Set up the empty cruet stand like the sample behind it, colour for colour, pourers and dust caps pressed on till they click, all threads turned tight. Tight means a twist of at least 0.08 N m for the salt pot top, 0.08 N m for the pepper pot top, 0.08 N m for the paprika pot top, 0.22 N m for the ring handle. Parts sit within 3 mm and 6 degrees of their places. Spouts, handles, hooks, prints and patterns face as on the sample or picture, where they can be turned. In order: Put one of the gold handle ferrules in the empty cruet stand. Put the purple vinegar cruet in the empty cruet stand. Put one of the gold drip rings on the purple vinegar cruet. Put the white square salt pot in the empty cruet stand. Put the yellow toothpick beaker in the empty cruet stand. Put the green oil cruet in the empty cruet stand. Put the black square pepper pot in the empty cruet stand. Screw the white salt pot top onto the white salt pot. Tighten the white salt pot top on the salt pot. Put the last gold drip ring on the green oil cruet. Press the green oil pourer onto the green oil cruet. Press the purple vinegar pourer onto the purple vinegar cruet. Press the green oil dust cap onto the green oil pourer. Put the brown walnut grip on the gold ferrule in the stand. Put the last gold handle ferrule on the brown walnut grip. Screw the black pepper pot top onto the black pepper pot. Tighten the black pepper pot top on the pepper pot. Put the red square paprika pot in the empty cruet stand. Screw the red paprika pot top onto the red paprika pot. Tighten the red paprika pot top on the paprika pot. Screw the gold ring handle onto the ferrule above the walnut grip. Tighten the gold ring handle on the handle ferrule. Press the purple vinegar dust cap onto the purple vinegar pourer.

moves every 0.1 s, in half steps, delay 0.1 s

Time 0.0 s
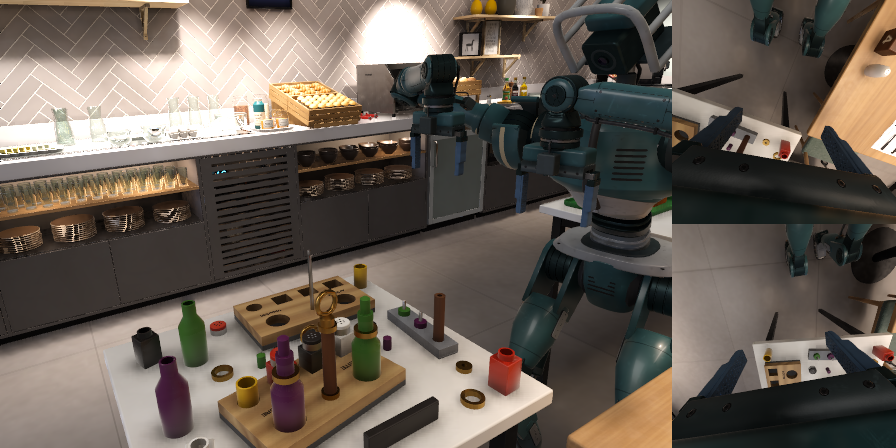C518 R555560516500600500564500423110e549517591 L594571458500600500564500423110e644525402

hold
R500494500 L500494500
R500480500e500482500 L500480500e500482500
R500466500e500464500 L500466500e500466500
R500462500e500458500 L500462500e500458500
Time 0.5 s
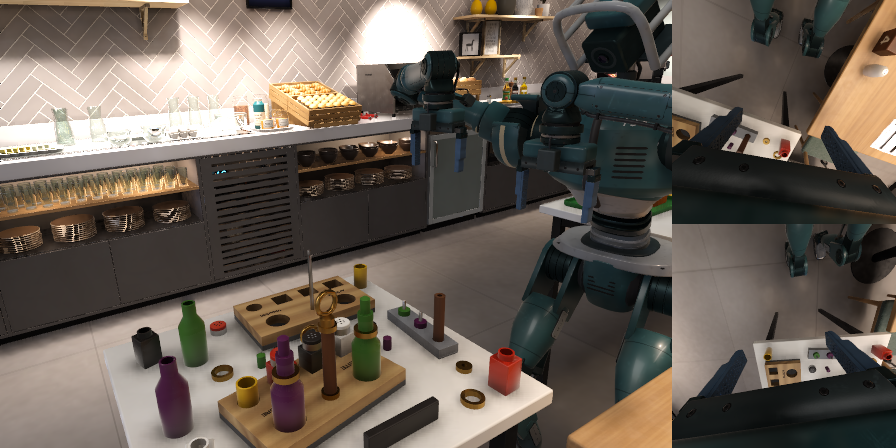C518 R554556516500600500564500423110e550515591 L594568458500600500564500423110e644524403

R500472500e500468500 L500472500e500468500
R500484500e500482500 L500484500
hold
hold
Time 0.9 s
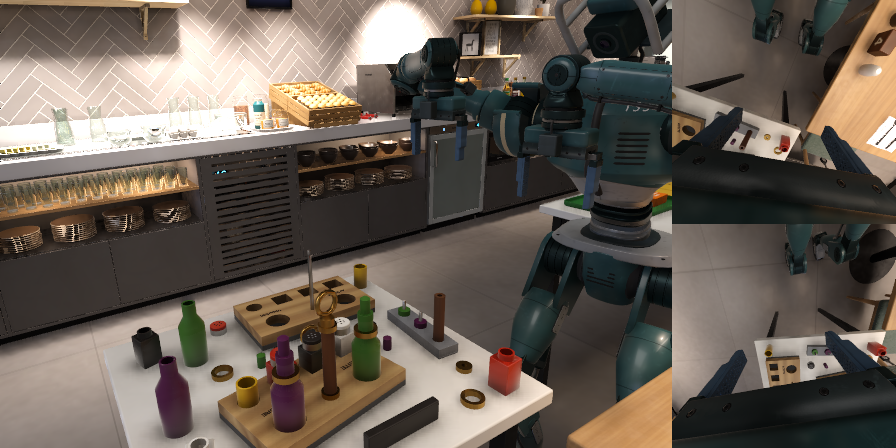C518 R555551516500600500564500423110e550508591 L595563458500600500564500423110e644517403

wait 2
B501500498
B503500492
B507500483
B512500473
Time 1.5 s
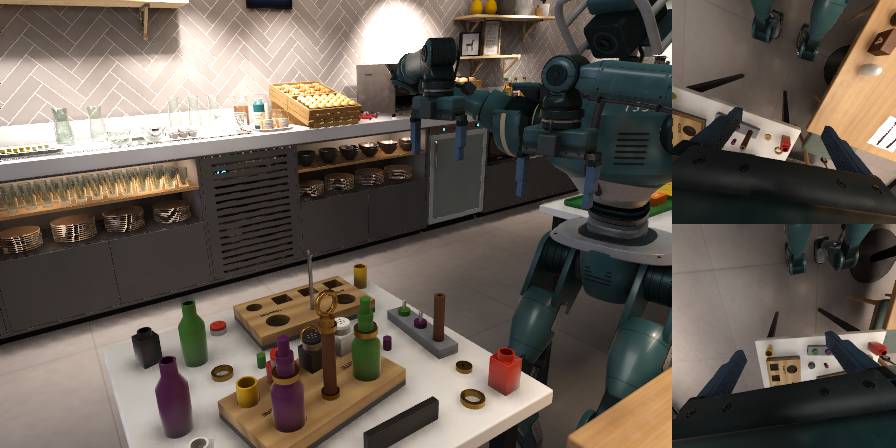C518 R554551517500600500564500423110e550509592 L594563458500600500564500423110e643517402

B516499464
B520499455
B523498447
B526498439
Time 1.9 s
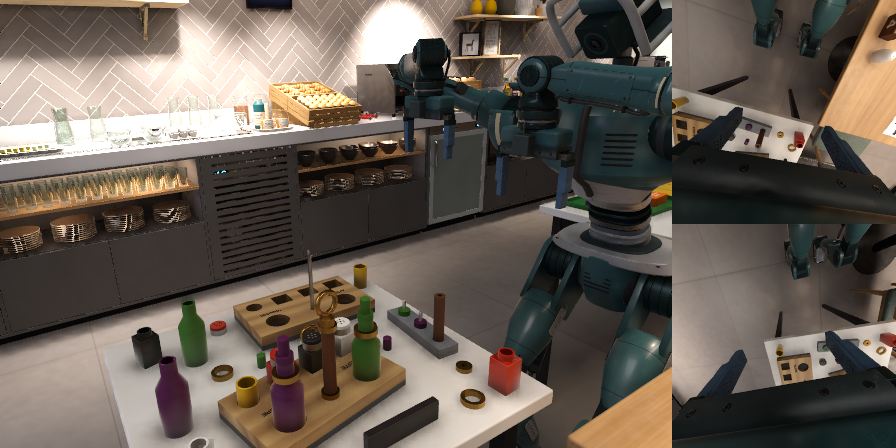C518 R550551523500600500556500417110e553508598 L583563461500600500556500417110e627517401

B529498433
B531498428
B533497424
B535497420
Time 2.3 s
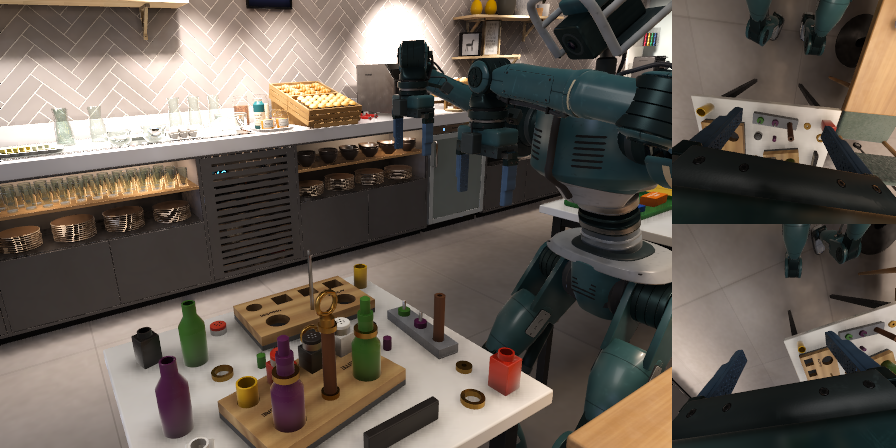C518 R543551537500600500539500408110e560509611 L563563470500600500539500408110e594517402

B536497418
B536497416
B536497417
B535497418
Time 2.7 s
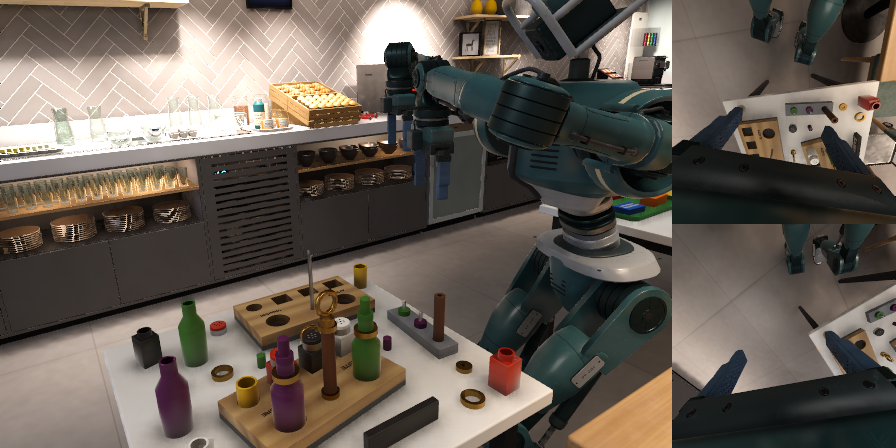C518 R538551557500600500515500401110e572509623 L542563486501600500515500401110e556517413

B534497420
B533497424
L500500500 B531497429
B528497435
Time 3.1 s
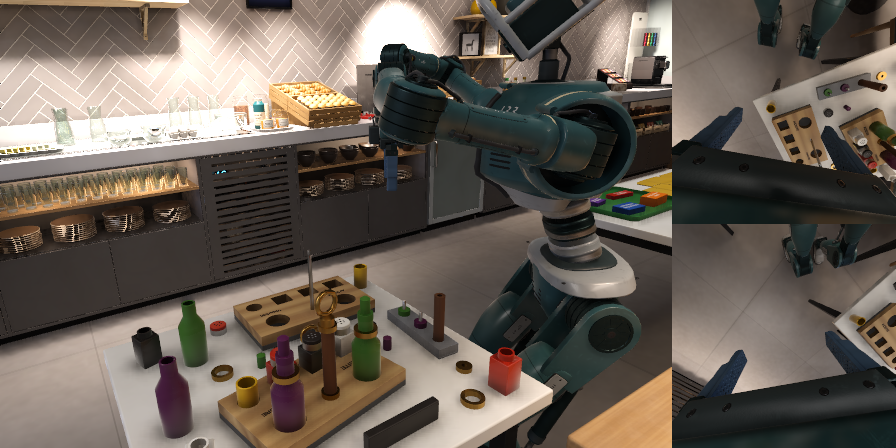C518 R538551576500600500492500400110e587509633 L525563507501600500492500400110e521517432

B525498441
B522499449
B519499457
B515499466
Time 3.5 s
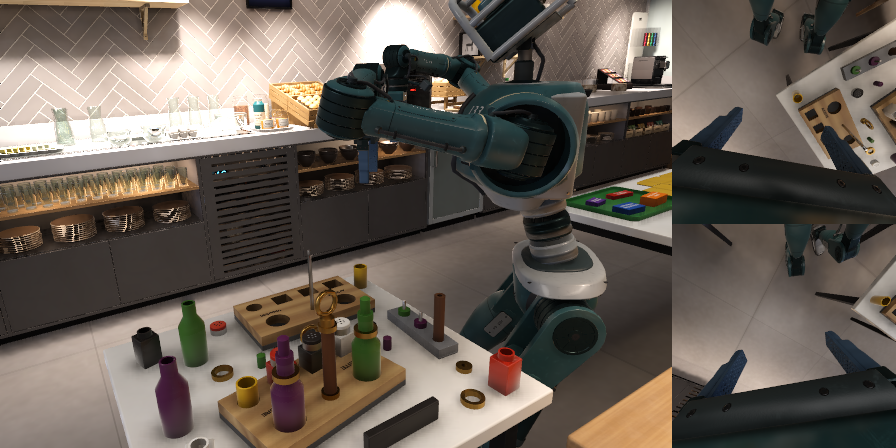C518 R541551591500600500474499403110e599509637 L516563524501600500474500403110e499517452

B510500476
B506500485
hold
hold
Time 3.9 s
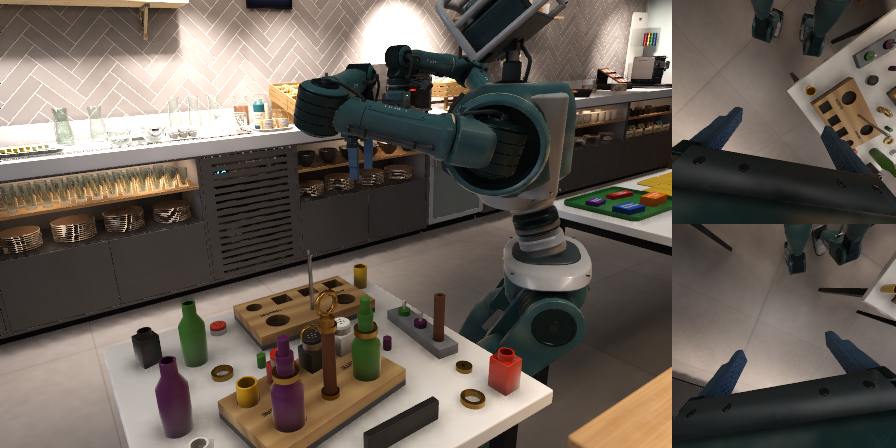C518 R543551597500600500467500406110e605509639 L513563533501600500467500406110e491517461

hold
hold
hold
L498500498500498500460
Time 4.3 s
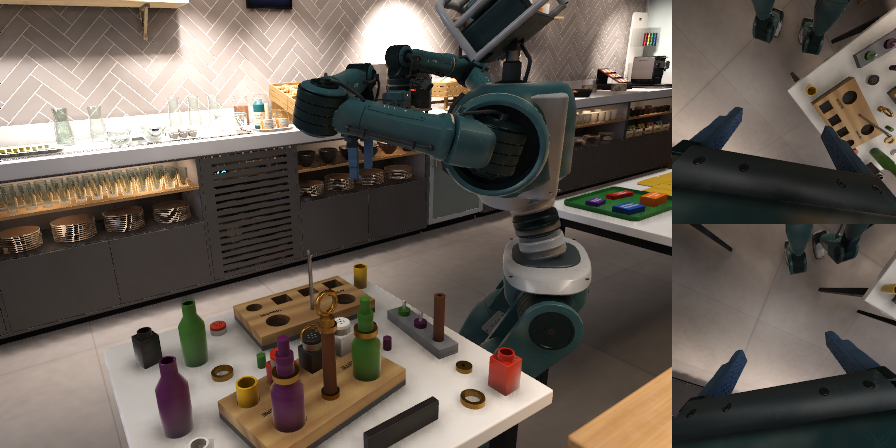C518 R543551596500600500467500406110e605509639 L513563533500600500467500406110e491517461

L495502482500492498460
L491504461500482498460
L483506432498466496460
L477508408499452492460
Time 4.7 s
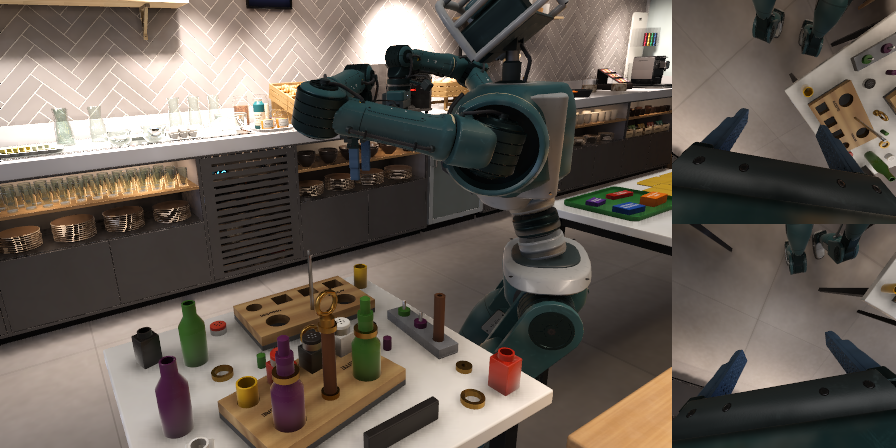C518 R543551597500600500467500406110e605509639 L512563529501600500473501404091e490518457

L474510394499446490460
L473512389501446492465
L472512391501446492500e542520375
L472510391501446492500e554520382
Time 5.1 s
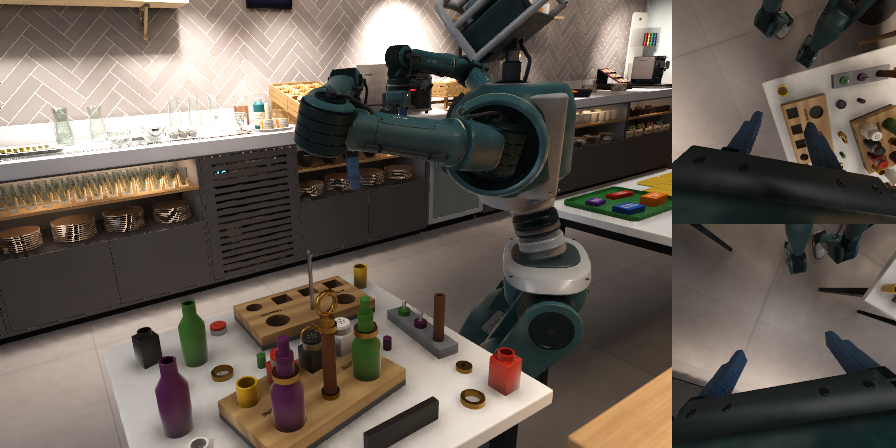C518 R543551597500600500467500406110e605509639 L506565508507600501510501400055e494522433

L470510391503444492500e565526385
L470510393503444492500e575524392
L470510393503444492500
L470510393505446492500
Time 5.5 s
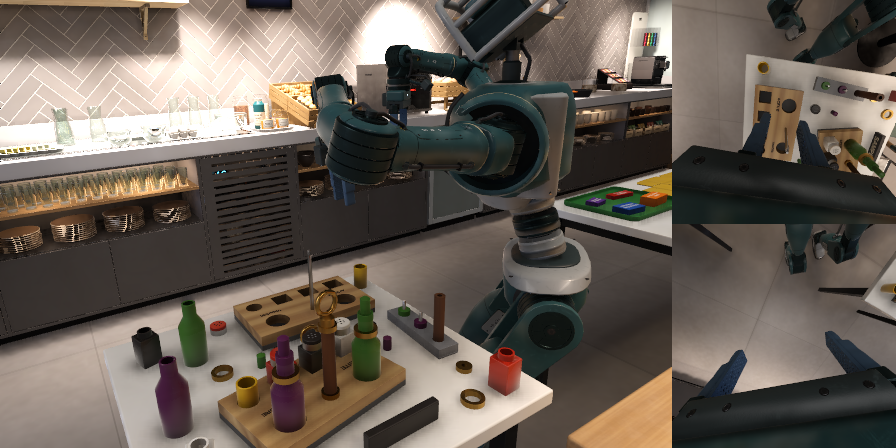C518 R543551597500600500467500406110e605508639 L501568485511599507549501413038e507527408

L470512393505446492500
L470510391506444494500
L468510393506446496500
L468510393506446496500
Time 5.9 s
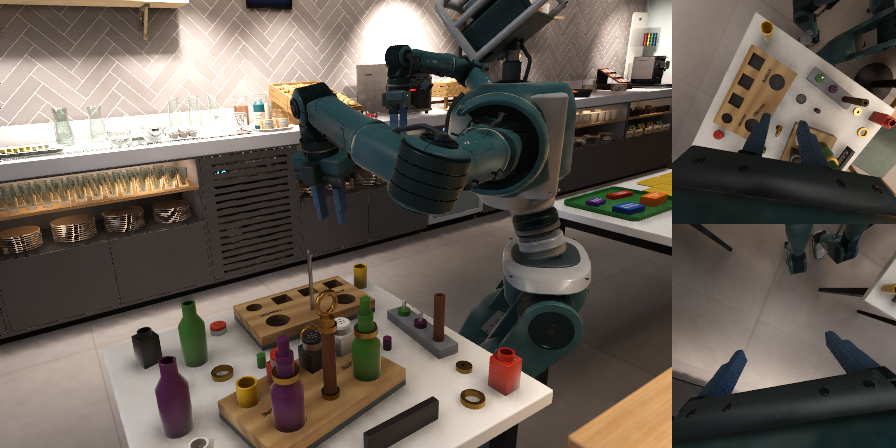C518 R543551597500600500467500406110e605508639 L494570462512598516580500439038e527533392

L468510393506446496500
L468510393506446496500
L466512395508446499500e563516485
L466512393508444499500e553516488
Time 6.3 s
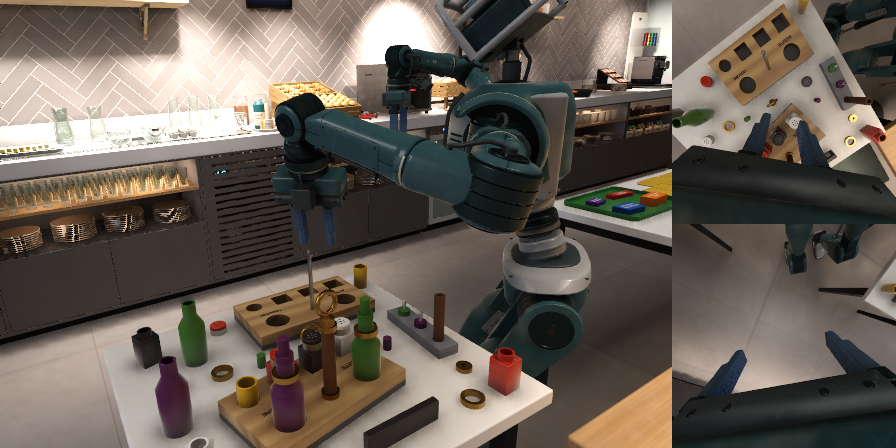C518 R543551597500600500467500406110e605508639 L488572439506597525597500476038e544537384

L466510393508444501500e545514492
L466510393508446501500
L467512391506446500500
L465510391506444502500
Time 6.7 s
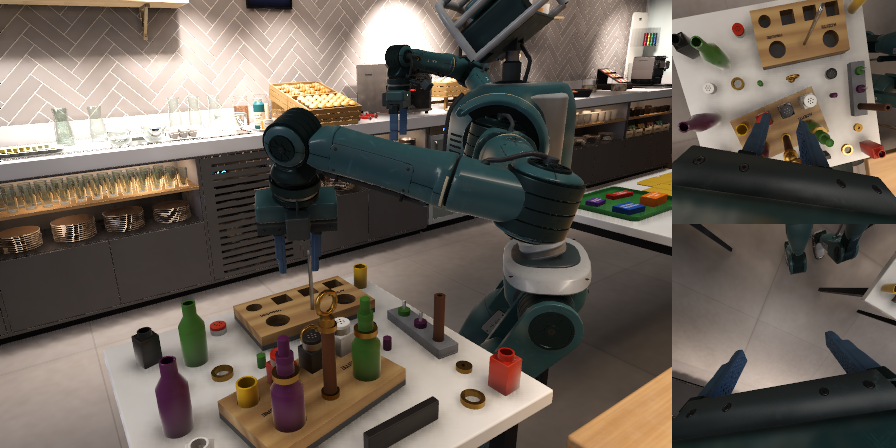C518 R543551597500600500467500406110e605509639 L480574416495595531599500516038e554539382

L465510391506444504500
L466514393508446505500e510504499
L468526397506450504500e502506500
L467542405504452504500e498508502
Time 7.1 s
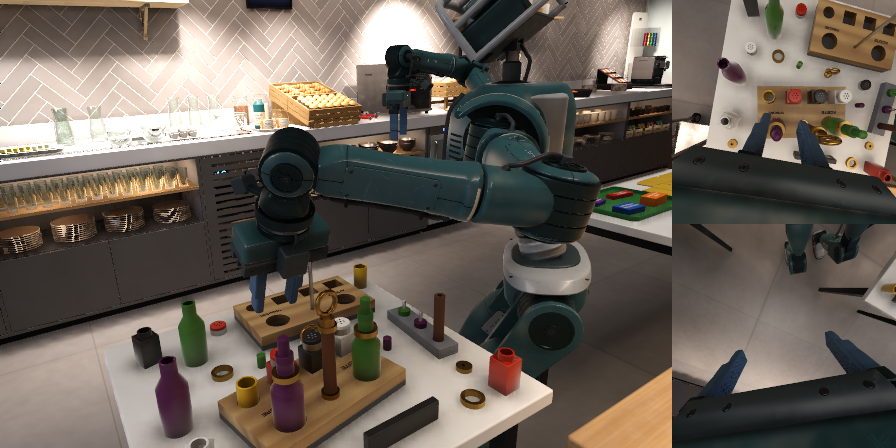C518 R543551597500600500467500406110e605509639 L473577393480593531584500554038e558539382

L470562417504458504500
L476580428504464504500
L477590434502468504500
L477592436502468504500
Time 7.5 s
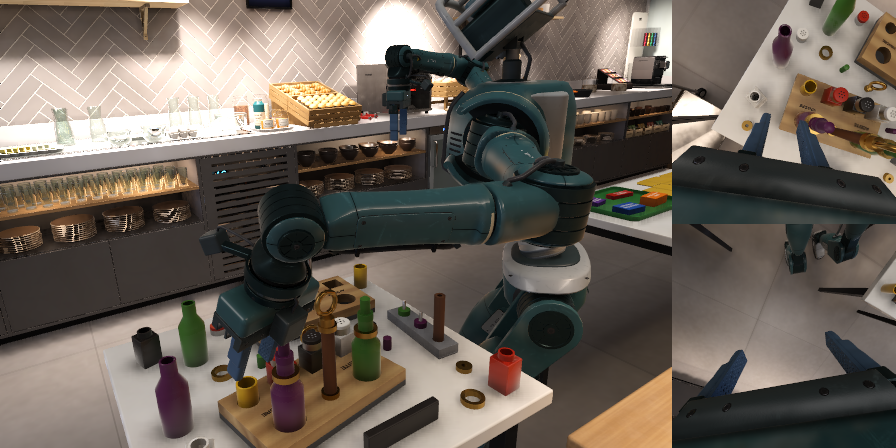C518 R543551597500600500467500406110e605508639 L468589375469591527563499578038e557540382

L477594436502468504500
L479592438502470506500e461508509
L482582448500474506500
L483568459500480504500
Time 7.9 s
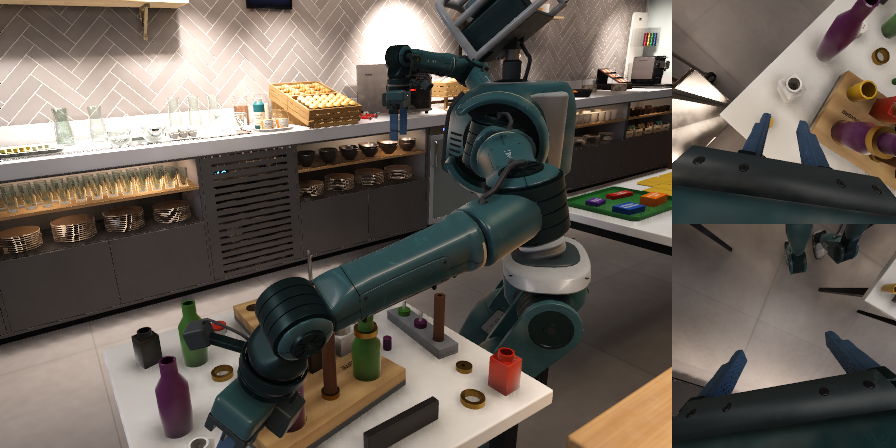C518 R543551597500600500467500406110e605508639 L463609361461590520544499590038e550541383

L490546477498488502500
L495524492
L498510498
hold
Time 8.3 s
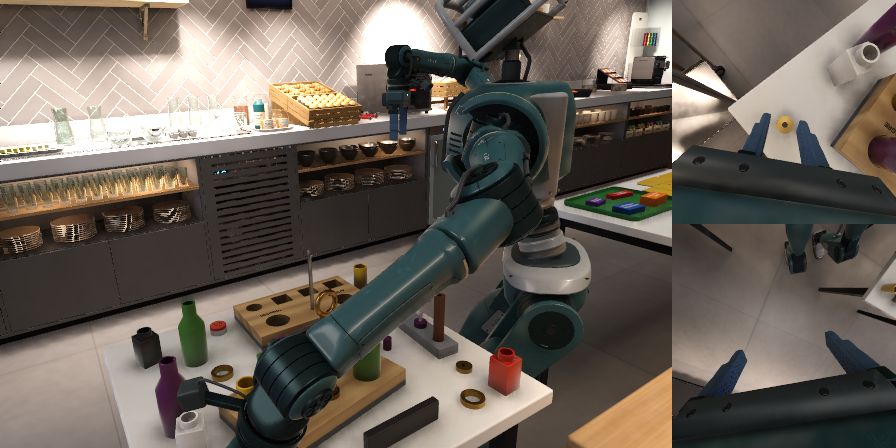C518 R543551597500600500467500406110e605508639 L461619355457589515534500594038e542541385

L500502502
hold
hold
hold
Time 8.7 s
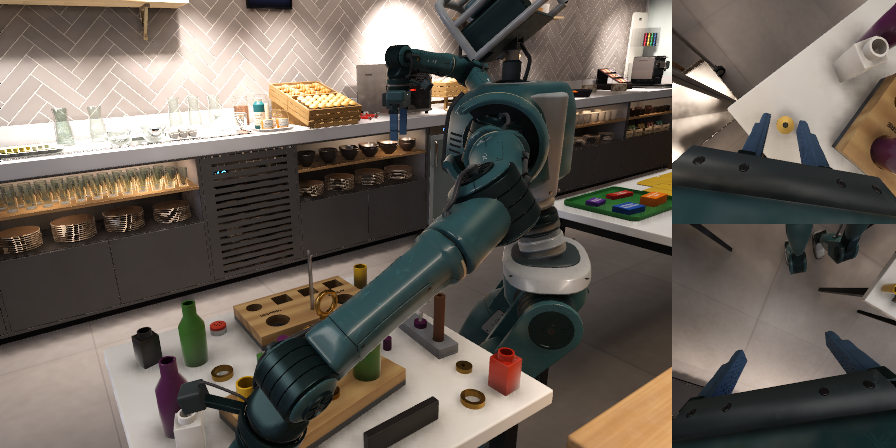C518 R543551597500600500467500406110e605508639 L461620355457589515534500594038e542541385

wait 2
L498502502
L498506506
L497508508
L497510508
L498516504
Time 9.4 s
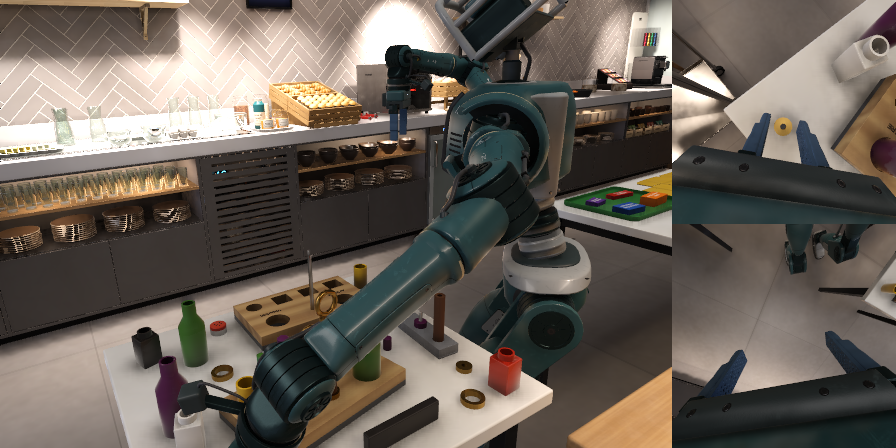C518 R543551597500600500467500406110e605508639 L461621356457589515534500594038e542541385

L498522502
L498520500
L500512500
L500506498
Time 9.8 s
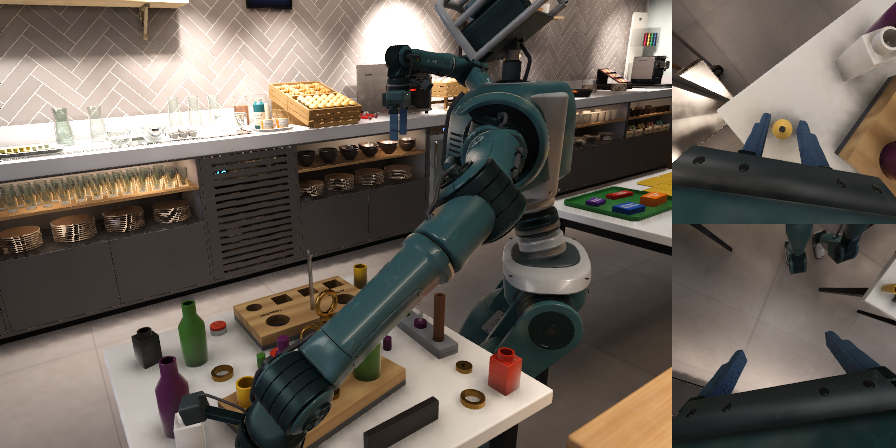C518 R543551597500600500467500406110e605508639 L461625357457589516535500594038e538540386

hold
L500500500
L502500500500500500463
hold
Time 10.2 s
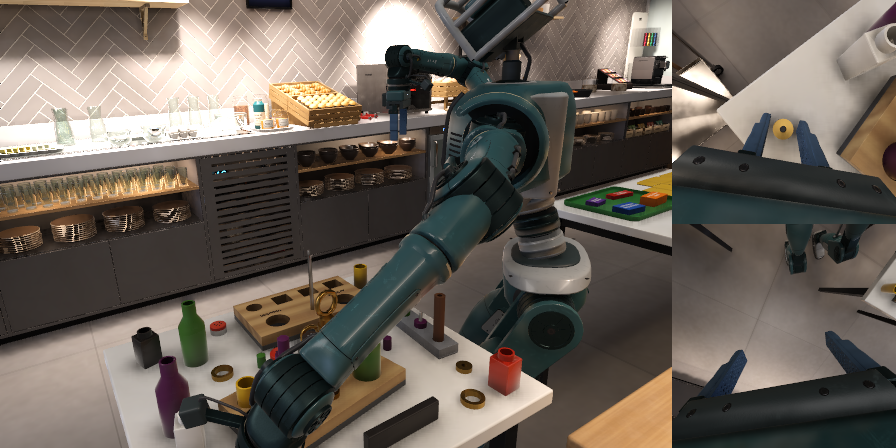C518 R543551597500600500467500406110e605508639 L461626357457589516534500594037e537540387

hold
hold
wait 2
L500496500
L500488502
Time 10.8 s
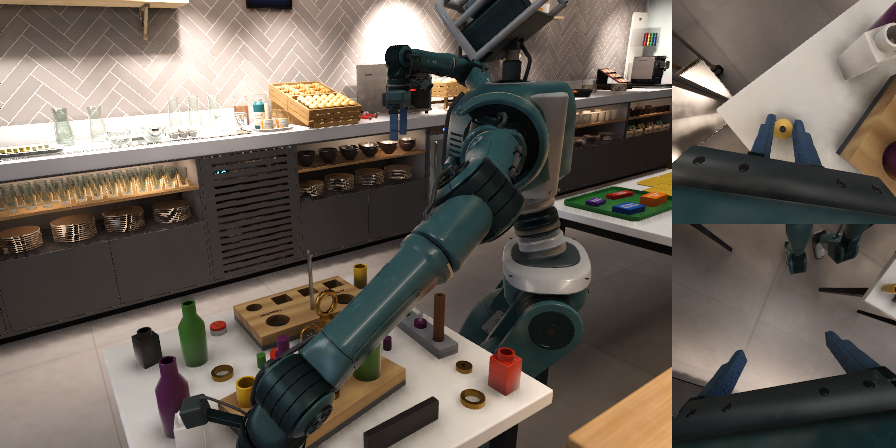C518 R543551597500600500467500406110e605508639 L461626357457589516535500594025e538540387

L501474510502500500500
L504458522
Re500500500 L509436539e564494481
L510420551500502500500
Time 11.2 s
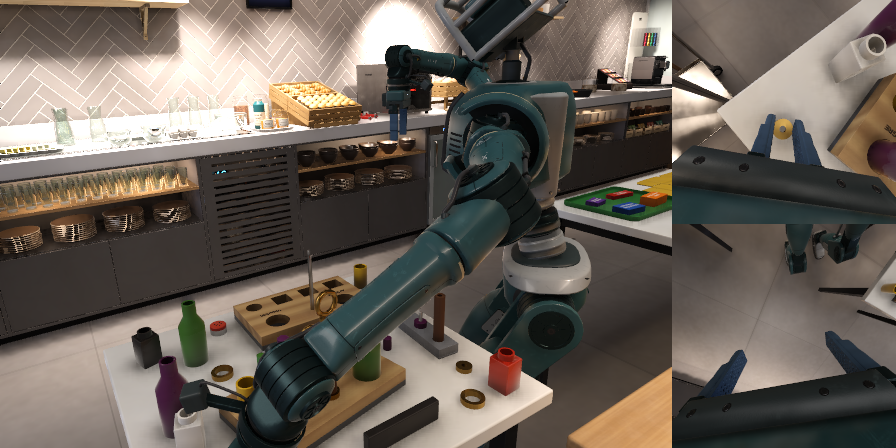C518 R543551597500600500467500406110e605508639 L461620359457589516535500594025e544541384

L511410559500504500500
L509406563
L511406565500502500500
L511410569500504500500e534496497
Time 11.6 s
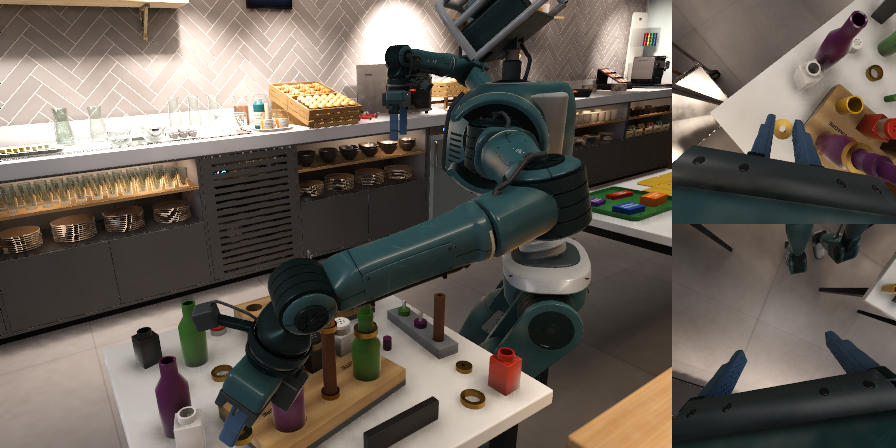C518 R543551597500600500467500406110e605508639 L463602371457589516536500593025e557538382

L512420575
L511432583502504500500
L515452593
L516470604502504498500e510496499
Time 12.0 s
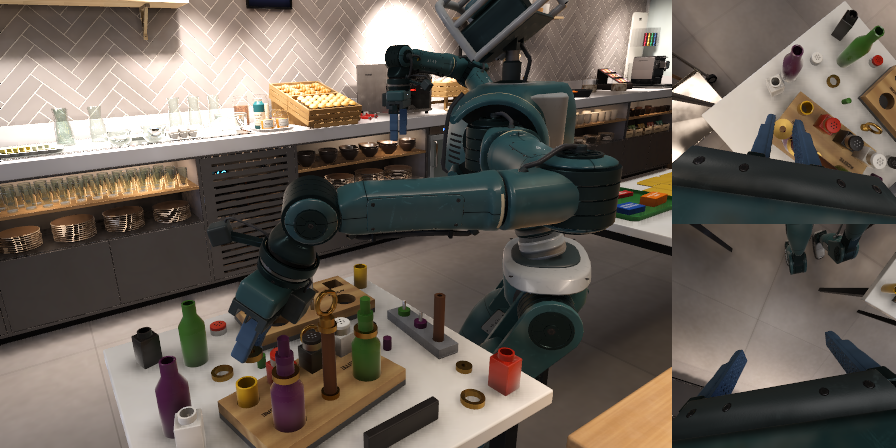C518 R543551597500600500467500406110e605508639 L466585386458589517538501593025e564536381

L517486610502506500500e502500500
L517494612e498500500
L517498610500504500500e490502499
L517496612500504500500
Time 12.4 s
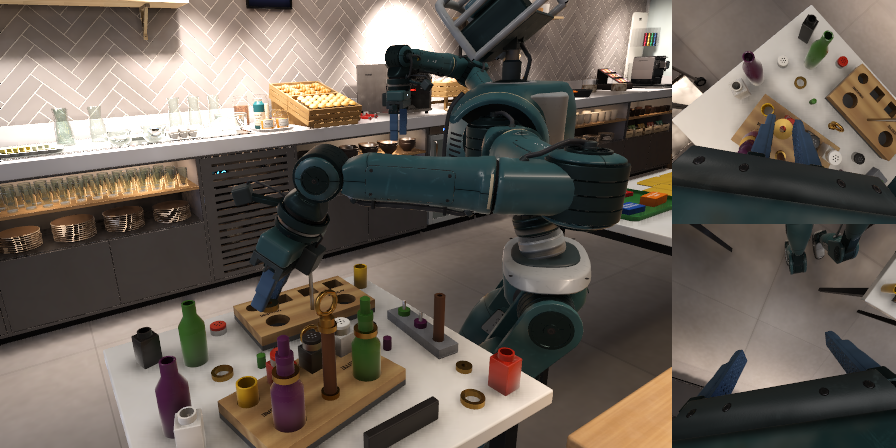C518 R543551597500600500467500406110e605508639 L470581409458589518540500591025e565536381

L517496614502506500500
L519496612
L519498612500504498500
L519498614500504498500
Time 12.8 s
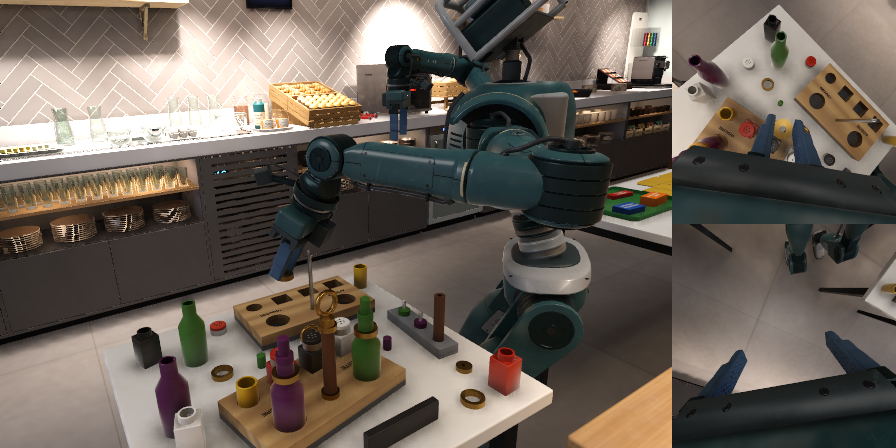C518 R543551597500600500467500406110e605508639 L474580433459589520543500590025e560535381

L519498614500504500500
L517496610500504500500
L518498604500504500500
L515502593500504500500
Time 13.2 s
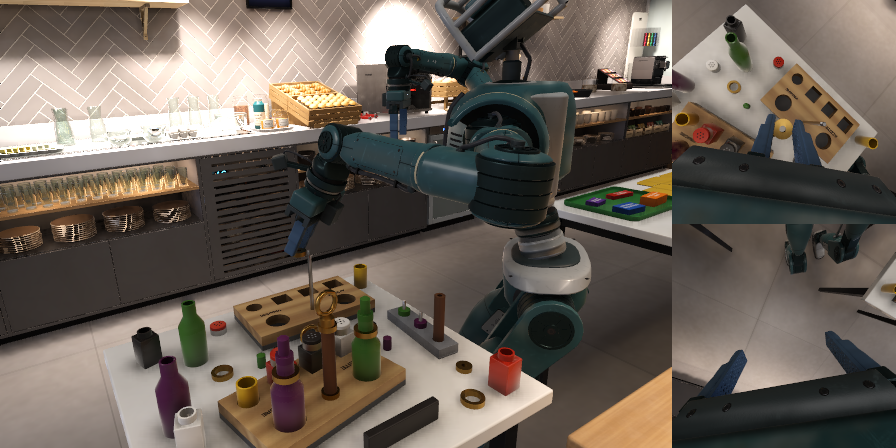C518 R543551597500600500467500406110e605508639 L478579456459589520546501589025e544535384

L511510567
L505514539502502500500
L503514516
L502510504
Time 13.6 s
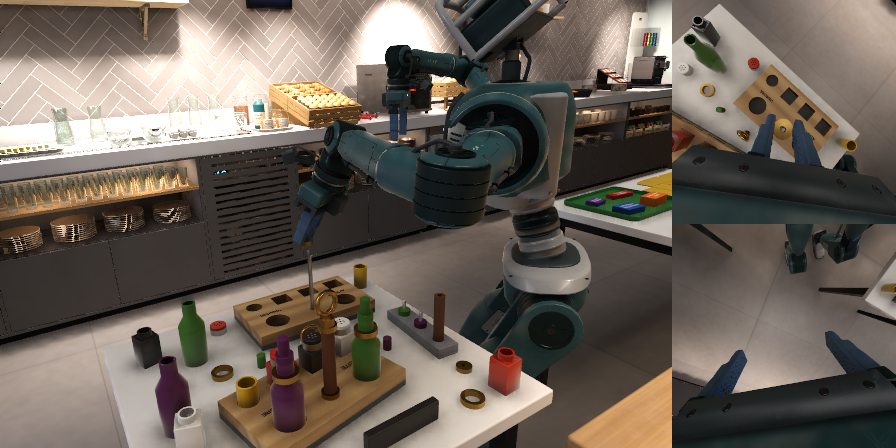C518 R543551597500600500467500406110e605508639 L480581471460589521548500588025e530536390

L500506500
L500502498
hold
hold
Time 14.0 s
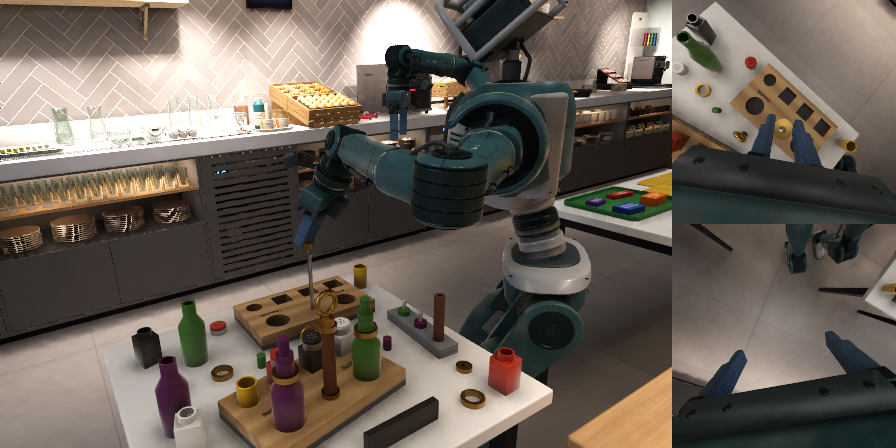C518 R543551597500600500467500406110e605508639 L480583472460589522548500588025e530537390

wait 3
L502504498
L506508496
L506510496
L502508498
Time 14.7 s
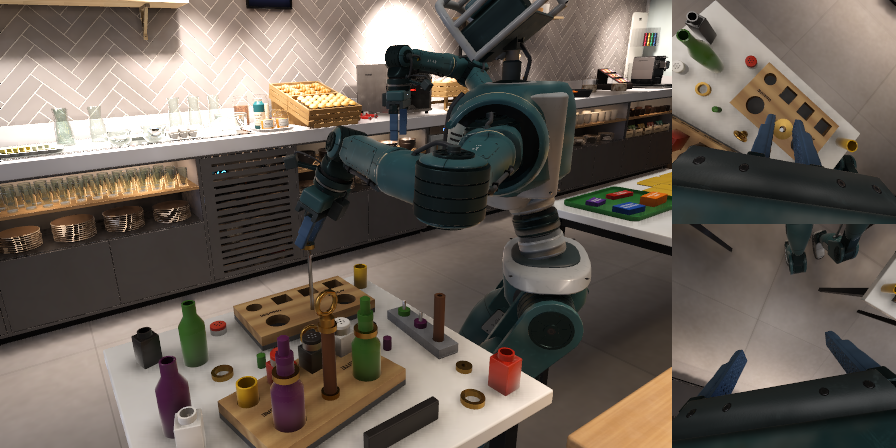C518 R543551597500600500467500406110e605508639 L481583471460589522548500588025e531537389

L500508500
L500508500
hold
hold
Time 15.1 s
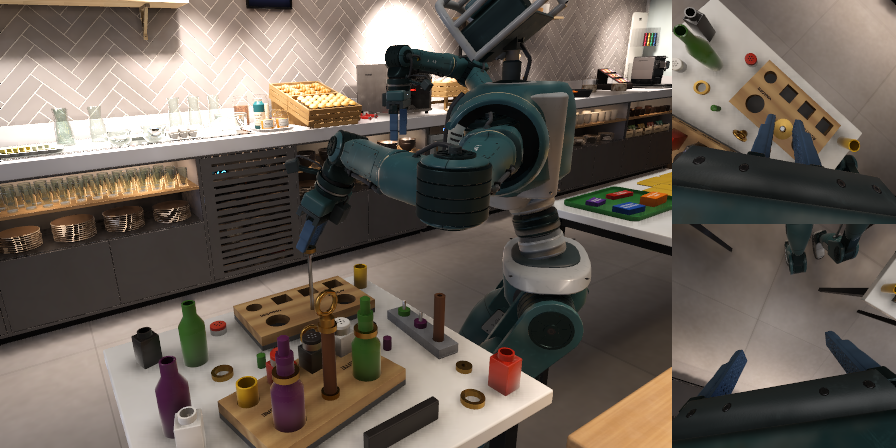C518 R543551597500600500467500406110e605508639 L481585471460589522548500588025e531537389

hold
L500514500
L498530500
L498546500
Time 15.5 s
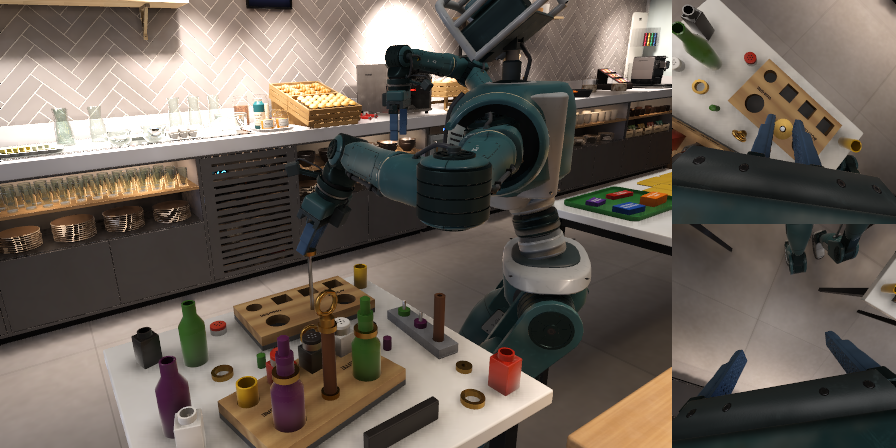C518 R543551597500600500467500406110e605508639 L481587471460589522548500588025e531537389

L500558500
L500562500
L500564500
L500564500
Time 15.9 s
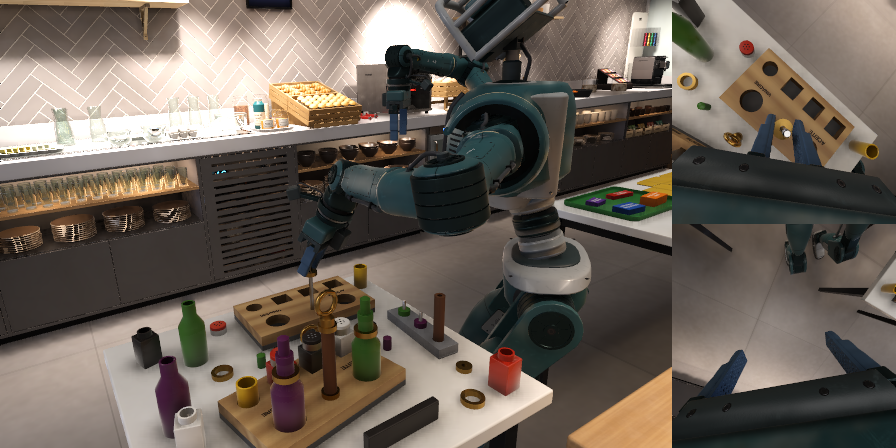C518 R543551597500600500467500406110e605508639 L481599471460589522548500588025e530539390

L500564498498500500500
L500564498e481510511
L500560500
L498540500
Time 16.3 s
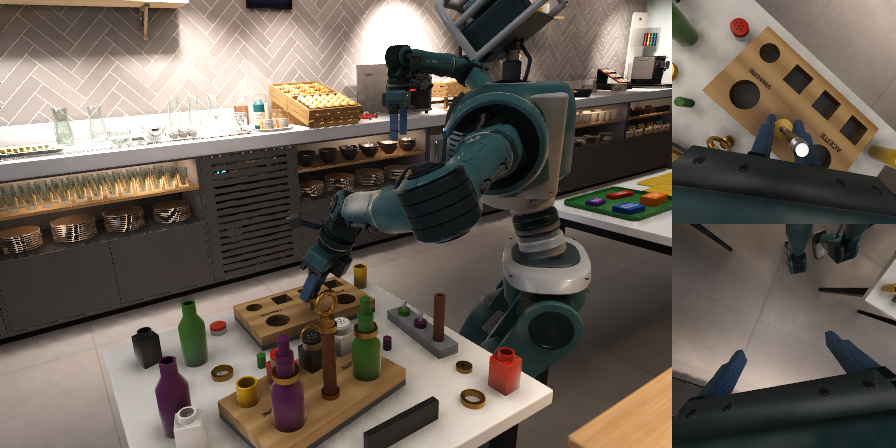C518 R543551597500600500467500406110e605508639 L481613471460589522548500588025e527541391

L500520498
L500506498
hold
hold
L500504500500500500511
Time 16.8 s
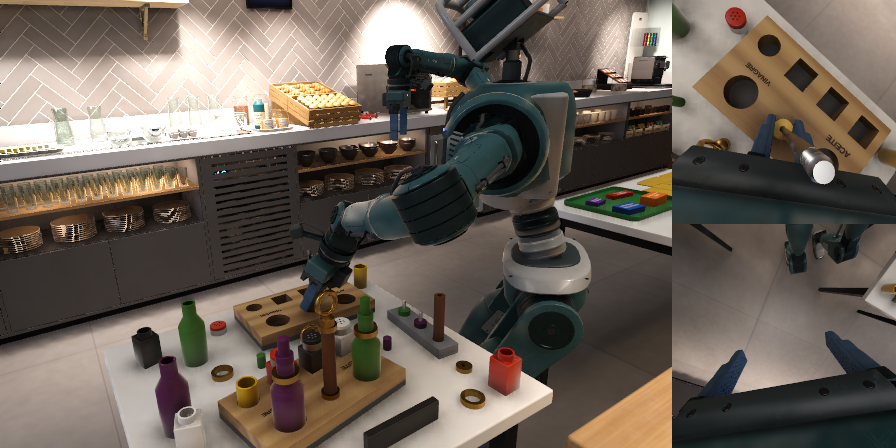C518 R543551597500600500467500406110e605508639 L481617471460589522548500588025e526542392

hold
hold
hold
hold
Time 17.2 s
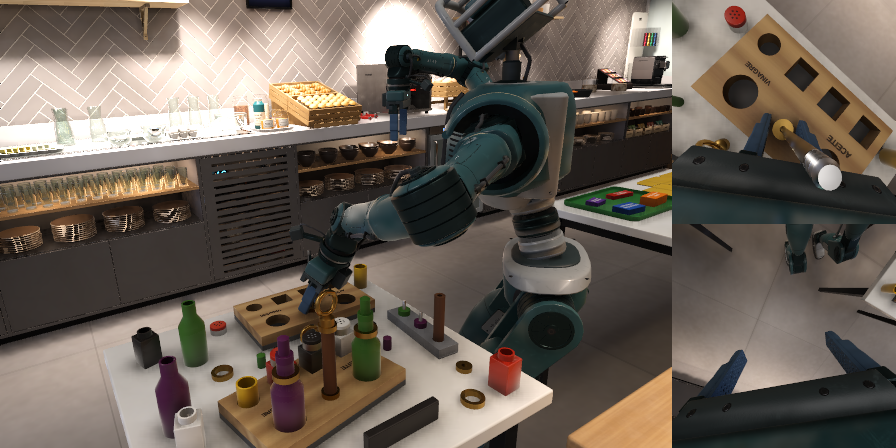C518 R543551597500600500467500406110e605508639 L481617471460589522548500588036e526543392

hold
L502492498
L506484496
L513470493
L517458491
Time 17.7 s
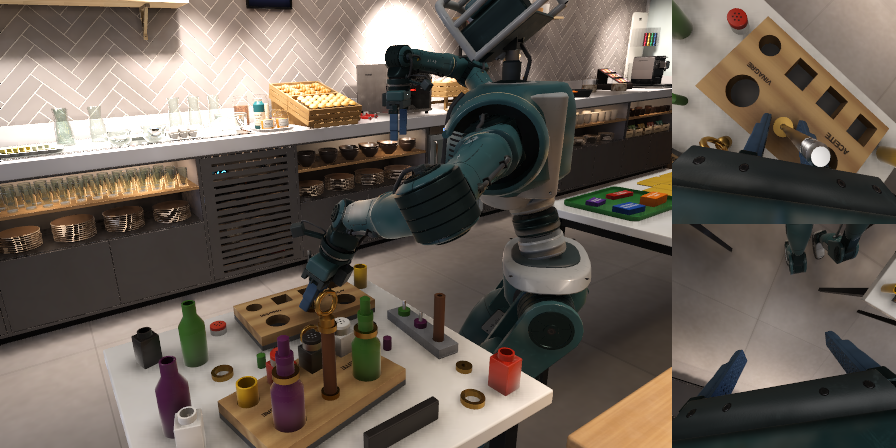C518 R543551597500600500467500406110e605508639 L482615471460589522548500588036e527542392

L519446489
L515434489500500498497
L509418491500500498497
L502400494
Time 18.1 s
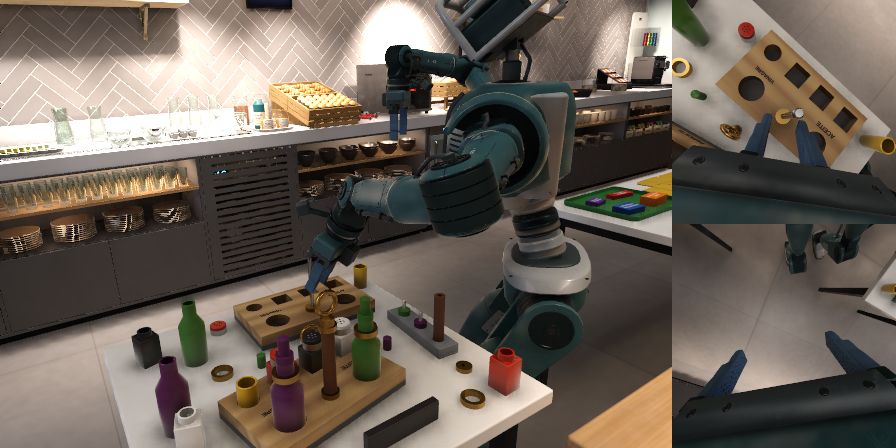C518 R543551597500600500467500406110e605508639 L485602468460589522548500588033e533538388

L498392494
L494392494498500498500
L491396489498498496500
L485408481498498496500
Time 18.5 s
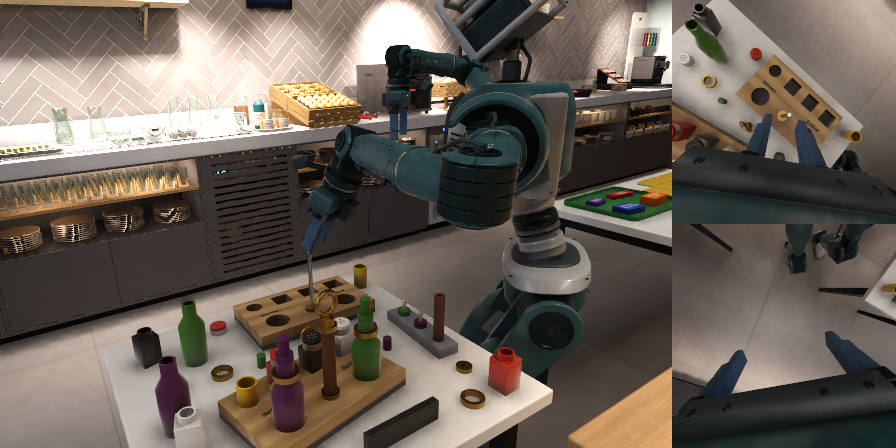C518 R543551597500600500467500406110e605508639 L485580467461590521548500588033e537536387

L473442460496498494500
L457478438495498490500
L444508421495496488500
L439526415493494485500
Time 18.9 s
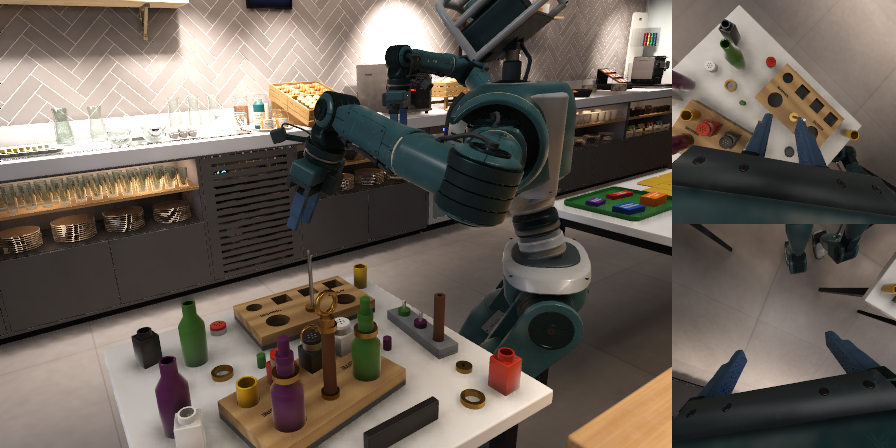C518 R543551597500600500467500406110e605508639 L477569457466592518546500589033e537535387

L439532413491494485500
L439534413491494485500
L439534411493494485500
L439532411493494485500
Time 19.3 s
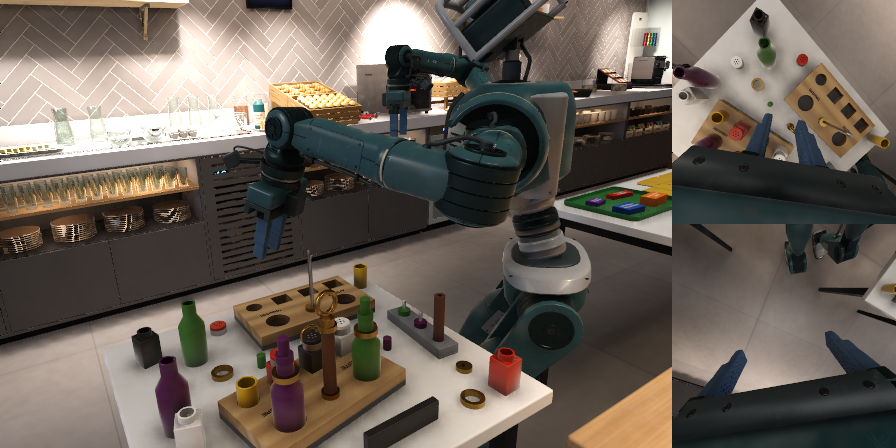C518 R543551597500600500467500406110e605508639 L464576438476596512543500590033e537535387

L439532413491494485500
L437532413491494487500
L437532413493494487500e452502524
Re500494500 L437532413493494485500e445500532
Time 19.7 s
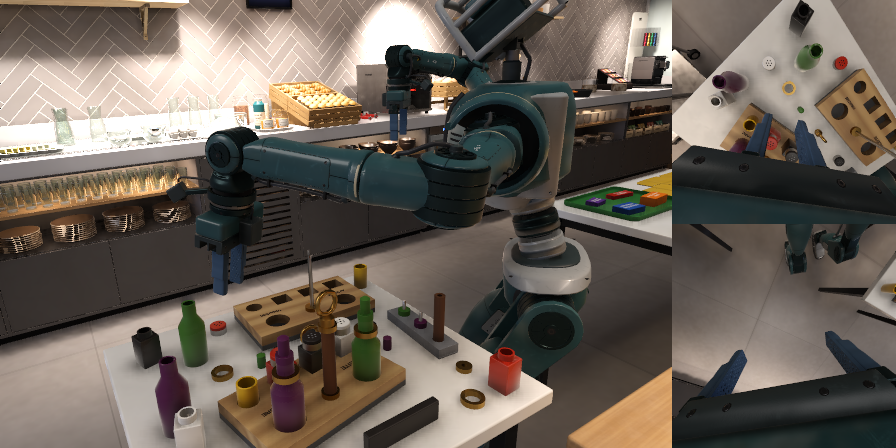C518 R543551597500600500467500406110e605508639 L451583419486599506539499592033e530537390

L439532415491494485500e435502541
L438532417491496487500e430506549
L451530432493496489500
L466528451495496492500
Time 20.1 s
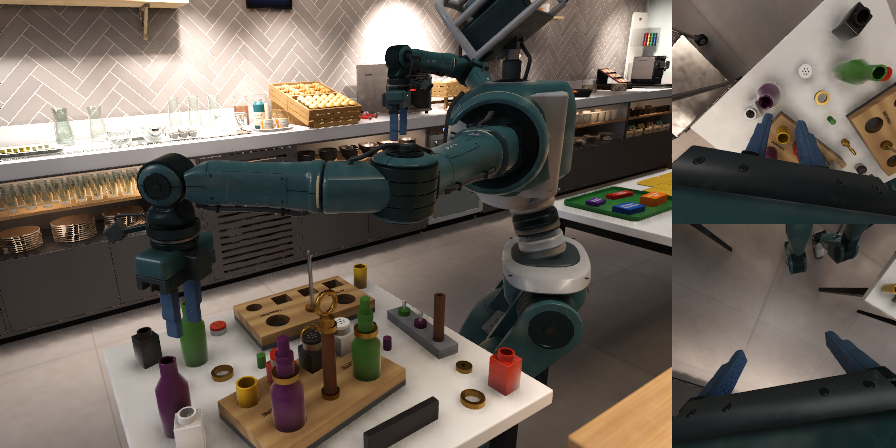C518 R543552597500600500467500406110e605508639 L439590402497600502536499593033e517537398

L480522474
L491516489
hold
hold
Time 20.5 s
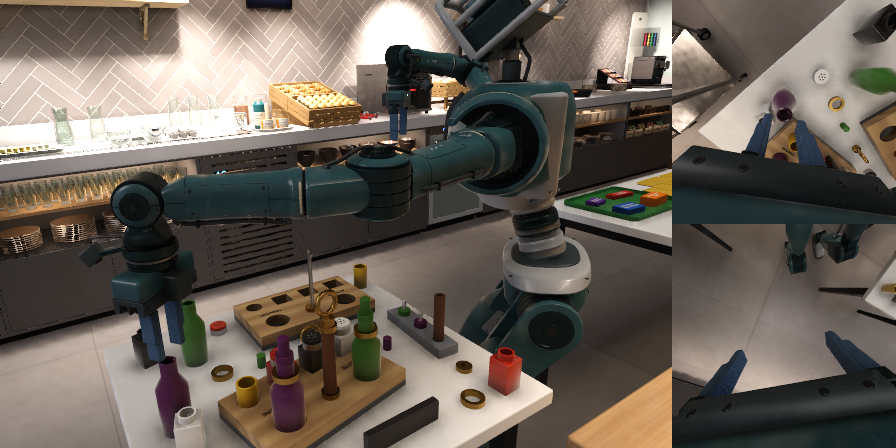C518 R543551597500600500467500406110e605508639 L435594397500600500534500594033e510538405

hold
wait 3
L496508502
L494516504
L494532504
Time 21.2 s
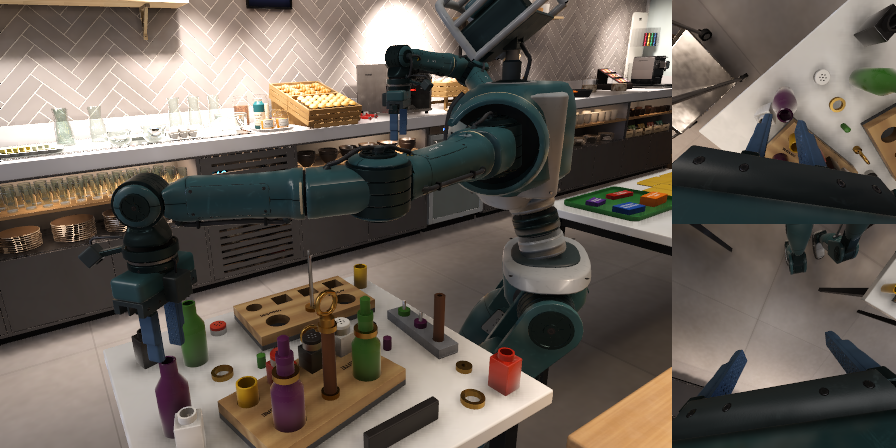C518 R543551597500600500467500406110e605508639 L435594397500600500534500594033e510539405

L498542500
L500534500
L500518500
hold
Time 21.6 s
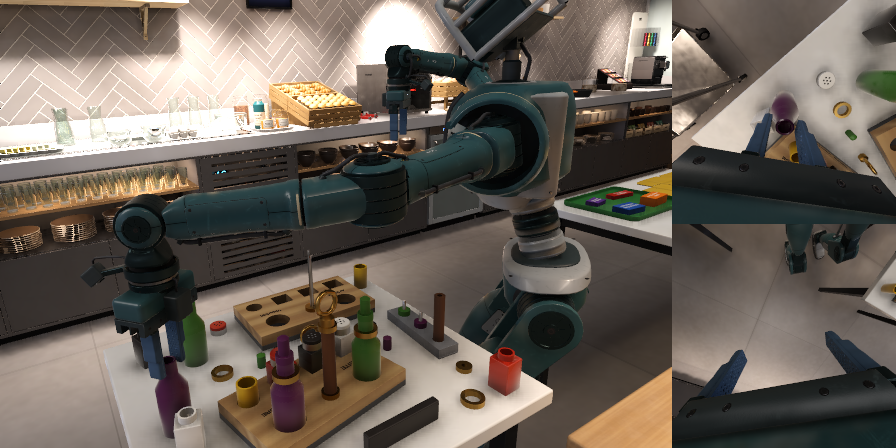C518 R543551597500600500467500406110e605508639 L434602397500600500534500594033e509541406

hold
L500500500500500500467
hold
hold
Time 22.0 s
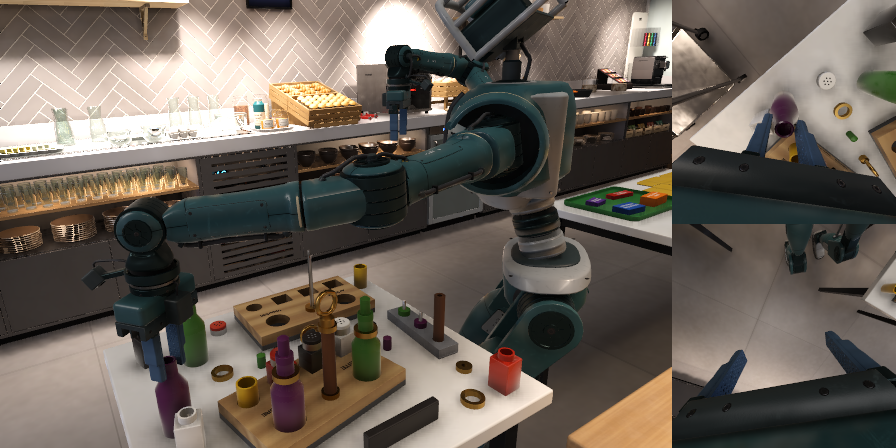C518 R543551597500600500467500406110e605508639 L434602397500600500534500594028e509541406

hold
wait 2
L500494500
L500488502
L505480510
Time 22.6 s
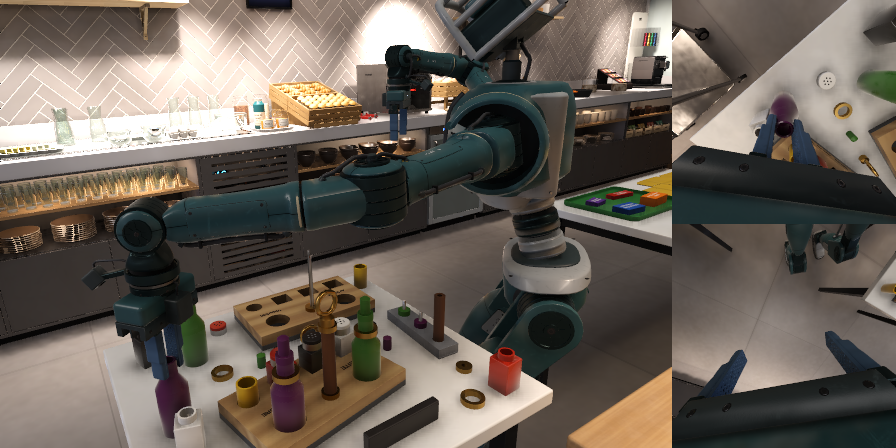C518 R543551597500600500467500406110e605508639 L434602397500600500534500594023e509541406

L514472525500498500500
L524464550500496500500
L534462573500494500500
L543466588500492500500
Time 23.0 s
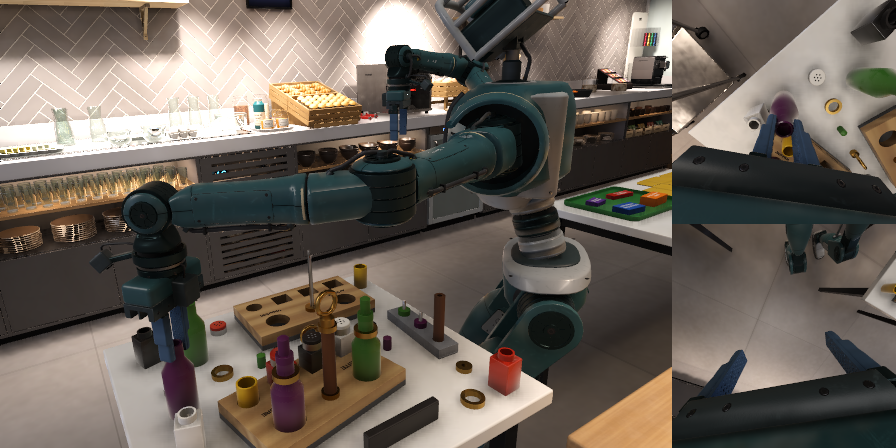C518 R543551596500600500467500406110e605508639 L437597403500600500533500594023e512539402

L547470592502490498500
L549476594502490498500
L549480596502492498500
L548484598500492500500
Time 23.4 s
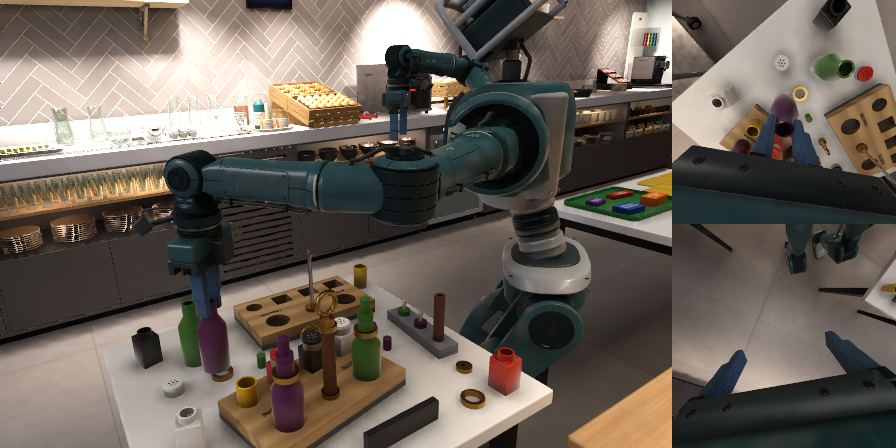C518 R543551597500600500467500406110e605508639 L447590421500600500527500596023e518538398

L548488600500492500500
L548494600500492498500e489496507
L548500598502490498500e483496513
L545506590502492500500e481496515
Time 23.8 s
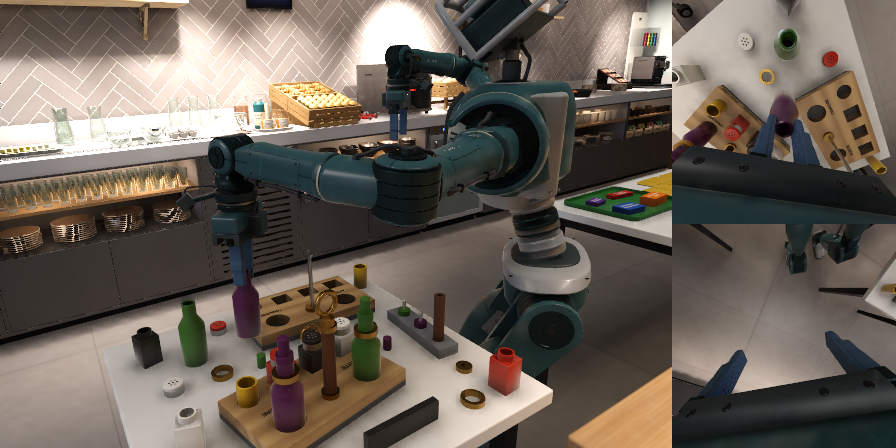C518 R543551597500600500467500406110e605508639 L457588442500600499521501598023e517538398

L540510579500492500500e480506519
L528514556e483506515
L516520531
L505516512
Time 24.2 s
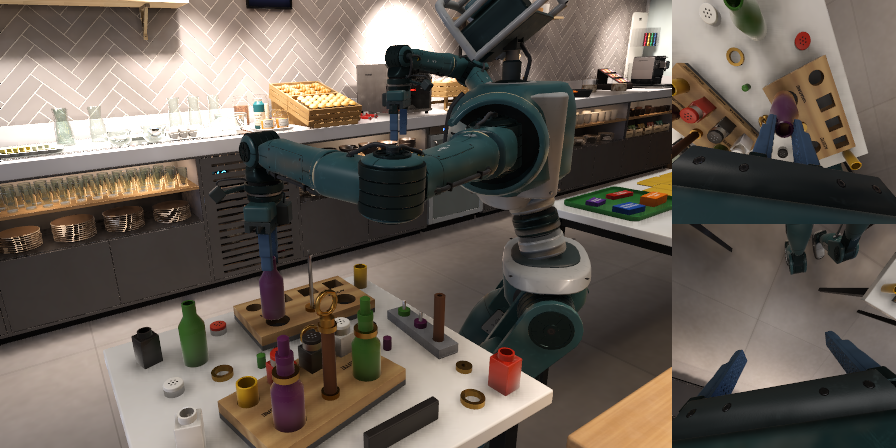C518 R543551597500600500467500406110e605508639 L465590459499600499516501599023e514538401

L502510502
hold
L500502500
hold
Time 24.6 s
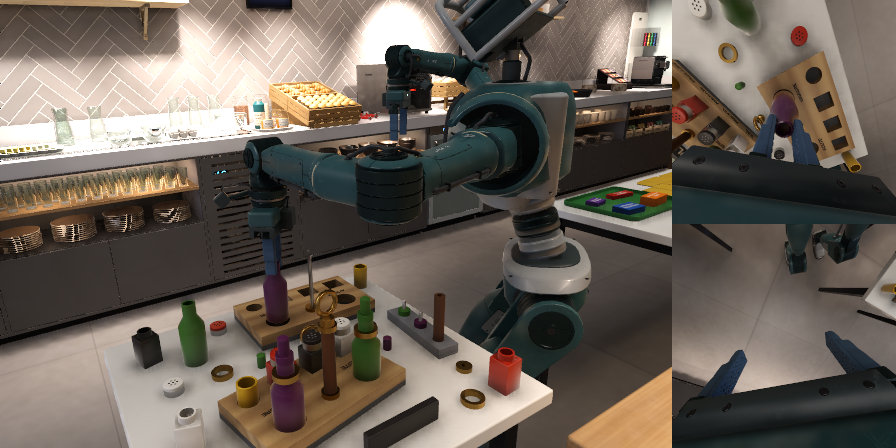C518 R543551597500600500467500406110e605508639 L466592460500600500516500599023e513539402

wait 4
L502502500
L506506500
L504510500
L502512500
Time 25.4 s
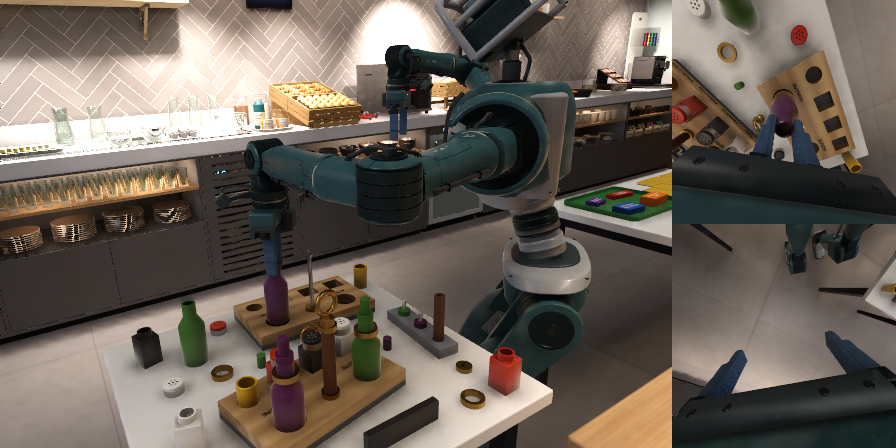C518 R543551597500600500467500406110e605508639 L467593460500600500516500599023e513539401

L500516500
L500526500
L500534500
L502542498
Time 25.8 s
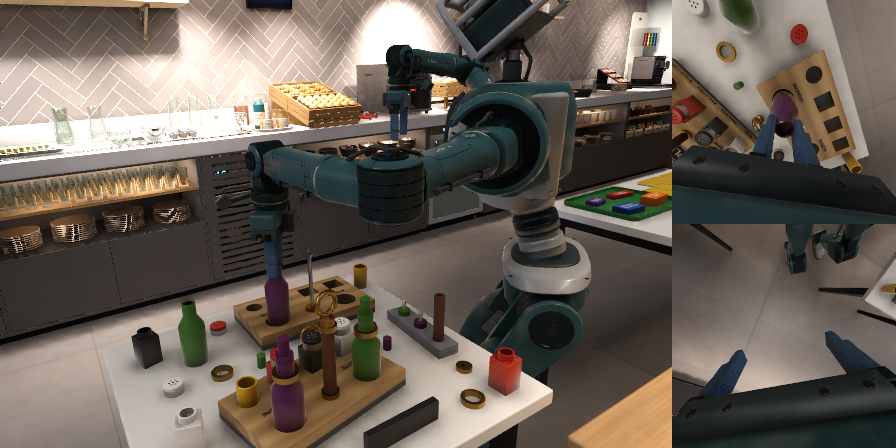C518 R543551597500600500467500406110e605508639 L466594460499600500515500599023e513539402

hold
L508540497
L510540499498500494500
hold
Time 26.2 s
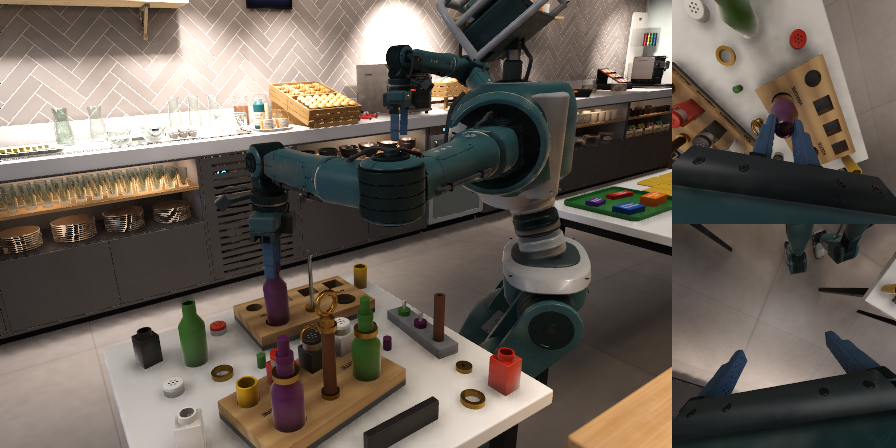C518 R543552597499600500467499406110e605508639 L465594460497600501515500599023e514539401

hold
L510538499
L510536499
L510532499
L510524499
L510508499
L510490499498500496500
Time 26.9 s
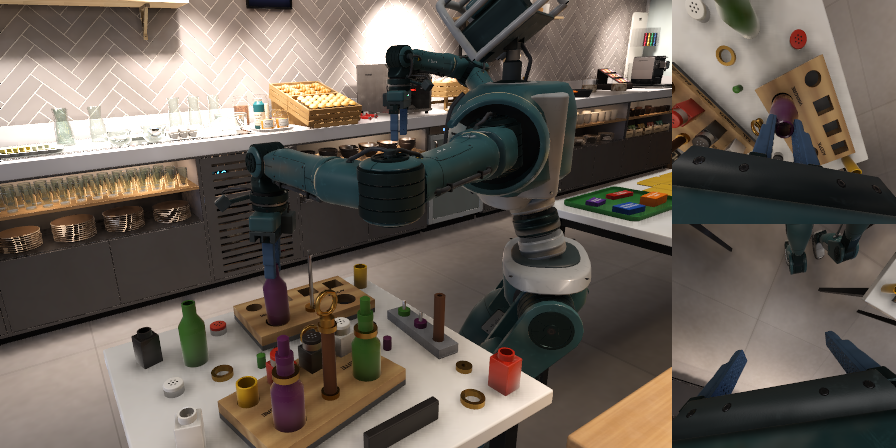C518 R543552597500600500467500406110e605508639 L465594461497600501515500599023e514539401

L506468498500500502500
L496454500503500514500
L492474501504500522500
L490500501504500526500
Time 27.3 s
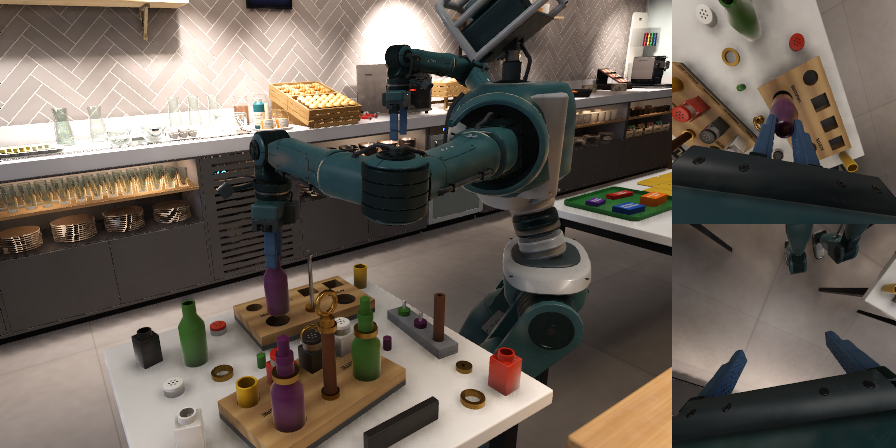C518 R543551597500600500467500406110e605508639 L466588460492600501515500599023e515538400

L492518501502500522500
L496520502503500514500
L498518502
L500512500500500502500
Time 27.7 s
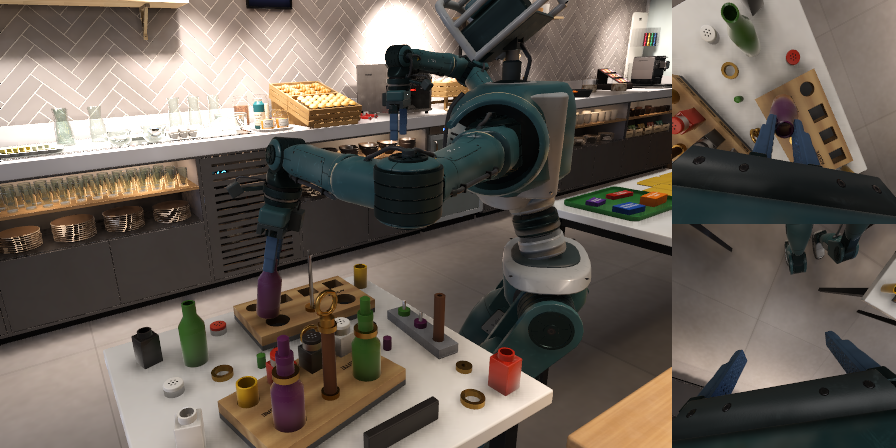C518 R543551597500600500467500406110e605508639 L465591461478598504515500599023e519539397

L500506500
hold
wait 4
L502502500
L504504502
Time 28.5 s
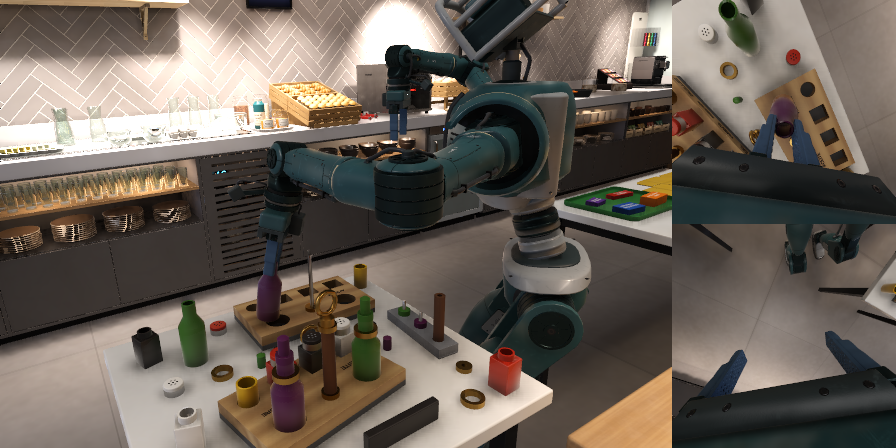C518 R543551597500600500467500406110e605508639 L465593461478598503515500599023e519539397

L504508500
L502512500
L500518500
L500522500
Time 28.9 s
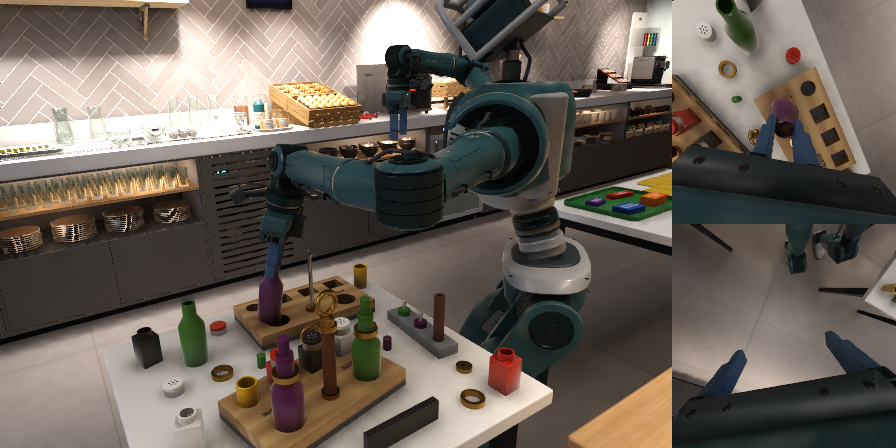C518 R543551597500600500467500406110e605508639 L465594461478597503515500599023e519539397

L498530500
L498538500
L498540500
hold
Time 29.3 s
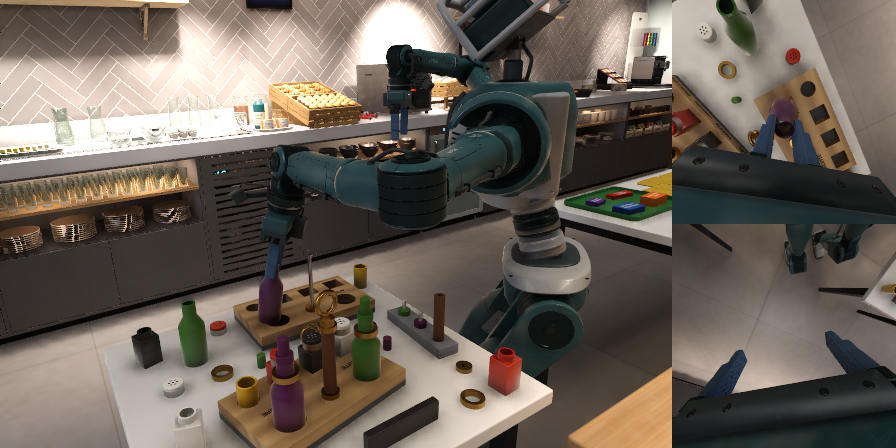C518 R544551597499600500467499406110e605508639 L465594461476597504515500599023e519539397

hold
L502512500
L504488500
L502482500
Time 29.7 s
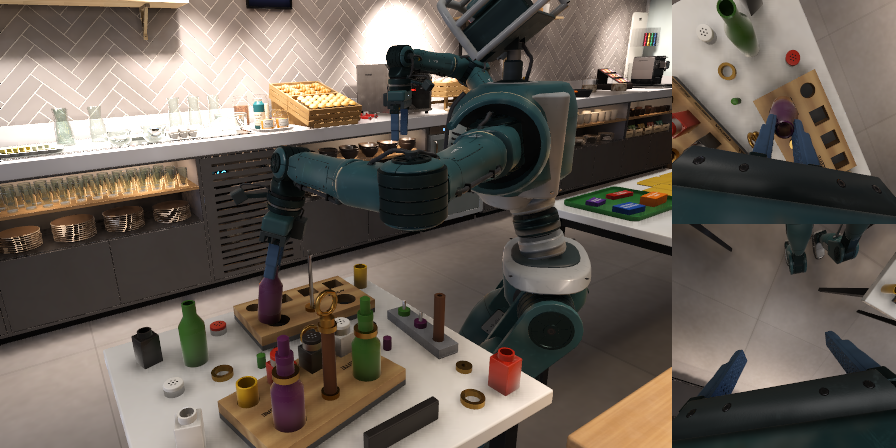C518 R543552597500600500467500406110e605508639 L465594461476597504515500599023e519539396

L500482502
L500498502
L500510500
L500518498
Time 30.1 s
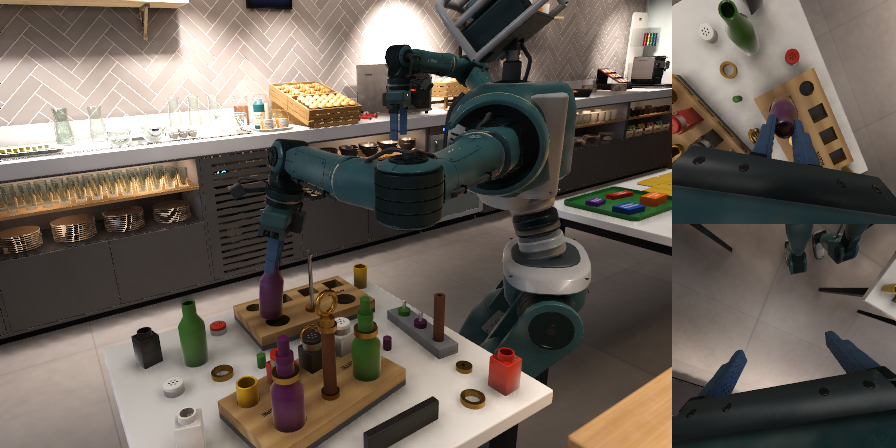C518 R543551597500600500467500406110e605508639 L465592461478597503515500599023e519539397

L500518500
L500520500
L500524500
L500526500
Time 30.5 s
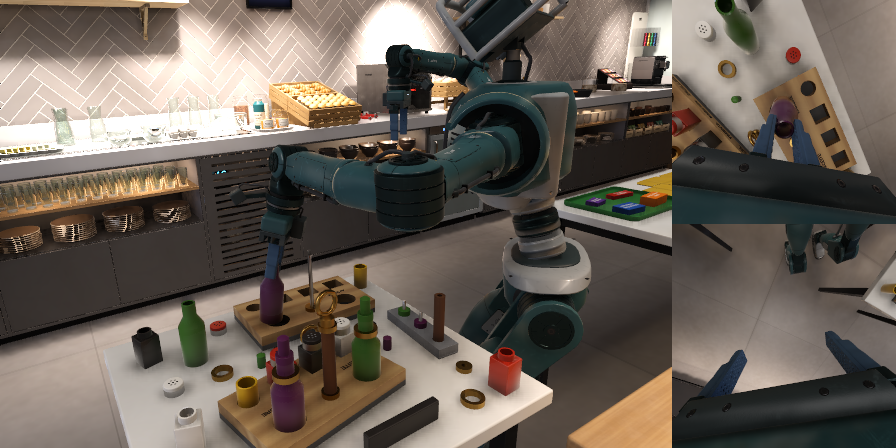C518 R543551597500600500467500406110e605508639 L465594461478597503515500599023e519540397

hold
hold
L498504500
L498486500
L500480500
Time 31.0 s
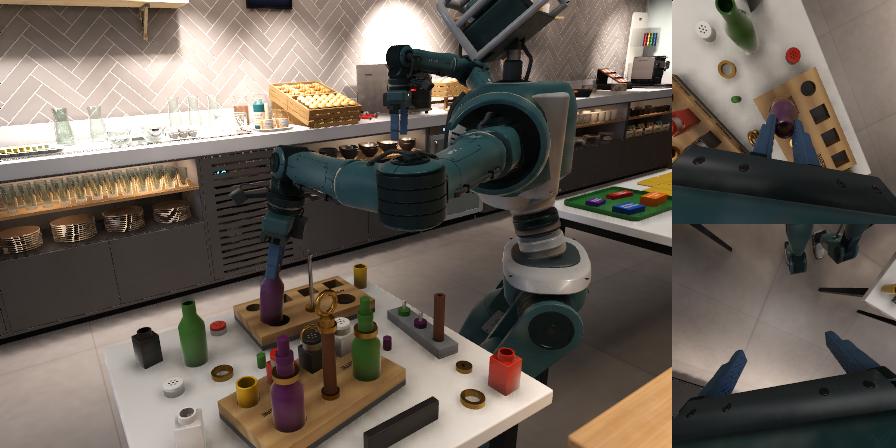C518 R543552597500600500467500406110e605508639 L465594461477597504515500599023e519540397

hold
L502500500
L498510500
L498516500e500496498
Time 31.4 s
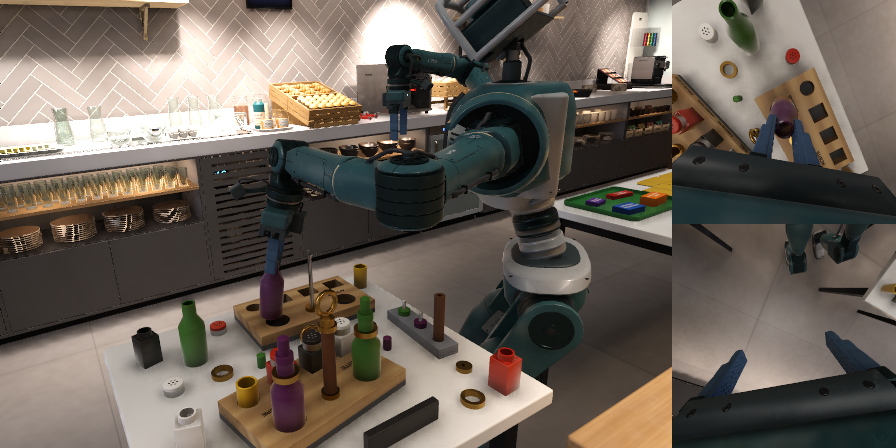C518 R543551597500600500467500406110e605508639 L465592461478597503515500599023e519539397

L500518500
L500520500
L500524500
L500526500
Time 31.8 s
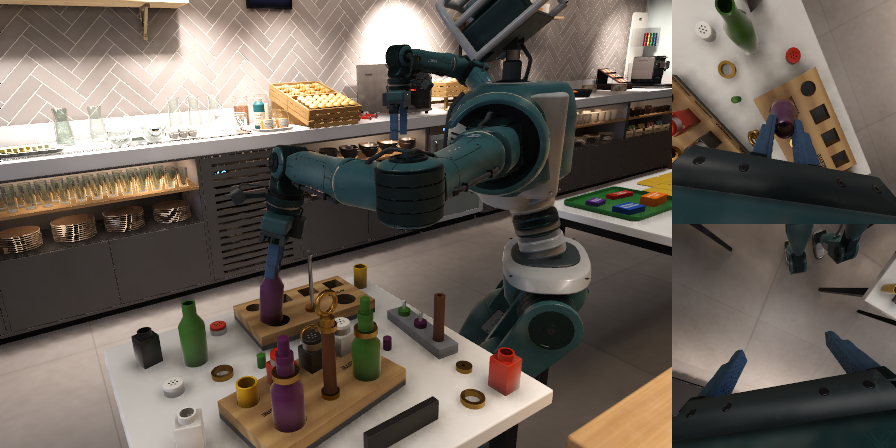C518 R543551597500600500467500406110e605508639 L465594461478597504515500599023e519539397

hold
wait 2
L500508500
L500492500
L504486500
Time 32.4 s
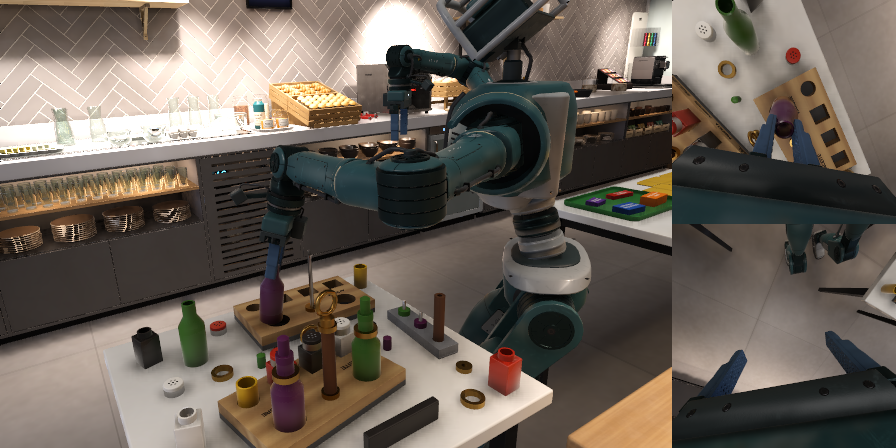C518 R543552597500600500467500406110e605508639 L465594461477597504515500599023e519539397

L506486500
L506498500
L502510500
L500518500
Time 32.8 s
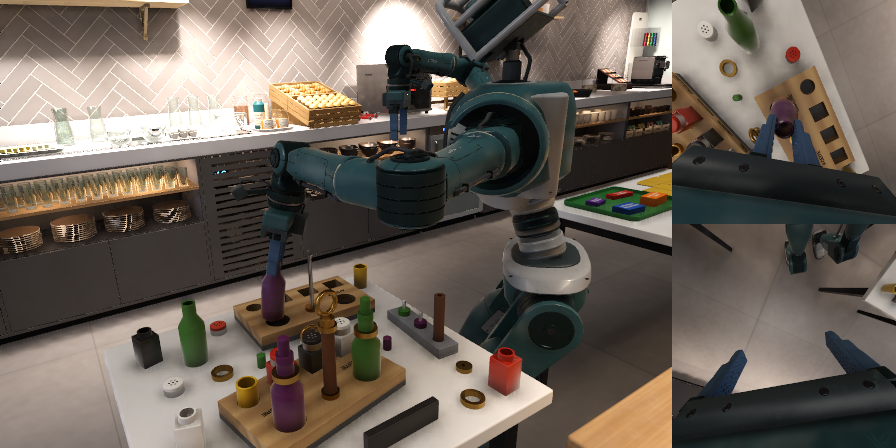C518 R543551597500600500467500406110e605508639 L466593461478597503515500599023e519539397

L500520500
L500522500
L500530500
hold
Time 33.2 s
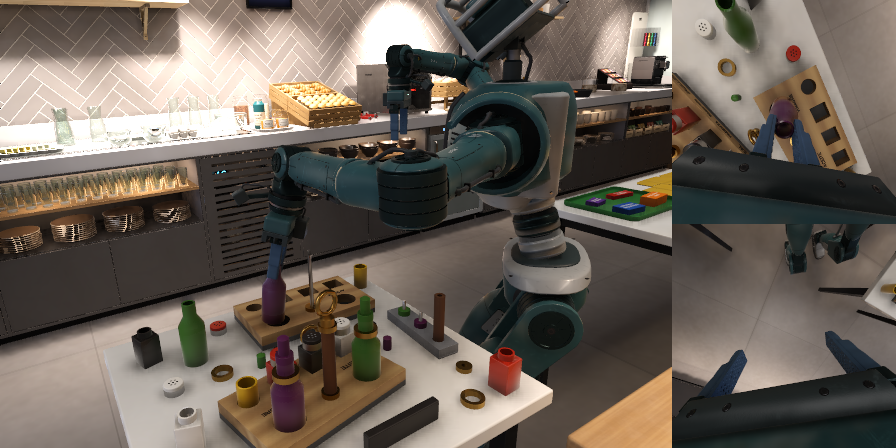C518 R543551597499600500467500406110e605508639 L466595461477597504515500599023e520539396

hold
L498508500
L498490500
L500484502
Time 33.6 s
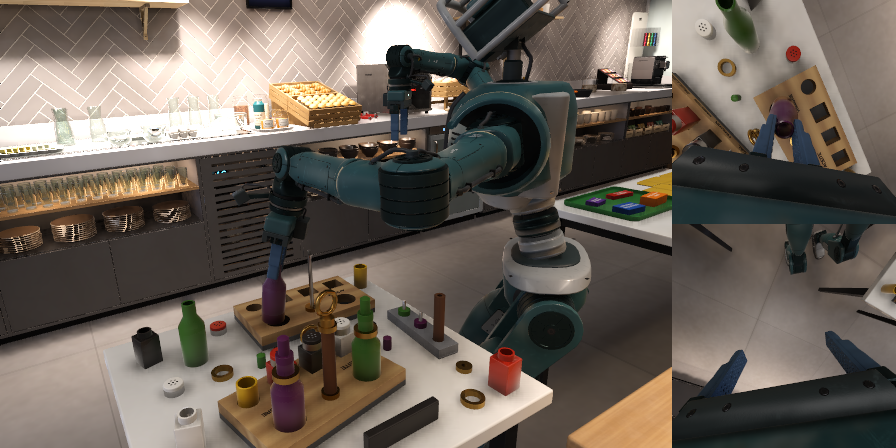C518 R543552597500600500467500406110e605508639 L466595461477597504515500599023e520539396

hold
L502500502
L500510500
L500516500
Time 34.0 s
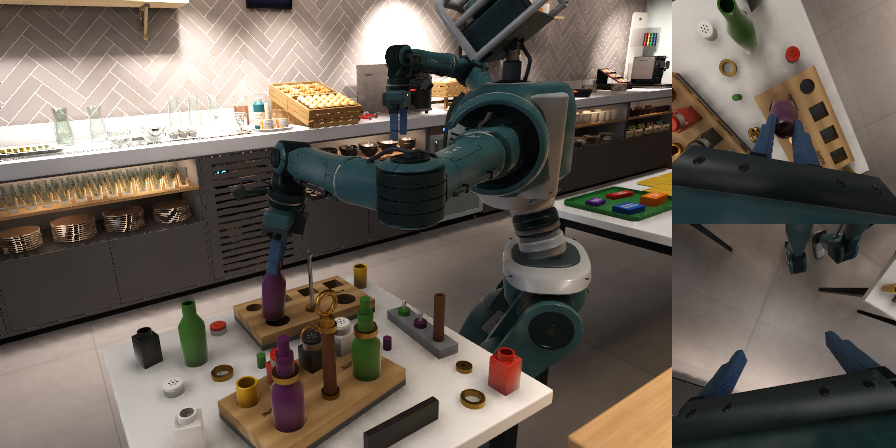C518 R543551597500600500467500406110e605508639 L466593461478597503515500599023e519539397

L500518500
L500520500
L500528500
L500530500
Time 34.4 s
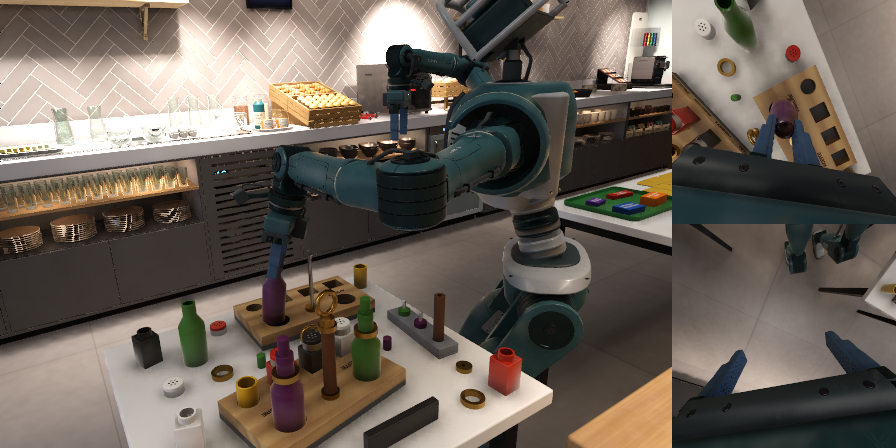C518 R543551597499600500467500406110e605508639 L466595461477597503515500599023e519539396

hold
hold
L498526500
L498520500
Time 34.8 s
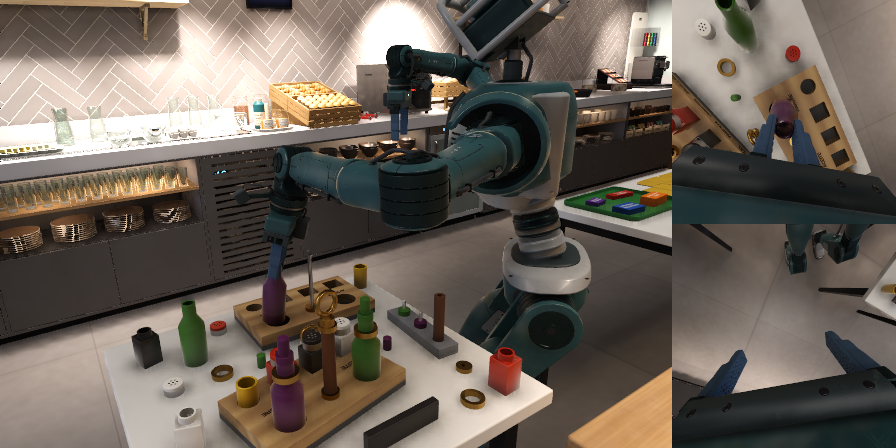C518 R544551597499600500467500406110e605508639 L466595461477597504515500599023e520539396

L498508500
L500496500498500496500
L500490498499500492500
L498486496499500488500
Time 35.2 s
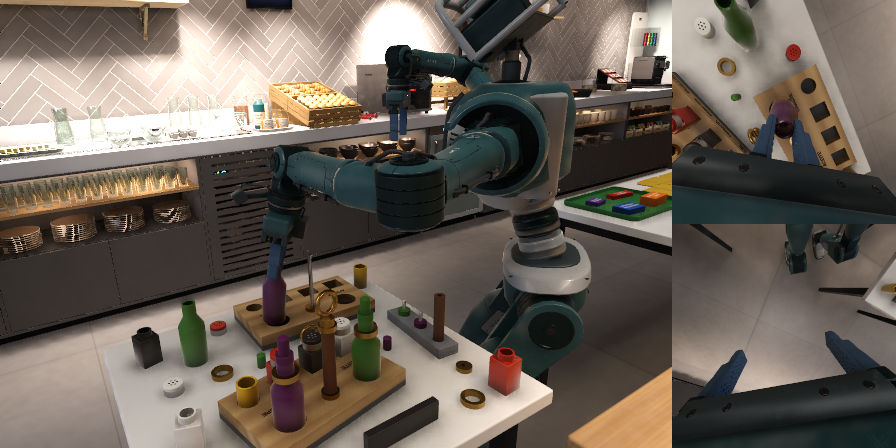C518 R543551597500600500466500406110e605508639 L466594461479598503515500599023e519539397

L498488496497500488500
L500496498499500490500
hold
L500500498
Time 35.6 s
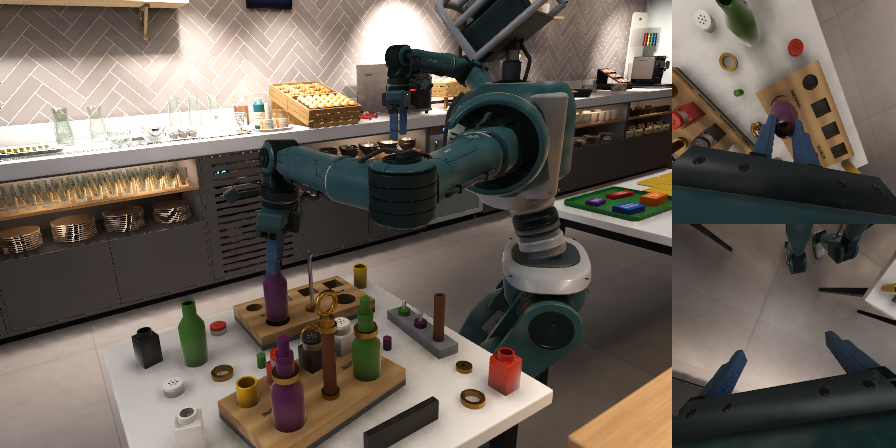C518 R543551597500600500467500406110e605508639 L466593460487599502515500599023e517539398

hold
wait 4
L500504498
L500508498
L500512498
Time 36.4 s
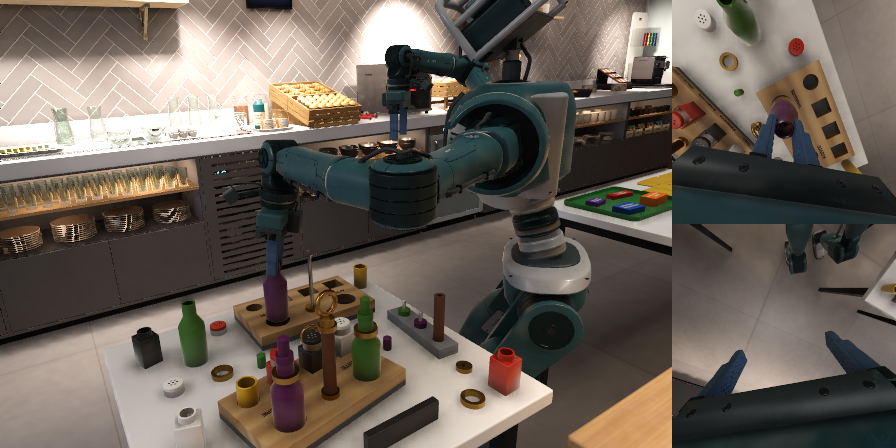C518 R543551597500600500467500406110e605508639 L466593460487599502515500599023e517539398

L500512498
L500516500
L500520500
L500520500
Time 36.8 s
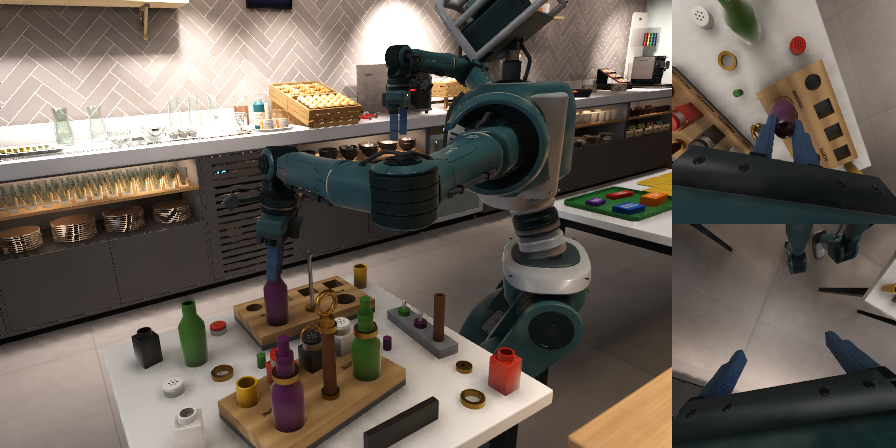C518 R543551597500600500467500406110e605508639 L466596460487599502515500599023e518540398

L500520500
L500512500
hold
hold
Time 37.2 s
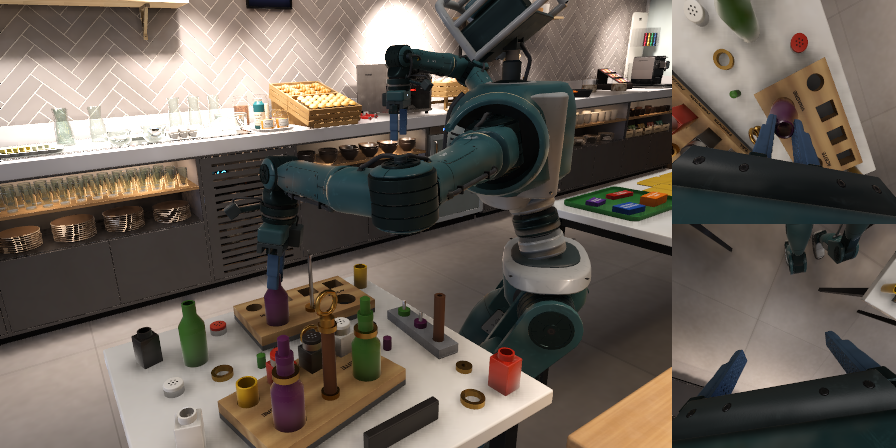C518 R543551597500600500467500406110e605508639 L466599460487599502515500599023e517541398

L500502500498500500510
hold
L500502500500500500500
L500500500
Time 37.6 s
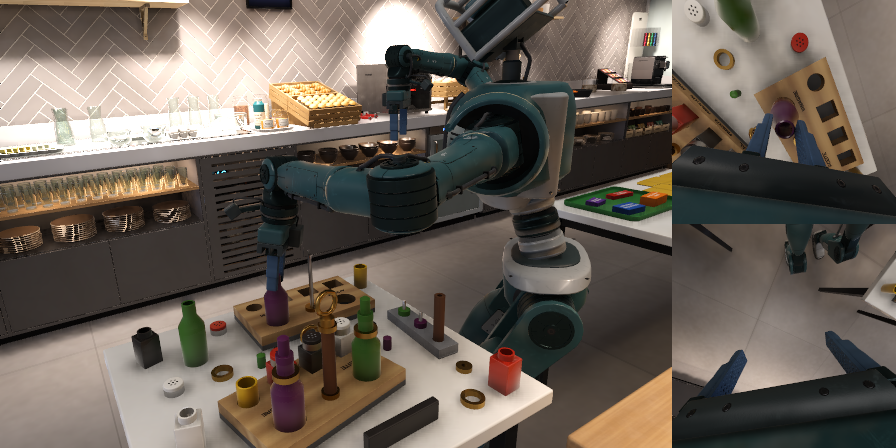C518 R543551597500600500467500406110e605508639 L466600460487599501515500599033e517541398

hold
hold
L500494500
L500486500
L500474500e498484500
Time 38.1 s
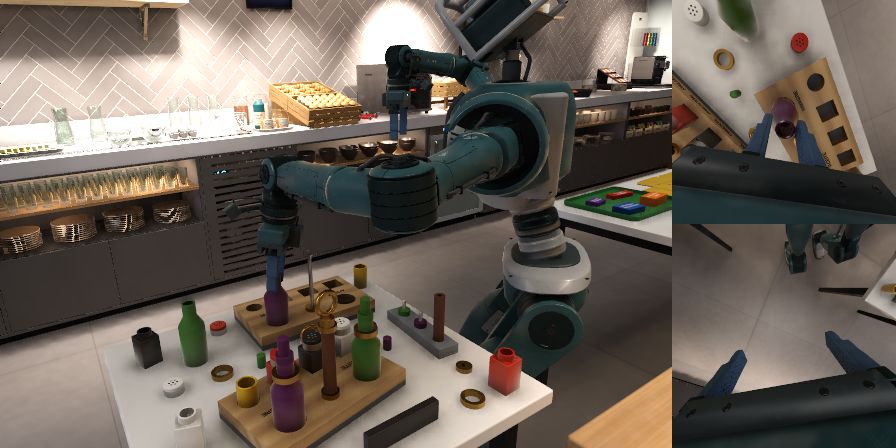C518 R543551597500600500467500406110e605508639 L466599460487599502515500599033e517541398

L500466498e500484500
L495462492
L487466481500498498516
L471480460500494494500
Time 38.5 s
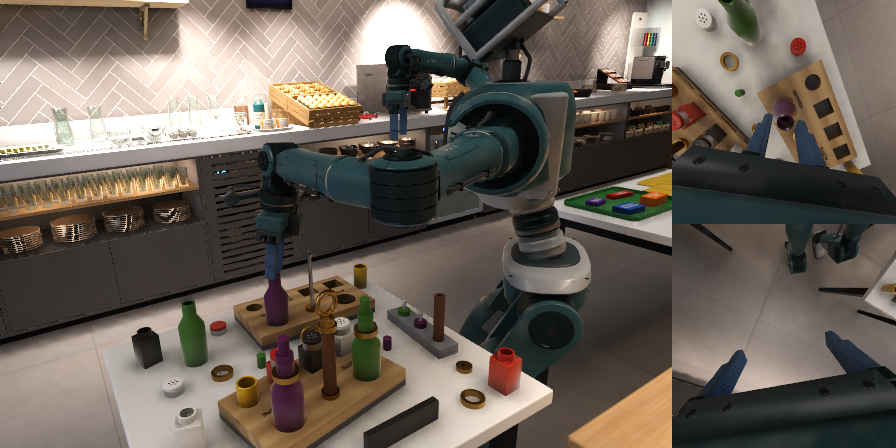C518 R543551597500600500467500406110e605508639 L466593459487599502515500599033e518538398

L459500441499492492500
L455530434499490492500
L457554434499490492500
L457570438498492494500
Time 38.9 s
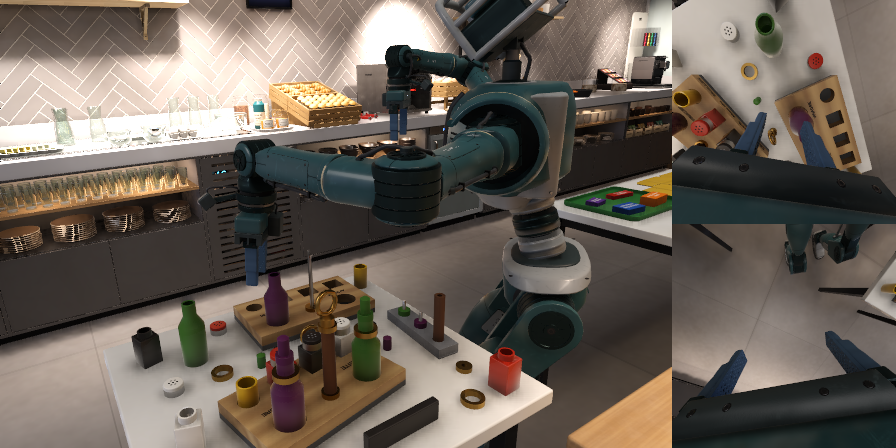C518 R543551597500600500467500406110e605508639 L458593448492600501509500600049e518538398

L458578443498492494500
L460582443500492494500
L464578445500492496500
L471568456498494498500
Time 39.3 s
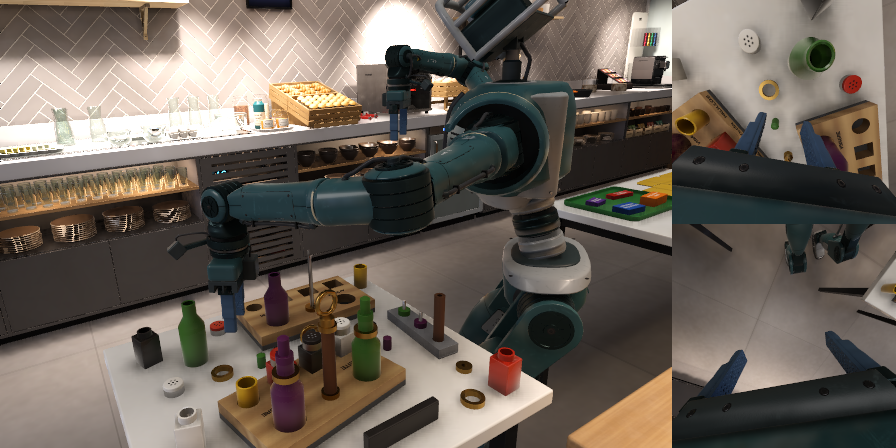C518 R543551597500600500467500406110e605508639 L449609436498600500503500600049e516542400

L478554470498496498500
L489536485
L496520496
L500508498
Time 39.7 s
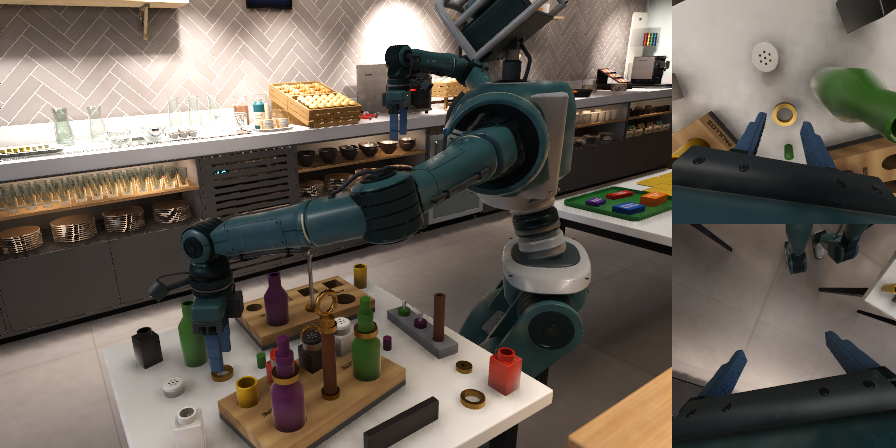C518 R543551597500600500467500406110e605508639 L445620429500600500500500600049e512546403

hold
hold
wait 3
L498506502
L496514504
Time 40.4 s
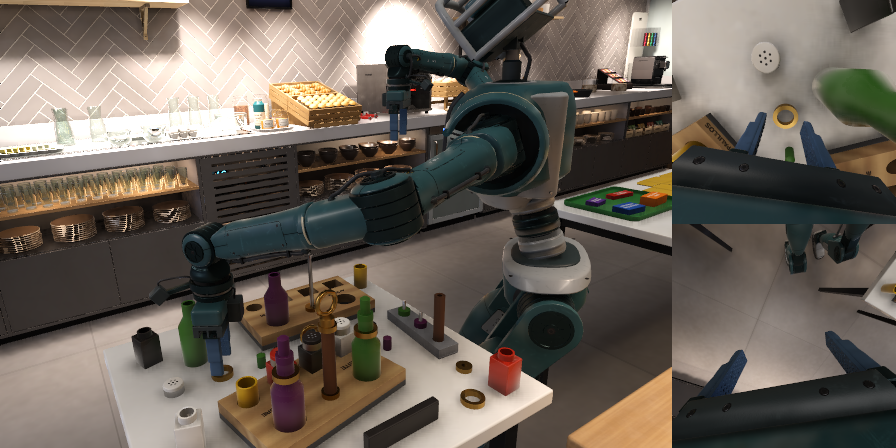C518 R543551597500600500467500406110e605508639 L445621429500600500500500600049e512546403

L498520504
L500522502
L500518498
L500512498
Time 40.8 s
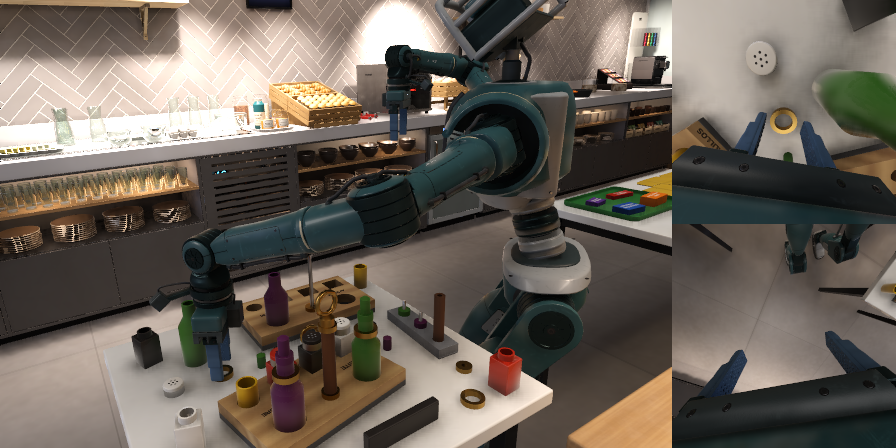C518 R543551597500600500467500406110e605508639 L444625429500600500500500600049e512547404

hold
hold
L500500502500500500460
L500500500500500500460
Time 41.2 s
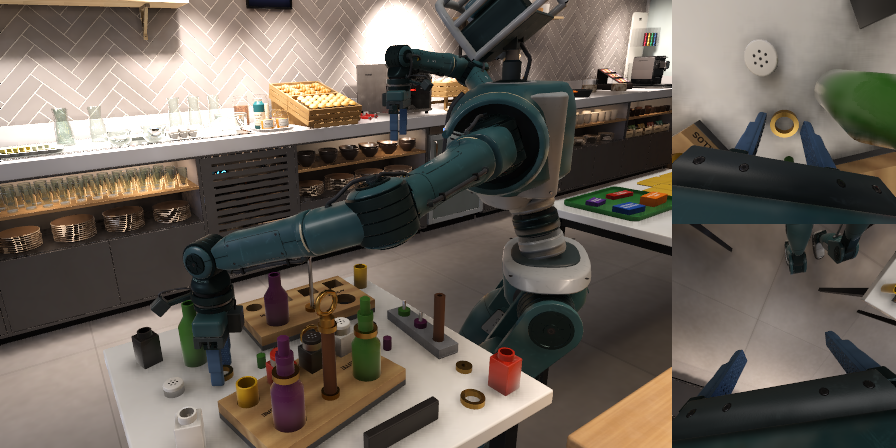C518 R543551597500600500467500406110e605508639 L444627429500600500500500600049e511548405

L500500500500500500460
L500500500500500500460
hold
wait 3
L500494500
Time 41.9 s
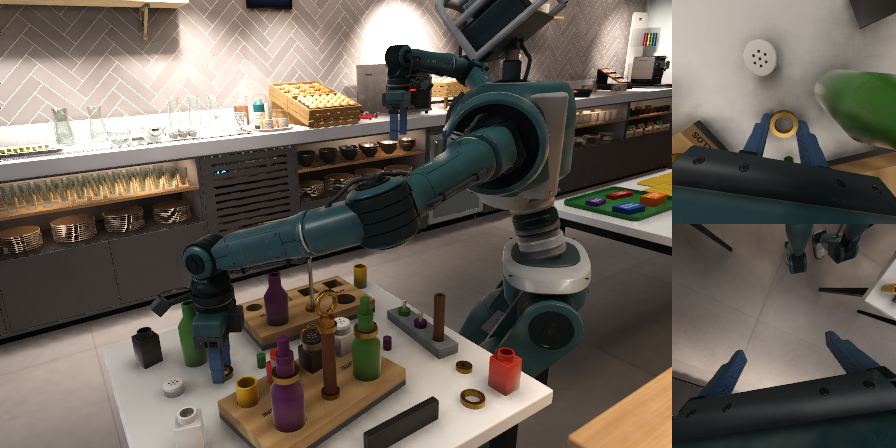C518 R543551597500600500467500406110e605508639 L444627429500600500500500600036e511548405

L500486502
L505470508
L513452517
L525434534
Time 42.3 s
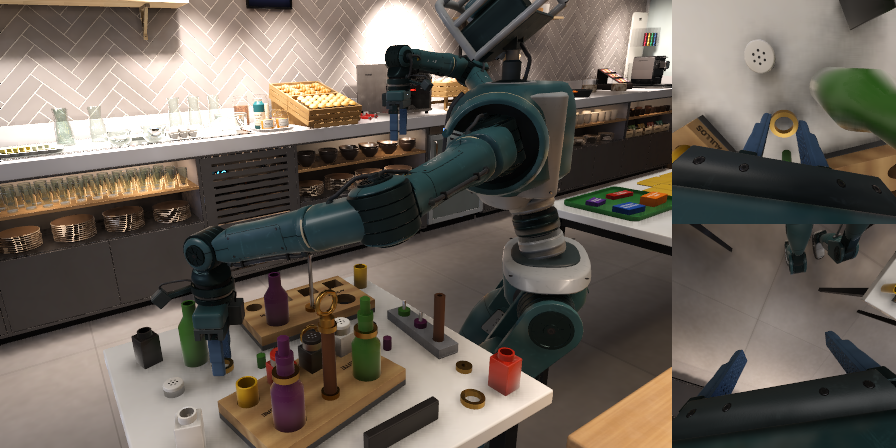C518 R543551597500600500467500406110e605508639 L445622430500600500500500600036e512547404

L534420549
L540412555500498498500e513470485
L542410555
L543412560
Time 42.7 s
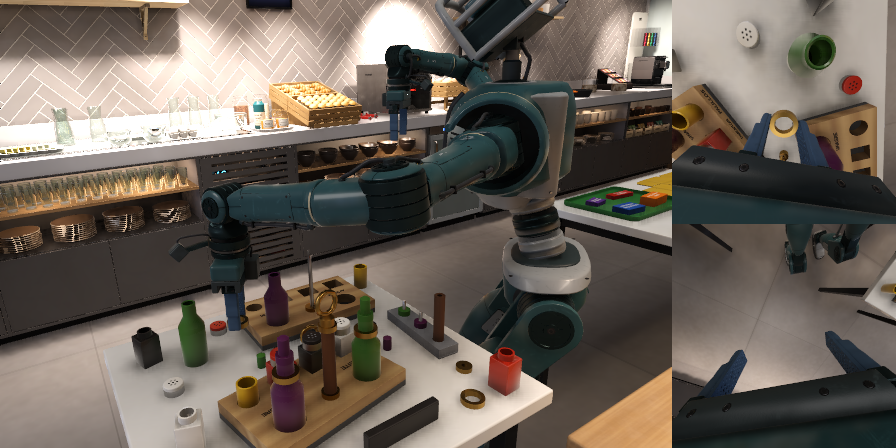C518 R543551597500600500467500406110e605508639 L452605440499600500499500600036e515542400

L545420564502498498500
L547440568
L547466568
L538492553
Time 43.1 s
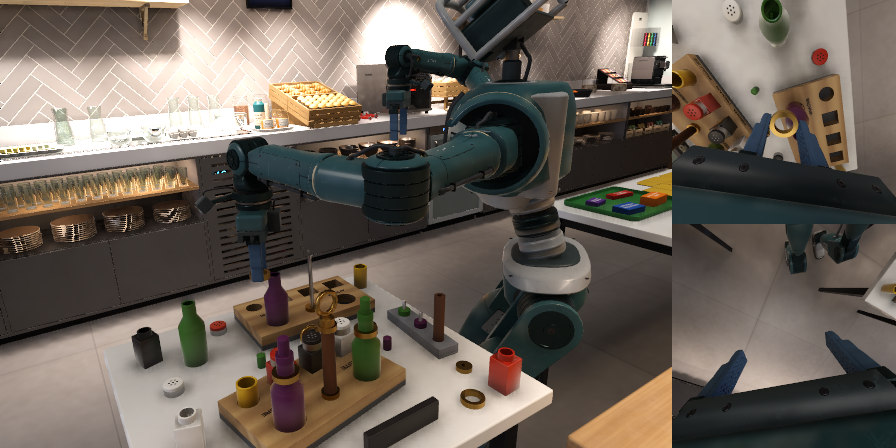C518 R543551597500600500467500406110e605508639 L462590454500600500498500600036e515538400

L523510534500498500500
L509516515
L502514504
hold
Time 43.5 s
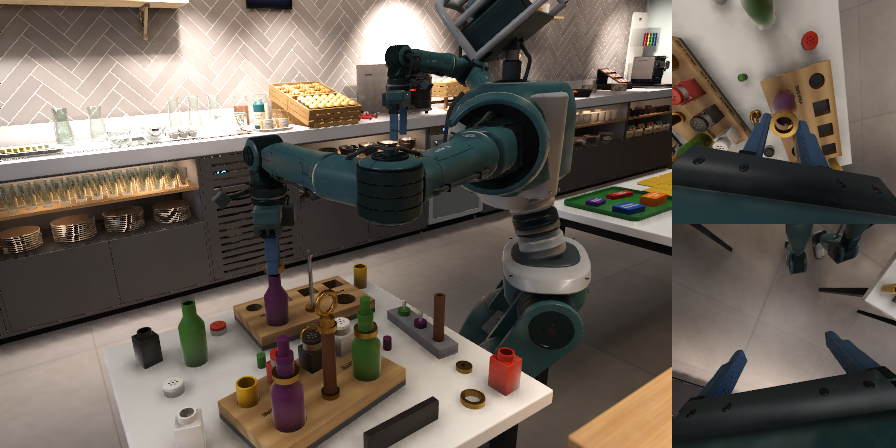C518 R543551597500600500467500406110e605508639 L466592460500600500497500600036e513539401

L500502500
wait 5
L500502500
L498504500
L498506498
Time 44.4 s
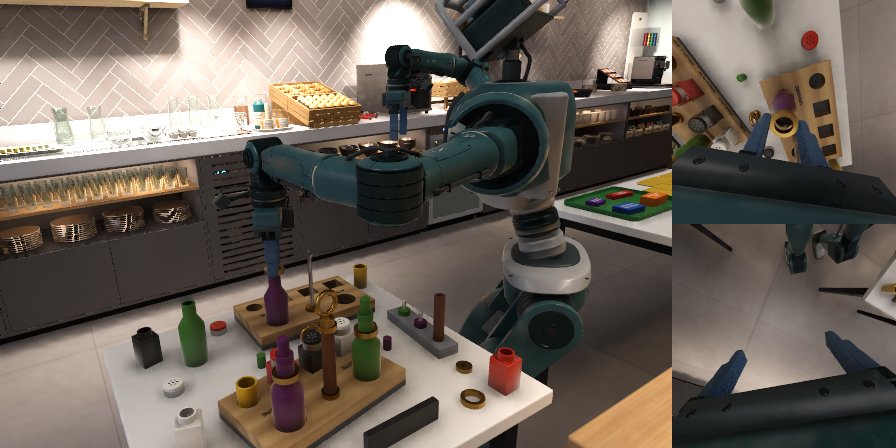C518 R543551597500600500467500406110e605508639 L466593460500600500497500600036e513539402

L500508500
L500508500
L500508500
hold
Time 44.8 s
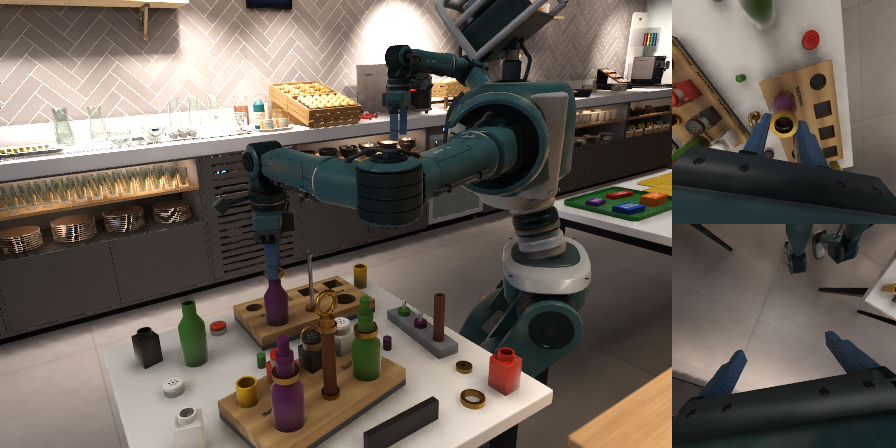C518 R543551597500600500467500406110e605508639 L466594460500600500497500600036e513539402

hold
hold
L500516500
L500532500
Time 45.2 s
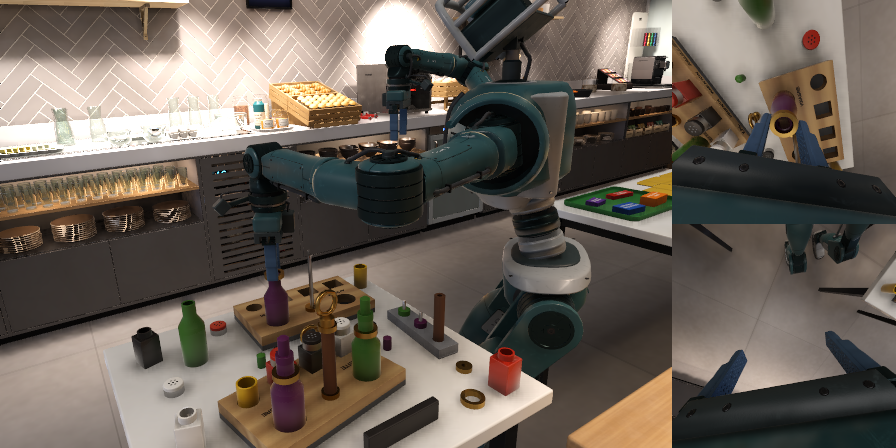C518 R543551597500600500467500406110e605508639 L466595460500600500497500600036e513539401

L500530500
L500516500
L500506500
hold
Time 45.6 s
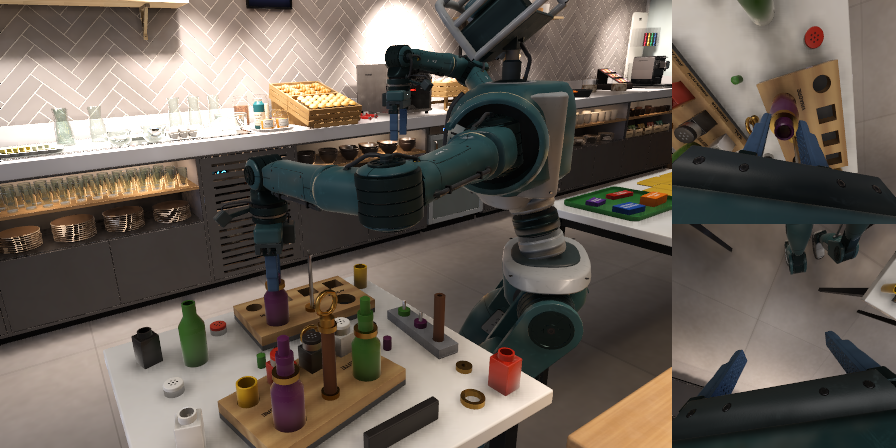C518 R543551597500600500467500406110e605508639 L466600460500600500497500600036e513541402

L500502500
hold
L500502500500500500510
hold
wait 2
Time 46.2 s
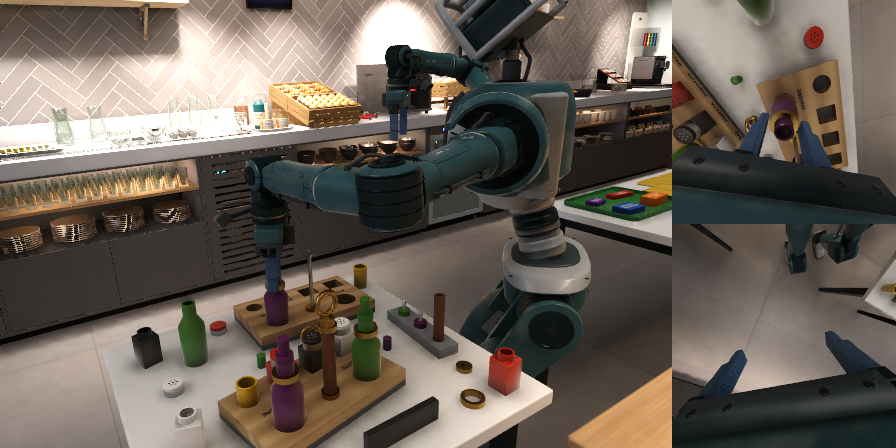C518 R543551597500600500467500406110e605508639 L466600460500600500497500600046e513541402

hold
hold
hold
hold
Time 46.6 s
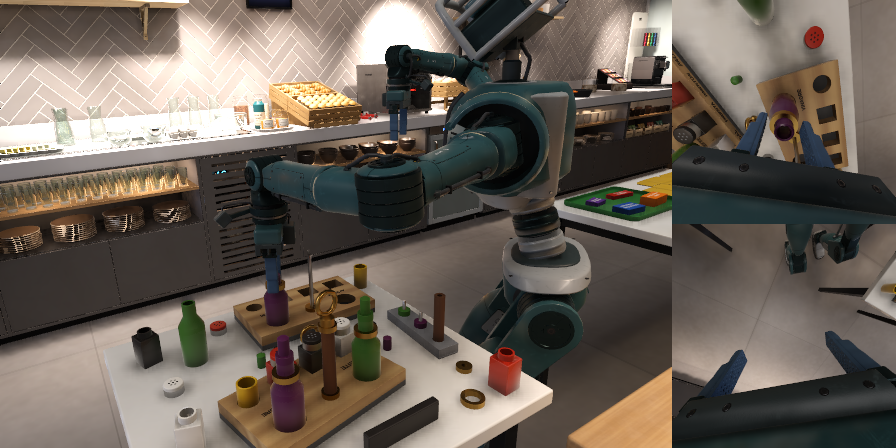C518 R543551597500600500467500406110e605508639 L466600460500600500497500600046e513541402

hold
hold
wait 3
L500494500
L500484500
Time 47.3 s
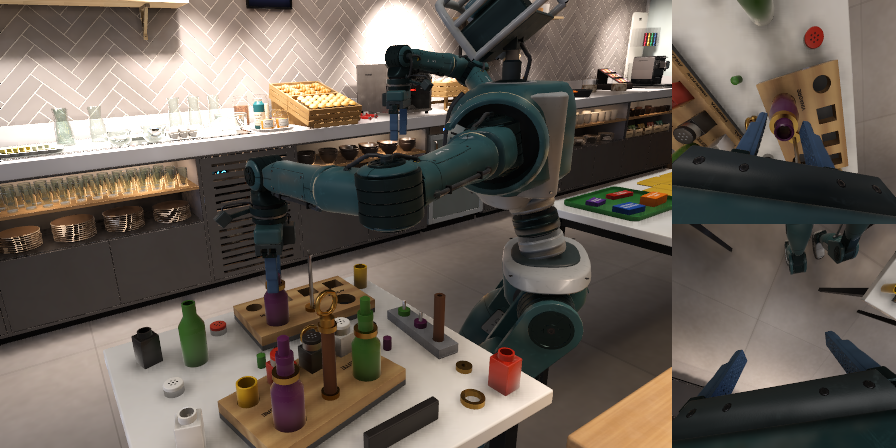C518 R543551597500600500467500406110e605508639 L466600460500600500497500600046e513541402

L500470500
L500460498
L497458486
L490464469500498498500
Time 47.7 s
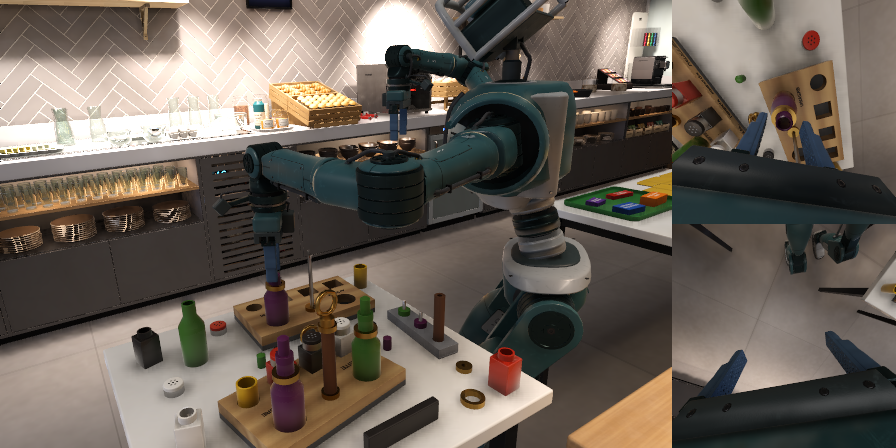C518 R543551597500600500467500406110e605508639 L466593460500600500498500600046e514540401

L481476440500494500500
L475490414500492500500
L472500397500492500500
L470508393500492500500
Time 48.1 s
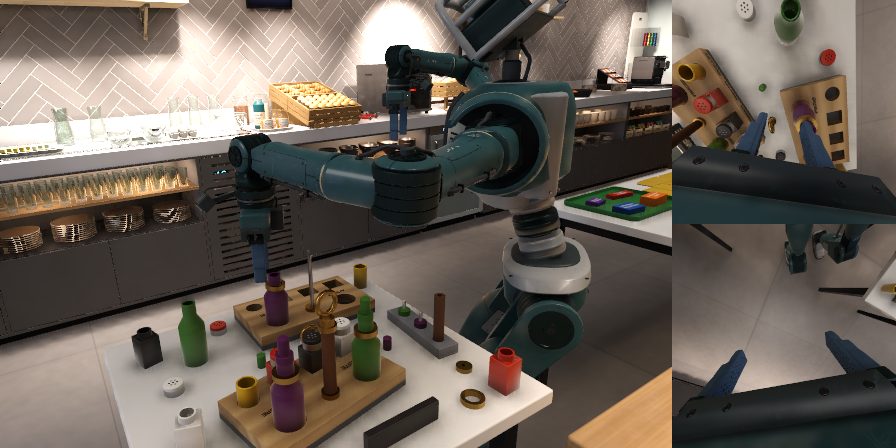C518 R543551597500600500467500406110e605508639 L461589445500600500493500600046e518538398

L468512393500490500500
L466516393498490500500
L468520393498490500500
L468524393500492500500
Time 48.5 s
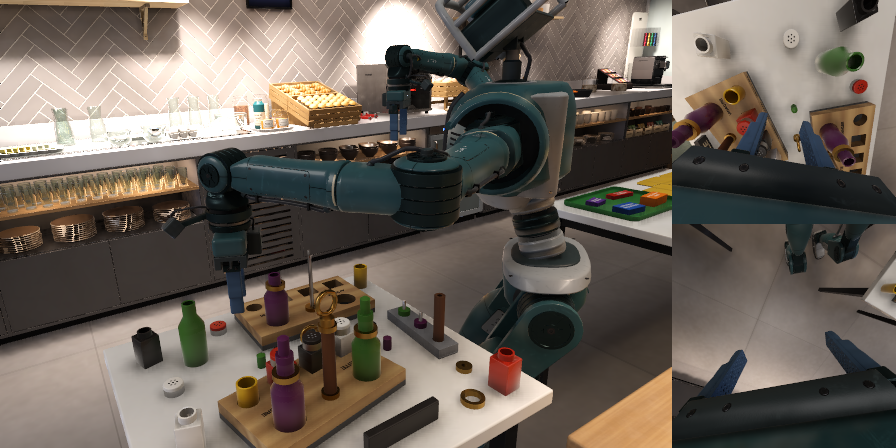C518 R543551597500600500467500406110e605508639 L455592423500600500486500599046e523538394

L468528395500492502500
L470532399498492502500e490500505
L470534401498490502500e481502511
L469536405500492500500e472506520
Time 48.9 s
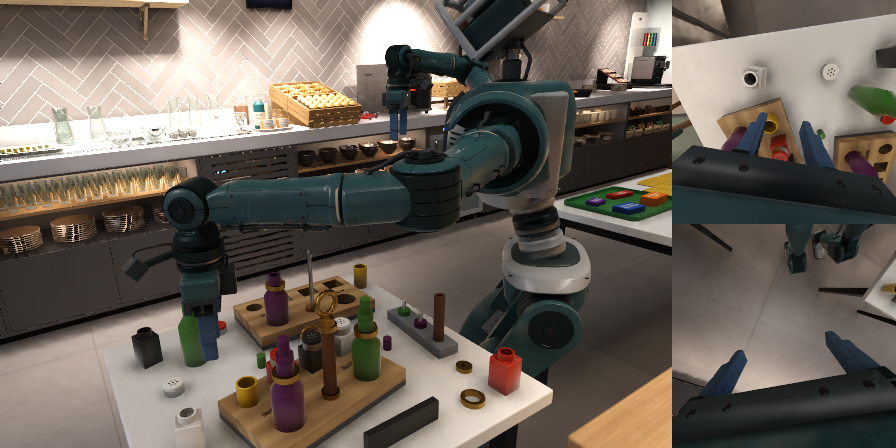C518 R543551597500600500467500406110e605508639 L448598400500600500480500598046e523539394

L476538422500494500500
L480536444498494502500
L490528471
L495516490
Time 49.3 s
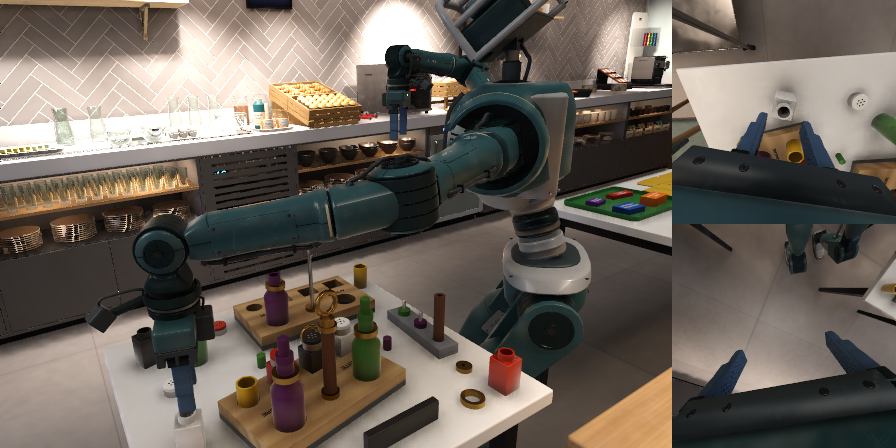C518 R543551597500600500467500406110e605508639 L444606385500600500475500597046e517541398

L498508498
hold
L500500502
hold
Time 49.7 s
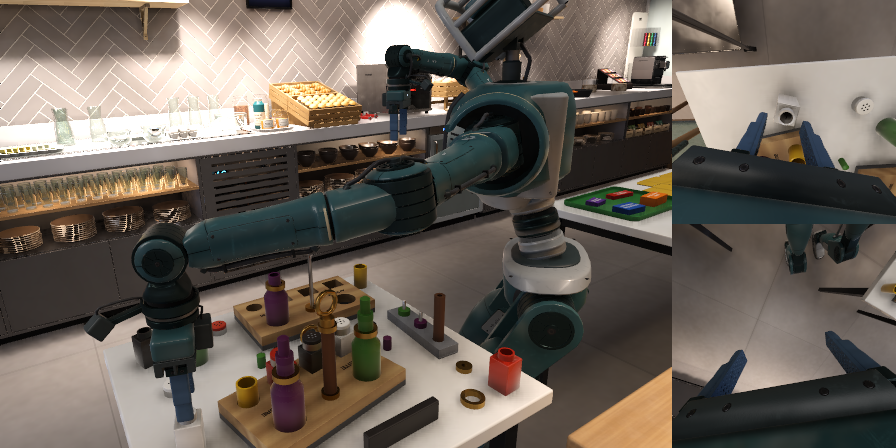C518 R543551597500600500467500406110e605508639 L443607385500600500475500597046e517541399

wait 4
L498506502
L496516504
L496530504
L500540502
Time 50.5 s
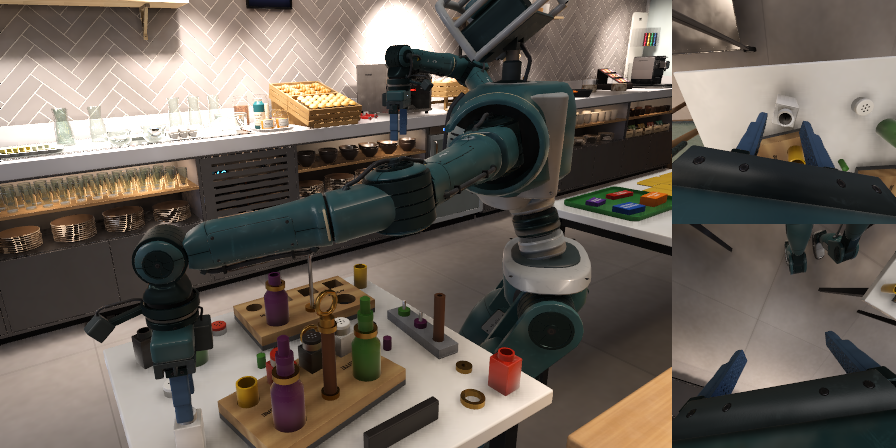C518 R543551597500600500467500406110e605508639 L443609385500600500475500597046e516542399

L500544500
L500542500
L500530500
L500516498
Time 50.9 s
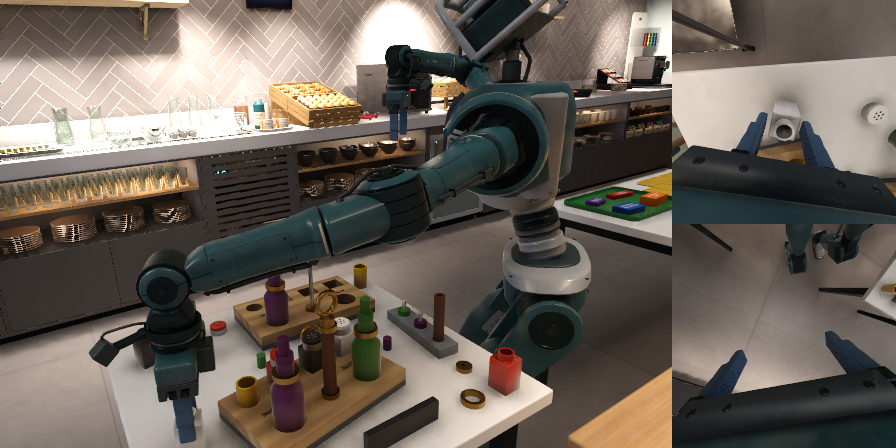C518 R543551597500600500467500406110e605508639 L443618386500600500475500597046e514545401

L500506498
hold
hold
L500500502500500500460
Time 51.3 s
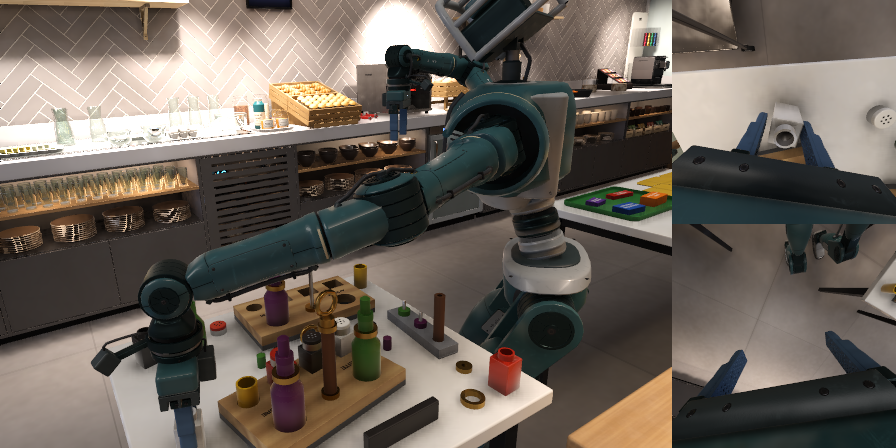C518 R543551597500600500467500406110e605508639 L443620385500600500475500597046e514546402

L500500502500500500460
L500500500500500500460
L500498498500500500464
hold
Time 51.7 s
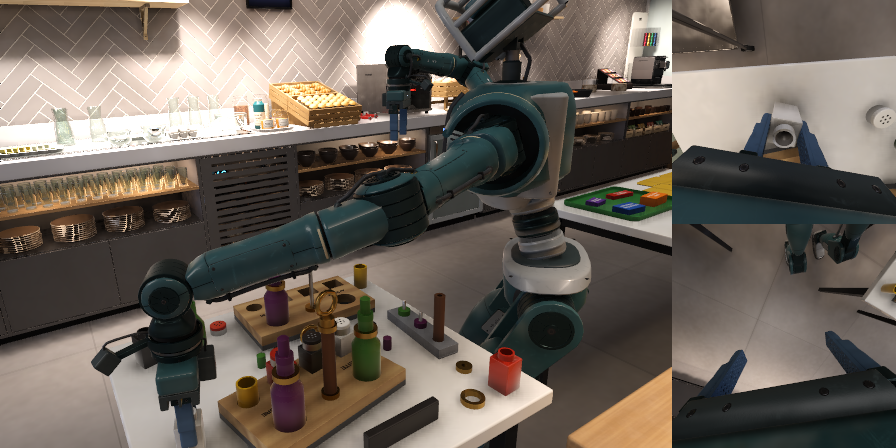C518 R543551597500600500467500406110e605508639 L443620385500600500475500597035e514546402

hold
L500500500
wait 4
L500494502
L500486504
L505468512500498500500
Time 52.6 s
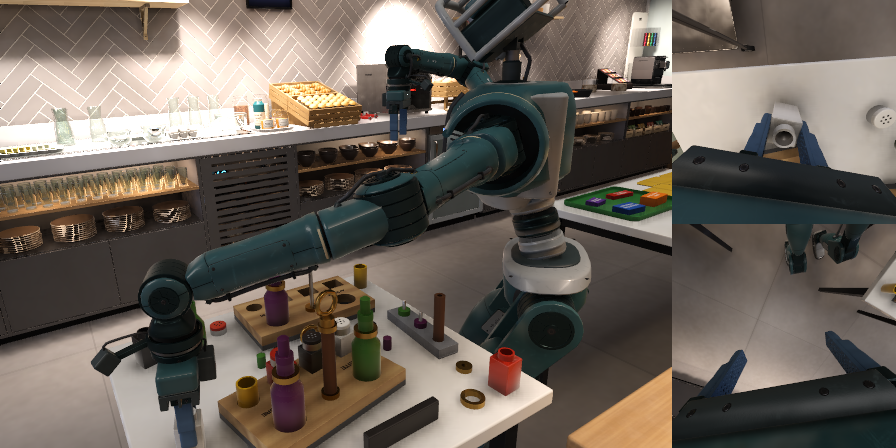C518 R543551597500600500467500406110e605508639 L443619385500600500475500597035e514546402

L512452525
L522436546500496500500
L531428565502496498500
L536432577502494498500
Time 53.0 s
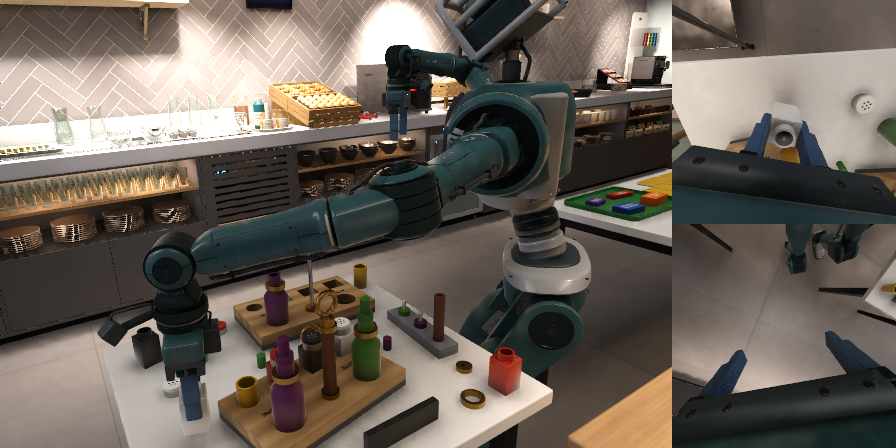C518 R543551597500600500467500406110e605508639 L445610391500600499474500596035e519542397

L537440587500494500500
L541450594500494500500
L542458598502492498500
L544462600502492498500
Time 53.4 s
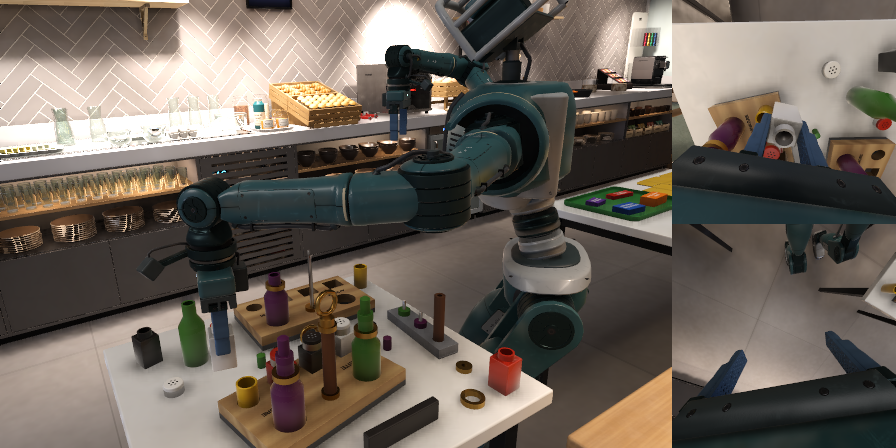C518 R543551597500600500467500406110e605508639 L453597409499600499470500595035e527538392

L542462600502492498500
L542462602500492498500
L542462602500494498500
L544462600500494498500
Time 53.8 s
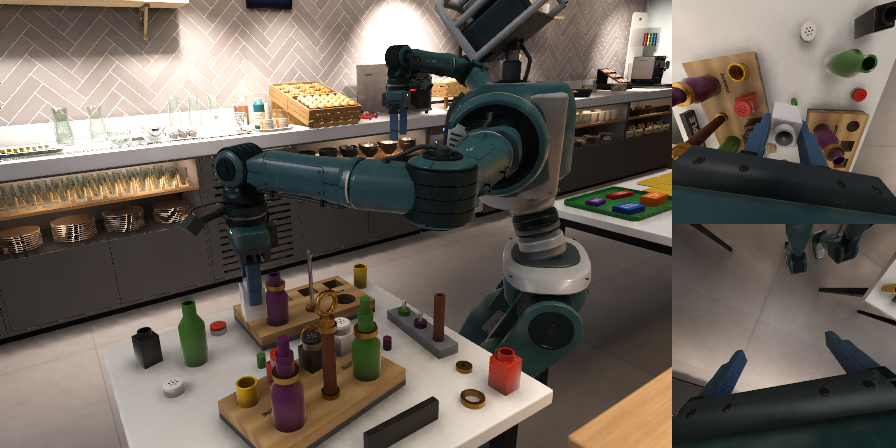C518 R543551597500600500467500406110e605508639 L462589430499600500464500593035e527537391

Re498500500 L544460602502492498500e471490518
L542460600502492498500
L542460600500494500500
L544464600500494500500
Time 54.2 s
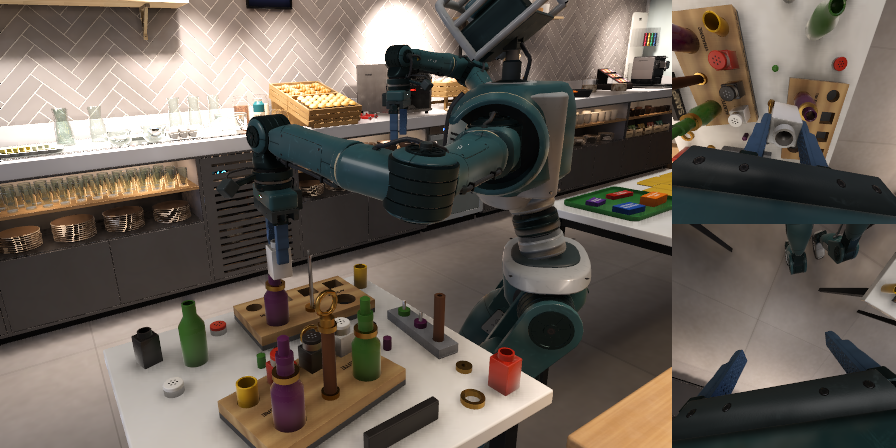C518 R543551597500600500467500406110e605508639 L471580451500600500459500591035e521536395

L544468600500492500500
L542484598502492498500
L539506593502492498500
L534540581500494500500e458506549
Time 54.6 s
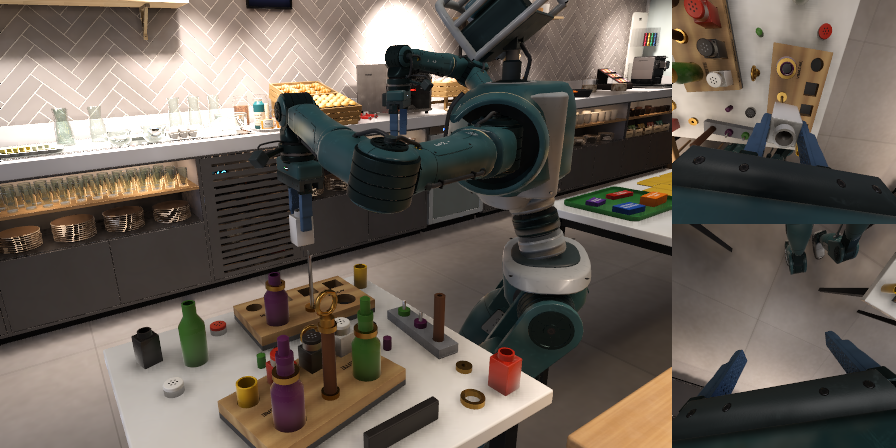C518 R543551597500600500467500406110e605508639 L481574472500600500454500589035e510535404

L531570569500494500500e467512541
L527588562
L525592560502496500500
L524592556500496500500
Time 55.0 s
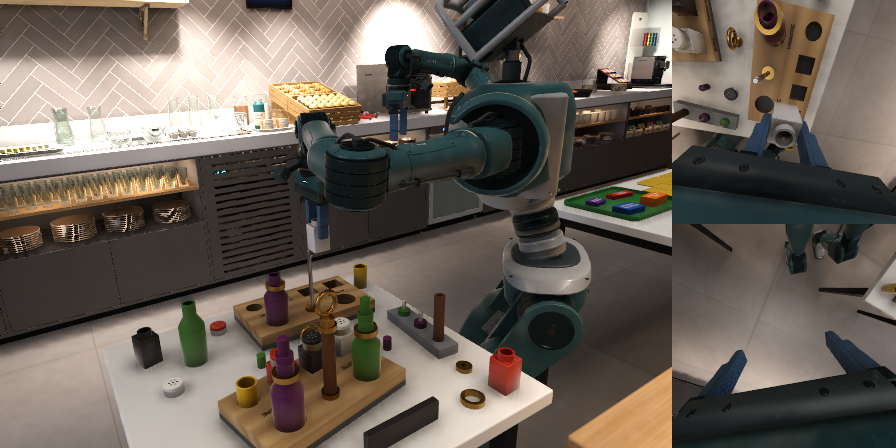C518 R543551597500600500467500406110e605508639 L487587487500600500451500587035e502538414

L522588552500496500500
L517572539
L510552523
L503530508
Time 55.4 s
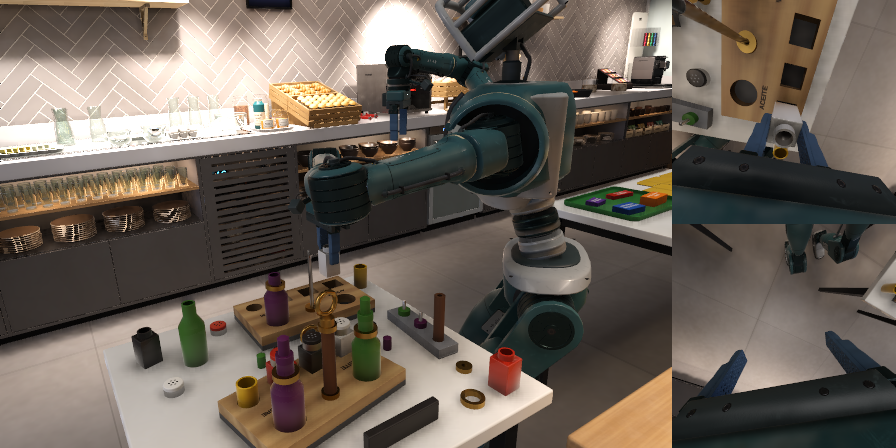C518 R543551597500600500467500406110e605508639 L492605498500600500449500586035e497546423

L500516502500498500500
L500506500
hold
hold
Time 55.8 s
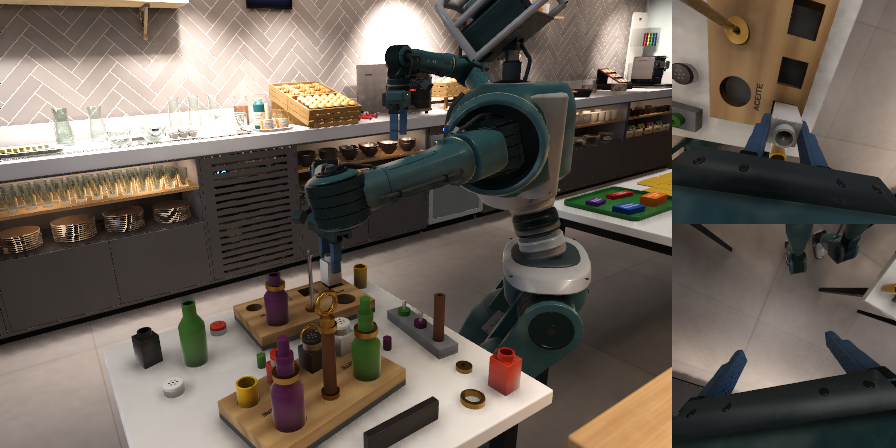C518 R543551597500600500467500406110e605508639 L493610499500600500448500585035e497548425

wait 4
L502500500
L504504498
L504508498
L500512500
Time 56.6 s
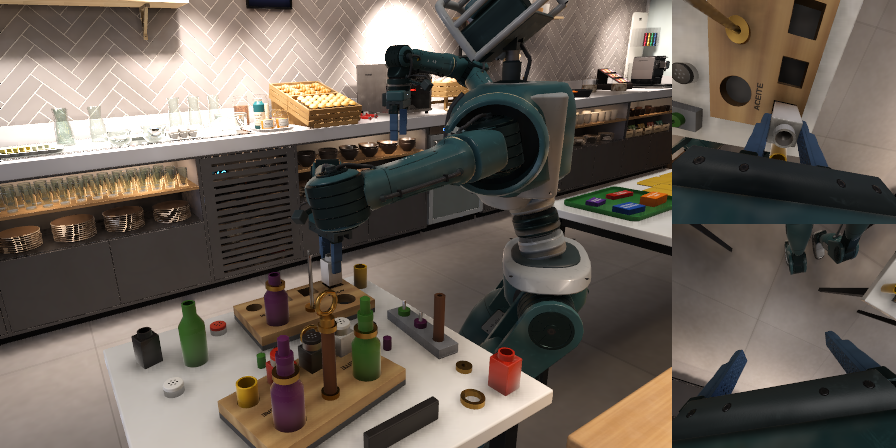C518 R543551597500600500467500406110e605508639 L493610499500600500448500585035e497548425

L500516500
L500520500
L500522500
L500520500
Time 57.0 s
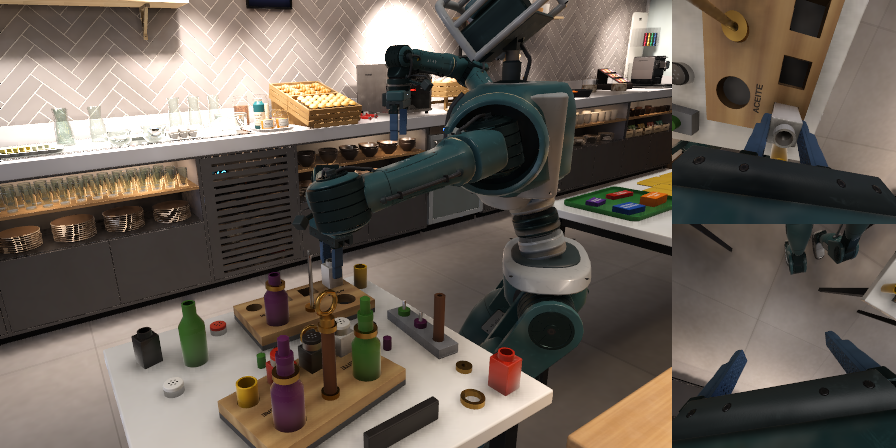C518 R543551597500600500467500406110e605508639 L493613499500600500448500585035e497550425

L500512500
hold
hold
L500502500500500500510
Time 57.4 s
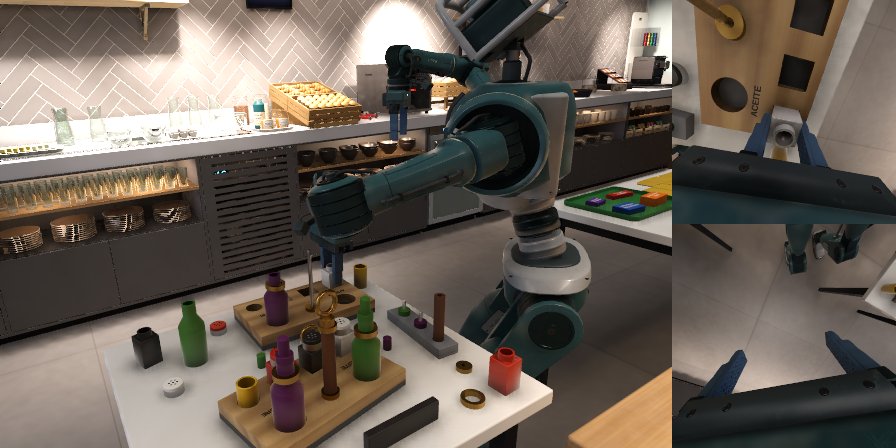C518 R543551597500600500467500406110e605508639 L493616499500600500448500585035e497551425

L500502500500500500509
hold
hold
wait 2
L500488500
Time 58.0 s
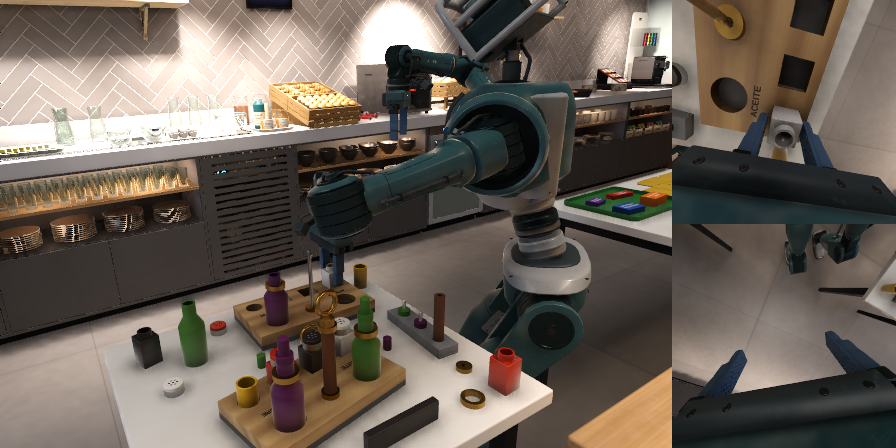C518 R543551597500600500467500406110e605508639 L493616499500600500448500585044e497551425

L500474500
L500452500
L502438502
L513440511e491470507
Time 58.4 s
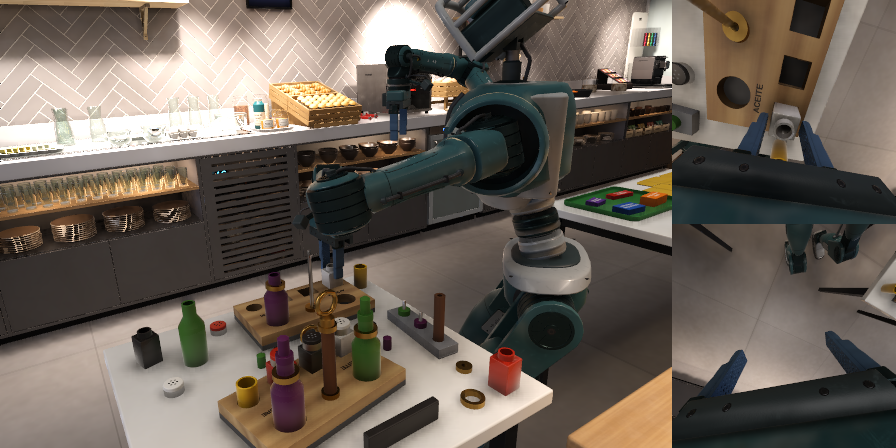C518 R543551597500600500467500406110e605508639 L493611499500600500448500585044e497549424

L528458522500502500497
L551488540
L568518554500502500500
L564536549500502500500
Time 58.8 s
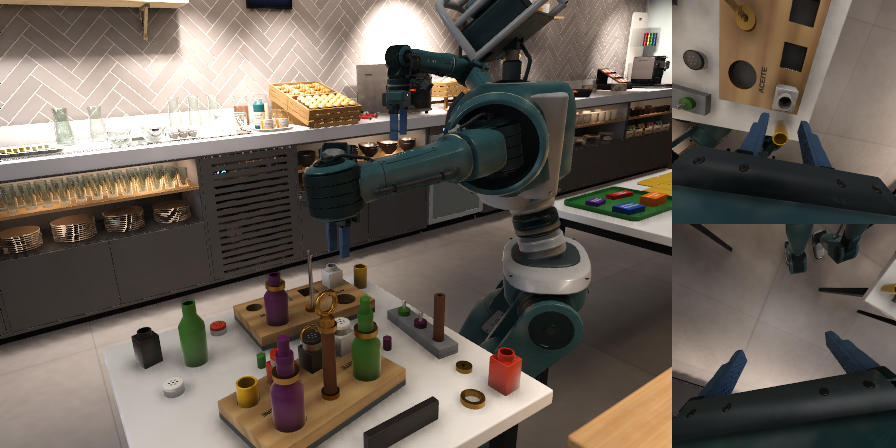C518 R543551596500600500467500406110e605508639 L499602504500600500449500586041e495545429

L547542536500502500500
L526532520
L511520507
L502508502
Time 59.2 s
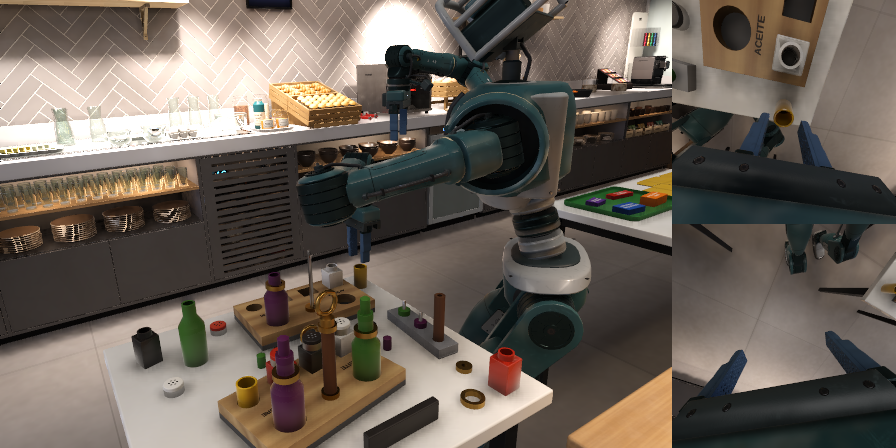C518 R543551597500600500467500406110e605508639 L510609512500600500450500586041e492551439

hold
hold
L500500500
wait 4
L500508500
L500516498
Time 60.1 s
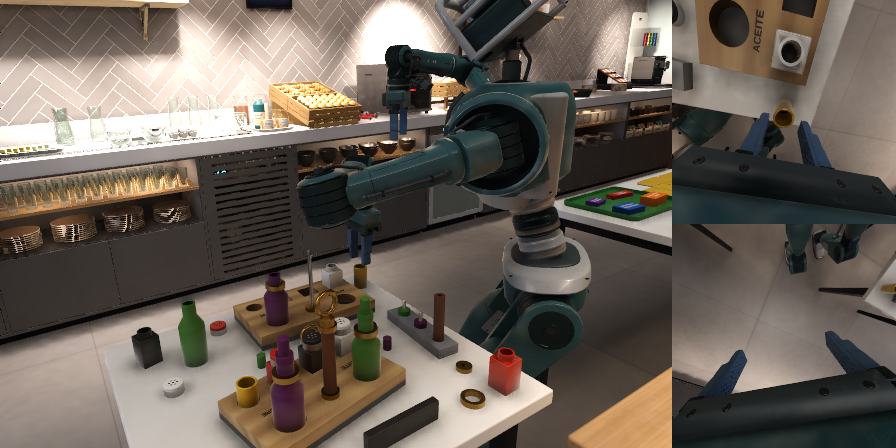C518 R543551597500600500467500406110e605508639 L510610512500600500450500586041e492552439

L502534498
L500544498
L500536500
L500518502
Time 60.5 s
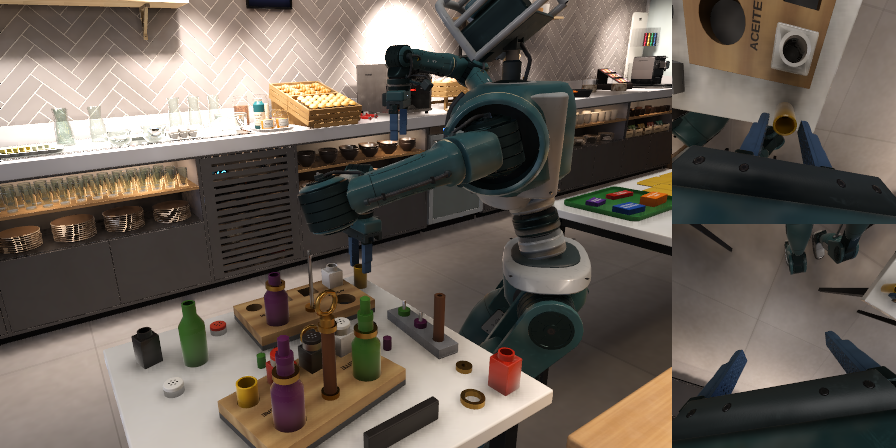C518 R543551597500600500467500406110e605508639 L510617512500600500450500586041e493555439

L500506500
L500502500
hold
L500500500500500500485
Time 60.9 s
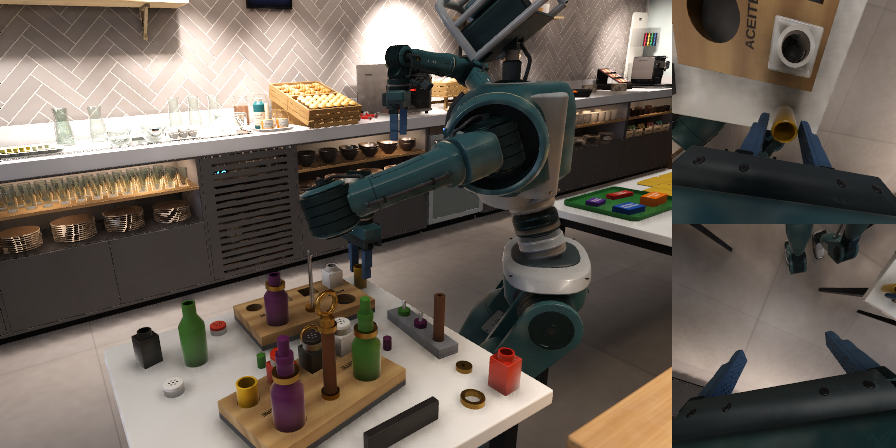C518 R543551597500600500467500406110e605508639 L510619512500600500450500586041e493556439

hold
hold
L500500500
hold
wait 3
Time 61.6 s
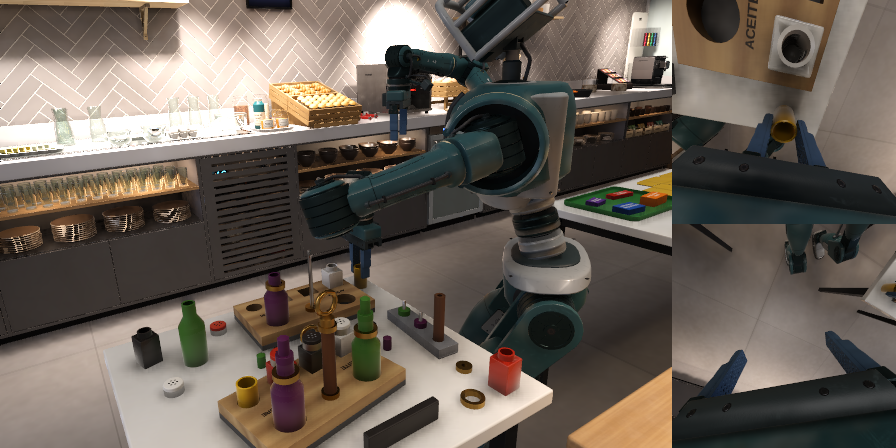C518 R543551597500600500467500406110e605508639 L510619512500600500450500586031e493556439

hold
L500500500500500500494
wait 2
L500496500
L500488500
L494472498
L489456491e497472490
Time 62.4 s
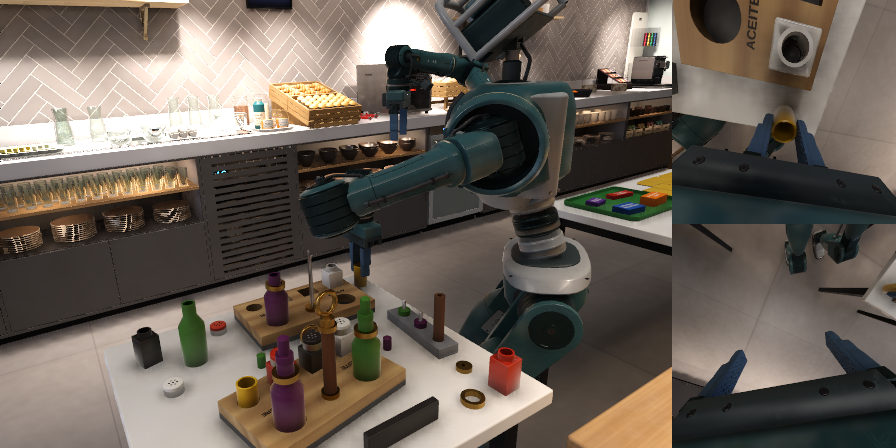C518 R543551597500600500467500406110e605508639 L510618512500600500450500586031e493556439

L477434484e498458480
L466420477e500452470
L454418470e505452462
L447426464
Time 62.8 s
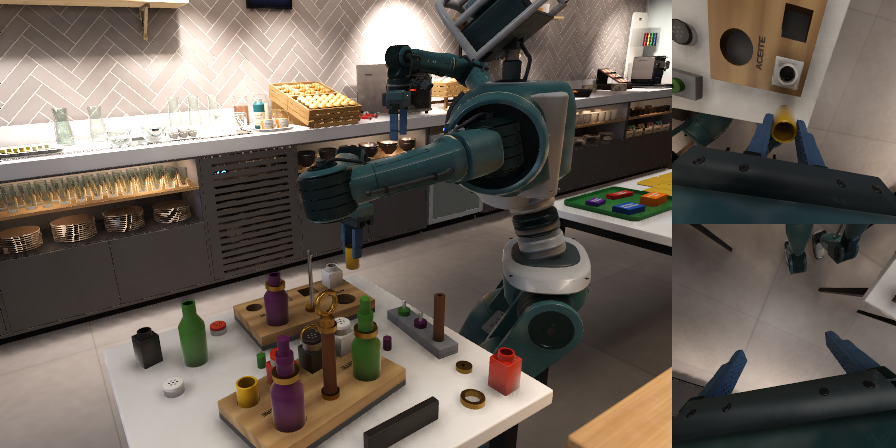C518 R543552597500600500467500406110e605508639 L504603508500600500450500586031e493548435

L433452457
L422482450
L414504443500498500500
L412518441
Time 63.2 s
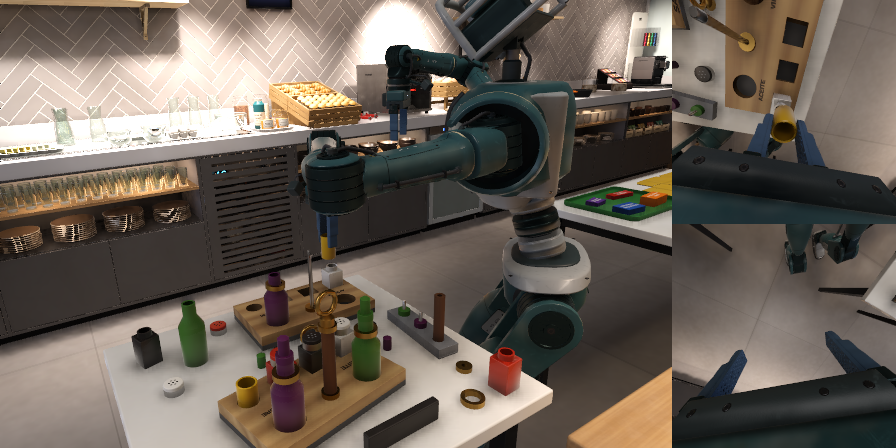C518 R543551597500600500467500406110e605508639 L489595498500600500450500586031e496542425

L412524441
L412526443
L412526443500498500500
L414528443
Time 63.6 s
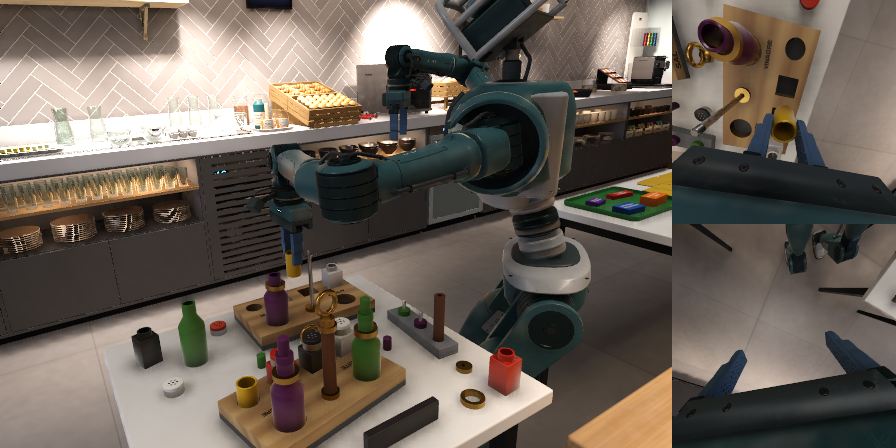C518 R543551597500600500467500406110e605508639 L471600486500600500449500586031e500543418

L418528445
L428526452
L450524468
L473524484
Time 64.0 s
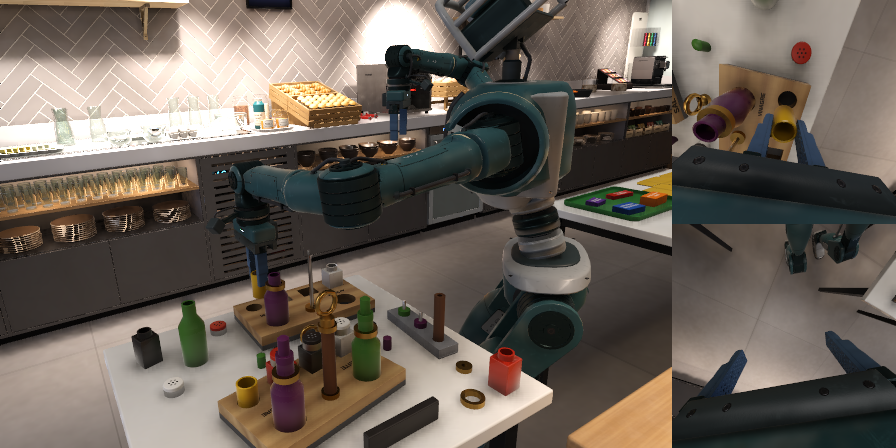C518 R543551597500600500467500406110e605508639 L454606475501600500448500586031e501544417

L489518493
L498510500
L502504500
L502502500
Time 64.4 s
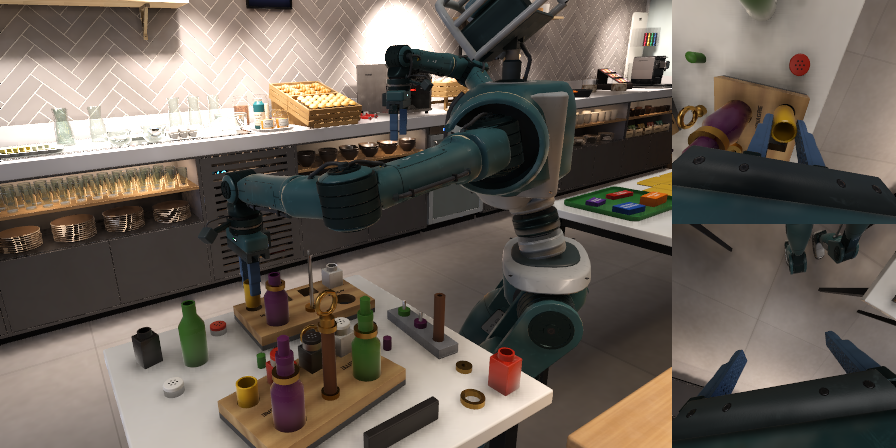C518 R543551597500600500467500406110e605508639 L452609474500600500448500586031e501546417

hold
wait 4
L500504504
L498508506
L498512504
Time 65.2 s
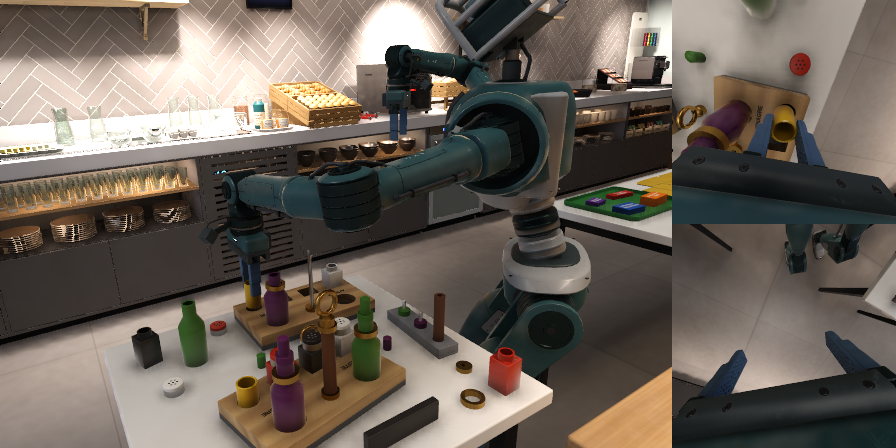C518 R543551597500600500467500406110e605508639 L452610474500600500448500586031e501546417

L500512502
L500516500
L500520500
L500522500e500500500
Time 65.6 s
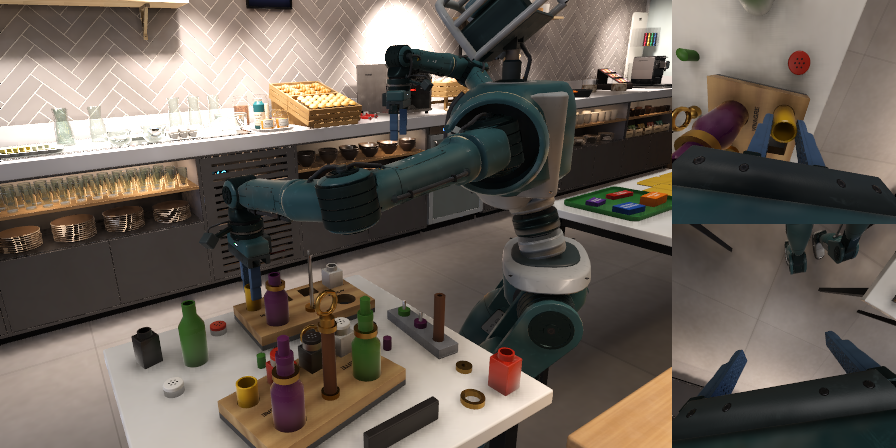C518 R543551597500600500467500406110e605508639 L452613474500600500448500586031e500547418

L500520500
hold
L500504500
L500502500
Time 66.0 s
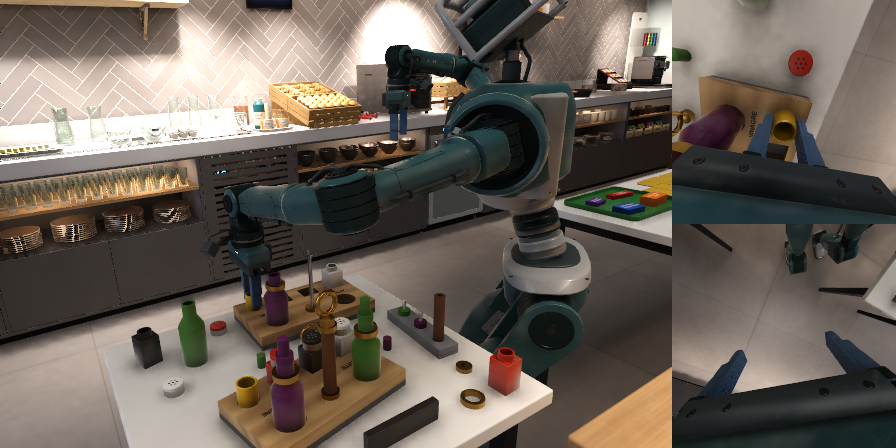C518 R543551597500600500467500406110e605508639 L452616474500600500448500586031e500547419

hold
L500502500500500500510
hold
hold
hold
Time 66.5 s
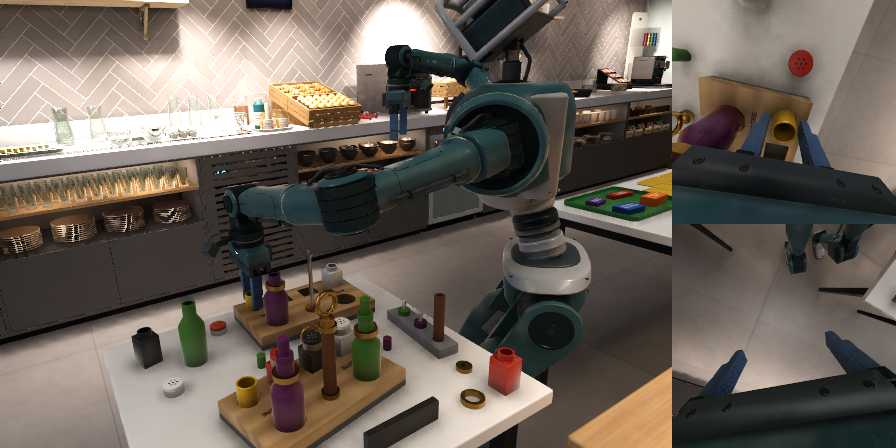C518 R543551597500600500467500406110e605508639 L452617474500600500448500586041e500548419

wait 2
L500492500
L500484500
L500470500
L500460498
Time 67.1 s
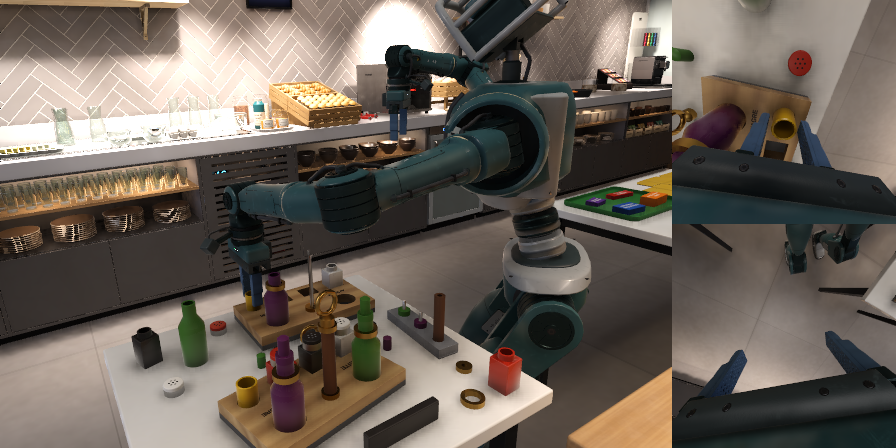C518 R543551597500600500467500406110e605508639 L452614474500600500448500586041e500547418

L495452492500498500500
L486448479500496500493
L473448456500494500500
L461448437500492500500
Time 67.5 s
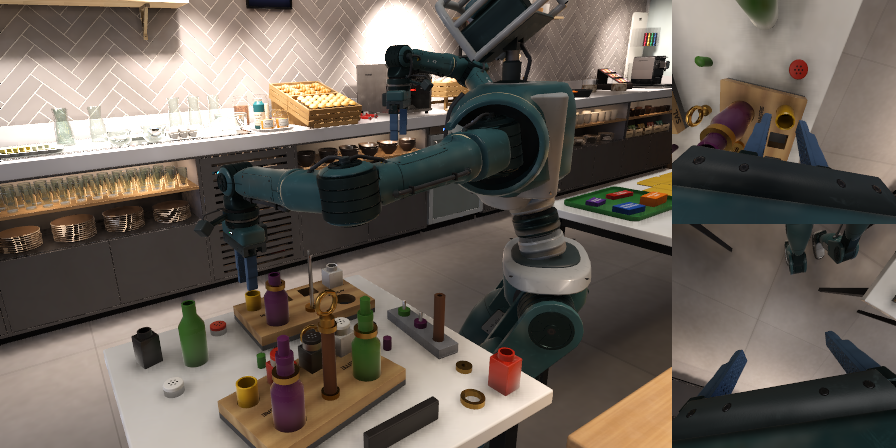C518 R543551597500600500467500406110e605508639 L450604471500600500447500585034e501544417

L450452422500490500500
L445458415500490500500
L445468411500488500500
L445476413500488500500
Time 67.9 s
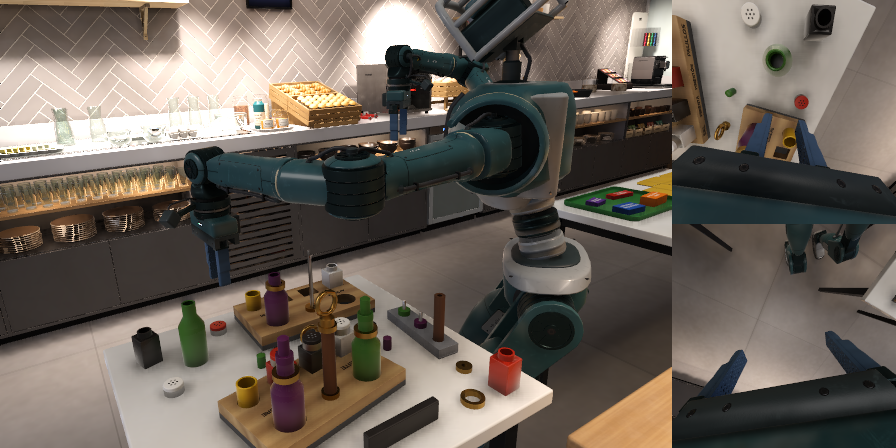C518 R543551597500600500467500406110e605508639 L439594455500600500441500581034e502540414

L456492428500492500500
L468504449500494500500
L482510473
L493510491498498502500
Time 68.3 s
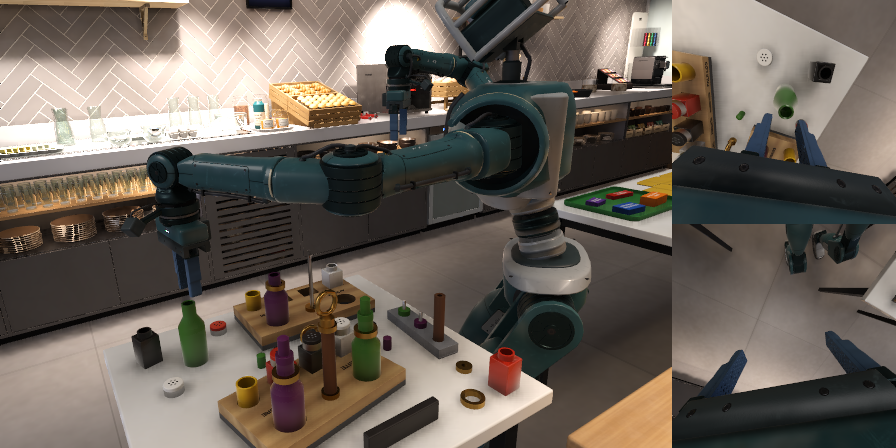C518 R543551597500600500467500406110e605508639 L431593441501600501436500577034e501539415

L498508500
hold
hold
L500500500
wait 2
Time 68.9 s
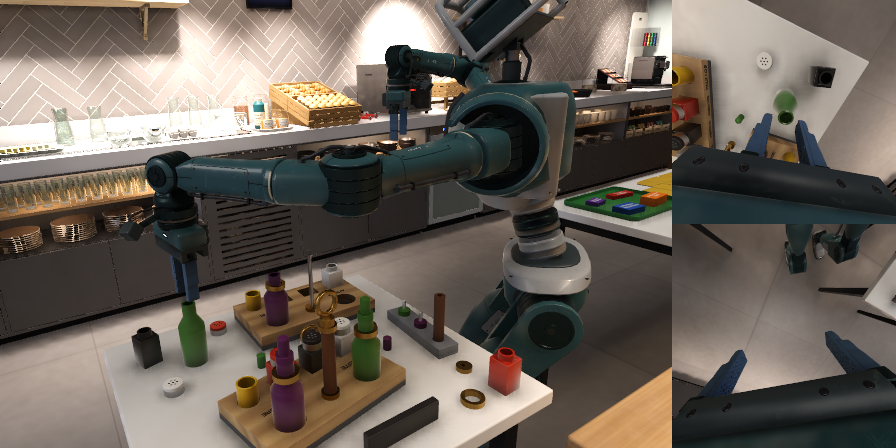C518 R543551597500600500467500406110e605508639 L430594441500600500436500577034e501540416

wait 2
L498506500
L498516502
L498534502
L498544500
L500534500
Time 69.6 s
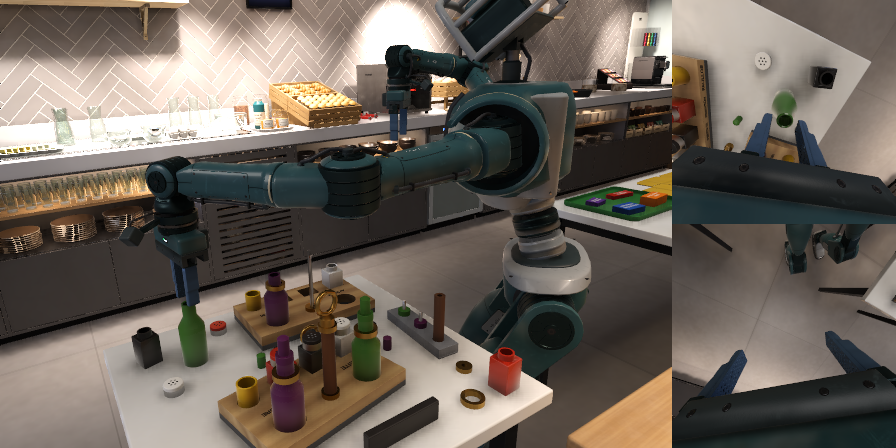C518 R543551597500600500467500406110e605508639 L430598441500600500436500576034e501541416

L500518500
L500506500
hold
hold
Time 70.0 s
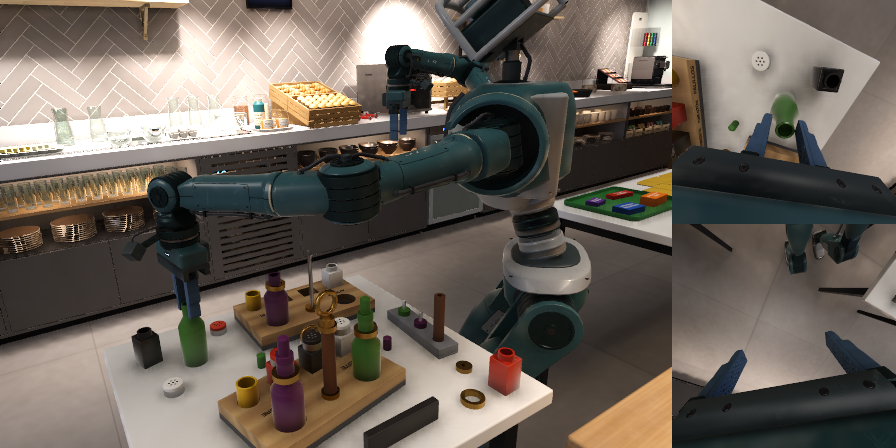C518 R543551597500600500467500406110e605508639 L430603441500600500436500576034e501543417

L500500500500500500466
hold
hold
hold
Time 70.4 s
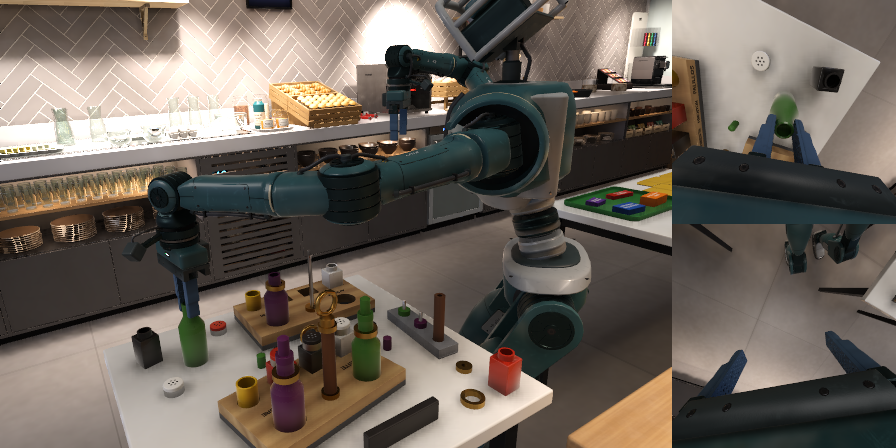C518 R543551597500600500467500406110e605508639 L430603441500600500436500577024e501543417

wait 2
L500494500
L502486502
L507472515
L515460533
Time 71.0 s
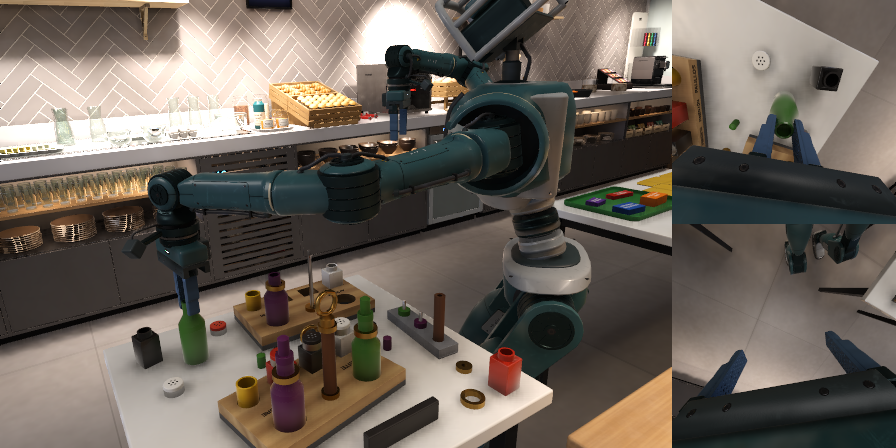C518 R543551597500600500467500406110e605508639 L430601441500600500436500577023e501542416

L529450559e500480496
L540448577e502476496
L551446584
L558446583
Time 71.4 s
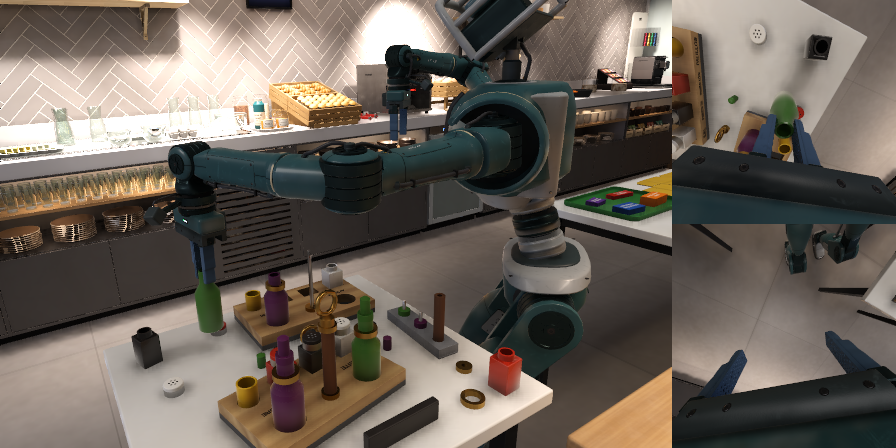C518 R543551597500600500467500406110e605508639 L437591454499600499436500576023e501539415

L566454579
L574466576502498498500
L587486567
L596498560
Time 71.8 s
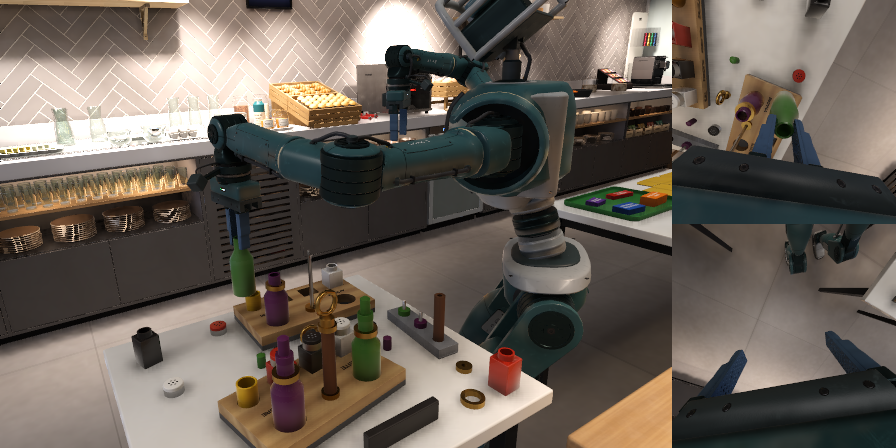C518 R543551597500600500467500406110e605508639 L452582471500600500435500576023e501536415

L601510546
L605518536
L608522525500498498500
L611522515
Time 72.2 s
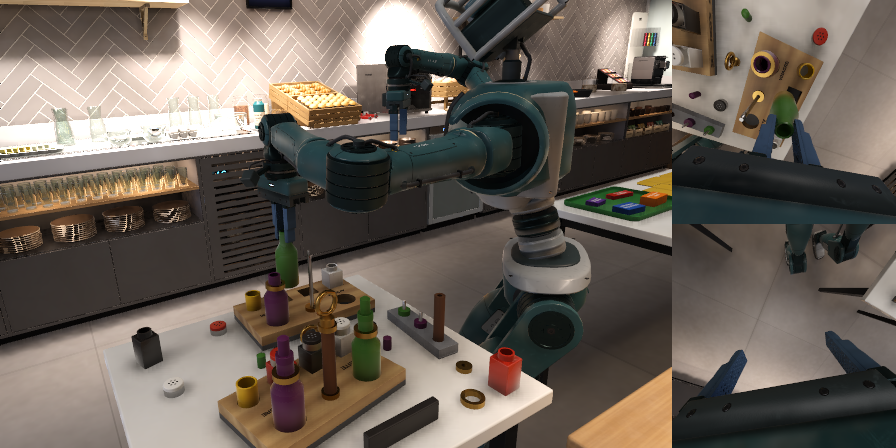C518 R543551597500600500467500406110e605508639 L473584480499600500435500576023e504537412

L610522505e520498476
L602522498
L577522496
L548524496
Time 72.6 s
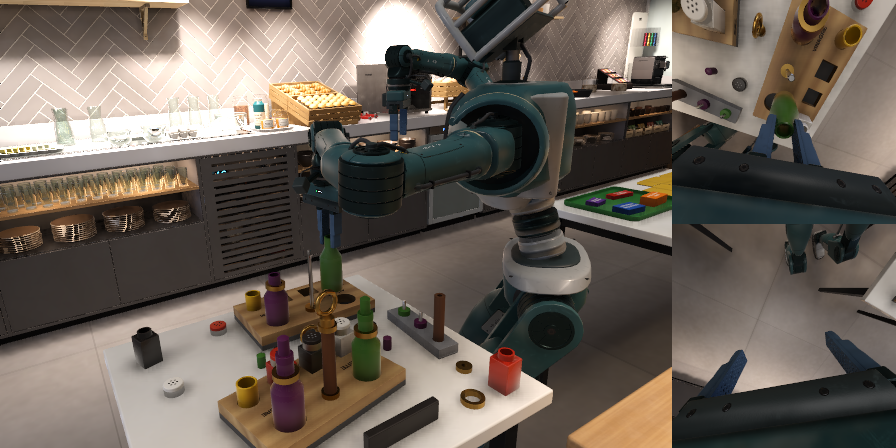C518 R543551597500600500467500406110e605508639 L495589481499600500434499575023e508538407

L520520498
L506514500
L500508500
hold
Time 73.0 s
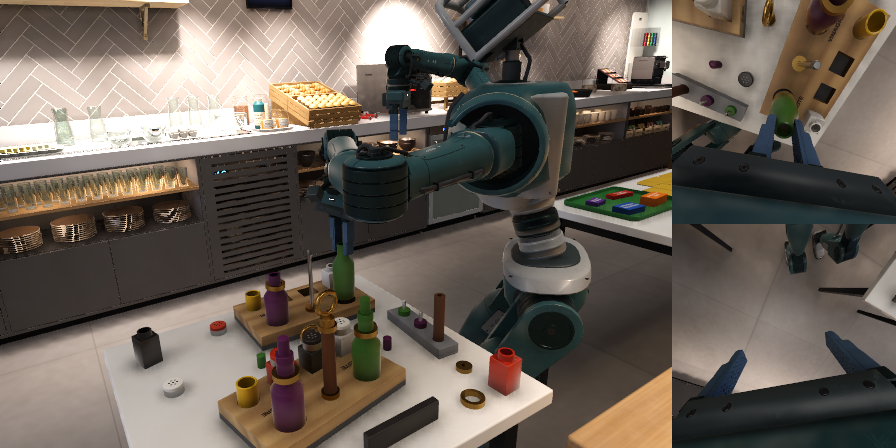C518 R543551597500600500467500406110e605508639 L500593480500600500434500575023e509539406

hold
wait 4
L500500498
L500502496
L500508496
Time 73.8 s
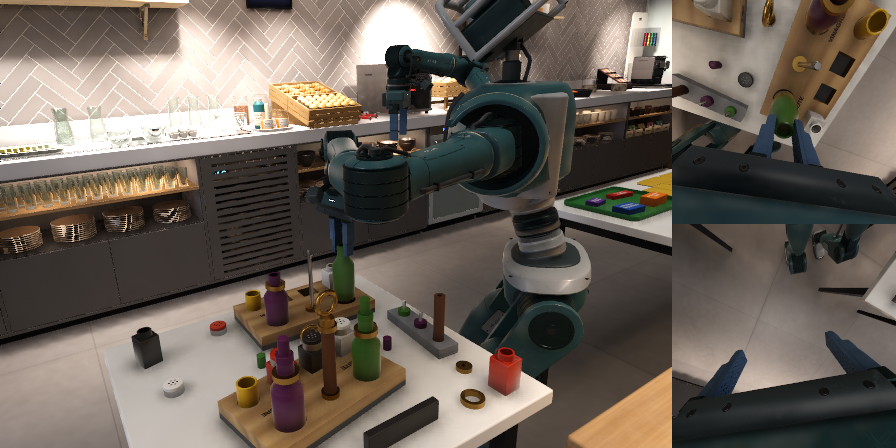C518 R543551597500600500467500406110e605508639 L499593480500600500434500575023e509539406

L500512498
L498516500
L498520500
L500522500
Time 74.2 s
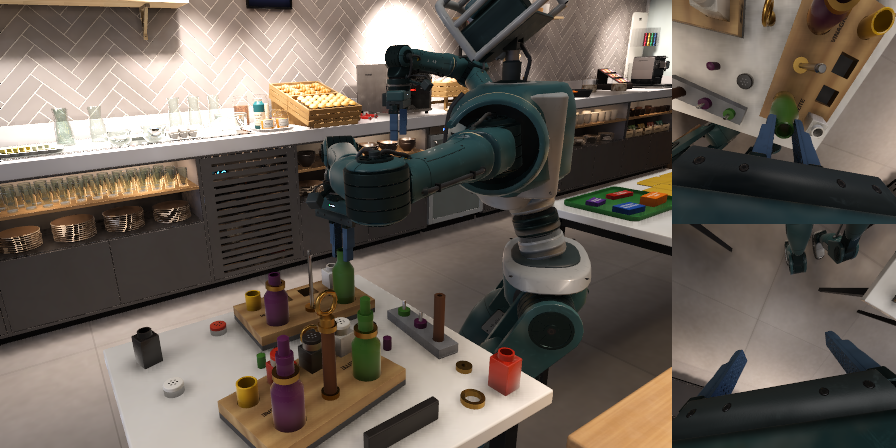C518 R543551597500600500467500406110e605508639 L499596480500600500434500575023e510540405

L500520500
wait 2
L500502500
hold
L500502500500500500510
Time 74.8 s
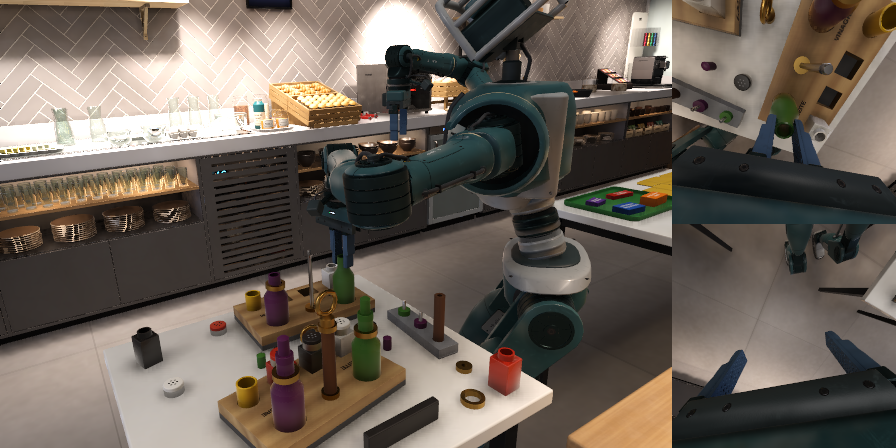C518 R543551597500600500467500406110e605508639 L499599480500600500434500575023e510541405

L500502500500500500509
hold
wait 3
L500494500
L500486500
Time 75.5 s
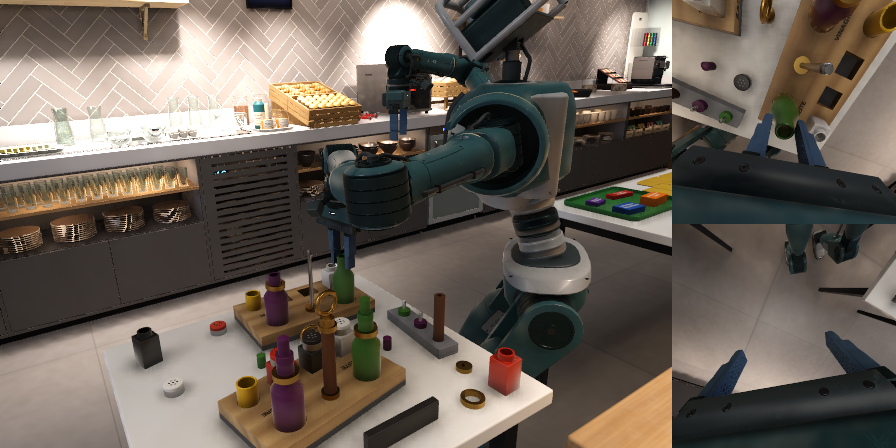C518 R543551597500600500467500406110e605508639 L499599480500600500434500575032e510541405

L500474500
L500464498
L488458495498498502500
L475458490498498504514
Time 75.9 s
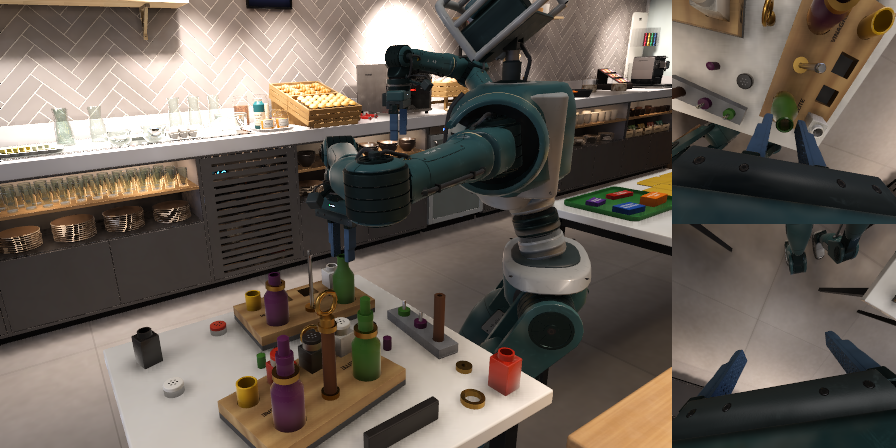C518 R543551597500600500467500406110e605508639 L499594480500600500434500575032e510540405

L448460478496498506500
L424464466491498507500
L409472459491498509500
L403482458491498511500
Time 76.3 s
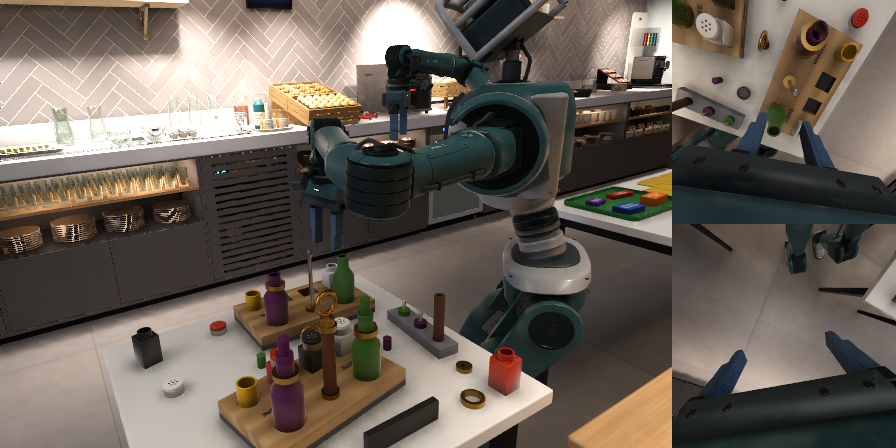C518 R543551597500600500467500406110e605508639 L489586475496600496433500574046e510537405

L399498456489496511500
L399514456489496511500e491498507
L399528456489496513500e489498511
L399530458489498513500
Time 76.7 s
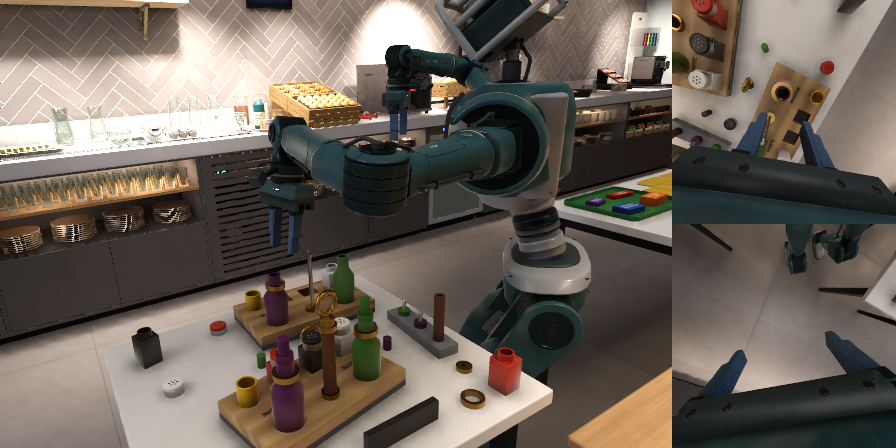C518 R543551597500600500467500406110e605508639 L468585466489599489431501573046e509537406

L399532456489498511500
L399530456489498511500
L399530458489498513500
L399530458489496513500
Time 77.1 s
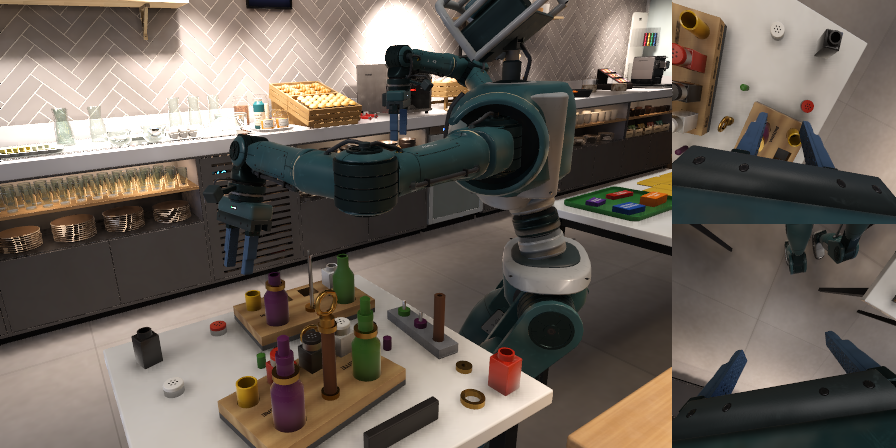C518 R543551597500600500467500406110e605508639 L447591457482597482430501571046e506538410

L399532458489496513500
L399532458489498513500
L401532458489498511500
L405532460489498511500
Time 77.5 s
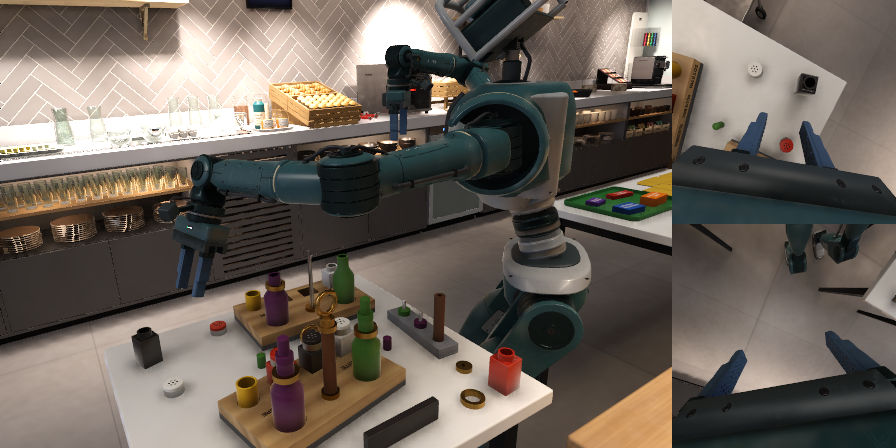C518 R543551597500600500467500406110e605508639 L426597448475593474428500570046e500541418

L422532468491498511500
L446532478493498508500
L469526489496500506500
L486516499
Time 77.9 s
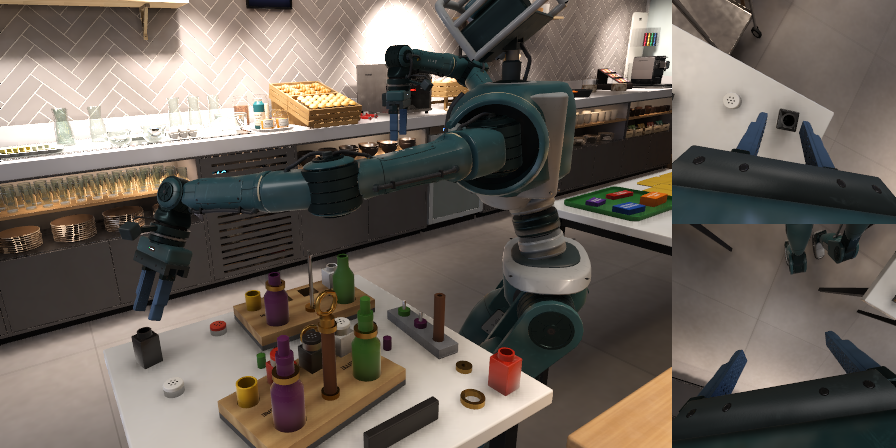C518 R543551597500600500467500406110e605508639 L410604440470590467427501568046e494544429

L498508502
hold
hold
hold
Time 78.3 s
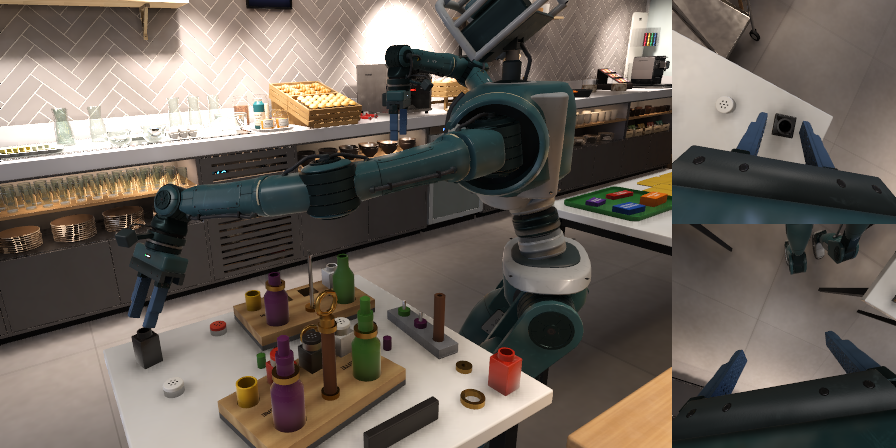C518 R543551597500600500467500406110e605508639 L408606440469589467427500568046e494545431

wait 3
L498506504
L495516508
L497530508
L500542504
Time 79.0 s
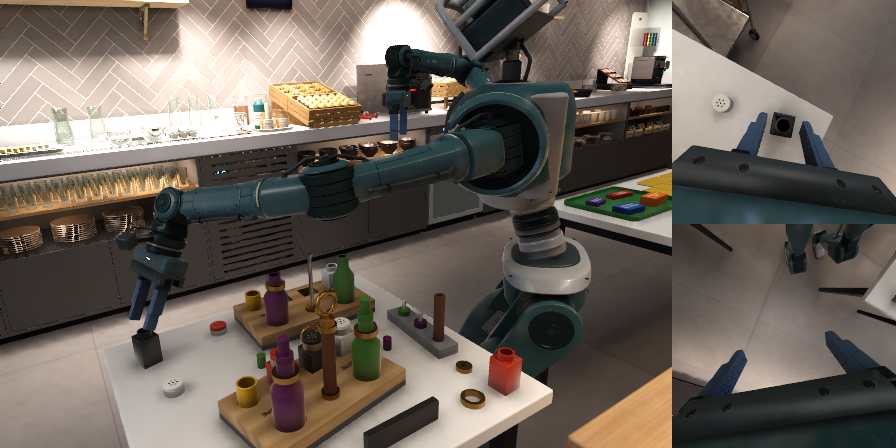C518 R543551597500600500467500406110e605508639 L407609441469589467427500568046e493546432

L500548500
L500546500
L498532500
L500518502
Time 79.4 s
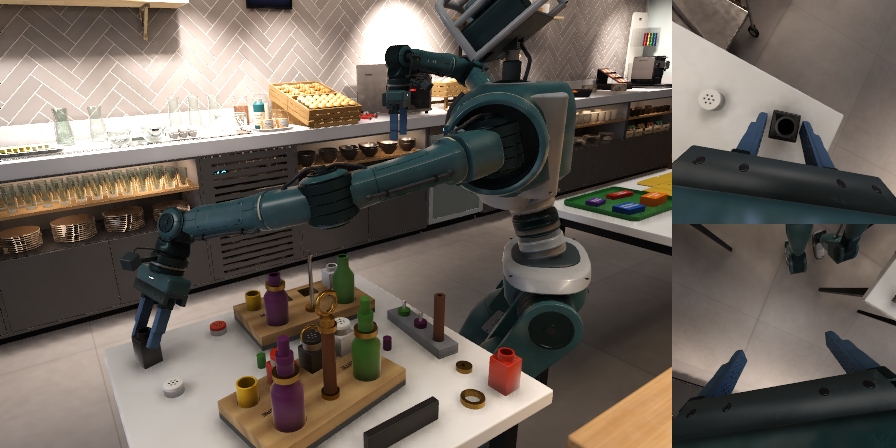C518 R543551597500600500467500406110e605508639 L408618441469589467427500568046e493550435

L500506500
hold
hold
L500500500500500500460
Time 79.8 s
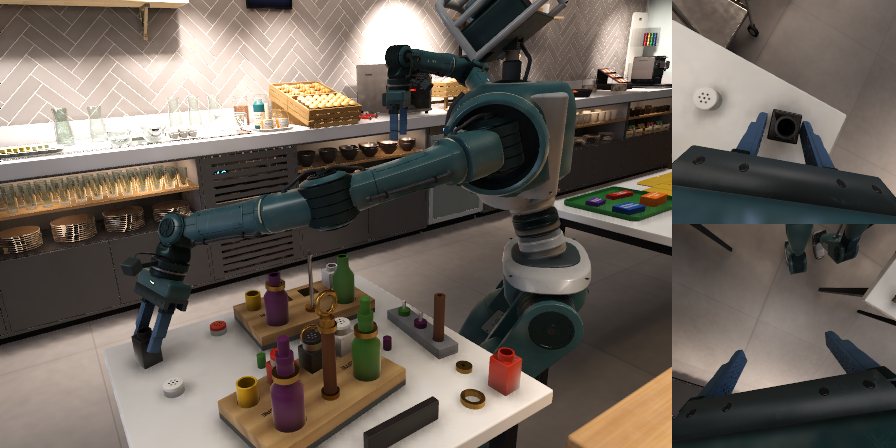C518 R543551597500600500467500406110e605508639 L407620441469589467427500568046e493551436

L500500500500500500460
L500500500500500500460
hold
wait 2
L500494500
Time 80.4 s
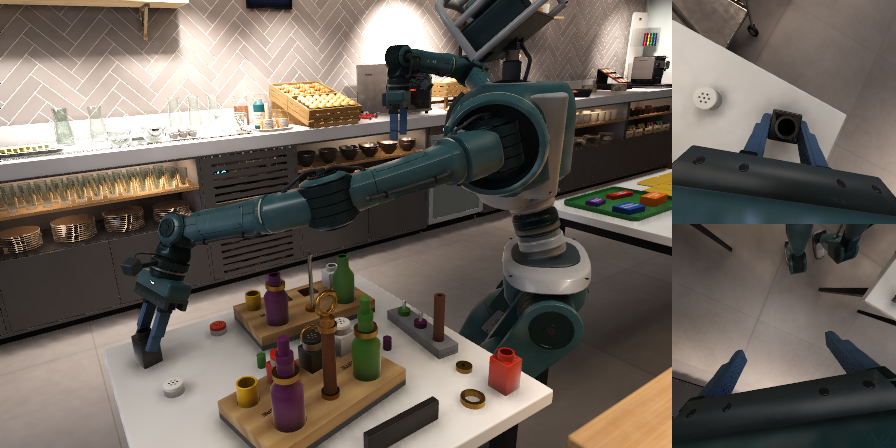C518 R543551597500600500467500406110e605508639 L407620441469589467427500568036e493551436

L502488500
L513476509500502500500
L528468520500504500500
L553462536500506500500
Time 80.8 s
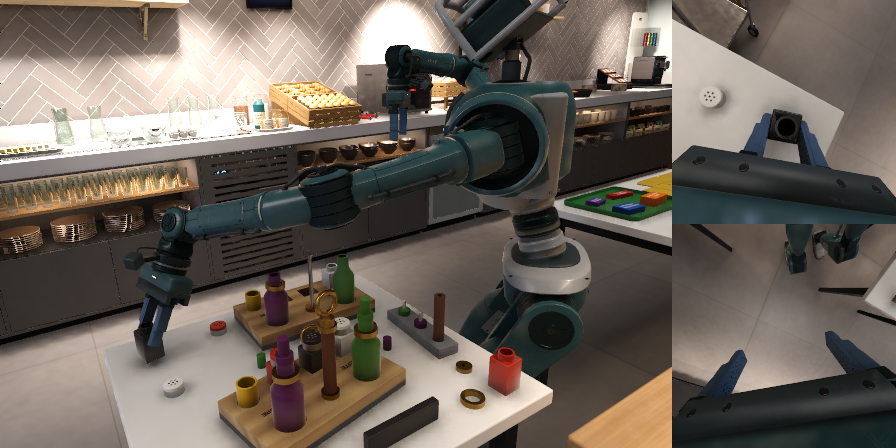C518 R543551597500600500467500406110e605508639 L409616443468589467428500569036e494550433

L574460550500508500500
L586460559500508498500e522472450
L588460559500508498500
L587460561500510498500
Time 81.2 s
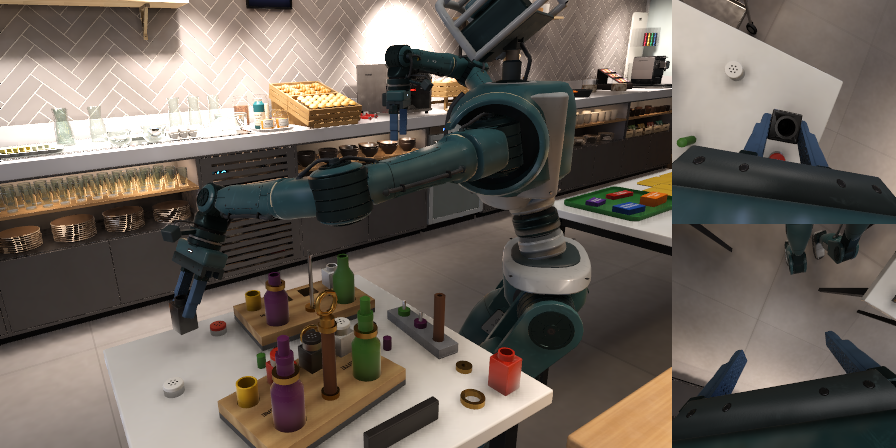C518 R543551597500600500467500406110e605508639 L425608453466589469432500573036e498545422

L587462561500510498500
L589466561500508498500
L589472563500508500500
L591484565500510500500
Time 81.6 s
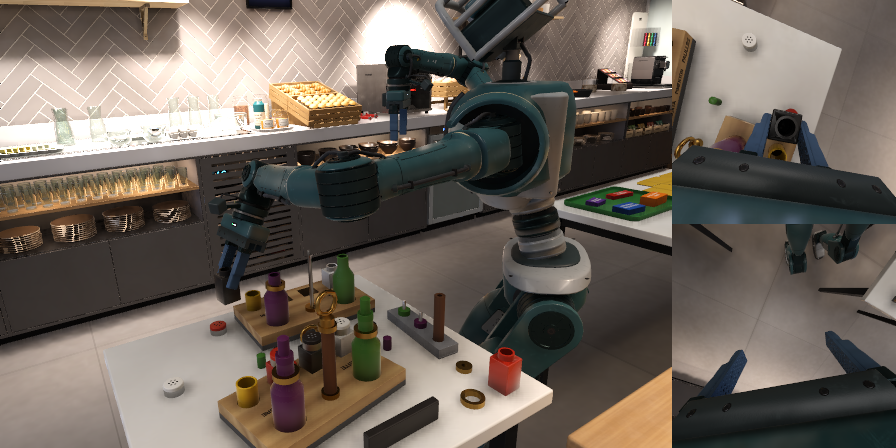C518 R543551597500600500467500406110e605508639 L444600466465589471437500578036e500542417

L593496566500510498500
L593512566500510498500e486504523
L591522565500510498500
L587528563500510500500
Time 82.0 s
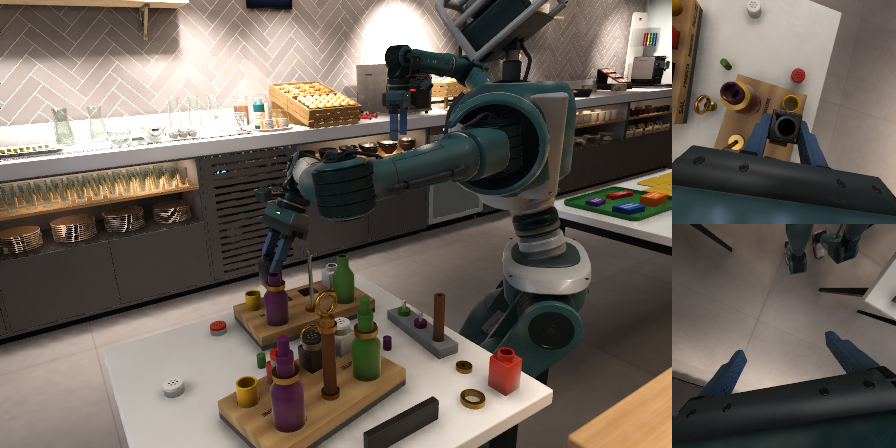C518 R543551597500600500467500406110e605508639 L463600479462589474443500582036e499542419

L580532556500510500500
L557532541
L532528523500504498500
L515522509
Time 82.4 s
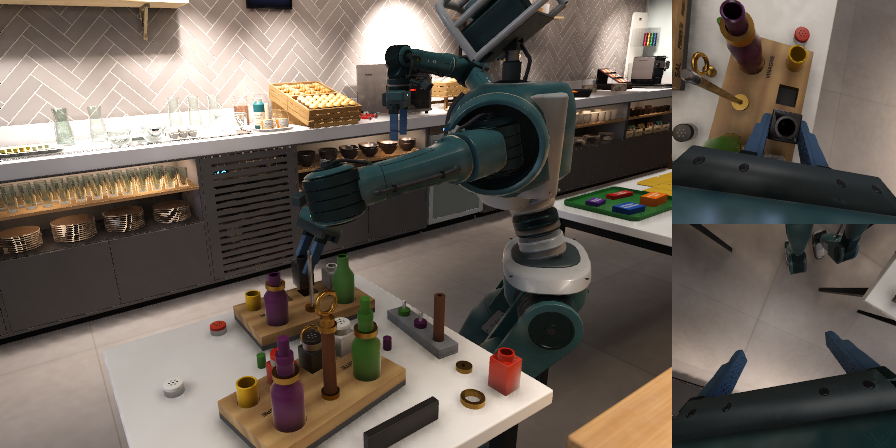C518 R543551597500600500467500406110e605508639 L478606489461589476448500585036e495547427

L504514504
hold
L500502500
hold
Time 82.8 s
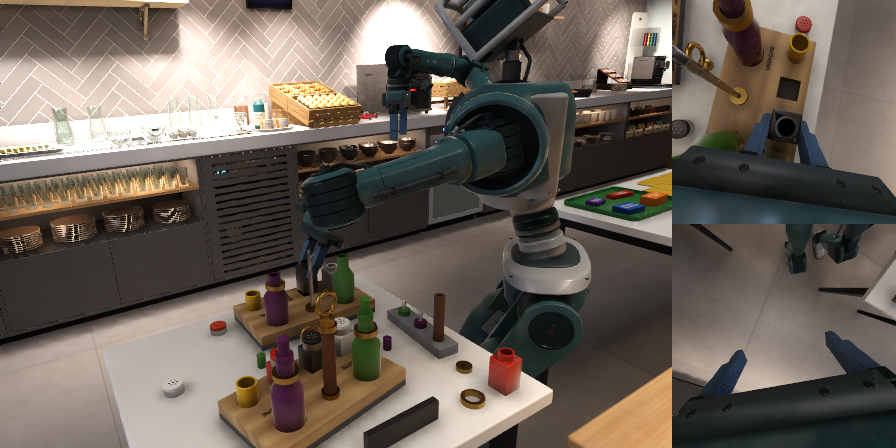C518 R543551597500600500467500406110e605508639 L479609490461589477448500586036e495549429

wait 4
L500502502
L500506502500498500500
L500510502
L500512500
L500516500
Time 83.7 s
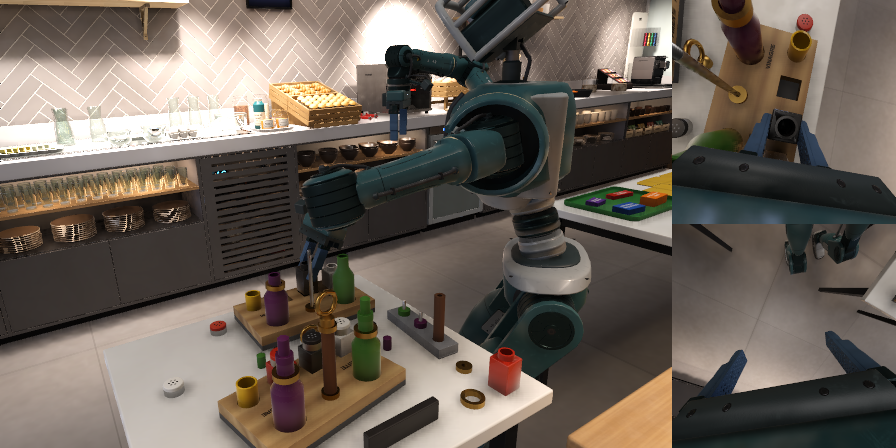C518 R543551597500600500467500406110e605508639 L479610490462589476448500585036e495550429

L500520500
L500522500
L500520500
hold
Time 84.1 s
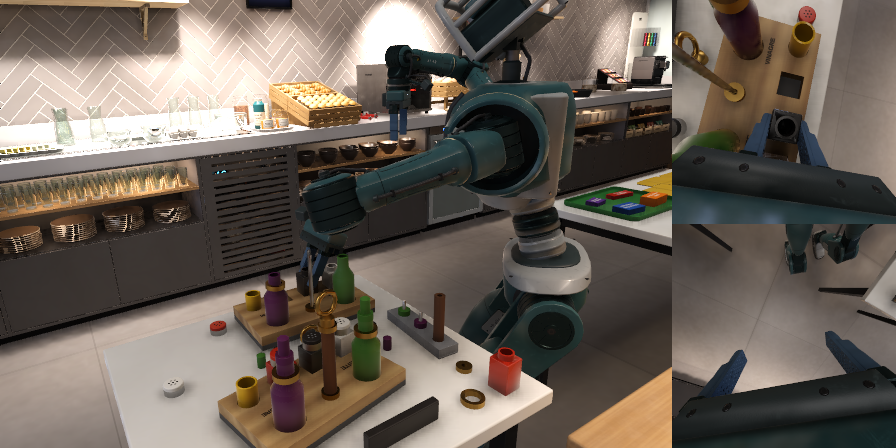C518 R543551597500600500467500406110e605508639 L479614490462589476448500585036e495551430

hold
L500502500
hold
L500502500500500500510
L500502500500500500508
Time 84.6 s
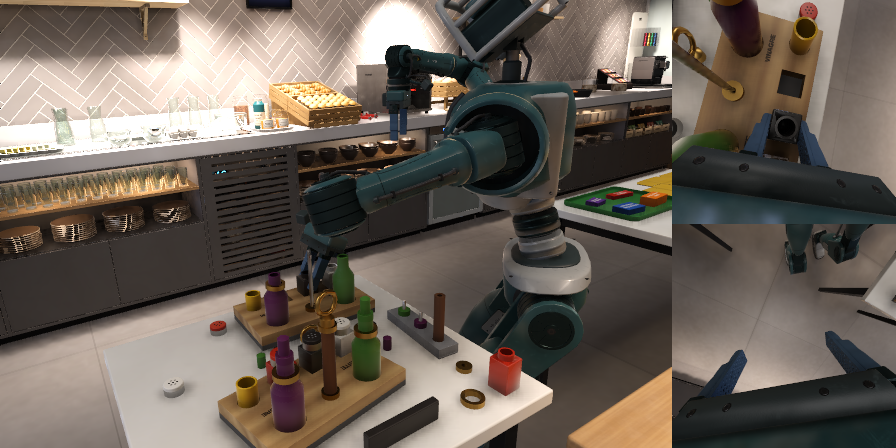C518 R543551597500600500467500406110e605508639 L479615490461589476448500585036e495552430

hold
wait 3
L500490500
L500476500
L500456500e496474498
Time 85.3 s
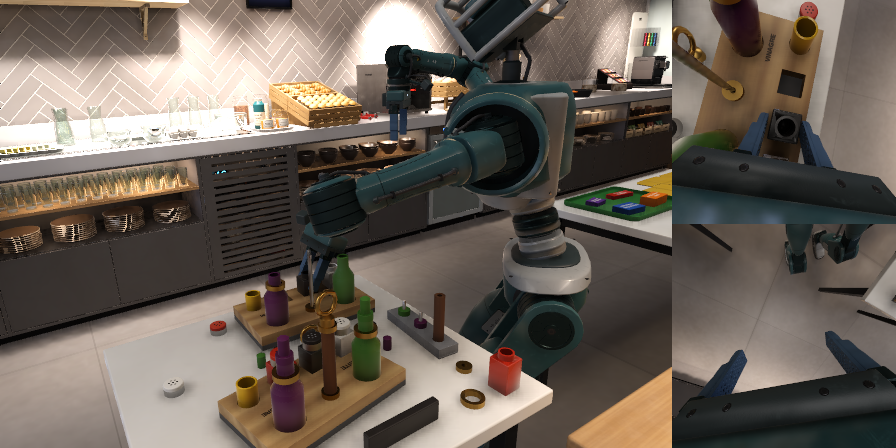C518 R543551597500600500467500406110e605508639 L479615490461589476448500585044e495552430

L498440498
L495432492500500498500
L487432481502500496500
L473436462504498494500
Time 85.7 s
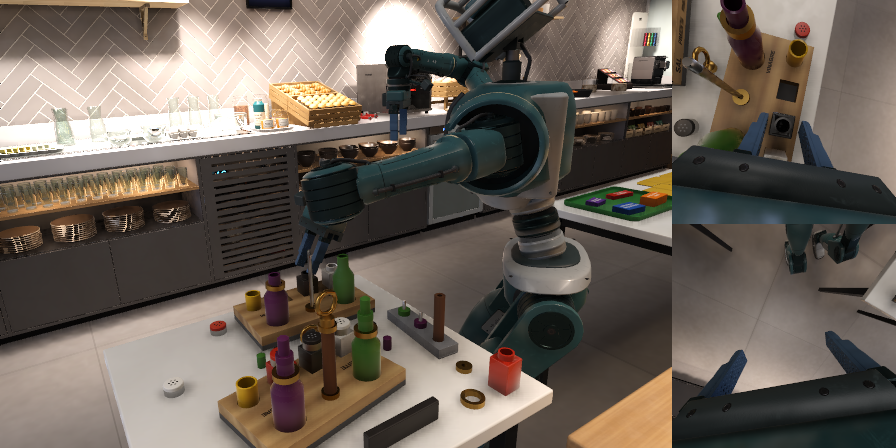C518 R543551597500600500467500406110e605508639 L479604490462589476448500585044e495546428

L458444443505496490500
L448456428507496489500
L444470421509496489500
L442486417509494487500
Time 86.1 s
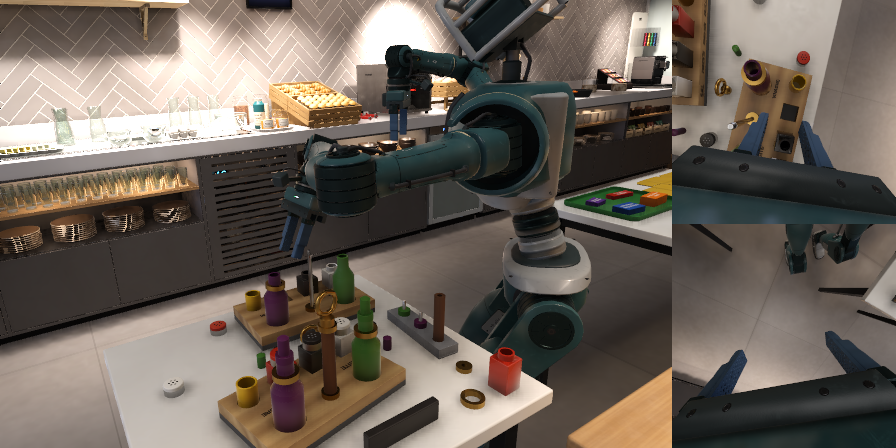C518 R543551597500600500467500406110e605508639 L470592479468592479446500584044e501540416

L441498415509494487500
L439512415509494489500e533496462
L440526417507496489500e524496474
L444538419507496489500
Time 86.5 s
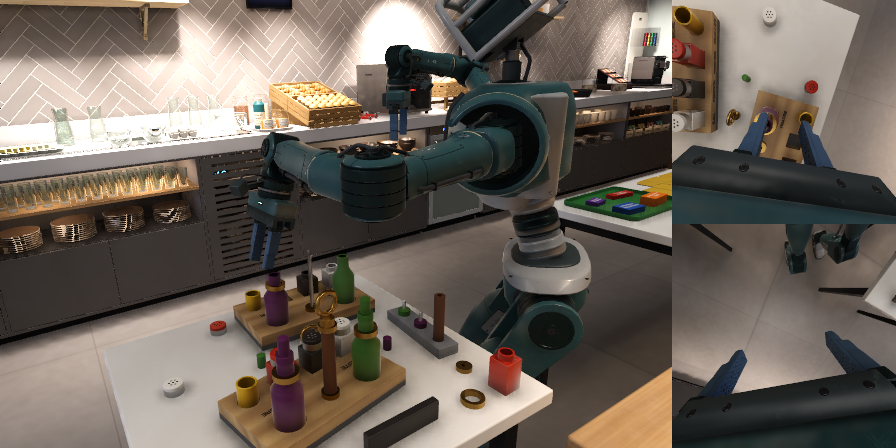C518 R543551597500600500467500406110e605508639 L458591461478596485443500582044e509539405

L444546421509496489500
L444548423509496489500
L444548423509496491500
L444548423509496491500
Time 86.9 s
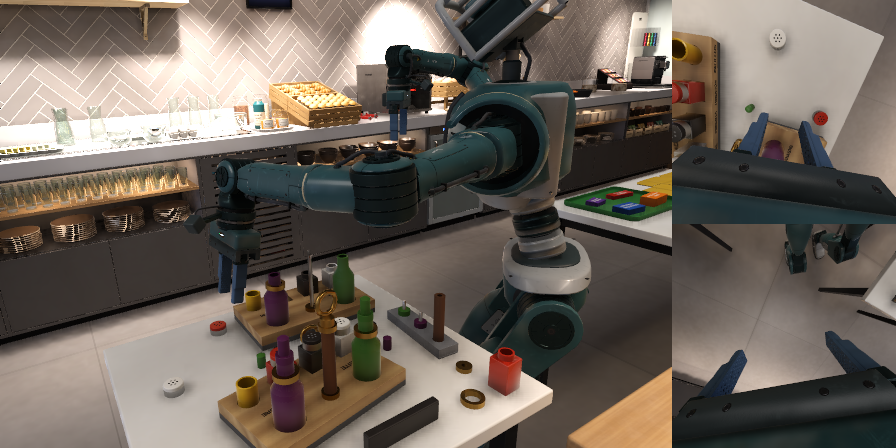C518 R543551597500600500467500406110e605508639 L446600444487599490440500580044e512540403

L446546423509496491500
L446544425509496491500
L447544430507496491500
L456542442507496492500
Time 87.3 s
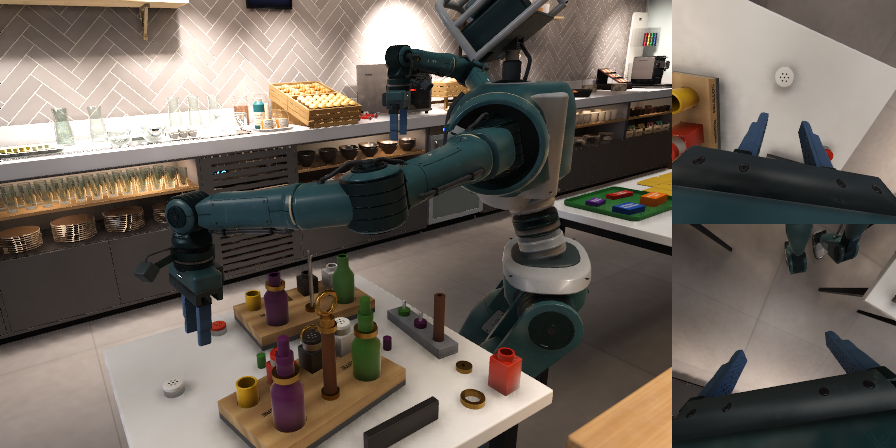C518 R543551597500600500467500406110e605508639 L434610428495600496438500578044e508544408

L467540459504496494500
L482528476
L493518491
hold
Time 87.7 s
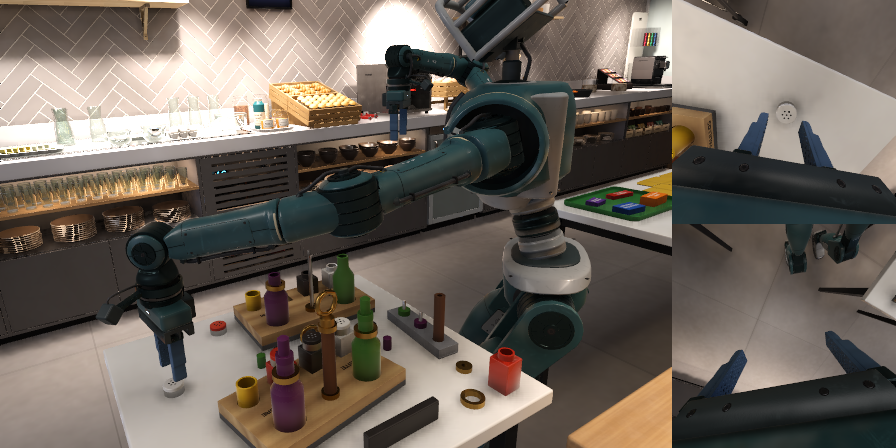C518 R543551597500600500467500406110e605508639 L427618418500600500436500576044e501548418

L500502500500500500500
hold
hold
hold
hold
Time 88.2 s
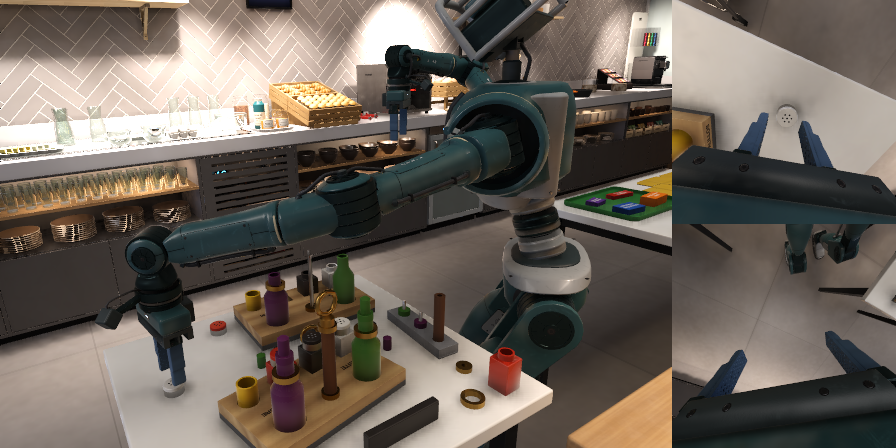C518 R543551597500600500467500406110e605508639 L427619418500600500436500577044e501549418

hold
L496506504
L494514506
L496528506
L498536502
L500530500
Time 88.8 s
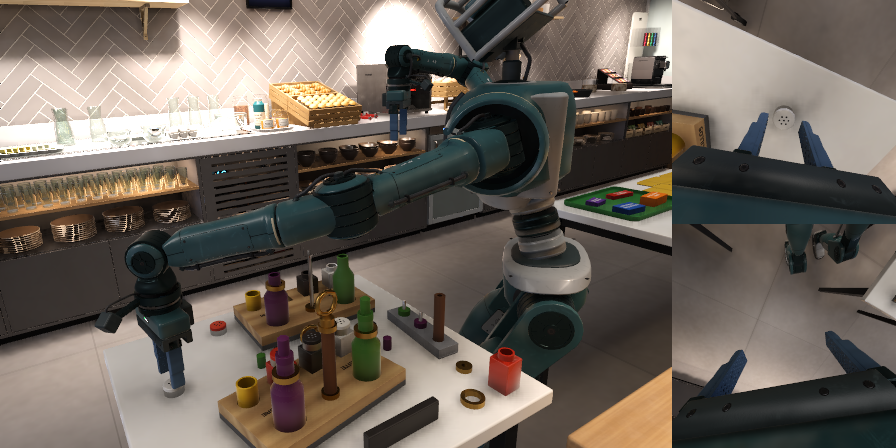C518 R543551597500600500467500406110e605508639 L426622419500600500436500577044e499550421

L500516500
L500506500
hold
hold
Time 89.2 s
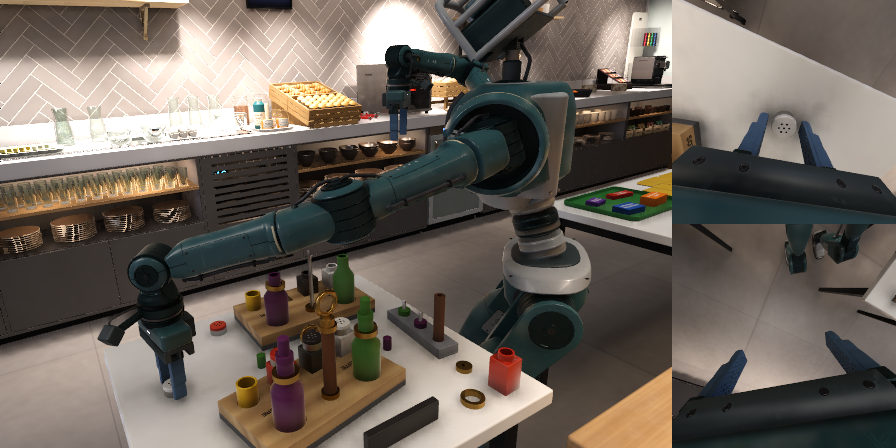C518 R543551597500600500467500406110e605508639 L426626419500600500436500577044e499552423

L500500500500500500460
L500500500500500500460
L500500500500500500460
L500500500500500500466
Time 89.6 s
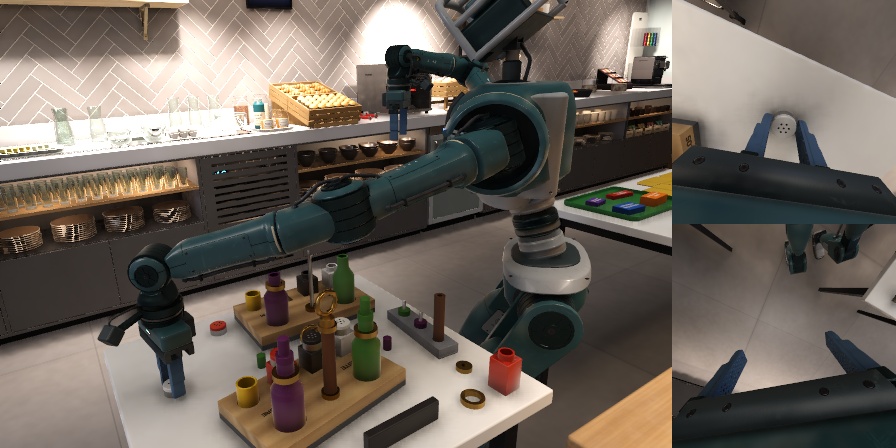C518 R543551597500600500467500406110e605508639 L426626419500600500436500577033e499552423

hold
hold
L500496500
L502488500
L507476509
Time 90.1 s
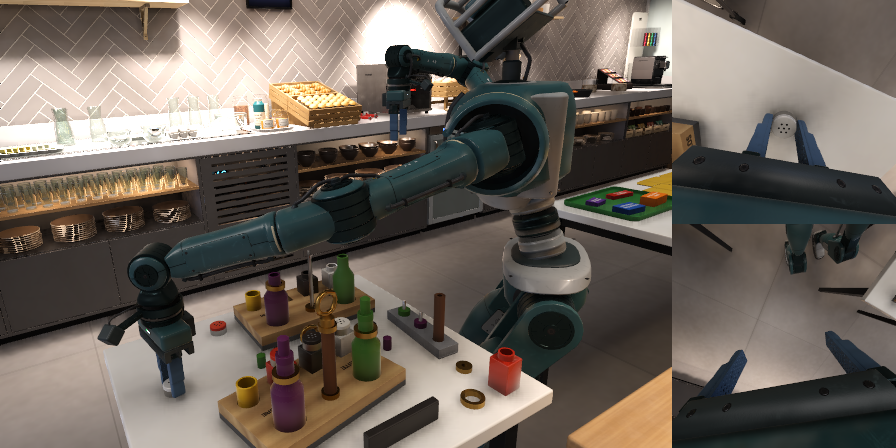C518 R543551597500600500467500406110e605508639 L426626419500600500436500577032e499552423

L517466519500498500500
L531454539500494500500
L548444554500492500500
L557440565500492498500
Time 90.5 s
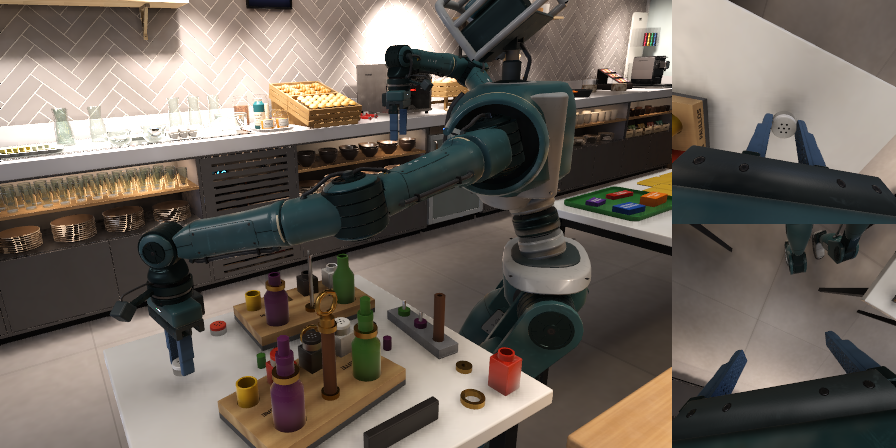C518 R543551597500600500467500406110e605508639 L431618425499600500434500575032e503548415

L559440569502492498500
L558440573502490498500e522474472
L558438573500490498500e518476479
L561440571500490498500e511482487
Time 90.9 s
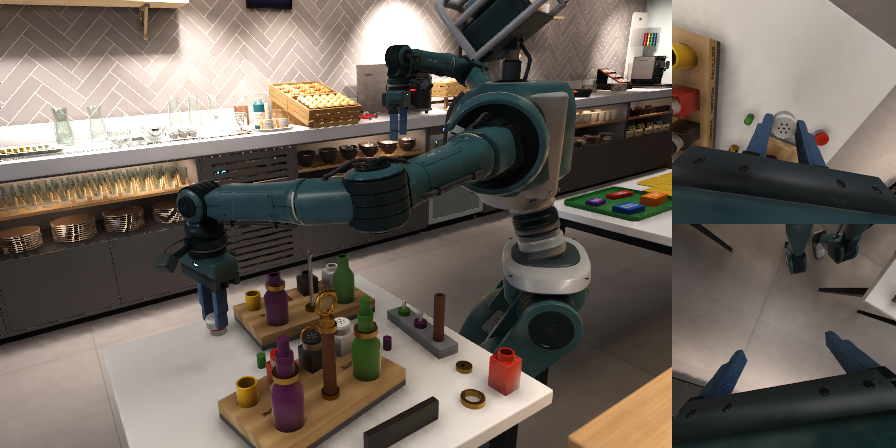C518 R543551597500600500467500406110e605508639 L443605439499600500429500570032e510543406

L561440571500490498500e507482491
L560442573502490498500
L562448575502490498500
L564456579500490498500
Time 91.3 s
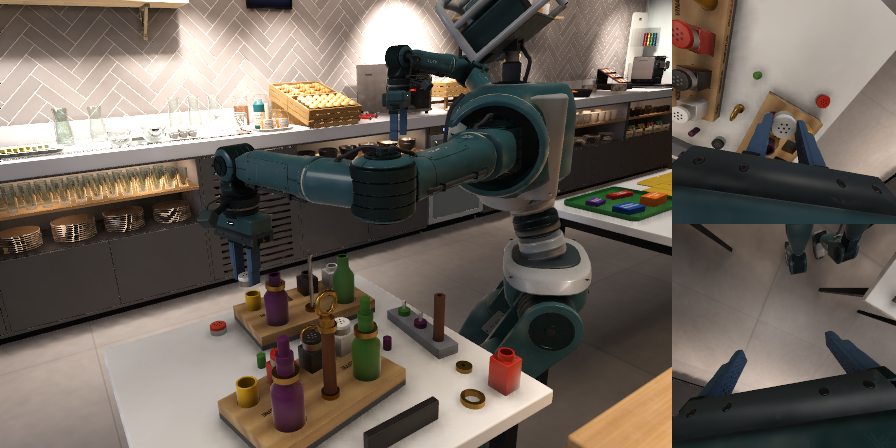C518 R543551597500600500467500406110e605509639 L456592454499600500424500565032e511539403

L566468581500490498500
L566476583500490498500
L568482582500490498500
L566502579500490500500
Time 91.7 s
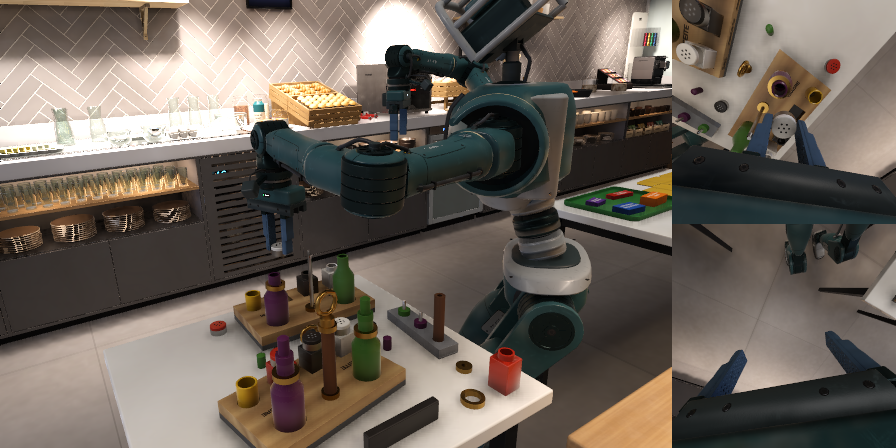C518 R543551597500600500467500406110e605509639 L470586472500600500419500559032e508537406

L564522577502490500500
L562542577502490498500
L558552573500490498500
L555556567500490500500e470516550
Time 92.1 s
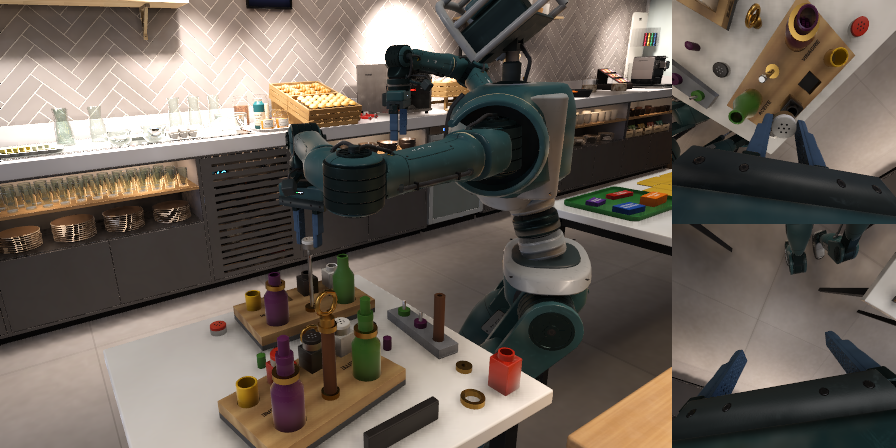C518 R543551597500600500467500406110e605509639 L484591488500600500415500553032e502539414

L550554558500492500500e474518548
L533544541500494500500
L518536524
L507522509
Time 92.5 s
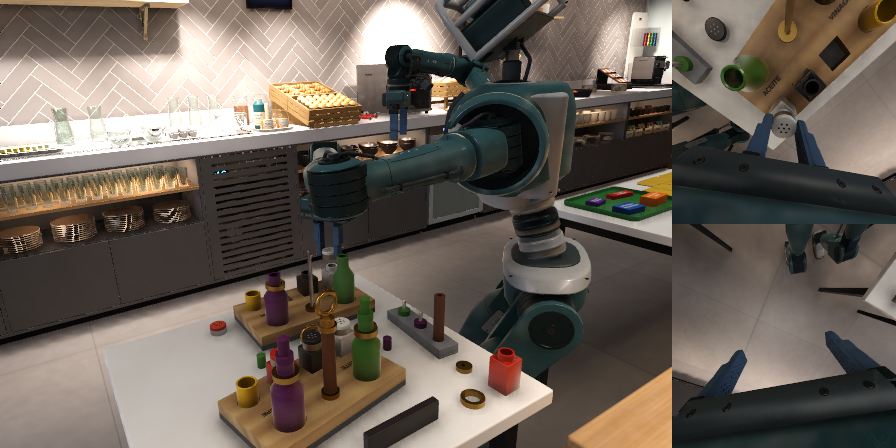C518 R543551597500600500467500406110e605508639 L493601498500600499412500548032e497543423

L502514502
hold
hold
hold
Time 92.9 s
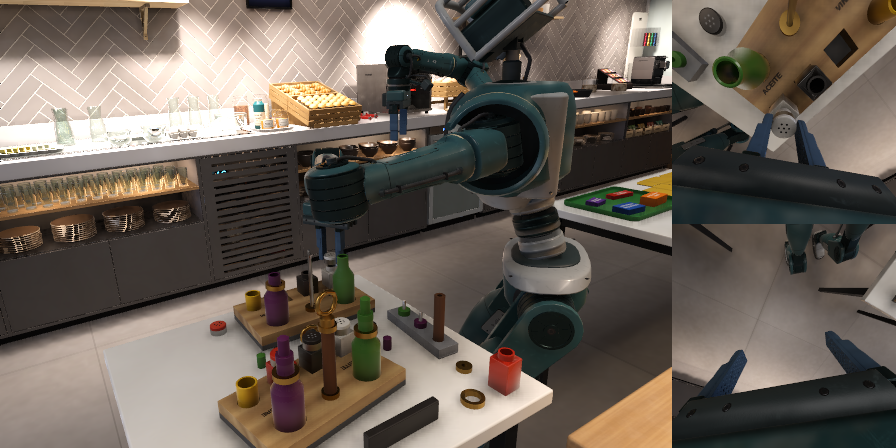C518 R543551597500600500467500406110e605508639 L493604499500600500412500548032e497545424

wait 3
L500504498
L500508498
L500510498
L500510500
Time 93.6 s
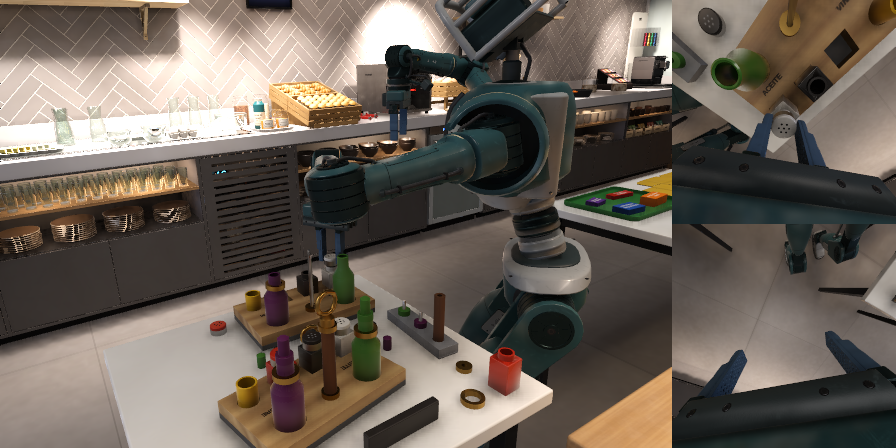C518 R543551597500600500467500406110e605508639 L493605499500600500412500548032e497546424

L500512500
L500512500
hold
hold
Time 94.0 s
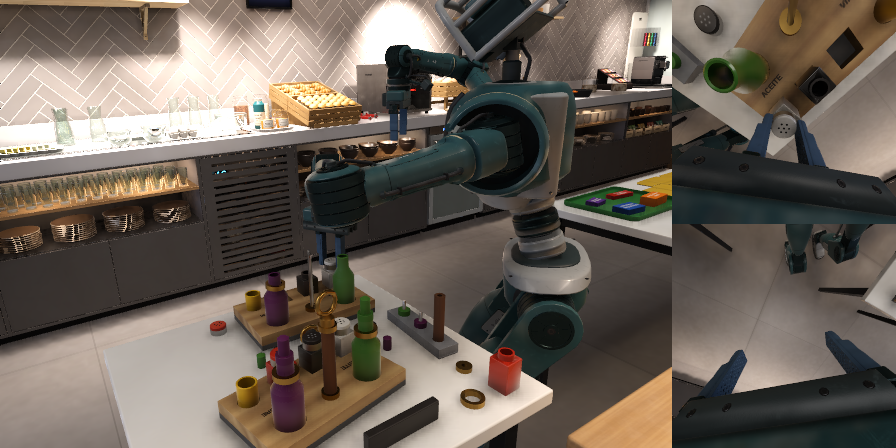C518 R543551597500600500467500406110e605508639 L493607499500600500412500548032e497547424

L500502500500546500500
L500502500500592500500
L500502502500612500500
L500502500500614500500e498486504
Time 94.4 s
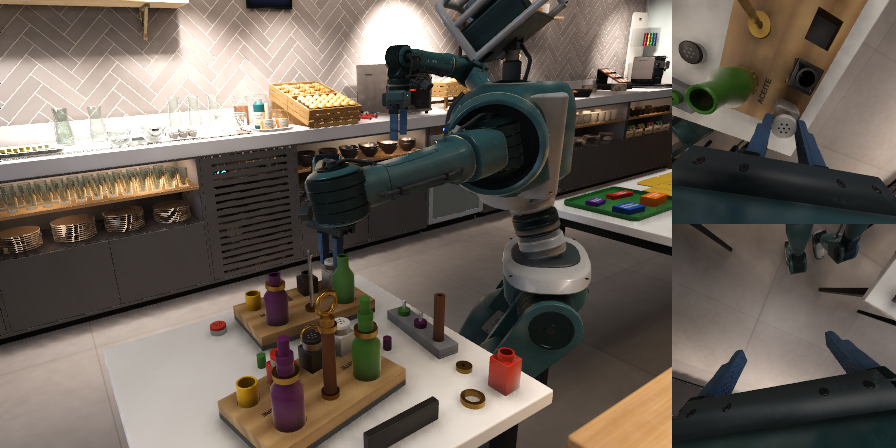C518 R543551597500600500467500406110e605508639 L493607499500600500440500580032e497546424

L500502500500614500500
L502502500500614500500
L502502500498614500500
L502502500498614500500
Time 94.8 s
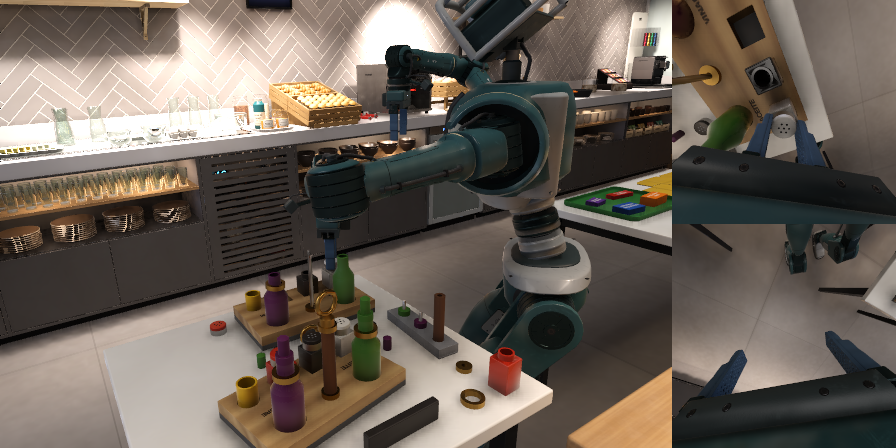C518 R543551597500600500467500406110e605508639 L493607499500600501518500598032e497544424

L500502498498612500500
L500502498498614500500e498488502
L500502498498614500500
L500502498500612500500
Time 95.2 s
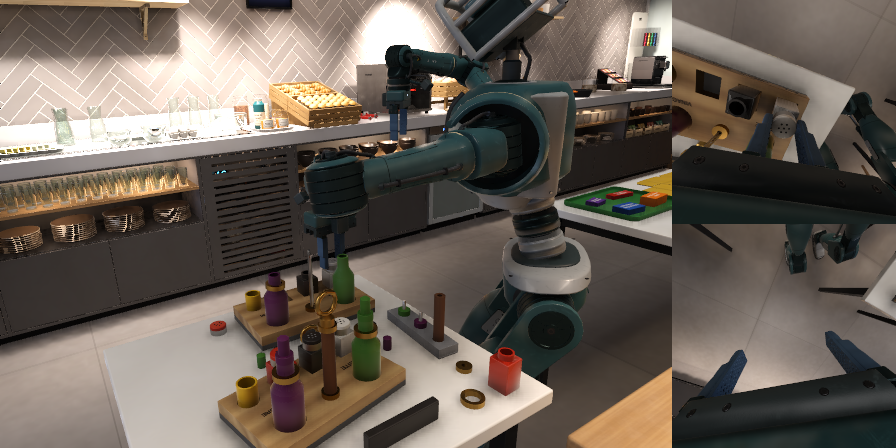C518 R543551597500600500467500406110e605508639 L494607499500600500585500552032e496543424

L500502498500612500500
L500502498498614500500
L500502498498614502500
L498502498498614502500e498486500
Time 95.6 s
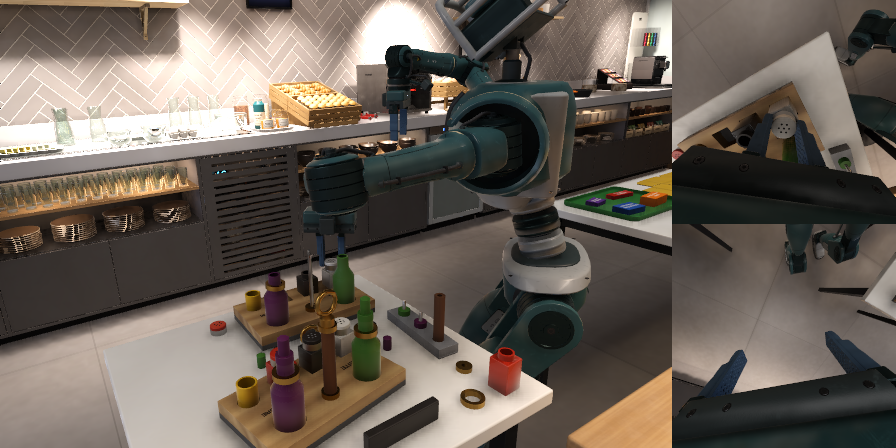C518 R543551597500600500467500406110e605508639 L494607499500600500596500473032e496542424

L498502498500614500500
L498502498498614500500
L498502498498614500500
L498502500498614500500
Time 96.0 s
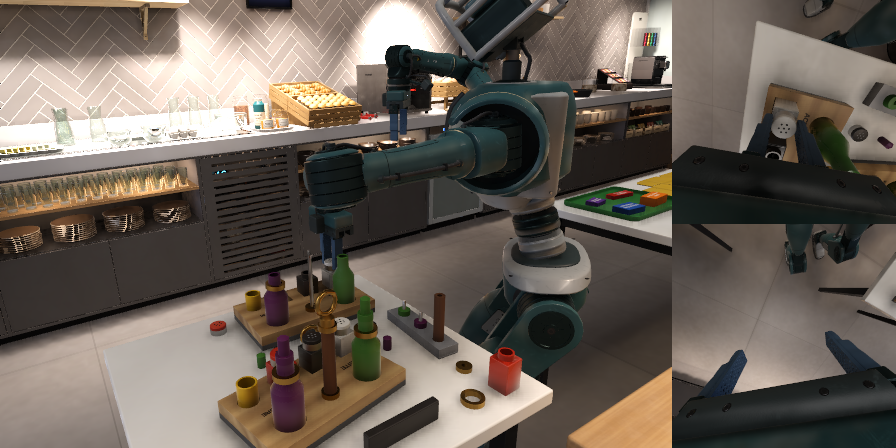C518 R543551597500600500467500406110e605508639 L494607499500600500545500411032e496540424

L498502500500612500500
L498502500500614500500e498488502
L498500500500614502500
L498500500500614502500
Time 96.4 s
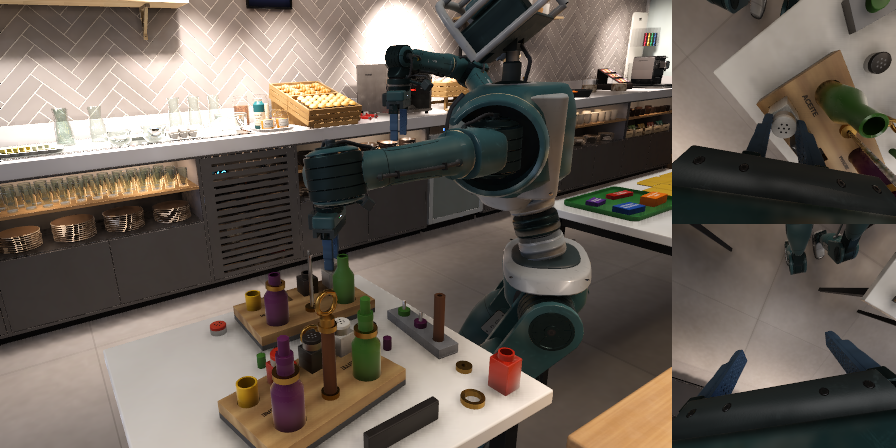C518 R543552597500600500467500406110e605509639 L493608499501600500465500406032e496539425

L498500500498614500500
L498500500498608500500
L498500500500580502500
L498500500500550502510
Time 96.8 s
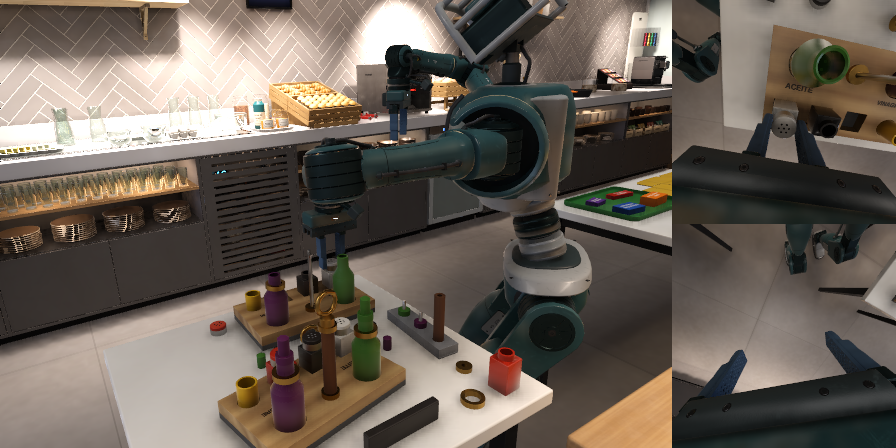C518 R543551597500600500467500406110e605509639 L493608499501600500409501459032e496538425

L498500500500524502507
Le498490504
hold
L500500500500492500500
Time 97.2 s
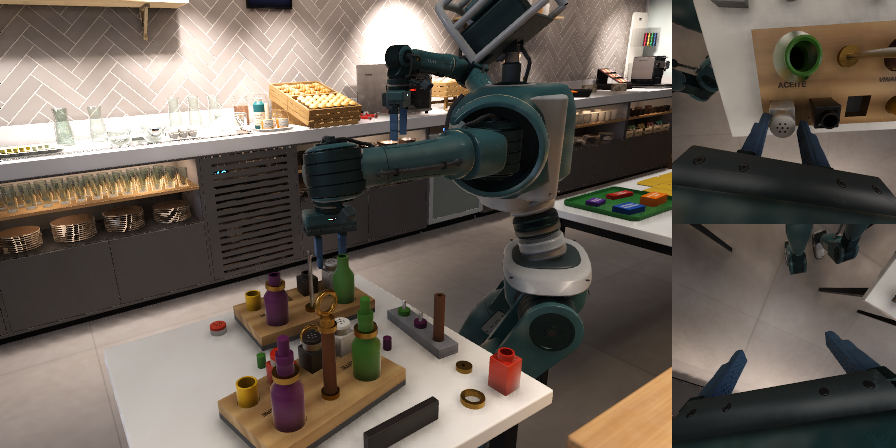C518 R543551597500600500467500406110e605509639 L493608499500600500403500474039e496538425

L500502500500454500500
L500500500500412500500
L502500500500390500500
L502500500500386500500
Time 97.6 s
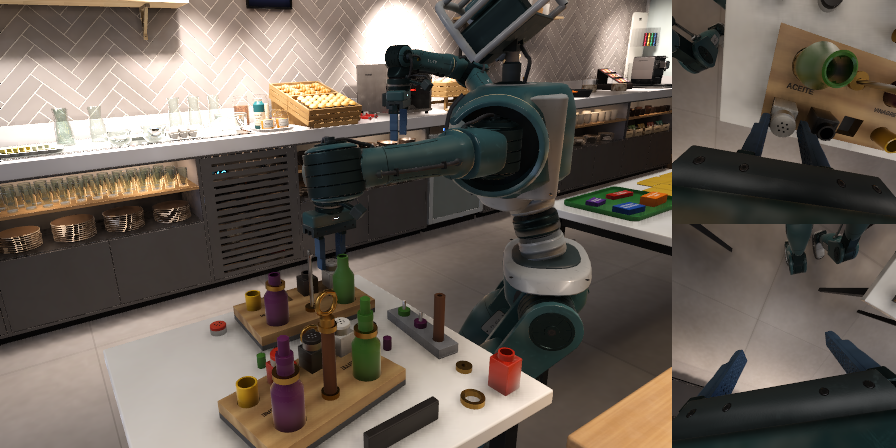C518 R543551597500600500467500406110e605509639 L493608499500600500423500436039e496538425

L500500500502386500500
L500500500502386500500e502504496
L500500500502388500500
L500500500500386500500
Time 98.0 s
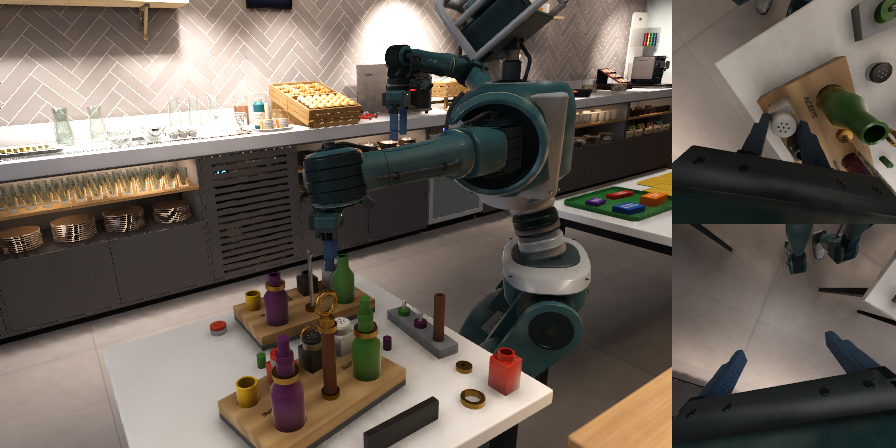C518 R543551596500600500467500406110e605508639 L493607499500600500495500400039e496540425

L500502500500386498500e500506498
L500500502502386500500
L500500500502386500500
L500500500502386500500
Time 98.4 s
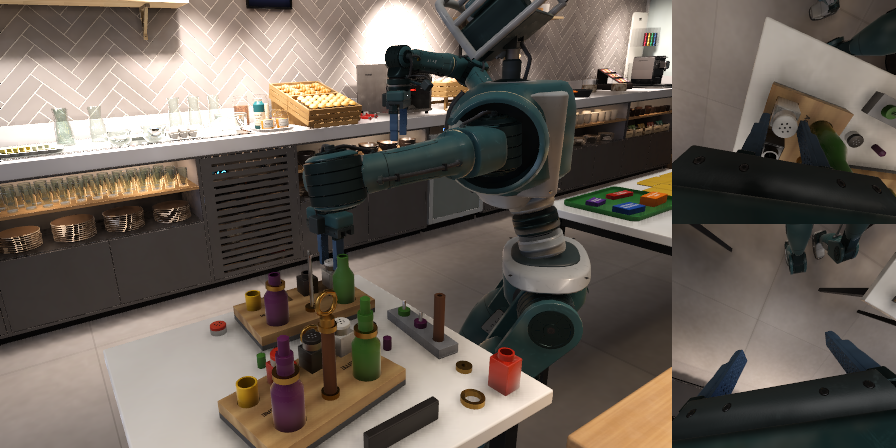C518 R543551597500600500467500406110e605508639 L493608499500600500570500429039e496541425

L500500500500386500500e500504498
L500500500500386500500
L502500500500388500500
L502500500500386500500e500504498
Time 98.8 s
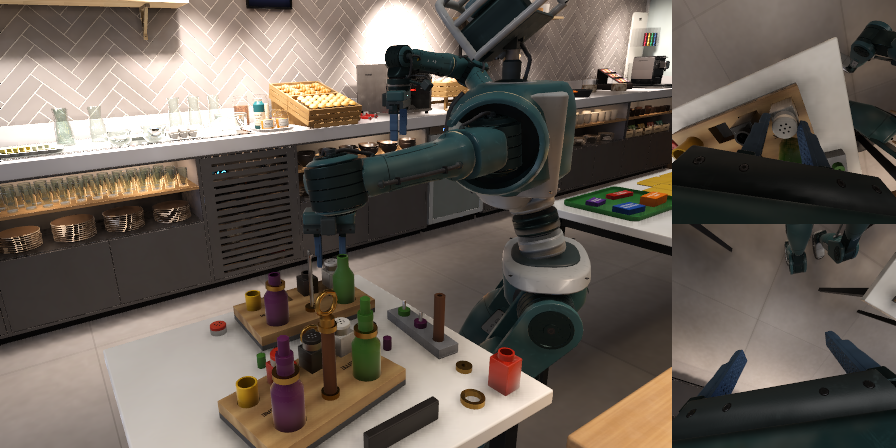C518 R543551597500600500467500406110e605508639 L493608499500600500600500504039e496542424

L500500500500386500500
L500500500502392500500
L500500500502424500500
L500500500500458500500
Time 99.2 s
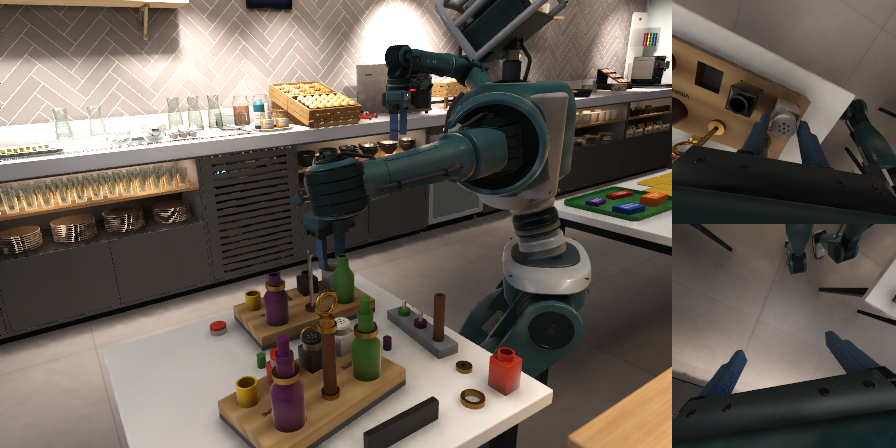C518 R543551597500600500467500406110e605508639 L493608499500600500568500573039e497544424

L500500500498482500500
hold
L500500500500500500500
L500500500500500500487
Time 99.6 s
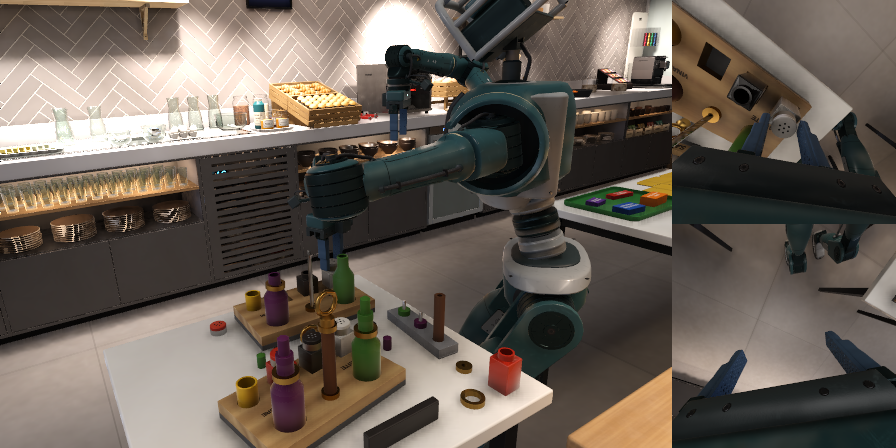C518 R543551597500600500467500406110e605508639 L493608499500600500558500581039e496544424

hold
hold
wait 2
L500500500500502500492
hold
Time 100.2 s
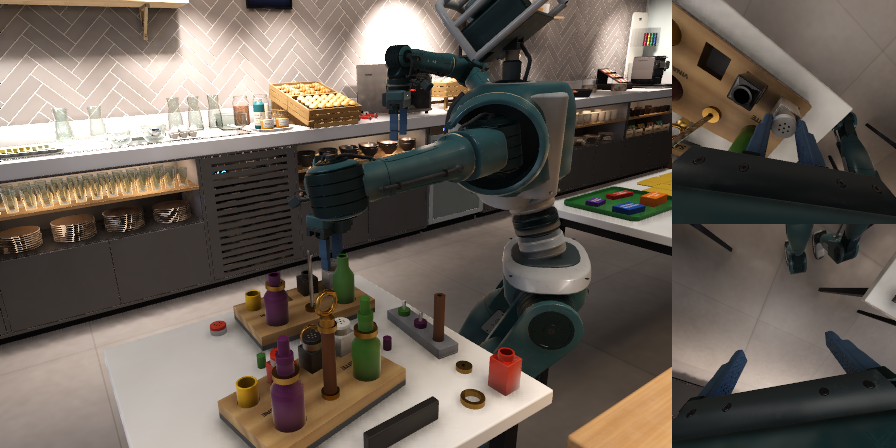C518 R543551597500600500467500406110e605508639 L493608499500600500558500581032e496544424

hold
L500500500500546500500e500494500
L498500500500592500500
L498500500500612500500
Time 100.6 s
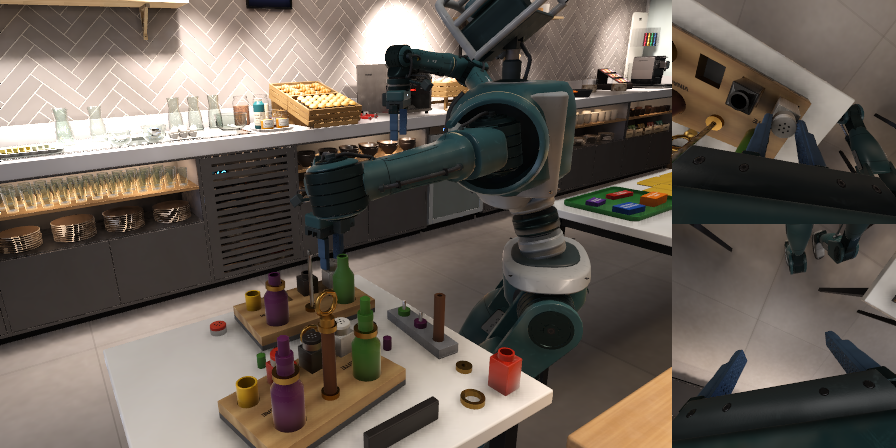C518 R543551597500600500467500406110e605508639 L493608499500600500575500566032e496544424

L500500500500612500500e498488502
L500500500500612500500
L500500500500614500500
L500500500500614500500
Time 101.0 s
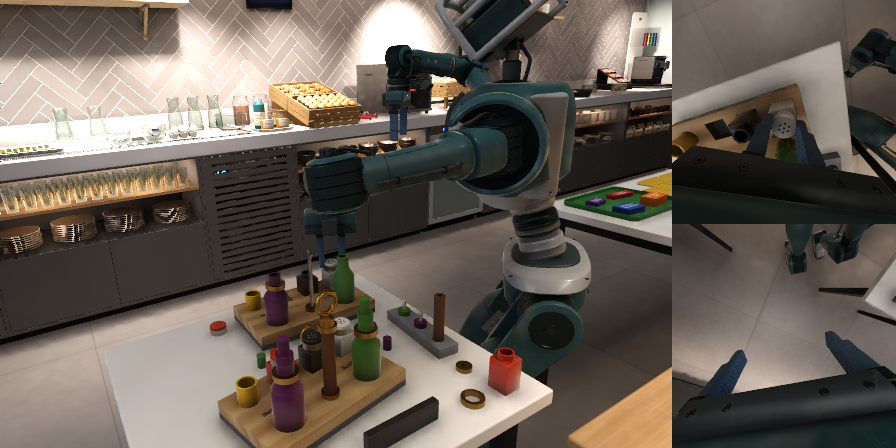C518 R543551597500600500467500406110e605508639 L493608499500600500599500490032e496542424

L498500500498612502500
L498500500498614502500e498490500
L500500500498614500500
L500500500500614500500
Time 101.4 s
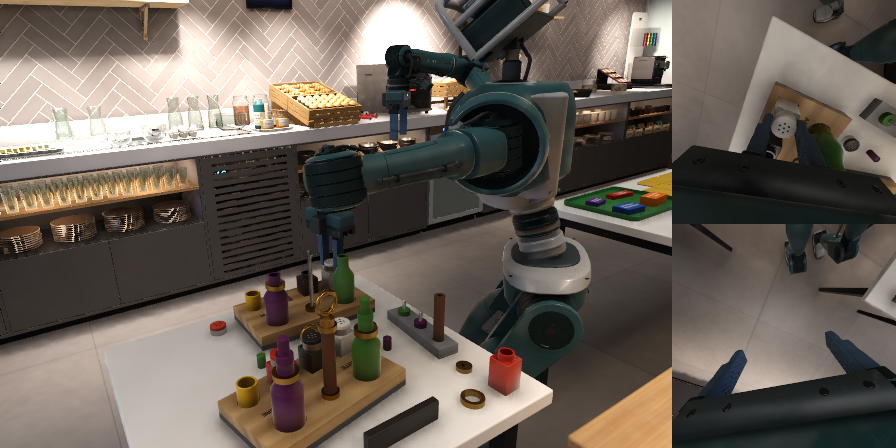C518 R543551597500600500467500406110e605508639 L493608499500600500560500420032e496541425

L500500500500614500500
L500500498500614500500e500492502
L498500498498614500500
L498502500498614502500
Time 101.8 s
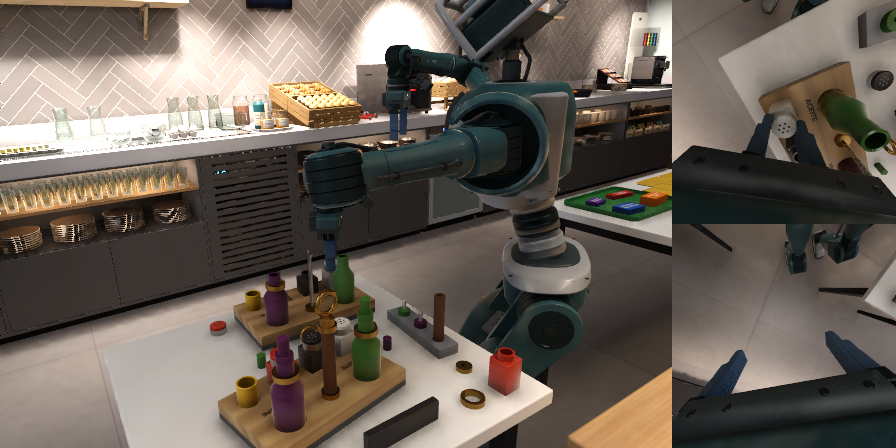C518 R543551597500600500467500406110e605508639 L493608499500600501481501402032e496540425

L498502500498614502500
L498502500498614500500e498492502
L498502498498608500500
L500500498498576502500
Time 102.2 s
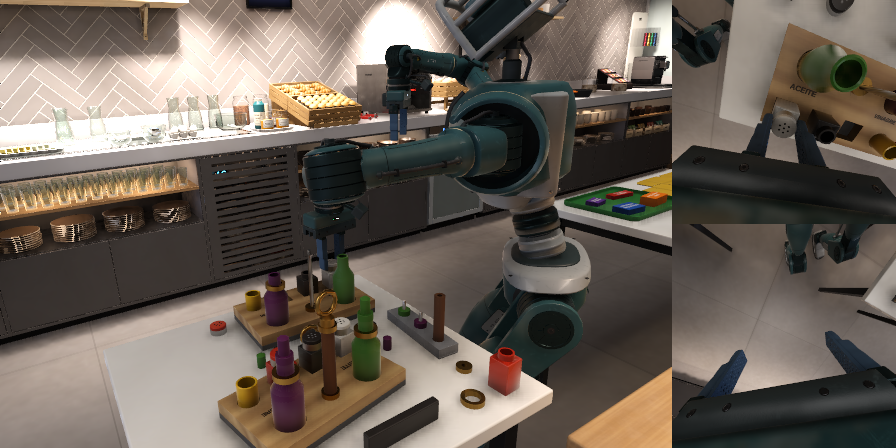C518 R543551597500600500467500406110e605508639 L493608499501600500415501447032e496539425

L500500498500542502510
L498500500500518502507
hold
hold
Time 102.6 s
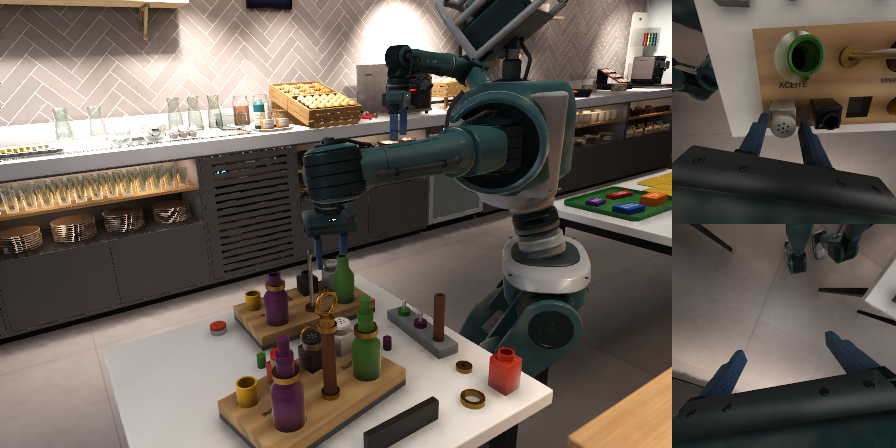C518 R543551596500600500467500406110e605508639 L493608499500600500403500474039e496538425

L502500500500492500500
L502500500500454500500
L500500500500412500500e498498502
L500500500500390500500
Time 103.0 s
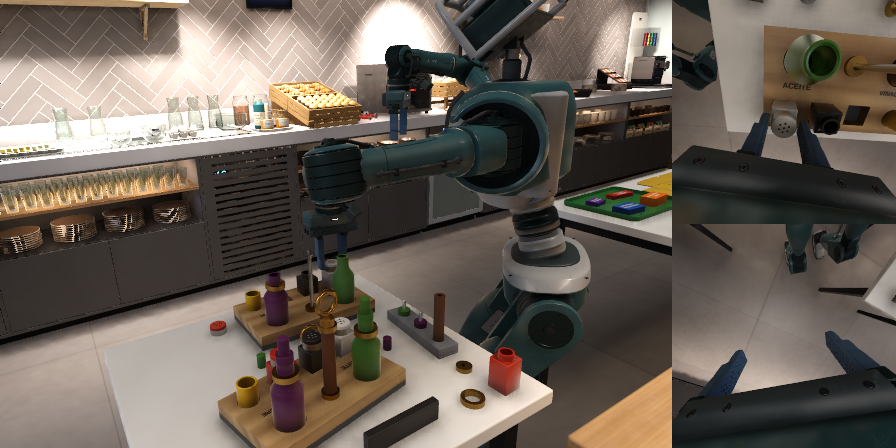C518 R543551597500600500467500406110e605508639 L493608499500600500412500453039e496538425

L500500500500388500500
L500500500502386500500
L500502500502386500500
L500500500502386500500
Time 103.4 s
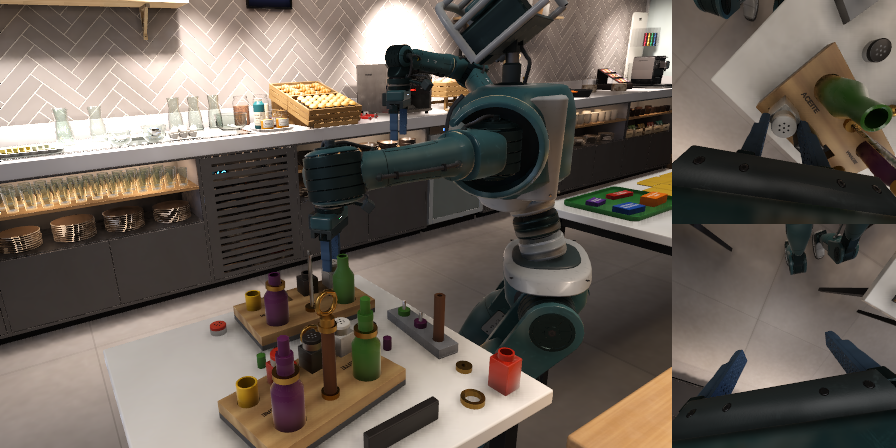C518 R543551597500600500467500406110e605509639 L493608499500600500475500403039e496539425

L500500500500386500500e500502500
L500500500500386500500
L500500500502386500500
L500502500502386500500
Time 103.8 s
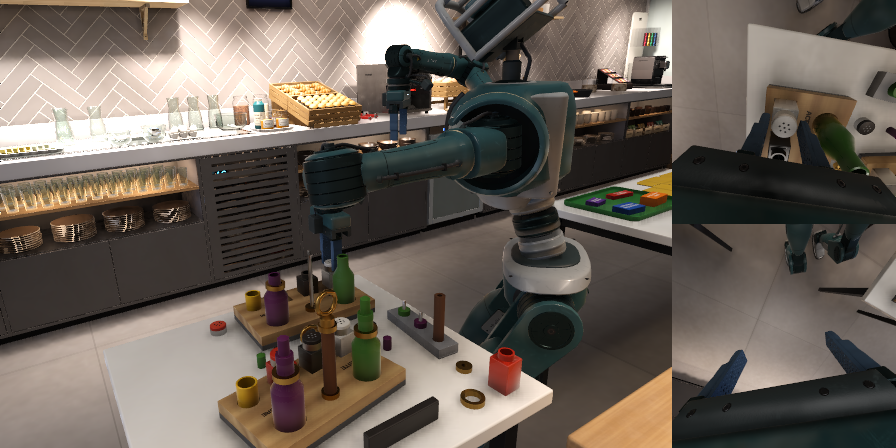C518 R543551597500600500467500406110e605508639 L493608499500600500554500416039e496540425

L500500500502386500500
L500500500500386500500e500504500
L500500500500386500500
L500500500502386500500
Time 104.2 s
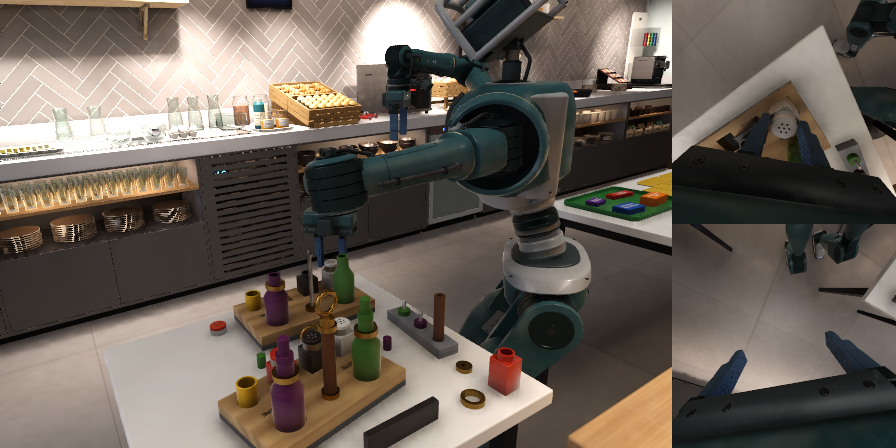C518 R543551597500600500467500406110e605508639 L493608499500600500599500483039e496542425

L500500500502386500500e502506496
L500500500500388500500
L500500500500392500500
L500500500500422500500
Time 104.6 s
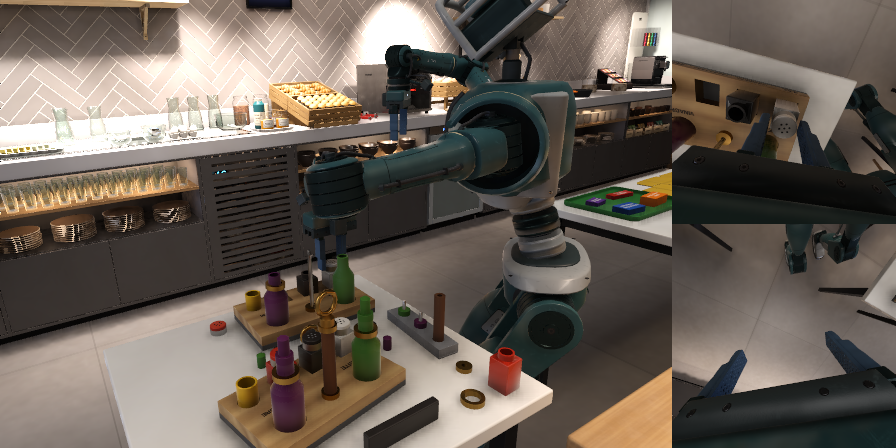C518 R543551597500600500467500406110e605508639 L493608499500600500579500561039e496543424

L500500500500458500500
L500500500500484500500
hold
hold
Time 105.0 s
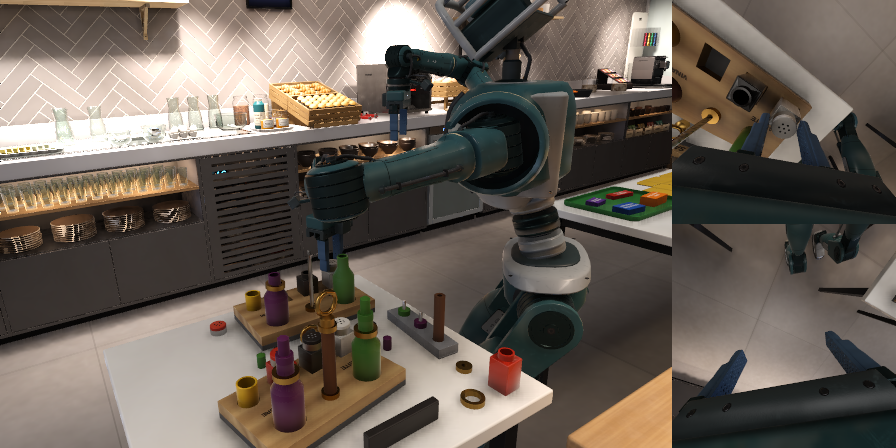C518 R543551597500600500467500406110e605508639 L493608499500600500558500581039e497545424

L500500500500500500487
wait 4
L500500500500500500492
hold
hold
L500500500500546500500e498488502
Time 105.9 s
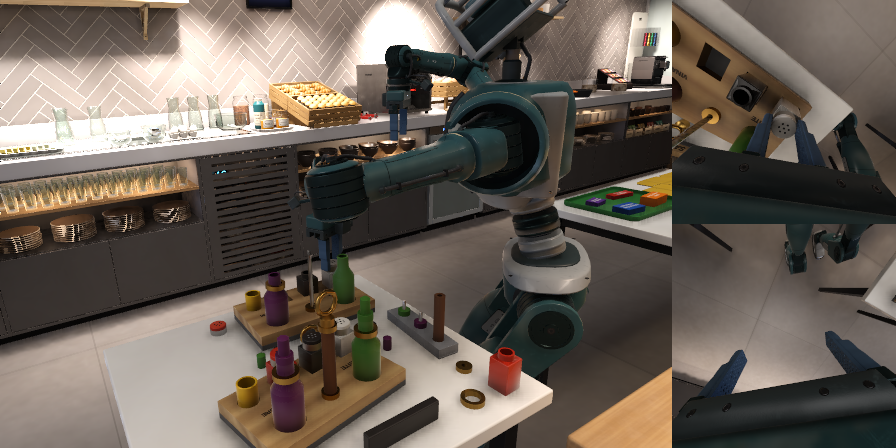C518 R543551597500600500467500406110e605508639 L493608499500600500558500581032e497545424

L500500500500592500500
L500500500500612500500
L500500500500614500500
L500500500498614500500
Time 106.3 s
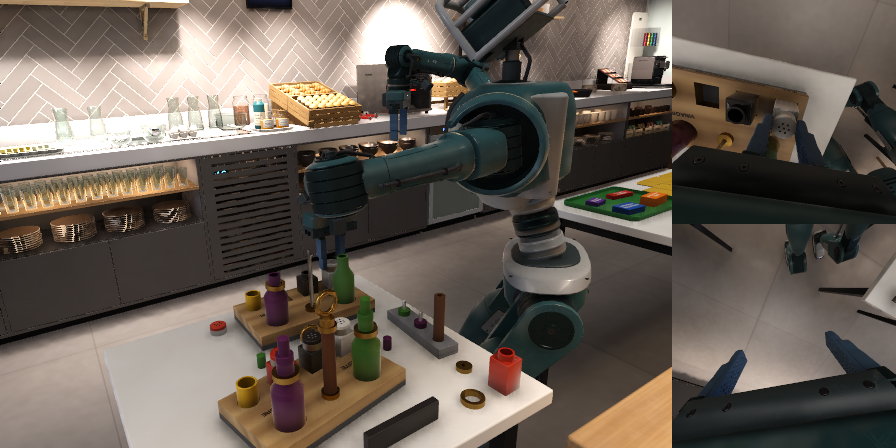C518 R543551597500600500467500406110e605508639 L493608499500600500591500541032e496543424

L500500500498614500500
L500500500498614500500e498490500
L500500498500614500500
L500500498500614500500
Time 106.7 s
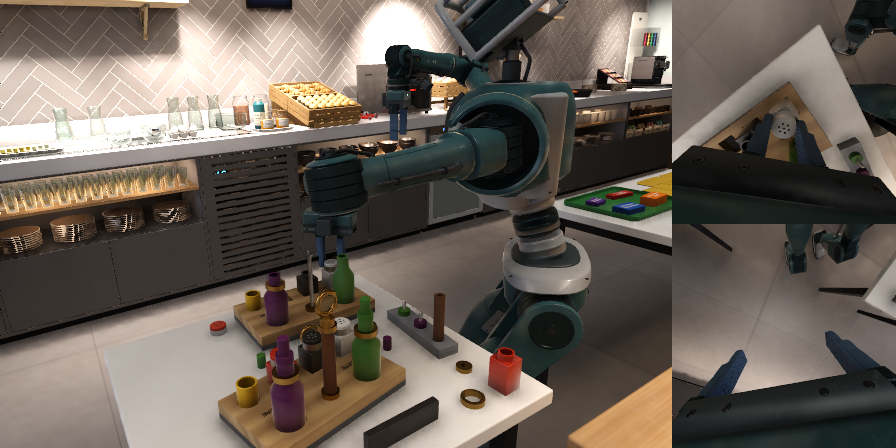C518 R543551597500600500467500406110e605508639 L493608499500600500592500460032e496542425

L498500500498614500500e498492502
L498500500498614500500
L498500500498614502500
L500500500500614502500e498488504
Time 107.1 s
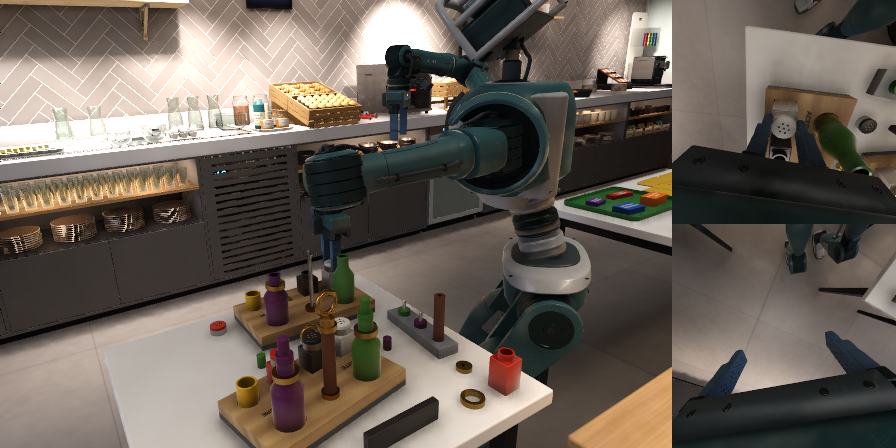C518 R543551597500600500467500406110e605508639 L493608499501600500533500405032e496541425

L500500500500614500500
L500500500498614500500
L498500498498614500500
L498500498498614502500
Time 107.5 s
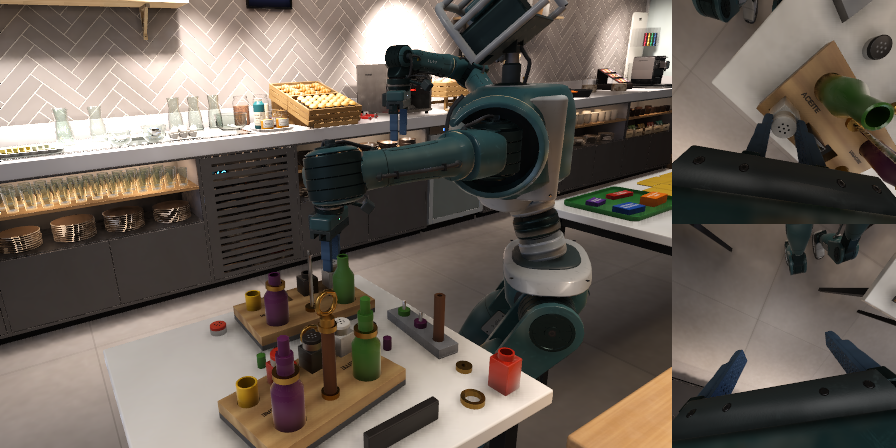C518 R543551597500600500467500406110e605509639 L493608499500600500452501412032e496539425

L498500498498608502500e498488502
L498500498498578502500
L498500498500544500500
L498500498500520500500
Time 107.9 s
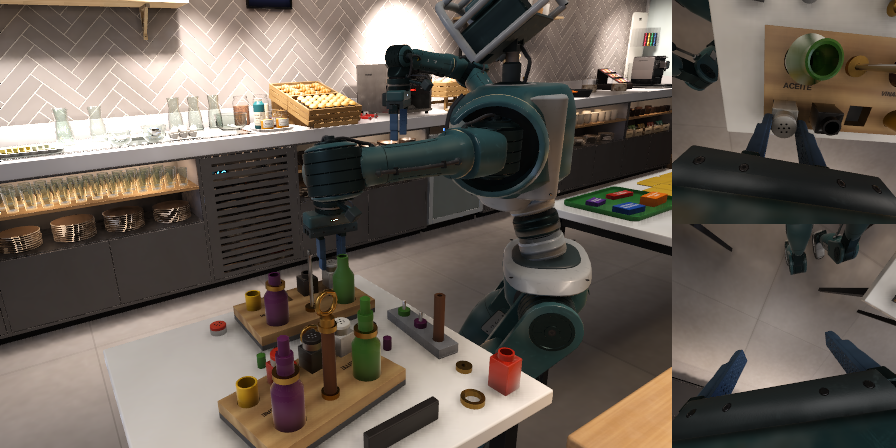C518 R543551597500600500467500406110e605509639 L494608499500600500406500465032e496537425

L498500500
hold
L498500500500502502500
hold
hold
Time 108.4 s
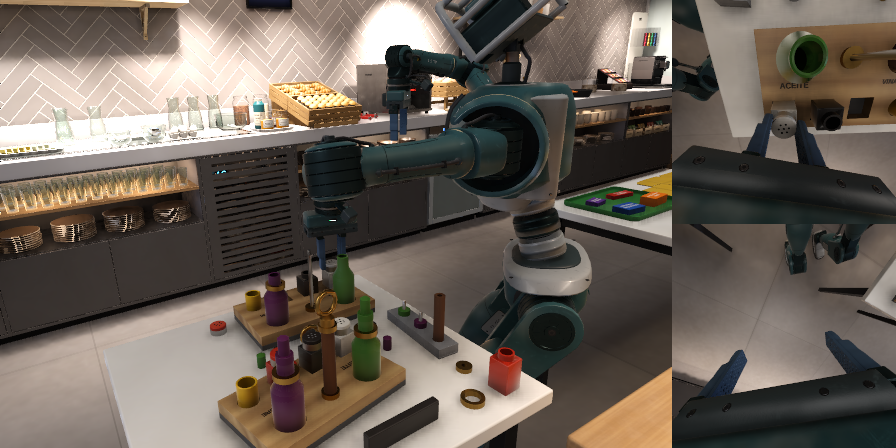C518 R543551597500600500467500406110e605509639 L494608499500600500404500473032e496538425

L498500500500502500510
L498500500500502500509
L498500500500500502500
hold
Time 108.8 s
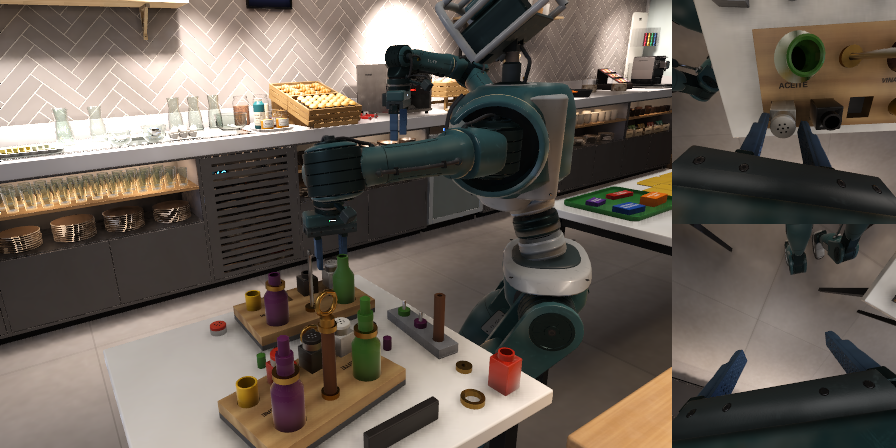C518 R543551597500600500467500406110e605509639 L493608499500600500403501474041e496537425

hold
hold
L500496500
L500490500
L500480500
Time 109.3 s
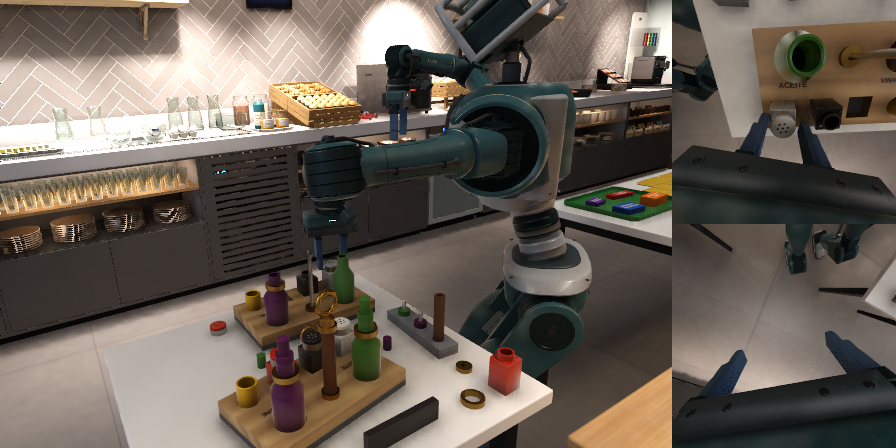C518 R543551597500600500467500406110e605509639 L493608499500600500404500474041e496537425

L500472500
L502464500500496500500
L502458500500494498500
L500462500500492498500
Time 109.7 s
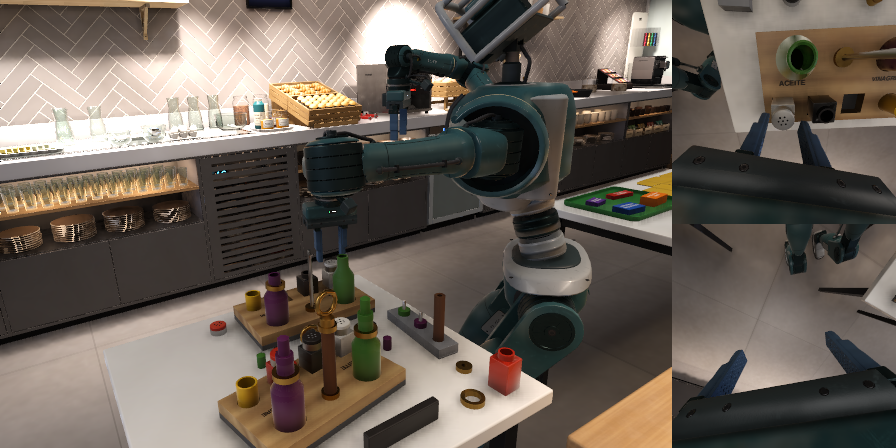C518 R543551597500600500467500406110e605509639 L493603499500600500404500473041e496535425

L500470500500492500500
L500484500
L500494500500498500500
hold
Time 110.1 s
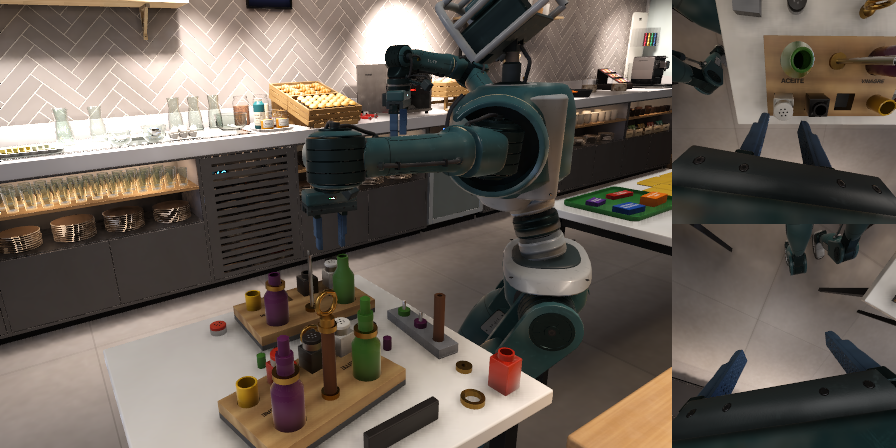C518 R543551597500600500467500406110e605509639 L493596499500600500405500468041e496533424

hold
B500499502
B502495505
B505490511
B509485517
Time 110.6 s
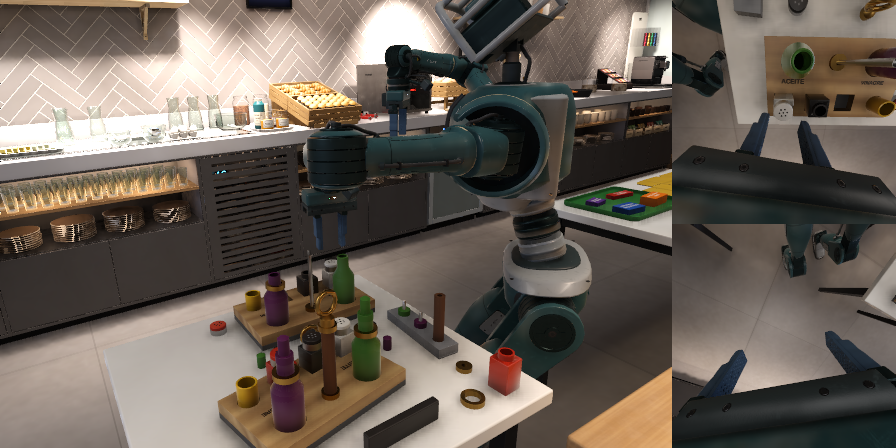C518 R543551597500600500467500406110e604509640 L493596499500600500406500467041e497533424

B511480523
B513476528
B516472533
B518468537
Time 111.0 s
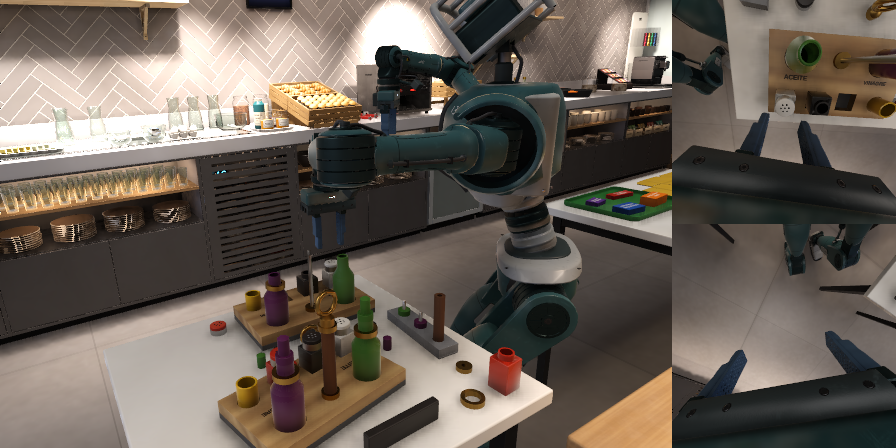C518 R535551602500600500473500404110e595509649 L493596501500600500408500461041e501533427

B519466539
B520465541
B521464542
B521463543
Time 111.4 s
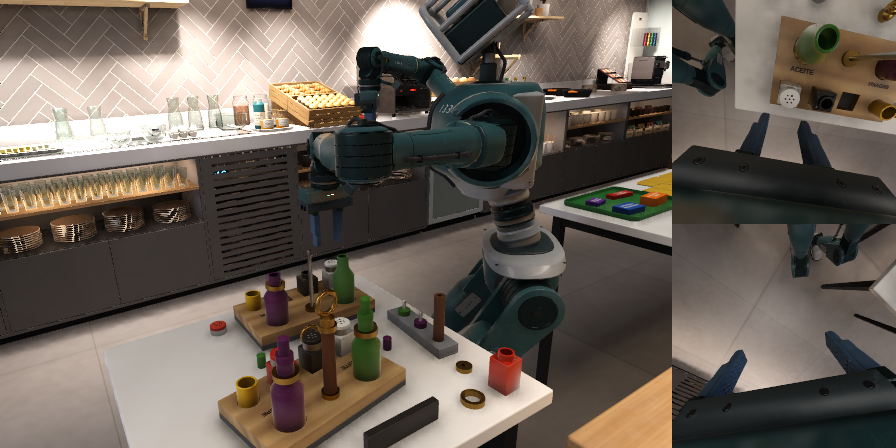C518 R522551611500600500484500401110e575509663 L491596505500600500413500451041e508533432

B521464542
B520465541
B519467539
B517469536
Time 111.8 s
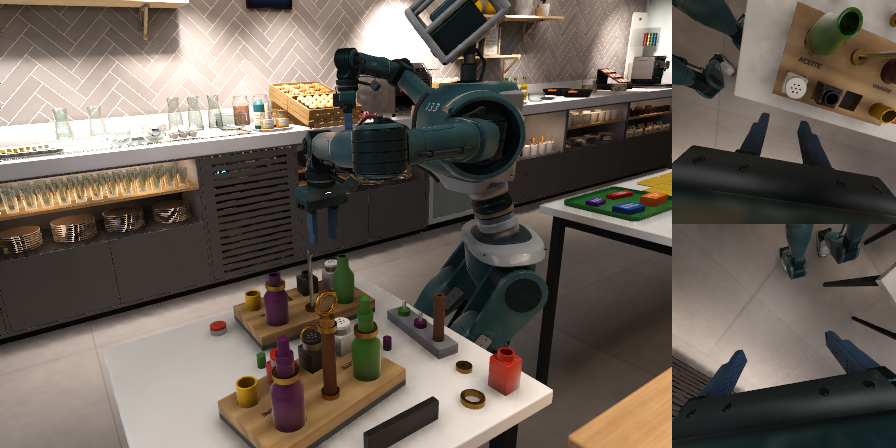C518 R506551618500600500497500400110e553509677 L489596510500600500420500440041e515533439

B515473532
B513477527
B510481522
B508486517
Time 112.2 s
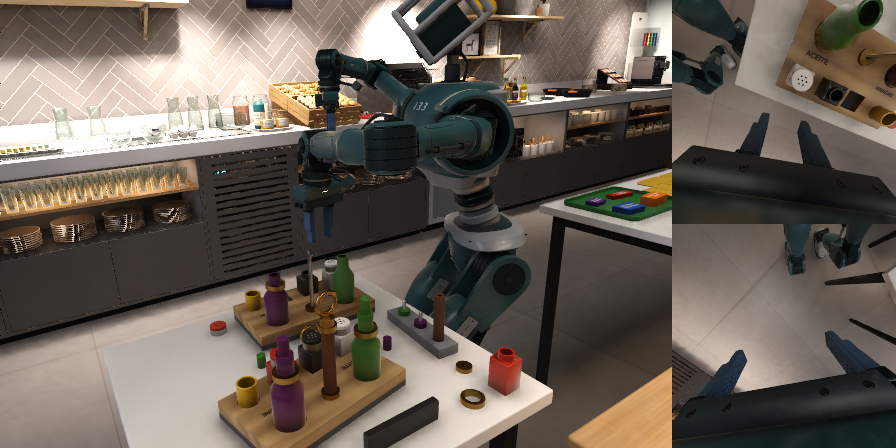C518 R494551622500600500507500400110e534509685 L487596513500600500426500433041e519533445

B505491511
B502496505
B502496504
B506493509
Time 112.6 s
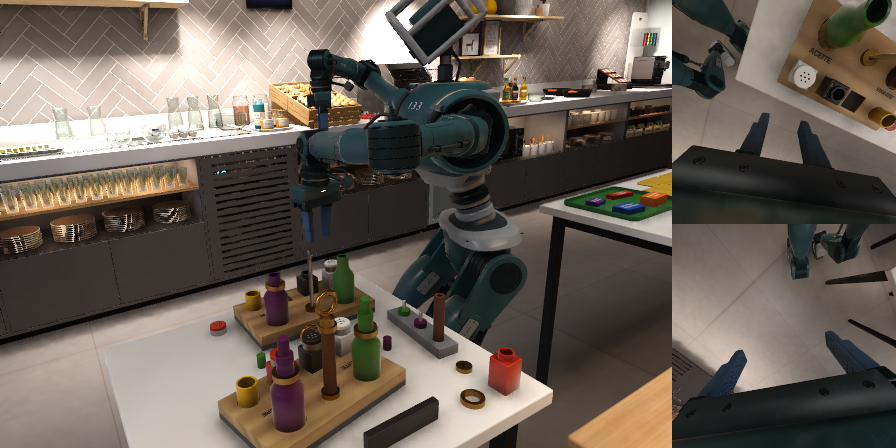C518 R489552623500600500510500401110e527509688 L486596513500600500428500430041e521533447

B512487518
B518481527
B523476534
B527472539
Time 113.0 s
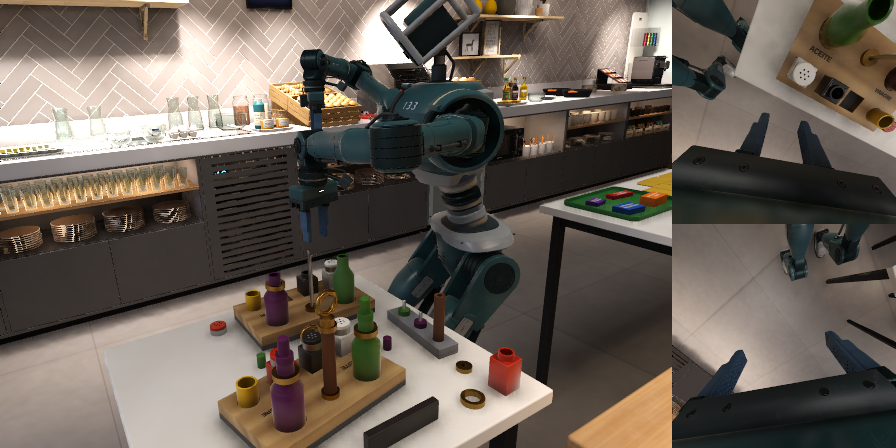C518 R482551623500600500515500401110e517509690 L484596513500600500432500427041e522533449

B529469543
B532466547
B533465550
B534465551
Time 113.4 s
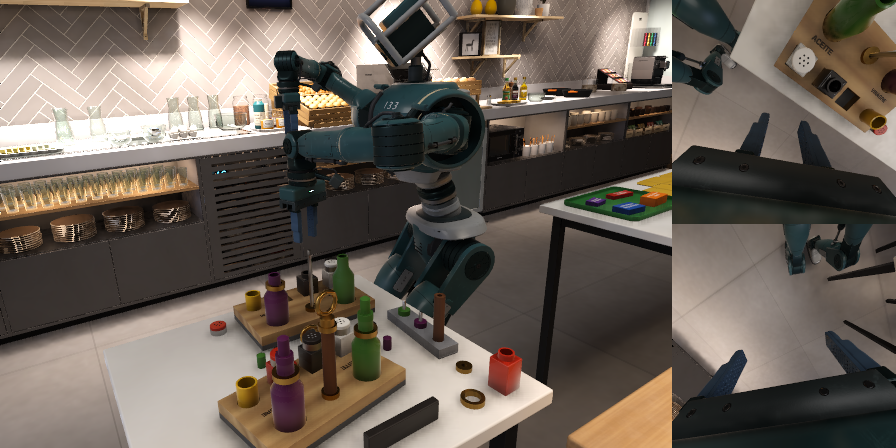C518 R462551622500600500527500404110e488509693 L478596514500600500441500419041e523533455

B534465550
B532466548
B530469544
B527473540
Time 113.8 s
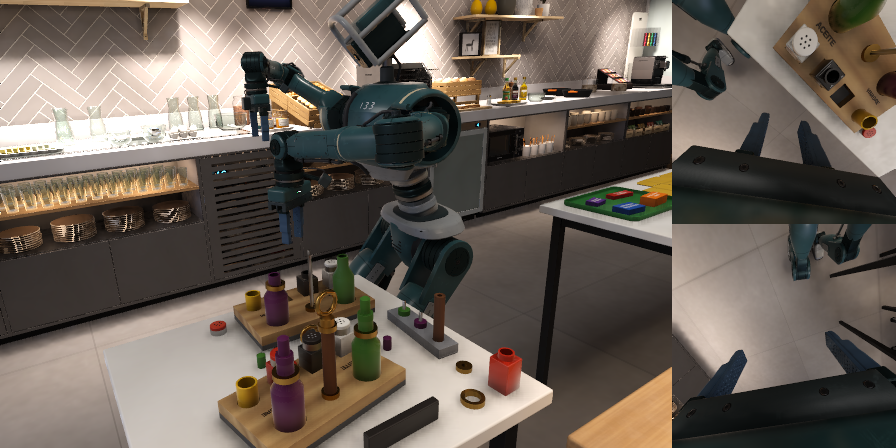C518 R438551618500600500541500409110e454509691 L470596513500600500454500411041e524533461

B522477534
B518481528
B513485520
B508491512
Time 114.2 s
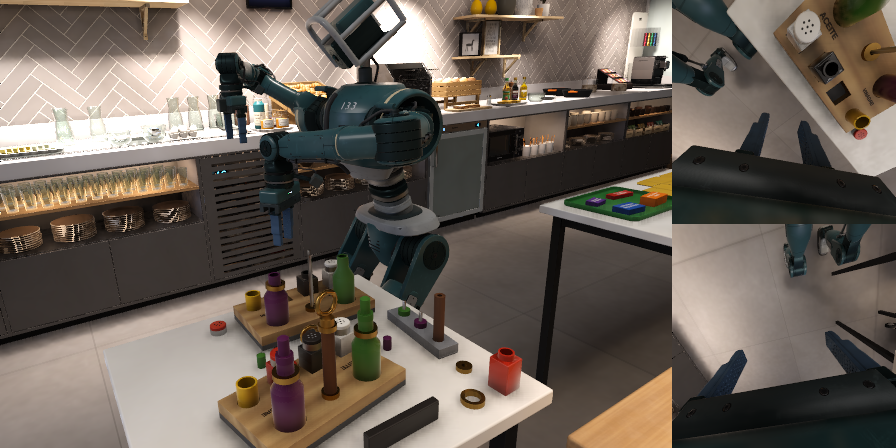C518 R423551612500600500550500414110e431509687 L465596511500600500464500407041e525533466

hold
L502500500
hold
hold
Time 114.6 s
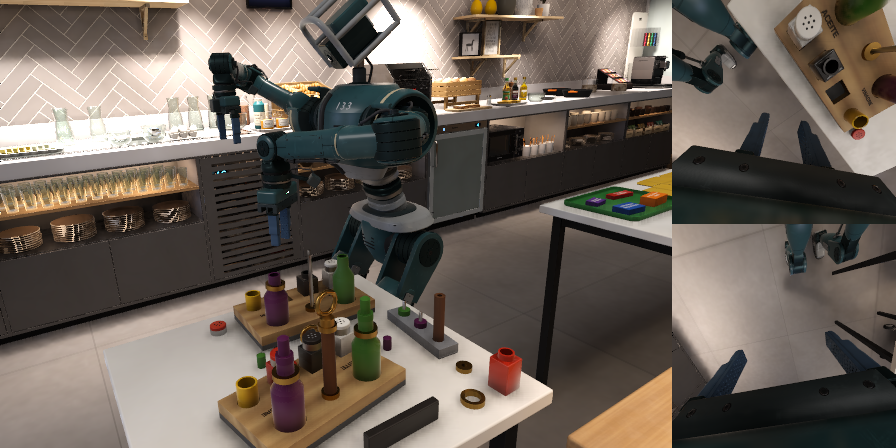C518 R420551611500600500552500415110e426509686 L464596511500600500466500406041e525533467

hold
hold
L509496491500494500507
L518492477500488500500
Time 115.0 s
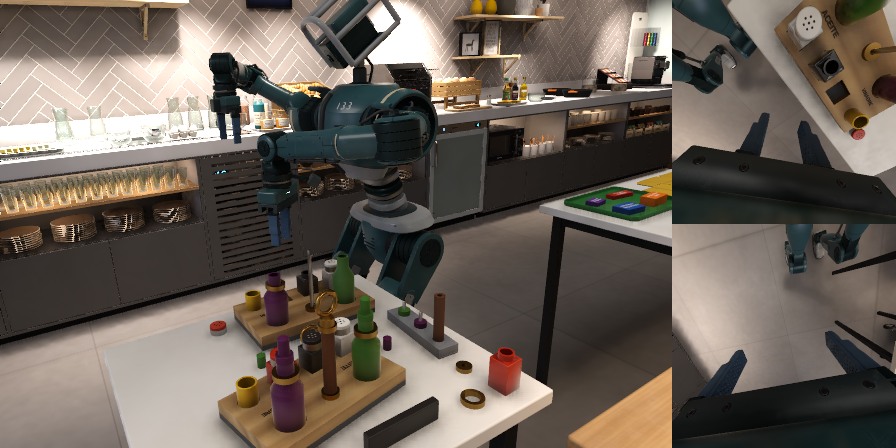C518 R420551611500600500552500415110e426509686 L465596511500600500466500406041e525533467

L534484457500478500500
L547480442500470500500
L556476432500464500500
L556474428500464500500
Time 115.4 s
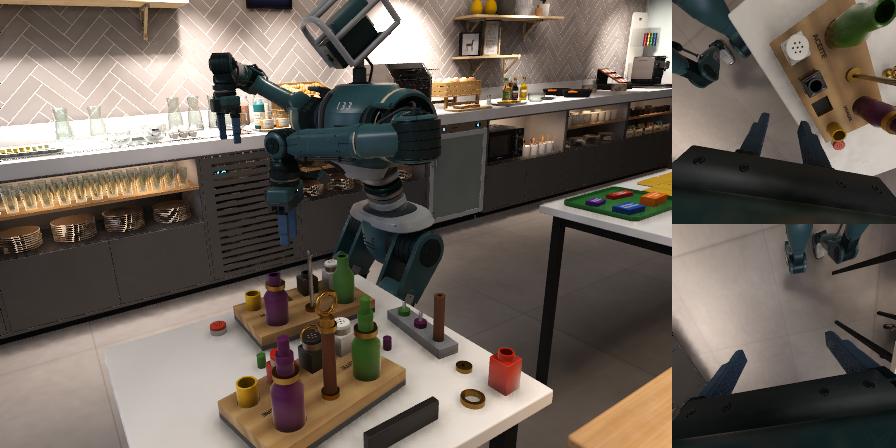C518 R420551611500600500552500415110e426509686 L471593503500600500480500402041e536532465

L558474426500462500500
L558476428500462500500
L558484428500462500500
L558492428500462500500
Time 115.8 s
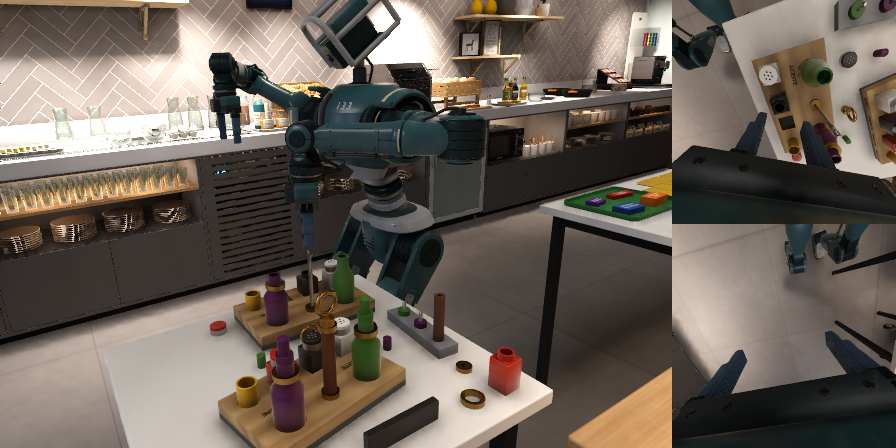C518 R420551611500600500552500415110e426509686 L483588488499600500508500400048e555533466

L558508428500462498500
L558518426500462498500
L558526426500462500500
L558528428500464500500
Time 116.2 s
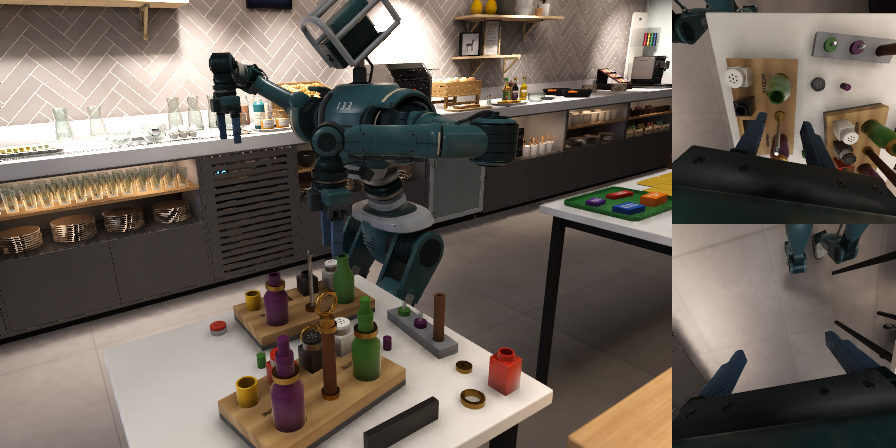C518 R420551611500600500552500415110e426509686 L495589472500600500535500406048e570536470

L558530428500462500500
L558532426498462500500
L556532428498462500500
L558532428500464500500
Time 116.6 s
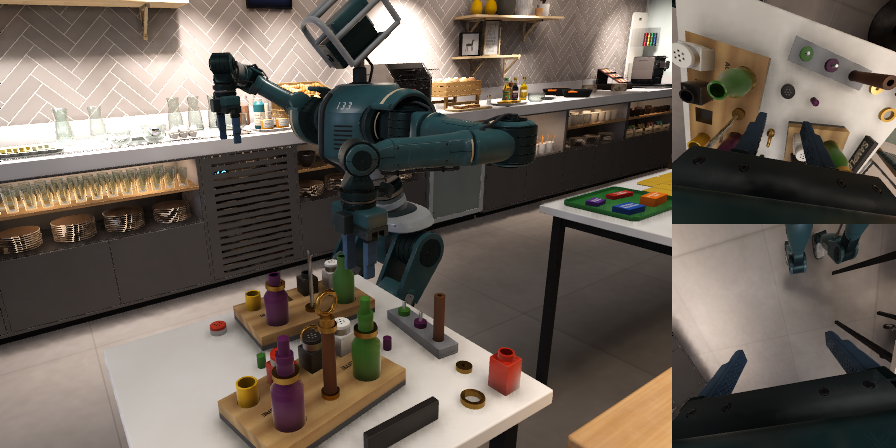C518 R420551611500600500552500415110e426509686 L508595457499600500560501420048e581538475

L556532428500464500500e519506514
Re500500500 L558532428500462500500e513510509
L558530428500462500500
L556530428498462500500
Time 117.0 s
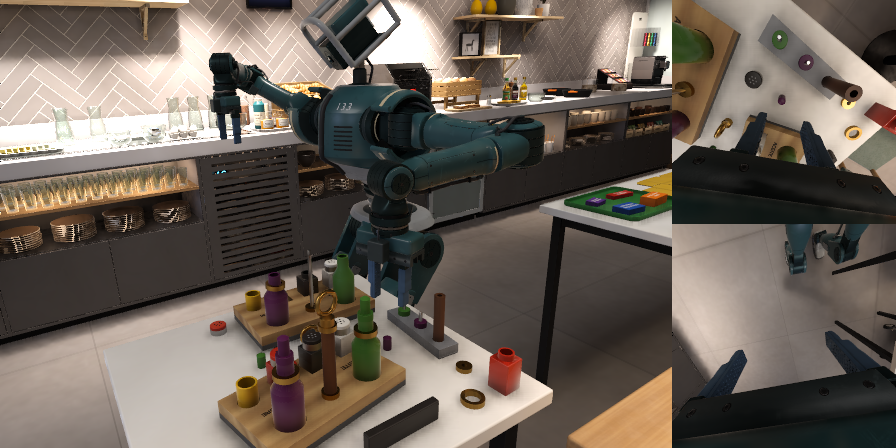C518 R420551611500600500552500415110e426509686 L520602442500600500579500439048e585539478

L558534428498462498500
L556532428500462500500
L556530428500462500500
L558530428500464500500
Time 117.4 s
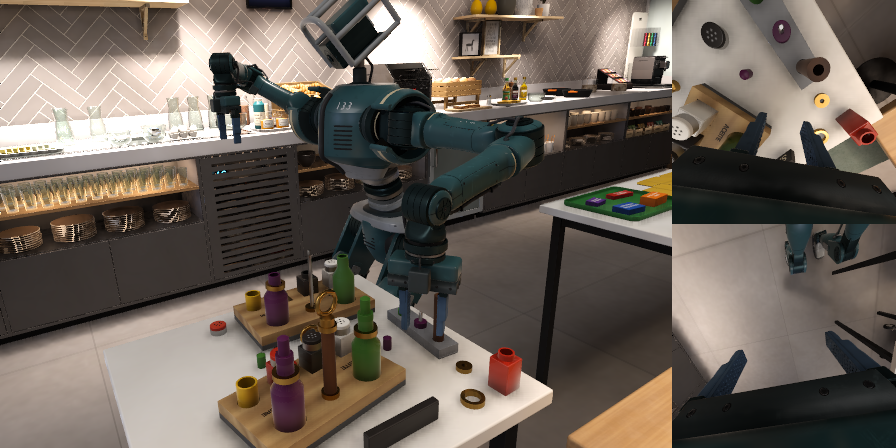C518 R420551611500600500552500415110e426509686 L532609426500600500593500464048e584539478

L556532428498464500500
L554534432498464500500
L542534445498470500500
L531532458498480500500
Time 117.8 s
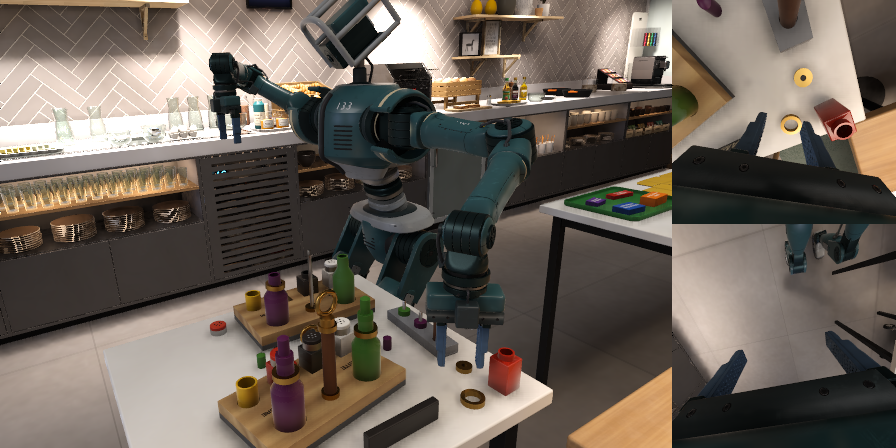C518 R420551611500600500552500415110e426509686 L544616411500600500600500490048e578539474

L516524477500490500500
L507514492500496500500
L502506498
L500502500
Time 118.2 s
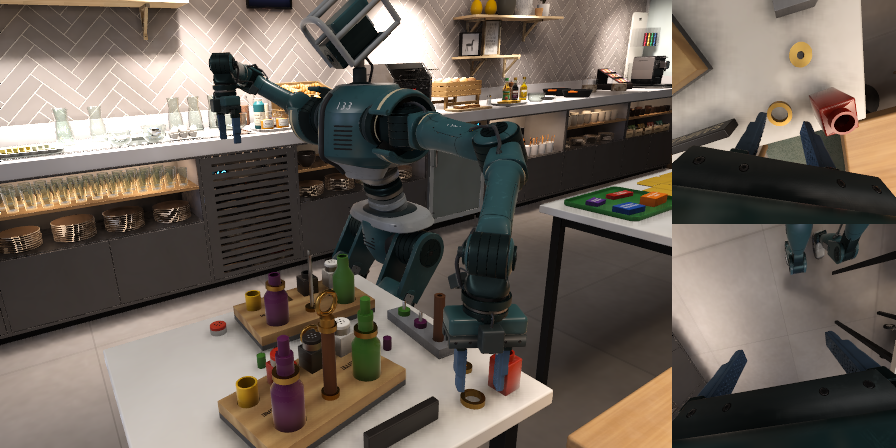C518 R420551611500600500552500415110e426509686 L548621406500600500600500500048e573540472

hold
hold
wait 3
L496504502
L492506503
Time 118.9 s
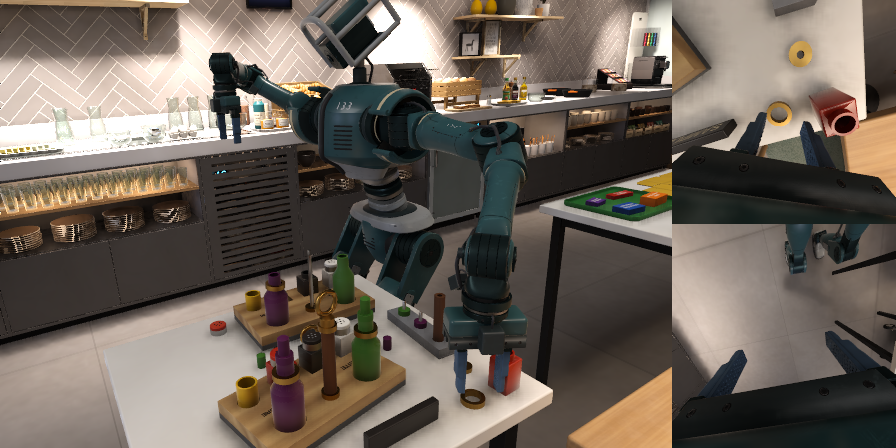C518 R420551611500600500552500415110e426509686 L548621406500600500600500500048e573540472

L488508505
L490510503
L494516502
L500520500
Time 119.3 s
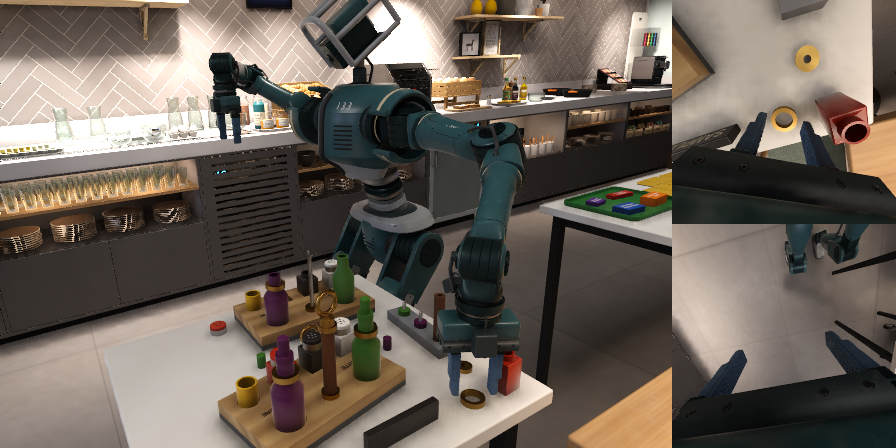C518 R420551611500600500552500415110e426509686 L546623406500600500600500500048e572540471

L502518500
L500512500
hold
hold
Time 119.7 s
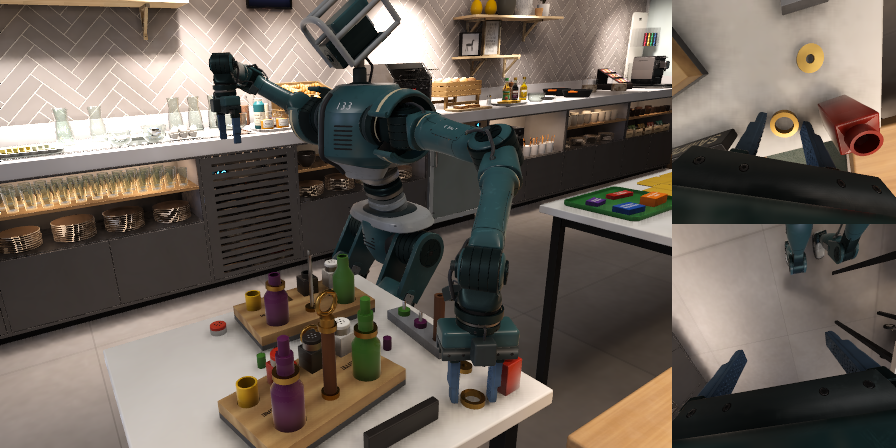C518 R420551611500600500552500415110e426509686 L546627406500600500600500500048e571541471

L500500500500500498460
L500500500500500498460
L500500500500500500460
L500500500500500502490
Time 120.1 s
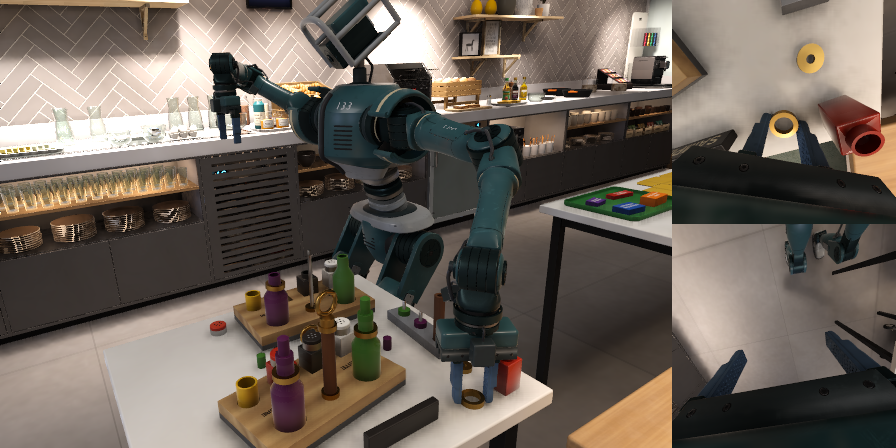C518 R420551611500600500552500415110e426509686 L546627406501600500600499500037e570541470

L500500500500500500490
L500500500500500500490
hold
hold
hold
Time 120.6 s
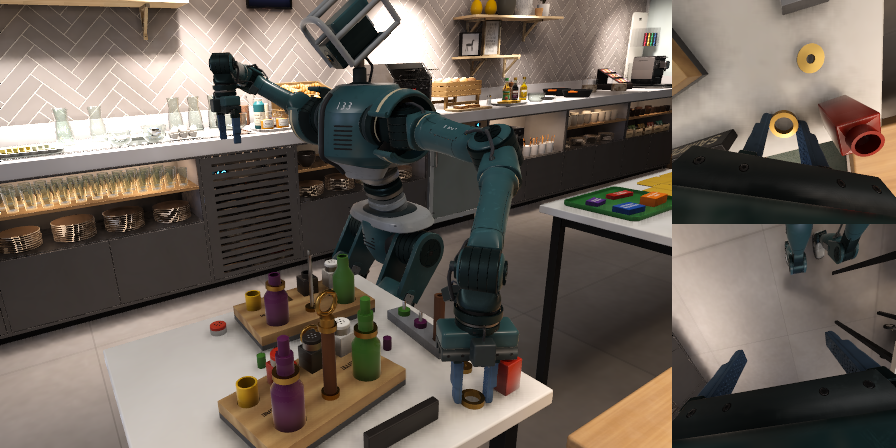C518 R420551611500600500552500415110e426509686 L546627406500600500600500500037e571541471

hold
L500496500
L500488502
L496472506
L491458515500498500500
L479448536
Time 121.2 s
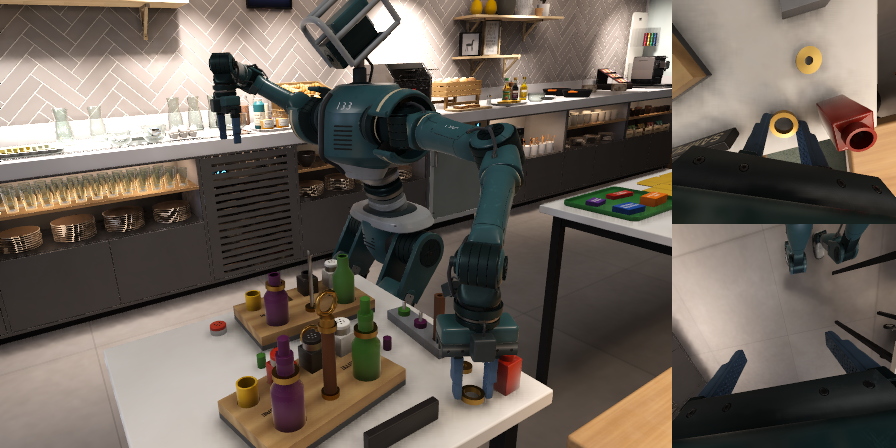C518 R420551611500600500552500415110e426509686 L546624407500600500600500500037e572540471

L466446555500496500500
L452450572500494500500
L445456582502494500500e536502523
L443460586502494500500e528506520
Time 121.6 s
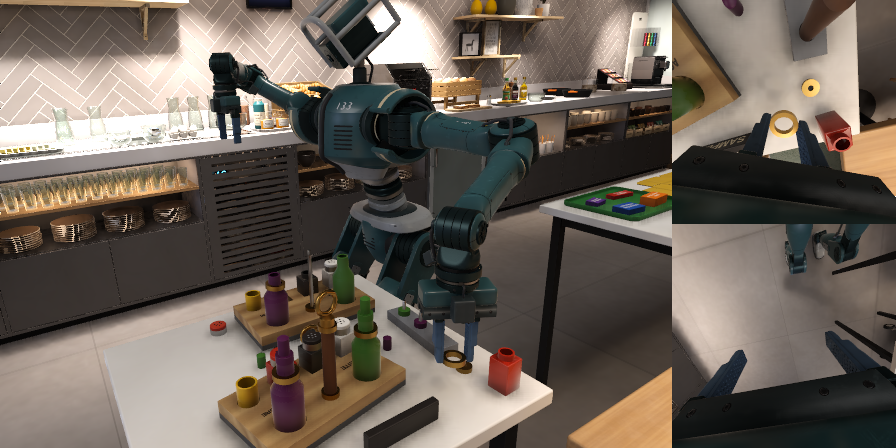C518 R420551611500600500552500415110e426509686 L539613417500600499600500503037e582538476

L445460588502492500500e523504518
L445460588502492500500e513500511
L443462588502494500500e504502504
L441462588502494500500
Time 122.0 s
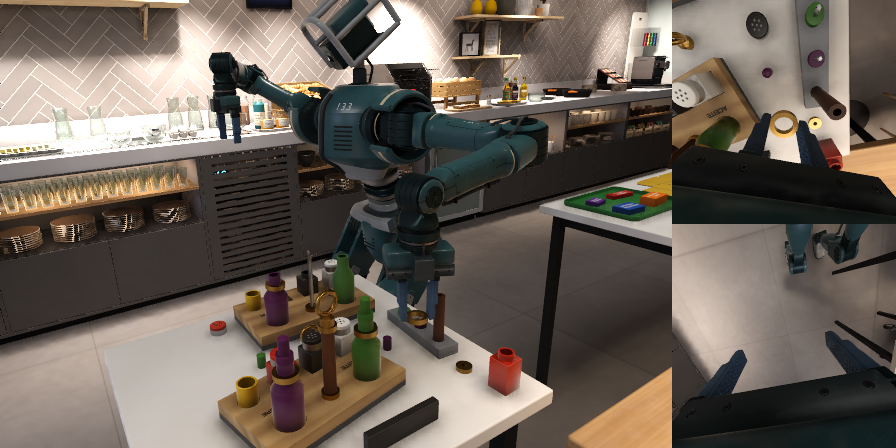C518 R420551611500600500552500415110e426509686 L528604436500600499600500508037e587539480

L443462588502494500500
L443464588502494500500
L443468590502494500500
L443470590502494500500
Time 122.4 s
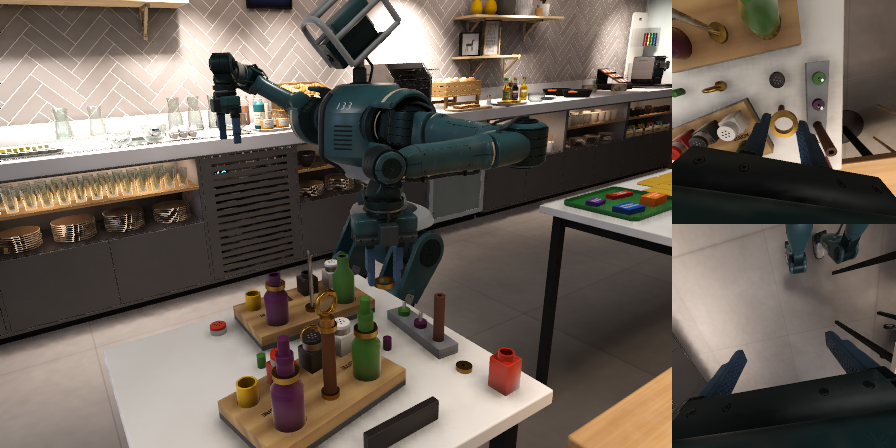C518 R420551611500600500552500415110e426509686 L515596454500600499599500513037e586539479

L441472590502494500500
L445478584502492500500
L452486574
L466498551502496500500
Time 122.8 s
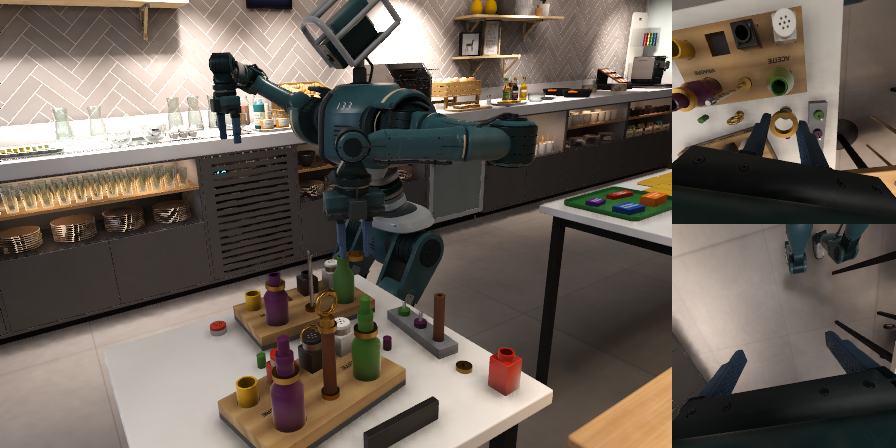C518 R420551611500600500552500415110e426509686 L503590473500600499598500518037e578537474

L480510530
L491514511
L498510502
hold
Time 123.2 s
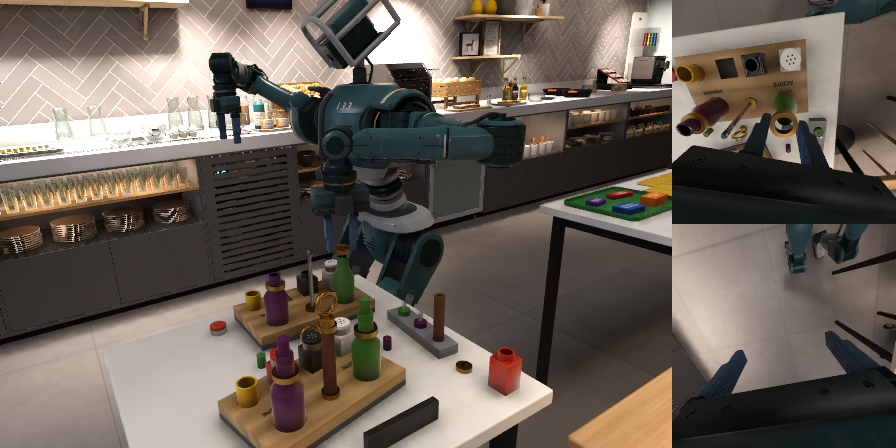C518 R420551611500600500552500415110e426509686 L498591480501600500598499519037e573537471

L500502500
hold
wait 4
L502502500
L504506502
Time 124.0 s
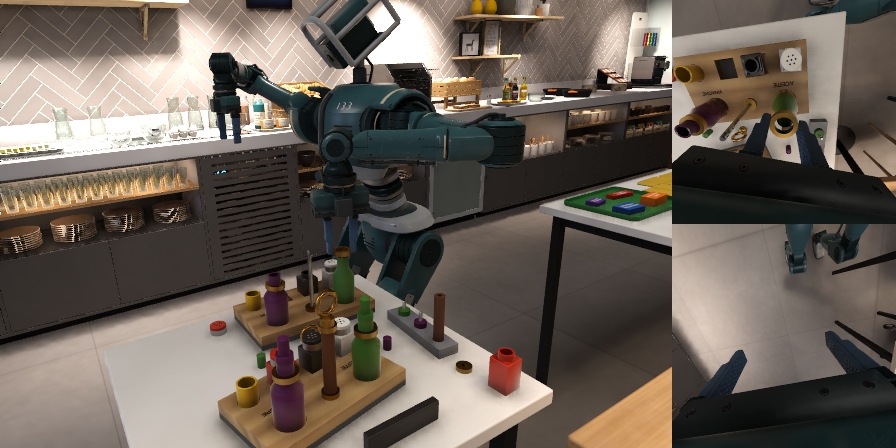C518 R420551611500600500552500415110e426509686 L498592480500600500598500519037e573537471

L504508502
L500508500
L500508500
L500508500
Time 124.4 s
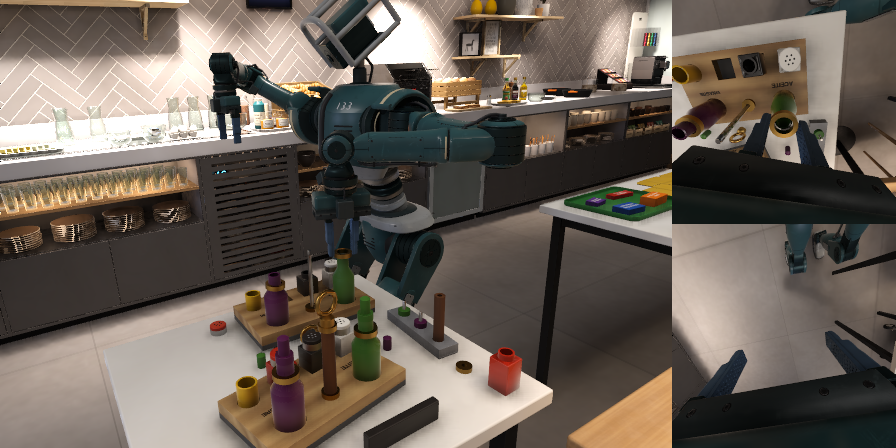C518 R420551611500600500552500415110e426509686 L499593481500600500598500519037e573537472

hold
hold
hold
L500518500
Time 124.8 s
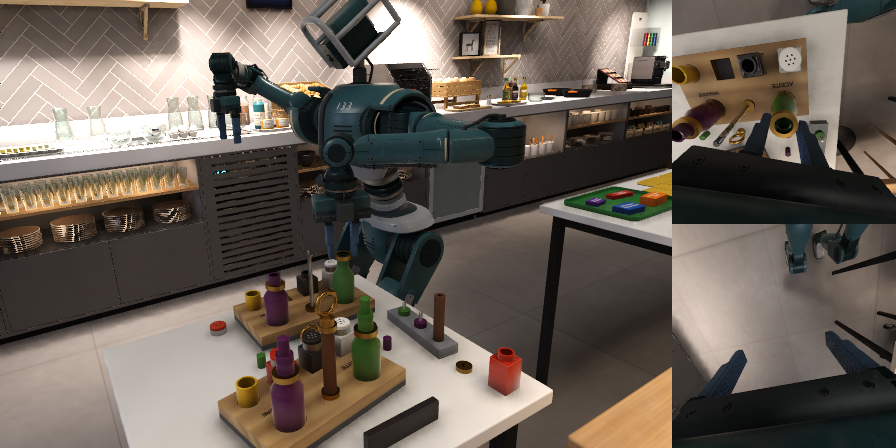C518 R420551611500600500552500415110e426509686 L499594481500600500598500519037e573537472

L500532500
L500530500
L500516500
L500506500
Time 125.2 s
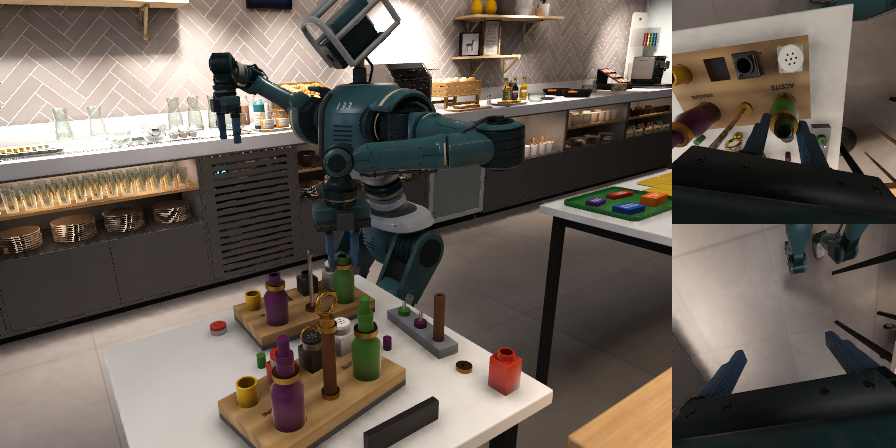C518 R420551611500600500552500415110e426509686 L499600481500600500598499519037e573538471

L500502500
hold
hold
L500502500498500500510
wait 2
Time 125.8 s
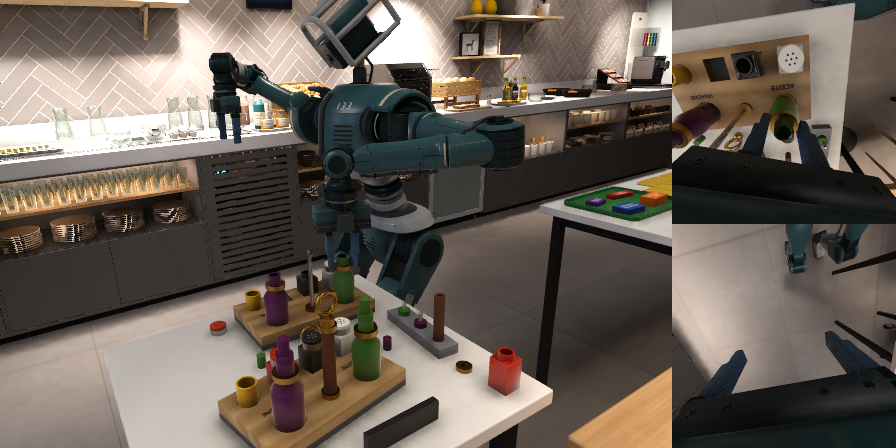C518 R420551611500600500552500415110e426509686 L499600481500600500598500519043e573538471

hold
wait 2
L500492500
L500484500
L500470500
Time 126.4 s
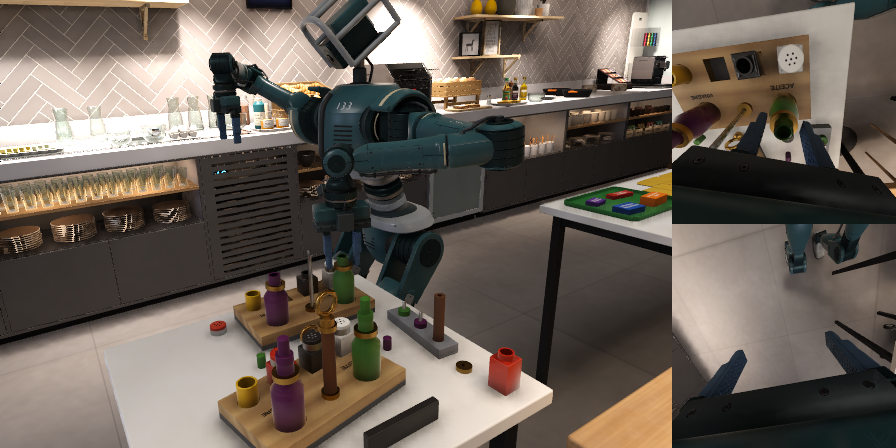C518 R420551611500600500552500415110e426509686 L499599481500600500598500519047e573538471

L500460500
L506452496500498500500
L517454493502496500488
L539476485502494500500
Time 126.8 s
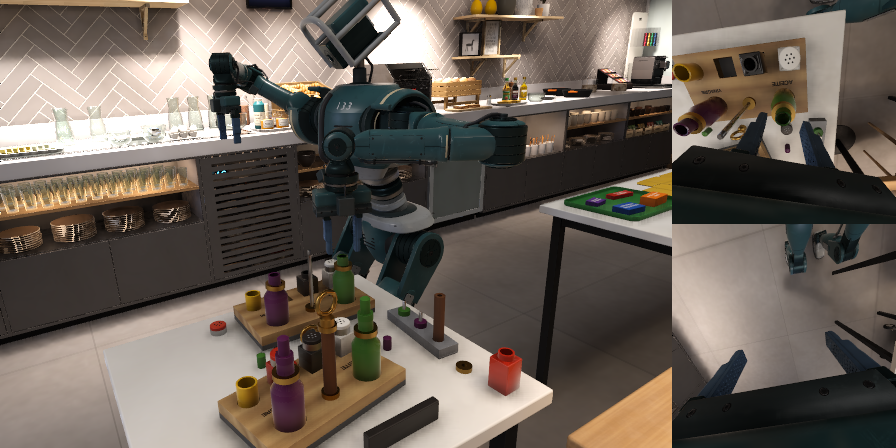C518 R420551611500600500552500415110e426509686 L500590480500600500598500520046e574537472

L560506477500492500500
Re500500500 L575536470500490500500e574518548
L581558468500488500500e572520554
L579568468500488500500e566516555
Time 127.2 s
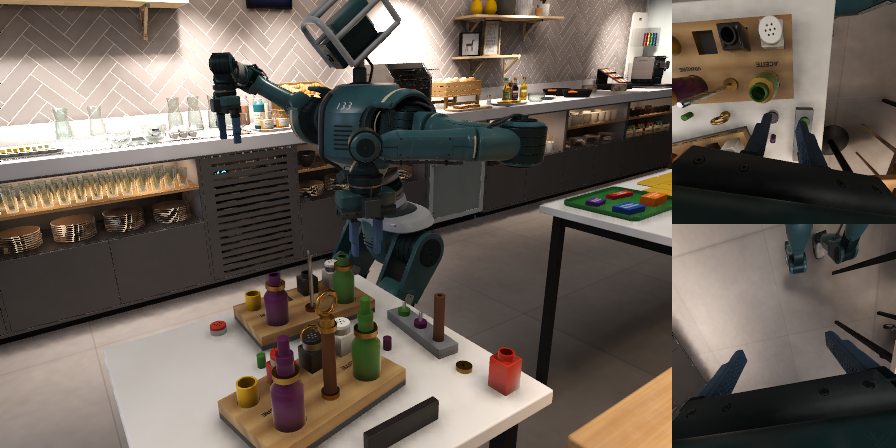C518 R420551611500600500552500415110e426509686 L513593475500600500596500527035e586538479

L577570470500490498500e560510553
L562564477500492500500
L546554482498494500500
L525536490498496500500
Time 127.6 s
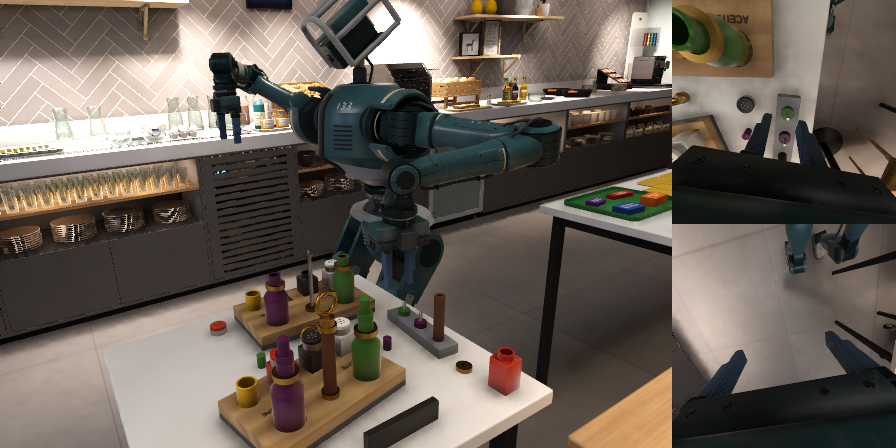C518 R420551611500600500552500415110e426509686 L527607470500600500594500533035e598541489

L508520497
hold
hold
hold
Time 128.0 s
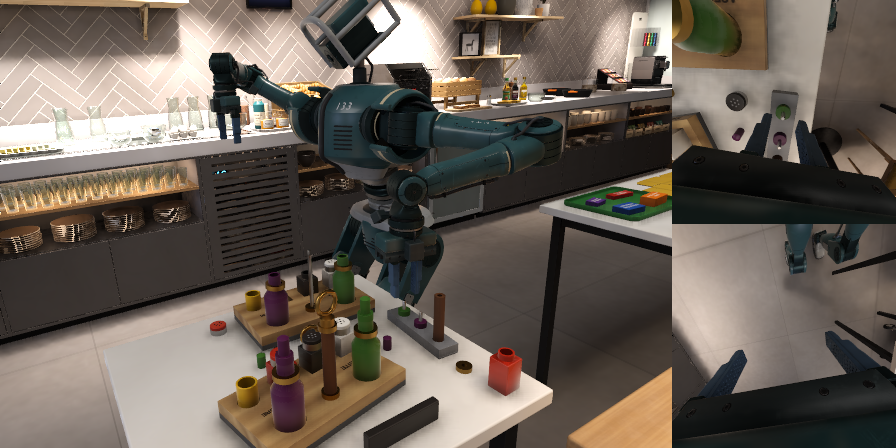C518 R420551611500600500552500415110e426509686 L529611469500600500594500534035e599541491

hold
L500500500
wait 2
L500506500
L498514500
L498524498
L500532498
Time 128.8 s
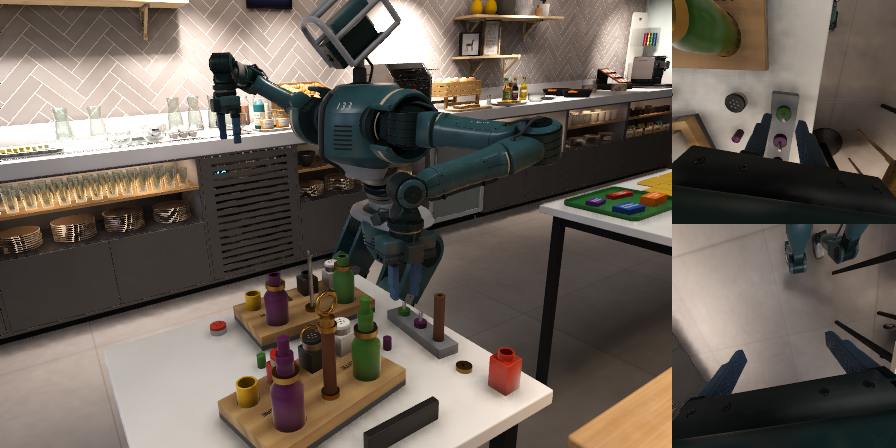C518 R420551611500600500552500415110e426509686 L529613469500600500594500534035e599540491

L500536500
L500534500
L500524500
L500514500
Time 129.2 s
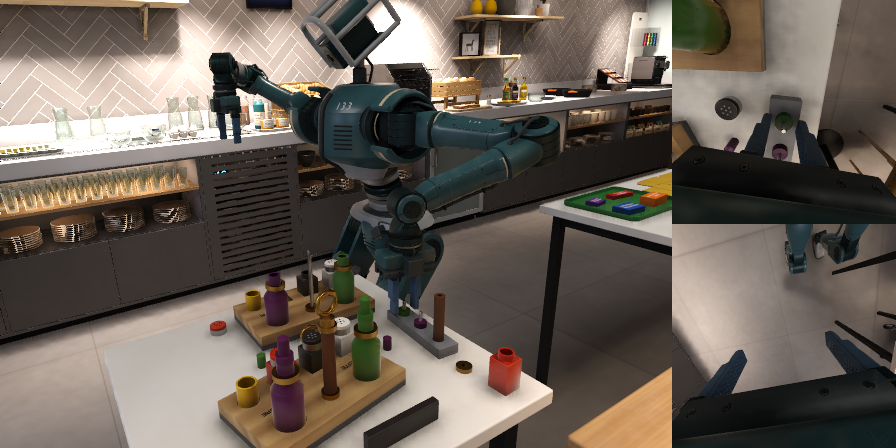C518 R420551611500600500552500415110e426509686 L529620469500600500594500534035e597540488

hold
hold
L500500500500500500465
hold
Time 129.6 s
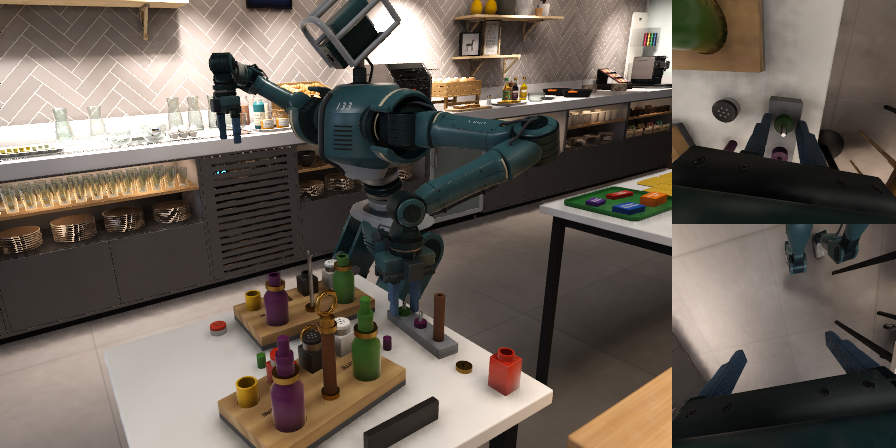C518 R420551611500600500552500415110e426509686 L529621469500600500594500534034e597540488

hold
hold
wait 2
L500494500
L500486500
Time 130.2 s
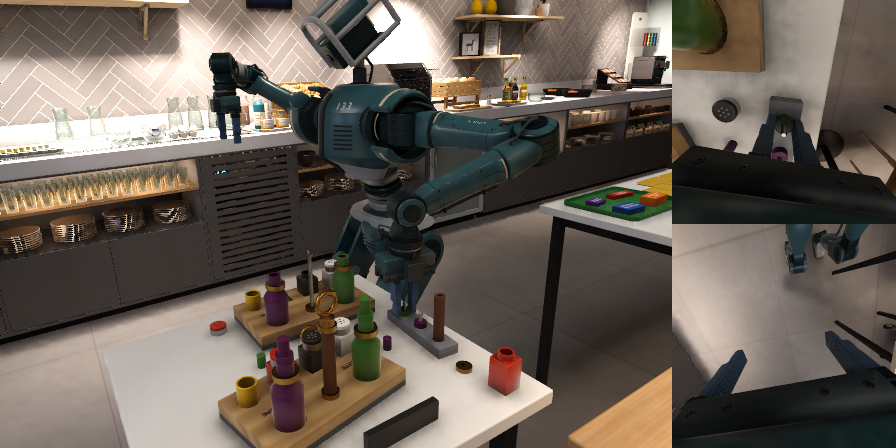C518 R420551611500600500552500415110e426509686 L529621469500600500594500534023e596540488

L500476500
L498468502e507506509
L488458505500498500500e500508502
L473446510500494500500e489506491
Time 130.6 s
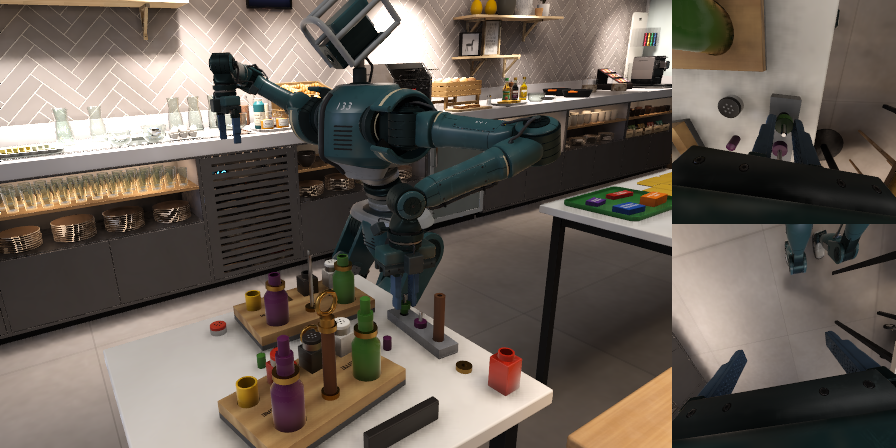C518 R420551611500600500552500415110e426509686 L529617469500600500594500534023e598540489

L452432518500492500500e476500476
L436422527502488500500e461500463
L429416531502486500500
L428418528500486500500
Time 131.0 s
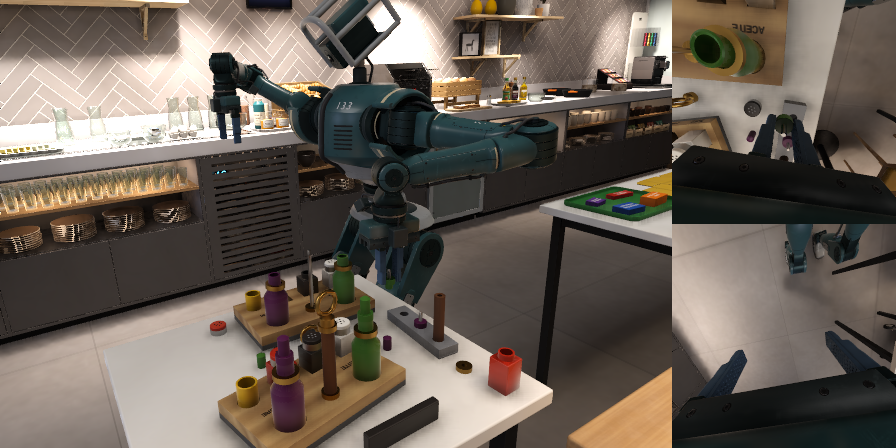C518 R420551611500600500552500415110e426509686 L520603472500600500592500540023e593541485

L425428530500486500500
L425442530500486500500
L440472523500490500500
L461500515500494500500
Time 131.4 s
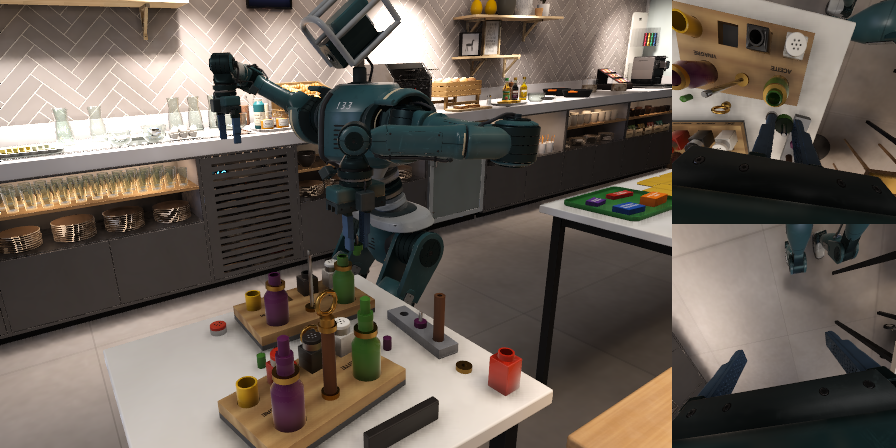C518 R420551611500600500552500415110e426509686 L504588479500600500587500549023e579537474

L481514507502496500500
L494512502
L500508500
hold
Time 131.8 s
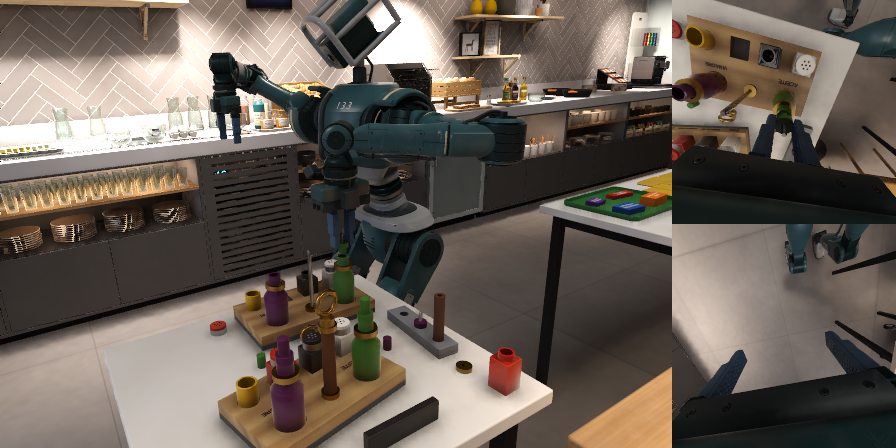C518 R420551611500600500552500415110e426509686 L499589481500600500585500552023e573536472

hold
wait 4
L500502500
L500506500
L500508500
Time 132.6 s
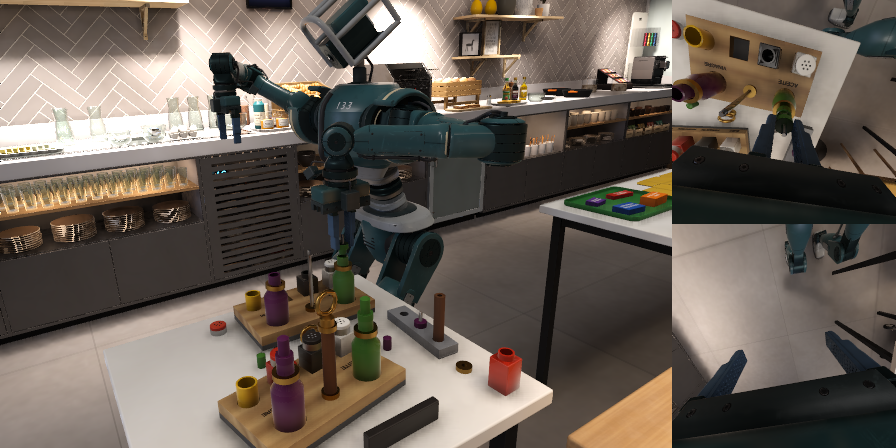C518 R420551611500600500552500415110e426509686 L499589481500600500585500552023e573536472

L500510500
L500510500
L500508500
L500506500
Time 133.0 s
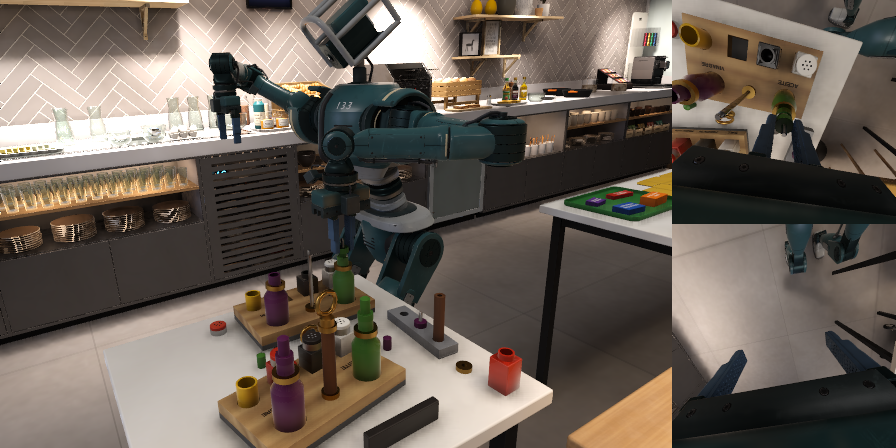C518 R420551611500600500552500415110e426509686 L499591481500600500585500552023e573536472

hold
hold
hold
L500506500
L500512500
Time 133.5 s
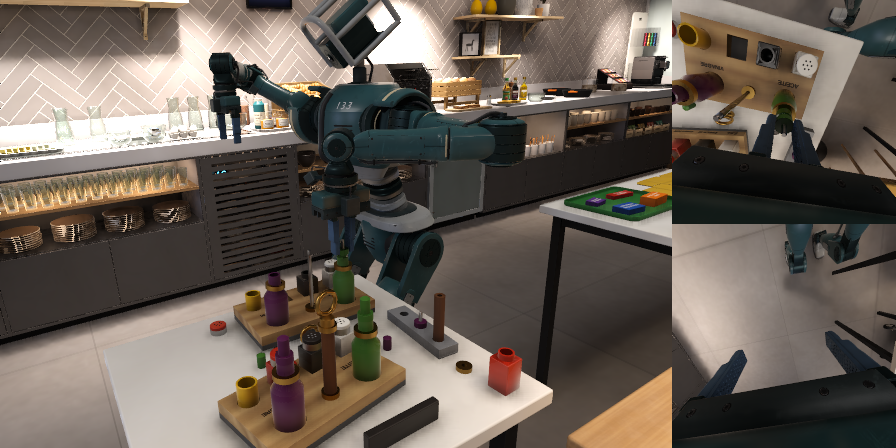C518 R420551611500600500552500415110e426509686 L499592481500600500585500552023e573536472

L500516500
L498516500
L500522498
L500528498
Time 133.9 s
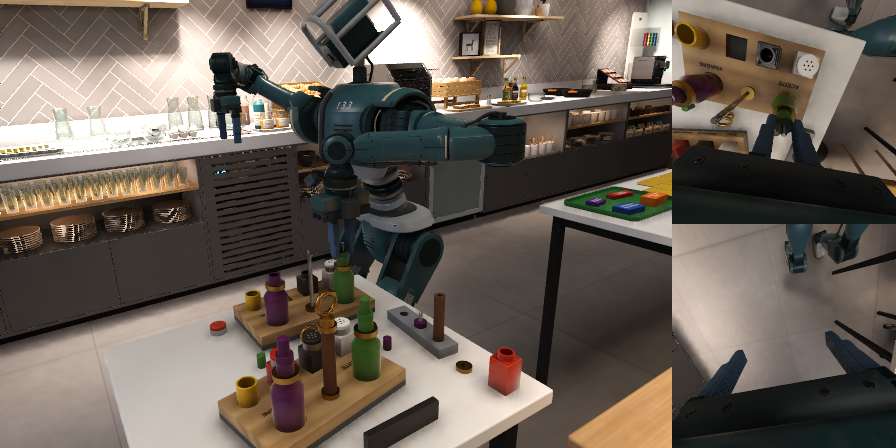C518 R420551612500600499552500415110e426509686 L499593481500600500585500552023e573536472

L502530498
L502526498
L502516498
L502506498
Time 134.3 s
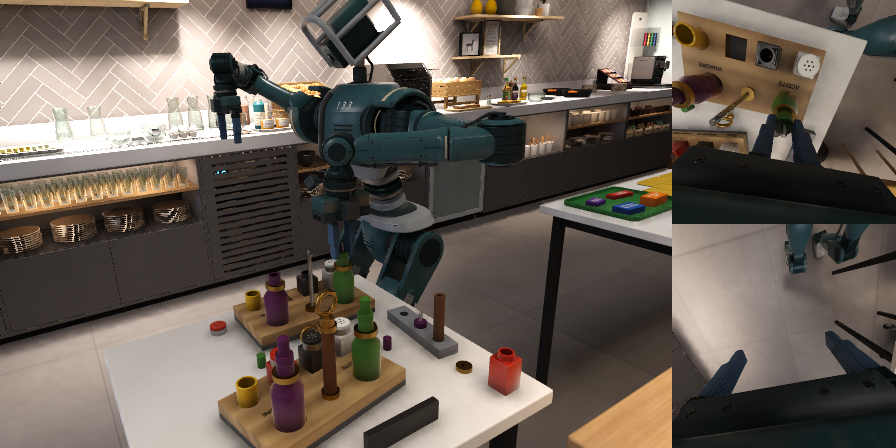C518 R420552612500600499552500415110e426509686 L499594481500600500585500552023e573536472

L502496500
L500490500
L500488500
hold
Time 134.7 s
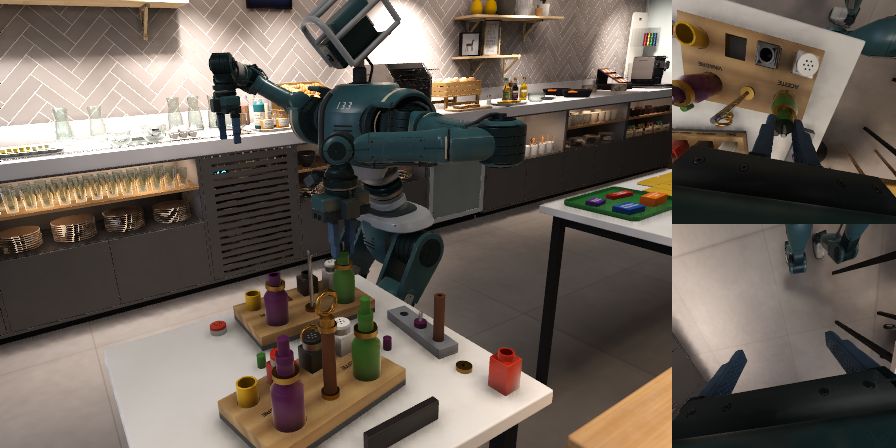C518 R420551611500600500552500415110e426509686 L499593481500600500585500552023e573537472

hold
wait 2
L500506500
L500510500
L500508500
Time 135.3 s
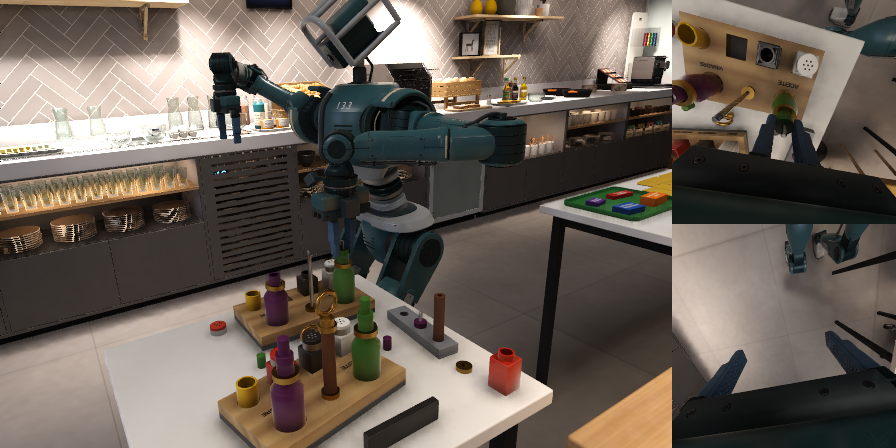C518 R420551611500600500552500415110e426509686 L499593481500600500585500552023e573536472

L500502500500500500510
L500502500500500500509
hold
hold
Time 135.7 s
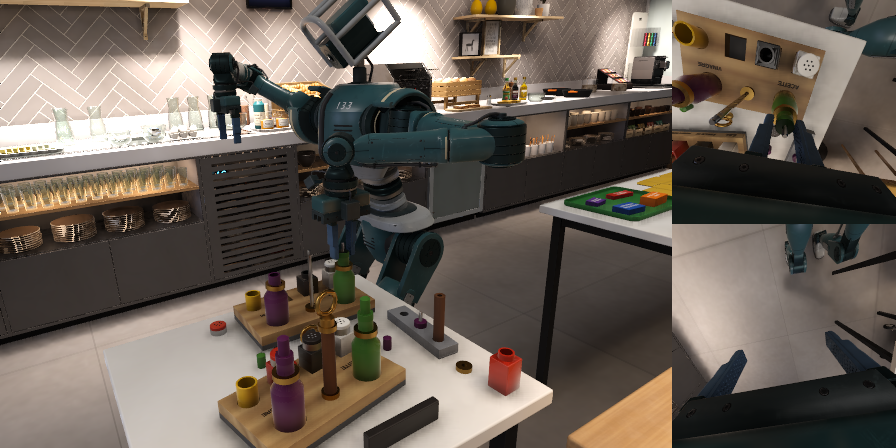C518 R420551611500600500552500415110e426509686 L499594481500600500585500552032e573537472

L500500500
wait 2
L500492500
L500482500
L500466500
L502456500
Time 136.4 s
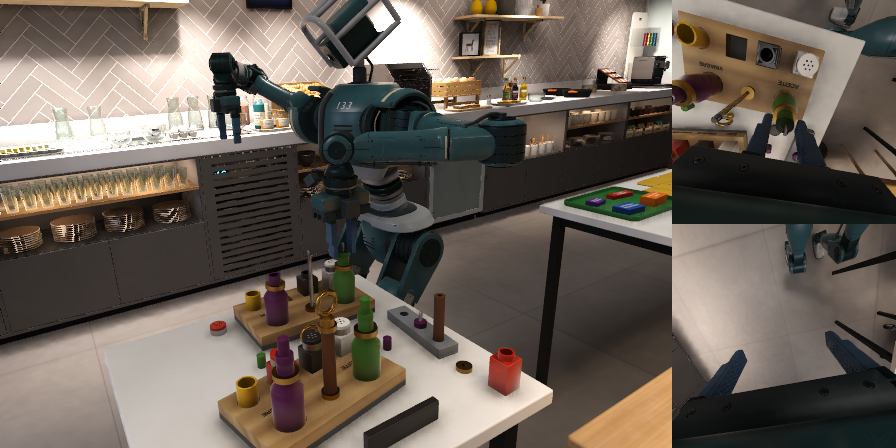C518 R420551611500600500552500415110e426509686 L499592481500600500585500552032e573536472

L508456495
L519466487500498500503
L542492473500494500500
L561518459500492500500
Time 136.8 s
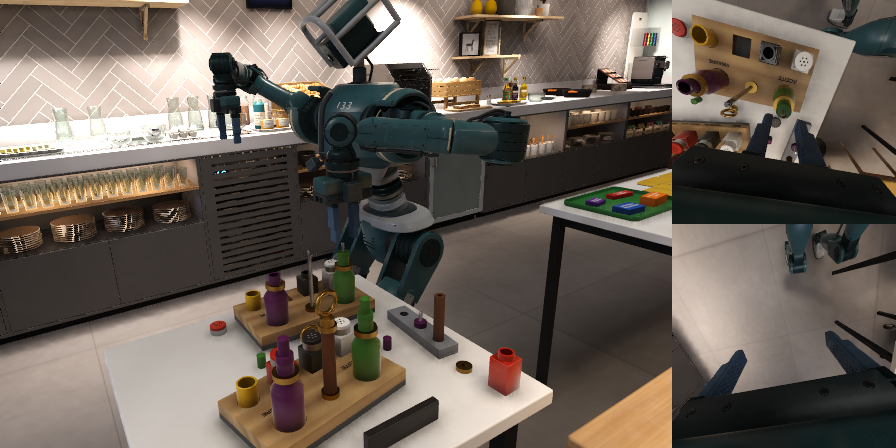C518 R420551611500600500552500415110e426509686 L501584479500600500585500553033e575536473

L574538450500492500500e570522548
L576546450500492500500e568524550
L576554450500490500500e558522549
L574558452500490498500
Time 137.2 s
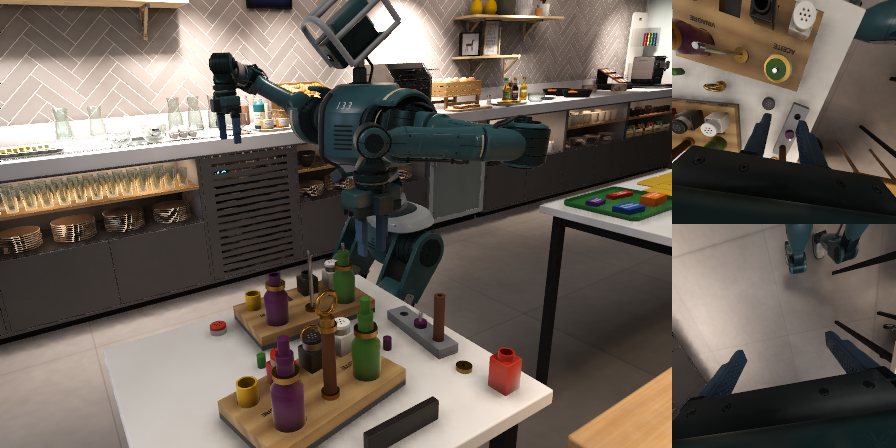C518 R420551611500600500552500415110e426509686 L515590470500600500582500558035e589540481

L572562452498492500500
L566564455498492500500
L553558466
L536550475500496500500
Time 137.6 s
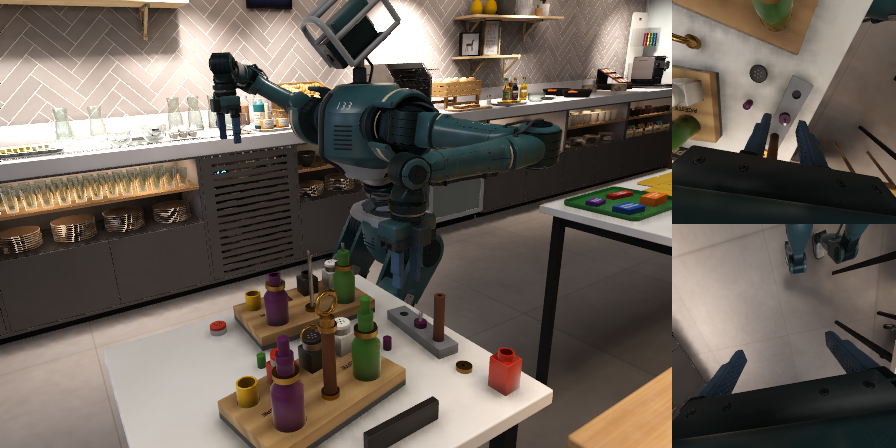C518 R420551611500600500552500415110e426509686 L530603460500600500578500563035e599542490

L519534485
L506518496
L500506500
Le498510500
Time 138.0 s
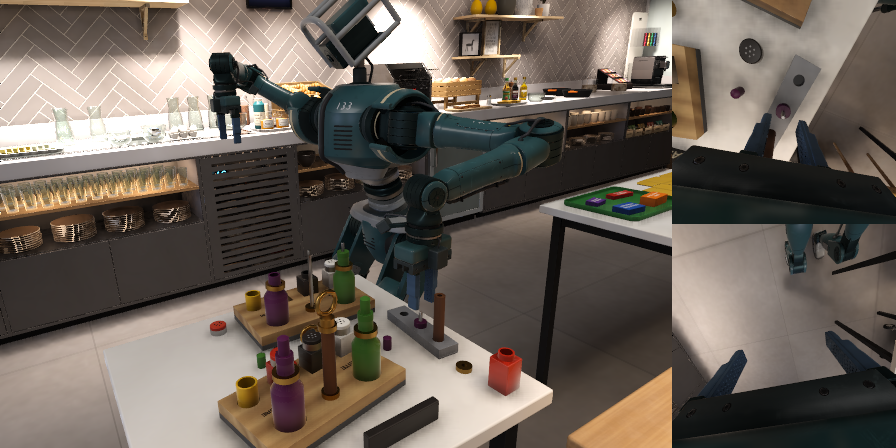C518 R420551611500600500552500415110e426509686 L535611456500600500577500564035e600541492

hold
L500500500
hold
hold
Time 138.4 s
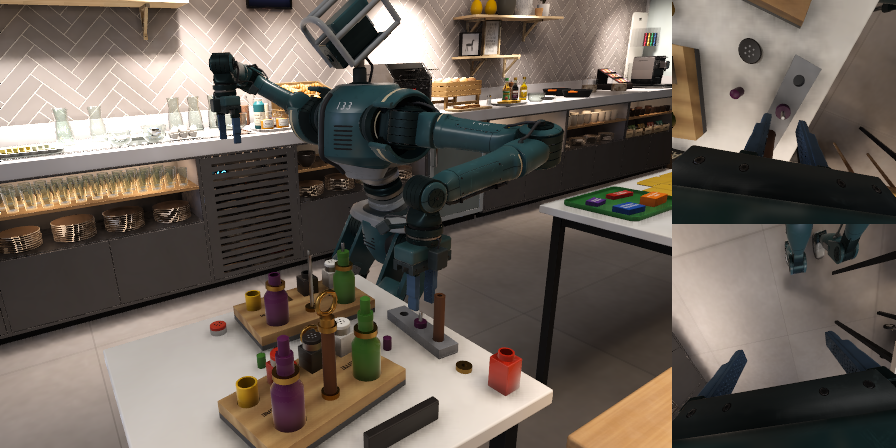C518 R420551611500600500552500415110e426509686 L535611456500600500577500564035e600542492

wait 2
L498506500
L496514500
L498524500
L500532498
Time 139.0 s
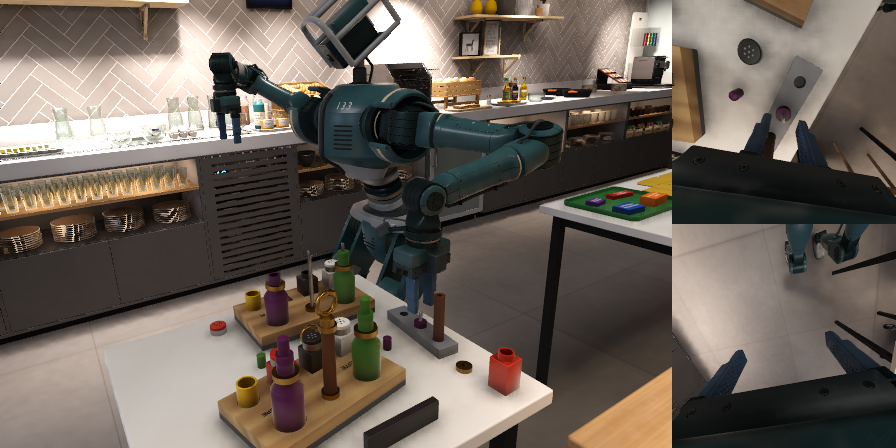C518 R420551611500600500552500415110e426509686 L535613456500600500577500564035e600542491

L500534500
L500532500
L500524500
L500514500
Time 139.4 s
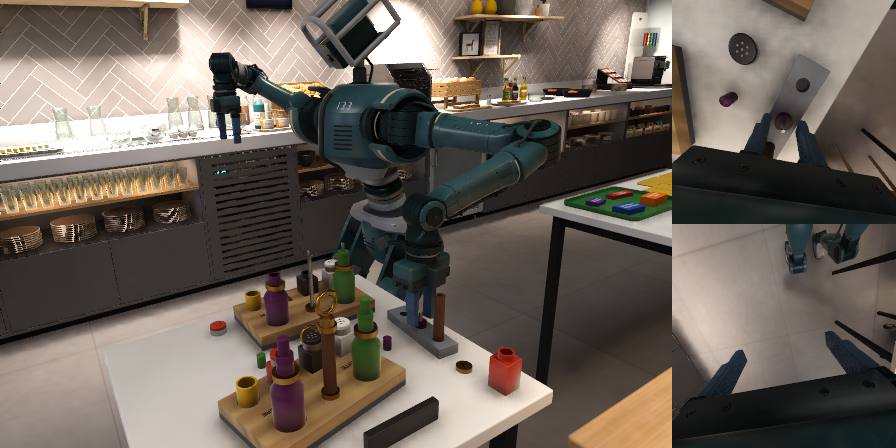C518 R420551611500600500552500415110e426509686 L535620456500600500577500564035e598541490

L500506500
hold
hold
L500500500500500500465
hold
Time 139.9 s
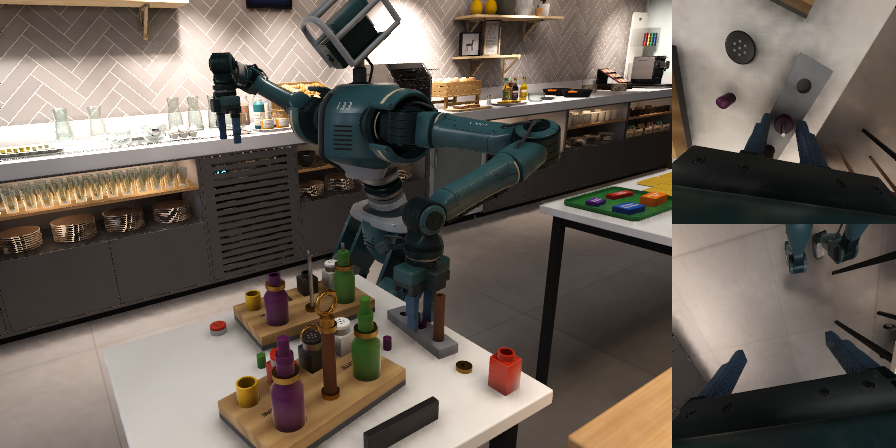C518 R420551611500600500552500415110e426509686 L535621456500600500577500564035e598541489

hold
hold
hold
hold
L498494500
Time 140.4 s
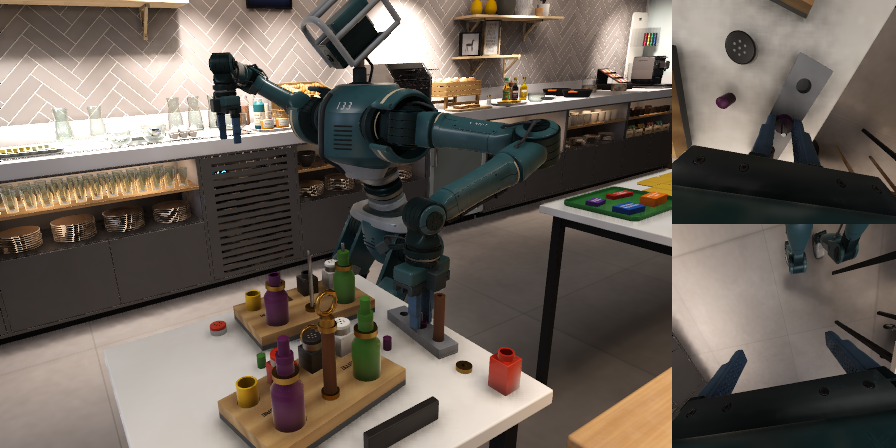C518 R420551611500600500552500415110e426509686 L535621456500600500577500564023e598541489

L498490500
L500480500
L500472500
L488464501500498500500
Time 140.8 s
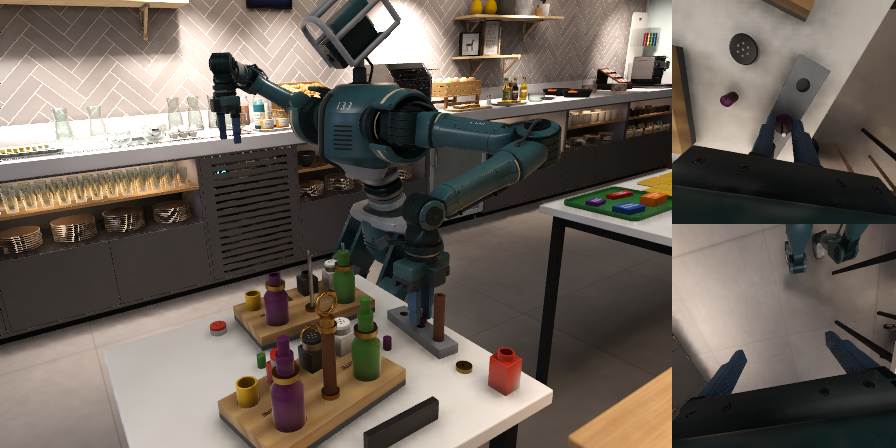C518 R420551611500600500552500415110e426509686 L535618456500600500577500564023e598541490

L472460502500496500500
L446452504500492500500
L423444504500488498500
L409442505500486498500
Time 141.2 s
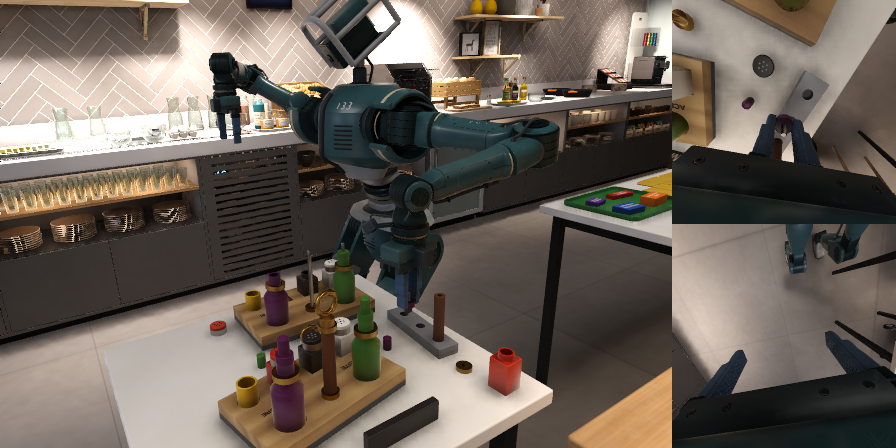C518 R420551611500600500552500415110e426509686 L527609457500600500574500568023e596541487

L403444506500484500500
L401448506500484502500
L397452506500484500500
L395456506500484500500
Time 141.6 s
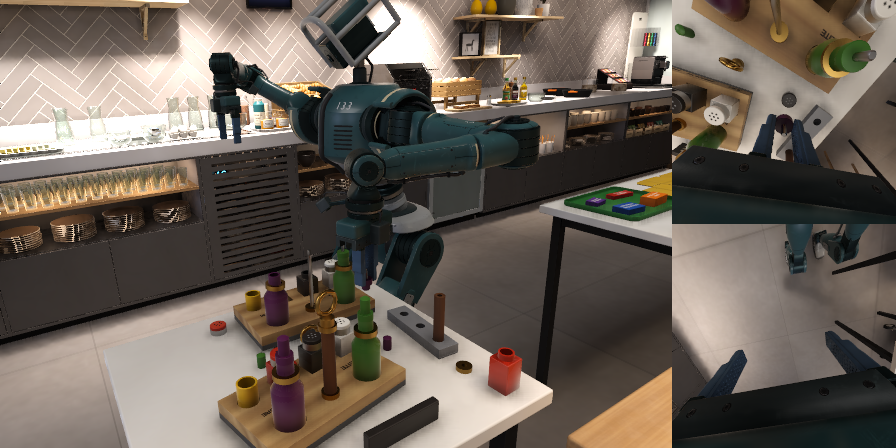C518 R420551611500600500552500415110e426509686 L506597458500600500566500576023e582538476

L393458506500484500500e403474462
L393462506500484502500e402468470
L393468506500484502500e398472476
L399476506500484500500e403478484
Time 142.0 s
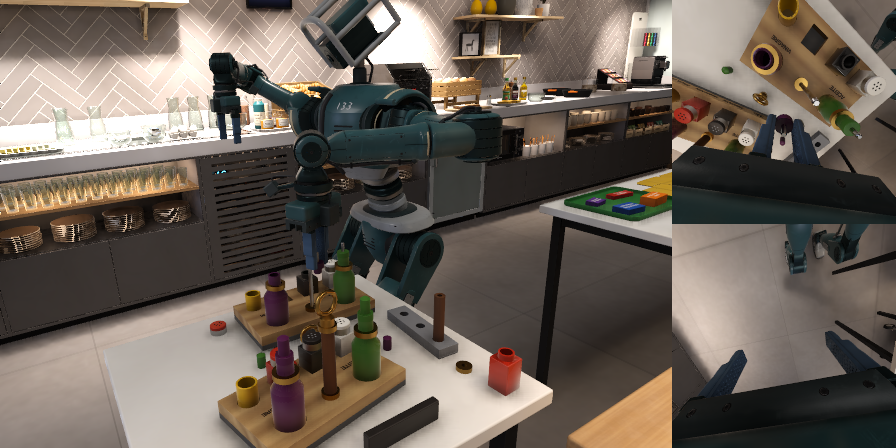C518 R420552611500600500552500415110e426509686 L484589459500600500556500583023e561533467

L409486507500486500500
L436498503498490502500
L462508501
L484514501500498502500
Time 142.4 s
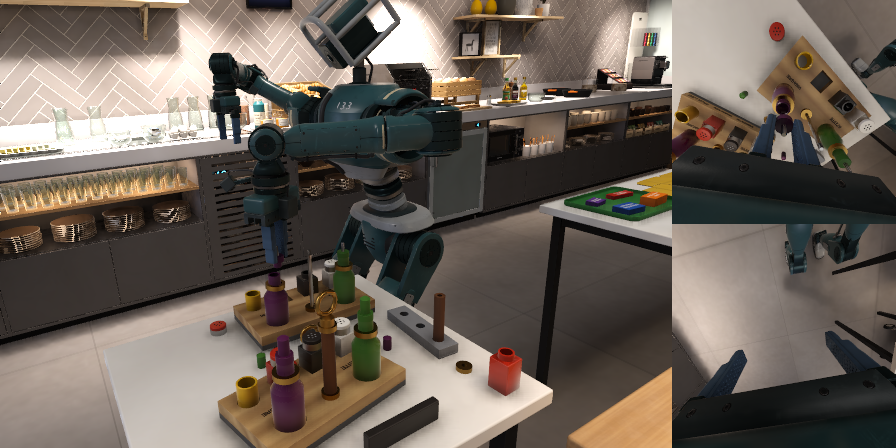C518 R420552611500600500552500415110e426509686 L467587460500600500548500588023e542529465

L496512500
hold
hold
hold
hold
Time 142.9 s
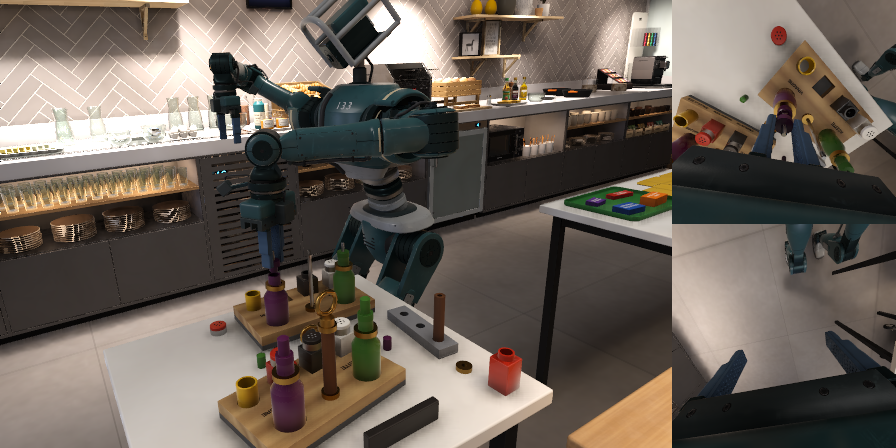C518 R420551611500600500552500415110e426509686 L466589460500600500548500588023e541530465

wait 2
L500504502
L500508502
L500512502
L500510500
L500510500
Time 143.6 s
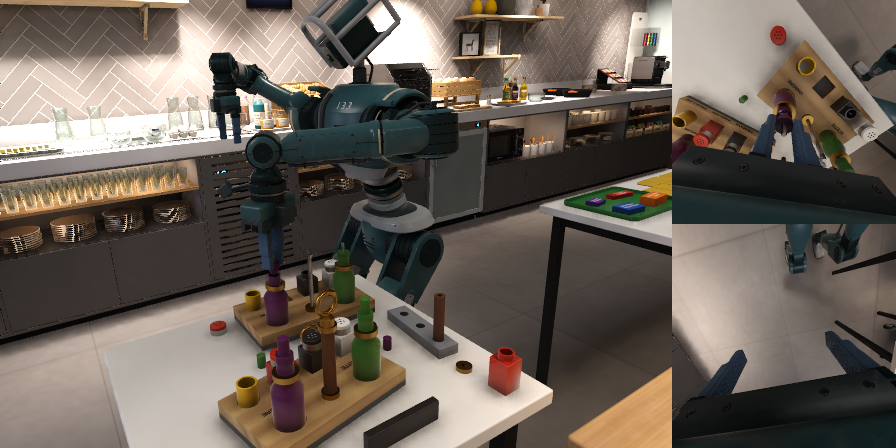C518 R420551611500600500552500415110e426509686 L466590461500600500548500588023e541530465

L500510500
hold
hold
hold
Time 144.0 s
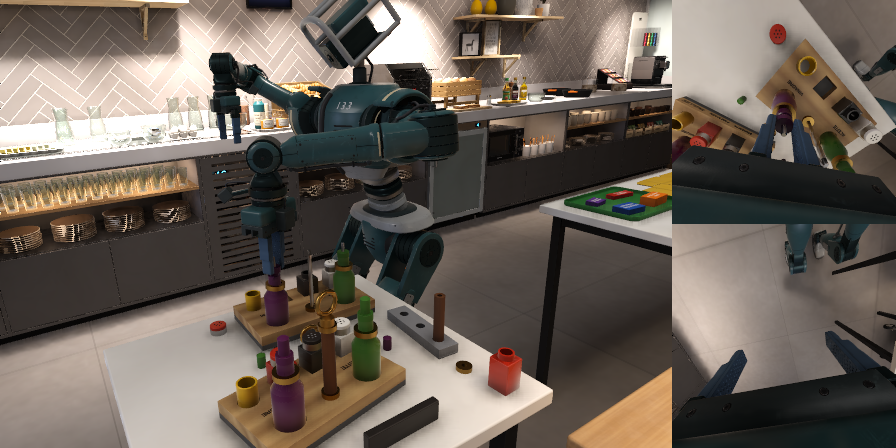C518 R420551611500600500552500415110e426509686 L466592461500600500548500588023e541531465

L500506500
L500512500
L500516500
L500518500
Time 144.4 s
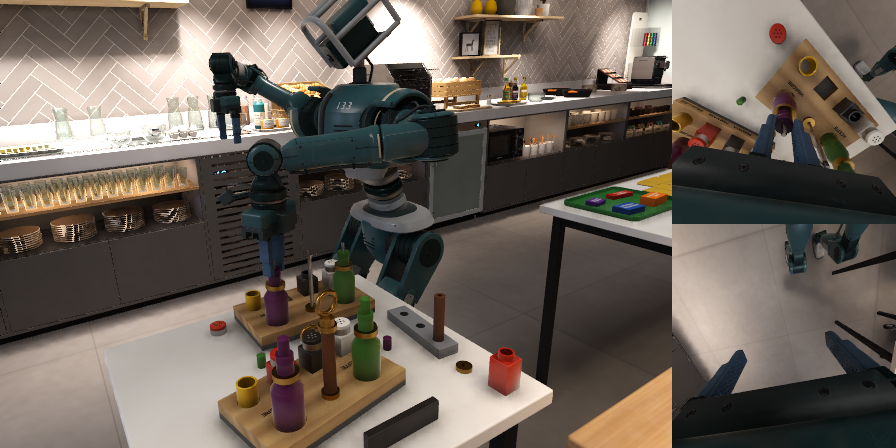C518 R420551611500600500552500415110e426509686 L466594461500600500548500588023e541531465

L500522500
L500528500
hold
hold
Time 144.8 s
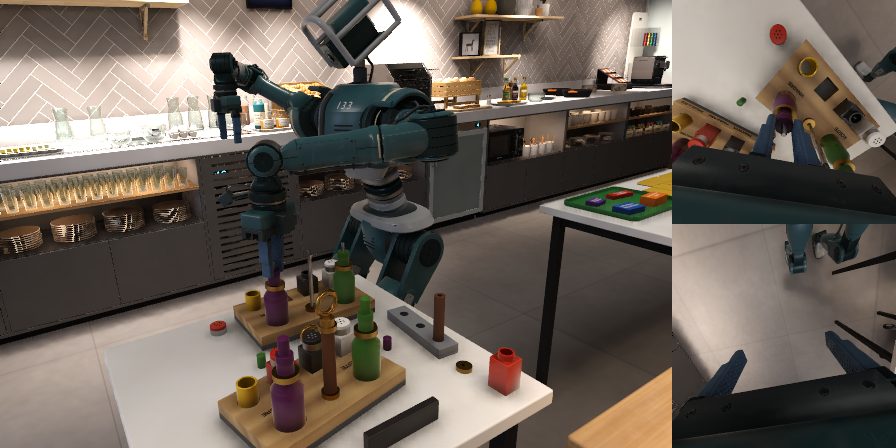C518 R420551612500600499552500415110e426509686 L465594461499600500548501588023e540532465

L502518498
L502510500
L502500500
L502492500
hold
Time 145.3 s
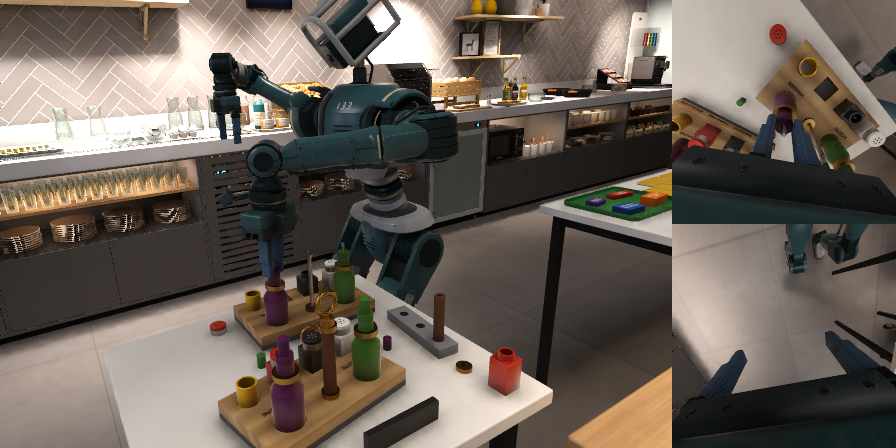C518 R420552611500600500552500415110e426509686 L465594461499600500548501588023e541532465

hold
hold
L500498500
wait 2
L500502500
L500506500
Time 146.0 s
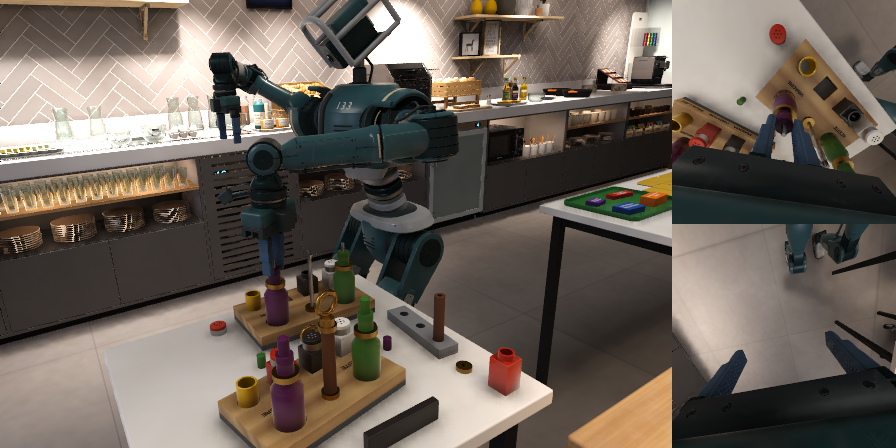C518 R420551611500600500552500415110e426509686 L466593461500600500548500588023e541532465

L500506500
L500502500500500498510
hold
L500502500500500500500
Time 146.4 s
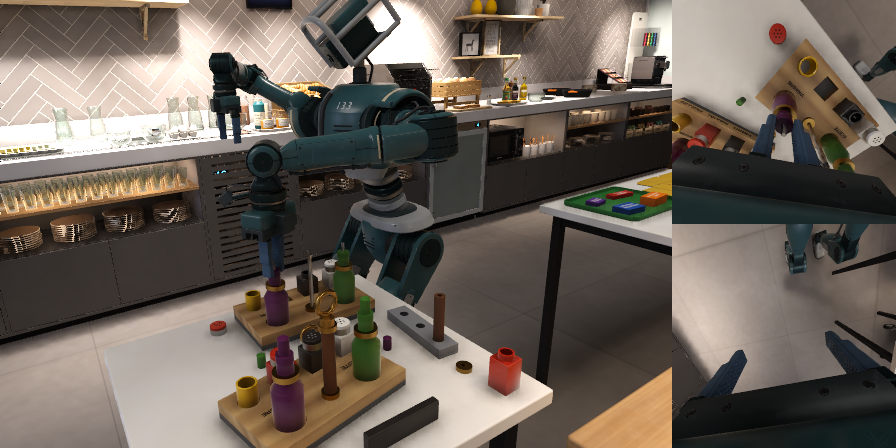C518 R420551611500600500552500415110e426509686 L466594461500600500548500588027e540532465

hold
hold
hold
L500490500
L500480500
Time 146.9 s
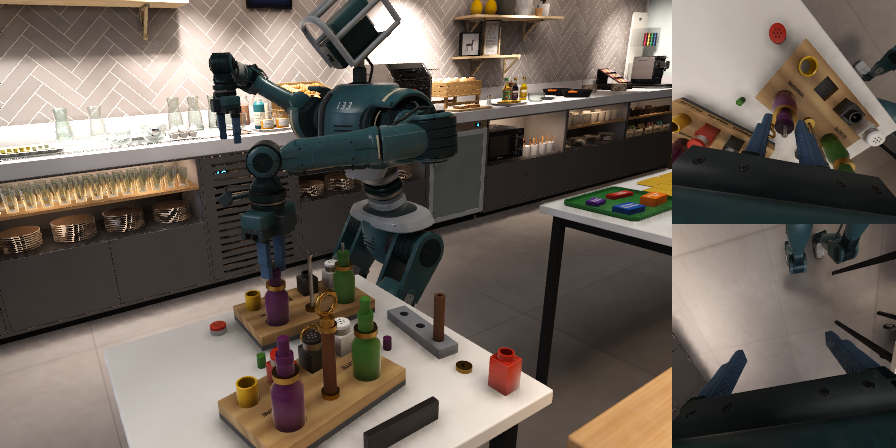C518 R420551611500600500552500415110e426509686 L466594461500600500548500588033e540532465

L500464500
L500452498
L497450486500494500500
L494462471500488500493e492484501
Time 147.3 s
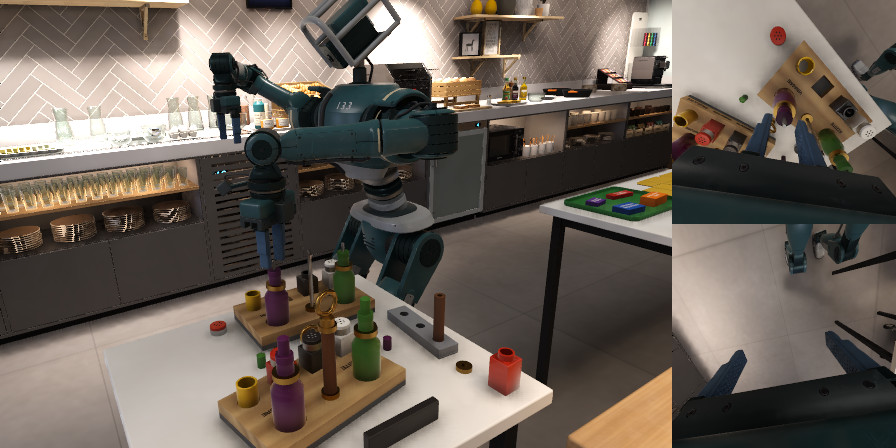C518 R420551611500600500552500415110e426509686 L466587460500600500548500588033e541530465

L490498451500482500500e482494501
L487536437500478500500e476508500
L489574435500476500500e474520500
L489590441500478500500
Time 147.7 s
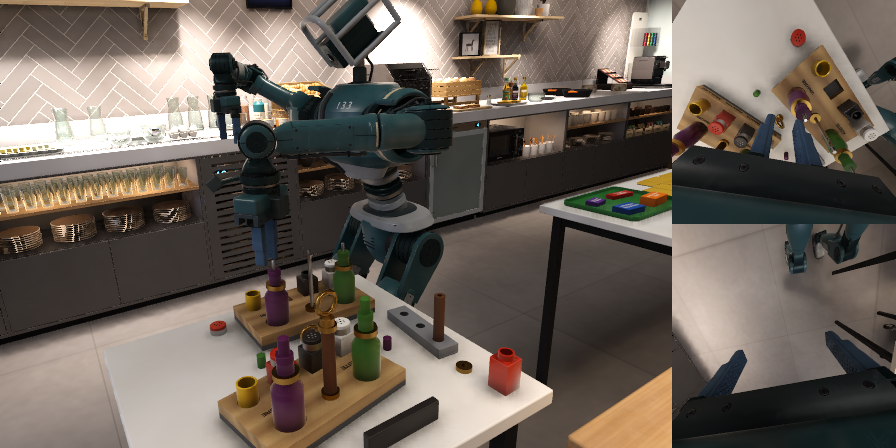C518 R420552611500600500552500415110e426509686 L464586451500600500537500593026e537529465

L490600445498480500500
L488598449498482500500
L491588459498486502500
L492574469500490502500
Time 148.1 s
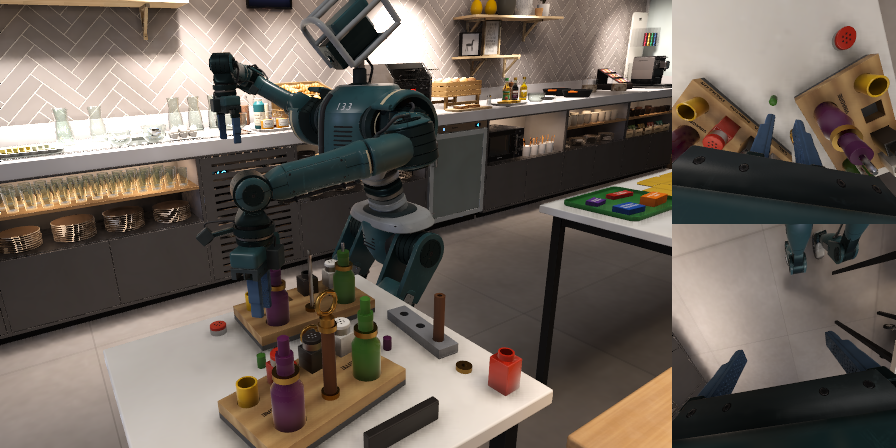C518 R420551611500600500552500415110e426509686 L461606439501600500522499597026e530536465

L495548484500494500500
L496526494
hold
L500502500
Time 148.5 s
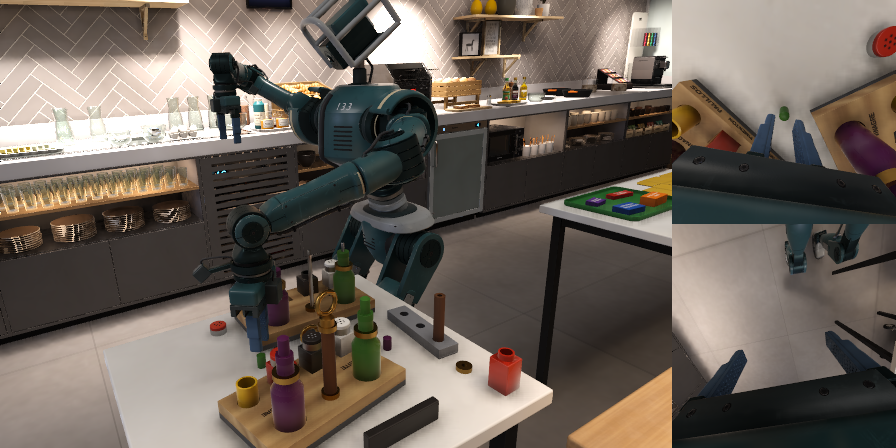C518 R420551611500600500552500415110e426509686 L460617435501600501517499599026e525541466

hold
hold
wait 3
L500506502
L500516502
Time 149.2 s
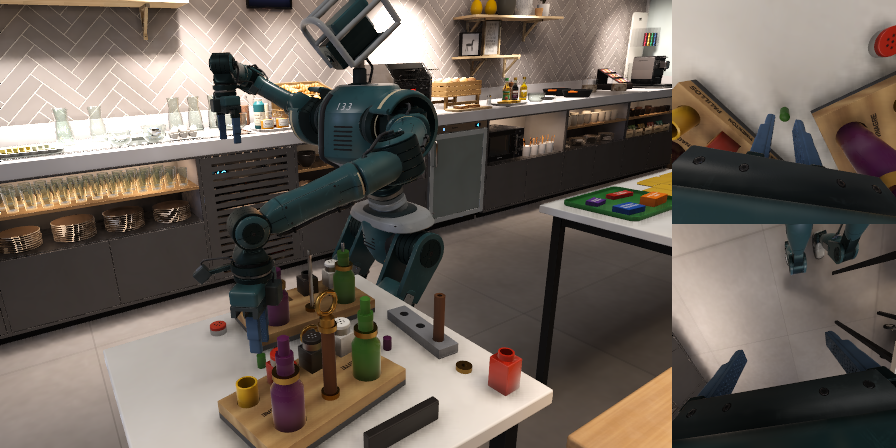C518 R420551611500600500552500415110e426509686 L460618435500600500517500598026e525541466

L500536502
L500548500
L500538500
L500520500
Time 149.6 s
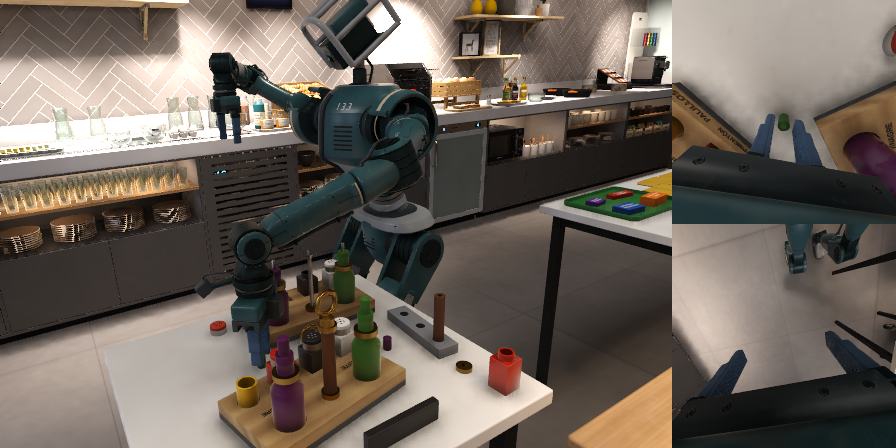C518 R420551611500600500552500415110e426509686 L461625435501600501517499598026e524544467

hold
hold
L500500500500500500474
hold
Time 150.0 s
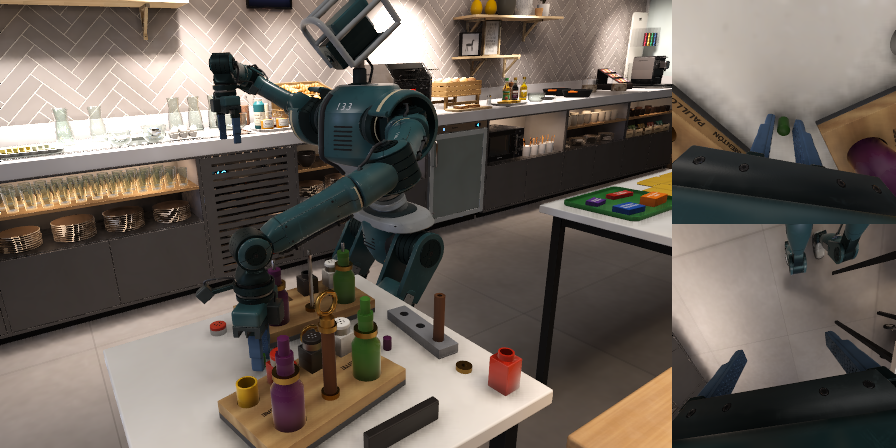C518 R420551611500600500552500415110e426509686 L460627436500600500517499598025e523546467

hold
hold
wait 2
L500494500
L500486500
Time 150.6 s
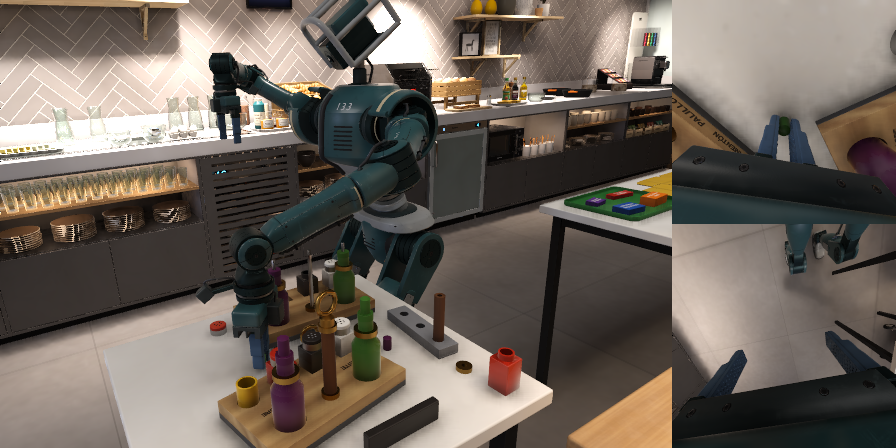C518 R420551611500600500552500415110e426509686 L460627436501600501517499598015e523546467

L506468506500498502500
L511450513
L522428524500494500500
L531414537500490498500
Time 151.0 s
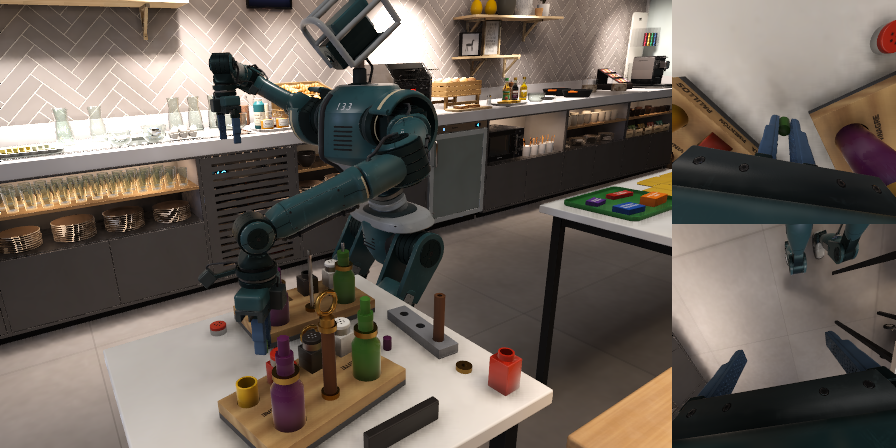C518 R420551611500600500552500415110e426509686 L462618437500600500516500599015e527542466

L538408547500488498500
L544410554502488500500e568464497
L551418560502486500500e572468502
L557426567502484498500
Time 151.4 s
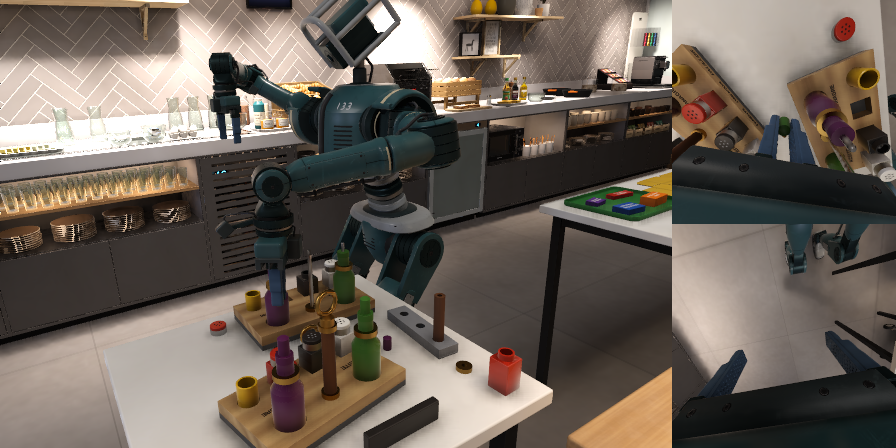C518 R420551611500600500552500415110e426509686 L470599447499600500508500600015e541534465

L559434571502484498500
L560438573502484498500
L564450577502482498500
L568460582502480498500
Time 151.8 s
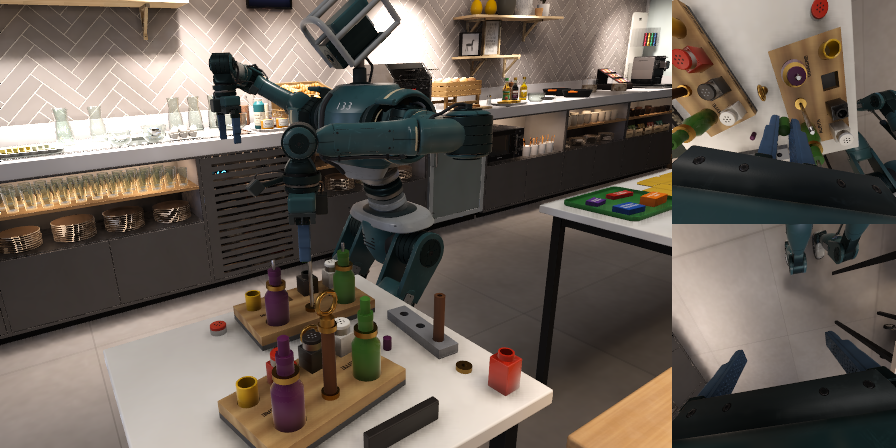C518 R420551611500600500552500415110e426509686 L483585462500600500496500600015e556531466

L568474582502480500500
L564486577502482498500
L546500556502488498500
L527510534502492498500
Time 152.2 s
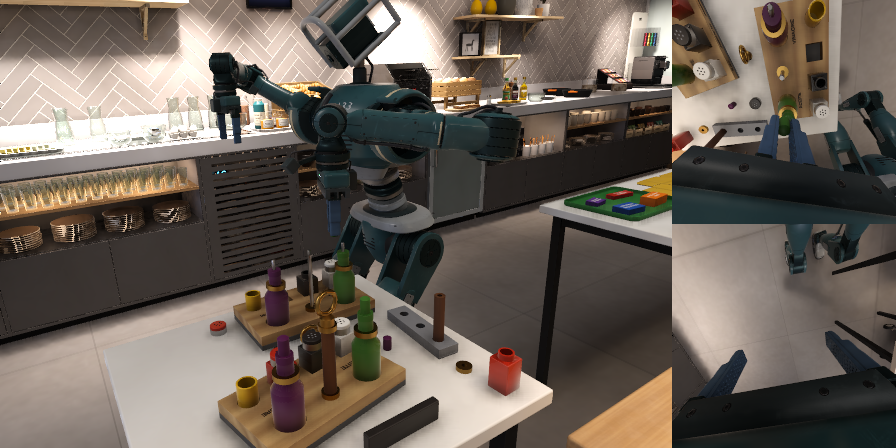C518 R420551611500600500552500415110e426509686 L496580478500600500482500598015e569534470

L511514515
L504512504
hold
hold
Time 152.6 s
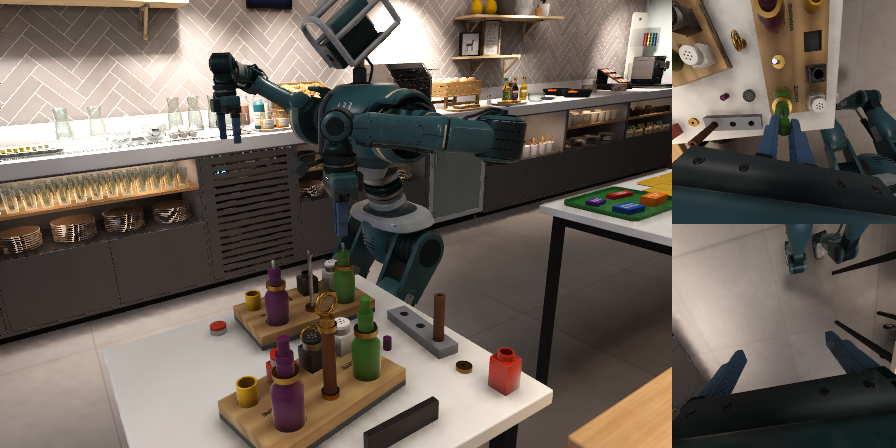C518 R420551611500600500552500415110e426509686 L499582481500600500480500598015e573535471

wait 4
L502508498
L504516496
L502516496
L500512498
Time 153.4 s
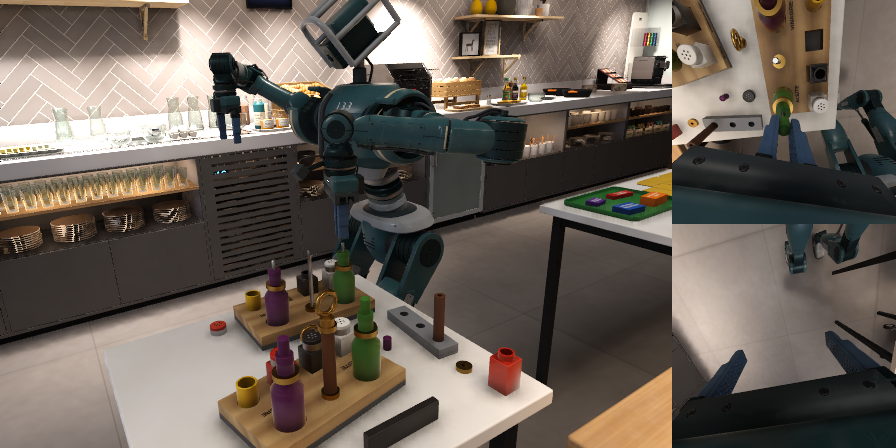C518 R420551611500600500552500415110e426509686 L499584481500600500480500598015e573535472

L500510500
L500510500
hold
L500502500
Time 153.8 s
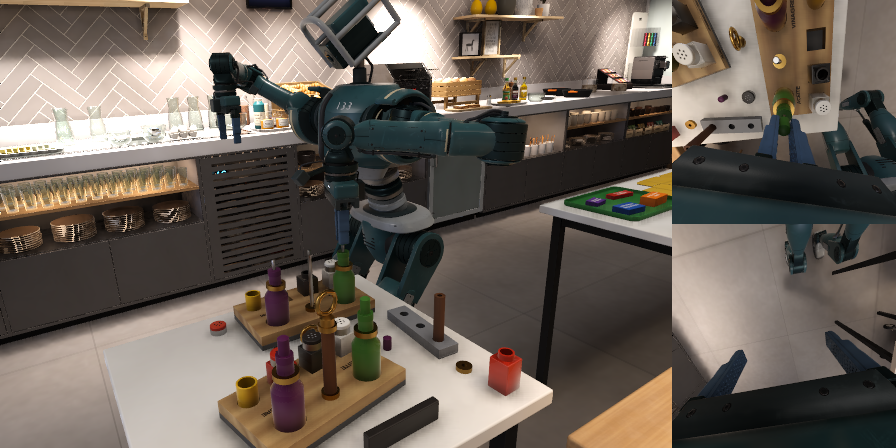C518 R420551611500600500552500415110e426509686 L499587481500600500480500598015e573536472

hold
hold
L500514500
L500526500
L500526500
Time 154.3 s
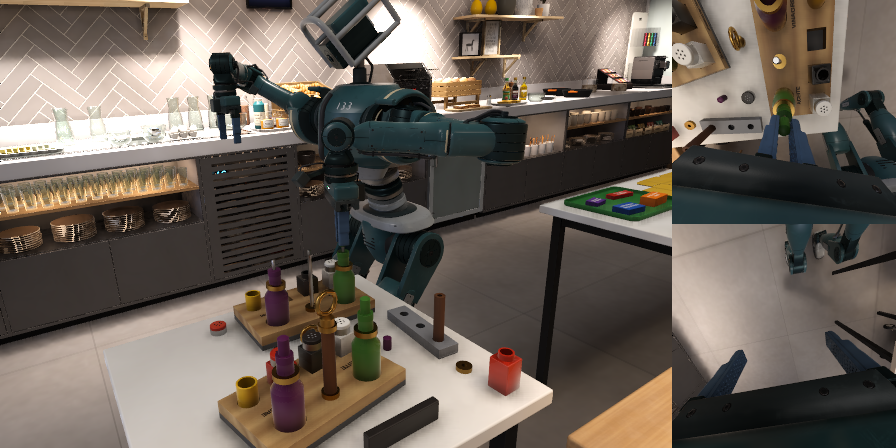C518 R420551611500600500552500415110e426509686 L499588481500600501480500598015e573536472

L500520500
L502522500500500500500
L502528500
L502530500
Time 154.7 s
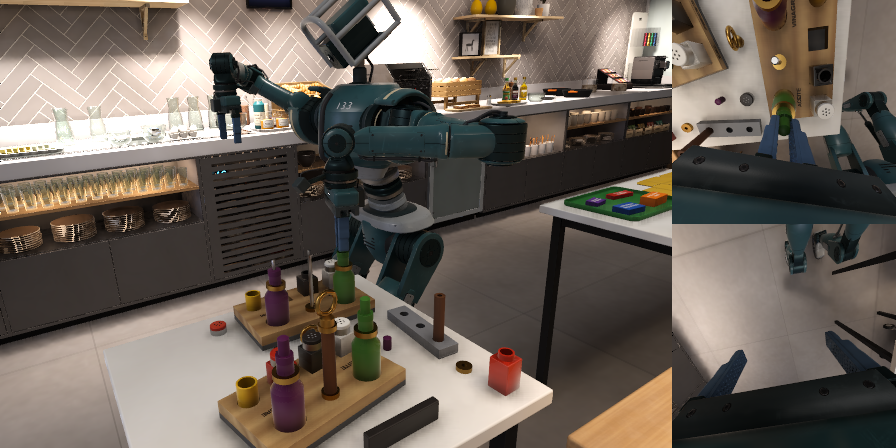C518 R420551612500600499552500415110e426509686 L499590481500600500480500598015e574536472

L502524498
L502512498
L502502500
L502494500
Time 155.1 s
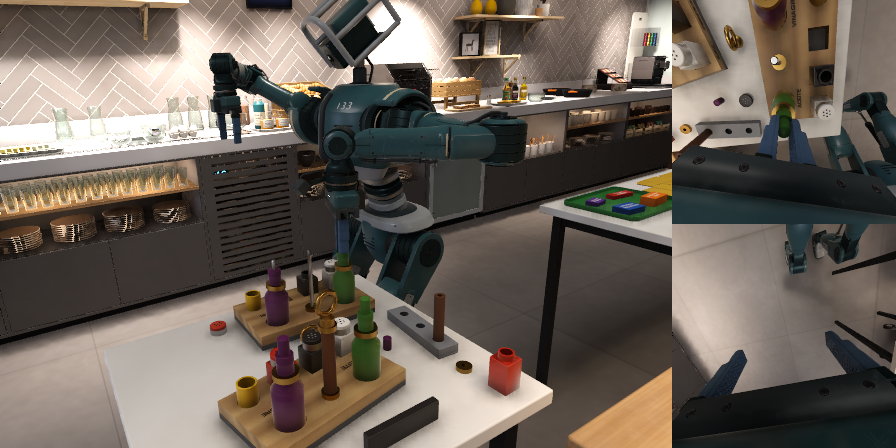C518 R420552612500600499552500415110e426509686 L499591481499600500480500598015e574536472

L502486500
L502486500
hold
hold
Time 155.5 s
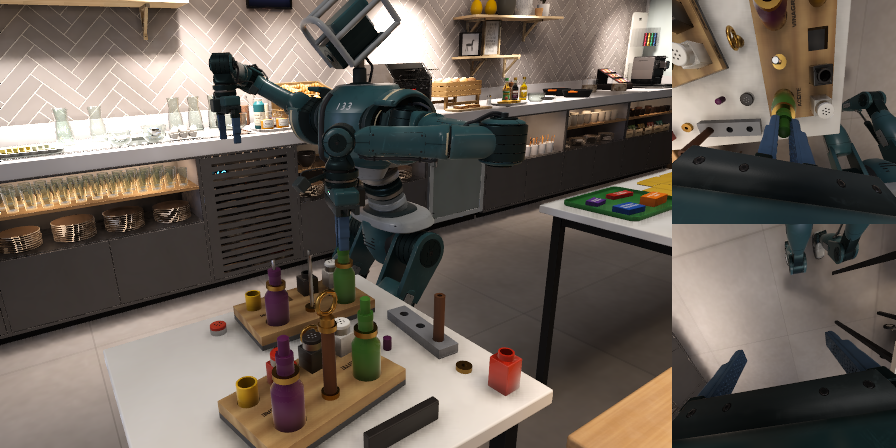C518 R420551611500600500552500415110e426509686 L499589481500600500480500598015e574536472

L500498500
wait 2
L500506500
L500514500
hold
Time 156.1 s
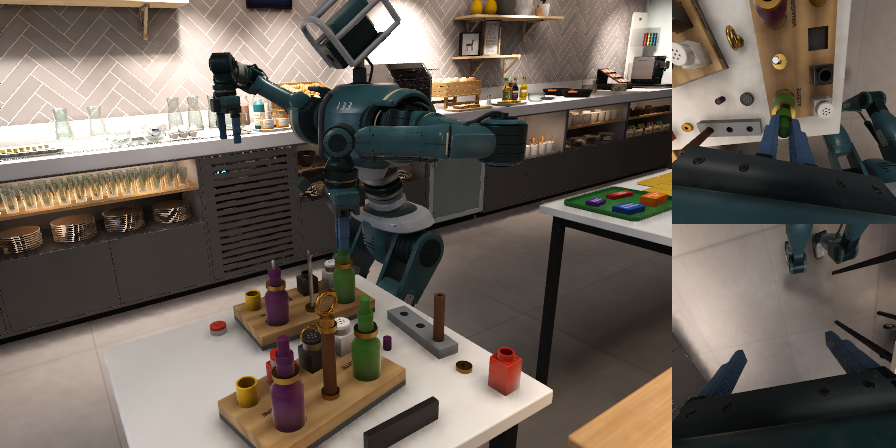C518 R420551611500600500552500415110e426509686 L499590480500600500480500598015e574536472

L502504500500500500510
L502502500500500500509
hold
L500500500
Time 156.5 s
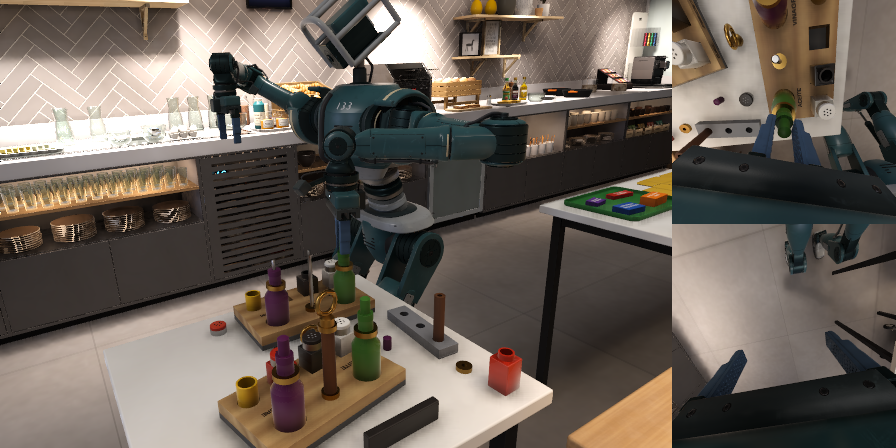C518 R420551611500600500552500415110e426509686 L499591481500600500480500598024e574537472

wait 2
L500492500
L500482500
L500468500
L500458500
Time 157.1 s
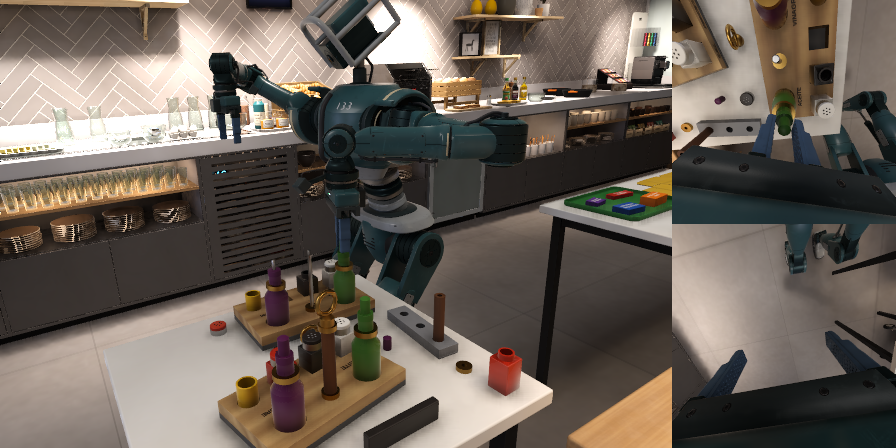C518 R420551611500600500552500415110e426509686 L499589480500600500480500598024e574536472

L509452493500498500500
L524456482500494500506
L547476460500490500500
L569498441500486500500
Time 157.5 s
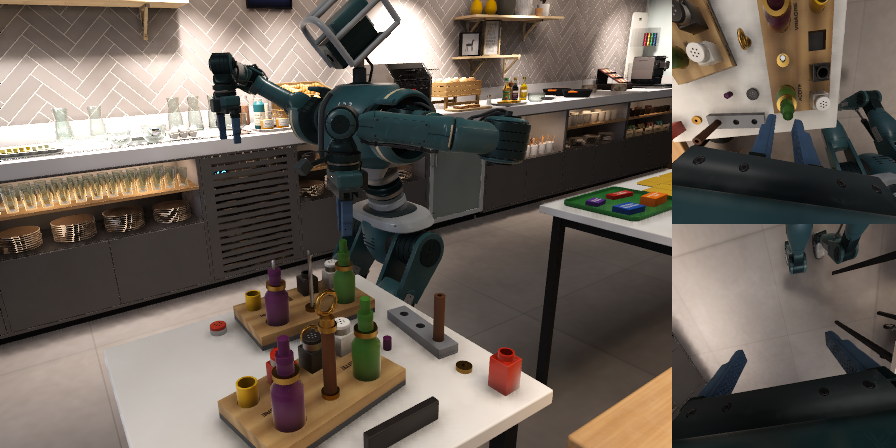C518 R420551611500600500552500415110e426509686 L501580479500600500478500598025e576536473

L582514430500482498500e567532545
L584522428500482498500e563532545
L584528428500482500500e551532544
L584532428500482500500
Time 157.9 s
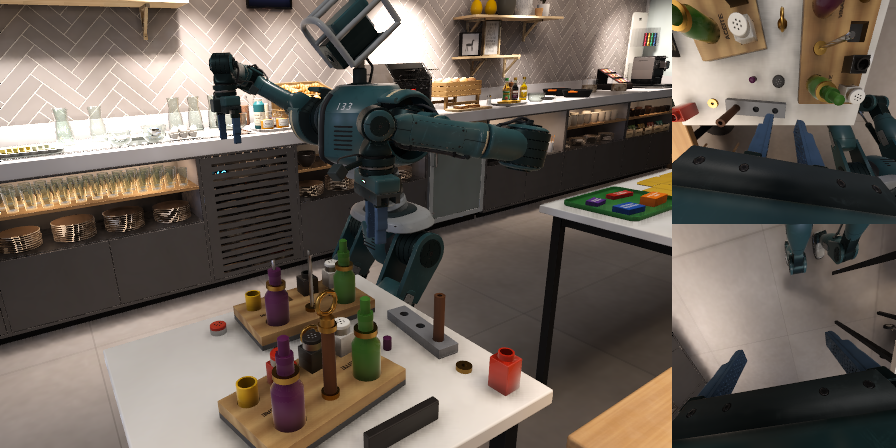C518 R420551611500600500552500415110e426509686 L517582465500600500467500594030e589542481

L584536428500482500500
L580540432498482500500
L567542443498486500500
L550542456498490498500
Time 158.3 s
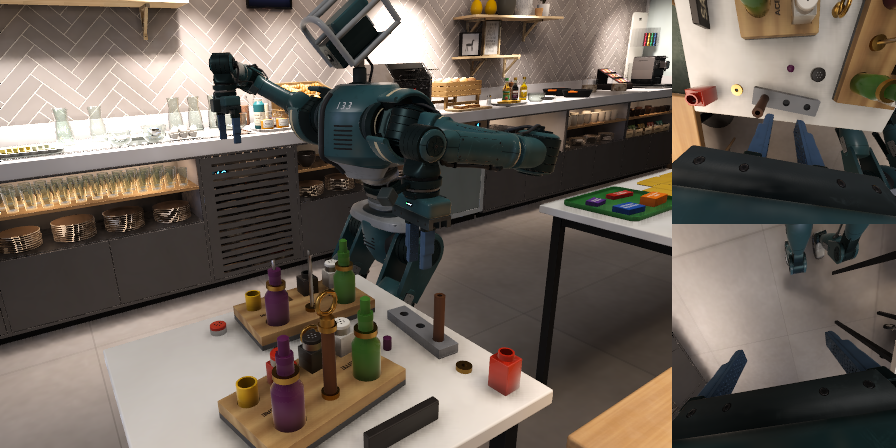C518 R420551611500600500552500415110e426509686 L535589450499600501455499589030e598545490

L528534476500494498500e507506509
L511520491
L500508498
hold
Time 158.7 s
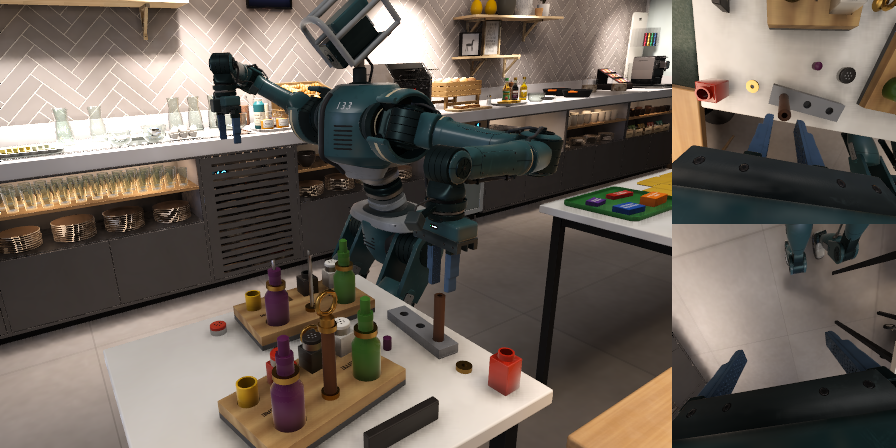C518 R420551611500600500552500415110e426509686 L542596444500600501450499587030e599546492

hold
hold
L500500500
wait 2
L498506500
L496516498
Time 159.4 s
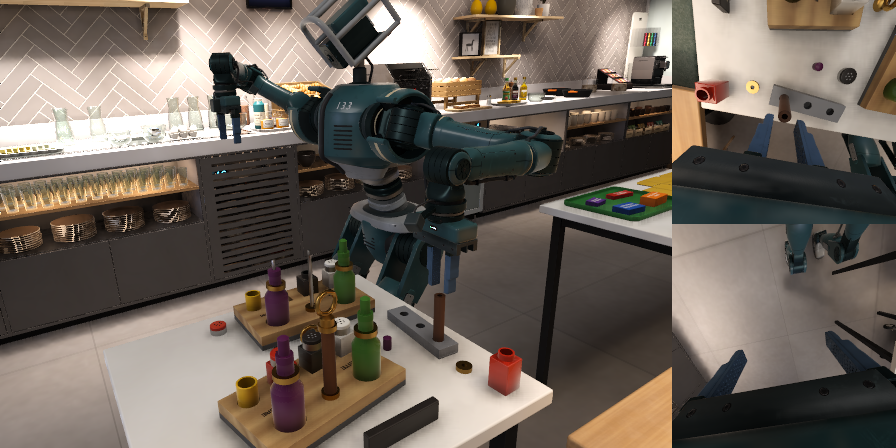C518 R420551611500600500552500415110e426509686 L542596444500600500450500587030e599546492

L496528498
L498538498
L500542500
L500544500
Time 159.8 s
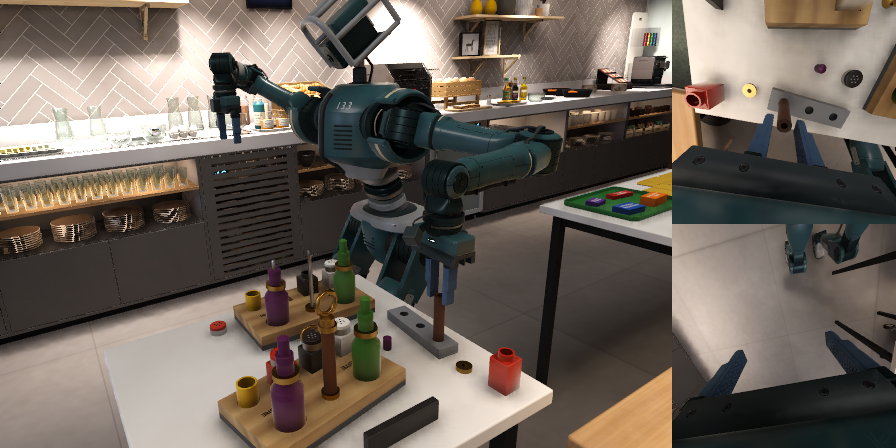C518 R420551611500600500552500415110e426509686 L541603444500600501450500587030e599546491

L500544500e500504500
L500540500e500504500
L500528500e500502500
L500516500e500500500
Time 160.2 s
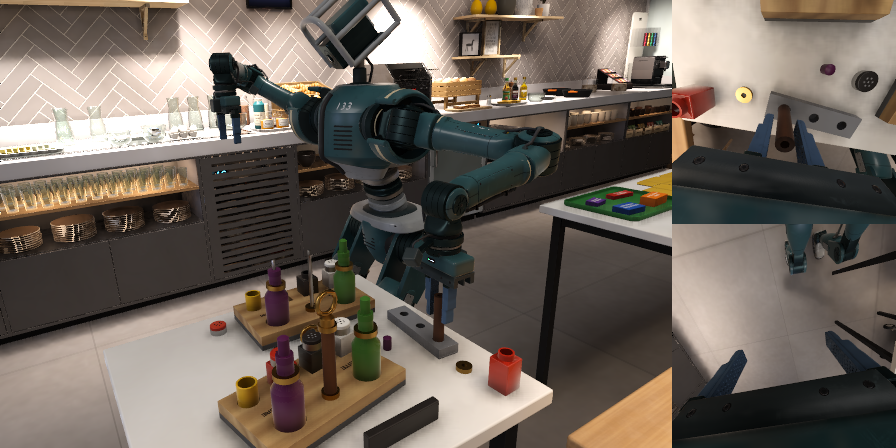C518 R420551611500600500552500415110e426509686 L541612444500600501450500587030e598546491

hold
hold
hold
L500500500500500500470
hold
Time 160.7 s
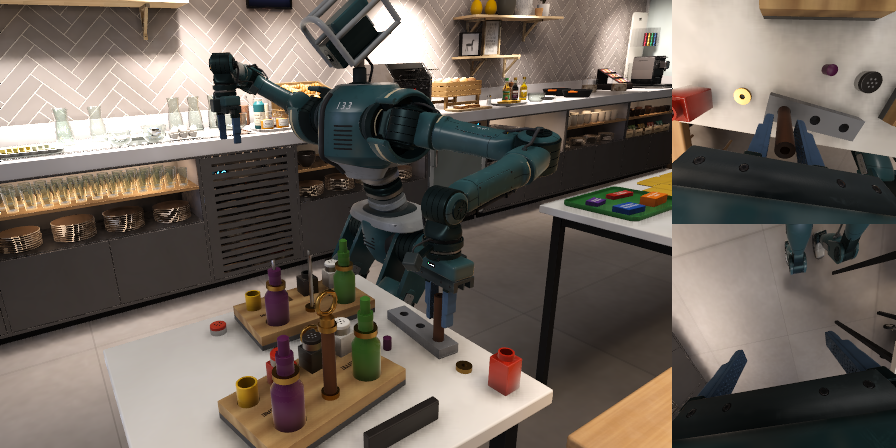C518 R420551611500600500552500415110e426509686 L541613444500600500450500587029e598546490

hold
hold
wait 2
L500494500
L500486500
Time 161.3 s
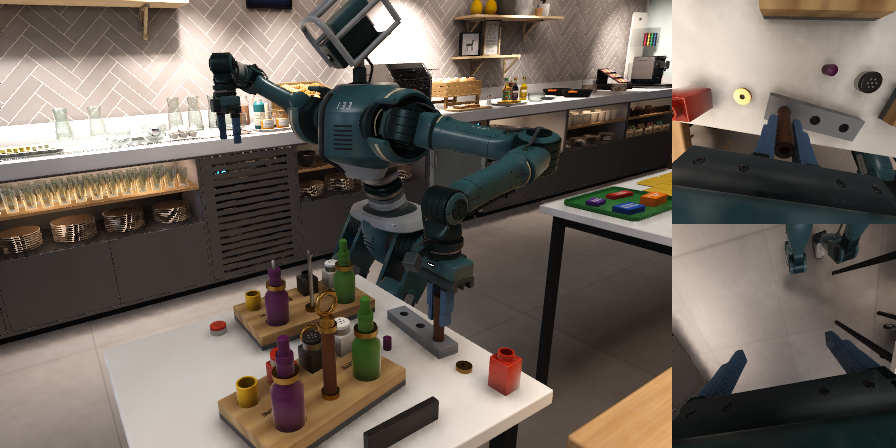C518 R420551611500600500552500415110e426509686 L541613444500600500450500587019e598546490

L500476500
L498468500
L490458505500498500500
L477450510500494500500
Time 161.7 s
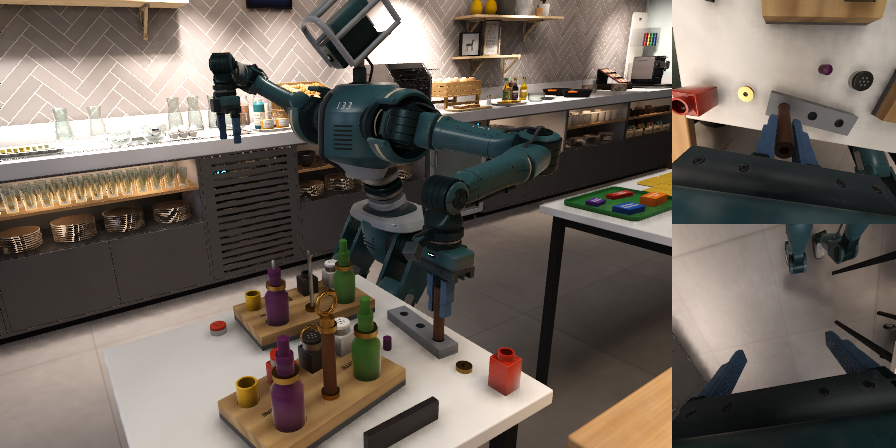C518 R420551611500600500552500415110e426509686 L541607444500600500450500587019e599546491

L456442521500492500500e483500483
L438436529500490500500
L425434534500486500500
L419434538500484500500
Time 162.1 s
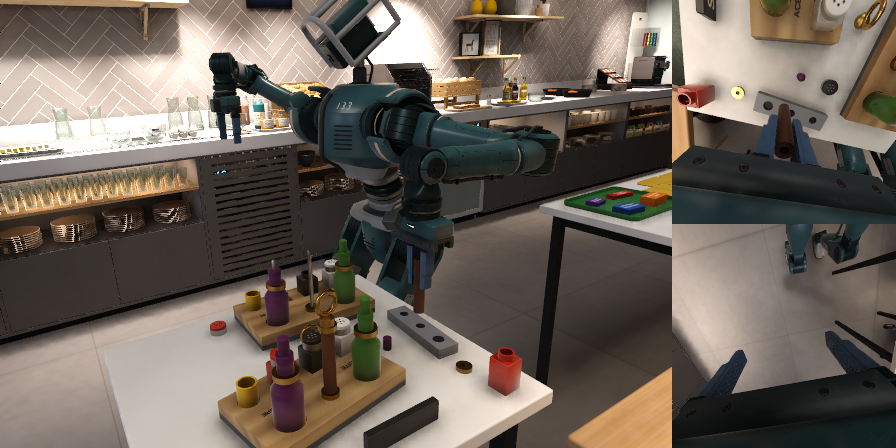C518 R420551611500600500552500415110e426509686 L531595448500600500444500583019e596545488

L415436539502484500500
L413440539502484500500
L411444539500484500500
L410448541500484500500
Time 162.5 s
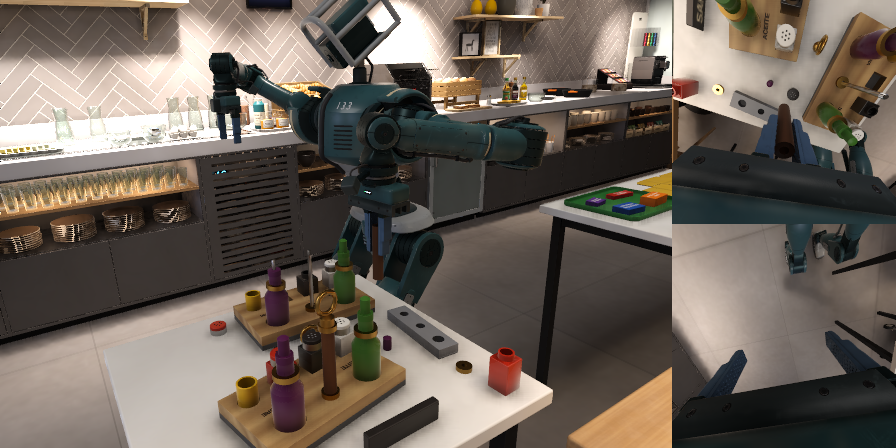C518 R420551611500600500552500415110e426509686 L512581457500600500435500576019e585540478

L408450541500484500500
L408456541500484500500
L412464541500484500500e422458474
L421474538502484502500e427460482
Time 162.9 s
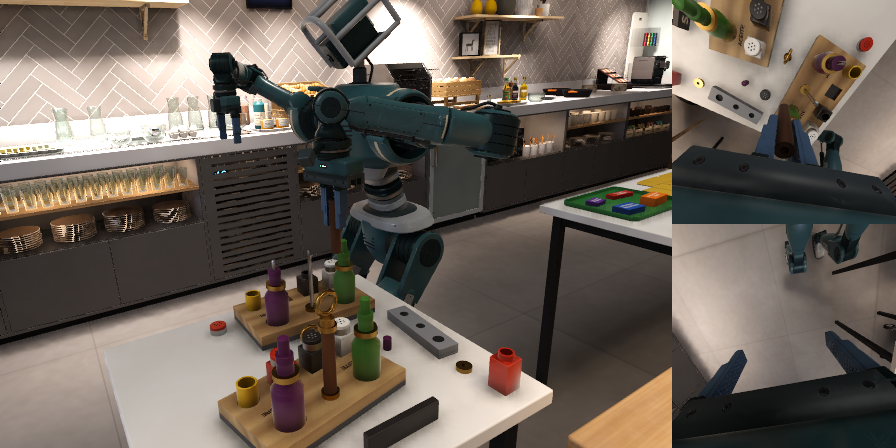C518 R420551611500600500552500415110e426509686 L493572466501600500427501568019e569533470

L444488526500488502500e449480488
L467506513e470494494
L486512505500498500500
L496510500
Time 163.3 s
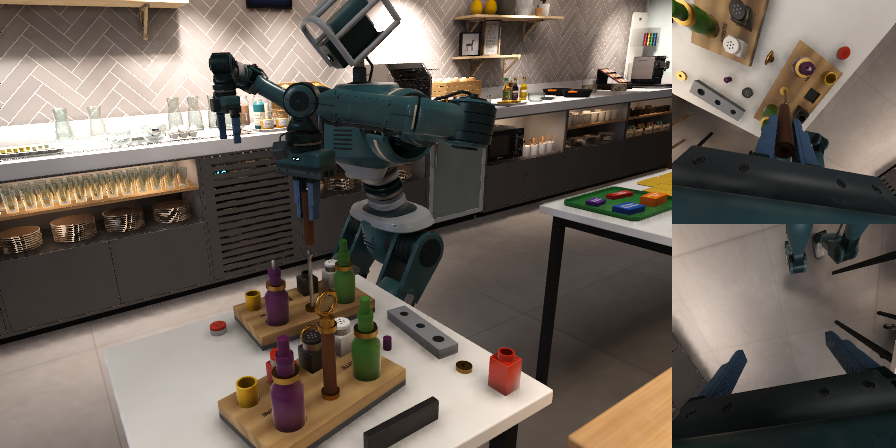C518 R420552611500600500552500415110e426509686 L483571470500600500422500563019e557527467

hold
L502502500
hold
hold
hold
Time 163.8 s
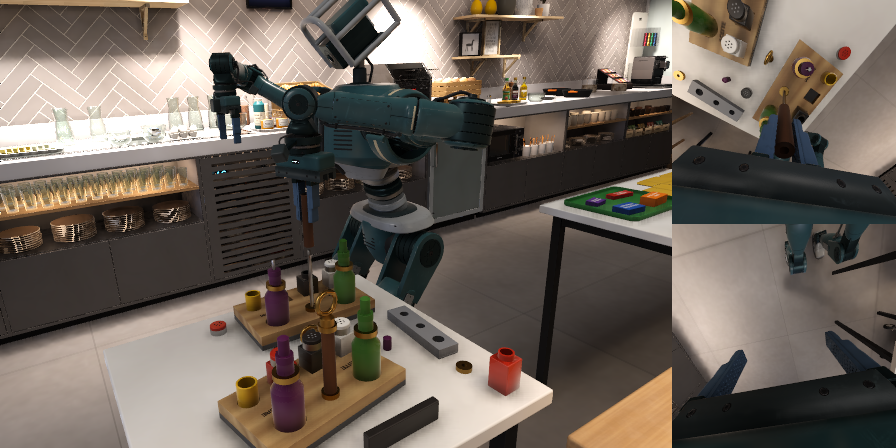C518 R420551611500600500552500415110e426509686 L482571470500600500422500562019e556527467

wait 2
L500506500
L500512502
L500512502
L500510500
L500508500
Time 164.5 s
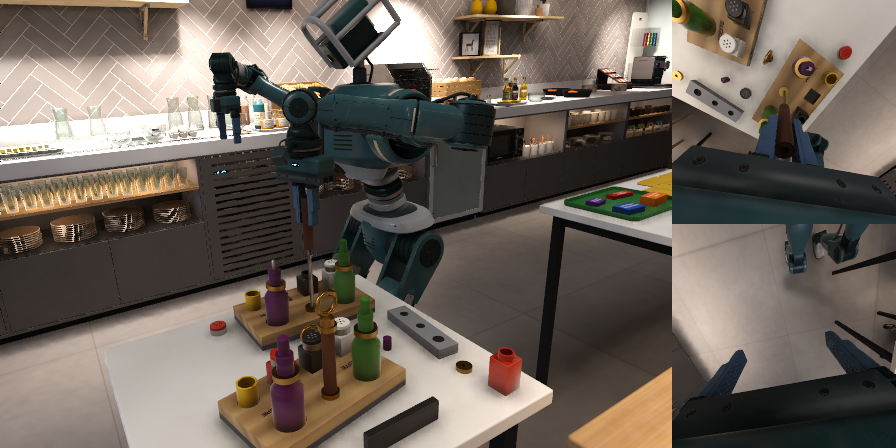C518 R420551611500600500552500415110e426509686 L482573471500600500422500562019e557528467

L500508500
hold
L500502500
hold
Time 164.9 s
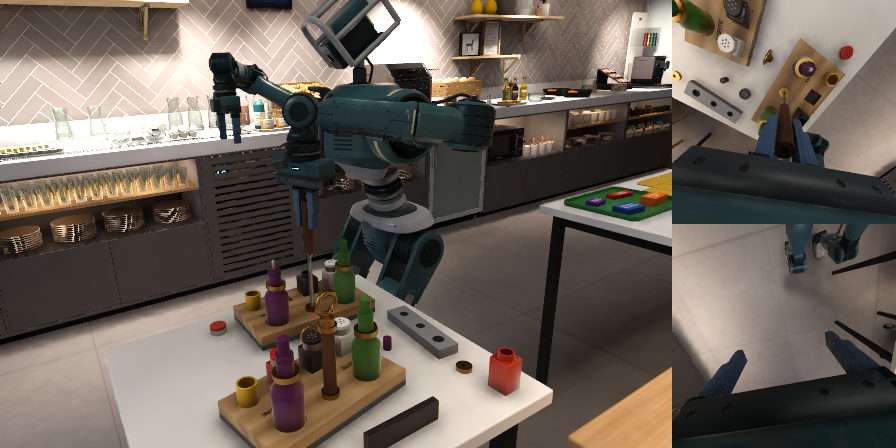C518 R420551611500600500552500415110e426509686 L482574471500600500422500562019e557528467

hold
L500514500
L500528500
L500544500
L500554500
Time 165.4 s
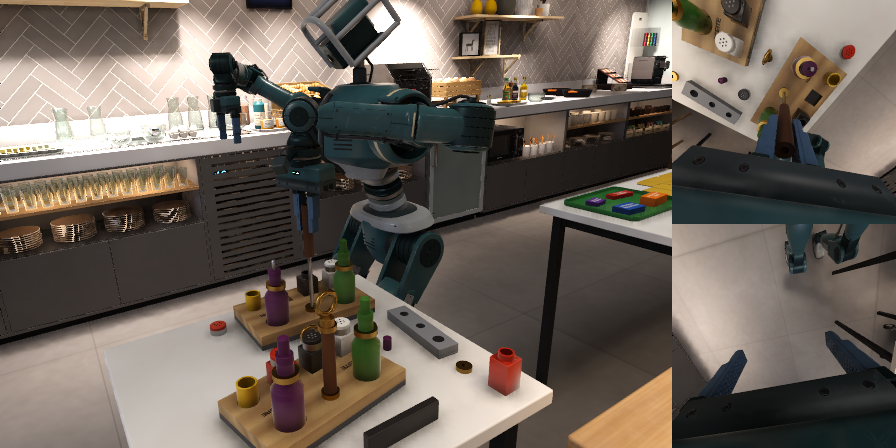C518 R420551611500600500552500415110e426509686 L482577471500600500422500562019e557529467

L500558500
L500560498
L498558498
L498558500
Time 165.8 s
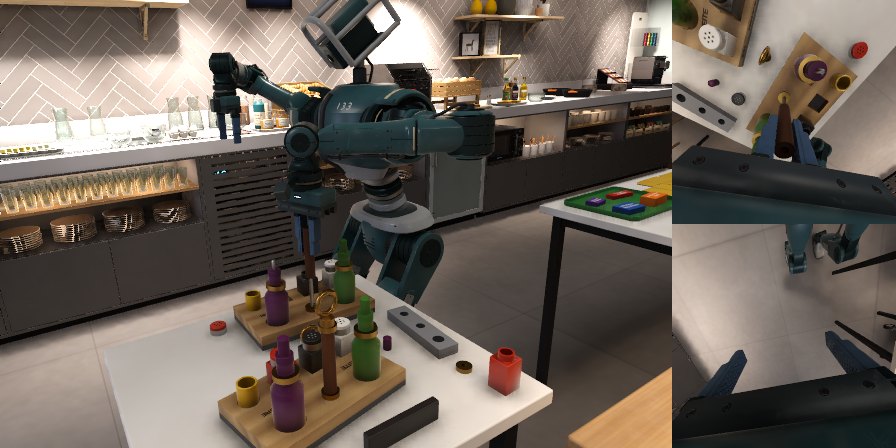C518 R420551611500600500552500415110e426509686 L482589471500600500422500562019e557532467

L500558500
L500556500
L500538500
L500520500
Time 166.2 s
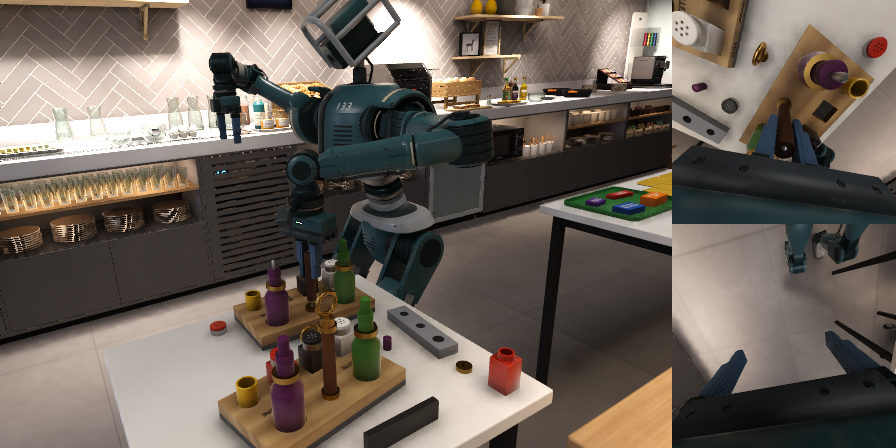C518 R420551611500600500552500415110e426509686 L482602471500600500422500562019e556535466

L500508500
hold
hold
L500504500500500500510
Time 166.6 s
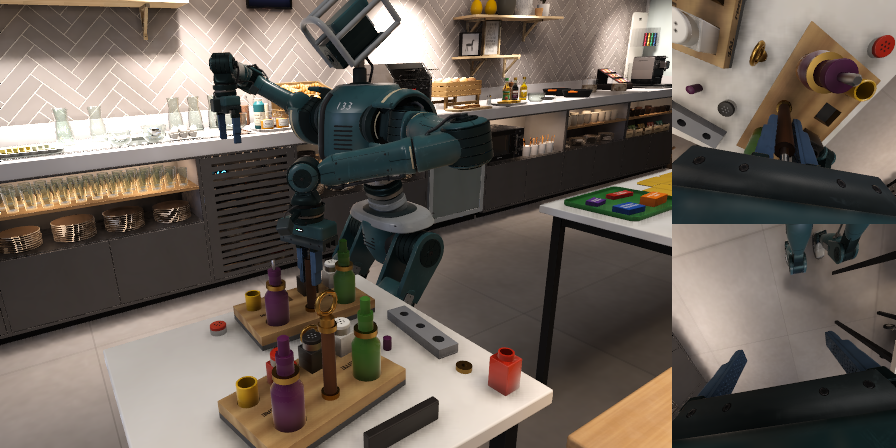C518 R420551611500600500552500415110e426509686 L482604471500600500422500562019e556535466

L500504500500500500509
hold
hold
hold
hold
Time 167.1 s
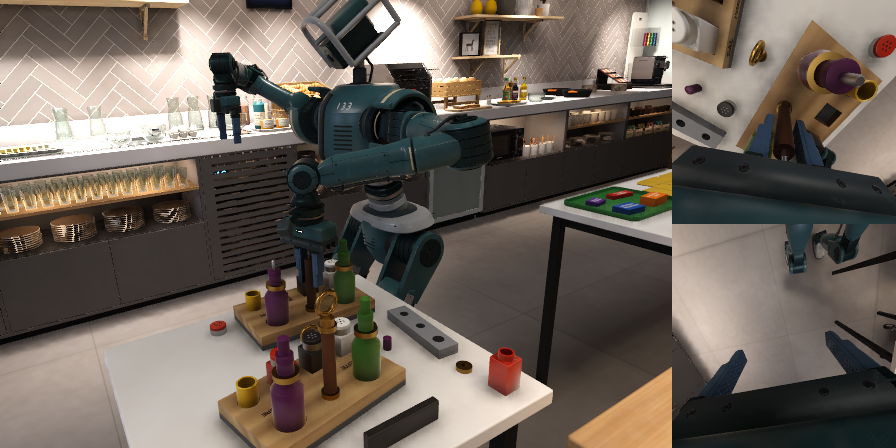C518 R420551611500600500552500415110e426509686 L482604471500600500422500562028e556536466

L500488500e504492500
L500474500e506490500
L500454500e506486502
L500440500e504484502
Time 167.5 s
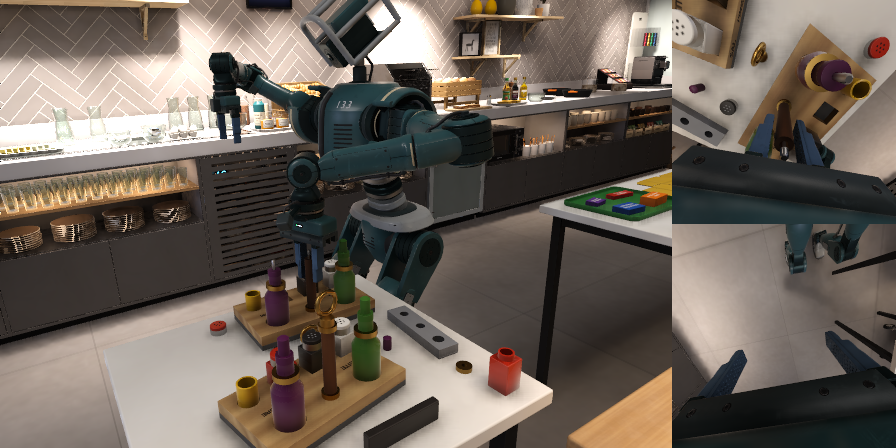C518 R420551611500600500552500415110e426508686 L482601471500600500422500562028e556534466

L500428500
L502426500
L510436495502498500500
L523450486502496500510
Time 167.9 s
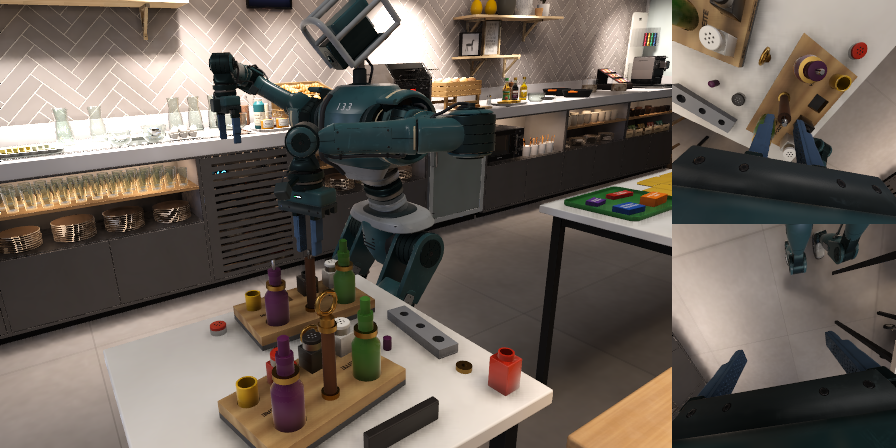C518 R420551611500600500552500415110e426509686 L483586471500600500422500562028e557531467

L547480470500494500500
L568508455500490500500
L582528446500488500500
L587536445500488500500
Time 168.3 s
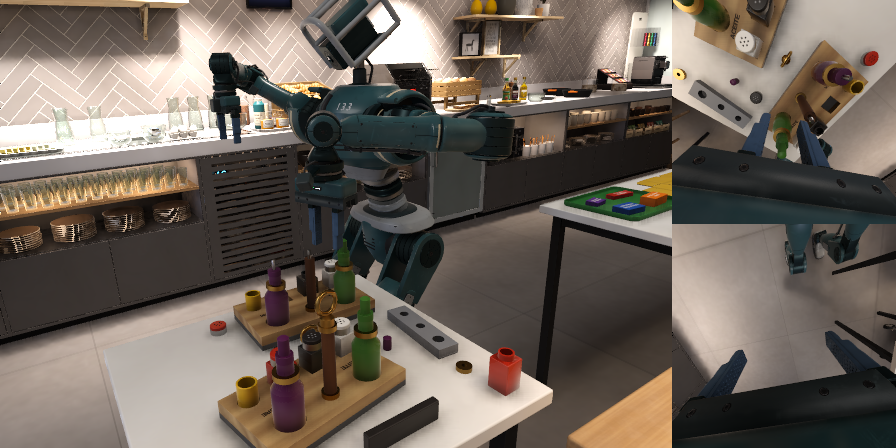C518 R420551611500600500552500415110e426509686 L494583463500600500418499558038e566533469

L587540445500488500500
L585544445500488498500
L583546444500488498500
L582550446498488500500
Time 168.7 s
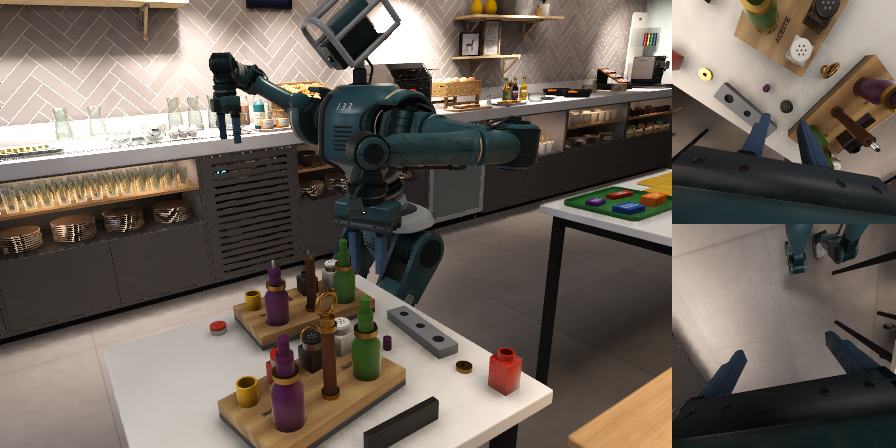C518 R420551611500600500552500415110e426509686 L512592452500600501414500550038e581539476

L582552446498490500500
L582554448500490500500
L580556448500488500500
L578558448500488500500e521510520
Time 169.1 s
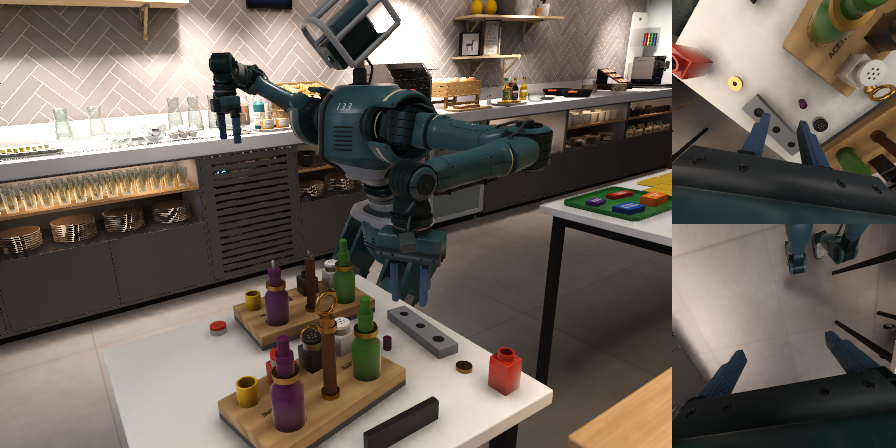C518 R420551611500600500552500415110e426509686 L529603440500600501410499543038e590541482

L576560450498490500500e513512513
L572560454498490500500
L559556463498492498500
L542548473500494500500
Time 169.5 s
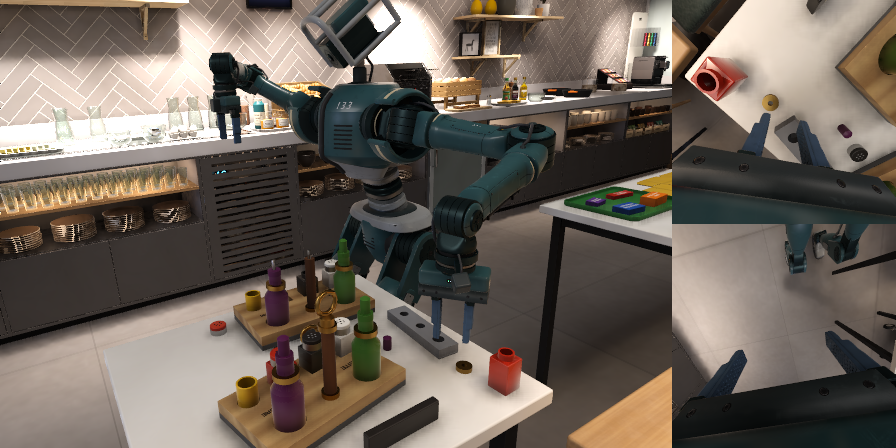C518 R420551611500600500552500415110e426509686 L545616430500600500407500536038e593543485

L521532484
L506518494
hold
hold
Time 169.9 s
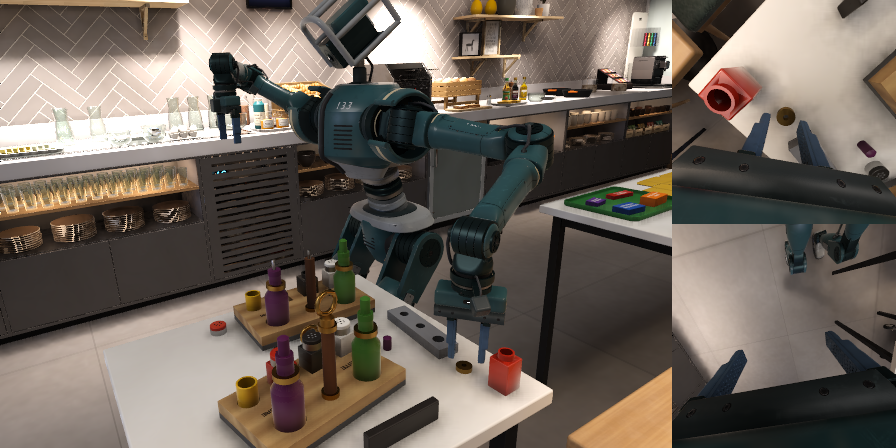C518 R420551611500600500552500415110e426509686 L549622427500600501406499534038e592542484

hold
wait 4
L496506498
L494514496
L496516496
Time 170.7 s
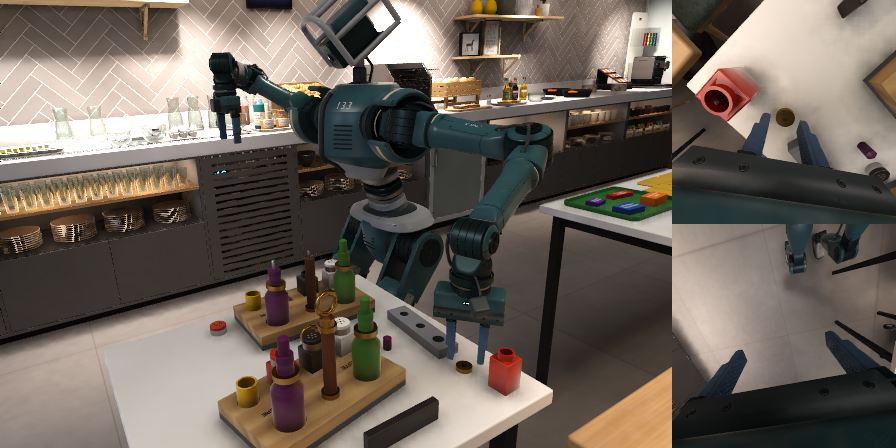C518 R420551611500600500552500415110e426509686 L549623427499600500406499534038e592542484

L498516500
L500512500
L500510500
L500506500
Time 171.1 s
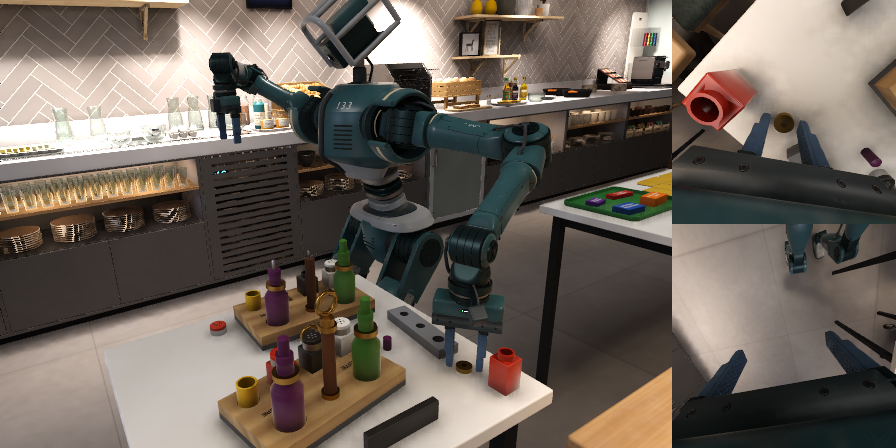C518 R420551611500600500552500415110e426509686 L549626427500600501406499534038e590542482

hold
hold
L500500500500500500462
hold
hold
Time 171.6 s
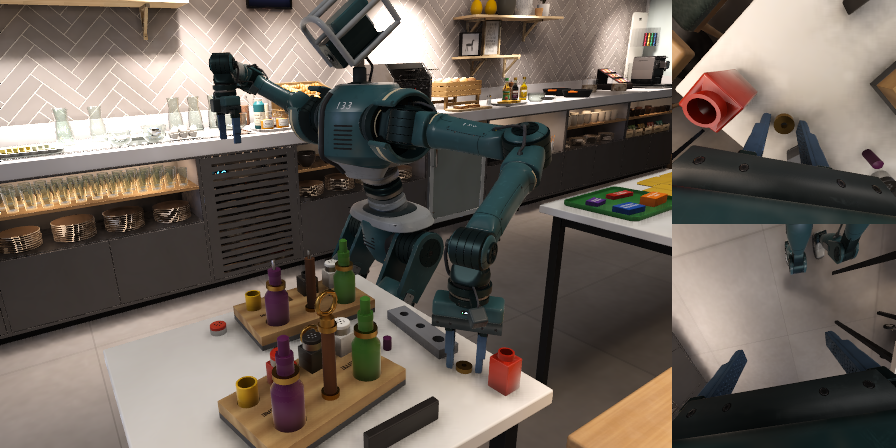C518 R420551611500600500552500415110e426509686 L549626427500600500406499534032e590542482

hold
hold
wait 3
L500494500
L498484502
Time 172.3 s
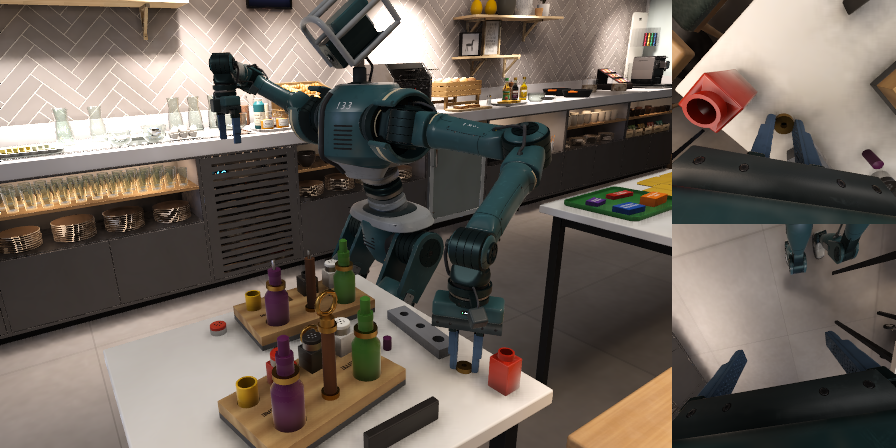C518 R420551611500600500552500415110e426509686 L549626427500600501406499534025e590542482

L489470509500498500500
L474456518500494500500
L451442530500492500500e508506507
L434434543500490500500e500506500
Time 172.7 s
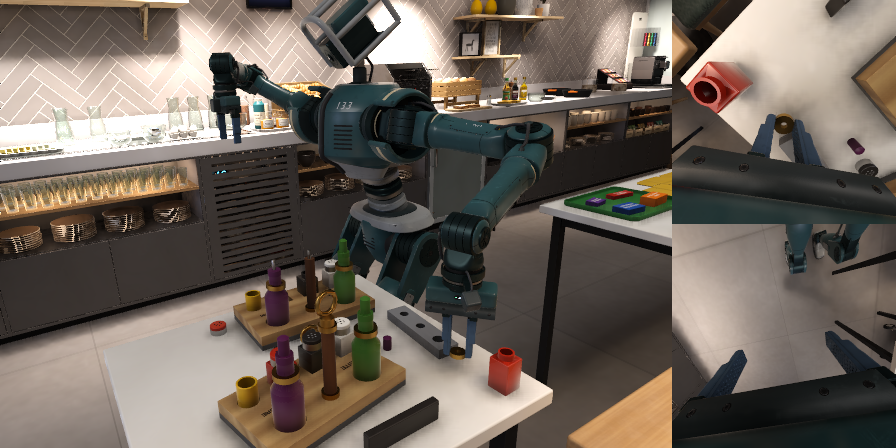C518 R420551611500600500552500415110e426509686 L545619429500600500405500532025e592542483

L426432550500488500500e494504496
L424434552502488500500
L420436552502488500500
L420438552502486500500
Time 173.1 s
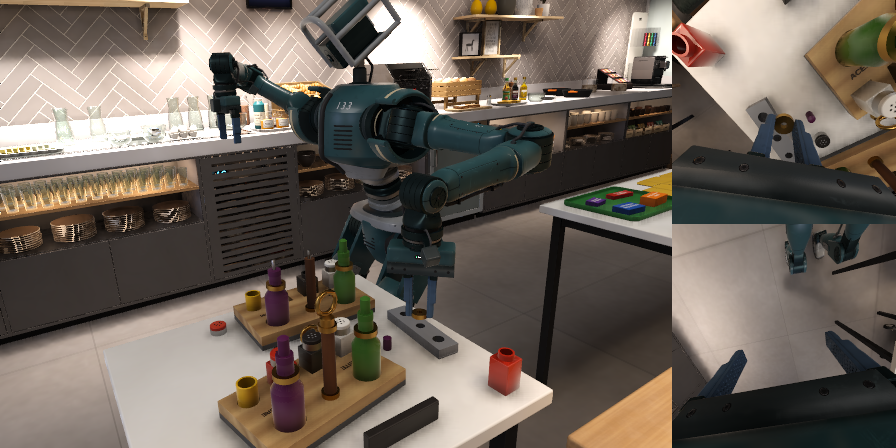C518 R420551611500600500552500415110e426509686 L529604440500600500403500524025e591542483

L420438552500486500500
L418440554500488500500
L415444555502488500500
L415446555502486500500
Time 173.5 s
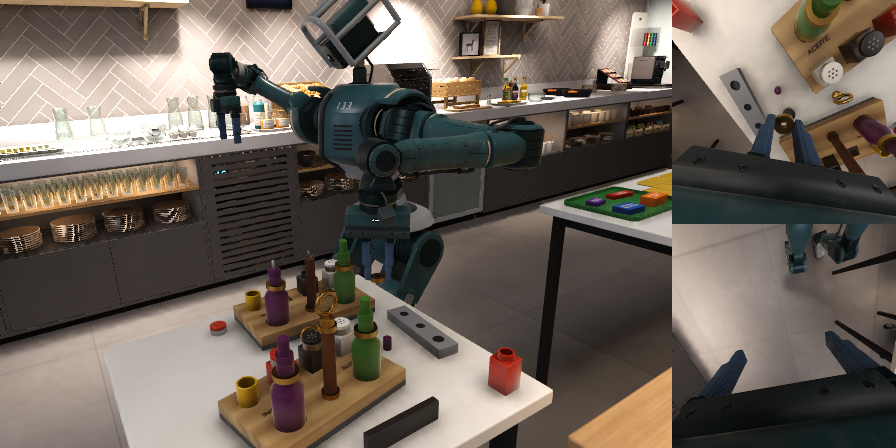C518 R420551611500600500552500415110e426509686 L512592451500600499401500514025e584539477

L415448555500486500500
L413452557500486500500
L413456557502486500500
L419464554502486500500e426464478
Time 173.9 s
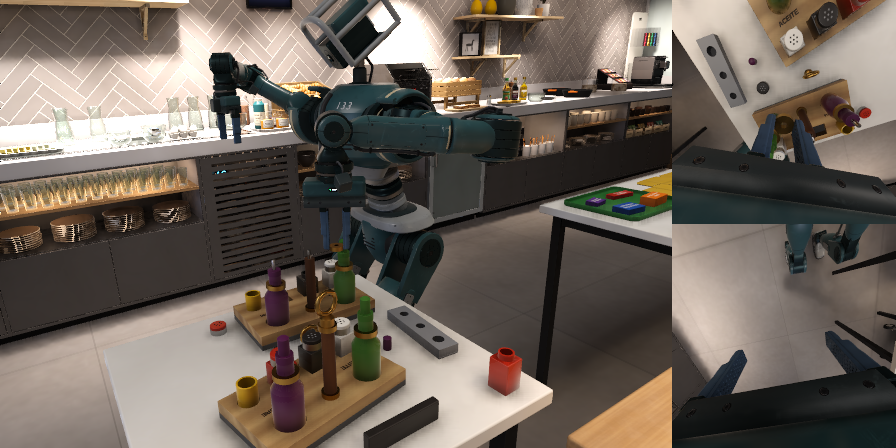C518 R420551611500600500552500415110e426509686 L493581463500600500400500504025e570534470

L441482537500490500500
L464498521500494502500
L485510511
L496510504
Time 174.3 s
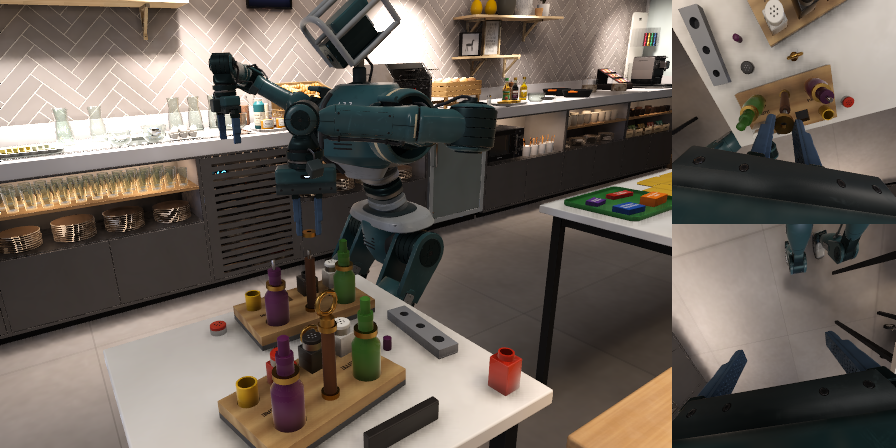C518 R420551611500600500552500415110e426509686 L482578470500600500400500498025e558529467

L500508500
hold
hold
hold
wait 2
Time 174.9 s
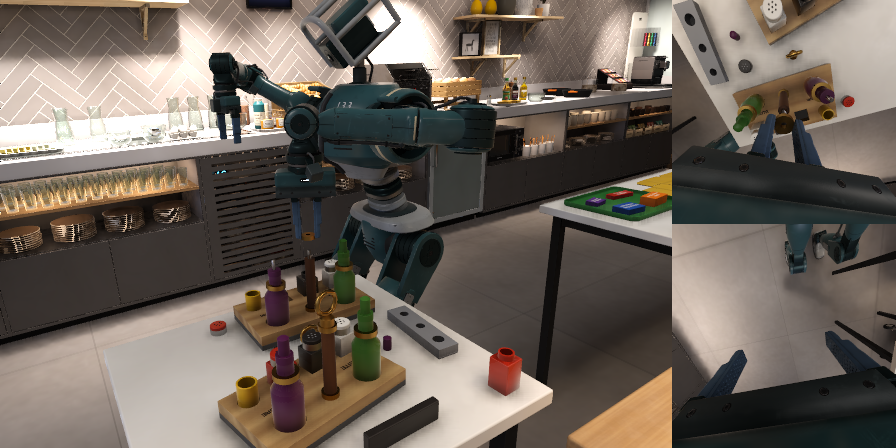C518 R420551611500600500552500415110e426509686 L482580470500600500400500498025e557529467

hold
L500510500
L500522500
L500528500
L500526500
L500518500
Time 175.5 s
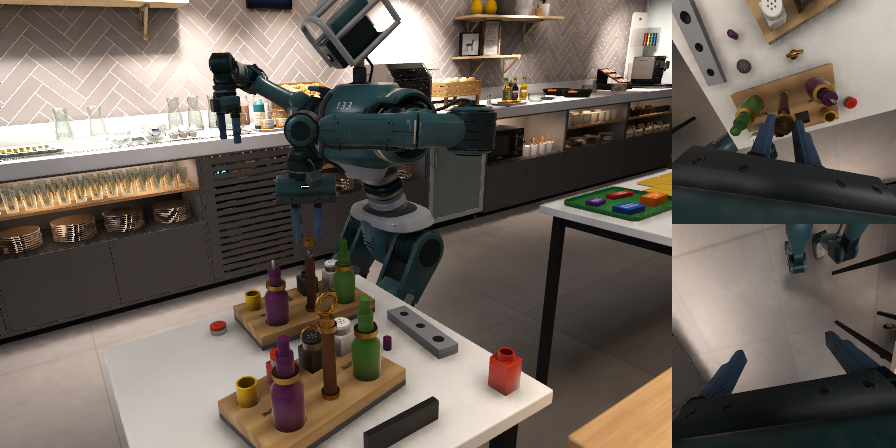C518 R420551611500600500552500415110e426509686 L482583470500600500400500498025e558530467

L500510500
L500508500
L500508500
hold
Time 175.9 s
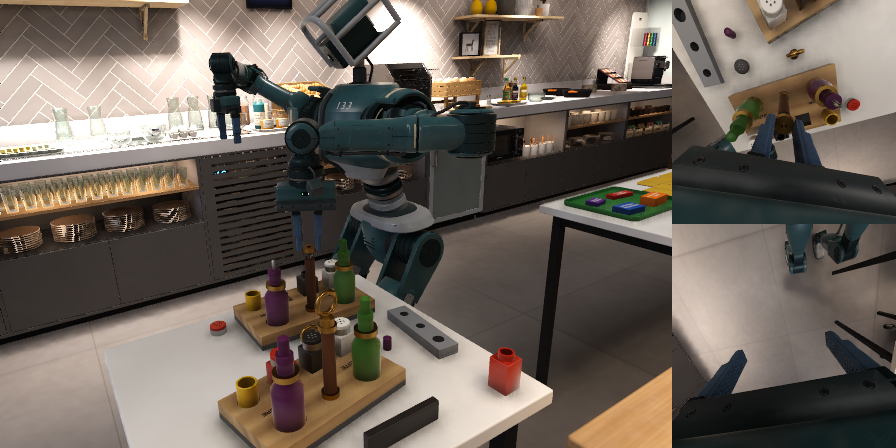C518 R420551611500600500552500415110e426509686 L482586470500600500400500498025e558531467

hold
hold
L500508500
L500516500
L500518500
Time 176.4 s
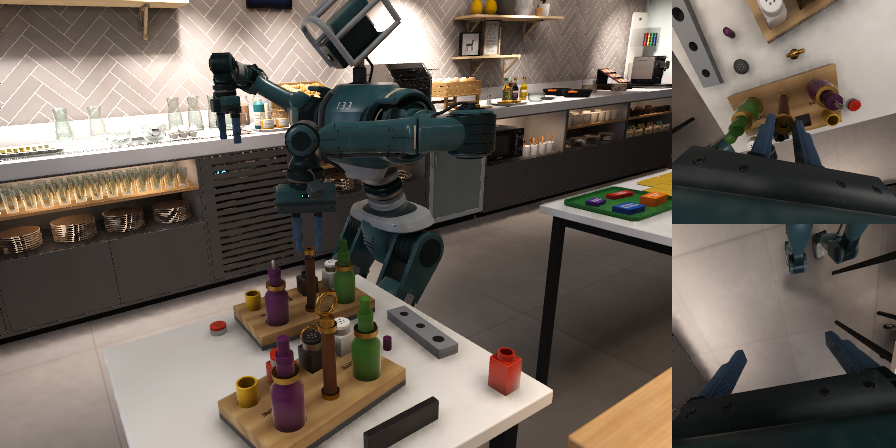C518 R420551611500600500552500415110e426509686 L482587470500600500400500498025e558531467

L500514500
L500508500
hold
hold
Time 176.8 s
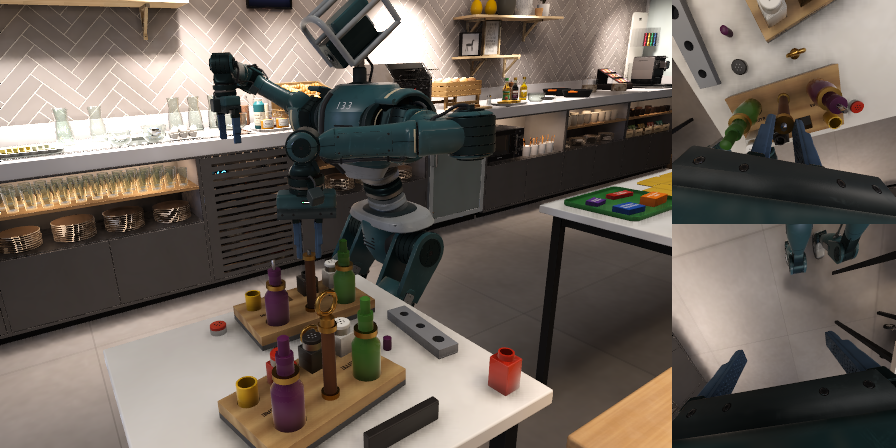C518 R420551611500600500552500415110e426509686 L482590470500600500400500498025e558532467

L500504500500500500511
hold
hold
hold
hold
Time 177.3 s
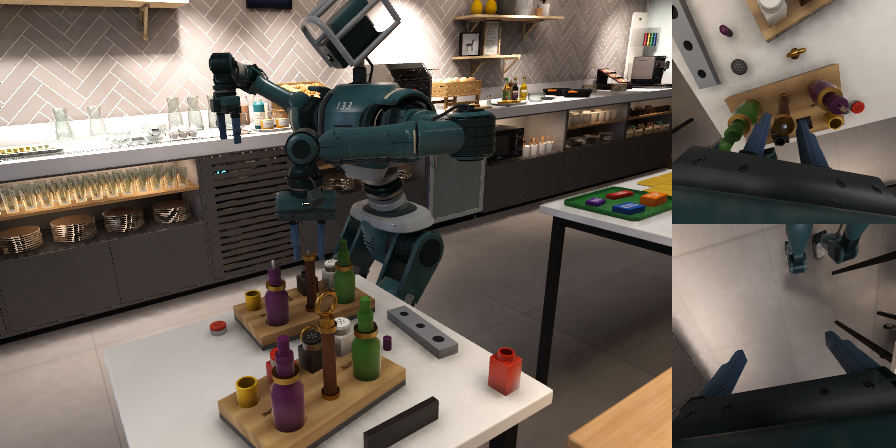C518 R420551611500600500552500415110e426509686 L482590470500600500400500498036e557532467

hold
L500494500
L500488500
L500480500
L502474500
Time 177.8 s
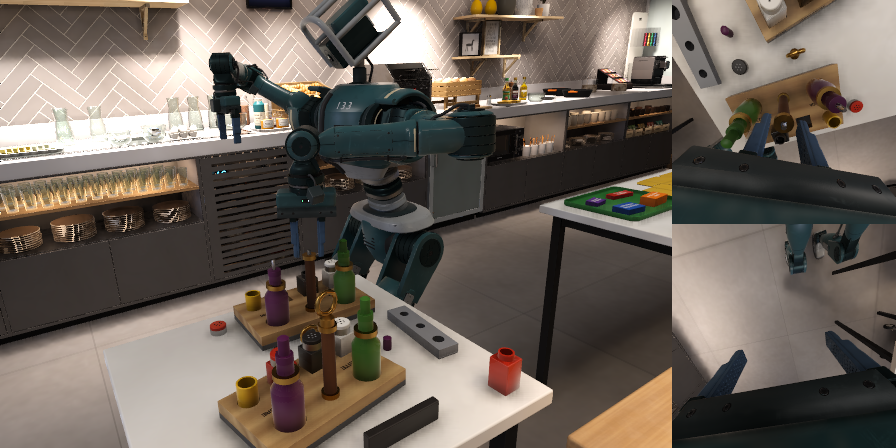C518 R420551611500600500552500415110e426509686 L482589470499600500400499498036e558532467

L510470497500496498500
L521472492500492500507
L543486483500486500500
L562506479500480500500
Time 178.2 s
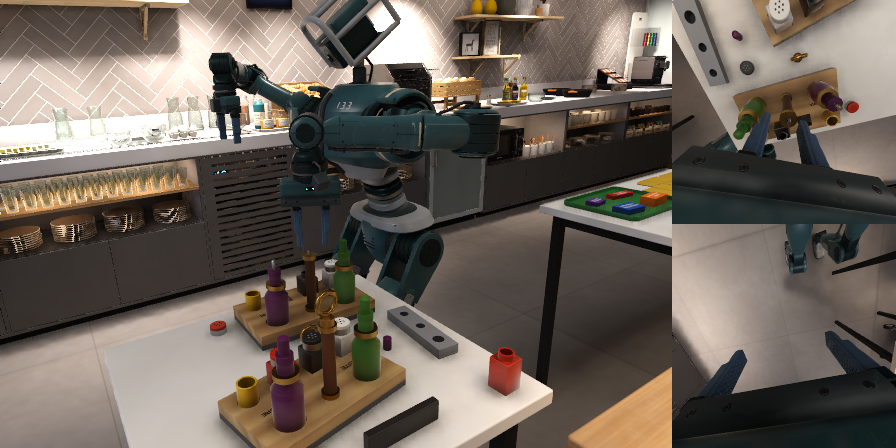C518 R420551611500600500552500415110e426509686 L485583469500600500400500494042e560531467

L566538477500478500500
L560566479500480500500
L554586480500482498500
L548592482500484500500
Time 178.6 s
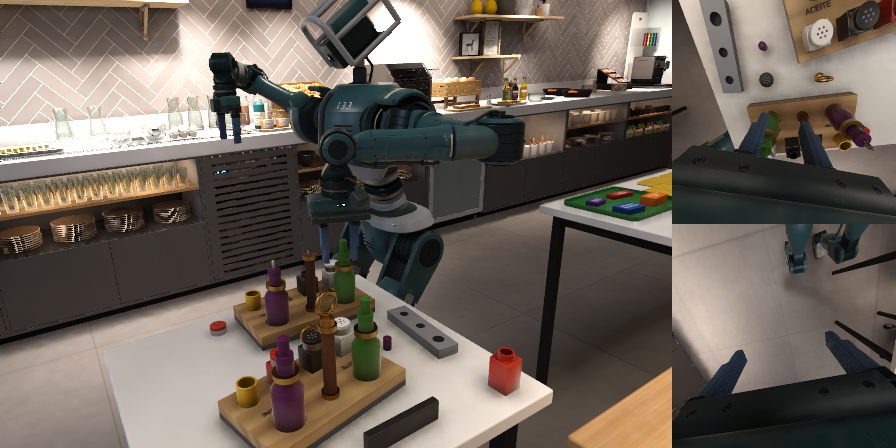C518 R420551611500600500552500415110e426509686 L499593465500600500402500479043e572536471

L546594482500484500500
L543590483500486500500
L535578487500490500500
L525562492500492500500
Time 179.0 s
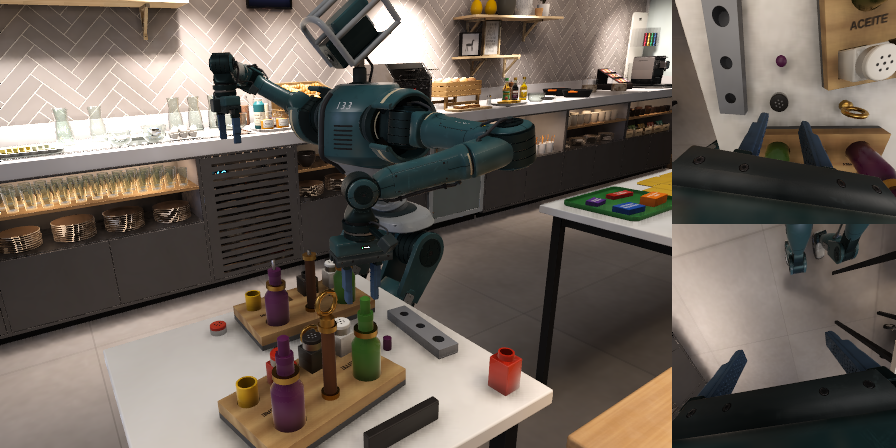C518 R420551611500600500552500415110e426509686 L508612461500600501405500468043e579538475

L512540495
L504522498
L500506498498500500500
hold
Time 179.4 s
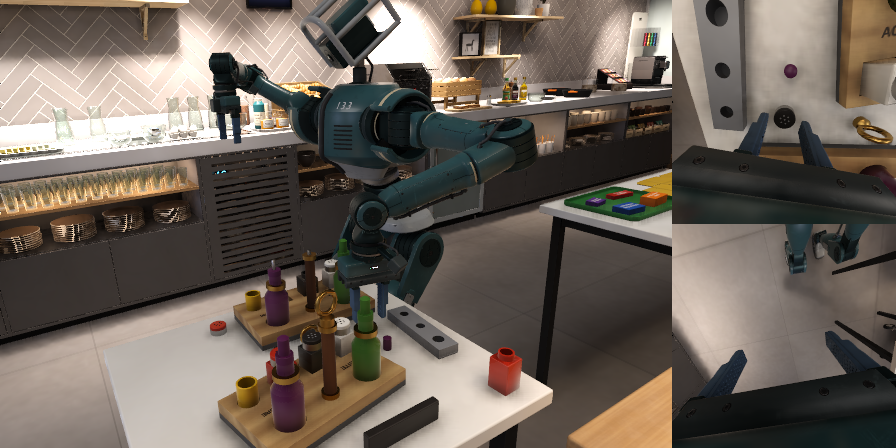C518 R420551611500600500552500415110e426509686 L511619460500600500406500466043e580539475

hold
L498500502
hold
hold
hold
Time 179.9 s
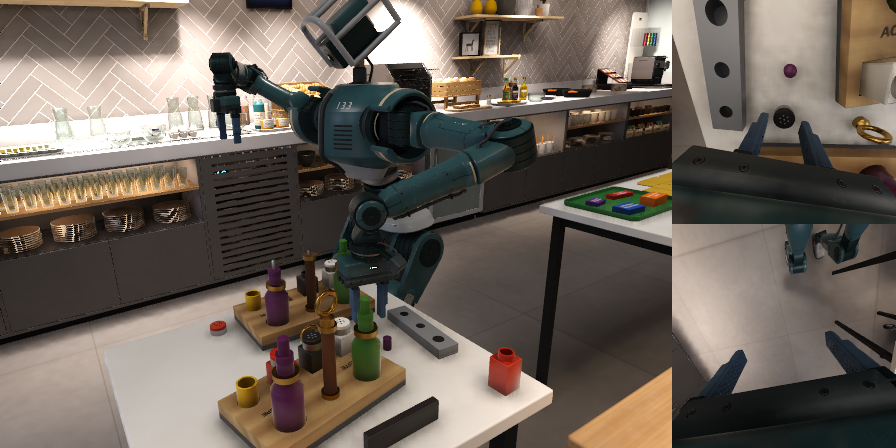C518 R420551611500600500552500415110e426509686 L510619460500600500406500466043e580539475

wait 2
L500506500
L500516500
L500526500
L500530500
L500524500
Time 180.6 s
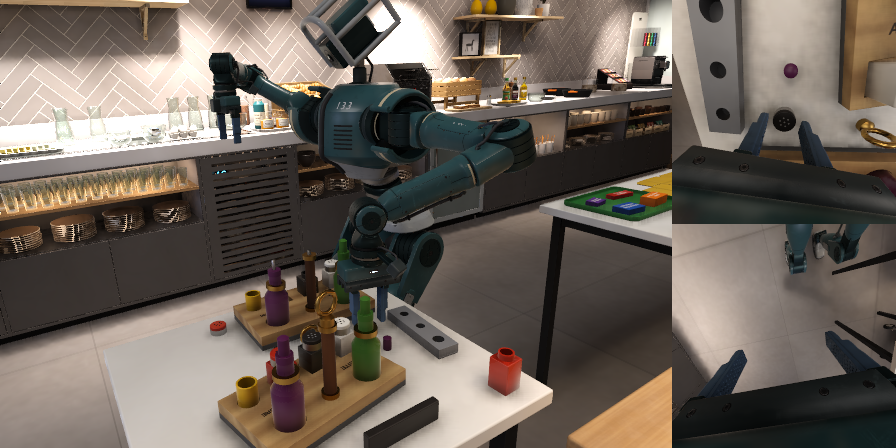C518 R420551611500600500552500415110e426509686 L510622460500600500406500466043e578539474

L500514500
hold
hold
L500500500500500500460
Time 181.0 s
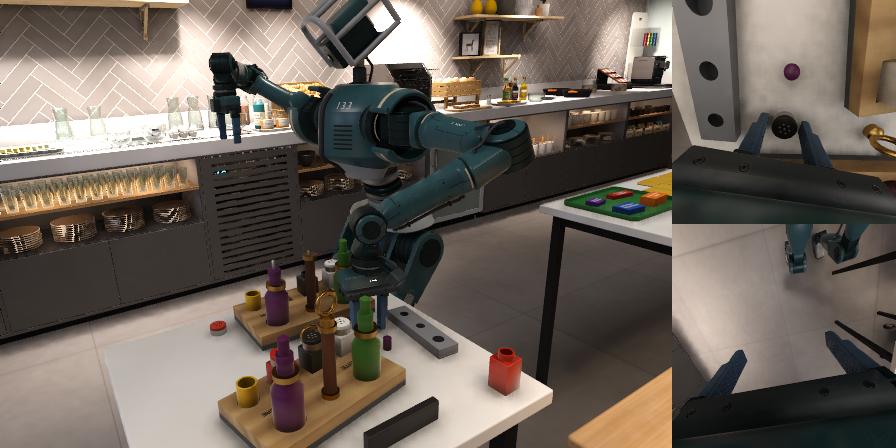C518 R420551611500600500552500415110e426509686 L510626460500600500406500466043e577539474

L500500500500500500460
L500500500500500500461
hold
hold
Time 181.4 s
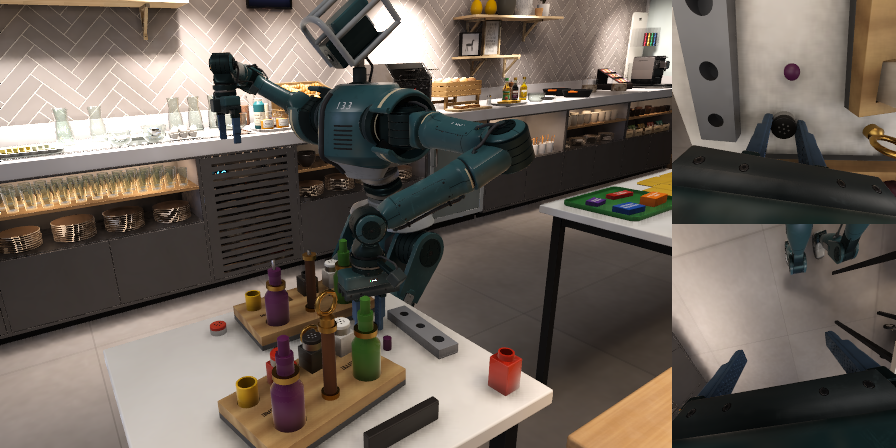C518 R420551611500600500552500415110e426509686 L510626460500600500406500466032e577539474

hold
L500496500
L500488500
L496470504500498500500
L491452507
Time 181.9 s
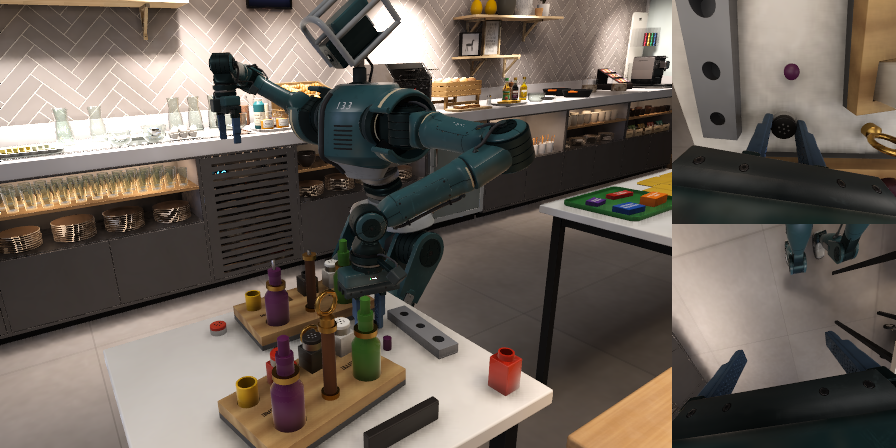C518 R420551611500600500552500415110e426509686 L510624460500600500406500466032e578539474

L485428515500494500500
L480410523502492500500
L476400526502492500500
L474398526500492500500
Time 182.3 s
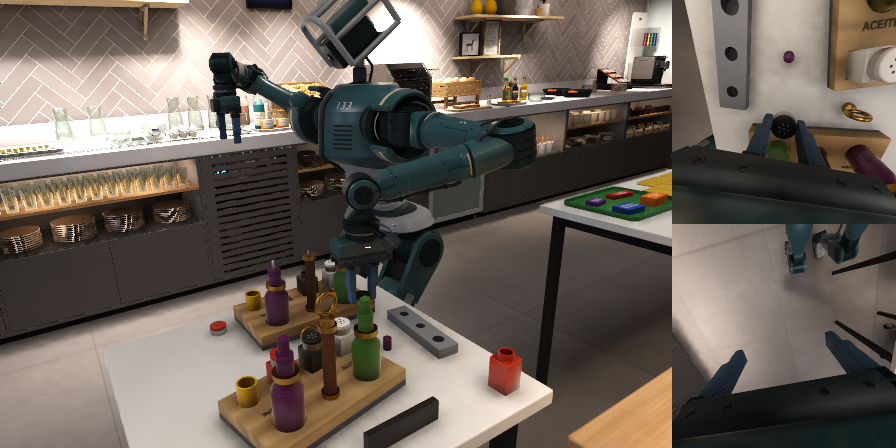C518 R420551611500600500552500415110e426509686 L507608464500600500408500461032e580538475

L472398528500490500500
L472400530502490500500
L465412535502488500500
L454430545500486498500
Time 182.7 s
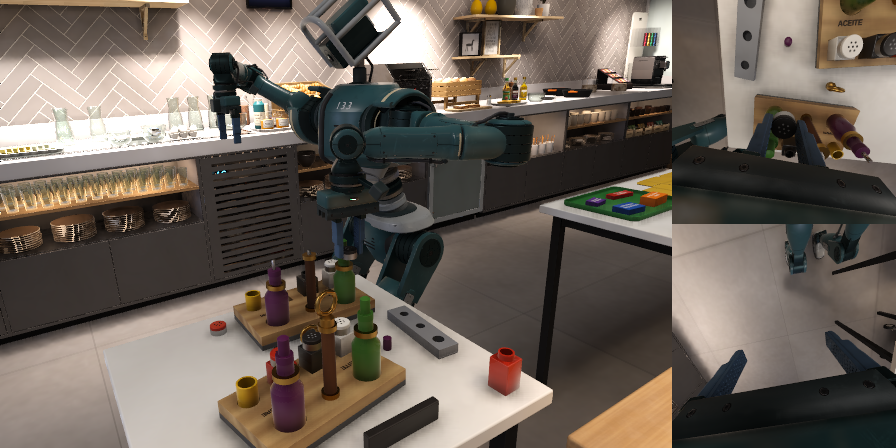C518 R420551611500600500552500415110e426509686 L501586470499600500411499455032e577537473

L444468554500482498500
L437508559500478500500e434484477
L441548558502480500500e437488481
L448572550500482502500
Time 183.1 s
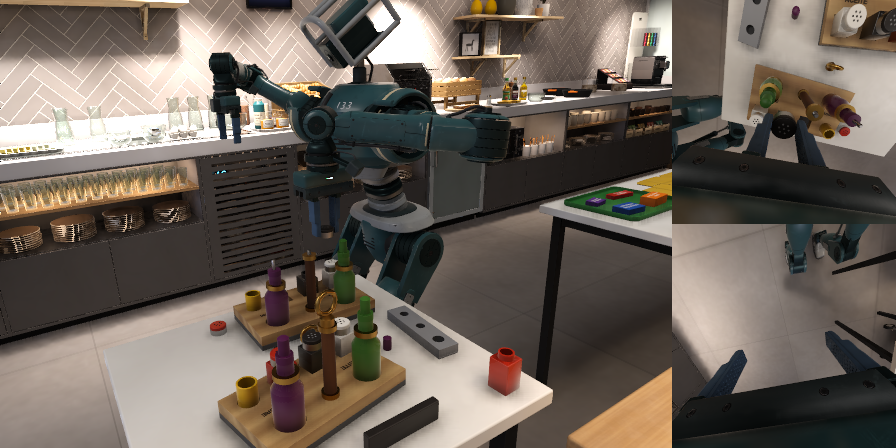C518 R420551611500600500552500415110e426509686 L489582481500600499418500443032e564534468

L456582543500484502500
L463580535500488500500
L476566522500492500500
L487548513
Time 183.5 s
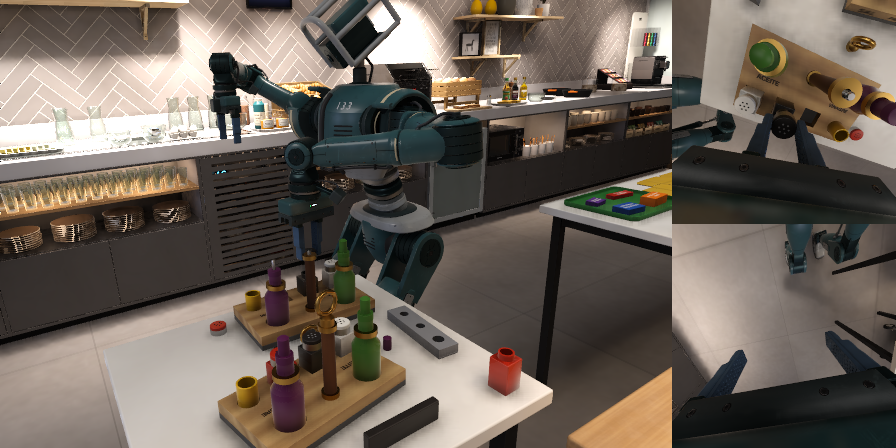C518 R420551611500600500552500415110e426509686 L480599490501600500424500435032e552535465

L494528506500498502500
L498514502
hold
hold
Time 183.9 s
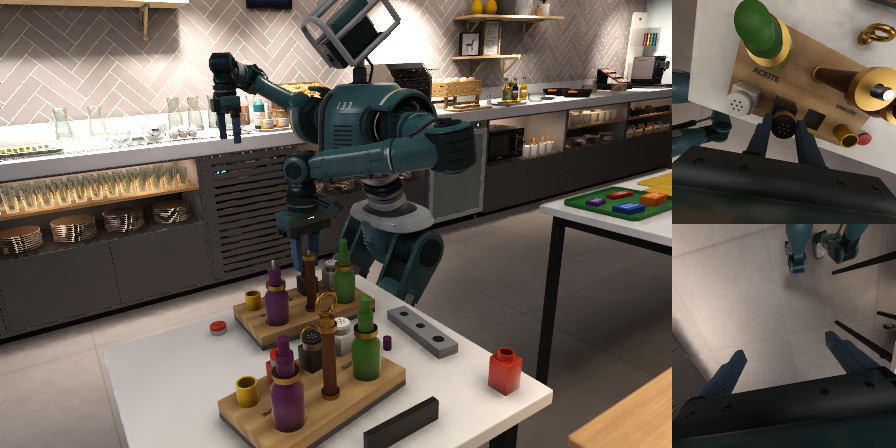C518 R420551611500600500552500415110e426509686 L479604491500600500425500434032e549537465

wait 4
L500502500
L502506502
L502510502
L500512500
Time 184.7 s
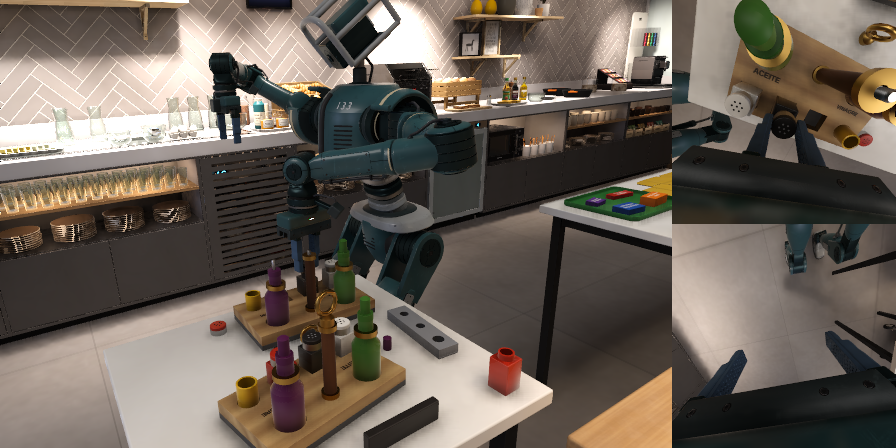C518 R420551611500600500552500415110e426509686 L480605491500600500425500434032e549537465

L498512500
L500510500
L500506500
hold
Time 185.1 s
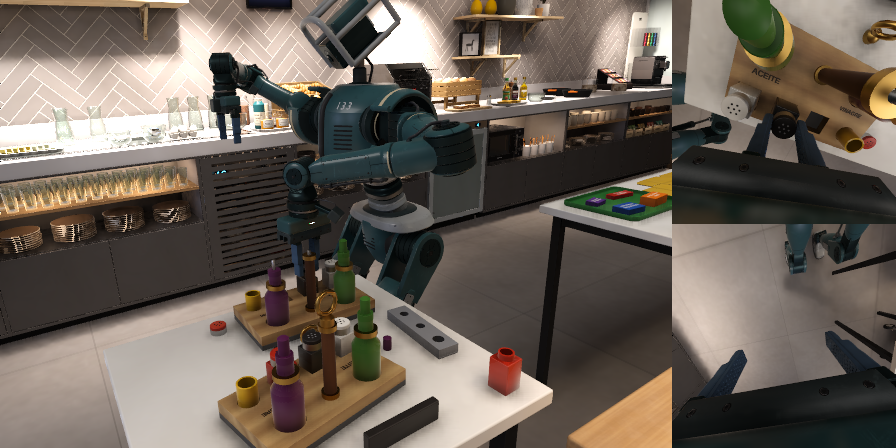C518 R420551611500600500552500415110e426509686 L479607491500600500425500434032e548538465

hold
L500502500500546500500
L500502500500592500500e500496498
L500502500500612500500
L500502500500612500500
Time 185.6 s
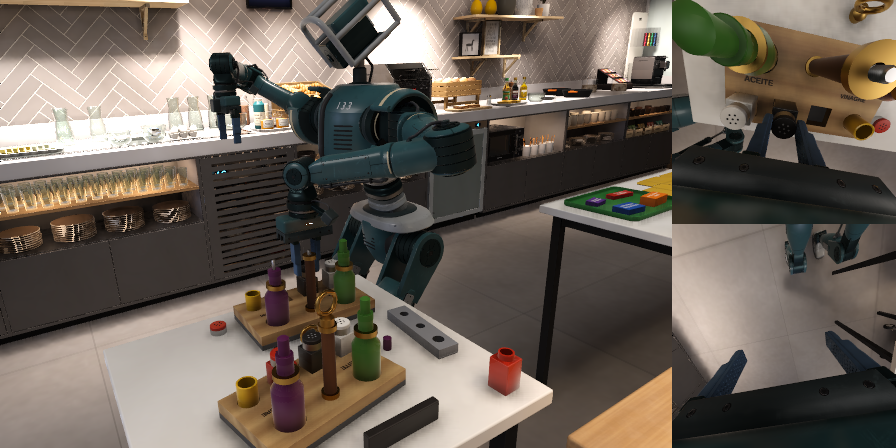C518 R420551611500600500552500415110e426509686 L479607491500600500408500461032e548537465

L500502500500612500500
L502502500498614500500e498496498
L502502500498614500500
L502502500498614498500
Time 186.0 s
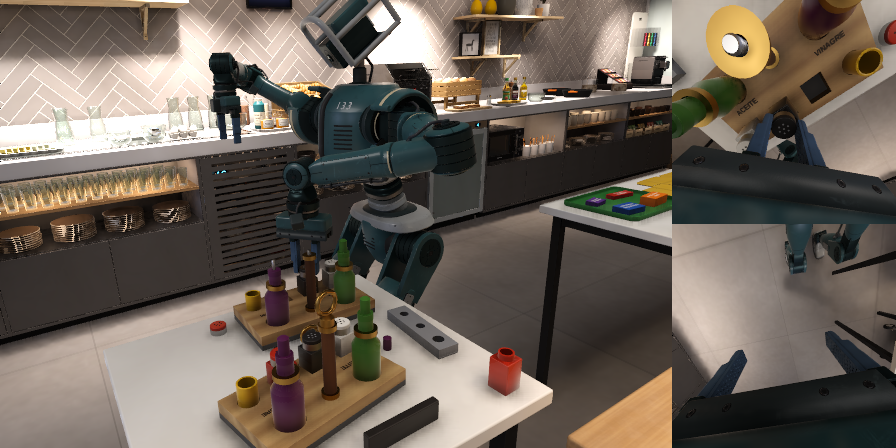C518 R420551611500600500552500415110e426509686 L479607492500600500409499541032e548537465

L502502500498614498500
Re500500498 L502502500498614498500e496494500
L502502498500614498500
L502502498500614498500
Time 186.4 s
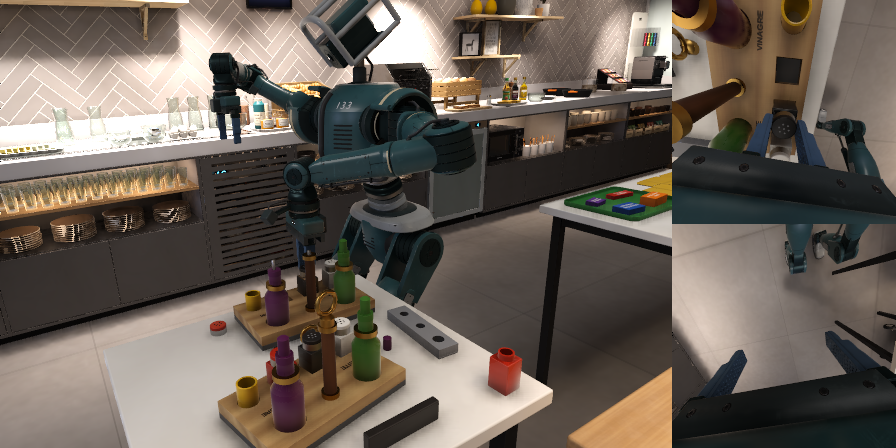C518 R420551611500600500552500415110e426509686 L479607492500600500469500595032e548537465

L502502498498614500500
L502502498498614500500e500496502
L502502498498614500500
L500502498498614498500
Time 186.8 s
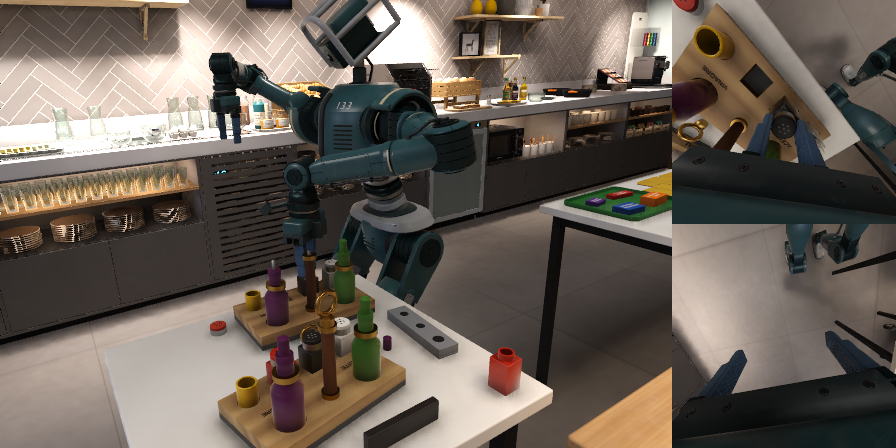C518 R420551611500600500552500415110e426509686 L480608492500600500549500587032e548536465

L500502498498614498500
L500502498498614500500e500494500
L500502496498614500500
L500502496498614500500
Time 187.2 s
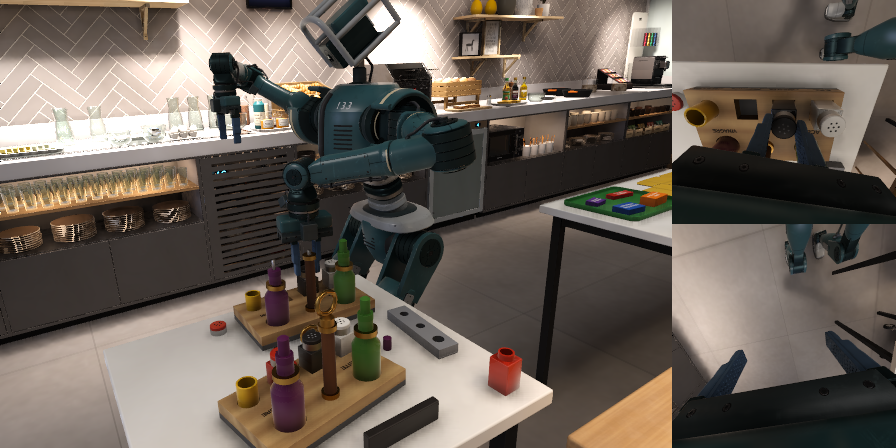C518 R420551611500600500552500415110e426509686 L480608492500600500597500522032e548536465

L500502498500614498500
L500502498500614498500e500496500
L500502498498614500500
L502502498498614500500
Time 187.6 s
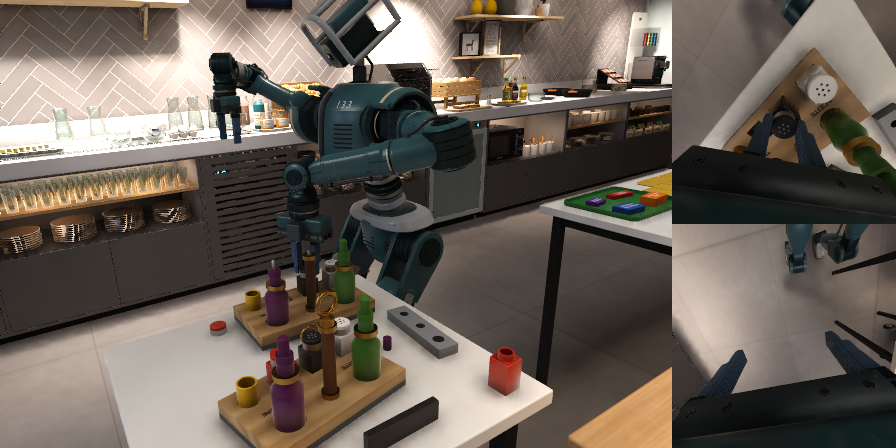C518 R420551611500600500552500415110e426508686 L479608491500600500582500443032e548535465

L500502498498612498500
L500502498498608498500e494494502
L500502498498580498500
L500502498498548500510
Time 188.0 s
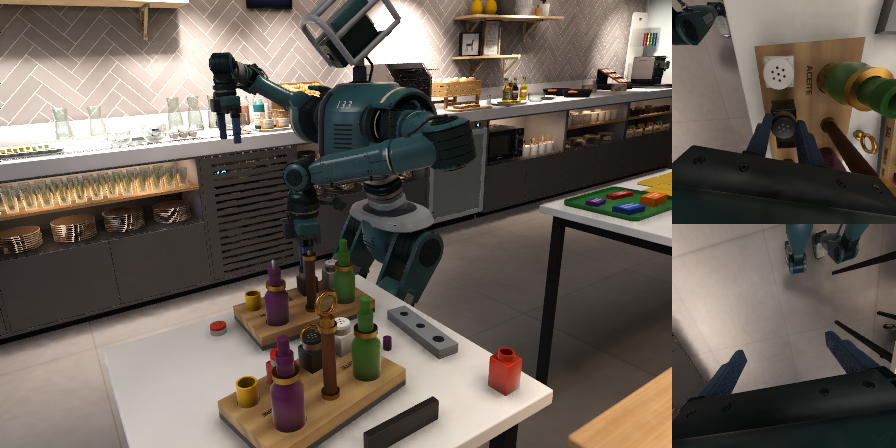C518 R420551611500600500552500415110e426509686 L479608491500600500515500401032e548535465

L500500498498524500507
hold
L500500500
L500500502500492500500
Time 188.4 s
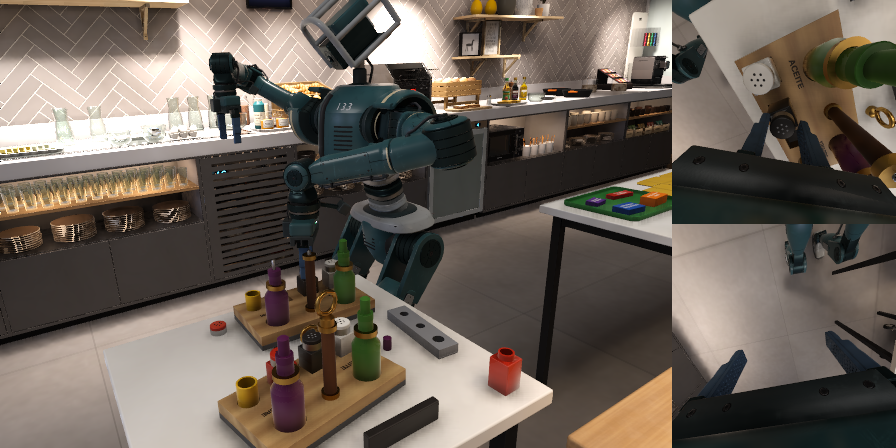C518 R420551611500600500552500415110e426509686 L480608491500600500491500400039e548535465

L500500500500452500500
L500500500500412500500
L500500500502392500500e500498500
L500500500502386500500
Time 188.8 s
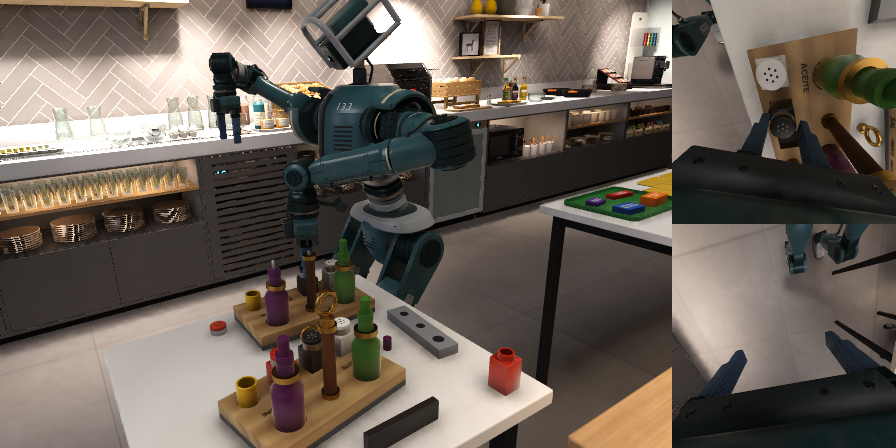C518 R420551611500600500552500415110e426509686 L480608491500600500524500403039e548535465

L500500500500386502500
L500500500500386500500
L500500500500386500500
L500500500500386500500e500498500
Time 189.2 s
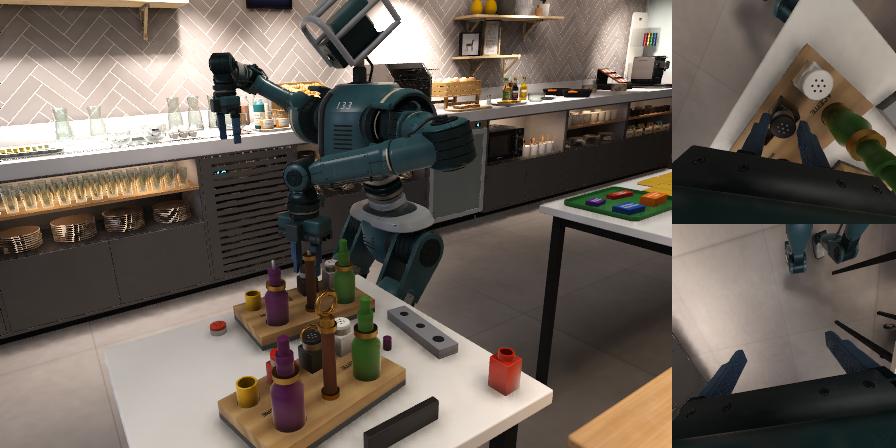C518 R420551611500600500552500415110e426509686 L480608491500600500588500452039e548536465

L500500500500386502500
L500500500500386502500
L500500500502386500500
L500500500502386500500e498498502
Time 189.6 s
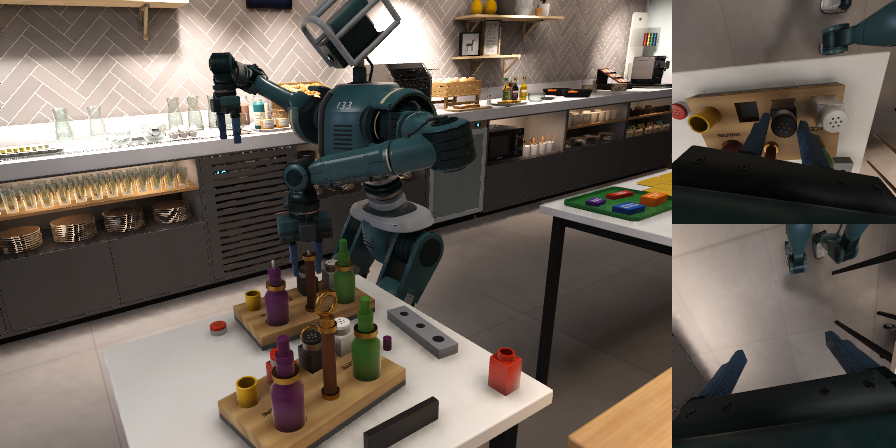C518 R420551611500600500552500415110e426509686 L480608491500600500595500532039e548536465

L500500500500386500500
L500500500500386502500
L500500500500386502500
L500500500500386500500
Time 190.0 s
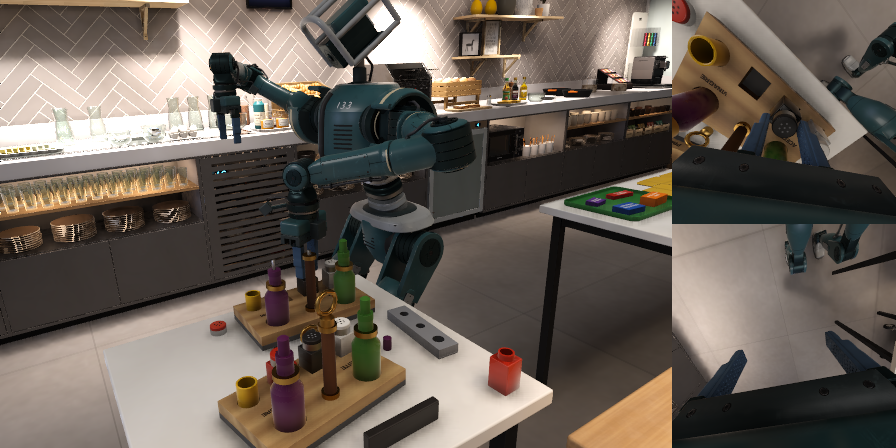C518 R420551611500600500552500415110e426509686 L480608491500600500540500592039e548536465

L500500500502386500500e498498500
L500500500502392500500
L500500500500422500500
L500502500500458500500
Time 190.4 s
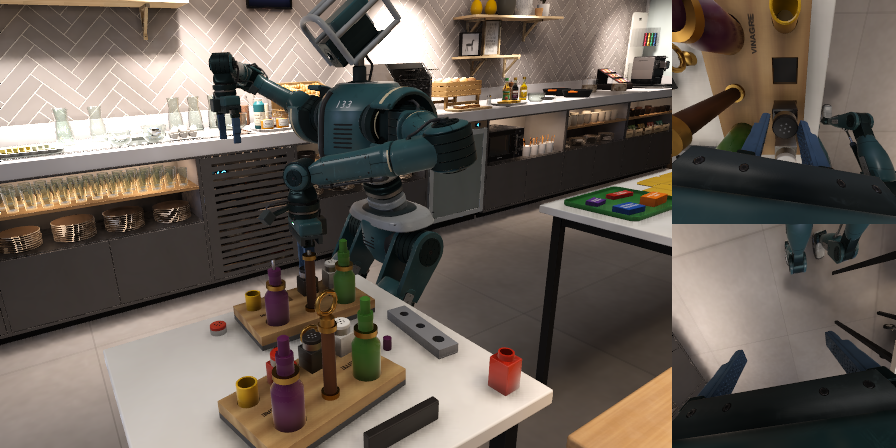C518 R420551611500600500552500415110e426508686 L480608491500600500461500592039e548536465

L500500500500482500500
hold
hold
L500500500500502500487
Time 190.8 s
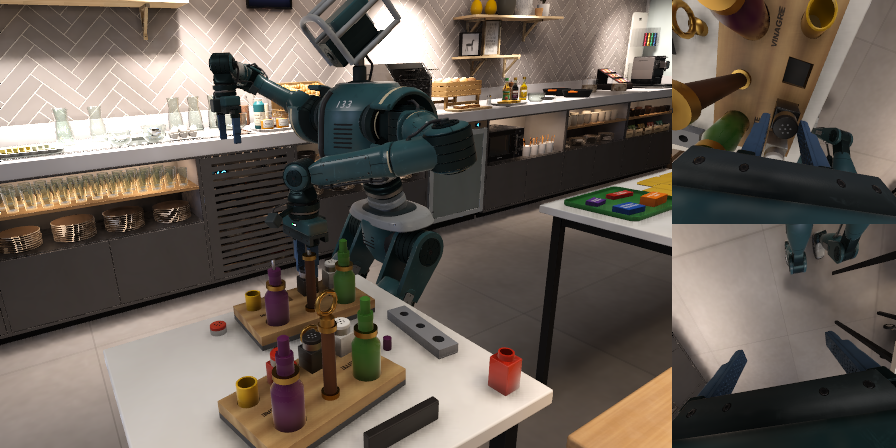C518 R420551611500600500552500415110e426508686 L480608491500600500443500582039e548537465

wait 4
L500500500500500500492
hold
hold
L500500500500546500500
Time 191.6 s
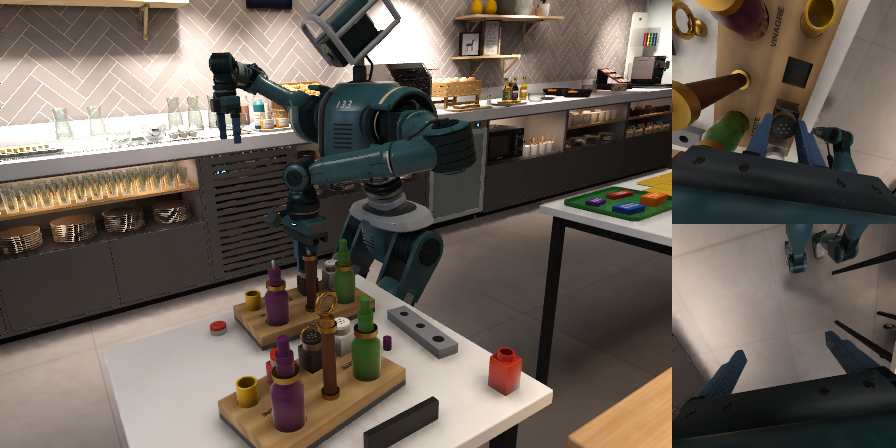C518 R420551611500600500552500415110e426508686 L480608491500600500444500583032e548537465

L500500500498592500500
Re502500500 L500500500498612500500e498494500
L500500500500612500500
L500500500500612498500
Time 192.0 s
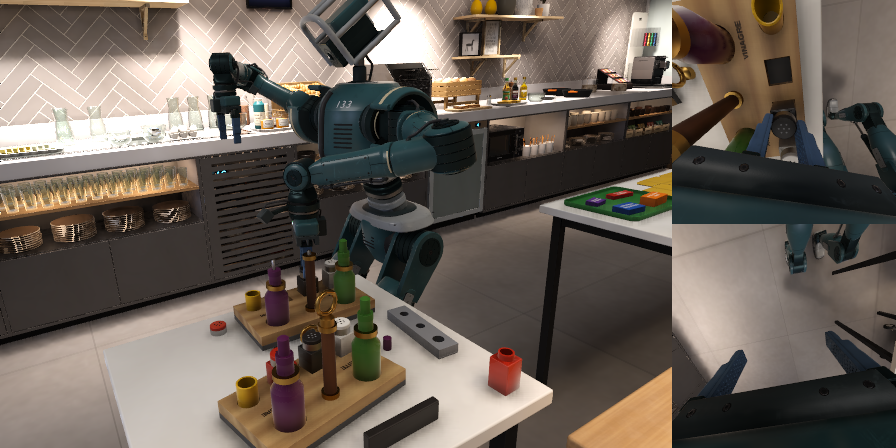C518 R420551611500600500552500415110e426508686 L479608491500600500493500600032e548537465

L502502498498614498500
Re500502500 L502502498498614500500e498494500
L502500498500614500500
L500500498500614498500
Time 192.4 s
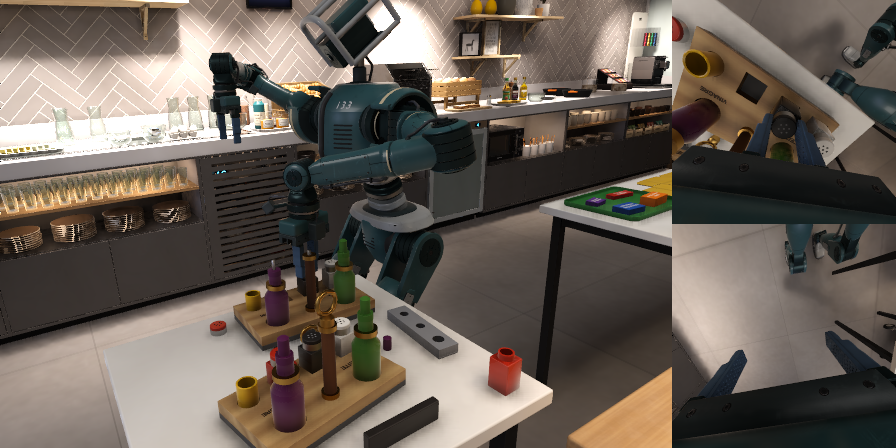C518 R420551611500600500552500415110e426508686 L479608491500600500569500573032e548536465

L500502500498614498500
L500502500498614498500
L502502500498614498500e498494500
L502502498498614498500
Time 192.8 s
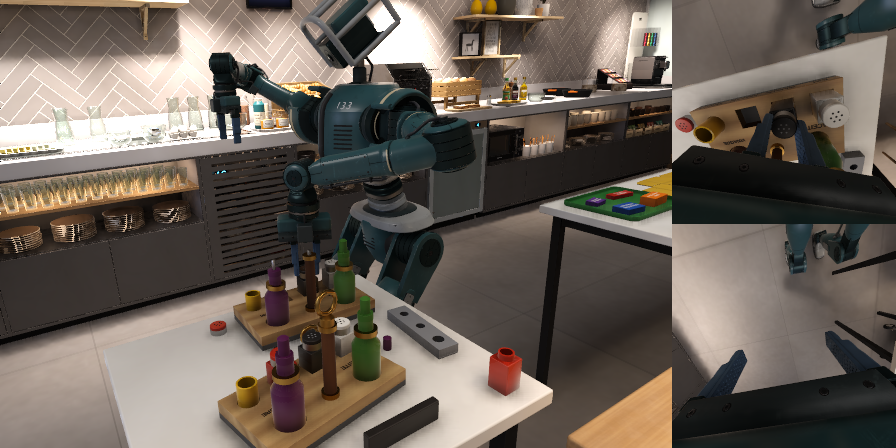C518 R420551611500600500552500415110e426508686 L479608491500600500600500498032e548536465

L502502498498614498500
L502500498498614498500
L502502498498614498500e498496500
L502502498498614498500
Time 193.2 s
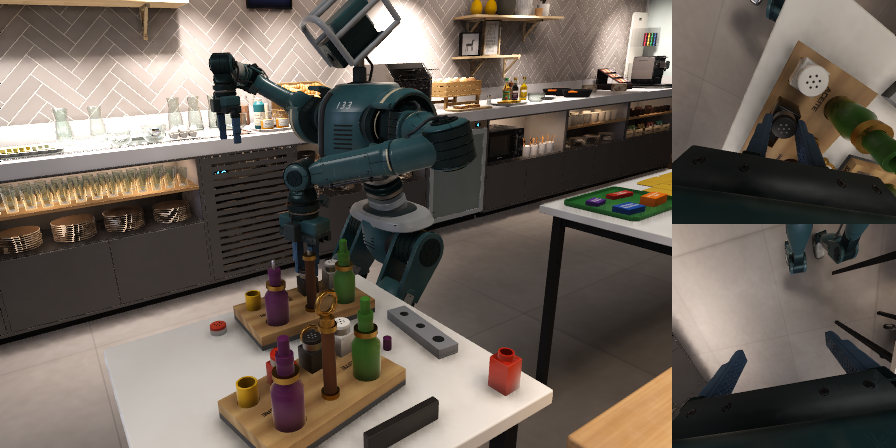C518 R420551611500600500552500415110e426508686 L479608492499600500566501425032e548536465

L502502498498608498500
L502500496498578498500
L500500496498542500510
L500500496496516500507
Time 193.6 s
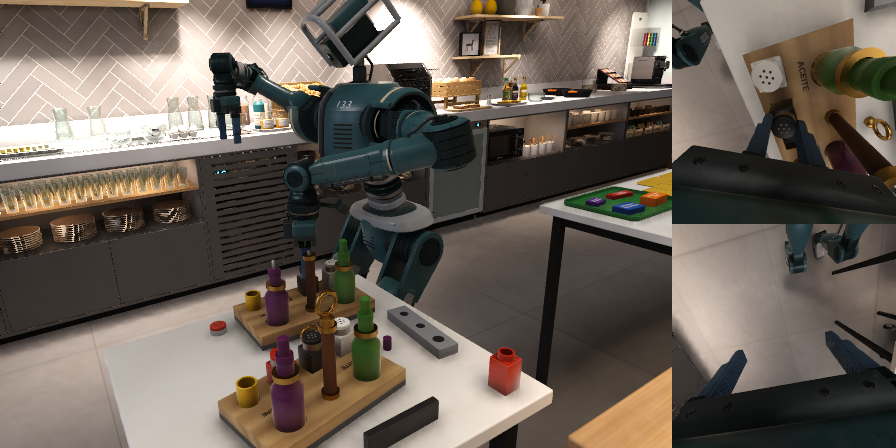C518 R420551611500600500552500415110e426508686 L479608492500600501499501400032e548535465

hold
hold
L500500502500492500500
L500500502500454500500e498494500
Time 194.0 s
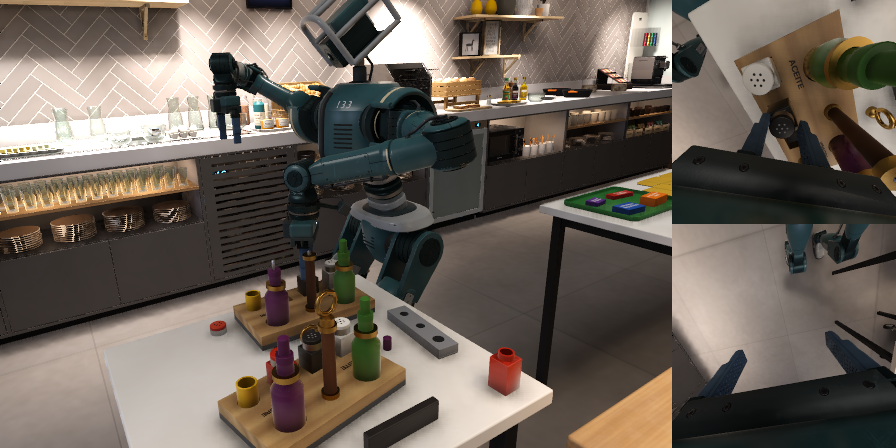C518 R420551611500600500552500415110e426508686 L480608491500600500492500400039e548535465

L500500500502412500500
L498500500502392500500
L500500500500386500500
L500500500500386500500e498500502
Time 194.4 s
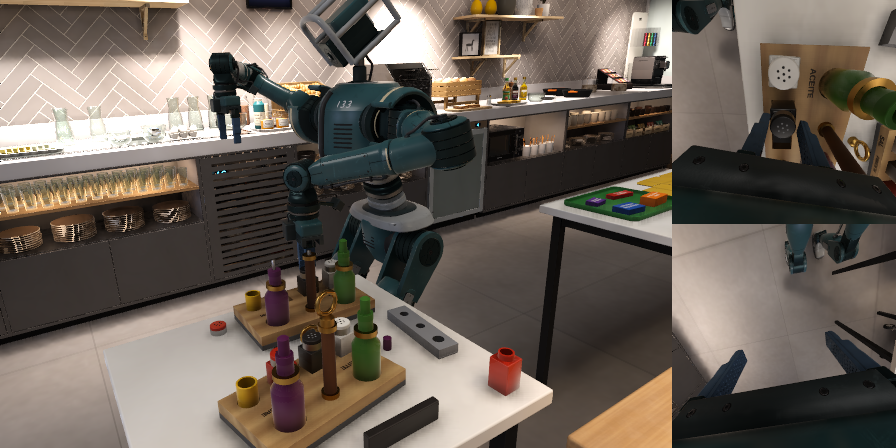C518 R420551611500600500552500415110e426508686 L480608491500600500543500410039e548535465

L500500500500386500500
L500500500500386502500
L500500500500388502500
L502500500502386500500e500498502
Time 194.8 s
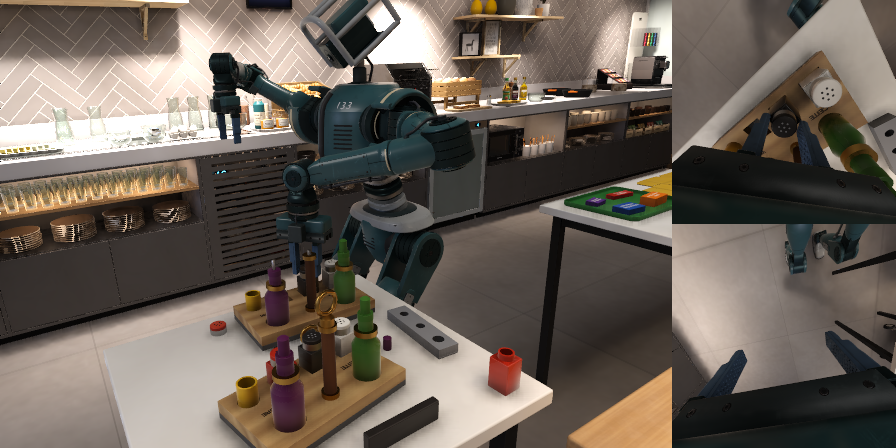C518 R420551611500600500552500415110e426508686 L479608491500600500596500471039e547536465

L500500500502386500500
L498500500500386500500
L500500500500386500500
L500500500500386502500
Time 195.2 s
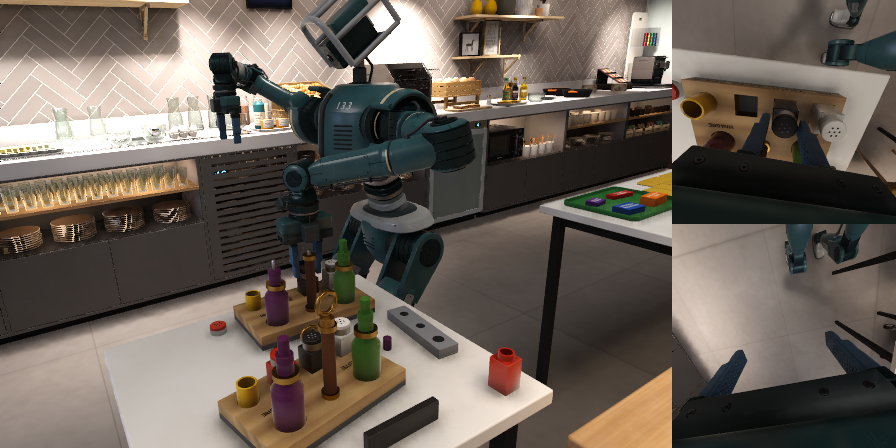C518 R420551611500600500552500415110e426509686 L479608491500600500586500551039e547536465

L500500500500386502500e502500502
L500500500500386500500
L500500500500386500500
L500500500500386500500
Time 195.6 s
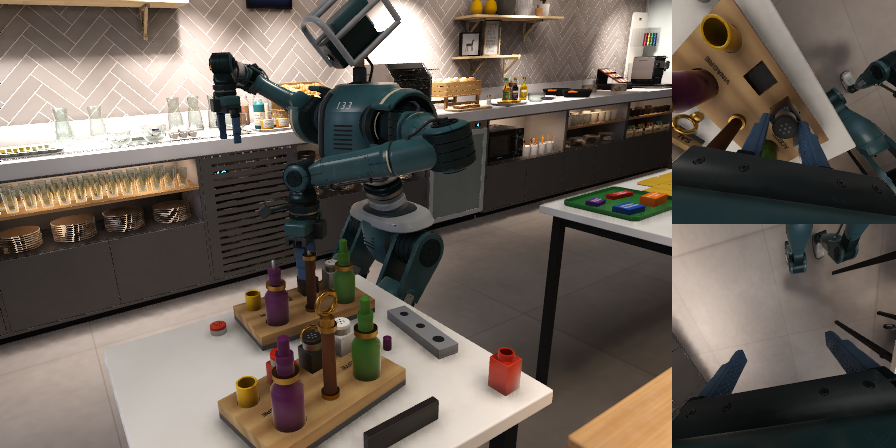C518 R420551611500600500552500415110e426508686 L479608491500600500520500598039e548536465

L500500500502392502500e502500498
L500500500502422502500
L500500500500458500500
L500500500500484498500
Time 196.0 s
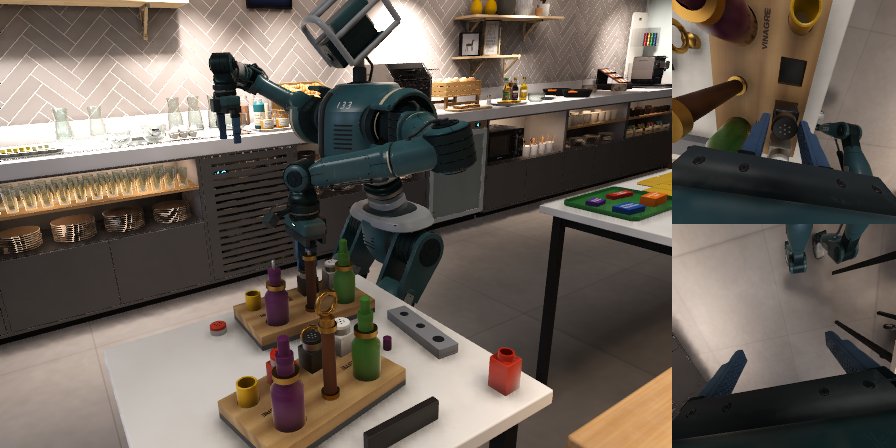C518 R420551611500600500552500415110e426508686 L479608491500600500450499587039e548537465

L500500500500496500500
hold
L500500500500500500487
L500500500
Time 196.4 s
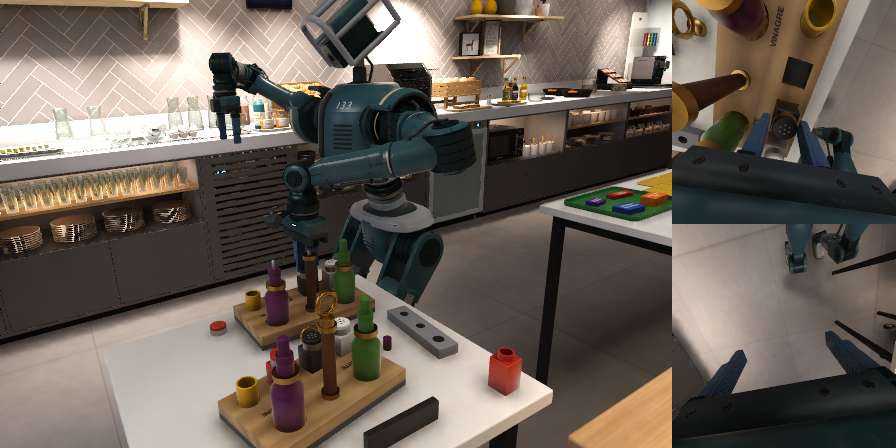C518 R420551611500600500552500415110e426508686 L479608491500600500444500583039e548537465

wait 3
L500500500500500500492
hold
hold
L500500500500546500500
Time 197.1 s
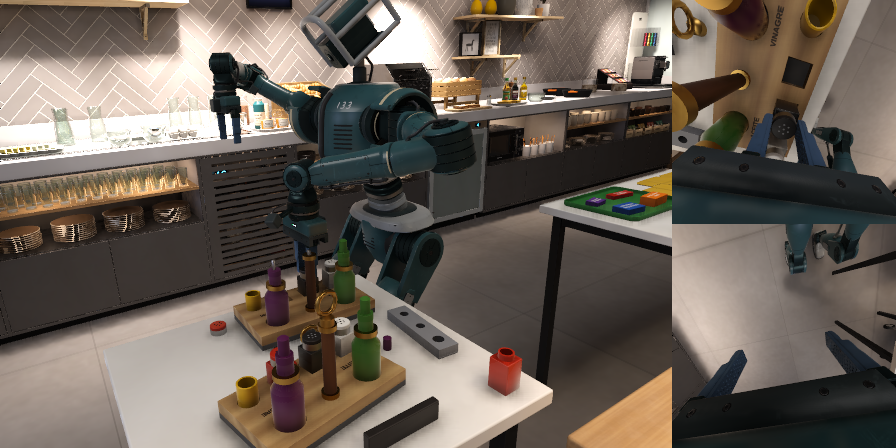C518 R420551611500600500552500415110e426508686 L479608491500600500444500583032e548537465

L500500500498592500500
Re500500498 L500502500498612500500e498494500
L502500498500614498500
L502500498500614498500
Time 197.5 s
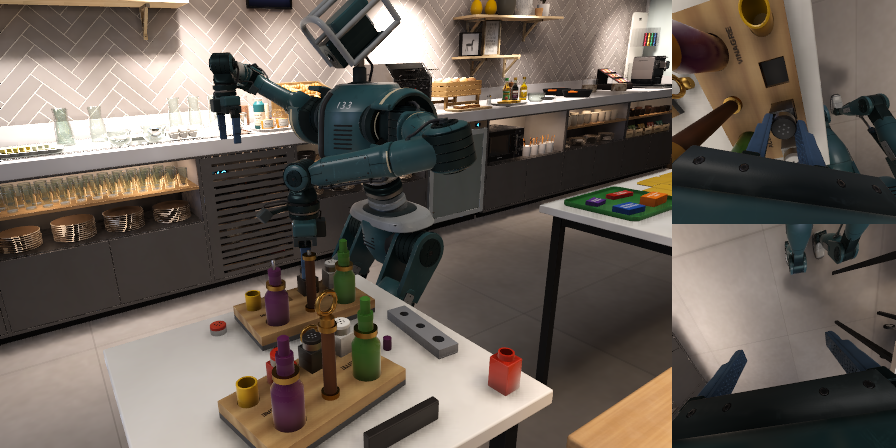C518 R420551611500600500552500415110e426508686 L479608492500600500503500600032e548537465

L502500498498614500500
L500500498498614500500e498494502
L500500498498614498500
L500500498498614498500
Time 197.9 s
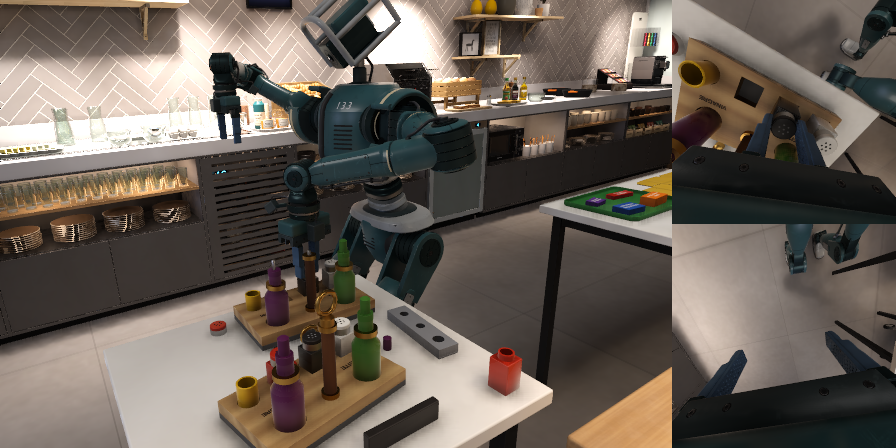C518 R420551611500600500552500415110e426508686 L479608491500600500576500565032e548536465

L500502498498614500500
L500502498500612500500e498496502
L500502498500614500500
L502502498498614498500
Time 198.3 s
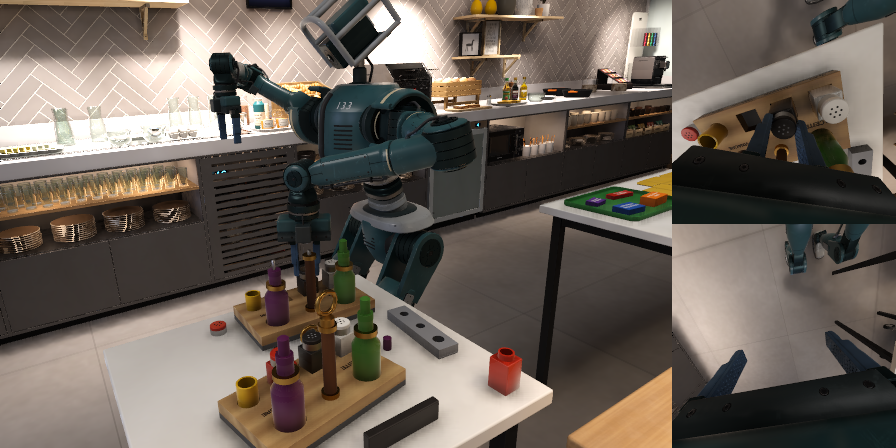C518 R420552611500600500552500415110e426508686 L479608491500600500599500488032e548536465

L502502500498614498500
L502502498498614498500e498494500
L502500498498612498500
L502500498498614498500
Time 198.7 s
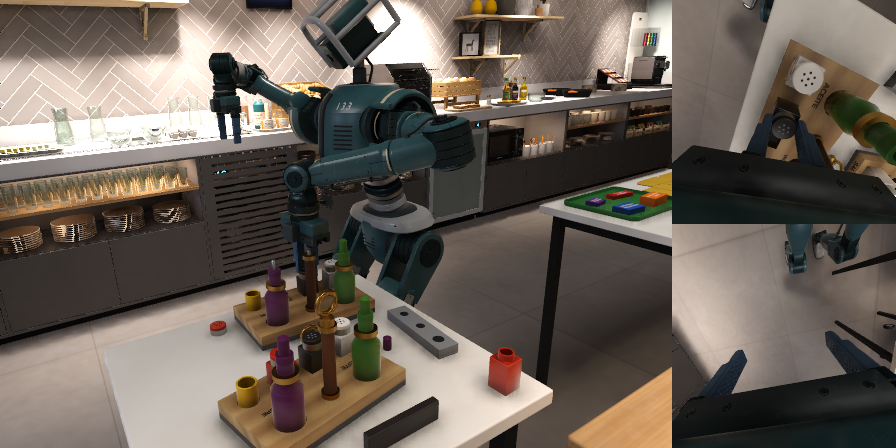C518 R420551611500600500552500415110e426509686 L479609492499600501558501419032e548535465

L502500498498608498500
L500502498498580500500
L500500498498546500500
L500500498498520500500
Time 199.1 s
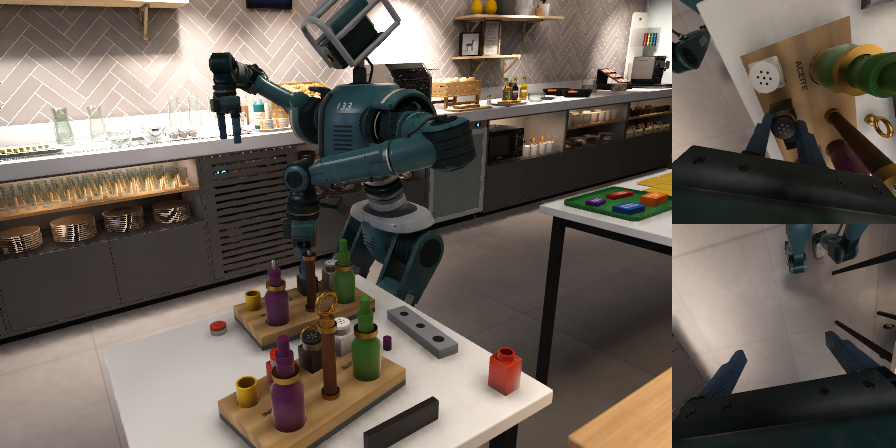C518 R420551611500600500552500415110e426509686 L479609492500600501497501400033e548535465

hold
hold
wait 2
L500500498500500500510
L500500498500500500509
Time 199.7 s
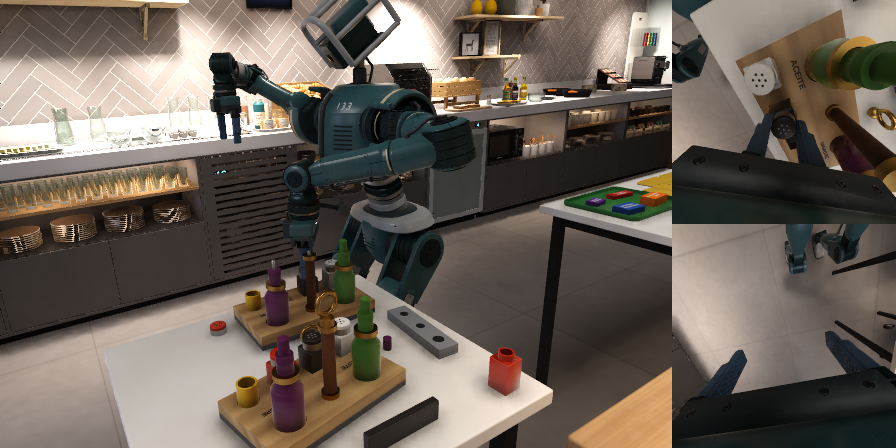C518 R420551611500600500552500415110e426509686 L480609492500600500492500400032e548535465

hold
hold
hold
hold
L500496500
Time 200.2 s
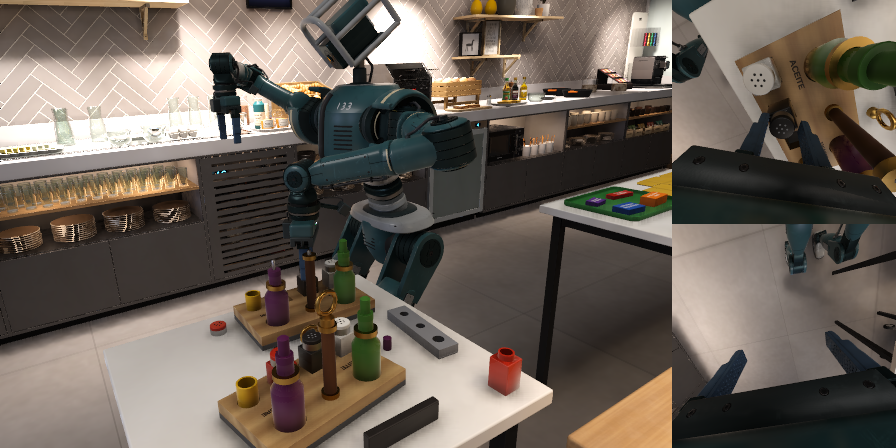C518 R420551611500600500552500415110e426509686 L480609491500600500492500400041e548535465

L500490500
L500482500e498488502
L500472500
L504460496500498500500
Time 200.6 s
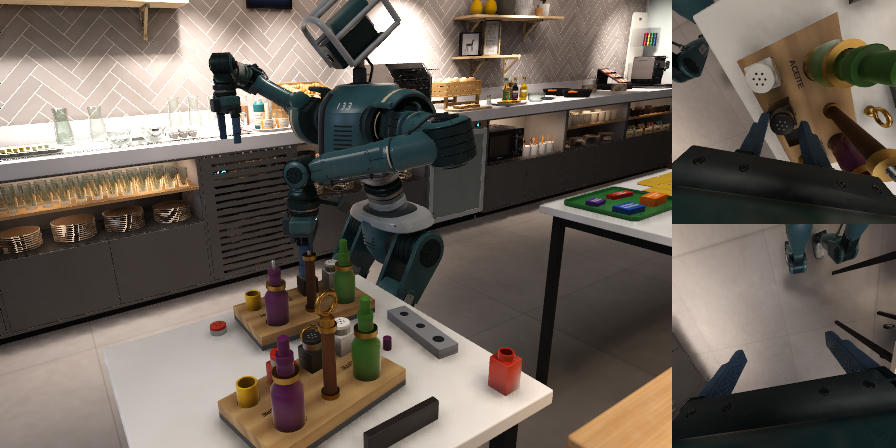C518 R420551611500600500552500415110e426509686 L480606491500600500492500400041e548534465

L511450491500492500505
L522434482500482500500
L534422471500474500500
L550426456500464500500
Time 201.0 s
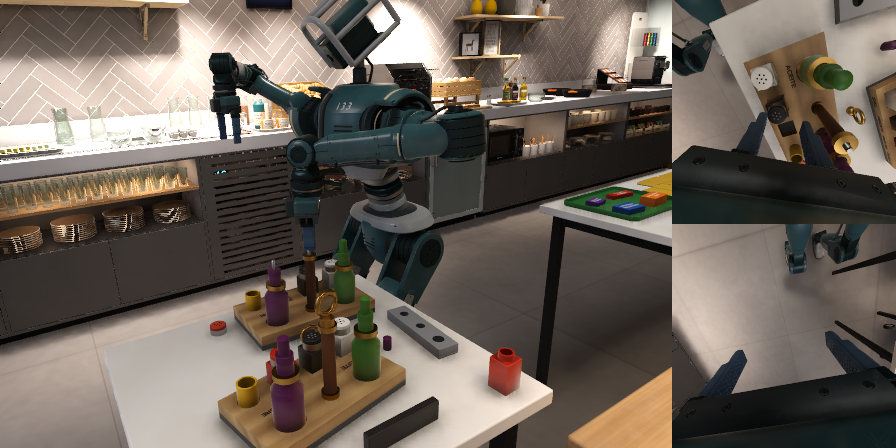C518 R420551611500600500552500415110e426509686 L483594488500600500501500400046e553532466

L563440445500454500500
L571460435502446500500
L576476430502440500500
L580496428500438498500
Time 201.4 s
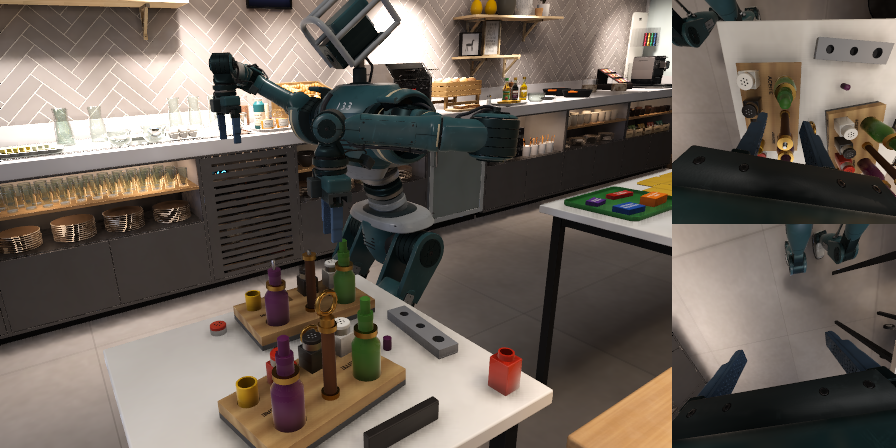C518 R420551611500600500552500415110e426509686 L496582476499600500536501407046e569534470

L580512426500438498500
L580524426500440498500
L580528426500440500500
L578530428500440500500e545524536
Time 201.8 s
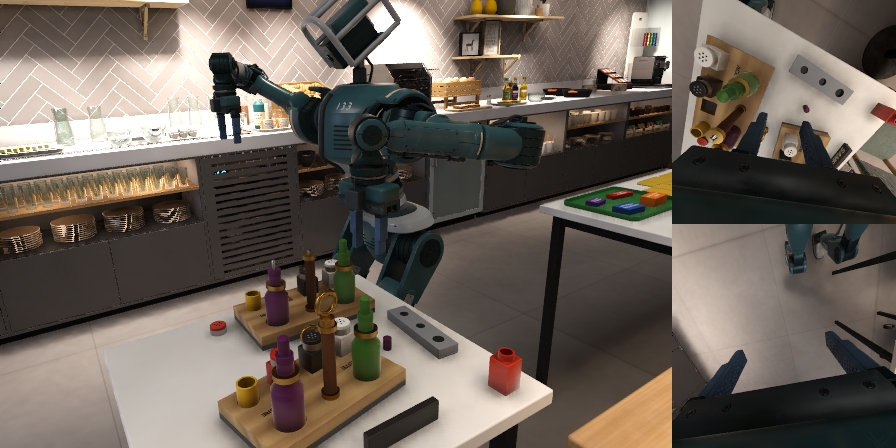C518 R420551611500600500552500415110e426509686 L513585460500600500573500432046e584539478

L578532428500440498500e538526531
L578532428500440498500e530516526
L580532428498440500500e526510524
L578530428498440500500e521508520
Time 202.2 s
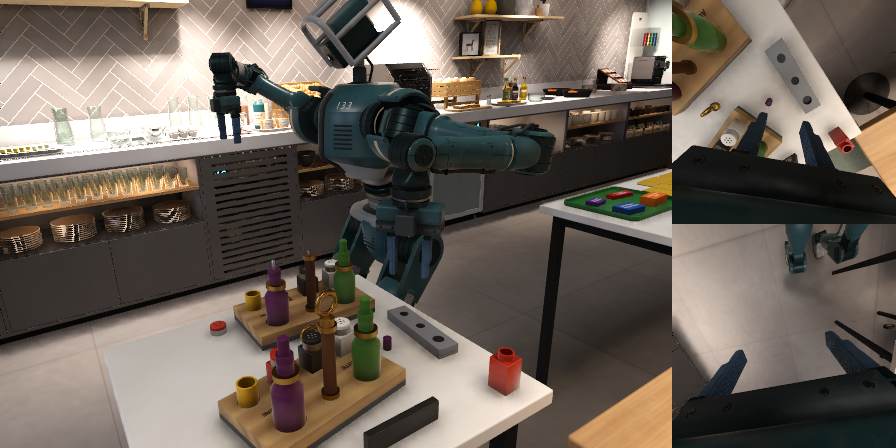C518 R420551611500600500552500415110e426508686 L530591445500600501595500470046e592544484

L578530428500440500500e511506511
L578530426500438500500e504504504
L580530428500438498500
L576530430498440500500
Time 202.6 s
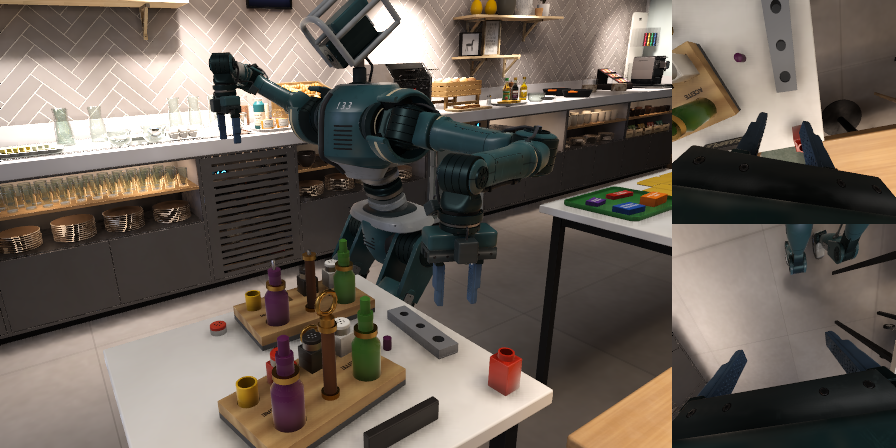C518 R420551611500600500552500415110e426508686 L547598430500600501599500515046e595545487

L574530432498444500500
L559530444500454500500
L541528459500468498500
L522522478498482498500
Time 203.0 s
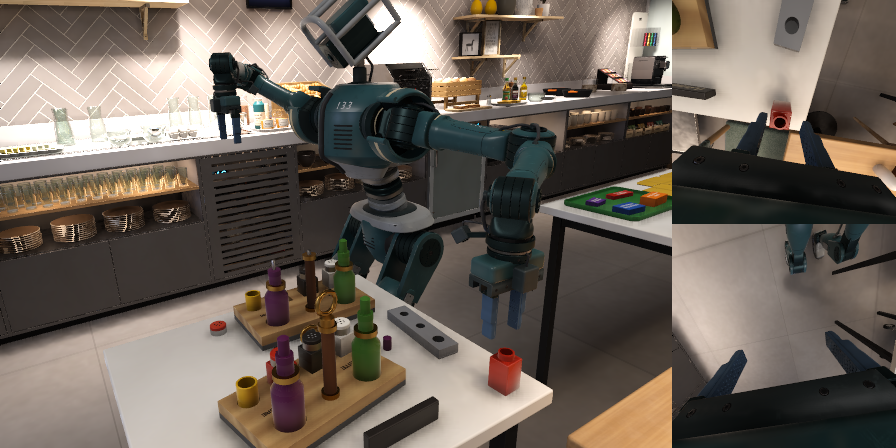C518 R420551611500600500552500415110e426508686 L561604417500600501586500551046e593543485

L507514491498494500500
L500508498
hold
hold
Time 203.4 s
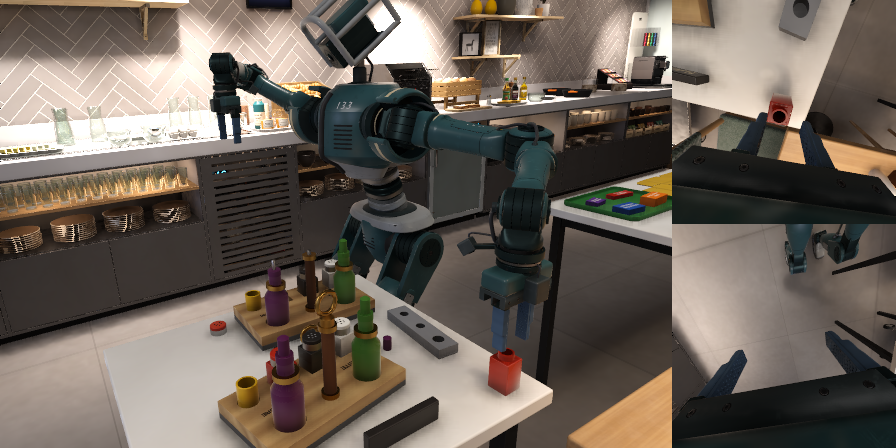C518 R420551611500600500552500415110e426508686 L563607415500600500584500555046e591543483

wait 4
L496502498
L494506498500498500500
L492508495
L494510496500498500500
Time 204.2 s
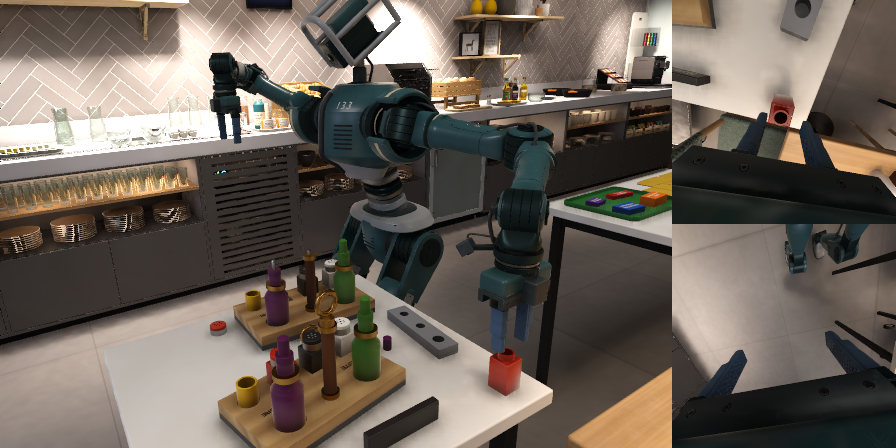C518 R420551611500600500552500415110e426508686 L562608414500600500583500555046e591543483

L496522496e494506498
L498536498
L498544500
L500542500
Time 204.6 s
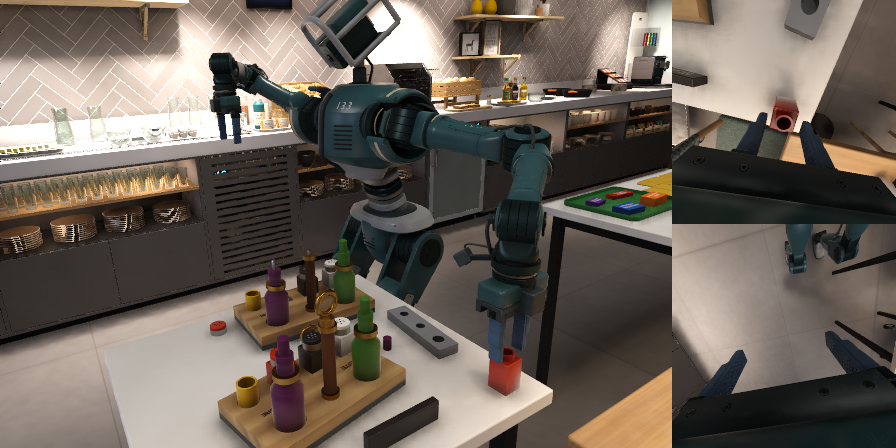C518 R420551611500600500552500415110e426509686 L561612414500600500583500556046e589543482

L500528500
L500514500
hold
L500502500
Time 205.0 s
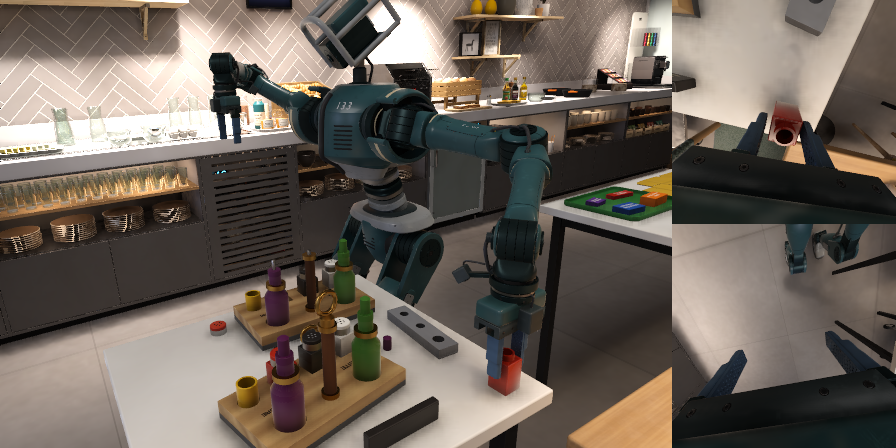C518 R420551611500600500552500415110e426508686 L561619414500600500583500556046e588543481

L500500500500500500460
L500500500500500500460
L500500500500500500460
L500500500500500500490
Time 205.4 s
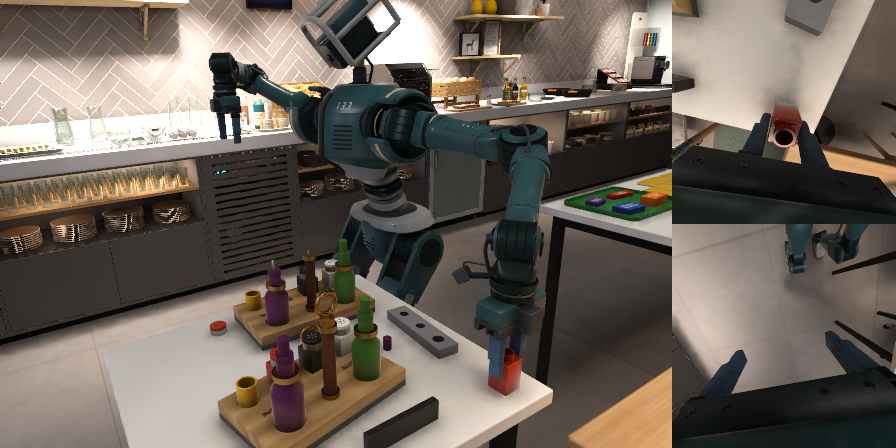C518 R420551611500600500552500415110e426508686 L561619414500600500583500556036e588543481

L500500500500500500490
L500500500500500500490
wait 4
L500494500
L498488502
L487476509500494500500
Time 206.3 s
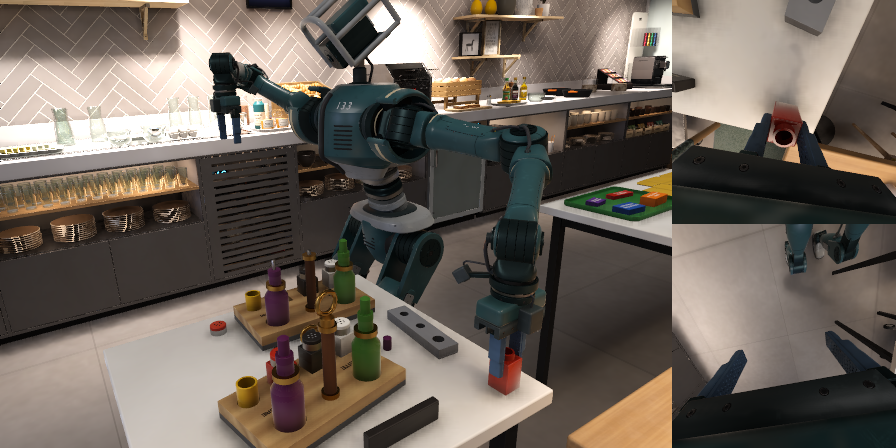C518 R420551611500600500552500415110e426508686 L561618414500600500583500556035e588543481

L472466522500486500500
L447456538500476500500
L428454552500468500500
L419452560502464500500e508504507
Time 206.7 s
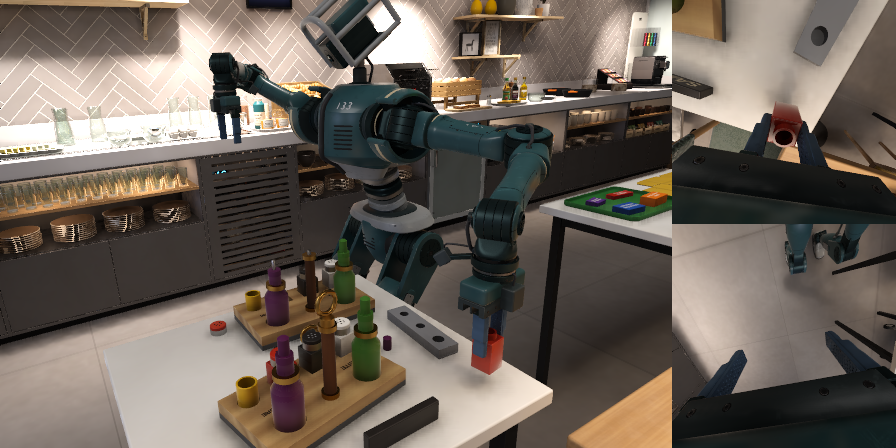C518 R420551611500600500552500415110e426508686 L553611420500600500575500566035e591543483

L417452562502462500500e500504500
L415450561502460500500e494502496
L413450561502460500500e487496489
L415452561502460500500e479490482
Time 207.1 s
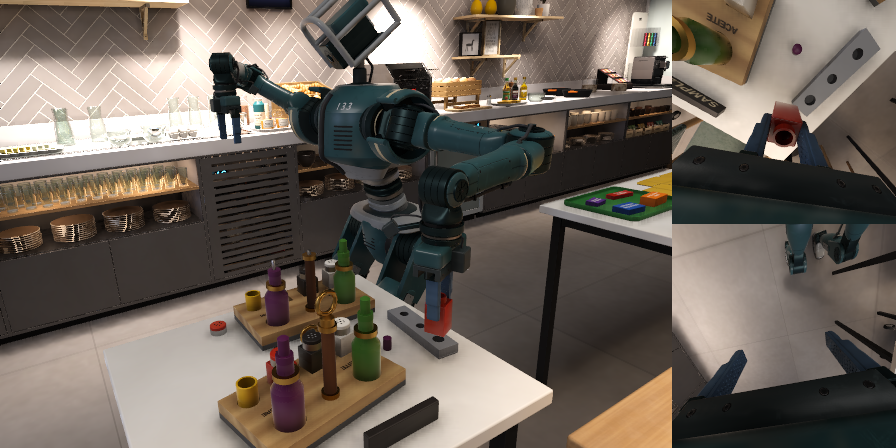C518 R420551611500600500552500415110e426509686 L535601433500600500554500584035e591543483

L415452561500460500500e472488478
L415452561500460500500
L415452559502462502500
L417452560502462502500
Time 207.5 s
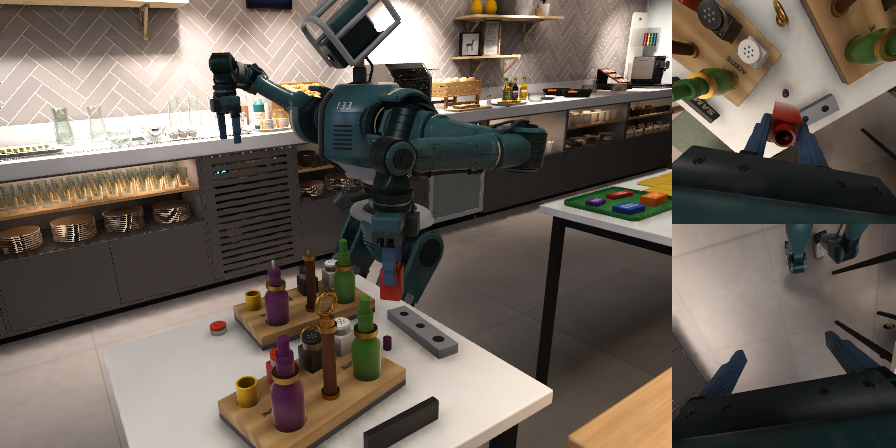C518 R420551611500600500552500415110e426508686 L517590446501600500528500596035e586541479

L417452562500460500500
L417452562500460500500
L415452561502460500500
L415454561502460500500
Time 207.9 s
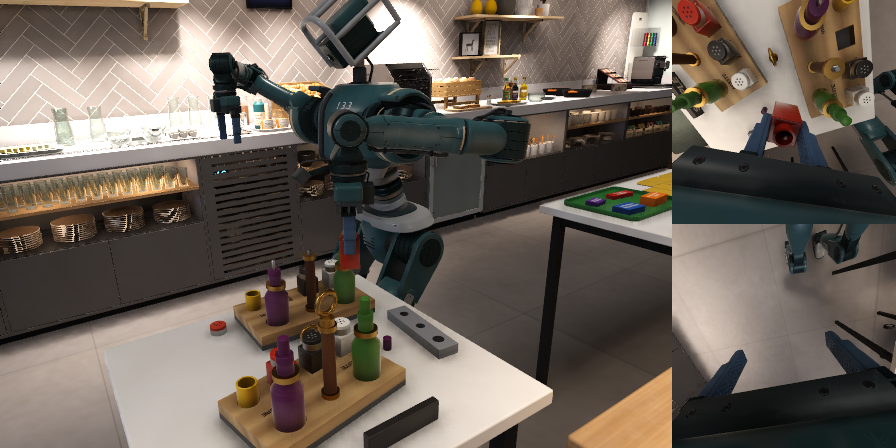C518 R420551611500600500552500415110e426508686 L500580459500600500500500600035e575535472

L415458561500460500500e424456478
L415470561500462502500e423460482
L419486558500462502500e421464488
L430526551502466500500
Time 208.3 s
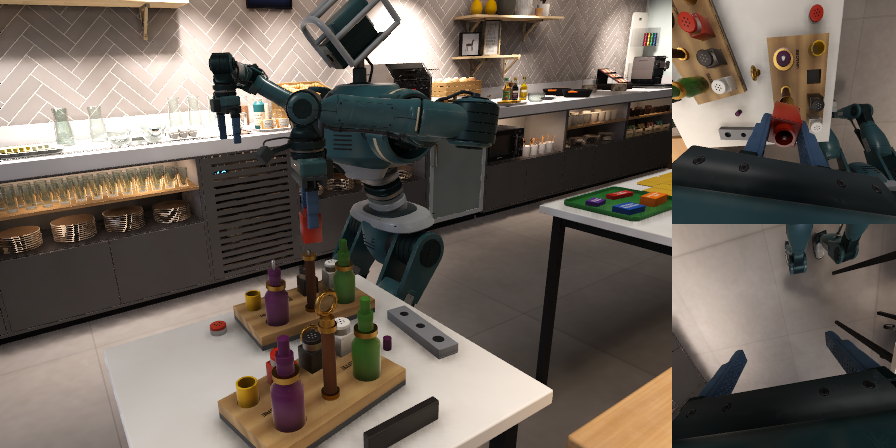C518 R420551611500600500552500415110e426509686 L482573472500600500472500596035e558527467

L443560540500472500500
L458586529500480500500
L468602522500486502500
L473606518500488502500
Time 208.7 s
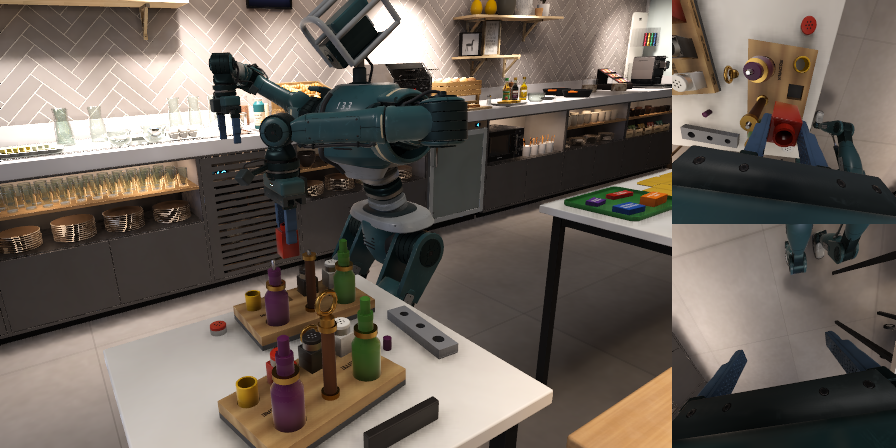C518 R420551611500600500552500415110e426508686 L470587480501600500455500589035e545526466

L475600516500488502500
L481580513500492500500e466520499
L489556507500494500500e478510500
L496532502
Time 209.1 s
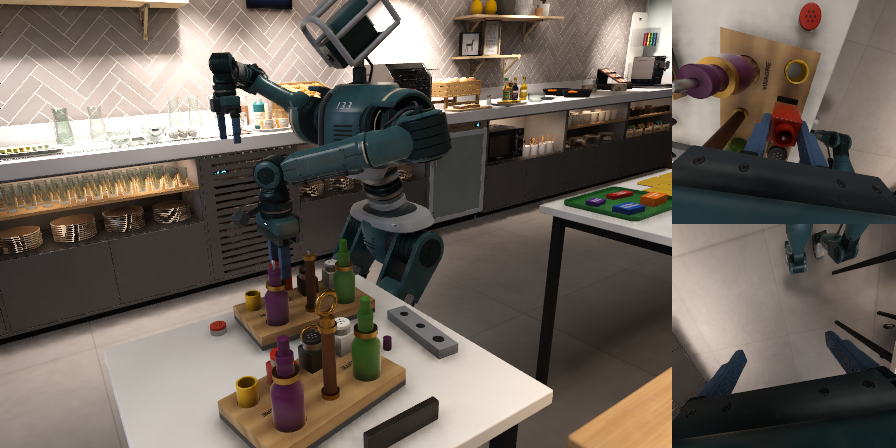C518 R420551611500600500552500415110e426508686 L466606483501600500449500586035e537531465

L500518500
hold
hold
hold
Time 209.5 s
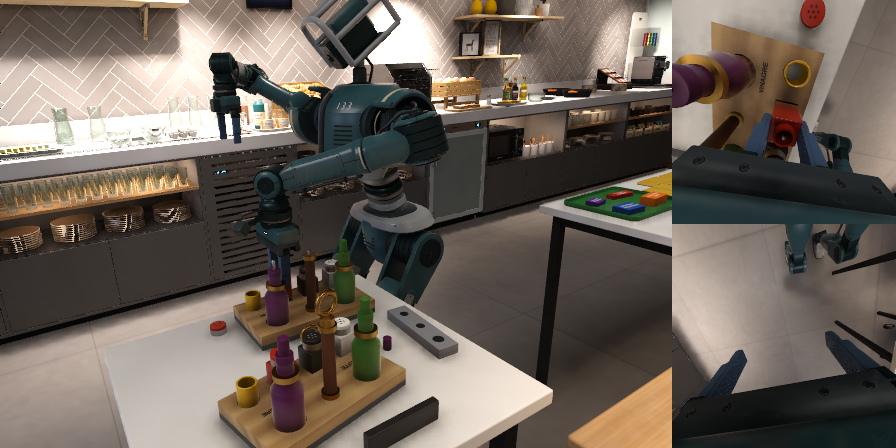C518 R420551611500600500552500415110e426509686 L466609483500600500448500585035e535532465

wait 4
L502502500
L502506502500502500500
L502510502
L500514500
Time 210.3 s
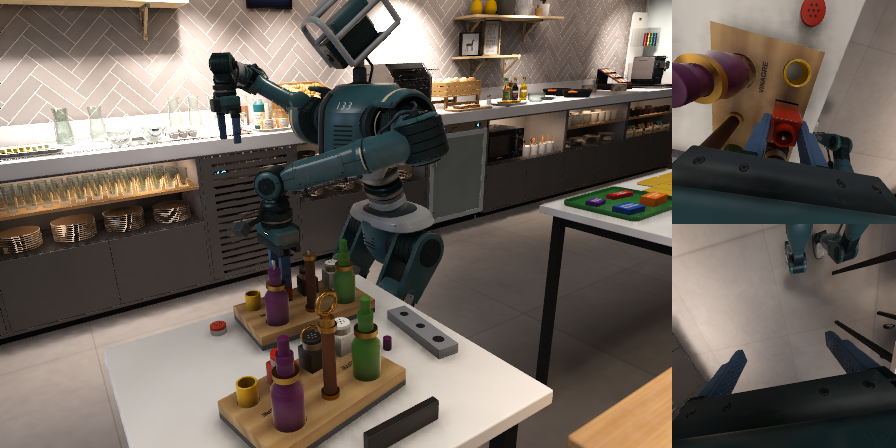C518 R420551611500600500552500415110e426509686 L466610484500600500448500586035e535533465

L500518500
L500520500
L500520500
L500518500
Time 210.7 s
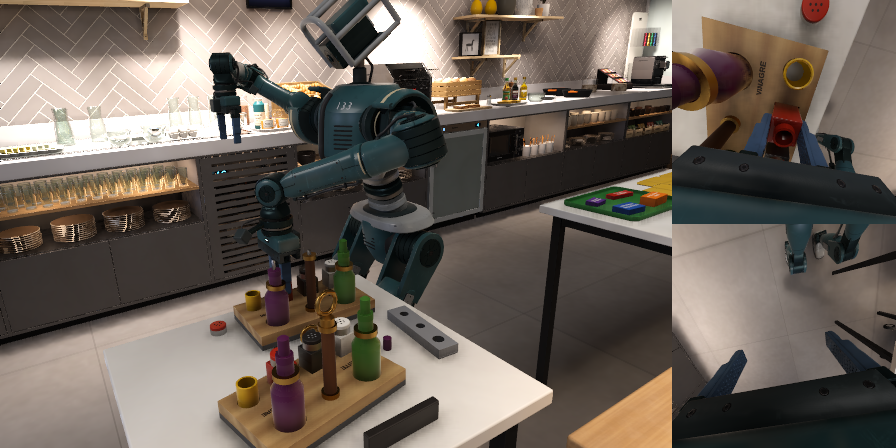C518 R420551611500600500552500415110e426509686 L466614484500600501448500586035e535534465

L500512500
hold
hold
L500502500500500500510
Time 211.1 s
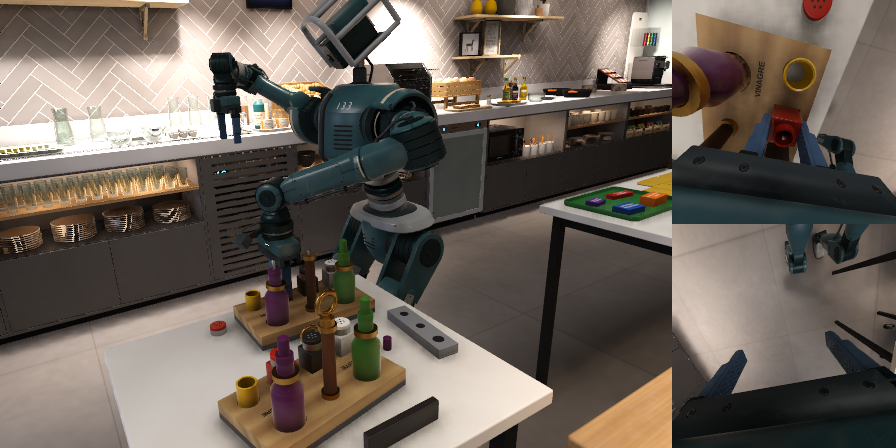C518 R420551611500600500552500415110e426508686 L466616484500600500448500586035e534535465

L500502500500500500509
hold
hold
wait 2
L500488500
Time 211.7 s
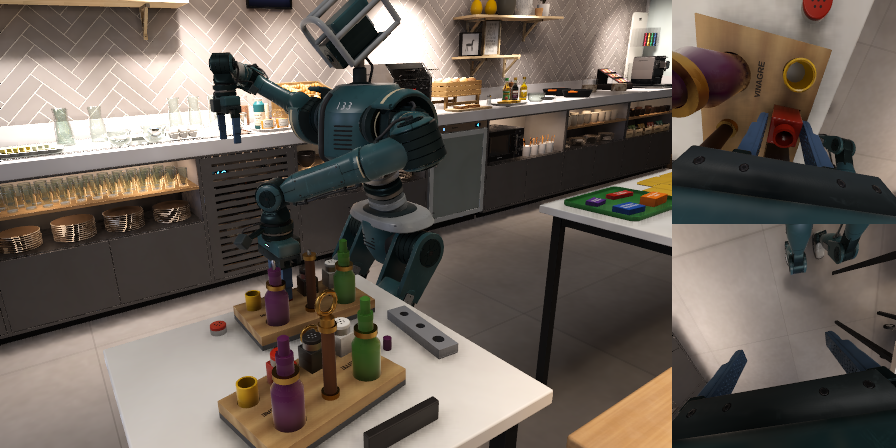C518 R420551611500600500552500415110e426509686 L466616484500600500448500586044e534535465

L500476500
L500456500
L498442500
L490438495500494500500
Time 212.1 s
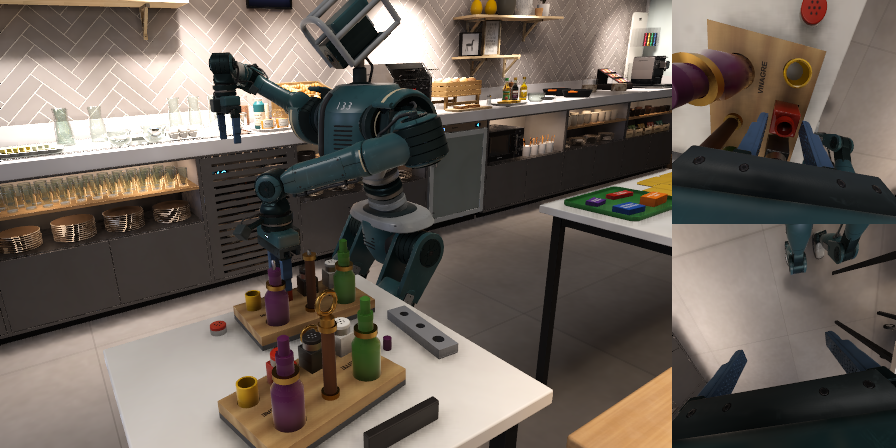C518 R420551611500600500552500415110e426509686 L466610483500600500448500586044e535533465

L483450491500488500500
L465474481500478500500
L450498472500470500500
L442514467500464500500e445500508
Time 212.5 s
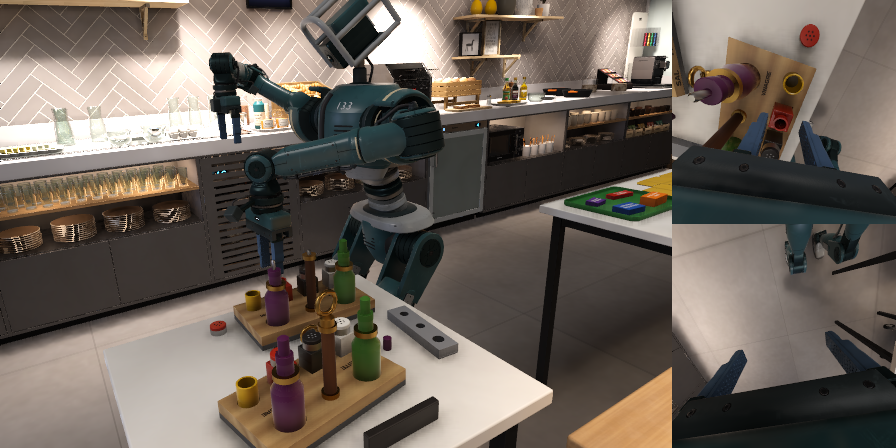C518 R420551611500600500552500415110e426509686 L460601480500600500439500579044e534530465

L439520465500462500500e445502510
L439522465500460502500e439504513
L437526465500460502500e439514515
L439534465500462500500
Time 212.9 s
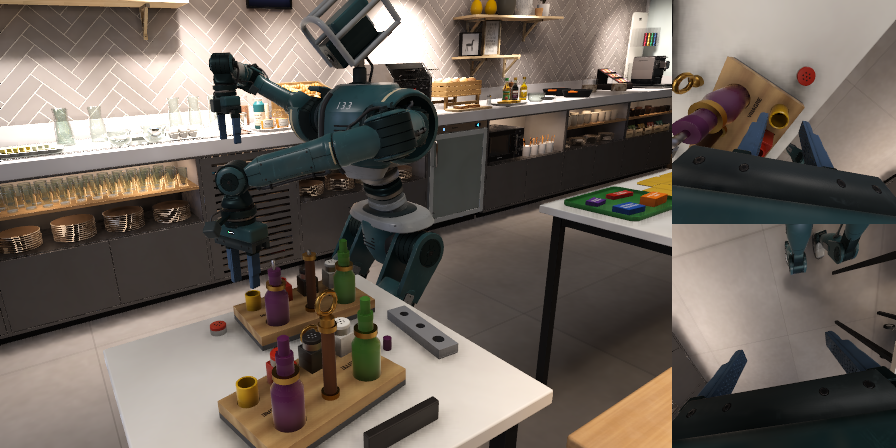C518 R420552611500600500552500415110e426508686 L448606473500600500419500558044e521531467

L440546467500464500500
L452552472498470502500
L465548481498478502500
L481536488
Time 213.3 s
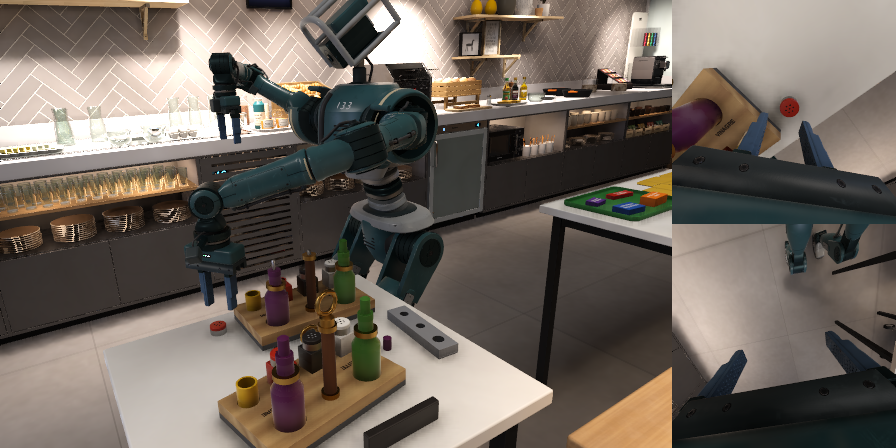C518 R420551611500600500552500415110e426508686 L436615467500600500407500537044e509537472

L492520495500496500500
hold
L500502500
hold
hold
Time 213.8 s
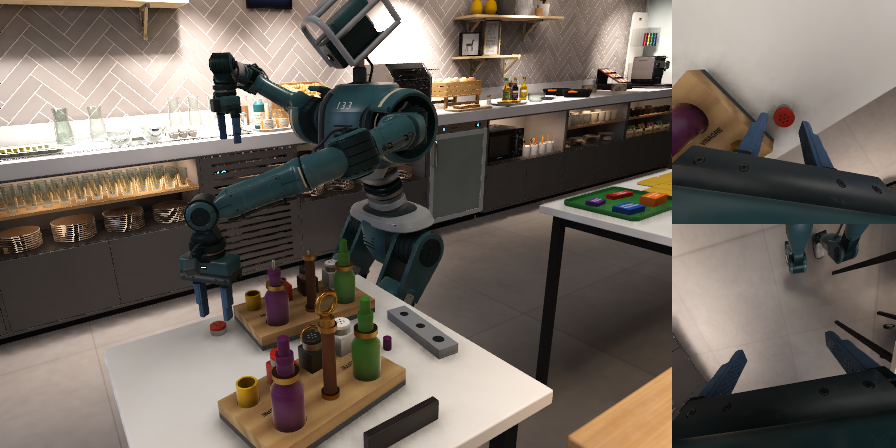C518 R420551611500600500552500415110e426508686 L435619466500600500406500534044e505540473

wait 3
L500506502
L502516502
L502530502
L500538500
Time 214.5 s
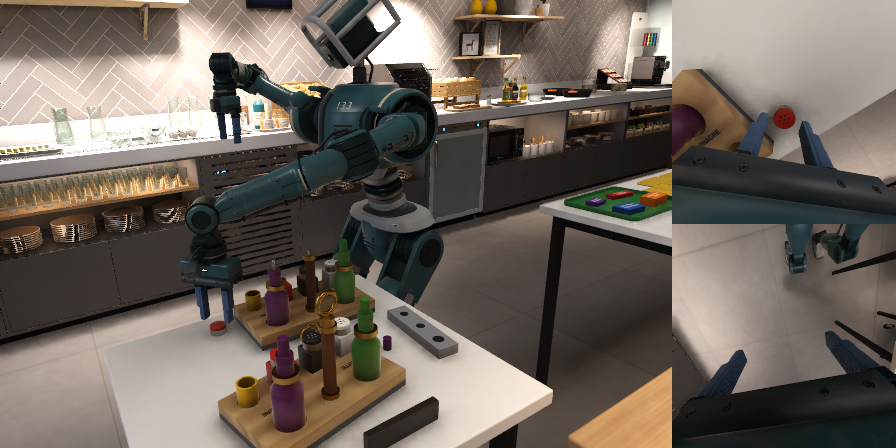C518 R420551611500600500552500415110e426508686 L435621466500600500406500534044e505541474

L498530500
L500516502
L500506500
hold
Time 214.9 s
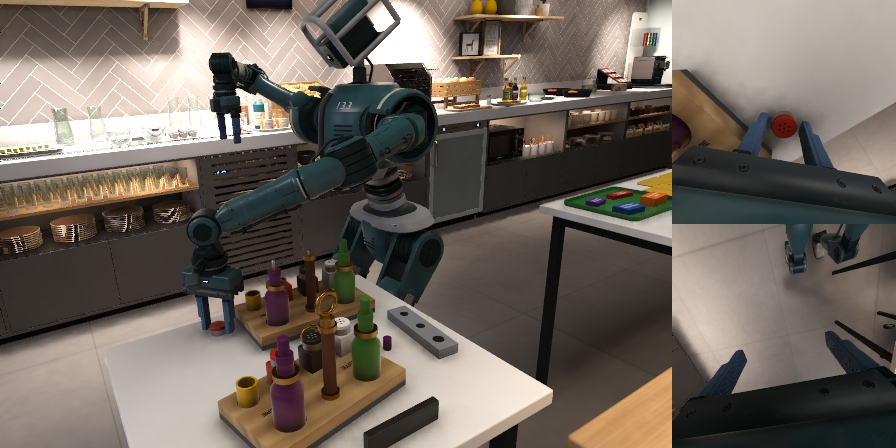C518 R420551611500600500552500415110e426508686 L435627467500600500406500534044e504544474

hold
L500498500500500500460
L500498500500500500460
L500500500500500500460
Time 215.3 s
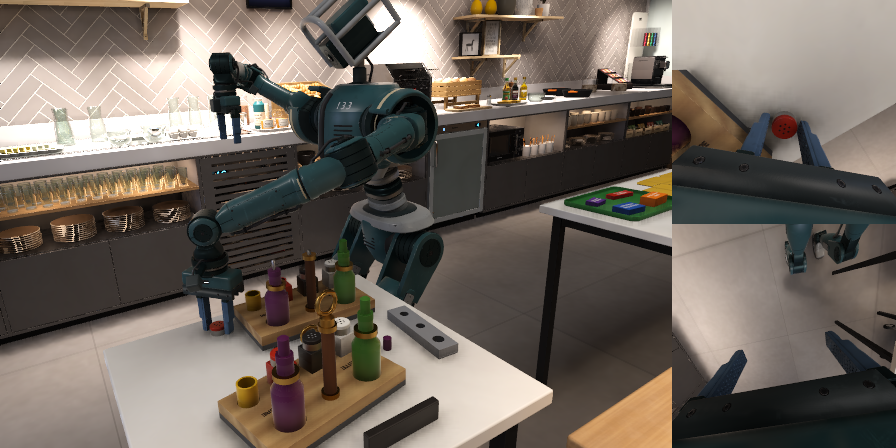C518 R420551611500600500552500415110e426508686 L435627466500600500406500534036e504544474

hold
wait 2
L500494500
L500486500
L504466502500498500500
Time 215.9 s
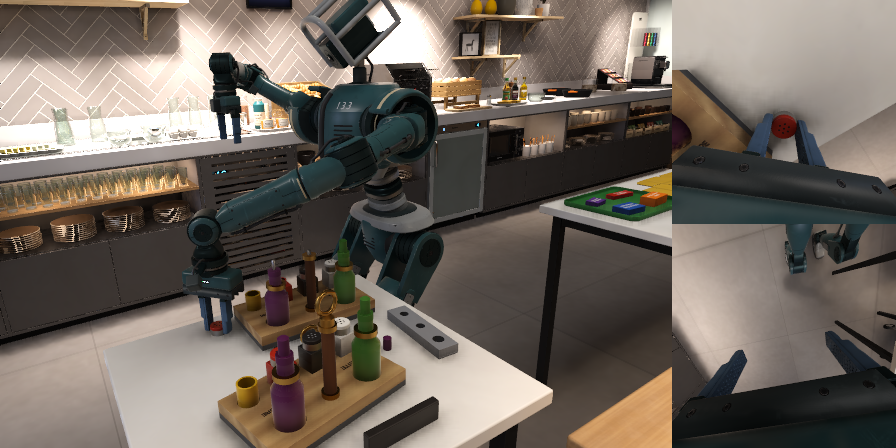C518 R420551611500600500552500415110e426508686 L435627467500600500406500534032e504544474

L509446507500494500500
L523424514500488500500
L538416521500482500500
L554428528500474500500
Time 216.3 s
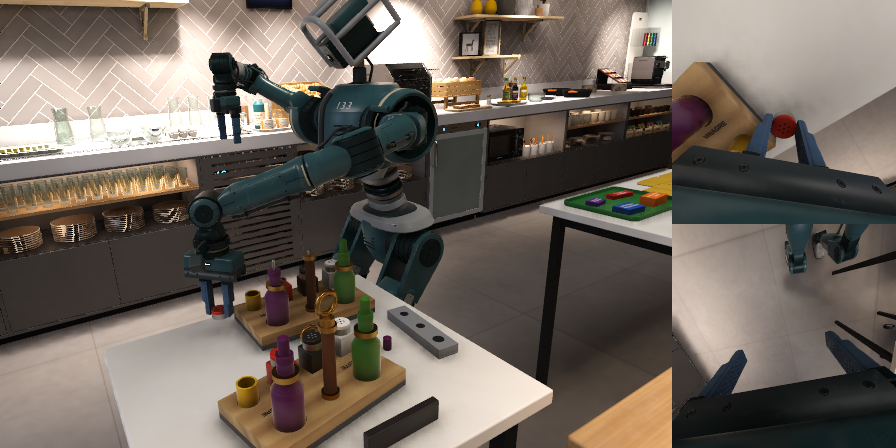C518 R420551611500600500552500415110e426508686 L437616468500600500405500530032e509538472

L565448535502468500500e566462479
L573468540502462500500
L579482542502460498500
L577488542502462498500
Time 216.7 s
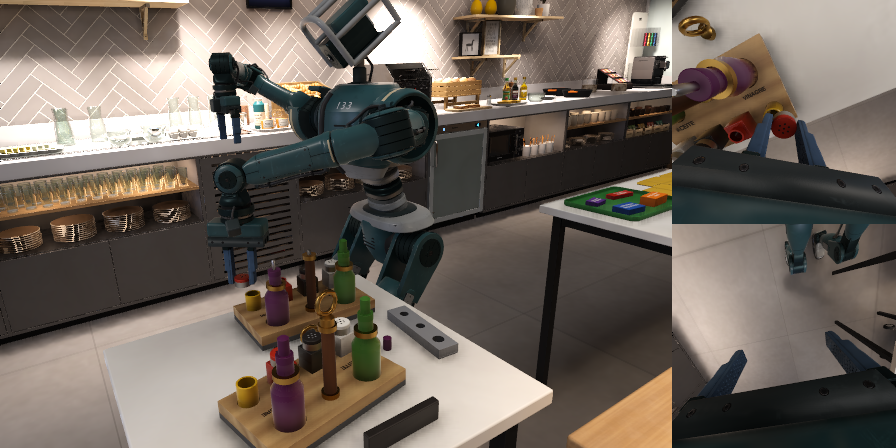C518 R420551611500600500552500415110e426508686 L450603475499600500400499508032e523530467

L569492538500466498500
L552502528500474498500
L531510516502484500500
L513514507502492500500
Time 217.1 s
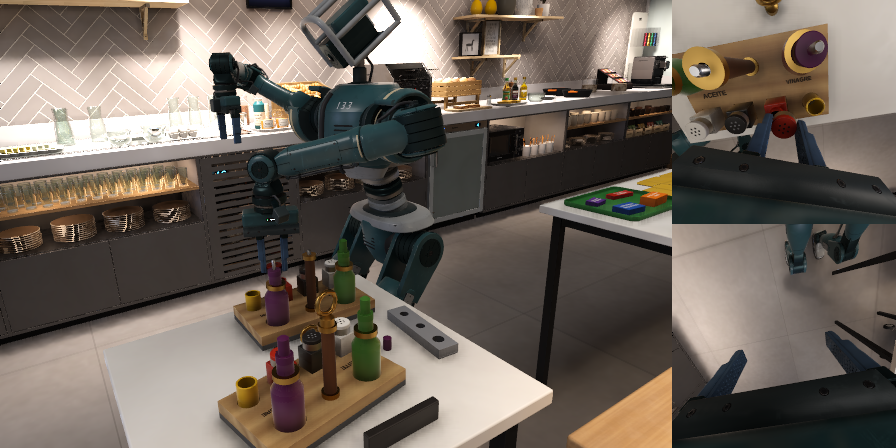C518 R420551611500600500552500415110e426508686 L464602482500600499401500483032e535529465

L504512502
L500508500
hold
hold
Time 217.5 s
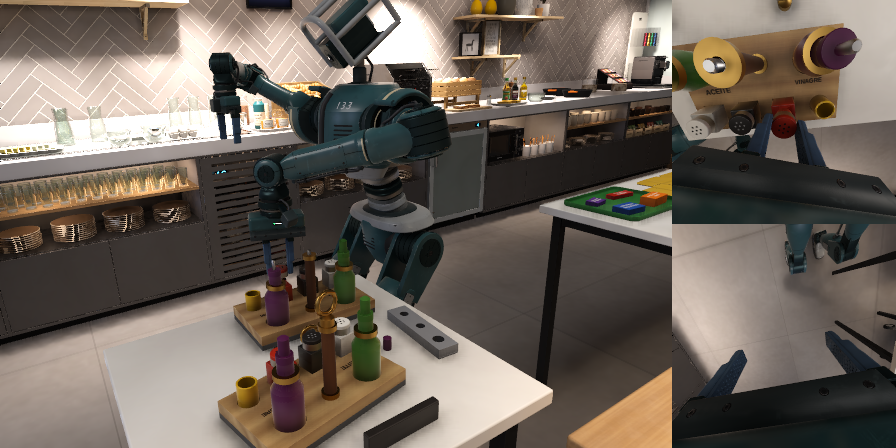C518 R420551611500600500552500415110e426508686 L466604483500600500402500480032e536530465

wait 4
L500504500
L500510500
L500512500
L500512500
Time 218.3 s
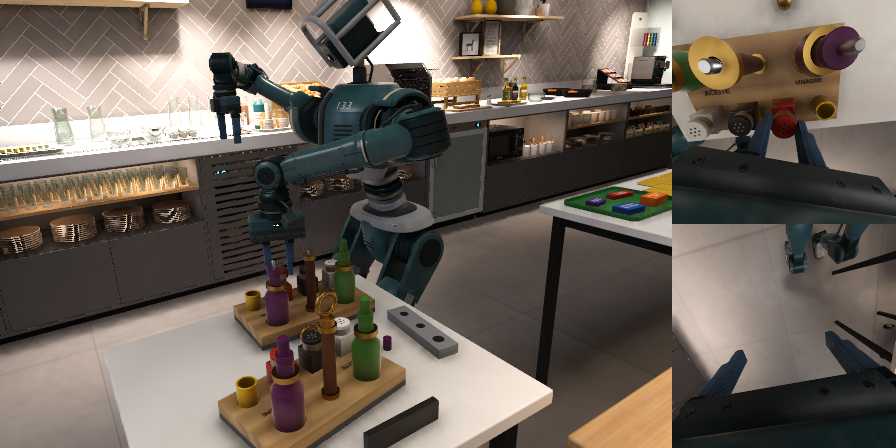C518 R420551611500600500552500415110e426508686 L466605483500600500402500480032e536530465

L500512500
L500510500
L500506500
hold
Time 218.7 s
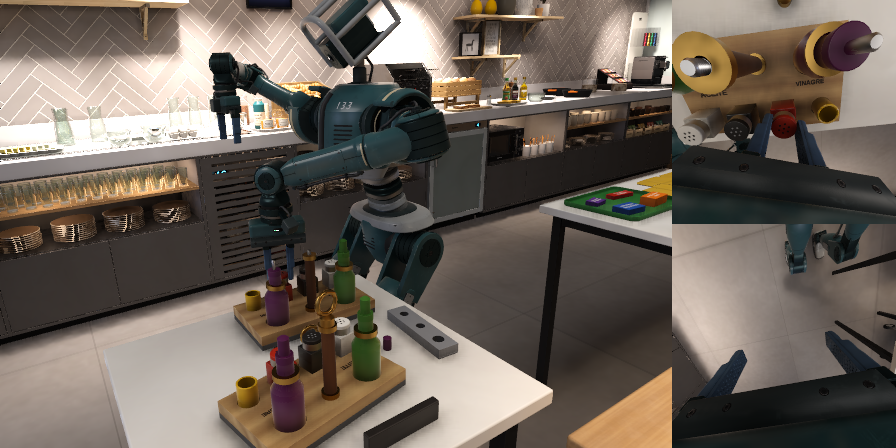C518 R420551611500600500552500415110e426508686 L466608483500600500402500480032e536531465

hold
L500502500500546500500e500498500
L500504500498592500500
L500504500498614500500
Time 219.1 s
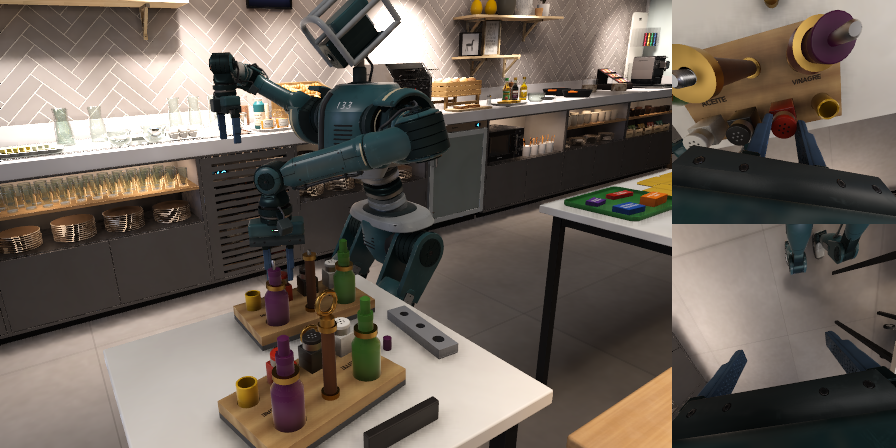C518 R420551611500600500552500415110e426508686 L466608483500600500400500502032e536531465

L500502500500614500500e496496502
L500502500500614500500
L502502500498614500500
L502502500498614500500
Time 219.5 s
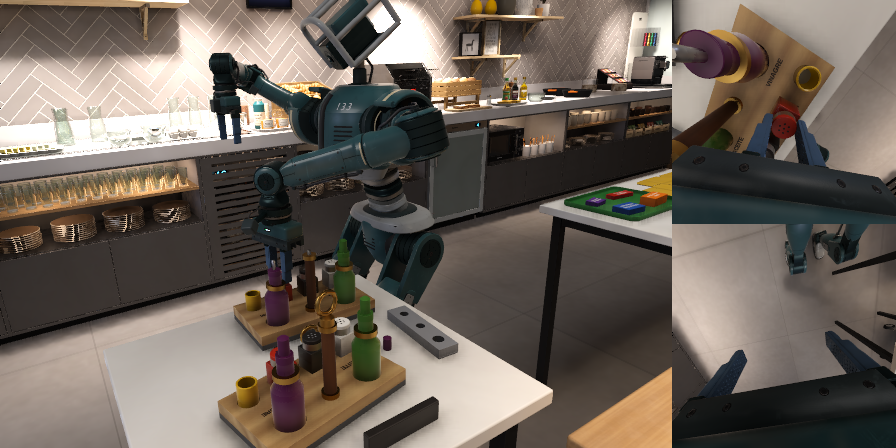C518 R420552611500600500552500415110e426509686 L466608484500600500434500575032e535531465

L502502500498614498500e498498500
L502502500498614498500
L500502498500614498500
L502502498500614498500
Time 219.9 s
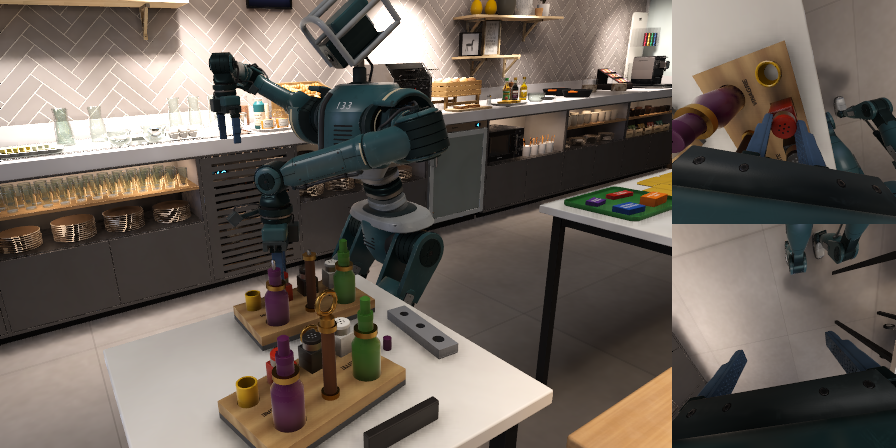C518 R420551611500600500552500415110e426508686 L466608484500600500511500599032e535531465

L502502498498614500500e502494500
L500502498498614500500
L500502498498614498500
L500502498498614500500
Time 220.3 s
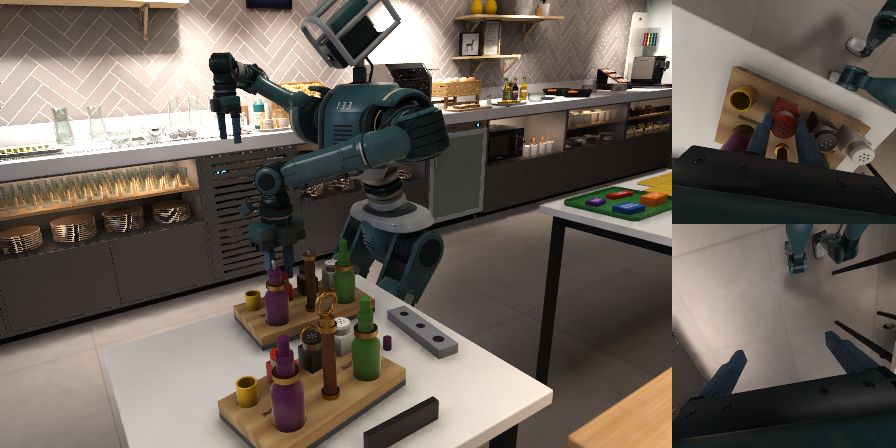C518 R420551611500600500552500415110e426508686 L466608484500600500581500559032e536531465

L500502498498614500500
L500502498498614500500e500498500
L500502498498612500500
L500502498498614500500
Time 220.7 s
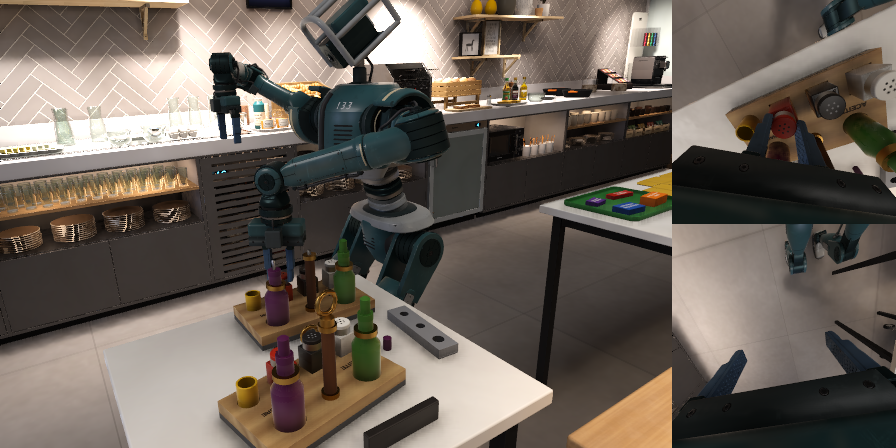C518 R420551611500600500552500415110e426508686 L466608484500600500598500481032e536531465

L500502498498614500500e500500500
L498502498498614500500
L498502498498614500500
L498502498498614498500e500494500
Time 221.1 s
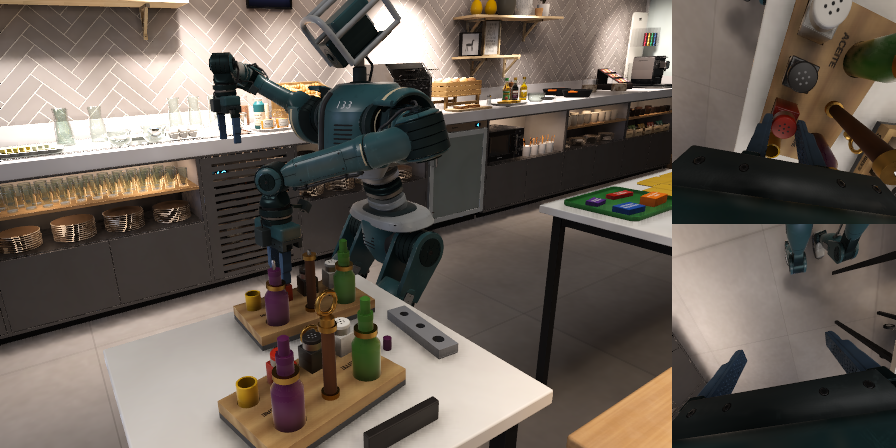C518 R420551611500600500552500415110e426508686 L466608483500600500552500415032e536531465

L500502498500606498500
L500502498500570500500
L500502498498530500510
L500502498498506500507
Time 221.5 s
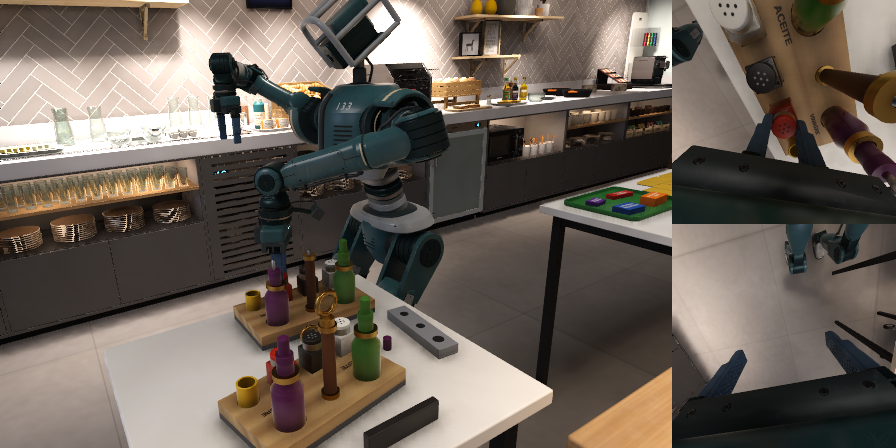C518 R420551611500600500552500415110e426509686 L466608483500600500493500400032e536531465

hold
hold
L500498502500492500500
L500498502500454500500
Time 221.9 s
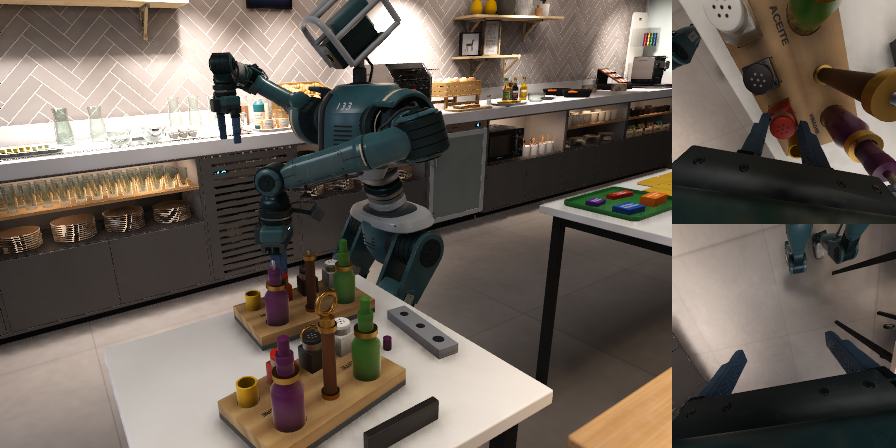C518 R420551611500600500552500415110e426509686 L466608483500600500492500400039e536531465

L498500500500412500500
L500500500502390500500e500498500
L500500500502386502500
L500500500500386502500
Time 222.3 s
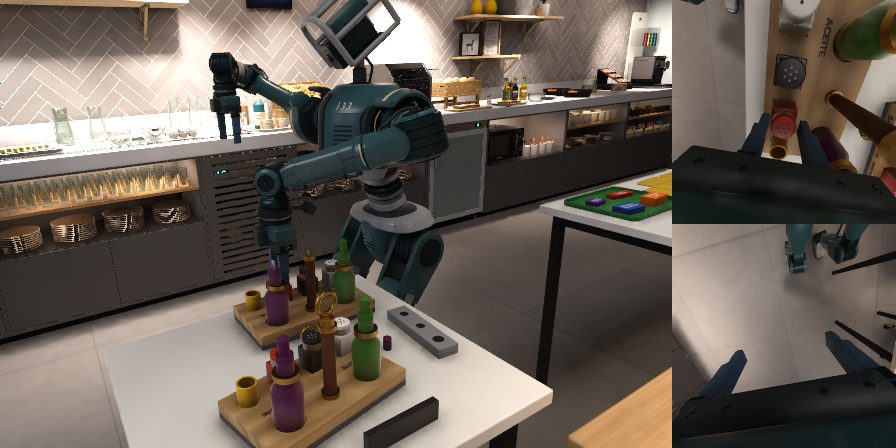C518 R420551611500600500552500415110e426509686 L466608483500600500552500415039e535531465

L500500500500386500500
L500500500502386500500e500498500
L500500500502386500500
L500500500500386500500
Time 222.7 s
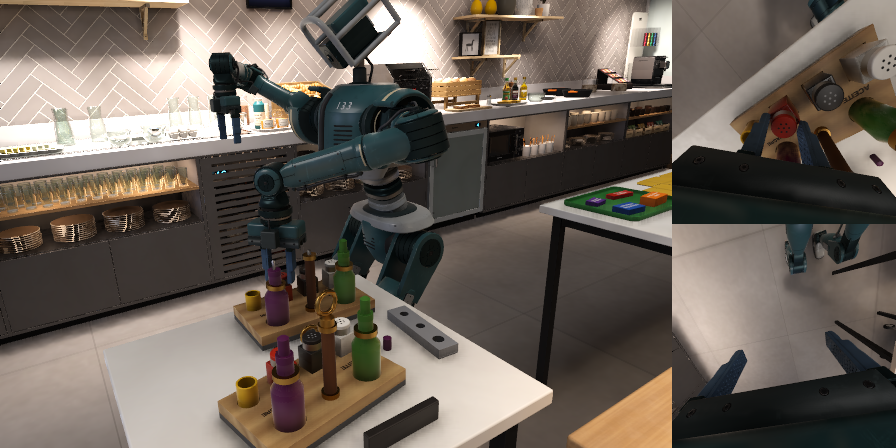C518 R420551611500600500552500415110e426508686 L466608483500600500598500482039e535531465

L500500500500388500500e500496500
L502500500500386500500
L500500500500386502500
L500500502500386502500
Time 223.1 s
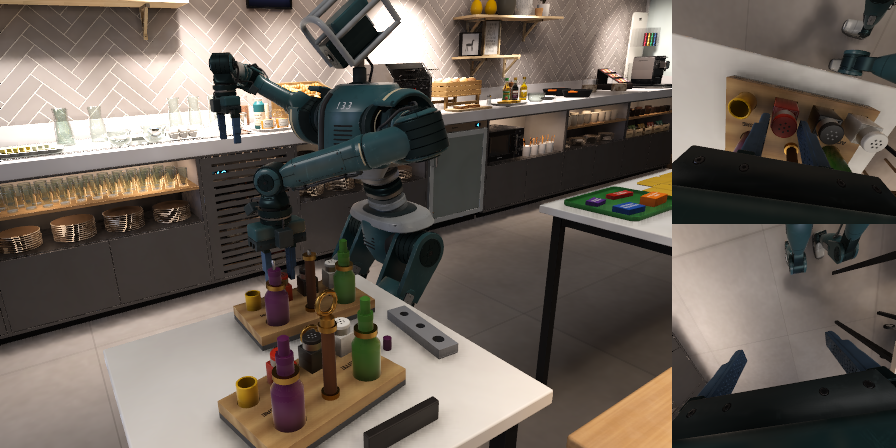C518 R420551611500600500552500415110e426508686 L466608483501600500580500560039e535531465

L500500500502386500500e500500500
L502500500502386500500
L500500500500386500500
L500502500500386500500e500496500
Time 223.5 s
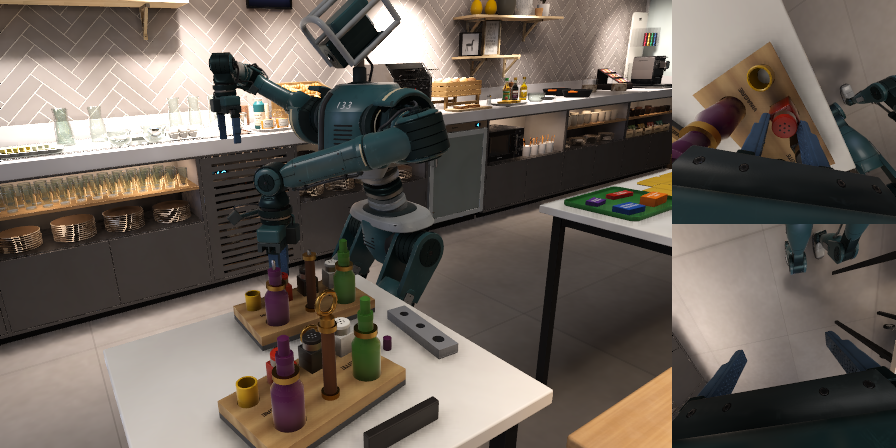C518 R420551611500600500552500415110e426508686 L466608483500600500510500600039e536531465

L500500500500388500500
L500500500500394500500
L500500500500408502500
L500500500500442502500
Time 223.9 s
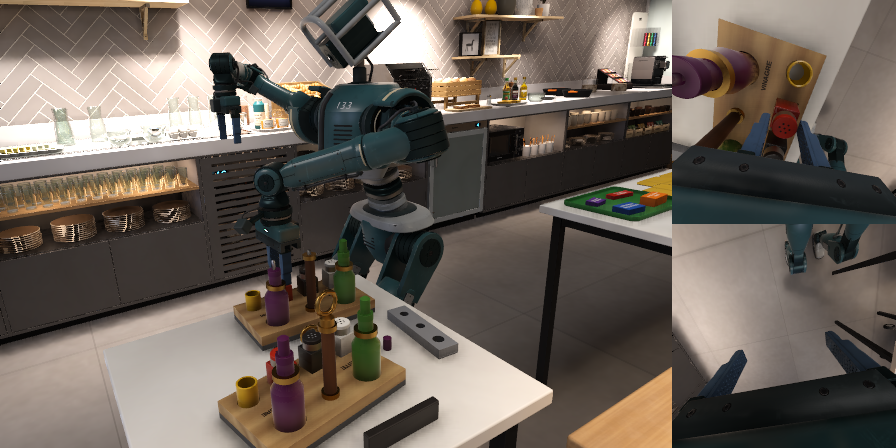C518 R420551611500600500552500415110e426508686 L466608483500600500436500577039e535531465

L500500500500478500500
L500500500
L500500500500500500487
hold
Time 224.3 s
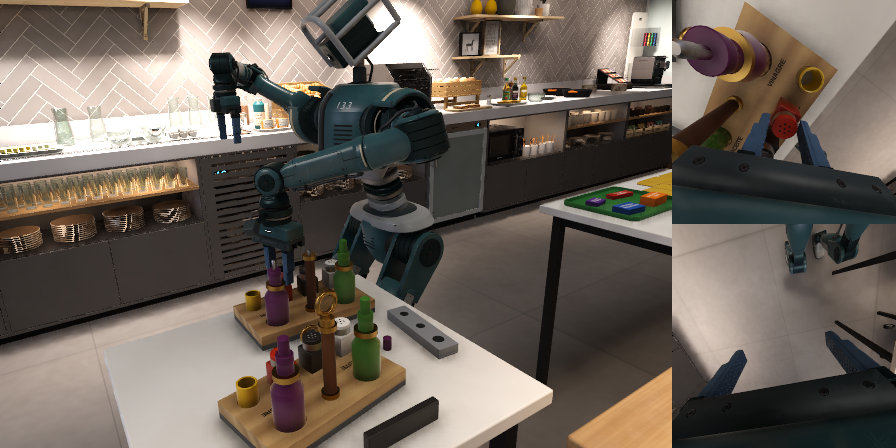C518 R420551611500600500552500415110e426508686 L466608483500600500424500565039e536532465

hold
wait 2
L500500500500502500492
hold
hold
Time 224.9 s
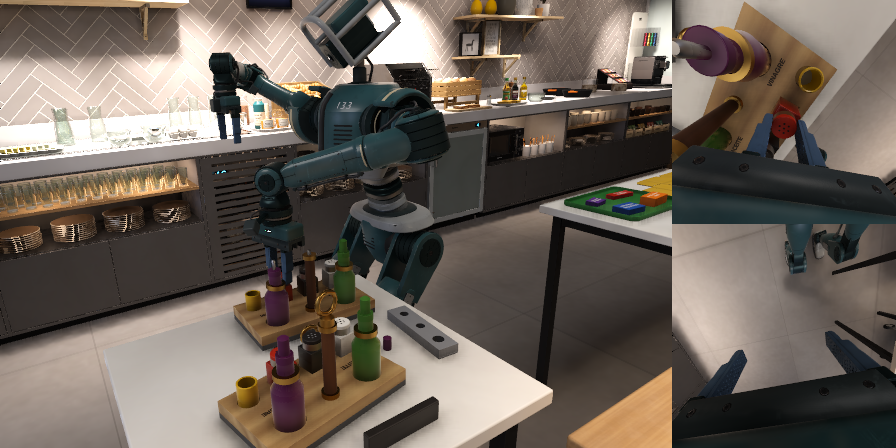C518 R420551611500600500552500415110e426508686 L466608483500600500424500565032e536532465

L500500500500546500500e500496500
L500500500500592498500
L500500500498612498500
L502502500498612500500e502498500
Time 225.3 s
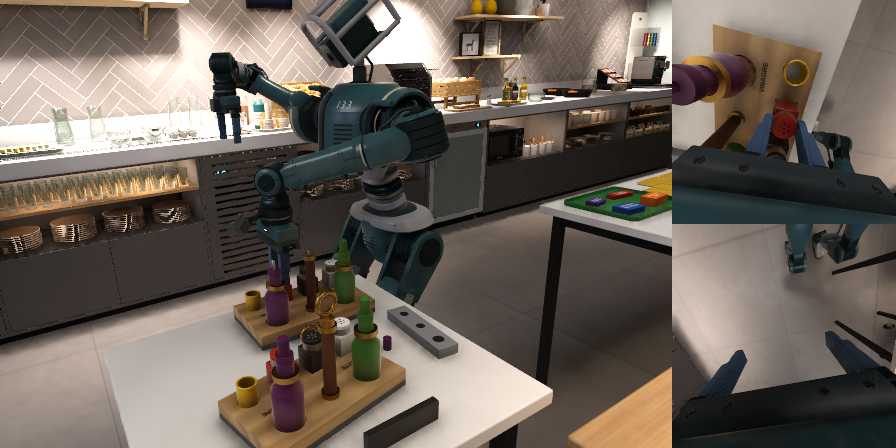C518 R420551611500600500552500415110e426508686 L466608483500600500458500591032e536531465

L502502500500614500500
L502500498500614498500
L500500498498614498500
L500500500498614500500e500498500
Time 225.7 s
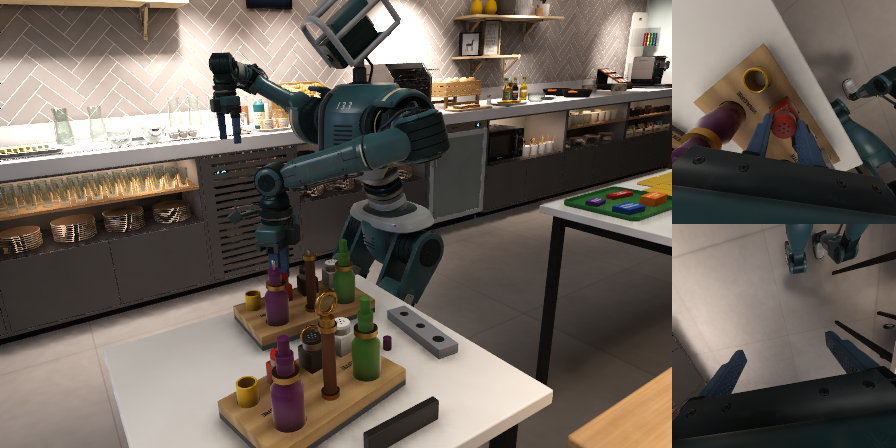C518 R420551611500600500552500415110e426508686 L466608483500600500538500592032e536531465

L500500500498612500500
L500500500500614498500
L500502498500616498500e500494500
L500500498498614500500
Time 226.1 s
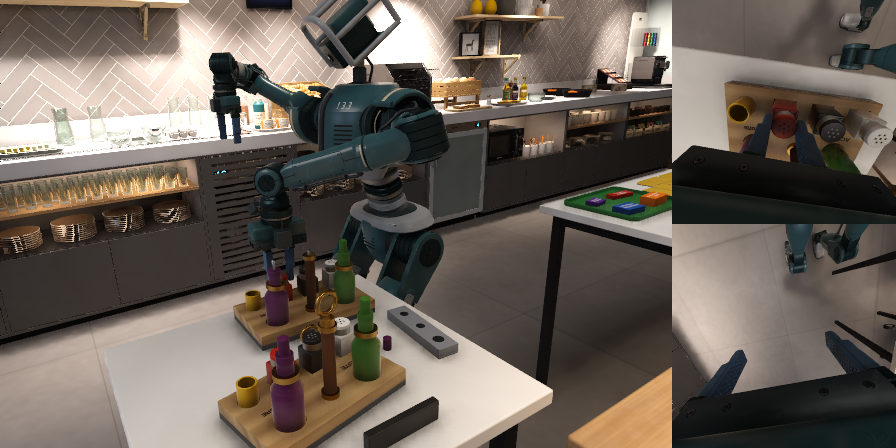C518 R420551611500600500552500415110e426508686 L466608483500600500594500534032e536532465

L500502500498612500500
L500502500498612498500
L500502500498614498500
L502500500500614500500e502496500
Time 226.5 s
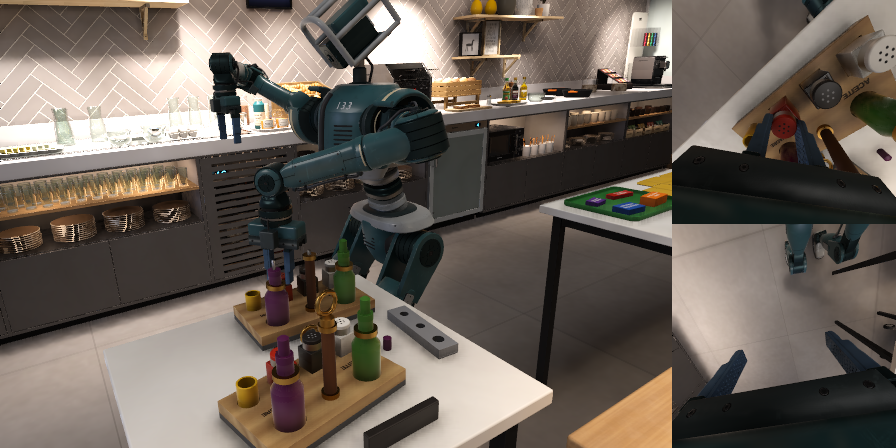C518 R420551611500600500552500415110e426508686 L466608483500600500589500454032e535531465

L502502498500614500500
L500502498498614498500
L500502498498606498500
L500500498498594500510e500496500
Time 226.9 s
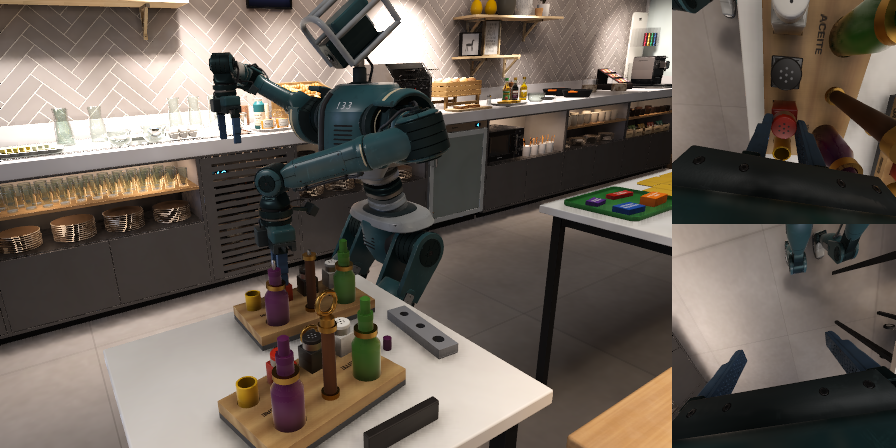C518 R420551611500600500552500415110e426508686 L466609484500600500527500404032e536531465

L502500498498558500507
hold
hold
L498500502500492500500
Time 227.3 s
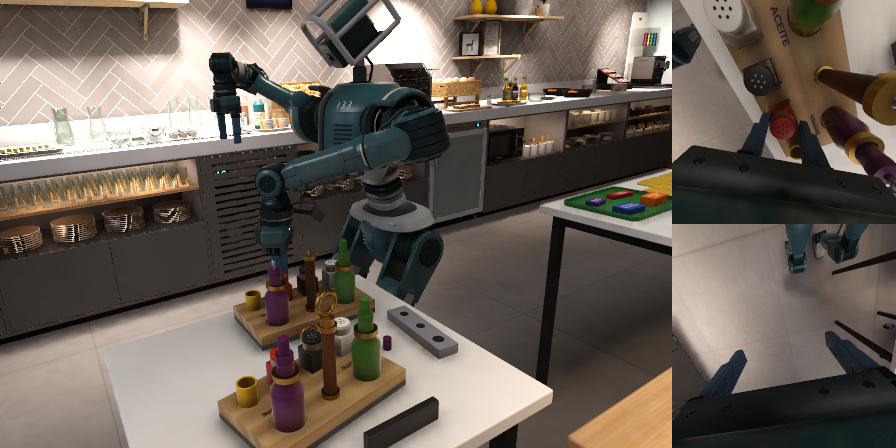C518 R420551611500600500552500415110e426508686 L466609483500600500492500400039e536531465

L498500500500454500500
L500500500500412500500
L500500500500392500500
L500500500500388500500e500496500
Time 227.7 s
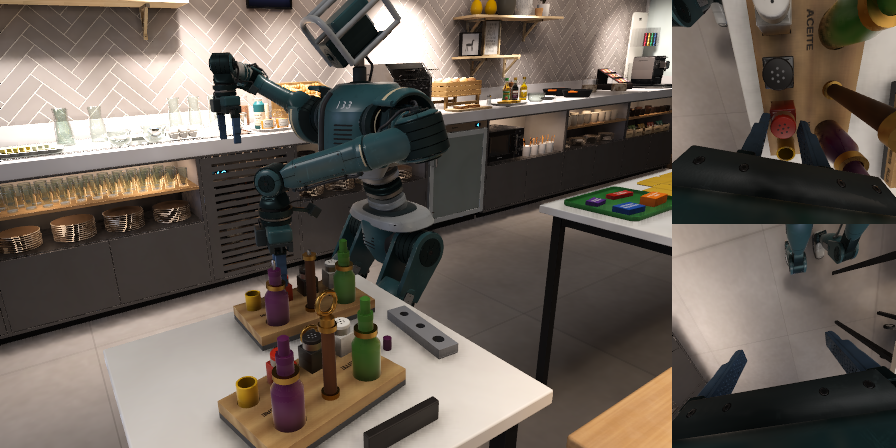C518 R420551611500600500552500415110e426508686 L466609483500600500534500406039e535531465

L500500500500386502500
L500500500500386502500
L500500500502386500500
L500500500502386500500e500498500
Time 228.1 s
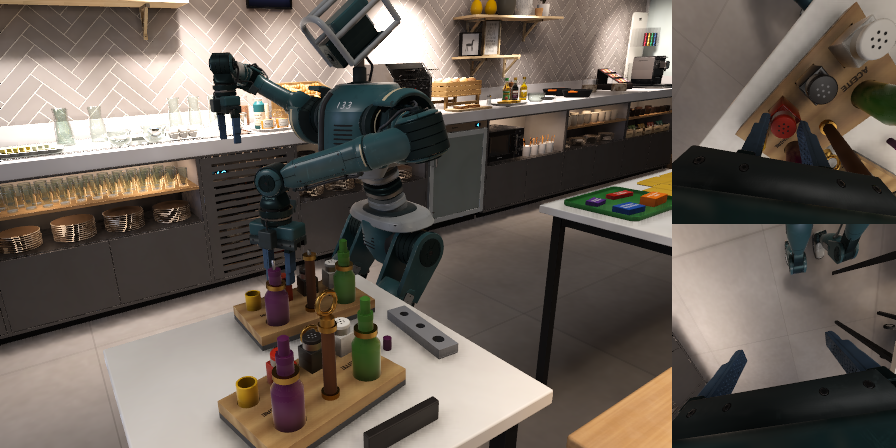C518 R420551611500600500552500415110e426508686 L466609483500600500592500461039e535531465

L500500500500386500500
L500500500500386502500
L500500500500386502500e502496500
L500500500502386500500
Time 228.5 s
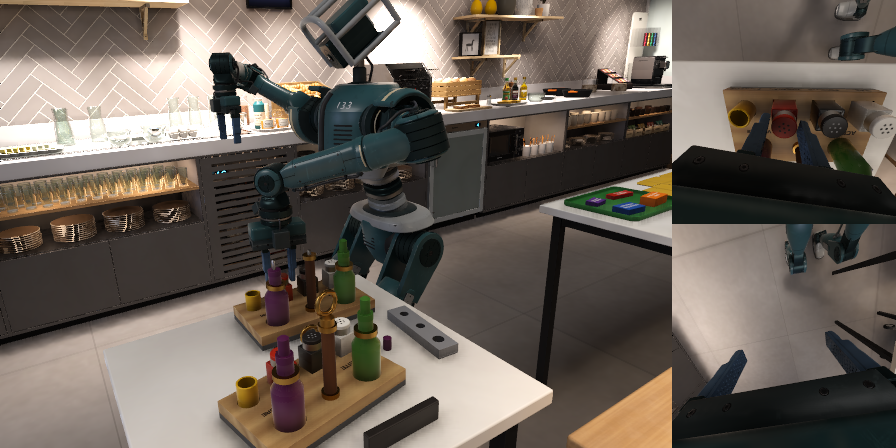C518 R420551611500600500552500415110e426508686 L466609483500600500591500542039e535532465

L500500502502386500500
L500500500500386500500
L500500500500386500500e500496500
L500500500500386502500
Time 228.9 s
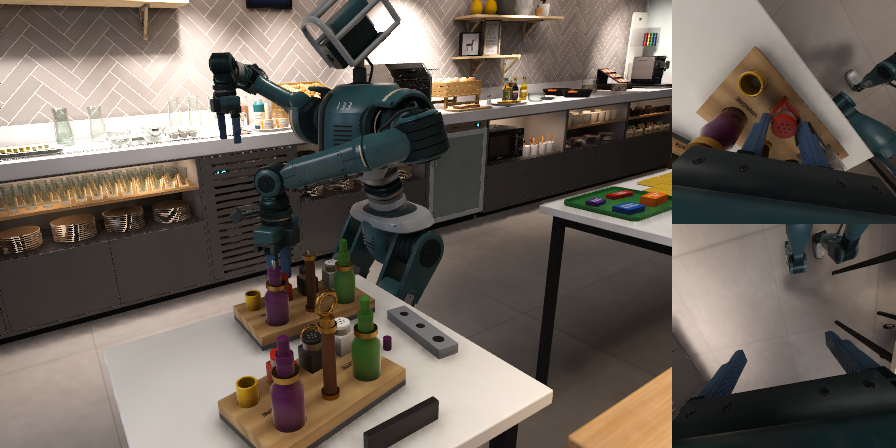C518 R420551611500600500552500415110e426509686 L466609483500600500530500595039e535532465

L500500500500386502500
L500500500502388500500
L500500500502394500500
L500500500500406500500e500494500
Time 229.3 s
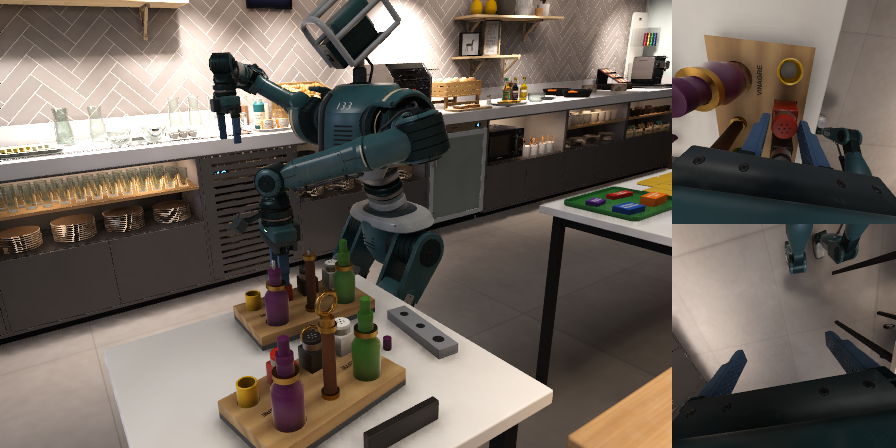C518 R420551611500600500552500415110e426509686 L466609483500600501451500587039e536532465

L500500500500444500500
L500500500500480500500
hold
L500500500500500500487
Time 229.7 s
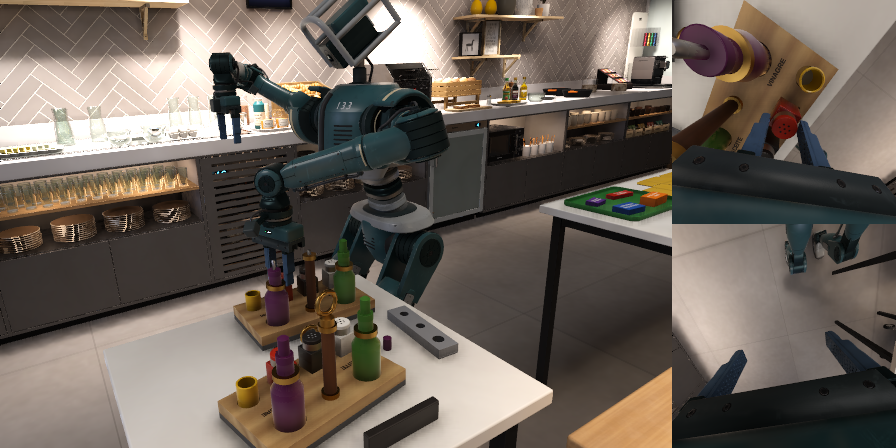C518 R420551611500600500552500415110e426508686 L466609483500600500424500565039e535531465

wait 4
L500500500500500500492
hold
hold
L500500500500546500500
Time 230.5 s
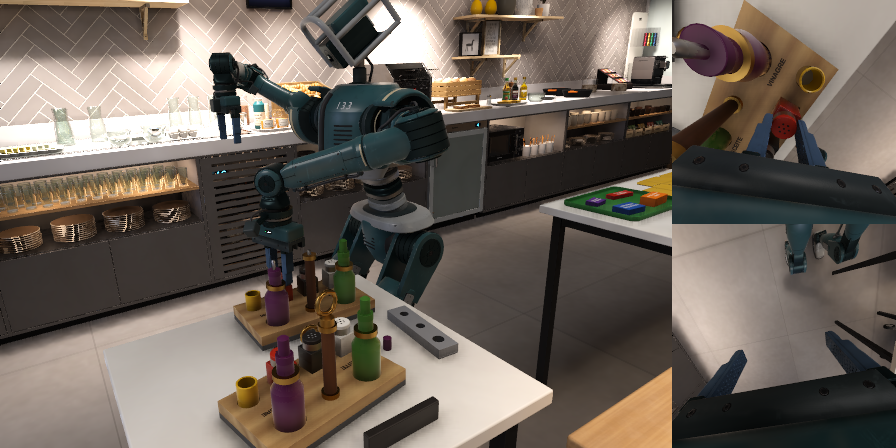C518 R420551611500600500552500415110e426508686 L466609483500600500424500565032e535531465

L500500500500592500500
L500500500498614500500
L500500500498614500500e500498500
L502500500498614498500
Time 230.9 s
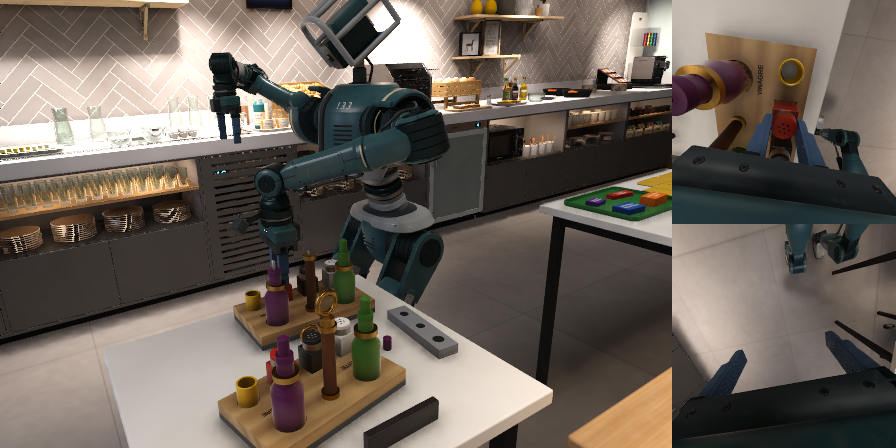C518 R420551611500600500552500415110e426508686 L466609483500600500467500594032e536532465

L502500500500614498500
L500500500500614498500e500494500
L500500500500614500500
L500500500498614500500
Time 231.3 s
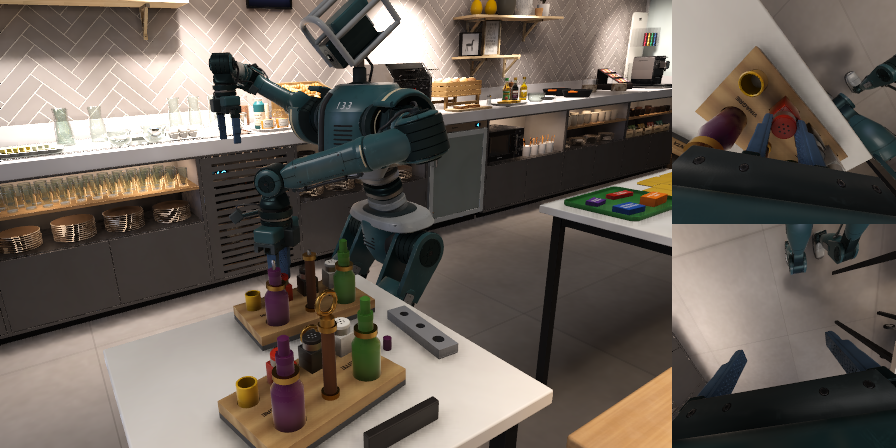C518 R420551611500600500552500415110e426508686 L466609483500600500548500588032e535531465

L500500500498614498500
L500500500498614498500
L500500500500612498500e500494500
L502500498500614500500
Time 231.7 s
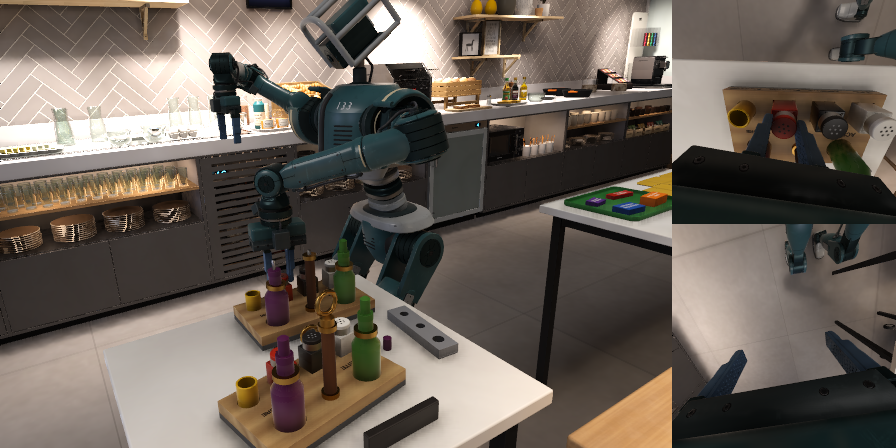C518 R420551611500600500552500415110e426509686 L466609483500600500597500524032e535532465

L502500498500614500500
L500500500498614498500
L500500500498614498500e498494500
L500500498498614498500
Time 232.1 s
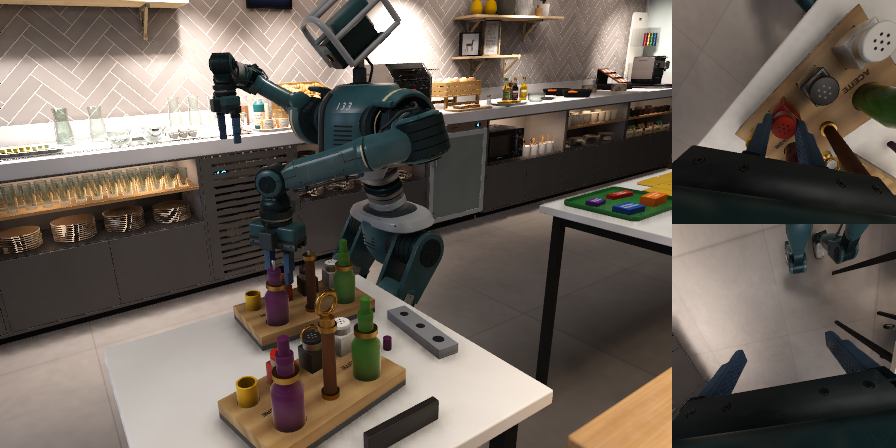C518 R420551611500600500552500415110e426509686 L466609483500600500583501445032e536532465

L502500498498612500500
L502500498498606500500
L502500498498594500500
L500500498498560498500e498496500
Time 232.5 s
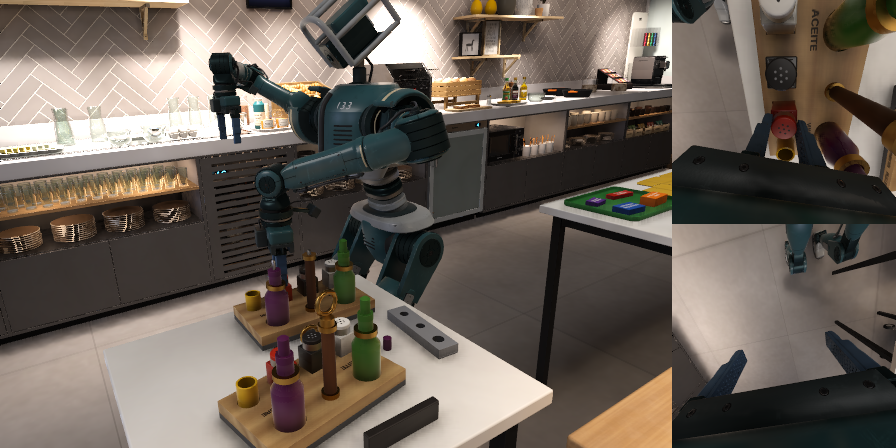C518 R420551611500600500552500415110e426508686 L466609484499600501518501402033e536532465

hold
hold
hold
hold
L500500498498502500510
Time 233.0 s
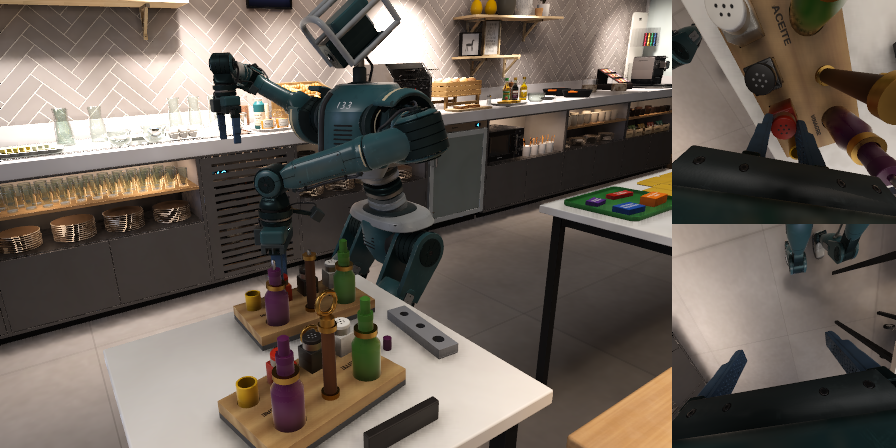C518 R420551611500600500552500415110e426508686 L466609484500600500493500400032e535531465

hold
hold
hold
hold
hold
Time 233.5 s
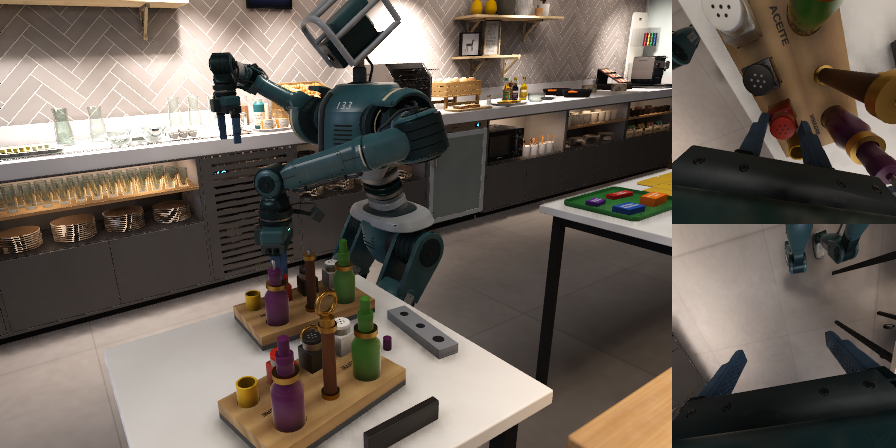C518 R420551611500600500552500415110e426508686 L466609483500600500492500400042e535531465

L500494502
L500488502
L500480500
L500474498502498500500
L502468496502488500500
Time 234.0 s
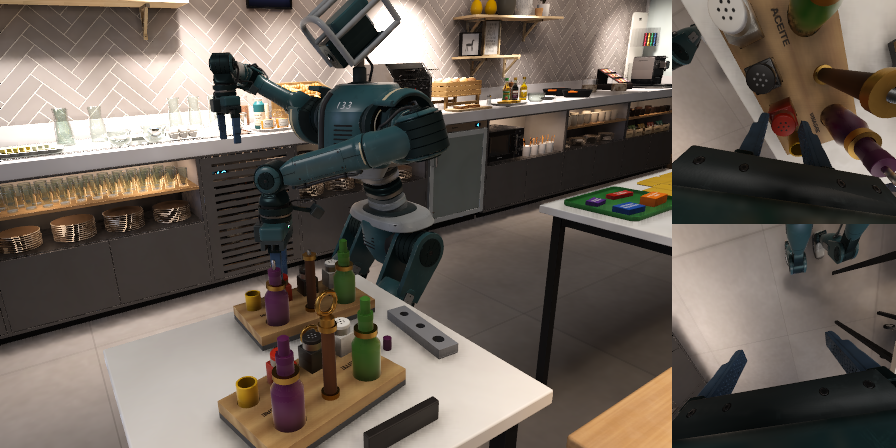C518 R420551611500600500552500415110e426508686 L466607483500600499492499400042e536531465

L505464492500476500490
L507458487500456500500
L510454481500438500500
L512452475500426500500e524482502
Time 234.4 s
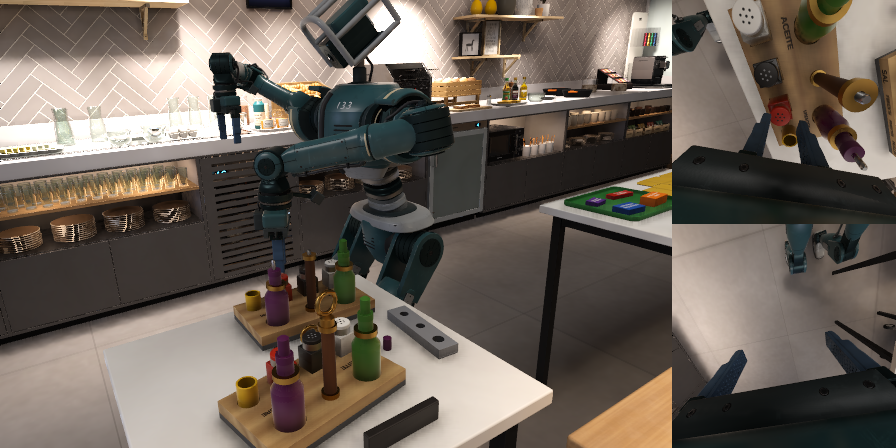C518 R420551611500600500552500415110e426508686 L467599482500600500510500400032e538529465

L512452473500422500500e526480502
L512454473500420500500e522486502
L512462473502420500500e520490502
L514472473502418500500
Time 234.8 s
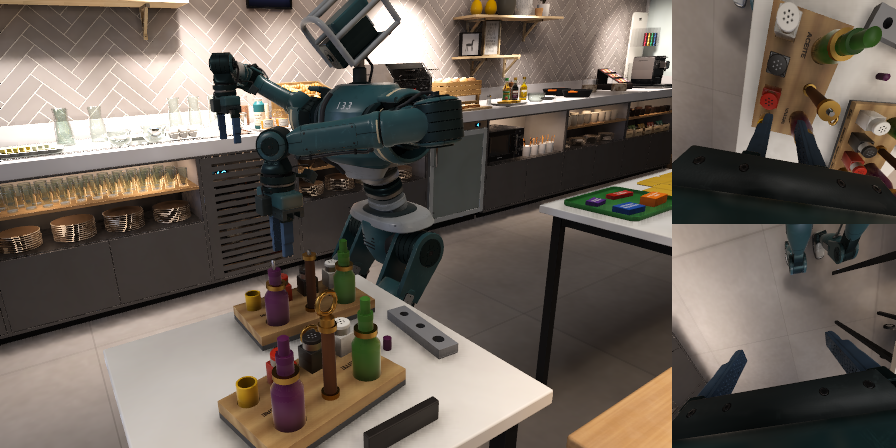C518 R420551611500600500552500415110e426508686 L469589476500600500561500421032e543525466

L514482473500420500500
L512486473500420500500
L512490473500420500500
L512494473500420500500
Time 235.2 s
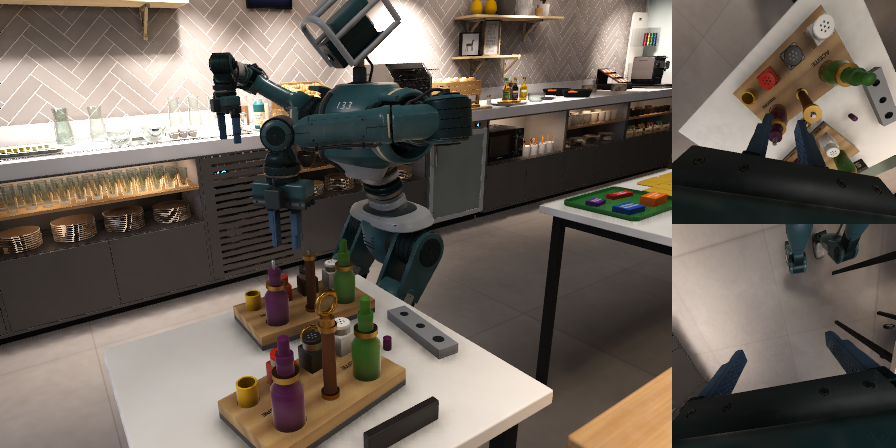C518 R420551611500600500552500415110e426508686 L472584470500600500595500468032e547525466

L512496473500420500500e512494503
L512500473500420500500
L512502473500420500500
L512510473500420500500
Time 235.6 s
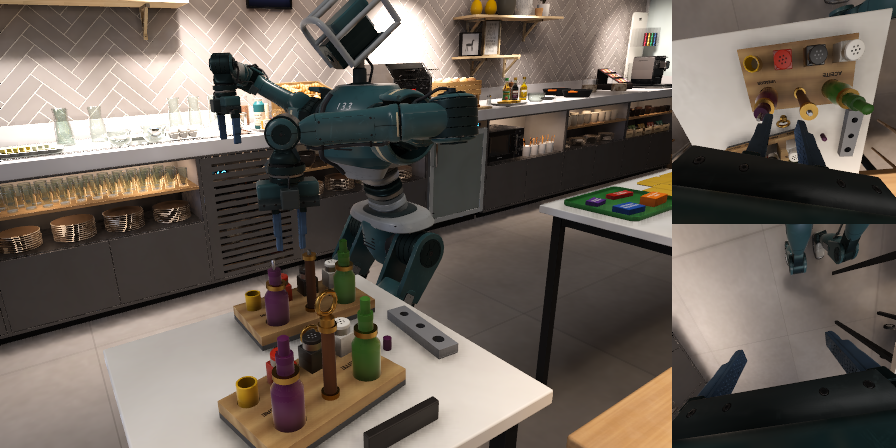C518 R420552611500600500552500415110e426509686 L474583465500600500596500527032e550525466

L512518473500420500500
L512526473500420500500
L512534473500420500500
L512542473500418500500e506510498
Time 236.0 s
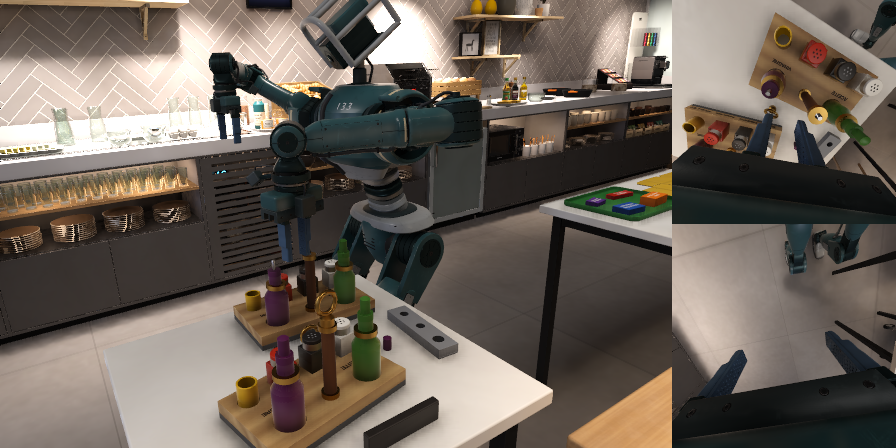C518 R420551611500600500552500415110e426509686 L477587459500600500566500575032e551527466

L512546473500420502500e508504501
L512546473500420502500e508506501
L512546473500420500500
L512546473500420500500
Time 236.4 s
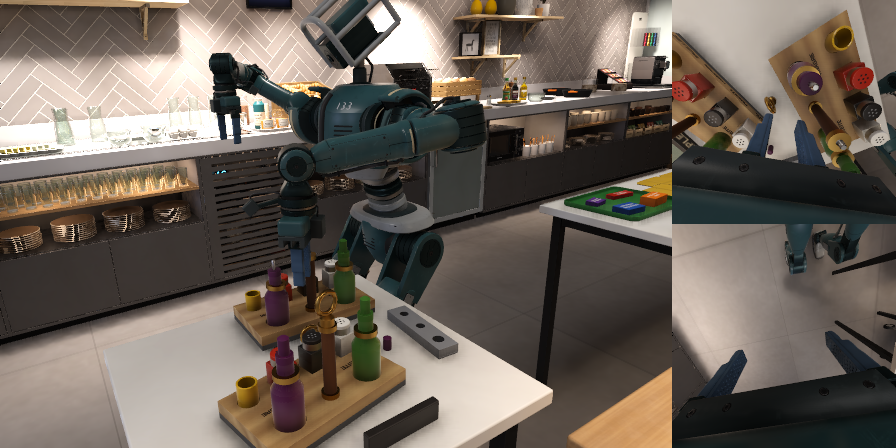C518 R420552611500600500552500415110e426509686 L480596453500600500512500599032e553528466

L512548475500424500500
L510544479500438500500
L505538484500454500500
L503528492500476500500
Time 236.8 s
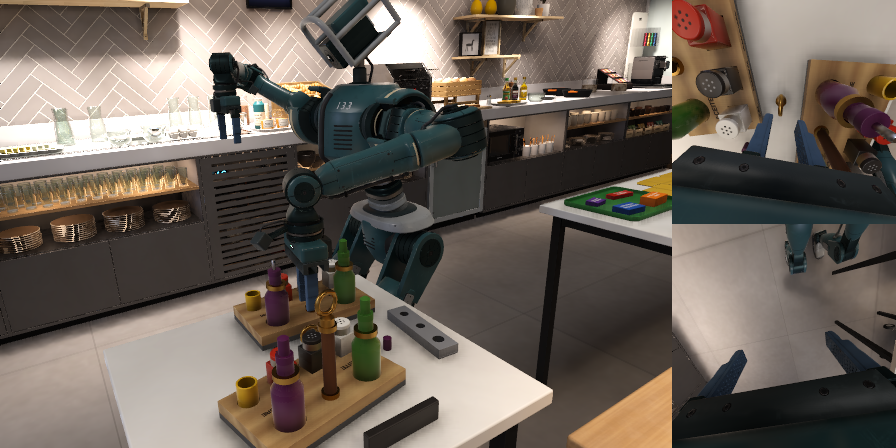C518 R420551611500600500552500415110e426508686 L482606448500600500459500591032e552531466

L502518496500492500500
hold
hold
hold
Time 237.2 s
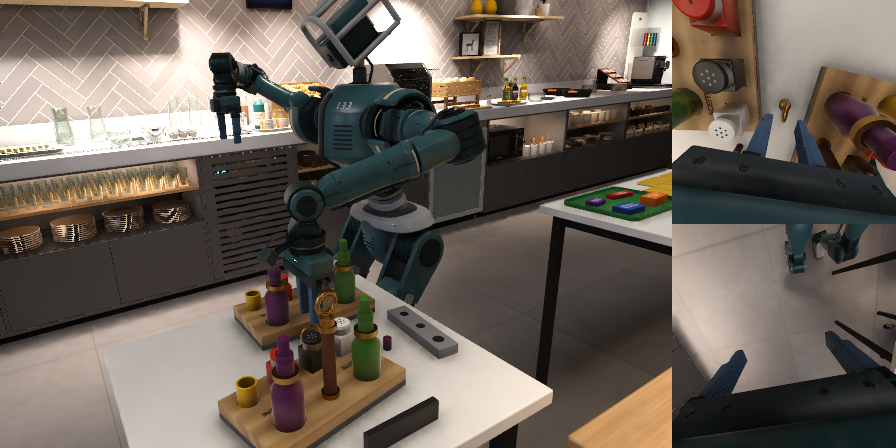C518 R420551611500600500552500415110e426508686 L483610447501600501449500586032e552532465

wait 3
L496506500500498502500
L494516502
L496530500500498500500
L500540500
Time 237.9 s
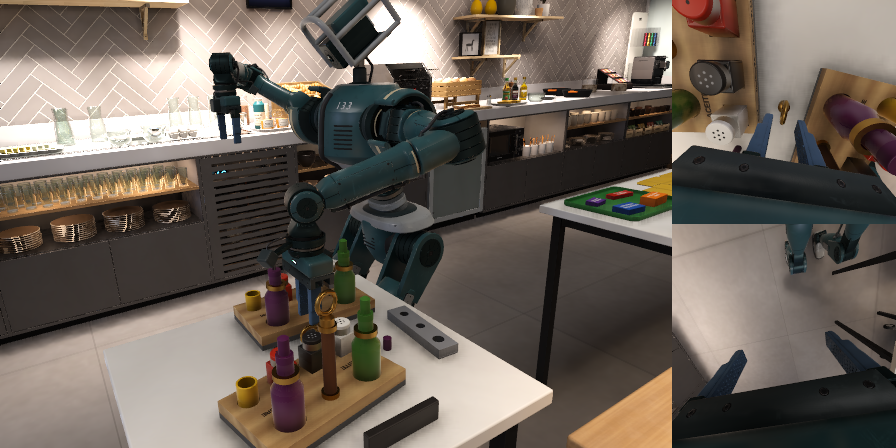C518 R420551611500600500552500415110e426508686 L482611447500600500449499586032e551533465

L500544500
L500544500
L500544500e482506499
L500542500
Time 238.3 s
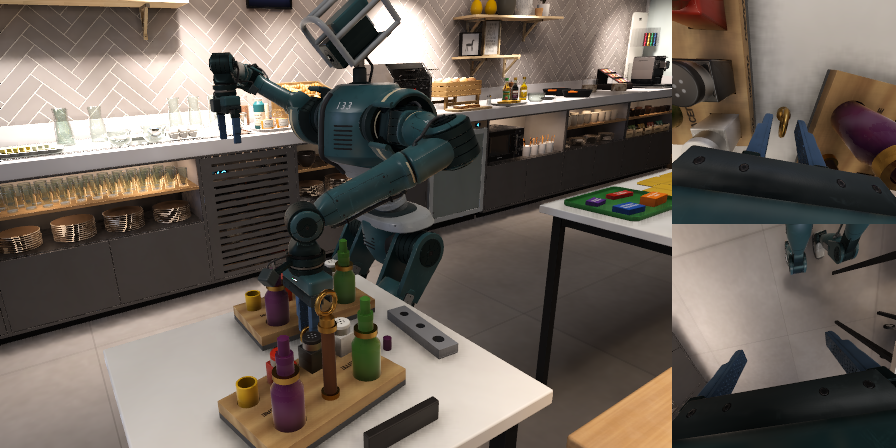C518 R420551611500600500552500415110e426508686 L482620447500600500448500586032e548535465

L498528498
L500516500
L500506500
hold
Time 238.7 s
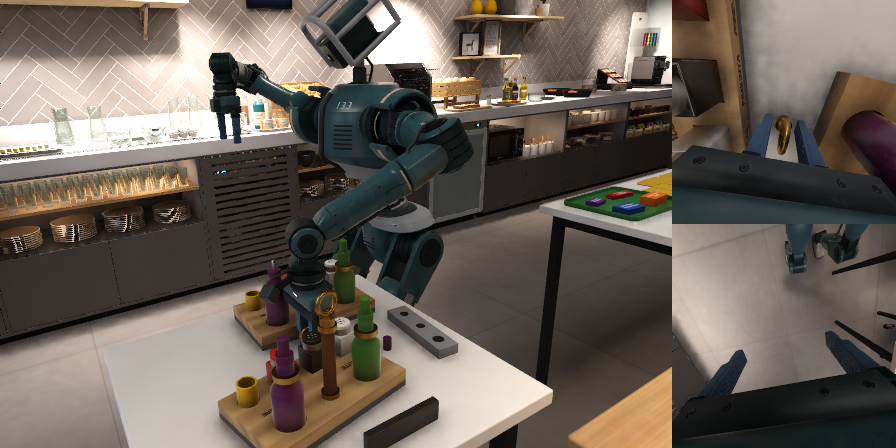C518 R420551611500600500552500415110e426508686 L482627447500600501448499586032e546536465

hold
L500500500498500500468
hold
L500500500500500500500
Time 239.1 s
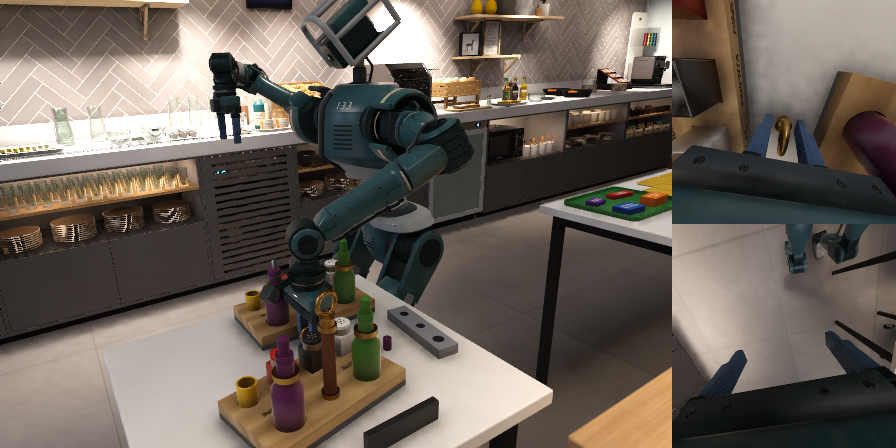C518 R420551611500600500552500415110e426508686 L482627447500600500448500586027e546536465

hold
hold
hold
L500488500
L500472500
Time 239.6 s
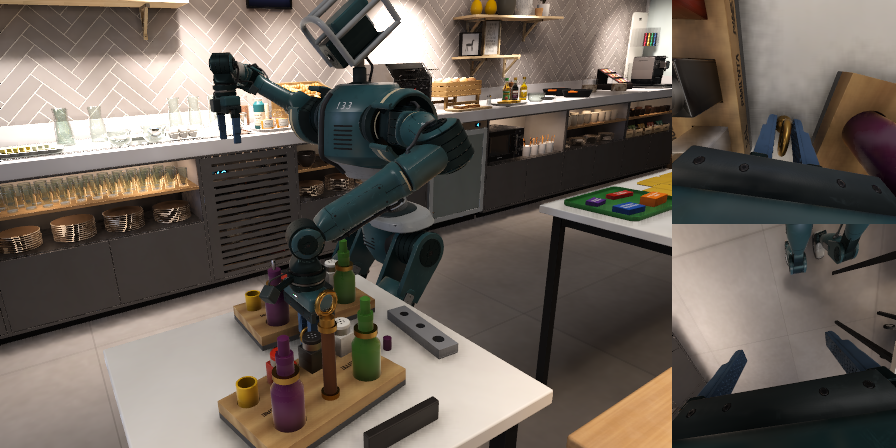C518 R420551611500600500552500415110e426508686 L482627447500600500448500586021e546536465

L500448500
L502430502
L501416508500498500500
L501412518502494500500
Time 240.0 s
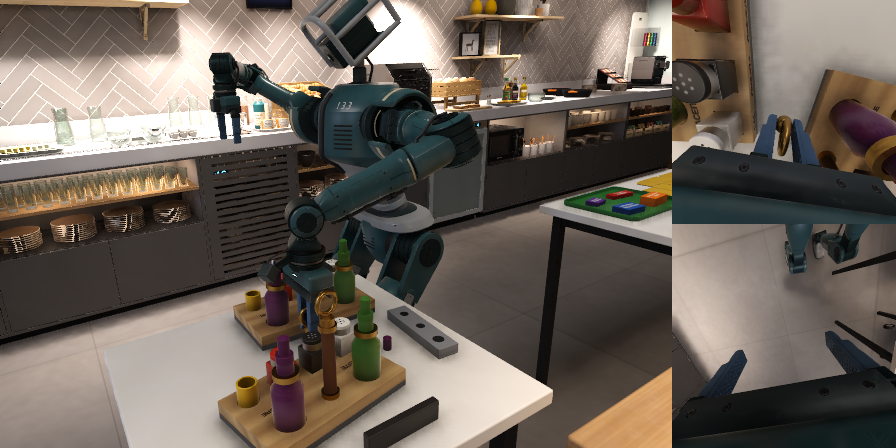C518 R420551611500600500552500415110e426508686 L482615447500600500448500586021e549534465

L501408532502492498500
L500404546500488498500
L502402556500486500500e518478505
L501408564502484500500e514478505
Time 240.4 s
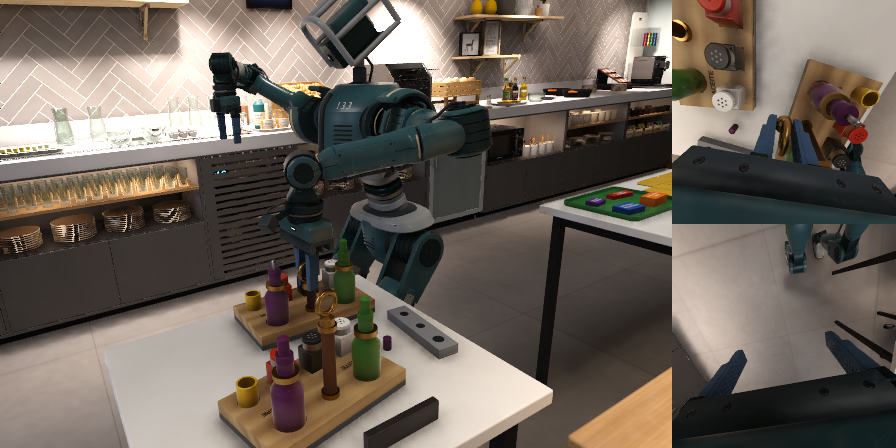C518 R420551611500600500552500415110e426508686 L482595455500600500442500582021e555530466

L503422568502482500500e510480505
L502440570500482498500
L502468552500486498500
L499492532502492500500
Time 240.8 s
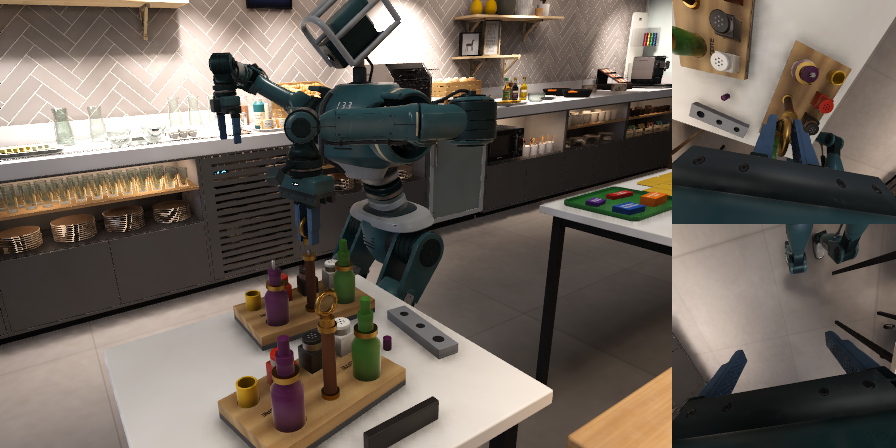C518 R420551611500600500552500415110e426508686 L483580468500600499433501574021e558526467

L499506514
L500508504
L500506500
hold
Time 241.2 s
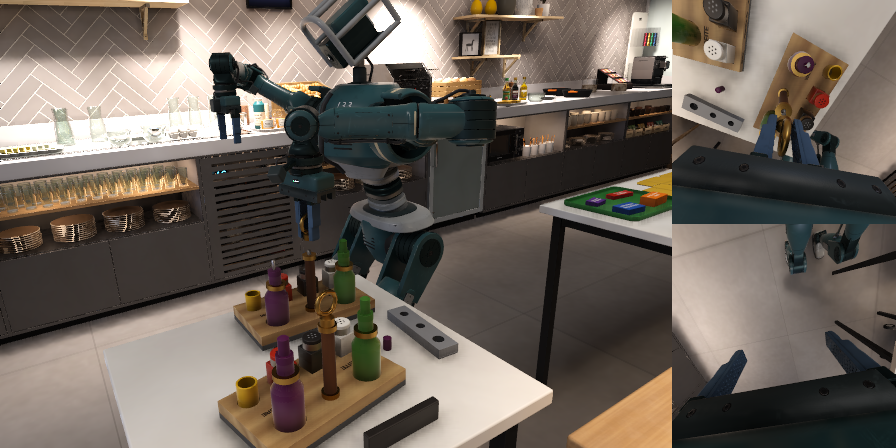C518 R420551611500600500552500415110e426508686 L483581471500600500431500572021e558526467

L500500500
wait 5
L498512498
L496522494
L496520496500502500500
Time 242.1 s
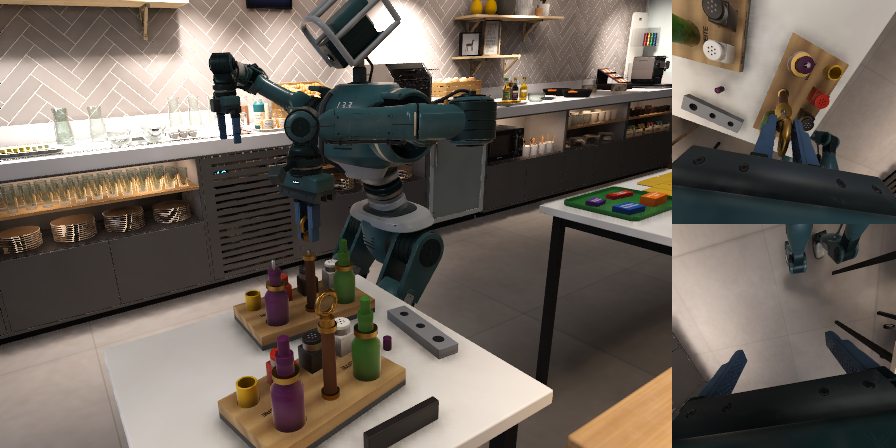C518 R420551611500600500552500415110e426508686 L482582471500600500431500572021e558526467

L498514498
L500510500
L500510500
L500510500
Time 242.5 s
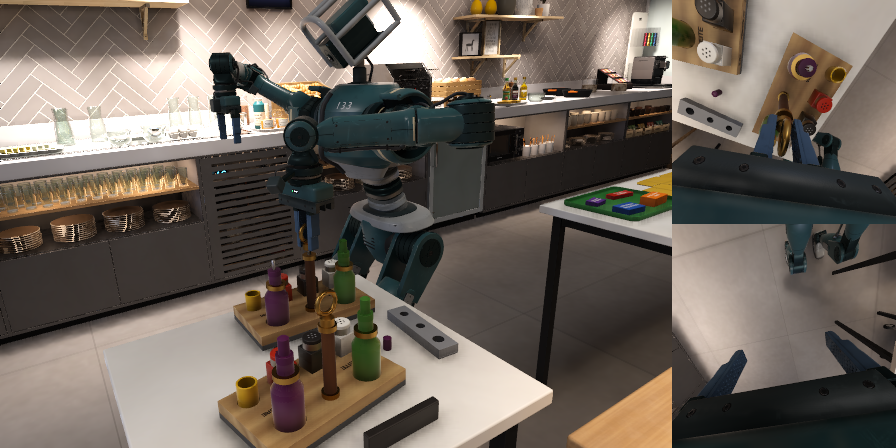C518 R420551611500600500552500415110e426508686 L482585470500600500432500573021e557527467

L500510500
hold
hold
L500502500
L500496500
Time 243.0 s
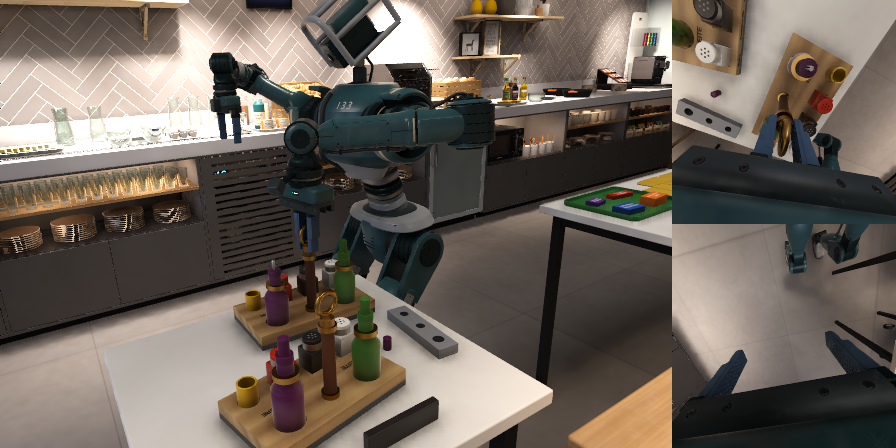C518 R420551611500600500552500415110e426508686 L482586470500600500432500573021e557527467

L502494500
hold
L502502502
L500506500
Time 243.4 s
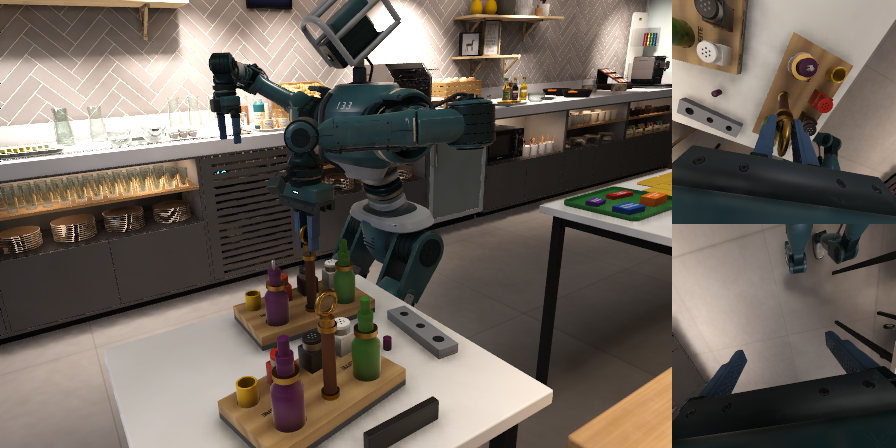C518 R420551611500600500552500415110e426508686 L482585470500600500432500573021e557527467

L500508500
L500508500
hold
hold
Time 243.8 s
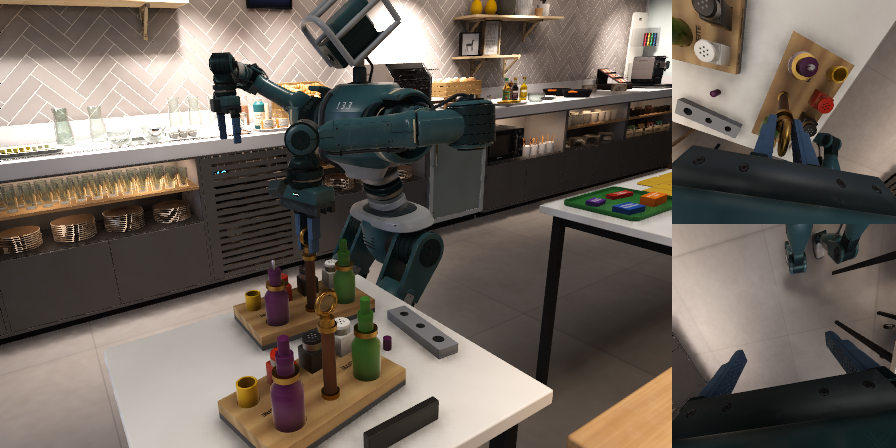C518 R420551611500600500552500415110e426508686 L482587471500600501432499573021e557528467

hold
L500502500498546500500
L500502500498592500500e500498500
L500502500498612500500
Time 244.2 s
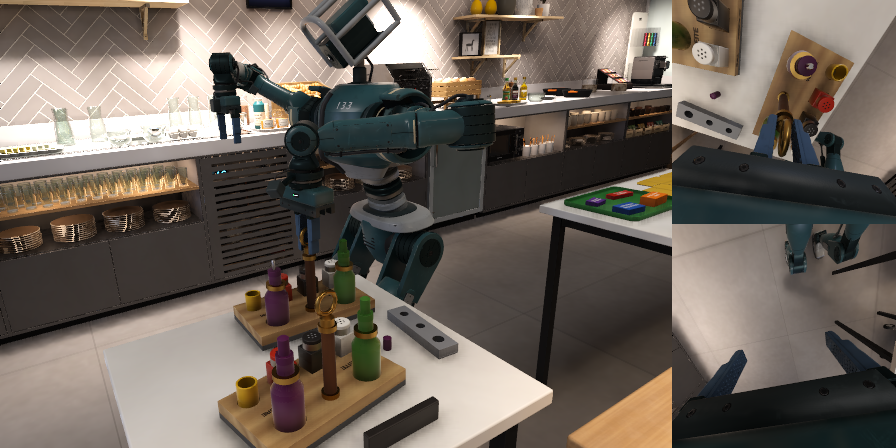C518 R420551611500600500552500415110e426508686 L482587471500600500441500581021e557528467

L500500500498614500500
L500500500498614500500
L500500500498614500500e498498500
L500500500498612500500
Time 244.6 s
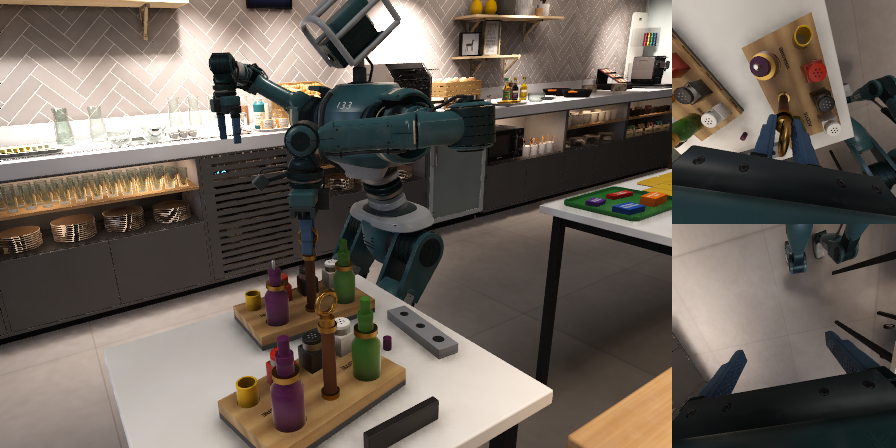C518 R420551611500600500552500415110e426508686 L482587471500600500519500598021e557528467

L500500500498614500500
L500500500498614500500
L500500500498614500500e502500500
L500500500498614500500
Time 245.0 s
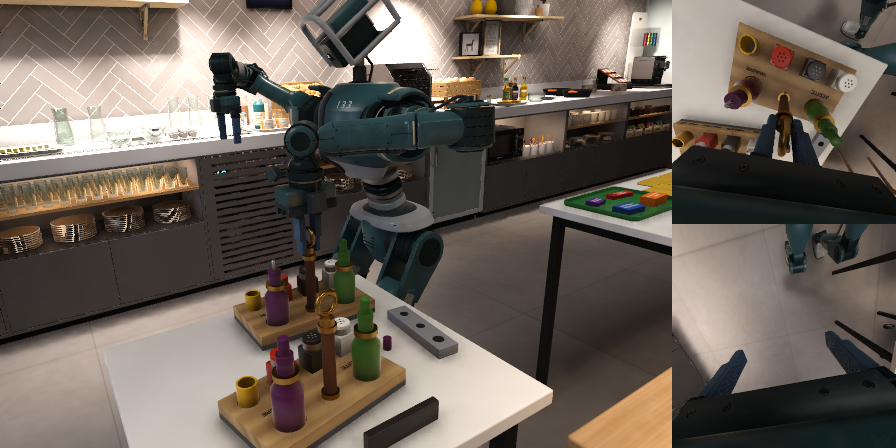C518 R420551611500600500552500415110e426508686 L482587471500600500585500553021e557528467

L500500500498614500500
L500500500498614500500e502500500
L500500500498614500500
L500500500500614500500
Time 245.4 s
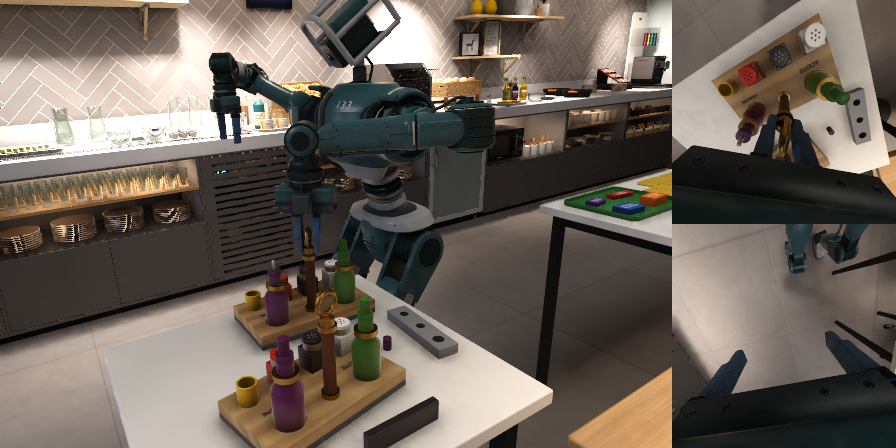C518 R420551611500600500552500415110e426508686 L482587471500600500596500473021e557528467

L500500500500614498500e500500500
L500500500498614500500
L500500500498608500500
L500500500498572500500
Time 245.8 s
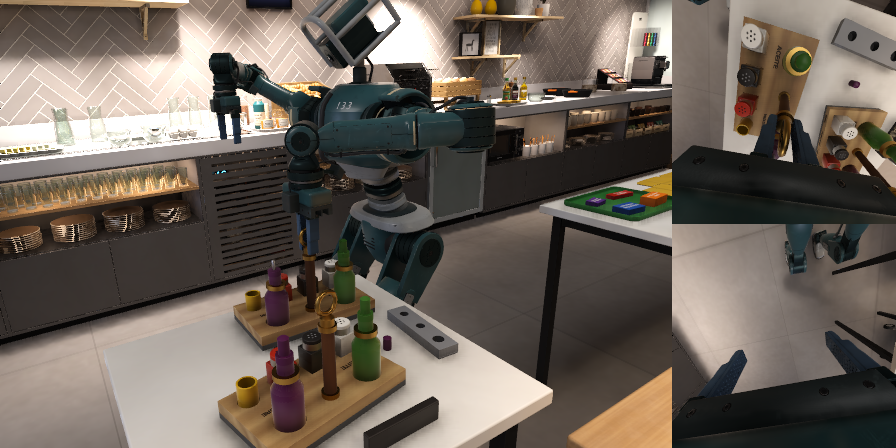C518 R420552611500600500552500415110e426508686 L482587471500600500545500411021e558529467

L500500500500534498527
hold
hold
hold
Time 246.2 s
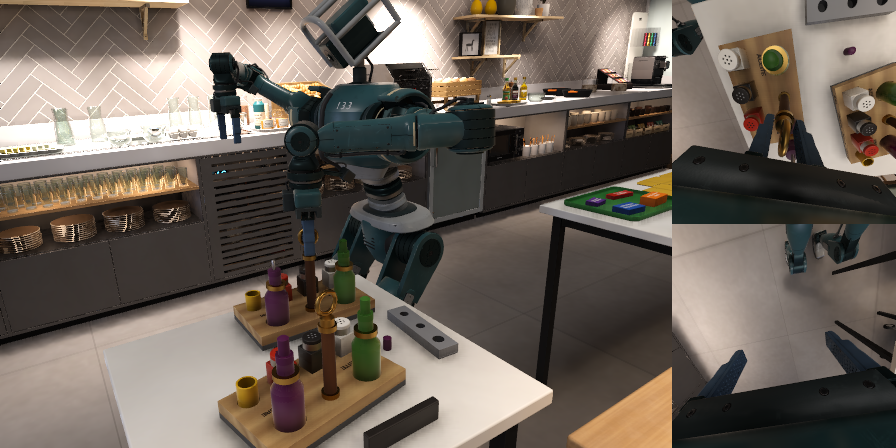C518 R420551611500600500552500415110e426508686 L482587471500600500512500401033e557529467

hold
hold
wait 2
L500498500500454500500e500494500
L500496500500408500500
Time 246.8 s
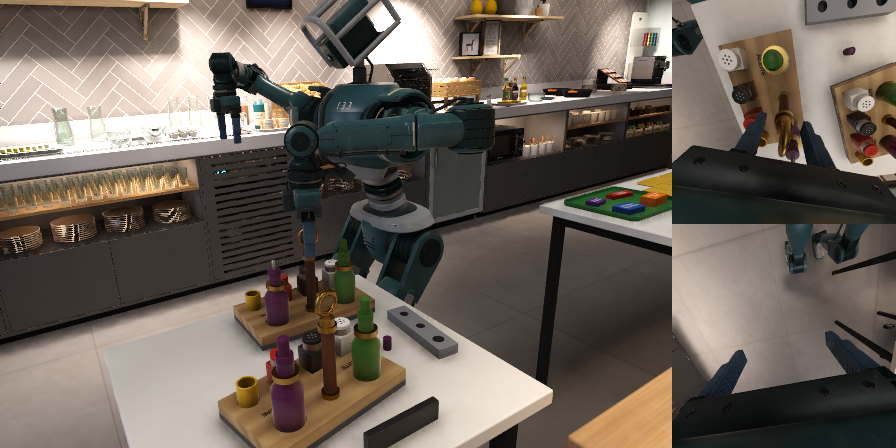C518 R420551611500600500552500415110e426508686 L482587471500600500513500401048e557529467

L500494500500388502500
L500494500500386500500e500494502
L500494500502386500500
L500494500502386500500
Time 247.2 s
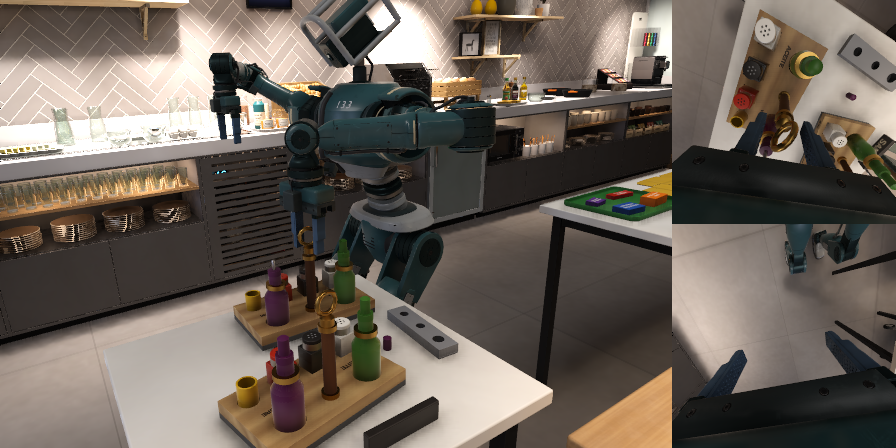C518 R420552611500600500552500415110e426508686 L482586471500600500576500435048e557528467

L502494500500386500500
L502494500500386500500
L500496500500388500500e502492500
L500496500502386500500
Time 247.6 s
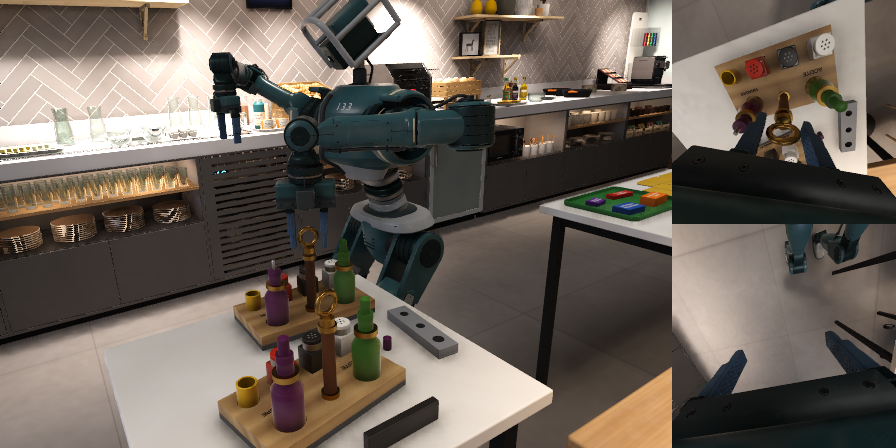C518 R420551611500600500552500415110e426509686 L482585471500600500599500512048e557528467

L500494500500386500500
L500494500500386500500
L500494502500388502500
L500494502500388502500e500492502
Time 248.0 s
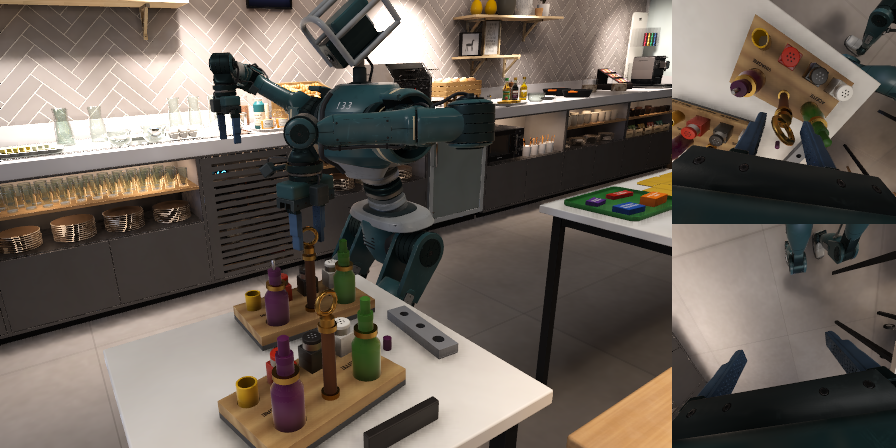C518 R420551611500600500552500415110e426508686 L482584471501600500558500581048e557527467

L500496500502400500500
L500496500502420500460
L502498500500452500460
L500498500500482500460
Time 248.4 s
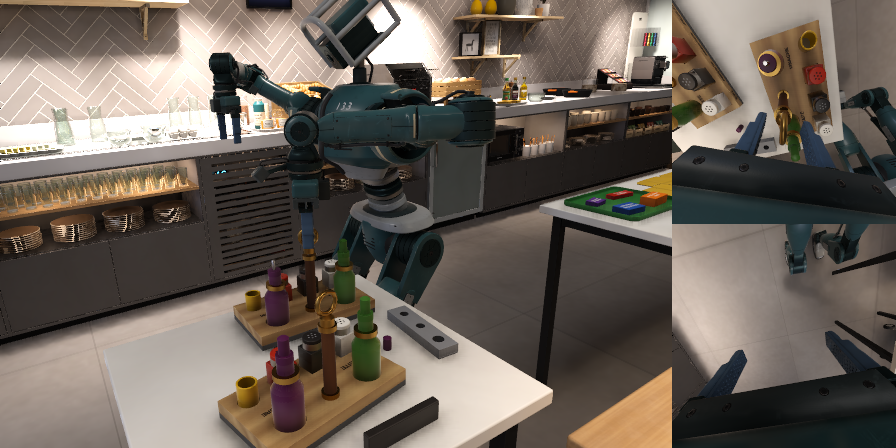C518 R420551611500600500552500415110e426509686 L482583471500600501490499600047e557526467

L500500500500498500462
hold
hold
hold
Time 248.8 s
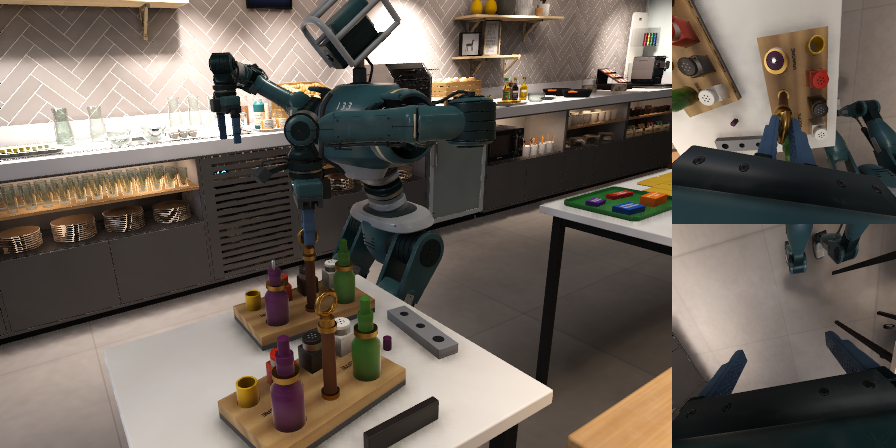C518 R420551611500600500552500415110e426509686 L483583471500600500483500598011e558526467

hold
L500500502500508500500
L500500502500546500500
L500500502500588500500
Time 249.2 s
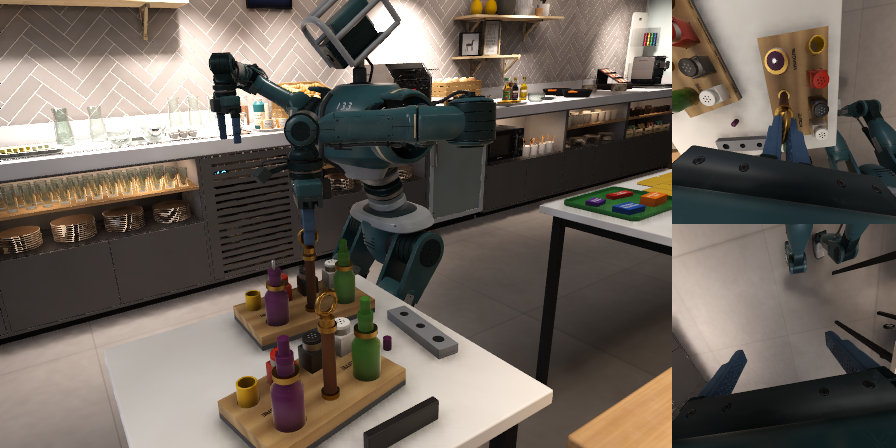C518 R420551611500600500552500415110e426509686 L483583471500600500484500599008e558526467

L500500502500610500500
L500500502498616500500e500498500
L500500502498616500500
L500500502498616500500
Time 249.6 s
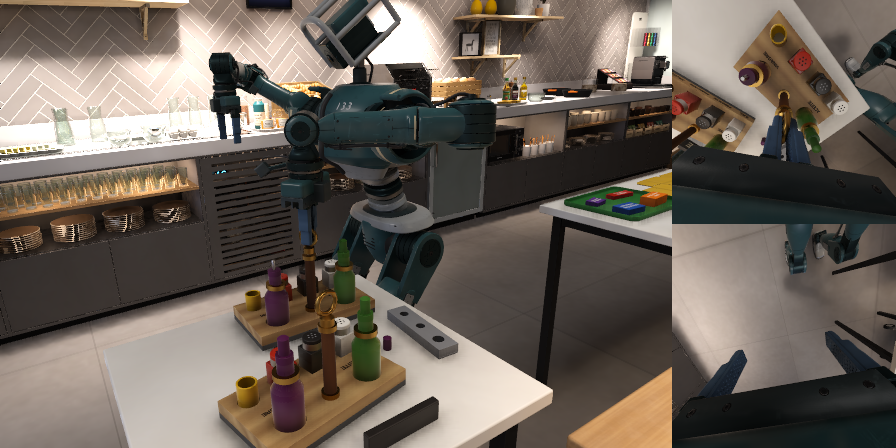C518 R420551611500600500552500415110e426508686 L483583471500600500553500585008e558527467

L500500504498616500500
L500500504498614500500e500498500
L502500504498616500500
L502500504498616500500
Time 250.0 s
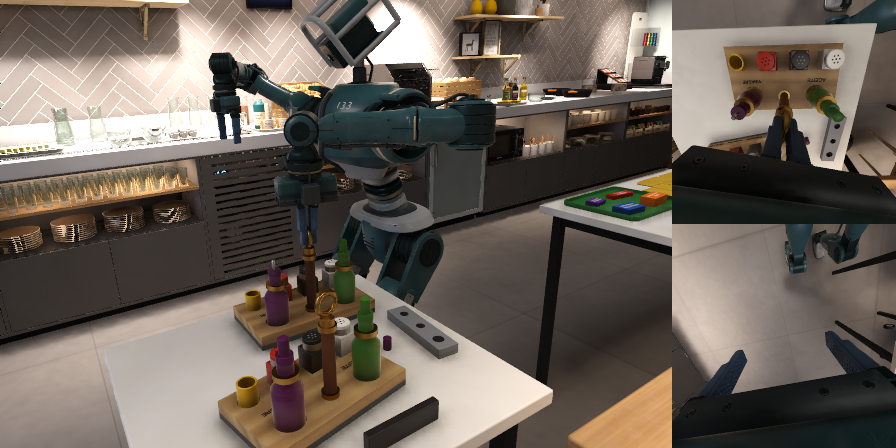C518 R420551611500600500552500415110e426508686 L482583470500600501598500519008e557527467

L502500504498616500500
L502500504498616500500e504500500
L502500504498616502500
L504500504498612502500
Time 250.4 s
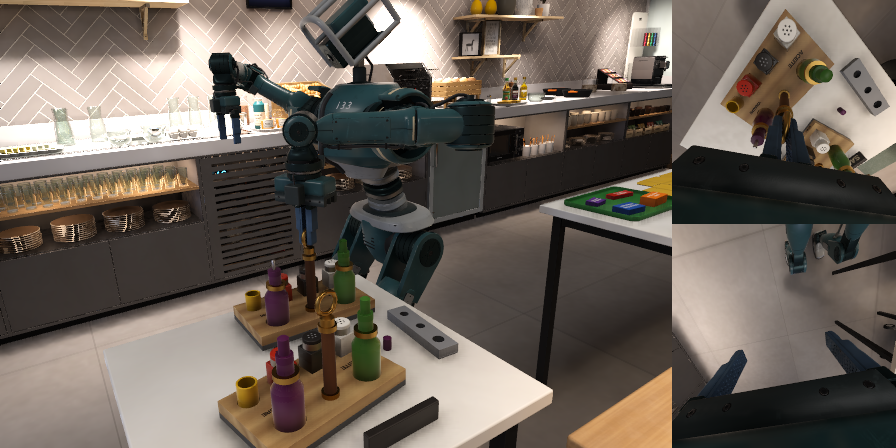C518 R420552611500600500552500415110e426508686 L482583470501600500580500440008e557527467

L504500504498594502500
L504500502500570500540e506498500
L504500502500538500500
L500498500498514502500
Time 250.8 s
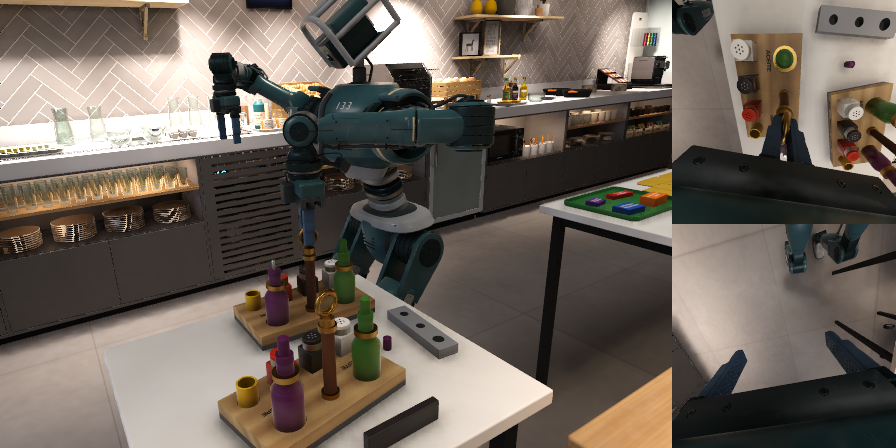C518 R420551611500600500552500415110e426508686 L482583471501600500526500403014e557528467

L500502500
L500500500
hold
hold
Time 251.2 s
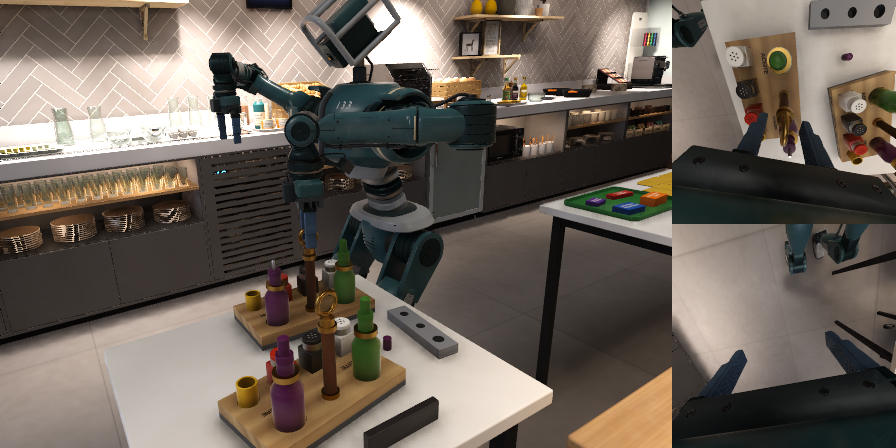C518 R420551611500600500552500415110e426508686 L483583471500600500520500402048e558528467

hold
L500500500502454500500
L500500500502408500500
L500500500500388500500
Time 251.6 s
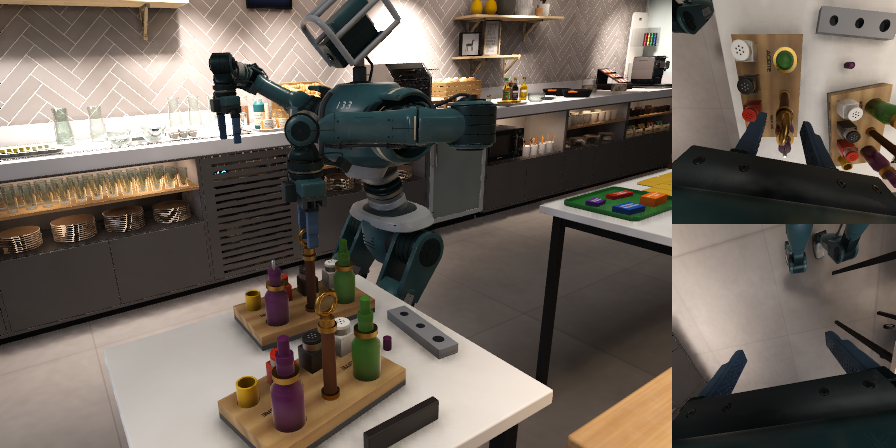C518 R420551611500600500552500415110e426508686 L482583471500600500540500409048e558528467

L500500500500386500500e498492502
L500500500502386500500
L500500500502386500500
L500500500500386500500
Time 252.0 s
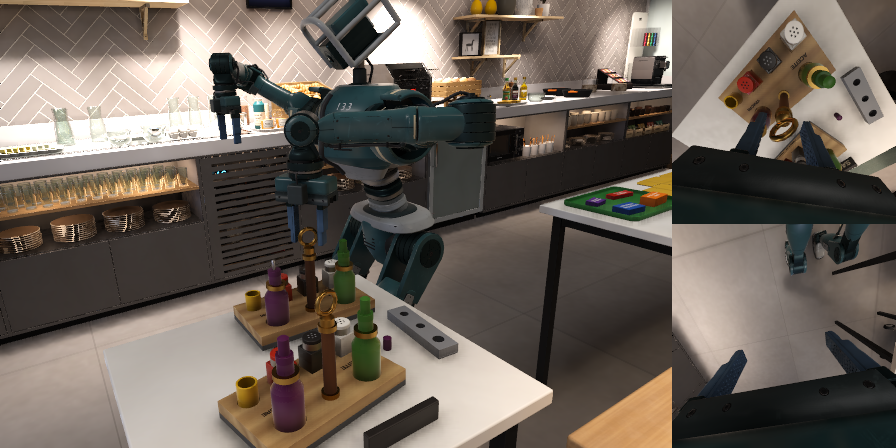C518 R420551611500600500552500415110e426509686 L482583471500600500595500468048e558527467

L500500500500388500500
L500500500500386500500e502494500
L500500500502386500500
L500500500500386502500
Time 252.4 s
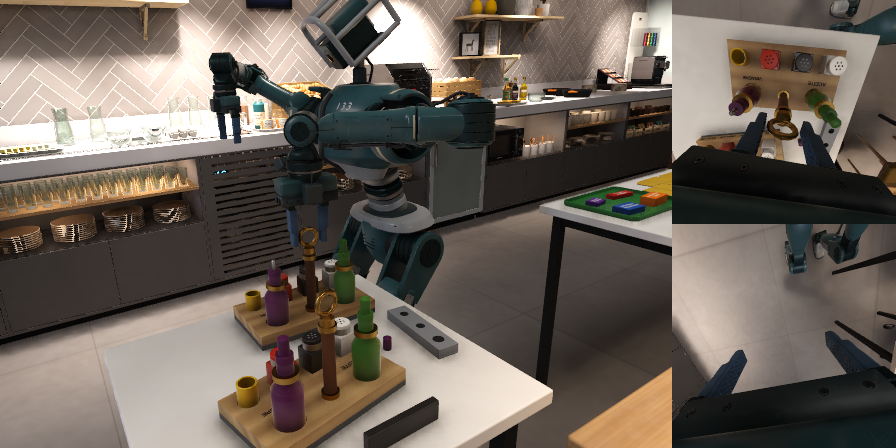C518 R420551611500600500552500415110e426509686 L483583471501600500588500548048e557527467

L500502500500386500500
L500500500500386500500
L500498500502388500500e502496500
L500500500500386502500
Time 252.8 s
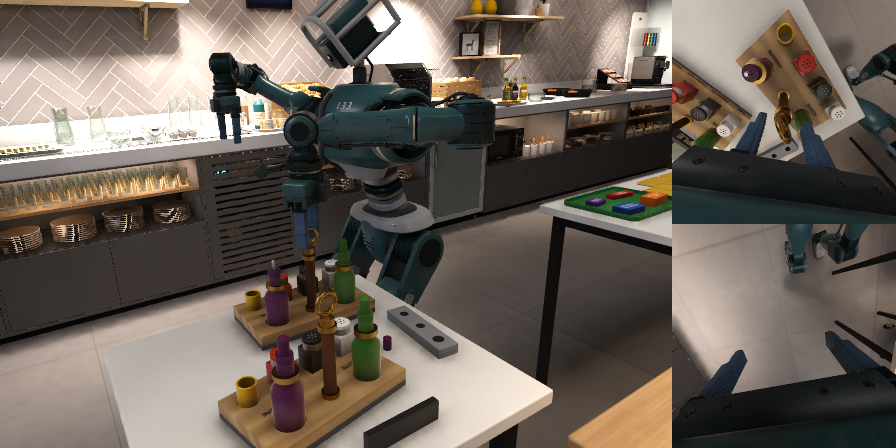C518 R420551611500600500552500415110e426508686 L482583471500600500523500597048e557527467

L500500500500386500500
L500500500502386500500e498494502
L500500500502388500500
L500500500500388500500
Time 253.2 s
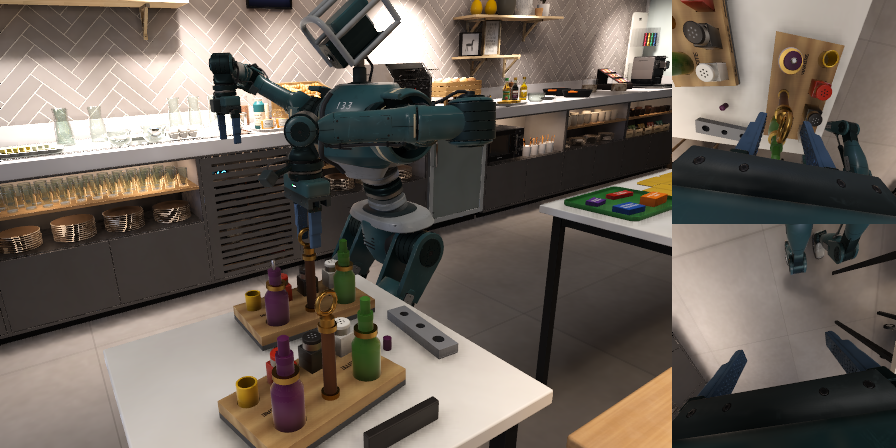C518 R420552611500600500552500415110e426508686 L482583471500600501444500583048e557526467

L500500500500386500500
L500500500500386500500
L500500500500388500500e500496500
L500500500500400500500
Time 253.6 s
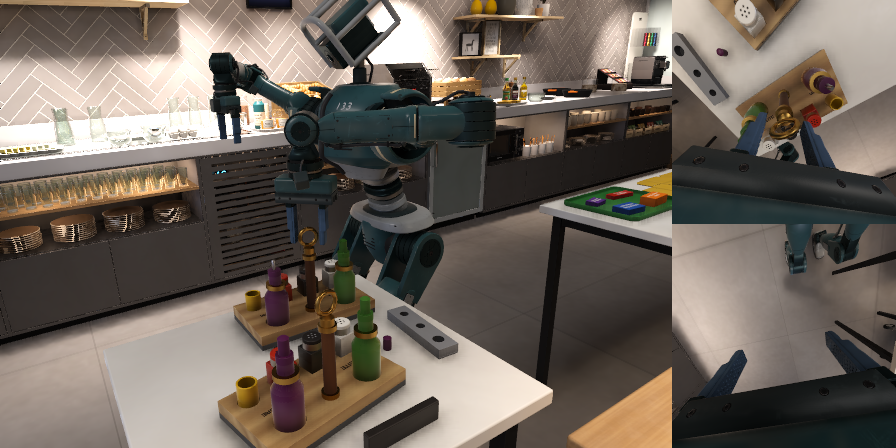C518 R420551611500600500552500415110e426509686 L482583471500600500401500515048e558526467

L500500500500422500500
L500500500500456500500
L500500500500482500500
hold
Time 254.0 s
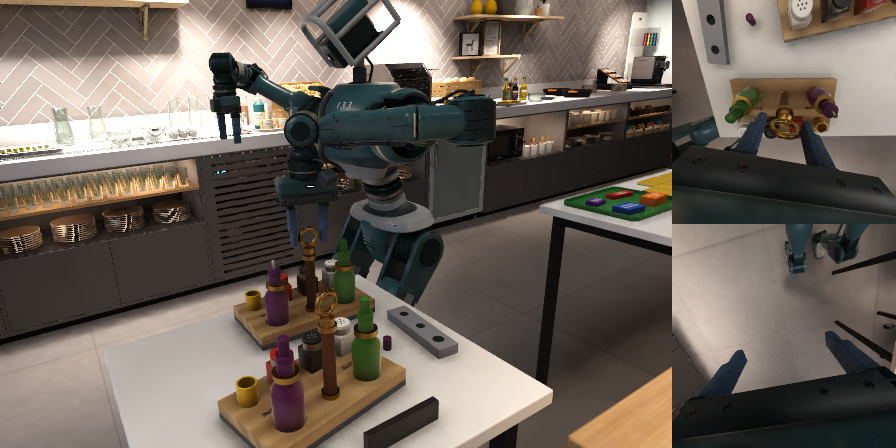C518 R420551611500600500552500415110e426508686 L482583471500600500405500468048e558526467

L500500500500500500486
hold
hold
hold
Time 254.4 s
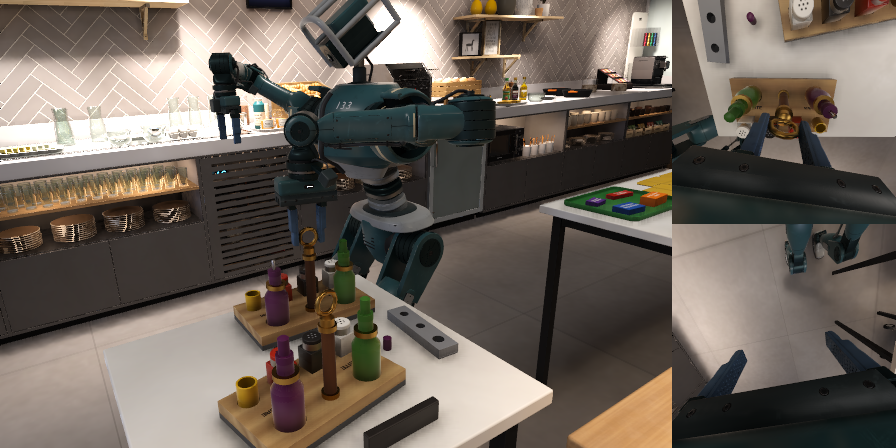C518 R420551611500600500552500415110e426508686 L482583471500600500405500468041e557526467

L502500500500508500500
L502500500500548500500
L502500500500588498492
L502500500500610498500e502498500
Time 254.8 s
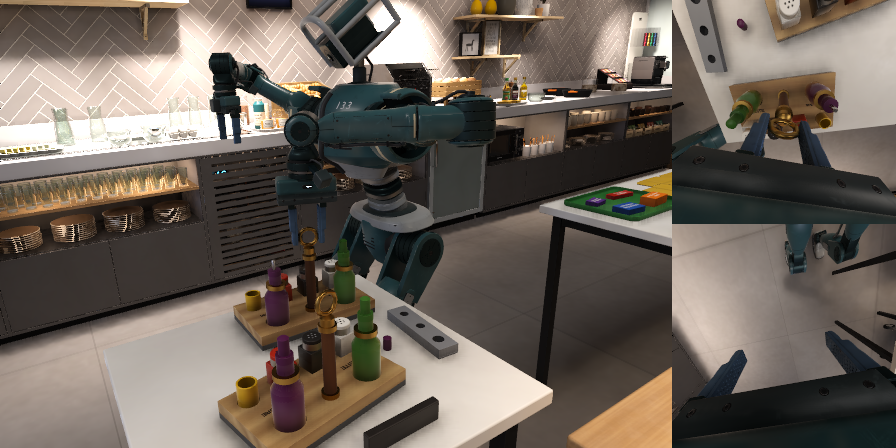C518 R420551611500600500552500415110e426508686 L482583471500600500401500490041e558526467

L502500500500614500500
L502500500498614500500
L502500500498614500500e502500500
L502500500498614498500
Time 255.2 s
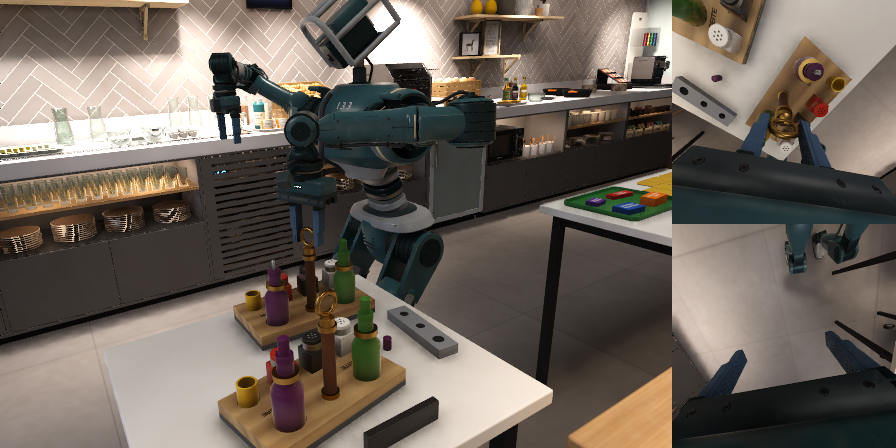C518 R420551611500600500552500415110e426508686 L482583471499600500425499566041e558527467

L502500500498614498500
L502500500498614498500
L502500502498614500500e500498500
L502500502498614500500
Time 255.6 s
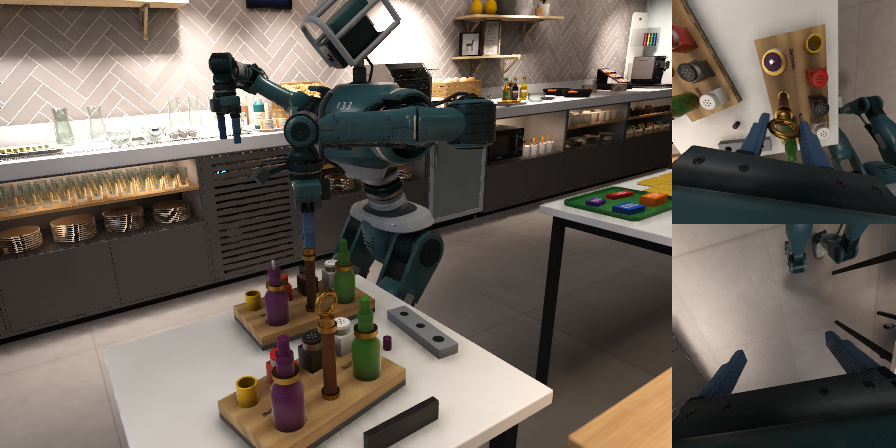C518 R420551611500600500552500415110e426508686 L482583471500600501498499600041e558527467

L500500502498614500500
L502500502498616500500
L502500502498616500500e502500500
L502500502498614500500
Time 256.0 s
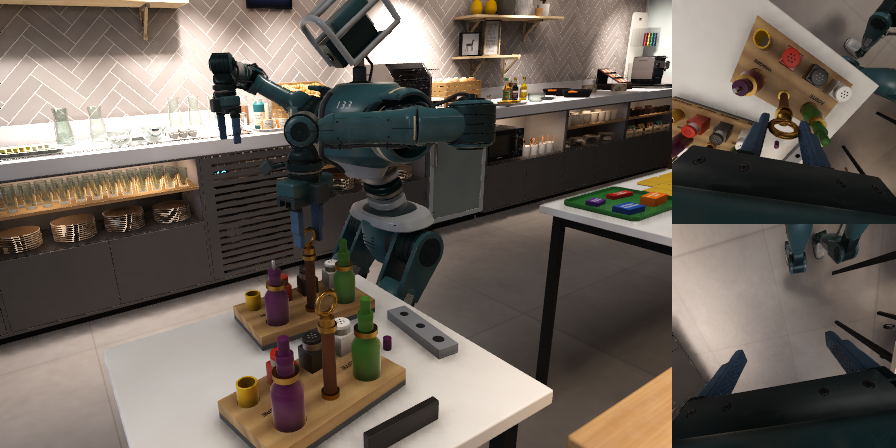C518 R420551611500600500552500415110e426508686 L482583471500600500572500569041e557527467

L502500502498614500500
L502500502500614500500
L502500502500616500500e502496502
L502500502500614500500
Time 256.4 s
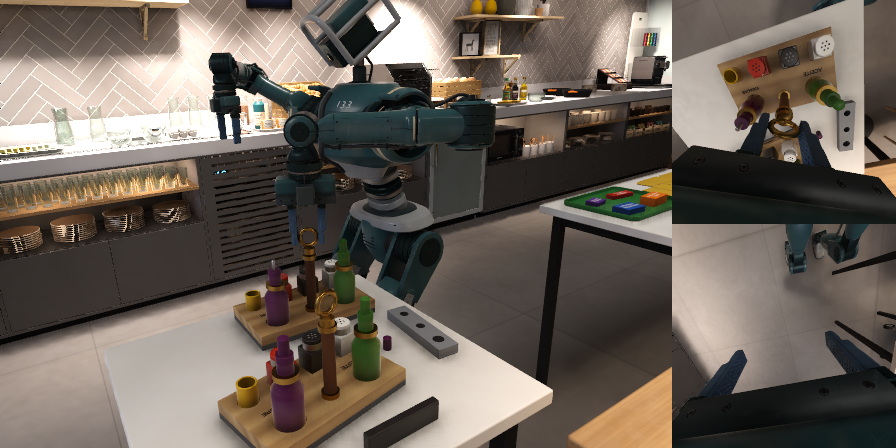C518 R420551611500600500552500415110e426508686 L482583471500600500600500493041e557528467

L502500502500614500500
L502500502500614500500
L502500502498614500500
L502500502498610500500e502498500
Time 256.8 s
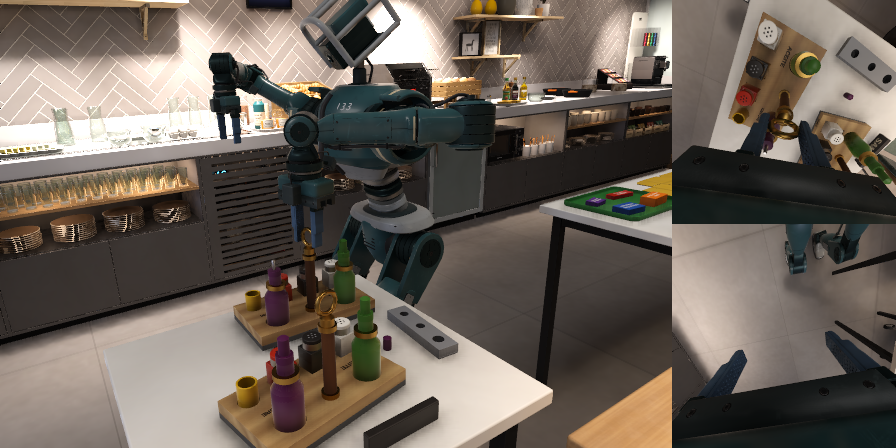C518 R420551611500600500552500415110e426509686 L482583471500600500562500422041e557528467

L504500502498600500510
L504500502498562498508
L502500500500524498500
L498500500
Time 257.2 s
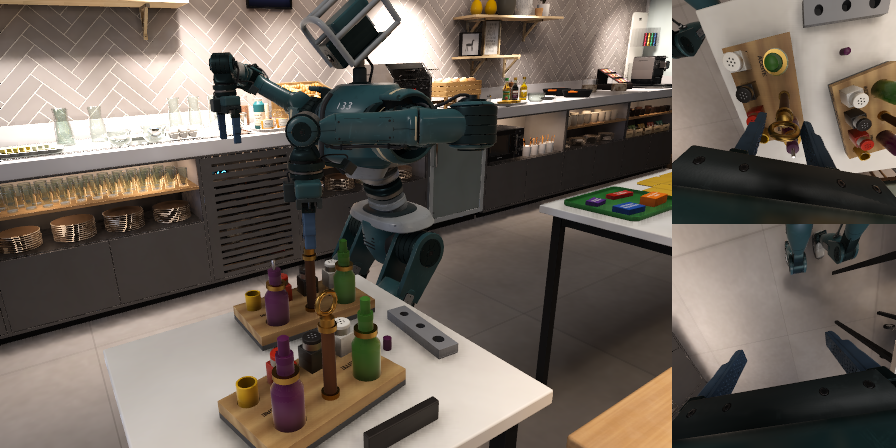C518 R420551611500600500552500415110e426508686 L483583471500600500510500400049e558528467

L498500500500500500500
hold
hold
L500500500500454500500
L500500500500408500500
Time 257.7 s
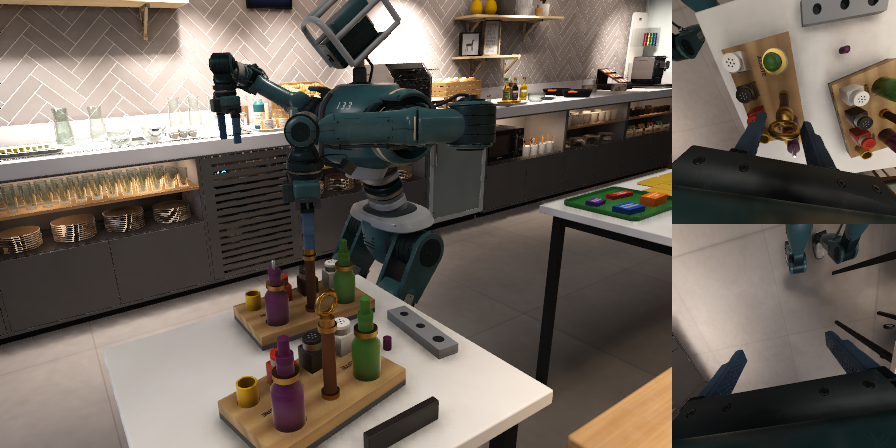C518 R420551611500600500552500415110e426508686 L482583471500600500509500400049e558528467

L500500500500386500500
L500500500500386500500e502496500
L500500500502386500500
L500500500502386502500
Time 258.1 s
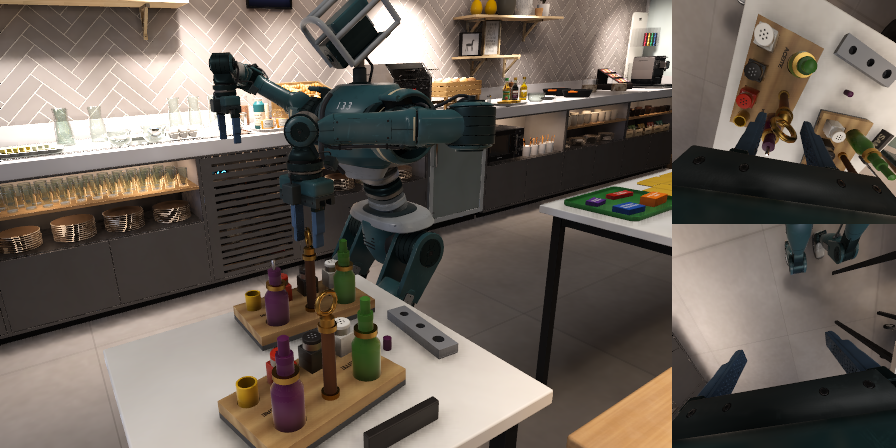C518 R420551611500600500552500415110e426508686 L482583471500600500574500432049e557528467

L500500500500388500500e502498500
L500500500500386500500
L498500500500386500500
L500502500502386500500e502496500
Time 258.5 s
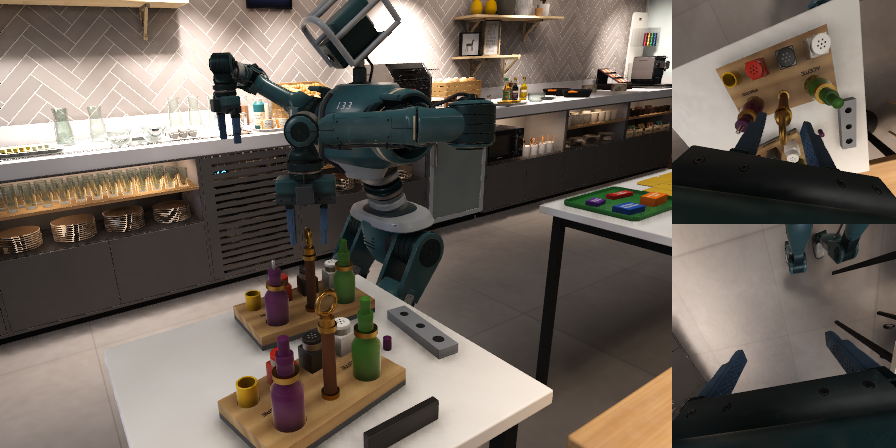C518 R420551611500600500552500415110e426508686 L482583471500600500600500509049e557527467

L500500500502386500500
L500498500500386500500
L500500500500386500500
L500500500500388500500e500492502
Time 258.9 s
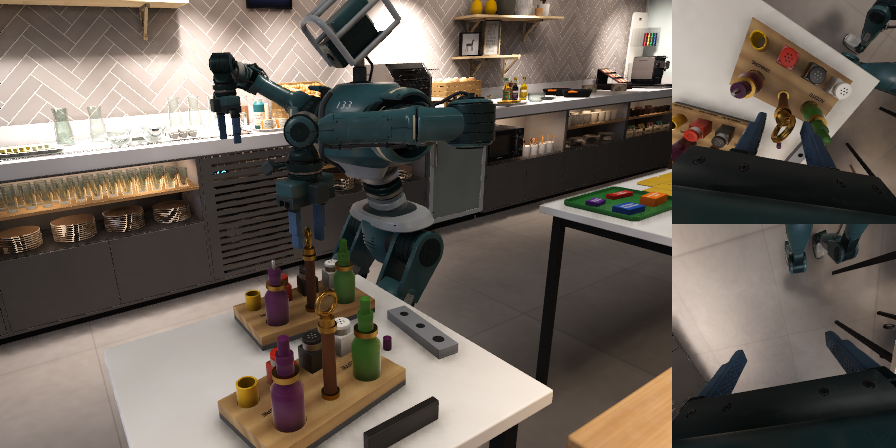C518 R420551611500600500552500415110e426508686 L482583471500600500561500580049e557527467

L500500500500386500500
L498498500500386502500
L500500498500386500500
L500502498502386500500
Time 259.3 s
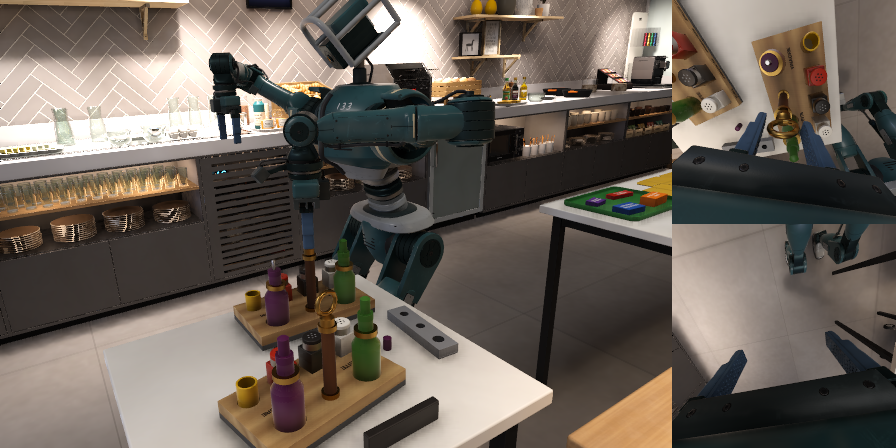C518 R420551611500600500552500415110e426509686 L482583471500600500482500598049e557526467

L500500500500386500500
L500500500500386500500e502496500
L500500500500386500500
L500500500500388500500
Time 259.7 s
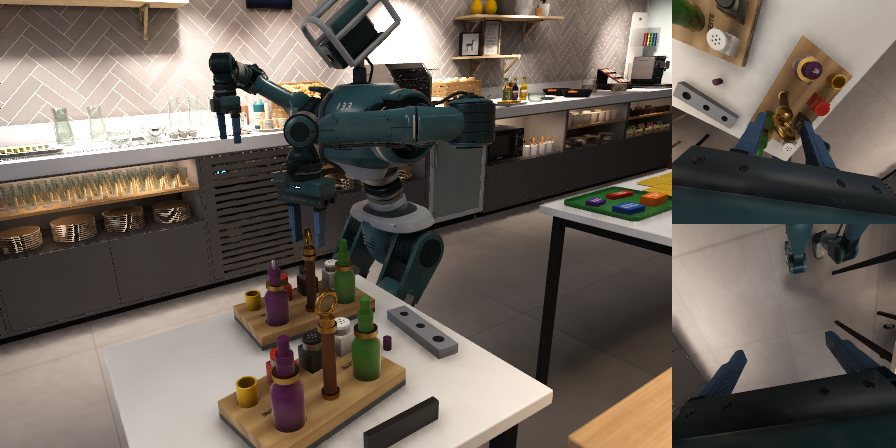C518 R420551611500600500552500415110e426508686 L482583471500600500416500554049e557526467

L500500500500396500500e502498500
L500500500502408502500
L500500500502442500500
hold
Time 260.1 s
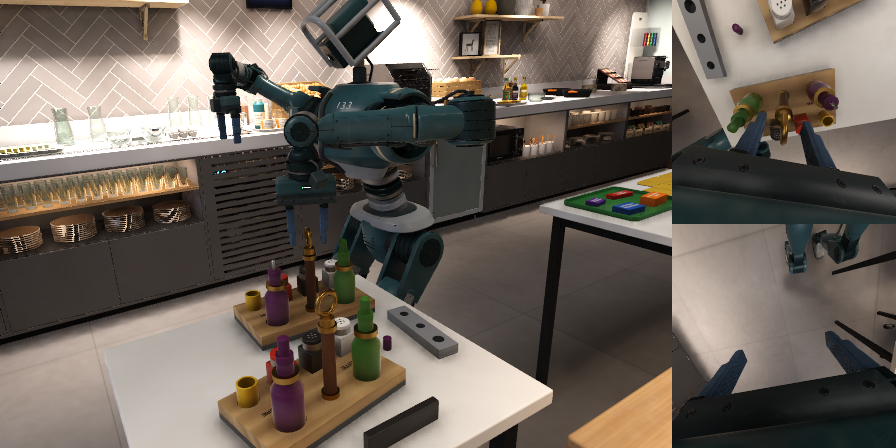C518 R420551611500600500552500415110e426508686 L482583471500600500402500481049e558526467

hold
L500500500498500500460
L500500500498500500460
L500500500500502500460
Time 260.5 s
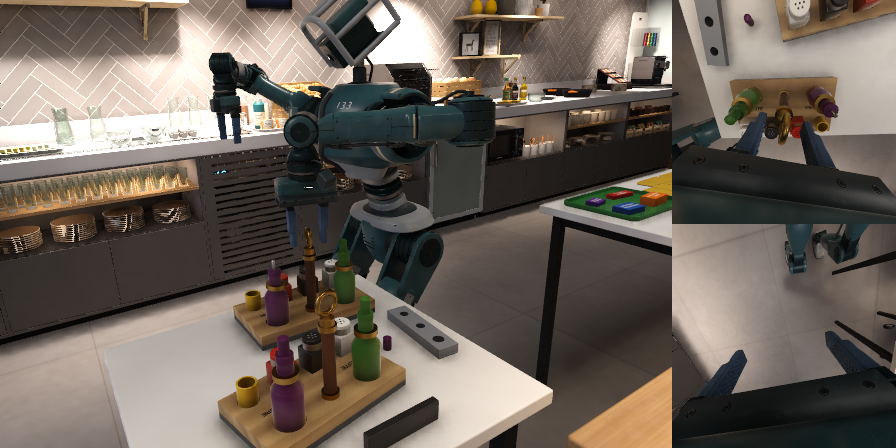C518 R420551611500600500552500415110e426508686 L482583471500600500404500472043e557526467

L500500500500502500466
hold
hold
hold
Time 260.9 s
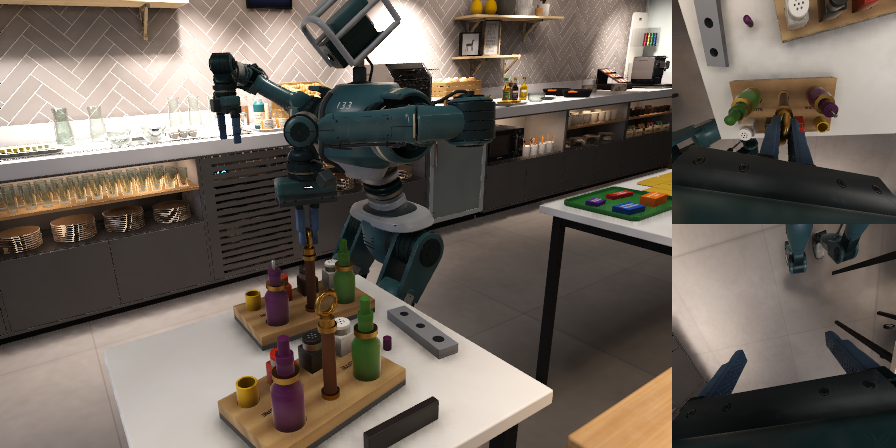C518 R420551611500600500552500415110e426508686 L482583471500600500404500472008e557526467

hold
L500500500500506500500
L500500500500546500500
L500500500500588500500e504500500
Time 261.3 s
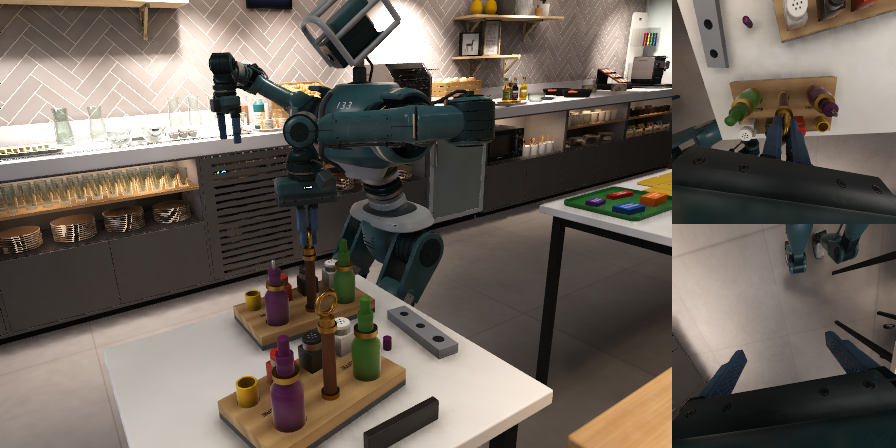C518 R420551611500600500552500415110e426508686 L482583471500600500403500477008e557526467

L500500500500610500500
L500500500500614500500
L500500500500614500500e502498500
L500500500500614500500
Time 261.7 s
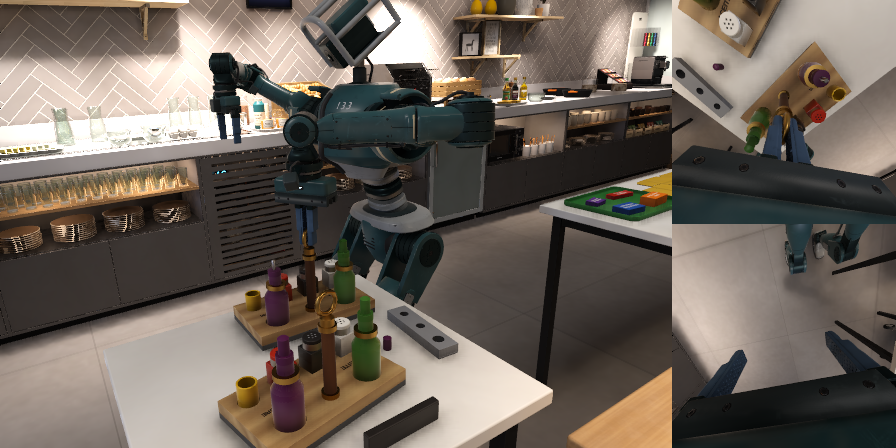C518 R420551611500600500552500415110e426508686 L482583471500600500415500553008e557527467

L500500500500614500500
L500500500500614500500
L500500500500614500500e504500500
L500500500498614500500
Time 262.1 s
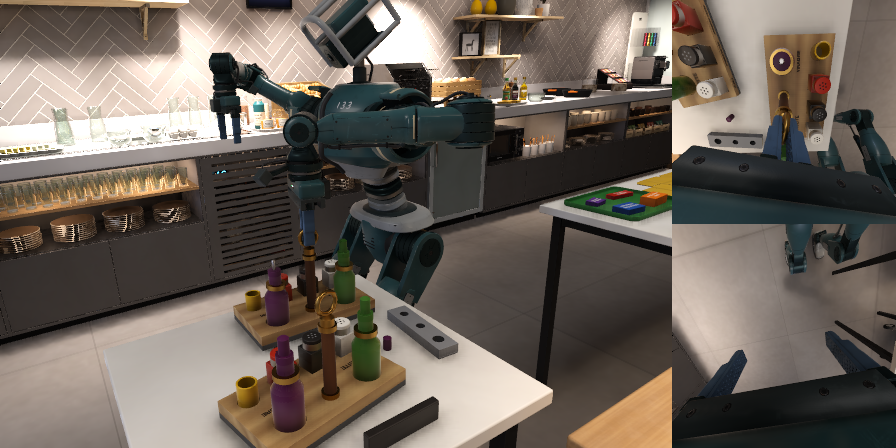C518 R420551611500600500552500415110e426508686 L482583471500600500481500598008e557527467

L500500500498614500500
L500500500498614500500
L500500500498614500500e502498500
L500500500498614500500
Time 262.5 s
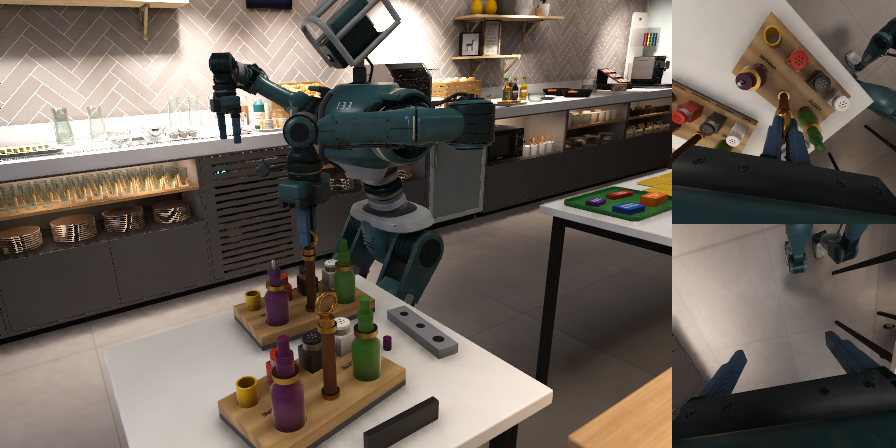C518 R420551611500600500552500415110e426508686 L482583471500600500560500580008e557527467

L500500500498614500500
L500500500498614500500
L500500500498614500500e502500500
L500500500498614500500
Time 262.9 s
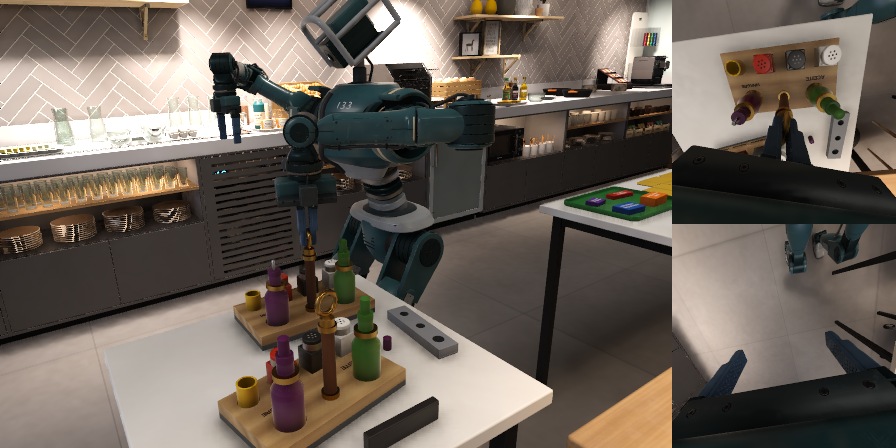C518 R420551611500600500552500415110e426508686 L482583471500600501600500510008e557528467

L500500500498614502500
L500500500498614502500e504500500
L500500500498614502500
L500500500498610502500
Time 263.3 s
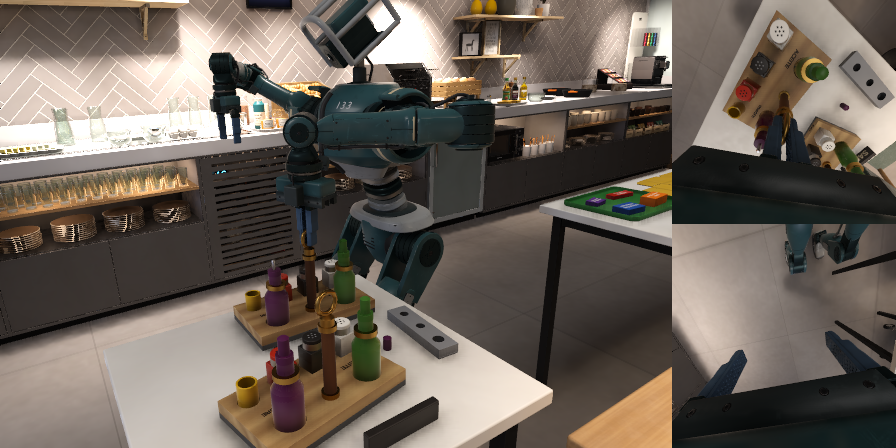C518 R420551611500600500552500415110e426508686 L482583471501600501574500433008e557528467

L500500500498598502500
L500500500498578502540
L500500500498546502500
hold
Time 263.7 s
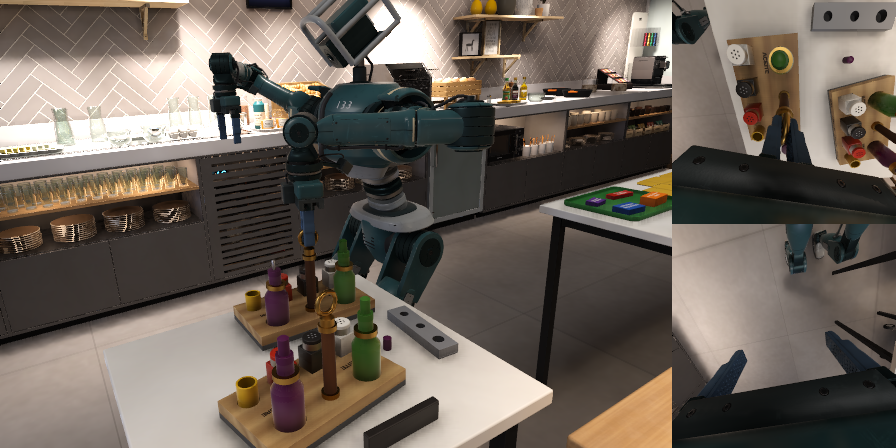C518 R420551611500600500552500415110e426508686 L482583471501600500519500402014e557528467

hold
hold
hold
hold
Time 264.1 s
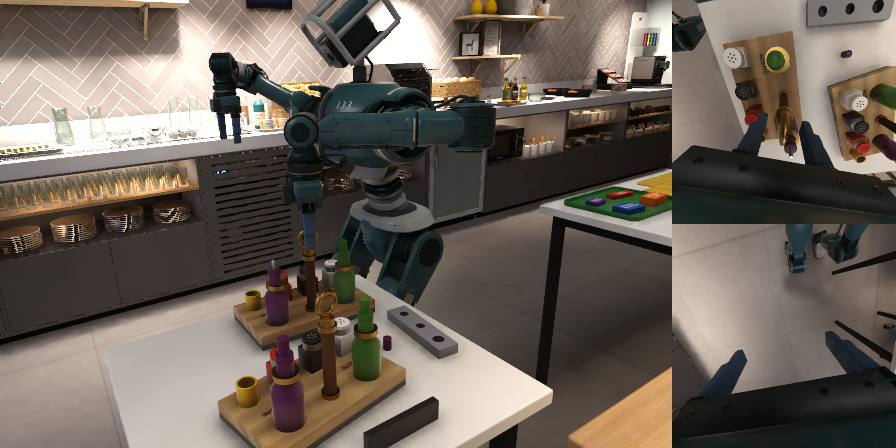C518 R420551611500600500552500415110e426508686 L482583471500600500516500401048e557528467

hold
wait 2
L500500500502454500500e498490502
L500500500502408500500
L498500500500388500500
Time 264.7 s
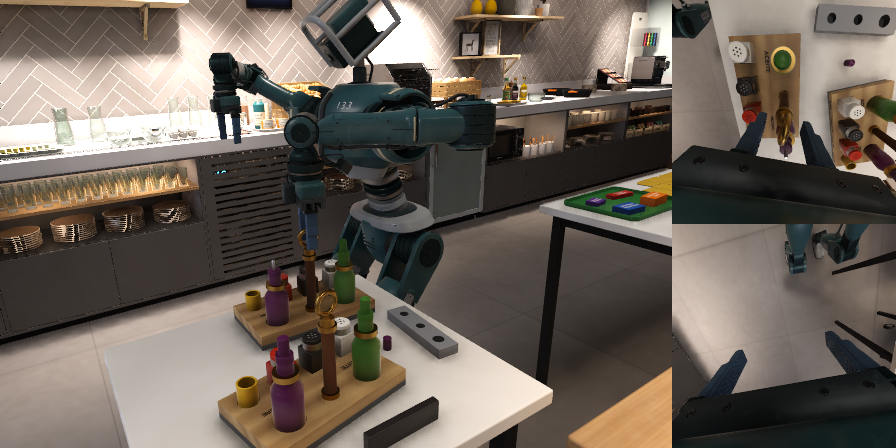C518 R420552611500600500552500415110e426508686 L482583471500600500537500407048e557528467

L500500500500388500500
L500500500500386500500
L500500500502386500500e502496500
L500500500502386502500
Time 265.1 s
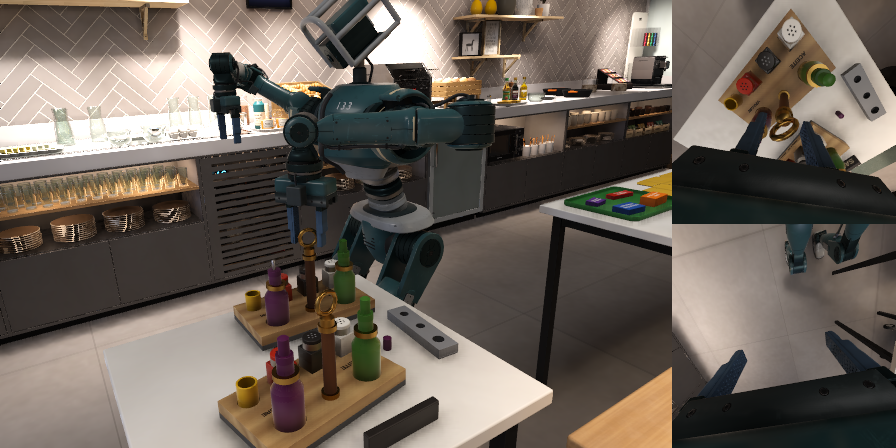C518 R420551611500600500552500415110e426508686 L482583471500600500593499464048e557528467

L500500500500386502500
L500502500500386500500
L500500500500386500500e500496500
L500500500502386500500
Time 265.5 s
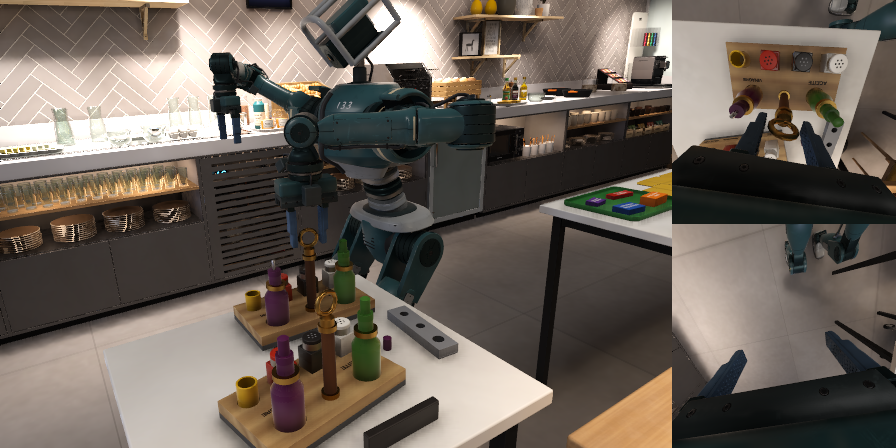C518 R420551611500600500552500415110e426508686 L482584471500600500589500545048e557527467

L500500500502386500500
L500500500500386500500
L500500500500386500500e498492502
L500500500500386500500
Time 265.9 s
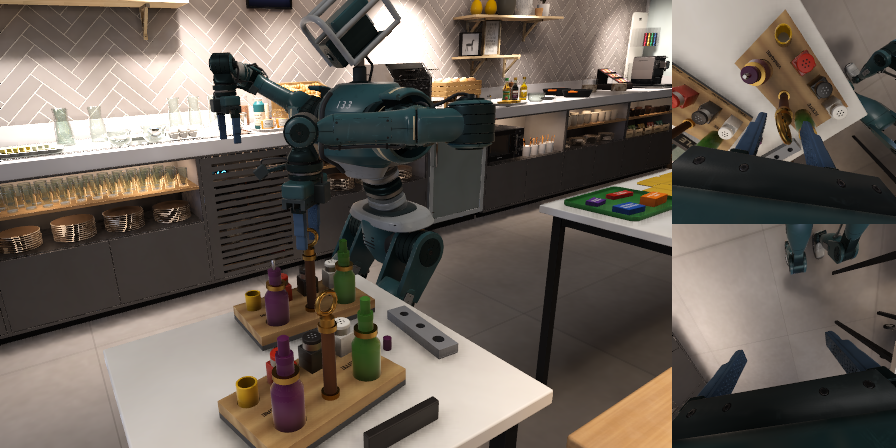C518 R420551611500600500552500415110e426508686 L482583471500600500527500596048e557527467

L500498500500386500500
L500500500502386500500
L500500500502386502500
L500500500500386500500e502496500
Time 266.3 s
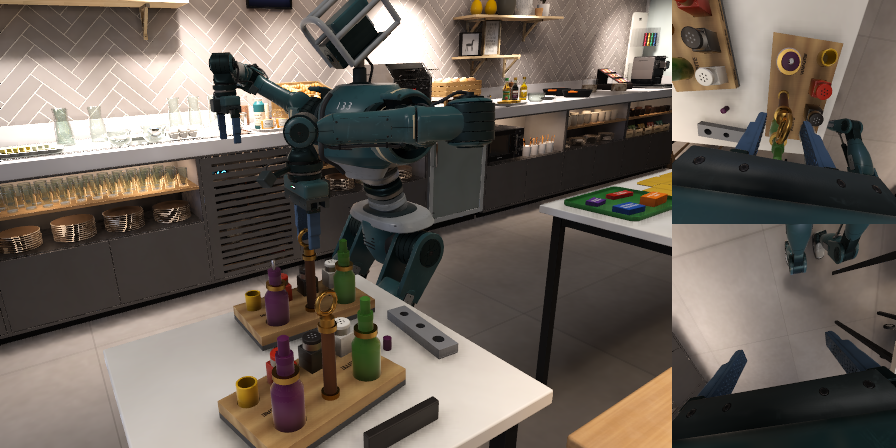C518 R420551611500600500552500415110e426509686 L482583471500600501447500585048e557526467

L500500500500388500500
L500500500500388500500
L500502500500388500500
L500500500502404500500e500492502
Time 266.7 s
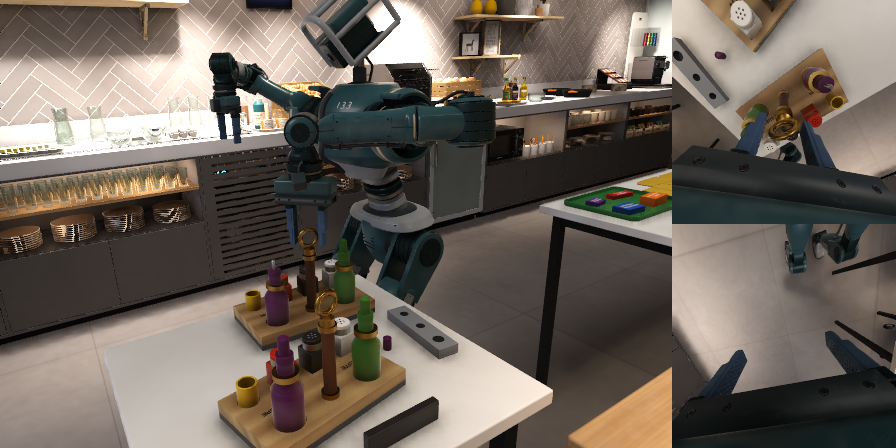C518 R420551611500600500552500415110e426508686 L482583471500600500402500519048e557526467

L500500500502428500500
L500498500500460500500
hold
hold
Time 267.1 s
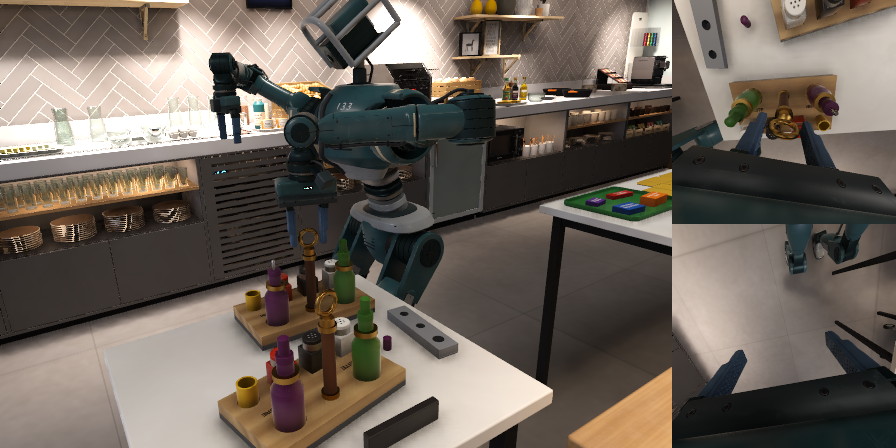C518 R420551611500600500552500415110e426509686 L482583471500600500403500475048e557525467

L500500500500502500486
hold
L500500500500500500500
hold
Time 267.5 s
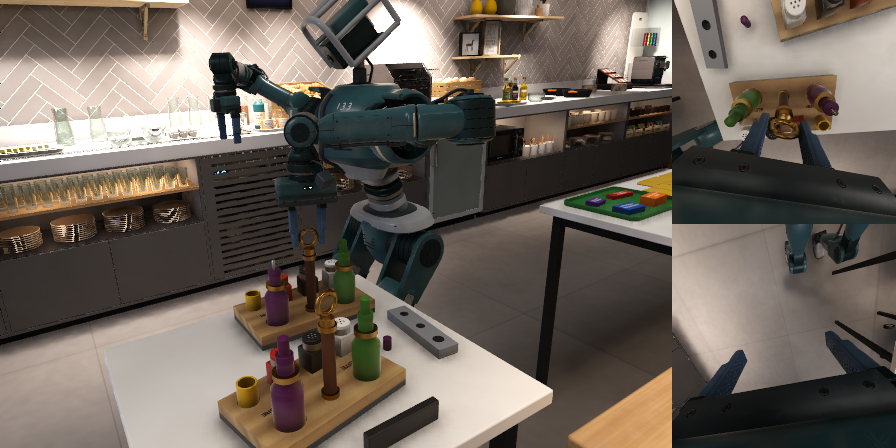C518 R420551611500600500552500415110e426509686 L482583471500600500403500476041e557525467

L500500500500508500500
L500500500500546500491
L500500500500588500500
L500500500498608500500
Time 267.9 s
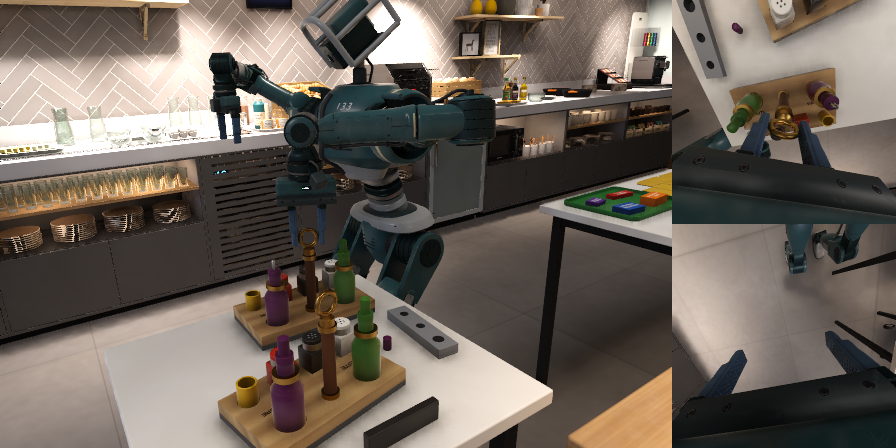C518 R420551611500600500552500415110e426509686 L482583471500600500400500498040e557526467

L500500500498612500500
L500500500498614500500e500498500
L500500500500614500500
L500500500498614500500
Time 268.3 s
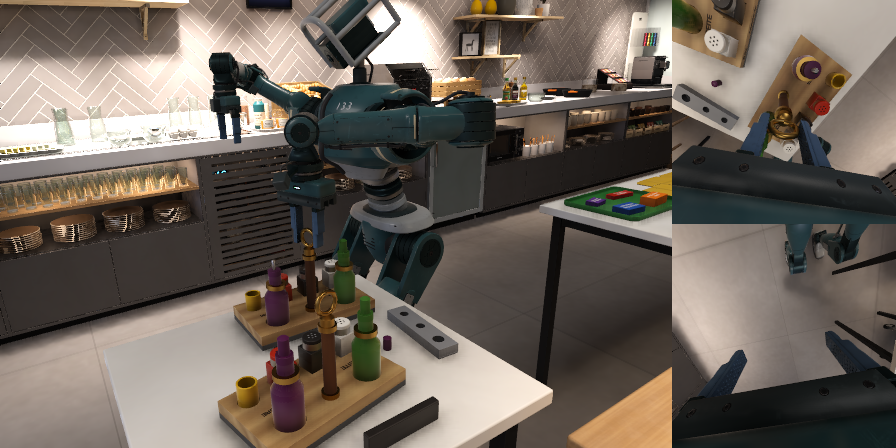C518 R420551611500600500552500415110e426509686 L482583471500600500430500571040e558526467

L500500500498614500500
L500500500498614498500e496498500
L500500500498614498500
L500500500498614500500
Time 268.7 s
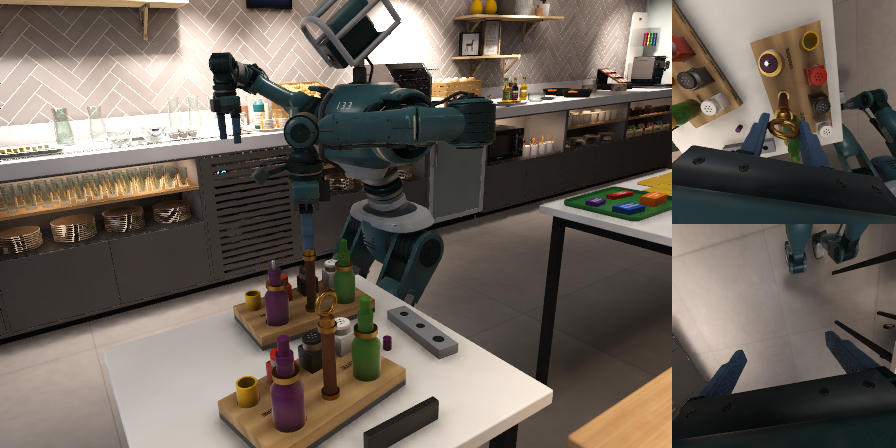C518 R420551611500600500552500415110e426508686 L482583471500600501505499600040e557527467

L500500500498616502500
L500500500498614502500e504500500
L500500500498614500500
L500500500498614500500
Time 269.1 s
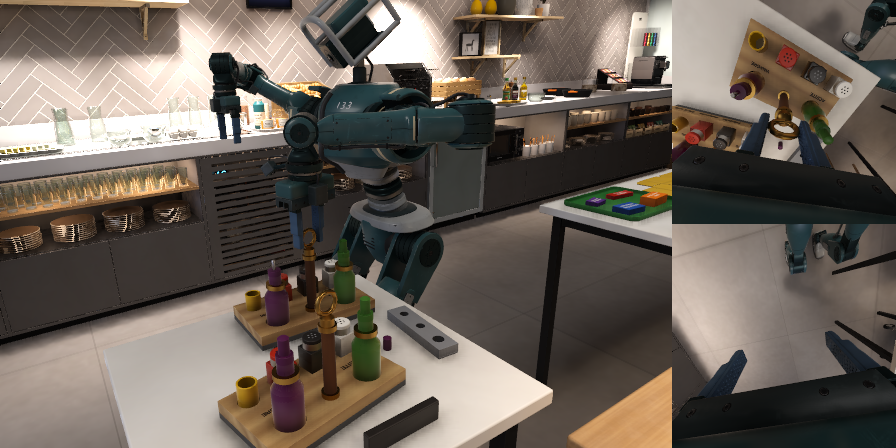C518 R420551611500600500552500415110e426508686 L482583471500600501577499563040e557527467

L500500500498614502500
L500502500500614502500e500496502
L500502500500614500500
L500500500500614500500
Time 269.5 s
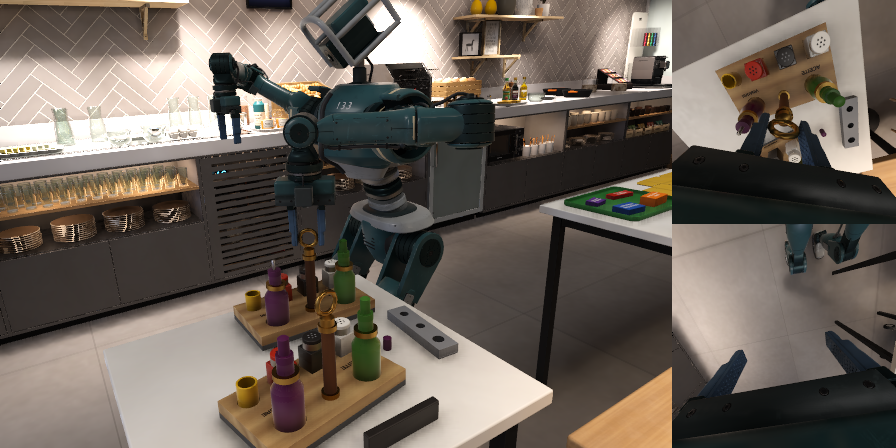C518 R420552611500600500552500415110e426508686 L482584471500600500599500485040e557527467

L500502500498614500500
L500502500498614500500
L500502500500608500500
L500500500500586500500e502498500
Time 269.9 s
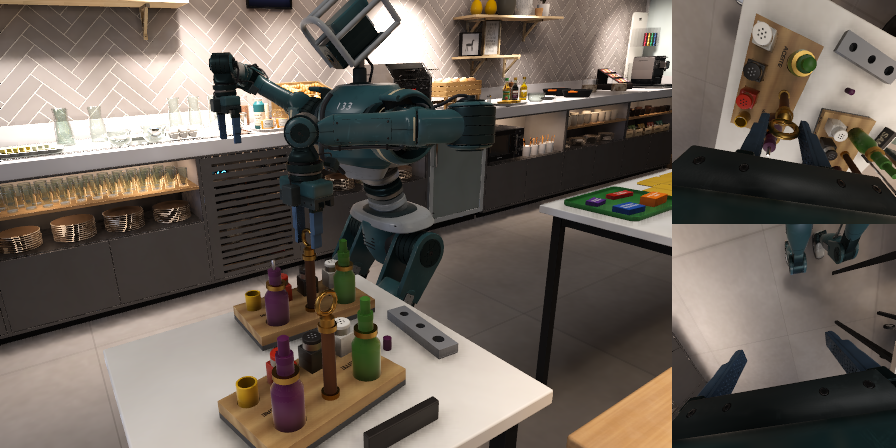C518 R420551611500600500552500415110e426509686 L482584471500600500556500417040e557528467

L500500500500558500510
L500500500500530500508
hold
L500500500
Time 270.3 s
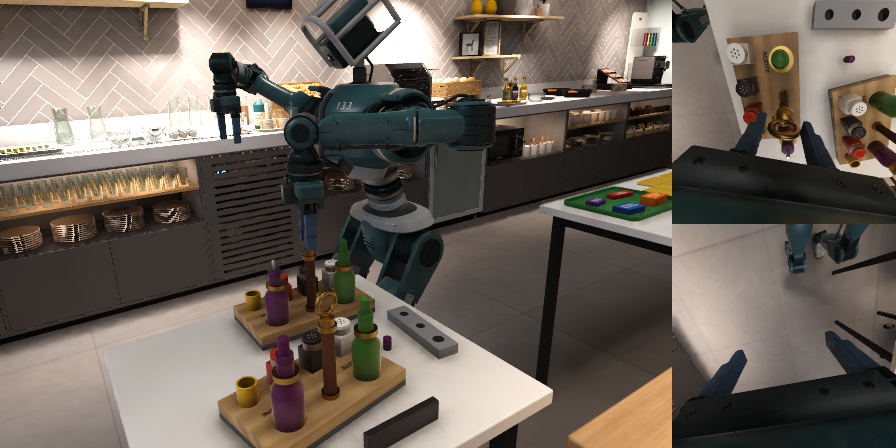C518 R420551611500600500552500415110e426508686 L482584471500600500523500403048e557528467

hold
hold
L500500500500454500500
L500500500500408500500
L500500500500388500500e502496500
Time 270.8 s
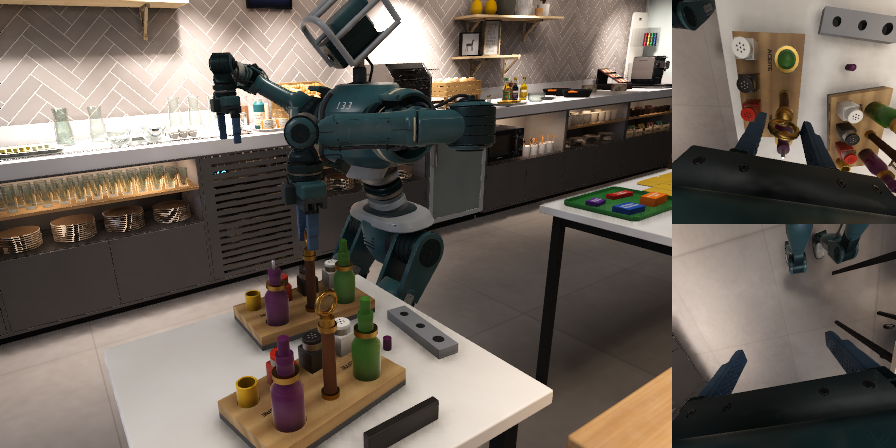C518 R420551611500600500552500415110e426508686 L482584471500600500544500410048e557528467

L500500500500388500500
L500500500502386500500
L500500500502386500500
L500500500500384500500e500496500
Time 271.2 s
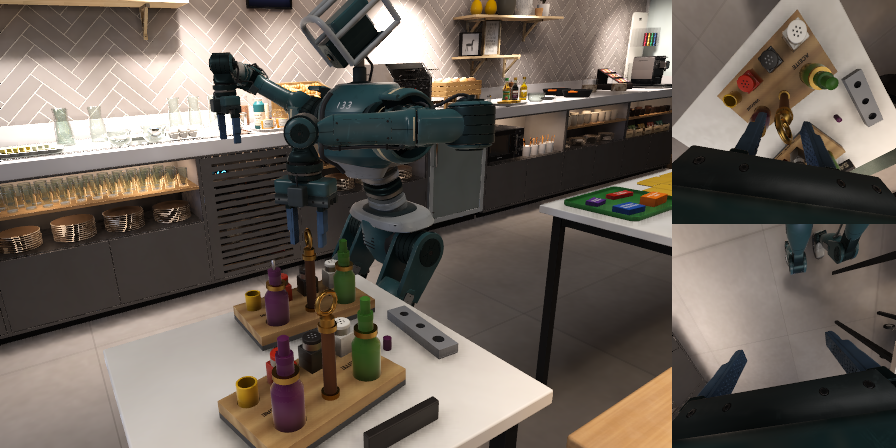C518 R420551611500600500552500415110e426508686 L482584471500600500596500471048e557528467

L500500500500386500500
L500500500500386500500
L500500500502386500500e500494502
L500500500500388502500
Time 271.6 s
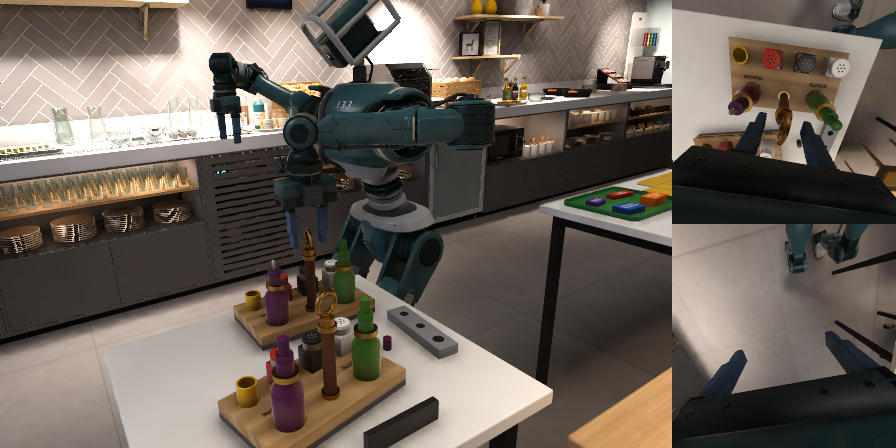C518 R420551611500600500552500415110e426508686 L482584471501600500586499552048e557527467

L500498500500388502500
L500500500502386500500
L500502500502386500500
L500500500500386500500e500494500
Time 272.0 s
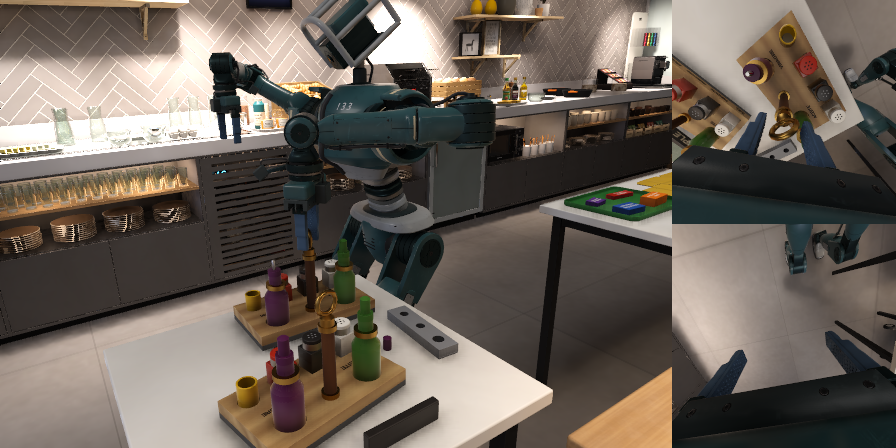C518 R420551611500600500552500415110e426509686 L482584471500600500520500598048e557527467

L500500500500386500500
L500500500500386500500
L500502500502386500500
L500498500502386500500
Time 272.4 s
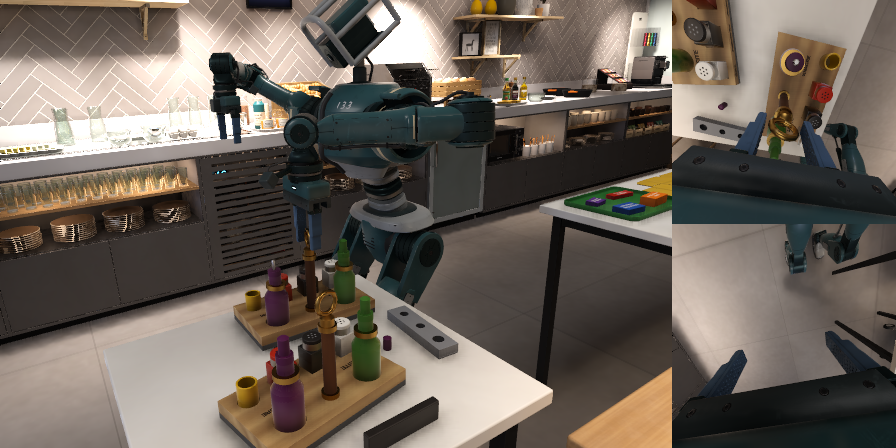C518 R420551611500600500552500415110e426508686 L482584471500600500441500581048e557527467

L500500500500386500500e498492502
L500500500500386500500
L500498500500390500500
L500500500500408500500
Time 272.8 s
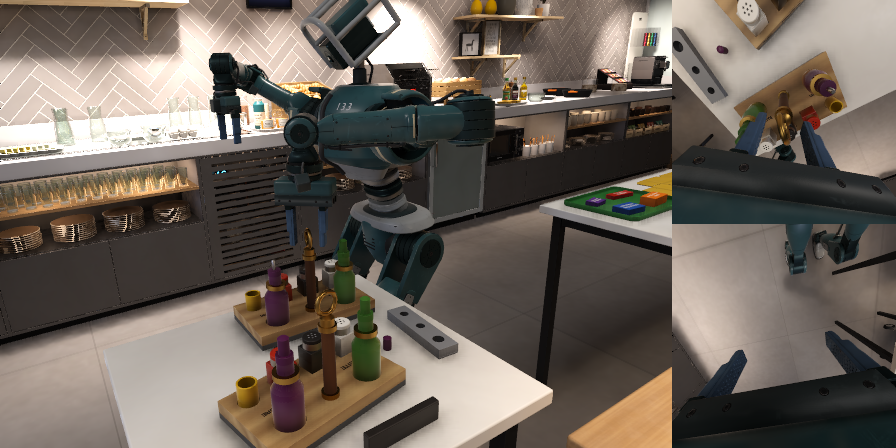C518 R420551611500600500552500415110e426509686 L482584471500600500401500511048e557526467

L500502500500432500500
L500500500500460500500
hold
hold
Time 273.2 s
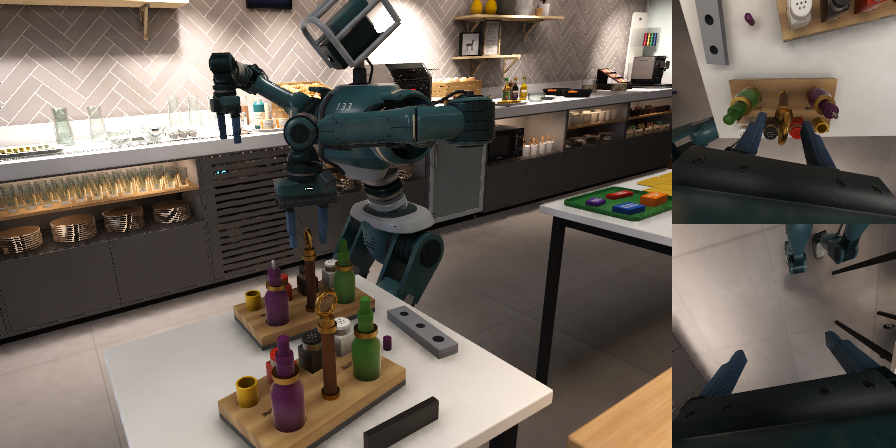C518 R420551611500600500552500415110e426509686 L482584471500600500405500469048e557526467

L500500500500502500460
L500500500500500500460
L500500500500500500460
L500500500500500500463
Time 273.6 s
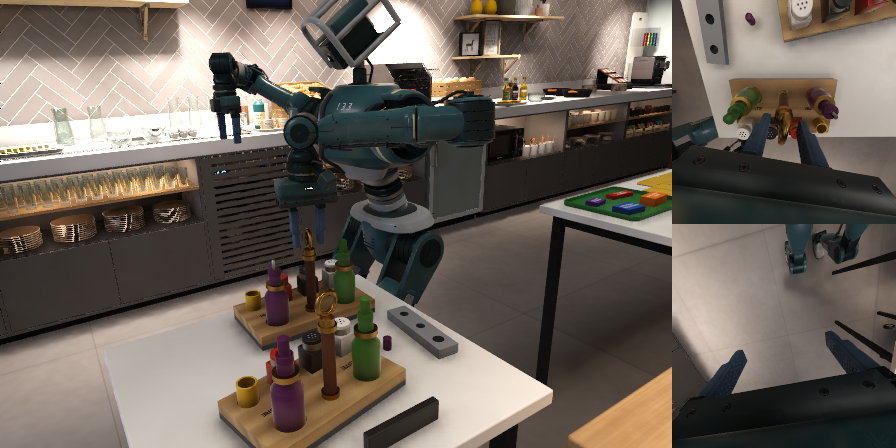C518 R420551611500600500552500415110e426509686 L482584471500600500405500469033e557526467

hold
hold
hold
hold
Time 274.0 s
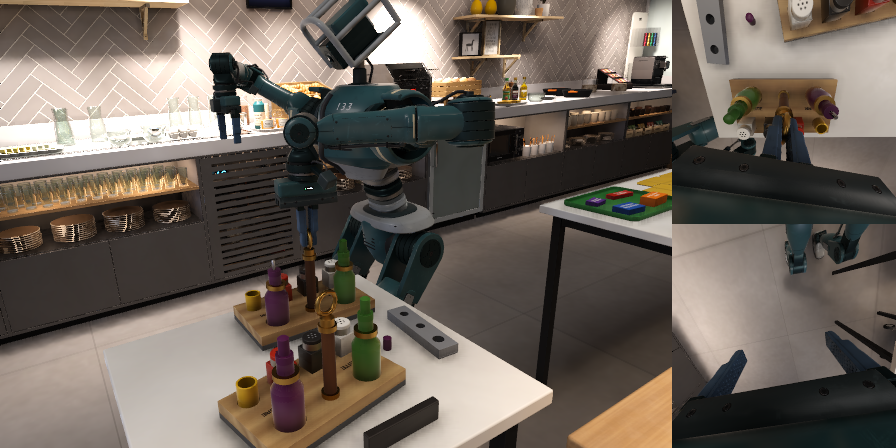C518 R420551611500600500552500415110e426509686 L482584471500600500405500469008e557526467

L500500500500508500500
L500500500500546500500
L500500500500588500500e502496500
L500500500500610500500
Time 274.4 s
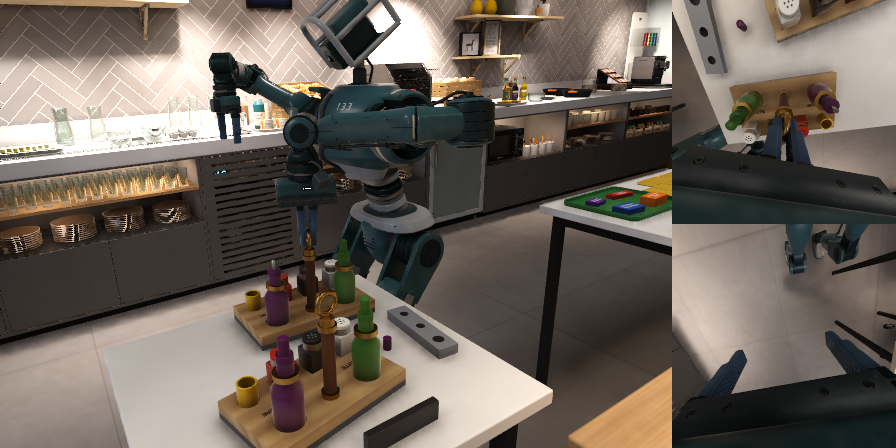C518 R420551611500600500552500415110e426509686 L482584471500600500400500491008e557526467

L500500500500614500500
L500500500500612500500
L500500500500614500500e502500500
L500500500500614500500
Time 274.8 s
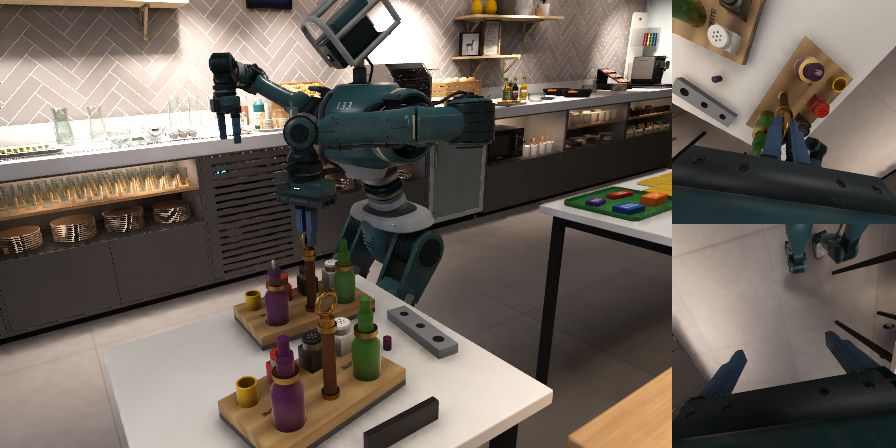C518 R420551611500600500552500415110e426508686 L482584471500600500426500567008e557527467

L500500500500614500500
L500500500500614500500
L500500500500614500500e502498500
L500502500498614500500
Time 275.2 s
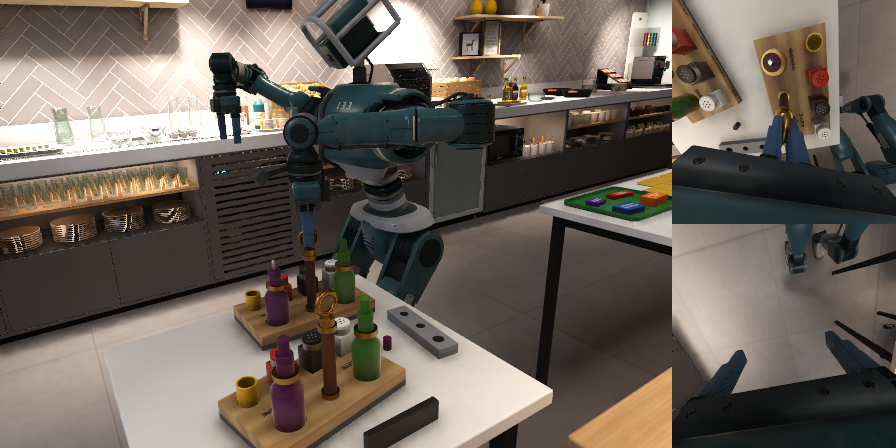C518 R420551611500600500552500415110e426508686 L482584471500600500499500600008e557527467

L500502500498614500500
L500502500498614500500
L500502500498616500500e504500500
L500502500498614500500
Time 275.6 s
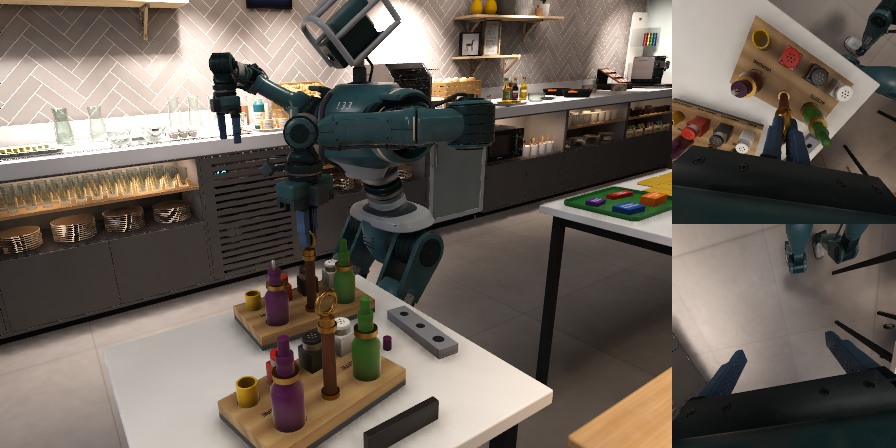C518 R420551611500600500552500415110e426508686 L482584471500600500573500568008e557527467

L500502500498614500500
L500502500498614500500
L500502500498614500500e502498500
L500502500498614500500
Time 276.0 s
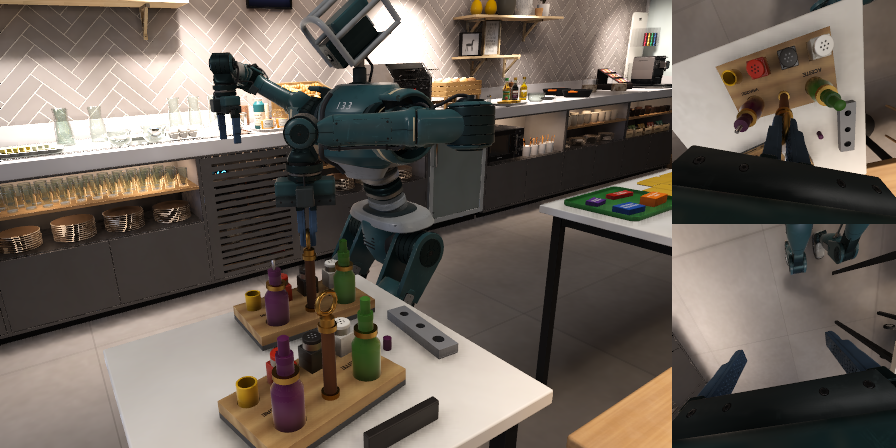C518 R420551611500600500552500415110e426508686 L482584471500600501600500492008e557528467

L500502500498614502500
L500502500498608502500
L500502500498598502500
L500502500498562502500e502494502
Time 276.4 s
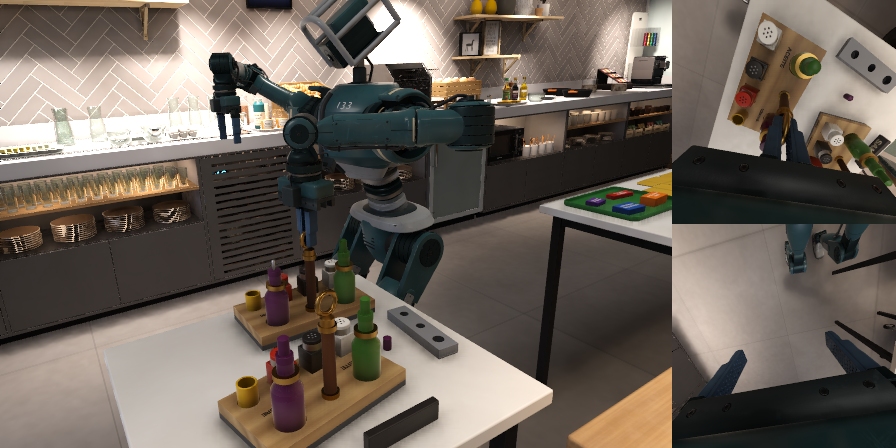C518 R420551611500600500552500415110e426508686 L482584471501600500564500423008e557528467

hold
hold
hold
hold
L500502500500504502522
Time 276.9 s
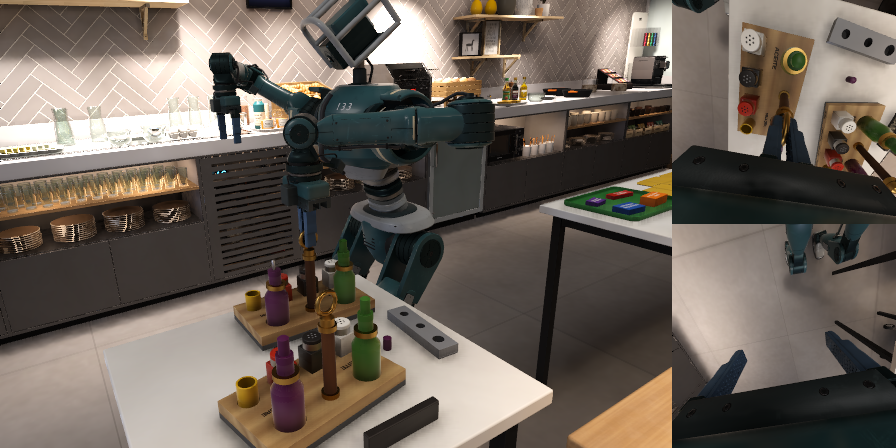C518 R420551611500600500552500415110e426509686 L482584471500600500550500413008e557527467

hold
L500500500
hold
hold
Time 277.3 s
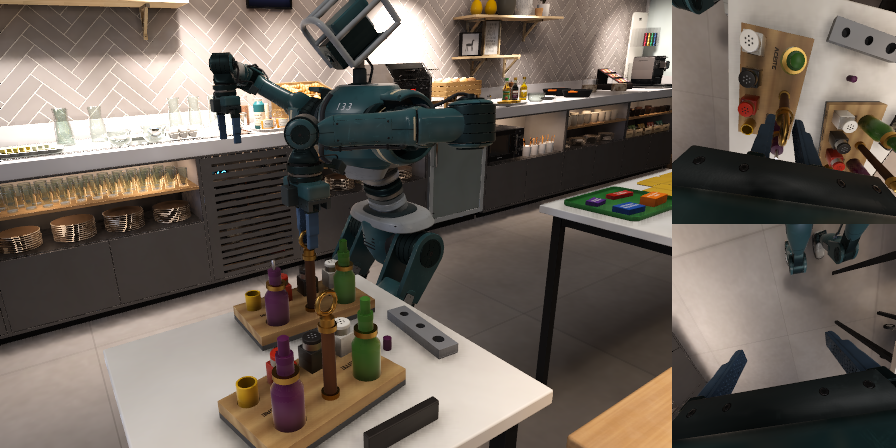C518 R420551611500600500552500415110e426509686 L482584471500600500548500412030e557527467

hold
L500492500
L500482500
L500466500
L500454500
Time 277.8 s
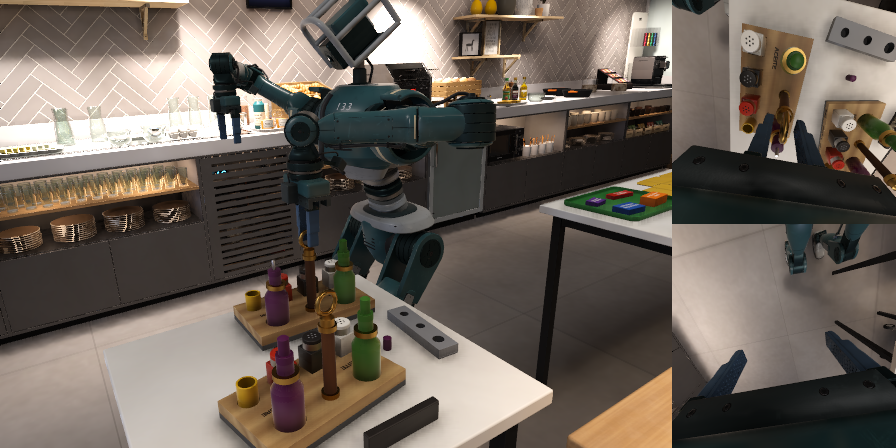C518 R420551611500600500552500415110e426509686 L482582471500600500548500412030e558527467

L500444500
L502444500
L508456495500498500500
L519476487500494498496
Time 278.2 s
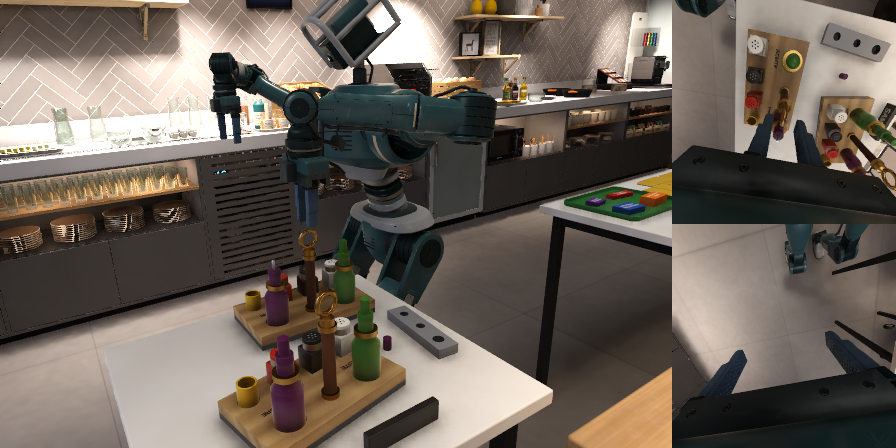C518 R420551611500600500552500415110e426509686 L482571471499600500548500412030e557525467

L536510473500488498500
L553542462500484500500
L562568457500482500500
L562578457500482500500
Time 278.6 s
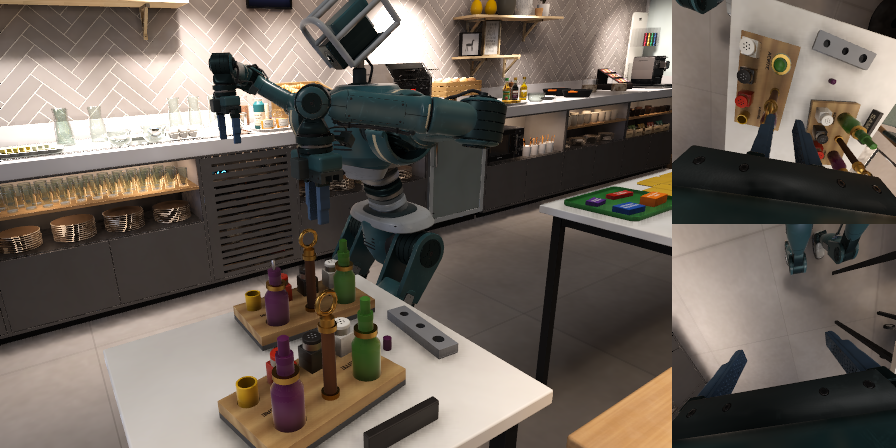C518 R420551611500600500552500415110e426509686 L489572466500600500555500416026e564528469

L560584457500482500500
L559586459500482500500
L557586458500482500500
L557586460498484500500
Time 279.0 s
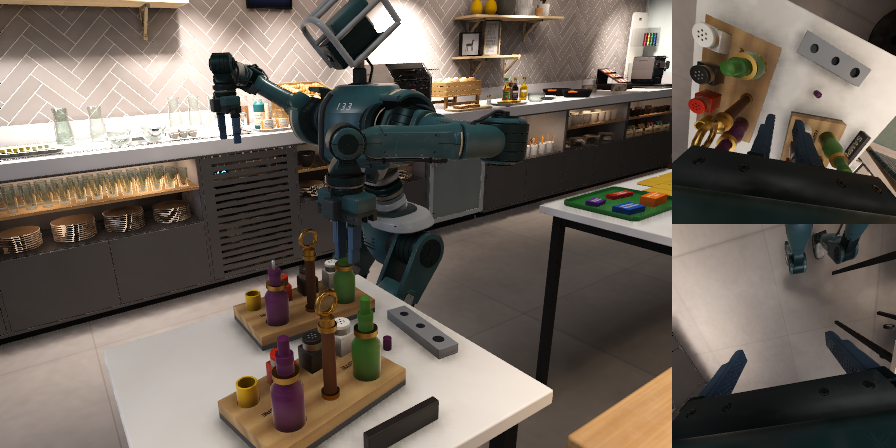C518 R420551611500600500552500415110e426509686 L502589457500600500565500424026e576537473

L555586462498484500500
L551586464500484500500
L541576469500488500500
L530562478500492500500
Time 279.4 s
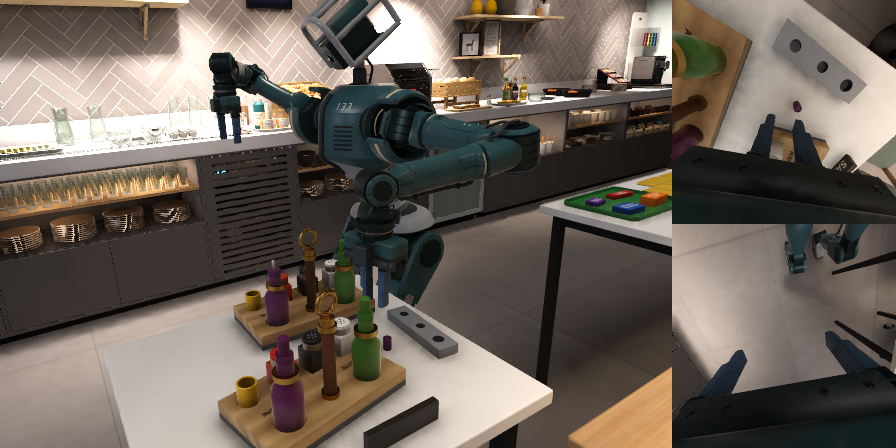C518 R420551611500600500552500415110e426509686 L514608449500600500574500433026e582540477

L515540489
L504520496498498500500
L500508500
L500502500500500500500
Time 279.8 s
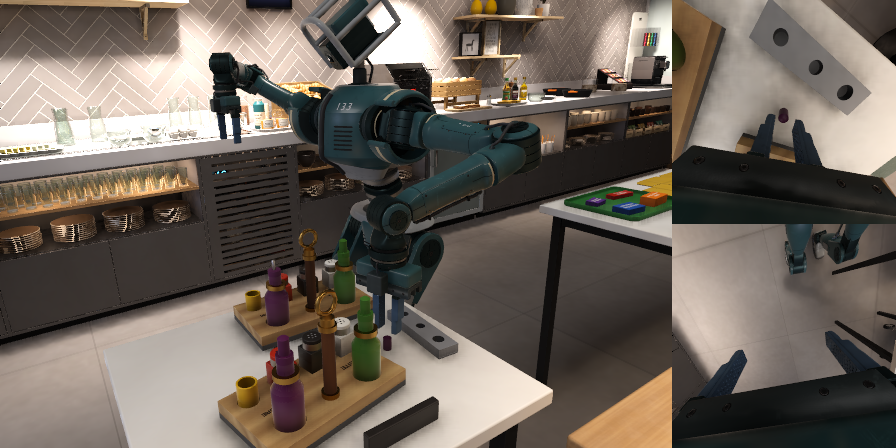C518 R420551611500600500552500415110e426509686 L518617445500600500577500436026e583541477

hold
hold
hold
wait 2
L498506500
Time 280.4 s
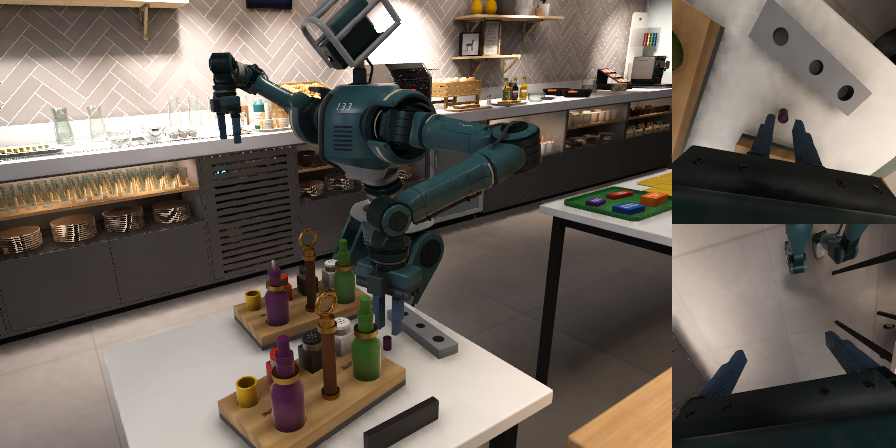C518 R420551611500600500552500415110e426509686 L518618445500600500577500436026e583541477

L496516500
L496532500
L498542500
L500534500
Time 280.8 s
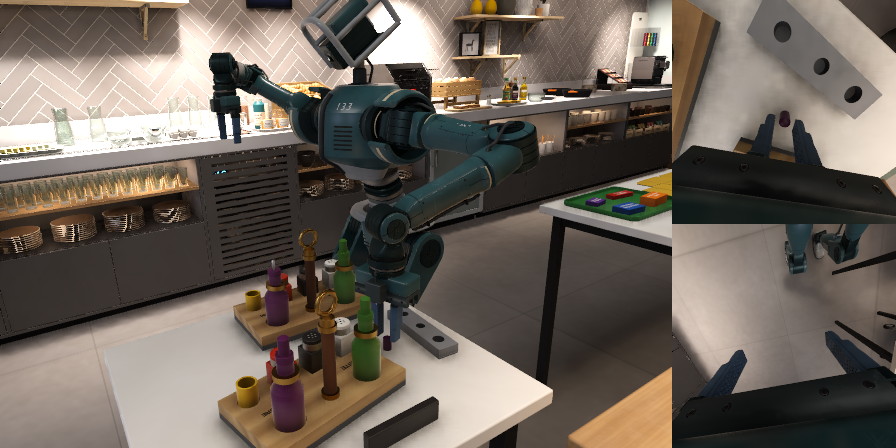C518 R420551611500600500552500415110e426509686 L517622445500600500577500436026e581540476

L500518500
hold
hold
L500500500500500500474
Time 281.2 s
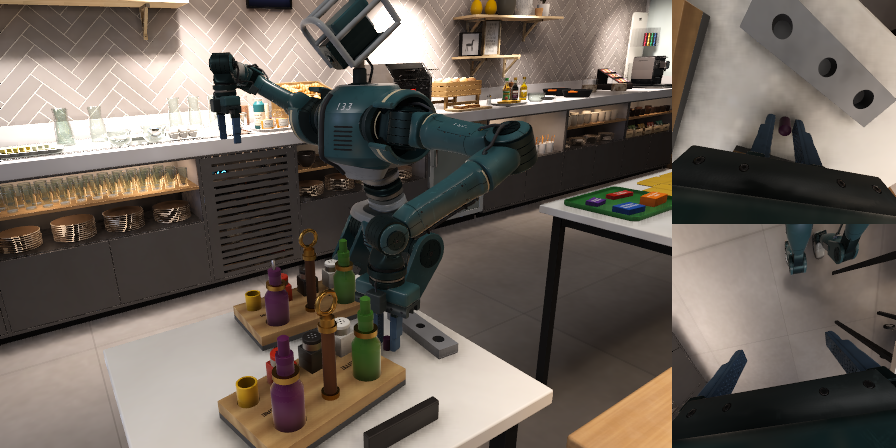C518 R420551611500600500552500415110e426509686 L517626446500600500577500436026e579540475

hold
hold
hold
hold
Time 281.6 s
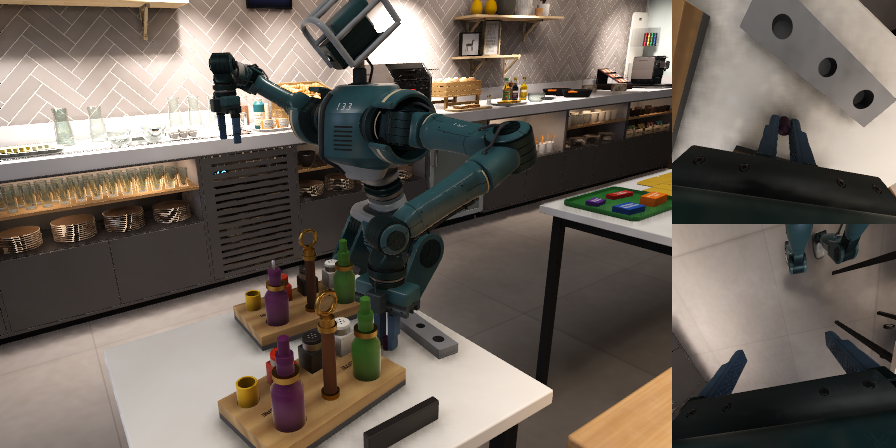C518 R420551611500600500552500415110e426509686 L517626446500600500577500436015e579540475

hold
L500496500
L500488500
L492474501
L482462505
L463446511
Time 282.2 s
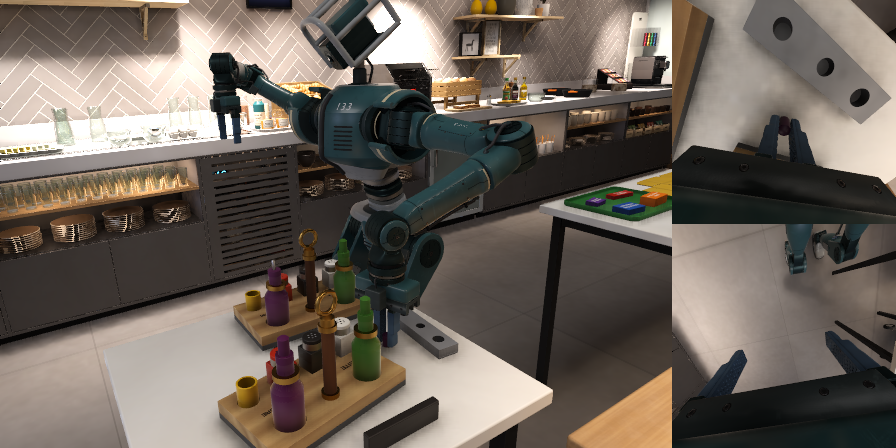C518 R420551611500600500552500415110e426509686 L517623446500600500577500436015e580540475

L446434518
L432426521500498500500
L428426522
L426428522
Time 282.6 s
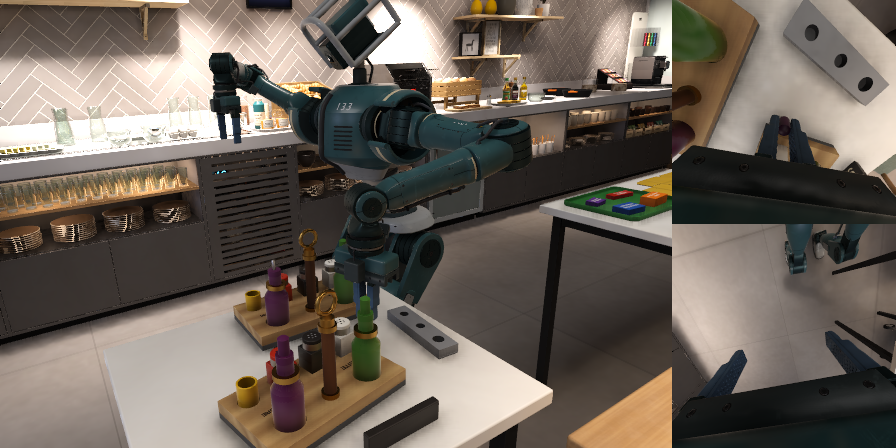C518 R420551611500600500552500415110e426509686 L506610449500600500577500436015e576538473

L426428522e441470479
L422430522
L420436524500498500500
L418442526
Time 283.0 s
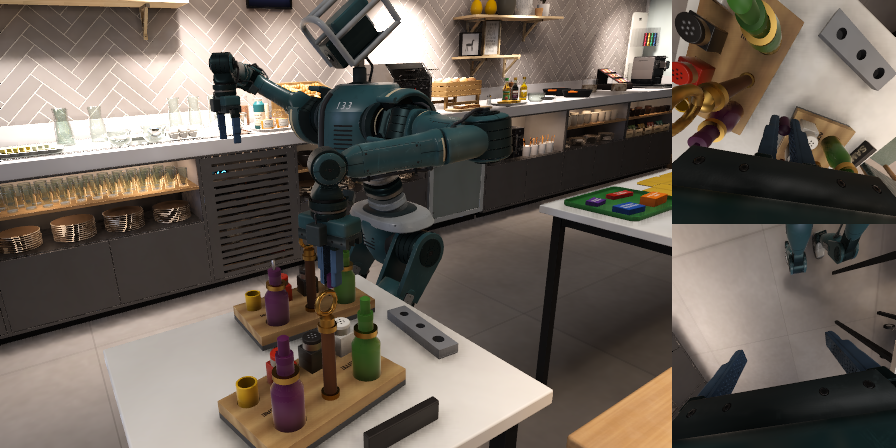C518 R420551611500600500552500415110e426508686 L490595453500600500577500436015e564533468

L416444525
L418452524
L428462520
L451482514
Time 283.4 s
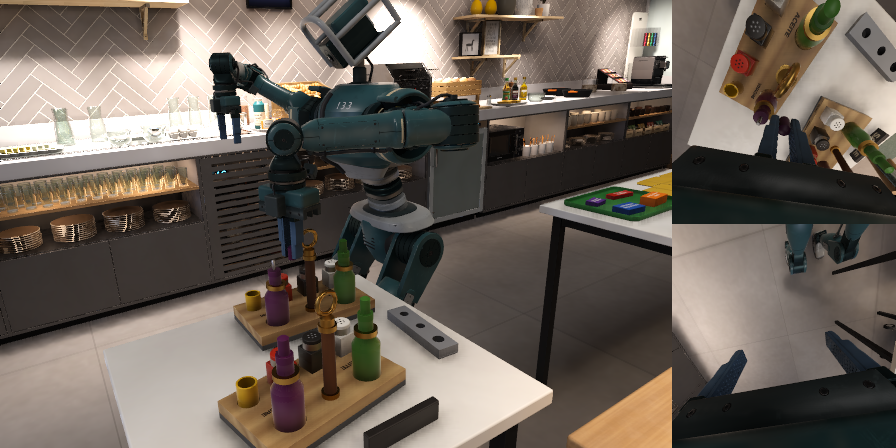C518 R420551611500600500552500415110e426508686 L473583459500600500578500437015e548527466

L473500508
L490510503
L496510500
L500506500500498500500
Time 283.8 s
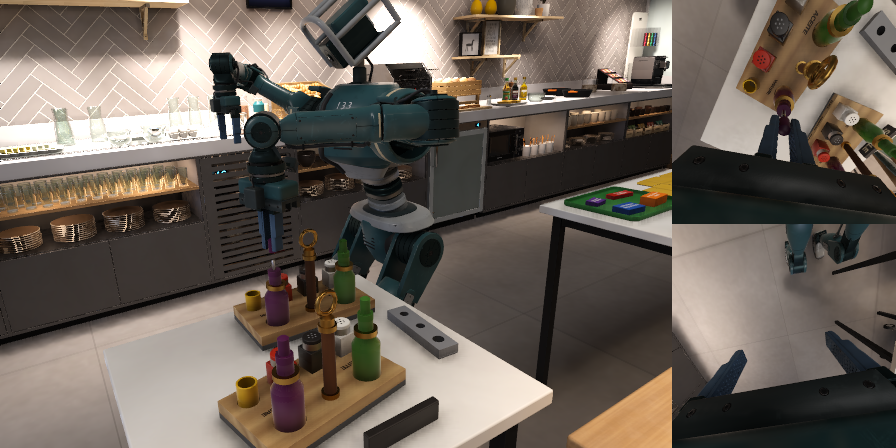C518 R420551611500600500552500415110e426508686 L466582461500600500578500437015e541525466

hold
L502500500500500500500
hold
hold
hold
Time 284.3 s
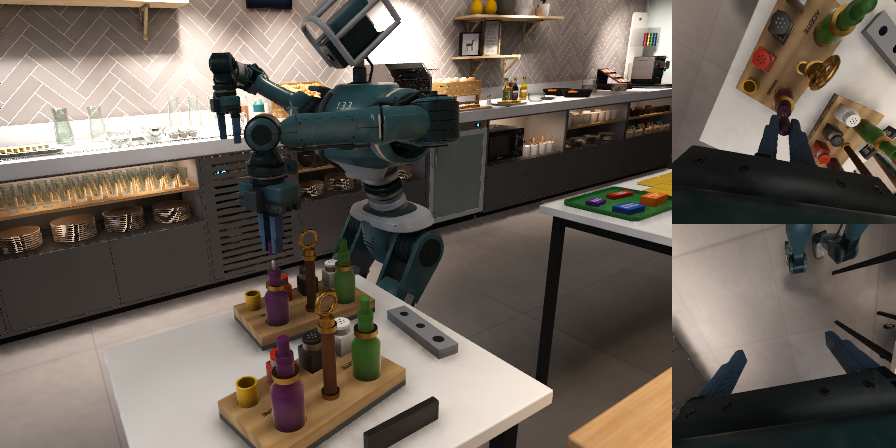C518 R420551611500600500552500415110e426508686 L466583461500600500578500438015e541525465

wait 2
L498510500
L498520498
L498520498
L498512500
L500510502
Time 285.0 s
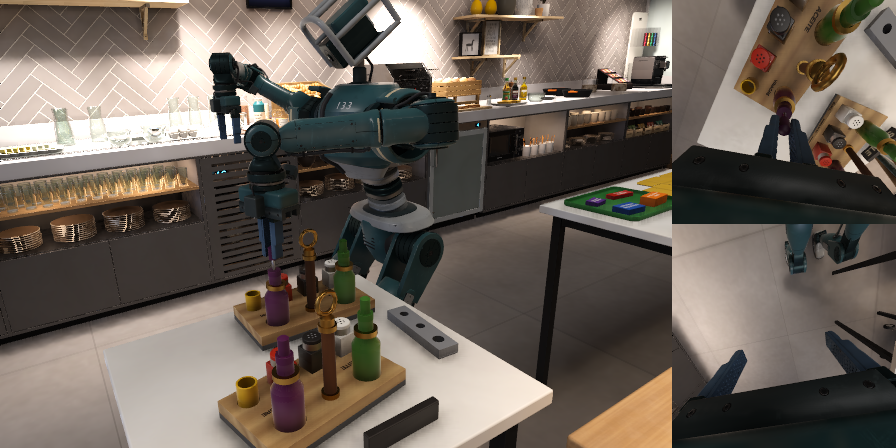C518 R420551611500600500552500415110e426508686 L466586460500600500578500438015e541526465

L500510500e502498500
Le502496500
hold
hold
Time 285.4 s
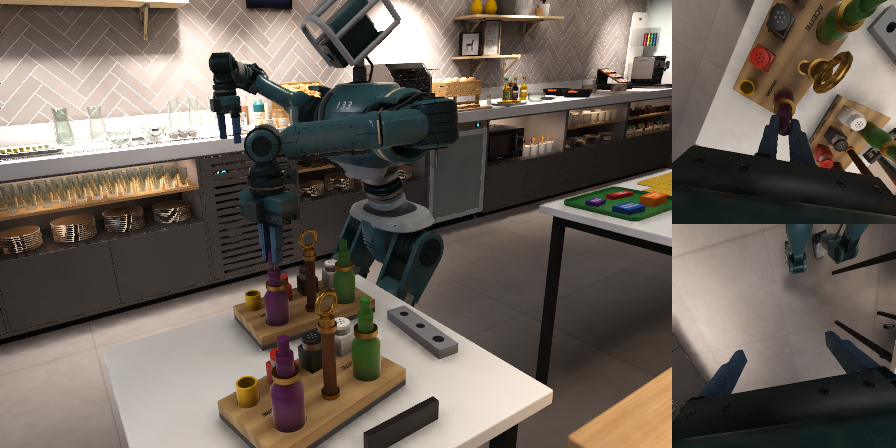C518 R420551611500600500552500415110e426508686 L466587460500600500578500438015e540526465

hold
L500514500
L500526500
L500528500
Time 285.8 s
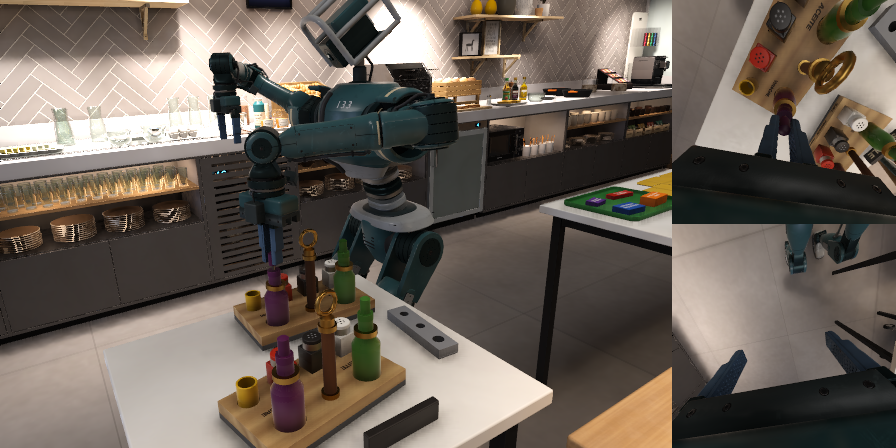C518 R420551611500600500552500415110e426508686 L466589461500600500578500438015e540526465

L500520500
L500522500
L500528498
L500528498
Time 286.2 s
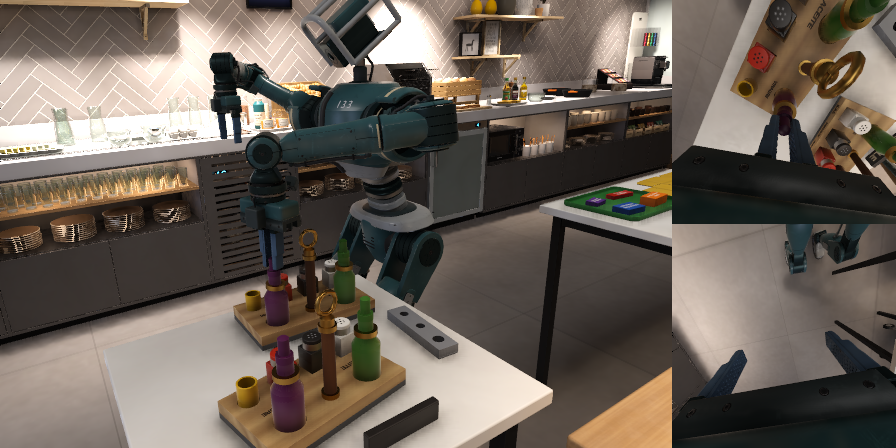C518 R420551612500600499552500415110e426508686 L465591461500600499578500438015e540527465

hold
L502518500
L502508500
L502498500
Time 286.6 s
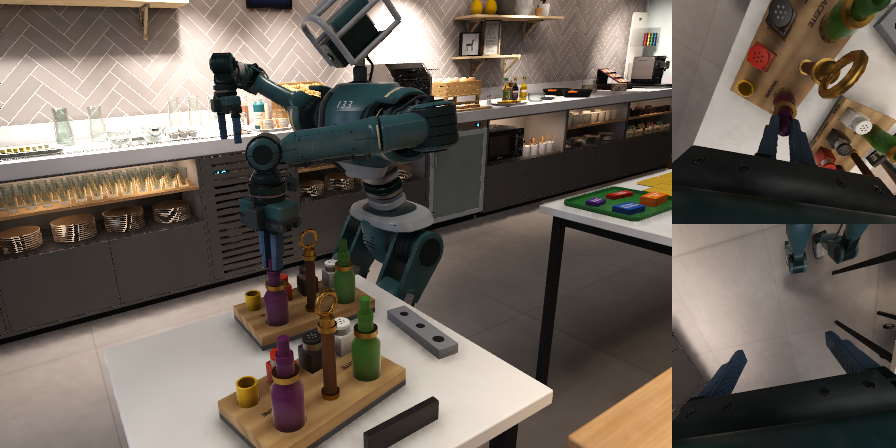C518 R420552612500600500552500415110e426508686 L465591461499600499578500438015e540528465

L502492500
L500490500
L500492502
hold
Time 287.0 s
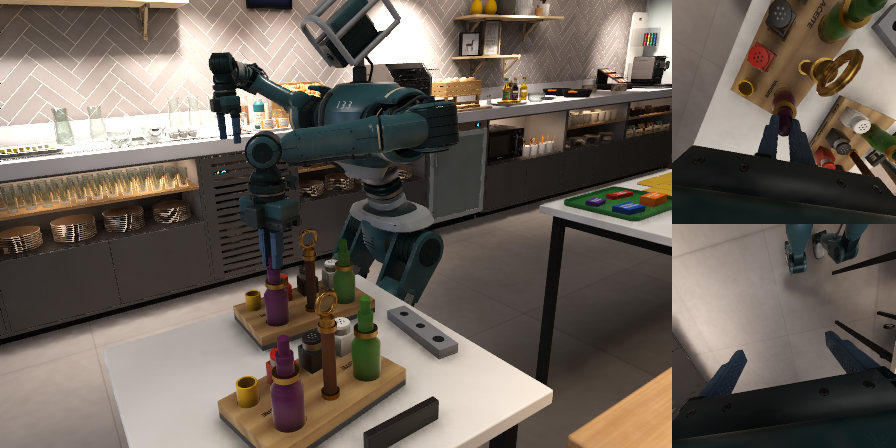C518 R420551611500600500552500415110e426508686 L465590460500600500578500438015e540527465

hold
hold
L500504500
L500510500
hold
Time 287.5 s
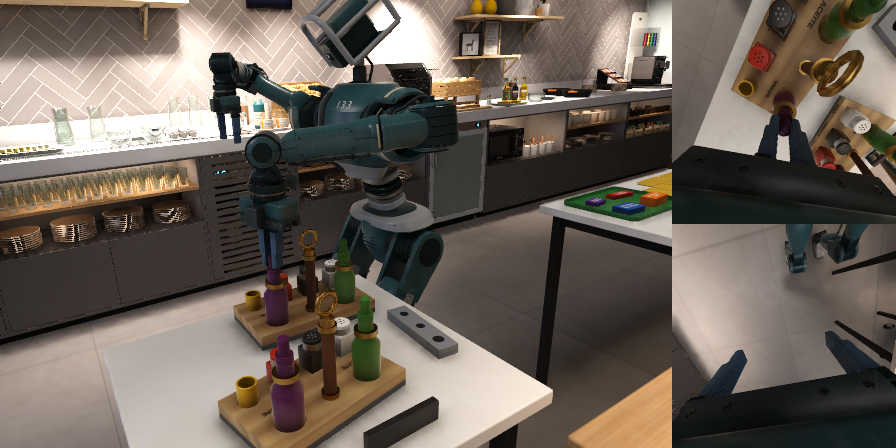C518 R420551611500600500552500415110e426508686 L465590461500600500578500438015e540527465

L502502500500500500510
L502502500500500500509
hold
hold
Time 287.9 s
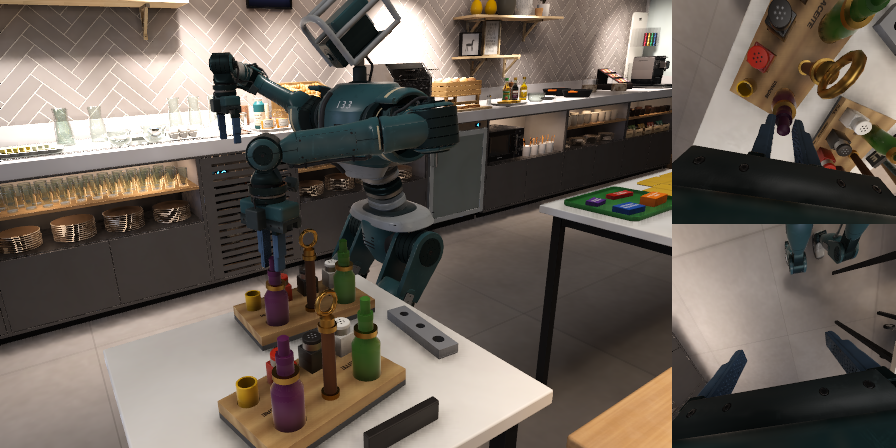C518 R420551611500600500552500415110e426508686 L466591461500600500578500438024e540528465

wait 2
L500492500
L500484500
L500470500
L500458500
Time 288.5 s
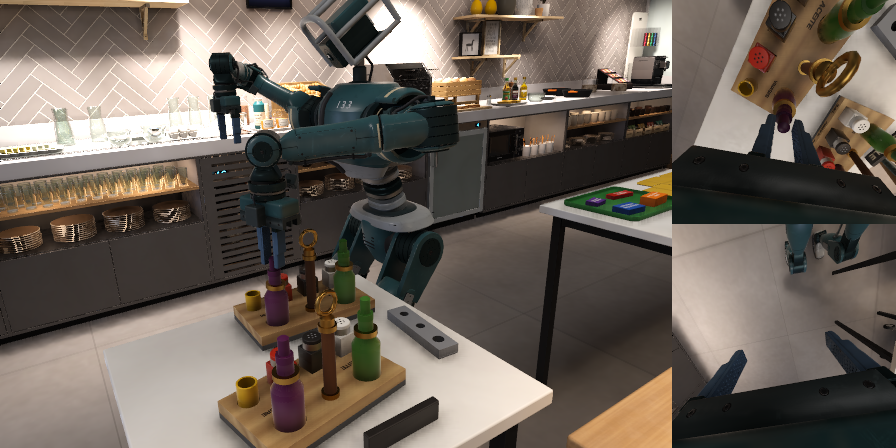C518 R420551611500600500552500415110e426508686 L466589461500600500578500437024e541527465

L500446500e500478504
L500438502e498476504
L500426500e498472506
L500422500
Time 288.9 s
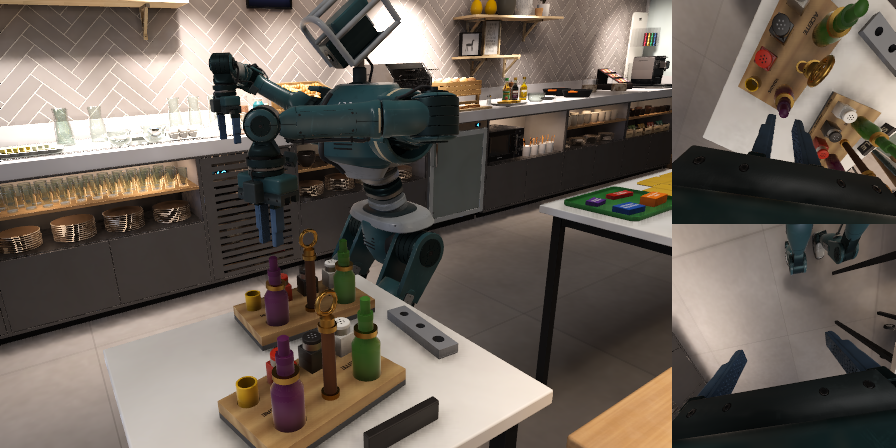C518 R420551611500600500552500415110e426508686 L466577461500600500578500437024e541524466

L500436500
L500458500
L500480500
hold
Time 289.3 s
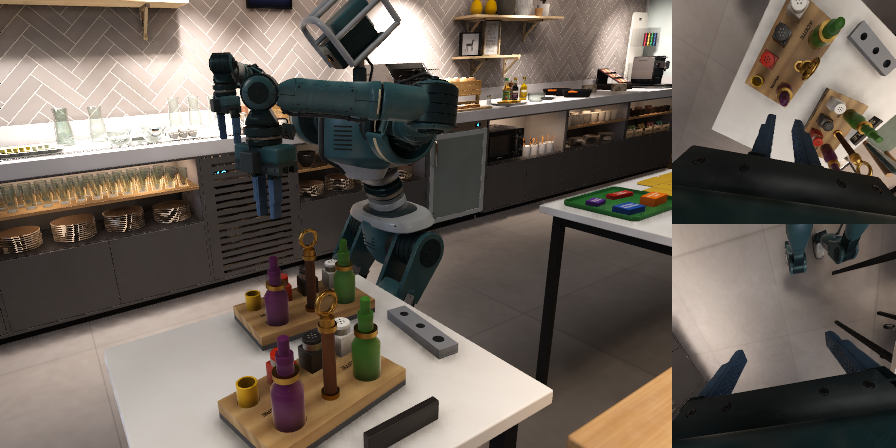C518 R420551611500600500552500415110e426509686 L466565460500600500578500438024e540519467

hold
hold
hold
hold
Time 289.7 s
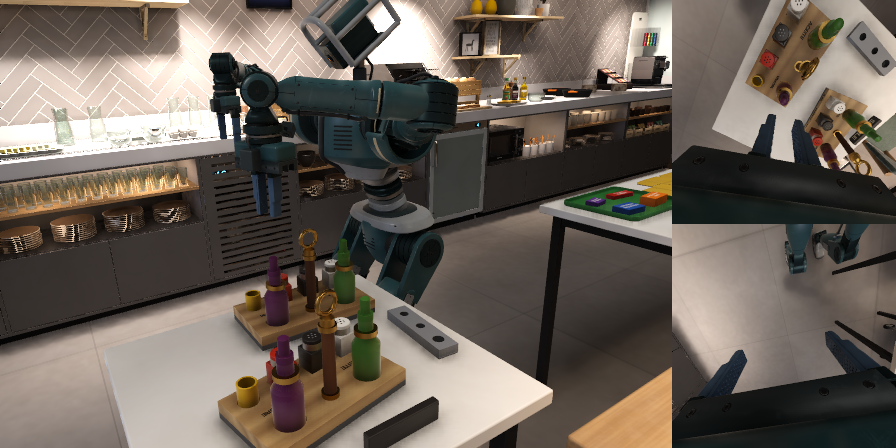C518 R420551611500600500552500415110e426509686 L466565461500600500578500438024e540519467

hold
hold
hold
hold
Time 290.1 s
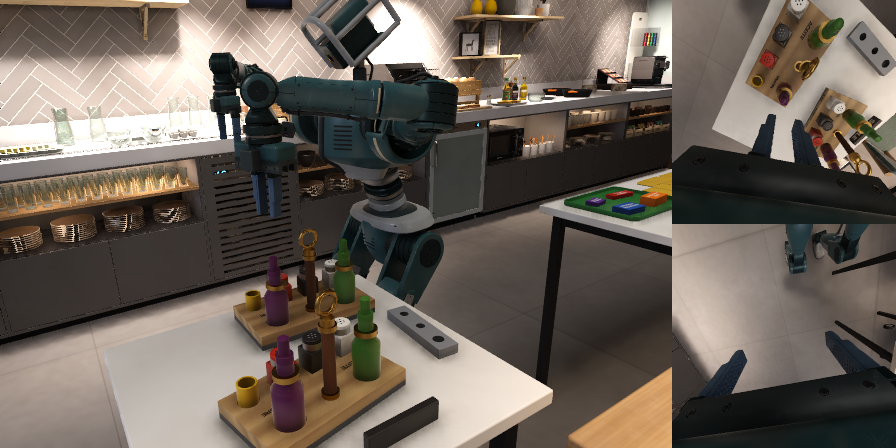C518 R420551611500600500552500415110e426509686 L466565461500600500578500438024e540519467

done
